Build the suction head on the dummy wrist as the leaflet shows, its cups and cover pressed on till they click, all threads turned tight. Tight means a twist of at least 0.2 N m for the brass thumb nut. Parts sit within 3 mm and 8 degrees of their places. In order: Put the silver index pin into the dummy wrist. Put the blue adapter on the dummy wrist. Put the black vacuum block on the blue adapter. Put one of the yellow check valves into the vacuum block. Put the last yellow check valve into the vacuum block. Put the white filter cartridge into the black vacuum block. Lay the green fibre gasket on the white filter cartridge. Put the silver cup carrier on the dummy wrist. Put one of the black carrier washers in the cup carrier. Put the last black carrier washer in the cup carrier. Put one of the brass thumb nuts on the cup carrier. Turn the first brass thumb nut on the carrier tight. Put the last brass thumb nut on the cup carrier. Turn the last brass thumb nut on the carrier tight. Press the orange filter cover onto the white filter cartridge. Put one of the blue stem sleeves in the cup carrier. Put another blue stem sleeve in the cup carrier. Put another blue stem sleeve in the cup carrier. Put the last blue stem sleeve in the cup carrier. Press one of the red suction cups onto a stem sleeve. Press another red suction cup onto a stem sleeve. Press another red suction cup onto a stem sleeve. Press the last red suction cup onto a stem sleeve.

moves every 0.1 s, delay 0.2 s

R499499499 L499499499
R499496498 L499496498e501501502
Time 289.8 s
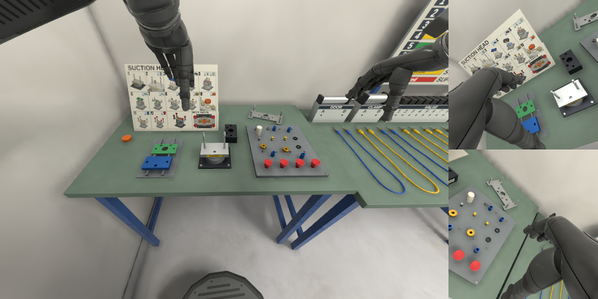C544 R594548343500600500489500599096t515488623i521606624m504606625r487607622l472604602e623512247 L479538335500600500511500401096t515512623i521394624m504394625r487393622l472396602e410514285

R499489498e504498500 L499489497e503503506
R499480497501500500500e505491501 L499481497501500500500e505500507
R499473497e504484501 L499474497e507495507
R499468498e501477500 L499469498e509490505
R499470499e500476501 L499470499e509489504
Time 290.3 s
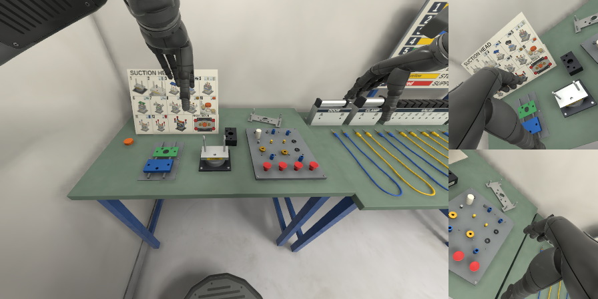C543 R593547345500600500489500599096t515488623i521606624m504606625r487607622l472604602e624514249 L479538337500600500511501401096t515512623i521394624m504394625r487393622l472396602e412519290

R499474500e500476501 L499475500e507488503
R499476500e500476500 L499477500e506487502
R499476500e500477500 L499477500e506487502
R499478499e500478500 L499478500e505487502
R499479499e501479500 L499480500e505489502
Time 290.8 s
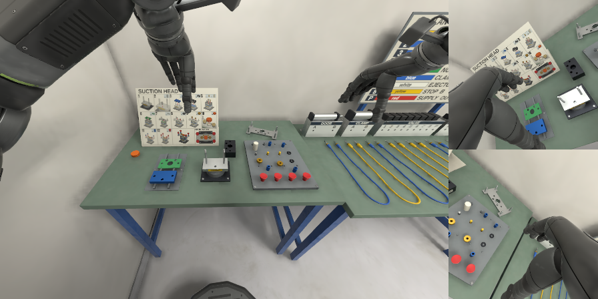C540 R593548352500600500489500599096t515488623i521606624m504606625r487607622l472604602e623516256 L478538343500600500511500401096t515512623i521394624m504394625r487393622l472396602e414527297

R498479500e501478501 L499480500e506490504
R498482500e501479501 L498483500e506493505
R499489500e502486502 L498489500e507500506
R499496500e501495502 L498496500499500500500e506505505
Re500500502
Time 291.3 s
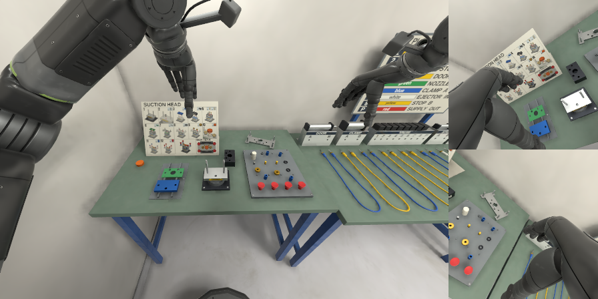C539 R592551355500600500489500599096t515488623i521606624m504606625r487607622l472604602e623517259 L478541347500600500511500401096t515512623i521394624m504394625r487393622l472396602e416534302

R499498499500500500500
hold
hold
B501499500
B508495503
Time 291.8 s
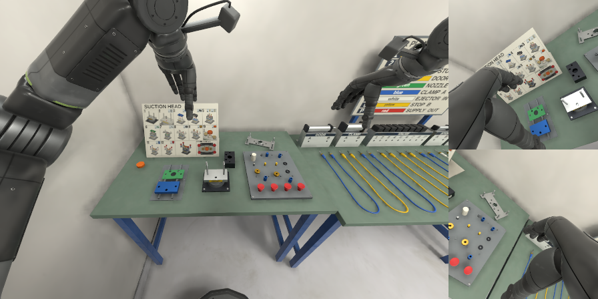C539 R592551355500600500489500599096t515488623i521606624m504606625r487607622l472604602e623517259 L478541347500600499511499401096t515512623i521394624m504394625r487393622l472396602e417535303

B521488508
B534480512
B543475515
B545473516
L501500502500500500500 B542475515
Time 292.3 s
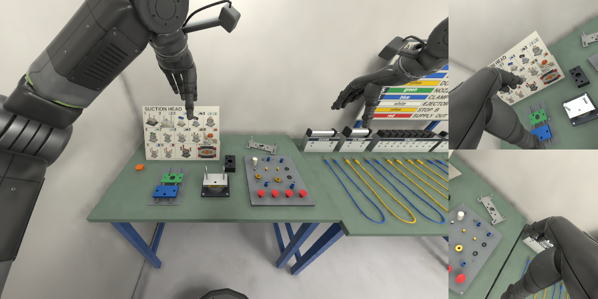C539 R592551356500600500489500599096t515488623i521606624m504606625r487607622l472604602e624517262 L478541348500600500511500401096t515512623i521394624m504394625r487393622l472396602e418536305

B533481512
B519489507
L494496490
hold
hold
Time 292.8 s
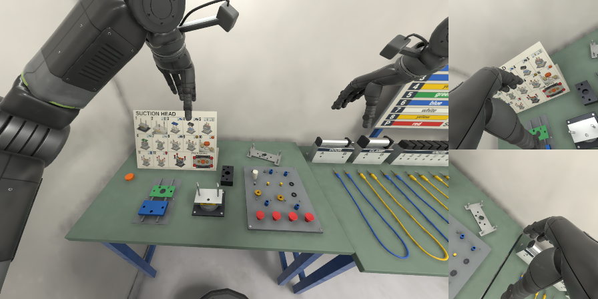C539 R591551353500600500489500599096t515488623i521606624m504606625r487607622l472604602e622517256 L477541345500600499511499401096t515512623i521394624m504394625r487393622l472396602e415535300

hold
R503504507499500500500
hold
hold
hold
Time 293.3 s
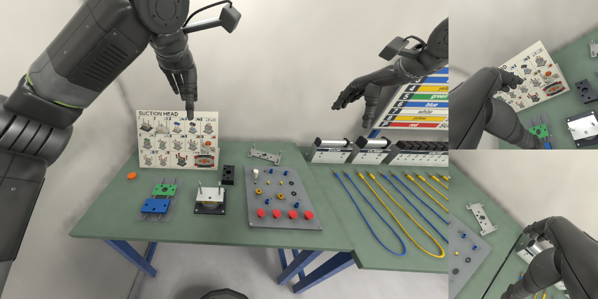C539 R593551355500600500489500599096t515488623i521606624m504606625r487607622l472604602e623517259 L478541347500600500511500401096t515512623i521394624m504394625r487393622l472396602e417535303

hold
R498497497
hold
R501500500
R505503498500501500500
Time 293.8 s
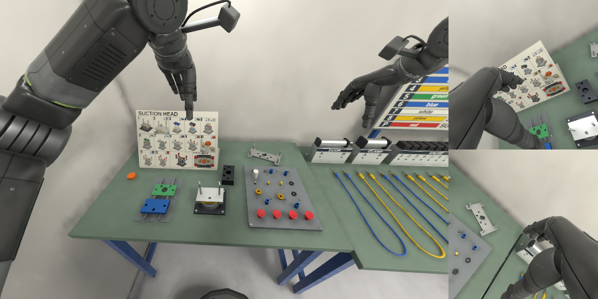C539 R592551355500600500489500599096t515488623i521606624m504606625r487607622l472604602e623517260 L478541347500600500511500401096t515512623i521394624m504394625r487393622l472396602e417536303

R512508494500502500500
R520515490499504500500
R527524487498505501500
R530533485498505501500
R527542485497504502500e519542487
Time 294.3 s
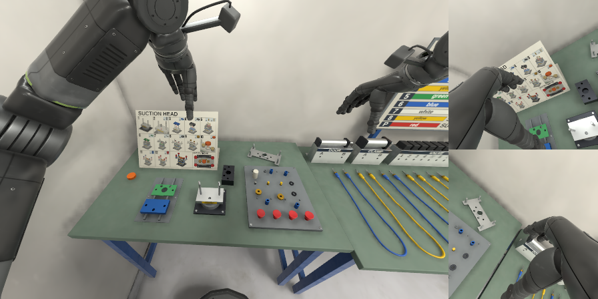C539 R601558352499600499494501600096t515488623i521606624m504606625r487607622l472604602e627523256 L478541347500600500511500401096t515512623i521394624m504394625r487393622l472396602e417535303

R520550485496503502500e517548490
R509555488496501502500e514553495
R495559492496498502500e510558503
R479558497497495502500e505563510
R464554502498492501500e499562519
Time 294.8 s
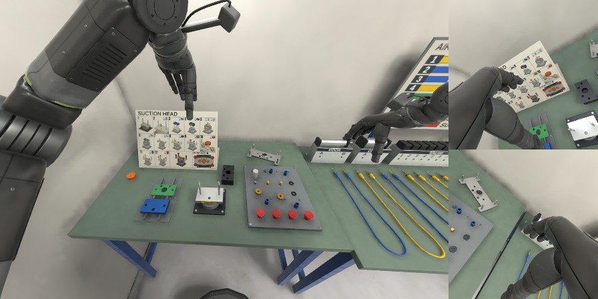C539 R606584346495600493496507600096t515488623i521606624m504606625r487607622l472604602e635547253 L478541347500600500511500401096t515512623i521394624m504394625r487393622l472396602e417535303

R452547506500490500500e493558525
R441537511502487500500e487551533
R434529511503486499500e483545536
R437518510504487498500e481535535
R441509508505487498500e480527533
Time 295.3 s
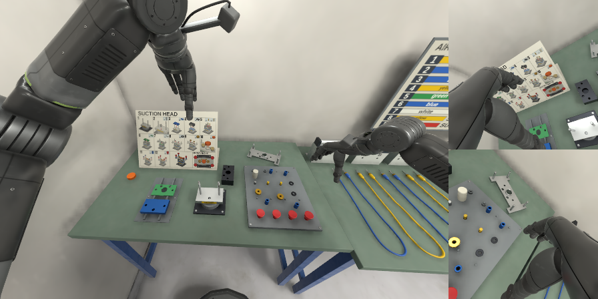C539 R585603350496600493479506598096t515488623i521606624m504606625r487607622l472604602e631574265 L478541347500600500511500401096t515512623i521394624m504394625r487393622l472396602e417536303

R448504506505489498500e482518529
R458500504504491498500
R471499501503494499500
R484498500502496500500
R494499499
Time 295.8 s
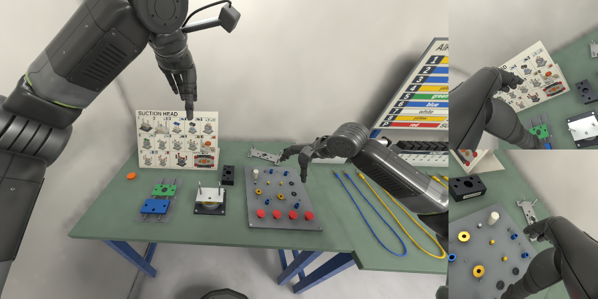C539 R562606353500600499463501593096t515488623i521606624m504606625r487607622l472604602e623583278 L478541347500600500511500401096t515512623i521394624m504394625r487393622l472396602e417535303

hold
hold
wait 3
R499498499
R498497498
hold
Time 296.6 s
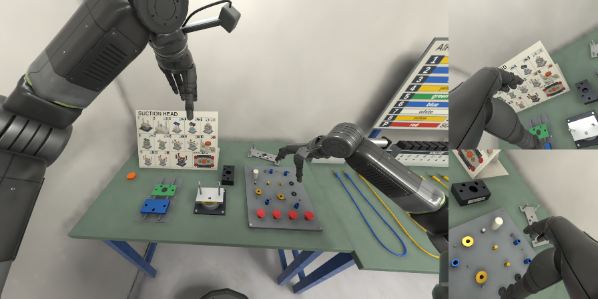C539 R561606353500600500462500592096t515488623i521606624m504606625r487607622l472604602e623584279 L478541347500600500511500401096t515512623i521394624m504394625r487393622l472396602e417535303

hold
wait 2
Ri498500500m500487500r500495501
Ri496500500m500461491r500472499l501485506
Ri495500500m501444468r501440477l505454502
Rm502456454r502443452l507438477
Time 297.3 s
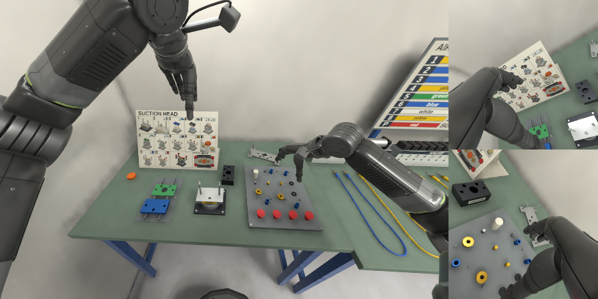C539 R560605353500600500462500592096t515488623i520606624m504597625r487603622l472604603e622584279 L478541347500600500511500401096t515512623i521394624m504394625r487393622l472396602e417535303

Ri498500500m502479462r505470449l506455454
Rm501495481r502493473l504484459
Rr500500493
Rm500500498r500500496l501500495
R498498500501499499500t500504501i500496501l501501498
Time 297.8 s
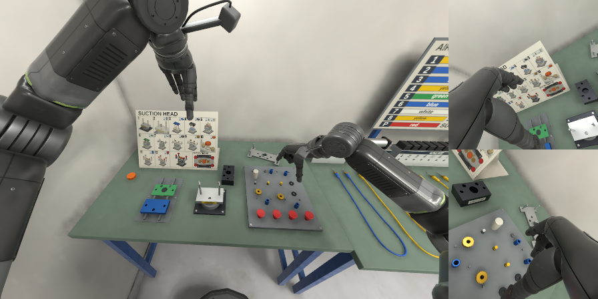C539 R560605353500600500462500592072t515488623i515605624m506543575r490540570l478538563e622584279 L478541347500600500511500401096t515512623i521394624m504394625r487393622l472396602e417535303

R494497501502498497500t500510502i500490502
R489498503503496494500t500512501i500488501
R484502504504493491500t500513500i500487500
R480509506505491489500t500510500i500489500
R476519508507489487500t500511500i500488500
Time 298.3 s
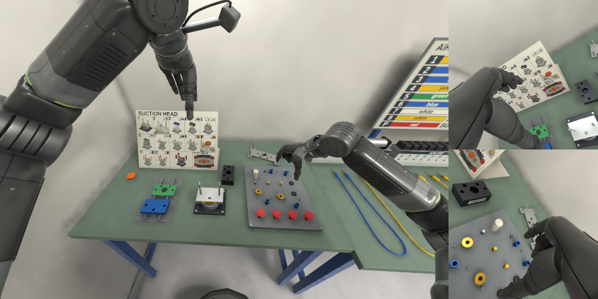C539 R558605354505600502458500591054t515499625i515593626m506544574r490540566l479539560e620585283 L478541347500600500511500401096t515512623i521394624m504394625r487393622l472396602e417535303

R473527509509488485500t500512500i500488500
R471531509511487484500t500511500i500488500
R471531509511487485500t500510500i500488500
R472530509511487486500t500509500i500489500
R474529508511488487500t500509500i500494500
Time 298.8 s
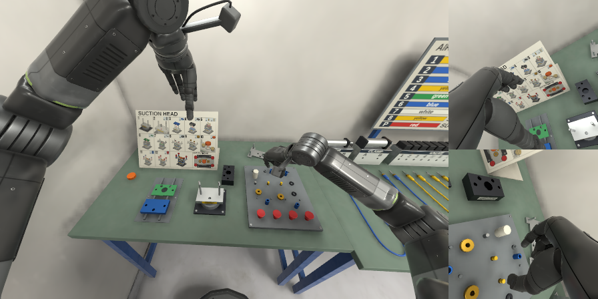C539 R547616359526595518442500581027t515517625i515574626m506543574r490540566l479539560e611593289 L478541347500600500511500401096t515512623i521394624m504394625r487393622l472396602e417535303

R478526506510490489500t500501499i500497499
R483523505509492491500t501512497i502486496m500500498r500500498l500500498
R487518504507494494500t500503500i500498500m500501500r500501500l500499500
R491515502505495496500i499502501m500500501
R495512500t500502500i499500500m500500501r500500501
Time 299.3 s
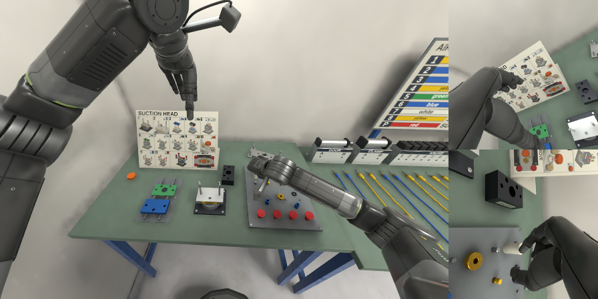C539 R538629364538584539429500570007t516529623i517559623m506543573r490540565l479539559e604600291 L478541347500600500511500401096t515512623i521394624m504394625r487393622l472396602e418535303

R498508500t501517494i502483494m500500497r500500498l500501498
Rt499500500i499502500m500499500r500499500l500501500
Rt499495502m500500501r500500501
R499499499i498511503r500500501
hold
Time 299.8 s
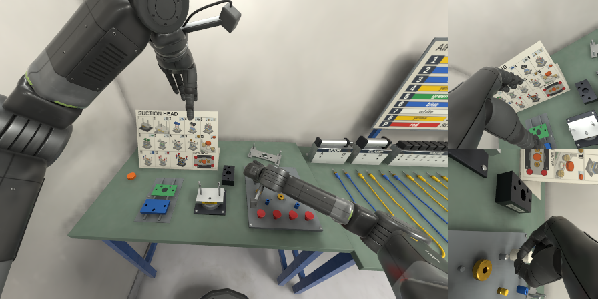C539 R536634365539582542426500568000t515535622i516557623m506543573r490540565l479539559e603602290 L478541347500600500511500401096t515512623i521394624m504394625r487393622l472396602e417535303

hold
R499507498
R499516498
R500520498
R500514499
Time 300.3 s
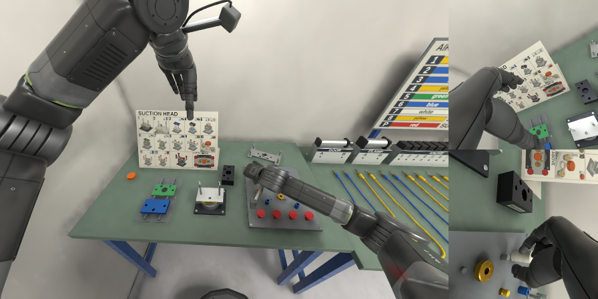C539 R536637364539582542426500568009t515529625i515564625m506544574r490540566l479539560e603603290 L478541347500600500511500401096t515512623i521394624m504394625r487393622l472396602e418535303

R499507499
R499502499
hold
hold
hold
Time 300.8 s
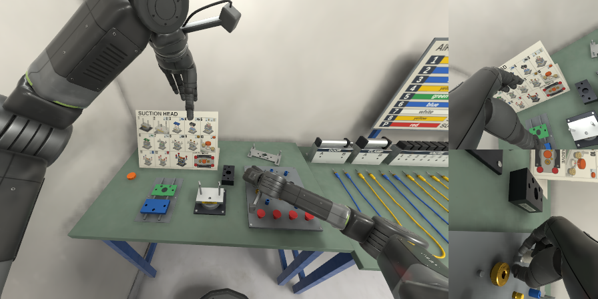C539 R536641364539582542426500568009t515529625i515564625m506544574r490540566l479539560e602605288 L478541347500600500511500401096t515512623i521394624m504394625r487393622l472396602e418535303

Rt500506500i500497501 Lt500496501i500504501m500504500r500505500l500503502
Lt500490501i500510501m500510500r500510500l500507504
Rt500506500i501495500 Lt500489501i500512501m500512500r500512500l500509504
Rt500505500i501493500 Lt500489500i500511500m500512500r500511500l501509504
Rt500505500i501493500 Lt500496500i500501500m500501500r500505500l500504502
Rt500502499i500497499 Li500499500m500501500r500501500l500503501
Rt501507497i501493497m500500499r500500499l500500499 Lt500498500i500501500m500501500r500502500l500502501
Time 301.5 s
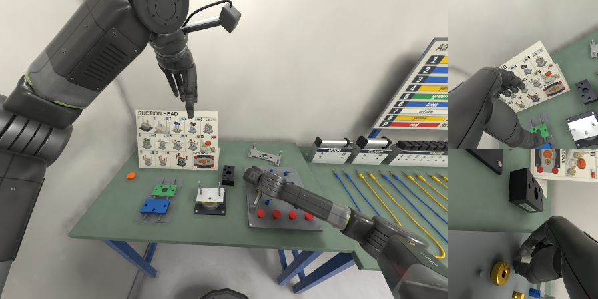C539 R536641364539582542426500568000t515536625i516558627m506544574r490540566l479539560e602605288 L478541347500600500511500401074t515498624i521409626m504408625r488408622l472406607e418535303

Rt502513495i502488495m500500497r500500497l500500497 Lt500491500i500505500m500504500
Rt502515494i503486494l501500497 Lt500498500i500502500
Rt502514495m500500497r500500497 Lt500497500i500501500
R499494499t501514495i502486494m500500497r500500497l501501498 L497495498t500503500
R499481499m500500497r500500497l501500498e503490506 L492485496500501500500e494486493
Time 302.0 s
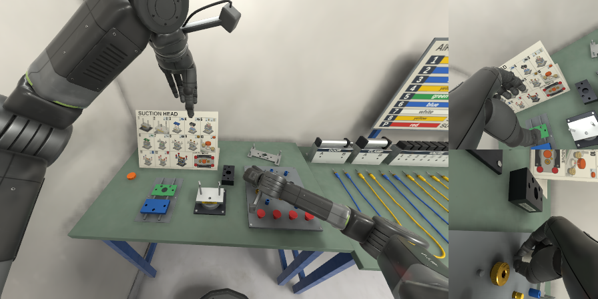C539 R536641364539582542426500568000t515538624i517557625m506544572r490540563l479539557e602605288 L478541347500600500511500401068t515494624i521410626m504410625r488410622l472408608e418535303

R500466499i502486495m500500497r500500497l500500498 L481485494501502500500e480482486
R500453499t502514495m500500497r500500497l500500498 L464502489501503500500e455486474
R498446498 L448525486501504500500e436498464
R496442498500499499500m500500497r500501498l500501498 L440537484500505499500e432512460
R490445495500496499500 L440540484500506499500
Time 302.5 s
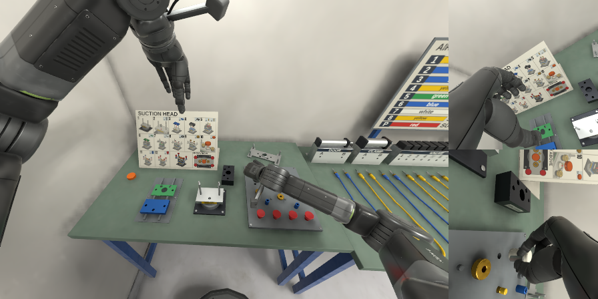C539 R536628364538582542426500568000t514538624i517557625m506544567r490540559l479540554e603598293 L469540345499600501508501400070t515496624i521411626m504410625r488410622l472409608e402530294

R479450488500489500500t503514496m500500497r499501498l500501498 L443541484500506500500
R465461480500482500500 L447541485501505500500
R451475471500475500500 L451543485501504500500
R442489467500470500500m500501499r500502499 L459545487500503500500
R438497465500468500500 L471546491500503500500
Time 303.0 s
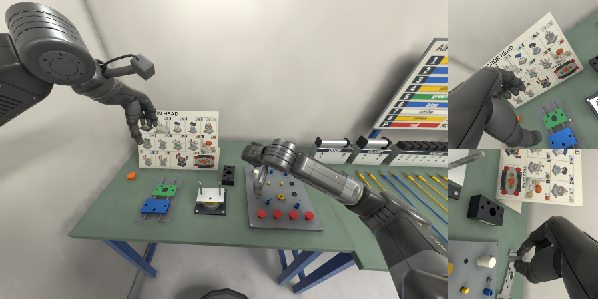C539 R526605359531582549416500554000t514538624i517557626m507544563r490541556l478541551e600591301 L442560338500600502499502400070t515496624i521411626m504410625r488410622l472409608e377546274

R439500466500468500500 L482545495
R441505467499469500500t504514495 L492543497
R449511472499473501500 L497540498
R461521478500479501500 L500539499
R474529484500485501500 L501539499
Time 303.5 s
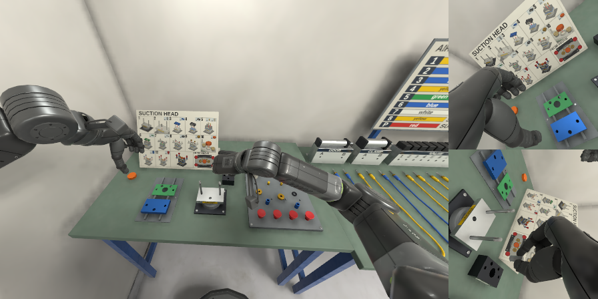C539 R496605344504582558400501505000t515538624i517557626m507545562r490543556l478541551e588593307 L431582335500600502496502400070t515496624i521411626m504410625r488410622l472409608e370557262

R487532491500492501500 L502538499
R494531495500496501500 L502538499
R499529498 L501538499
R501526500 L501538499
R502522500 L501538499
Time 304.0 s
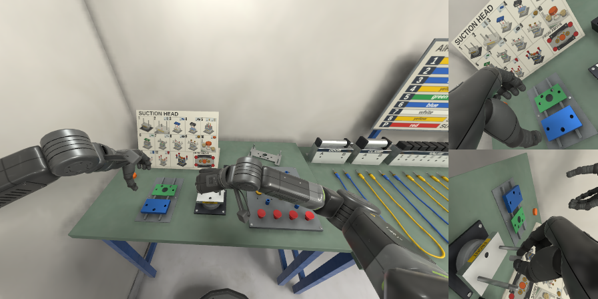C539 R485619338492582557401500487000t515538624i517557626m507545562r490543556l478541551e586601304 L431601335500600502496502400070t515496624i521411626m504410625r488410622l472409608e369564259

R501516499 L501538499
L501539499e501511498
R501502499 L501539499
L501538499
L501534499
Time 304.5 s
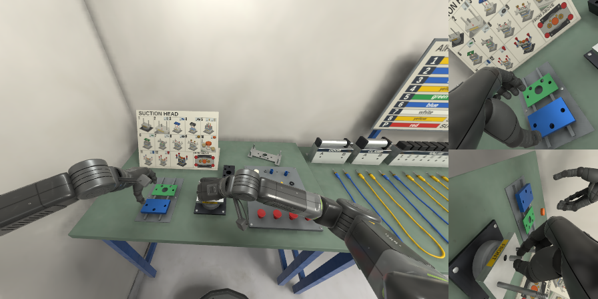C539 R485627338492582557401500487000t515538624i517557626m507545562r490543556l478541551e587604301 L431620335500600502496502400070t515496624i521411626m504410625r488410622l472409608e369570258

L501526500
L501517500
L501508500
L501502499
hold
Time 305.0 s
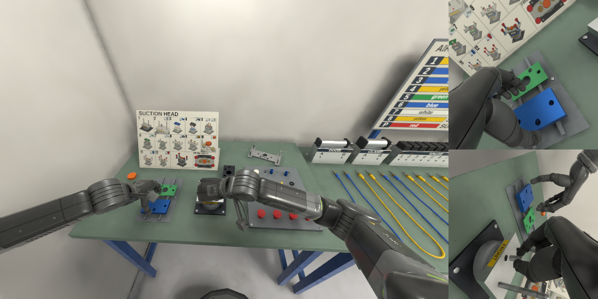C539 R485627338492582557401500487000t515538624i517557626m507545562r490543556l478541551e587604301 L431634335500600502496502400070t515496624i521411626m504410625r488410622l472409608e370575258

Rt504514495
hold
hold
L501498499
R502499500 L502497499
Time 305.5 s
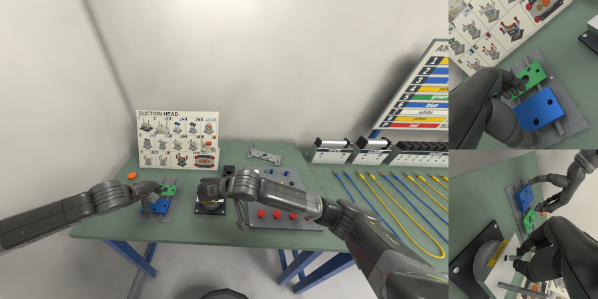C539 R485627338492582557401500487000t516538624i517557626m507545562r490543556l478541551e587604301 L431634335500600502496502400070t515496624i521411626m504410625r488410622l472409608e370575258

hold
hold
R502499499
hold
hold
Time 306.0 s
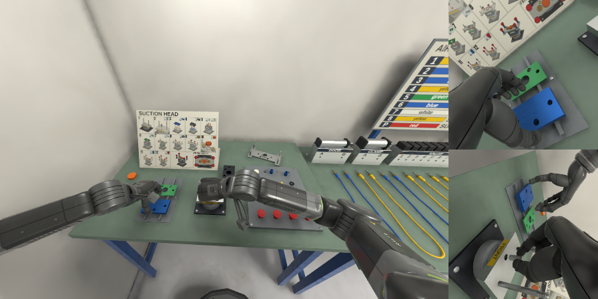C539 R486627339492582557401500487000t516538624i517557626m507545562r490543556l478541551e587604301 L431634334500600502496502400070t515496624i521411626m504410625r488410622l472409608e370575258

R501502499 L501507500
R502504499 L502517500500501501500
R502506499 L502521500
R502506499 L502516500
R501506499 L500508500
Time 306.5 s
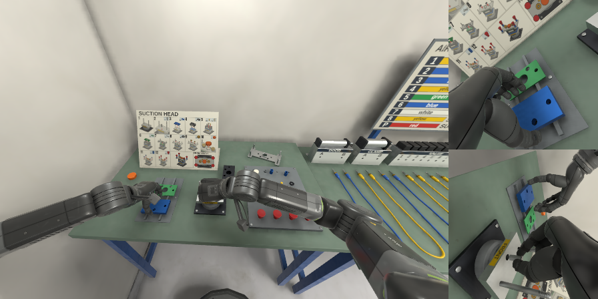C539 R486629338492582557401500487000t516538624i517557626m507545562r490543556l478541551e588604301 L432638335500600502495502400070t515496624i521411626m504410625r488410622l472409608e371577259

R501507499
hold
R501502499 L501499499
hold
hold
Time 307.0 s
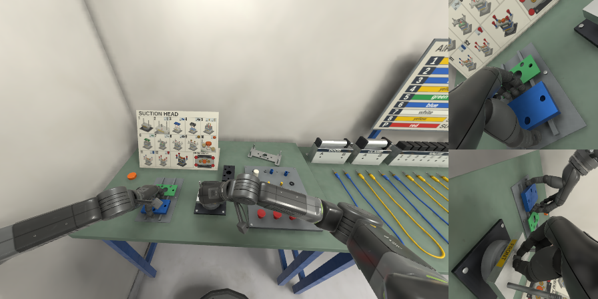C539 R486631338492581557401500487000t517538624i517557626m507545562r490543556l478541551e588605300 L431642335500600502495502400070t515496624i521411626m504410625r488410622l472409608e371578259

Rt502509497i501491497 Lt500496500i500503500m500504500r500504500l500504501
Rt500501500i500498500 L502499499t500495500i500504500m500505500r500505500l500505501
Rt500499500i500501500 Li500504500m500505500r500505500l500505500
R501500500t500499500i500502500 Lt500496500i500504500m500505500r500505500l500504500
Rt500499500i500502500 Lt500496500i500504500m500505500r500505500l500504500
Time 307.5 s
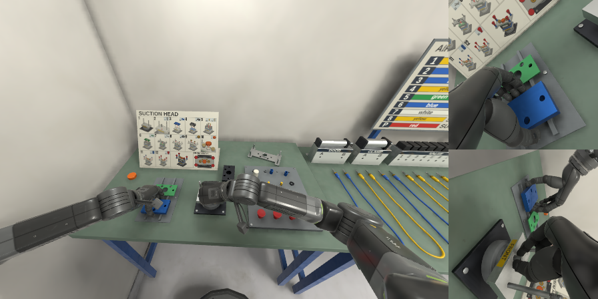C539 R486631338492582557401500487000t516536625i517558626m507545562r490543556l478541551e588605300 L432642335500600502495502400062t515492624i521414626m504415625r488415622l472414609e371579259

Rt501498500i500503500 Lt500496500i500504500m500505500r500505500l500505500
Rt500495500i499506500m500499503r500499502l500499501 Lt500496500i500505500m500500499r500505500
Rt500494500i499506500m500499504r500499504l500499503 Lt500501500m500499500r500499500l500504500
Rt499494500i498505500m500499508r500497505l501497504 Lt500496500i500502500m500502500r500501500
Ri498503500r500499506l501499505 Lt500480498i500508499m500506500r500502500
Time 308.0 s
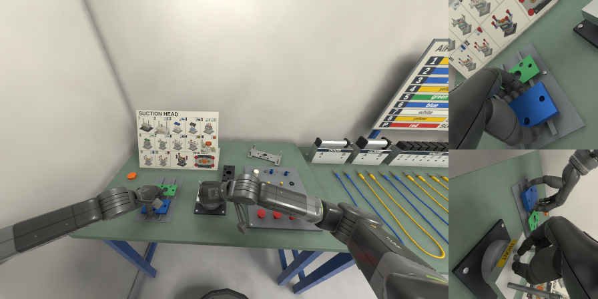C539 R486632338492582557401500487006t516532625i516563625m507544565r490542558l478540552e588605299 L432642335500600502495502400056t516490625i521419626m504418625r488420622l472421609e371579259

Rt500497499i499501500 Lt502466493i500516497m500510498r500504499
Rt500499499i500498500m500500502r500501503l500500502 Lt503462490i500519496m500510497r500505499
Ri500497500m500500502r500500502l500500502 L501494499t503462489i499521496m500513497
Rt500502501m500500502r500500502 L501482499l500502500
Rt500502501i500498500m500500502l500500502 L501474500r500505500e497487501
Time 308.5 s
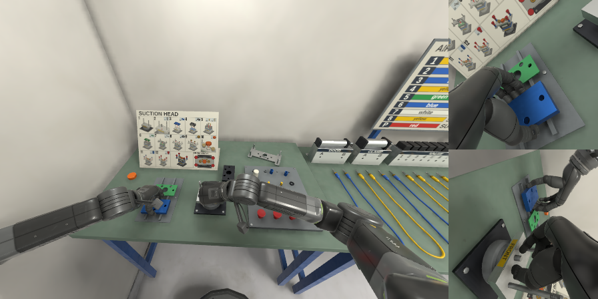C539 R486632338492582557401500487011t515528624i515565626m507543572r490541564l479539558e588605299 L432641335500600502495502400052t517486624i521419625m504420625r487420621l472422609e371578259

L500479500500499500500t501463490i500522496r501505500
Rt501503499i501496499
Rt501505498i501494498m500500498r500500498l501501498 L501498499
R501494499t501504499i501496499m500500497r500500497 L503491500
R501481499t499498501i499503501m499500501r500499501l500500501 L506472501t500463489r500506499
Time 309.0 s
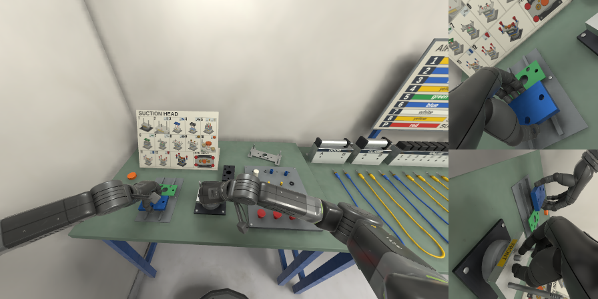C539 R486632338492582557401500487004t515533624i516560625m507543573r490541565l479539559e588605299 L432635334500600501496501400052t517486624i520420625m504420625r488420622l472424609e370575259

R502464499t499497501r500500502l500500502 L514454502
R504450499r500500502 L527449503
R511443500498500500500t500499500m500500501 L543455505500501500500
R527445503493500500500 L556465508t499463489e528495550
R545457505489500499500 L564472510e538496557
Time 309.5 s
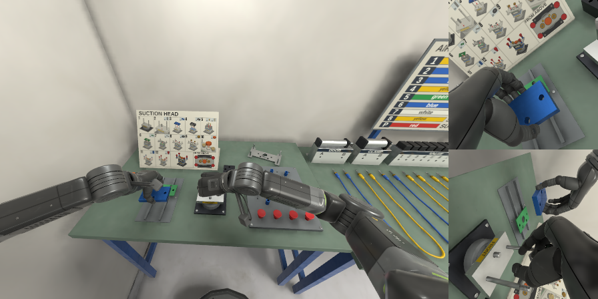C539 R488615338492582557401500487007t515531624i515562626m506543574r490540566l479540560e588598305 L441617336500600502496502400051t517486624i520420625m504420625r487421622l472424609e374571267

R561473507486500498500l500499500 L568476510e546495558
R570486507484500497500 L569476509e553494555
R574493508483500498500 L567477509e556492549
R574495508482500498500 L561482508e553494540
R574496508482500497500 L550495507e545498529
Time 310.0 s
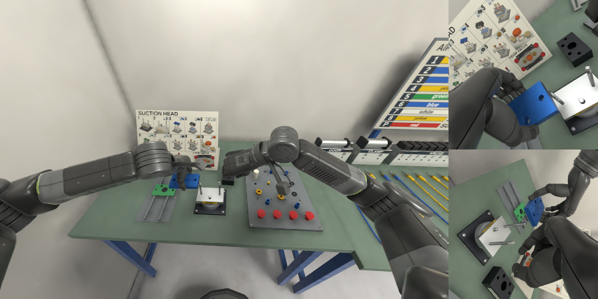C539 R515602341495593537401500487007t515531624i515562626m506543574r490540566l479539560e606585299 L472606341500600501496501400052t516487624i520420625m504420625r487420622l472424609e395569293

R573496509482500497500 L535508504
R571496509482500497500 L517515502
R566500508483501497500 L504513500
R556507506486501497500 L498507499
R542515504490500498500
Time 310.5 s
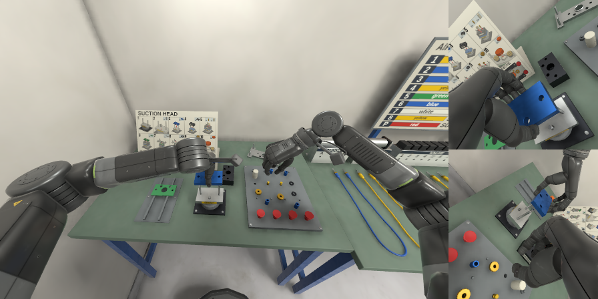C539 R549601344498600509401499487007t515531624i515562626m506543574r490540566l479539560e617578289 L487608343500600501495501400052t516487624i520420625m504420625r487420622l472424609e408570301

R524518502
R509516500498500499500 Lt499462490
hold
hold
hold
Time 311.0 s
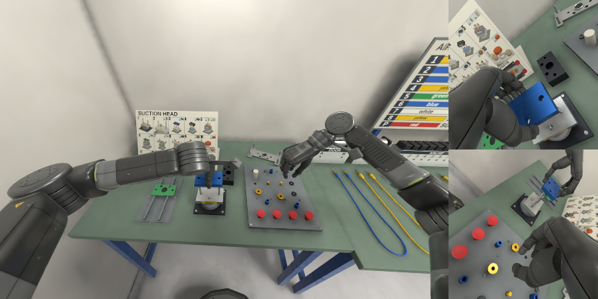C539 R561608345500600500401500487007t515531624i515562626m506543574r490540566l479539560e619579287 L487609343500600502495502400052t515487624i520420625m504420625r487420622l472424609e408571301

hold
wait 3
R498499498 L498499498
hold
hold
L499498499
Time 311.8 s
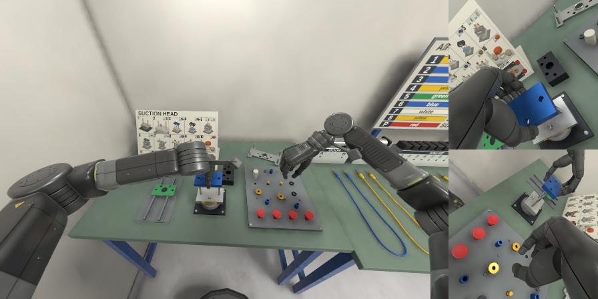C539 R561608345500600500401500487007t515531624i515562626m506543574r490540566l479539560e619579287 L486609343500600502495502400052t514487624i520420625m504420625r487420622l472424609e407571301

Lt502462489i500520496r501506499
hold
L500500499
L500502499501501501500
L500503499
L500503499
L499503499
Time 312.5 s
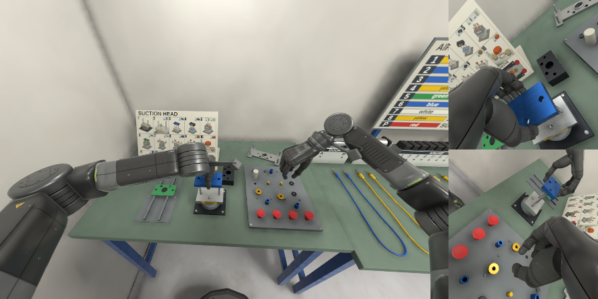C539 R561608345500600500401500487007t515531624i515562626m506543574r490540566l479539560e619579287 L487611343499600502495502400052t514487624i521420625m504420625r488420622l472424609e408571301

L499503499
L499502499
Lt503462490
hold
hold
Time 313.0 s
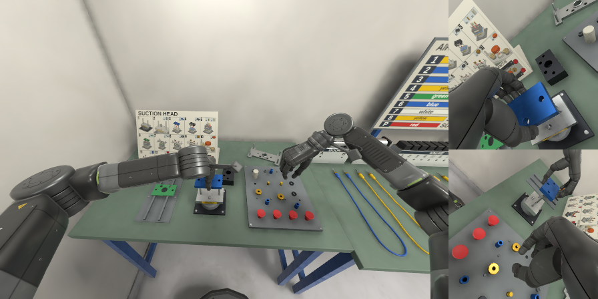C539 R561608345500600500401500487007t515531624i515562626m506543574r490540566l479539560e619579287 L487612344499600502495502400052t515487624i521420625m504420625r488420621l472424609e408572301

L499506499
L499515499
L499523498
L499524499
R499499500 L499532498e500515496
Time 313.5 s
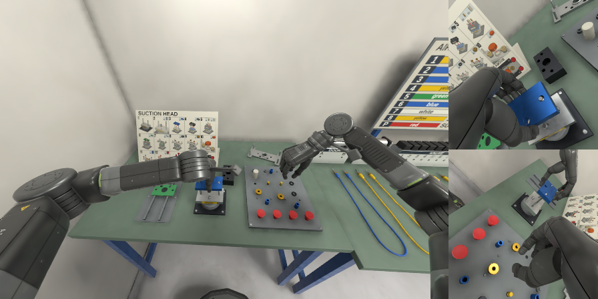C539 R561608345500600500401500487007t515531624i515562626m506543574r490540566l479539560e619579287 L487616344499600504495504400052t515487624i521421625m504421625r488421621l472424609e408575301

L499536498e500515496
L499531498e500513496
L498518501t503472491i500519496m500507499r500506500l501508500e500509497
L498511501m500505500e500506498
L499507501r500506499
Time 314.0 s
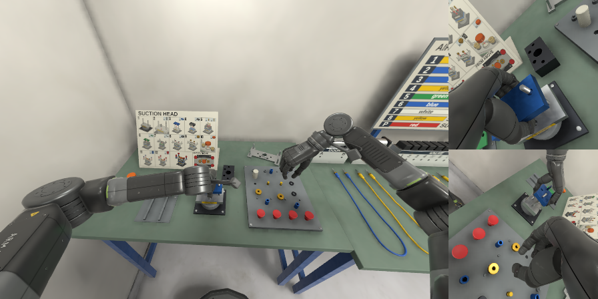C539 R561608345500600500401500487007t515531624i515562626m506543574r490540566l479539560e619579287 L487629343499600503494502400030t515475622i521427624m504432623r488424621l472419609e408581298

R499499499 L499504500r500506499l501508500
hold
hold
L499498500
L499495500
L499495500
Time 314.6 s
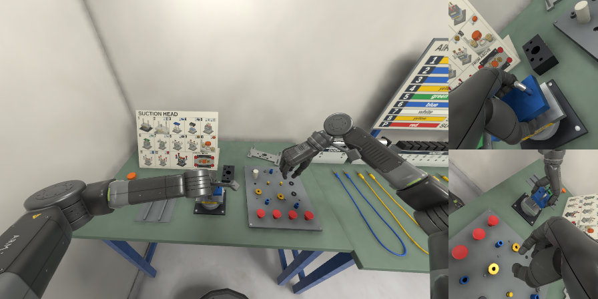C539 R560608345500600500401500487007t515531624i515562626m506543574r490540566l479539560e619579287 L487630344499600503494503400030t516476622i521428624m504433624r488426621l472420609e408582299

Lt501471491
hold
hold
Lt500485497i500509499m500501500r500503500l500504500
Lt501500500i500501500m500501500r500501500l500500501
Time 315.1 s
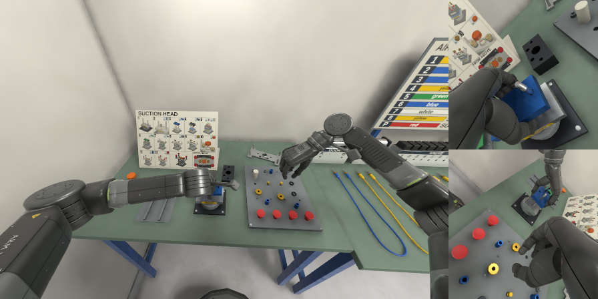C539 R560608345500600500401500487007t515531624i515562626m506543574r490540566l479539560e619579287 L487630343499600502494502400030t516476622i521428624m504433624r488426621l472420609e408581298

L499497500t500501500i500499500m500499500r500499500l500499500
Li500499500m500498500r500498500l500498500
Lt500499500i500498500m500497500r500497500l500497499
Lt500501500i500498500m500497500r500497500l500497500
Lt500506501i500493501m500490501r500494500l500496500
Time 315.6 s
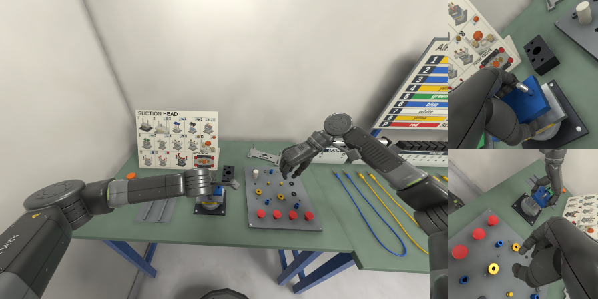C539 R560608345500600500401500487007t515531624i515562626m506543574r490540566l479539560e619579287 L487630344499600503494503400037t516480623i521426624m504431624r488424622l472418609e408581298

Lt499508501i500492501m500490501l500499500
Lt499508501i500495501m500492501
Lt499506501i500499500m500495500l500501500
hold
Lt500498500
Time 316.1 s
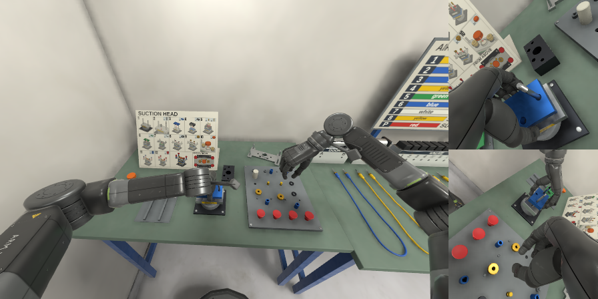C539 R560608345500600500401500487007t515531624i515562626m506543574r490540566l479539560e619579287 L487630344499600503495502400058t515491624i521418626m504418625r488418622l472416609e408581298

Lt500496500m500501500
hold
Lt500498500
Lt500495500i500503500r500505500l500505501
Lt501489499i499506500m500502500l500506501
Ri500501500 Lt501484498i499508499m500504499
Rt500495501i500507501m500500504r500499501
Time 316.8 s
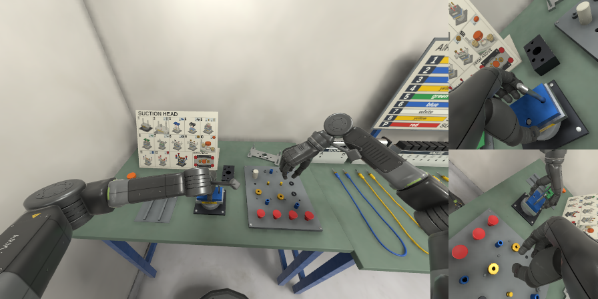C539 R560608345500600500401500487007t515531624i515562626m506543574r490540566l479539560e619579287 L487629344499600502495502400054t515488625i521419625m504418625r488421622l472418609e408581298

Rt500483503i499520502m499502519r500497512l501499504 Lt500490499m500504500r500503500l500502500
Rt500469501i501530501m498522541r498512540l501501526 Lt500494500i500505500m500502501
Rt501466498i502532497m498555543r497547553l497524546 Li500500501m500500501r500498500l500499500
Rt500474496i505522496m499552527r497564538l492560537 Lt501493499i500503500m500503500r500503500l500503500
Rt500486497i504512497m500533507r500545514l492561514 Lt501494499i501500500m501500500r500496500l500497500
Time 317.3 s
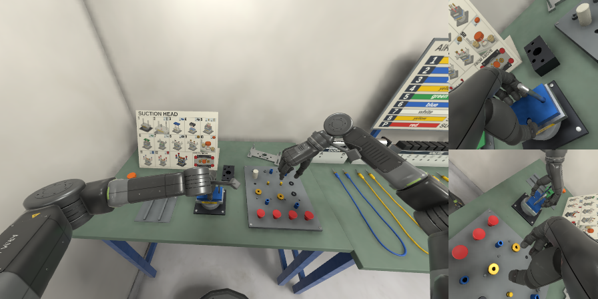C539 R560608345500600500401500487049t515508627i516589628m505555609r489543597l480537579e619579287 L487629344499600503494503400046t515483624i520424625m504421625r488425622l473423610e408581299

Ri503505499m500517500r500521499l496535497 Lt501489499i500505500m500504500r500505500l500504500
Rr500511498l500511495 Lt501490499i500506500
Rl501506497 Lt501490499i500506499m500505499
Lt501492499i500505499m500504499
Lt500495499i500503499m500503499
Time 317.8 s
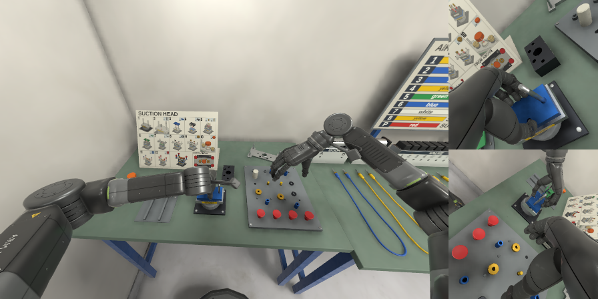C539 R560608345500600500401500487096t515488623i521606624m504606625r487605622l472600605e619579287 L487629344499600503495503400041t515480624i521425626m504422625r488428622l473426610e408581299

Lt500497500i500502500m500502500
R498493500t500510501i500490501m500494500r500494500l500495503 L498495499t500498500i500501500m500501500r500498500l500499500
R496482501t500516501i500485501m500488500r500488500l500490505 L497481499t500504500i500496500m500496500r500492500l500495500
R485479507500501500500t500514501i500486501m500488500r500488500l500490505 L486467500500501500500t500511500i500490500m500492500r500487500l500488500
R467486517500503500500t500506500i501495500m500489500r500490500l500496502 L469459502500502500500t500513500i500488500m500490500r500486500l500487500e472475491
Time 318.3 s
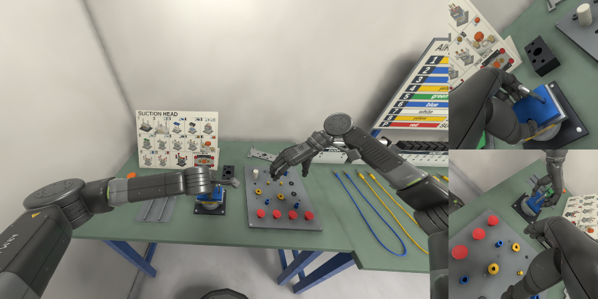C539 R560607345500600500401500487092t515494624i520599625m504603625r487603622l472600605e619578288 L486628344499600502495502400041t515480624i521425625m504423625r488428622l473426610e408580299

R452502525500505500500t500502500i500498500m500495500l500497501 L449463504499503499500m500494500l500491499e457475479
R446514529500506499500t500504500i500499500m500501500r500497500 L435472507499504499500l500496499e449480468
R446522530500506499500t500501500m500499500 L427482507499504500500e448485460
R446525529500506500500 L426484507500504500500e451487455
R446525529501506500500 L427485507499504500500e457487454
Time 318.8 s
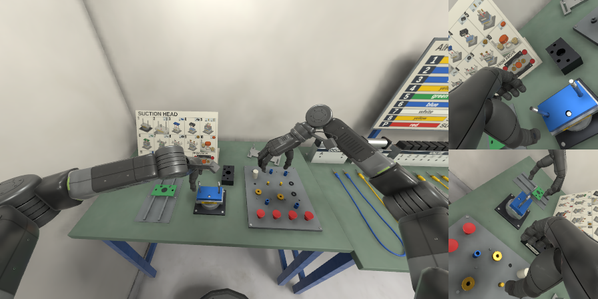C539 R540607357501600499400500495070t515505624i521589625m504592625r487590621l472591608e605581301 L463611346499600501490501401065t515493624i521413625m504413625r488412622l473410609e389570287

R447525529501507500500 L427484507499504500500
R447525530501506500500 L427485507499504500500
R448525529501506500500 L427485507500504500500
R455527526501505500500 L433490507500504500500
R467530519501504500500 L443499506500504500500
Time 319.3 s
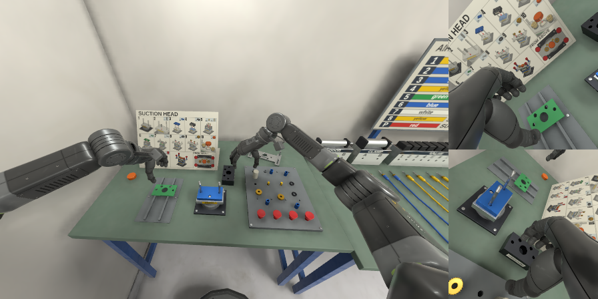C539 R517619370501600498400501504070t515505624i521589625m504590625r487590621l472591608e583585313 L432606349500600500483500401065t515493624i521413625m504413625r488412622l473410609e372565266

R481528511501503501500e480507503 L461508504
R493523505 L480514501
R500514501 L495513499
R502506499501500500500
L501501499500500500500
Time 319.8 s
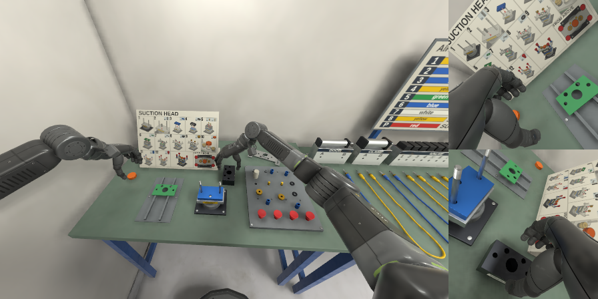C539 R505631377500600499400500509070t515505624i521589625m504590625r487590621l472591608e573588315 L411608351500600500479500402065t515493624i521413625m504413625r488412622l473410609e369565258

hold
hold
hold
hold
R502499500 L503499500e501496503
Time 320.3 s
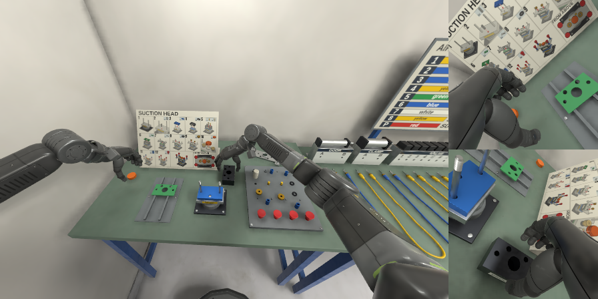C539 R505632377501600499400501509070t515505624i521589625m504590625r487590621l472591608e573588315 L411609351500600500479500402065t515493624i521413625m504413625r488412622l473410609e369565258

R503499500
L503498500
hold
hold
hold
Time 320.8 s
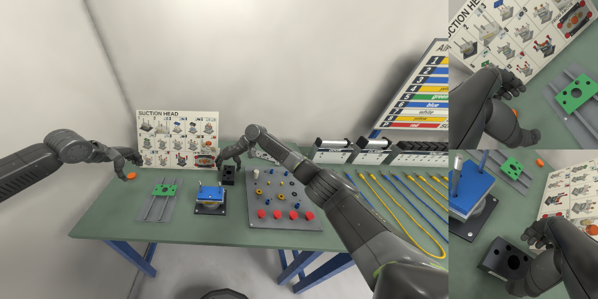C539 R505632377500600499400501509070t515505624i521589625m504590625r487590621l472591608e573588315 L411609352500600500479500402065t515493624i521413625m504413625r488412622l473410609e369564259

R501507498
R501514498
R501519497
R501516498
R501513498
R501508499
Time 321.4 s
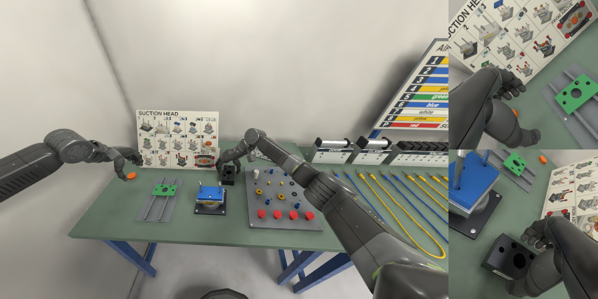C539 R505638377501600499400501509070t515505624i521589625m504590625r487590621l472591608e572591314 L411609352500600500479500402065t515493624i521413625m504413625r488412622l473410609e369564259

hold
hold
hold
Rt500503500i500498500m500497500r500497500l500494501
Rt500505500i500495500m500495500r500495500l500492501
Rt500505500m500495500r500495500
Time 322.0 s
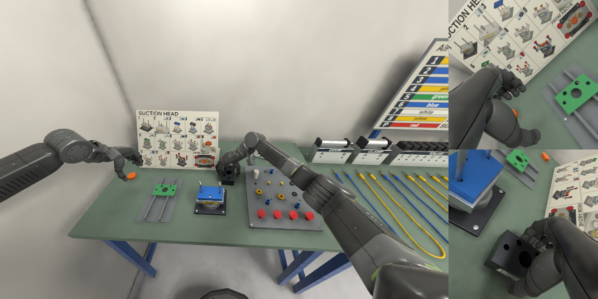C539 R505641377500600499400501509069t515505624i521589625m504589625r487590621l472590609e572592313 L411609352500600500479500402065t515493624i521413625m504413625r488412622l473410609e369564259

R501499500t500505500i500495500m500495500r500495500l500495500
Rt500505500i500495500m500495500r500495500l500495500
Rt500504500i500495500m500495500r500495500l500496500
Rt499500500i501500500m500499500r500495500l500499500
Rt501515498i500493499m500497499r500498500
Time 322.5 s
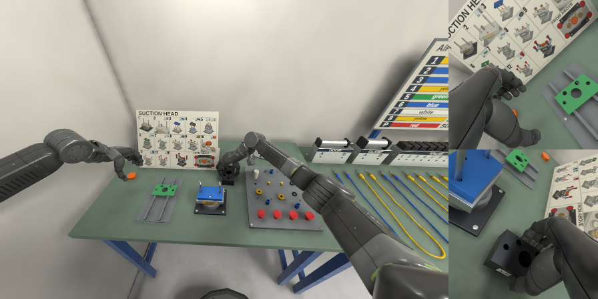C539 R505641377500600499400501509056t515511624i521582626m504582625r487581622l472579609e572592314 L411609352500600500479500402065t515493624i521413625m504413625r488412622l473410609e369564259

Rt502531494i500486498m500493499r500497500
Rt503541489i499480497m500490498r500495499
R501496499t503539489
R501486498500501501500t503540488i499477496m500487497l500497500
R499472497501503501500m501486497
R495456490501513500500 L501498498
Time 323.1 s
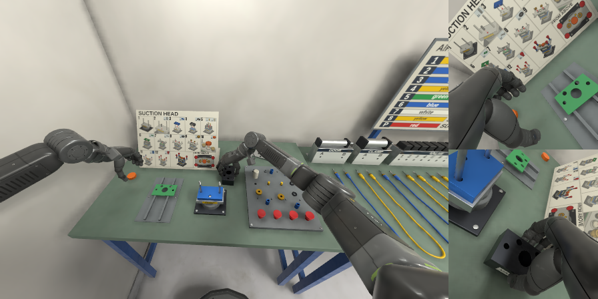C539 R506640376500600499400501509052t516515624i520582625m503581625r487581621l472579609e572592313 L411609352500600500479500402065t515493624i521413625m504413625r488412622l473410609e369564259

R490449481501524500500t501540488r501494500l500498500
R485453473500533500500
R483463470500537501500
R481469468500540501500
R480470468500542501500
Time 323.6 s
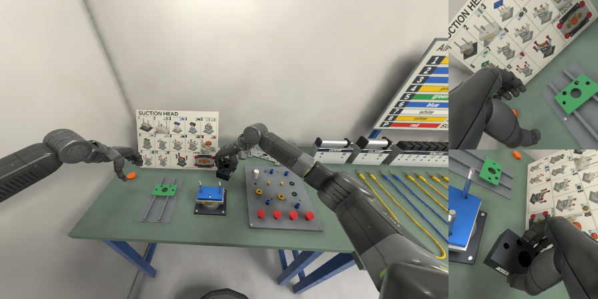C539 R500621368501600500411501546052t517514624i520581625m504581625r487581622l472577609e582588312 L411609351500600500479500402065t515493624i521413625m504413625r488412622l473410609e369564259

R479469468500542501500
R479468467500542501500e471491513
R480469467500542500500e461489515
R482471468499541500500e452487515
R483478471499537500500e454483514
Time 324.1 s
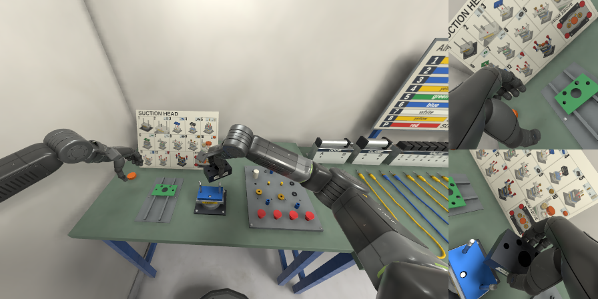C539 R490606351500600501468499595052t517514624i520581625m504581625r487581622l472576609e574586316 L411609352500600500479500402065t515493624i521413625m504413625r488412622l473410609e369564259

R486488476499531499500t500540487r501494499l501499500e463478512
R492500485500520499500e479479508
R498508493e493485504
R502508498e501492502
R502503499499500500500e500496501
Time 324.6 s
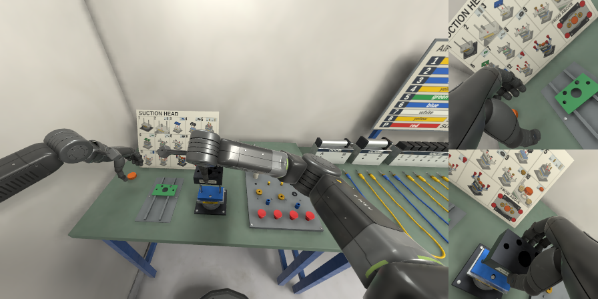C539 R485604344500600501504499600052t516514624i520581625m504581625r488581622l473576609e561578320 L412609352500600500479500402065t515493624i521413625m504413625r488412622l473410609e369564259

R501498499
hold
hold
hold
R502500499500498499500e501496501
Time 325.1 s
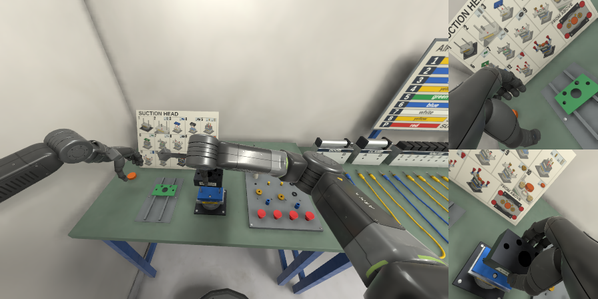C539 R485605344500600500504500600052t516514624i520581625m504581625r488581622l473576609e561577320 L412609352500600500479500402065t515493624i521413625m504413625r488412622l473410609e369564259

R502502499499497499500t499540487l499500500e503494501
R502503499499497499500e504491502
R502502499e503493501
R501502499e501496501
R501502498e500499500
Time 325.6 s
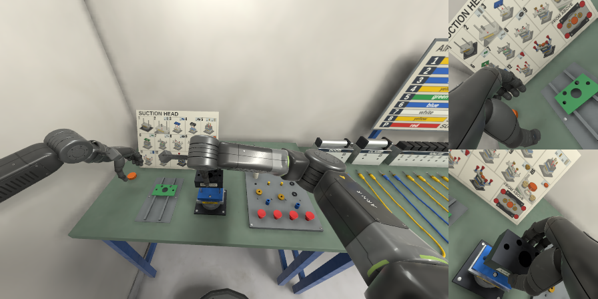C539 R485607344501600499501501600052t515514624i521581625m504581625r488581622l472576609e563574321 L412609352500600500479500402065t515493624i521413625m504413625r488412622l473410609e369564259

hold
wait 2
R501499498
R501497498
R501494499500500500500e500495501
R502492499t502540488i500477496e500490502
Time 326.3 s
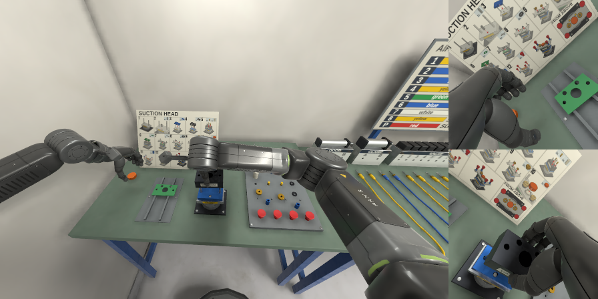C539 R485607343502600499501501600052t515514624i521581625m504581625r488581622l472576609e563574321 L412609352500600500479500402065t515493624i521413625m504413625r488412622l473410609e369564259

Re501491502
hold
hold
hold
hold
R500499499500501500500e497495501
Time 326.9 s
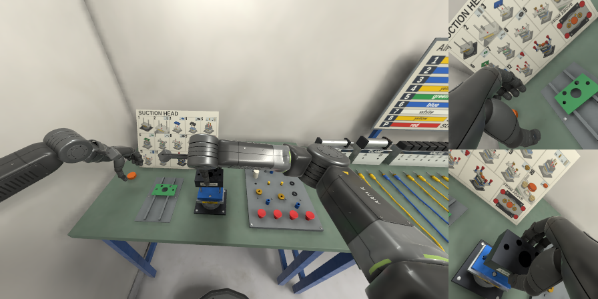C539 R485606343502600499501501600052t515514624i521581625m504581625r488581622l472576609e563571321 L412608352500600500479500402065t515493624i521413625m504413625r488412622l473410609e369564259

R499501499501503499500e496494501
R499502499e496493501
R500503499e499493501
Re501495501
R502499499
hold
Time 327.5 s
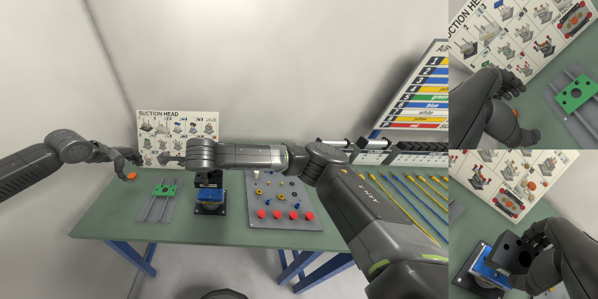C539 R485608343503600500504500600052t515514624i521581625m504581625r488581622l472576609e562569322 L412609352500600500479500402065t515493624i521413625m504413625r488412622l473410609e369565259

hold
hold
R501501499
R501505499
R501508499t503540488r500494499l501500500
R501509499
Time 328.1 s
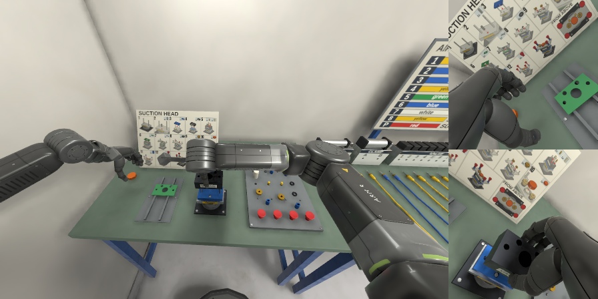C539 R485609343503600500503500600052t515514624i521581625m504581625r488581622l472576609e562570322 L412609352500600500479500402065t515493624i521413625m504413625r488412622l473410609e369564259

R501511499
R501515499m500487497l500498500
R501521499
R501527499
R502532498
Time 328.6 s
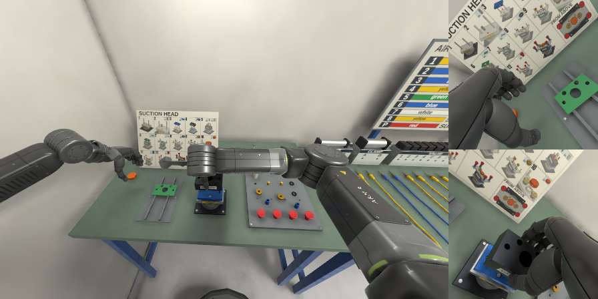C539 R484612345502600502504498600052t515514624i521580625m504581625r487581621l473576609e562572323 L411609352500600500479500402065t515493624i521413625m504413625r488412622l473410609e369565260

R501521500t504540488l500501500e502509498
R501510498e501503499
R501506498e500503499
R501503499e500502500
hold
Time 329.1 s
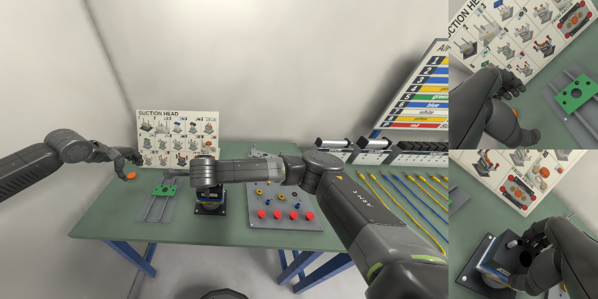C539 R485623343503600500503500600052t515514624i521581626m504581625r487581622l473576609e563576320 L412609352500600500479500402065t515493624i521413625m504413625r488412622l473410609e369564259

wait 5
Rt502541488l500499500
R500497498
hold
hold
R501498499t501521496i500488499m500494499r500497500l500501500
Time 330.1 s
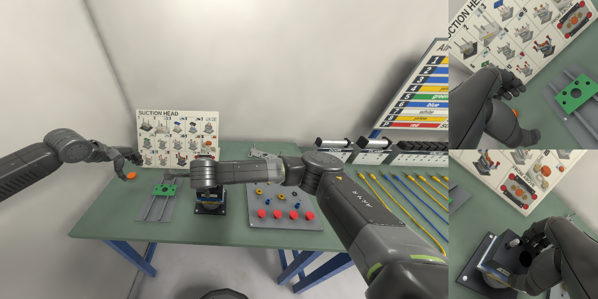C539 R485623343503600500503500600052t515514624i521581626m504581625r487581622l473575609e563576320 L412609352500600500479500402065t515493624i521413625m504413625r488412622l473410609e369564259

Rt501500500i500500501m500499500r500499500l500501500
Rt500499500i500501500m500501500r500501500
Rt500499500i500501500m500501500r500502500l500502500
Rt500499500i500502500m500502500r500503500l500503500
R501498499t500498500i500502500m500503500r500503500l500503500
R501490499t500491500i500508500m500508500r500508500l500512500
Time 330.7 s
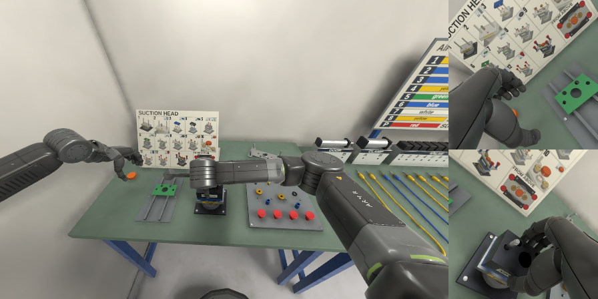C539 R485623343502600500503500600057t515511624i521583626m504583625r487583622l473577609e563576320 L411609352500600500479500402065t515493624i521413625m504413625r488412622l473410609e369564259

R501482499t500494500i500506500m500506500r500505500l500509500
R501479499t500497500i500502499m500502500r500502500
R501483499t500501500i500498499m500498500r500498500l500502500
R501490499
hold
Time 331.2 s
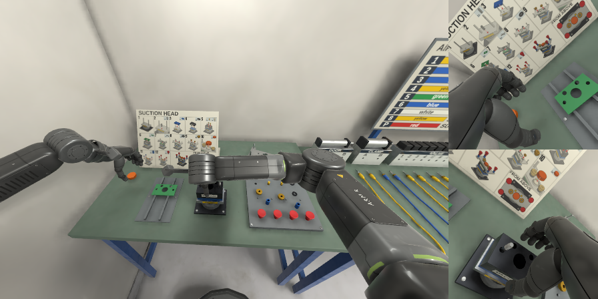C539 R485617343503600500503500600069t515505624i521588626m504589625r487589622l473588609e562573321 L412609352500600500479500402065t515493624i521413625m504413625r488412622l473410609e369564259

R501499499
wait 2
Ri499501500m500499500
Rt500496500i498506501m500487496r500493499l500498500
Rt500490500i496512500m501466480r501472489l502481502
Rt500485499i495513499m502461462r502455466l506457489
Rt500487499i496511498m502473460r502464451l507452463
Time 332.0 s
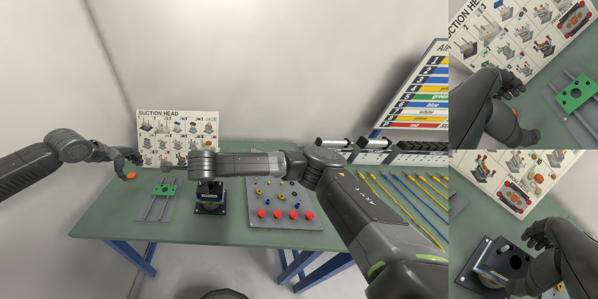C539 R485616343503600500503500600066t515501625i519595626m504570618r488575619l473583610e562573321 L412609352500600500479500402065t515493624i521413625m504413625r488412622l473410609e369564259

Rt500492499r501485461l503473452
Rr501498480l500494468
Rm500500494l500502488
hold
R503492500t500510502i500495502r500500499l500501497
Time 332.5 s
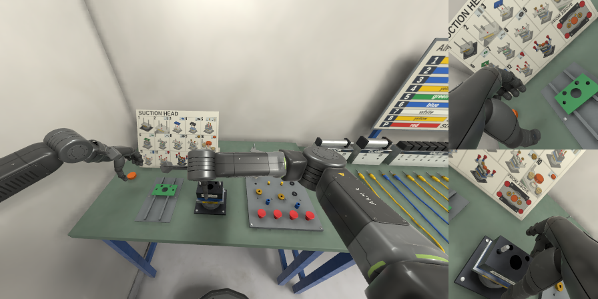C539 R485616343503600500504500600071t515488623i515606624m506543577r490540567l478538563e562573321 L412609352500600500479500402065t515493624i521413625m504413625r488412622l473410609e369564259

R506480501500499500500t500516502i500489502r500500499
R518476505500496501500t500515501i500489501l500501498e520485500
R538483511500492501500t500510500i500488500e545489494
R557496516500488501500t500509500i500490500e565494486
R565507518500486501500t500512500i500488500
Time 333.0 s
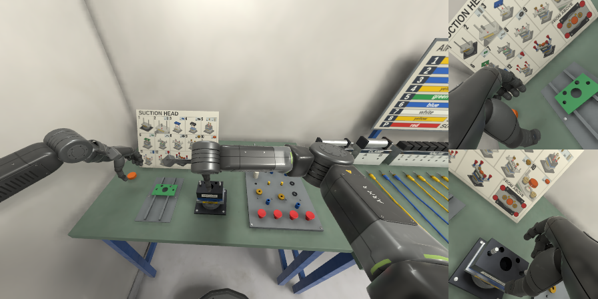C539 R491609346502600500498500600048t515505625i515592625m506543575r490540566l478539560e571569321 L412609352500600500479500402065t515493624i521413625m504413625r488412622l473410609e370564259

R567514519500486501500t500511500i500489500
R566517519499486501500t500509500i500489500
R565517519500486501500t500509500i500488500e560500461
R565517519500486501500t500509500i500488500
R566517519500486501500t501509500i500494500
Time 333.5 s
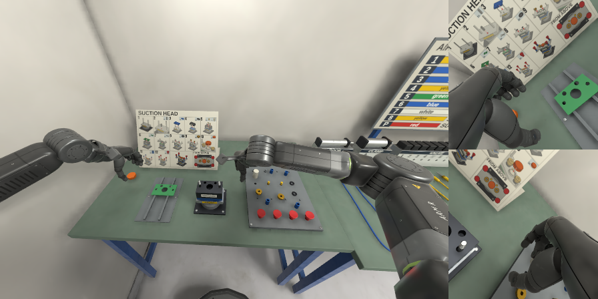C539 R521615355501600500475501597023t515520625i515574626m506543575r490540566l478539560e603570306 L411608352500600500479500402065t515493624i521413625m504413625r488412622l473410609e369564259

R565518519500486501500t501504500i500495500
R556522516500488500500t500503499i500494499
R541528512500491500500t501512496i502485496m500500497r500500498l500500498
R525529506500494500500t500501500i500499500m501500500r500501500l501500500
R512524502m500500501r500500501
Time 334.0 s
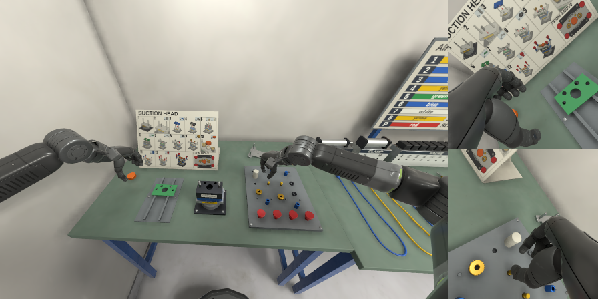C539 R549626364500600499456501590005t515531624i516560624m506543574r490540566l478539559e619570291 L411609352500600500479500402065t515493624i521413625m504413625r488412622l473410609e368564259

R503514500r500500501l500500501
R500506499
hold
R500499499
hold
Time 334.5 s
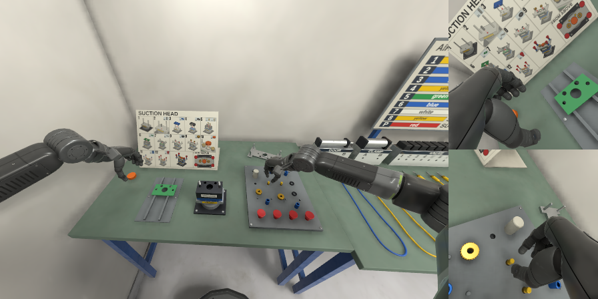C539 R552633365500600499454501589009t515529625i516563626m506543575r490540566l478539560e620573289 L411609352500600500479500402065t515493624i521413625m504413625r488412622l473410609e369564259

hold
hold
hold
R499499500
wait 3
R501509498
R501518498e499503500
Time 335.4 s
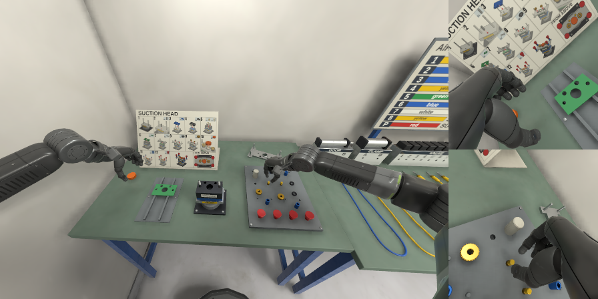C539 R552633365500600499454501589009t515529625i516563626m506543575r490540566l478539560e619573290 L411609352500600500479500402065t515493624i521413625m504413625r488412622l473410609e369564259

R501520498
R501513499501500500500
hold
R500502498
hold
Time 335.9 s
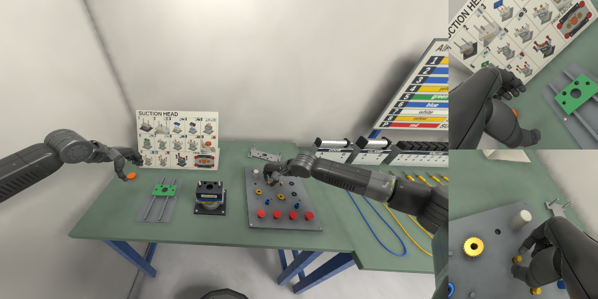C539 R552641365500600500454500589009t515529625i516563626m506543575r490540566l478539560e619575290 L411609352500600500479500402065t515493624i521413625m504413625r488412622l473410609e369565259

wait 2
Rt500506500i500495500
hold
Rt500506500i501494500
Rt500505500i501494500
Rt500505500i501494500
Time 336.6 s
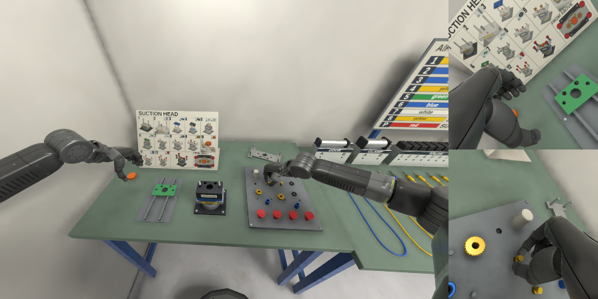C539 R552641365500600500454500589001t515535625i516559626m506543575r490540566l478539560e619575290 L411609352500600500479500402065t515493624i521413625m504413625r488412622l473410609e369565259

Rt500504498i500495498m500500499
Rt501509496i501491496m500500497r500500497l501500498
Rt501515494i502486493
R500493499m500500497r500500497l501500497
R500481499m500500497r500500497
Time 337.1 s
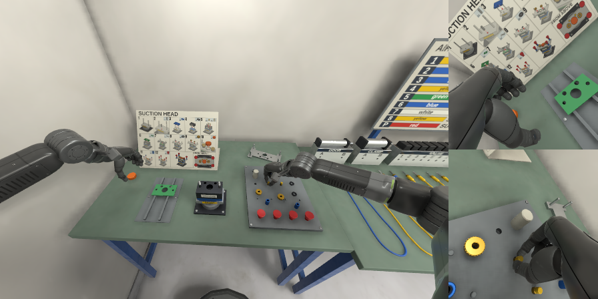C539 R552641365500600500454500589000t515537624i516556625m506544572r490540564l479539558e619575290 L411609352500600500479500402065t515493624i521413625m504413625r488412622l473410609e369565259

R494467498m500500497r500500497l501500497
R483458496i502487495m500500497r500500497
R467458493
R452467489t502514495m500500497r500501497l500500498
R442475486e473497530
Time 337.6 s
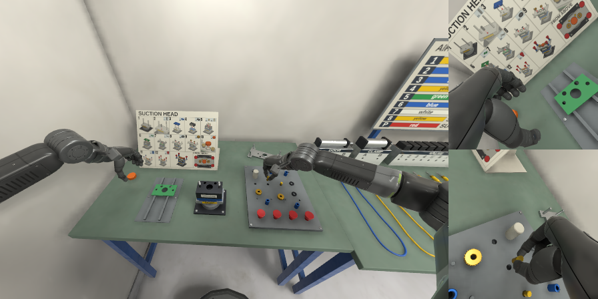C539 R546627364500600500454500589000t515537624i516556625m506544568r490540560l480539555e618571292 L411609352500600500479500402065t515493624i521413625m504413625r488412622l473410609e368565259

R437479485m500500497l500501498e468497533
R436479485m500500497r499501498e463497534
R437480485e459498533
R437480485m500501498r499501499l500501499e454497532
R438480485e451495530
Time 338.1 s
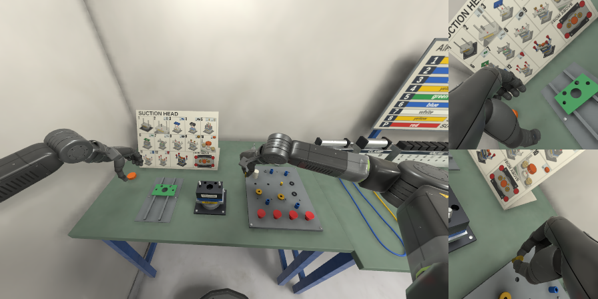C539 R517616357500600500454500589000t515537624i516556625m506544564r490541557l479540552e603570307 L411609352500600500479500402065t515493624i521413625m504413625r488412622l473410609e369564259

R438480485e448494527
R440481486r500502499l500501499e445492524
R447489487
R461504490
R476515493
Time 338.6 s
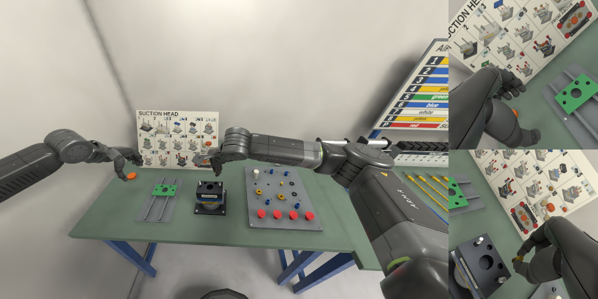C539 R487608350500600500454500589000t515537624i516556625m506545563r490543556l478542551e578567319 L411609352500600500479500402065t515493624i521413625m504413625r488412622l473410609e369564259

R490518496
R499512498
R502505499
hold
hold
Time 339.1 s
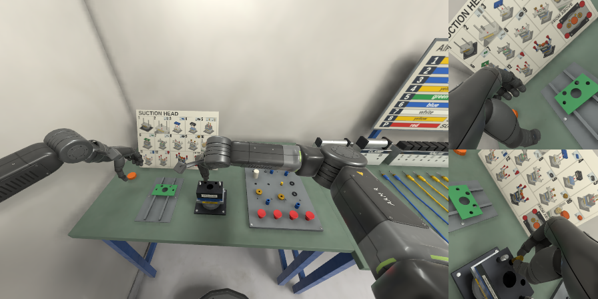C539 R481614349500600500454500589000t515537624i516556625m506545563r490543556l478542551e572571320 L412609352500600500479500402065t515493624i521413625m504413625r488412622l473410609e369564259

hold
hold
hold
R502499499
hold
hold
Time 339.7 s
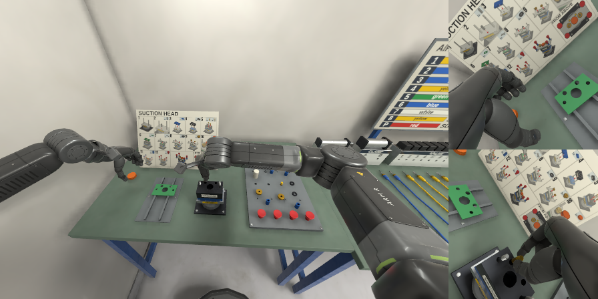C539 R481614349500600500454500589000t515537624i516556625m506545563r490543556l478542551e572571320 L411609352500600500479500402065t515493624i521413625m504413625r488412622l473410609e369564259

hold
R501502499501500502500
R502505499
R502507499501500502500
R501506499
R501507499
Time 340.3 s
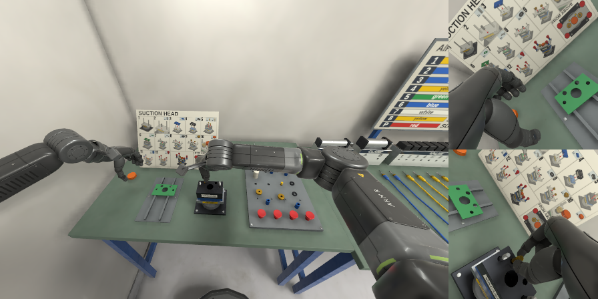C539 R481616349498600501454498589000t515537624i516556625m506545563r490543556l478542551e573572320 L411609352500600500479500402065t515493624i521413625m504413625r488412622l473410609e369564259

R501507499
R501505499
hold
hold
Rt502510497i502490497
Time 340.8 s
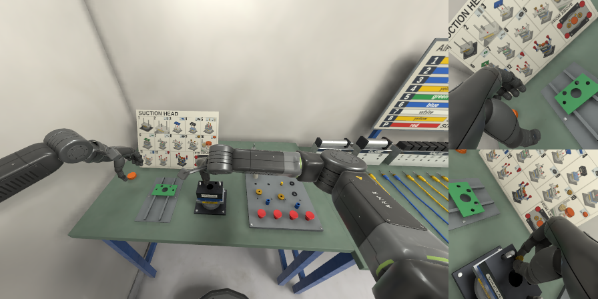C539 R481619348498600501454498589000t515537624i516556625m506545563r490543556l478542551e573574319 L411609352500600500479500402065t515493624i521413625m504413625r488412622l473410609e369564259

Rt501503499i501496499
Rt500499500i500500499
Rt500498500i500501500
Rt500498500i500502500
R502497500t500497500i500502500
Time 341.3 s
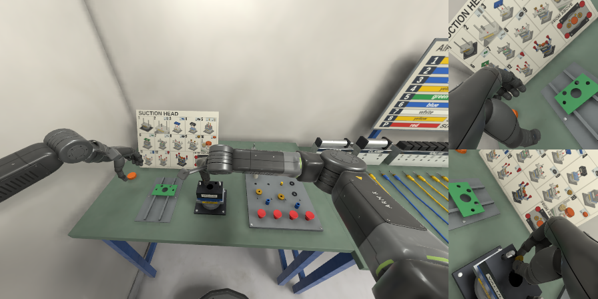C539 R481619348498600501454498589001t515535624i516558625m506545563r490543556l478542551e573574319 L411609352500600500479500402065t515493624i521413625m504413625r488412622l473410609e369564259

R502485500t500495500i499505499m500500502r500499501l500499501
R506473500t500495500i499505500m500501504r500499502
R523469503500500500500m500499506r500498506l501498505e520481498
R543476506m500499504r500499504l501499503e538483491
R560490510m500498505r500499506l501499506e553492482
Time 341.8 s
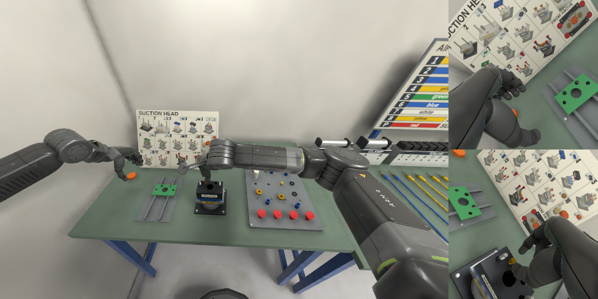C539 R486610349498600501454498589010t515530624i515564625m506545568r490541560l478540554e576570319 L412609352500600500479500402065t515493624i521413625m504413625r488412622l473410609e369564259

R568505511m500499505r500499505e556501475
R571515511499500499500r500498503l500499504e558505469
R571517511r500500502e553503466
R569516511m500501501r500500501e549501463
R570516512e545499461
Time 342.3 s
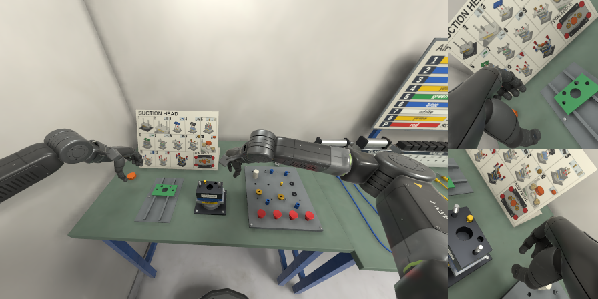C539 R515613355499600501454499589009t515529624i515564625m506543573r490540565l478539559e602569307 L411609352500600500479500402065t515493624i521413625m504413625r488412622l473410609e369564259

R570516512m500500501e540498461
R571517512500500499500e535496462
R570517511
R569517511
R557521509
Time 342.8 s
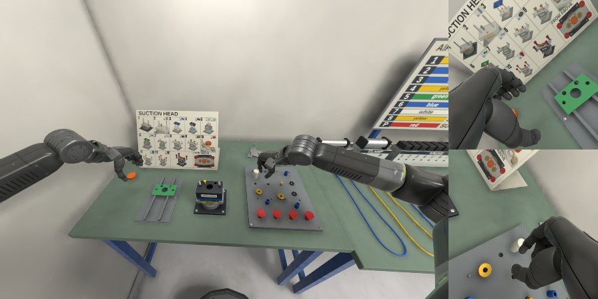C539 R549622361500600500453499588010t515529624i515564625m506543574r490540566l478539560e621568289 L411609352500600500479500402065t515493624i521413625m504413625r488412622l473410609e369564259

R543524507
R524524503
R510519501
R502510500
hold
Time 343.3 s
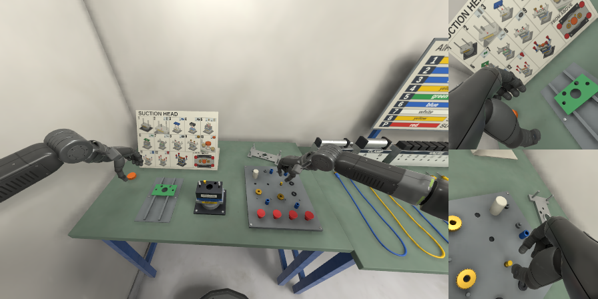C539 R567632364499600500453499589010t515529624i515564625m506543574r490540566l478539560e625569281 L411609352500600500479500402065t515493624i521413625m504413625r488412622l473410609e368564259

hold
R500499499
hold
hold
R499499499
hold
R499499499
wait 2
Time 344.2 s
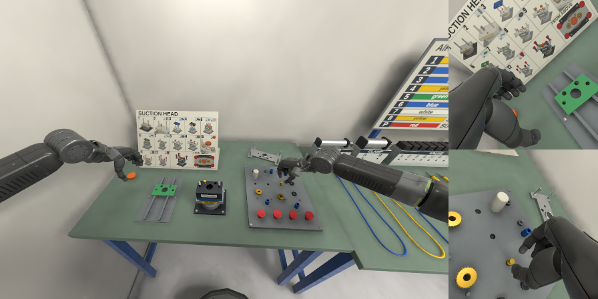C539 R567633364500600500453499589010t515529624i515564625m506543574r490540566l478539560e625570282 L411609352500600500479500402065t515493624i521413625m504413625r488412622l473410609e368564259

R500509499
R500518499499500499500
R500520498
R500513499
R500506499
hold
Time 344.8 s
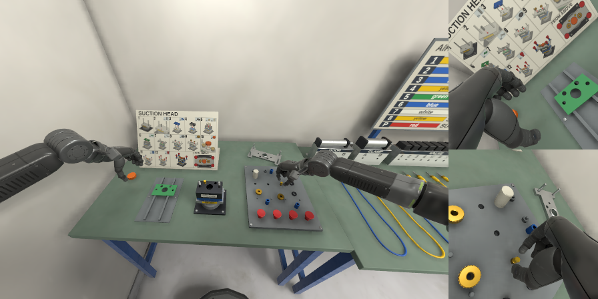C539 R567640364500600499453501588010t515529624i515564625m506543574r490540566l478539560e624572283 L411609352500600500479500402065t515493624i521413625m504413625r488412622l473410609e368564259

hold
hold
Rt500504500i500496500
hold
Ri500495500
Rt500503500i501495500
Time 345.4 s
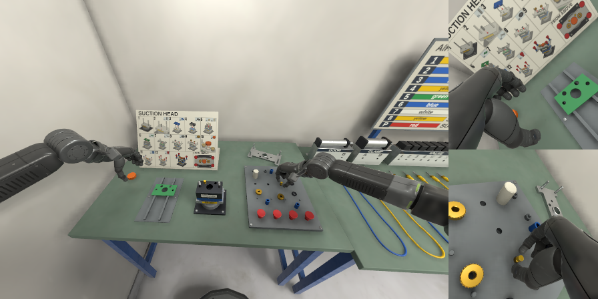C539 R567641364500600499453501589007t515531624i515562625m506543574r490540566l478539560e624572283 L411609352500600500479500402065t515493624i521413625m504413625r488412622l473410609e368564259

Rt500503500i501495500
Ri501495500
Rt500499500i500499499
Rt500504499i500494498m500500499l501500499
Rt501510497i502490496m500500497r500500497l501501498
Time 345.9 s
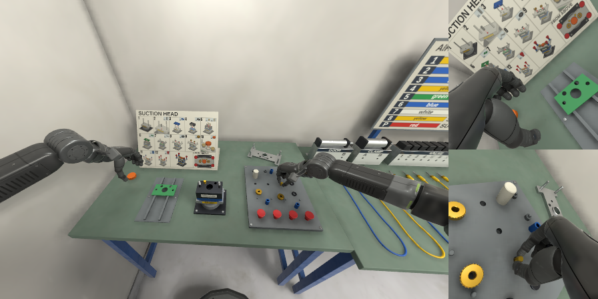C539 R567641364500600499453501589001t515534624i516557626m506543574r490540566l478539560e624572283 L411609352500600500479500402065t515493624i521413625m504413625r488412622l473410609e368565259

Rt501514495i502487495l501500497
R500492499m500500497r500500497l501500497
R500480499t501513496i502487495m500500497r500500497
R493466498500503500500m500500497r500500497l500500498
R480457495500507500500m500500497r500500497l500500498
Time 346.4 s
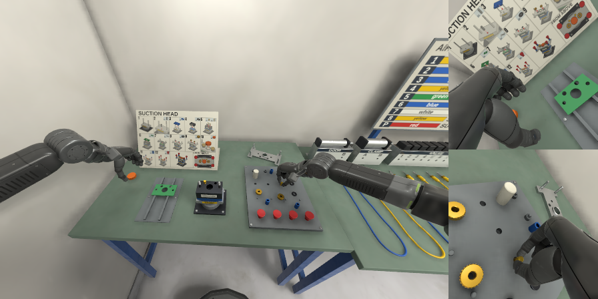C539 R567639364500600499453501589000t515536623i516556625m506544571r490540562l479539556e625571282 L411609352500600500479500402065t515493624i521413625m504413625r488412622l473410609e368564259

R463459492500512500500m500500497r500500497l500500498e493491514
R448468488500516500500
R438476487500520500500m500500497r500501498l500501498
R434479486500522500500
R434480487500522500500e454504548
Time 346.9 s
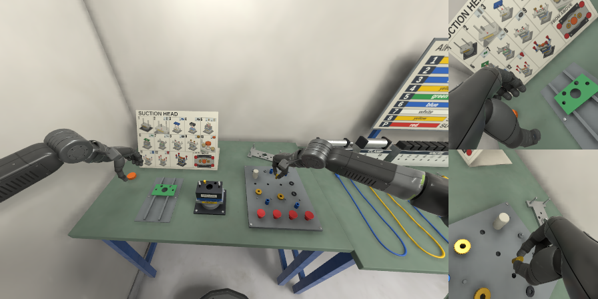C539 R551622361500600499469501595000t515536624i516555625m506544566r490540559l479539553e619569291 L411609352500600500479500402065t515493624i521413625m504413625r488412622l473410609e368564259

R434480486500522500500t502512496m500501498r500501499l500501499e443502550
R434481485500522500500e435500548
R434481485500522500500e427500544
R435480485500522500500r499501499l500501499e421496538
R436481485500522500500e420484531
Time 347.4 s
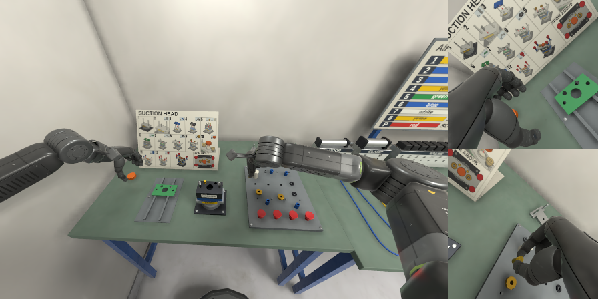C539 R516613354500600500509500600000t515536624i516555625m507545563r490541557l478541551e592571313 L411609352500600500479500402065t515493624i521413625m504413625r488412622l473410609e369564259

R444489487500519499500e429473522
R456503489500515499500e443473513
R474514493500509500500e464484506
R489517497500504501500
R499513499
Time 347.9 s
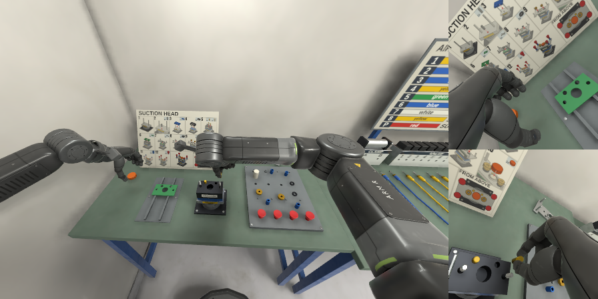C539 R493610348501600500536500593000t515536624i516555625m507545563r490542556l478542551e562561323 L412609352500600500479500402065t515493624i521413625m504413625r488412622l473410609e369564259

hold
R501501499500500500500
hold
hold
R502501500499500501500
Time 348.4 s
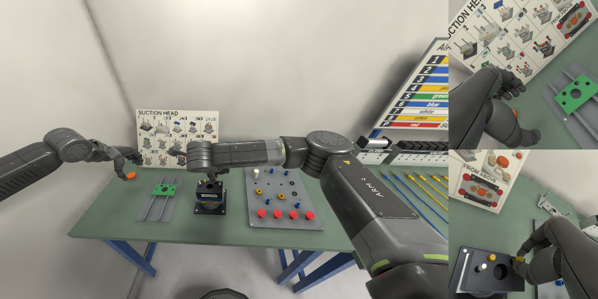C539 R491614348500600500538500592000t515536624i516555625m507545563r490542556l478542551e561562322 L412608352500600500479500402065t515493624i521413625m504413625r488412622l473410609e369564259

R503504500
R504506500499500501500
R502506500
R501507499
R500508499
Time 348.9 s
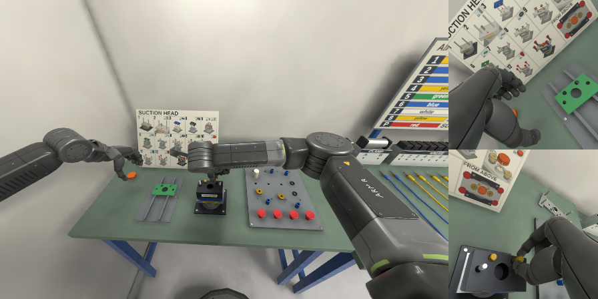C539 R492616348499600498538502592000t515536624i516555625m507545563r490542556l478542551e562564322 L412608352500600500479500402065t515493624i521413625m504413625r488412622l473410609e369564259

hold
hold
R502499499
hold
hold
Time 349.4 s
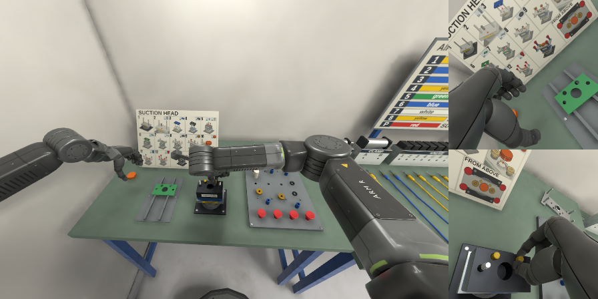C539 R492618348499600498538502593000t515536624i516555625m507545563r490542556l478542551e562565322 L412608352500600500479500402065t515493624i521413625m504413625r488412622l473410609e369564259

hold
hold
hold
R502499499
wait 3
Rt501507498i501494498
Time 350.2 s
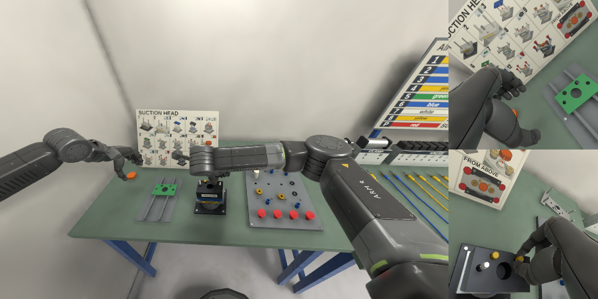C539 R492618348499600498538502592000t515536624i516555625m507545563r490542556l478542551e562565322 L412608352500600500479500402065t515493624i521413625m504413625r488412622l473410609e369564259

Rt499500500i500499500
Rt500499500i500501500
Rt500498500i500501500
Rt501498500i500502500
R501496499t500498500i499503500
R502485499t500492500i499510500m500498503r500500503l500499503
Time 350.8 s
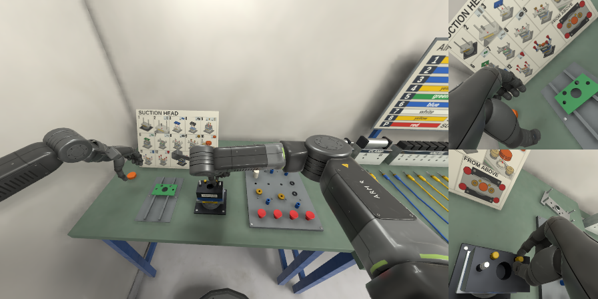C539 R492618348499600498538502592003t515533624i516557625m507545563r490542556l478542551e562565322 L412608352500600500479500402065t515493624i521413625m504413625r488412622l473410609e369564259

R505471501t500488500i499513500m500497504r500499504e503476501
R518462509500496500500t500491500m500499507r500498507l501498506e519464499
R533461518500493500500i500506500l501499503e537464494
R550474527500490500500i500502500m500501506r500500504l500500503
R559487532501488500500r500500502l500500502
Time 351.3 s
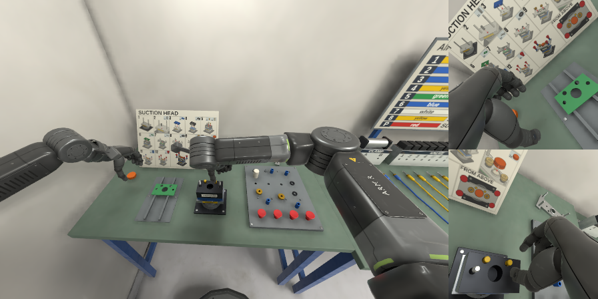C539 R496607350500600499535501594019t515522624i515571625m507542569r490540562l478540556e569554322 L412608352500600500479500402065t515493624i521413625m504413625r488412622l473410609e369564259

R565499535501487500500r500500502
R563500535501486500500
R560505534501487500500r500500501l501500501
R554513530501488500500
R541525522501492500500
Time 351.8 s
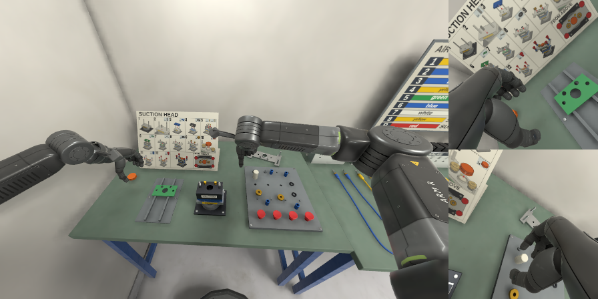C539 R523605367500600499515501599021t515521624i515572625m507543574r490540565l478540558e596556312 L411610352500600500479500402065t515493624i521413625m504413625r488412622l473410609e369565259

R527535514501495500500l500499501
R514540507501497500500
R506539502
R501531499
R500521498
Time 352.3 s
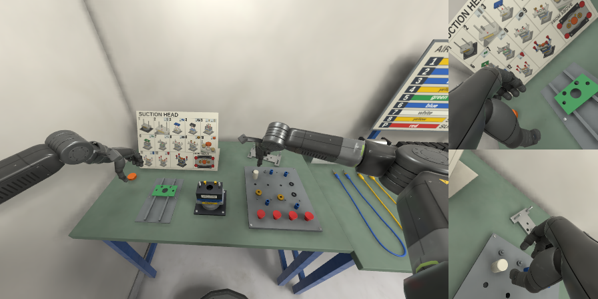C539 R538621376500600500504500600021t515521624i515572625m507543574r490540566l478539560e604564307 L411610352500600500479500402065t515493624i521413625m504413625r488412622l473410609e369565259

R500510499
hold
hold
hold
hold
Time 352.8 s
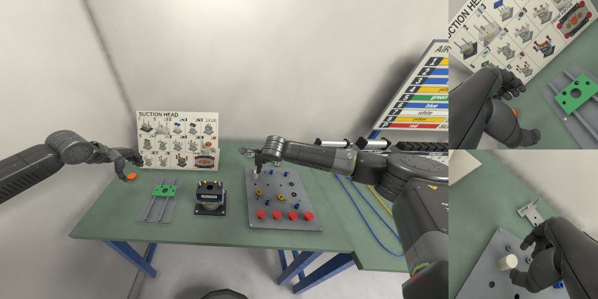C539 R538627376500600500504500600021t515521624i515572625m507543574r490540566l478539560e603567307 L411610352500600500479500402065t515493624i521413625m504413625r488412622l473410609e369565259

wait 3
R500505499
R499512499
R500517499e496505503
R500516499
R501511499
R501506499
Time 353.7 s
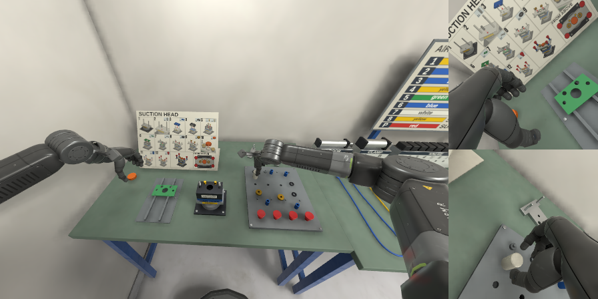C539 R538633375500600500504500600021t515521624i515572625m507543574r490540566l478539560e602568307 L411609352500600500479500402065t515493624i521413625m504413625r488412622l473410609e369564259

R501503498
hold
R500500499
hold
hold
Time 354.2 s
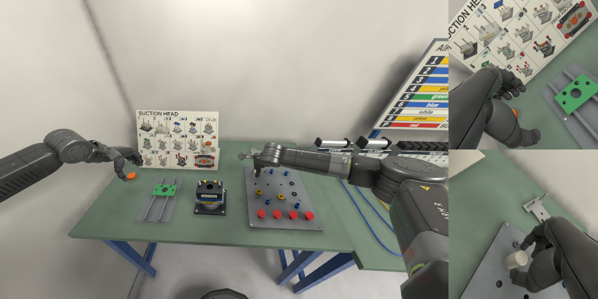C539 R538634375500600500504500600021t515521624i515572625m507543574r490540566l478539560e602569307 L411609352500600500479500402065t515493624i521413625m504413625r488412622l473410609e369564259

hold
Rt500502500i500497500 Lt500502500i500498500m500498500r500498500l500499500
Rt500504500i500495500
R502498499t500504500i500495500 Ll500499500
Rt500504500i500495500 Lm500499500
Rt500503500i500495500
Rt500503500i500494500
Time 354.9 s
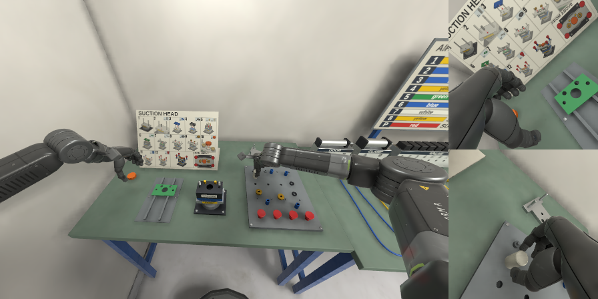C539 R538634375500600500504500600015t515525624i515567626m507543574r490540566l478539560e602569307 L411609352500600500479500402069t515495624i521411625m504411625r488410622l472409609e369564259

Rt500503500i500494500
Ri500496499
Rt501509498i502491497m500500498r500501498l501501498
Rt501514496i502487495m500500497r500500497
R500498499t501515496m500500497r500500497l501500497 L501499499
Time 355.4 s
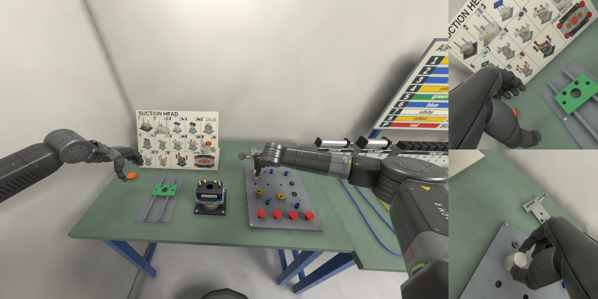C539 R538634375500600500504500600011t515527624i515562626m507543573r490540565l479539559e602569307 L411609352500600500479500402069t515495624i521411625m504411625r488410622l472409609e369564259

R500486499t501516496i502486496m500500497r500500497l500500497 L504499500
R499472499m500500497r500500497 L508500500500499500500
R495457496m500500497r500500497l500500498 L512503501500498500500
R487451491i502485495m500500497r500501497l501501498e498477504 L515509501500497500500
R473454482 L519517502501496500500
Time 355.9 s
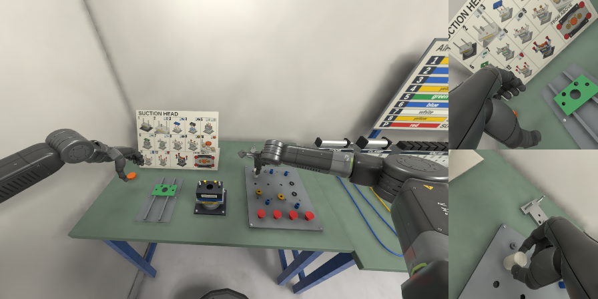C539 R538628375500600500504500600010t515528624i515563626m507543569r490540561l479540555e603566307 L413609352500600500480500402069t515495624i521411625m504411625r488410622l472409609e369565260

R459462474t502514496m500500497r500501497l500501498 L522525502501495500500
R447473468 L524529502501495500500
R442480465 L524530503500495500500
R440484463m500501498r500501499l500501499e455491522 L523529503501495500500
R441484463e452489520 L522527502501495500500
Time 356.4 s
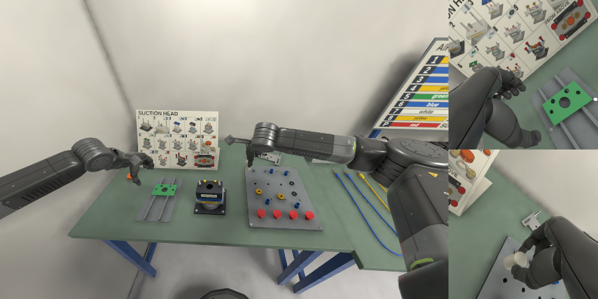C539 R521609365500600500504500600010t515528624i515562626m507544565r490541557l478541552e593559314 L422619354500600500487500401069t515495624i521411625m504411625r488410622l472409609e373570266

R442484463e448489518 L520524501501496500500
R444487464r499501499l500500499e447493515 L517520501501497501500
R454500471e454500510 L511517501500497501500
R466511479 L508513500
R483518488 L506510500
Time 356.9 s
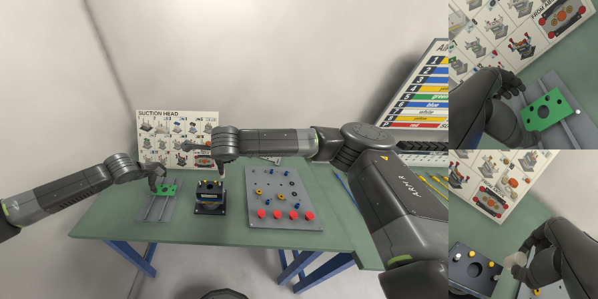C539 R493603347500600500504500600010t515528624i515562626m507545563r490542556l478542551e569555321 L432632355500600501494501400069t515495624i521411625m504411625r488410622l472409609e378576272

R495518494 L505509499
R501509499 L503504500501500500500
R501503499
L500499499
hold
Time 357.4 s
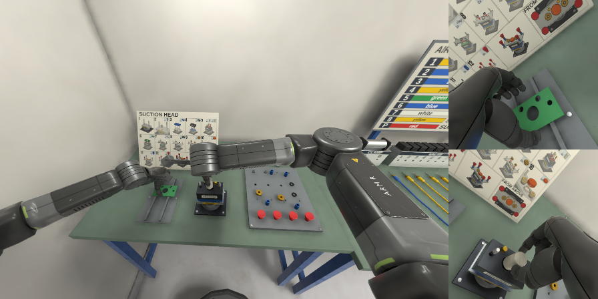C539 R486611344500600500504500600010t515528624i515562626m507545563r489543556l478542551e564560322 L434638356500600501495501400069t515495624i521411625m504411625r488410622l472409609e379579273

hold
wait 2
R502499499
R502499499
hold
hold
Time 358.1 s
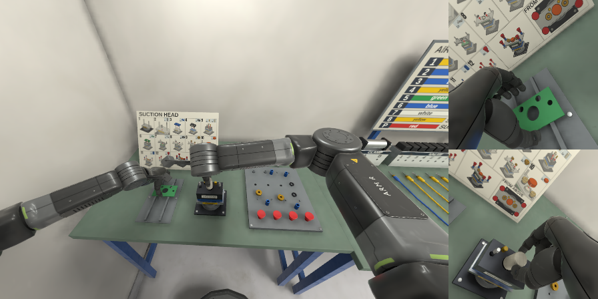C539 R486611344500600500504500600010t515528624i515562626m507545563r489543556l478542551e565560322 L433638356500600502495502400069t515495624i521411625m504411625r488410622l472409609e379579272

R502501500 L502507499
R503503501 L502515499
R503504501 L502518498
R502504500 L501512499500499500500
R501504499 L501506499
R501504499
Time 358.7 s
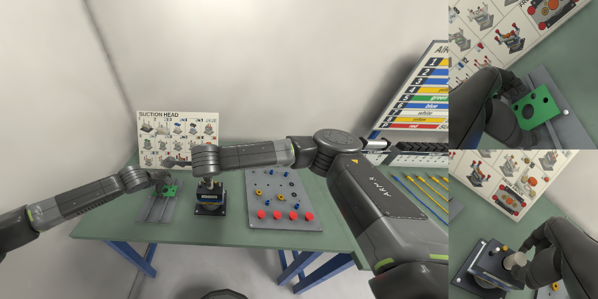C539 R486613344500600500504500600010t515528624i515562626m507545563r489543556l478542551e565561322 L434643355500600501495501400069t515495624i521411625m504411625r488410622l472409609e380582272

R501503499
hold
hold
hold
R501502499
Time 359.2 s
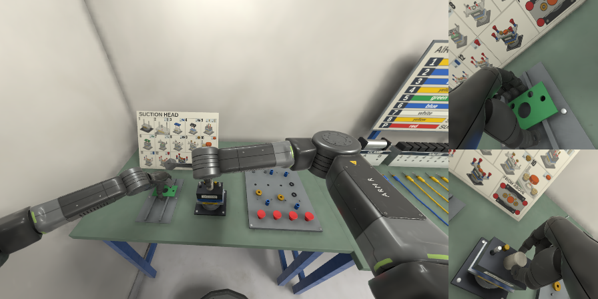C539 R486614344500600500504500600010t515528624i515562625m507545563r489543556l478542551e565562322 L434644355500600501496501400069t515495624i521411625m504411625r488410622l472409609e380582272

R501505499
R501508499
R501508500
R501507499
R501506499
R501504499
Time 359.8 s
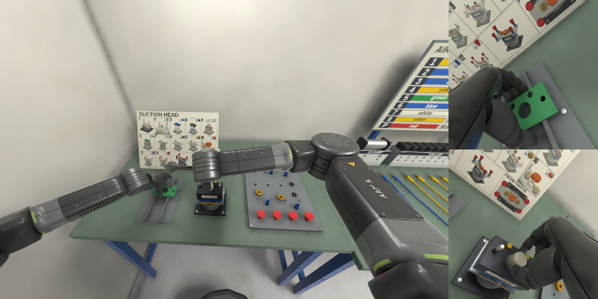C539 R486618344500600500504500600010t515528624i515562625m507545563r489543556l478542551e565564322 L434644355500600501496501400069t515495624i521411625m504411625r488410622l472409609e380582272

hold
hold
Rt501508498i501493498 Lt500494500i500505500m500505500r500505500l500505501
Rt500499500i500499500 L501499500l500505501
Ri500501500 Lt500494500i500505500m500505500r500505500l500503500
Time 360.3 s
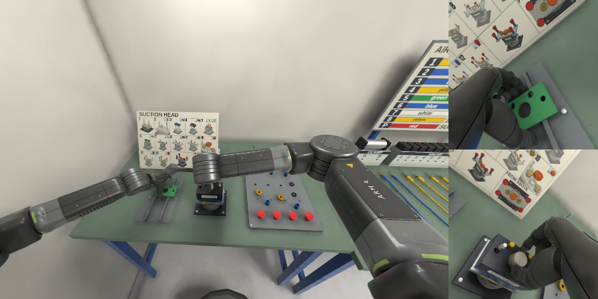C539 R486619344500600500504500600011t515528624i515562626m507545563r489543556l478542551e565565322 L434644356500600501496501400067t515494624i521412625m504412625r488411622l473411609e380582273

Rt500499500i500501500 Lt500495500i500505500m500505500r500505500l499499499
Rt500498500i500502500 Lt500496500i500505500m500505500r500505500l499497498
Rt500497500i500503500 Lt500501500i500501500m500505500r500505500l499497498
Rt500496500i500506500m500500503r500500503l501499503 Lt500493500i500502500m500501500r500504500l499502498
Rt500498500m500499506r500499504l500499503 Lt501484498i500506499m500501499l499503498
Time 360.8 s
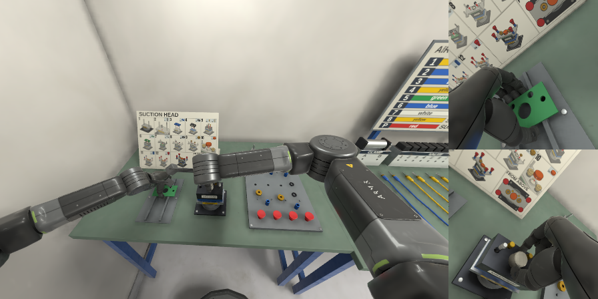C539 R486619344500600500504500600015t515525624i515565626m507545563r489543556l478542551e565565322 L434644356500600501496501400056t515490624i521418625m504419626r488419622l473417611e380582273

Rt500501500i500503500m499500507r500498507l501498506 Lt501476497i500510499m500503499
Rt500501500m499500506l500499503 Lt500479497
Rm500500502r500501503l500500503 L501492499t500479497i500512499m500507499l500502500
Rm500500502r500500502l500500502 L501479499
Rm500500502r500500502 L501475500
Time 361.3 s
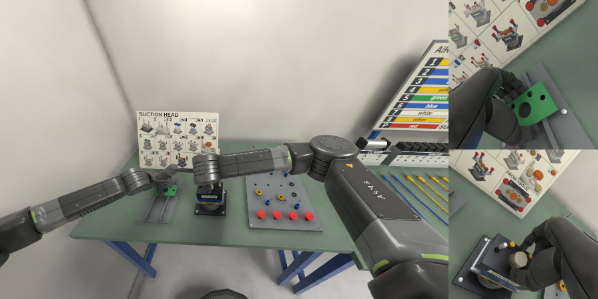C539 R486619344500600500504500600019t515523624i515571626m506544571r490541563l478540557e565565322 L434643355500600501496501400053t516486624i521419625m504419625r488419622l473422609e380582272

R502498499500499500500l501500501 L502484499
Rm500500502r500500501l501500501
R501499499500500500500r500499501
R501492499
R501478499m500500501l500499501
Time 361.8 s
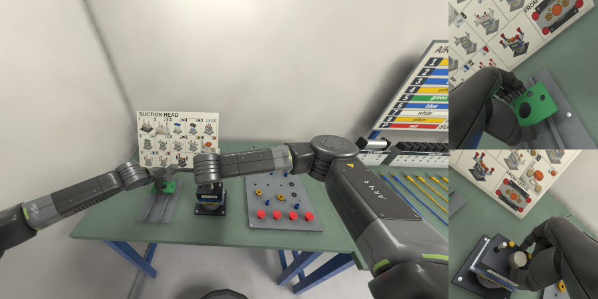C539 R487619344500600500503500600019t515523624i515571626m506544574r490541566l479540559e565565322 L434638356500600501496501400053t516487624i521419625m504419625r488419622l473423609e379580273

R511465500e511479500 L501498499
R528459500500498500500 L501498499
R549465500500497500500 L503487499e499493502
R564478500500496500500 L506468498
R573492500499495500500 L516453496
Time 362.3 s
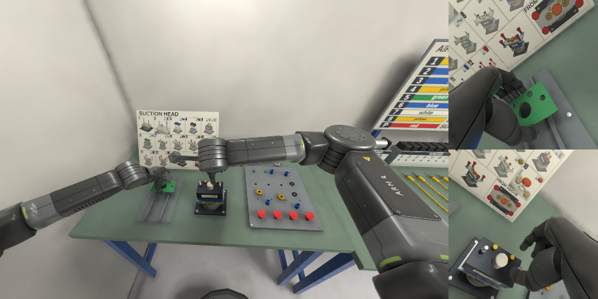C539 R496604344500600500502500600019t515523624i515571626m506543574r490540566l478539560e576556320 L434636355500600501496501400053t516487624i521419625m504419625r488419622l473423609e379579273

R575497500499495500500 L528452493
R574497500500495500500e573499455 L543457490t499479497m501506499
R574497500500495500500 L554466487
R573497500500495500500 L561473485
R573498500500495500500 L564477485e535495537
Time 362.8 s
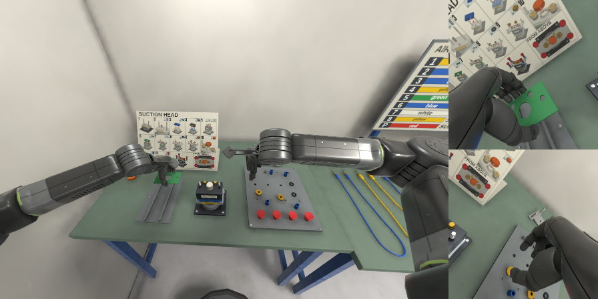C539 R530603345500600500493500600019t515523624i515571626m506543574r490540566l478539560e610556302 L449617352500600502496502400053t515487624i521419625m504419625r488419622l473423609e383573281

R567501500500496500500 L565477485e540492538
R556508499500497500500 L564478484e545491537
R538515499500498500500 L557486485e544495531
R519517500 L545499489
R506513500500499499500 L529510493
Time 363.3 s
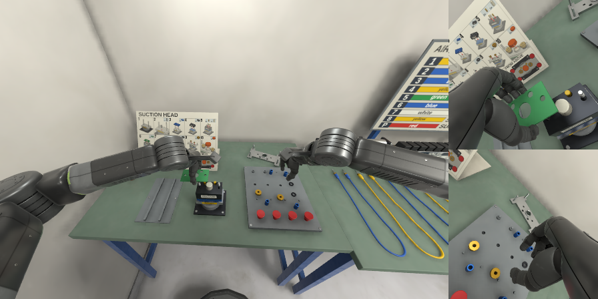C539 R560606346499600500487500599019t515523624i515571626m506543574r490540566l478539560e628558277 L481607345500600502496502400053t515487624i521419625m504419625r488419622l473423609e401570298

R499506499 L513515496
R498501499 L502512498
L499506498
L499501499
hold
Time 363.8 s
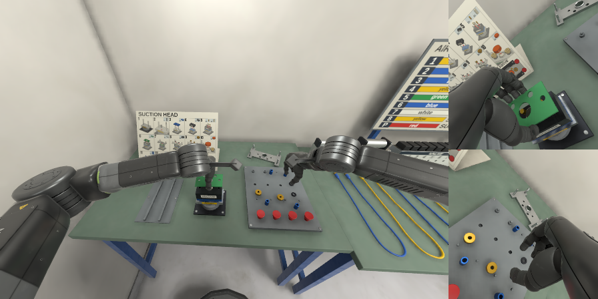C539 R561609346500600500486500599019t515523624i515571626m506543574r490540566l478539560e629559276 L487612344500600501496501400053t515487624i521419625m504419625r488419622l473423609e408573301

hold
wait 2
R498499499 L498499499
R497498498 L496499499
R497499498
hold
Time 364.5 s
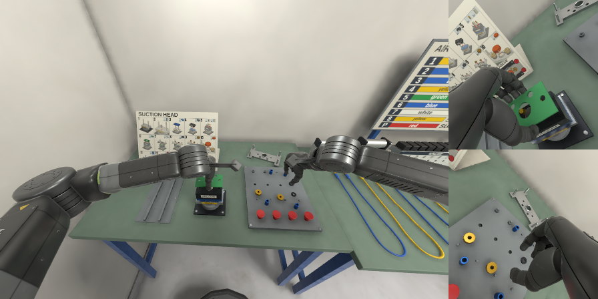C539 R561609346500600500486500599019t515523624i515571626m506543574r490540566l478539560e629559276 L486612344500600501496501400053t515487624i521419625m504419625r488419622l473423609e408573301

R498499499
hold
hold
L500500498500501500500
L500503498500502499500
L500505498499502499500t501479496m500506499
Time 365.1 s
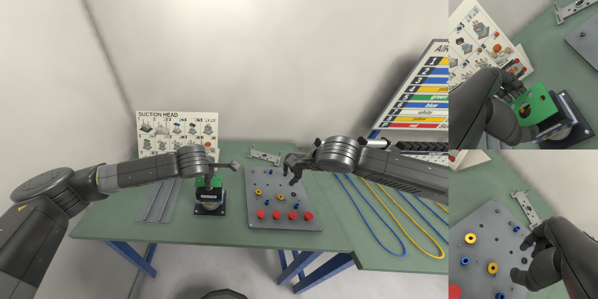C539 R560609346500600500486500599019t515523624i515571626m506543574r490540566l478539560e629559276 L486612344500600501496501400053t515487624i521419625m504419625r488419622l473423609e407573300

L499505499
L500504499
L500504499
L499503498
L499501498
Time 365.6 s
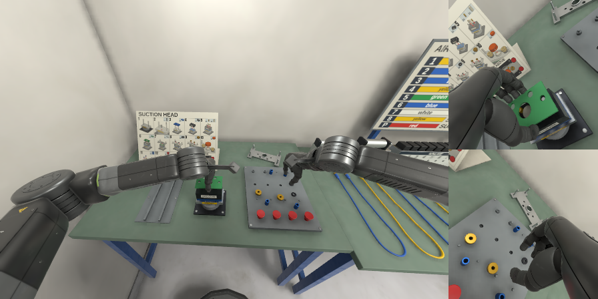C539 R560609346500600500486500599019t515523624i515571626m506543574r490540566l478539560e629559276 L486615344501600500494500400053t515487624i521419625m504419625r488419622l473423609e407575300

hold
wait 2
Rt500496501i500506501m499500505
Rt500484502i502516502m499506525
Rt500473500i505526500m498530544
Rt500471497i504526497m502553541
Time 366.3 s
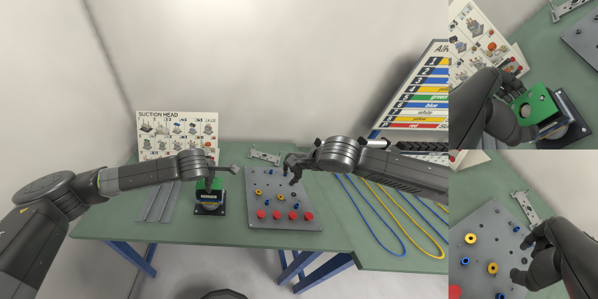C539 R560609346500600500486500599028t515518626i516579627m504543584r490540566l478539560e629559276 L486615344501600500494500400053t515487624i521419625m504419625r488419622l473423609e407575300

Rt500480497i503516497m503551524
Ri504508498m500533506
Rm500515500
hold
Ri500502499
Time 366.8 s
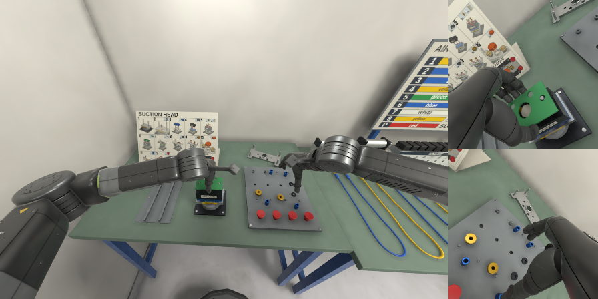C539 R560609346500600500486500599096t515488623i524604625m507604626r490540566l478539560e629559276 L486615344501600500494500400053t515487624i521419625m504419625r488419622l473423609e407575300

R499496500t500503501i500498500m500497500 L499499499
R499486502500501500500t500508501i500493500m500491500 L499501499
R499478509500503500500t500511501i500491500m500488500 L499502499
R499484525500506500500t500512500i500493499m500489500 L499502499
R498497542501509500500t500502500i500503499m500499500e483497530 L499501499
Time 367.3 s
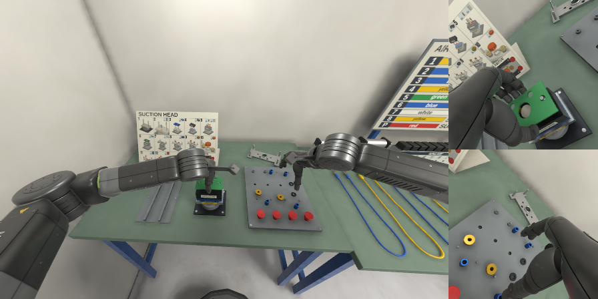C539 R560604348500600500489500599081t515498624i523593626m507595625r490540566l478539560e628558277 L486616344501600500494500400053t515487624i521419625m504419625r488419622l473423609e407576300

R497511553501512500500t500510501i500498500m500495500r500500498l501501499e477501537 L500501499
R497518557501513500500t500503500i500496500m500497500r501500500l501500500e473505539 L500501500
R498523558501514500500t500508500i500497500r500500499l500500499e470508539 L499501500
R498524557501514500500t500498500r500500501l500500501 L499501499
R498524557502513499500t500502500i500499500m500497500l500501500 L499500498
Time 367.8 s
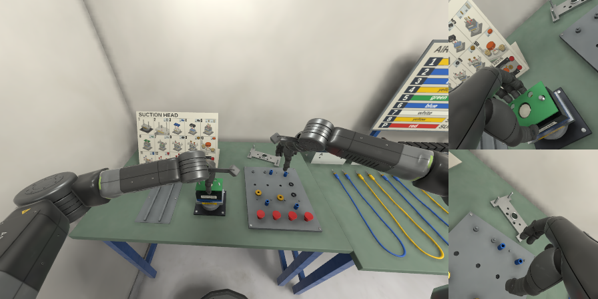C539 R559611374500600500509500600068t515507625i524590626m506590626r490540565l479539559e617559294 L486617344501600500494500400053t515487624i521419625m504419625r488419622l473423609e407576299

R498525557502513499500t500497500m500499500l500500501 L499501498
R498525558502513499500 L499504498
R497525557501514500500m500501500e448514534 L499505499t501479497i499512499r501504499
R497525554501513500500e443512532 L499506499
R498526550502512499500 L499507499
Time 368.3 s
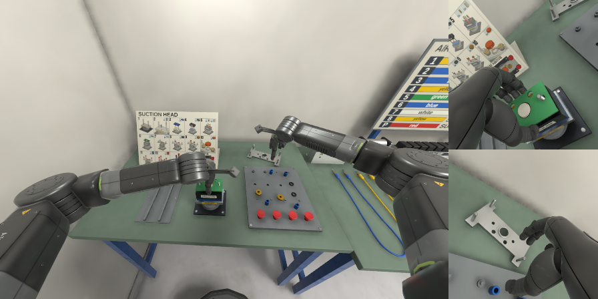C539 R559622399500600500528500596070t515504625i523589626m506589626r490540566l478539560e597565310 L486618343501600501494501400053t515487624i521419625m504419625r488419622l473423609e407577299

R499528540502509499500 L499509498
R499528528502507499500 L500507498t501484497i500512498m500508499r499503500l500503500
R500522514 L499505498m500508499r499503500l500504500
R500516505 Li500512498r500504500
R501508501 Ll500502500
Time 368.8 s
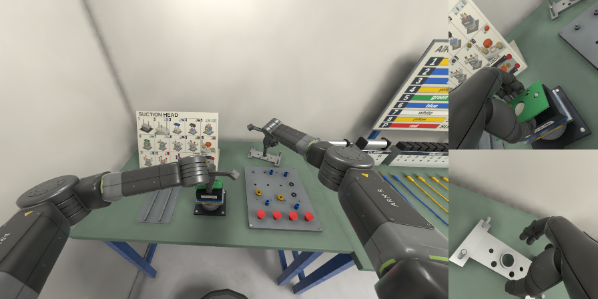C539 R558635417500600501541499591070t515504625i523589626m506589626r490540566l478539560e573572319 L487620343501600501494501400037t515476623i520424625m504423625r487421621l473425609e408578299

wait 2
R499499499
hold
L499504498
L499501498
L499499498
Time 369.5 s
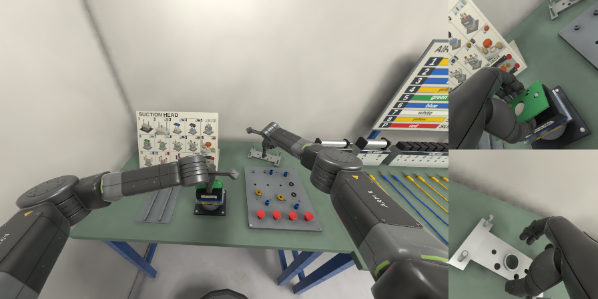C539 R558638417501600502541498591070t515504625i523589626m506589626r490540566l478539560e571574320 L487620344501600500494501400037t515476623i520424625m504423625r488421622l473427609e407578299

L499497498
L499496498
hold
hold
Lt500488498
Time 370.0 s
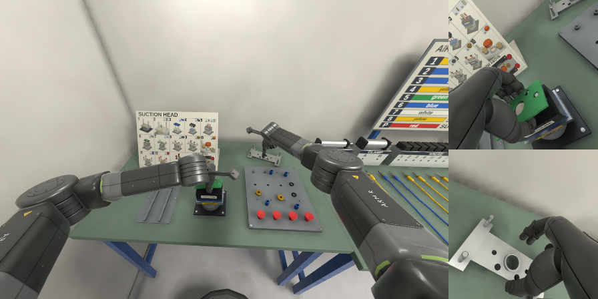C539 R558638417501600502541498591070t515504625i523589626m506589626r490540566l478539560e571574319 L486620343501600501494501400037t516475623i520424625m504423625r488421622l473427609e407578298

Lt500494499i500505499m500503499r500502500
Lt501500500i500499500m500499500r500499500
Lt500501500l500499500
Lt500501500i500499500m500499500r500499500l500498500
Lt500502500i500499500m500499500r500498500l500497500
Lt500503500i500498500m500497500r500497500l500496500
Lt500509501i500496500m500495500r500495500l500493500
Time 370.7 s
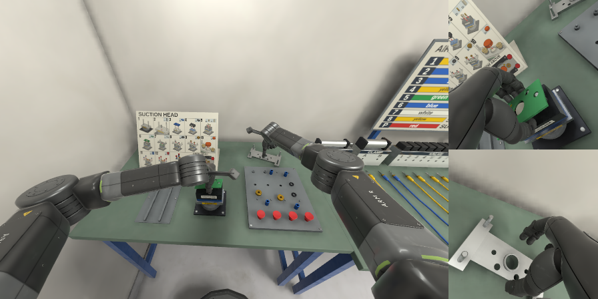C539 R558638417501600502541498591070t515504625i523589626m506589626r490540566l478539560e572574319 L486620343501600500494500400042t515478623i520421625m504420626r488418622l473426609e407578299

Lt500509501m500497499r500498500l500494500
Lm500499500r500501500l500495500
Lm500501500r500503500l500496500
Lt500501500
Lt500501500m500501500
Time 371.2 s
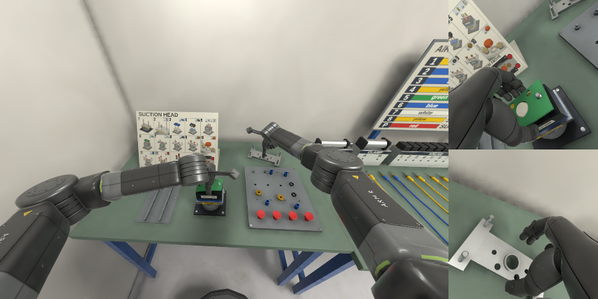C539 R558638417501600502541498591070t515504625i523589626m506589626r490540566l478539560e571574319 L486620343501600500494500400056t515487624i521416625m504416625r488416622l473417609e407578299

Li500501500
hold
hold
hold
hold
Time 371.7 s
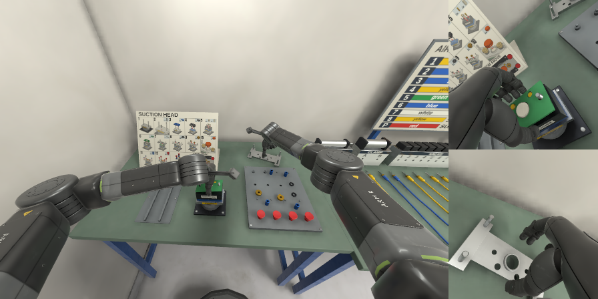C539 R558638417501600502541498591070t515504625i523589626m506589626r490540566l478539560e571574319 L487620343501600500494500400056t515488624i521417625m504417625r488417622l473415609e407578299

L500499499
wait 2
L500499499499501499500t500501500r500499500
L499498500496501496500t500503500i500498500m500498500r500497500l500498500
L497498501492501492500e491499495
L496498501491501491500l500498500
L497499501492501492500
L499499500495500495500
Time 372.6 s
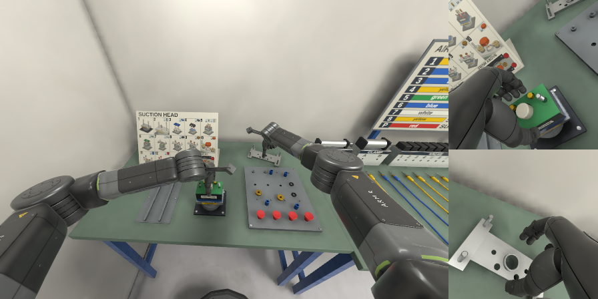C539 R558638417501600502541498591070t515504625i523589626m506589626r490540566l478539560e571574319 L486619343510599491492491401061t515491624i521415625m504415625r488414622l473412609e405578297

hold
hold
hold
Lt500496500i500503500m500503500r500502500l500503500
Lt500494500i500506500m500505500r500505500l500505500
Lm500505500l499505500
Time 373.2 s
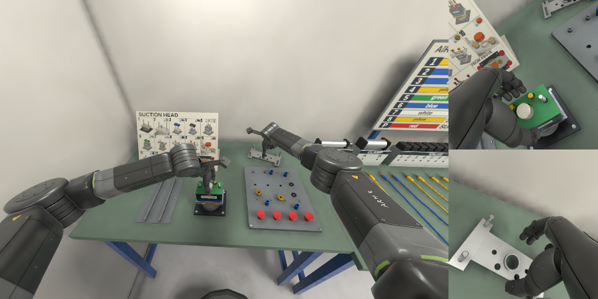C539 R558638417501600502541498591070t515504625i523589626m506589626r490540566l478539560e571574319 L486619344513598488492489401061t515491624i521415625m504415625r488414622l473412609e404578297

Lt500495500i500505500m500505500r500505500l499504500
Lt500496500i500505500m500500499r500505500l500505500
Li501500500r500505500l500505500
Lt500497500m500499500r500505500l500505500
Lt500497500i500498500r500500499l500505500
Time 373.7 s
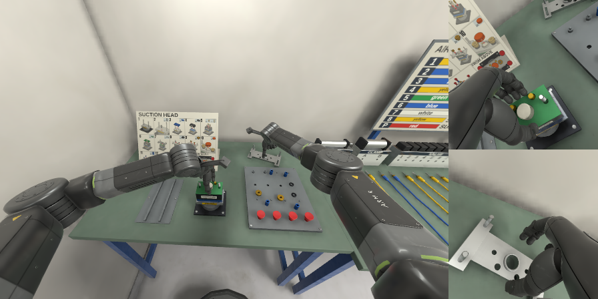C539 R558638417501600502541498591070t515504625i523589626m506589626r490540566l478539560e571574319 L486619344513598488492489401048t515483624i521422625m504419625r488422622l473421609e404578297

Lt500496500l500505500
Lt500496500l500505500
Ll500505500
Lt500497500l500505500
Lt500497500l500505500
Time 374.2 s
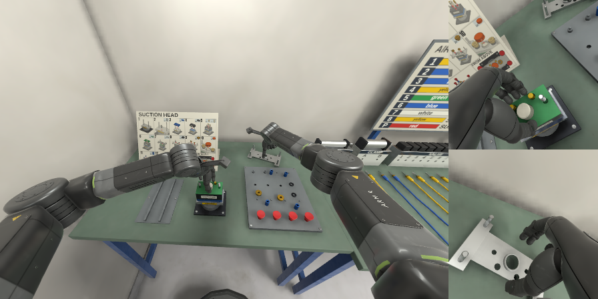C539 R558638417501600502541498591070t515504625i523589626m506589626r490540566l478539560e571574319 L486619344513598488492489401044t515478624i521420625m504418625r488421621l473430609e404578297

Lr500500501l500505500
Lt499497500l500505500
Lt499497500l500505500
Lt500497500l500505500
Lt500497500l500505500
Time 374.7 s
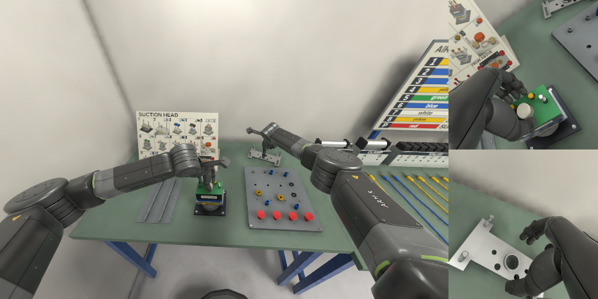C539 R558638417501600502541498591070t515504625i523589626m506589626r490540566l478539560e571574319 L486619344513598488492489401040t515474624i521420625m504418625r488421622l473437609e404578297

Lt500497500l500505500
Lt500497500l500505500
Lt500498499i500502500m500502500r500501500l499483500
Lt500495499i500504500r500502499l500478500
Li500505500m500503500l501483499
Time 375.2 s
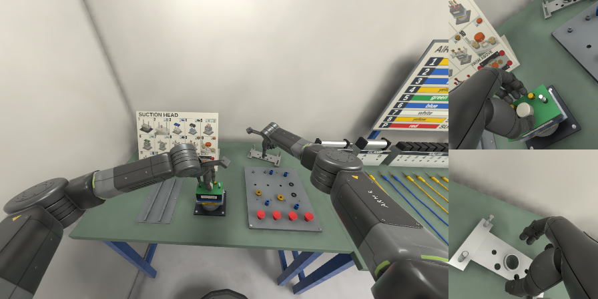C539 R558638417501600502541498591070t515504625i523589626m506589626r490540566l478539560e571574319 L486619344513598488492489401037t515471624i521420625m504418625r488421622l472444610e404578297

Lt500494499
Lt500493498i500504500m500504499r500501500
Lt500491498m500504499l500501500
Lt500491497i500504499m500505499r500501500
Lt500490497r500502500
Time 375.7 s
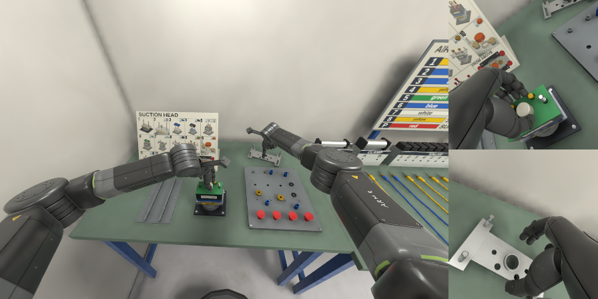C539 R558638417501600502541498591070t515504625i523589626m506589626r490540566l478539560e571574319 L486619344513598488492489401032t515469624i521424625m504420625r488422621l473424609e404578297

Lt500489497i500504499m500505499
Lt500488496i500505499r500502500
Lt500487496m500505499
Lt500486496i500506500r500502500
Lt500485495i500507499m500506499r500503500
Lt500484495
Lt501483495i500508499
hold
hold
Lr500503500
Lt500484494
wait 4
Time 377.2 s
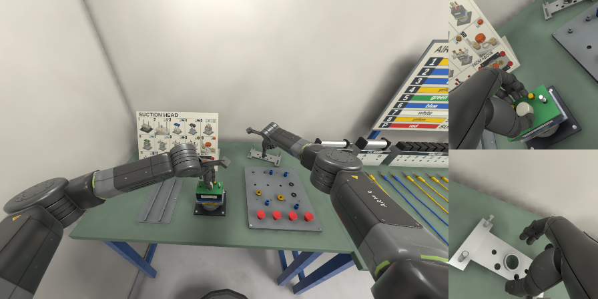C539 R558638417501600502541498591070t515504625i523589626m506589626r490540566l478539560e571574319 L486619344513599489492490401030t516468624i521424625m504422624r488423621l473424609e404578297

hold
Lm500505500
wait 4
L499501498
hold
hold
hold
Lt499484495
hold
hold
Li500509498
hold
hold
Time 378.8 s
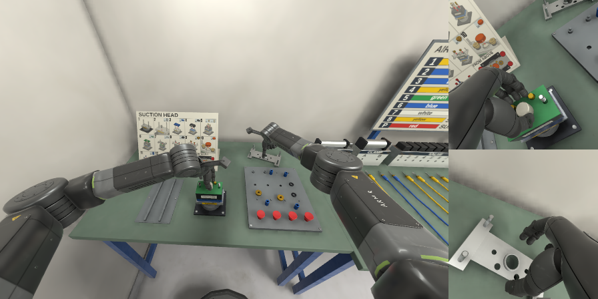C539 R558638417501600502541498591070t515504625i523589626m506589626r490540566l478539560e571574319 L486619344513599489492490401030t515468624i521424625m504422625r488423622l473424609e404578297

Lt500484494m500507499l500502500
Lt500484494i500501500m500508499r500504499
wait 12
Lt499484494
hold
hold
Lt499484495
hold
hold
hold
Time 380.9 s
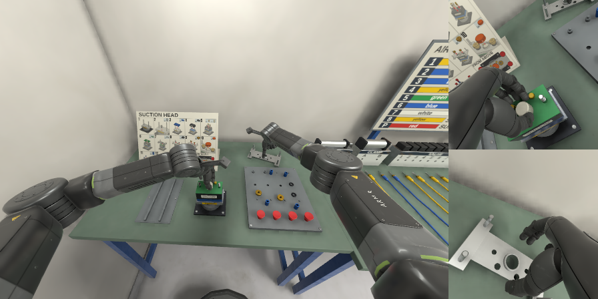C539 R558638418501600502541498591070t515504625i523589626m506589626r490540566l478539560e571574320 L486619344513599489492490401025t515467624i521432624m504421625r488423622l473426609e404578297

hold
Lm501508499
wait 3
R500507499 Lt499489496m500505499r500503500
R500514499 Lt500498499m500501500r500501500
R500519498 Lt500501500i500499500m500499500r500499500l500499500
R500517499 Lt500501500i500498500m500498500r500498500l500498500
R500513499 Lt500501500i500497500m500497500r500497500l500497500
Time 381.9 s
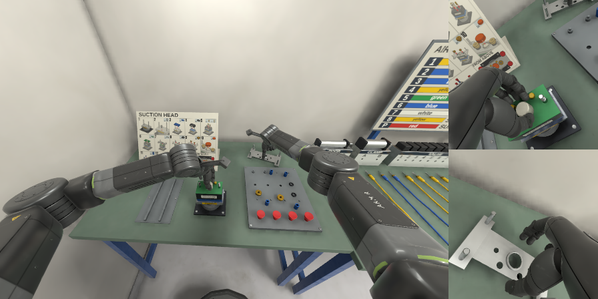C539 R558642418501600502541498591070t515504625i523589626m506589626r490540566l478539560e569576319 L486619344513599489492490401027t515469624i521432624m504421625r488423622l473426609e404578297

R500508499 Lt500502500i500497500m500496501r500496500l500497500
Lt500510500i500492501m500492501r500492500l500494500
L500498499t500520500i500484501m500486500r500488500l500489500
L500487499t500521500i500478501m500487500r500487500l500490500
L497475500500501500500i500478500m500494500r500494500l500495500
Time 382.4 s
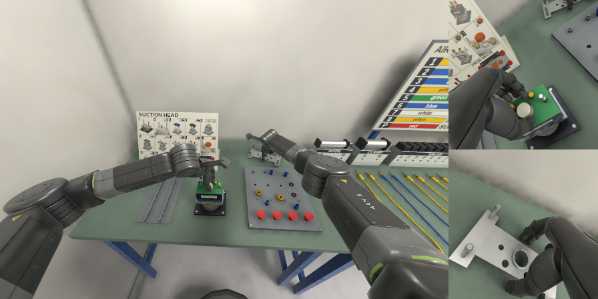C539 R559646418501600502542498591070t515504625i523589626m506589626r490540566l478539560e566579319 L486619344513598488492489401047t515480624i521425624m504411625r488414622l473417609e404578297

R500502498 L486462501501502500500i500494500m500501500r499500500
Rt501500499 L471459502501504501500i500504500m500504500r500503500l500499500
L454470504501506502500i500507501m500504500r500504500
L440484505502507502500m500504500e459488471
L432495505502508502500m500504500r500502500e454493462
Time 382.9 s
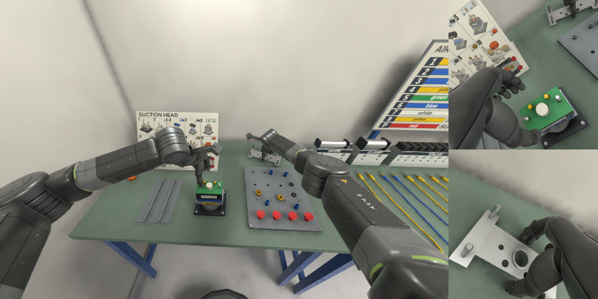C539 R558646418500600502541498591070t515504624i523589626m506589625r490540566l478539560e566579319 L477605345511599488487490401069t515494624i521411625m504408625r487410622l473411609e397571294

L431497505503509502500m500504500e458494460
L432498506503509502500
Rt501501501 L432498506503508502500
L432498506503508502500
L432498506503508503500
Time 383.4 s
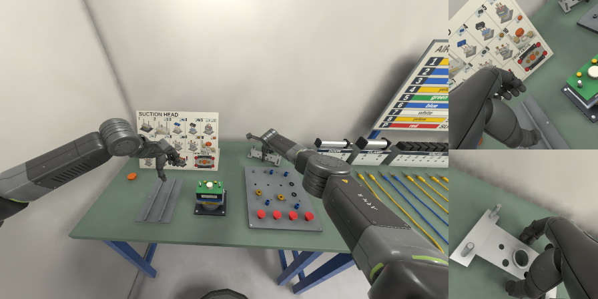C539 R559646418501600502541498591070t515504624i523589626m506589626r490540566l478539560e567578319 L444603348506599492474493404066t515494624i521413626m504413625r488412622l473411609e378568275

L432498506503509503500
L433498506503509502500
Rt501500500 L433498505503508502500
L436499505503508502500e492495482
L447506504503507502500
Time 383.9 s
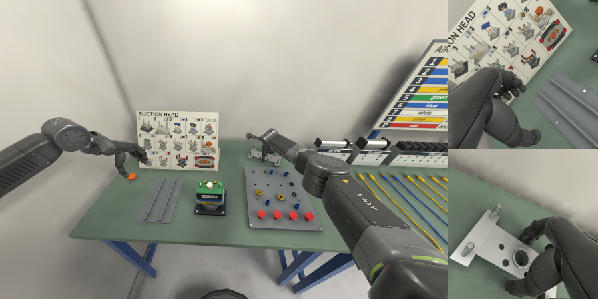C539 R559646418501600502541498591070t515505624i523589626m506589626r490540566l478539560e567578319 L411602351502600496461497408066t515494624i521413626m504413625r488412622l473411609e370567260

L460514503502505502500
L478519501501503501500
Rt502499500 L491515500
L499509500
hold
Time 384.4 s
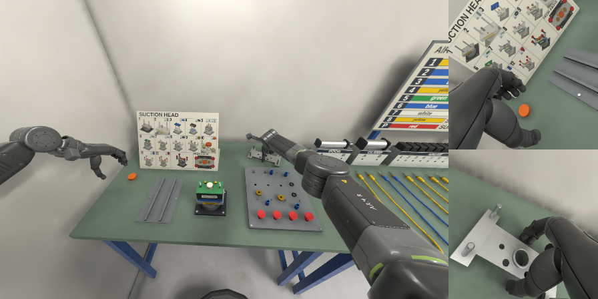C539 R559646418501600502541498591069t515505624i523589626m506589626r490540566l478539560e567579319 L393609352501600498454499411066t515494624i521413626m504413625r488412622l473411609e368568257

hold
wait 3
L502498499
L503498500
hold
hold
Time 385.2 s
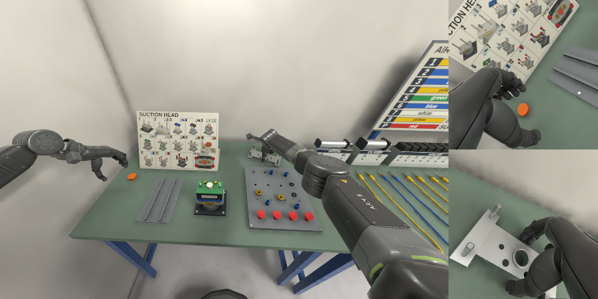C539 R559646418501600502541498591070t515505624i523589626m506589626r490540566l478539560e567579319 L393610352500600498454499411066t515494624i521413626m504413625r488412622l473411609e368568257

Rt502499501
hold
Rt501502500i500499500m500497500
Ri500496500m500495500
Rm500495500
Rt500504500i500496500m500495500
Rt500505500i500496500m500495500
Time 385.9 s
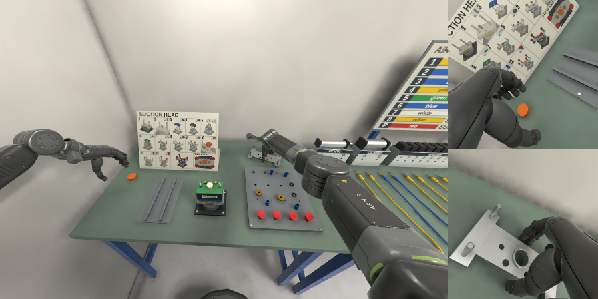C539 R559646418501600502541498591066t515505624i523587626m506586626r490540566l478539560e567579319 L394610353500600498454499411066t515494624i521413626m504413625r488412622l473411609e368568257

Ri500496500m500498500
Rt501505500i500496500m500500499
Rt501505500i500496500m500501500
Rt501506500i500501500
Ri500501500
Rt501506500
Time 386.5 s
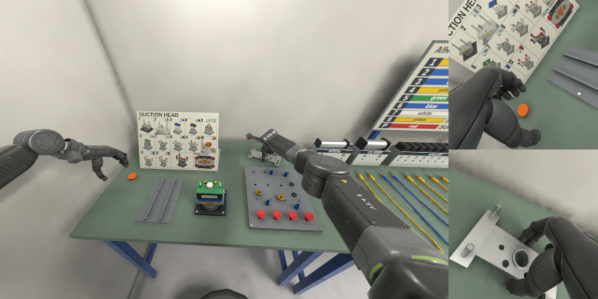C539 R559646418501600502541498591060t514508624i524582626m506583626r490540566l478539560e567579319 L394610353500600498454499411066t515494624i521413626m504413625r488412622l473411609e369568257

Rt501506501
hold
Rt501506500
Rt501504500
hold
Rt500505500
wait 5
Rt501508499i500497499m500496499l501500499
Rt502524497i499489499m500488498r500500498l501500497
Rt503537491i499482497m499482495r500500497
Rt504540489i499481497m499482495r500500497l501500497
R502501499t504542488i499479497m499480495r500500497l501500497
R502497499r500500497
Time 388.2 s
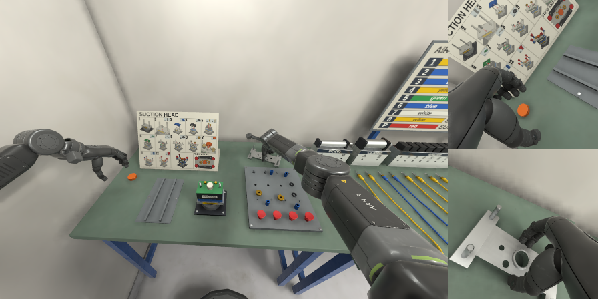C539 R559646418500600501541498591052t515513624i524580625m506580625r490540563l479539557e567579320 L394610353500600498454499411066t515494624i521413626m504413625r488412622l473411609e369568257

R502491499i498479496r500500497l500500498
R500478498501499499500m500480494r500500497l500500498
R497465496501495500500
R489457487501483500500r500501498l500501498e541478495
R480459477500471500500e549478488
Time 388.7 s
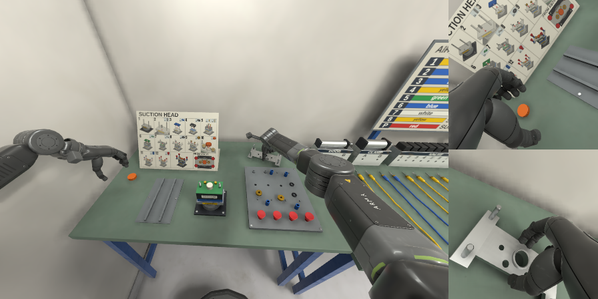C539 R558642417501600502541498591052t515513625i524580626m507580625r490539559l479539554e573575318 L394610352500600498454499411066t515494624i521413626m504413625r488412622l473411609e368568256

R474468470500462500500e546484486 L501498498
R471478468499459501500r500501499l500501499e536492486
R470484469499458501500e526497488
R469485469500458501500e519499491
R469484469500457501500r499501499l500501499e513499493
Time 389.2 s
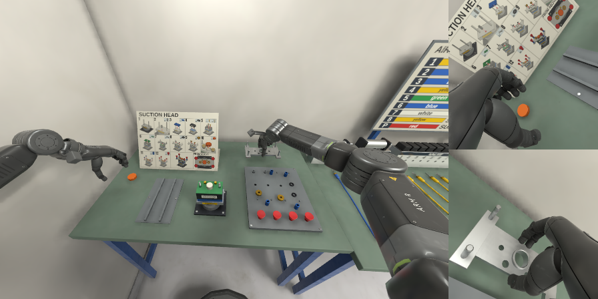C539 R548627406500600502490498599052t515513625i524580625m507580625r490541557l479541552e593569313 L394609352500600498454499411066t515494624i521413626m504413625r488412622l473411609e368568256

R470485468500457501500
R470485469500457501500
R470485469500457501500r500502499
R468485469500457501500
R468485469500457501500
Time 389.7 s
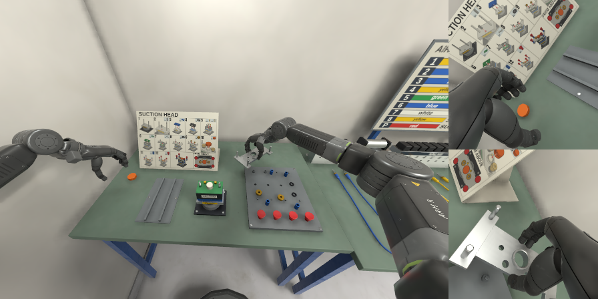C539 R533621391499600502428498569052t515513625i524580625m507580625r490542556l478542551e596570311 L394609352500600498454499411066t515494624i521413626m504413625r488412622l473411609e368568257

R469485469499458500500
R469485469499457500500e473498513
R469484469499457501500e469495514
R469485468500457501500e467494514
R469485468500457501500
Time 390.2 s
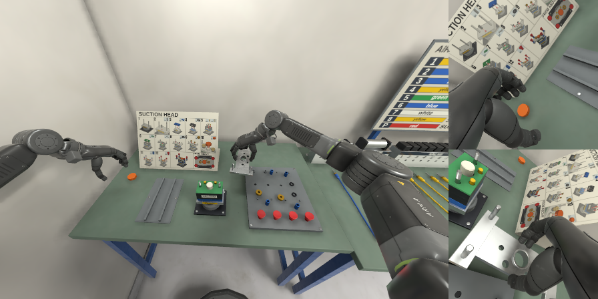C539 R517614375499600500400499499052t515513625i524580625m507580625r490543556l478542551e587570316 L394609352500600498454499411066t515494624i521413626m504413625r488412622l473411609e368568256

R469485468500457500500
R468485468499457500500
R469485468499458500500
R469485468499458500500e451488508
R470485469500458500500e450487505
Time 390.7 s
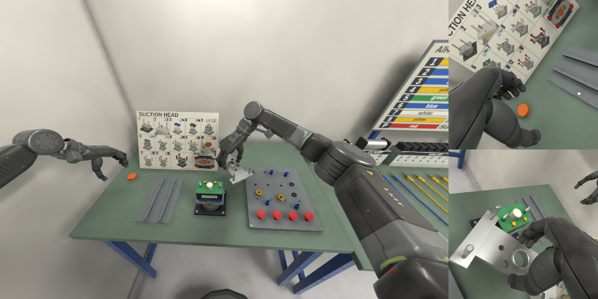C539 R504609361499600499421498439052t515513625i524580625m507580625r490543556l478542551e568567321 L394610352500600498454499411066t515494624i521413626m504413625r488412622l473411609e368568256

R471486469500458500500e450486502
R472489470500460500500e451483500
R476500474500466500500e460482498
R482510479500474500500e469491497
R492516488500486500500e482502498
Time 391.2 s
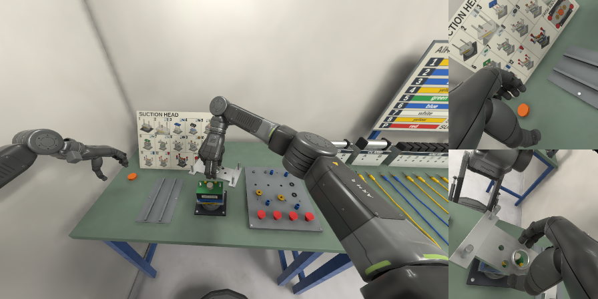C539 R490604347499600498478498403052t515513625i524580625m507580625r490543556l478542551e546560322 L394610352500600498454499411066t515494624i521413626m504413625r488412622l473411609e369568256

R497515494500494500500e491506498
R501509499
R501503499
hold
R501498498
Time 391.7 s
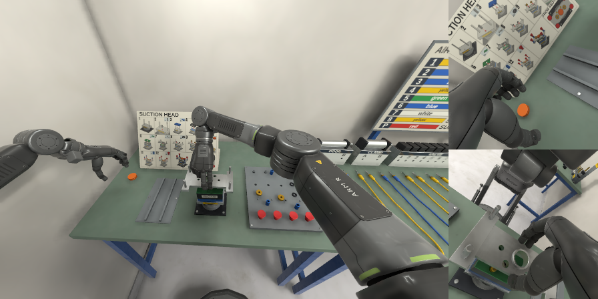C539 R486610343500600498496498400052t515513625i524580625m507580625r490543556l478542551e542561321 L394610352500600498454499411066t515494624i521413626m504413625r488412622l473411609e369568257

hold
R503499499
R504500500501501500500
R504502500
R503503499
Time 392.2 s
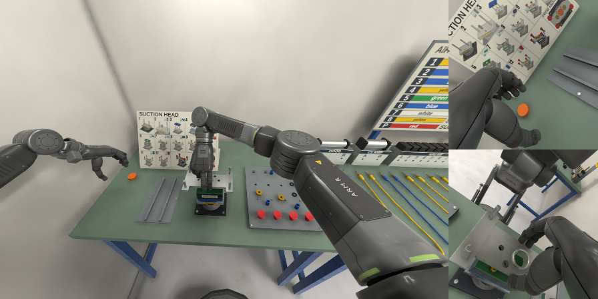C539 R486611343500600499496499400052t515513625i524580625m507580625r490543556l478542551e543561322 L394609352500600498454499411066t515494624i521413626m504413625r488412622l473411609e369568257

R502503499
R502503499
R501502499
hold
hold
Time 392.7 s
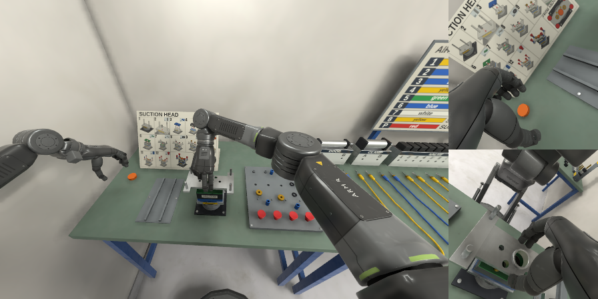C539 R487613343500600499495499400052t515513625i524580625m507580625r490543556l478542551e544563322 L394609352500600498454499411066t515494624i521413626m504413625r488412622l473411609e369568257

hold
hold
R502498499
R503498498
R504498498
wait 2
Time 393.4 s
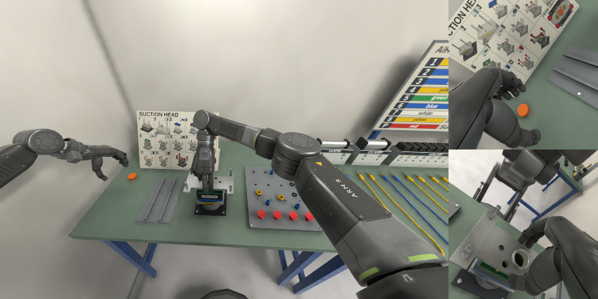C539 R487613343500600499495499400052t514513625i524580625m507580625r490543556l478542551e544563322 L394609352500600498454499411066t515494624i521413626m504413625r488412622l473411609e369568257

R502501498
R502505499
R502508499
R502509498
R502508498
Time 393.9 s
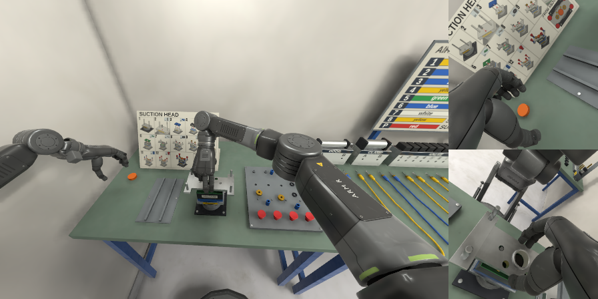C539 R487615343500600499495499400052t514513625i524580625m507580625r490543556l478542551e544564322 L394609352500600498454499411066t515494624i521413626m504413625r488412622l473411609e369568257

R503507499
hold
R502501498
hold
hold
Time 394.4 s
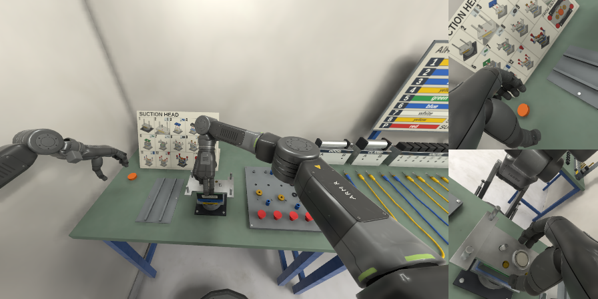C539 R487618343500600499495499400052t514513625i523579625m507580625r490543556l478542551e544566321 L394610352500600498454499411066t515494624i521413626m504413625r488412622l473411609e369568257

hold
hold
R502500498t503522497i499490499m499490498
R502500499500499499500t500501500i500500501m500499500
Rt500499500i500501500m500501500
R502499499t500499500i500501500m500502500
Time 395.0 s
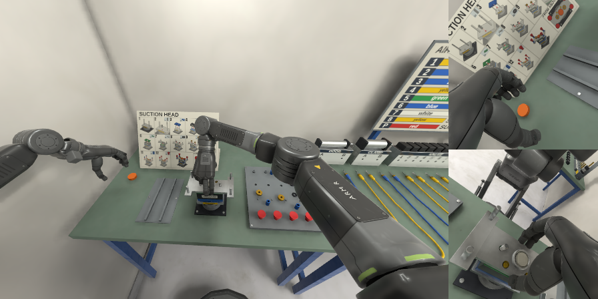C539 R487619343500600499495499400054t514512625i523580626m506580625r490543556l478542551e544566321 L394609352500600498454499411066t515494624i521413626m504413625r488412622l473411609e369568257

Rt500499500i500502500m500502500
R502498499t500498500i500503500m500502500
R502491498t501492499i500508500m500507500r500498504l500499503
R502484498t501494500i500506500m500506500
R502482498t501498500i500502500m500503500r500498507l501498506
R502485499r500500504l500499503
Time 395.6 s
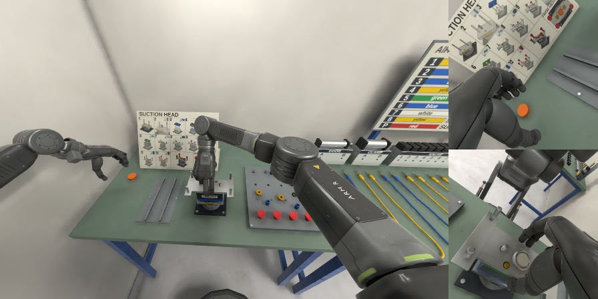C539 R488616343501600499496499400069t514504624i523588626m506588625r490542559l478541553e544565322 L394609352500600498454499411066t515494624i521413626m504413625r488412622l473411609e369568257

Rt501502500m500499500r500500503
R501496499r500500502l500500502
Rr500500502
Rr500500502
Rl501500501
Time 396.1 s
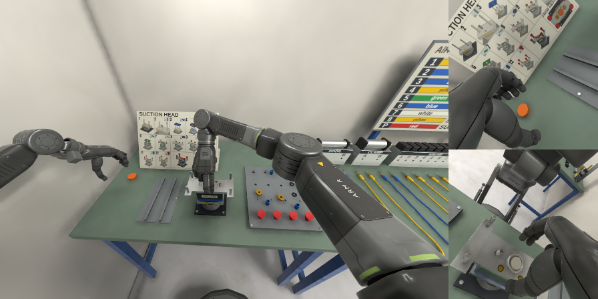C539 R488612343501600499496499400067t515506624i523588626m506587625r490541564l478540558e544563322 L394610352500600498454499411066t515494624i521413626m504413625r488412622l473411609e369568257

Ri500501500m500499500
Rt500496500i498505500m499487496
Rt500490500i495512500m499466480l500500501
Rt500485499i494514498m499462462r500499501
Rt500487498i494511497m500474460
Ri498506498
Ri498503499m501497491
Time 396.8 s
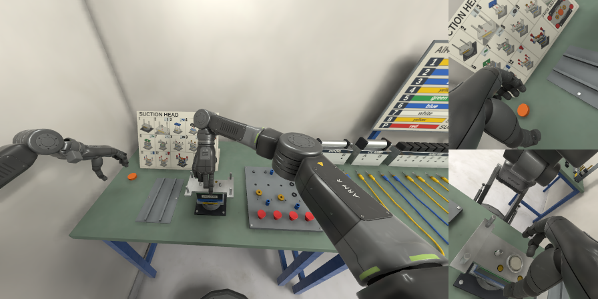C539 R488612343501600499496499400067t515493624i518601625m505548595r490540566l479540559e544563322 L394609352500600498454499411066t515494624i521413626m504413625r488412622l473411609e369568257

Ri499501500m501499494
Rt500499500
hold
hold
hold
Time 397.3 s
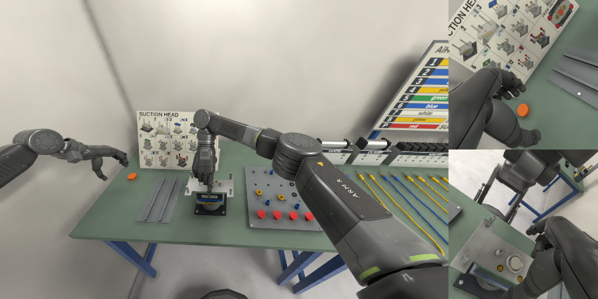C539 R488612343501600499496499400072t515488623i515606624m506543575r490540566l479540559e544563322 L394609352500600498454499411066t515494624i521413626m504413625r488412622l473411609e369568257

R504487499500502500500t500511502i500490502e505491500
R511477500500506500500t500516502i500484502
R530478502501518501500t500515498i500485497
R550490503500530501500t500512492i500489491
R565504505500538501500t501511485i501489484e587507493
R569513505500540501500t501509485i501489486e589509482
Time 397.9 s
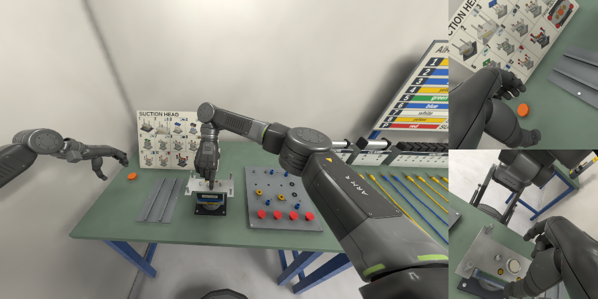C539 R498606344501600500475500403043t515506621i515586621m506543575r490540566l479540559e561560323 L394609352501600498454499411066t515494624i521413626m504413625r488412622l473411609e369568257

R568517505500541500500t501510490i501490492e583509474
R567518504500541500500t499504498i499500501e577510467
R567518505500541500500t500511497i501492497m500500498r500500498l500500499e571507461
R567518505500540501500t501504499i501496499m500501500r500500499l500499500e565507455
R568518505500540501500t501503499i500499499e558504452
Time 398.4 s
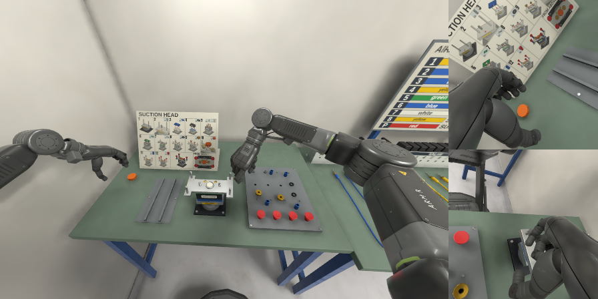C539 R529614347501600500419500441023t516520607i516574609m506543574r490540566l478540559e599564310 L394610352500600498454499411066t515494624i521413626m504413625r488412622l473411609e368568257

R568518505500540500500i500500501m500500501r500500501e551500450
R568519505500540500500t500504499i501492498m500500498r500500499l501500499
R566519505501540500500t500499500i500499500m500499500r500500501l501500500
R560523505501536500500t500499500
R551528504501531500500m500500501r500500501
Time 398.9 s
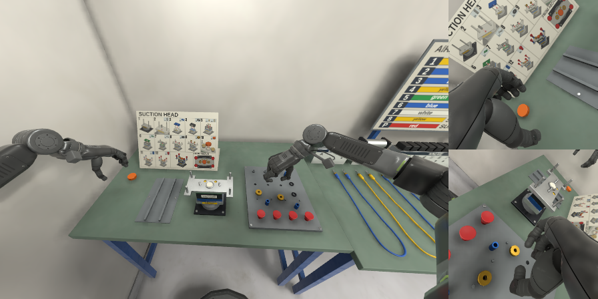C539 R558622350500600500400500498015t517525606i517566607m506544573r490540565l479539559e623565286 L393609353500600498454499411066t515494624i521413626m504413625r488412622l473411609e368568257

R536534503500522499500
R522536501500514499500
R510531500
R504522499501502500500
R500510500
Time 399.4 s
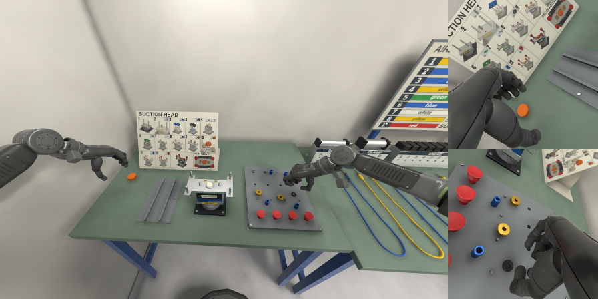C539 R578639352500600500408501538019t517523606i517570608m506543574r490540566l479539559e628568277 L393609353500600498454499411066t515494624i521413626m504413625r488412622l473411609e368568257

hold
R499499499500500500500
hold
R500499499
hold
hold
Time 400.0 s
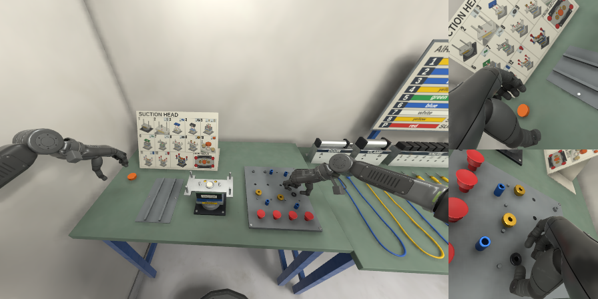C539 R578642352500600500408500539019t517523606i517570608m506543574r490540566l479539559e628569277 L393609353500600498454499411066t515494624i521413626m504413625r488412622l473411609e368568257

R499499500
hold
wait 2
R500507499
R501515498499499500500e497502505
R501517498
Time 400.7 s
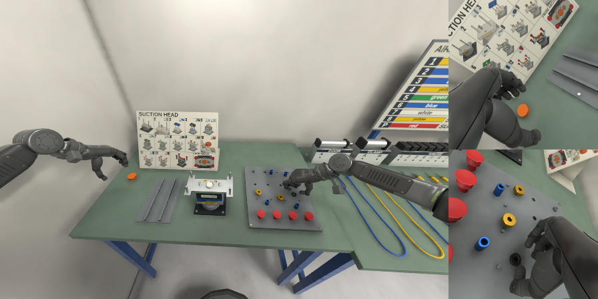C539 R577644352500600500408500538019t517523606i517570608m506543574r490540566l479539559e628569278 L393609353500600498454499411066t515494624i521413626m504413625r488412622l473411609e368568257

R501511500
hold
R500502499
hold
hold
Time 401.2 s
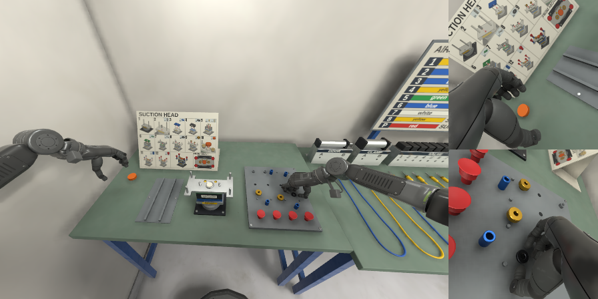C539 R578647352500600500407500538018t517523606i517569607m506543574r490540566l479539559e627570280 L393609353500600498454499411066t515494624i521413626m504413625r488412622l473411609e368568257

R500502498t501505500i500496501
hold
R501502498
Ri500496501
Rt500502501i500496501
Ri500496501
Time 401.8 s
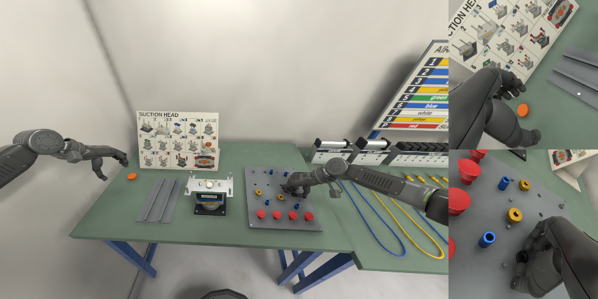C539 R577647352500600500407500538011t517528606i518565607m506543574r490540566l479539559e627570280 L394609353500600498454499411066t515494624i521413626m504413625r488412622l473411609e368568257

Rt500503500i500496501
Rt500501500i500500501
Rt500501499i500499499m500500499r500500499
Rt500503498i500497498m500500497r500500497l500500498
R501500498
R501494498m500500497r500500497l501500497
R501483498m500500497r500500497
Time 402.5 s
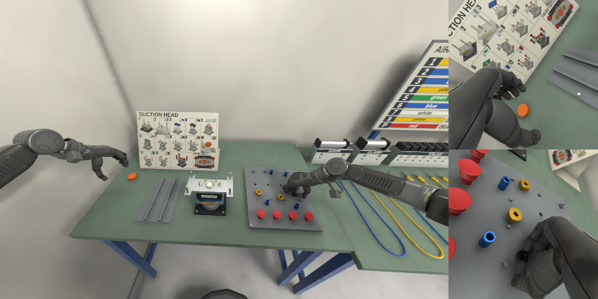C539 R578647352500600500407500538008t517530606i518563607m507544572r490540564l479539558e627570279 L393609353500600498454499411066t515494624i521413626m504413625r488412622l473411609e368568257

R500469499i501495499m500500497r500500497l501501497
R499456500
R499447500t500502499m500500497r500501497l500501498
R490445499500503500500
R477447497500506500500
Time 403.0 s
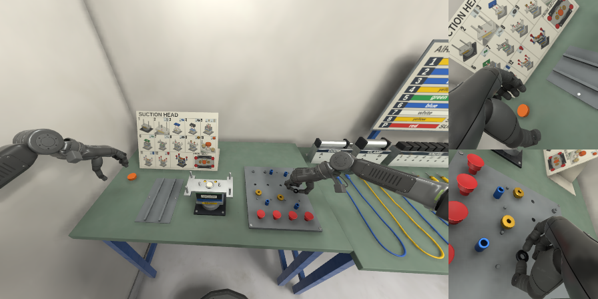C539 R577635352500600500407500538007t518531606i518563608m507544568r490540560l479540554e629566276 L393609353500600498454499411066t515494624i521413626m504413625r488412622l473411609e368568257

R459456496500510500500m500501498r499501499l500501499
R443470495500514500500e495491512
R431482495500517500500e488492524
R426489495500518501500
R425491495500519501500
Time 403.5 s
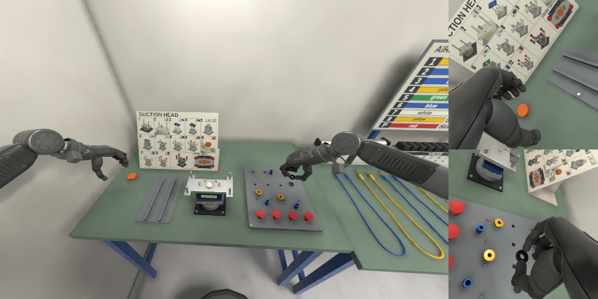C539 R560615351501600500414501551008t518531606i518562608m507545565r490541558l479541553e627561280 L393609353500600498454499411066t515494624i521413626m504413625r488412622l473411609e368568257

R425492494500519501500
R425491494500519500500
R426490494500519500500e449499552
R426490494501519501500e440496551
R426491494501519501500e431495548
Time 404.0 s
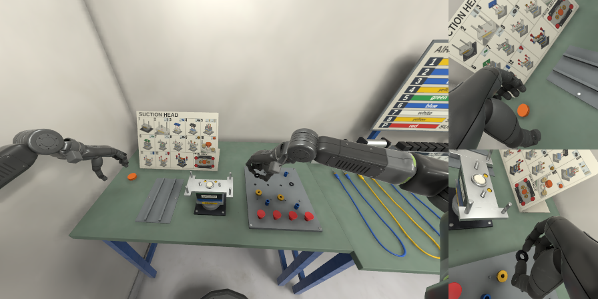C539 R524611348501600499433501575008t518531606i518562608m507545565r490541558l479541553e610561302 L393609353500600498454499411066t515494624i521413626m504413625r488412622l473411609e368568257

R427492494500519500500e424496543
R427491494500519500500e418496536
R435497494501517500500e422499526
R448509495501514501500e438505515
R468518496500509501500
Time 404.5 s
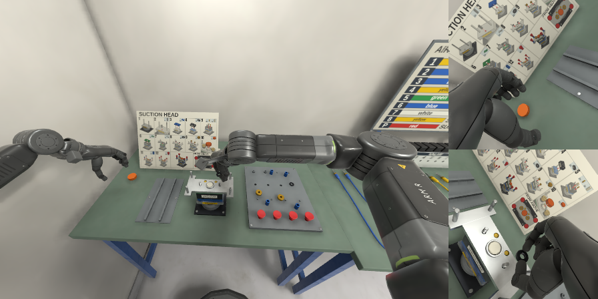C539 R489607345501600499460501592008t518531606i518562608m507545565r490541558l479541553e575558321 L394609353500600498454499411066t515494624i521413626m504413625r488412622l473411609e369568257

R485520498
R498515499
R501507499501500500500
hold
hold
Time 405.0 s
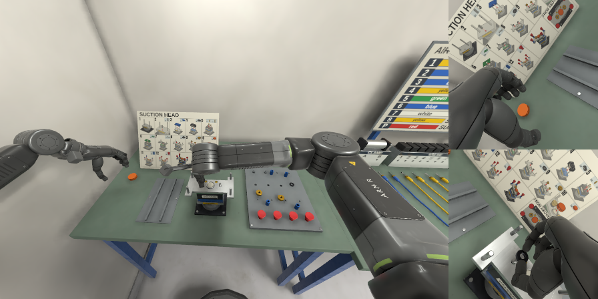C539 R477615345500600499470501595008t518531606i518562608m507545565r490541558l479541553e565563322 L394610353500600498454499411066t515494624i521413626m504413625r488412622l473411609e369568257

hold
R502501499
R503504499t500501500i501495497r500501499
R503506499
R502506499
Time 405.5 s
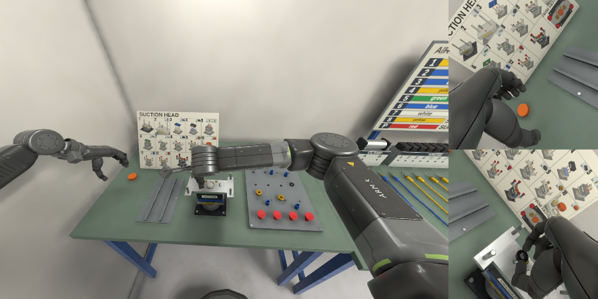C539 R477615345501600500470500595008t518531606i518562608m507545565r490541558l479541553e565564322 L394610353500600498454499411066t515494624i521413626m504413625r488412622l473411609e369568257

R501506499
R501507499
R501508499
R501508499
R501505499
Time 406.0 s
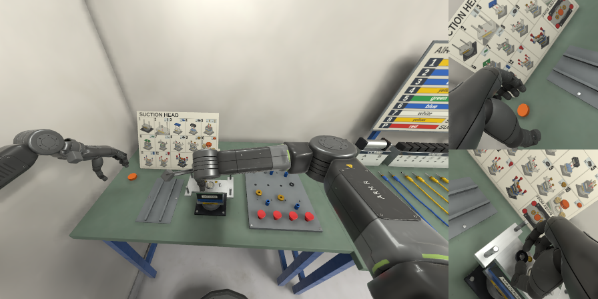C539 R477619345501600500470500595008t518530607i518562607m507545565r490542557l479541552e565566322 L394610353500600498454499411066t515494624i521413626m504413625r488412622l473411609e369568257

hold
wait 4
R502500498
hold
hold
hold
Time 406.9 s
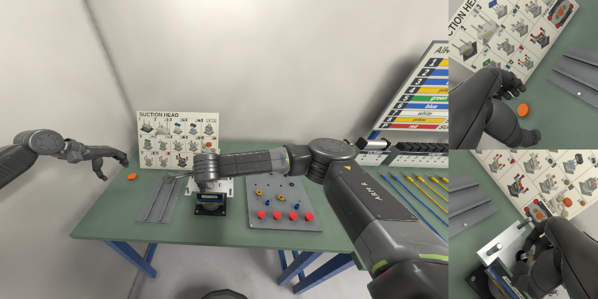C539 R478621344500600500470500595008t518530607i518562607m507545565r490542557l479541552e565567322 L394610353500600498454499411066t515494624i521413626m504413625r488412622l473411609e369568257

Rt500501499i500498499
Rt500499500i500499500
R501500499i500501500
Rt500498500i500502500
Rt500497500i500503500
R501497499t500496501i500503500
R501485499t499493501i499506500m500499504r500499502l500499502
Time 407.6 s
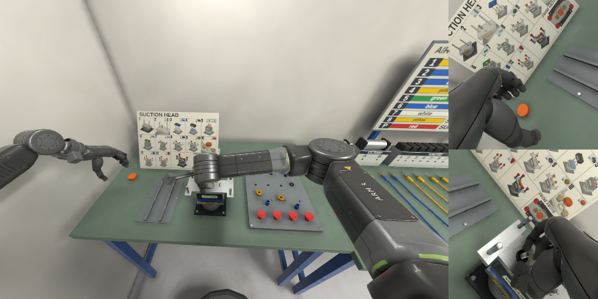C539 R478621344501600500470500595012t518528607i518565607m507545565r490542557l479541552e565567322 L394610353500600498454499411066t515494624i521413626m504413625r488412622l473411609e369568257

R505472500500501500500t499494500m500500506r500499504l501498503e503484501
R520465503500504500500t499498499m500499507l500498505e515479500
R539468507500507500500m500500505e531481496
R556484511500510500500m500500503r500500502l500500503e544491491
R566499513500512501500t500501500m500500502r500500502e553500485
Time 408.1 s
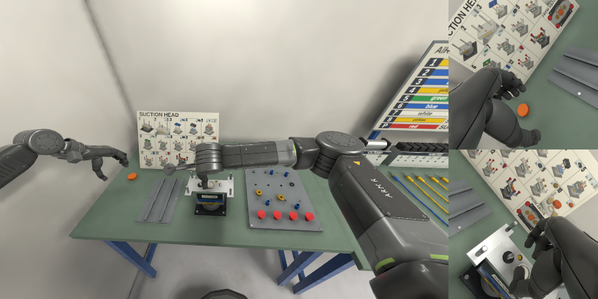C539 R484610345501600500474500597019t517522607i517570607m507543572r490541561l478539557e571560322 L394609352500600498454499411066t515494624i521413626m504413625r488412622l473411609e369568257

R571512513500514500500r500500502l501500502e554507481
R571514513500514500500r500500502e551505478
R570514513500514500500r500500502
R570513513500513500500
R571513513500513500500r500499501
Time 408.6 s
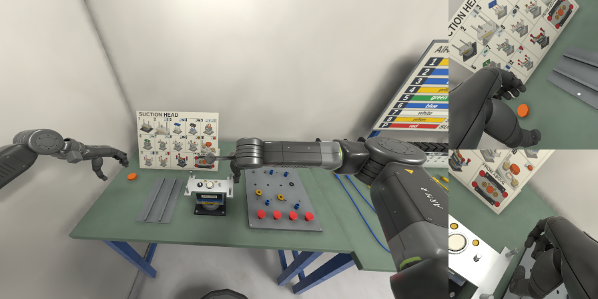C539 R516614352500600500496500600018t517523607i517570607m507543574r490541565l479539560e596561312 L394609352500600498454499411066t515494624i521413626m504413625r488412622l473411609e368568257

R570513513500513500500e540502468
R570514513500514500500e534500469
R570513513500514500500
R571513513500514500500
R569514512500513500500
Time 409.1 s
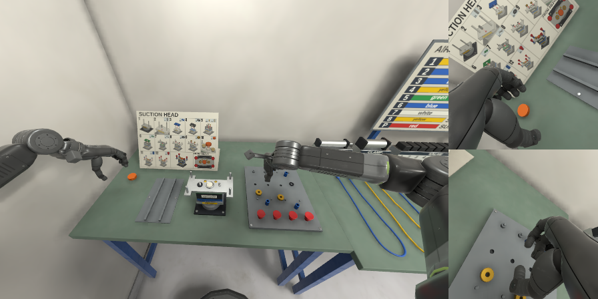C539 R553621360499600500521500598018t517523607i517570607m507543574r490540566l479539560e615563297 L393609353500600498454499411066t515494624i521413626m504413625r488412622l473411609e368568257

R564520511500512499500
R555527509500510499500e512504482
R538533507500507500500e505507491
R524536504501505500500e501508497
R511532501
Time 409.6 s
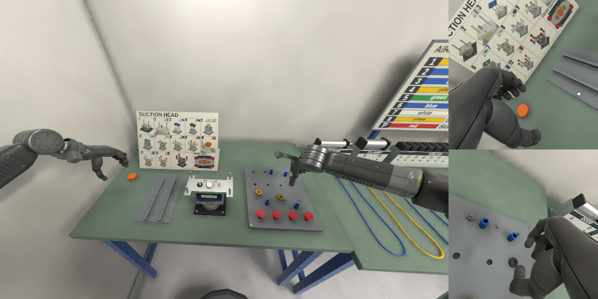C539 R578632365500600499536501593018t517523607i517570607m507543574r490540566l479539560e623566286 L393610353500600498454499411066t515494624i521413626m504413625r488412622l473411609e368568257

R504522500
R500511499
hold
R500499499
hold
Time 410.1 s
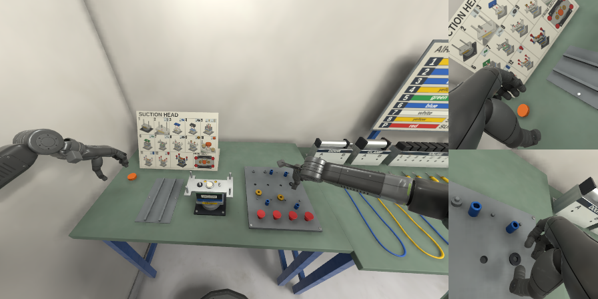C539 R581642365500600500538500593018t517523607i517570607m507543574r490540566l479539560e623569286 L394609353500600498454499411066t515494624i521413626m504413625r488412622l473411609e368568257

hold
hold
hold
R499499499
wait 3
R500507499
R500514499499501500500
R501517499
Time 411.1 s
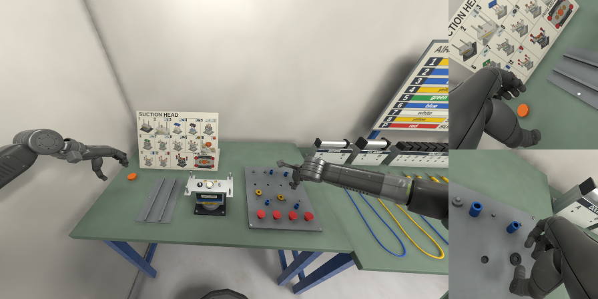C539 R580642366500600500538500593018t517523607i517570607m507543574r490540566l479539560e622569287 L393609353500600498454499411066t515494624i521413626m504413625r488412622l473411609e368568257

R501511500500500500500
R500506499
hold
Ri499501501
hold
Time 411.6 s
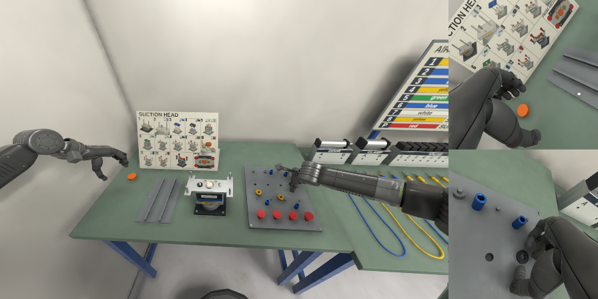C539 R580647366500600500538500592018t517524606i517570607m507543574r490540566l479539560e622571288 L394609353500600498454499411066t515494624i521413626m504413625r488412622l473411609e368568257

hold
Rt501505500i500496501
R501502499
hold
R501502498i500496501
Ri500496501
Rt500502501i500496501
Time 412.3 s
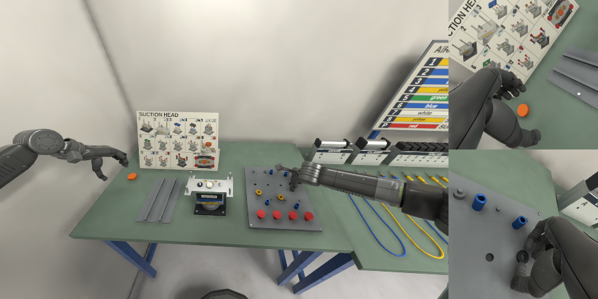C539 R581647366500600500538500592012t517528606i517566607m507543574r490540566l479539560e622571288 L394609353500600498454499411066t515494624i521413626m504413625r488412622l473411609e368568257

Rt500503501i500496501
R501502498t500500501i500500501
Rt500501499i500498499m500500499r500500499l500500499
Rt500502498i500497498m500500497r500500497l500500497
R501500498l501500497
R501494498t500503499i500496499m500500497r500500497
R500483498m500500497r500500497l501501497
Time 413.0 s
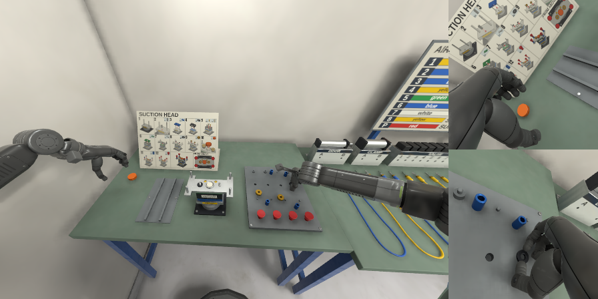C539 R581647366500600500538500592008t517530606i518563607m507544572r490540564l479539558e622571288 L394609353500600498454499411066t515494624i521413626m504413625r488412622l473411609e368568257

R497469499
R485460496i501496499m500500497r500500497l500500498
R467458491m500500497r500501498l500501498e495487510
R450463486m500500497e487489520
R439470484m500501498
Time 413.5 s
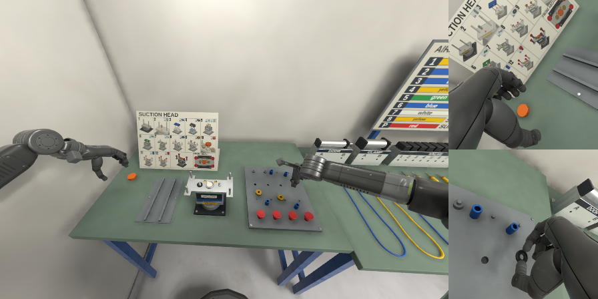C539 R577636365500600500538500592007t517531606i518562608m507544568r490540559l479539554e622567288 L393609353500600498454499411066t515494624i521413626m504413625r488412622l473411609e368568257

R433475482r499501499l500501499
R431477482
R431477482r500501499e458498539
R432477482e452494539
R432477481e448493537
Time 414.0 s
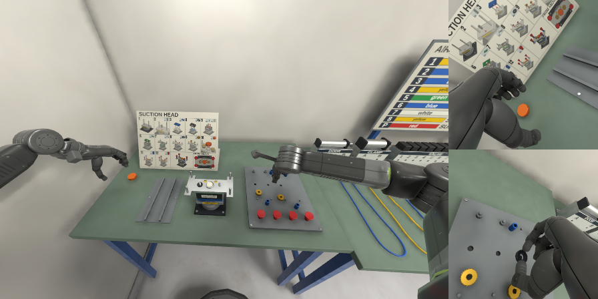C539 R544621356500600500538500592008t518531606i518562608m507545565r490542558l478541552e608565303 L394609353500600498454499411066t515494624i521413626m504413625r488412622l473411609e368568257

R432477481e443494534
R432477482e440491530
R432477482e435474526
R440485484e439468519
R451498486e449482512
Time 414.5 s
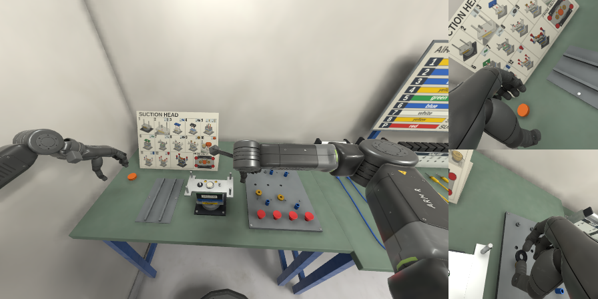C539 R514612348500600500538500592008t518531606i518562608m507545565r490542558l479541552e580560319 L394610353500600498454499411066t515494624i521413626m504413625r488412622l473411609e368568257

R468511490e466501506
R485516495
R497514498
R502507499500500501500t500501499i500497498m500500501r500500501l500500501
Rl500499501
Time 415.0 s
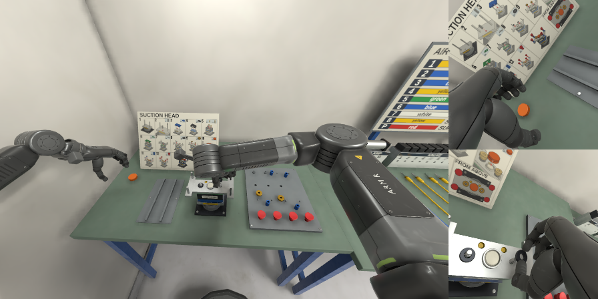C539 R496615344500600500538500592008t518531606i518562608m507545565r490542558l479541552e566558322 L394611353500600498454499411066t515494624i521413626m504413625r488412622l473411609e369569257

R501499499m500499502r500500502l500499502
hold
hold
hold
hold
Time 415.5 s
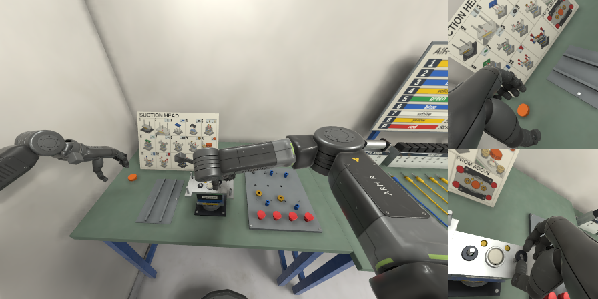C539 R496616344500600500538501592007t518531606i518562608m507544567r490542560l478540554e566559322 L394611353500600498454499411066t515494624i521413626m504413625r488412622l473411609e369569257

R503499499
hold
hold
hold
R501502500 Le500506502
R502504500
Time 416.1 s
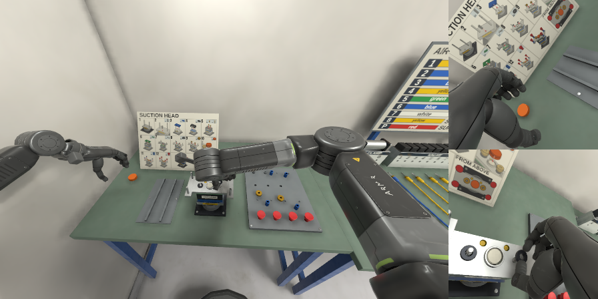C539 R496616343500600500538501592007t518531606i518562608m507544567r490542560l478540554e566559322 L394610353500600498454499411066t515494624i521413626m504413625r488412622l473411609e369569257

R502505499
R501503499
R501506499
R501508499
R501508499
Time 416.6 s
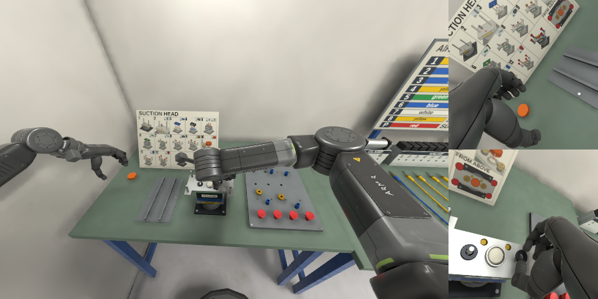C539 R497617343500600499538501592007t518531606i518562608m507544567r490542560l478540554e566559322 L394609352500600498454499411066t515494624i521413626m504413625r488412622l473411609e369568257

R501508499
R501505499
hold
hold
Ri500498499m500500501
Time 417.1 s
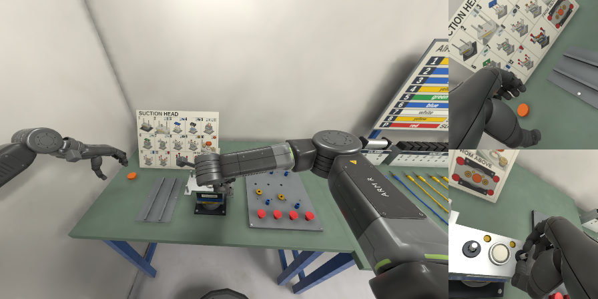C539 R497620343500600500538501592007t518531606i518562607m507544568r490542560l478540554e566561322 L394609352500600498454499411066t515494624i521413626m504413625r488412622l473411609e369568257

Rt500501500i500499500
Rt500499500i500501500m500500499
Rt500498500m500500499
Rt500497500i500502500
R501497500t500497500i500503500
R501488499t499496500i499505500m500500502r500500502l500500501
R501476499m500500505l501499503e499485500
R501467499m500500505l501498503e499471500
R501464500m500500504r500500502l501499503e498464499
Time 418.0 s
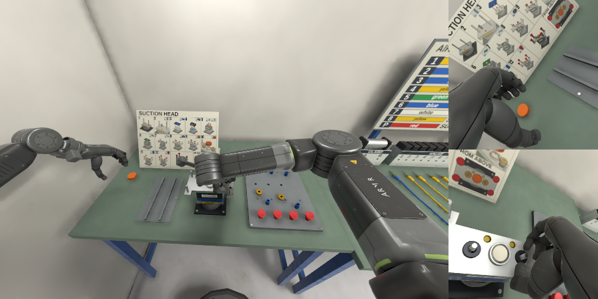C539 R497618343500600499538501592014t517526606i517567608m507543568r490542561l478540555e566559322 L394609352500600498454499411066t515494624i521413626m504413625r488412622l473411609e369568257

R501471499m500500503l500500502e499473499
R501478499r499500502e499480498 Le500499500
R502490499r499500502l500500501e499491500
R501493500e499493499
Rr500499501
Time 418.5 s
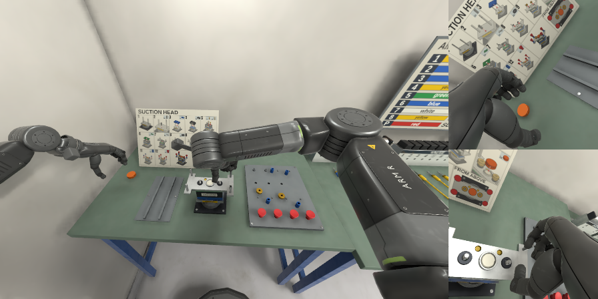C539 R497604343500600500538501592016t517525606i517569608m507543574r490542564l479539559e566546321 L394608352500600498454499411066t515494624i521413626m504413625r488412622l473411609e369567257

hold
Rr500499501
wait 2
Rt501498504i499504506
Rt501489514i498515515
Rt501477517i498528516
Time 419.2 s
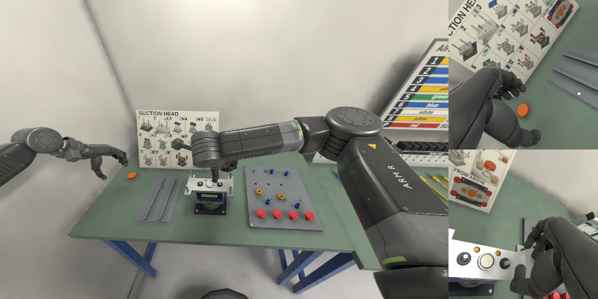C539 R497604343500600500538501592016t517525606i517569608m507543574r490540566l479539559e566547321 L394608352500600498454499411066t515494624i521413626m504413625r488412622l473411609e369568257

Rt498471512i499530508
Rt500475503
Rt498486499i501507499
hold
hold
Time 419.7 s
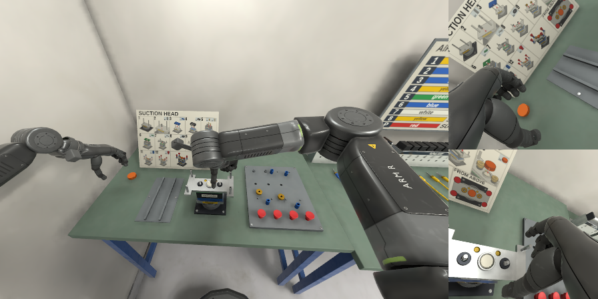C539 R497604343500600500538501592068t517491624i515605624m507543574r490540566l479539559e566547321 L394608352500600498454499411066t515494624i521413626m504413625r488412622l473411609e369568257

R508490501500497500500t499507501i500498501
R518484502500492500500t500513501i500493501
R536497506500484500500t500516501i500488501
R552519509500476500500t500513500i500488500
R562534511500472500500t499513500i499488500e580519471
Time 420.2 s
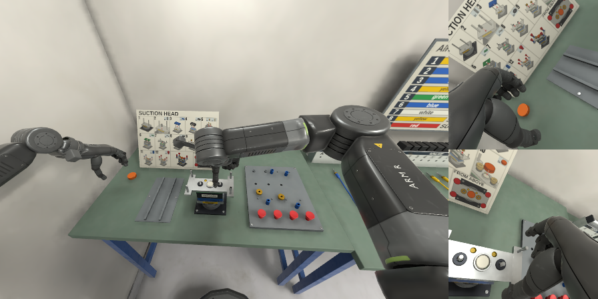C539 R501601344500600499532501595058t516498624i515599625m507543574r490540566l479539559e575545320 L394609352500600498454499411066t515494624i521413626m504413625r488412622l473411609e369568257

R563537512501471501500t499514500i499487500e578519462
R560538511501472501500t500507500i500487500e569518457
R555540509501473500500t500504500i500488500
R543541507500479500500t500502500i500495500
R530541505500486500500i500497500
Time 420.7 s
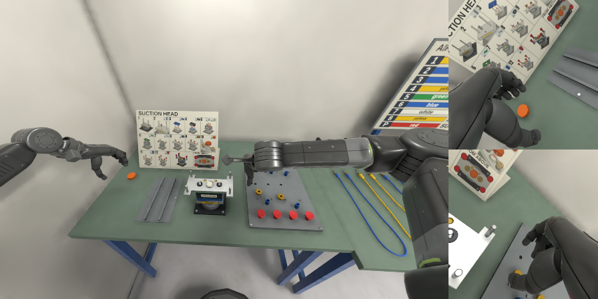C539 R530619350500600500483500598028t515516624i515576625m507543574r490540566l479539559e609554302 L394608352500600498454499411066t515494624i521413626m504413625r488412622l473411609e368568257

R515533503500493500500t500503500
R506523500t500501500i500497500
R501511499t501506499i501492499m500500498r500500498l500501498
Rt500501500i500499500m499500500r501500500l500500501
Rt500501500i500502500r500500501l500500501
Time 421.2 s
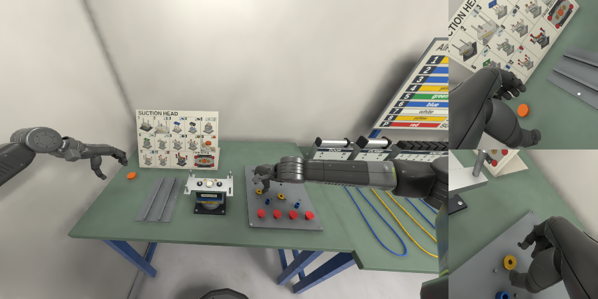C539 R538633352500600499470501595024t515519624i515572625m507543574r490540566l479539559e615561297 L393608352500600498454499411066t515494624i521413626m504413625r488412622l473411609e368568257

Rm500500501
hold
hold
hold
R500499499
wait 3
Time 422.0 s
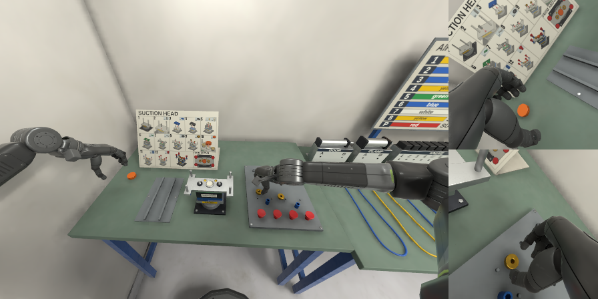C539 R538633352500600500470500595022t515521624i515573625m506543574r490540566l478539560e615561297 L394608352500600498454499411066t515494624i521413626m504413625r488412622l473411609e368568257

R500509499
R500518499501499500500
R501520499
R501513500e497505502
R501506499e499500501
hold
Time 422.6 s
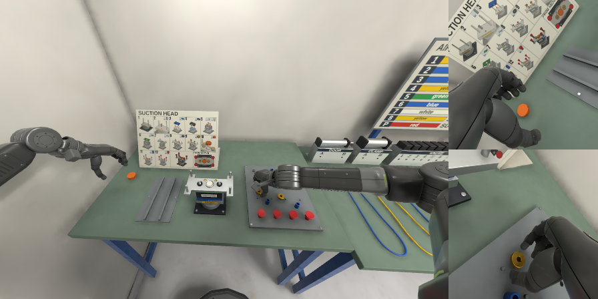C539 R538640352500600500469500595022t515521624i515573625m506543574r490540566l478539560e614565298 L394608352500600498454499411066t515494624i521413626m504413625r488412622l473411609e368568257

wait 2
Rt500503500i500498500
Rt500505500i500496500
R501499500
Rt500504500i500496500
Rt500504500i500496500
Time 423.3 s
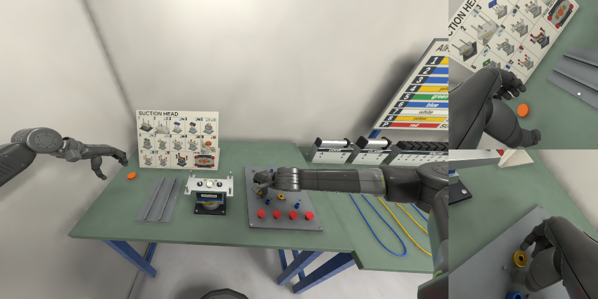C539 R538641352500600500469500595017t515525624i515570625m506543574r490540566l478539560e614564298 L394609352500600498454499411066t515494624i521413626m504413625r488412622l473411609e368568257

Ri500496500
Rt500501500i500496500
Rt500503499i500497499
Rt500510497i501491497m500500498r500500498l501500498
Rt501516495i502486495m500500497r500500497
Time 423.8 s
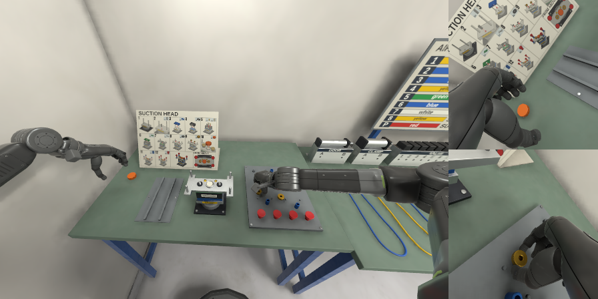C539 R538641352500600500469500595013t515527624i515566626m506543574r490540566l478539560e614564298 L394608352500600498454499411066t515494624i521413626m504413625r488412622l473411609e368568257

R501497499t501516495i502485495m500500497l501500497
R501485499i502485496m500500497r500500497
R501470499t501515496m500500497r500500497l501500497
R500455499m500500497r500500497
R499447498m500500497r500500497l500500498e507476494
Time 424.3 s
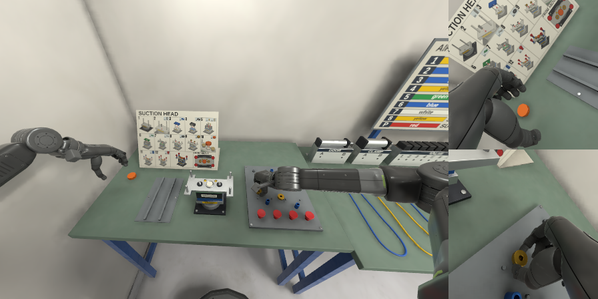C539 R538638352500600500469500595010t515530624i515565625m507543570r490540562l479539557e615562297 L394609352500600498454499411066t515494624i521413626m504413625r488412622l473411609e368568257

R497443498500497500500m500500497r500501497l500500498e503473496
R492444498500492500500
R478451497500480500500m500500497r500501498l500501498
R466460495499469500500
R456473494499460500500
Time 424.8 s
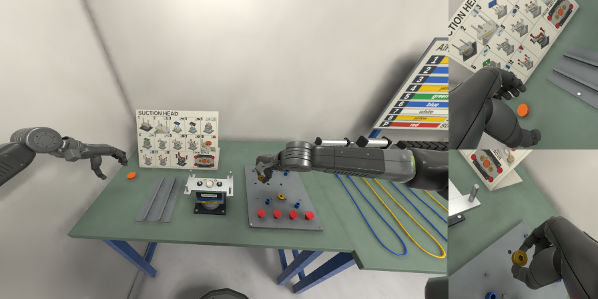C539 R536612352500600501463499593010t515530624i515565625m507544565r490541558l479539553e616551295 L394608352500600498454499411066t515494624i521413626m504413625r488412622l473411609e368568257

R454485494500457500500m500501499r500501499l500501499
R452493494500456501500e472499525
R453495494500456501500
R452495494500456501500r499501499l500501499
R453496493500456501500
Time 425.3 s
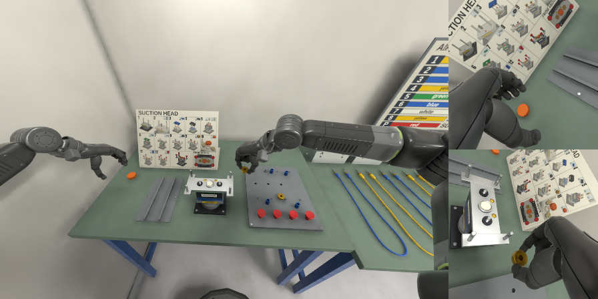C539 R512603349500600500410500543010t515530624i515565625m507544563r490542557l478541551e605549306 L394609353500600499454499411066t515494624i521413626m504413625r488412622l473411609e368568257

R453495493500456501500
R453495493501456501500
R453495493501456501500e435511525
R454497493500457501500e430507520
R461506494500463500500
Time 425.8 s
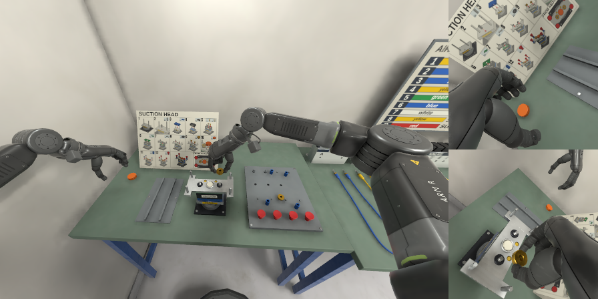C539 R492602346500600500402500479010t515530624i515565625m507545563r489543556l478542551e579556319 L394609352500600498454499411066t515494624i521413626m504413625r488412622l473411609e368568257

R470515495500472500500
R484521496501484500500
R495518498501493501500
R502511499
hold
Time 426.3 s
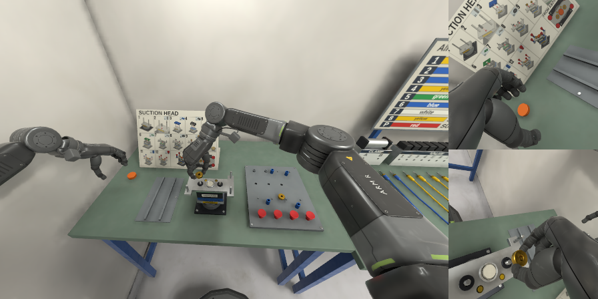C539 R477607344500600499423499436010t515530624i515565625m507545563r489543556l478542551e559560322 L394608352500600498454499411066t515494624i521413626m504413625r488412622l473411609e369568256

hold
hold
R500501499500500499500
R501503499500500498500
R502505499
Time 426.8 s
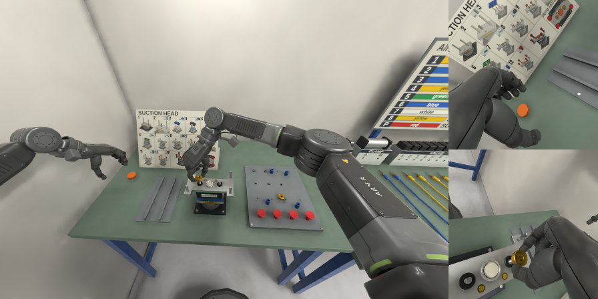C539 R477609344499600500424499435010t515530624i515565625m507545563r489543556l478542551e559561323 L394608352500600498454499411066t515494624i521413626m504413625r488412622l473411609e369568257

R502505499
R501505499
R501505499
hold
hold
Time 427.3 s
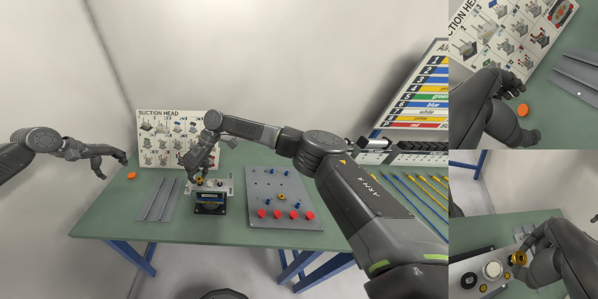C539 R477612344501600499424500435010t515529624i515565625m507545563r489543556l478542551e558562322 L394608352500600498454499411066t515494624i521413626m504413625r488412622l473411609e369568257

hold
R500500499500508500500
R500500499500517500500e515497499
R501500499501530500500
R501500499501539500500e534486496
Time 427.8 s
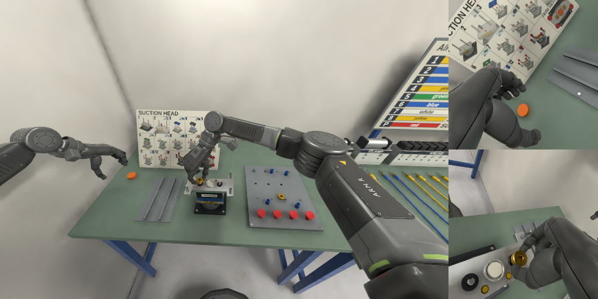C539 R477612344501600499418501443011t516529624i515564625m507544563r489543556l478542551e561562322 L394608352500600498454499411066t515494624i521413626m504413625r488412622l473411609e369568257

R501500499501544501500e532478496
R501500499500544501500e525469495
R501500499500543501500
R500499499500539501500
R500500499500537501500
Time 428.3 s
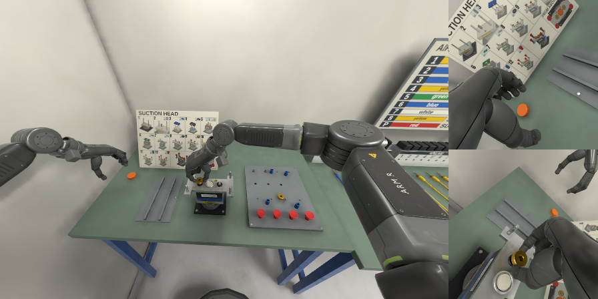C539 R476613344501600500400501508011t515529624i515564625m507544563r489543556l478542551e573551321 L394608352500600498454499411066t515494624i521413626m504413625r488412622l473411609e368568257

R501500499500535500500e495475497
R501500498500538500500e495499501
R500500499500543500500e493521505 Le500500500
R501500500500547500500e485529507 Le500500500
R501500500500553500500
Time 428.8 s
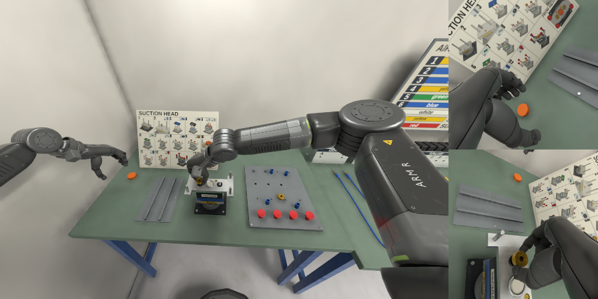C539 R477613344500600499424501565011t513529624i515564625m507544563r489543556l478542551e572546320 L394609352500600498454499411066t515494624i521413626m504413625r488412622l473411609e369568257

R501500499500558499500
R500500499501562499500e446501504
R500500499501562499500e443499501
R501499499500563499500e440499497
R501500499500563499500
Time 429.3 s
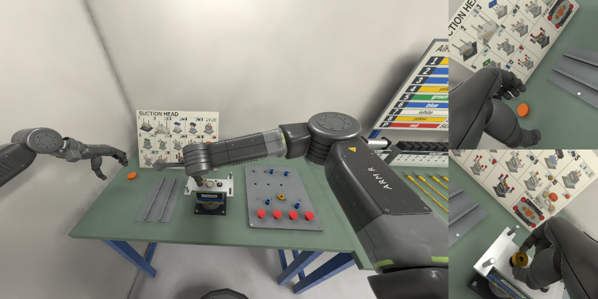C539 R476613344498600500518500598011t512529624i515564625m507544563r489543556l478542551e554550323 L394609353500600498454499411066t515494624i521413626m504413625r488412622l473411609e369568257

R501499499499563499500t505516495r500501500
R501500499499562499500
R501500498499562499500e454508488
R501500498499561499500e457491485
R501499498500553499500e464486485
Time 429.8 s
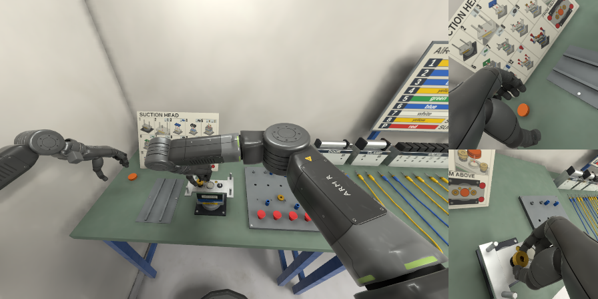C539 R477614345499600500589501545011t513529624i515565625m507545563r490543556l478542551e531556319 L394609353500600498454499411066t515494624i521413626m504413625r488412622l473411609e369568257

R501498499499542500500e470491488
R501499499499525500500
hold
hold
hold
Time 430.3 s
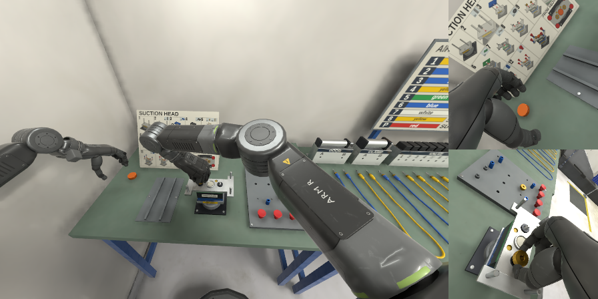C539 R477613345500600501599500487010t514530623i515565625m507545563r490543556l478542551e520551315 L394609353500600498454499411066t515494624i521413626m504413625r488412622l473411609e369568257

R501499498499497501500t504511498i502488497
R501499498499493500500t501504499i500496499
R501499498499485500500t500499500i500501500e505502503
R501499498499475500500t499499500i500501500e511504506
R501499498499458501500t499498500i500501500e524503510
R501498498500444501500t499498500i500502500e533501513
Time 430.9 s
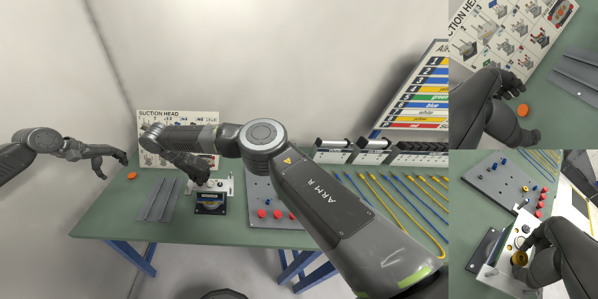C539 R477612344500600501600500500013t514528624i515567625m507545563r490543556l478542551e523551316 L394608352500600498454499411066t515494624i521413626m504413625r488412622l473411609e369568257

R501498498500437500500t500497500i501502500e540499513 Le500498499
R502500498500435500500i500502500
R500496499500435500500t501498500i500501500m500499505r500498503l501498504
R501499498500435500500t501498500m500499506r501496505l500499503e554498507
R501500498500434500500m500500506r500499505l501498506
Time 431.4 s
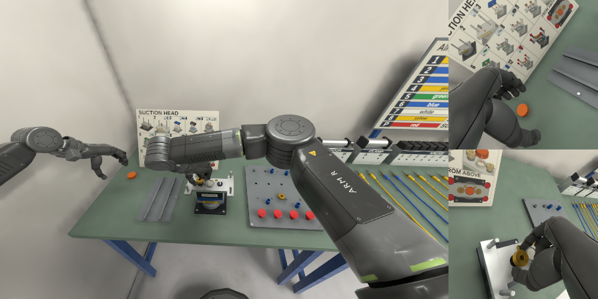C539 R477612344499600500557501582017t514525624i515570625m507544563r490543556l478542551e543550321 L394608352500600499454499411066t515494624i521413626m504413625r488412622l473411609e369568257

R502499498500434501500m499500506r500500503l500499503
R502499499500436501500m499500502r500500502l500500503e555501497
R501499499500439501500m500500502r500500502l500500502
R501499499500445501500m500500502r500500502e535499494
R501499500500453501500r500500502l501500501
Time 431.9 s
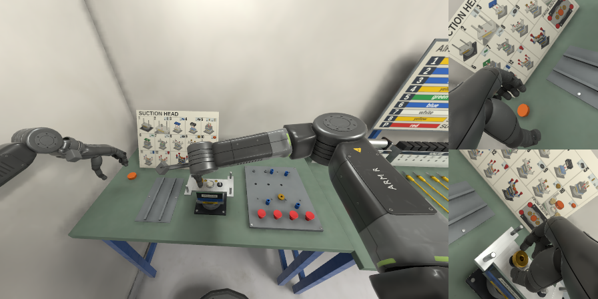C539 R476612344501600500446501584018t515524624i515571625m506543571r490541563l478540557e568550321 L394608352500600498454499411066t515494624i521413626m504413625r488412622l473411609e368568257

R501499500499458501500m500500502r500500502l501500501
R501501500499459501500r500500502
R501498501499459501500
R501498500500459501500l500499501e496533502
R500499499500456500500e484549503
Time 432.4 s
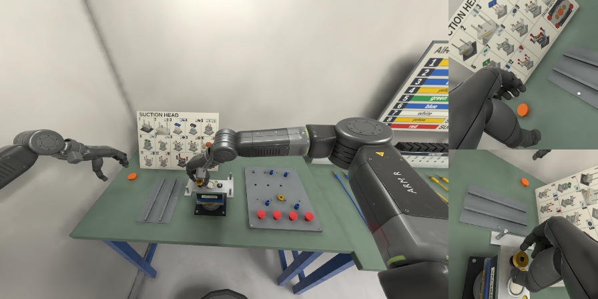C539 R477614344501600500405501532018t515524624i515571625m506543574r490541565l479540559e575554321 L394610353500600498454499411066t515494624i521413626m504413625r488412622l473411609e369568257

R501500499500451500500
R501499500500448500500
R501499499500452501500
R501499498500459501500
R501499498500475500500
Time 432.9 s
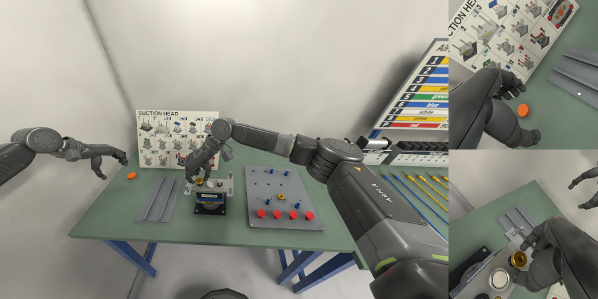C539 R476612344501600500410501457018t515524624i515571625m506543574r490541566l479539560e563568322 L394608352500600498454499411066t515494624i521413626m504413625r488412622l473411609e368568257

hold
hold
R502499500501500500500
hold
hold
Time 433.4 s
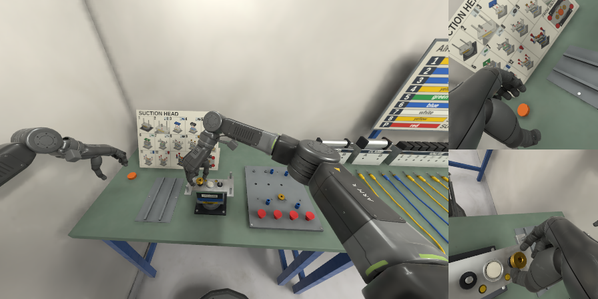C539 R477612344501600500426500432019t515523624i515571625m506543574r490541566l479539560e557569322 L394608352500600498454499411066t515494624i521413626m504413625r488412622l473411609e369568257

Rt500504501i500495500
R501499499500501500500
R502499499t500504500i500495500
R502500499500502500500t500500499i500495500
R502500499500504501500i500495500
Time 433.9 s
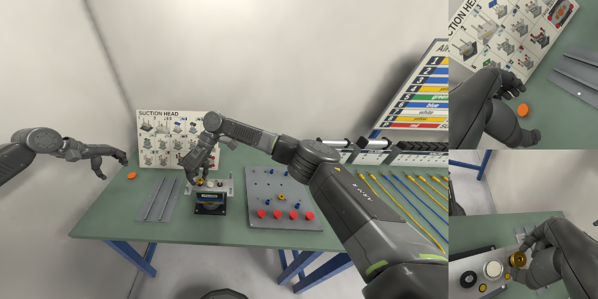C539 R477612344501600500426501433014t515526625i515566626m506543574r490541566l479539560e557568322 L394609352500600498454499411066t515494624i521413626m504413625r488412622l473411609e369568257

R501500499500508501500t501505499i501496499
R502499500500516500500t501512498i501493497m500500498r500500498l500501498
R502499500500526500500t502516497i502488496m500500497r500500497l501500497
R502499500501537500500t502513497i502489497m500500497r500500497l501501497e533494497
R502499499501546500500t502507498i501493498m500500497r500500497l501501497e538484496
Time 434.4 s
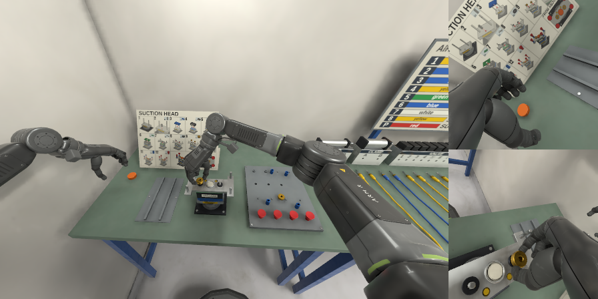C539 R477613344501600500411501455011t514528624i516564625m506543572r490541563l479539557e563569322 L394609352500600498454499411066t515494624i521413626m504413625r488412622l473411609e369568257

R501499499500549501500t502506499m500500497r500500497
R501499499500547501500t502507499i500491498m500500497r500500497l500500498
R501499498500545501500t502509498i501490497m500500497r500500497l500500498
R501499498500544500500t502511497i501489497m500500497l500500498e505494499
R501499499500546500500t503512497i502487496m500500497r500501497l500501498
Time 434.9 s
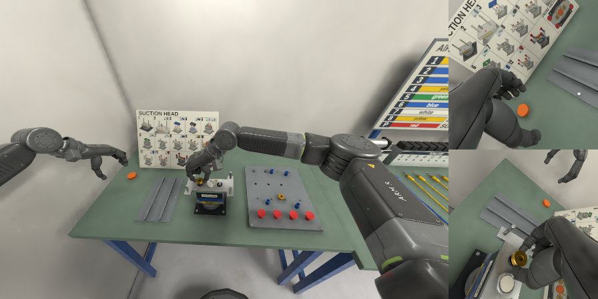C539 R477613344501600500403501523011t514528624i515565625m507543568r490540560l479540554e576561320 L394608352500600498454499411066t515494624i521413626m504413625r488412622l473411609e369568257

R501499499500547500500t503513497i502486496m500500497l500501498
R501499499500551500500m500501498
R501499498500557500500m500501498r499501499l500501499
R500499499500562500500m500501499
R500499499501565499500e444501505
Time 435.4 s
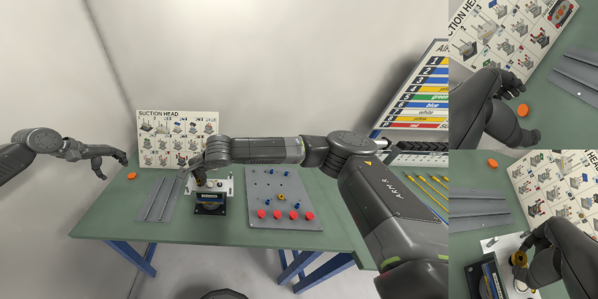C539 R477613344500600499450501587011t514529624i515565625m507544563r490542557l478541551e569561322 L394609352500600498454499411066t515494624i521413626m504413625r488412622l473411609e368568257

R500499499500566499500e437500501
R500499498500566499500e437483498
R501499499500566499500t505514496r500501499e437474493
R501499499500567498500
R501498499499567499500e447492487
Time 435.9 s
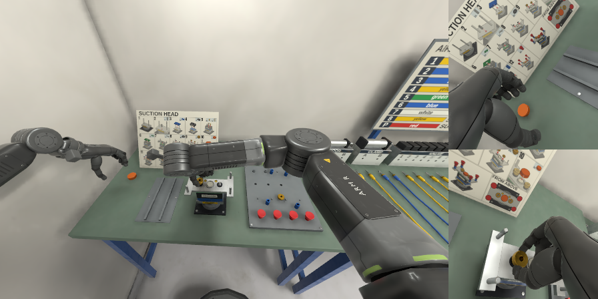C539 R477613344499600500562501579011t513528624i515564625m507545563r490542556l478542551e543557322 L394609352500600498454499411066t515494624i521413626m504413625r488412622l473411609e369568257

R501500498499567499500e451487484
R501498499499559499500e457482484
R500498499500549499500e467487484
R500498499500533500500
hold
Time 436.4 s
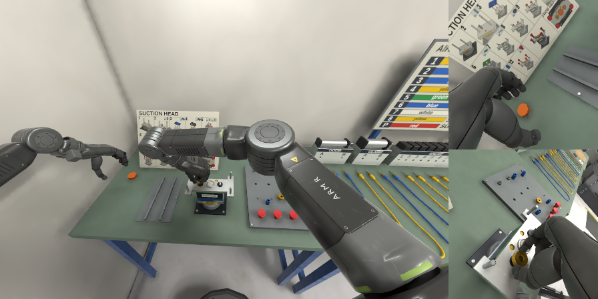C539 R477613344500600500600500501011t514529624i515564625m507545563r490543556l478542551e523552316 L394609353500600498454499411066t515494624i521413626m504413625r488412622l473411609e369568257

R501499499499505501500
hold
hold
R501499499499497500500t503509498i501490497
R501499499499493500500t501503499i500497499
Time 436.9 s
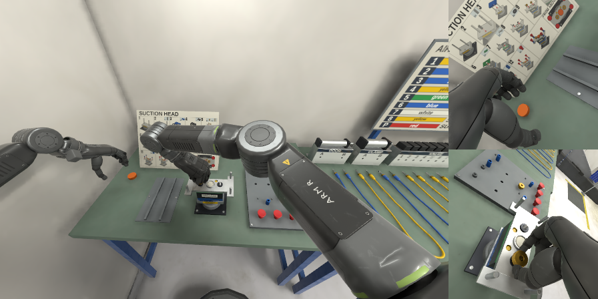C539 R477613344500600501599500487011t514529624i515565625m507545563r490543556l478542551e521552315 L394609353500600498454499411066t515494624i521413626m504413625r488412622l473411609e369568257

R501499499499485500500t500499500i500501500e504499502
R501499499499475500500t500499500i500501500e511502505
R501499498500458500500t500498500i500501500e522504510
R501499498500444501500t500498500i501502500e533504513
R501499498500436501500t500496500i501503500e540500513
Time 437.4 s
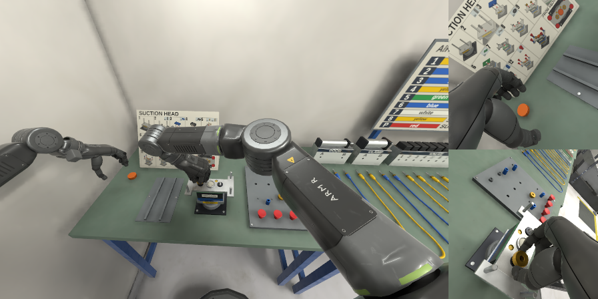C539 R477613344500600500598500520014t514527624i515567625m507545563r490543556l478542551e526551317 L394608352500600498454499411066t515494624i521413626m504413625r488412622l473411609e369568257

R501498499500435500500t500497500i500503500m500499502r500499502l500499501
R501500498500434500500t501498500m500499506r500499504l501498503
R501499498500434500500m500498507r500497504l501498506e552496507
R501498498500434500500m500500506r500499505
R502499499500434500500m500500505
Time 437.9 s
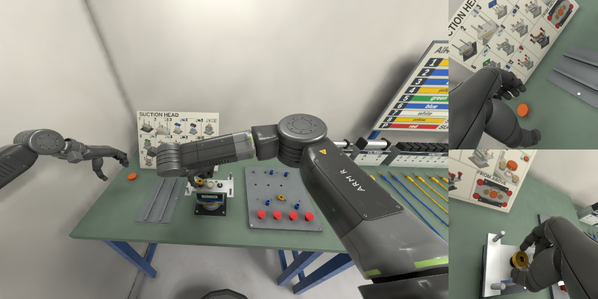C539 R477613344501600499517500598018t515523624i515571625m507543569r490540560l479540555e548550322 L394609353500600498454499411066t515494624i521413626m504413625r488412622l473411609e369568257

R502498499500436501500m499501503r500500502l500500502e554501497
R502499499500439501500m499500502r500500502l500500502
R501499499500446501500m500500502r500500502
R501498500500452501500r500500502e524500495
R500499500499457501500r500500502l501500501
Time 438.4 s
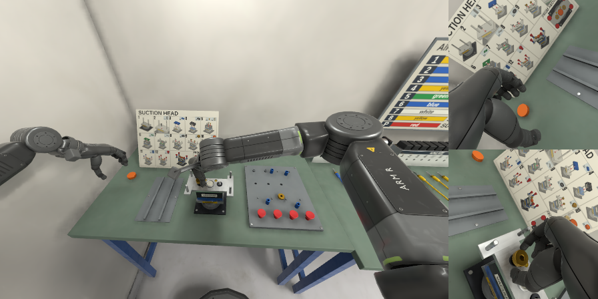C539 R477612344502600500432501573019t515523624i515571625m506543573r490540564l478539559e571550321 L394608352500600498454499411066t515494624i521413626m504413625r488412622l473411609e368568257

R501498501499459501500
R501500500499461501500
R501498500500460501500e497532502
R500498500500458501500e487547503
R501500499500452500500e475547503
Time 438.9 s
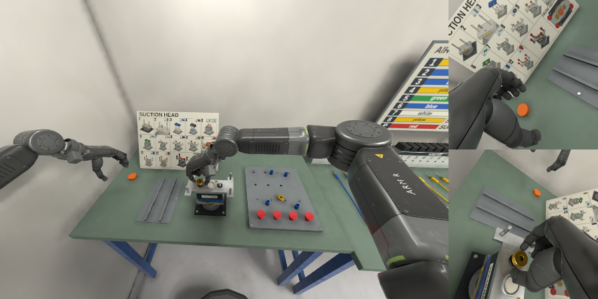C539 R477614344501600501401501514019t515523624i515571625m507543574r490540566l479539560e575557321 L394609353500600498454499411066t515494624i521413626m504413625r488412622l473411609e369568257

R502499499500448500500
R501499499500451500500
R500499499500459500500
R501499499500474500500
R502499499
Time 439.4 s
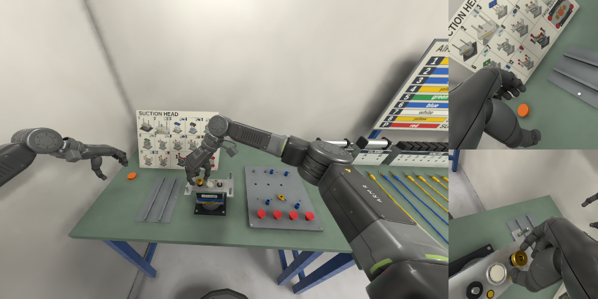C539 R477613344500600500420500440019t515523624i515571625m507543574r490540566l479539560e560569322 L394609352500600498454499411066t515494624i521413626m504413625r488412622l473411609e369568256

hold
hold
hold
Rt500504500i500495500
hold
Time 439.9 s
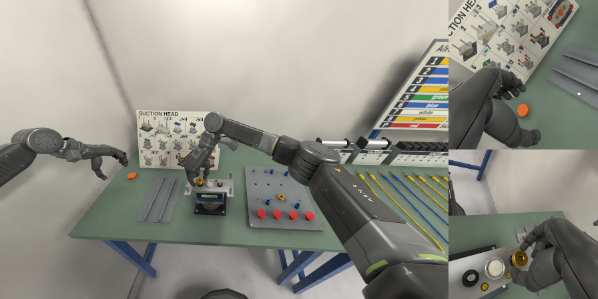C539 R477613344500600500426500433019t515523624i515571625m507543574r490540566l479539560e557569322 L394609352500600498454499411066t515494624i521413626m504413625r488412622l473411609e369568257

R501499499500501500500t500504500i500495500
R501499499500502500500t500503500i500495500
R501499499500504501500t500499500i500497500
R501499499500508501500t501504499i501494498m500500499l500500499
R501499499501516500500t501510498i501490497m500500497r500500497l500500497
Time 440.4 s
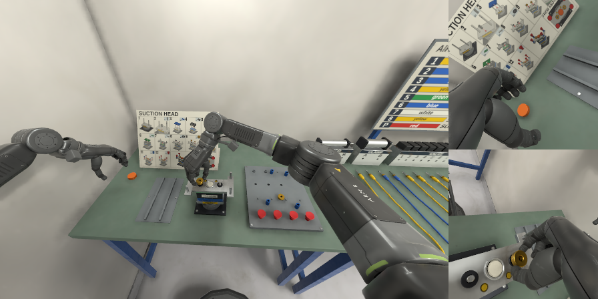C539 R477613344500600500424500434013t515526624i515566626m507543574r490540566l479539560e558569322 L394609352500600498454499411066t515494624i521413626m504413625r488412622l473411609e369568257

R501499499501526500500t502515497i502487496e524497499
R502499499500538500500m500500497r500500497l501500497
R502499499500546500500t502513497i502489497m500500497r500500497l501501498e535483497
R502499499500549501500t502513496i502487496m500500497l501501498
R501499498500547501500t502514496i501486496m500500497r500500497l500500498
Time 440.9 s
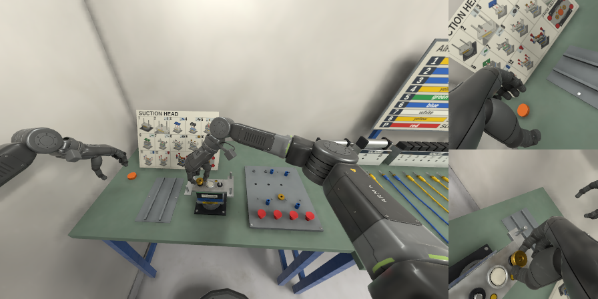C539 R477613344501600500403501477011t515528624i516564625m507543570r490540562l479540556e570567321 L394609352500600498454499411066t515494624i521413626m504413625r488412622l473411609e369568257

R501499498500545501500m500500497l500500498e512485498
R501499498500544500500m500500497r500501497l500500498e505495499
R501499499500544500500
R501499499500545500500t503513497m500500497r500501498l500501498
R500499499501549500500
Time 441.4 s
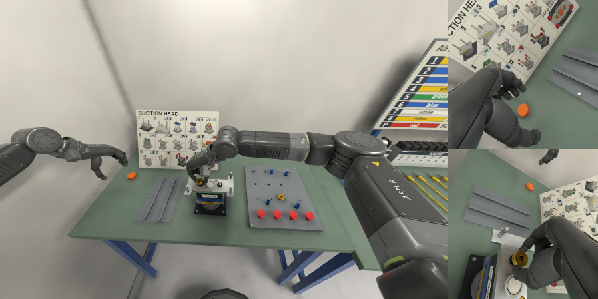C539 R477613344501600500414501550011t514529624i515565625m507543566r490541558l479540553e576561320 L394609352500600498454499411066t515494624i521413626m504413625r488412622l473411609e369568257

R500499498501556499500
R500499499500561499500m500501499r500501499l500501499e452499507
R500499499500565499500
R500499499500566499500e438501501
R500499498500566499500e436486497
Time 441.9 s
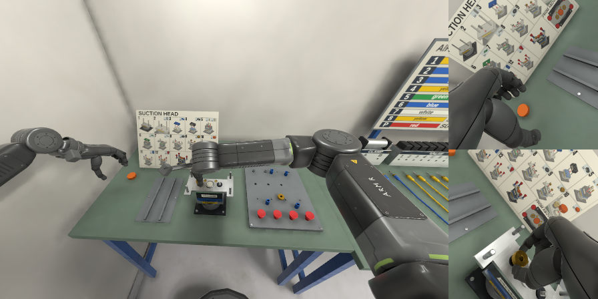C539 R477613344500600499488501599011t514528624i515565625m507544563r490542556l478542551e560561323 L394608352500600498454499411066t515494624i521413626m504413625r488412622l473411609e368568257

R501499498500566499500e439480494
R501498499501566498500e443490490
R501499498500566498500e447493487
R501499498499566499500e451484484
R501499498499560499500e456483484
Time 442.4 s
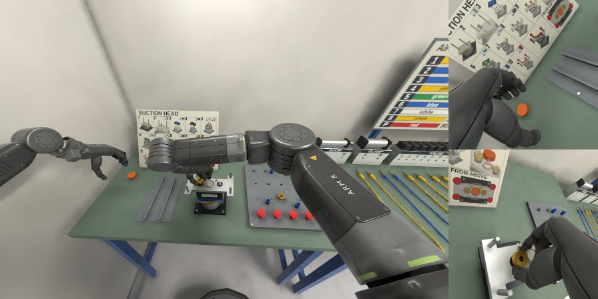C539 R477613344499600500583501556011t514529624i515565626m507544563r490542556l478542551e534557320 L394609353500600499454499411066t515494624i521413626m504413625r488412622l473411609e369568257

R500498499500550499500e464489485
R500498499500534500500e476496490
R500498499500517500500
hold
R500498498499501500500
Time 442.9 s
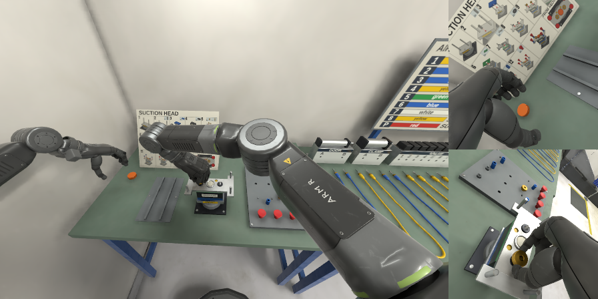C539 R477613344500600500599500488011t514529624i515565626m507544563r490542556l478542551e520551314 L394608352500600498454499411066t515494624i521413626m504413625r488412622l473411609e369568257

hold
hold
R501499498500497501500t502509498i502489497r499501500
R501499498500492500500t501503499i501496499r500501500
R501499499499484500500t500499500i500501500r500499500e506500502
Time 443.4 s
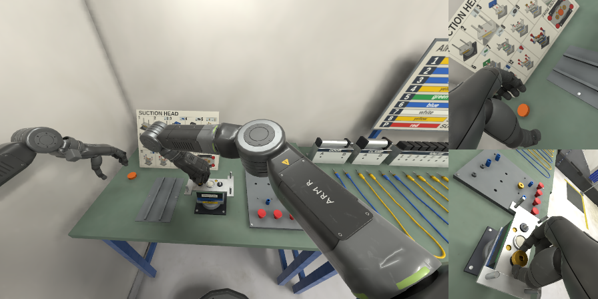C539 R477613344500600500599500489011t515529624i515565626m507544563r490542556l478542551e520551314 L394608352500600498454499411066t515494624i521413626m504413625r488412622l473411609e369568257

R501499499499475500500i500501500r500499500e511503505
R501499499500459500500t499498500i500501500e521506510
R501499499500445500500t499497500i500502500e533505512
R501499499500436500500t500495500i500505500m500500502r500500501l500499501e541501513
R501498499500435501500t500497500i500504499m500499506r500498503
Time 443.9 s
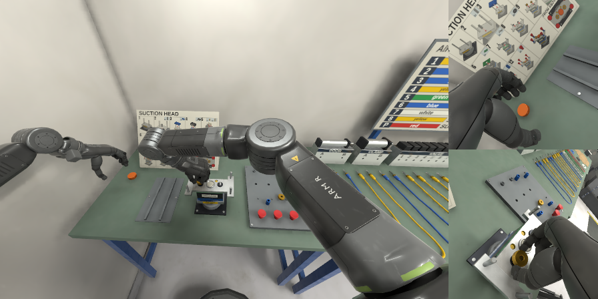C539 R477613344500600499587500549016t514526624i515569626m507544563r490542556l478542551e529553318 L394609352500600498454499411066t515494624i521413626m504413625r488412622l473411609e369568257

R501500498500434500500i500502499m500498507r500499506l501498505
R501498498500434500500m499499507r500499504l501499503e554495507
R501499498500434500500i500499500m499500505r500500503l501499506
R502499498500435501500m500500502r500500502
R502499499500437501500m500501502r500500502l500499504e554501497
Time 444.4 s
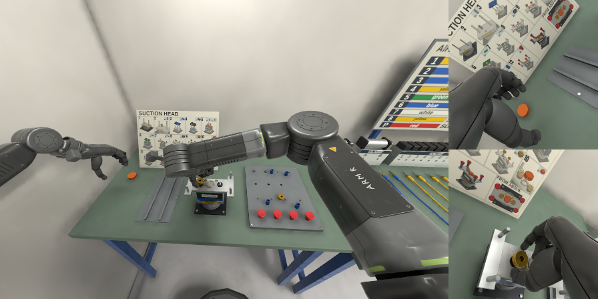C539 R477613344501600500495501600019t514523624i515572625m506543572r490540562l479540557e553550322 L394608352500600498454499411066t515494624i521413626m504413625r488412622l473411609e369568257

R502499499500439501500r500500502
R501499499500445501500r500500502e536499494
R501499499500453501500r500500502
R500499500499458501500
R501500500499459501500
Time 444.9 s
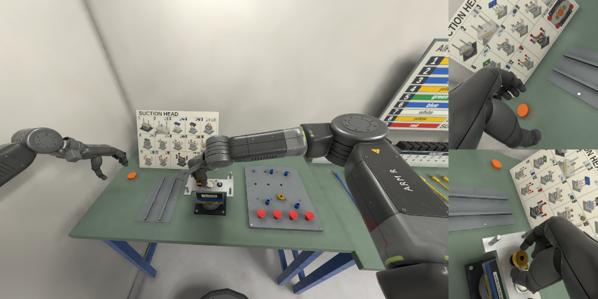C539 R477614344501600501422500562019t514523624i515571625m506543574r490540565l479539560e573551321 L394609353500600499454499411066t515494624i521413626m504413625r488412622l473411609e368568257

R501499501500460501500
R501499500500460501500e497532502
R501499500500458500500e487547503
R501500499500452500500e475547503
R501499499500448500500
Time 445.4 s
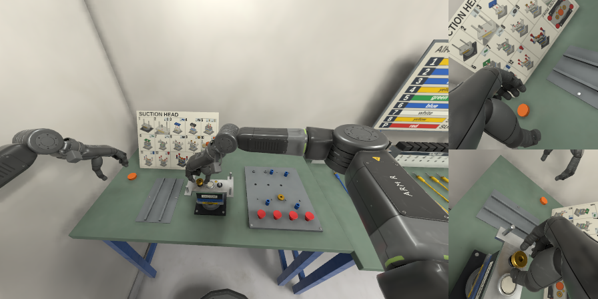C539 R477613344501600500400501500019t514523624i515571625m506543574r490540566l479539560e574561321 L394609352500600498454499411066t515494624i521413626m504413625r488412622l473411609e368568257

R501499499500451500500
R501499499500459500500
R501499499500474500500
R501499499500488500500
R502499499
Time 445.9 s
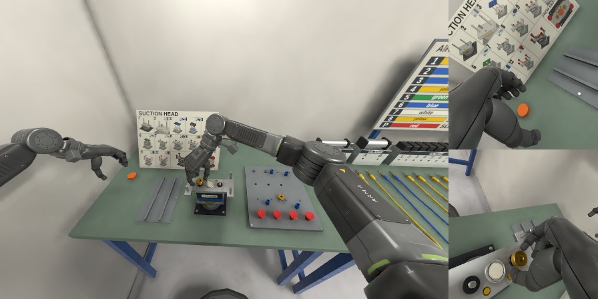C539 R477613344500600500424500434019t514523624i515571625m506543574r490540566l479539560e558569322 L394609352500600498454499411066t515494624i521413626m504413625r488412622l473411609e369568257

hold
hold
Rt500505500i500496500
hold
R501499499501501500500i500496500
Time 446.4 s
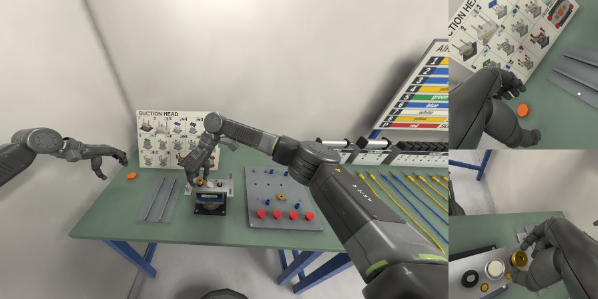C539 R477613344500600500426500433016t515525624i515569625m506543574r490540566l479539560e557569322 L394609352500600498454499411066t515494624i521413626m504413625r488412622l473411609e369568257

R502499499501502500500t500499500i500496500
R502499499500504500500i500496500
R501498499500507500500i500496500
R501499499500516500500t501504499
R502499499500526500500t501510498i501492498m500500498r500501498l500501498e524497499
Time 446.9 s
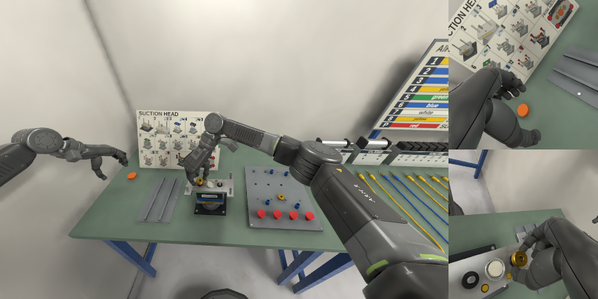C539 R477613344500600500423501437014t515525624i515566626m506543574r490540566l479539560e559569322 L394609352500600498454499411066t515494624i521413626m504413625r488412622l473411609e369568257

R502499499500538500500t502515497i502488496m500500497r500500497l501500497
R502498499501546501500t502514497i502488496m500500497r500500497l501501497e536483497
R502499499500549501500t502514497i502486496m500500497r500500497l501501497
R502498498500548501500m500500497r500500497
R501499498500545501500m500500497r500500497l500500498e512484498
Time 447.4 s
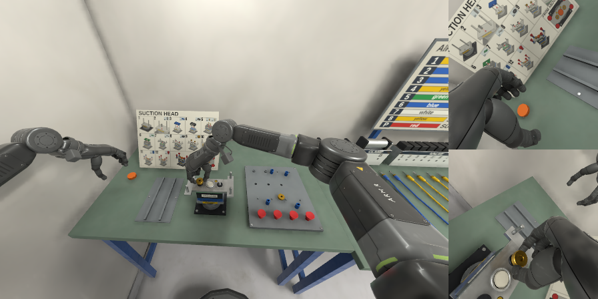C539 R477613344501600501400501493010t514529624i516565625m506544570r490540562l479540556e573564321 L394608352500600498454499411066t515494624i521413626m504413625r488412622l473411609e369568257

R501499498500544500500t504512497m500500497r500500497l500500498e504494499
R501499499500546500500
R501499499501547500500m500500497r500501498l500501498
R501499499501551500500
R501499498500557500500
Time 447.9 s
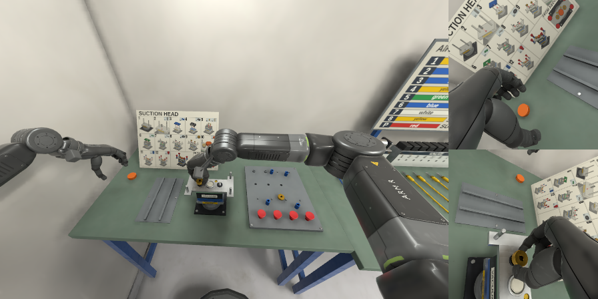C539 R477613344501600499423501563010t514529624i516565626m506544566r491540558l479541553e575560320 L394609352500600498454499411066t515494624i521413626m504413625r488412622l473411609e369568257

R500499499500562500500m500501498r499501499l500501499e452500507
R500499499501565499500
R500499499501566498500e437500501
R501499498500567499500r500501499e436484497
R501499498500566499500e439479493
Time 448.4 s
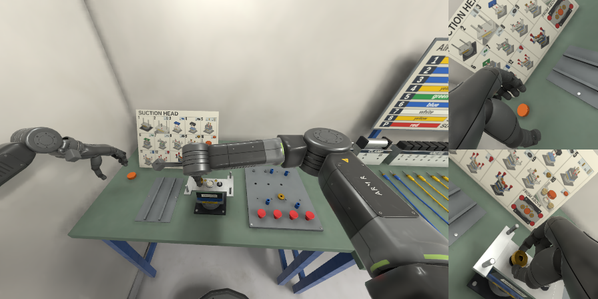C539 R477613344500600499512501599011t515529624i516565625m506545563r490542557l478542551e554561323 L394608352500600498454499411066t515494624i521413626m504413625r488412622l473411609e369568257

R501498499500566499500
R501498499500566498500e447495487
R501499498499566499500e451487485
R501498498500560499500e458481484
R501498498500549500500e467488487
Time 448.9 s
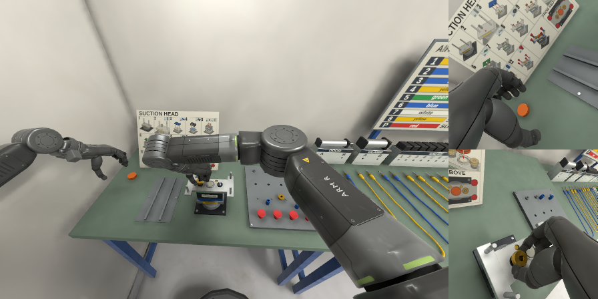C539 R477613344499600499594501535011t515529624i516565625m506545563r490542556l478542551e529554318 L394609352500600498454499411066t515494624i521413626m504413625r488412622l473411609e369568257

R501498499500532500500e477492490
hold
R501498499500504500500
hold
hold
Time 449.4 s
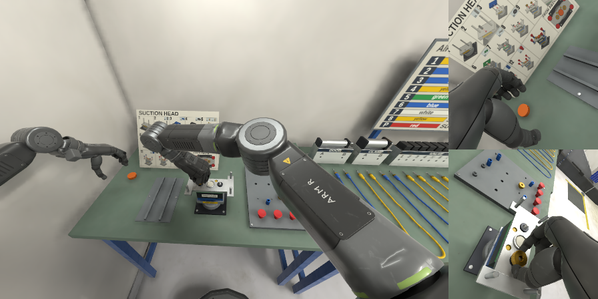C539 R477613344499600500599500487011t515529624i516565625m506545563r490542556l478542551e521551314 L394608352500600498454499411066t515494624i521413626m504413625r488412622l473411609e369568257

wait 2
R501499499500497500500t501506498i501493498
R501499499500493500500t500499500i500501500e502504501
R501499499500485500500
R502499499500475500500t500498500i500501500e512504506
R502499499500459500500t500498500i500501500e523503509
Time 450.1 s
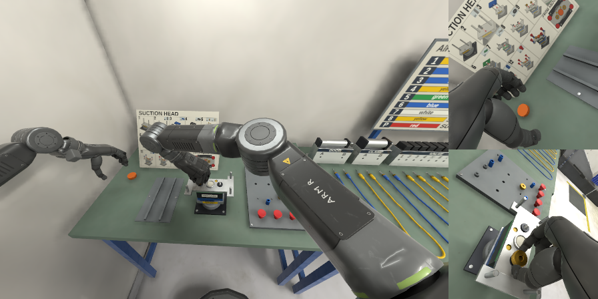C539 R477613344500600500600500493013t515528624i515566626m506545563r490542556l478542551e522551315 L394609352500600498454499411066t515494624i521413626m504413625r488412622l473411609e369568257

R501499499500445500500t500497500i500503500e533504512
R501499499500436501500t500496500i500504500m500499505r500498503l500500502e539501513
R501500499500434500500t500497500i500503500m500499506r500498506l501498505
R501498499500434500500m500500506r500498506l500499503
R501499498500434500500m500500506r500500502l501498504e554496507
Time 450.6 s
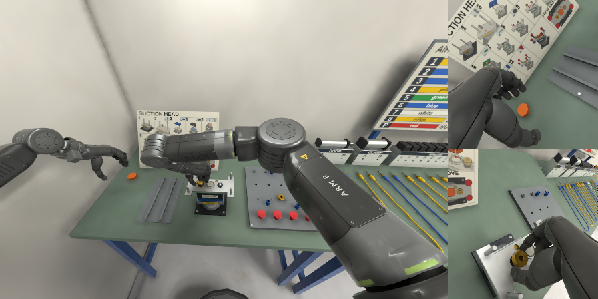C539 R477614344500600499574501567019t515524624i515570626m506544566r490541558l478542553e538552321 L394609352500600498454499411066t515494624i521413626m504413625r488412622l473411609e369568257

R502499498500434501500m500500505r500500502
R502499498500435501500r500500502l501499503
R502498499500437501500m500500502l500500502e552500497
R501499499500439500500r500500502l500500502
R501499499500445501500r500500502e536500494
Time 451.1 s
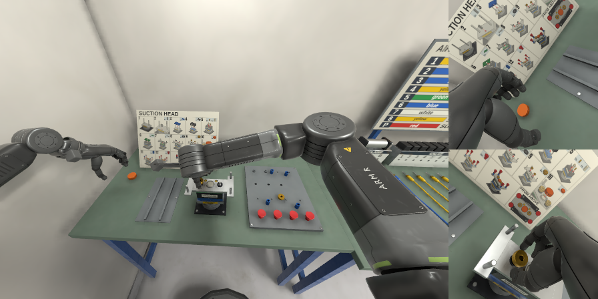C539 R477613344501600500464501593020t515523624i515571626m506544574r490540564l479539558e564550322 L394608352500600498454499411066t515494624i521413626m504413625r488412622l473411609e369568257

R501498500500452501500
R501499500499458501500
R501501500499460501500
R501498501499461501500
R501498501500460501500e496531502
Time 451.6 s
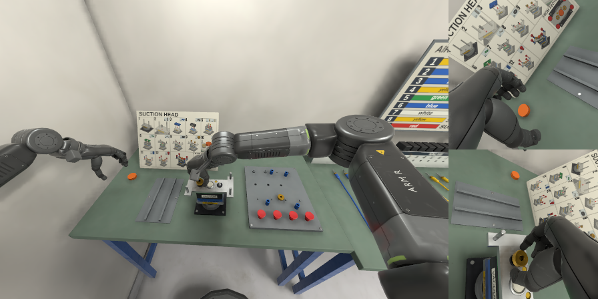C539 R477614344502600500410501544020t515523624i515571626m506543574r490540566l479539560e575552320 L394609352500600498454499411066t515494624i521413626m504413625r488412622l473411609e368568257

R500499500500458501500e489545502
R501500499500452500500e475546503
R502499499500448500500
R501499498500451500500
R500499498500459501500
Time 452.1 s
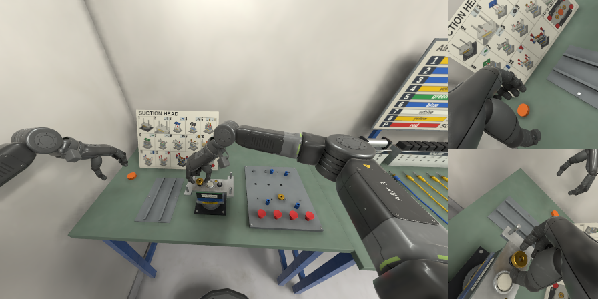C539 R477613344501600500403501474020t515523624i515571626m506543574r490540566l479539560e567568321 L394608352500600498454499411066t515494624i521413626m504413625r488412622l473411609e368568257

R501499499500474500500
R502499499500488500500
hold
hold
hold
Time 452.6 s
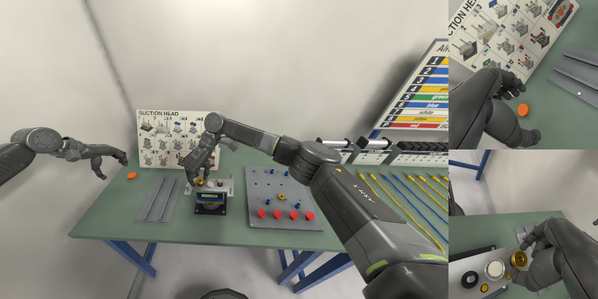C539 R477613344500600500426500432020t515523624i515571626m506543574r490540566l479539560e558569322 L394608352500600498454499411066t515494624i521413626m504413625r488412622l473411609e369568257

R500499500501501500500t500505500i500494500
hold
Rt500505500i500493500
R501499499500502500500t500499500i500493500
R501499499500504500500t500502500i500496499
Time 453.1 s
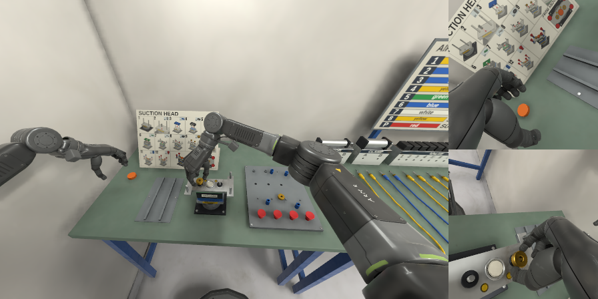C539 R477613344500600501426500433014t515526624i515566626m506543574r490540566l479539560e558569322 L394608352500600498454499411066t515494624i521413626m504413625r488412622l473411609e369568257

R501499499500508500500t501508498i501492497m500500498r500500499l500500499
R502499500500516500500t502515496i502488495m500500497r500500497l500500497e516498499
R502499500500526500500t502516496i502487496m500500497l501500497
R501499500501538500500i502486496m500500497r500500497e533492497
R501499499501546500500m500500497r500500497l501501498e536484496
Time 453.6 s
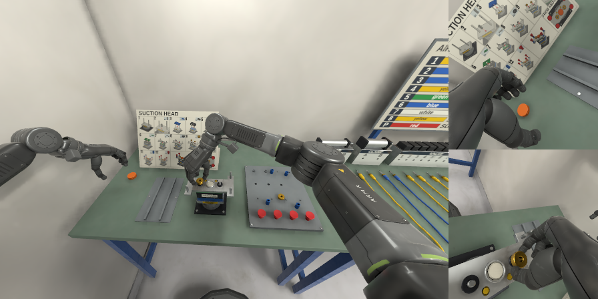C539 R477613344500600500416501445012t515527624i516564625m507544572r490540564l479539558e563569322 L394609352500600498454499411066t515494624i521413626m504413625r488412622l473411609e369568257

R501498499500549501500m500500497l500500498
R501498499500547501500m500500497r500500497l500500498
R501499499500545501500m500500497l500500498e512485498
R501499499500545500500m500500497r500501497l500501498e505495499
R501499499500546501500
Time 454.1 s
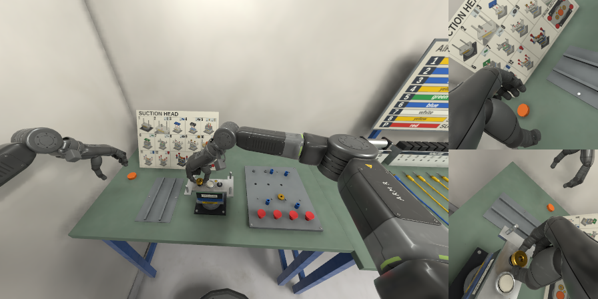C539 R477613344501600501401501516011t514528624i516564625m507544567r490540560l479540554e576561320 L394609352500600498454499411066t515494624i521413626m504413625r488412622l473411609e368568257

R501499499500547500500m500501497l500501498
R501499499500551500500r499501499
R501499499500557500500e464498507
R501499499500562500500
R501499499500565500500t504514496r500501499l500501499
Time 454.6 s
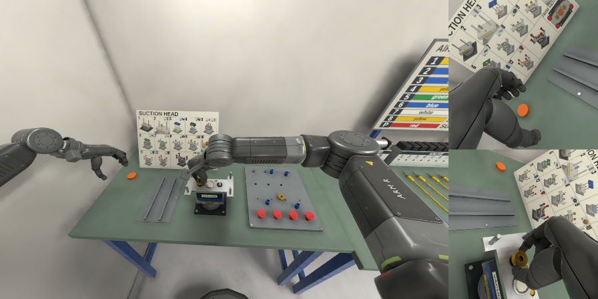C539 R477614344501600499442501581012t514528624i516564625m507545563r490541557l478541552e569561322 L394609352500600498454499411066t515494624i521413626m504413625r488412622l473411609e369568257

R500499499500566499500e439501501
R500499498499567499500e436483497
R501499498499567499500e438478493
R501498499500567499500
R501499498499566498500e447495487
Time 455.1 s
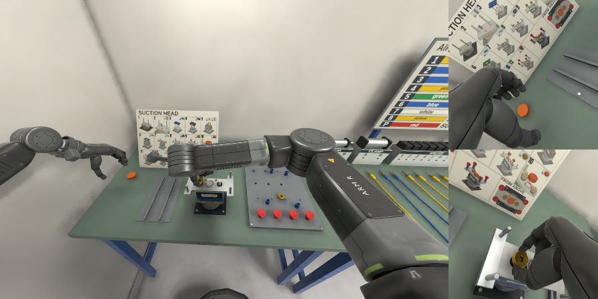C539 R477613344499600499543501590011t514528624i516564625m507545563r490542556l478542551e543557322 L394608352500600498454499411066t515494624i521413626m504413625r488412622l473411609e369568257

R501499498499565499500e451487485
R500498498499560499500e456481483
R500498498499549500500e468487485
R500498498499533501500
R500498498499516501500
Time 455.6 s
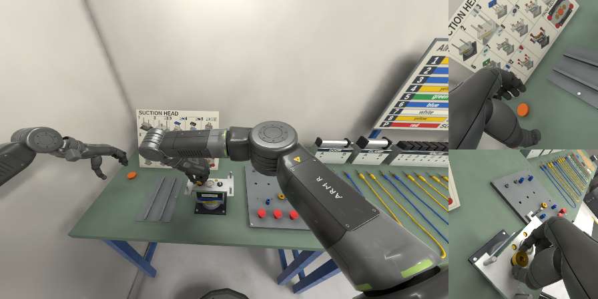C539 R477613344500600500600500508011t514528624i516564626m507545563r490542556l478542551e523552315 L394608352500600498454499411066t515494624i521413626m504413625r488412622l473411609e369568257

hold
Rt505513497r500501500
hold
Rt503509498i501490497
R500499498499497500500t500503499i500497499
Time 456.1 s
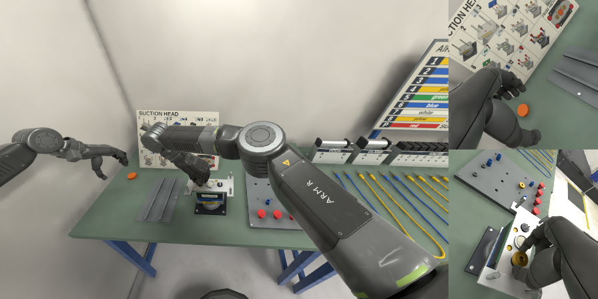C539 R477613344500600500599500487011t514529624i516565626m507545563r490543556l478542551e521552315 L394609352500600498454499411066t515494624i521413626m504413625r488412622l473411609e369568257

R500499498499492500500t499499500i500501500r500499500
R500499498500484500500i500501500e506499502
R501499498500474501500t500498500i501501500e514501506
R501499498499457501500t500497500i501501500e524503510
R502499499499444500500t500496500i500503500e533502512
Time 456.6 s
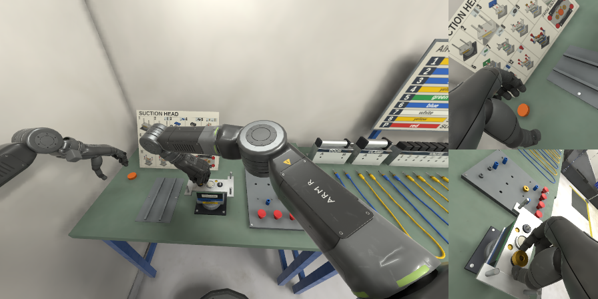C539 R477614344500600500600500507014t514527624i515568626m507545563r490542556l478542551e524552316 L394609352500600498454499411066t515494624i521413626m504413625r488412622l473411609e369568257

R501500499500436500500e541502513
R501499499501435500500m500499503r500499502l500499501
R501499498500434500500m500499506r500499506l501497503
R501498498500435500500t501499500m500500506l500499504e555496507
R501499498500435501500m500500506l500499503 Le500498499
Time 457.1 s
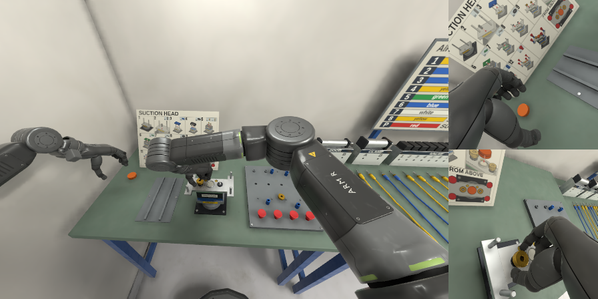C539 R477613344500600499556500583019t514523624i515571626m507544565r490541557l478541551e543550321 L394608352500600498454499411066t515494624i521413626m504413625r488412622l473411609e369568257

R501500499500435501500m499500505r500500502l501499505
R502498499500437500500m499500502r500500502
R502501499500439500500m500500502r500500502l501500504
R501499499500446501500m500500502r500500502
R501498500499453501500r500500502e522502496
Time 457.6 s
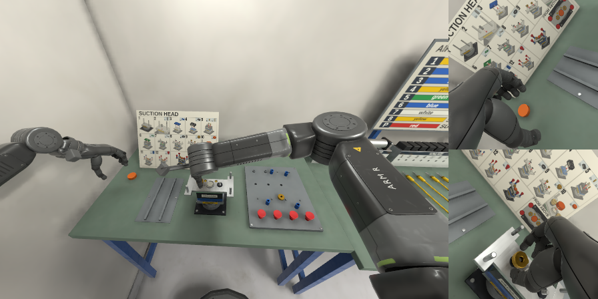C539 R477614344502600500453501588020t515523624i515571626m506544572r490541563l479539558e568551322 L394609352500600498454499411066t515494624i521413626m504413625r488412622l473411609e369568257

R501499500499458501500
R501499500499460501500r500499501
R501499500499460501500
R501499500500460501500
R501499500500457501500e487540502
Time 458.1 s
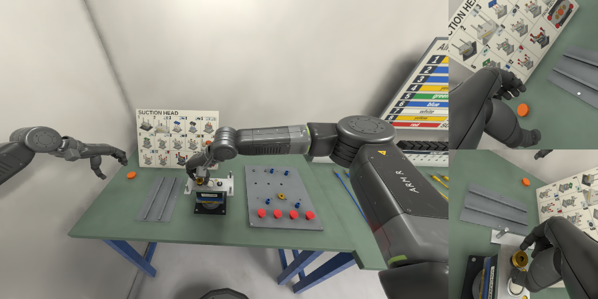C539 R477613344501600500403501525020t515523624i515571626m506544574r490540566l479539560e575554320 L394608352500600498454499411066t515494624i521413626m504413625r488412622l473411609e369568257

R501499500500452500500e475545502
R501500499500448500500
R501500498500451500500
R501499498500460501500
R501499499500475500500
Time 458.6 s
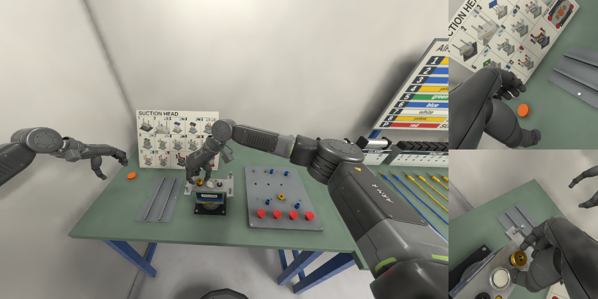C539 R477613344501600500410501457020t515523624i515571626m506544574r490540566l479539560e563569322 L394608352500600498454499411066t515494624i521413626m504413625r488412622l473411609e368568257

hold
hold
hold
hold
Rt500504500i500493499
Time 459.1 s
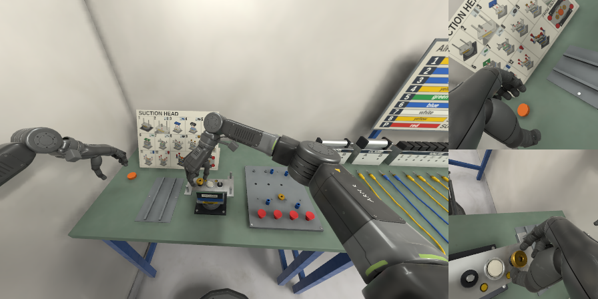C539 R477613344500600500426500433020t515523624i515571626m506544574r490540566l479539560e557569322 L394608352500600498454499411066t515494624i521413626m504413625r488412622l473411609e369568257

R501499499
R501499499500501500500i500494500
R502499499500502500500t500503500i500496500
R502499499500504501500t500503500i500501500
R502499498500508501500t500502500i500496499
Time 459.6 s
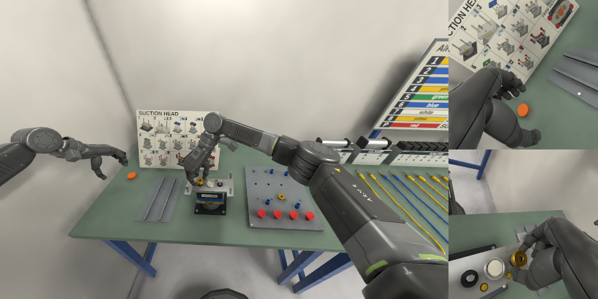C539 R477613344500600500425501434013t515526624i515565626m506544574r490540566l479539560e557569322 L394608352500600498454499411066t515494624i521413626m504413625r488412622l473411609e369568257

R502499498500516500500t501506498i501490497m500500498r500501498l500500498
R502499499500526500500t502512497i502485496m500500497r500500497e525498498
R502499499500537500500t503513497i502485496m500500497r500500497l501500497
R502498499501545500500t503513497m500500497r500500497e534484497
R502499499500548500500m500500497r500500497l501500497
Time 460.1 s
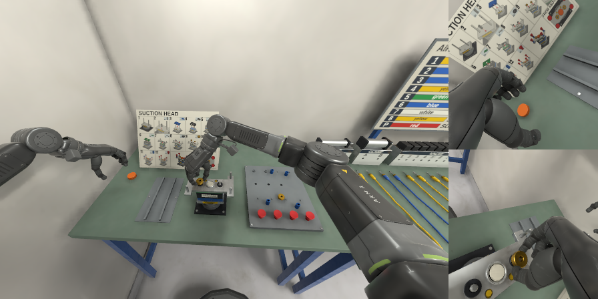C539 R477614344500600500411500455011t514527624i516564625m506544572r490540564l479539558e567569321 L394609352500600498454499411066t515494624i521413626m504413625r488412622l473411609e369568256

R502499499500547501500m500500497r500500497
R502499498500545501500m500500497r500500497l500500498
R502499498500544500500m500500497r500500497l500500498e506493499
R502499498500545500500
R501499498500547500500i502485495m500500497r499501498l500501498
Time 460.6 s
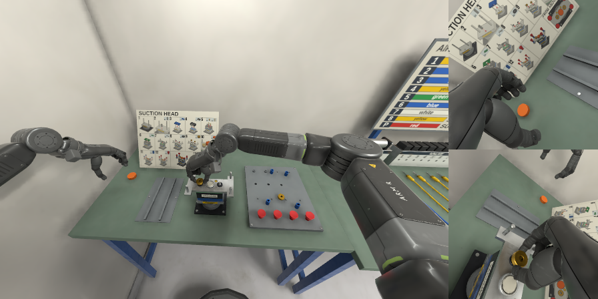C539 R477613344501600500407501535011t514528624i515564626m506544567r491540559l479539554e577561320 L394609352500600498454499411066t515494624i521413626m504413625r488412622l473411609e369568257

R501499498501551500500
R501499498501557500500
R501499498500562500500m500501498r500502499l500501499
R501499498500565499500e443503505
R501499498500566499500e439500502
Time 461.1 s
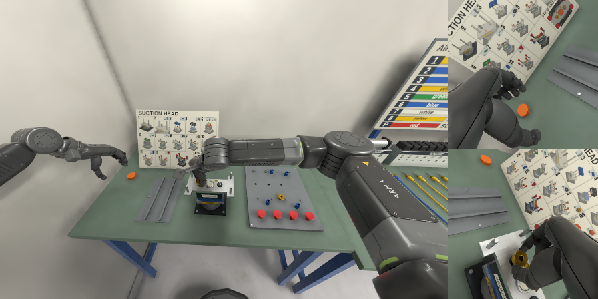C539 R477614344500600500457500590011t515529624i515565625m506544564r490541557l479540552e565562322 L394608352500600498454499411066t515494624i521413626m504413625r488412622l473411609e369568256

R500499498500566498500e436484498
R501499498500567499500e438475494
R501498498500567499500e441484490
R501498498500567499500e446490487
R501499498500566499500e450488485
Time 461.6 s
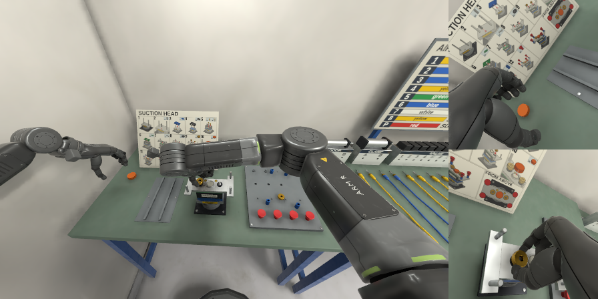C539 R477614344499600499560501580011t515528624i515564625m506545562r490542556l478541551e538557321 L394608352500600498454499411066t515494624i521413626m504413625r488412622l473411609e369568257

R501498498500561499500e456485485
R500498498500550499500e465487485
R500498499500534500500
R500498499500517500500
hold
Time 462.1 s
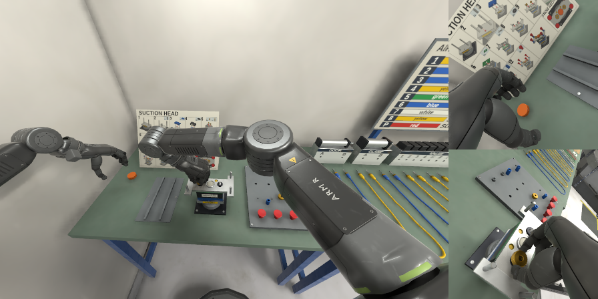C539 R477613344500600500600500491011t515528624i515564625m506545562r490542556l478541551e521551315 L394608352500600498454499411066t515494624i521413626m504413625r488412622l473411609e369568257

R501498499
hold
R501498499500499501500t501509498i502489497
R501499499500497501500t500503499i500496499
R501499499500493500500t500499500i500501500
R501499499500485500500t500499500i500501500e505500502
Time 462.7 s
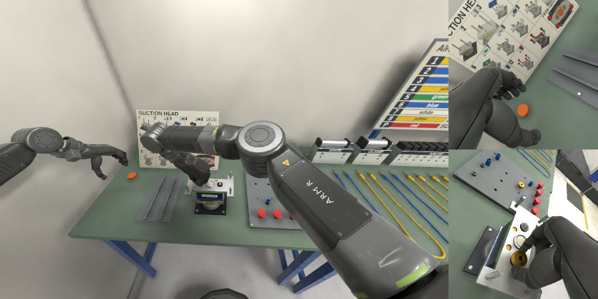C539 R477613344500600499599500487012t515528624i515565625m506545562r490542556l478541551e521552315 L394608352500600498454499411066t515494624i521413626m504413625r488412622l473411609e369568257

R501499499500475500500t500498500i500501500e511502505
R502499499500459500500t500497500i500502500e523502509
R502500499500445500500t500496500i500503500e532503512
R501499499500436500500t500498500e540503513
R501500499500434500500t500499500i500502500m500499504r500500503l500500502
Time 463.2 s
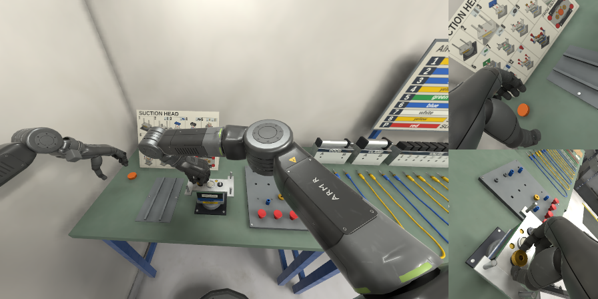C539 R477614344500600499596500530016t515525624i515568626m506545562r490542556l478541551e530553318 L394609352500600498454499411066t515494624i521413626m504413625r488412622l473411609e369568257

R501498499500435501500t500499500m500498507r500499504l500499503
R501498498500435501500m500499509r500497504l501497504
R501499498500435500500m500500503r500499505l501498505
R501499499500434500500m500500502r500500504l500500503
R502499499500436500500m500500502r500501503l500501503
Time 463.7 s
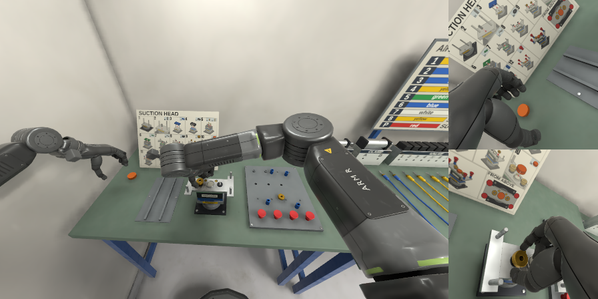C539 R477614344500600499518501598019t515523624i515571626m506543570r490540561l479539555e553550322 L394608352500600498454499411066t515494624i521413626m504413625r488412622l473411609e369568257

R502499499500439501500m500499503r500500502l500500502e548503495
R502499499500445501500m500500502r500500502
R501499500500453502500m500501502
R501499500499458501500
R501499500499459501500
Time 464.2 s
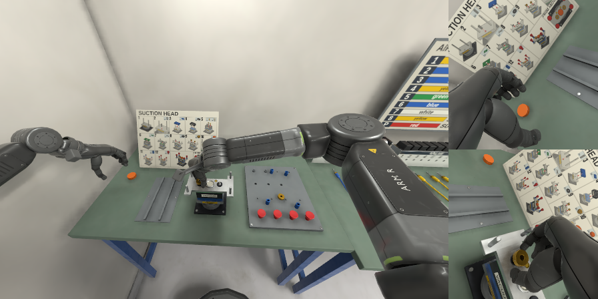C539 R477613344502600501426501568019t515523624i515571626m506543573r490541565l478539559e573551321 L394608352500600498454499411066t515494624i521413626m504413625r488412622l473411609e368568257

R501498501499460501500
R501499500500460501500e495527502
R500499500500458501500e488543502
R501500499500452500500e474551502
R502500499500448500500
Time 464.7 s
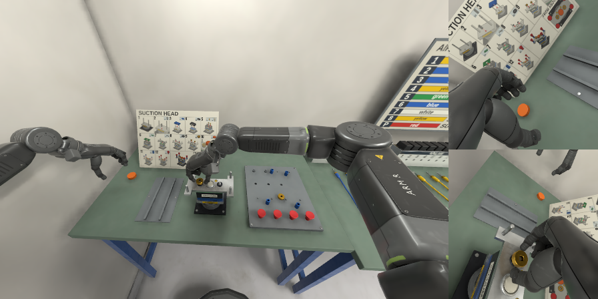C539 R477613344501600501400501507019t515523624i515571626m507544574r490541566l478539559e574561321 L394608352500600498454499411066t515494624i521413626m504413625r488412622l473411609e369568257

R501499499500451500500
R501499499500458500500
R501499498500474500500
hold
R502499499501498500500
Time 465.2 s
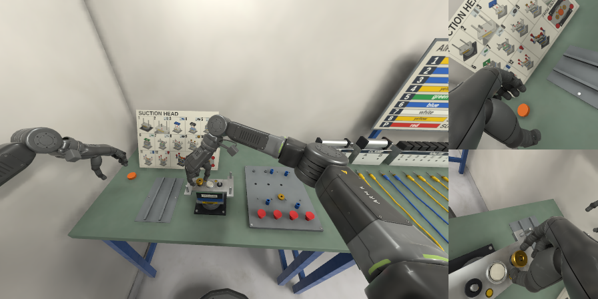C539 R477614344500600500423500436019t515523624i515571626m507544574r490541566l478539559e558571322 L394609352500600498454499411066t515494624i521413626m504413625r488412622l473411609e369568256

hold
hold
R501499500500500500500
Rt500501501i500496500
Rt500504501i500493500
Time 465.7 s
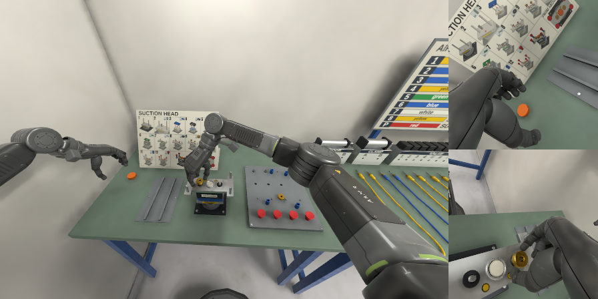C539 R477614344500600501426500433019t515523624i515571626m507544574r490541566l478539559e557571322 L394608352500600498454499411066t515494624i521413626m504413625r488412622l473411609e369568257

hold
R501499499500501500500t500506500i501493500
R501499499500502500500t500506499i500498499
R501499499500504500500i501493498
R501499499500507500500t501514496i502485495m500500498r500500498l501500498
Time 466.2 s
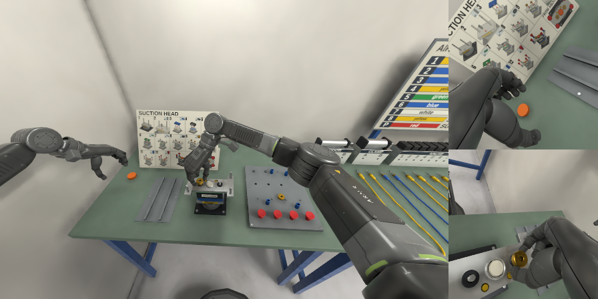C539 R477614344500600500426500433013t515527625i515565626m507544574r490541566l478539559e558571322 L394608352500600498454499411066t515494624i521413626m504413625r488412622l473411609e369568257

R501499499500515500500t502522493i504477492m500500497r500500497
R501499499500525500500t502524492i504476491m500500497l501500497
R501499499500537500500m500500497r500500497
R501498500500547500500m500500497r500500497l501500497
R501498500500550500500t504523492m500500497r500500497e532487496
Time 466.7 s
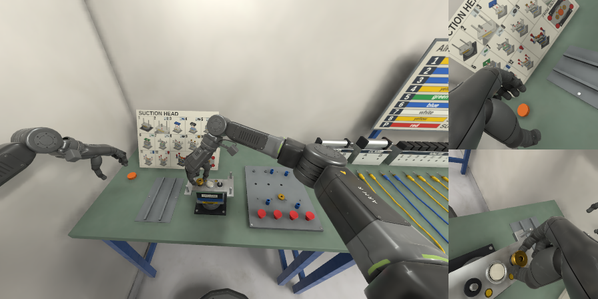C539 R477614344501600500411501454010t514528625i515563625m507544571r490541563l479539557e566571321 L394608352500600498454499411066t515494624i521413626m504413625r488412622l473411609e369568257

R501498499500549501500m500500497r500500497l500500498
R501498499500547501500e515489498
R501498499500547501500m500500497r500501497l500501498
R501498499500547500500
R501498499500549500500t505523492m500500497
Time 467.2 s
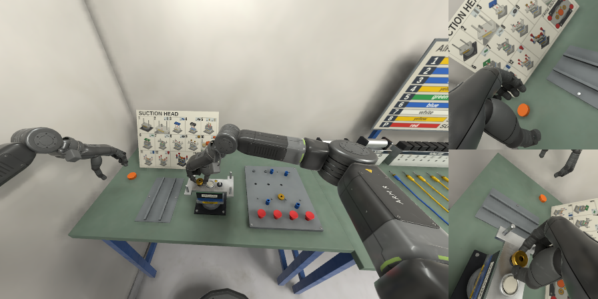C539 R477614344501600500405501532010t514528624i515564625m507544567r491540559l479539553e576567320 L394609352500600498454499411066t515494624i521413626m504413625r488412622l473411609e369568257

R501499499500554500500m500501498r499501499l500501499
R501499498500559500500
R501498498500561500500
R501498499500561500500r500501499l500501499e445502504
R500498498500561499500e444491502
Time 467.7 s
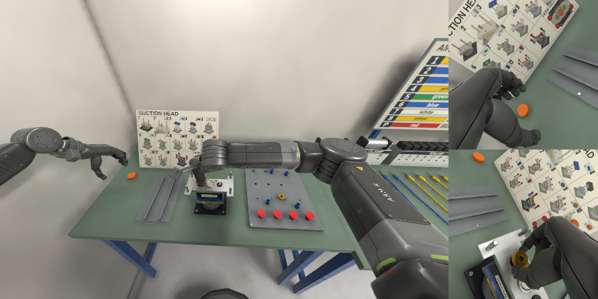C539 R477614344499600499473500596011t514529624i515564625m507545563r490542557l479541551e564567322 L394608352500600498454499411066t515494624i521413626m504413625r488412622l473411609e368568257

R500499498499561499500e440477499
R501498498499561498500e444470496
R501498498499561499500e447481492
R501498498499561499500e450484489
R501498497499560499500t509523493e454479486
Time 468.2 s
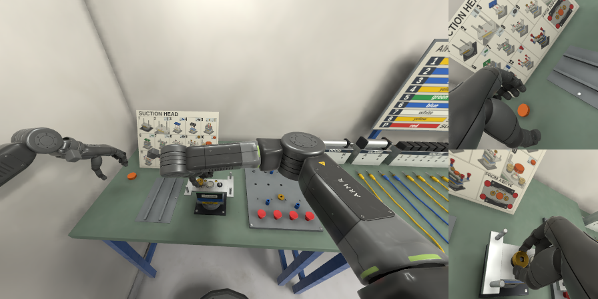C539 R477614344499600500559501581010t512529624i515564625m507545563r490543556l478542550e539559321 L394608352500600498454499411066t515494624i521413626m504413625r488412622l473411609e369568257

R501498497499561499500e454478484
R501498497499557499500t512523493e460483483
R500498497499549500500e468491485
R500498497500534500500t514523492i503478492
R500498500500518501500
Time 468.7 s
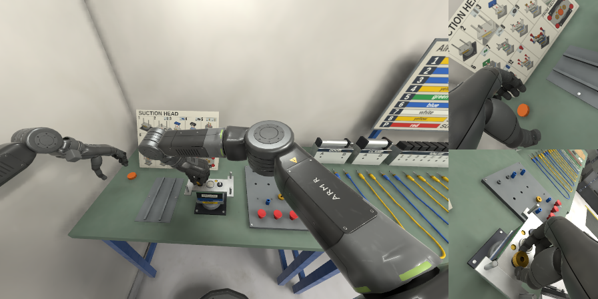C539 R477614344500600500600500498010t509530624i515564625m507545563r490543556l478542550e521551314 L394608352500600498454499411066t515494624i521413626m504413625r488412622l473411609e369568257

hold
Rt513519493i504477491
hold
Rt510514496i503482494
R502498504500497500500t504505499i501494499
R502498504500493500500t499500500i500501500
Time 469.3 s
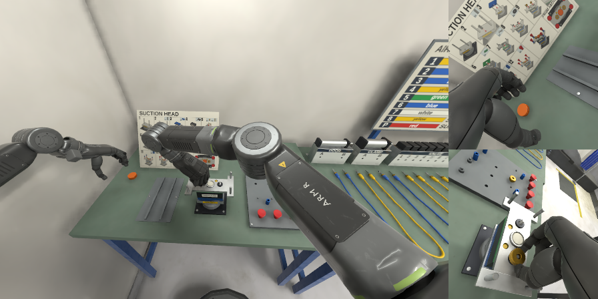C539 R477614343500600500597500476008t511532623i515564625m507545563r490543556l478542550e519552314 L394608353500600498454499411066t515494624i521413626m504413625r488412622l473411609e369568258

R502498503500485500500t500499500i500501500e505498502
R503499502500476501500t501499500i500501500e514500506
R503499501500461501500t502498500i501500500e523503510
R502498499500449500500t502495500i500504499m500500502r500499502l500499501e528504512
R501499498500442500500t504494500m500499505r500497503l501497503e534502512
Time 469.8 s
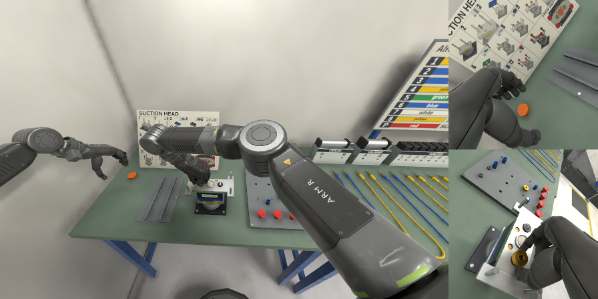C539 R477615344500600500599500516014t510527624i515568626m507545563r490543556l478542550e524553316 L394609353500600498454499411066t515494624i521413626m504413625r488412622l473411609e369568257

R501499498500440500500t505495501m500500506r500498506l500499504e538502512
R501497499500441500500t503498500i500501500m499500506r500499504l500499503
R501500499500441500500t501500500m499500505r500500503l500500505
R501498499500441501500m500499504r500500502e548496506
R501499498500440501500m500499503r500500502l501500504 Le500501500
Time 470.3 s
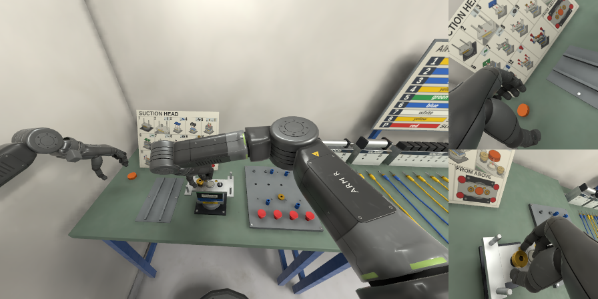C539 R477614344500600500550500587020t515522624i515572625m506544571r490540562l478539556e543551321 L394609352500600498454499411066t515494624i521413626m504413625r488412622l473411609e369568257

R502499498500440501500r500500502
R502501499500442500500r500500502e551499498
R501497500500450501500r500500502
R501498500500460501500
R501500499500476501500
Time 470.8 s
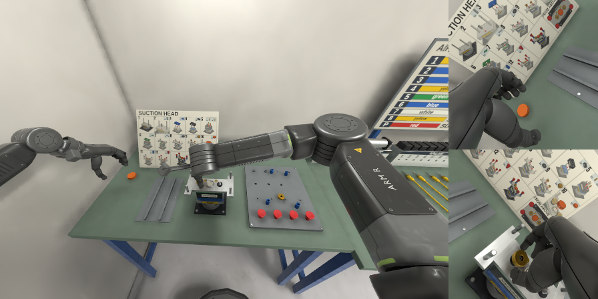C539 R477614344501600500457500590020t515523624i515572625m506543574r490540565l479539560e566551322 L394608352500600499454499411066t515494624i521413626m504413625r488412622l473411609e368568257

hold
hold
hold
hold
hold
hold
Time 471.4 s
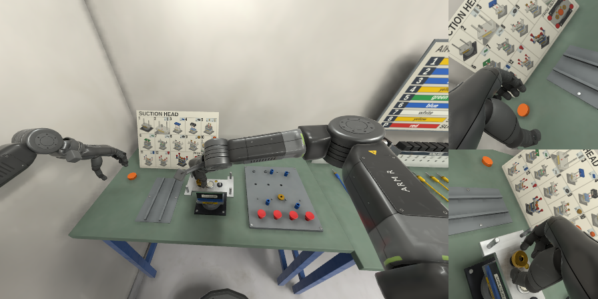C539 R477614344500600500439500579020t515523624i515572625m506543574r490540566l479539560e571552321 L394609352500600498454499411066t515494624i521413626m504413625r488412622l473411609e369568257

R502499499
hold
R502499499
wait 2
Rt500504500i500496500
hold
Ri500496500
Rt500503500i500495500
hold
Rt500503501i499500500
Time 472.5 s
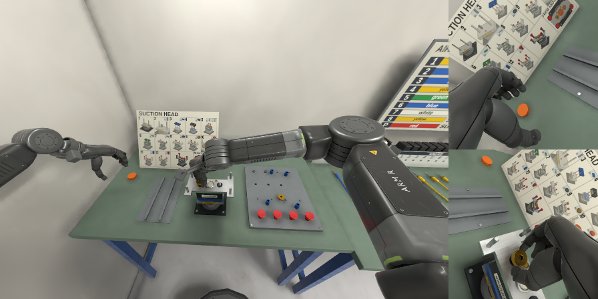C539 R477614344500600500439500579013t515527624i515567626m506543574r490540566l479539560e571552321 L394609352500600498454499411066t515494624i521413626m504413625r488412622l473411609e369568257

Rt501505499i501493498
R501499499t502519494i503478493m500500498r500501498l500500498
Rt503532486i506466485m500500497r500500497
Rt504535484i507464482m500500497r500500497l501500497
R501498499500501500500t503536484i507464482m500500497r500500497
R500498499500504500500m500500497r500500497l501500498
R500498499500507500500m500500497r500500497l500500498
R501499499500509500500t504536483i507464482m500500497r500500497l500500498
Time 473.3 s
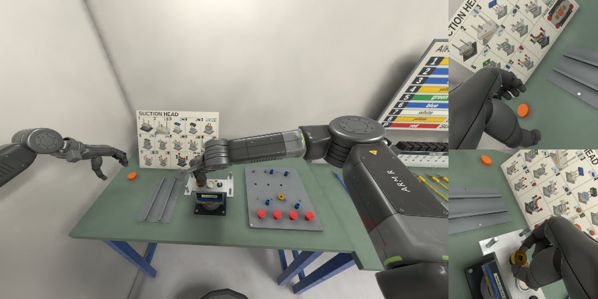C539 R477614344500600500441500581009t516530624i515564625m506543569r490540561l479539556e571552321 L394609352500600498454499411066t515494624i521413626m504413625r488412622l473411609e369568257

R501499499500509500500
R501499499500509500500m500500497r500501498l500501498
R501499499500509500500
R501499499500509500500
R501499499500509500500m500501498r499501499l500501498e492496501
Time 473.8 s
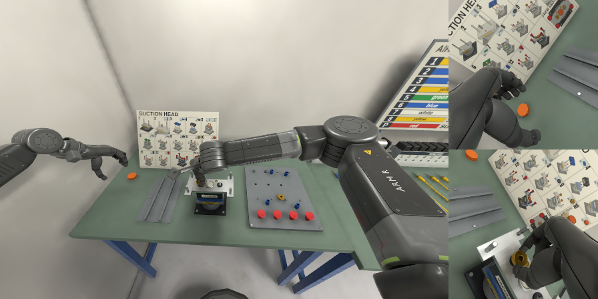C539 R477614344500600500453500588009t513530624i515564625m506543565r491541558l479540553e568552322 L394609352500600498454499411066t515494624i521413626m504413625r488412622l473411609e369568257

R502498499500509500500
R502498499500509500500
R502499500500509500500t510536483m500501499r500501499
R502499500500509500500
R502498499500509500500
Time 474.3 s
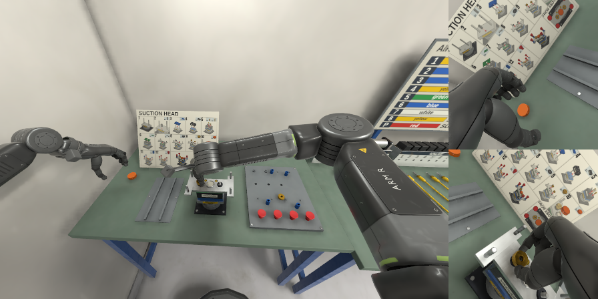C539 R477614344499600499467500594009t510530624i516564625m506545563r490542557l478541551e565551322 L394609352500600498454499411066t515494624i521413626m504413625r488412622l473411609e369568257

R502498499500510499500
R502499499500510499500t513536483r500501499
R503499499500509500500
R503498499500509500500
R503498499500510500500t516536483i506466483
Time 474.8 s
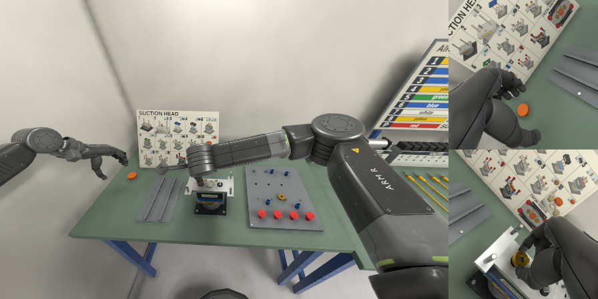C539 R477614344500600500481500598009t508530623i516563625m506545562r490543556l478541551e561551322 L394609352500600498454499411066t515494624i521413626m504413625r488412622l473411609e369568257

R503499499500510499500
R503499499500510500500
R503499499500510500500t518537482
R503499499500510500500
R503499499500510499500
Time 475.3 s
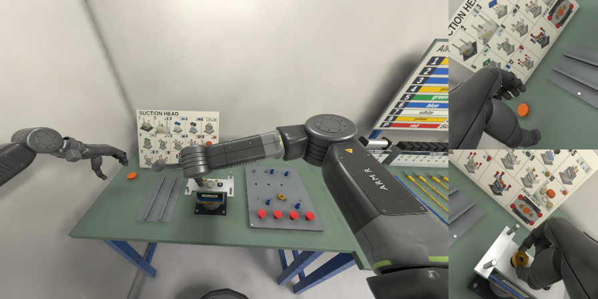C539 R477614344499600500496500600009t508530623i517563625m506545562r490543556l478541551e558552323 L394609352500600498454499411066t515494624i521413626m504413625r488412622l473411609e369568257

R502499499500510499500e489498500
R502499499500510500500t519537481
R503498499500510500500
R503498499500510500500
R503499499499509500500t521537481
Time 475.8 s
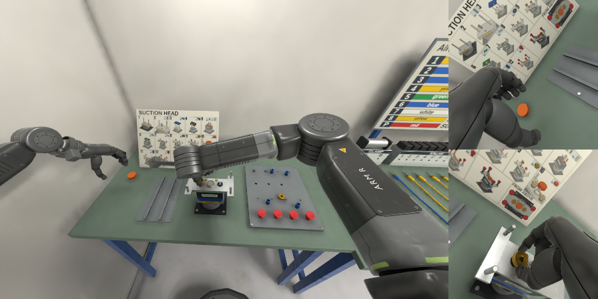C539 R477613344499600500510500599009t508530623i517563625m506545562r490543556l478541551e554551322 L394608352500600498454499411066t515494624i521413626m504413625r488412622l473411609e369568257

Rt518537482i507468485
hold
R492498500t502534484i506468483
hold
Rt502526490i505475488
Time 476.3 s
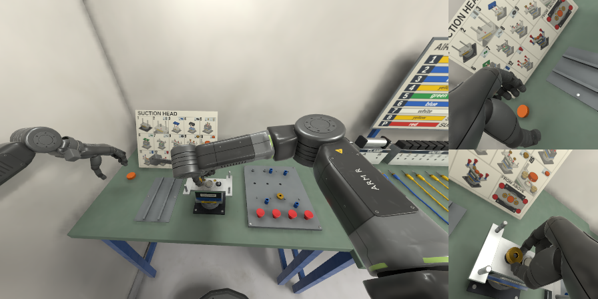C539 R478613344500600499518501598006t516532623i516560624m506545562r490543556l478541551e551552323 L393608352500600499454499411066t515494624i521413626m504413625r488412622l473411609e367568257

Rt504509498i501491497
Rt508495501i500502500
Rt509494502i500503501
Rt509494501i500502500
Ri500501500
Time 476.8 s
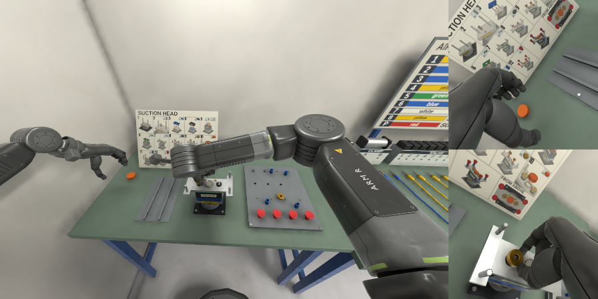C539 R478613344500600499519501598009t509530623i515563625m506545562r490543556l478541551e551552323 L393608352500600498454499411066t515494624i521413626m504413625r488412622l473411609e368568257

Rt505496500i500503500m500500502r500499501l500499501
Rt501493501i500507500m500499506r500499502l501498503
Ri500508500r500498506l500499505
Rt498497500i500504500m500500506r500499504l500499504
Rm500500506
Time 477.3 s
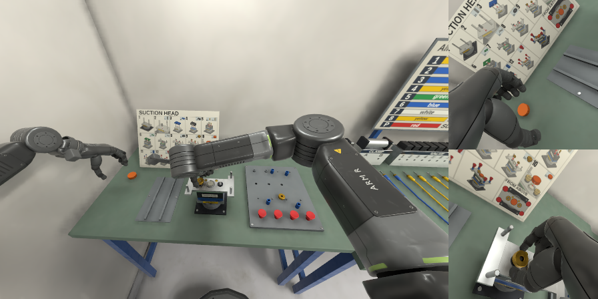C539 R477613344499600499518501598022t517521624i515572625m506544567r490541559l479540554e552552322 L394608352500600498454499411066t515494624i521413626m504413625r488412622l473411609e369568257

Ri500499500r500498503l501500502
Rm500499503r500498503
Rr500499503
Rm500500501l500500502
Rr500501501
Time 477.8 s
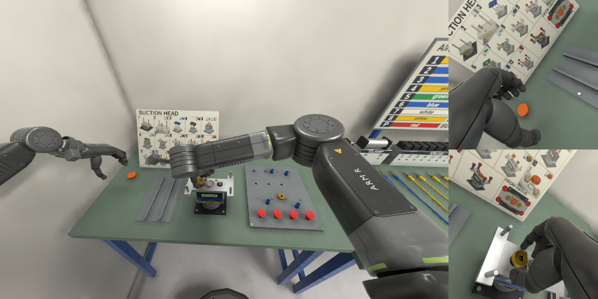C539 R477613344499600499518501598022t515521624i515573625m507543574r490539564l479539558e552552322 L394608352500600498454499411066t515494624i521413626m504413625r488412622l473411609e369568257

R501499499501499500500t500501500i500498500r500501502l500500502
R501499500501496500500t500510499i501489498m500500499r500501500l501500500
R501499500500490500500t500502500i500498500m499500500r500500501l500500501
R502498499500482500500t500511498i501490498m500500498r500500499l500500499
R502498499500476500500t499496501i499505501m500500501r500500501l500500501e519494499
R502498499501473500500 Le500499499
R501498499501471500500t499494501i499506501
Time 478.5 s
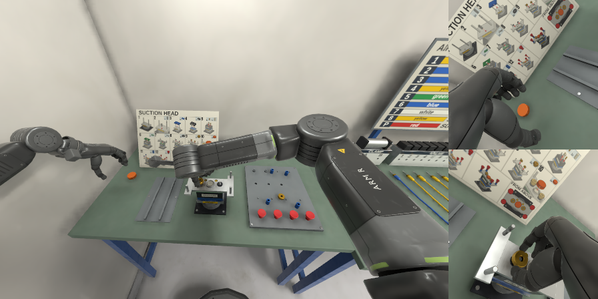C539 R477613344500600500501500600012t516528623i516566625m506543573r490540565l479539559e557551322 L394608352500600498454499411066t515494624i521413626m504413625r488412622l473411609e369567257

R501502499500468500500t500497500i500502500e526501498
R500497500500474500500t500499500 Le500501500
R501498500500485500500i500499500
hold
hold
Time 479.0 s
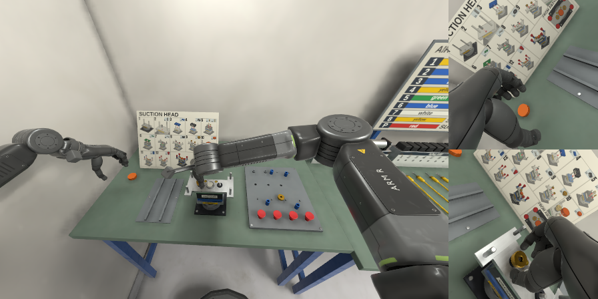C539 R477614344501600500457500590021t515522624i515572625m506543574r490540566l479539560e566552322 L394609353500600499454499411066t515494624i521413626m504413625r488412622l473411609e369569257

hold
R502499499t500503500i500497500
R502499498t500505500i500494500
Rt500505500
Rt500505500i500494500
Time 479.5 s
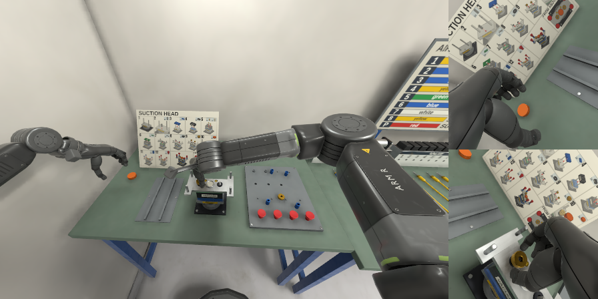C539 R477613344500600500455500589017t515524624i515569626m506543574r490540566l479539560e567551322 L394608352500600498454499411066t515494624i521413626m504413625r488412622l473411609e369568257

Rt500504500i500499500
Rt500501500i500497499
Rt501514496i502483495m500500498r500500498l500500498
Rt503528489i505470488m500500497r500500497
Rt505537483i508463481m500500497l501500497
R501499498500503501500t504536483m500500497r500500497
R500498498500506501500t503536483i507463481m500500497r500500497l501501497
R500498499500509500500m500500497r500500497
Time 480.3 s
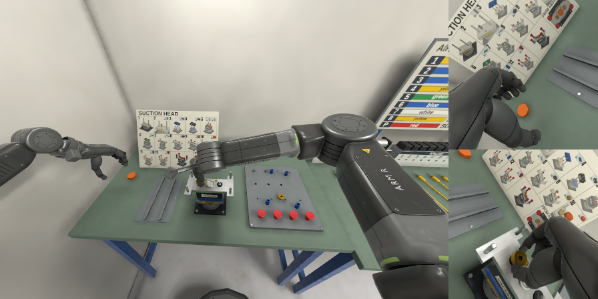C539 R477614344500600500456500590009t516530624i515564625m506544571r490540563l479539557e567551322 L394608352500600498454499411066t515494624i521413626m504413625r488412622l473411609e369568257

R501498499500509500500m500500497r500500497l500500498
R501498499500509500500m500500497r500500497l500500498
R501498499501509500500
R501499499500509500500t506536483m500500497r499501498l500501498
R502499499500509500500e491497500
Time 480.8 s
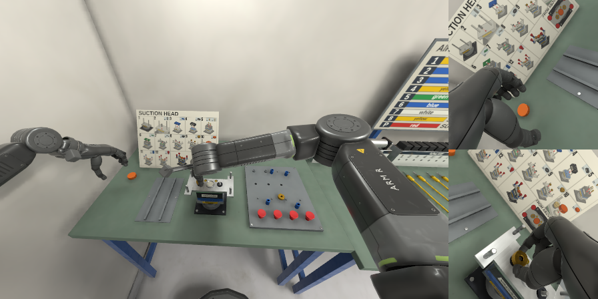C539 R477613344500600501472499596009t512530624i515564625m507544566r491540558l479540553e563551322 L394608352500600498454499411066t515494624i521413626m504413625r488412622l473411609e369568257

R502498499500509500500 Le500500500
R502498499500509500500t509536483m500501498r500501499l500501499e490496500
R502499499500509500500 Le500505501
R502498499500509500500
R502499499500509500500t511536483r500501499l500500499
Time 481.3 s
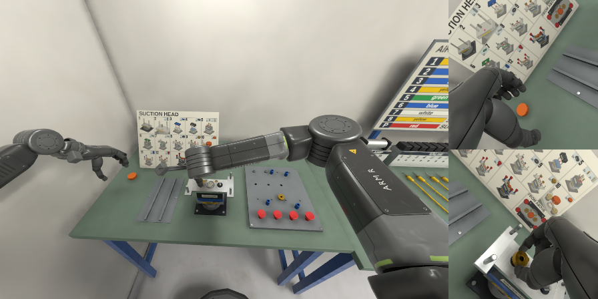C539 R477615344500600500484500599009t510530624i516564625m507545563r490541557l478542552e560552322 L394609353500600499454499411066t515494624i521413626m504413625r488412622l473411609e369568257

R502498499500510499500
R502499499500510499500
R502498499500510500500t514536483r500501500
R503498499500509500500e492499500
R503498499500509500500
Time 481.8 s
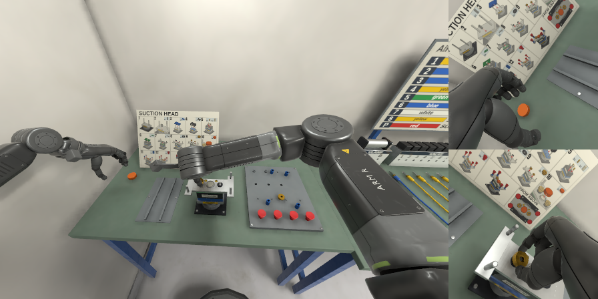C539 R477614344500600501499499600009t508530623i517563625m507545562r490542556l478542551e556552323 L394609352500600498454499411066t515494624i521413626m504413625r488412622l473411609e369568257

R503498498500510499500t517537483i506465482
R503498498500510500500
R503499498500510500500
R503499498499510500500t519537482
hold
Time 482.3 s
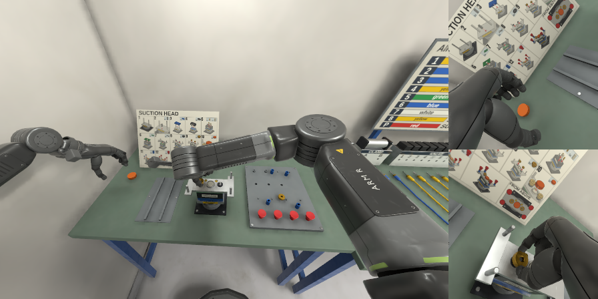C539 R477613344500600501514499599008t507530623i517563625m507545562r490543556l478542551e553552322 L394608352500600498454499411066t515494624i521413626m504413625r488412622l473411609e369568256

hold
Rt521537482
hold
hold
Rt512520494i502481493
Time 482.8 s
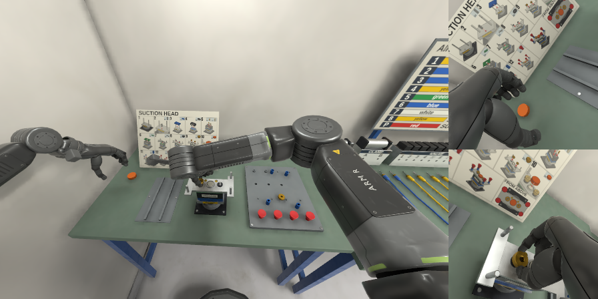C539 R477613344500600500518500598009t508530623i517563625m507545562r490543556l478542551e551552322 L394608352500600498454499411066t515494624i521413626m504413625r488412622l473411609e369568256

Rt499500500i500499500
Rt500499500i500501500
Rt500498500i499501500
R502499499500501500500t501498500i500501500
R501499499t500497500i500501500
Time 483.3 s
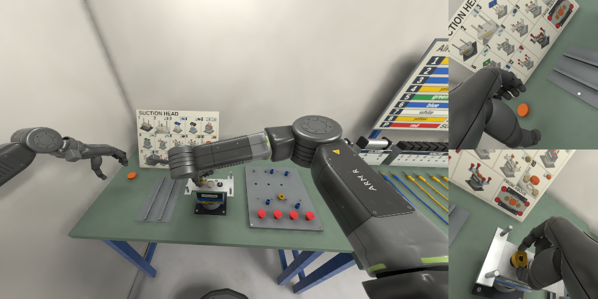C539 R477613344500600500519500598012t507529623i517567626m507545562r490543556l478542551e551552322 L394608352500600498454499411066t515494624i521413626m504413625r488412622l473411609e369568257

Rt503492500i500507499m500499504r500499502l500499503
Rt505493500i498508499m500499506r500498506
Rt505496501i498505500m500500506r500499505l501498506
Rt504499501i499500500m500500506r500499503l501499503
Rm500500506r500500502l500500503
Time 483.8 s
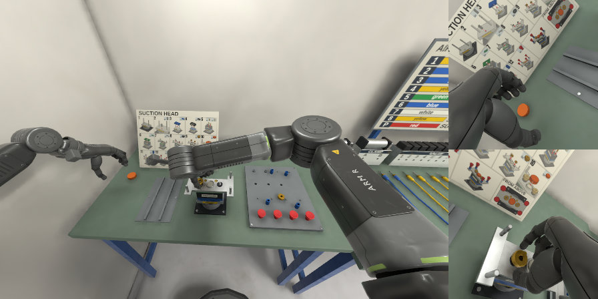C539 R477613344500600500520500598023t512521624i516574625m507544568r490541561l478540555e551552322 L394608352500600498454499411066t515494624i521413626m504413625r488412622l473411609e369568257

Rt502500500i500498500r500500502l500500502
Rr500500502
Rr500500502l500500501
Rr500500502l500500501
R501496499i499501500
R502485499r500499501e500488499
R506472499500499500500r500499501
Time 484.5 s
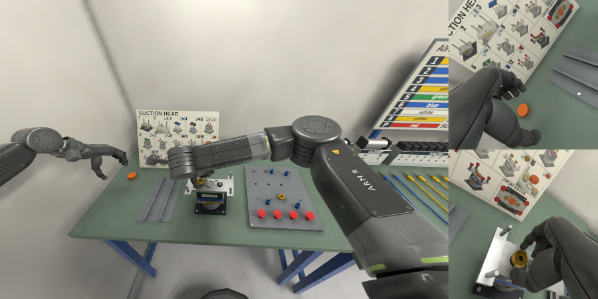C539 R477613344500600500520500598022t515521624i515572625m507544574r490541565l478540559e551552322 L394608352500600498454499411066t515494624i521413626m504413625r488412622l473411609e369568257

R522466500500496500500l501499501
R541470500500493500500
R560484501500490500500
R570500500500489500500e575500487
R574509500500488500500e581504478
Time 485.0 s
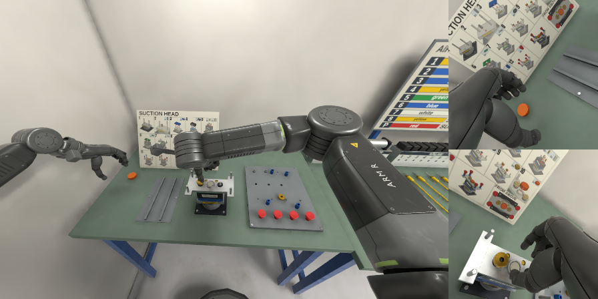C539 R487602344500600501514499599023t515521624i515573625m507544574r490540566l479539560e567545321 L394609352501600498454499411066t515494624i521413626m504413625r488412622l473411609e369568257

R573511500500488500500e580507470 Le500501500
R572512500499487500500e579512461
R571508501500487500500e573510453
R573512500500488500500e569513445
R573511500500488500500e562513439
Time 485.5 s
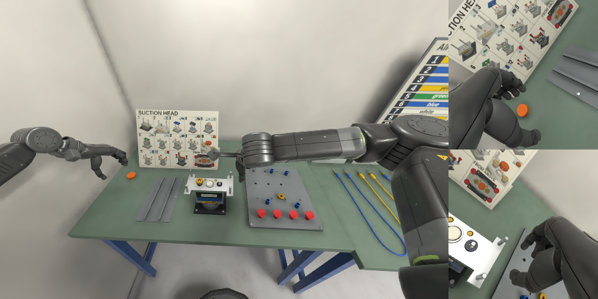C539 R521606345500600500493500600023t515521624i515573625m507544574r490540566l479539560e605549306 L394608352500600499454499411066t515494624i521413626m504413625r488412622l473411609e368568257

R571515500500488500500e552513438
R565520501500489500500
R551529500500492500500
R535536500500494500500
R519541500
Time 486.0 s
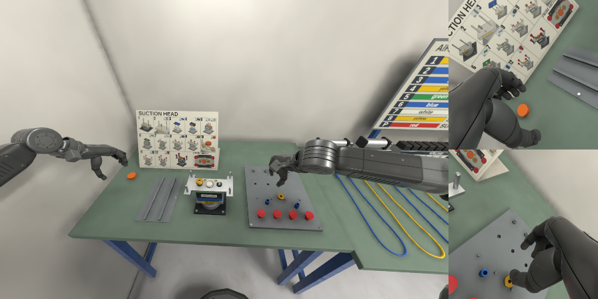C539 R554614346500600500474500597023t515521624i515573625m507544574r490540566l479539560e628555279 L393608352500600498454499411066t515494624i521413626m504413625r488412622l473411609e368568257

R509540500
R502532500
R500522500
R500511500
R500503499
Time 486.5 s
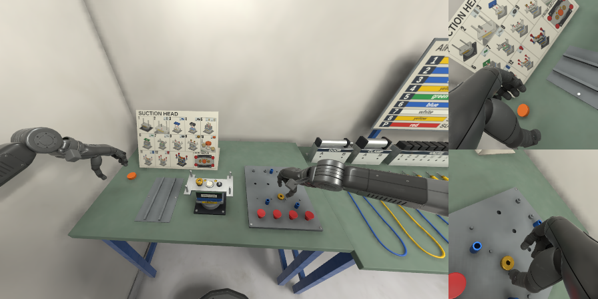C539 R561632346500600500470500595023t515521624i515573625m507544574r490540566l479539560e629560277 L394608352500600498454499411066t515494624i521413626m504413625r488412622l473411609e368568257

hold
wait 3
R500499500
R499499500
hold
hold
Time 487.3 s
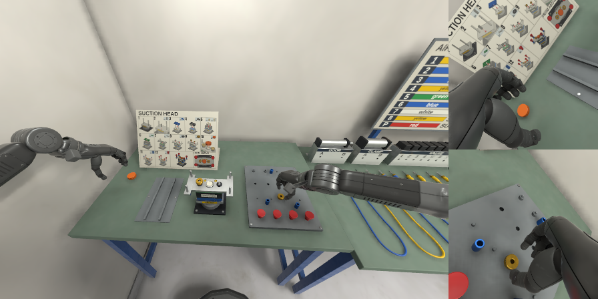C539 R561633346500600500470500595023t515521624i515573625m507544574r490540566l479539560e629561278 L394608352500600498454499411066t515494624i521413626m504413625r488412622l473411609e368568257

hold
R501509498500499500500
R502518498
R502520498
R501514499e497501505
R499507500500500500500e498500504
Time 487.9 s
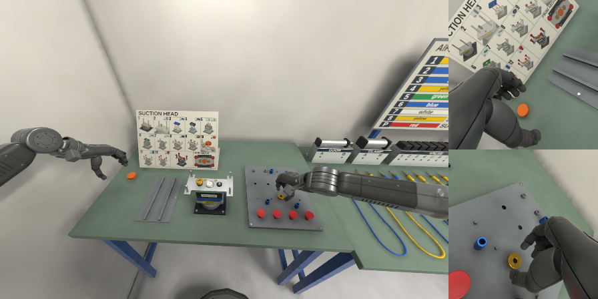C539 R561638346500600500469500595023t515521624i515573625m507544574r490540566l479539560e628562278 L394608352500600498454499411066t515494624i521413626m504413625r488412622l473411609e368568257

Re499498503
R500499499
hold
R501499499
hold
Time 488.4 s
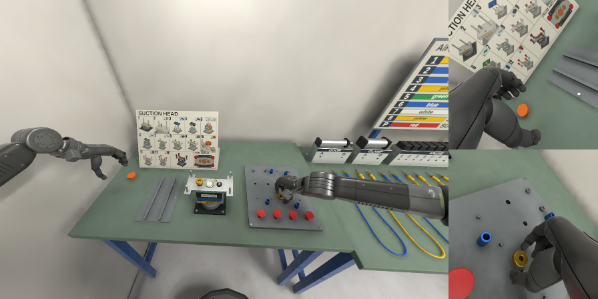C539 R561640346500600500469500595023t515521624i515573625m507544574r490540566l479539560e628562279 L394608352500600498454499411066t515494624i521413626m504413625r488412622l473411609e368568257

Rt500502500i500497500
Rt500505500i500495500
R500499500i500495500
Rt500504500i500494500
Rt500504500i500494500
R501499500i500494500
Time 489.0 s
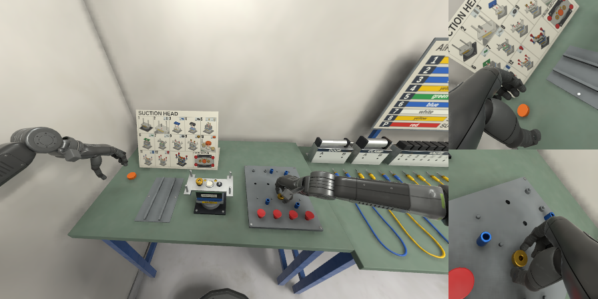C539 R561641346500600500469500595016t515525624i515568625m507544574r490540566l479539560e628562280 L394608352500600498454499411066t515494624i521413626m504413625r488412622l473411609e368568257

Rt500501500i500498500
Rt501507498i502492497m500500499r500500499l500500499
Rt501513496i502486495m500500497r500500497l500500497
Rt502517495i503483494l501500497
R500497499i502485495m500500497r500500497
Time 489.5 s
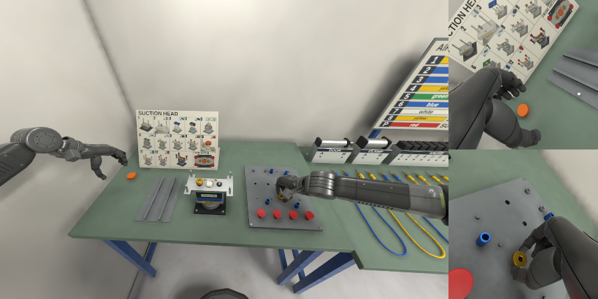C539 R561640346500600500469500595012t515527624i515564625m507544573r490540565l479539558e628562280 L394608352500600498454499411066t515494624i521413626m504413625r488412622l473411609e368568257

R499485499500499500500i502484495m500500497r500500497l501501497
R496470499500497500500m500500497r500500497
R485457499500487500500m500500497r500500497l500500498
R471453498500476500500m500500497r500500497l500500498
R458460498500466500500
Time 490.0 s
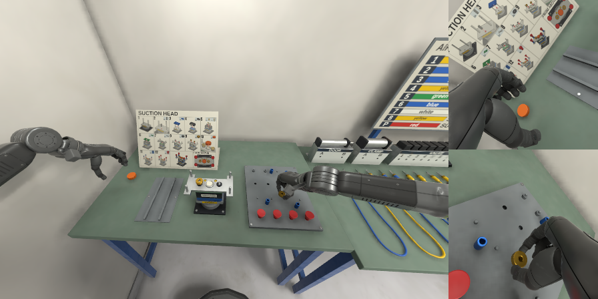C539 R559631346500600500464500593011t516528624i515563625m507544568r491540560l479540554e628559278 L393608352500600498454499411066t515494624i521413626m504413625r488412622l473411609e368568257

R450469498500459500500m500500497r499501498l500501498
R447476499500456500500
R446477499500456500500
R447477498500456501500t501517495m499501498r500501499l500501499e468491540
R447477497500455501500
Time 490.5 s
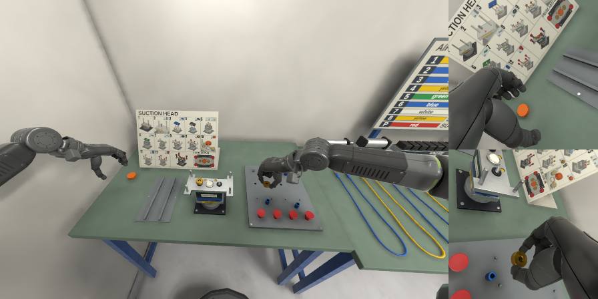C539 R536616345501600500415501552011t516528624i515563625m507544564r490540557l479540552e620554291 L394608352500600498454499411066t515494624i521413626m504413625r488412622l473411609e368568257

R446476497500455501500
R446478496500456500500i503484495r500502499
R447477497500456501500
R449480496500457501500e436501537
R455491497500462501500e440504529
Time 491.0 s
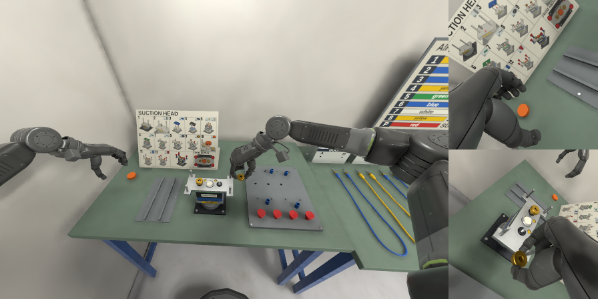C539 R510606344501600500402501481011t516528624i516564625m506545562r490543556l478541551e598553311 L394608352500600498454499411066t515494624i521413626m504413625r488412622l473411609e368568257

R465504497500470500500e448507521
R481514498500483500500e469510511
R493515499501493500500
R501510499
hold
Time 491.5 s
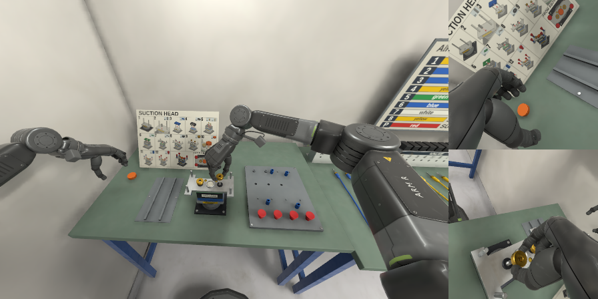C539 R496608343500600500419500442011t516528624i516564625m506545562r490543556l478541551e579556319 L394609352500600498454499411066t515494624i521413626m504413625r488412622l473411609e369568256

R502500499
hold
hold
hold
hold
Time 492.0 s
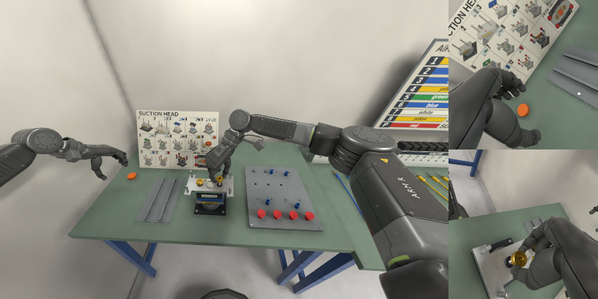C539 R495609343500600500419500442011t516528624i516564625m506545562r490543556l478541551e578557320 L394609352500600498454499411066t515494624i521413626m504413625r488412622l473411609e369568257

hold
R502498499
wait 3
R501502498
R500504498499500500500
R500506498
R501505499
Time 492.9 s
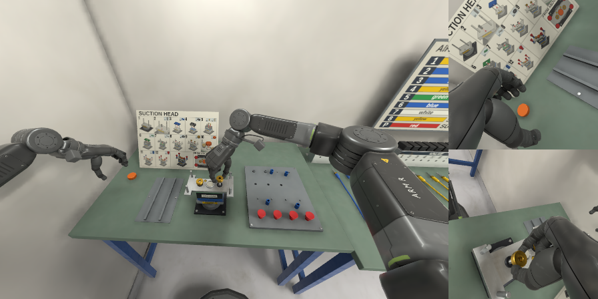C539 R496610343500600500418500442011t516528624i516564625m506545562r490543556l478541551e578558320 L394609352500600498454499411066t515494624i521413626m504413625r488412622l473411609e369568257

R501505499
R501505499
R501504499
hold
hold
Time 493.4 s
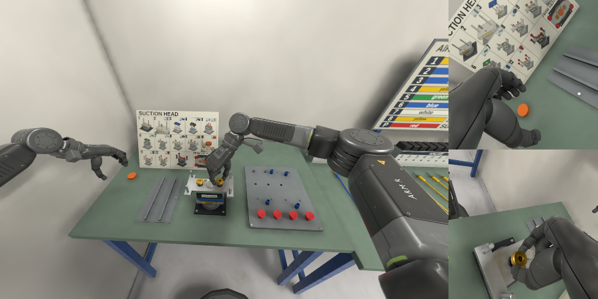C539 R495613343500600499418500442011t516528624i516564625m506545562r490543556l478541551e578559320 L394609352500600498454499411066t515494624i521413626m504413625r488412622l473411609e369568257

R501500499500507500500
R501500499500517500500
R501500499500530500500e524492492
R501500498501539501500
R501500498501543501500e525474489
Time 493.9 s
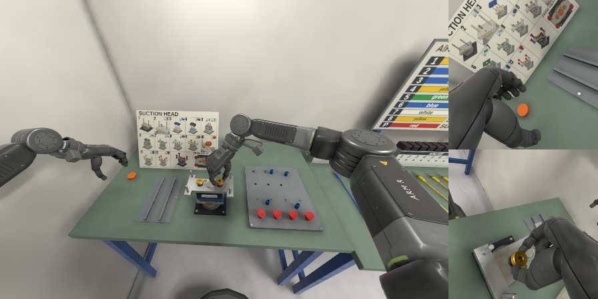C539 R495613343501600499411500454011t515528624i516564625m506545562r490543556l478541551e583558318 L394609352500600498454499411066t515494624i521413626m504413625r488412622l473411609e369568257

R501500499500542501500t503516496
R501500499500541500500e508463492
R501500498500537500500
R501500498500535500500
R501500497500533501500e496483498
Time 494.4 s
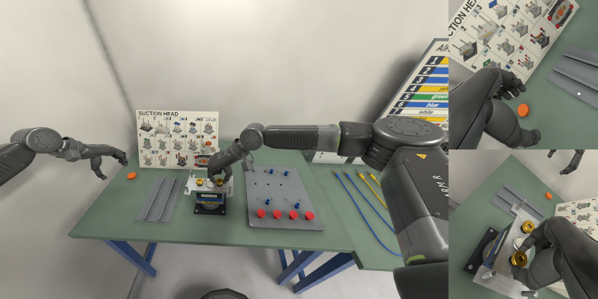C539 R495612343501600500404501526012t515528624i516564625m506545562r490543556l478541551e590543314 L394608352500600498454499411066t515494624i521413626m504413625r488412622l473411609e368568257

R501500497500534501500
R501500498500538500500
R500500498500542500500
R500500498501547500500
R500500498501554500500
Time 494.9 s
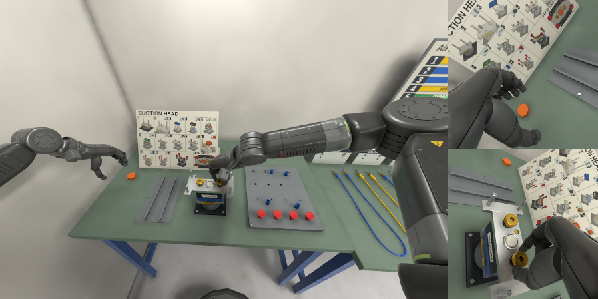C539 R495613343500600500430500572011t514528624i516564625m506545562r490543556l478541551e586539314 L394609352500600498454499411066t515494624i521413626m504413625r488412622l473411609e368568257

R500500498500558499500t505516496i502484495e451501515
R500500498500561499500
R500500498500561499500e443504511
R500500498500562499500
R500500498500562499500e448513505
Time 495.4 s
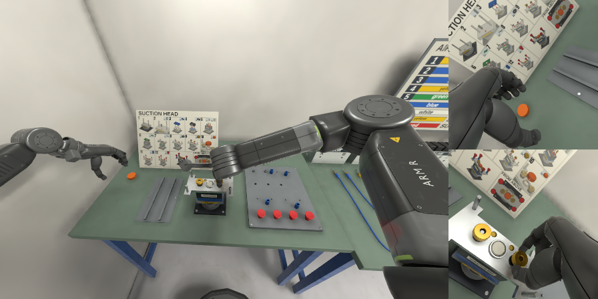C539 R496613343499600500514500599011t515528624i516564625m506545562r490543556l478541551e566541320 L394609352500600498454499411066t515494624i521413626m504413625r488412622l473411609e368568257

R500500498499562499500e450508501
R500500498499562499500e452495496
R500500499499562499500e454489493
R499499499500557500500
R499500498500544500500e479505497
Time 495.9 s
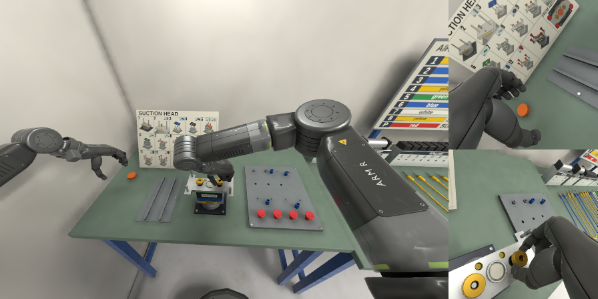C539 R496613343500600500592500539011t516529624i516564625m506545562r490543556l478541551e544541320 L394608352500600498454499411066t515494624i521413626m504413625r488412622l473411609e369568257

R500501498499533500500e474485491
R500500499499521500500e475473487
R500499499500511501500
hold
hold
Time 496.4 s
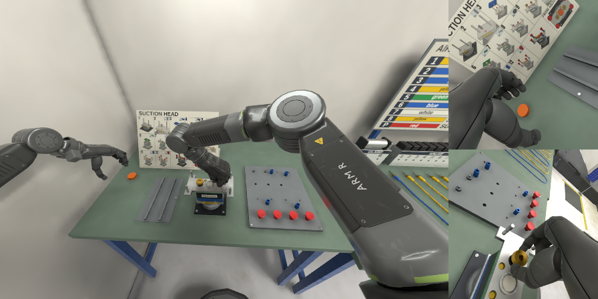C539 R496613343501600501598499480011t517529624i515565626m506545562r490543556l478541551e534535317 L394609353500600498454499411066t515494624i521413626m504413625r488412622l473411609e369568257

R501500499499497500500t501513496i502484495
R501500499499493500500t501506498i501493498e500502501
R501500499499484500500t501500500i500501500e507505503
R501500498499474501500t500499500e514510507
R501499498499458501500t499498500i500501500e523509508
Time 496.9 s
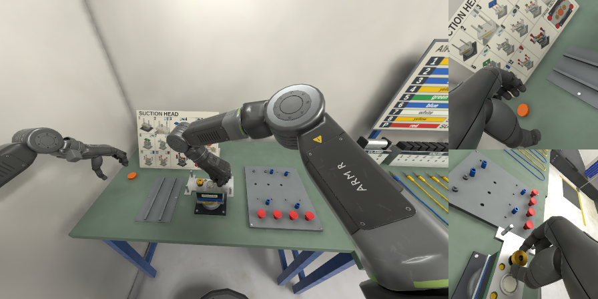C539 R496613343501600501599499484012t517529624i515566626m506545562r490543556l478541551e535536317 L394609353500600498454499411066t515494624i521413626m504413625r488412622l473411609e369568257

R501498499500445500500t499498500i500502500
R501498499500437500500t500496500i501503500
R501498498500435500500t499496500i500504500m500499505r500500503l500500503e534481498
R502498498500434500500i500502500m500498507r500499504l500499503
R502499498500434500500t498499500m500499508r500498507l501498506e548485495
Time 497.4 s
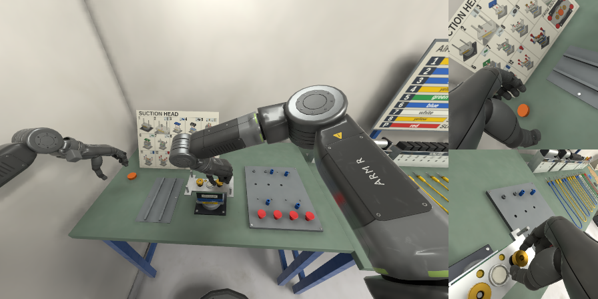C539 R496613343500600500579500561017t517525624i515570626m506545563r490543556l478541551e549533319 L394609352500600498454499411066t515494624i521413626m504413625r488412622l473411609e369568257

R502499499500434501500m500500506
R501499499500435501500m500500505r500500503l500500503e557496491
R501498499500436501500m500500502r500500502l500500502
R502499499500440501500m500500502r500500502l500500502e546501488
R502499500500450501500
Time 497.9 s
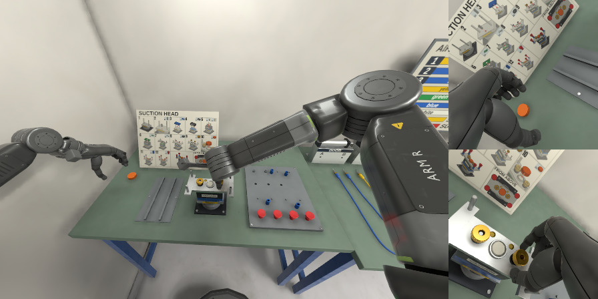C539 R496613342501600500472500596019t515523624i515571626m506543573r490541564l479540558e574529316 L394608352500600498454499411066t515494624i521413626m504413625r488412622l473411609e369568257

R501498501500462501500r500499501e518495492
R501499501500470501500
R501499501500472501500
R502499501500473501500e506504499
R501498501500473501500e513522503
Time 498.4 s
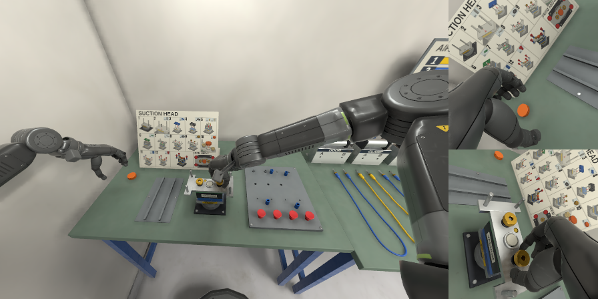C539 R496613342500600500421500561019t515523624i515571626m506543574r490540566l479539559e584528312 L394609352500600498454499411066t515494624i521413626m504413625r488412622l473411609e369568257

R501499500500472501500e519542506
R502499499500471501500e520552506
R502499499501471500500e512553507
R501499499501466500500e502555507
R501500499500457500500e489557509
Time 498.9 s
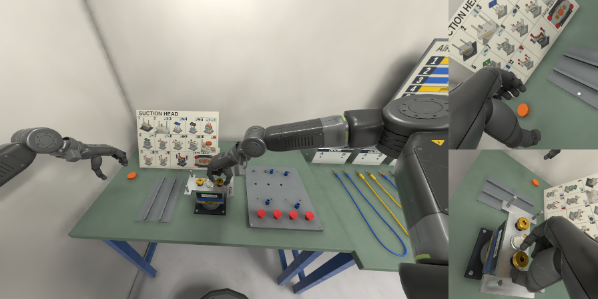C539 R496613343499600499402500520019t515523624i515571626m506543574r490540566l479539559e590545314 L394609352500600498454499411066t515494624i521413626m504413625r488412622l473411609e368568257

R501500499500450500500
R501499499500452501500
R500499499500460501500
R501499499500476500500
hold
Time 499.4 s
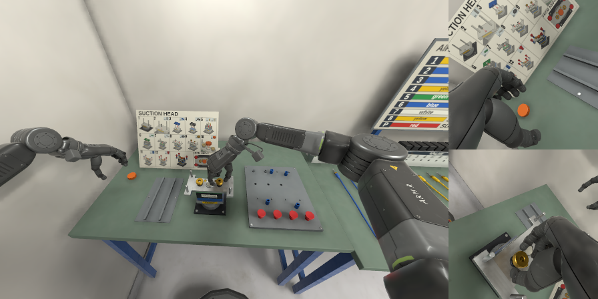C539 R496613343499600499416499446019t515523624i515571626m506543574r490540566l479539559e580563319 L394609352500600498454499411066t515494624i521413626m504413625r488412622l473411609e369568257

hold
hold
hold
Rt500504500i500494499
hold
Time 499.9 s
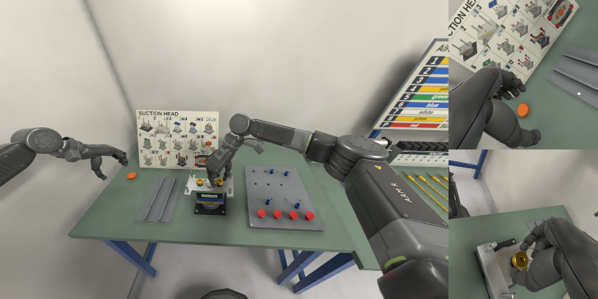C539 R496613343499600499421499439019t515523624i515571626m506543574r490540566l479539559e578563320 L394608352500600498454499411066t515494624i521413626m504413625r488412622l473411609e368568257

R501499499501501500500t500504500i500495500
R501499499t500499500i500497500
R501499499501504500500i500496500
R501499500500507500500t500502500i500499500
R501499500500516500500t500507499i500495499m500500498r500500499l500500499
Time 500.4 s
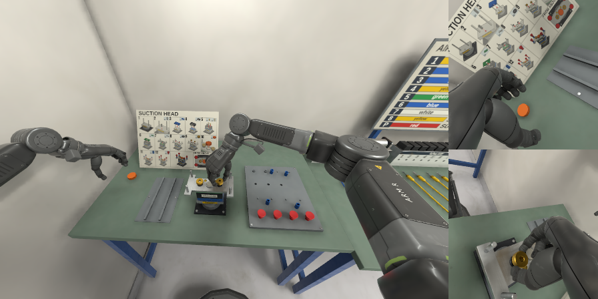C539 R496613343500600500419500441014t515525624i515565625m506543574r490540566l479539559e579563319 L394608352500600498454499411066t515494624i521413626m504413625r488412622l473411609e368568257

R501499500500526500500i500494498m500500497r500500497l500500497
R502499499501537499500t500507499i500493498m500500497e526487491
R502499499501544500500t501507499m500500497r500500497l501501497e526476490
R502498499500545500500t502508498i501492498m500500497r500500497
R501499499500543501500t502509498i501490498m500500497r500500497l501501498
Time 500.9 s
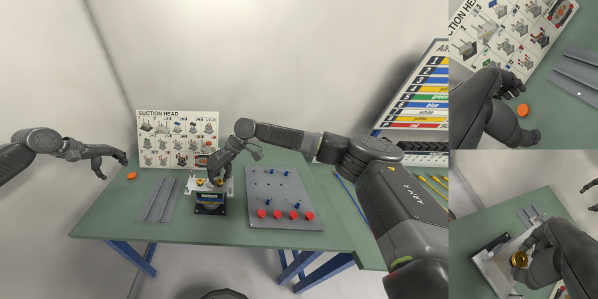C539 R496613343501600501403501476012t514527624i515564625m506543571r490540563l478539557e588559316 L394609352500600498454499411066t515494624i521413626m504413625r488412622l473411609e369568257

R501499499500540501500t503510498i502488497m500500497r500500497l500500498
R501499499500538501500t503511497i502487496m500500497r500500497l500500498e500472497
R502499498500538500500t502513497i502486496m500500497l500500498
R502499498500539499500i502485495m500500497r500501498l500501498
R501499498500540500500t503513497i502486496
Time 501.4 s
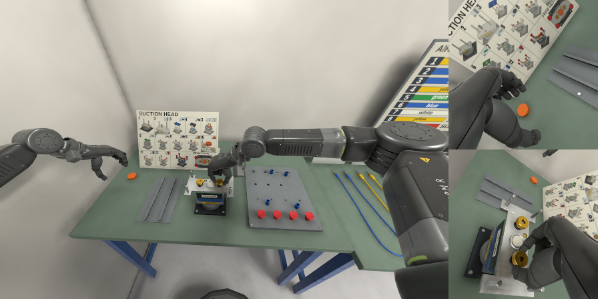C539 R496613343500600500410501543011t514528624i515564625m506543566r491540559l479540553e591547314 L394609352500600498454499411066t515494624i521413626m504413625r488412622l473411609e368568257

R501499499500544500500t504512497m500501498r499501499l500501499e479499509
R501499499500551500500r499501499
R501499499500558499500e457496515
R501499498500563499500
R501499498500565498500i502485495r500502499
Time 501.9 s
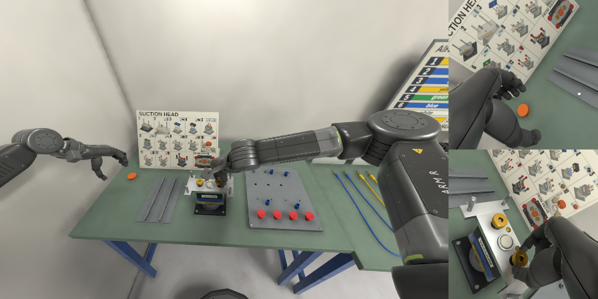C539 R496613343500600499462501593011t515529624i515565626m506544563r490541557l478542551e581546318 L394609352500600498454499411066t515494624i521413626m504413625r488412622l473411609e368569257

R501498498500566498500e440507511
R501499498500566499500e442506507
R501499498500566499500e444494501 Le500498499
R501500497499566499500e445481495
R501498498499566499500e450478492
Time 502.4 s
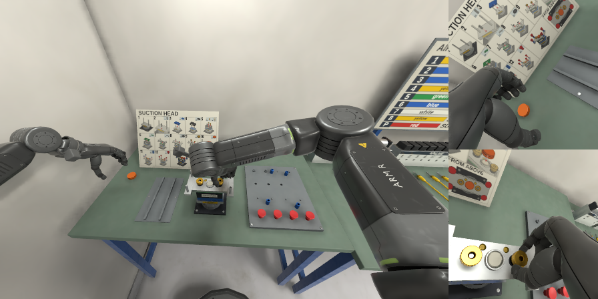C539 R496613343499600500563501577011t515528624i515564625m506544563r490543556l478542551e555546322 L394608352500600498454499411066t515494624i521413626m504413625r488412622l473411609e369568257

R500498498499561499500e461490493
R500498498499547499500
R501500497499533499500e476488492
R501499498500522500500e477475488
Rt500509498i502490498m500501499
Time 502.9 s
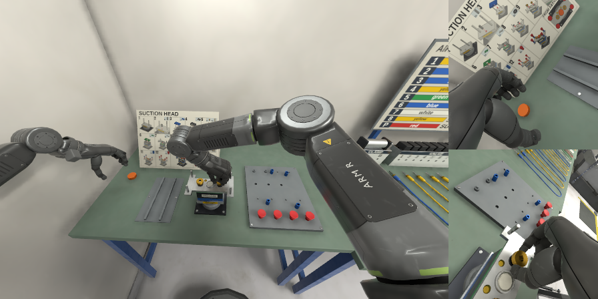C539 R496613343500600500600500493011t516528624i515564625m506544563r490543556l478542551e539540319 L394609352500600498454499411066t515494624i521413626m504413625r488412622l473411609e369568257

R500498499t500505499i501494499m500501500
Ri501492498m500500501r500500501
R501499499499500500500t500507498i501490497
Rt500509498i501489497
Rt500508498i501491498r500500499
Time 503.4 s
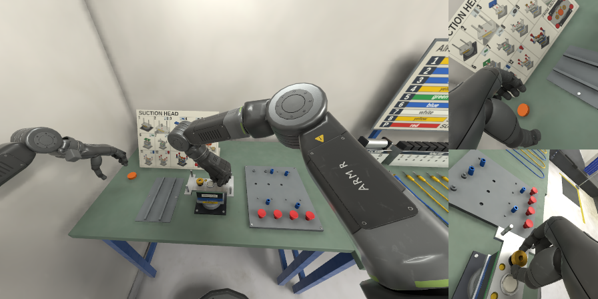C539 R496613343500600500598500479012t516528624i515565626m506545563r490543556l478542551e535535317 L394608352500600498454499411066t515494624i521413626m504413625r488412622l473411609e369568257

Rt500504499i501495499r500500499
R501499498500497501500t500501500i500498500r499500500
R501499498500494501500t500499500i500500499r500500501
R501499499500486500500t500499500i500501500e507505503
R501499499500476500500t499498500i500501500e512510506
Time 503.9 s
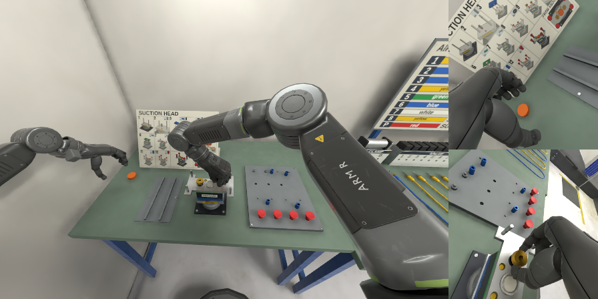C539 R496613343499600499598501482013t516527625i515566626m506545564r490543556l478542551e535535317 L394608352500600498454499411066t515494624i521413626m504413625r488412622l473411609e369568257

R502499499500460500500t500497500i500501500
R502499500501446501500t500496500i500503500e524493503
R501499500501438500500
R501499499501435500500m500499503r500499502l500499502
R501499499500434500500m500499507r500500504l500499503
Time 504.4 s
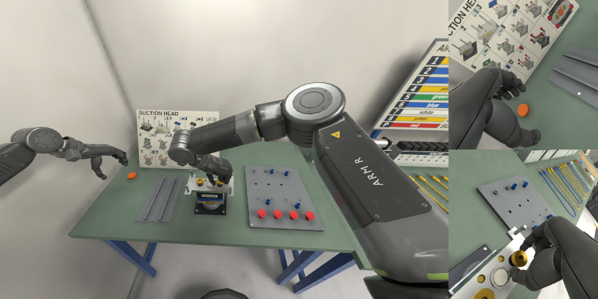C539 R496613343500600499587501550019t515523624i515570626m506545564r490543557l478542551e545534319 L394609352500600498454499411066t515494624i521413626m504413625r488412622l473411609e369568257

R501499499500434500500m500499507r500498505l501497504
R501499499500435501500m500500506r500500504l501499505e552492494
R502499499500435501500m500499503r500500502l500499504
R502498499500436501500m500500502r500500502e555500489
R502499499500439501500m500500502r500500502l500500502
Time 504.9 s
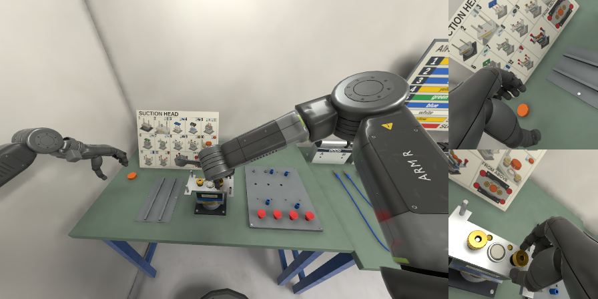C539 R496613343501600499495501600019t515522624i515571626m507543572r490542563l479539558e568529317 L394609352500600498454499411066t515494624i521413626m504413625r488412622l473411609e369568257

R501499499500448501500e534500490
R502499500500459501500r500499501
R501498501500468501500r500499501
R501499501500471501500
R501499501500471501500
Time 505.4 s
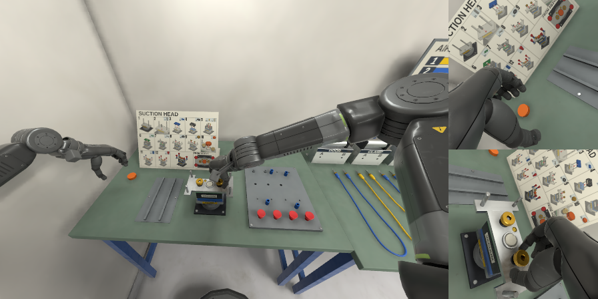C539 R496613343501600499424501565019t515522624i515571626m507543574r490541565l478539559e583529313 L394609352500600498454499411066t515494624i521413626m504413625r488412622l473411609e368568257

R501498500501471501500r500500501e512524503
R501499500501470501500e518544506
R502500499500470500500e516553507
R502499499500469500500e509553506 Le500500500
R502499499500462500500e497556508
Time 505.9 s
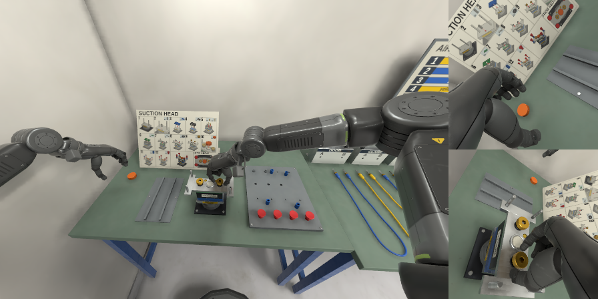C539 R495613343501600500402501522019t515522624i515571626m507543574r490541566l478539559e589542314 L394609352500600498454499411066t515494624i521413626m504413625r488412622l473411609e368568257

R501499499500453500500e484557510
R501500499500450500500
R501500499500454501500
R501498500500466501500
R501499499500482500500
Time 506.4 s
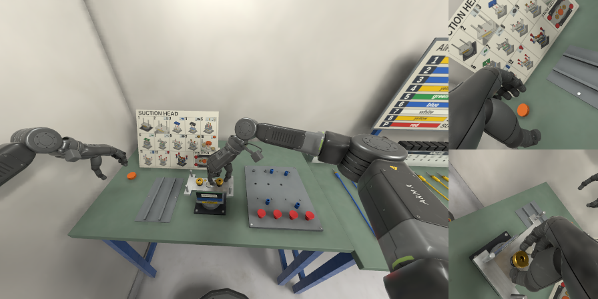C539 R496613343500600500412500453019t515522624i515571626m507543574r490541566l478539559e582563318 L394608352500600498454499411066t515494624i521413626m504413625r488412622l473411609e368568256

R501499499501494499500
hold
hold
Rt500502500i500496500
Rt500505500i500493500
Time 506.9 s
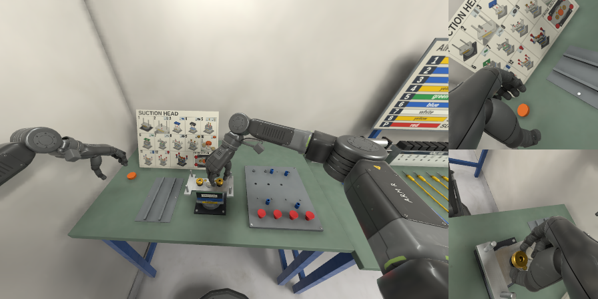C539 R496613343500600501421501439019t515523624i515571626m507543574r490541566l478539559e578563320 L394608352500600498454499411066t515494624i521413626m504413625r488412622l473411609e368568257

R501499499500501500500i500493500
R502499499500502500500t499505500i500493500
R502499499500504501500t499501500i500496499
R502499499500507501500t500506498i501492497m500501499r500500499l500500499
R502499499500516500500t502512497i502487496m500500497r500500497l501500497
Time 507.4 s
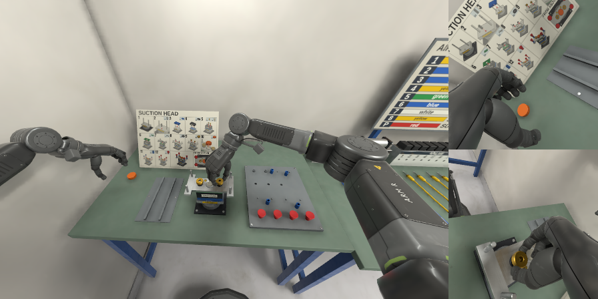C539 R496612343500600500419500441013t515526625i515565626m507543574r490541566l478539559e579563319 L394608352500600498454499411066t515494624i521413626m504413625r488412622l473411609e369568257

R502499499500526500500t502515496i502485495
R502499499500537500500m500500497r500500497l501501497e528489490
R502499499500545500500t503514496i503484495m500500497r500500497e528479489
R502499499500548500500m500500497l500500498
R502498499500544501500m500500497r500500497l500500498
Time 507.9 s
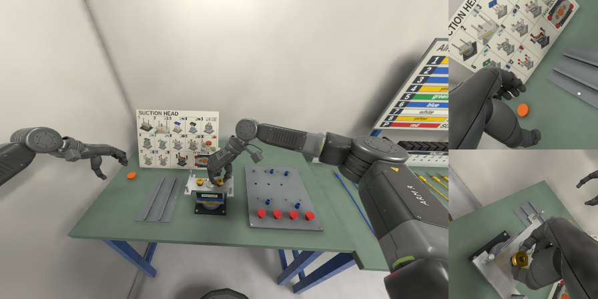C539 R496613343501600500401501484011t514528624i515564626m507544570r490541562l479540556e588560316 L394608352500600498454499411066t515494624i521413626m504413625r488412622l473411609e369568257

R502499499500541501500e508474495
R502499498500540501500t503513497m500500497r500500497l500501498
R502499498500540500500
R502499498500541500500m500500497r499501498l500501498
R501499498500541500500e485495507
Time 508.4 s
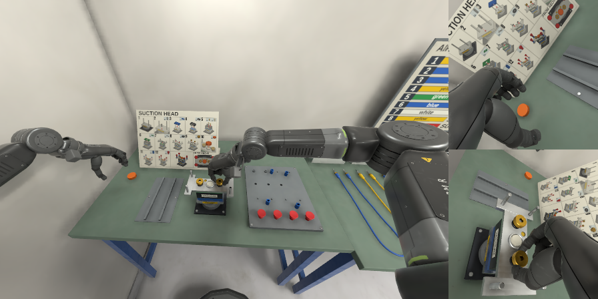C539 R496613343500600499414500551010t515529624i516565626m507544566r491540558l479541553e593549313 L394609352500600498454499411066t515494624i521413626m504413625r488412622l473411609e369568257

R501499498501547500500
R501499498500554499500m500501499r500501499e464497514
R501499498500560499500
R501499498500563499500e443499516
R501499498501566499500
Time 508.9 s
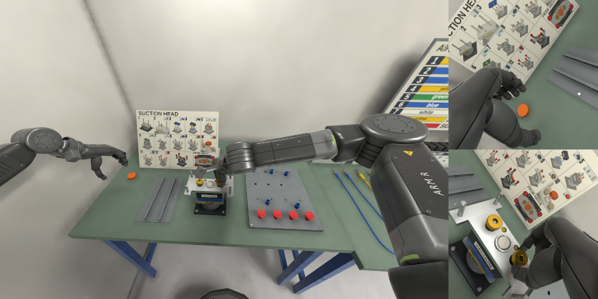C539 R496613343500600499488501599011t515529624i516564626m507545563r490542556l478541551e580548318 L394609352500600498454499411066t515494624i521413626m504413625r488412622l473411609e368568256

R501499498500566499500e437498509
R501499497500566499500e440491504 Le500501500
R501499497500566499500e442481498
R501499498500566499500e446475493
R501498498499566499500e451478491
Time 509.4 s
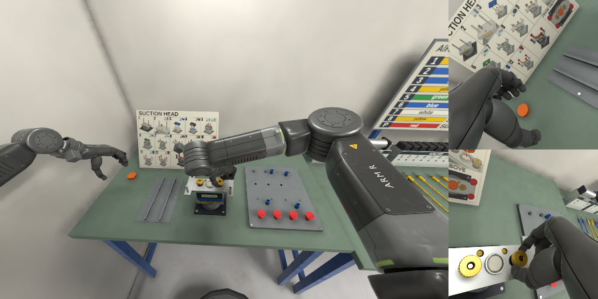C539 R496613343499600500576501565011t516528624i516564626m507545563r490542556l478541551e553545322 L394608352500600498454499411066t515494624i521413626m504413625r488412622l473411609e369568257

R500498498500557499500
R500499498499543499500e478499495
R501500498499530500500e474482490
R501498499500519500500e476475488
hold
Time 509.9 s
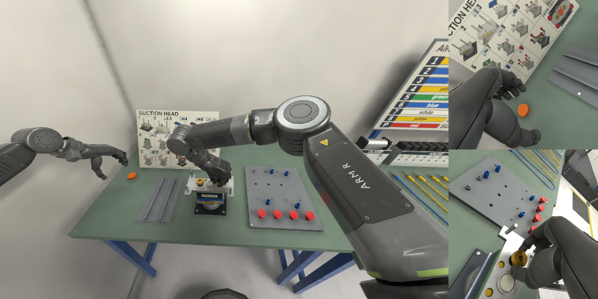C539 R496613343500600499599500486011t516528624i516564626m507545563r490542556l478541551e537538318 L394609352500600498454499411066t515494624i521413626m504413625r488412622l473411609e369568256

R501499498500502501500
hold
hold
R501499499500497500500t501508498i501491498
R501499499500493500500t500501500i500499500e501502501
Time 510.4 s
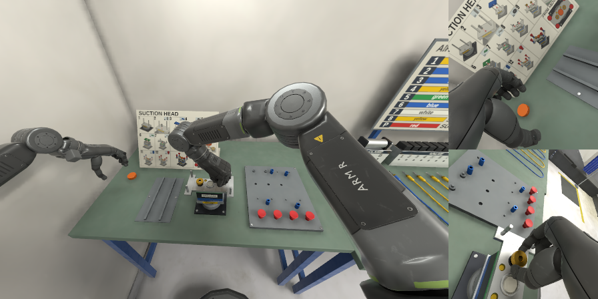C539 R496613343500600500598500478011t516528624i516564626m507545563r490542556l478541551e534534316 L394609352500600498454499411066t515494624i521413626m504413625r488412622l473411609e369568257

R501499499500484500500t500499500i500501500e507504503
R501499499500475500500t500498500i500501500e514509506
R501499499500459500500t499498500i500501500e522508507
R501499500500445500500t499497500i500502500
R501499499500436501500t499496500i500505499m500499504r500499502l500499502
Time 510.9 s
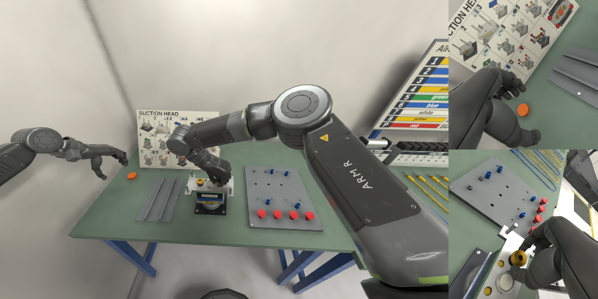C539 R496613343500600499599500512015t517526624i516567626m507545563r490542556l478541551e540537318 L394608352500600498454499411066t515494624i521413626m504413625r488412622l473411609e369568257

R501499499501434501500t499498500m500499507r500499506l500499503e534481498
R501499498501434500500m500499507
R501499498500434500500i499500500m499500506l501499505e552498499
R502499499500435500500r500500502
R502499500500435501500m500500503r500500502l500499504
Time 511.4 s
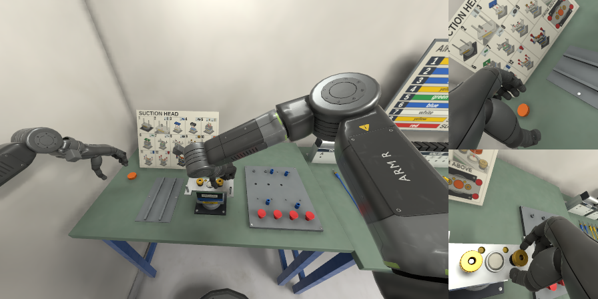C539 R496613343501600499525501597019t515523624i515571625m506543572r490541562l479540556e559531318 L394608352500600498454499411066t515494624i521413626m504413625r488412622l473411609e369568257

R502499500500437501500r500500502l500500502e555502489
R502499499500440501500r500500502
R501499499500449501500
R501499500500459501500r500499501e520497492
R501499501500467501500
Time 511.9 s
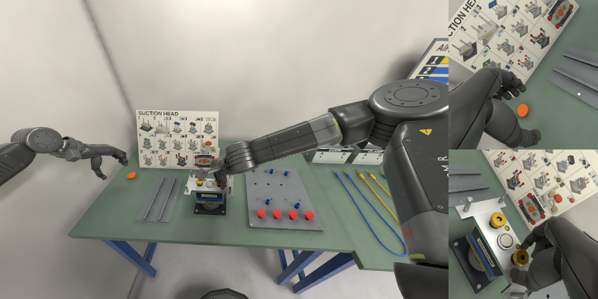C539 R496613342501600500434501575019t515523624i515571625m507543574r490541565l479539559e583533314 L394608352500600498454499411066t515494624i521413626m504413625r488412622l473411609e368568257

R502498501500469501500
R502499501500470501500e508511500
R501498501500470501500e513528503
R501499500500469501500e513543506
R501499499500468501500e511549506
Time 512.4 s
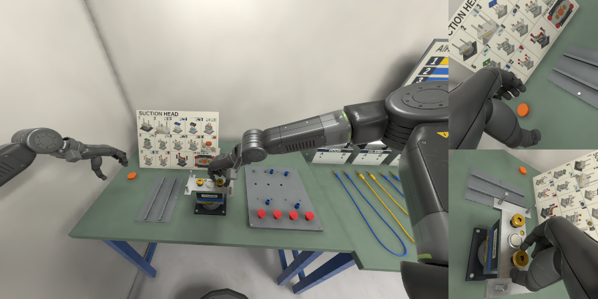C539 R496613343501600500407501537019t515523624i515571625m507543574r490540566l479539559e588535313 L394609352500600498454499411066t515494624i521413626m504413625r488412622l473411609e369568257

R501499499500465500500e503555507
R501500499501458500500e490559509
R502499500501451500500
R502500499500452500500
R501499499500458500500
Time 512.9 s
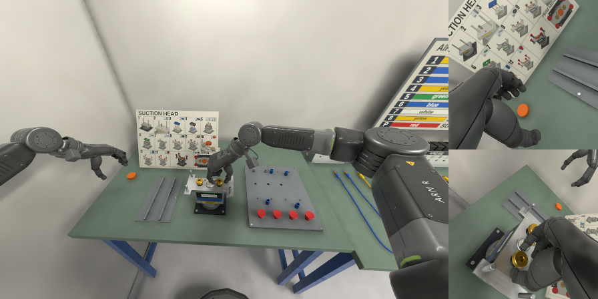C539 R496613343500600500403500475019t515523624i515571625m507543574r490540566l479539559e587560317 L394609352500600499454499411066t515494624i521413626m504413625r488412622l473411609e368568257

R500499498500473500500
hold
R502499499
hold
hold
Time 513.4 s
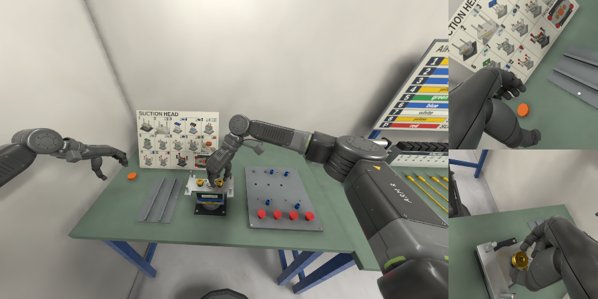C539 R496614343500600500421500439019t515523624i515571625m507543574r490540566l479539559e578564319 L394609352500600498454499411066t515494624i521413626m504413625r488412622l473411609e369568257

Rt500505500i500495500
hold
R501499499500501500500t500505500i500495500
R501499499500502500500t499502500i500495500
R501499499500504501500t499500500i500497500
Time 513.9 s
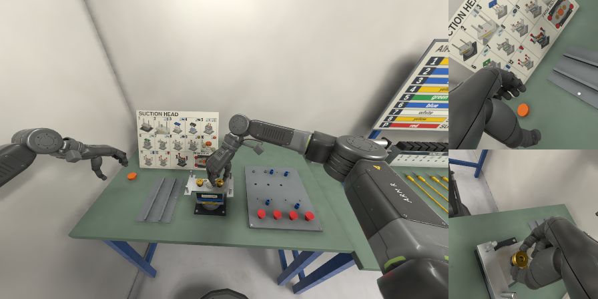C539 R496613343500600500420500439013t515527625i515567626m507543574r490540566l479539559e578563319 L394609352500600498454499411066t515494624i521413626m504413625r488412622l473411609e369568257

R501499500500508501500t500505499i501495499
R501499500500516500500t501511497i501491497m500500497r500501498l500500498
R501499500500526500500t502515496i502488496r500500497
R501499500501536500500t501511497i501490497m500500497r500500497l501500497e527488491
R502498499501544500500t501506499i501495499m500500497r500500497e527477490
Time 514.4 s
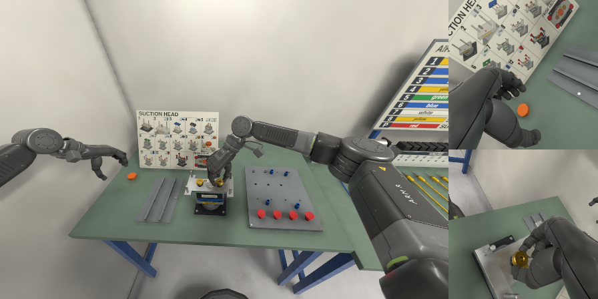C539 R496614343500600500410500457011t515528624i515564625m507543572r490540564l478539558e583563318 L394609352500600498454499411066t515494624i521413626m504413625r488412622l473411609e369568257

R502498499500546500500t501507498i500494498m500500497r500500497l501501498
R501498499500544501500t501508498i501492498m500500497r500500497l500500498e515472492
R501499499500540501500t502509498i501490497m500500497r500500497l500500498
R501498499500539501500t502505499i501494499m500500497l500500498e504490497
R501499499500540500500r500501498l500501498
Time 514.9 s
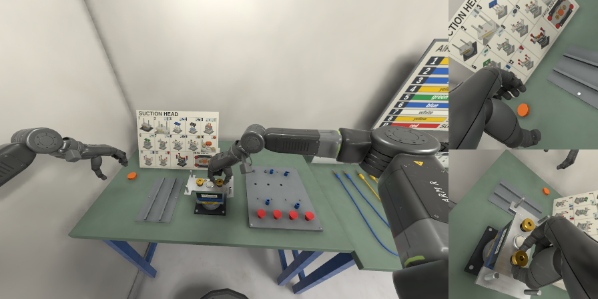C539 R496613343501600500403501526011t515529624i515565625m507543567r490540559l479540554e592551314 L394609352500600498454499411066t515494624i521413626m504413625r488412622l473411609e368568257

R501499499500541500500i501493498m500501498
R501498499500543500500t502508498i501490497r500502499l500501499
R501499499500549500500t502509498i501489497m500501498
R501499499500556500500t502511497i501487496r499501499l500501499
R501499499501562500500t502513497i502486496r499501499e451501517
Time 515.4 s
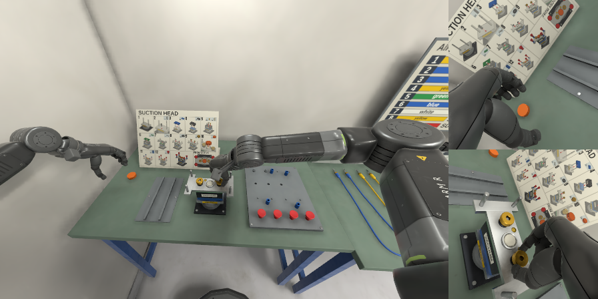C539 R496613343500600499443501582011t515529624i515566625m507544564r490542557l478541552e588551316 L394608352500600498454499411066t515494624i521413626m504413625r488412622l473411609e368568257

R501499499500565499500
R501498499500566499500i502486496r500501499e437501513
R501499499499567499500t502513496e437492508 Le500502500
R502499498500566498500e437475502 Le500503500
R502499498499566498500e441471497
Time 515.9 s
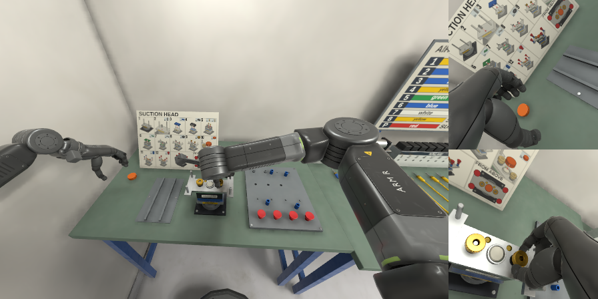C539 R496614343499600500544501590011t515529624i515565625m507545563r490543556l478542551e563552322 L394609353500600498454499411066t515494624i521413626m504413625r488412622l473411609e369568257

R502498498499567499500e446471492 Le500499499
R502498499500566500500e456483492
R501498498500556499500
R501498498499542499500e475492493
R501499498499529500500e473476488
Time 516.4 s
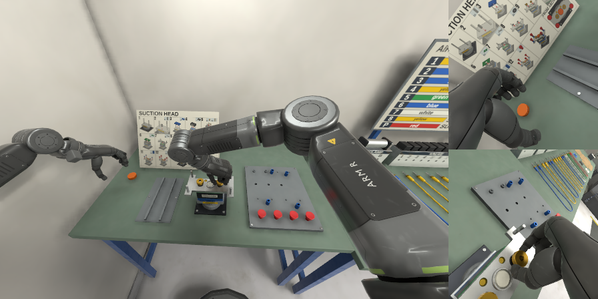C539 R496613343500600500600500499011t516529624i515565625m507545563r490543556l478542551e542542320 L394608352500600498454499411066t515494624i521413626m504413625r488412622l473411609e369568257

R501498499501517500500t500510497i501490497m500501499
R501498498t500506499i501494499e490489494
Rt501505499i501495499m500500501r500500501e497497498
Rt501507499i501493499l501499501
Rt500505499i500495499
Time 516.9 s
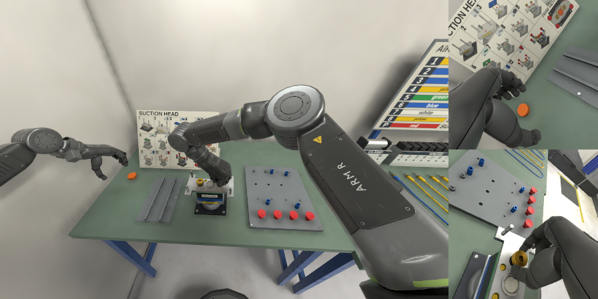C539 R496613343500600500598500478012t516528624i515565625m507545563r490543556l478542551e534535317 L394609352500600498454499411066t515494624i521413626m504413625r488412622l473411609e369568257

R501499499500498500500t500502499i500498499l500501500
R501499499500495500500t500500499i500501500m500501499r500500499l500501499e502503501
R501499499500487501500t500499500i500501500e507504503
R501499498500478501500t500498500i500501500m500500499e513509506
R502499499500463500500t500498500i500502500e520509507
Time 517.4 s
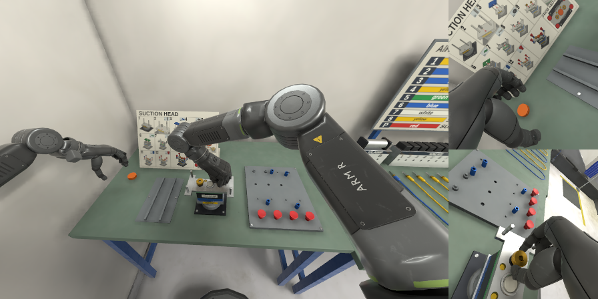C539 R496613343500600500599500485014t516527624i515567626m507546563r490543556l478542551e536535317 L394609352500600498454499411066t515494624i521413626m504413625r488412622l473411609e369568257

R502500499500449500500t500497500i500503500
R501499500500438500500i500503500m500499502r500500501l500499501
R501498499500435500500t499498500m500499505r500499504
R501499499500434500500m500499506l501498505
R501499499500434501500m499500506r500498506l500499503
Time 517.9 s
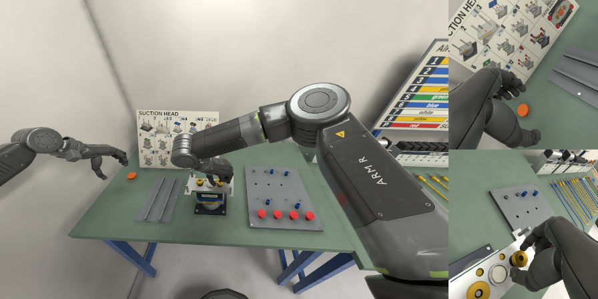C539 R496613343500600499577500564019t516523624i515570626m507544565r490542558l478541552e548533319 L394608352500600498454499411066t515494624i521413626m504413625r488412622l473411609e369568257

R501499499500434501500m499500506l501499505e558503498
R501498499501435501500m500500505r500499505l500499504
R501499499501436501500r500500502l501499504e558506491
R502499499500438501500r500500502l500500502
R502499499500445501500e536500488
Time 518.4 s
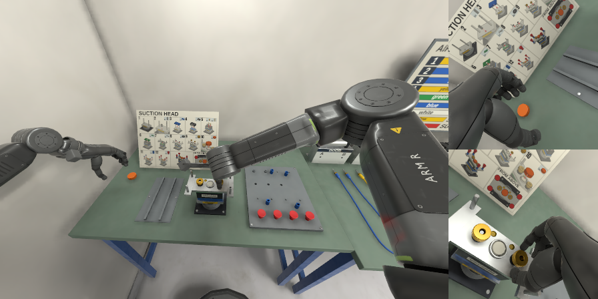C539 R496613343501600500478500598019t515523624i515571626m507544573r490540565l479539559e574533317 L394609352500600498454499411066t515494624i521413626m504413625r488412622l473411609e368568257

R501499500500456501500
R501499500500465501500
R501499501500469501500
R502498501500469501500
R501499501500470501500e512523502
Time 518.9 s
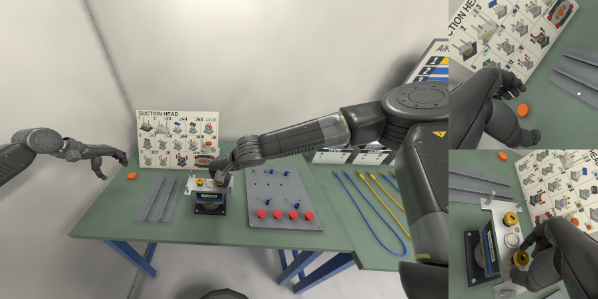C539 R496613343501600500418501558019t515523624i515571626m507544574r490540566l478539560e586532313 L394609352500600498454499411066t515494624i521413626m504413625r488412622l473411609e368568257

R501499500500470501500e515543505
R502500499500469500500e514553506
R502499499500467500500e505553506
R501498500501459500500e493558508
R501500500500452500500e479555510
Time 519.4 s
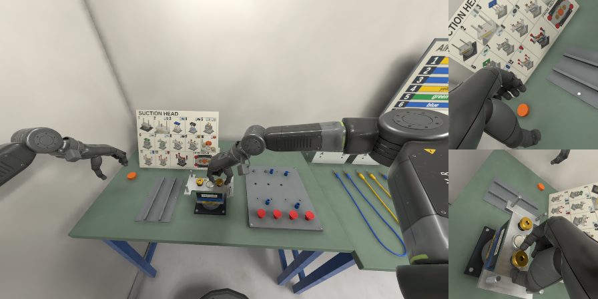C539 R496613343500600500401500510019t515523624i515571626m507544574r490540566l478539560e590550315 L394609352500600498454499411066t515494624i521413626m504413625r488412622l473411609e368568257

R501500499500450500500
R501499499500456501500
R501498499501469501500
R501499499500484500500
hold
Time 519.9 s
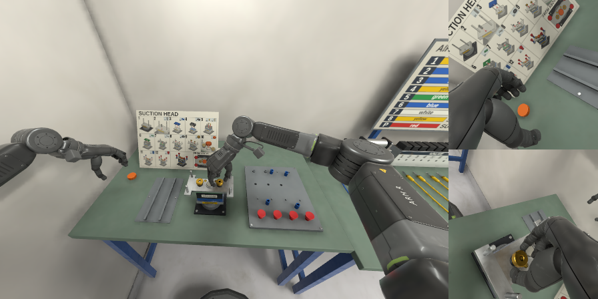C539 R496613343499600500418499443019t515523624i515571626m507544574r490540566l478539560e579566319 L394609352500600498454499411066t515494624i521413626m504413625r488412622l473411609e369568256

hold
R501499499
Rt500502500i500496500
R500499499501501500500t500504500i500494500
Ri500494500
Rt500504501i500494500
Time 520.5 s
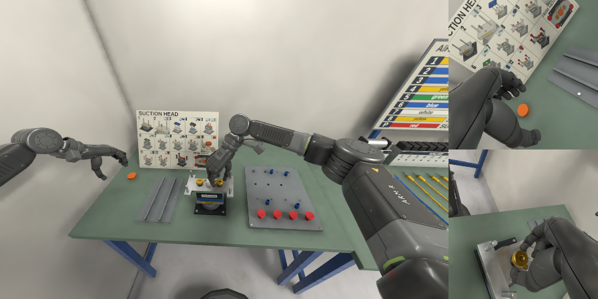C539 R496613343500600500421500439017t515524624i515569626m507544574r490540566l478539560e578566319 L394609352500600498454499411066t515494624i521413626m504413625r488412622l473411609e368568257

R502499499500502500500t500503500i500496500
R501499499500504500500i501495498
R501499499500509500500t501508498i502490497m500500498r500500498l501500498
R501499499500517500500t501513496i502486495m500500497r500500497
R502499499500527500500t502514496m500500497r500500497l501500497
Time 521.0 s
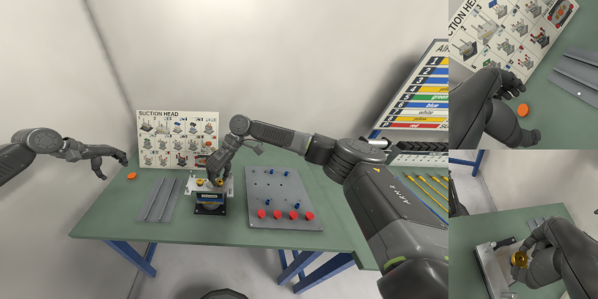C539 R496613343500600500418500442013t515526625i515564625m507544574r490540566l478539559e579565319 L394609352500600498454499411066t515494624i521413626m504413625r488412622l473411609e369568257

R502499498500537500500t502514496i502485496m500500497r500500497e527488491
R502498499501544500500m500500497r500500497l500500498e528478490
R501498499501546500500m500500497r500500497l500500498
R501498498500543501500
R501499498500541501500m500500497r500500497l500501498e509476495
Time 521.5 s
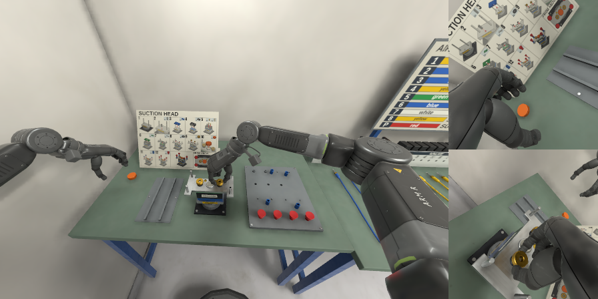C539 R496613343501600501400501493011t514528624i515564626m507544569r490540561l479539556e590559315 L394609352500600498454499411066t515494624i521413626m504413625r488412622l473411609e368568257

R501499498500539501500e501474498
R501499498500540500500m500500497r500501498l500501498
R501499498500541500500
R501499498500543500500t504513497m500501498r500501499l500501498
R501499498500549499500
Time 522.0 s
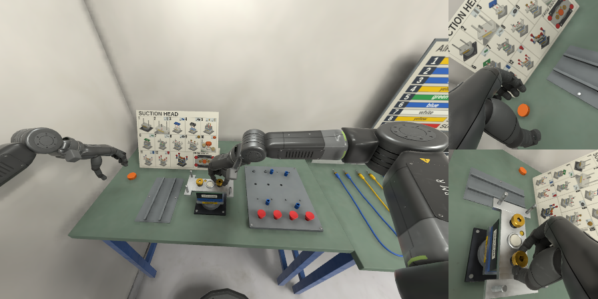C539 R496613343500600500418501557011t514528624i515564626m507544565r490541558l479541553e591550314 L394609352500600498454499411066t515494624i521413626m504413625r488412622l473411609e368568257

R501499498500557499500r499501499l500501499e460501516
R501499498500563499500 Le500501499
R501499498501565499500
R500498498500566499500i502484495r500501499e437501512
R500500498500566499500e438499508
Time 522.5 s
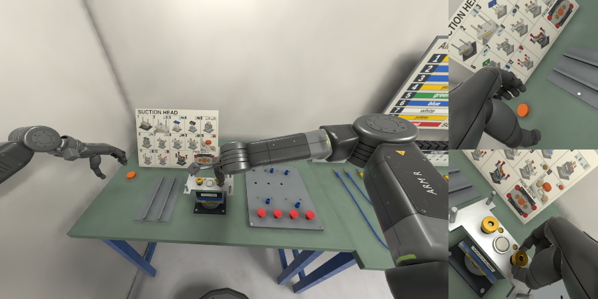C539 R496612343500600499493501600011t515529624i515565626m507545563r490542557l478542551e574549320 L394608352500600498454499411066t515494624i521413626m504413625r488412622l473411609e368567256

R500499497500566498500e439484503
R501499497500565498500e442475497 Le500501502
R500498497499566499500e448471492
R500499498500565500500e456483492
R500498498500555500500
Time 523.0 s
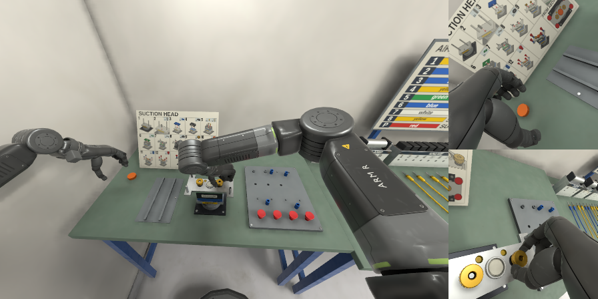C539 R496614343500600500585501552011t516528624i515564626m507545563r490543556l478542551e547543321 L394609352500600498454499411066t515494624i521413626m504413625r488412622l473411609e369568257

R500499497499541499500e474489492
R500499498499529500500e471474487
R500498499500517500500
R500498499e489489494
Rt500513496r500501500
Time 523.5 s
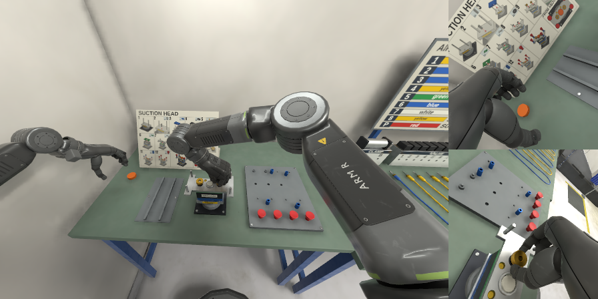C539 R496613343500600500598500479011t517528624i515564626m507545563r490543556l478542551e535535316 L394608352500600498454499411066t515494624i521413626m504413625r488412622l473411609e369567257

hold
Rt499512497i502486496
R500498499500497500500t500505499i501494499
R500499499500494500500t501500500i500501500r500499500e503503501
R500499498500487500500t501499500e507507504
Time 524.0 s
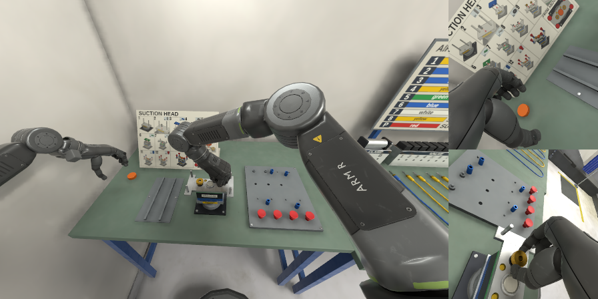C539 R496613343500600500598500478012t516528624i515564626m507545563r490543556l478542551e534534316 L394609352500600498454499411066t515494624i521413626m504413625r488412622l473411609e369567257

R501499498499479500500t500498500i500501499e514510506
R502499499500464500500t499497500e521509507
R502500500500449501500t500495500i500502500
R501499500500438501500t499496500i500505500m500499505r500498503l500498504
R501498499501435500500m499500506r500498506l500499503
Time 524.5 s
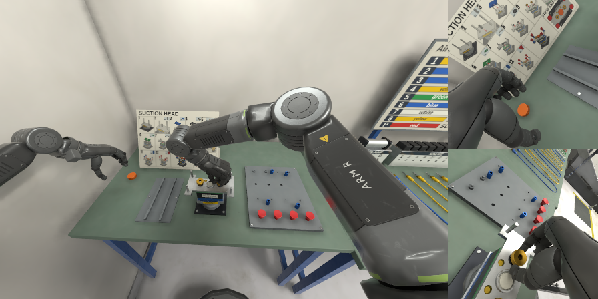C539 R496613343500600499597500525017t517525624i515568626m507545563r490542556l478542551e542537319 L394608352500600498454499411066t515494624i521413626m504413625r488412622l473411609e369567257

R501499498501435500500t498500500i500502500m499500506r500500505l501498505e537481497
R501499498500435500500m500500505r500500503l500500503e549493499
R501499499500434500500i500499500m500499504r500500502l500500503
R502500500500434501500m500499504r500500502l500500502
R502499500500436501500m500500502r500500502
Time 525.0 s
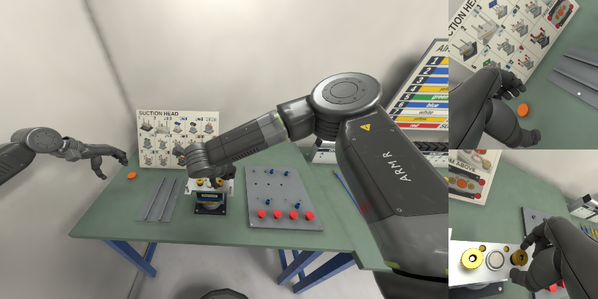C539 R496613343501600499533501595020t515523624i515572626m506544571r490541562l478540556e562532319 L394608352500600498454499411066t515494624i521413626m504413625r488412622l473411609e369567257

R502499499500438501500m500500501r500500502l501500501e551502488
R501499499500445501500r500500502l501500501
R501498500500456501500
R501499500500465501500l500499501
R502499501500469501500
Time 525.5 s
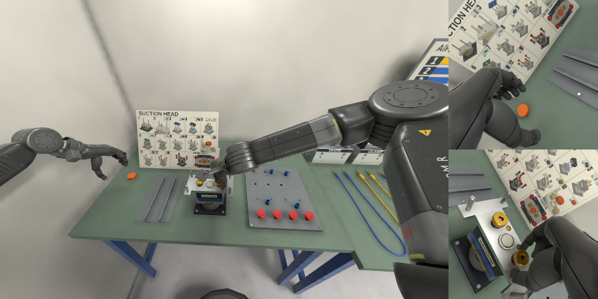C539 R495614342501600500437501578020t515523624i515572626m506543574r490541565l479540559e583533314 L394609352500600498454499411066t515494624i521413626m504413625r488412622l473411609e368568257

R501499501500469501500
R501498501500470501500e512519501
R501498500500469501500e515537504
R502499499500469500500e512547506
R502499499501467500500e506551506
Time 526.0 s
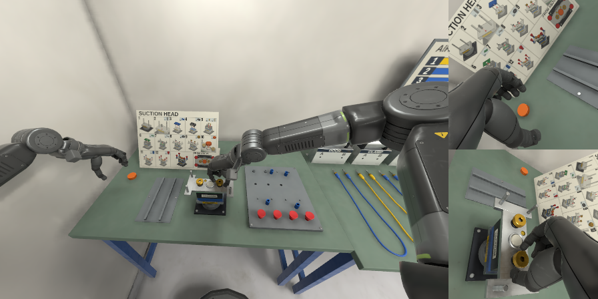C539 R495613343501600500405501531020t515523624i515572626m506543574r490541566l479539560e589538314 L394609352500600498454499411066t515494624i521413626m504413625r488412622l473411609e369568257

R501500500501460500500e496559508
R501500500500452500500e481562510
R501500499500451500500
R501498499500456501500
R501499499500469500500
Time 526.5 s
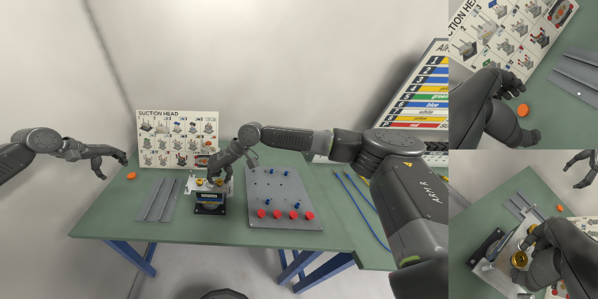C539 R495613343501600500404501471019t515523624i515572626m506543574r490541566l479539560e584564317 L394608352500600498454499411066t515494624i521413626m504413625r488412622l473411609e368567257

R501499499500484500500
hold
hold
hold
Rt500503500i500496500
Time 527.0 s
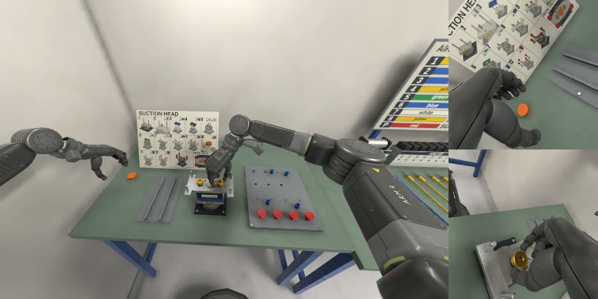C539 R496613343500600500420500439019t515523624i515572626m506543574r490541566l479539560e578566319 L394609352500600498454499411066t515494624i521413626m504413625r488412622l473411609e369567257

Rt500504500i500494500
R501499499500501500500t500504500i500494500
R501499499500502500500t500504500i500494500
R501499499500504500500t500499500i501494500
R501499499500507500500t500503500i500496499
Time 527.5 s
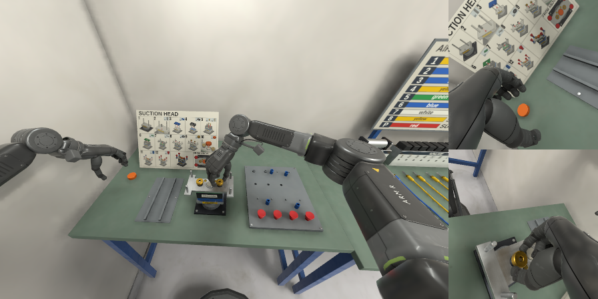C539 R496614343500600500420500440014t515526624i515566626m506543574r490541566l479539560e578566319 L394609352500600498454499411066t515494624i521413626m504413625r488412622l473411609e368568257

R502500499500516500500t501509498i501492497m500500498r500500498l500500498
R502500499500526500500t502515496i502487495m500500497r500500497l501500497
R502499499500537500500t502515496i502486496m500500497e527490491
R502499499500545500500i502486496m500500497r500500497l501501497e528480490
R502499499500547500500m500500497r500500497
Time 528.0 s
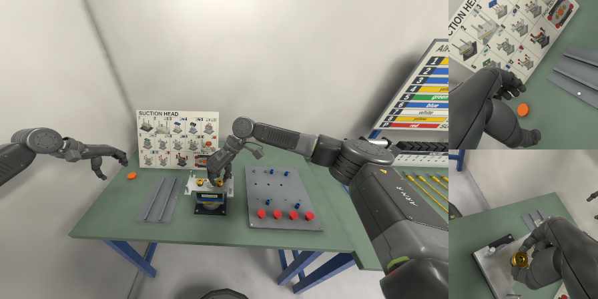C539 R496614343501600500405501470011t514528624i515564625m506544571r490541563l479539557e586564317 L394609352500600498454499411066t515494624i521413626m504413625r488412622l473411609e369567257

R501499499500545501500m500500497l500500498
R501499499500542501500t504512497m500500497r500500497l500500498e509475495
R501499499501540501500
R502499498501540500500m500500497r500501497l500501498
R501499498500542500500
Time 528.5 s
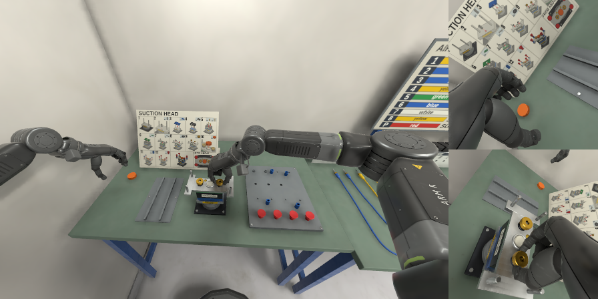C539 R496614343500600499406501535011t514528624i515564625m507544567r490540559l479540554e593553314 L394609352500600498454499411066t515494624i521413626m504413625r488412622l473411609e368567257

R502499498500544500500m500500497l500501498e482497508
R501499498500550499500m500501498r499501499l500501499
R501499498500557499500
R501498498500563499500e448500517
R501499498500565499500r500501499
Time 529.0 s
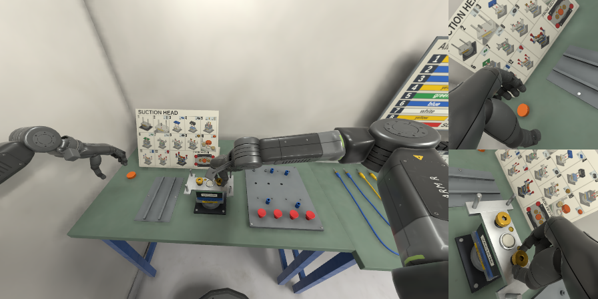C539 R496612342500600499455501589011t514529624i515565626m507544563r490542557l478541551e584550317 L394607352500600498454498411066t515494624i521413626m504413625r488412622l473411609e368567256

R501499498500565499500e440501512
R501500498500566499500e436489507
R501499498500566498500e438477502 Le500502500
R501499498500565498500e442471496
R501499497500565499500e448472492
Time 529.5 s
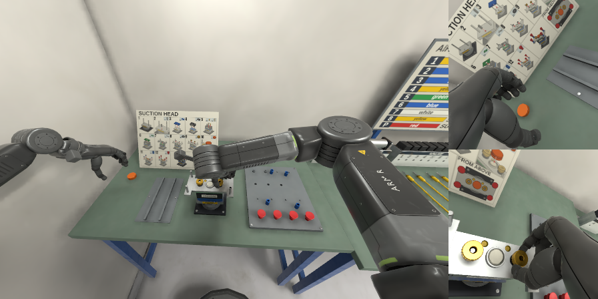C539 R496615343498600499557501582011t515529624i515565626m507545563r490543556l478541551e557549322 L394609352500600498454499411066t515494624i521413626m504413625r488412622l473411609e368568257

R501497498500565499500e455483492
R500498498499553500500
R500499498499538500500e476493494
R501499498499526500500e472473487
R501498499500516500500
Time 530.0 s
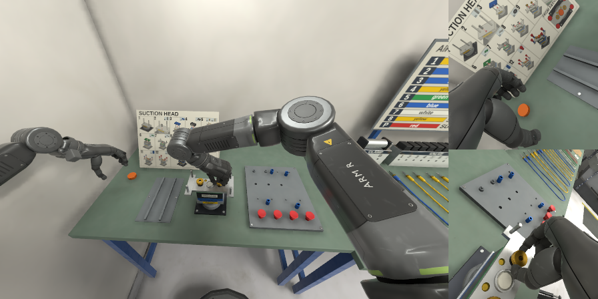C539 R496614343500600500600500498011t516528624i515565626m507545563r490543556l478541551e540541319 L394609352500600498454499411066t515494624i521413626m504413625r488412622l473411609e369568257

Re488487493
hold
R501498499500500500500
hold
hold
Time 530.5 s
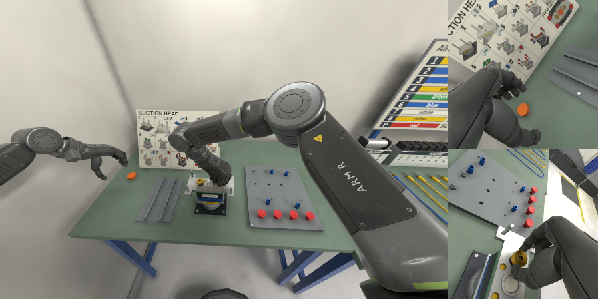C539 R496613343500600500598500478011t516528624i515564625m507545563r490543556l478541551e534534316 L394608352500600498454499411066t515494624i521413626m504413625r488412622l473411609e369567257

R501499498500497500500t501506498i501493498
R501499498500492500500t500499500i500499500e503503502
R501499499500484500500i500501500e509506504
R501499499500475500500t500499500i500501500e516511507
R501499499500459501500t499498500i500502500e522507507
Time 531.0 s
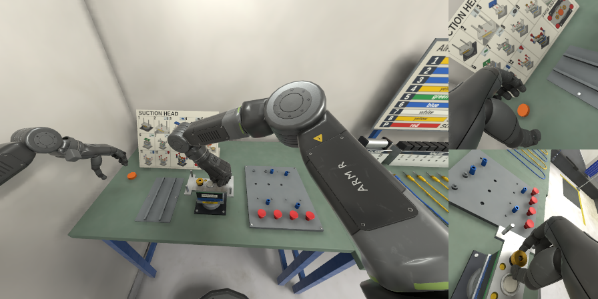C539 R496614343500600500599500488014t517526624i515566626m507545563r490543556l478541551e535535317 L394608352500600498454499411066t515494624i521413626m504413625r488412622l473411609e369567257

R501499500500445501500t499497500i500502500
R501499500501437501500t500497500i500503500
R501499499501435500500t500498500i500503500m500499503r500499502l500499502
R501499498500434500500m500499506r500497503l500499504e545491500
R501499498500434500500t499500500m500500506r500498506l500499503
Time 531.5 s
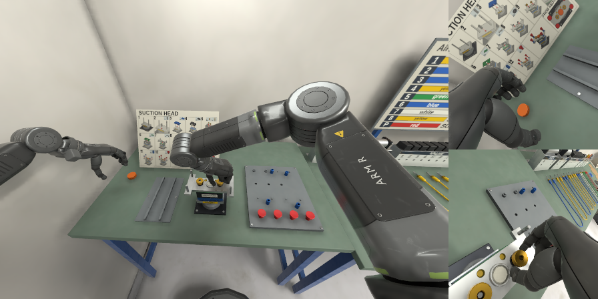C539 R496613343499600500580501560019t516524624i515569626m507545563r490543556l478541551e549532318 L394608352500600498454499411066t515494624i521413626m504413625r488412622l473411609e369567257

R502499499500434501500t499500500m500500506l501499505
R502499500501435501500m500500505r500500503
R502499499500437501500m500500502r500500502l501499504e555501489
R501499499500440500500m499500502r500500502l500500502
R501498499500448501500r500500502
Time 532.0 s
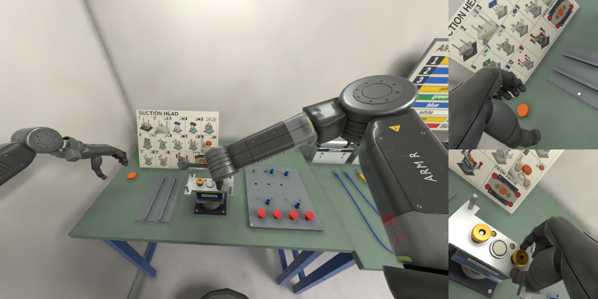C539 R496614343500600499482501598019t515523624i515571626m507544572r490540563l479539558e575532316 L394608352500600498454499411066t515494624i521413626m504413625r488412622l473411609e368568257

R501499501500460501500m500500502r500500502e520496492
R502499501500468501500
R501499501500471501500
R501499501500471501500e509506499
R501499500500470501500e514527503
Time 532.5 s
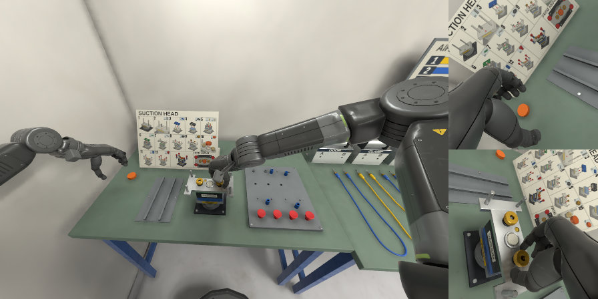C539 R496614343501600500420501560019t515523624i515571626m506544574r490540566l478539559e584530313 L394608352500600498454499411066t515494624i521413626m504413625r488412622l473411609e368568257

R501499500500470501500e516545506
R502499499500470501500e514552506
R502499499500468500500e506553506
R501499499501460500500e494558508
R501500500501451500500e480556510
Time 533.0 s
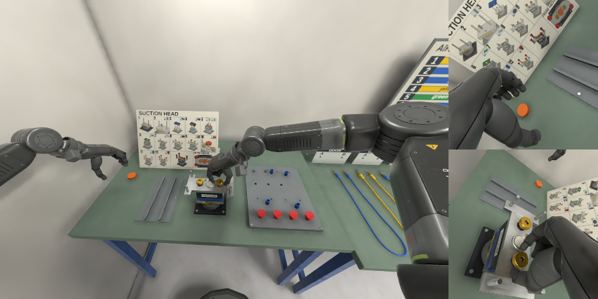C539 R495614343500600499401500516019t515523624i515571626m507544574r490540566l478539559e590549315 L394609352500600498454499411066t515494624i521413626m504413625r488412622l473411609e368567257

R501500499500451500500
R501499499500455500500
R501498499500469500500
R501498499500484500500
hold
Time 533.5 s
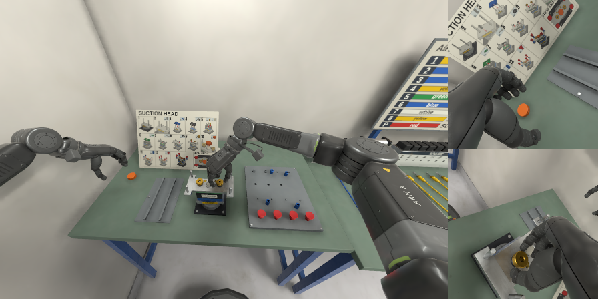C539 R496614343500600500416500445019t515523624i515571626m507544574r490540566l478539559e579565319 L394609352500600498454499411066t515494624i521413626m504413625r488412622l473411609e368568256

hold
hold
hold
Lt500502500i501497500m500499500r500502500
Lt500508501i501490501m500493501r500520495l501508502
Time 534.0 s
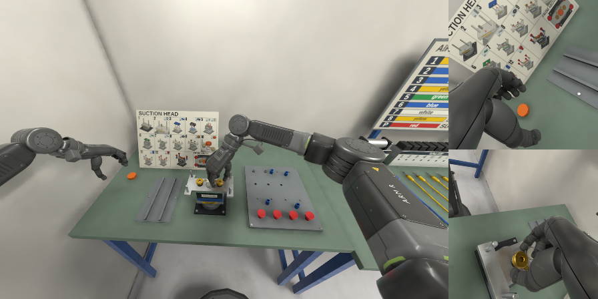C539 R496614343501600500421500439019t515523624i515571626m507544574r490540566l478539559e577565319 L394609352500600498454499411066t515494624i521413626m504413625r488412622l473411609e368568257

Lt500514500i502485500m501487501r501539478l504534496
Lt500515499i502487498m502484500r502542455l507550472
Lt500510498m502488499r502524454l505537451
Lm501494499r501507471l501511460
Ll499498480
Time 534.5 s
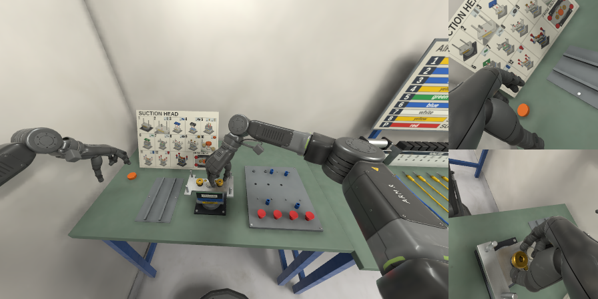C539 R496614343501600500421500439019t515523624i515571626m507544574r490540566l478539559e577565319 L394609352500600498454499411096t515510624i523396625m506397626r489458586l479458592e368568257

Li500499500
Lr500500498
Ll501500499
Ll501500499
Rt500503500i500495499 L501498500t500492501i500503501m500503500
Rt500504500i500493499 L499498504t500486501i500509501m500509500
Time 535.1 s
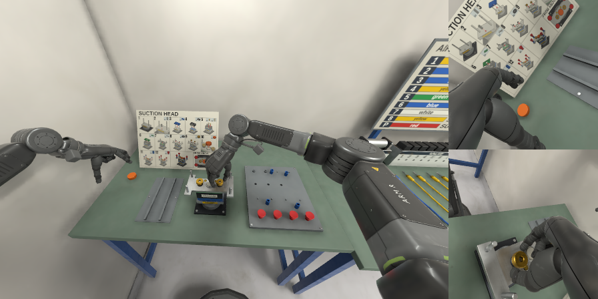C539 R496614343501600500421500439019t515523624i515571626m507544574r490540566l478539559e577565319 L394609352500600498454499411096t515512623i523394624m506394625r490460566l479461560e368568257

R501500499t500504500i500494500 L498498508501499500500t500485501i500511501m500512500
R501500499500501501500t500504500i500496500 L496502512t500487500i500512500m500512500
R501500499501502501500t500499500i499500500 L495508516501498500500t500487500i500511500m500512500
R501499499501504500500t500508498i501492497m500500499r500500499l500500499 L493518520501498500500t500493500i500511500m500512500
R501499500500508500500t502517495i503484494m500500497r500500497l501500497 L491526524501497500500t500496500i501500500m500501500
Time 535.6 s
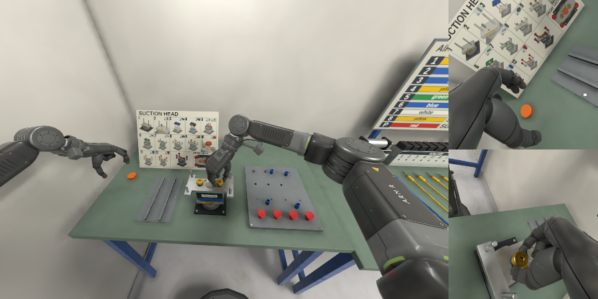C539 R496614343500600500420500440013t515526624i515565626m507544574r490540566l478539559e578565319 L392610357501600499455500411066t515492624i523411626m506410625r490460566l479461560e370569260

R501499500500517500500t502522493i503480493 L490530525t500491500i500502500m500502500r500500499l500500499
R502499500500527501500i503481493m500500497r500500497l501501497 L491530525502497501500t500498500i500503500m500503500r501500500
R502499499501538500500t502521493m500500497r500500497e529490490 L492527523m500505500
R502499499500546500500i503480493m500500497l500500498e530478489 L492525521502497501500i500504500m500504500r500500501
R501498499500546500500i503480493m500500497r500500497l500500498 L494520517t500494500i500502500r499500500
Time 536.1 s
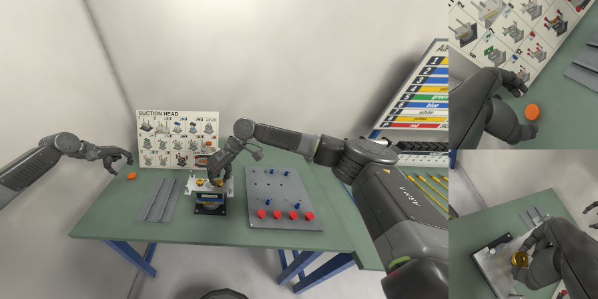C539 R496614343501600500404501470010t515528624i516563625m507544570r490540561l479540555e586564317 L387624369501600501459501409052t515485624i524417626m506418625r491460566l479461559e376575270

R501498499500544501500 L495517513t500501500m500501500
R501499499501540501500t503520494m500500497r500501497l500501498e508473495 L496514510501499500500t500502500i500501500m500501500
R502499499500539500500 L497512508
R502499499500539500500m500500497l500501498 L498510506i500501500
R501499499500540500500m500500497r500501499 L499509505
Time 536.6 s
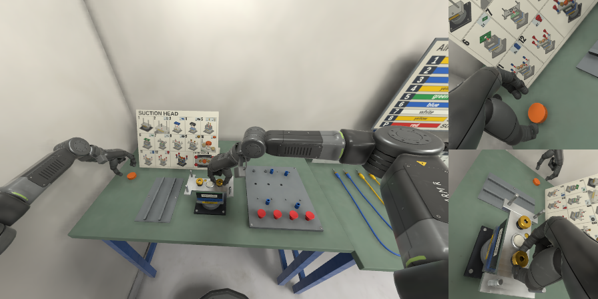C539 R496614343501600500408501540010t515529624i515564625m507544566r490541558l479541553e592551314 L384633376501600502461502408051t515486624i524419626m506420625r490460566l479461559e382579277

R501499499500544500500e485496507 L500508503501499501500
R501499499500550500500 L501507502
R501499498500555500500m500501499r499501499 L500505500
R501499498500558499500e454501516
R501499498500560499500 L501500499
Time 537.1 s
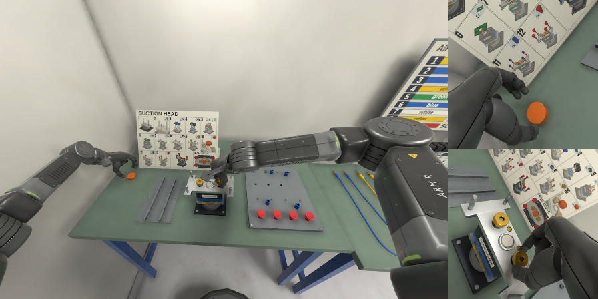C539 R495614343500600500462500592010t515529624i515564625m507544563r490542556l478541551e584550317 L383638378500600502462502408051t515486624i523420626m506420625r490460566l479461559e385581279

R502499498500561499500e444504512 L502499499500500500500
R502499498500561499500e443500509
R502499498499561499500e444489504 Le500500502
R502499497499561499500e446482499 L501499498e500501500
R502498497499561499500e448475495
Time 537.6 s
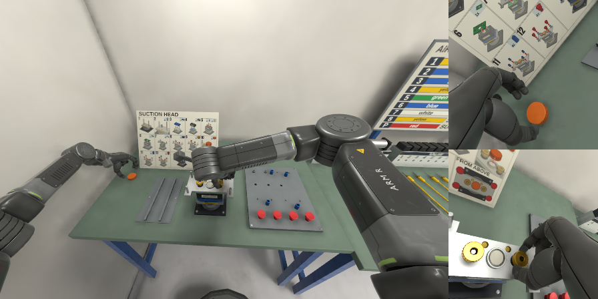C539 R496613343499600500556500583011t513529624i515564625m507545562r490542556l478541551e559549322 L384638377501600502462502408051t515486624i523420626m506420625r490460566l479461559e385580279

R502500497499561499500e453477492
R502499497499562499500t509520494r500501500e460490493
R501499497499556500500e466490492
R500499497498546500500e462472484
R500498501500535500500e459463478
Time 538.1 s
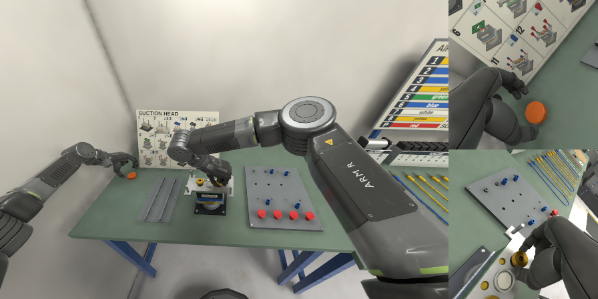C539 R496614342500600499600500498009t510529623i515563625m507545562r490543556l478541551e540541319 L384638378501600502462502408051t515486624i523420626m506420625r490460566l479461559e385580280

R500497503501521501500t511520493e471474483
hold
R502498504t512517494
hold
hold
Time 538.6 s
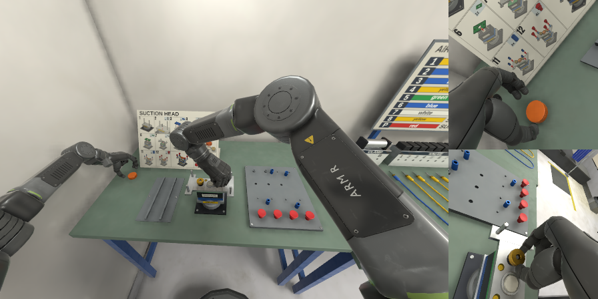C539 R496614342500600499594500466006t510532623i515562625m507545562r490543556l478541551e529531314 L384638378501600502462503408051t515486624i523420626m506420625r490460566l479461559e386580281

hold
Rt513517494
L501499500
Rt514517494
hold
L501499500
hold
Rt512517495i503483494
R502498505501498500500t507508498i501492497
R502498505501495500500t500499500i500500501
R502498504500488500500i500501500e505503503
R502498502500480501500t502498500e512504506 L501499500
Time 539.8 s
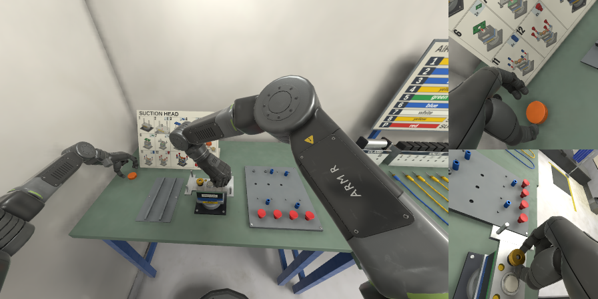C539 R496614343500600499595500469008t509531623i515564625m507545562r490543556l478541551e529531314 L384638378501600502462502408051t515486624i523420626m506420625r490460566l479461559e386580281

R502500500500466501500t502499500i500500499e521506509
R501499499500451501500t502498500i500501499e531510512
R501499499500442500500t504495501i500505500m500499505r500498504l500499503e535506510
R500499499500438500500t505494501i500506500m500499506r500499504
R500499499501438500500t504496501i500504501m499500507r500497504l501497504e535492502
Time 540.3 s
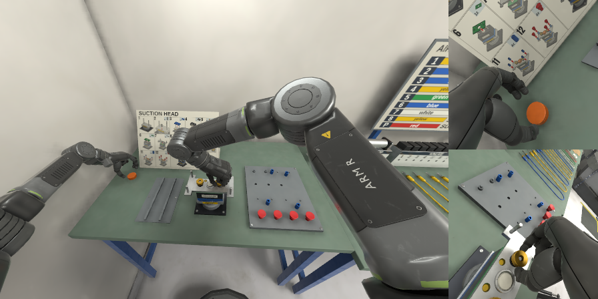C539 R496614343500600499595500530015t511526623i515568625m507544563r490542557l478541552e541533317 L384638378501600502462502408051t515486624i523420626m506420625r490460566l479461559e386580280

R500498498501437500500m499500506r500499505l501499504e543495502
R501498499500438501500m500500505l501499504
R501499499500438501500i500499500m500500502r500501503
R502499499500438501500m500500502r500500502l500500502e553495493
R502499499501438500500m500500502r500500502
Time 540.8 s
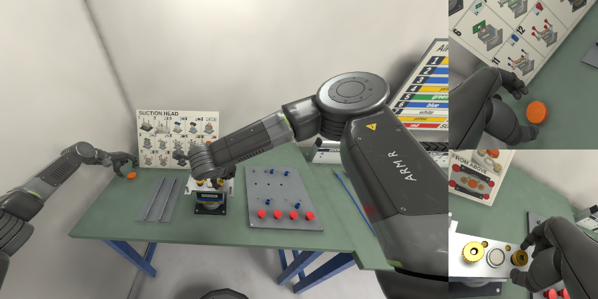C539 R496614343501600499522501597021t514522624i515572626m506544572r490540564l479539558e562530318 L383638378501600502462502408051t515486624i523420626m506420625r490460566l479461559e385580280

R502498499501444500500
R501499499500453501500e536502491
R501499500500469501500
R501499502500485501500
hold
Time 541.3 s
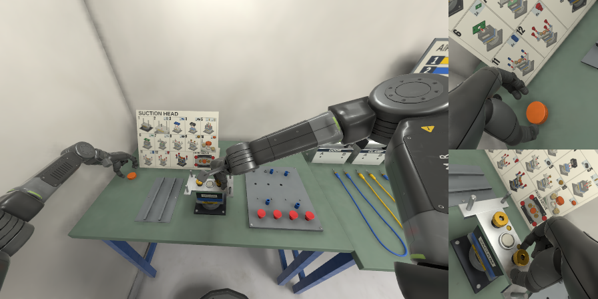C539 R495614343501600501442500581021t514522624i515572626m506544574r490540566l479539559e580530314 L383638378500600502462502408051t515486624i523420626m506420625r490460566l479461559e385580280

R501499500
hold
Rt501503500i500496500
Rt501504500i500494500
Rt500504500i500494500
Rt500504500i500494500
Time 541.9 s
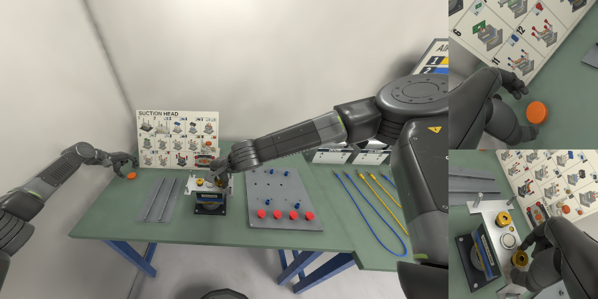C539 R496614343501600500439500579018t515524624i515570626m506544574r490540566l479539559e581530313 L383638378501600502462502408051t515486624i523420626m506420625r490460566l479461559e385580280

Rt500503500i500499499
R502499499t500501500i500499499
Rt501514496i502483495m500500498r500500499l500500499
Rt503527490i505469488m500500497r500500497l501500497
Rt504536484i508461481m500500497
R501499499500503500500m500500497r500500497l501501497
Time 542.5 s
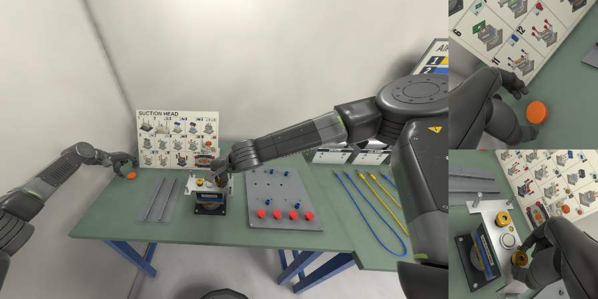C539 R496614343501600500439500579010t516529624i516565625m507544572r490540565l479539558e581530313 L383638378501600502462502408051t515486624i523420626m506420625r490460566l479461559e385580280

R502498499500507500500m500500497r500500497
R502498499500509500500m500500497l500500498
R503499500500509500500m500500497r500500497l500500498
R503499500500509500500
R503499500500510500500m500500497r500501497l500501498
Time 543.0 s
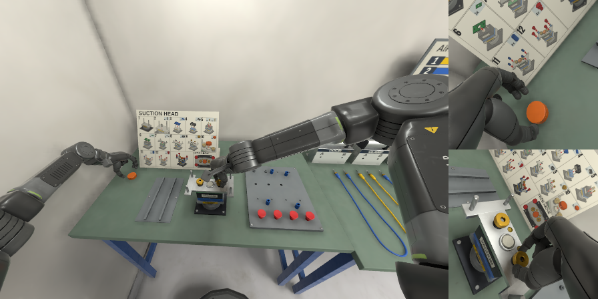C539 R496614343500600500447500585009t513529624i516564625m507544568r490540560l479540554e580530314 L383638378501600502462502408051t515486624i523420626m506420625r490460566l479461559e386580280

R503499500500510500500
R503499500500510500500t508535484m500500497r500501498l500501498
R503499499500510500500
R502499499500510500500t508532486i506467484m500501498r500501499l500501499e490498502
R502499499500510499500t509535484i507464482
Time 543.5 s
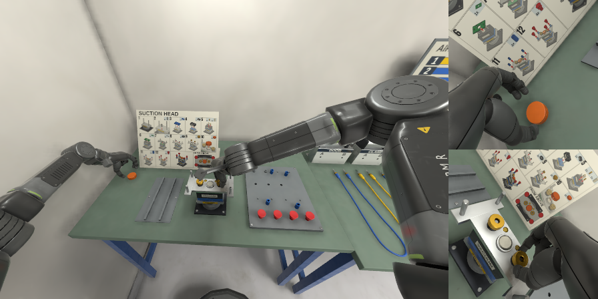C539 R496614343500600500460500592009t512530624i516564625m507544564r490541557l478541551e578531315 L383638378501600502462502408051t515486624i523420626m506420625r490460566l479461559e385580280

R503499499500509499500r499501499
R503499499500509500500r499501499
R503499499500510500500
R503499499500510500500
R503499499500510500500t512535483
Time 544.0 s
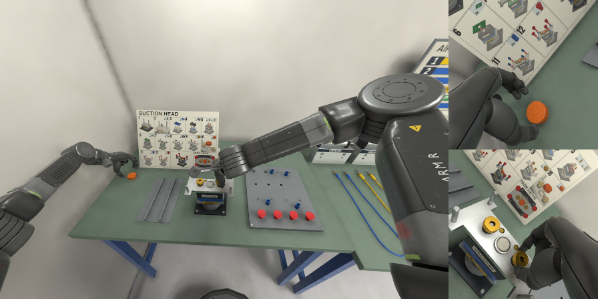C539 R496614343500600500474500597009t511530623i516563625m507545563r490543556l478542551e574531316 L383638378501600502462502408051t515486624i523420626m506420625r490460566l479461559e386580280

R503499499500510500500
R503499499500510499500
R503499499500510499500t514536483
R503499499500510500500e489498501
R503499498500510500500
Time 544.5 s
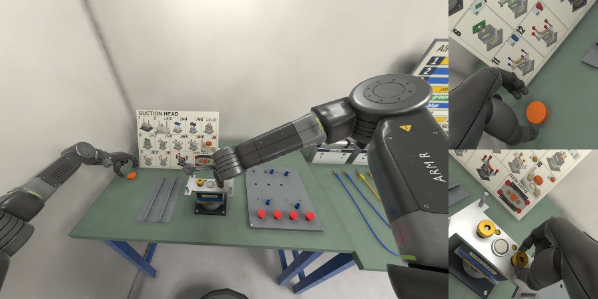C539 R496614343501600500489500599009t510530623i516563625m507545563r490543556l478542551e571531317 L383638378501600502462502408051t515486624i523420626m506420625r490460566l479461559e386580280

R503499498500510500500
R502499498500510500500t515536483
R502499498500510500500
R503499498499510499500
R503499498499510499500t516536483i506465483
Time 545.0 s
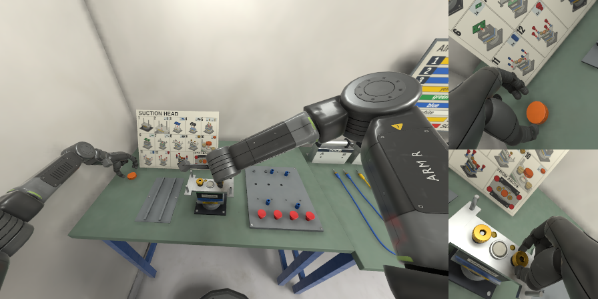C539 R496614343500600501503499600009t510530623i516563625m507545563r490543556l478542551e567530317 L383638378501600502462502408051t515486624i523420626m506420625r490460566l479461559e385580280

R502499498499511500500
R502499498500510500500t517536483
R502499498500507500500
Rt518537482
R502499498
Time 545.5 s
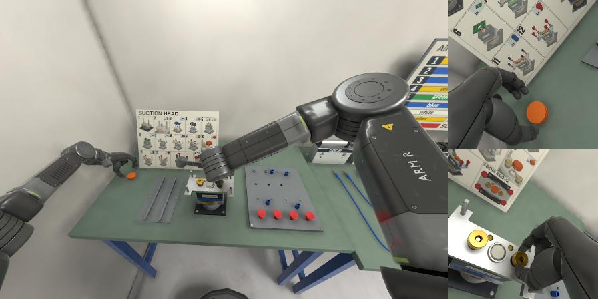C539 R496614343500600500517500599009t510530623i517563625m507545563r490543556l478542551e563531317 L383638378501600502462502408051t515486624i523420626m506420625r490460566l479461559e385580280

hold
Rt517536483i506466483
Rt509518494i501483494
Rt499500500i500500501
Rt500499500i501501500
Rt501499500i501501500
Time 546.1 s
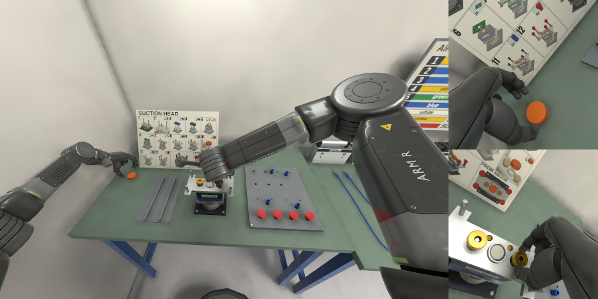C539 R496614343500600500517500599011t510529623i516564626m507545563r490543556l478542551e563531318 L383638378501600502462502408051t515486624i523420626m506420625r490460566l479461559e385580280

Rt501498500i500501499
Rt501497500i500502500
Rt502493500i499507499m500499505r500498503l500500502
Rt503494501m500498507r500498506l500499504
Rt503497501i499503500m500498507r500498506l501497504
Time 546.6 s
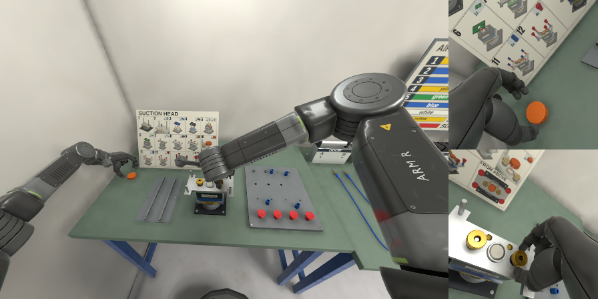C539 R496614343501600500518500598018t511524623i517569626m507545564r490542557l478542551e563531318 L383638378501600502462502408051t515486624i523420626m506420625r490460566l479461559e385580280

Rm500500506r500500502l501498505
Rr500500502l500500503
Rt501500500m500501503r500500502l500500503
Rr500499503
Rr500500502
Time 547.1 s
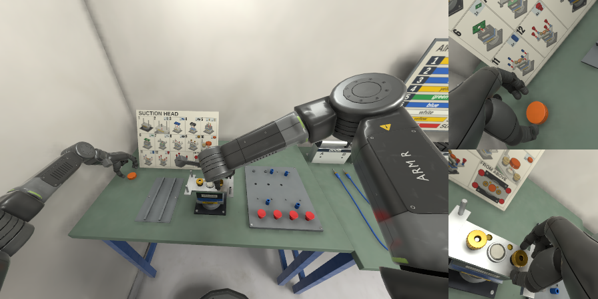C539 R496614343501600500518500598022t514521624i516573626m507544573r490540563l478540558e563531318 L383638378501600502462502408051t515486624i523420626m506420625r490460566l479461559e385580280

Rr500500502l501500501
R501496499 L502500499
R502486499e501490496 L502508498
R505474499e508483493 L503516496499500500500
R518463500500498500500e524478488 L503517496
R533463500500495500500e542481484 L503511498
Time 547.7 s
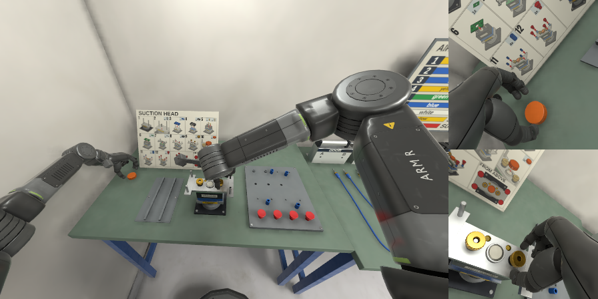C539 R496609343500600500518500598022t515521624i516573626m507544574r490540566l479539560e564527316 L384641377501600502462502408051t515486624i523420626m506420625r490460566l479461559e386582280

R551475501500493500500e560489480 L502504499
R563490501500492500500e568500476
R568498501500491500500e572507470
R568500501500491500500e572513464
R567500501500491500500e570519458
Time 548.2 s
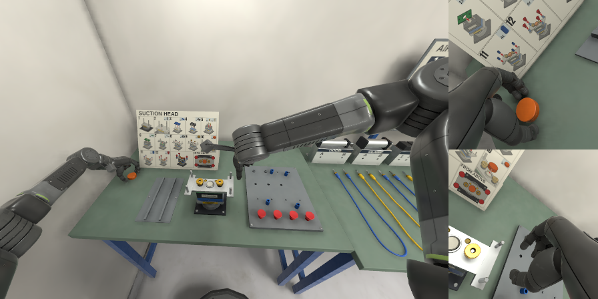C539 R523600344500600500505500600022t515521624i516573626m507544574r490540566l479539560e591524306 L384644377501600501462502408051t515486624i523420626m506420625r490460566l479461559e387583280

R567501501500491500500e568531453
R567501501500490500500e562537448 L501499499
R564503501500491500500e552539448
R552510501500493500500e538536457
R537517500500495500500e523531471
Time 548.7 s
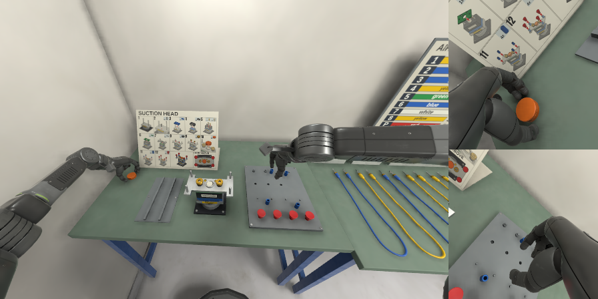C539 R551600345500600500491500600022t515521624i516573626m507544574r490540566l479539560e622538283 L384644377501600501462502408051t515486624i523420626m506420625r490460566l479461559e386583281

R520519500e511518485
R508515500
R501508499
hold
hold
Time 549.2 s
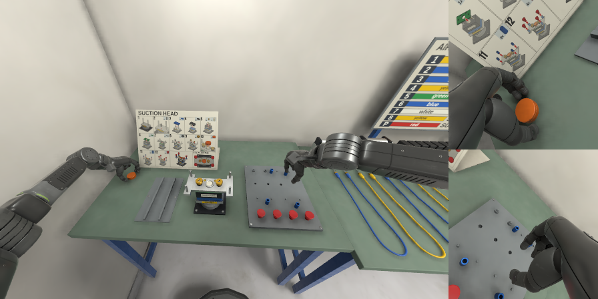C539 R561607345500600500487500599022t515521624i516573626m507544574r490540566l479539560e629546276 L384644377501600501462501408051t515486624i523420626m506420625r490460566l479461559e386583281

hold
hold
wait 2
R499499500 L499499499
hold
hold
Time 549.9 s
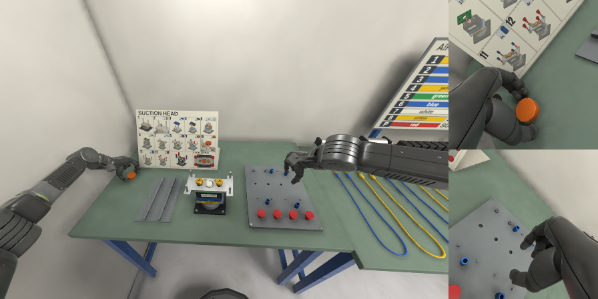C539 R561608345500600500487500599022t515521624i516573626m507544574r490540566l479539560e628546276 L383644377501600501462501408051t515486624i523420626m506420625r490460566l479461559e386583281

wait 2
Rt500496501i500506501m499500506
Rt500485502i502516502m498502523
Rt500475500i504525500m498531544
Rt501473497i504522498m500557542
Ri503516497m501556524
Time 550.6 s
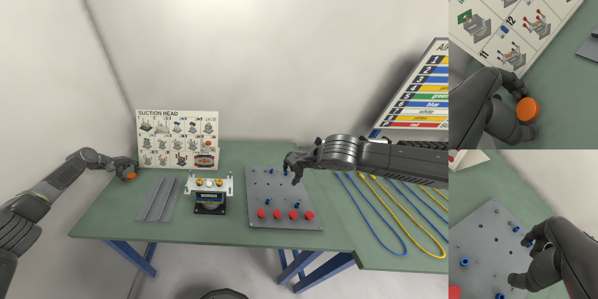C539 R561608346500600500487500599048t515506626i518590627m505549602r490540566l479539560e628546276 L383644377501600501462501408051t515486624i523420626m506420625r490460566l479461559e386583281

Ri505508498m501530504
Rm501512499
hold
hold
hold
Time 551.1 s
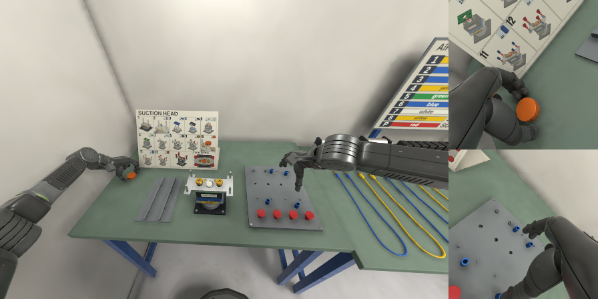C539 R561608346500600500487500599096t515488623i524606624m506606625r490540566l479539560e628546276 L383644377501600501462502408051t515486624i523420626m506420625r490460566l479461559e386583281

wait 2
Rt500508501i500495501m500497500 Lt500498500i500502500m500503500
Rt500514501i500489501m500491500 Lt500495500i500505500m500505500
Rt499517501i500486500m500487500 Li500505500m500505500
Rt499515500i500488500m500487500 Lt500496500i500505500m500505500
Rt500514500i500488500m500487500 Lt500496500i500506500m500505500
Rt500513500i500487500m500488500 Lt500496500i500506500m500505500
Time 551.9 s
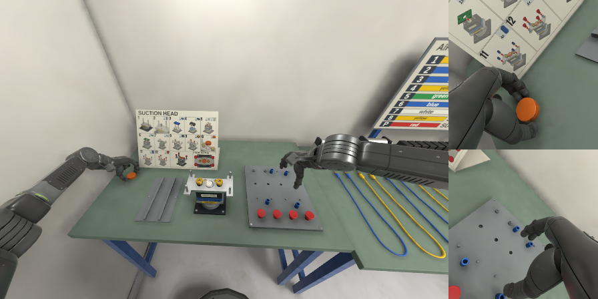C539 R561608346500600500487500599074t515504624i524592625m506595625r490540566l479539560e628546276 L383644377501600501462502408042t515482624i523425626m506425625r490460566l479461559e386583281

Rt500512500i500488500m500488500 Lt500496500i500506500m500505500
Rt500510500i500488500m500488500 Lt500498500i500502500m500501500
Rt500507500i500490500m500488500 Lt501492499i500503499m500503499r500500499l500500499
Rt500501500i500495500m500495500 Lt501486497i499505498m500505497r500500497l500500497
Rt500502500i500497500m500495500 Lt501485496i499507498m500506497l501500497
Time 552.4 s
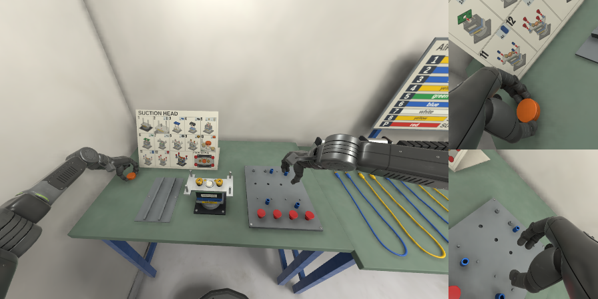C539 R561608346500600500487500599036t515523624i524572625m506575625r490540566l479539560e628546276 L383644377501600501462502408036t515481625i524430626m506430626r490460566l479461559e386583281

Rt500501500m500499500 Lt501484497i499508499m500508498r500500497
Rt501506499i499496499m500497499r500500498l500500498 Lt501488498i499507499m500507499r500500497l501499498
Rt500499500i500499500m501500500r501500500l500499500 Lt500490499i499506499m500506499l501499498
Rt500504500i500498500m500498500r500501500l500500499 L500497499r500500497l500500498
R498499498500497500500t500499501i500502501m500500501r500500501l500500501 L500487499t501489498l500500498
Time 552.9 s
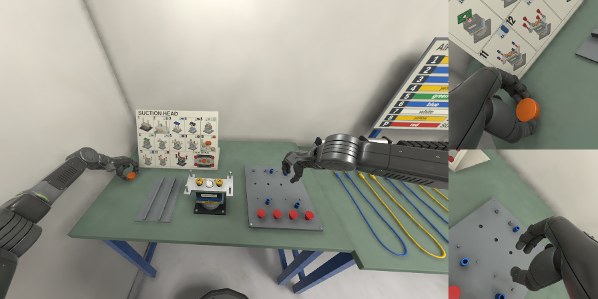C539 R561608346500600500487500599025t515527624i523566625m506569625r490540565l479539559e628546276 L383644377501600501462502408034t515479624i524430626m506430626r490460561l479460555e386583281

R496499497500494500500m500499500 L500474499r500499497l500500498
R493502496500491500500 L500460499
R492506495500490500500t500499500 L501451499r500499498l500499498
R490511495500487500500 L500446499
R488515494500485500500 L501446499e493476498
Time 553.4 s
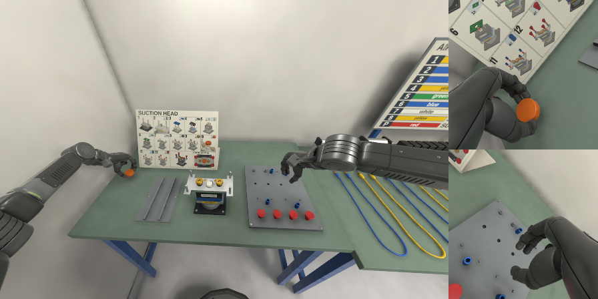C539 R559608345500600500479500598027t515526625i523568626m507568625r490540566l478539560e628546276 L383634377500600501462502408034t515479625i523431626m506430626r490459558l479460552e383578279

R487519494500483500500 L503446498r500498499e494476498
R486521493501482501500e499510504 L509447496e494478497
R487522493501482501500e499512505 L522453491e491482493
R487520493500482501500 L538462486
R487519494500483500500 L553476481
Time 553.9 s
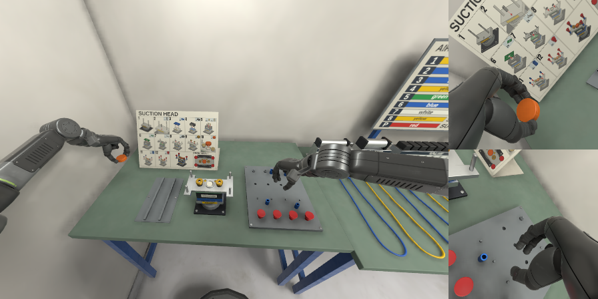C539 R552619342500600500451500587027t515526625i523568626m507568625r490540566l478539560e628550278 L387607376500600502462502408034t515479625i523431626m506430626r490457556l478459551e379568277

R488518494500484500500 L561489479t501487497i500507498m500506498l500499500
R490517495500487500500 L565497477t501485497m500507498
R492514495500489501500 L567499477
R494511496501492501500e498507504 L566499477t501485497e502499503
R495510497501494500500e499509503 L567499477e506498509
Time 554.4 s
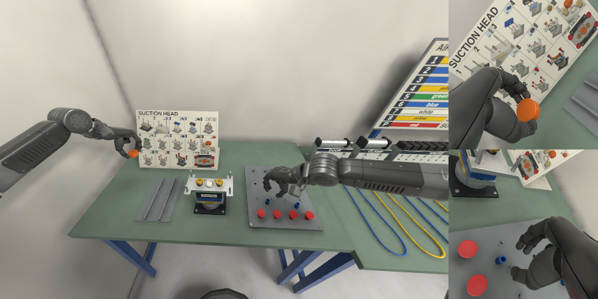C539 R547627340500600500432501573027t515526625i523568626m507568625r490540566l478539560e625551283 L412601368500600502462502408033t515479624i524431625m506430626r490457556l478458551e376567273

R497508498500496500500 L566498477
R498506498500497500500 L566499476
R499503499 L566499477
L566499477
L567499477
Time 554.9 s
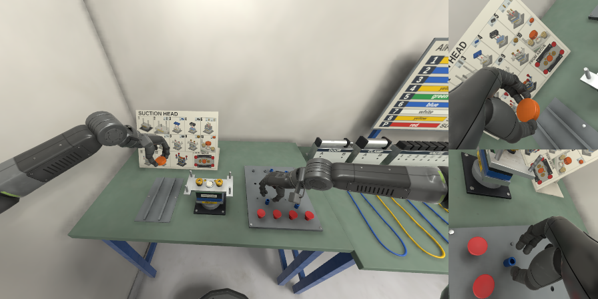C539 R545631339500600500426500567027t515526625i523568626m507568625r490540566l478539560e625554284 L447601356500600502462502408033t515479624i524431625m506430626r490457556l478458551e381567280

L566499476e529499529
R500499499 L564502477
L559505479
L544516483
L527524489t501489498i499505499m500506498
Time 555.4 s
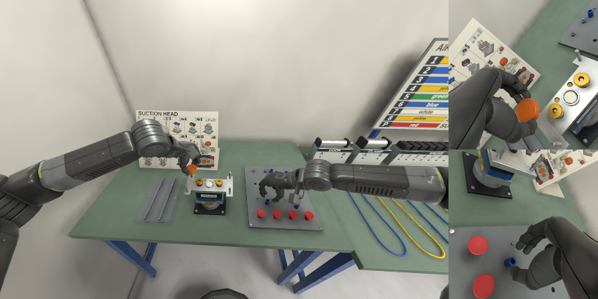C539 R545632339500600500426500567027t515526625i523568626m507568625r490540566l478539560e624554285 L478602346500600502462502407033t515479624i524431625m506430626r490457556l478458551e396568294

L511525494500500499500
L503519497
L500510498
L499504499
hold
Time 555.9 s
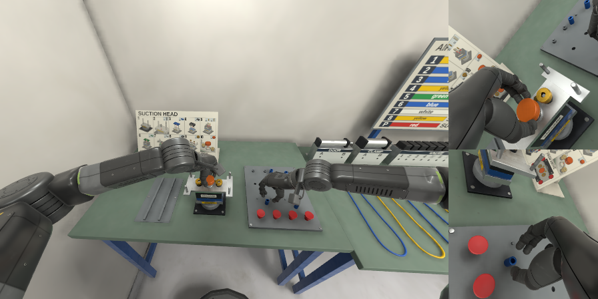C539 R545632339500600500426500567027t515526625i523568626m507568625r490540566l478539560e624554284 L486611343501600502462502408034t515479624i524431625m507430625r490457556l478458551e401574296

hold
hold
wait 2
R498499498 L498498499
hold
L498498499
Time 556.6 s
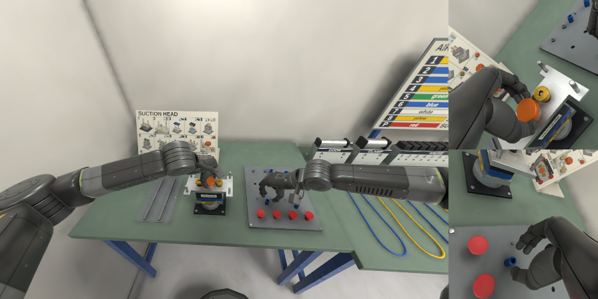C539 R545632339500600500426500567027t515526625i523568626m507568625r490540566l478539560e624554284 L486612343501600502462502408034t515479624i524431625m507430625r490457556l478458551e400574296

hold
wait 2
R500506499 L499501499501500501500
R500512499 L500504500501500502500
R500516499 L500505500t502489498
R500515499 L500505500500500502500
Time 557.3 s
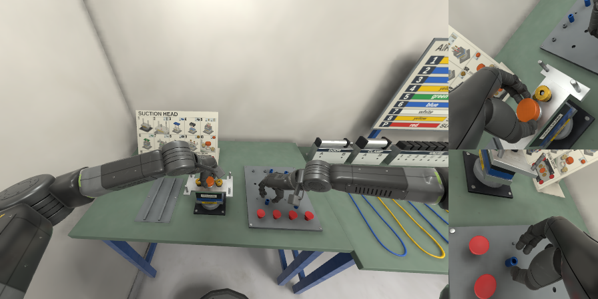C539 R545634339500600500426500567027t515526625i523568626m507568625r490540566l478539560e624555285 L485613344500600502462502408034t515479624i524431625m507430625r490457556l478458551e401575296

R499511499 L500505499500500501500
R499507499500501500500 L500504498
L499502498
hold
hold
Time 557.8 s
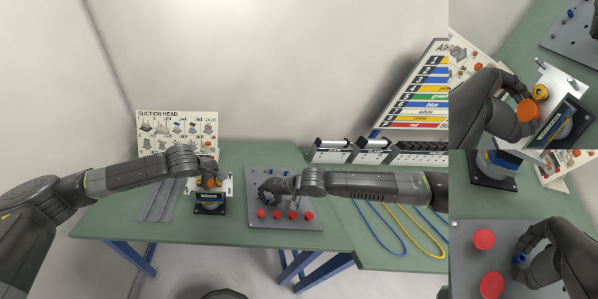C539 R545640339500600500426500568027t515526625i523568626m507568625r490540566l478539560e623557286 L486615344498600502462501408034t516479624i524431625m507430625r490457556l478458551e401576296

R500499499
hold
hold
L499500499
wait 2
Lt500494499i499503499m500502499
Lt500501500i500501500m500501500
Li500499500m500499500
L499498499t500501500i500498500m500498500
L500491501t500502500i500497500m500497500
L502484505t500503500i500497500m500497500e504489505
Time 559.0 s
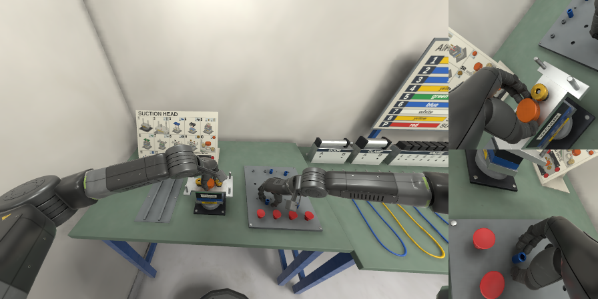C539 R545640339500600500426500568027t515526625i523568626m507568625r490540566l478539560e623557286 L486615344498600502462501408037t516481624i524429625m507429625r490457556l478458551e401576296

L506487513t500504500i500495500m500495500r500500503l501502502e509489508
R499499499 L508496519t499502500r500501504l500501503
L506506515t499500500r500502507l501502505
L502510507t499498500l500501504
L499513500r500499503
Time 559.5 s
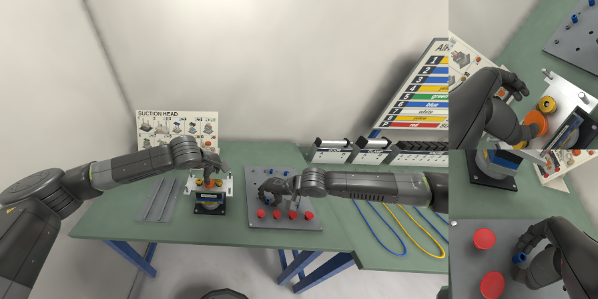C539 R545640339500600500426500568027t515526625i523568626m507568625r490540566l478539560e623557286 L488612350498600502462501408049t516487625i524423625m507423625r490459561l478460554e405573299

L498515499t500493500r500500502l500500502
L498508500t500492500r500500502
L497500499t501492500r500501502l500500502
L493496492501500499500t501492500
L490496483502500498500t501491500l501500501
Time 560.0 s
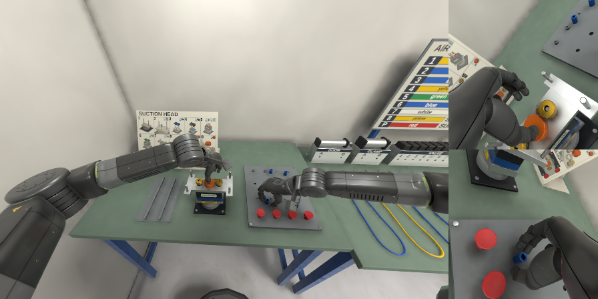C539 R545639339500600500426500568027t515526625i523568626m507568625r490540566l478539560e623557287 L489612350498600501462500408048t514487624i524423625m507423625r490459565l478460558e406573300

L490500480502500497500t500499500l501501501
L492505483501500498500t500503500
L496508490
L498509496
L499507499
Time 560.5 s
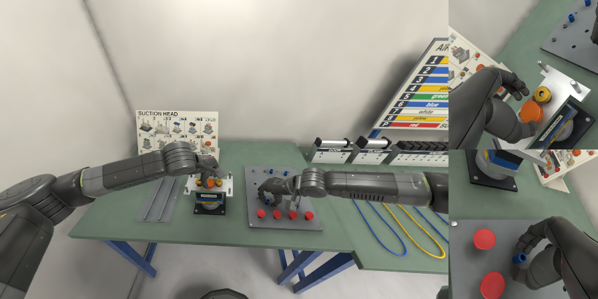C539 R545639339500600500426500568027t515526625i523568626m507568625r490540566l478539560e623557287 L486614343500600502462502408044t515482624i524423625m507423625r490460566l479461560e400575296

hold
hold
hold
Lt500497500i499503500m500503500
Lt500495500i499505500m500505500
Lt500495500i500505500m500505500
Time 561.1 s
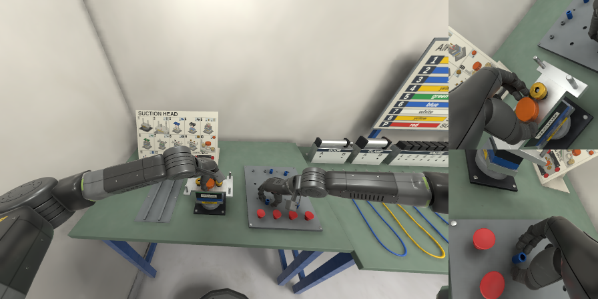C539 R545640339500600500426500568027t515526625i523568626m507568625r490540566l478539560e623557286 L485615343500600502462502408041t515481624i524425625m507425625r490460566l479461560e400576295

Lt500496500i500505500m500505500
Lt500501500i500501500m500501500
Lt500494499i500503499m499503499l500500499
Lt501486497i499507499m499507498r500500497l500500498
Lt501482496i499509498m500509497l501500497
Lm500509497r500500497
L499498499i499509498r500500497l501499497
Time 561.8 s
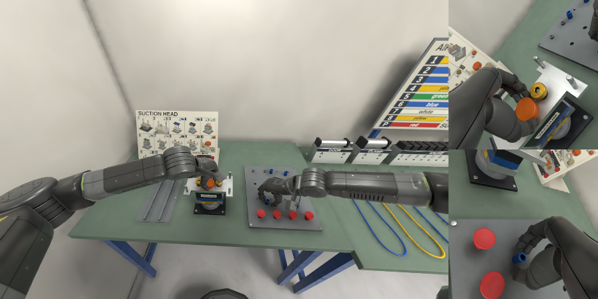C539 R545640339500600500426500568027t515526625i523568626m507568625r490540566l478539560e623557286 L485615343500600502462502408033t515477624i524429625m506429625r490460563l479461557e400576295

L499496499
L499495499r500500497l500500498
L499495499r500500497l500500498
hold
Lr499499498l500499498
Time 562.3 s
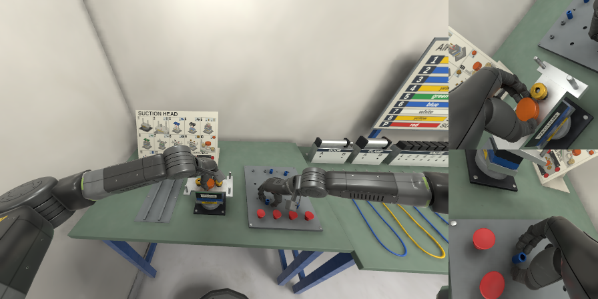C539 R545640339500600500426500568027t515526625i523568626m507568625r490540566l478539560e623557286 L485615343500600502462502408033t516477624i524430625m506429625r491460559l479461554e400576295

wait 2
Rt500506500i500493500m500496501 Lt500491498i499504499m500505499
Lt500499500i500501500m500501500r501500501l500500501
Rt500505500i500493499m500495500 Lt500501500i500499500m500499500
Rt500505500i500493500m500494500 Lt500501500i500498500m500498500
Rt500505500i500494500m500494500 Lt500501500i500498500m500498500
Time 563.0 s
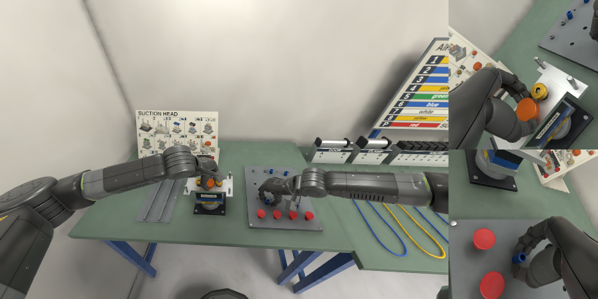C539 R545639339500600500426500568017t515531625i524562626m507564626r490540566l478539560e623557286 L486615343500600502462502408035t516479625i524429626m506428626r490459558l479460553e400576295

R499499499t500505500i500494500m500494500 Lt500502500i500497500m500497500
Rt500501499i500497499m500498499 Lt500504500i500496500m500496500r499500502l500501502
Rt500506498i499497498m499497498r500500499l501500499 Lr499502503l500501504
Rt501511496i499496498m499496497r500500497l501500497 Lr500502503
Rt501514496i499495498m500495498 Lr500501503l501500504
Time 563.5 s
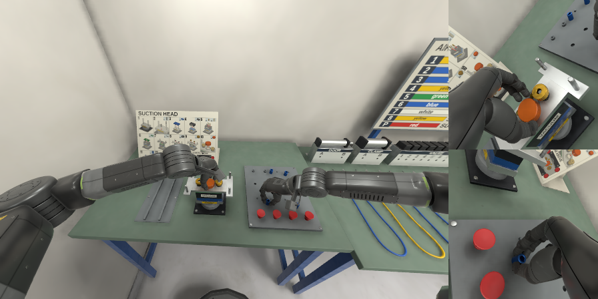C539 R545639339500600500426500568009t515533625i524556626m507559626r490540566l478539560e623557286 L486614343500600502462502408043t516482625i524424626m506424626r490459560l478460554e400576296

R499492499t501512496i499494498r500500497l501500497 L499499498l500500502
R499479499m500495498r500500497l501500497 Lr500500502l500500502
R499475499r500500497 Lt499500500r500500502
R499483499r500500497l500500498
R498483499 Lr500499501
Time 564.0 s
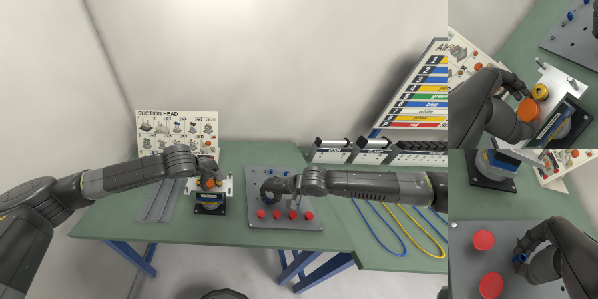C539 R545635339500600500427500568007t515536624i524556625m506559625r490540561l480539555e624555285 L486614343500600502462502408045t516484625i524423626m506423626r490461564l478461559e400576296

R496468499t502510497r500501497l500501498 Lr500499501
R489453501e499482500 L499491499e499500500
R477449503e491477510 L497478499e498486502
R461455506r499501499l500501499 L486468500e490479498
R446466508 L466466504e476477488
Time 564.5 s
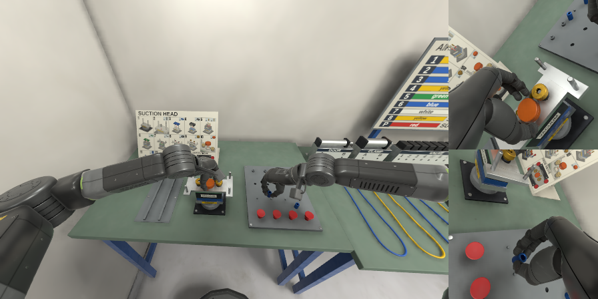C539 R541618340500600500427500568007t515536624i524556625m506559625r491540557l479540552e623549285 L485611343500600502462502408045t515484625i524423626m506423626r490460566l478461559e400574296

R436474510 L447473506e463484475
R432479511r500502499l500501499 L434485507499500500500
R431480511500499500500 L428494507
R432481511e443484537 L427498507
R433482511e440484532 L428498507
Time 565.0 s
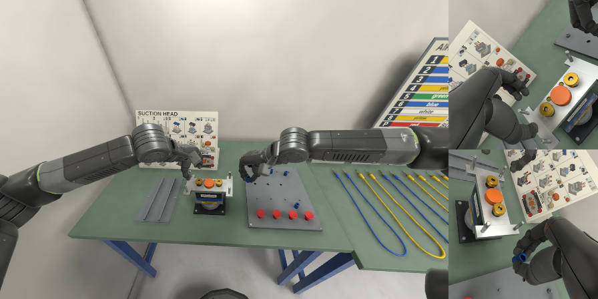C539 R516606344500600500426500568007t515536624i524556625m506559625r490542556l478542551e603540304 L465601346500600502462502408045t515484625i524423626m506423626r490460566l478461559e384567284

R433481511 L428498508
R434481511 L428499508499500500500
R435482511 L429498508
R443490509e443498513 L436502506
R455504507e454503509 L448510505
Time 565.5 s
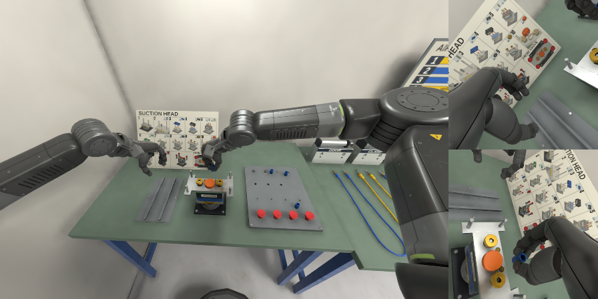C539 R483598350500600499426501567007t515536624i524556625m506559625r490543556l478542551e574534317 L430601350501600501462501408045t515484625i524423626m506423626r490460566l478461559e372566265

R473514504 L465517503
R489517502 L483517502
R499513501 L496513500
hold
hold
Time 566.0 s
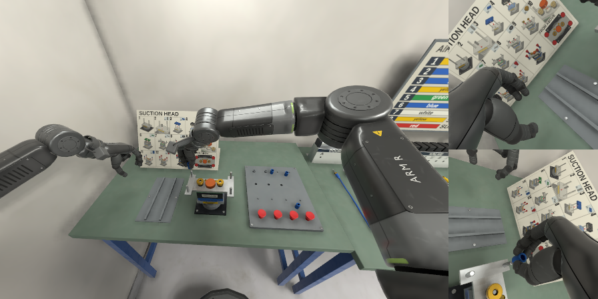C539 R467602353500600499426501567007t515536624i524556625m506559625r490543556l478542551e562537320 L411607352501600500461501408045t515484625i524423626m506423626r490460566l478461559e370567259

hold
hold
L501499499
R503499499 L502499499
L503498499
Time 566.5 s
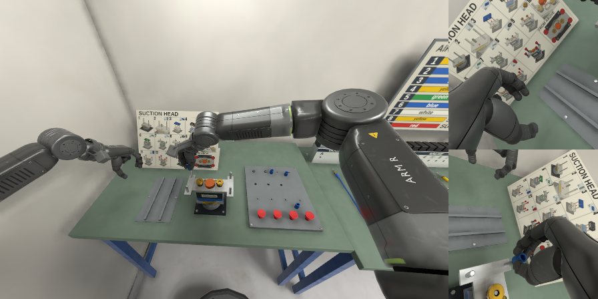C539 R467603353500600500426500567007t515536624i524556625m506559625r490543556l478542551e561538320 L411608352501600500462501408045t515484625i524423626m506423626r490460566l478461559e369568259

R503499499 L503498499
hold
hold
hold
R501501499501500501500
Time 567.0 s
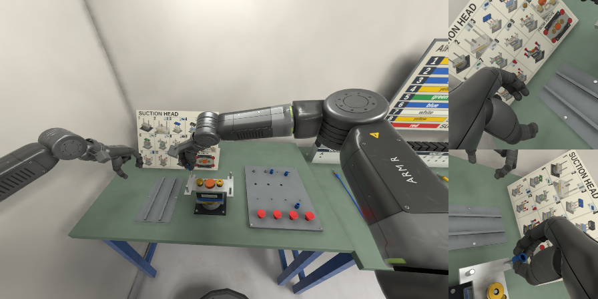C539 R467603353500600500426500567007t515536624i524556625m506559625r490543556l478542551e562538320 L411608352501600500462501408045t515484625i524423626m506423626r490460566l478461559e369568259

R502503498502500502500
R502505498502500502500
R502505499
R501504499
R501503499i498493497
R501502499
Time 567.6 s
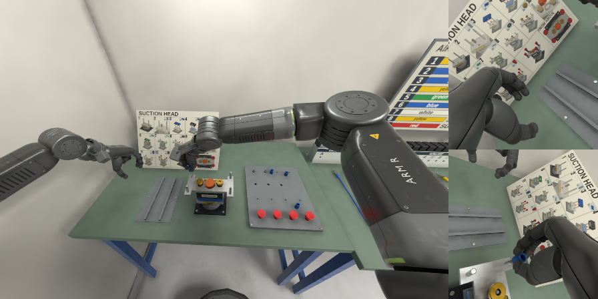C539 R468605353498600502426497567007t515536624i524556625m506559625r490543556l478542551e563539320 L411608352501600500462501408045t515484625i524423626m506423626r490460566l478461559e369568259

hold
hold
hold
R501506499
R501513499
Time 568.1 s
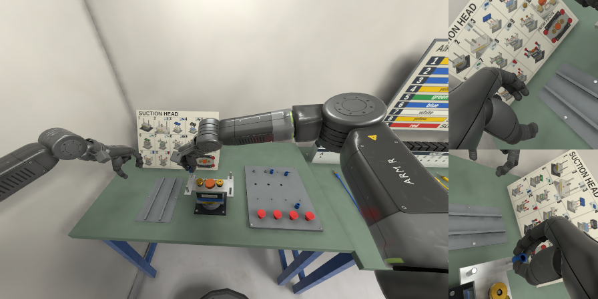C539 R468606353498600502426497567007t515535624i524556625m506558625r490543556l478542551e563540320 L411608352501600500462501408045t515484625i524423626m506423626r490460566l478461559e369568259

R501516499
R501513499e497504501
R501510499
R501508499
hold
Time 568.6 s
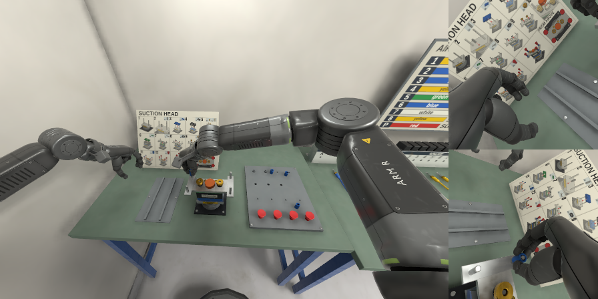C539 R468612353498600502426497567007t515535624i524556625m506558625r490543556l478542551e562542321 L411608352501600500462501408045t515484625i524423626m506423626r490460566l478461559e369568259

hold
hold
Rt502508498i499495499m500496498
Rt501503499i500498499m500499499
Rt500499500i500501500m500501500
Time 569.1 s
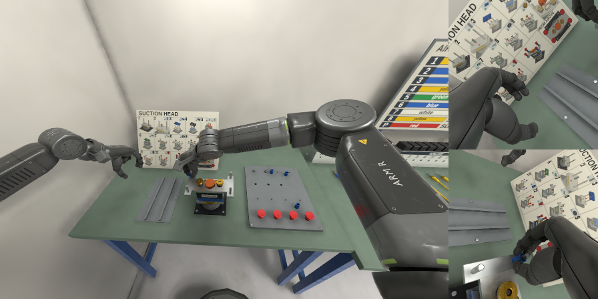C539 R468614353498600502426497567007t515535624i524556625m506558625r490543556l478542551e562543321 L411608352501600500462501408045t515484625i524423626m506423626r490460566l478461559e369568259

Rt500499500m500501500
Rt500498500i500502500m500502500
R501497499t500498500i500502500m500503500
R501485499t500495500i500508500m500506500r500499501l500499501
R503471500501501500500t500494500i500509500m500507500r500497503
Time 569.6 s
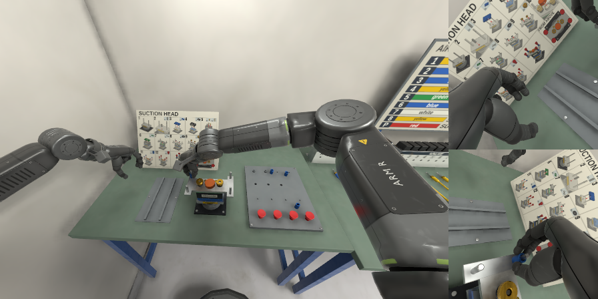C539 R468614353498600502426497567012t515533624i524558625m506561625r490543556l478542551e562543321 L411608352501600500462501408045t515484625i524423626m506423626r490460566l478461559e369568259

R515461503501504500500t500495500r500498506l501498505
R530461508500508500500r500499504l501499504
R548481513499512500500r500500503e535485490
R561502518499516500500t500499500r500500502l501499503
R568517520499518500500r500500502 L502499500
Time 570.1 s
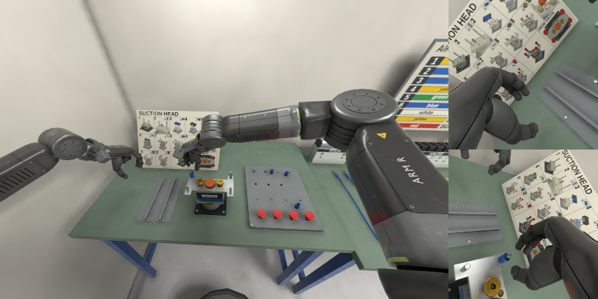C539 R475600355498600503431497572026t515527624i524567625m506568625r490540561l479540555e571535318 L411608352501600500462501408045t515484625i524423626m506423626r490460566l478461559e370568259

R568519520500518500500r500500502l500499502
R568520520499518499500r500500502l500500502e540509487
R567520519499518499500r500500502e536508486
R567519520499519499500r500500502e534509485
R568520520500519499500e532513485
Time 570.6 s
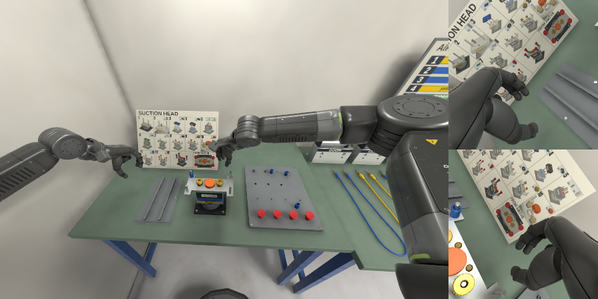C539 R506608365499600501455498589027t515526624i524567625m506568625r490540565l479539559e591539312 L411608352500600500462501408045t515484625i524423626m506423626r490460566l478461559e369568259

R568520520500518499500e529513485
R569519520500518500500e526512485
R569520520499518500500e522510486
R565520519499518500500 Le500497501
R554523516500515499500
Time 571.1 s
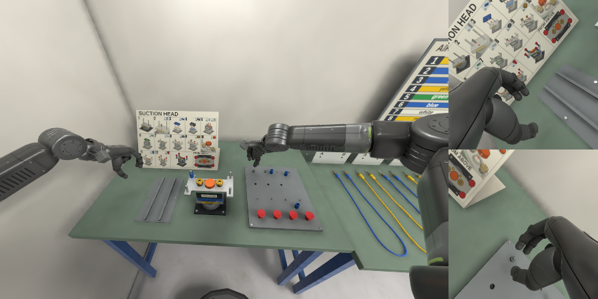C539 R539618375500600501484499599027t515526624i524567625m506568625r490540566l479539559e605545305 L411608352501600500462501408045t515484625i524423626m506423626r490460566l478461559e369568259

R541526512500511499500
R524527506500507500500
R510520503
R502510500
hold
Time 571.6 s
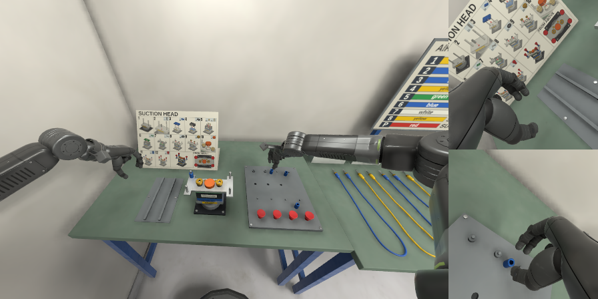C539 R559630382500600500504500600027t515526624i524567625m506568625r490540566l479539559e608551303 L411608352500600500462501408045t515484625i524423626m506423626r490460566l478461559e369567259

hold
hold
hold
R500506499
R500513498500500499500
R500517498
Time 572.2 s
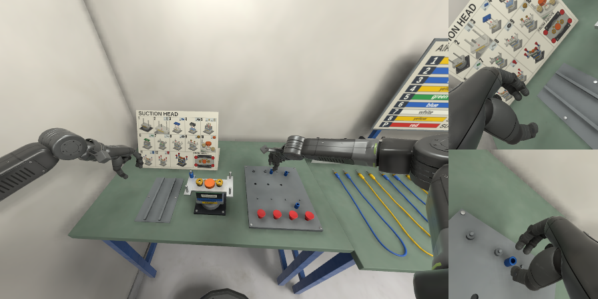C539 R559632382500600500504500600027t515526624i524567625m506568625r490540566l479539559e608552304 L411608352500600500462501408045t515484625i524423626m506423626r490460566l478461559e369567259

R500514499
R500511499
R500507499
hold
hold
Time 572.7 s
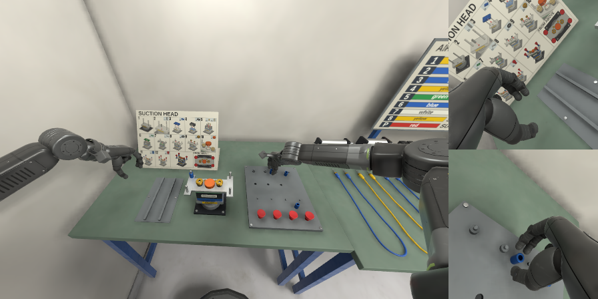C539 R559639382501600500504500600027t515526624i524567625m506568625r490540566l479539559e607556305 L411608352500600500462501408045t515484625i524423626m506423626r490460566l478461559e369567259

R501499499
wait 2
Rt500504500i499495500m500495500
hold
Rt500504500i500495500m500495500
Rt500504500i500495500m500495500
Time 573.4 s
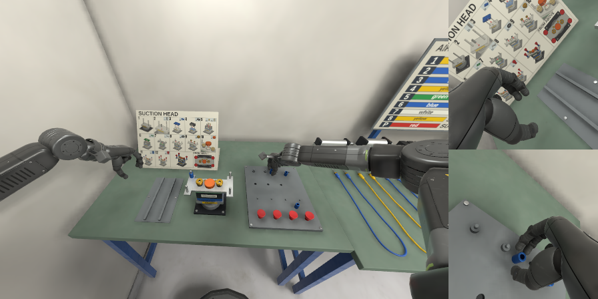C539 R559640382501600500504500600020t515529624i523564625m506564625r490540566l479539559e607556305 L411608352500600500462501408045t515484625i524423626m506423626r490460566l478461559e369567259

Ri500495500m500495500
Rt500504500i500495500m500495500
Rt500504500i500495500m500495500
Rt500499500i500494500m500499500
Rt500503499i500498499m500498499
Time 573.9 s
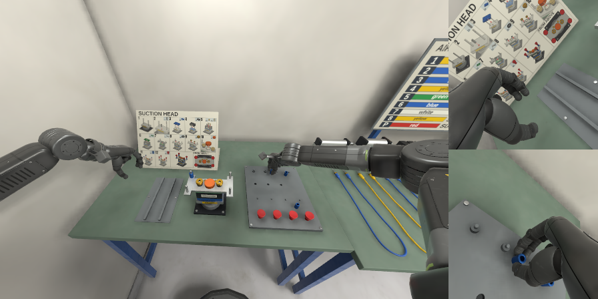C539 R559640382501600500504500600010t515533625i524557626m506558626r490540566l479539559e607556305 L411608352500600500462501408045t515484625i524423626m506423626r490460566l478461559e369567259

Rt501509497i499498498m500497498r500500498l500501499
Rt501512497m500496498r500500497l501500497
Rt501508498r500500497l501500497
R501492499i499496499r500500497l501500497
R500480499t500506498r500500497
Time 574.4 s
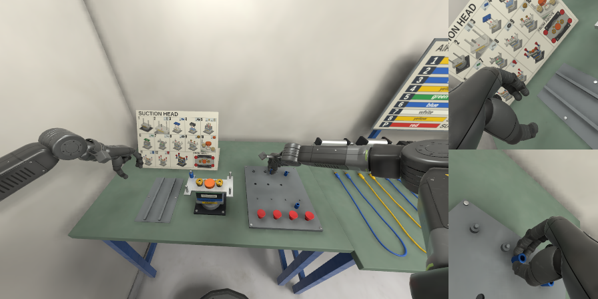C539 R559640382501600500504500600008t516534624i524557625m507558625r490540563l479539556e607556305 L411608352500600500462501408045t515484625i524423626m506423626r490460566l478461559e369567259

R500464499r500500497l500500498e505481495
R499453499t499507498r500500497l500500498e505477493
R494448496500499500500l500500498e504475493
R485448491r500501497l500501498e502476494
R471454485500498500500t500509498m499495498
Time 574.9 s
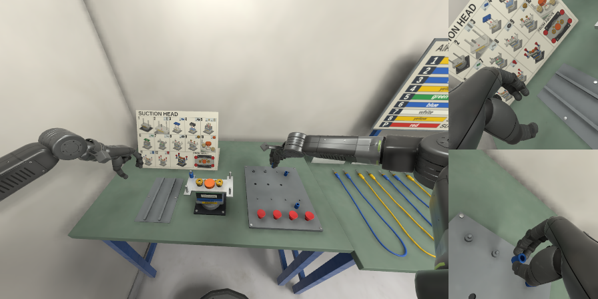C539 R559623381500600500504500600008t515534624i524556625m507557625r490540559l479539553e609547302 L411608352500600500462500408045t515484625i524423626m506423626r490460566l478461559e369567259

R456465478500498500500t500509497i499496498l500501499
R445477472500497500500t500510497i499495498r499501499l500501499
R440483469500497500500e475484515
R438485469500496500500r500501499l500501499
R438487468499496500500r500502499
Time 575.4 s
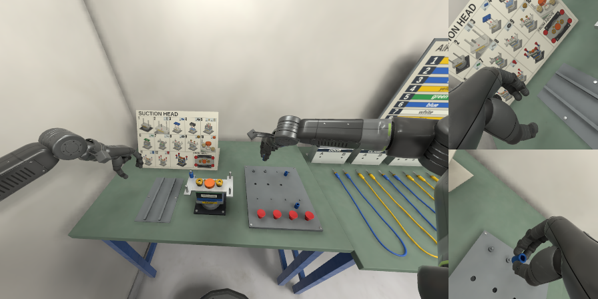C539 R538608371500600501500499600007t515535624i524556625m506557625r490541557l478541551e603539305 L411608352500600500462501408045t515484625i524423626m506423626r490460566l478461559e369567259

R439487468499496500500e461488519
R439488468499497500500e457486518
R438487468500497500500e453487517
R438487468500497500500e450488515
R439487468500496500500e448487511
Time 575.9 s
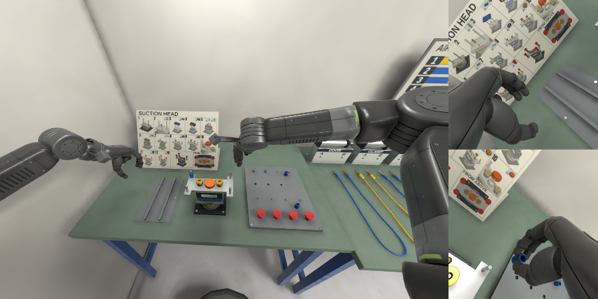C539 R508602356501600500494500600007t515535624i524556625m506557625r490543556l478542551e584533313 L411608352500600500462501408045t515484625i524423626m506423626r490460566l478461559e369567259

R439487468500496501500
R440487468500496501500
R440487469500497501500e443492502
R448495473500497500500
R460508479
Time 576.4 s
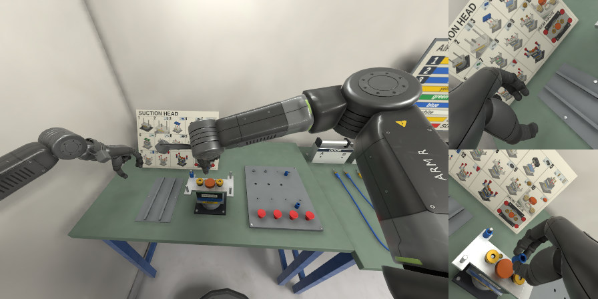C539 R478596341500600500489500599007t515535624i524556625m506557625r490543556l478542551e558528317 L411608352500600500462501408045t515484625i524423626m506423626r490460566l478461559e369567259

R476518486
R490519493500499501500
R498513498
R501506499
hold
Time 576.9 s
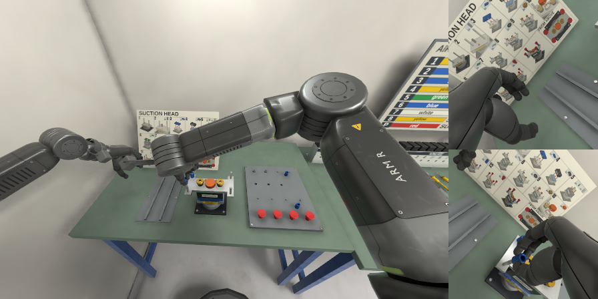C539 R467602335500600500486500599007t515535624i524556625m506557625r490543556l478542551e546531318 L412608352500600500462501408045t515484625i524423626m506423626r490460566l478461559e370567259

hold
hold
R502501500501500498500
R502503500502500497500
R502504500
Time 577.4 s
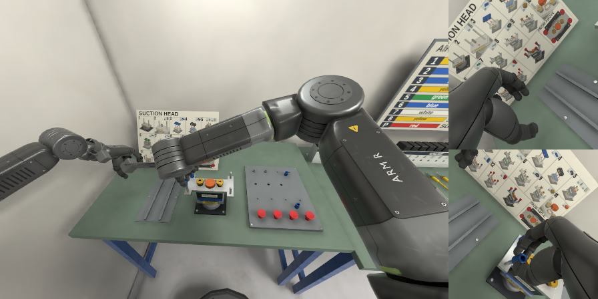C539 R466603335501600501486500599007t515535624i524556625m506557625r490543556l478542551e546532318 L411608352501600500462501408045t515484625i524423626m506423626r490460566l478461559e369567259

R501504499
R501504499
R501504499
hold
hold
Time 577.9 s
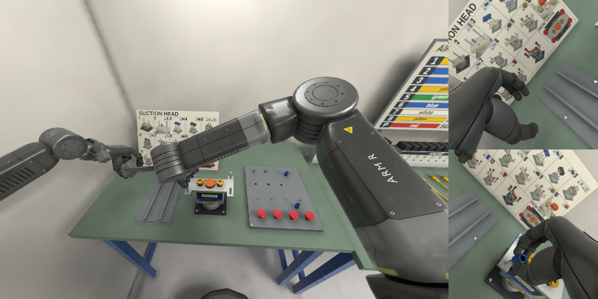C539 R467605335503600502486498599007t515535624i524556625m506557625r490543556l478542551e544533318 L412608352501600500462501408045t515484625i524423626m506423626r490460566l478461559e369567259

Rt499509497m500494497
hold
hold
R501507499
R501514499e495506501
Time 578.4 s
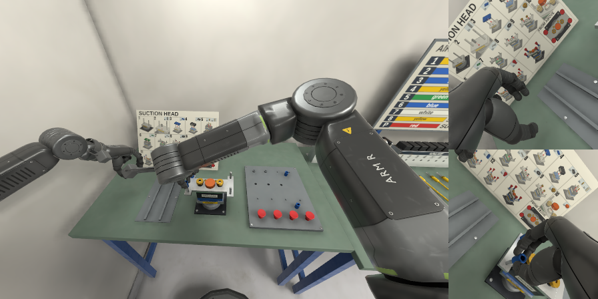C539 R467606335503600502486498599007t515534624i524556625m506557625r490543556l478542551e544533318 L412608352501600500462501408045t515484625i524423626m506423626r490460566l478461559e369567259

R501516499500500499500e494506501
R502513499e495506501
R501510499e496506501
R501508499
R501504499
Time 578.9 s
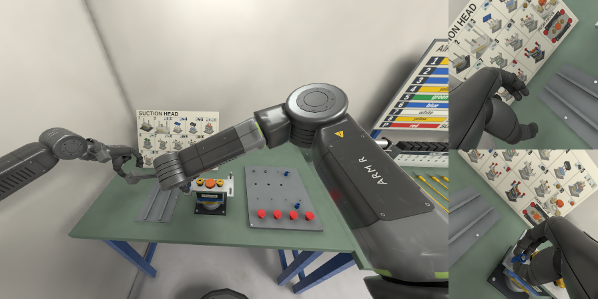C539 R467612335504600502486499599007t515534624i524556625m506557625r490543556l478542551e543536319 L412608352501600500462501408045t515484625i524423626m506423626r490460566l478461559e370567259

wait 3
Rt500505499i499498500m500497499
Rt500501500i500499500m500499500
Rt500499500i500501500m500501500
Rt500499500i500502500m500502500
Rt500498500i500503500m500502500
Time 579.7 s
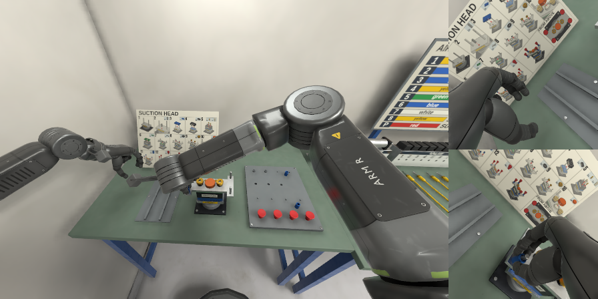C539 R467613335504600502486499599010t515533624i524557625m506558625r490543556l478542551e542536319 L412608352501600500462501408045t515484625i524423626m506423626r490460566l478461559e369567259

R501497499t500497500i500503500m500503500
R501485499t500493500i500509500m500508500r500499504l500499503
R504471500t500495500
R515461499500497501500i500506500r500498507l501498506
R530460499500493501500m500502500e540475495
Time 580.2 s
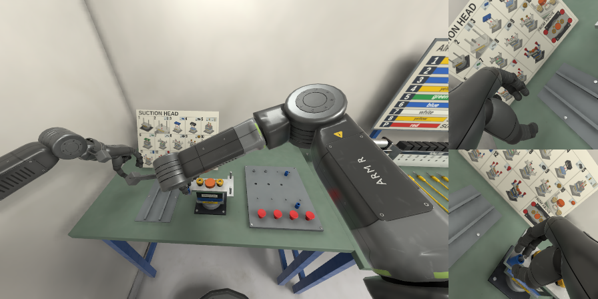C539 R467607335504600502486498599025t515527624i524566625m506567625r490542560l478541554e544534318 L412608352501600500462501408045t515484625i524423626m506423626r490460566l478461559e370567259

R550477499500489501500i500501500r500501503l500500503e559482495
R564498499499486500500r500500502l500500502
R572513499499484500500l500500502
R572516499499484500500e584516484
R571517499499484501500r500499501e582517474
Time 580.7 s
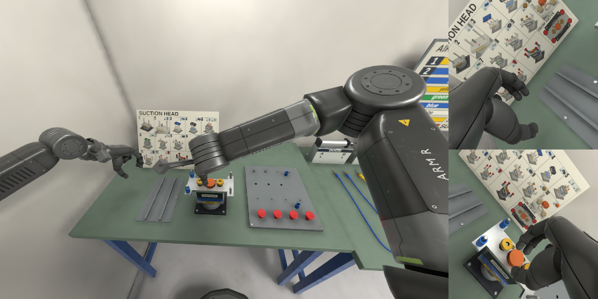C539 R490601335502600502468499595027t515526624i524568625m506568625r490541565l478539559e573529316 L412608352501600500462501408045t515484625i524423626m506423626r490460566l478461559e369567259

R570516498499484500500e582516464
R571516498499484500500r500500501e578521455
R572515498500484500500e573522446
R572516499499484501500e565525440
R571516500499484501500e556531437
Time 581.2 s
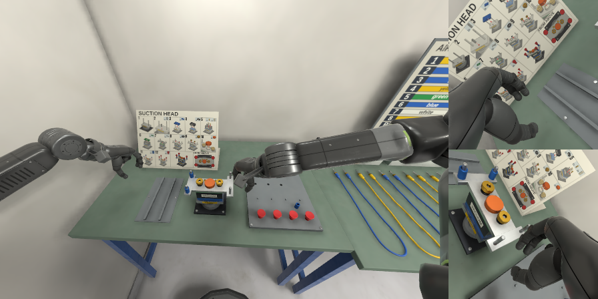C539 R524610335501600502444500583027t515526624i524568625m506568625r490540566l478540559e611539298 L411608352501600500462501408045t515484625i524423626m506423626r490460566l478461559e369567259

R572516500499484500500
R572516499500483500500
R570516499500483500500
R567519499500484500500
R553525500500487499500
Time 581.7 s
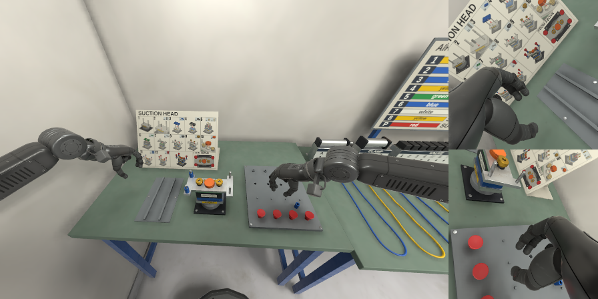C539 R558618335500600500424499565027t515526624i524568625m506568625r490540566l478540559e632553268 L411608352501600500462501408045t515484625i524423626m506423626r490460566l478461559e369567259

R538531500500490499500
R520529500
R508521500
R501511500
hold
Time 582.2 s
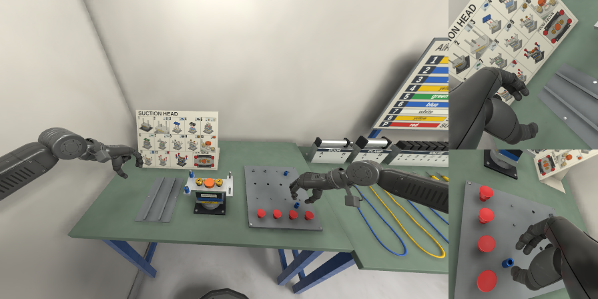C539 R574630335500600500416500554027t515526624i524568625m506568625r490540566l478540559e634557262 L411608352500600500462501408045t515484625i524423626m506423626r490460566l478461559e368567259

hold
hold
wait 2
R498499500
hold
R499499500
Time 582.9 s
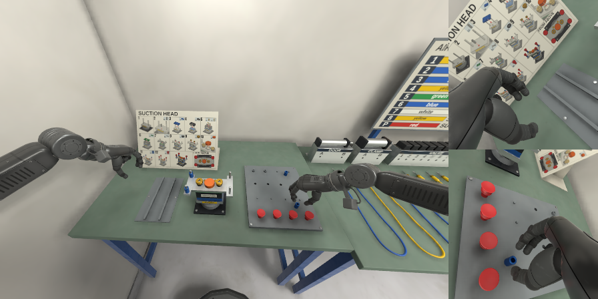C539 R574631335500600500416500554027t515526624i524568625m506568625r490540566l478540559e634557263 L411608352500600500462501408045t515484625i524423626m506423626r490460566l478461559e369567259

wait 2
R500506499500499500500
R501513499
R501517499499499500500
R501516500
R500512500
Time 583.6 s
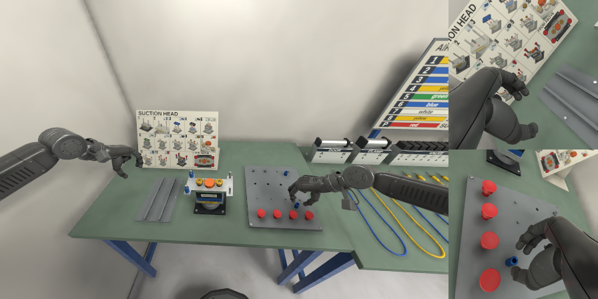C539 R574635335500600500415500553027t515526624i524568625m506568625r490540566l478540559e634557264 L411608352500600500462501408045t515484625i524423626m506423626r490460566l478461559e369567259

R499508499
hold
hold
R500499500
hold
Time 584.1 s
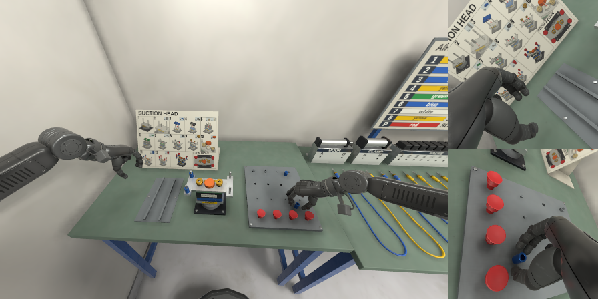C539 R574639335500600499415500553027t515526624i524568625m506568625r490540566l478540559e633558266 L411608352500600500462501408045t515484625i524423626m506423626r490460566l478461559e369567259

hold
Rt500505500i500495500m500495500
hold
Ri500495500m500495500
Rt500504500i500495500m500495500
R500499500t500504500i500495500m500495500
Rt500504500i500494500m500495500
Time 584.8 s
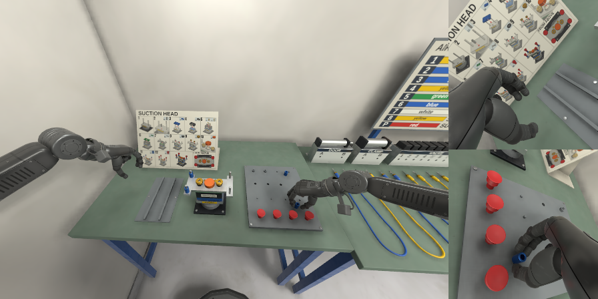C539 R574639335500600499415500553016t515531624i524562626m506562626r490540566l478540559e633558266 L411608352500600500462501408045t515484625i524423626m506423626r490460566l478461559e369567259

Rt500504500i500494500m500494500
Rt500502499i500498499m500499499
Rt501506498i499498499m500498498r500500499
Rt501511496i499497498m500496497r500500497l500500497
R500493499t501512496i499495498l501500497
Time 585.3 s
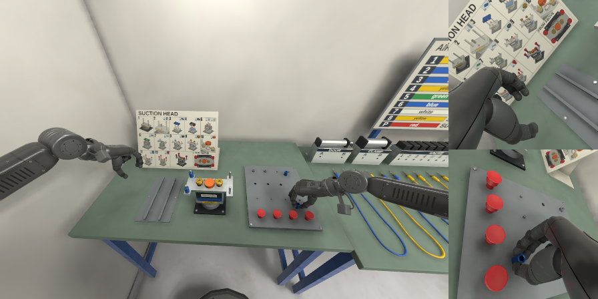C539 R574639335500600499415500553009t515533625i524557626m506558626r490540566l478540559e633558266 L411608352500600500462501408045t515484625i524423626m506423626r490460566l478461559e369567259

R499481499m500495498r500500497
R494467501t500510497i498494498m500494498r500500497l501501498
R484457503l500500498
R470455507r500500497l500500498
R455460511l500500498
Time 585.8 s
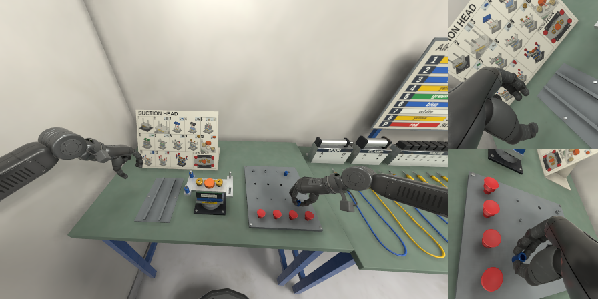C539 R573631336500600500415500553007t515535624i524557625m506557625r490540561l479540555e634557264 L411608352500600500462501408045t515484625i524423626m506423626r490460566l478461559e368567259

R444467513r500501497l500501498
R439470514
R439471514
R440471514r499501498l500501498
R440472514
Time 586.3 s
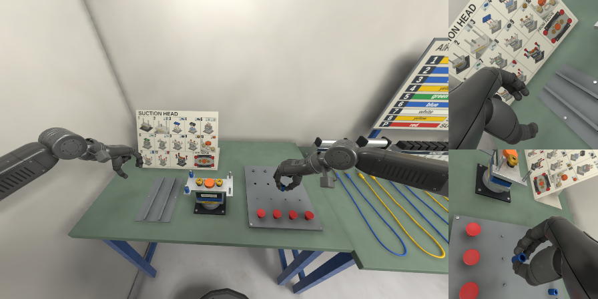C539 R550614341501600499415501553007t515535624i523557625m506557625r490541558l479541553e626549281 L411608352500600500462501408045t515484625i524423626m506423626r490460566l478461559e369567259

R440472514501501501500e461475542
R440471514r500502499e459474538
R442471513e455476535
R449481511e459483529
R460497509
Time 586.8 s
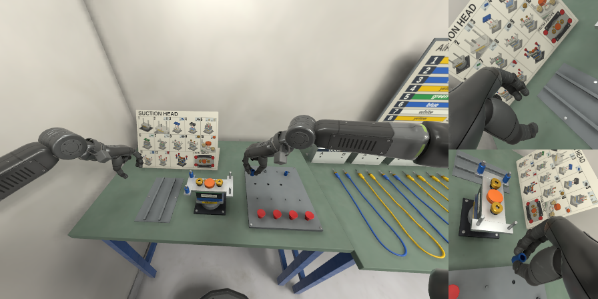C539 R521601348500600500416500554007t515535624i523557625m506557625r490543556l478542551e607538301 L411608352500600500462501408045t515484625i524423626m506423626r490460566l478461559e369567259

R475511505
R489516502
R499512500
R502506499
hold
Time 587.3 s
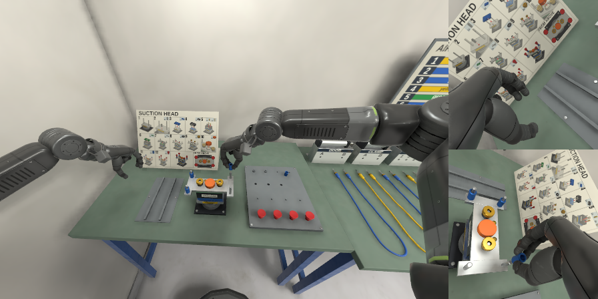C539 R506602352500600500416500554007t515535624i523557625m506557625r490543556l478542551e597537308 L411608352501600500462501408045t515484625i524423626m506423626r490460566l478461559e369567259

hold
hold
hold
hold
R502499499t499510497i499495498
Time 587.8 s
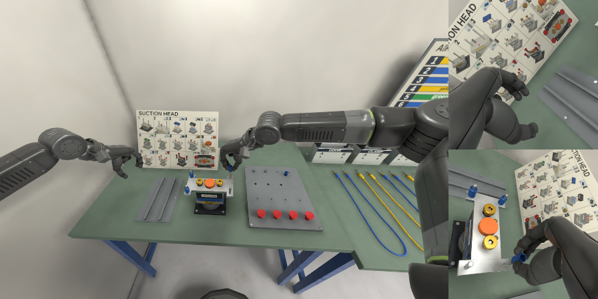C539 R506603352500600500416500554007t515535624i523557625m506557625r490543556l478542551e597537308 L411608352501600500462501408045t515484625i524423626m506423626r490460566l478461559e369567259

hold
R502499498
hold
hold
hold
R501501499501500500500
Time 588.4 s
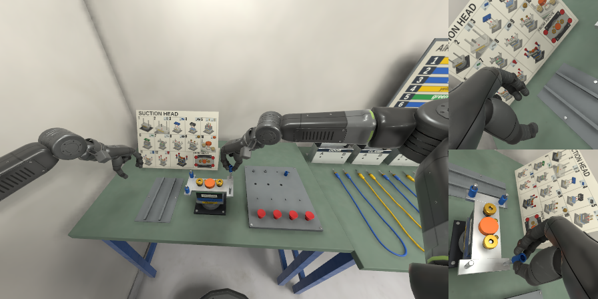C539 R506603351500600500416500554007t515535624i523557625m506557625r490543556l478542551e597538308 L411608352501600500462501408045t515484625i524423626m506423626r490460566l478461559e369567259

R501503499502500500500
R501504499502500500500
R501504499
R501504499
R501504499
hold
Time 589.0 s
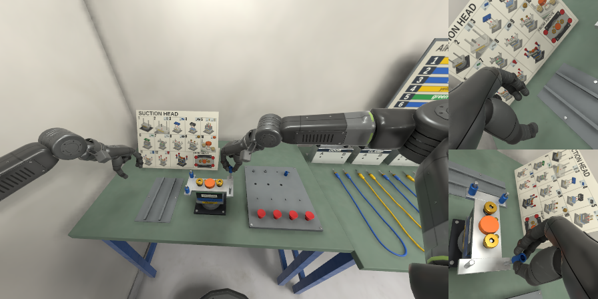C539 R506605352500600502416499554007t515535624i523557625m506557625r490543556l478542551e597538308 L411608352501600500462501408045t515484625i524423626m506423626r490460566l478461559e369567259

hold
hold
R501507499
R501514499
R501517499
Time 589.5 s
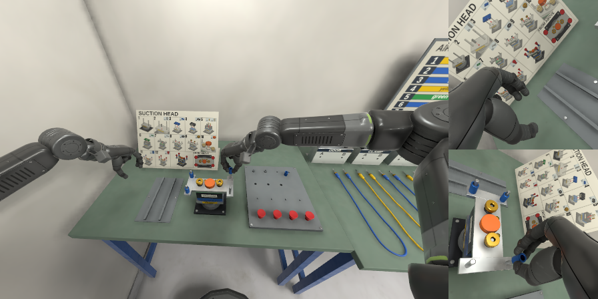C539 R506606352500600502416499554007t515535624i523557625m506557625r490543556l478542551e597539309 L411608352501600500462501408045t515484625i524423626m506423626r490460566l478461559e369567259

R501513499
R501510499
R501507499e499501501
Re498499501
hold
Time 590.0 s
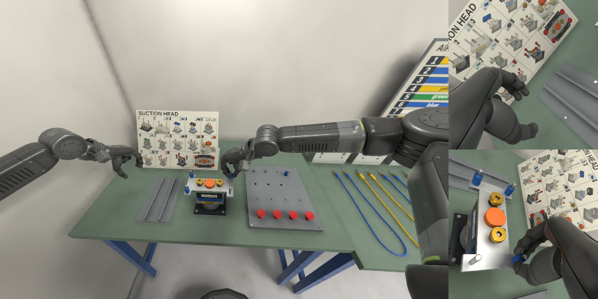C539 R506613351500600502416499554007t515535624i523557625m506557625r490543556l478542551e597542310 L411608352501600500462501408045t515484625i524423626m506423626r490460566l478461559e369567259

R501499499
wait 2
Rt500505499i500498500m500497499
Rt500499500i500499500m500499500
Ri500501500m500501500
Rt500499500i500502500m500502500
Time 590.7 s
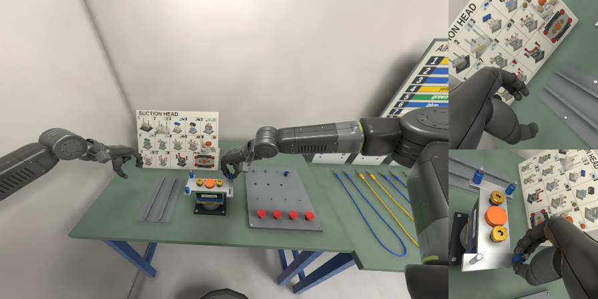C539 R506614352500600502416499554008t515534624i524557626m507558626r490543556l478542551e597542310 L411608352501600500462501408045t515484625i524423626m506423626r490460566l478461559e369567259

Rt500499500i500503500m500503500
R501497499t500498500i500503500m500503500
R501486499t500492500i500508500m500509500r500498504l500499503
R503473500t500494500
R512462504m500505500r500498507l501498506
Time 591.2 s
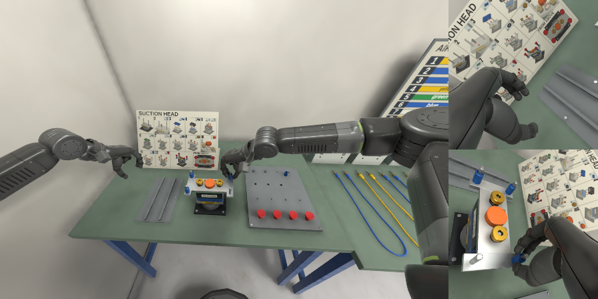C539 R506613351500600502416499554015t515531624i524561626m507561626r490543556l478542551e597541310 L411608352501600500462501408045t515484625i524423626m506423626r490460566l478461559e369567259

R525462508i500502500r500500504
R542480515r500500504l500500503e527501481
R555504520l500500502e529513481
R562520523499500500500r500500502e528521482
R563524523e525524483
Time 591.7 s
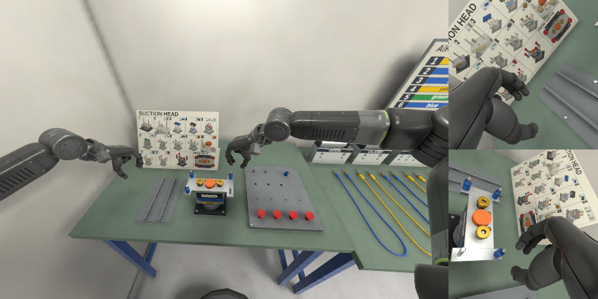C539 R517600356500600502416499554027t515526624i524568626m507568626r490541564l478540557e607540303 L411608352501600501462501408045t515484625i524423626m506423626r490460566l478461559e369567259

R563524522r500499501l501500501e522524484
R563524522r500499501e517523487
R562523522500500499500e512518490
R562525522499500499500
R561523523
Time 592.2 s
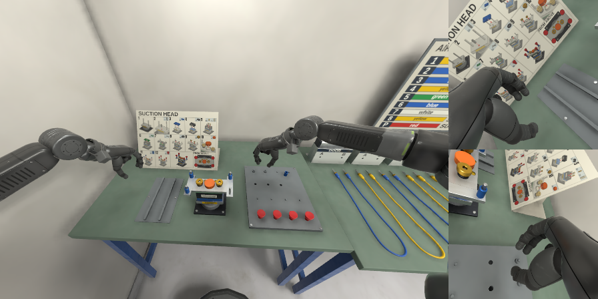C539 R547612367500600501416499554027t515526624i524568626m507568626r490540566l479539559e616551295 L411608352500600501462501408045t515484625i524423626m506423626r490460566l478461559e369567259

R558524522
R549527518
R535529512
R519526506e495511505
R508519502500500500500
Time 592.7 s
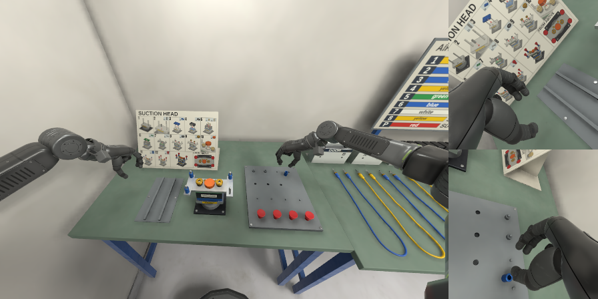C539 R574625378500600500416500554027t515526624i524568626m507568626r490540566l479539559e616560295 L411608352500600500462501408045t515484625i524423626m506423626r490460566l478461559e369567259

R501509500
hold
hold
hold
hold
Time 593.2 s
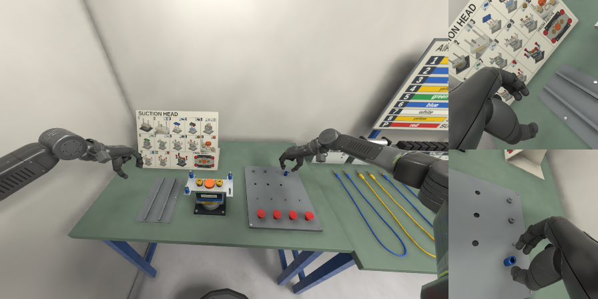C539 R577632379500600500416500554027t515526624i524568626m507568626r490540566l479539559e615562296 L411608352500600500462501408045t515484625i524423626m506423626r490460566l478461559e369567259

hold
R499499499
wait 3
R500506498
R500512497
R500516497
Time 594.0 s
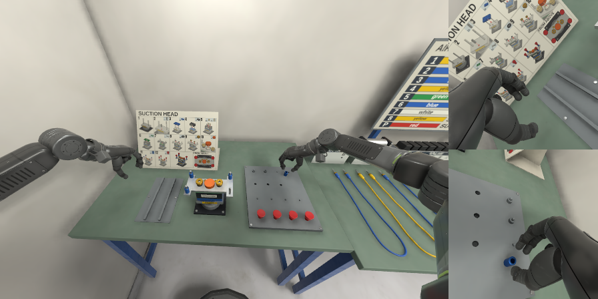C539 R577632379500600500416500554027t515526624i524568626m507568626r490540566l479539559e615563296 L411608352500600500462501408045t515484625i524423626m506423626r490460566l478461559e369567259

R500514499
R500511499
R500507499
R499503499
hold
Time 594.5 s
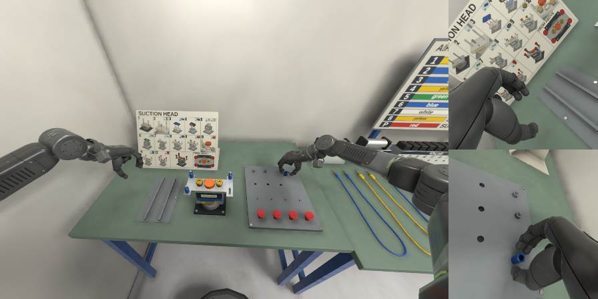C539 R577639378500600500416500554027t515526624i524568626m507568626r490540566l479539559e615566297 L411608352500600500462501408045t515484625i524423626m506423626r490460566l478461559e369567259

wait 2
Rt500504500i500494500m500494499
hold
Rt500504500i500494500m500494500
Rt500504500i500494500m500495500
Ri500494500m500495500
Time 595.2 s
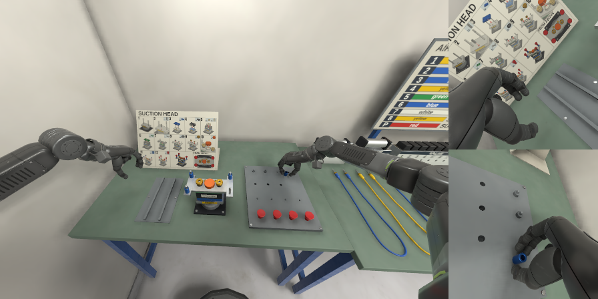C539 R577640378500600500416500554017t515530624i524562626m507562625r490540566l479539559e614566297 L411608352500600500462501408045t515484625i524423626m506423626r490460566l478461559e369567259

Rt500504500i500494500m500495500
Rt500502500i500494500m500499500
Ri500497499m500499499
Rt501506498i499498498m499497498r500500499
Rt501509497i499498498m499495498r500500497l500500497
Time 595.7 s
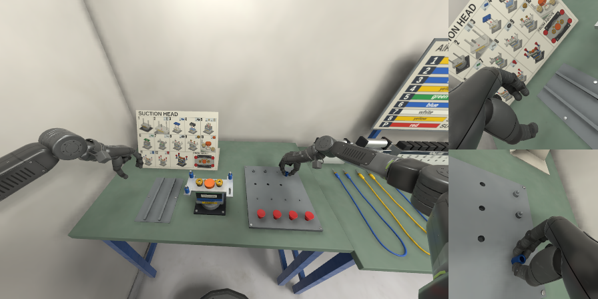C539 R577639378500600500416500554010t515532625i524555626m507558626r490540566l479539559e614566297 L411608352500600500462501408045t515484625i524423626m506423626r490460566l478461559e369567259

R500493499
R500481499i499496499r500500497
R495467496501498500500m500495498r500500497l501500498
R486457490500497500500l501501498e508477492
R472456482500494500500r500500497l500501498
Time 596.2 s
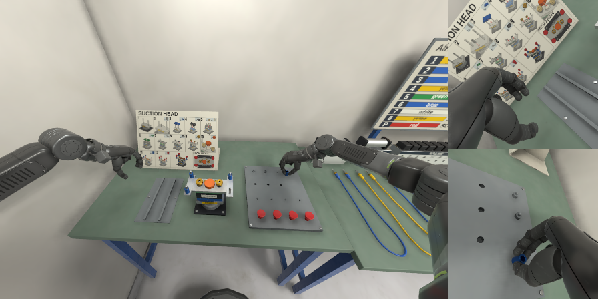C539 R576634378500600500415500553008t515534624i524555625m506558625r490540562l479539556e616564296 L411608352500600500462501408045t515484625i524423626m506423626r490460566l478461559e369567259

R459463474500492500500
R450471468500489500500t500508498i499496499m500495498r500501497l500500498
R447474466500489500500t500510498i499495499m500494498l500501498e500486500
R447475466499489500500t501511497i499495498l500501498e497485503
R446475465499489500500t501509497r499501499e494486505
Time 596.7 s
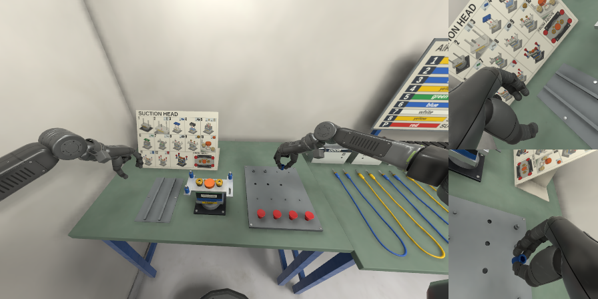C539 R560618368500600501409500542008t515533624i524554626m506558625r490541558l479540553e618555293 L411608352500600500462501408045t515484625i524423626m506423626r490460566l478461559e369567259

R446475465500488500500t500507498i499497499m500495498e491488509
R446475465500488500500r500501499e488485511
R446474465500488500500r500502499
R446475465499489500500
R446475466499489501500
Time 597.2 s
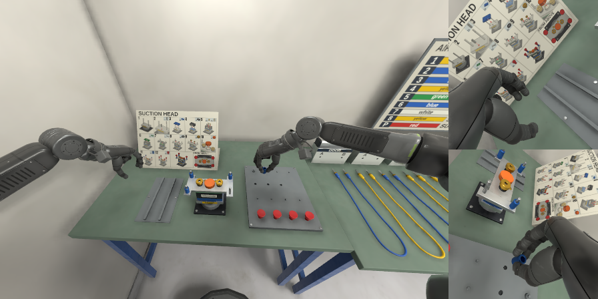C539 R534606352501600501403500525008t515533624i524554626m506558626r490542557l478541552e614547297 L411608352500600500462501408045t515484625i524423626m506423626r490460566l478461559e369567259

R447476466500489501500e476483518
R454485470500490501500
R465500476500492500500
R479514485499495500500
R490516492
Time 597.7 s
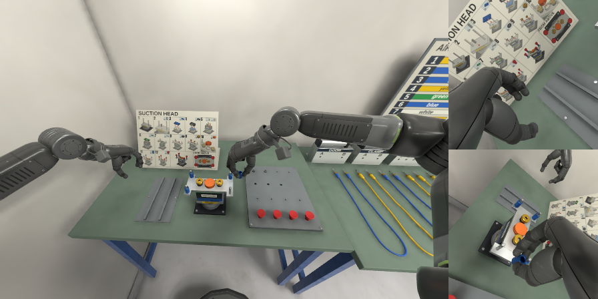C539 R510597336501600501400500507008t515533624i524554626m506558626r490543556l478541552e603541306 L411608352501600500462501408045t515484625i524423626m506423626r490460566l478461559e369567259

R498512497
hold
R502501499501500501500
R501499499
hold
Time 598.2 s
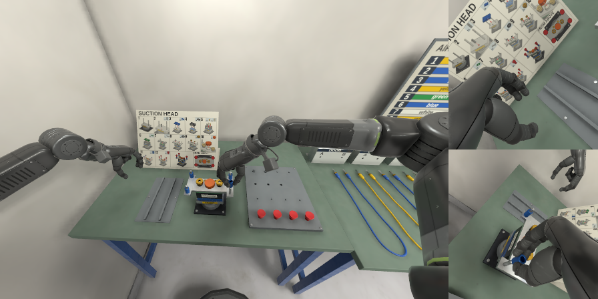C539 R505603334501600500400501504008t515533624i524554626m507558626r490543556l478541552e601543307 L411608352500600500462501408045t515484625i524423626m506423626r490460566l478461559e369567259

hold
R500501499500500501500
R500503498501500502500
R500505498
R501505498
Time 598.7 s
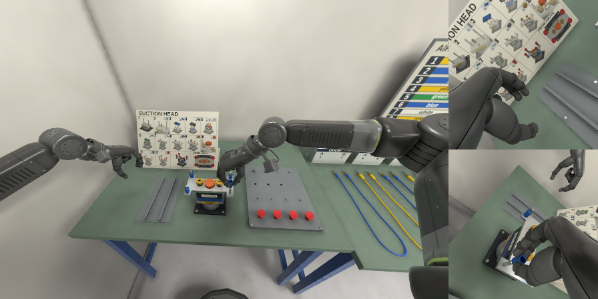C539 R505603333499600501400499504008t515533624i524554626m507558626r490543556l478541552e602544307 L411608352501600500462501408045t515484625i524423626m506423626r490460566l478461559e369567259

R501505499
R501504499
hold
hold
hold
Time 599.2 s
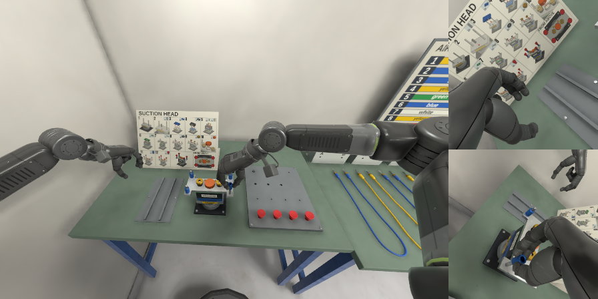C539 R505606333498600501400498504008t515533624i524554626m507558626r490543556l478541552e602546307 L411608352501600500462501408045t515484625i524423626m506423626r490460566l478461559e369567259

hold
R501499499
hold
R502499499
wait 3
R501507499e498499501
R501514499
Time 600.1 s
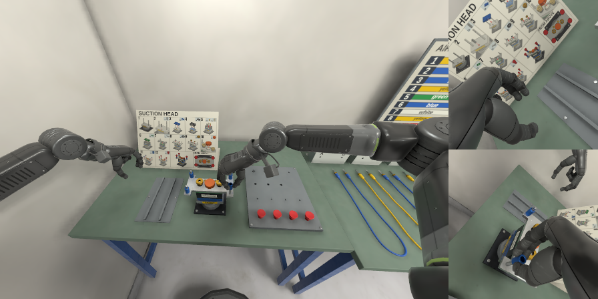C539 R505606333498600501400498504008t515533624i524554626m507558626r490543556l478541552e602546307 L411608352501600500462501408045t515484625i524423626m506423626r490460566l478461559e369567259

R501516499
R501513499
R501510499
R501508499
R501505499
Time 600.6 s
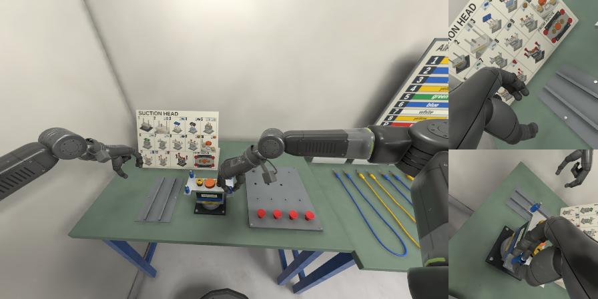C539 R505612333498600501400498504008t515533624i524554626m507558626r490543556l478541552e601547308 L411608352501600500462501408045t515484625i524423626m506423626r490460566l478461559e369567259

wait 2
Rt501506498i499498499m500496498
Rt500502500i500499500m500499500
Rt500499500i500501500m500501500
Rt500499500i500501500m500501500
Rt500498500i500502500m500502500
R501497499t500498500i500503500m500503500
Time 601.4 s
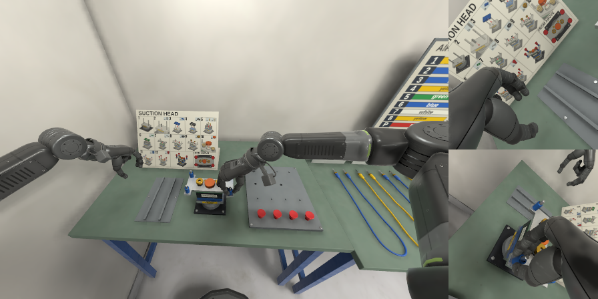C539 R505614333498600501400498504010t515532624i524555626m507559626r490543556l478541552e601548308 L411608352501600500462501408045t515484625i524423626m506423626r490460566l478461559e369567259

R501487499t500495500i500507500m500507500r500499501l500499501
R503476499501499500500t500490500i500514500m500511500r500500503l500499504
R515471496500495500500t500488500i500516500m500512500r500499504l500499503
R530474491500491500500t500493500r500499503l501498503
R546489487499486499500r500497504l501498503e532507475
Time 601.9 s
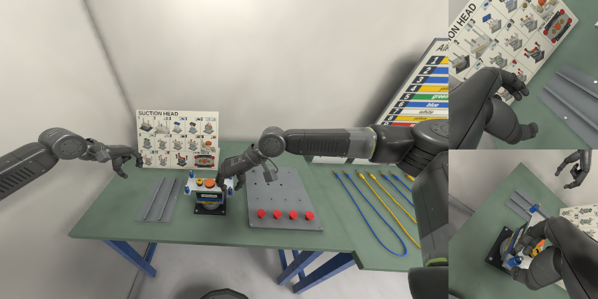C539 R507607333499600502400498502033t515522624i524569626m507571626r490542559l478540554e603546306 L411608352501600500462501408045t515484625i524423626m506423626r490460566l478461559e369567259

R556506485499482499500r500498504e533513472
R555521485499482499500e528517475
R547530487499484499500r500500502l500500502e521518479
R533536490499489499500r500500502e512517487
R521539494499493499500e507516493
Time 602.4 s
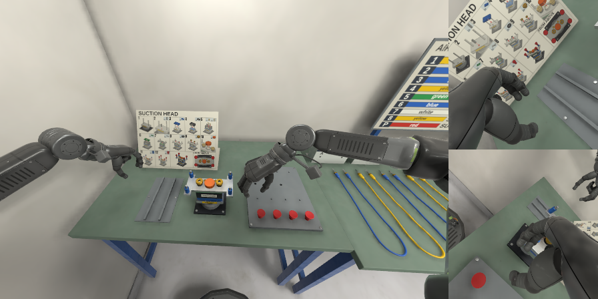C539 R530610327499600501403499476040t515519624i524574626m507574626r490540564l479538558e617552295 L411608352500600500462501408045t515484625i524423626m506423626r490460566l478461559e369567259

R510538497l500501501e501515499
R505535498e500513501
R502526498e497510503
R501519499e497507503
R500508499
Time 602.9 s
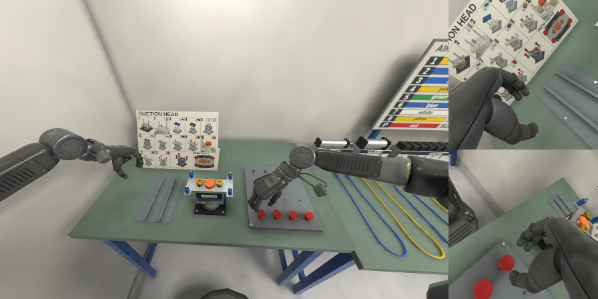C539 R536628325500600500405500470040t515519624i524574626m507574626r490540566l478539560e618559293 L411608352500600500462500408045t515484625i524423626m506423626r490460566l478461559e369567259

R500503499
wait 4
R500499499
hold
R500499499500499500500
hold
hold
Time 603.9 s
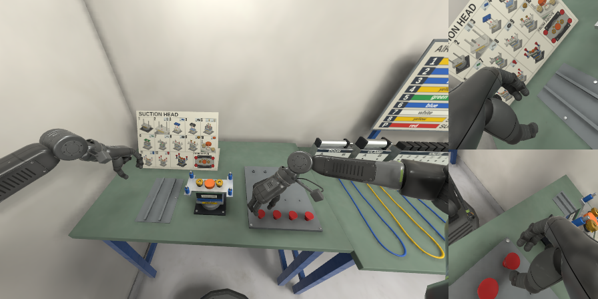C539 R535631326500600500405500470040t515519624i524574626m507574626r490540566l478539560e618560294 L411609352500600500462501408045t515484625i524423626m506423626r490460566l478461559e369567259

R500506499
R500513499
R500517499
R501516499
R501512499
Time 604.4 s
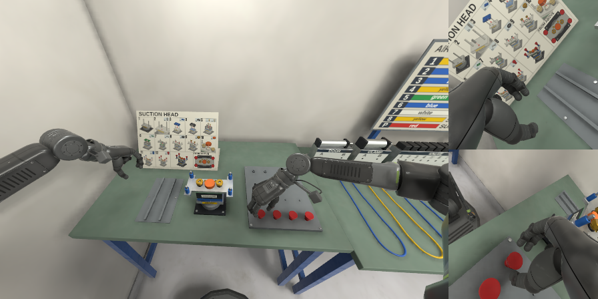C539 R535636326500600500405500469040t515519624i524574626m507574626r490540566l478539560e617562295 L411609352500600500462501408045t515484625i524423626m506423626r490460566l478461559e369567259

R501508499
R500503499501500500500
hold
hold
hold
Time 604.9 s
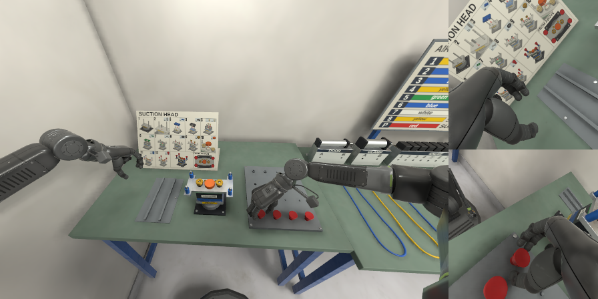C539 R535639325500600500405500469040t515519624i524574626m507574626r490540566l478539560e617564295 L411609352500600500462501408045t515484625i524423626m506423626r490460566l478461559e369567259

Rt500505500i500494500m500494500
R501499499
Rt500505500i500494500m500494500
R501499499t500504500i500494500m500494500
Rt500504500i500494500m500494500
Rt500505500i500494500m500494500
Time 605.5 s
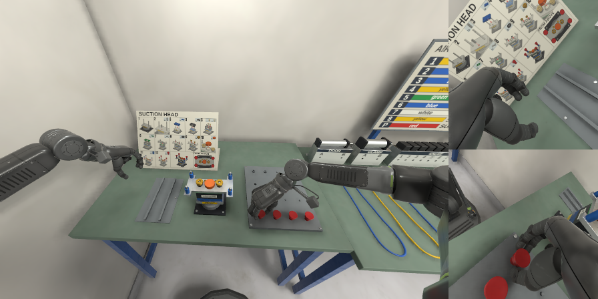C539 R535639325500600500405500469027t515525624i524567626m507567626r490540566l478539560e617564295 L411609352500600500462501408045t515484625i524423626m506423626r490460566l478461559e369567259

Rt500501500i500494500m500498499
Rt500504499i499497499m500496498
Rt501512497i499495498m499493497r500501499l501500498
Rt502517495i498494497m499492497r500500497
R501492499l501500497
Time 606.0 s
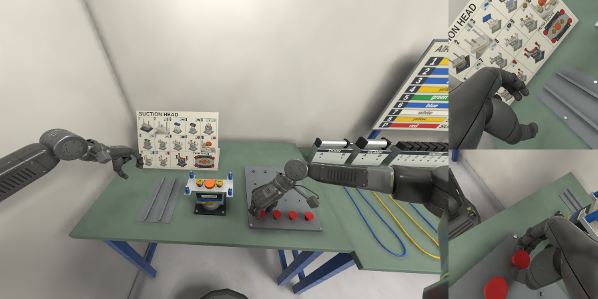C539 R535639325500600500405500469021t515526625i524562626m507563625r490540565l478539559e617564295 L411609352500600500462501408045t515484625i524423626m506423626r490460566l478461559e369567259

R501479499t501515496i499493498m500492497r500500497
R500463499i499492498r500500497l501500497e506483495
R500452499r500500497e504479496
R498446500
R496443501t501515496r500501497l500500498
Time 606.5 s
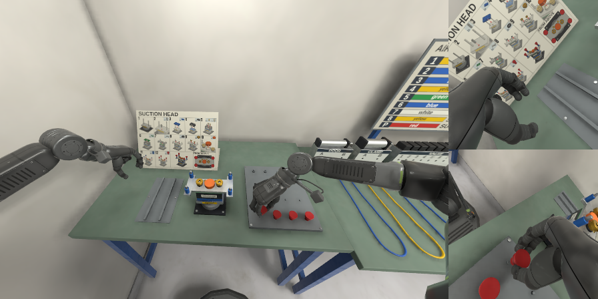C539 R535626325500600501405500469019t515528624i524562625m506563625r490540561l479539555e619558293 L411608352500600500462500408045t515484625i524423626m506423626r490460566l478461559e369567259

R485447505t501517495i499491497m499490496l500500498
R471453512t501519494i498490497l500501498e479479521
R454463519t502520494m500489496r499501498
R442476524t501514496i499493498m500492497l500501499
R435485526r500501499l500501499
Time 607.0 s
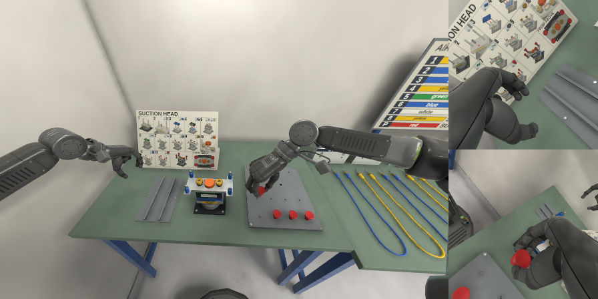C539 R525603330500600500405500469019t515528624i524561625m506563625r490541557l479540552e612548299 L411608352500600500462501408045t515484625i524423626m506423626r490460566l478461559e369567259

R434489527t501515496r500502499l500501499e441491538
R434489527t502517495i498492497m500491496l500501499e438492533
R433489527t502519495i498491497m500490496e434492528
R434489526t502520494i498490497m500489496e432497523
R434489527e428500518
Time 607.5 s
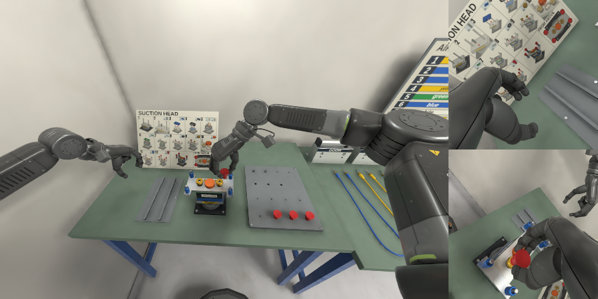C539 R494597342501600500405501469019t515528624i524561625m506563625r490543556l478542551e584545317 L411608352500600500462501408045t515484625i524423626m506423626r490460566l478461559e369567259

R442496524e434505512
R455509519501501501500e446510508
R472518512e467514503
R488520506e483512502
R498515502
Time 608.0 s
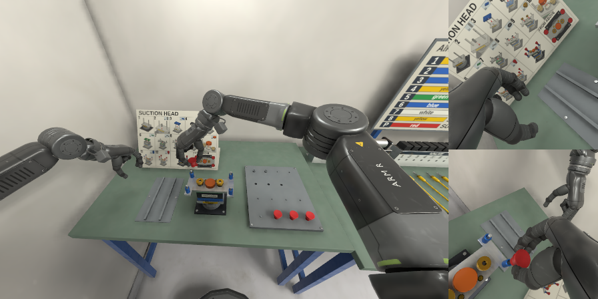C539 R469598353500600499405500470019t514528624i524561625m507563626r490543556l478542551e556547322 L412608352501600500462501408045t515484625i524423626m506423626r490460566l478461559e370567259

R502507500t502514497i498493498m499492497
hold
Rt502514496
hold
hold
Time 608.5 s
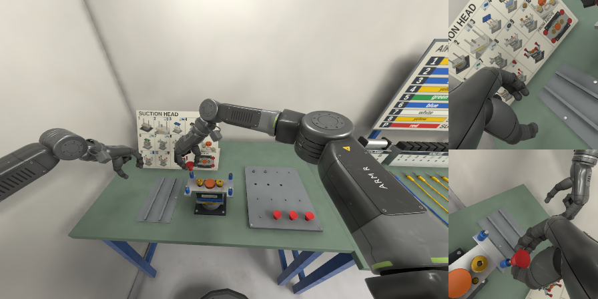C539 R467602353500600500405500470019t515528624i524561626m506563626r490543556l478542551e555550322 L411608352501600500462501408045t515484625i524423626m506423626r490460566l478461559e369567259

hold
R502499499
R503499498
hold
hold
hold
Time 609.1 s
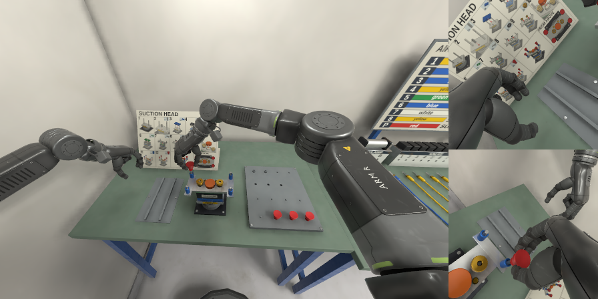C539 R468602353500600500405500470019t515528624i524561626m506563626r490543556l478542551e555550322 L411608352501600500462501408045t515484625i524423626m506423626r490460566l478461559e369567259

R501501499
R500503499499500501500
R500505499
R501505499
R501505499
R501505499
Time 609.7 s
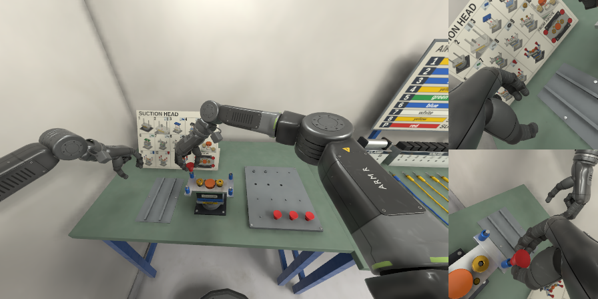C539 R467604353499600499405499470019t515528624i524561626m506563626r490543556l478542551e555551322 L411608352501600500462501408045t515484625i524423626m506423626r490460566l478461559e369567259

R501504499
Rt500514496
hold
hold
Rt501511497i499495498m500494498
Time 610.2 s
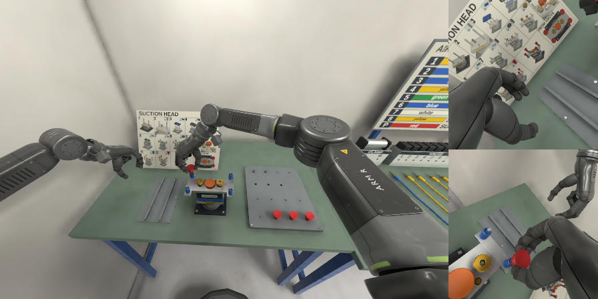C539 R467606353499600499405499470019t515528624i524561626m506563626r490543556l478542551e555552323 L411608352501600500462501408045t515484625i524423626m506423626r490460566l478461559e369567259

Rt500504499i500498499m500498499
Rt500499500i500501500m500501500
Rt500499500i500501500m500501500
Rt500498500i500502500m500502500
Rt500498500i500503500m500502500
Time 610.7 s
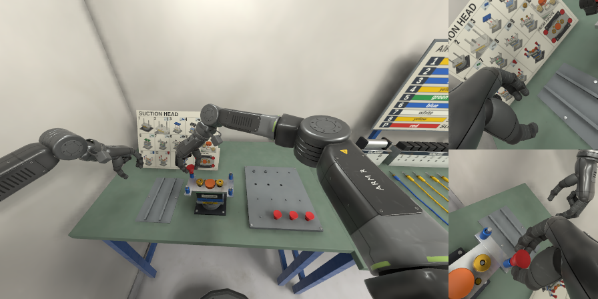C539 R467606353499600499405499470023t514526624i524563626m506564626r490543556l478542551e555552323 L411608352501600500462501408045t515484625i524423626m506423626r490460566l478461559e369567259

Rt501495500i500508500m500507500r500499501l500499501
R501497499t501495500i500509500m500508499r500499502
R501490499t501498500i500506500m500505499r500498506l501498505
R500484498r500499504l501499504
R493484496
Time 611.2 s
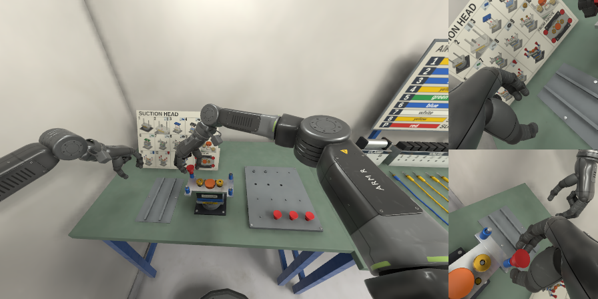C539 R467606353499600499405499470036t515521624i524571626m506572625r490542557l478541552e555552322 L411608352501600500462501408045t515484625i524423626m506423626r490460566l478461559e369567259

R486489494r500498503l501499503
R484496494r500498503
R488502495r500499503
R495508497l500500502
R500510498r500501501e498503500
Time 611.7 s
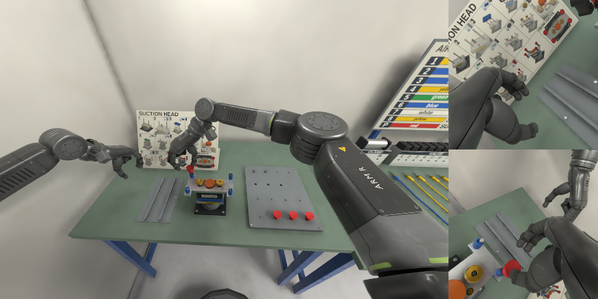C539 R462601352499600499405499470036t515521624i524572626m506572625r490539564l479539558e551550322 L411608352501600500462501408045t515484625i524423626m506423626r490460566l478461559e369567259

R502511499r500501501
R502512499r500501501
R501503500t499500501
R503494500
R512492503
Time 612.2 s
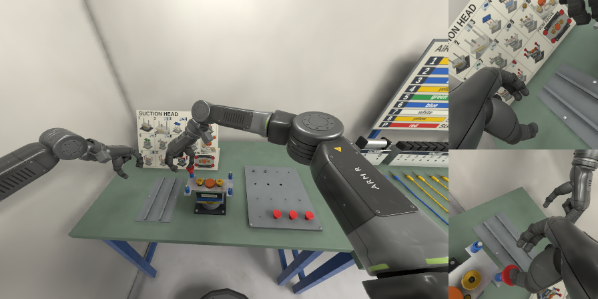C539 R461602352499600500404499470036t516521624i524572626m506572625r490540565l479539559e549550323 L411608352500600501462501408045t515484625i524423626m506423626r490460566l478461559e369567260

R522493505500500500500
R521502504
R513510501e507502500
R505515499e500506501
R501512499
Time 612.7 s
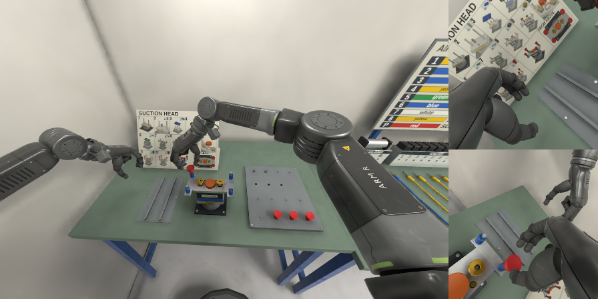C539 R467601353500600500405500470036t515521625i524572626m506572625r490540566l479539559e555550322 L412608352500600500462501408045t515484625i524423626m506423626r490460566l478461559e369567259

R500507499
R501502499
hold
hold
hold
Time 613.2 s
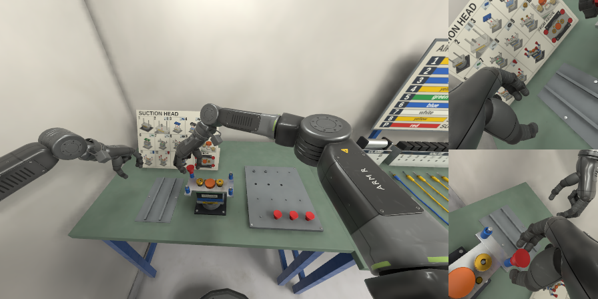C539 R468606353500600499405500470036t515521625i524572626m506572625r490540566l479539559e555552322 L411608352501600500462501408045t515484625i524423626m506423626r490460566l478461559e369567259

Rt500507500i500494500m500495500
hold
Rt500507500i500494500m500495500
Rt500506500i500494500m500495500
Rt500506500i500494500m500495500
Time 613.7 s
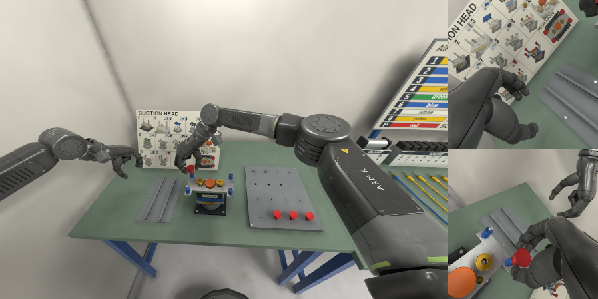C539 R468606353500600500405500470024t515528625i524566626m506568625r490540566l479539559e555552322 L411608352501600500462501408045t515484625i524423626m506423626r490460566l478461559e369567259

Rt500503499i500498500m500499500
Rt501509497i499496498m500497498
Rt501516495i498494497m500494497r500500497l500500498
Rt502519494i498491497m500491497l501500497
Rt501513496i499494498m500494498r500500497
Rr500500497l501501497
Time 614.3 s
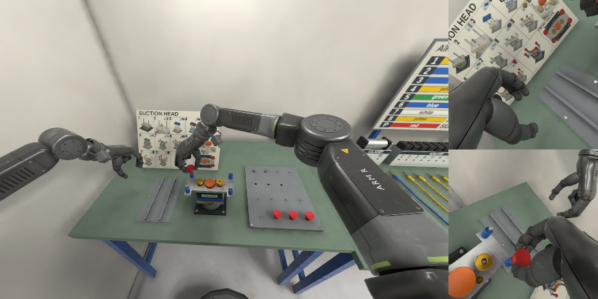C539 R468606353500600499405500470020t515530625i524564625m506566625r490540564l479539558e555552322 L411608352501600500462501408045t515484625i524423626m506423626r490460566l478461559e369567259

R501496499r500500497
R501495499r500500497l500500498
R501494499r500500497l500500498
Rt501514496i499493498m499493497l500500498
Rt501516495i499492498r500501498l500501498
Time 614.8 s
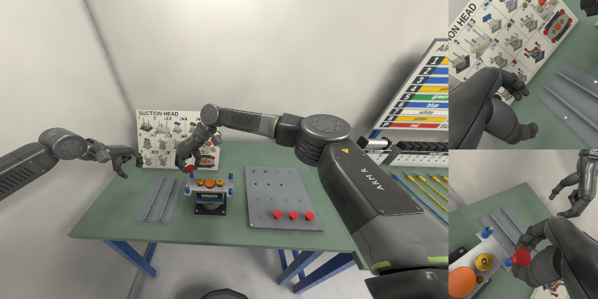C539 R468606353500600499405500470020t515530624i524564625m506566625r491540560l479539554e555552322 L411608352501600500462501408045t515484625i524423626m506423626r490460566l478461559e369567258

Rt501518495i498491498m500492497
Rr499501499l500501499
Rr499501499l500501499
Rt501513496i499493498m500494498
Rt500504499i500498499m500498499r501500500
Rt500499500i500501500m500501500l500499501
R501495499500499500500t500499500i500501500
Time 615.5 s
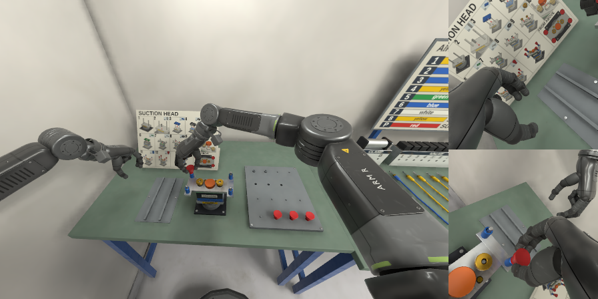C539 R468606353500600499405500470021t515530625i524564626m506566626r490541557l478541551e555551322 L411608351501600500462501408045t515484625i524423626m506423626r490460566l478461559e369567258

Rt500499500i500502500m500502500
Rt500499500i500502500m500502500
R501498499t500494499i499505499m500505499r500499502l501500501
R502487499t500490499i499508500m500508500r499499502l501499502
R506475497t500493499i500506500m500505500r499499505l500499505
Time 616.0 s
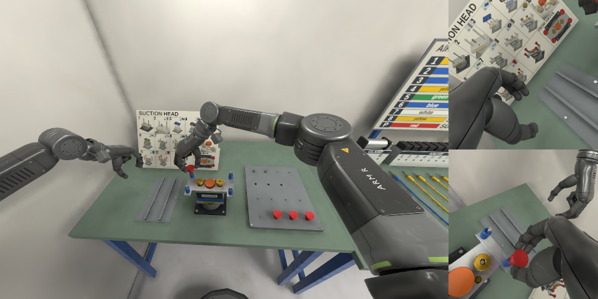C539 R468605353500600499405500469029t515526625i524568626m506570625r491541557l478540552e555551322 L411608352501600500462501408045t515484625i524423626m506423626r490460566l478461559e369567259

R522471492m500501500l500499504e523481497 Le500501500
R540476485
R556491481r500500502l500500502
R563506478500500500500r500500502e564500487
R566516477r500500502l501500502e564506483
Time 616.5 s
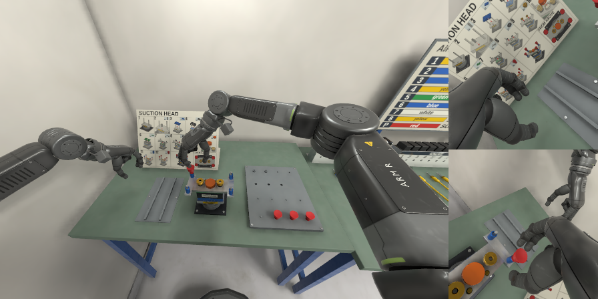C539 R481595349500600500405500469041t515519624i524574626m506575625r490540563l478539557e570545321 L412608352501600500462501408045t515484625i524423626m506423626r490460566l478461559e370567259

R566518476r500500502e563509478
R565518476e561511473
R566519476r500500501e557510469
R565519476e554510465
R566518477e552511460
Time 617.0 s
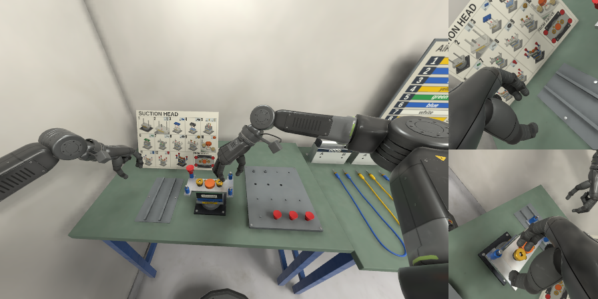C539 R511603338500600500405500470041t515519624i524574626m506575625r490540565l479539559e599548309 L411608352501600500462501408045t515484625i524423626m506423626r490460566l478461559e369567259

R566519477e548513457
R564520478e543513455
R556526479e534514459
R546532483e525512467
R531537488
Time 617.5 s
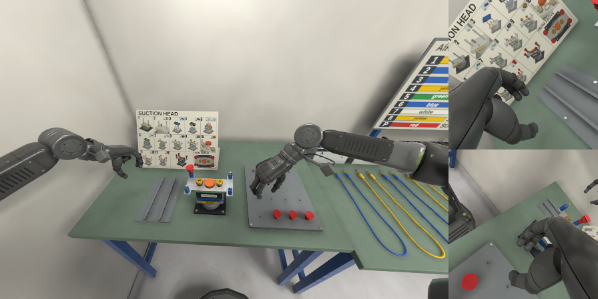C539 R543615327500600500405500470041t515519624i524574626m506574625r490540566l479539559e621555290 L411608352500600501462501408045t515484625i524423626m506423626r490460566l478461559e369567259

R519538493
R508530497
R503522499501500500500
R500511499
hold
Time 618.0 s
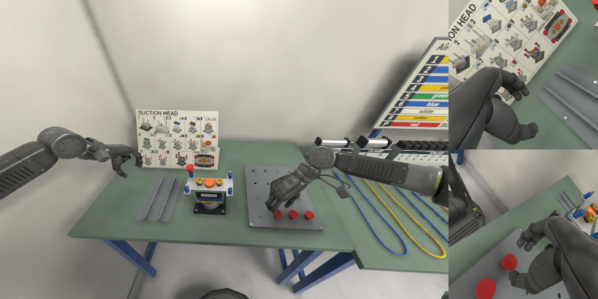C539 R550628325500600500405500469041t515519624i524574626m506574625r490540566l479539559e625559284 L411607352500600500462501408045t515484625i524423626m506423626r490460566l478461559e369567259

hold
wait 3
R499499500
hold
hold
hold
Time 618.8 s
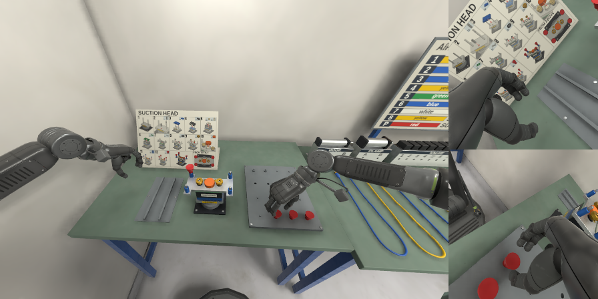C539 R550630325500600501405500469041t515519624i524574626m506574625r490540566l479539559e625559284 L411607352500600500462501408045t515484625i524423626m506423626r490460566l478461559e369567259

R501506499
R501513498499500499500
R501518498
R501516499
R501512499
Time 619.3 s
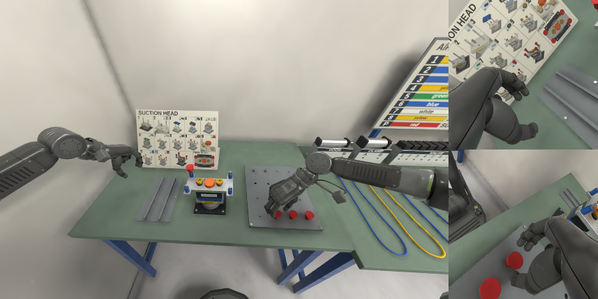C539 R550634324501600499405501469041t515519624i524574626m506574625r490540566l479539559e624561285 L411607352500600500462501408045t515484625i524423626m506423626r490460566l478461559e369567259

R500507499
R500503499
hold
hold
hold
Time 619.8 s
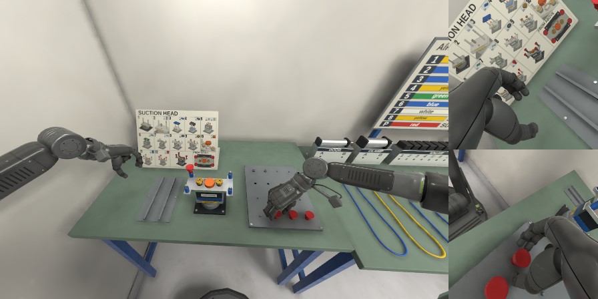C539 R551638324501600500405501469041t515519624i524574626m506574625r490540566l479539559e624562286 L411607352500600500462501408045t515484625i524423626m506423626r490460566l478461559e369567259

R500499500t500504500i500494500m500495500
hold
Rt500504500i500494500m500495500
Rt500503500i500494500m500495500
Rt500503500i500494500m500495500
Rt499503501i500494500m500495500
Rt499504501i500494500m500495500
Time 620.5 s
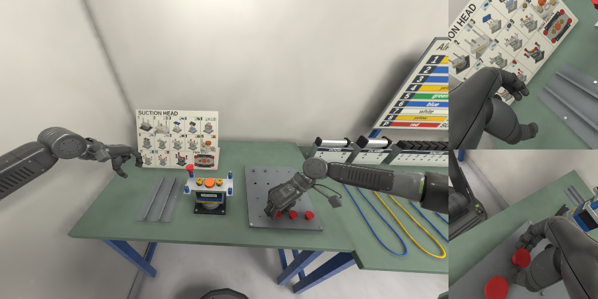C539 R551638325501600500405501469028t516524624i524566626m506567625r490540566l479539559e624562286 L411607352500600500462501408045t515484625i524423626m506423626r490460566l478461559e369567259

Rt500505500i500493500m500495500
Rt500505499i499497499m500498499
Rt501512496i498494497m500495497r500501498l500501498
Rt502520494i498491496m499492496r500500497l500500497
Rt502521493i498490496m499491496r500500497
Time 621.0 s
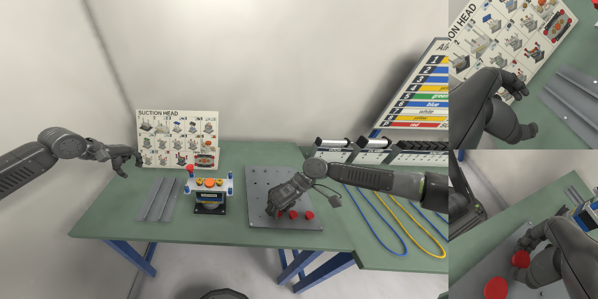C539 R550637325501600500405501469021t515526625i524561626m507563626r490540566l479539559e624562286 L411607352500600500462501408045t515484625i524423626m506423626r490460566l478461559e369567259

R500493499t502519494r500500497l501500497
R500480499m500490496r500500497e502492497
R500466500i498489496r500500497l501501498e505487493
R500455499r500500497l500500498e504485494
R496450499e503484496
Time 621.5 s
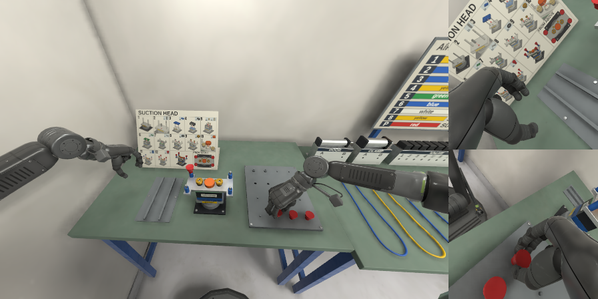C539 R550634325501600500405501469018t515528624i524561625m506563625r490540560l479539555e625560284 L411608352500600500462501408045t515484625i524423626m506423626r490460566l478461559e369567259

R490448500r500501498l500500498
R477451502
R461460505
R447470507r499501499l500501499
R438480508e466487541
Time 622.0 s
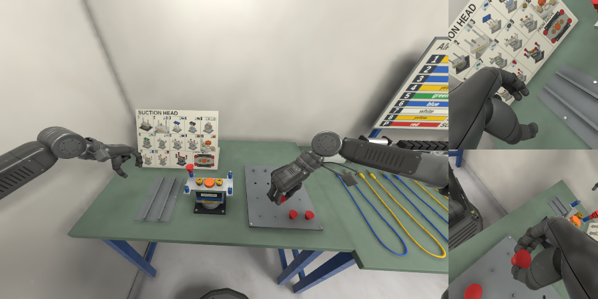C539 R545610325501600500405501469018t515528624i524560625m506563625r491541557l479540552e622552288 L411607352500600500462501408045t515484625i524423626m506423626r490460566l478461559e369567259

R434485508500501501500e459487542
R433487508r500501499l500501499e455486540
R433487508e450488538
R433486508e448489534
R433486508e445489530
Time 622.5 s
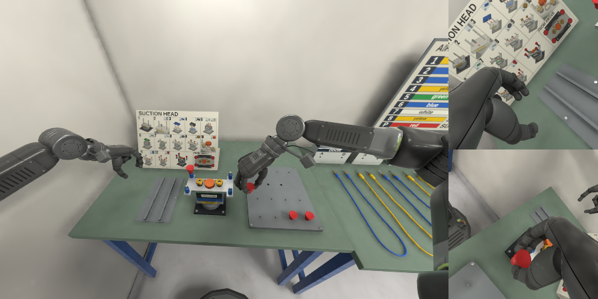C539 R515602329501600499405501470018t515528624i524560625m506563625r490542556l478541551e602547307 L411608352500600500462500408045t515484625i524423626m506423626r490460566l478461559e369567259

R433487508e441489526
R435488508e441491521
R436488508e438493517
R444494507
R458508505
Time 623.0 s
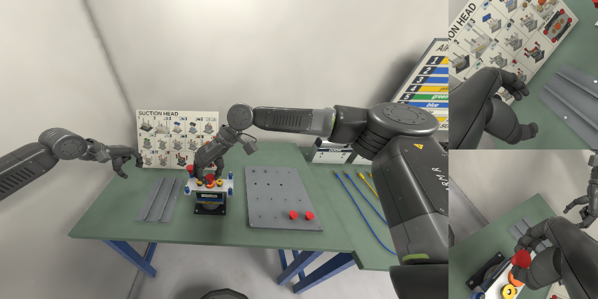C539 R479595334501600499405501470018t515528624i524560625m506563625r490542556l478541551e574542319 L411608352500600500462501408045t515484625i524423626m506423626r490460566l478461559e369567259

R475518503
R490519502
R499513500
hold
R501501499
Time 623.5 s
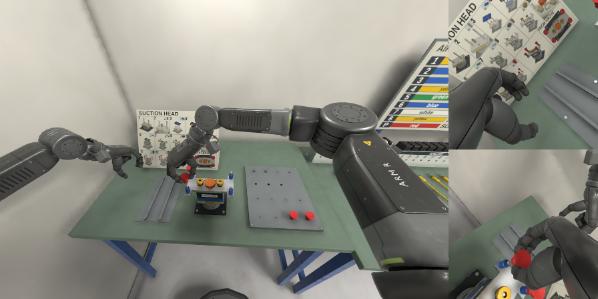C539 R467601335501600499405500470018t515528624i524560625m506563625r490542556l478541551e562546322 L412608352500600500462501408045t515484625i524423626m506423626r490460566l478461559e370567259

hold
hold
R502501498501500500500
R502504497501500499500
R502505497
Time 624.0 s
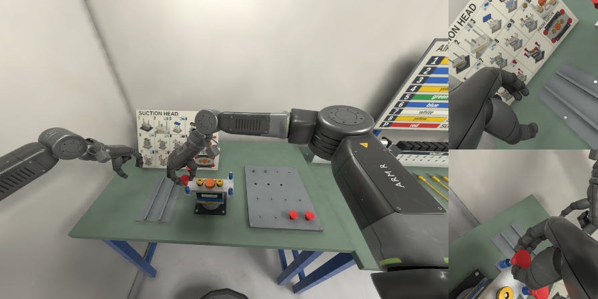C539 R466602335500600500405500470018t515528624i524560625m506563625r490542556l478541551e562546322 L411608352501600500462501408045t515484625i524423626m506423626r490460566l478461559e369567259

R501505498
R501506498
R501506499e498499499
Re498498500
R501500499
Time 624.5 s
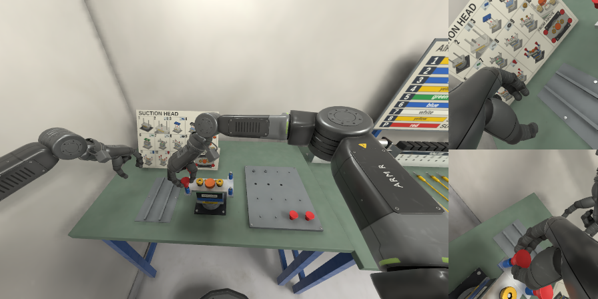C539 R467605335501600500405501470018t515528624i524560625m506563625r490542556l478541551e562547322 L411608352501600500462501408045t515484625i524423626m506423626r490460566l478461559e369567259

hold
hold
hold
hold
R502499499
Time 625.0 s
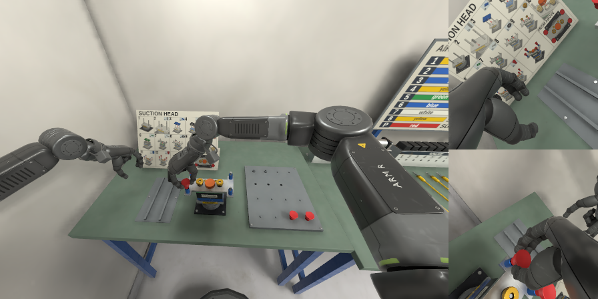C539 R467606335501600500405501470018t515528624i524560625m506563625r490542556l478541551e562547322 L411608352501600500462501408045t515484625i524423626m506423626r490460566l478461559e369567259

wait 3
Rt501510498i499495499m500495498
Rt500501500i500499500m500499500
Rt500499500i500501500m500501500
Rt500499500i500502500m500502500
Rt500499500i500502500m500502500
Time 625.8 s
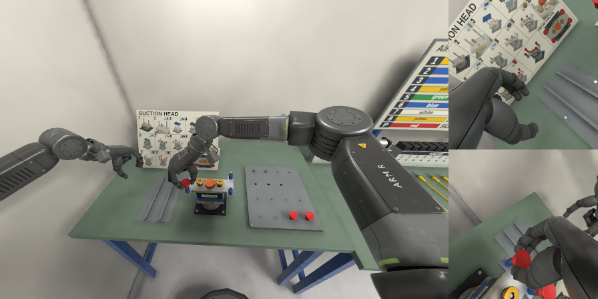C539 R467606335501600500405501470022t514526624i524562626m506564625r490542556l478541551e562547322 L411608352501600500462501408045t515484625i524423626m506423626r490460566l478461559e369567259

Rt500498500i500503500m500503500
Rt500494500i500509500m500507500r500500503l500499503
R501497499r500499504
R501491499t501498500r500498507l501498506
R500484498l500499504
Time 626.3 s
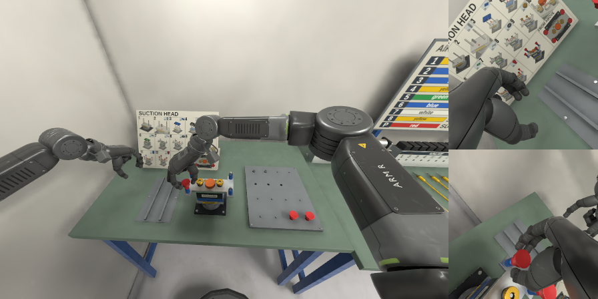C539 R467606335501600500405501470034t514521624i524570626m506571625r490542559l478541553e562547322 L411608352501600500462501408045t515484625i524423626m506423626r490460566l478461559e369567259

R493484497r500500504l500500502
R486489495r500500502l500500502
R484497494r500500502l501499502
R488503495r500500502l501499502
R494508497
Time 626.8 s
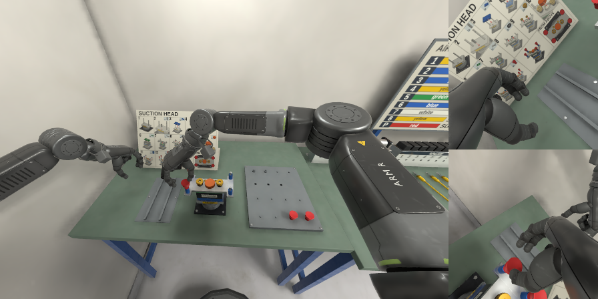C539 R462601334502600500405502470036t515521624i524572626m506572625r490540565l478539558e558545322 L411608352501600500462501408045t515484625i524423626m506423626r490460566l478461559e369567259

R499510499
R502512499
R502513499t499501500
R502504500500500500500e499500500
R504496501t499502501e503495499
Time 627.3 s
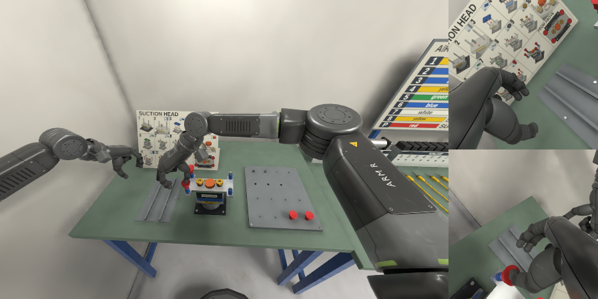C539 R460602334502600501404502470037t515520624i524572626m506572625r490540566l479539559e556546323 L411608352500600501462501408045t515484625i524423626m506423626r490460566l478461559e369567260

R513493504
R522494505499500503500
R522501504
R514509501t500499500
R505513500
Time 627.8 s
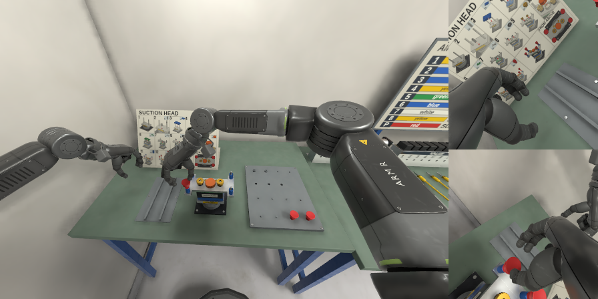C539 R466601335500600500404500471035t515522625i524572626m506572625r490540566l479539559e562545321 L412608352501600500462501408045t515484625i524423626m506423626r490460566l478461559e369567259

R501513499
R500508499
hold
hold
hold
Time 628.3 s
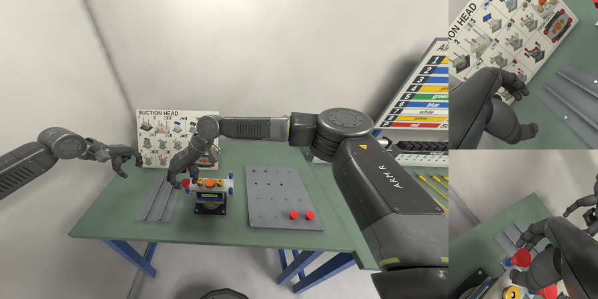C539 R467606335500600500404500470036t514521625i524572626m506572625r490540566l479539559e563548322 L411608352501600500462501408045t515484625i524423626m506423626r490460566l478461559e369567259

hold
Rt501505500i499496500m500497500
Rt501507500i499494500m500495500
Rt500507500i500493500m500495500
Rt500506500i500493500m500495500
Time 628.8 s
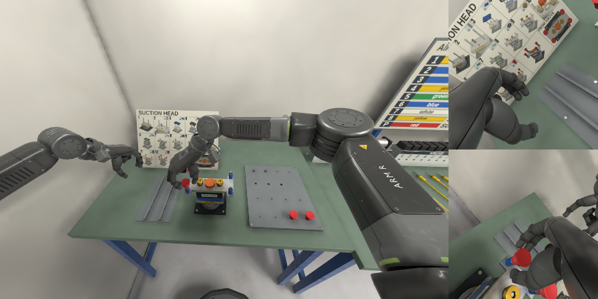C539 R467606335500600500404500470029t515525625i523568626m506570625r490540566l479539559e563548322 L411608352501600500462501408045t515484625i524423626m506423626r490460566l478461559e369567259

Rt500506500i500493500m500495500
Rt500502499i500497499m500499499
Rt500508497i499496498m500497498r500500499
Rt501515495i499493497m500494497r500500497l500501498
Rt502518494i498490497m500491497l501500497
R501497499r500500497l501501497
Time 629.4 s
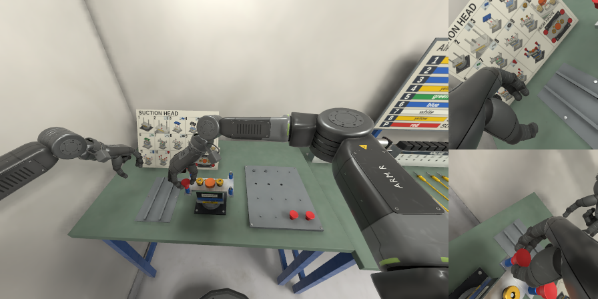C539 R467606335500600500404500470020t515530624i524564626m506567625r490540566l479539559e563548322 L411608352501600500462501408045t515484625i524423626m506423626r490460566l478461559e369567259

R501496499r500500497l501501498
R501495499r500500497l500500498
R501494499r500500497l500500498
hold
Rr500501497l500501498
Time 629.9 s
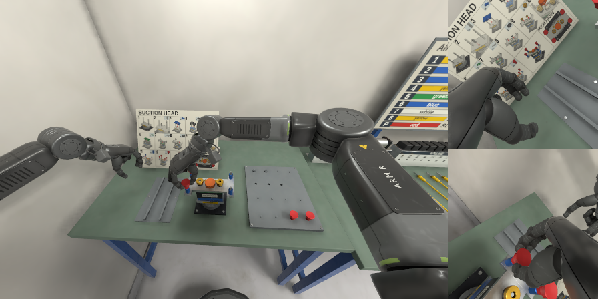C539 R467606335500600500405500470019t515531624i524563626m507566625r490540561l479540555e563548322 L411608352501600500462501408045t515484625i524423626m506423626r490460566l478461559e369567259

hold
hold
Rt501508498i499495499m500496499
Rt500501500i500499500m500499500r500499501l500500501
Rt500499500i500501500m500501500
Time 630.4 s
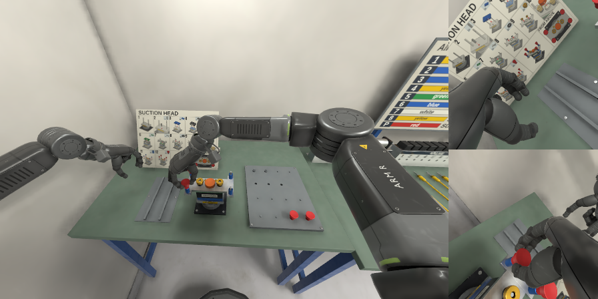C539 R467606335500600500404500470020t515530624i524564626m507566626r490541558l479540552e563548321 L412608351501600500462501408045t515484625i524423626m506423626r490460566l478461559e369567258

R501496499500499500500t500499500i500501500m500501500r500500501
Rt500499499i500502499m500502499
R501497499500500500500t500498499i500502499m500502499
R502486499t500492499i499510499m500508499r500500502l500499502e499491499
R507473499500502500500t500490500m500506500r500500504l500499504e506484497
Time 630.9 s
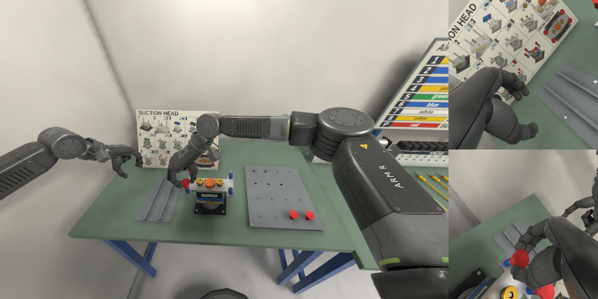C539 R467604335500600500405500470026t515527624i524567625m507569625r490541559l478540553e563547322 L411608352501600500462501408045t515484625i524423626m506423626r490460566l478461559e369567259

R525471496500505500500t500494500i500505500m500503500e525479493
R546479494500509500500r499501503l501500504e547481488
R562496492500512500500r500500502l501500502e561489483
R570509491500513500500r500500502e566499478
R571519490499514500500l500500501e565505473
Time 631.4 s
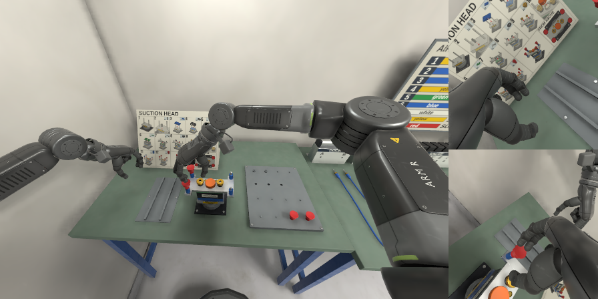C539 R482596334500600501402500480041t515519624i524575625m507575625r490541564l479539559e579540318 L412608352501600501462501408045t515484625i524423626m506423626r490460566l478461559e370567259

R571519491499514500500r500499502e564507467
R570519491499514500500e562508461
R571519491500514499500e558510456
R571520490500514499500e556515450
R571520490500514499500e551519446
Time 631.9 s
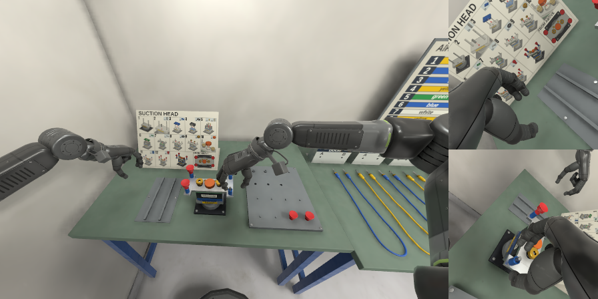C539 R515605330500600500400500504041t515519624i524574625m507575625r490540566l479539559e610543301 L411608352501600500462501408045t515484625i524423626m506423626r490460566l478461559e369567259

R571520490499514500500e546521441
R571520491499514500500e540522438
R570521491500514500500e533523436
R566522492500513499500e525520441
R552529493500510499500
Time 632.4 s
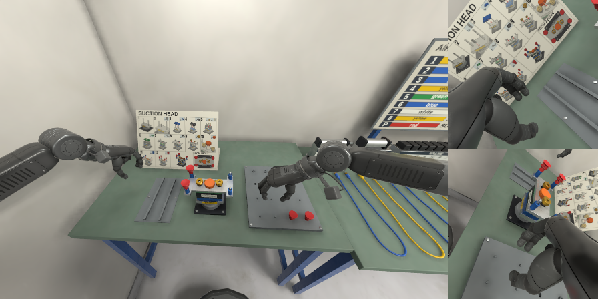C539 R549615326499600500404499527041t515519624i524574625m507575625r490540566l479539559e631554272 L411608352501600500462501408045t515484625i524423626m506423626r490460566l478461559e369567259

R536533496500507499500
R519531498
R508523500
R501512500
hold
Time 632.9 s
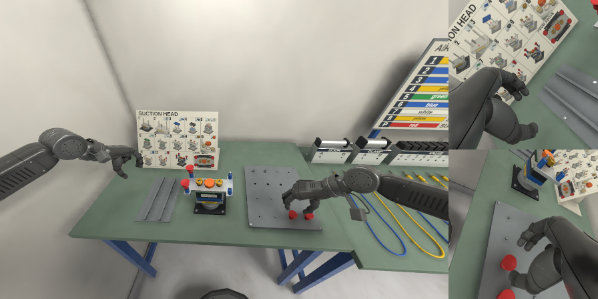C539 R565629324500600500407500537041t515519624i524574625m507575625r490540566l479539559e635558260 L411608352500600501462501408045t515484625i524423626m506423626r490460566l478461559e368567259

R499499500500501500500
hold
hold
hold
R500499500
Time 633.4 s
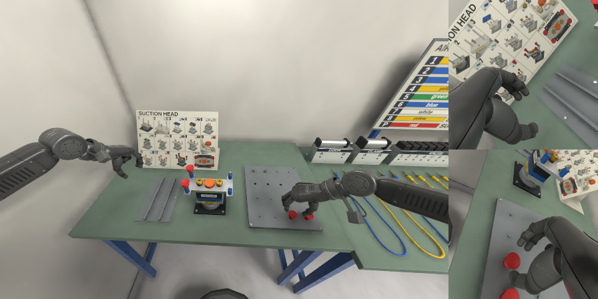C539 R565630324500600500408500538041t515519624i524574625m507575625r490540566l479539559e635559260 L411608352500600500462501408045t515484625i524423626m506423626r490460566l478461559e369567259

hold
R499499500
R499499501
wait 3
R500507498
R501514498
R501518498
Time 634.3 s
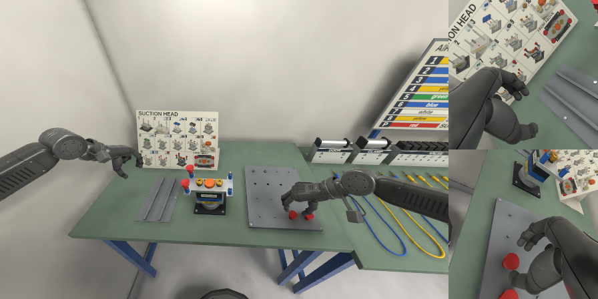C539 R565631324500600500408500538041t515519624i524574625m507575625r490540566l479539559e635559261 L411608352500600500462501408045t515484625i524423626m506423626r490460566l478461559e369567259

R500516499
R500512499
R500508499
hold
hold
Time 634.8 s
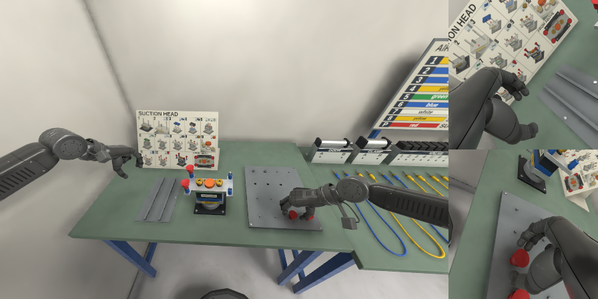C539 R565638324500600500408500538041t515519624i524574625m507575625r490540566l479539559e634559263 L411608352500600500462501408045t515484625i524423626m506423626r490460566l478461559e369567259

R500499500
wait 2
Rt500504500i500495500m500495500
hold
R500499500t500504500i500495500m500495500
Rt500503500i500495500m500495500
Rt500503500i500495500m500495500
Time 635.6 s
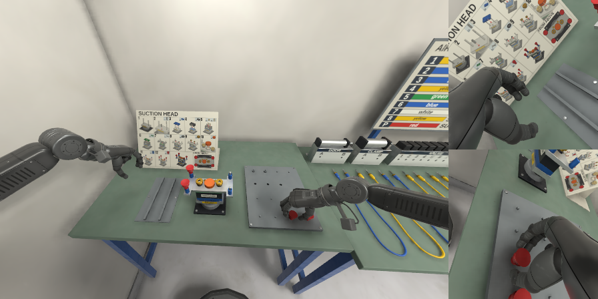C539 R565638324500600500408500538032t515522624i524569625m507570625r490540566l479539559e634559263 L411608352500600500462501408045t515484625i524423626m506423626r490460566l478461559e369567259

Rt500503500i500495500m500495500
Rt500503500i500495500m500495500
Rt500503500i500495500m500495500
Rt500499500i500497500m499500500
Rt500506499i499497499m499497498r500500499
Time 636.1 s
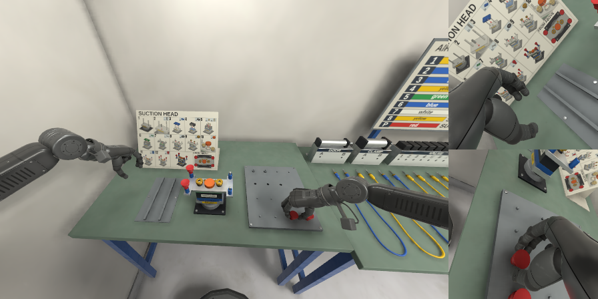C539 R565638324500600500408500538023t515525624i524563626m507563626r490540566l479539559e634559263 L411608352500600500462501408045t515484625i524423626m506423626r490460566l478461559e369567259

Rt501515497i499494498m499493497r500500497l500500497
Rt502521494i498492497m500491496l501500497
R500492500t501519495r500500497
R499479500t501519494i498489496m500489496r500500497l501501498
R492464504r500500497l500500498
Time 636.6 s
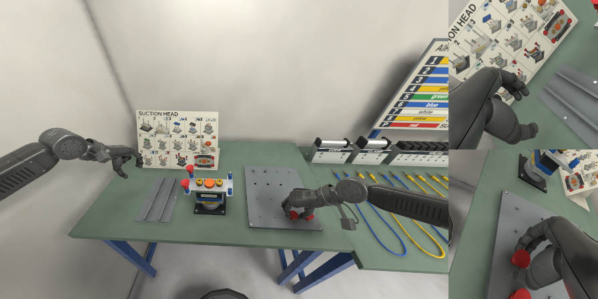C539 R565638324500600500408500538020t516528624i523562625m506563625r490540563l479539557e634559263 L411608352500600500462501408045t515484625i524423626m506423626r490460566l478461559e369567259

R481454508r500500497l500500498
R466453515i499490497m500490496r500500497l500500498e492485527 Le500501500
R452458522
R444464527r500501498l500501498
R440468529
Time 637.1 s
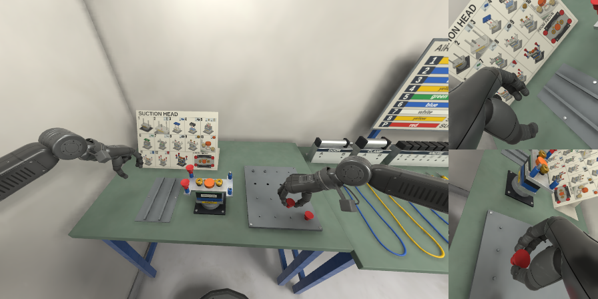C539 R554618330500600500408500538019t516528624i524561625m507562625r491540559l479540553e632554271 L411608352500600501462501408045t515484625i524423626m506423626r490460566l478461559e368567260

R439468528
R439467528r499501499l500501499e459474552
R440467527e455473547
R441467527e452475542
R446476524r500501499e455483535
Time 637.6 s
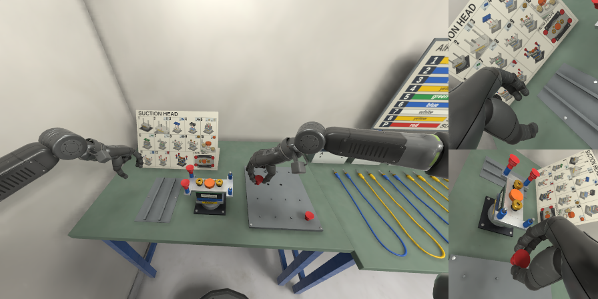C539 R525603343500600499408501538019t516528624i524561625m507562625r490541557l478542552e614542296 L411608352500600500462500408045t515484625i524423626m506423626r490460566l478461559e369567259

R456491520e461492528
R471506513e473500519
R487513506e486503510
R498513501
R502507499
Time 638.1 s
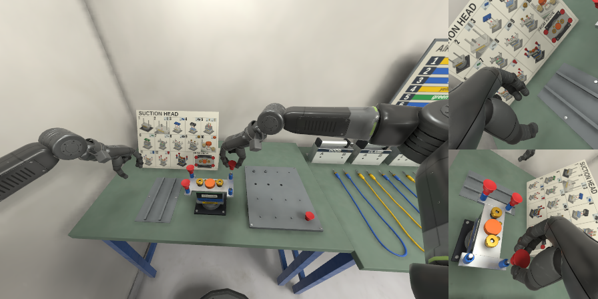C539 R506600351500600499408501538019t516528624i524561625m507562625r490542556l478542551e597538309 L411608352501600500462501408045t515484625i524423626m506423626r490460566l478461559e369567259

hold
hold
hold
hold
hold
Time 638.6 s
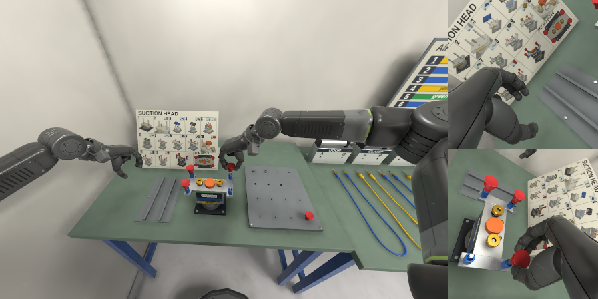C539 R506602352500600500408500538019t516528624i524561625m507562625r490542556l478542551e597539309 L411608352501600500462501408045t515484625i524423626m506423626r490460566l478461559e369567259

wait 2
R502501498501499501500
R502503499
R502505499
R501505499
R501506499
R501506499
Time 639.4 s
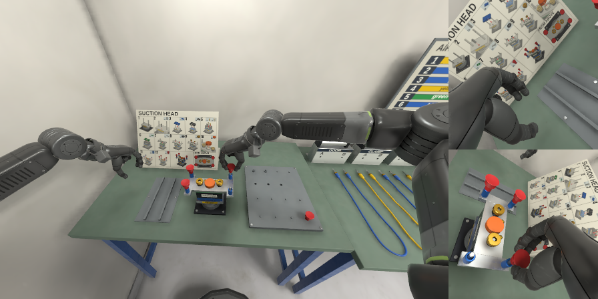C539 R506603352499600501407499537019t516528624i524561625m507562625r490542556l478542551e598540309 L411608352501600500462501408045t515484625i524423626m506423626r490460566l478461559e369567259

hold
hold
hold
R501499499t501514496i498492497m499492497r500501500
Rt500505499i499497499m500497499
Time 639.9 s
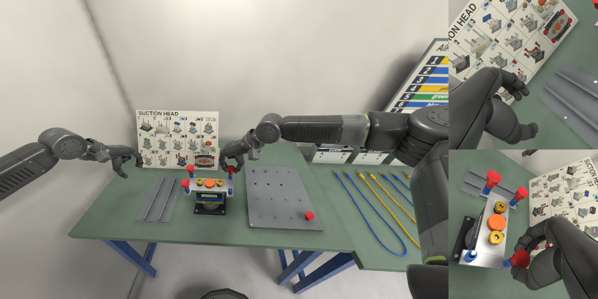C539 R506605352499600501407499537019t516528624i524561625m507562625r490542556l478542551e598541309 L411608352501600500462501408045t515484625i524423626m506423626r490460566l478461559e369567259

Rt500499500i500501500m500501500r500499500
Rt500499500i500501500r500499500
Rt500499500i500502500m500502500
Rt500498500i500502500m500502500
Rt500495500i500508500m500507500r500500501l500499501
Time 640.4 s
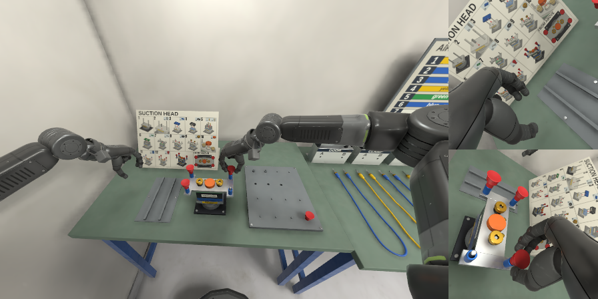C539 R506605352499600501407499537024t515525624i524563625m507564626r490541556l478542551e598541309 L411608352501600500462501408045t515484625i524423626m506423626r490460566l478461559e369567259

R501498499t500494500i500508500m500508500r500499502l500498504
R501491499t500497500r500499506l500499503
R499484499t500501500m500502500l501498503
R493483502t500501500l501499504
R486489504r500500502
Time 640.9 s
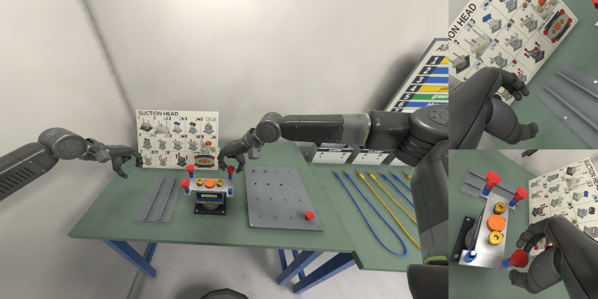C539 R506603352499600501407499537037t515520624i524572625m507573626r490540562l478540555e598540309 L411608352501600500462501408045t515484625i524423626m506423626r490460566l478461559e369567259

R485497505i499500500r500500502l500501503
R488504504r500500502l500500502
R494508502r500500502
R499509500
R502511499
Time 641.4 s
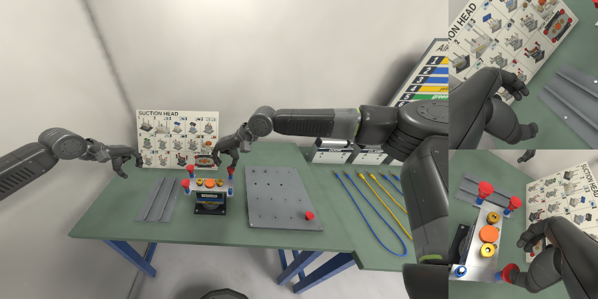C539 R500601354499600501407499537037t515520624i523572625m507573626r490540565l479539559e593540312 L411608352501600500462501408045t515484625i524423626m506423626r490460566l478461559e369567259

R502512499t499502501
R502503499e501498499
R504495499500500500500t499502501e503494497
R513493496t500502500
R521494492500500500500t500501500
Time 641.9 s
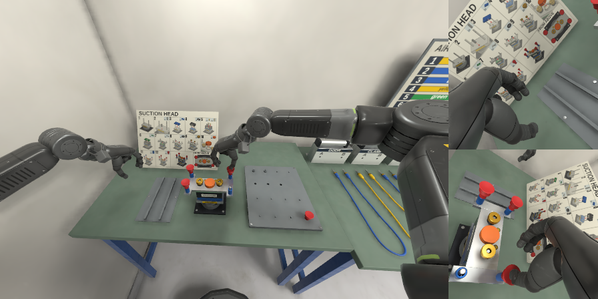C539 R500602354500600500407500537036t515522625i523572625m507573626r490540566l479539560e592539312 L411608352501600500462501408045t515484625i524423626m506423626r490460566l478461559e369567259

R520502490t500500499
R512509493t500499500
R504514497
R501513500
R500508500
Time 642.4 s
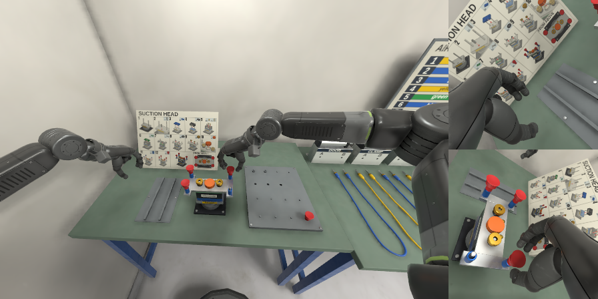C539 R507605351500600500407500537036t515521625i523572625m507572626r490540566l479539560e598540309 L411608352500600501462501408045t515484625i524423626m506423626r490460566l478461559e369567259

hold
hold
hold
hold
R501499499t500506500i500495500m500494500
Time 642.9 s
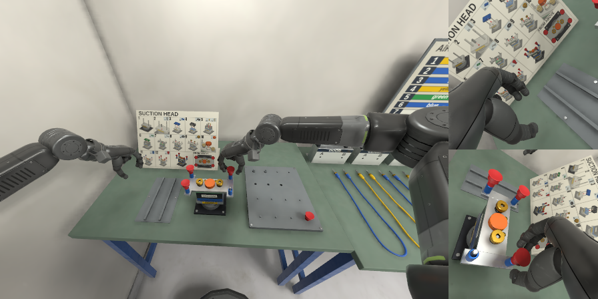C539 R507606351500600500407500537036t515521625i523572625m507572626r490540566l479539560e598541309 L411608352500600500462501408045t515484625i524423626m506423626r490460566l478461559e369567259

hold
Rt500506500i500495500m500494500
Rt500505500i500495500m500499500
Rt500505500i500495500
Rt500502500i500499500
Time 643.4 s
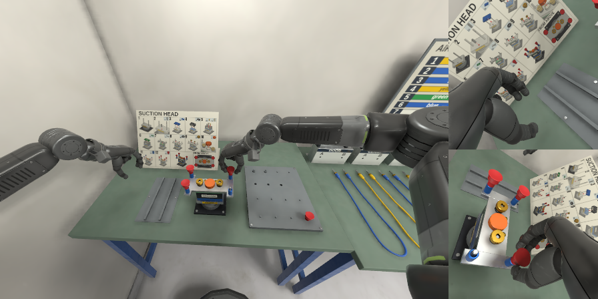C539 R507606351500600500407500537024t515528625i523566626m507568626r490540566l479539560e598541309 L411608352501600500462501408045t515484625i524423626m506423626r490460566l478461559e369567259

Rt501506498i500497499m499494498l500500499
Rt501512496i499494498m499491497r500500497l501500498
Rt502517494i499491497m499489496l501500497
Rr500500497
Ri499491498r500500497l501500497
R501497499r500500497
R501496499t501516495r500500497l500500498
R501495499r500500497l500500498
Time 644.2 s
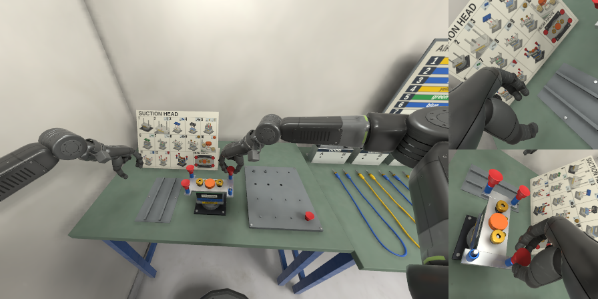C539 R507606351500600500407500537019t515531624i524564625m506566625r491540561l480539555e598541309 L411608352501600500462501408045t515484625i524423626m506423626r490460566l478461559e369567259

R501494499
Rm500490497r499501498l500501498
hold
hold
Rt501508498i499495499m500495498
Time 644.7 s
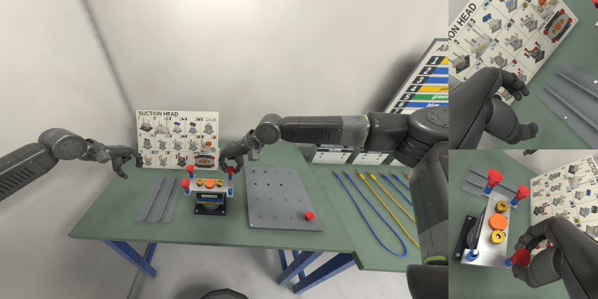C539 R507606351500600500407500537020t515530624i524565626m506566626r490541557l479540552e598541309 L411608352501600500462501408045t515484625i524423626m506423626r490460566l478461559e369567258

Rt500501500i500500499m500500499r501499501l500499501
Rt500499500i500501500m500501500
Rt500499500i500502500m500501500
Rt500499500i500502500m500502500
R502498499t500498500i500502500m500502500
R502488499t500491500i500508500m500508499r500500502l501500502
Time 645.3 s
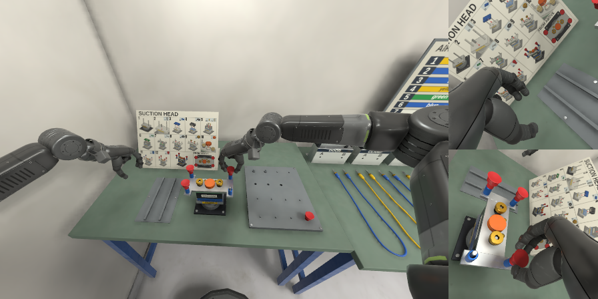C539 R506605351500600501407500537026t515528625i524568626m506569626r491540558l478539553e598541309 L411608352500600501462501408045t515484625i524423626m506423626r490460566l478461559e369567259

R505476497i500507500m500506499l501500503e504488494
R520473491m500503499r499501504l500499503e517489485
R538481484t500499500i499501500r499500504l500500502e532496475
R553498479r500500502l500500502e544509467
R560514477r500500502e546517462
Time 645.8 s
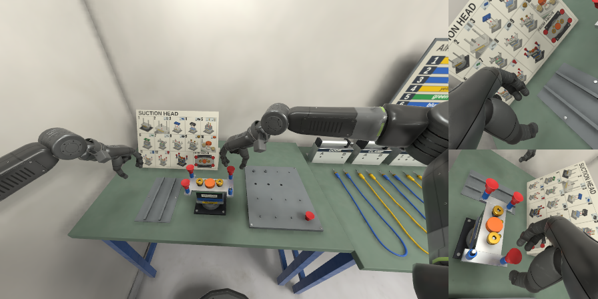C539 R513596348500600501407500537041t515519625i524575626m506575625r490540562l479538556e605537303 L411608352501600500462501408045t515484625i524423626m506423626r490460566l478461559e369567259

R562524476r500500502l500500502e546524457
R562527476499500500500e542524453
R561526476r500500502
R561525476l500500501
R560525476
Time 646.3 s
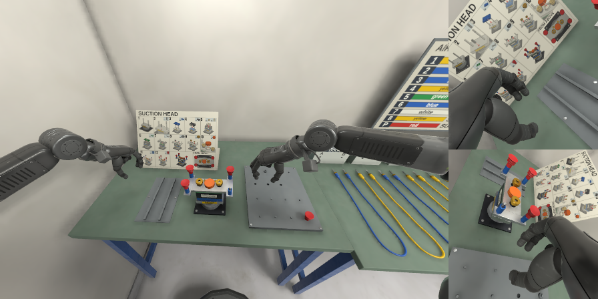C539 R542606338500600500407500538040t515520625i523575626m506575625r490540565l478539559e625548282 L411608352500600500462500408045t515484625i524423626m506423626r490460566l478461559e369567259

R560525476
R561526476
R557526478499501500500
R547529482
R533530487
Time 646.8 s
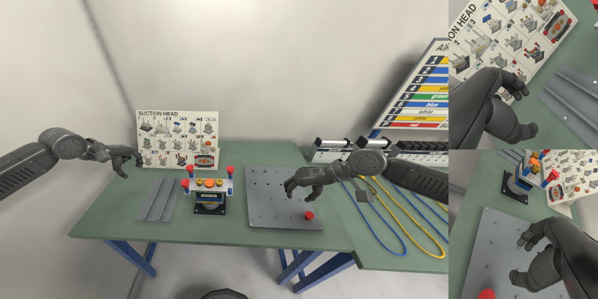C539 R571619327499600500407499538040t515520625i523575626m506575625r490540566l478539559e636558256 L411608352500600501462501408045t515484625i524423626m506423626r490460566l478461559e369567259

R518526493
R508519497
R502510499
hold
hold
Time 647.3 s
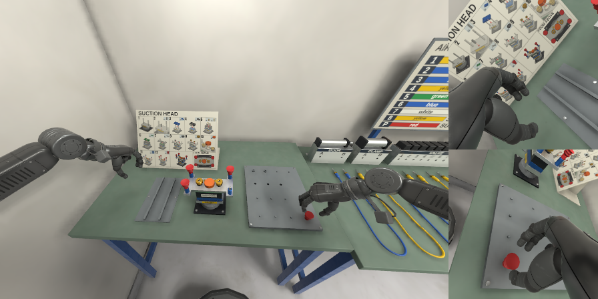C539 R580630323499600499408500538040t515520625i523575626m506575625r490540566l478539559e636560251 L411608352500600500462501408045t515484625i524423626m506423626r490460566l478461559e369567259

R499499500
hold
hold
hold
R498499501
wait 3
R500507500
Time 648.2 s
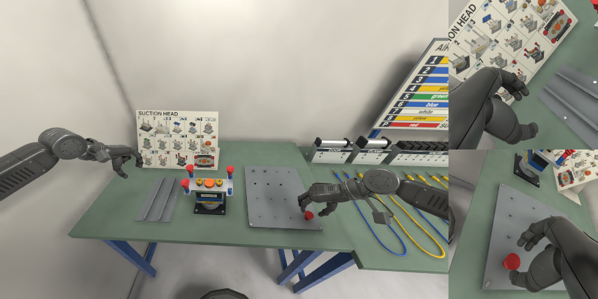C539 R580630324500600499408500538040t515520625i523575626m506575625r490540566l478539559e636560251 L411608352500600500462501408045t515484625i524423626m506423626r490460566l478461559e369567259

R500514499501499499500
R500518499
R500515499
R500512500
R500508500
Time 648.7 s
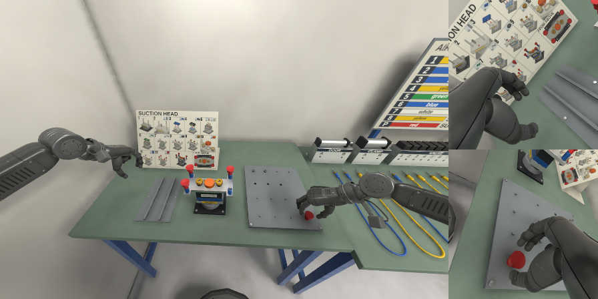C539 R580636323500600500407500537040t515520625i523575626m506575625r490540566l478539559e636560253 L411608352500600500462501408045t515484625i524423626m506423626r490460566l478461559e369567259

hold
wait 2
Rt500504499i500496499m500498500
Rt500506499i500494499m500495500
Rt500505500i500494500
Rt500503500m500495500
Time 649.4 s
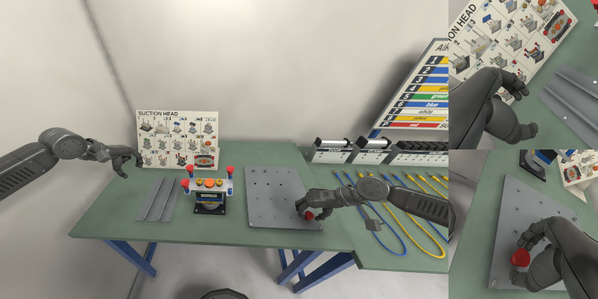C539 R580638323500600500407500538036t515522624i523572625m506574625r490540566l478539559e636560254 L411608352500600500462501408045t515484625i524423626m506423626r490460566l478461559e369567259

Rt500503500i500496500m500495500
Rt500504500i500495500m500495500
Ri500495500m500495500
Rt500499500i500495500m500495500
Rt500504499i500498499m500499499
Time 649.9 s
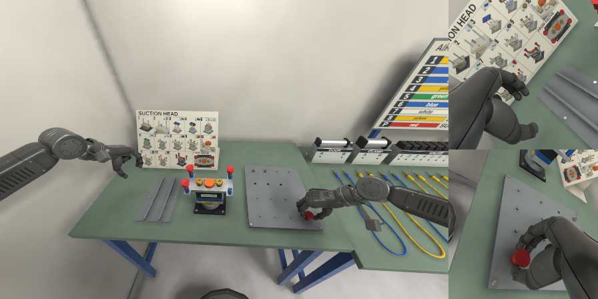C539 R580638323500600500407500538023t515527624i523565626m506566625r490540566l478539559e636560254 L411608352500600500462501408045t515484625i524423626m506423626r490460566l478461559e369567259

Rt501513497i499496498m500497498r500501498l501501498
Rt502521494i499493497m500494497r500500497
Ri499491497m500492497r500500497l501501497
R500497499t502518494i499490497m500490496r500500497
R500486499r500500497l500500498
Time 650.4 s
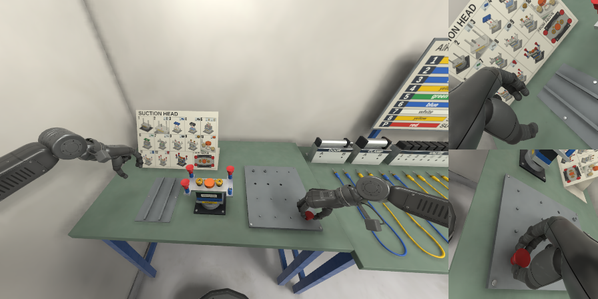C539 R580638323500600500407500538020t515530624i524564625m506565625r490540564l479539558e636560254 L411608352500600500462501408045t515484625i524423626m506423626r490460566l478461559e369567259

R497473500r500500497l500500498
R487460502r500500497l500500498
R473455504
R457458506r500501497l500501498
R444465508e494489536
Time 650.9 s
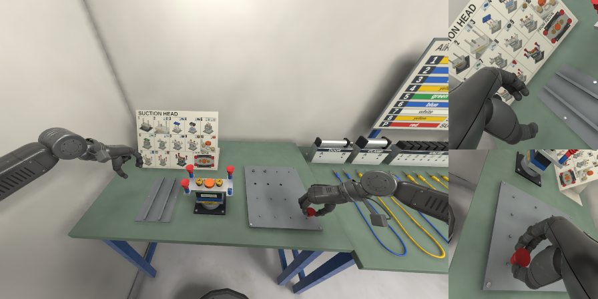C539 R577627324500600500407500538019t515530624i524564625m506565625r491540559l479540554e636559253 L411608352500600501462501408045t515484625i524423626m506423626r490460566l478461559e368567259

R437470509e489483546 Le500498501
R434471510r499501499l500501498
R435472509
R434472508
R434472508500501501500i498490497r500501499e468473553
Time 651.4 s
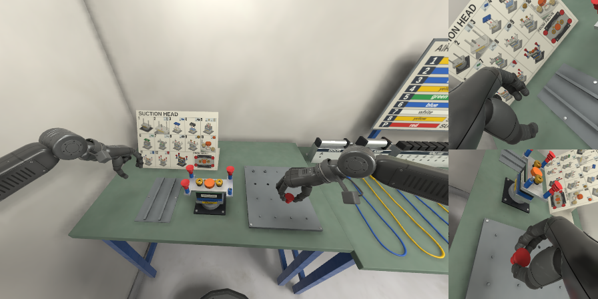C539 R550611328501600500407501537019t515530624i524564625m506565625r490541557l478541551e630551274 L411608352500600500462501408045t515484625i524423626m506423626r490460566l478461559e369567259

R435472509e460471552
R437473509e457471547
R439476508e455475542
R449488506e460482533
R462504504
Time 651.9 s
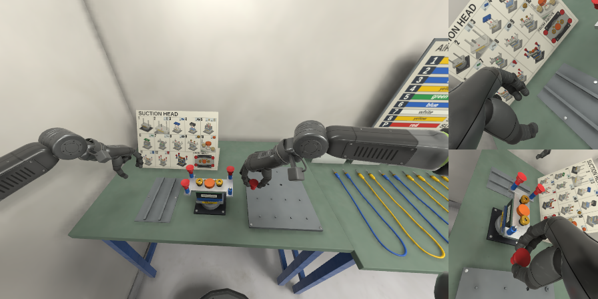C539 R519599332501600500408501538019t515530624i524564625m506565625r490542556l478542551e611538298 L411608352500600500462501408045t515484625i524423626m506423626r490460566l478461559e369567259

R480514502
R493515500
R501509499
hold
hold
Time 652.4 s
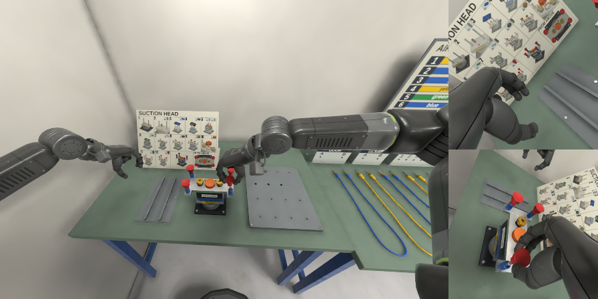C539 R505601334501600500408501538019t515530624i524564625m506564625r490542556l478542551e602538305 L411608352501600500462501408045t515484625i524423626m506423626r490460566l478461559e369567259

hold
hold
hold
R502499499
R503499498
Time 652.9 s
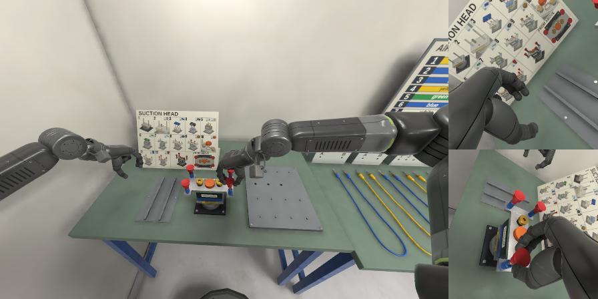C539 R505602334500600500408500538019t515530624i524564625m506564625r490542556l478542551e602538305 L411608352501600500462501408045t515484625i524423626m506423626r490460566l478461559e369567259

hold
hold
hold
R501501500500500501500
R501504500
R501505500500500501500
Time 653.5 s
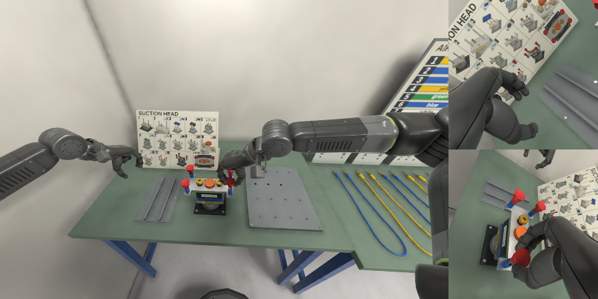C539 R506602333500600500408500538019t515530624i524564625m506564625r490542556l478542551e602538305 L411608352501600500462501408045t515484625i524423626m506423626r490460566l478461559e369567259

R501505499
R501505499
R501506499
hold
R501501499
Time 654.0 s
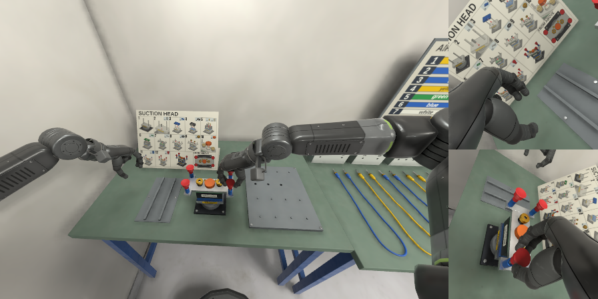C539 R506605334499600500408499538019t515530624i524564625m506564625r490542556l478542551e603540306 L411608352501600500462501408045t515484625i524423626m506423626r490460566l478461559e369567259

hold
hold
Rt501509498i499495499m500495499
Rt501500500i500499500m500499500
Rt500499500i500501500m500501500
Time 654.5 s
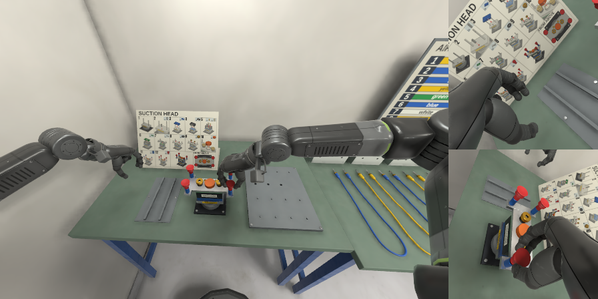C539 R506606334499600500408499538019t515530624i524564625m506564625r490542556l478542551e603540306 L411608352501600500462501408045t515484625i524423626m506423626r490460566l478461559e369567259

Rt500499500i500502500m500502500
Rt500499500i500502500m500502500
Rt500498500i500503500m500503500
Rt499495500i500505500m500505500r500500503l500499503
R501497499i500505500r500499504
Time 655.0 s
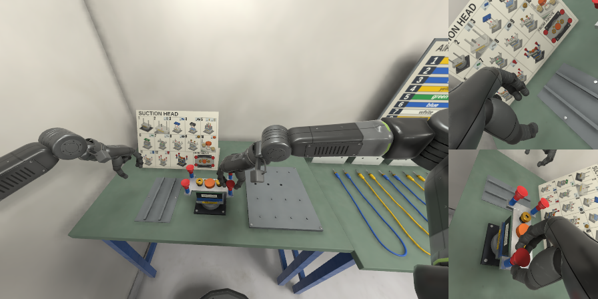C539 R506606334499600500408499538025t516527624i524567625m506567625r490542556l478542551e603540306 L411608352501600500462501408045t515484625i524423626m506423626r490460566l478461559e369567259

R501491499t500496500r500498507l501498506
R499484499t500498500m500501500l500499503
R492484502r500500503
R486489504r500500502l500500502
R484497506r500500502e485494509
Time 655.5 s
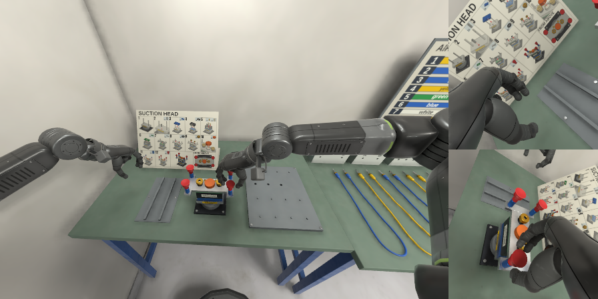C539 R505602334499600500408499538035t515522624i524572625m506572625r490540563l478540556e602538306 L411608352500600500462501408045t515484625i524423626m506423626r490460566l478461559e369567259

R487503504r500500502
R493508502l501500502
R499510500
R502511499
R503512499
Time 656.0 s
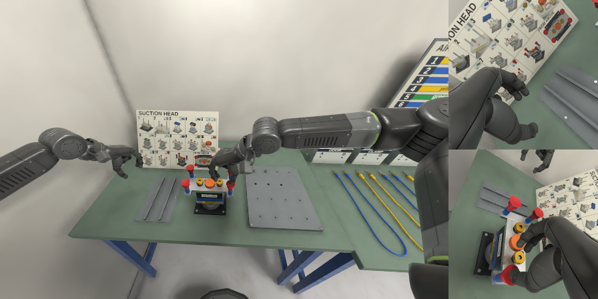C539 R499602336499600500408499538036t515521624i524572625m506572625r490541566l479539559e597537309 L411608352501600500462501408045t515484625i524423626m506423626r490460566l478461559e369567259

R502503500
R504495499
R513492496t500499501
R521494491501500500500
R520502490
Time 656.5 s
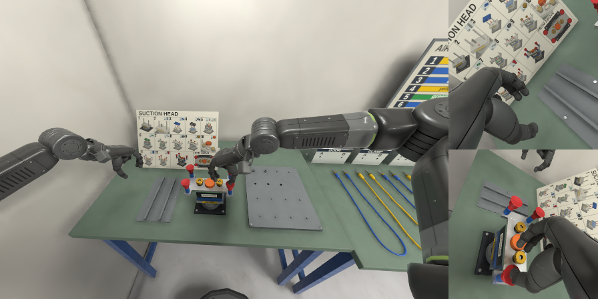C539 R500601336500600500408500538035t515522624i524572625m506572625r490541566l479539559e598537308 L411608352501600500462501408045t515484625i524423626m506423626r490460566l478461559e369567259

R512510493e508502495
R504514497
R501513500
R500508500
hold
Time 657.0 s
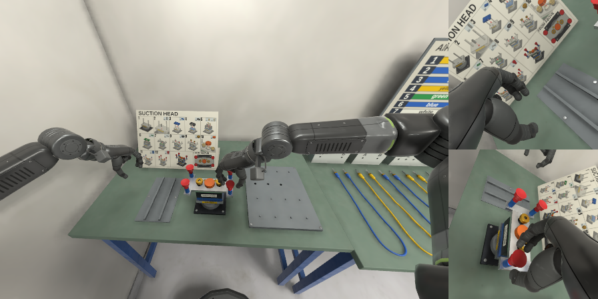C539 R505604333500600501408500538036t515521625i524572625m506572625r490541566l479539559e602539306 L411608352500600500462501408045t515484625i524423626m506423626r490460566l478461559e369567259

hold
hold
hold
Rt500504500i500497500m500497500
Rt500506500i500495500m500495500
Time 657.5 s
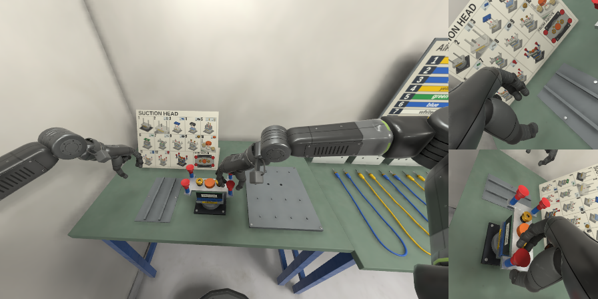C539 R506606334500600500408500538036t515521625i524572625m506572625r490541566l479539559e602539306 L411608352500600500462501408045t515484625i524423626m506423626r490460566l478461559e369567259

Rt500506500i500495500m500495500
Rt500505500i500495500m500495500
Rt500505500i500495500m500495500
Rt500505500i500495500m500499500
Rt500503499i499498499m500498499
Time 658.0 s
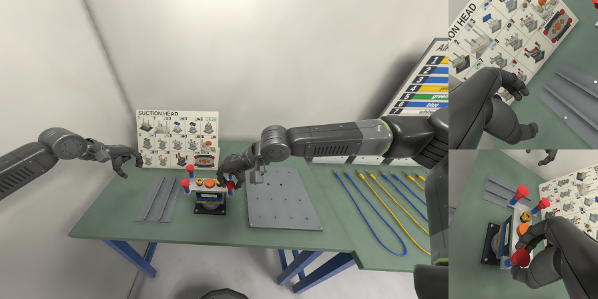C539 R506606334500600500408500538022t515528625i524564626m506566626r490541566l479539559e602539306 L411608352501600500462501408045t515484625i524423626m506423626r490460566l478461559e369567259

Rt501509497i499496499m500495498r500500499l500500499
Rt501515495i499493498m500492497r500500497l500500497
Rt501512496i499494498m500493497
Rt501512497i499494498r500500497l501500497
R501497499r500500497
R501496499l501501498
R501495499t501513497r500500497l500500498
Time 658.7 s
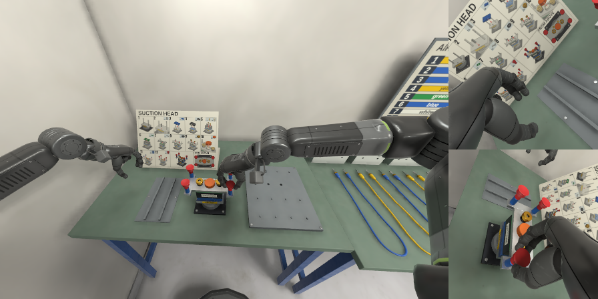C539 R506606333500600500408500538020t515529624i524564625m507565625r490541562l479540556e602539306 L411608352501600500462501408045t515484625i524423626m506423626r490460566l478461559e369567259

Rt501514496i499493498m499492497l500500498
R501495499t501516495i499492498m499491497r500501497l500500498
Rt501517495i498491498l500501498
hold
Ri498491497r499501498l500501499
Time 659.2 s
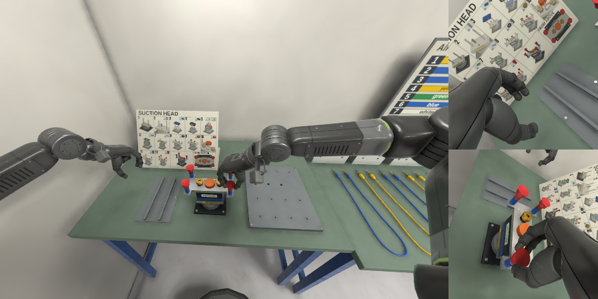C539 R506606333500600500408500538020t515530624i524564625m506565625r490541558l479540553e602539305 L411608352501600500462501408045t515484625i524423626m506423626r490460566l478461559e369567259

Rl500501499
Rt501509498i499495499m500495499r500501500
Rt500501500i500500501m501500500r501499501l500499501
Rt500499500i500501500m500501500l500499501
Rt500499499i500502499m500502499
Rt500499499i500502499m499502499
Rt500498500i500502500m500502500
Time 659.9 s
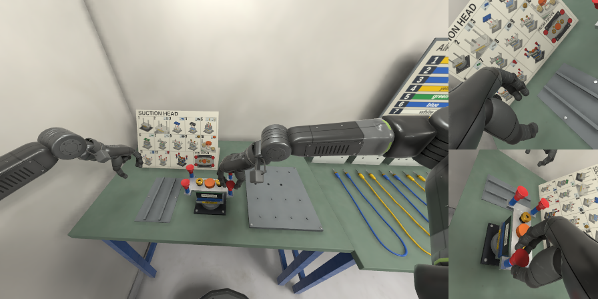C539 R505605334500600501408500538024t515527625i524566626m506567626r491541557l478541552e602539305 L411608352500600500462501408045t515484625i524423626m506423626r490460566l478461559e369567259

R501493499t500494500i500507500m500506500r499500503l501499502
R502481499i500505500m500504500r500499504l501499504
R512471501r500498504l500499503
R530469504t500499500r500500505
R549479508l500500502e534504471
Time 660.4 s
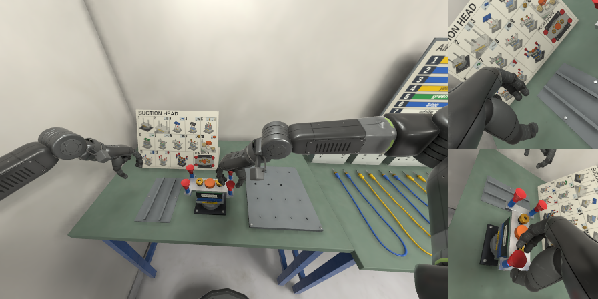C539 R506600334500600501408500538036t515521624i524572626m506572626r491540561l479540555e604537304 L411608352501600500462501408045t515484625i524423626m506423626r490460566l478461559e369567259

R561494512r499501503e539513466
R567506513499500500500m501500500e537521465
R568511514r500500501l500500502e533523465
R568511513e529522465
R567511513e523518468
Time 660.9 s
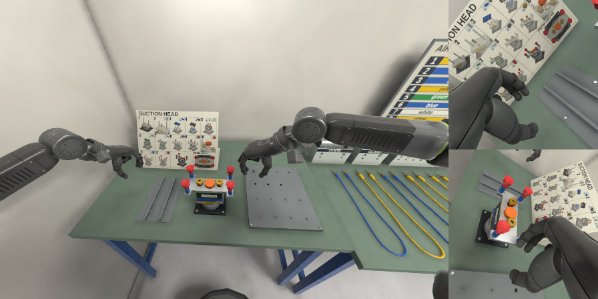C539 R531596339500600500408500538037t515521624i524572626m506572626r490540565l478539557e621544288 L411608352500600500462501408045t515484625i524423626m506423626r490460566l478461559e369567259

R560514512l501500501e517516474
R548519510e511513482
R531522506e505509491
R515519502
R504513500
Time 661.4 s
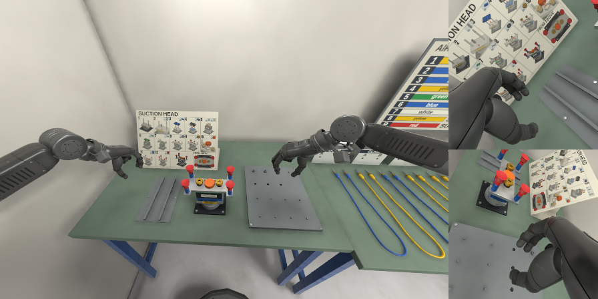C539 R558603345499600500408500538037t515521624i524572626m507572626r490540566l479539559e629551277 L411608352500600500462501408045t515484625i524423626m506423626r490460566l478461559e368567259

hold
R500501499
hold
hold
hold
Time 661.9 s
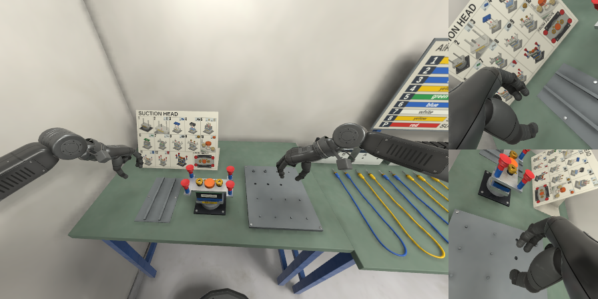C539 R561608345500600500408500538037t515521624i524572626m507572626r490540566l479539559e629552276 L411608352500600500462501408045t515484625i524423626m506423626r490460566l478461559e369567259

hold
hold
hold
hold
hold
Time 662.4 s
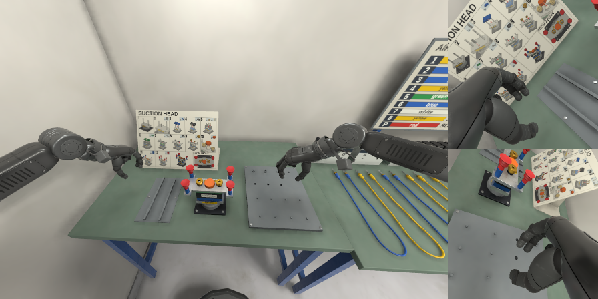C539 R561608345500600500408500538037t515521624i524572626m507572626r490540566l479539559e629552276 L411608352500600500462501408045t515484625i524423626m506423626r490460566l478461559e369567259

hold
hold
hold
hold
hold
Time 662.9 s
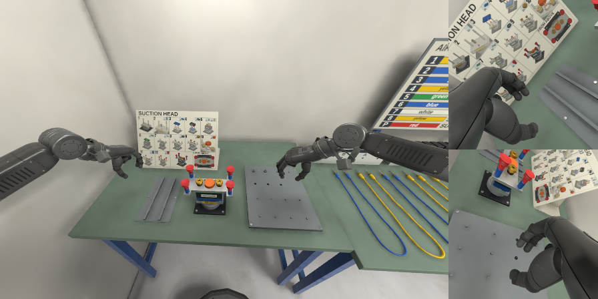C539 R561608345500600500408500538037t515521624i524572626m507572626r490540566l479539559e629552276 L411608352500600500462501408045t515484625i524423626m506423626r490460566l478461559e369567259

done
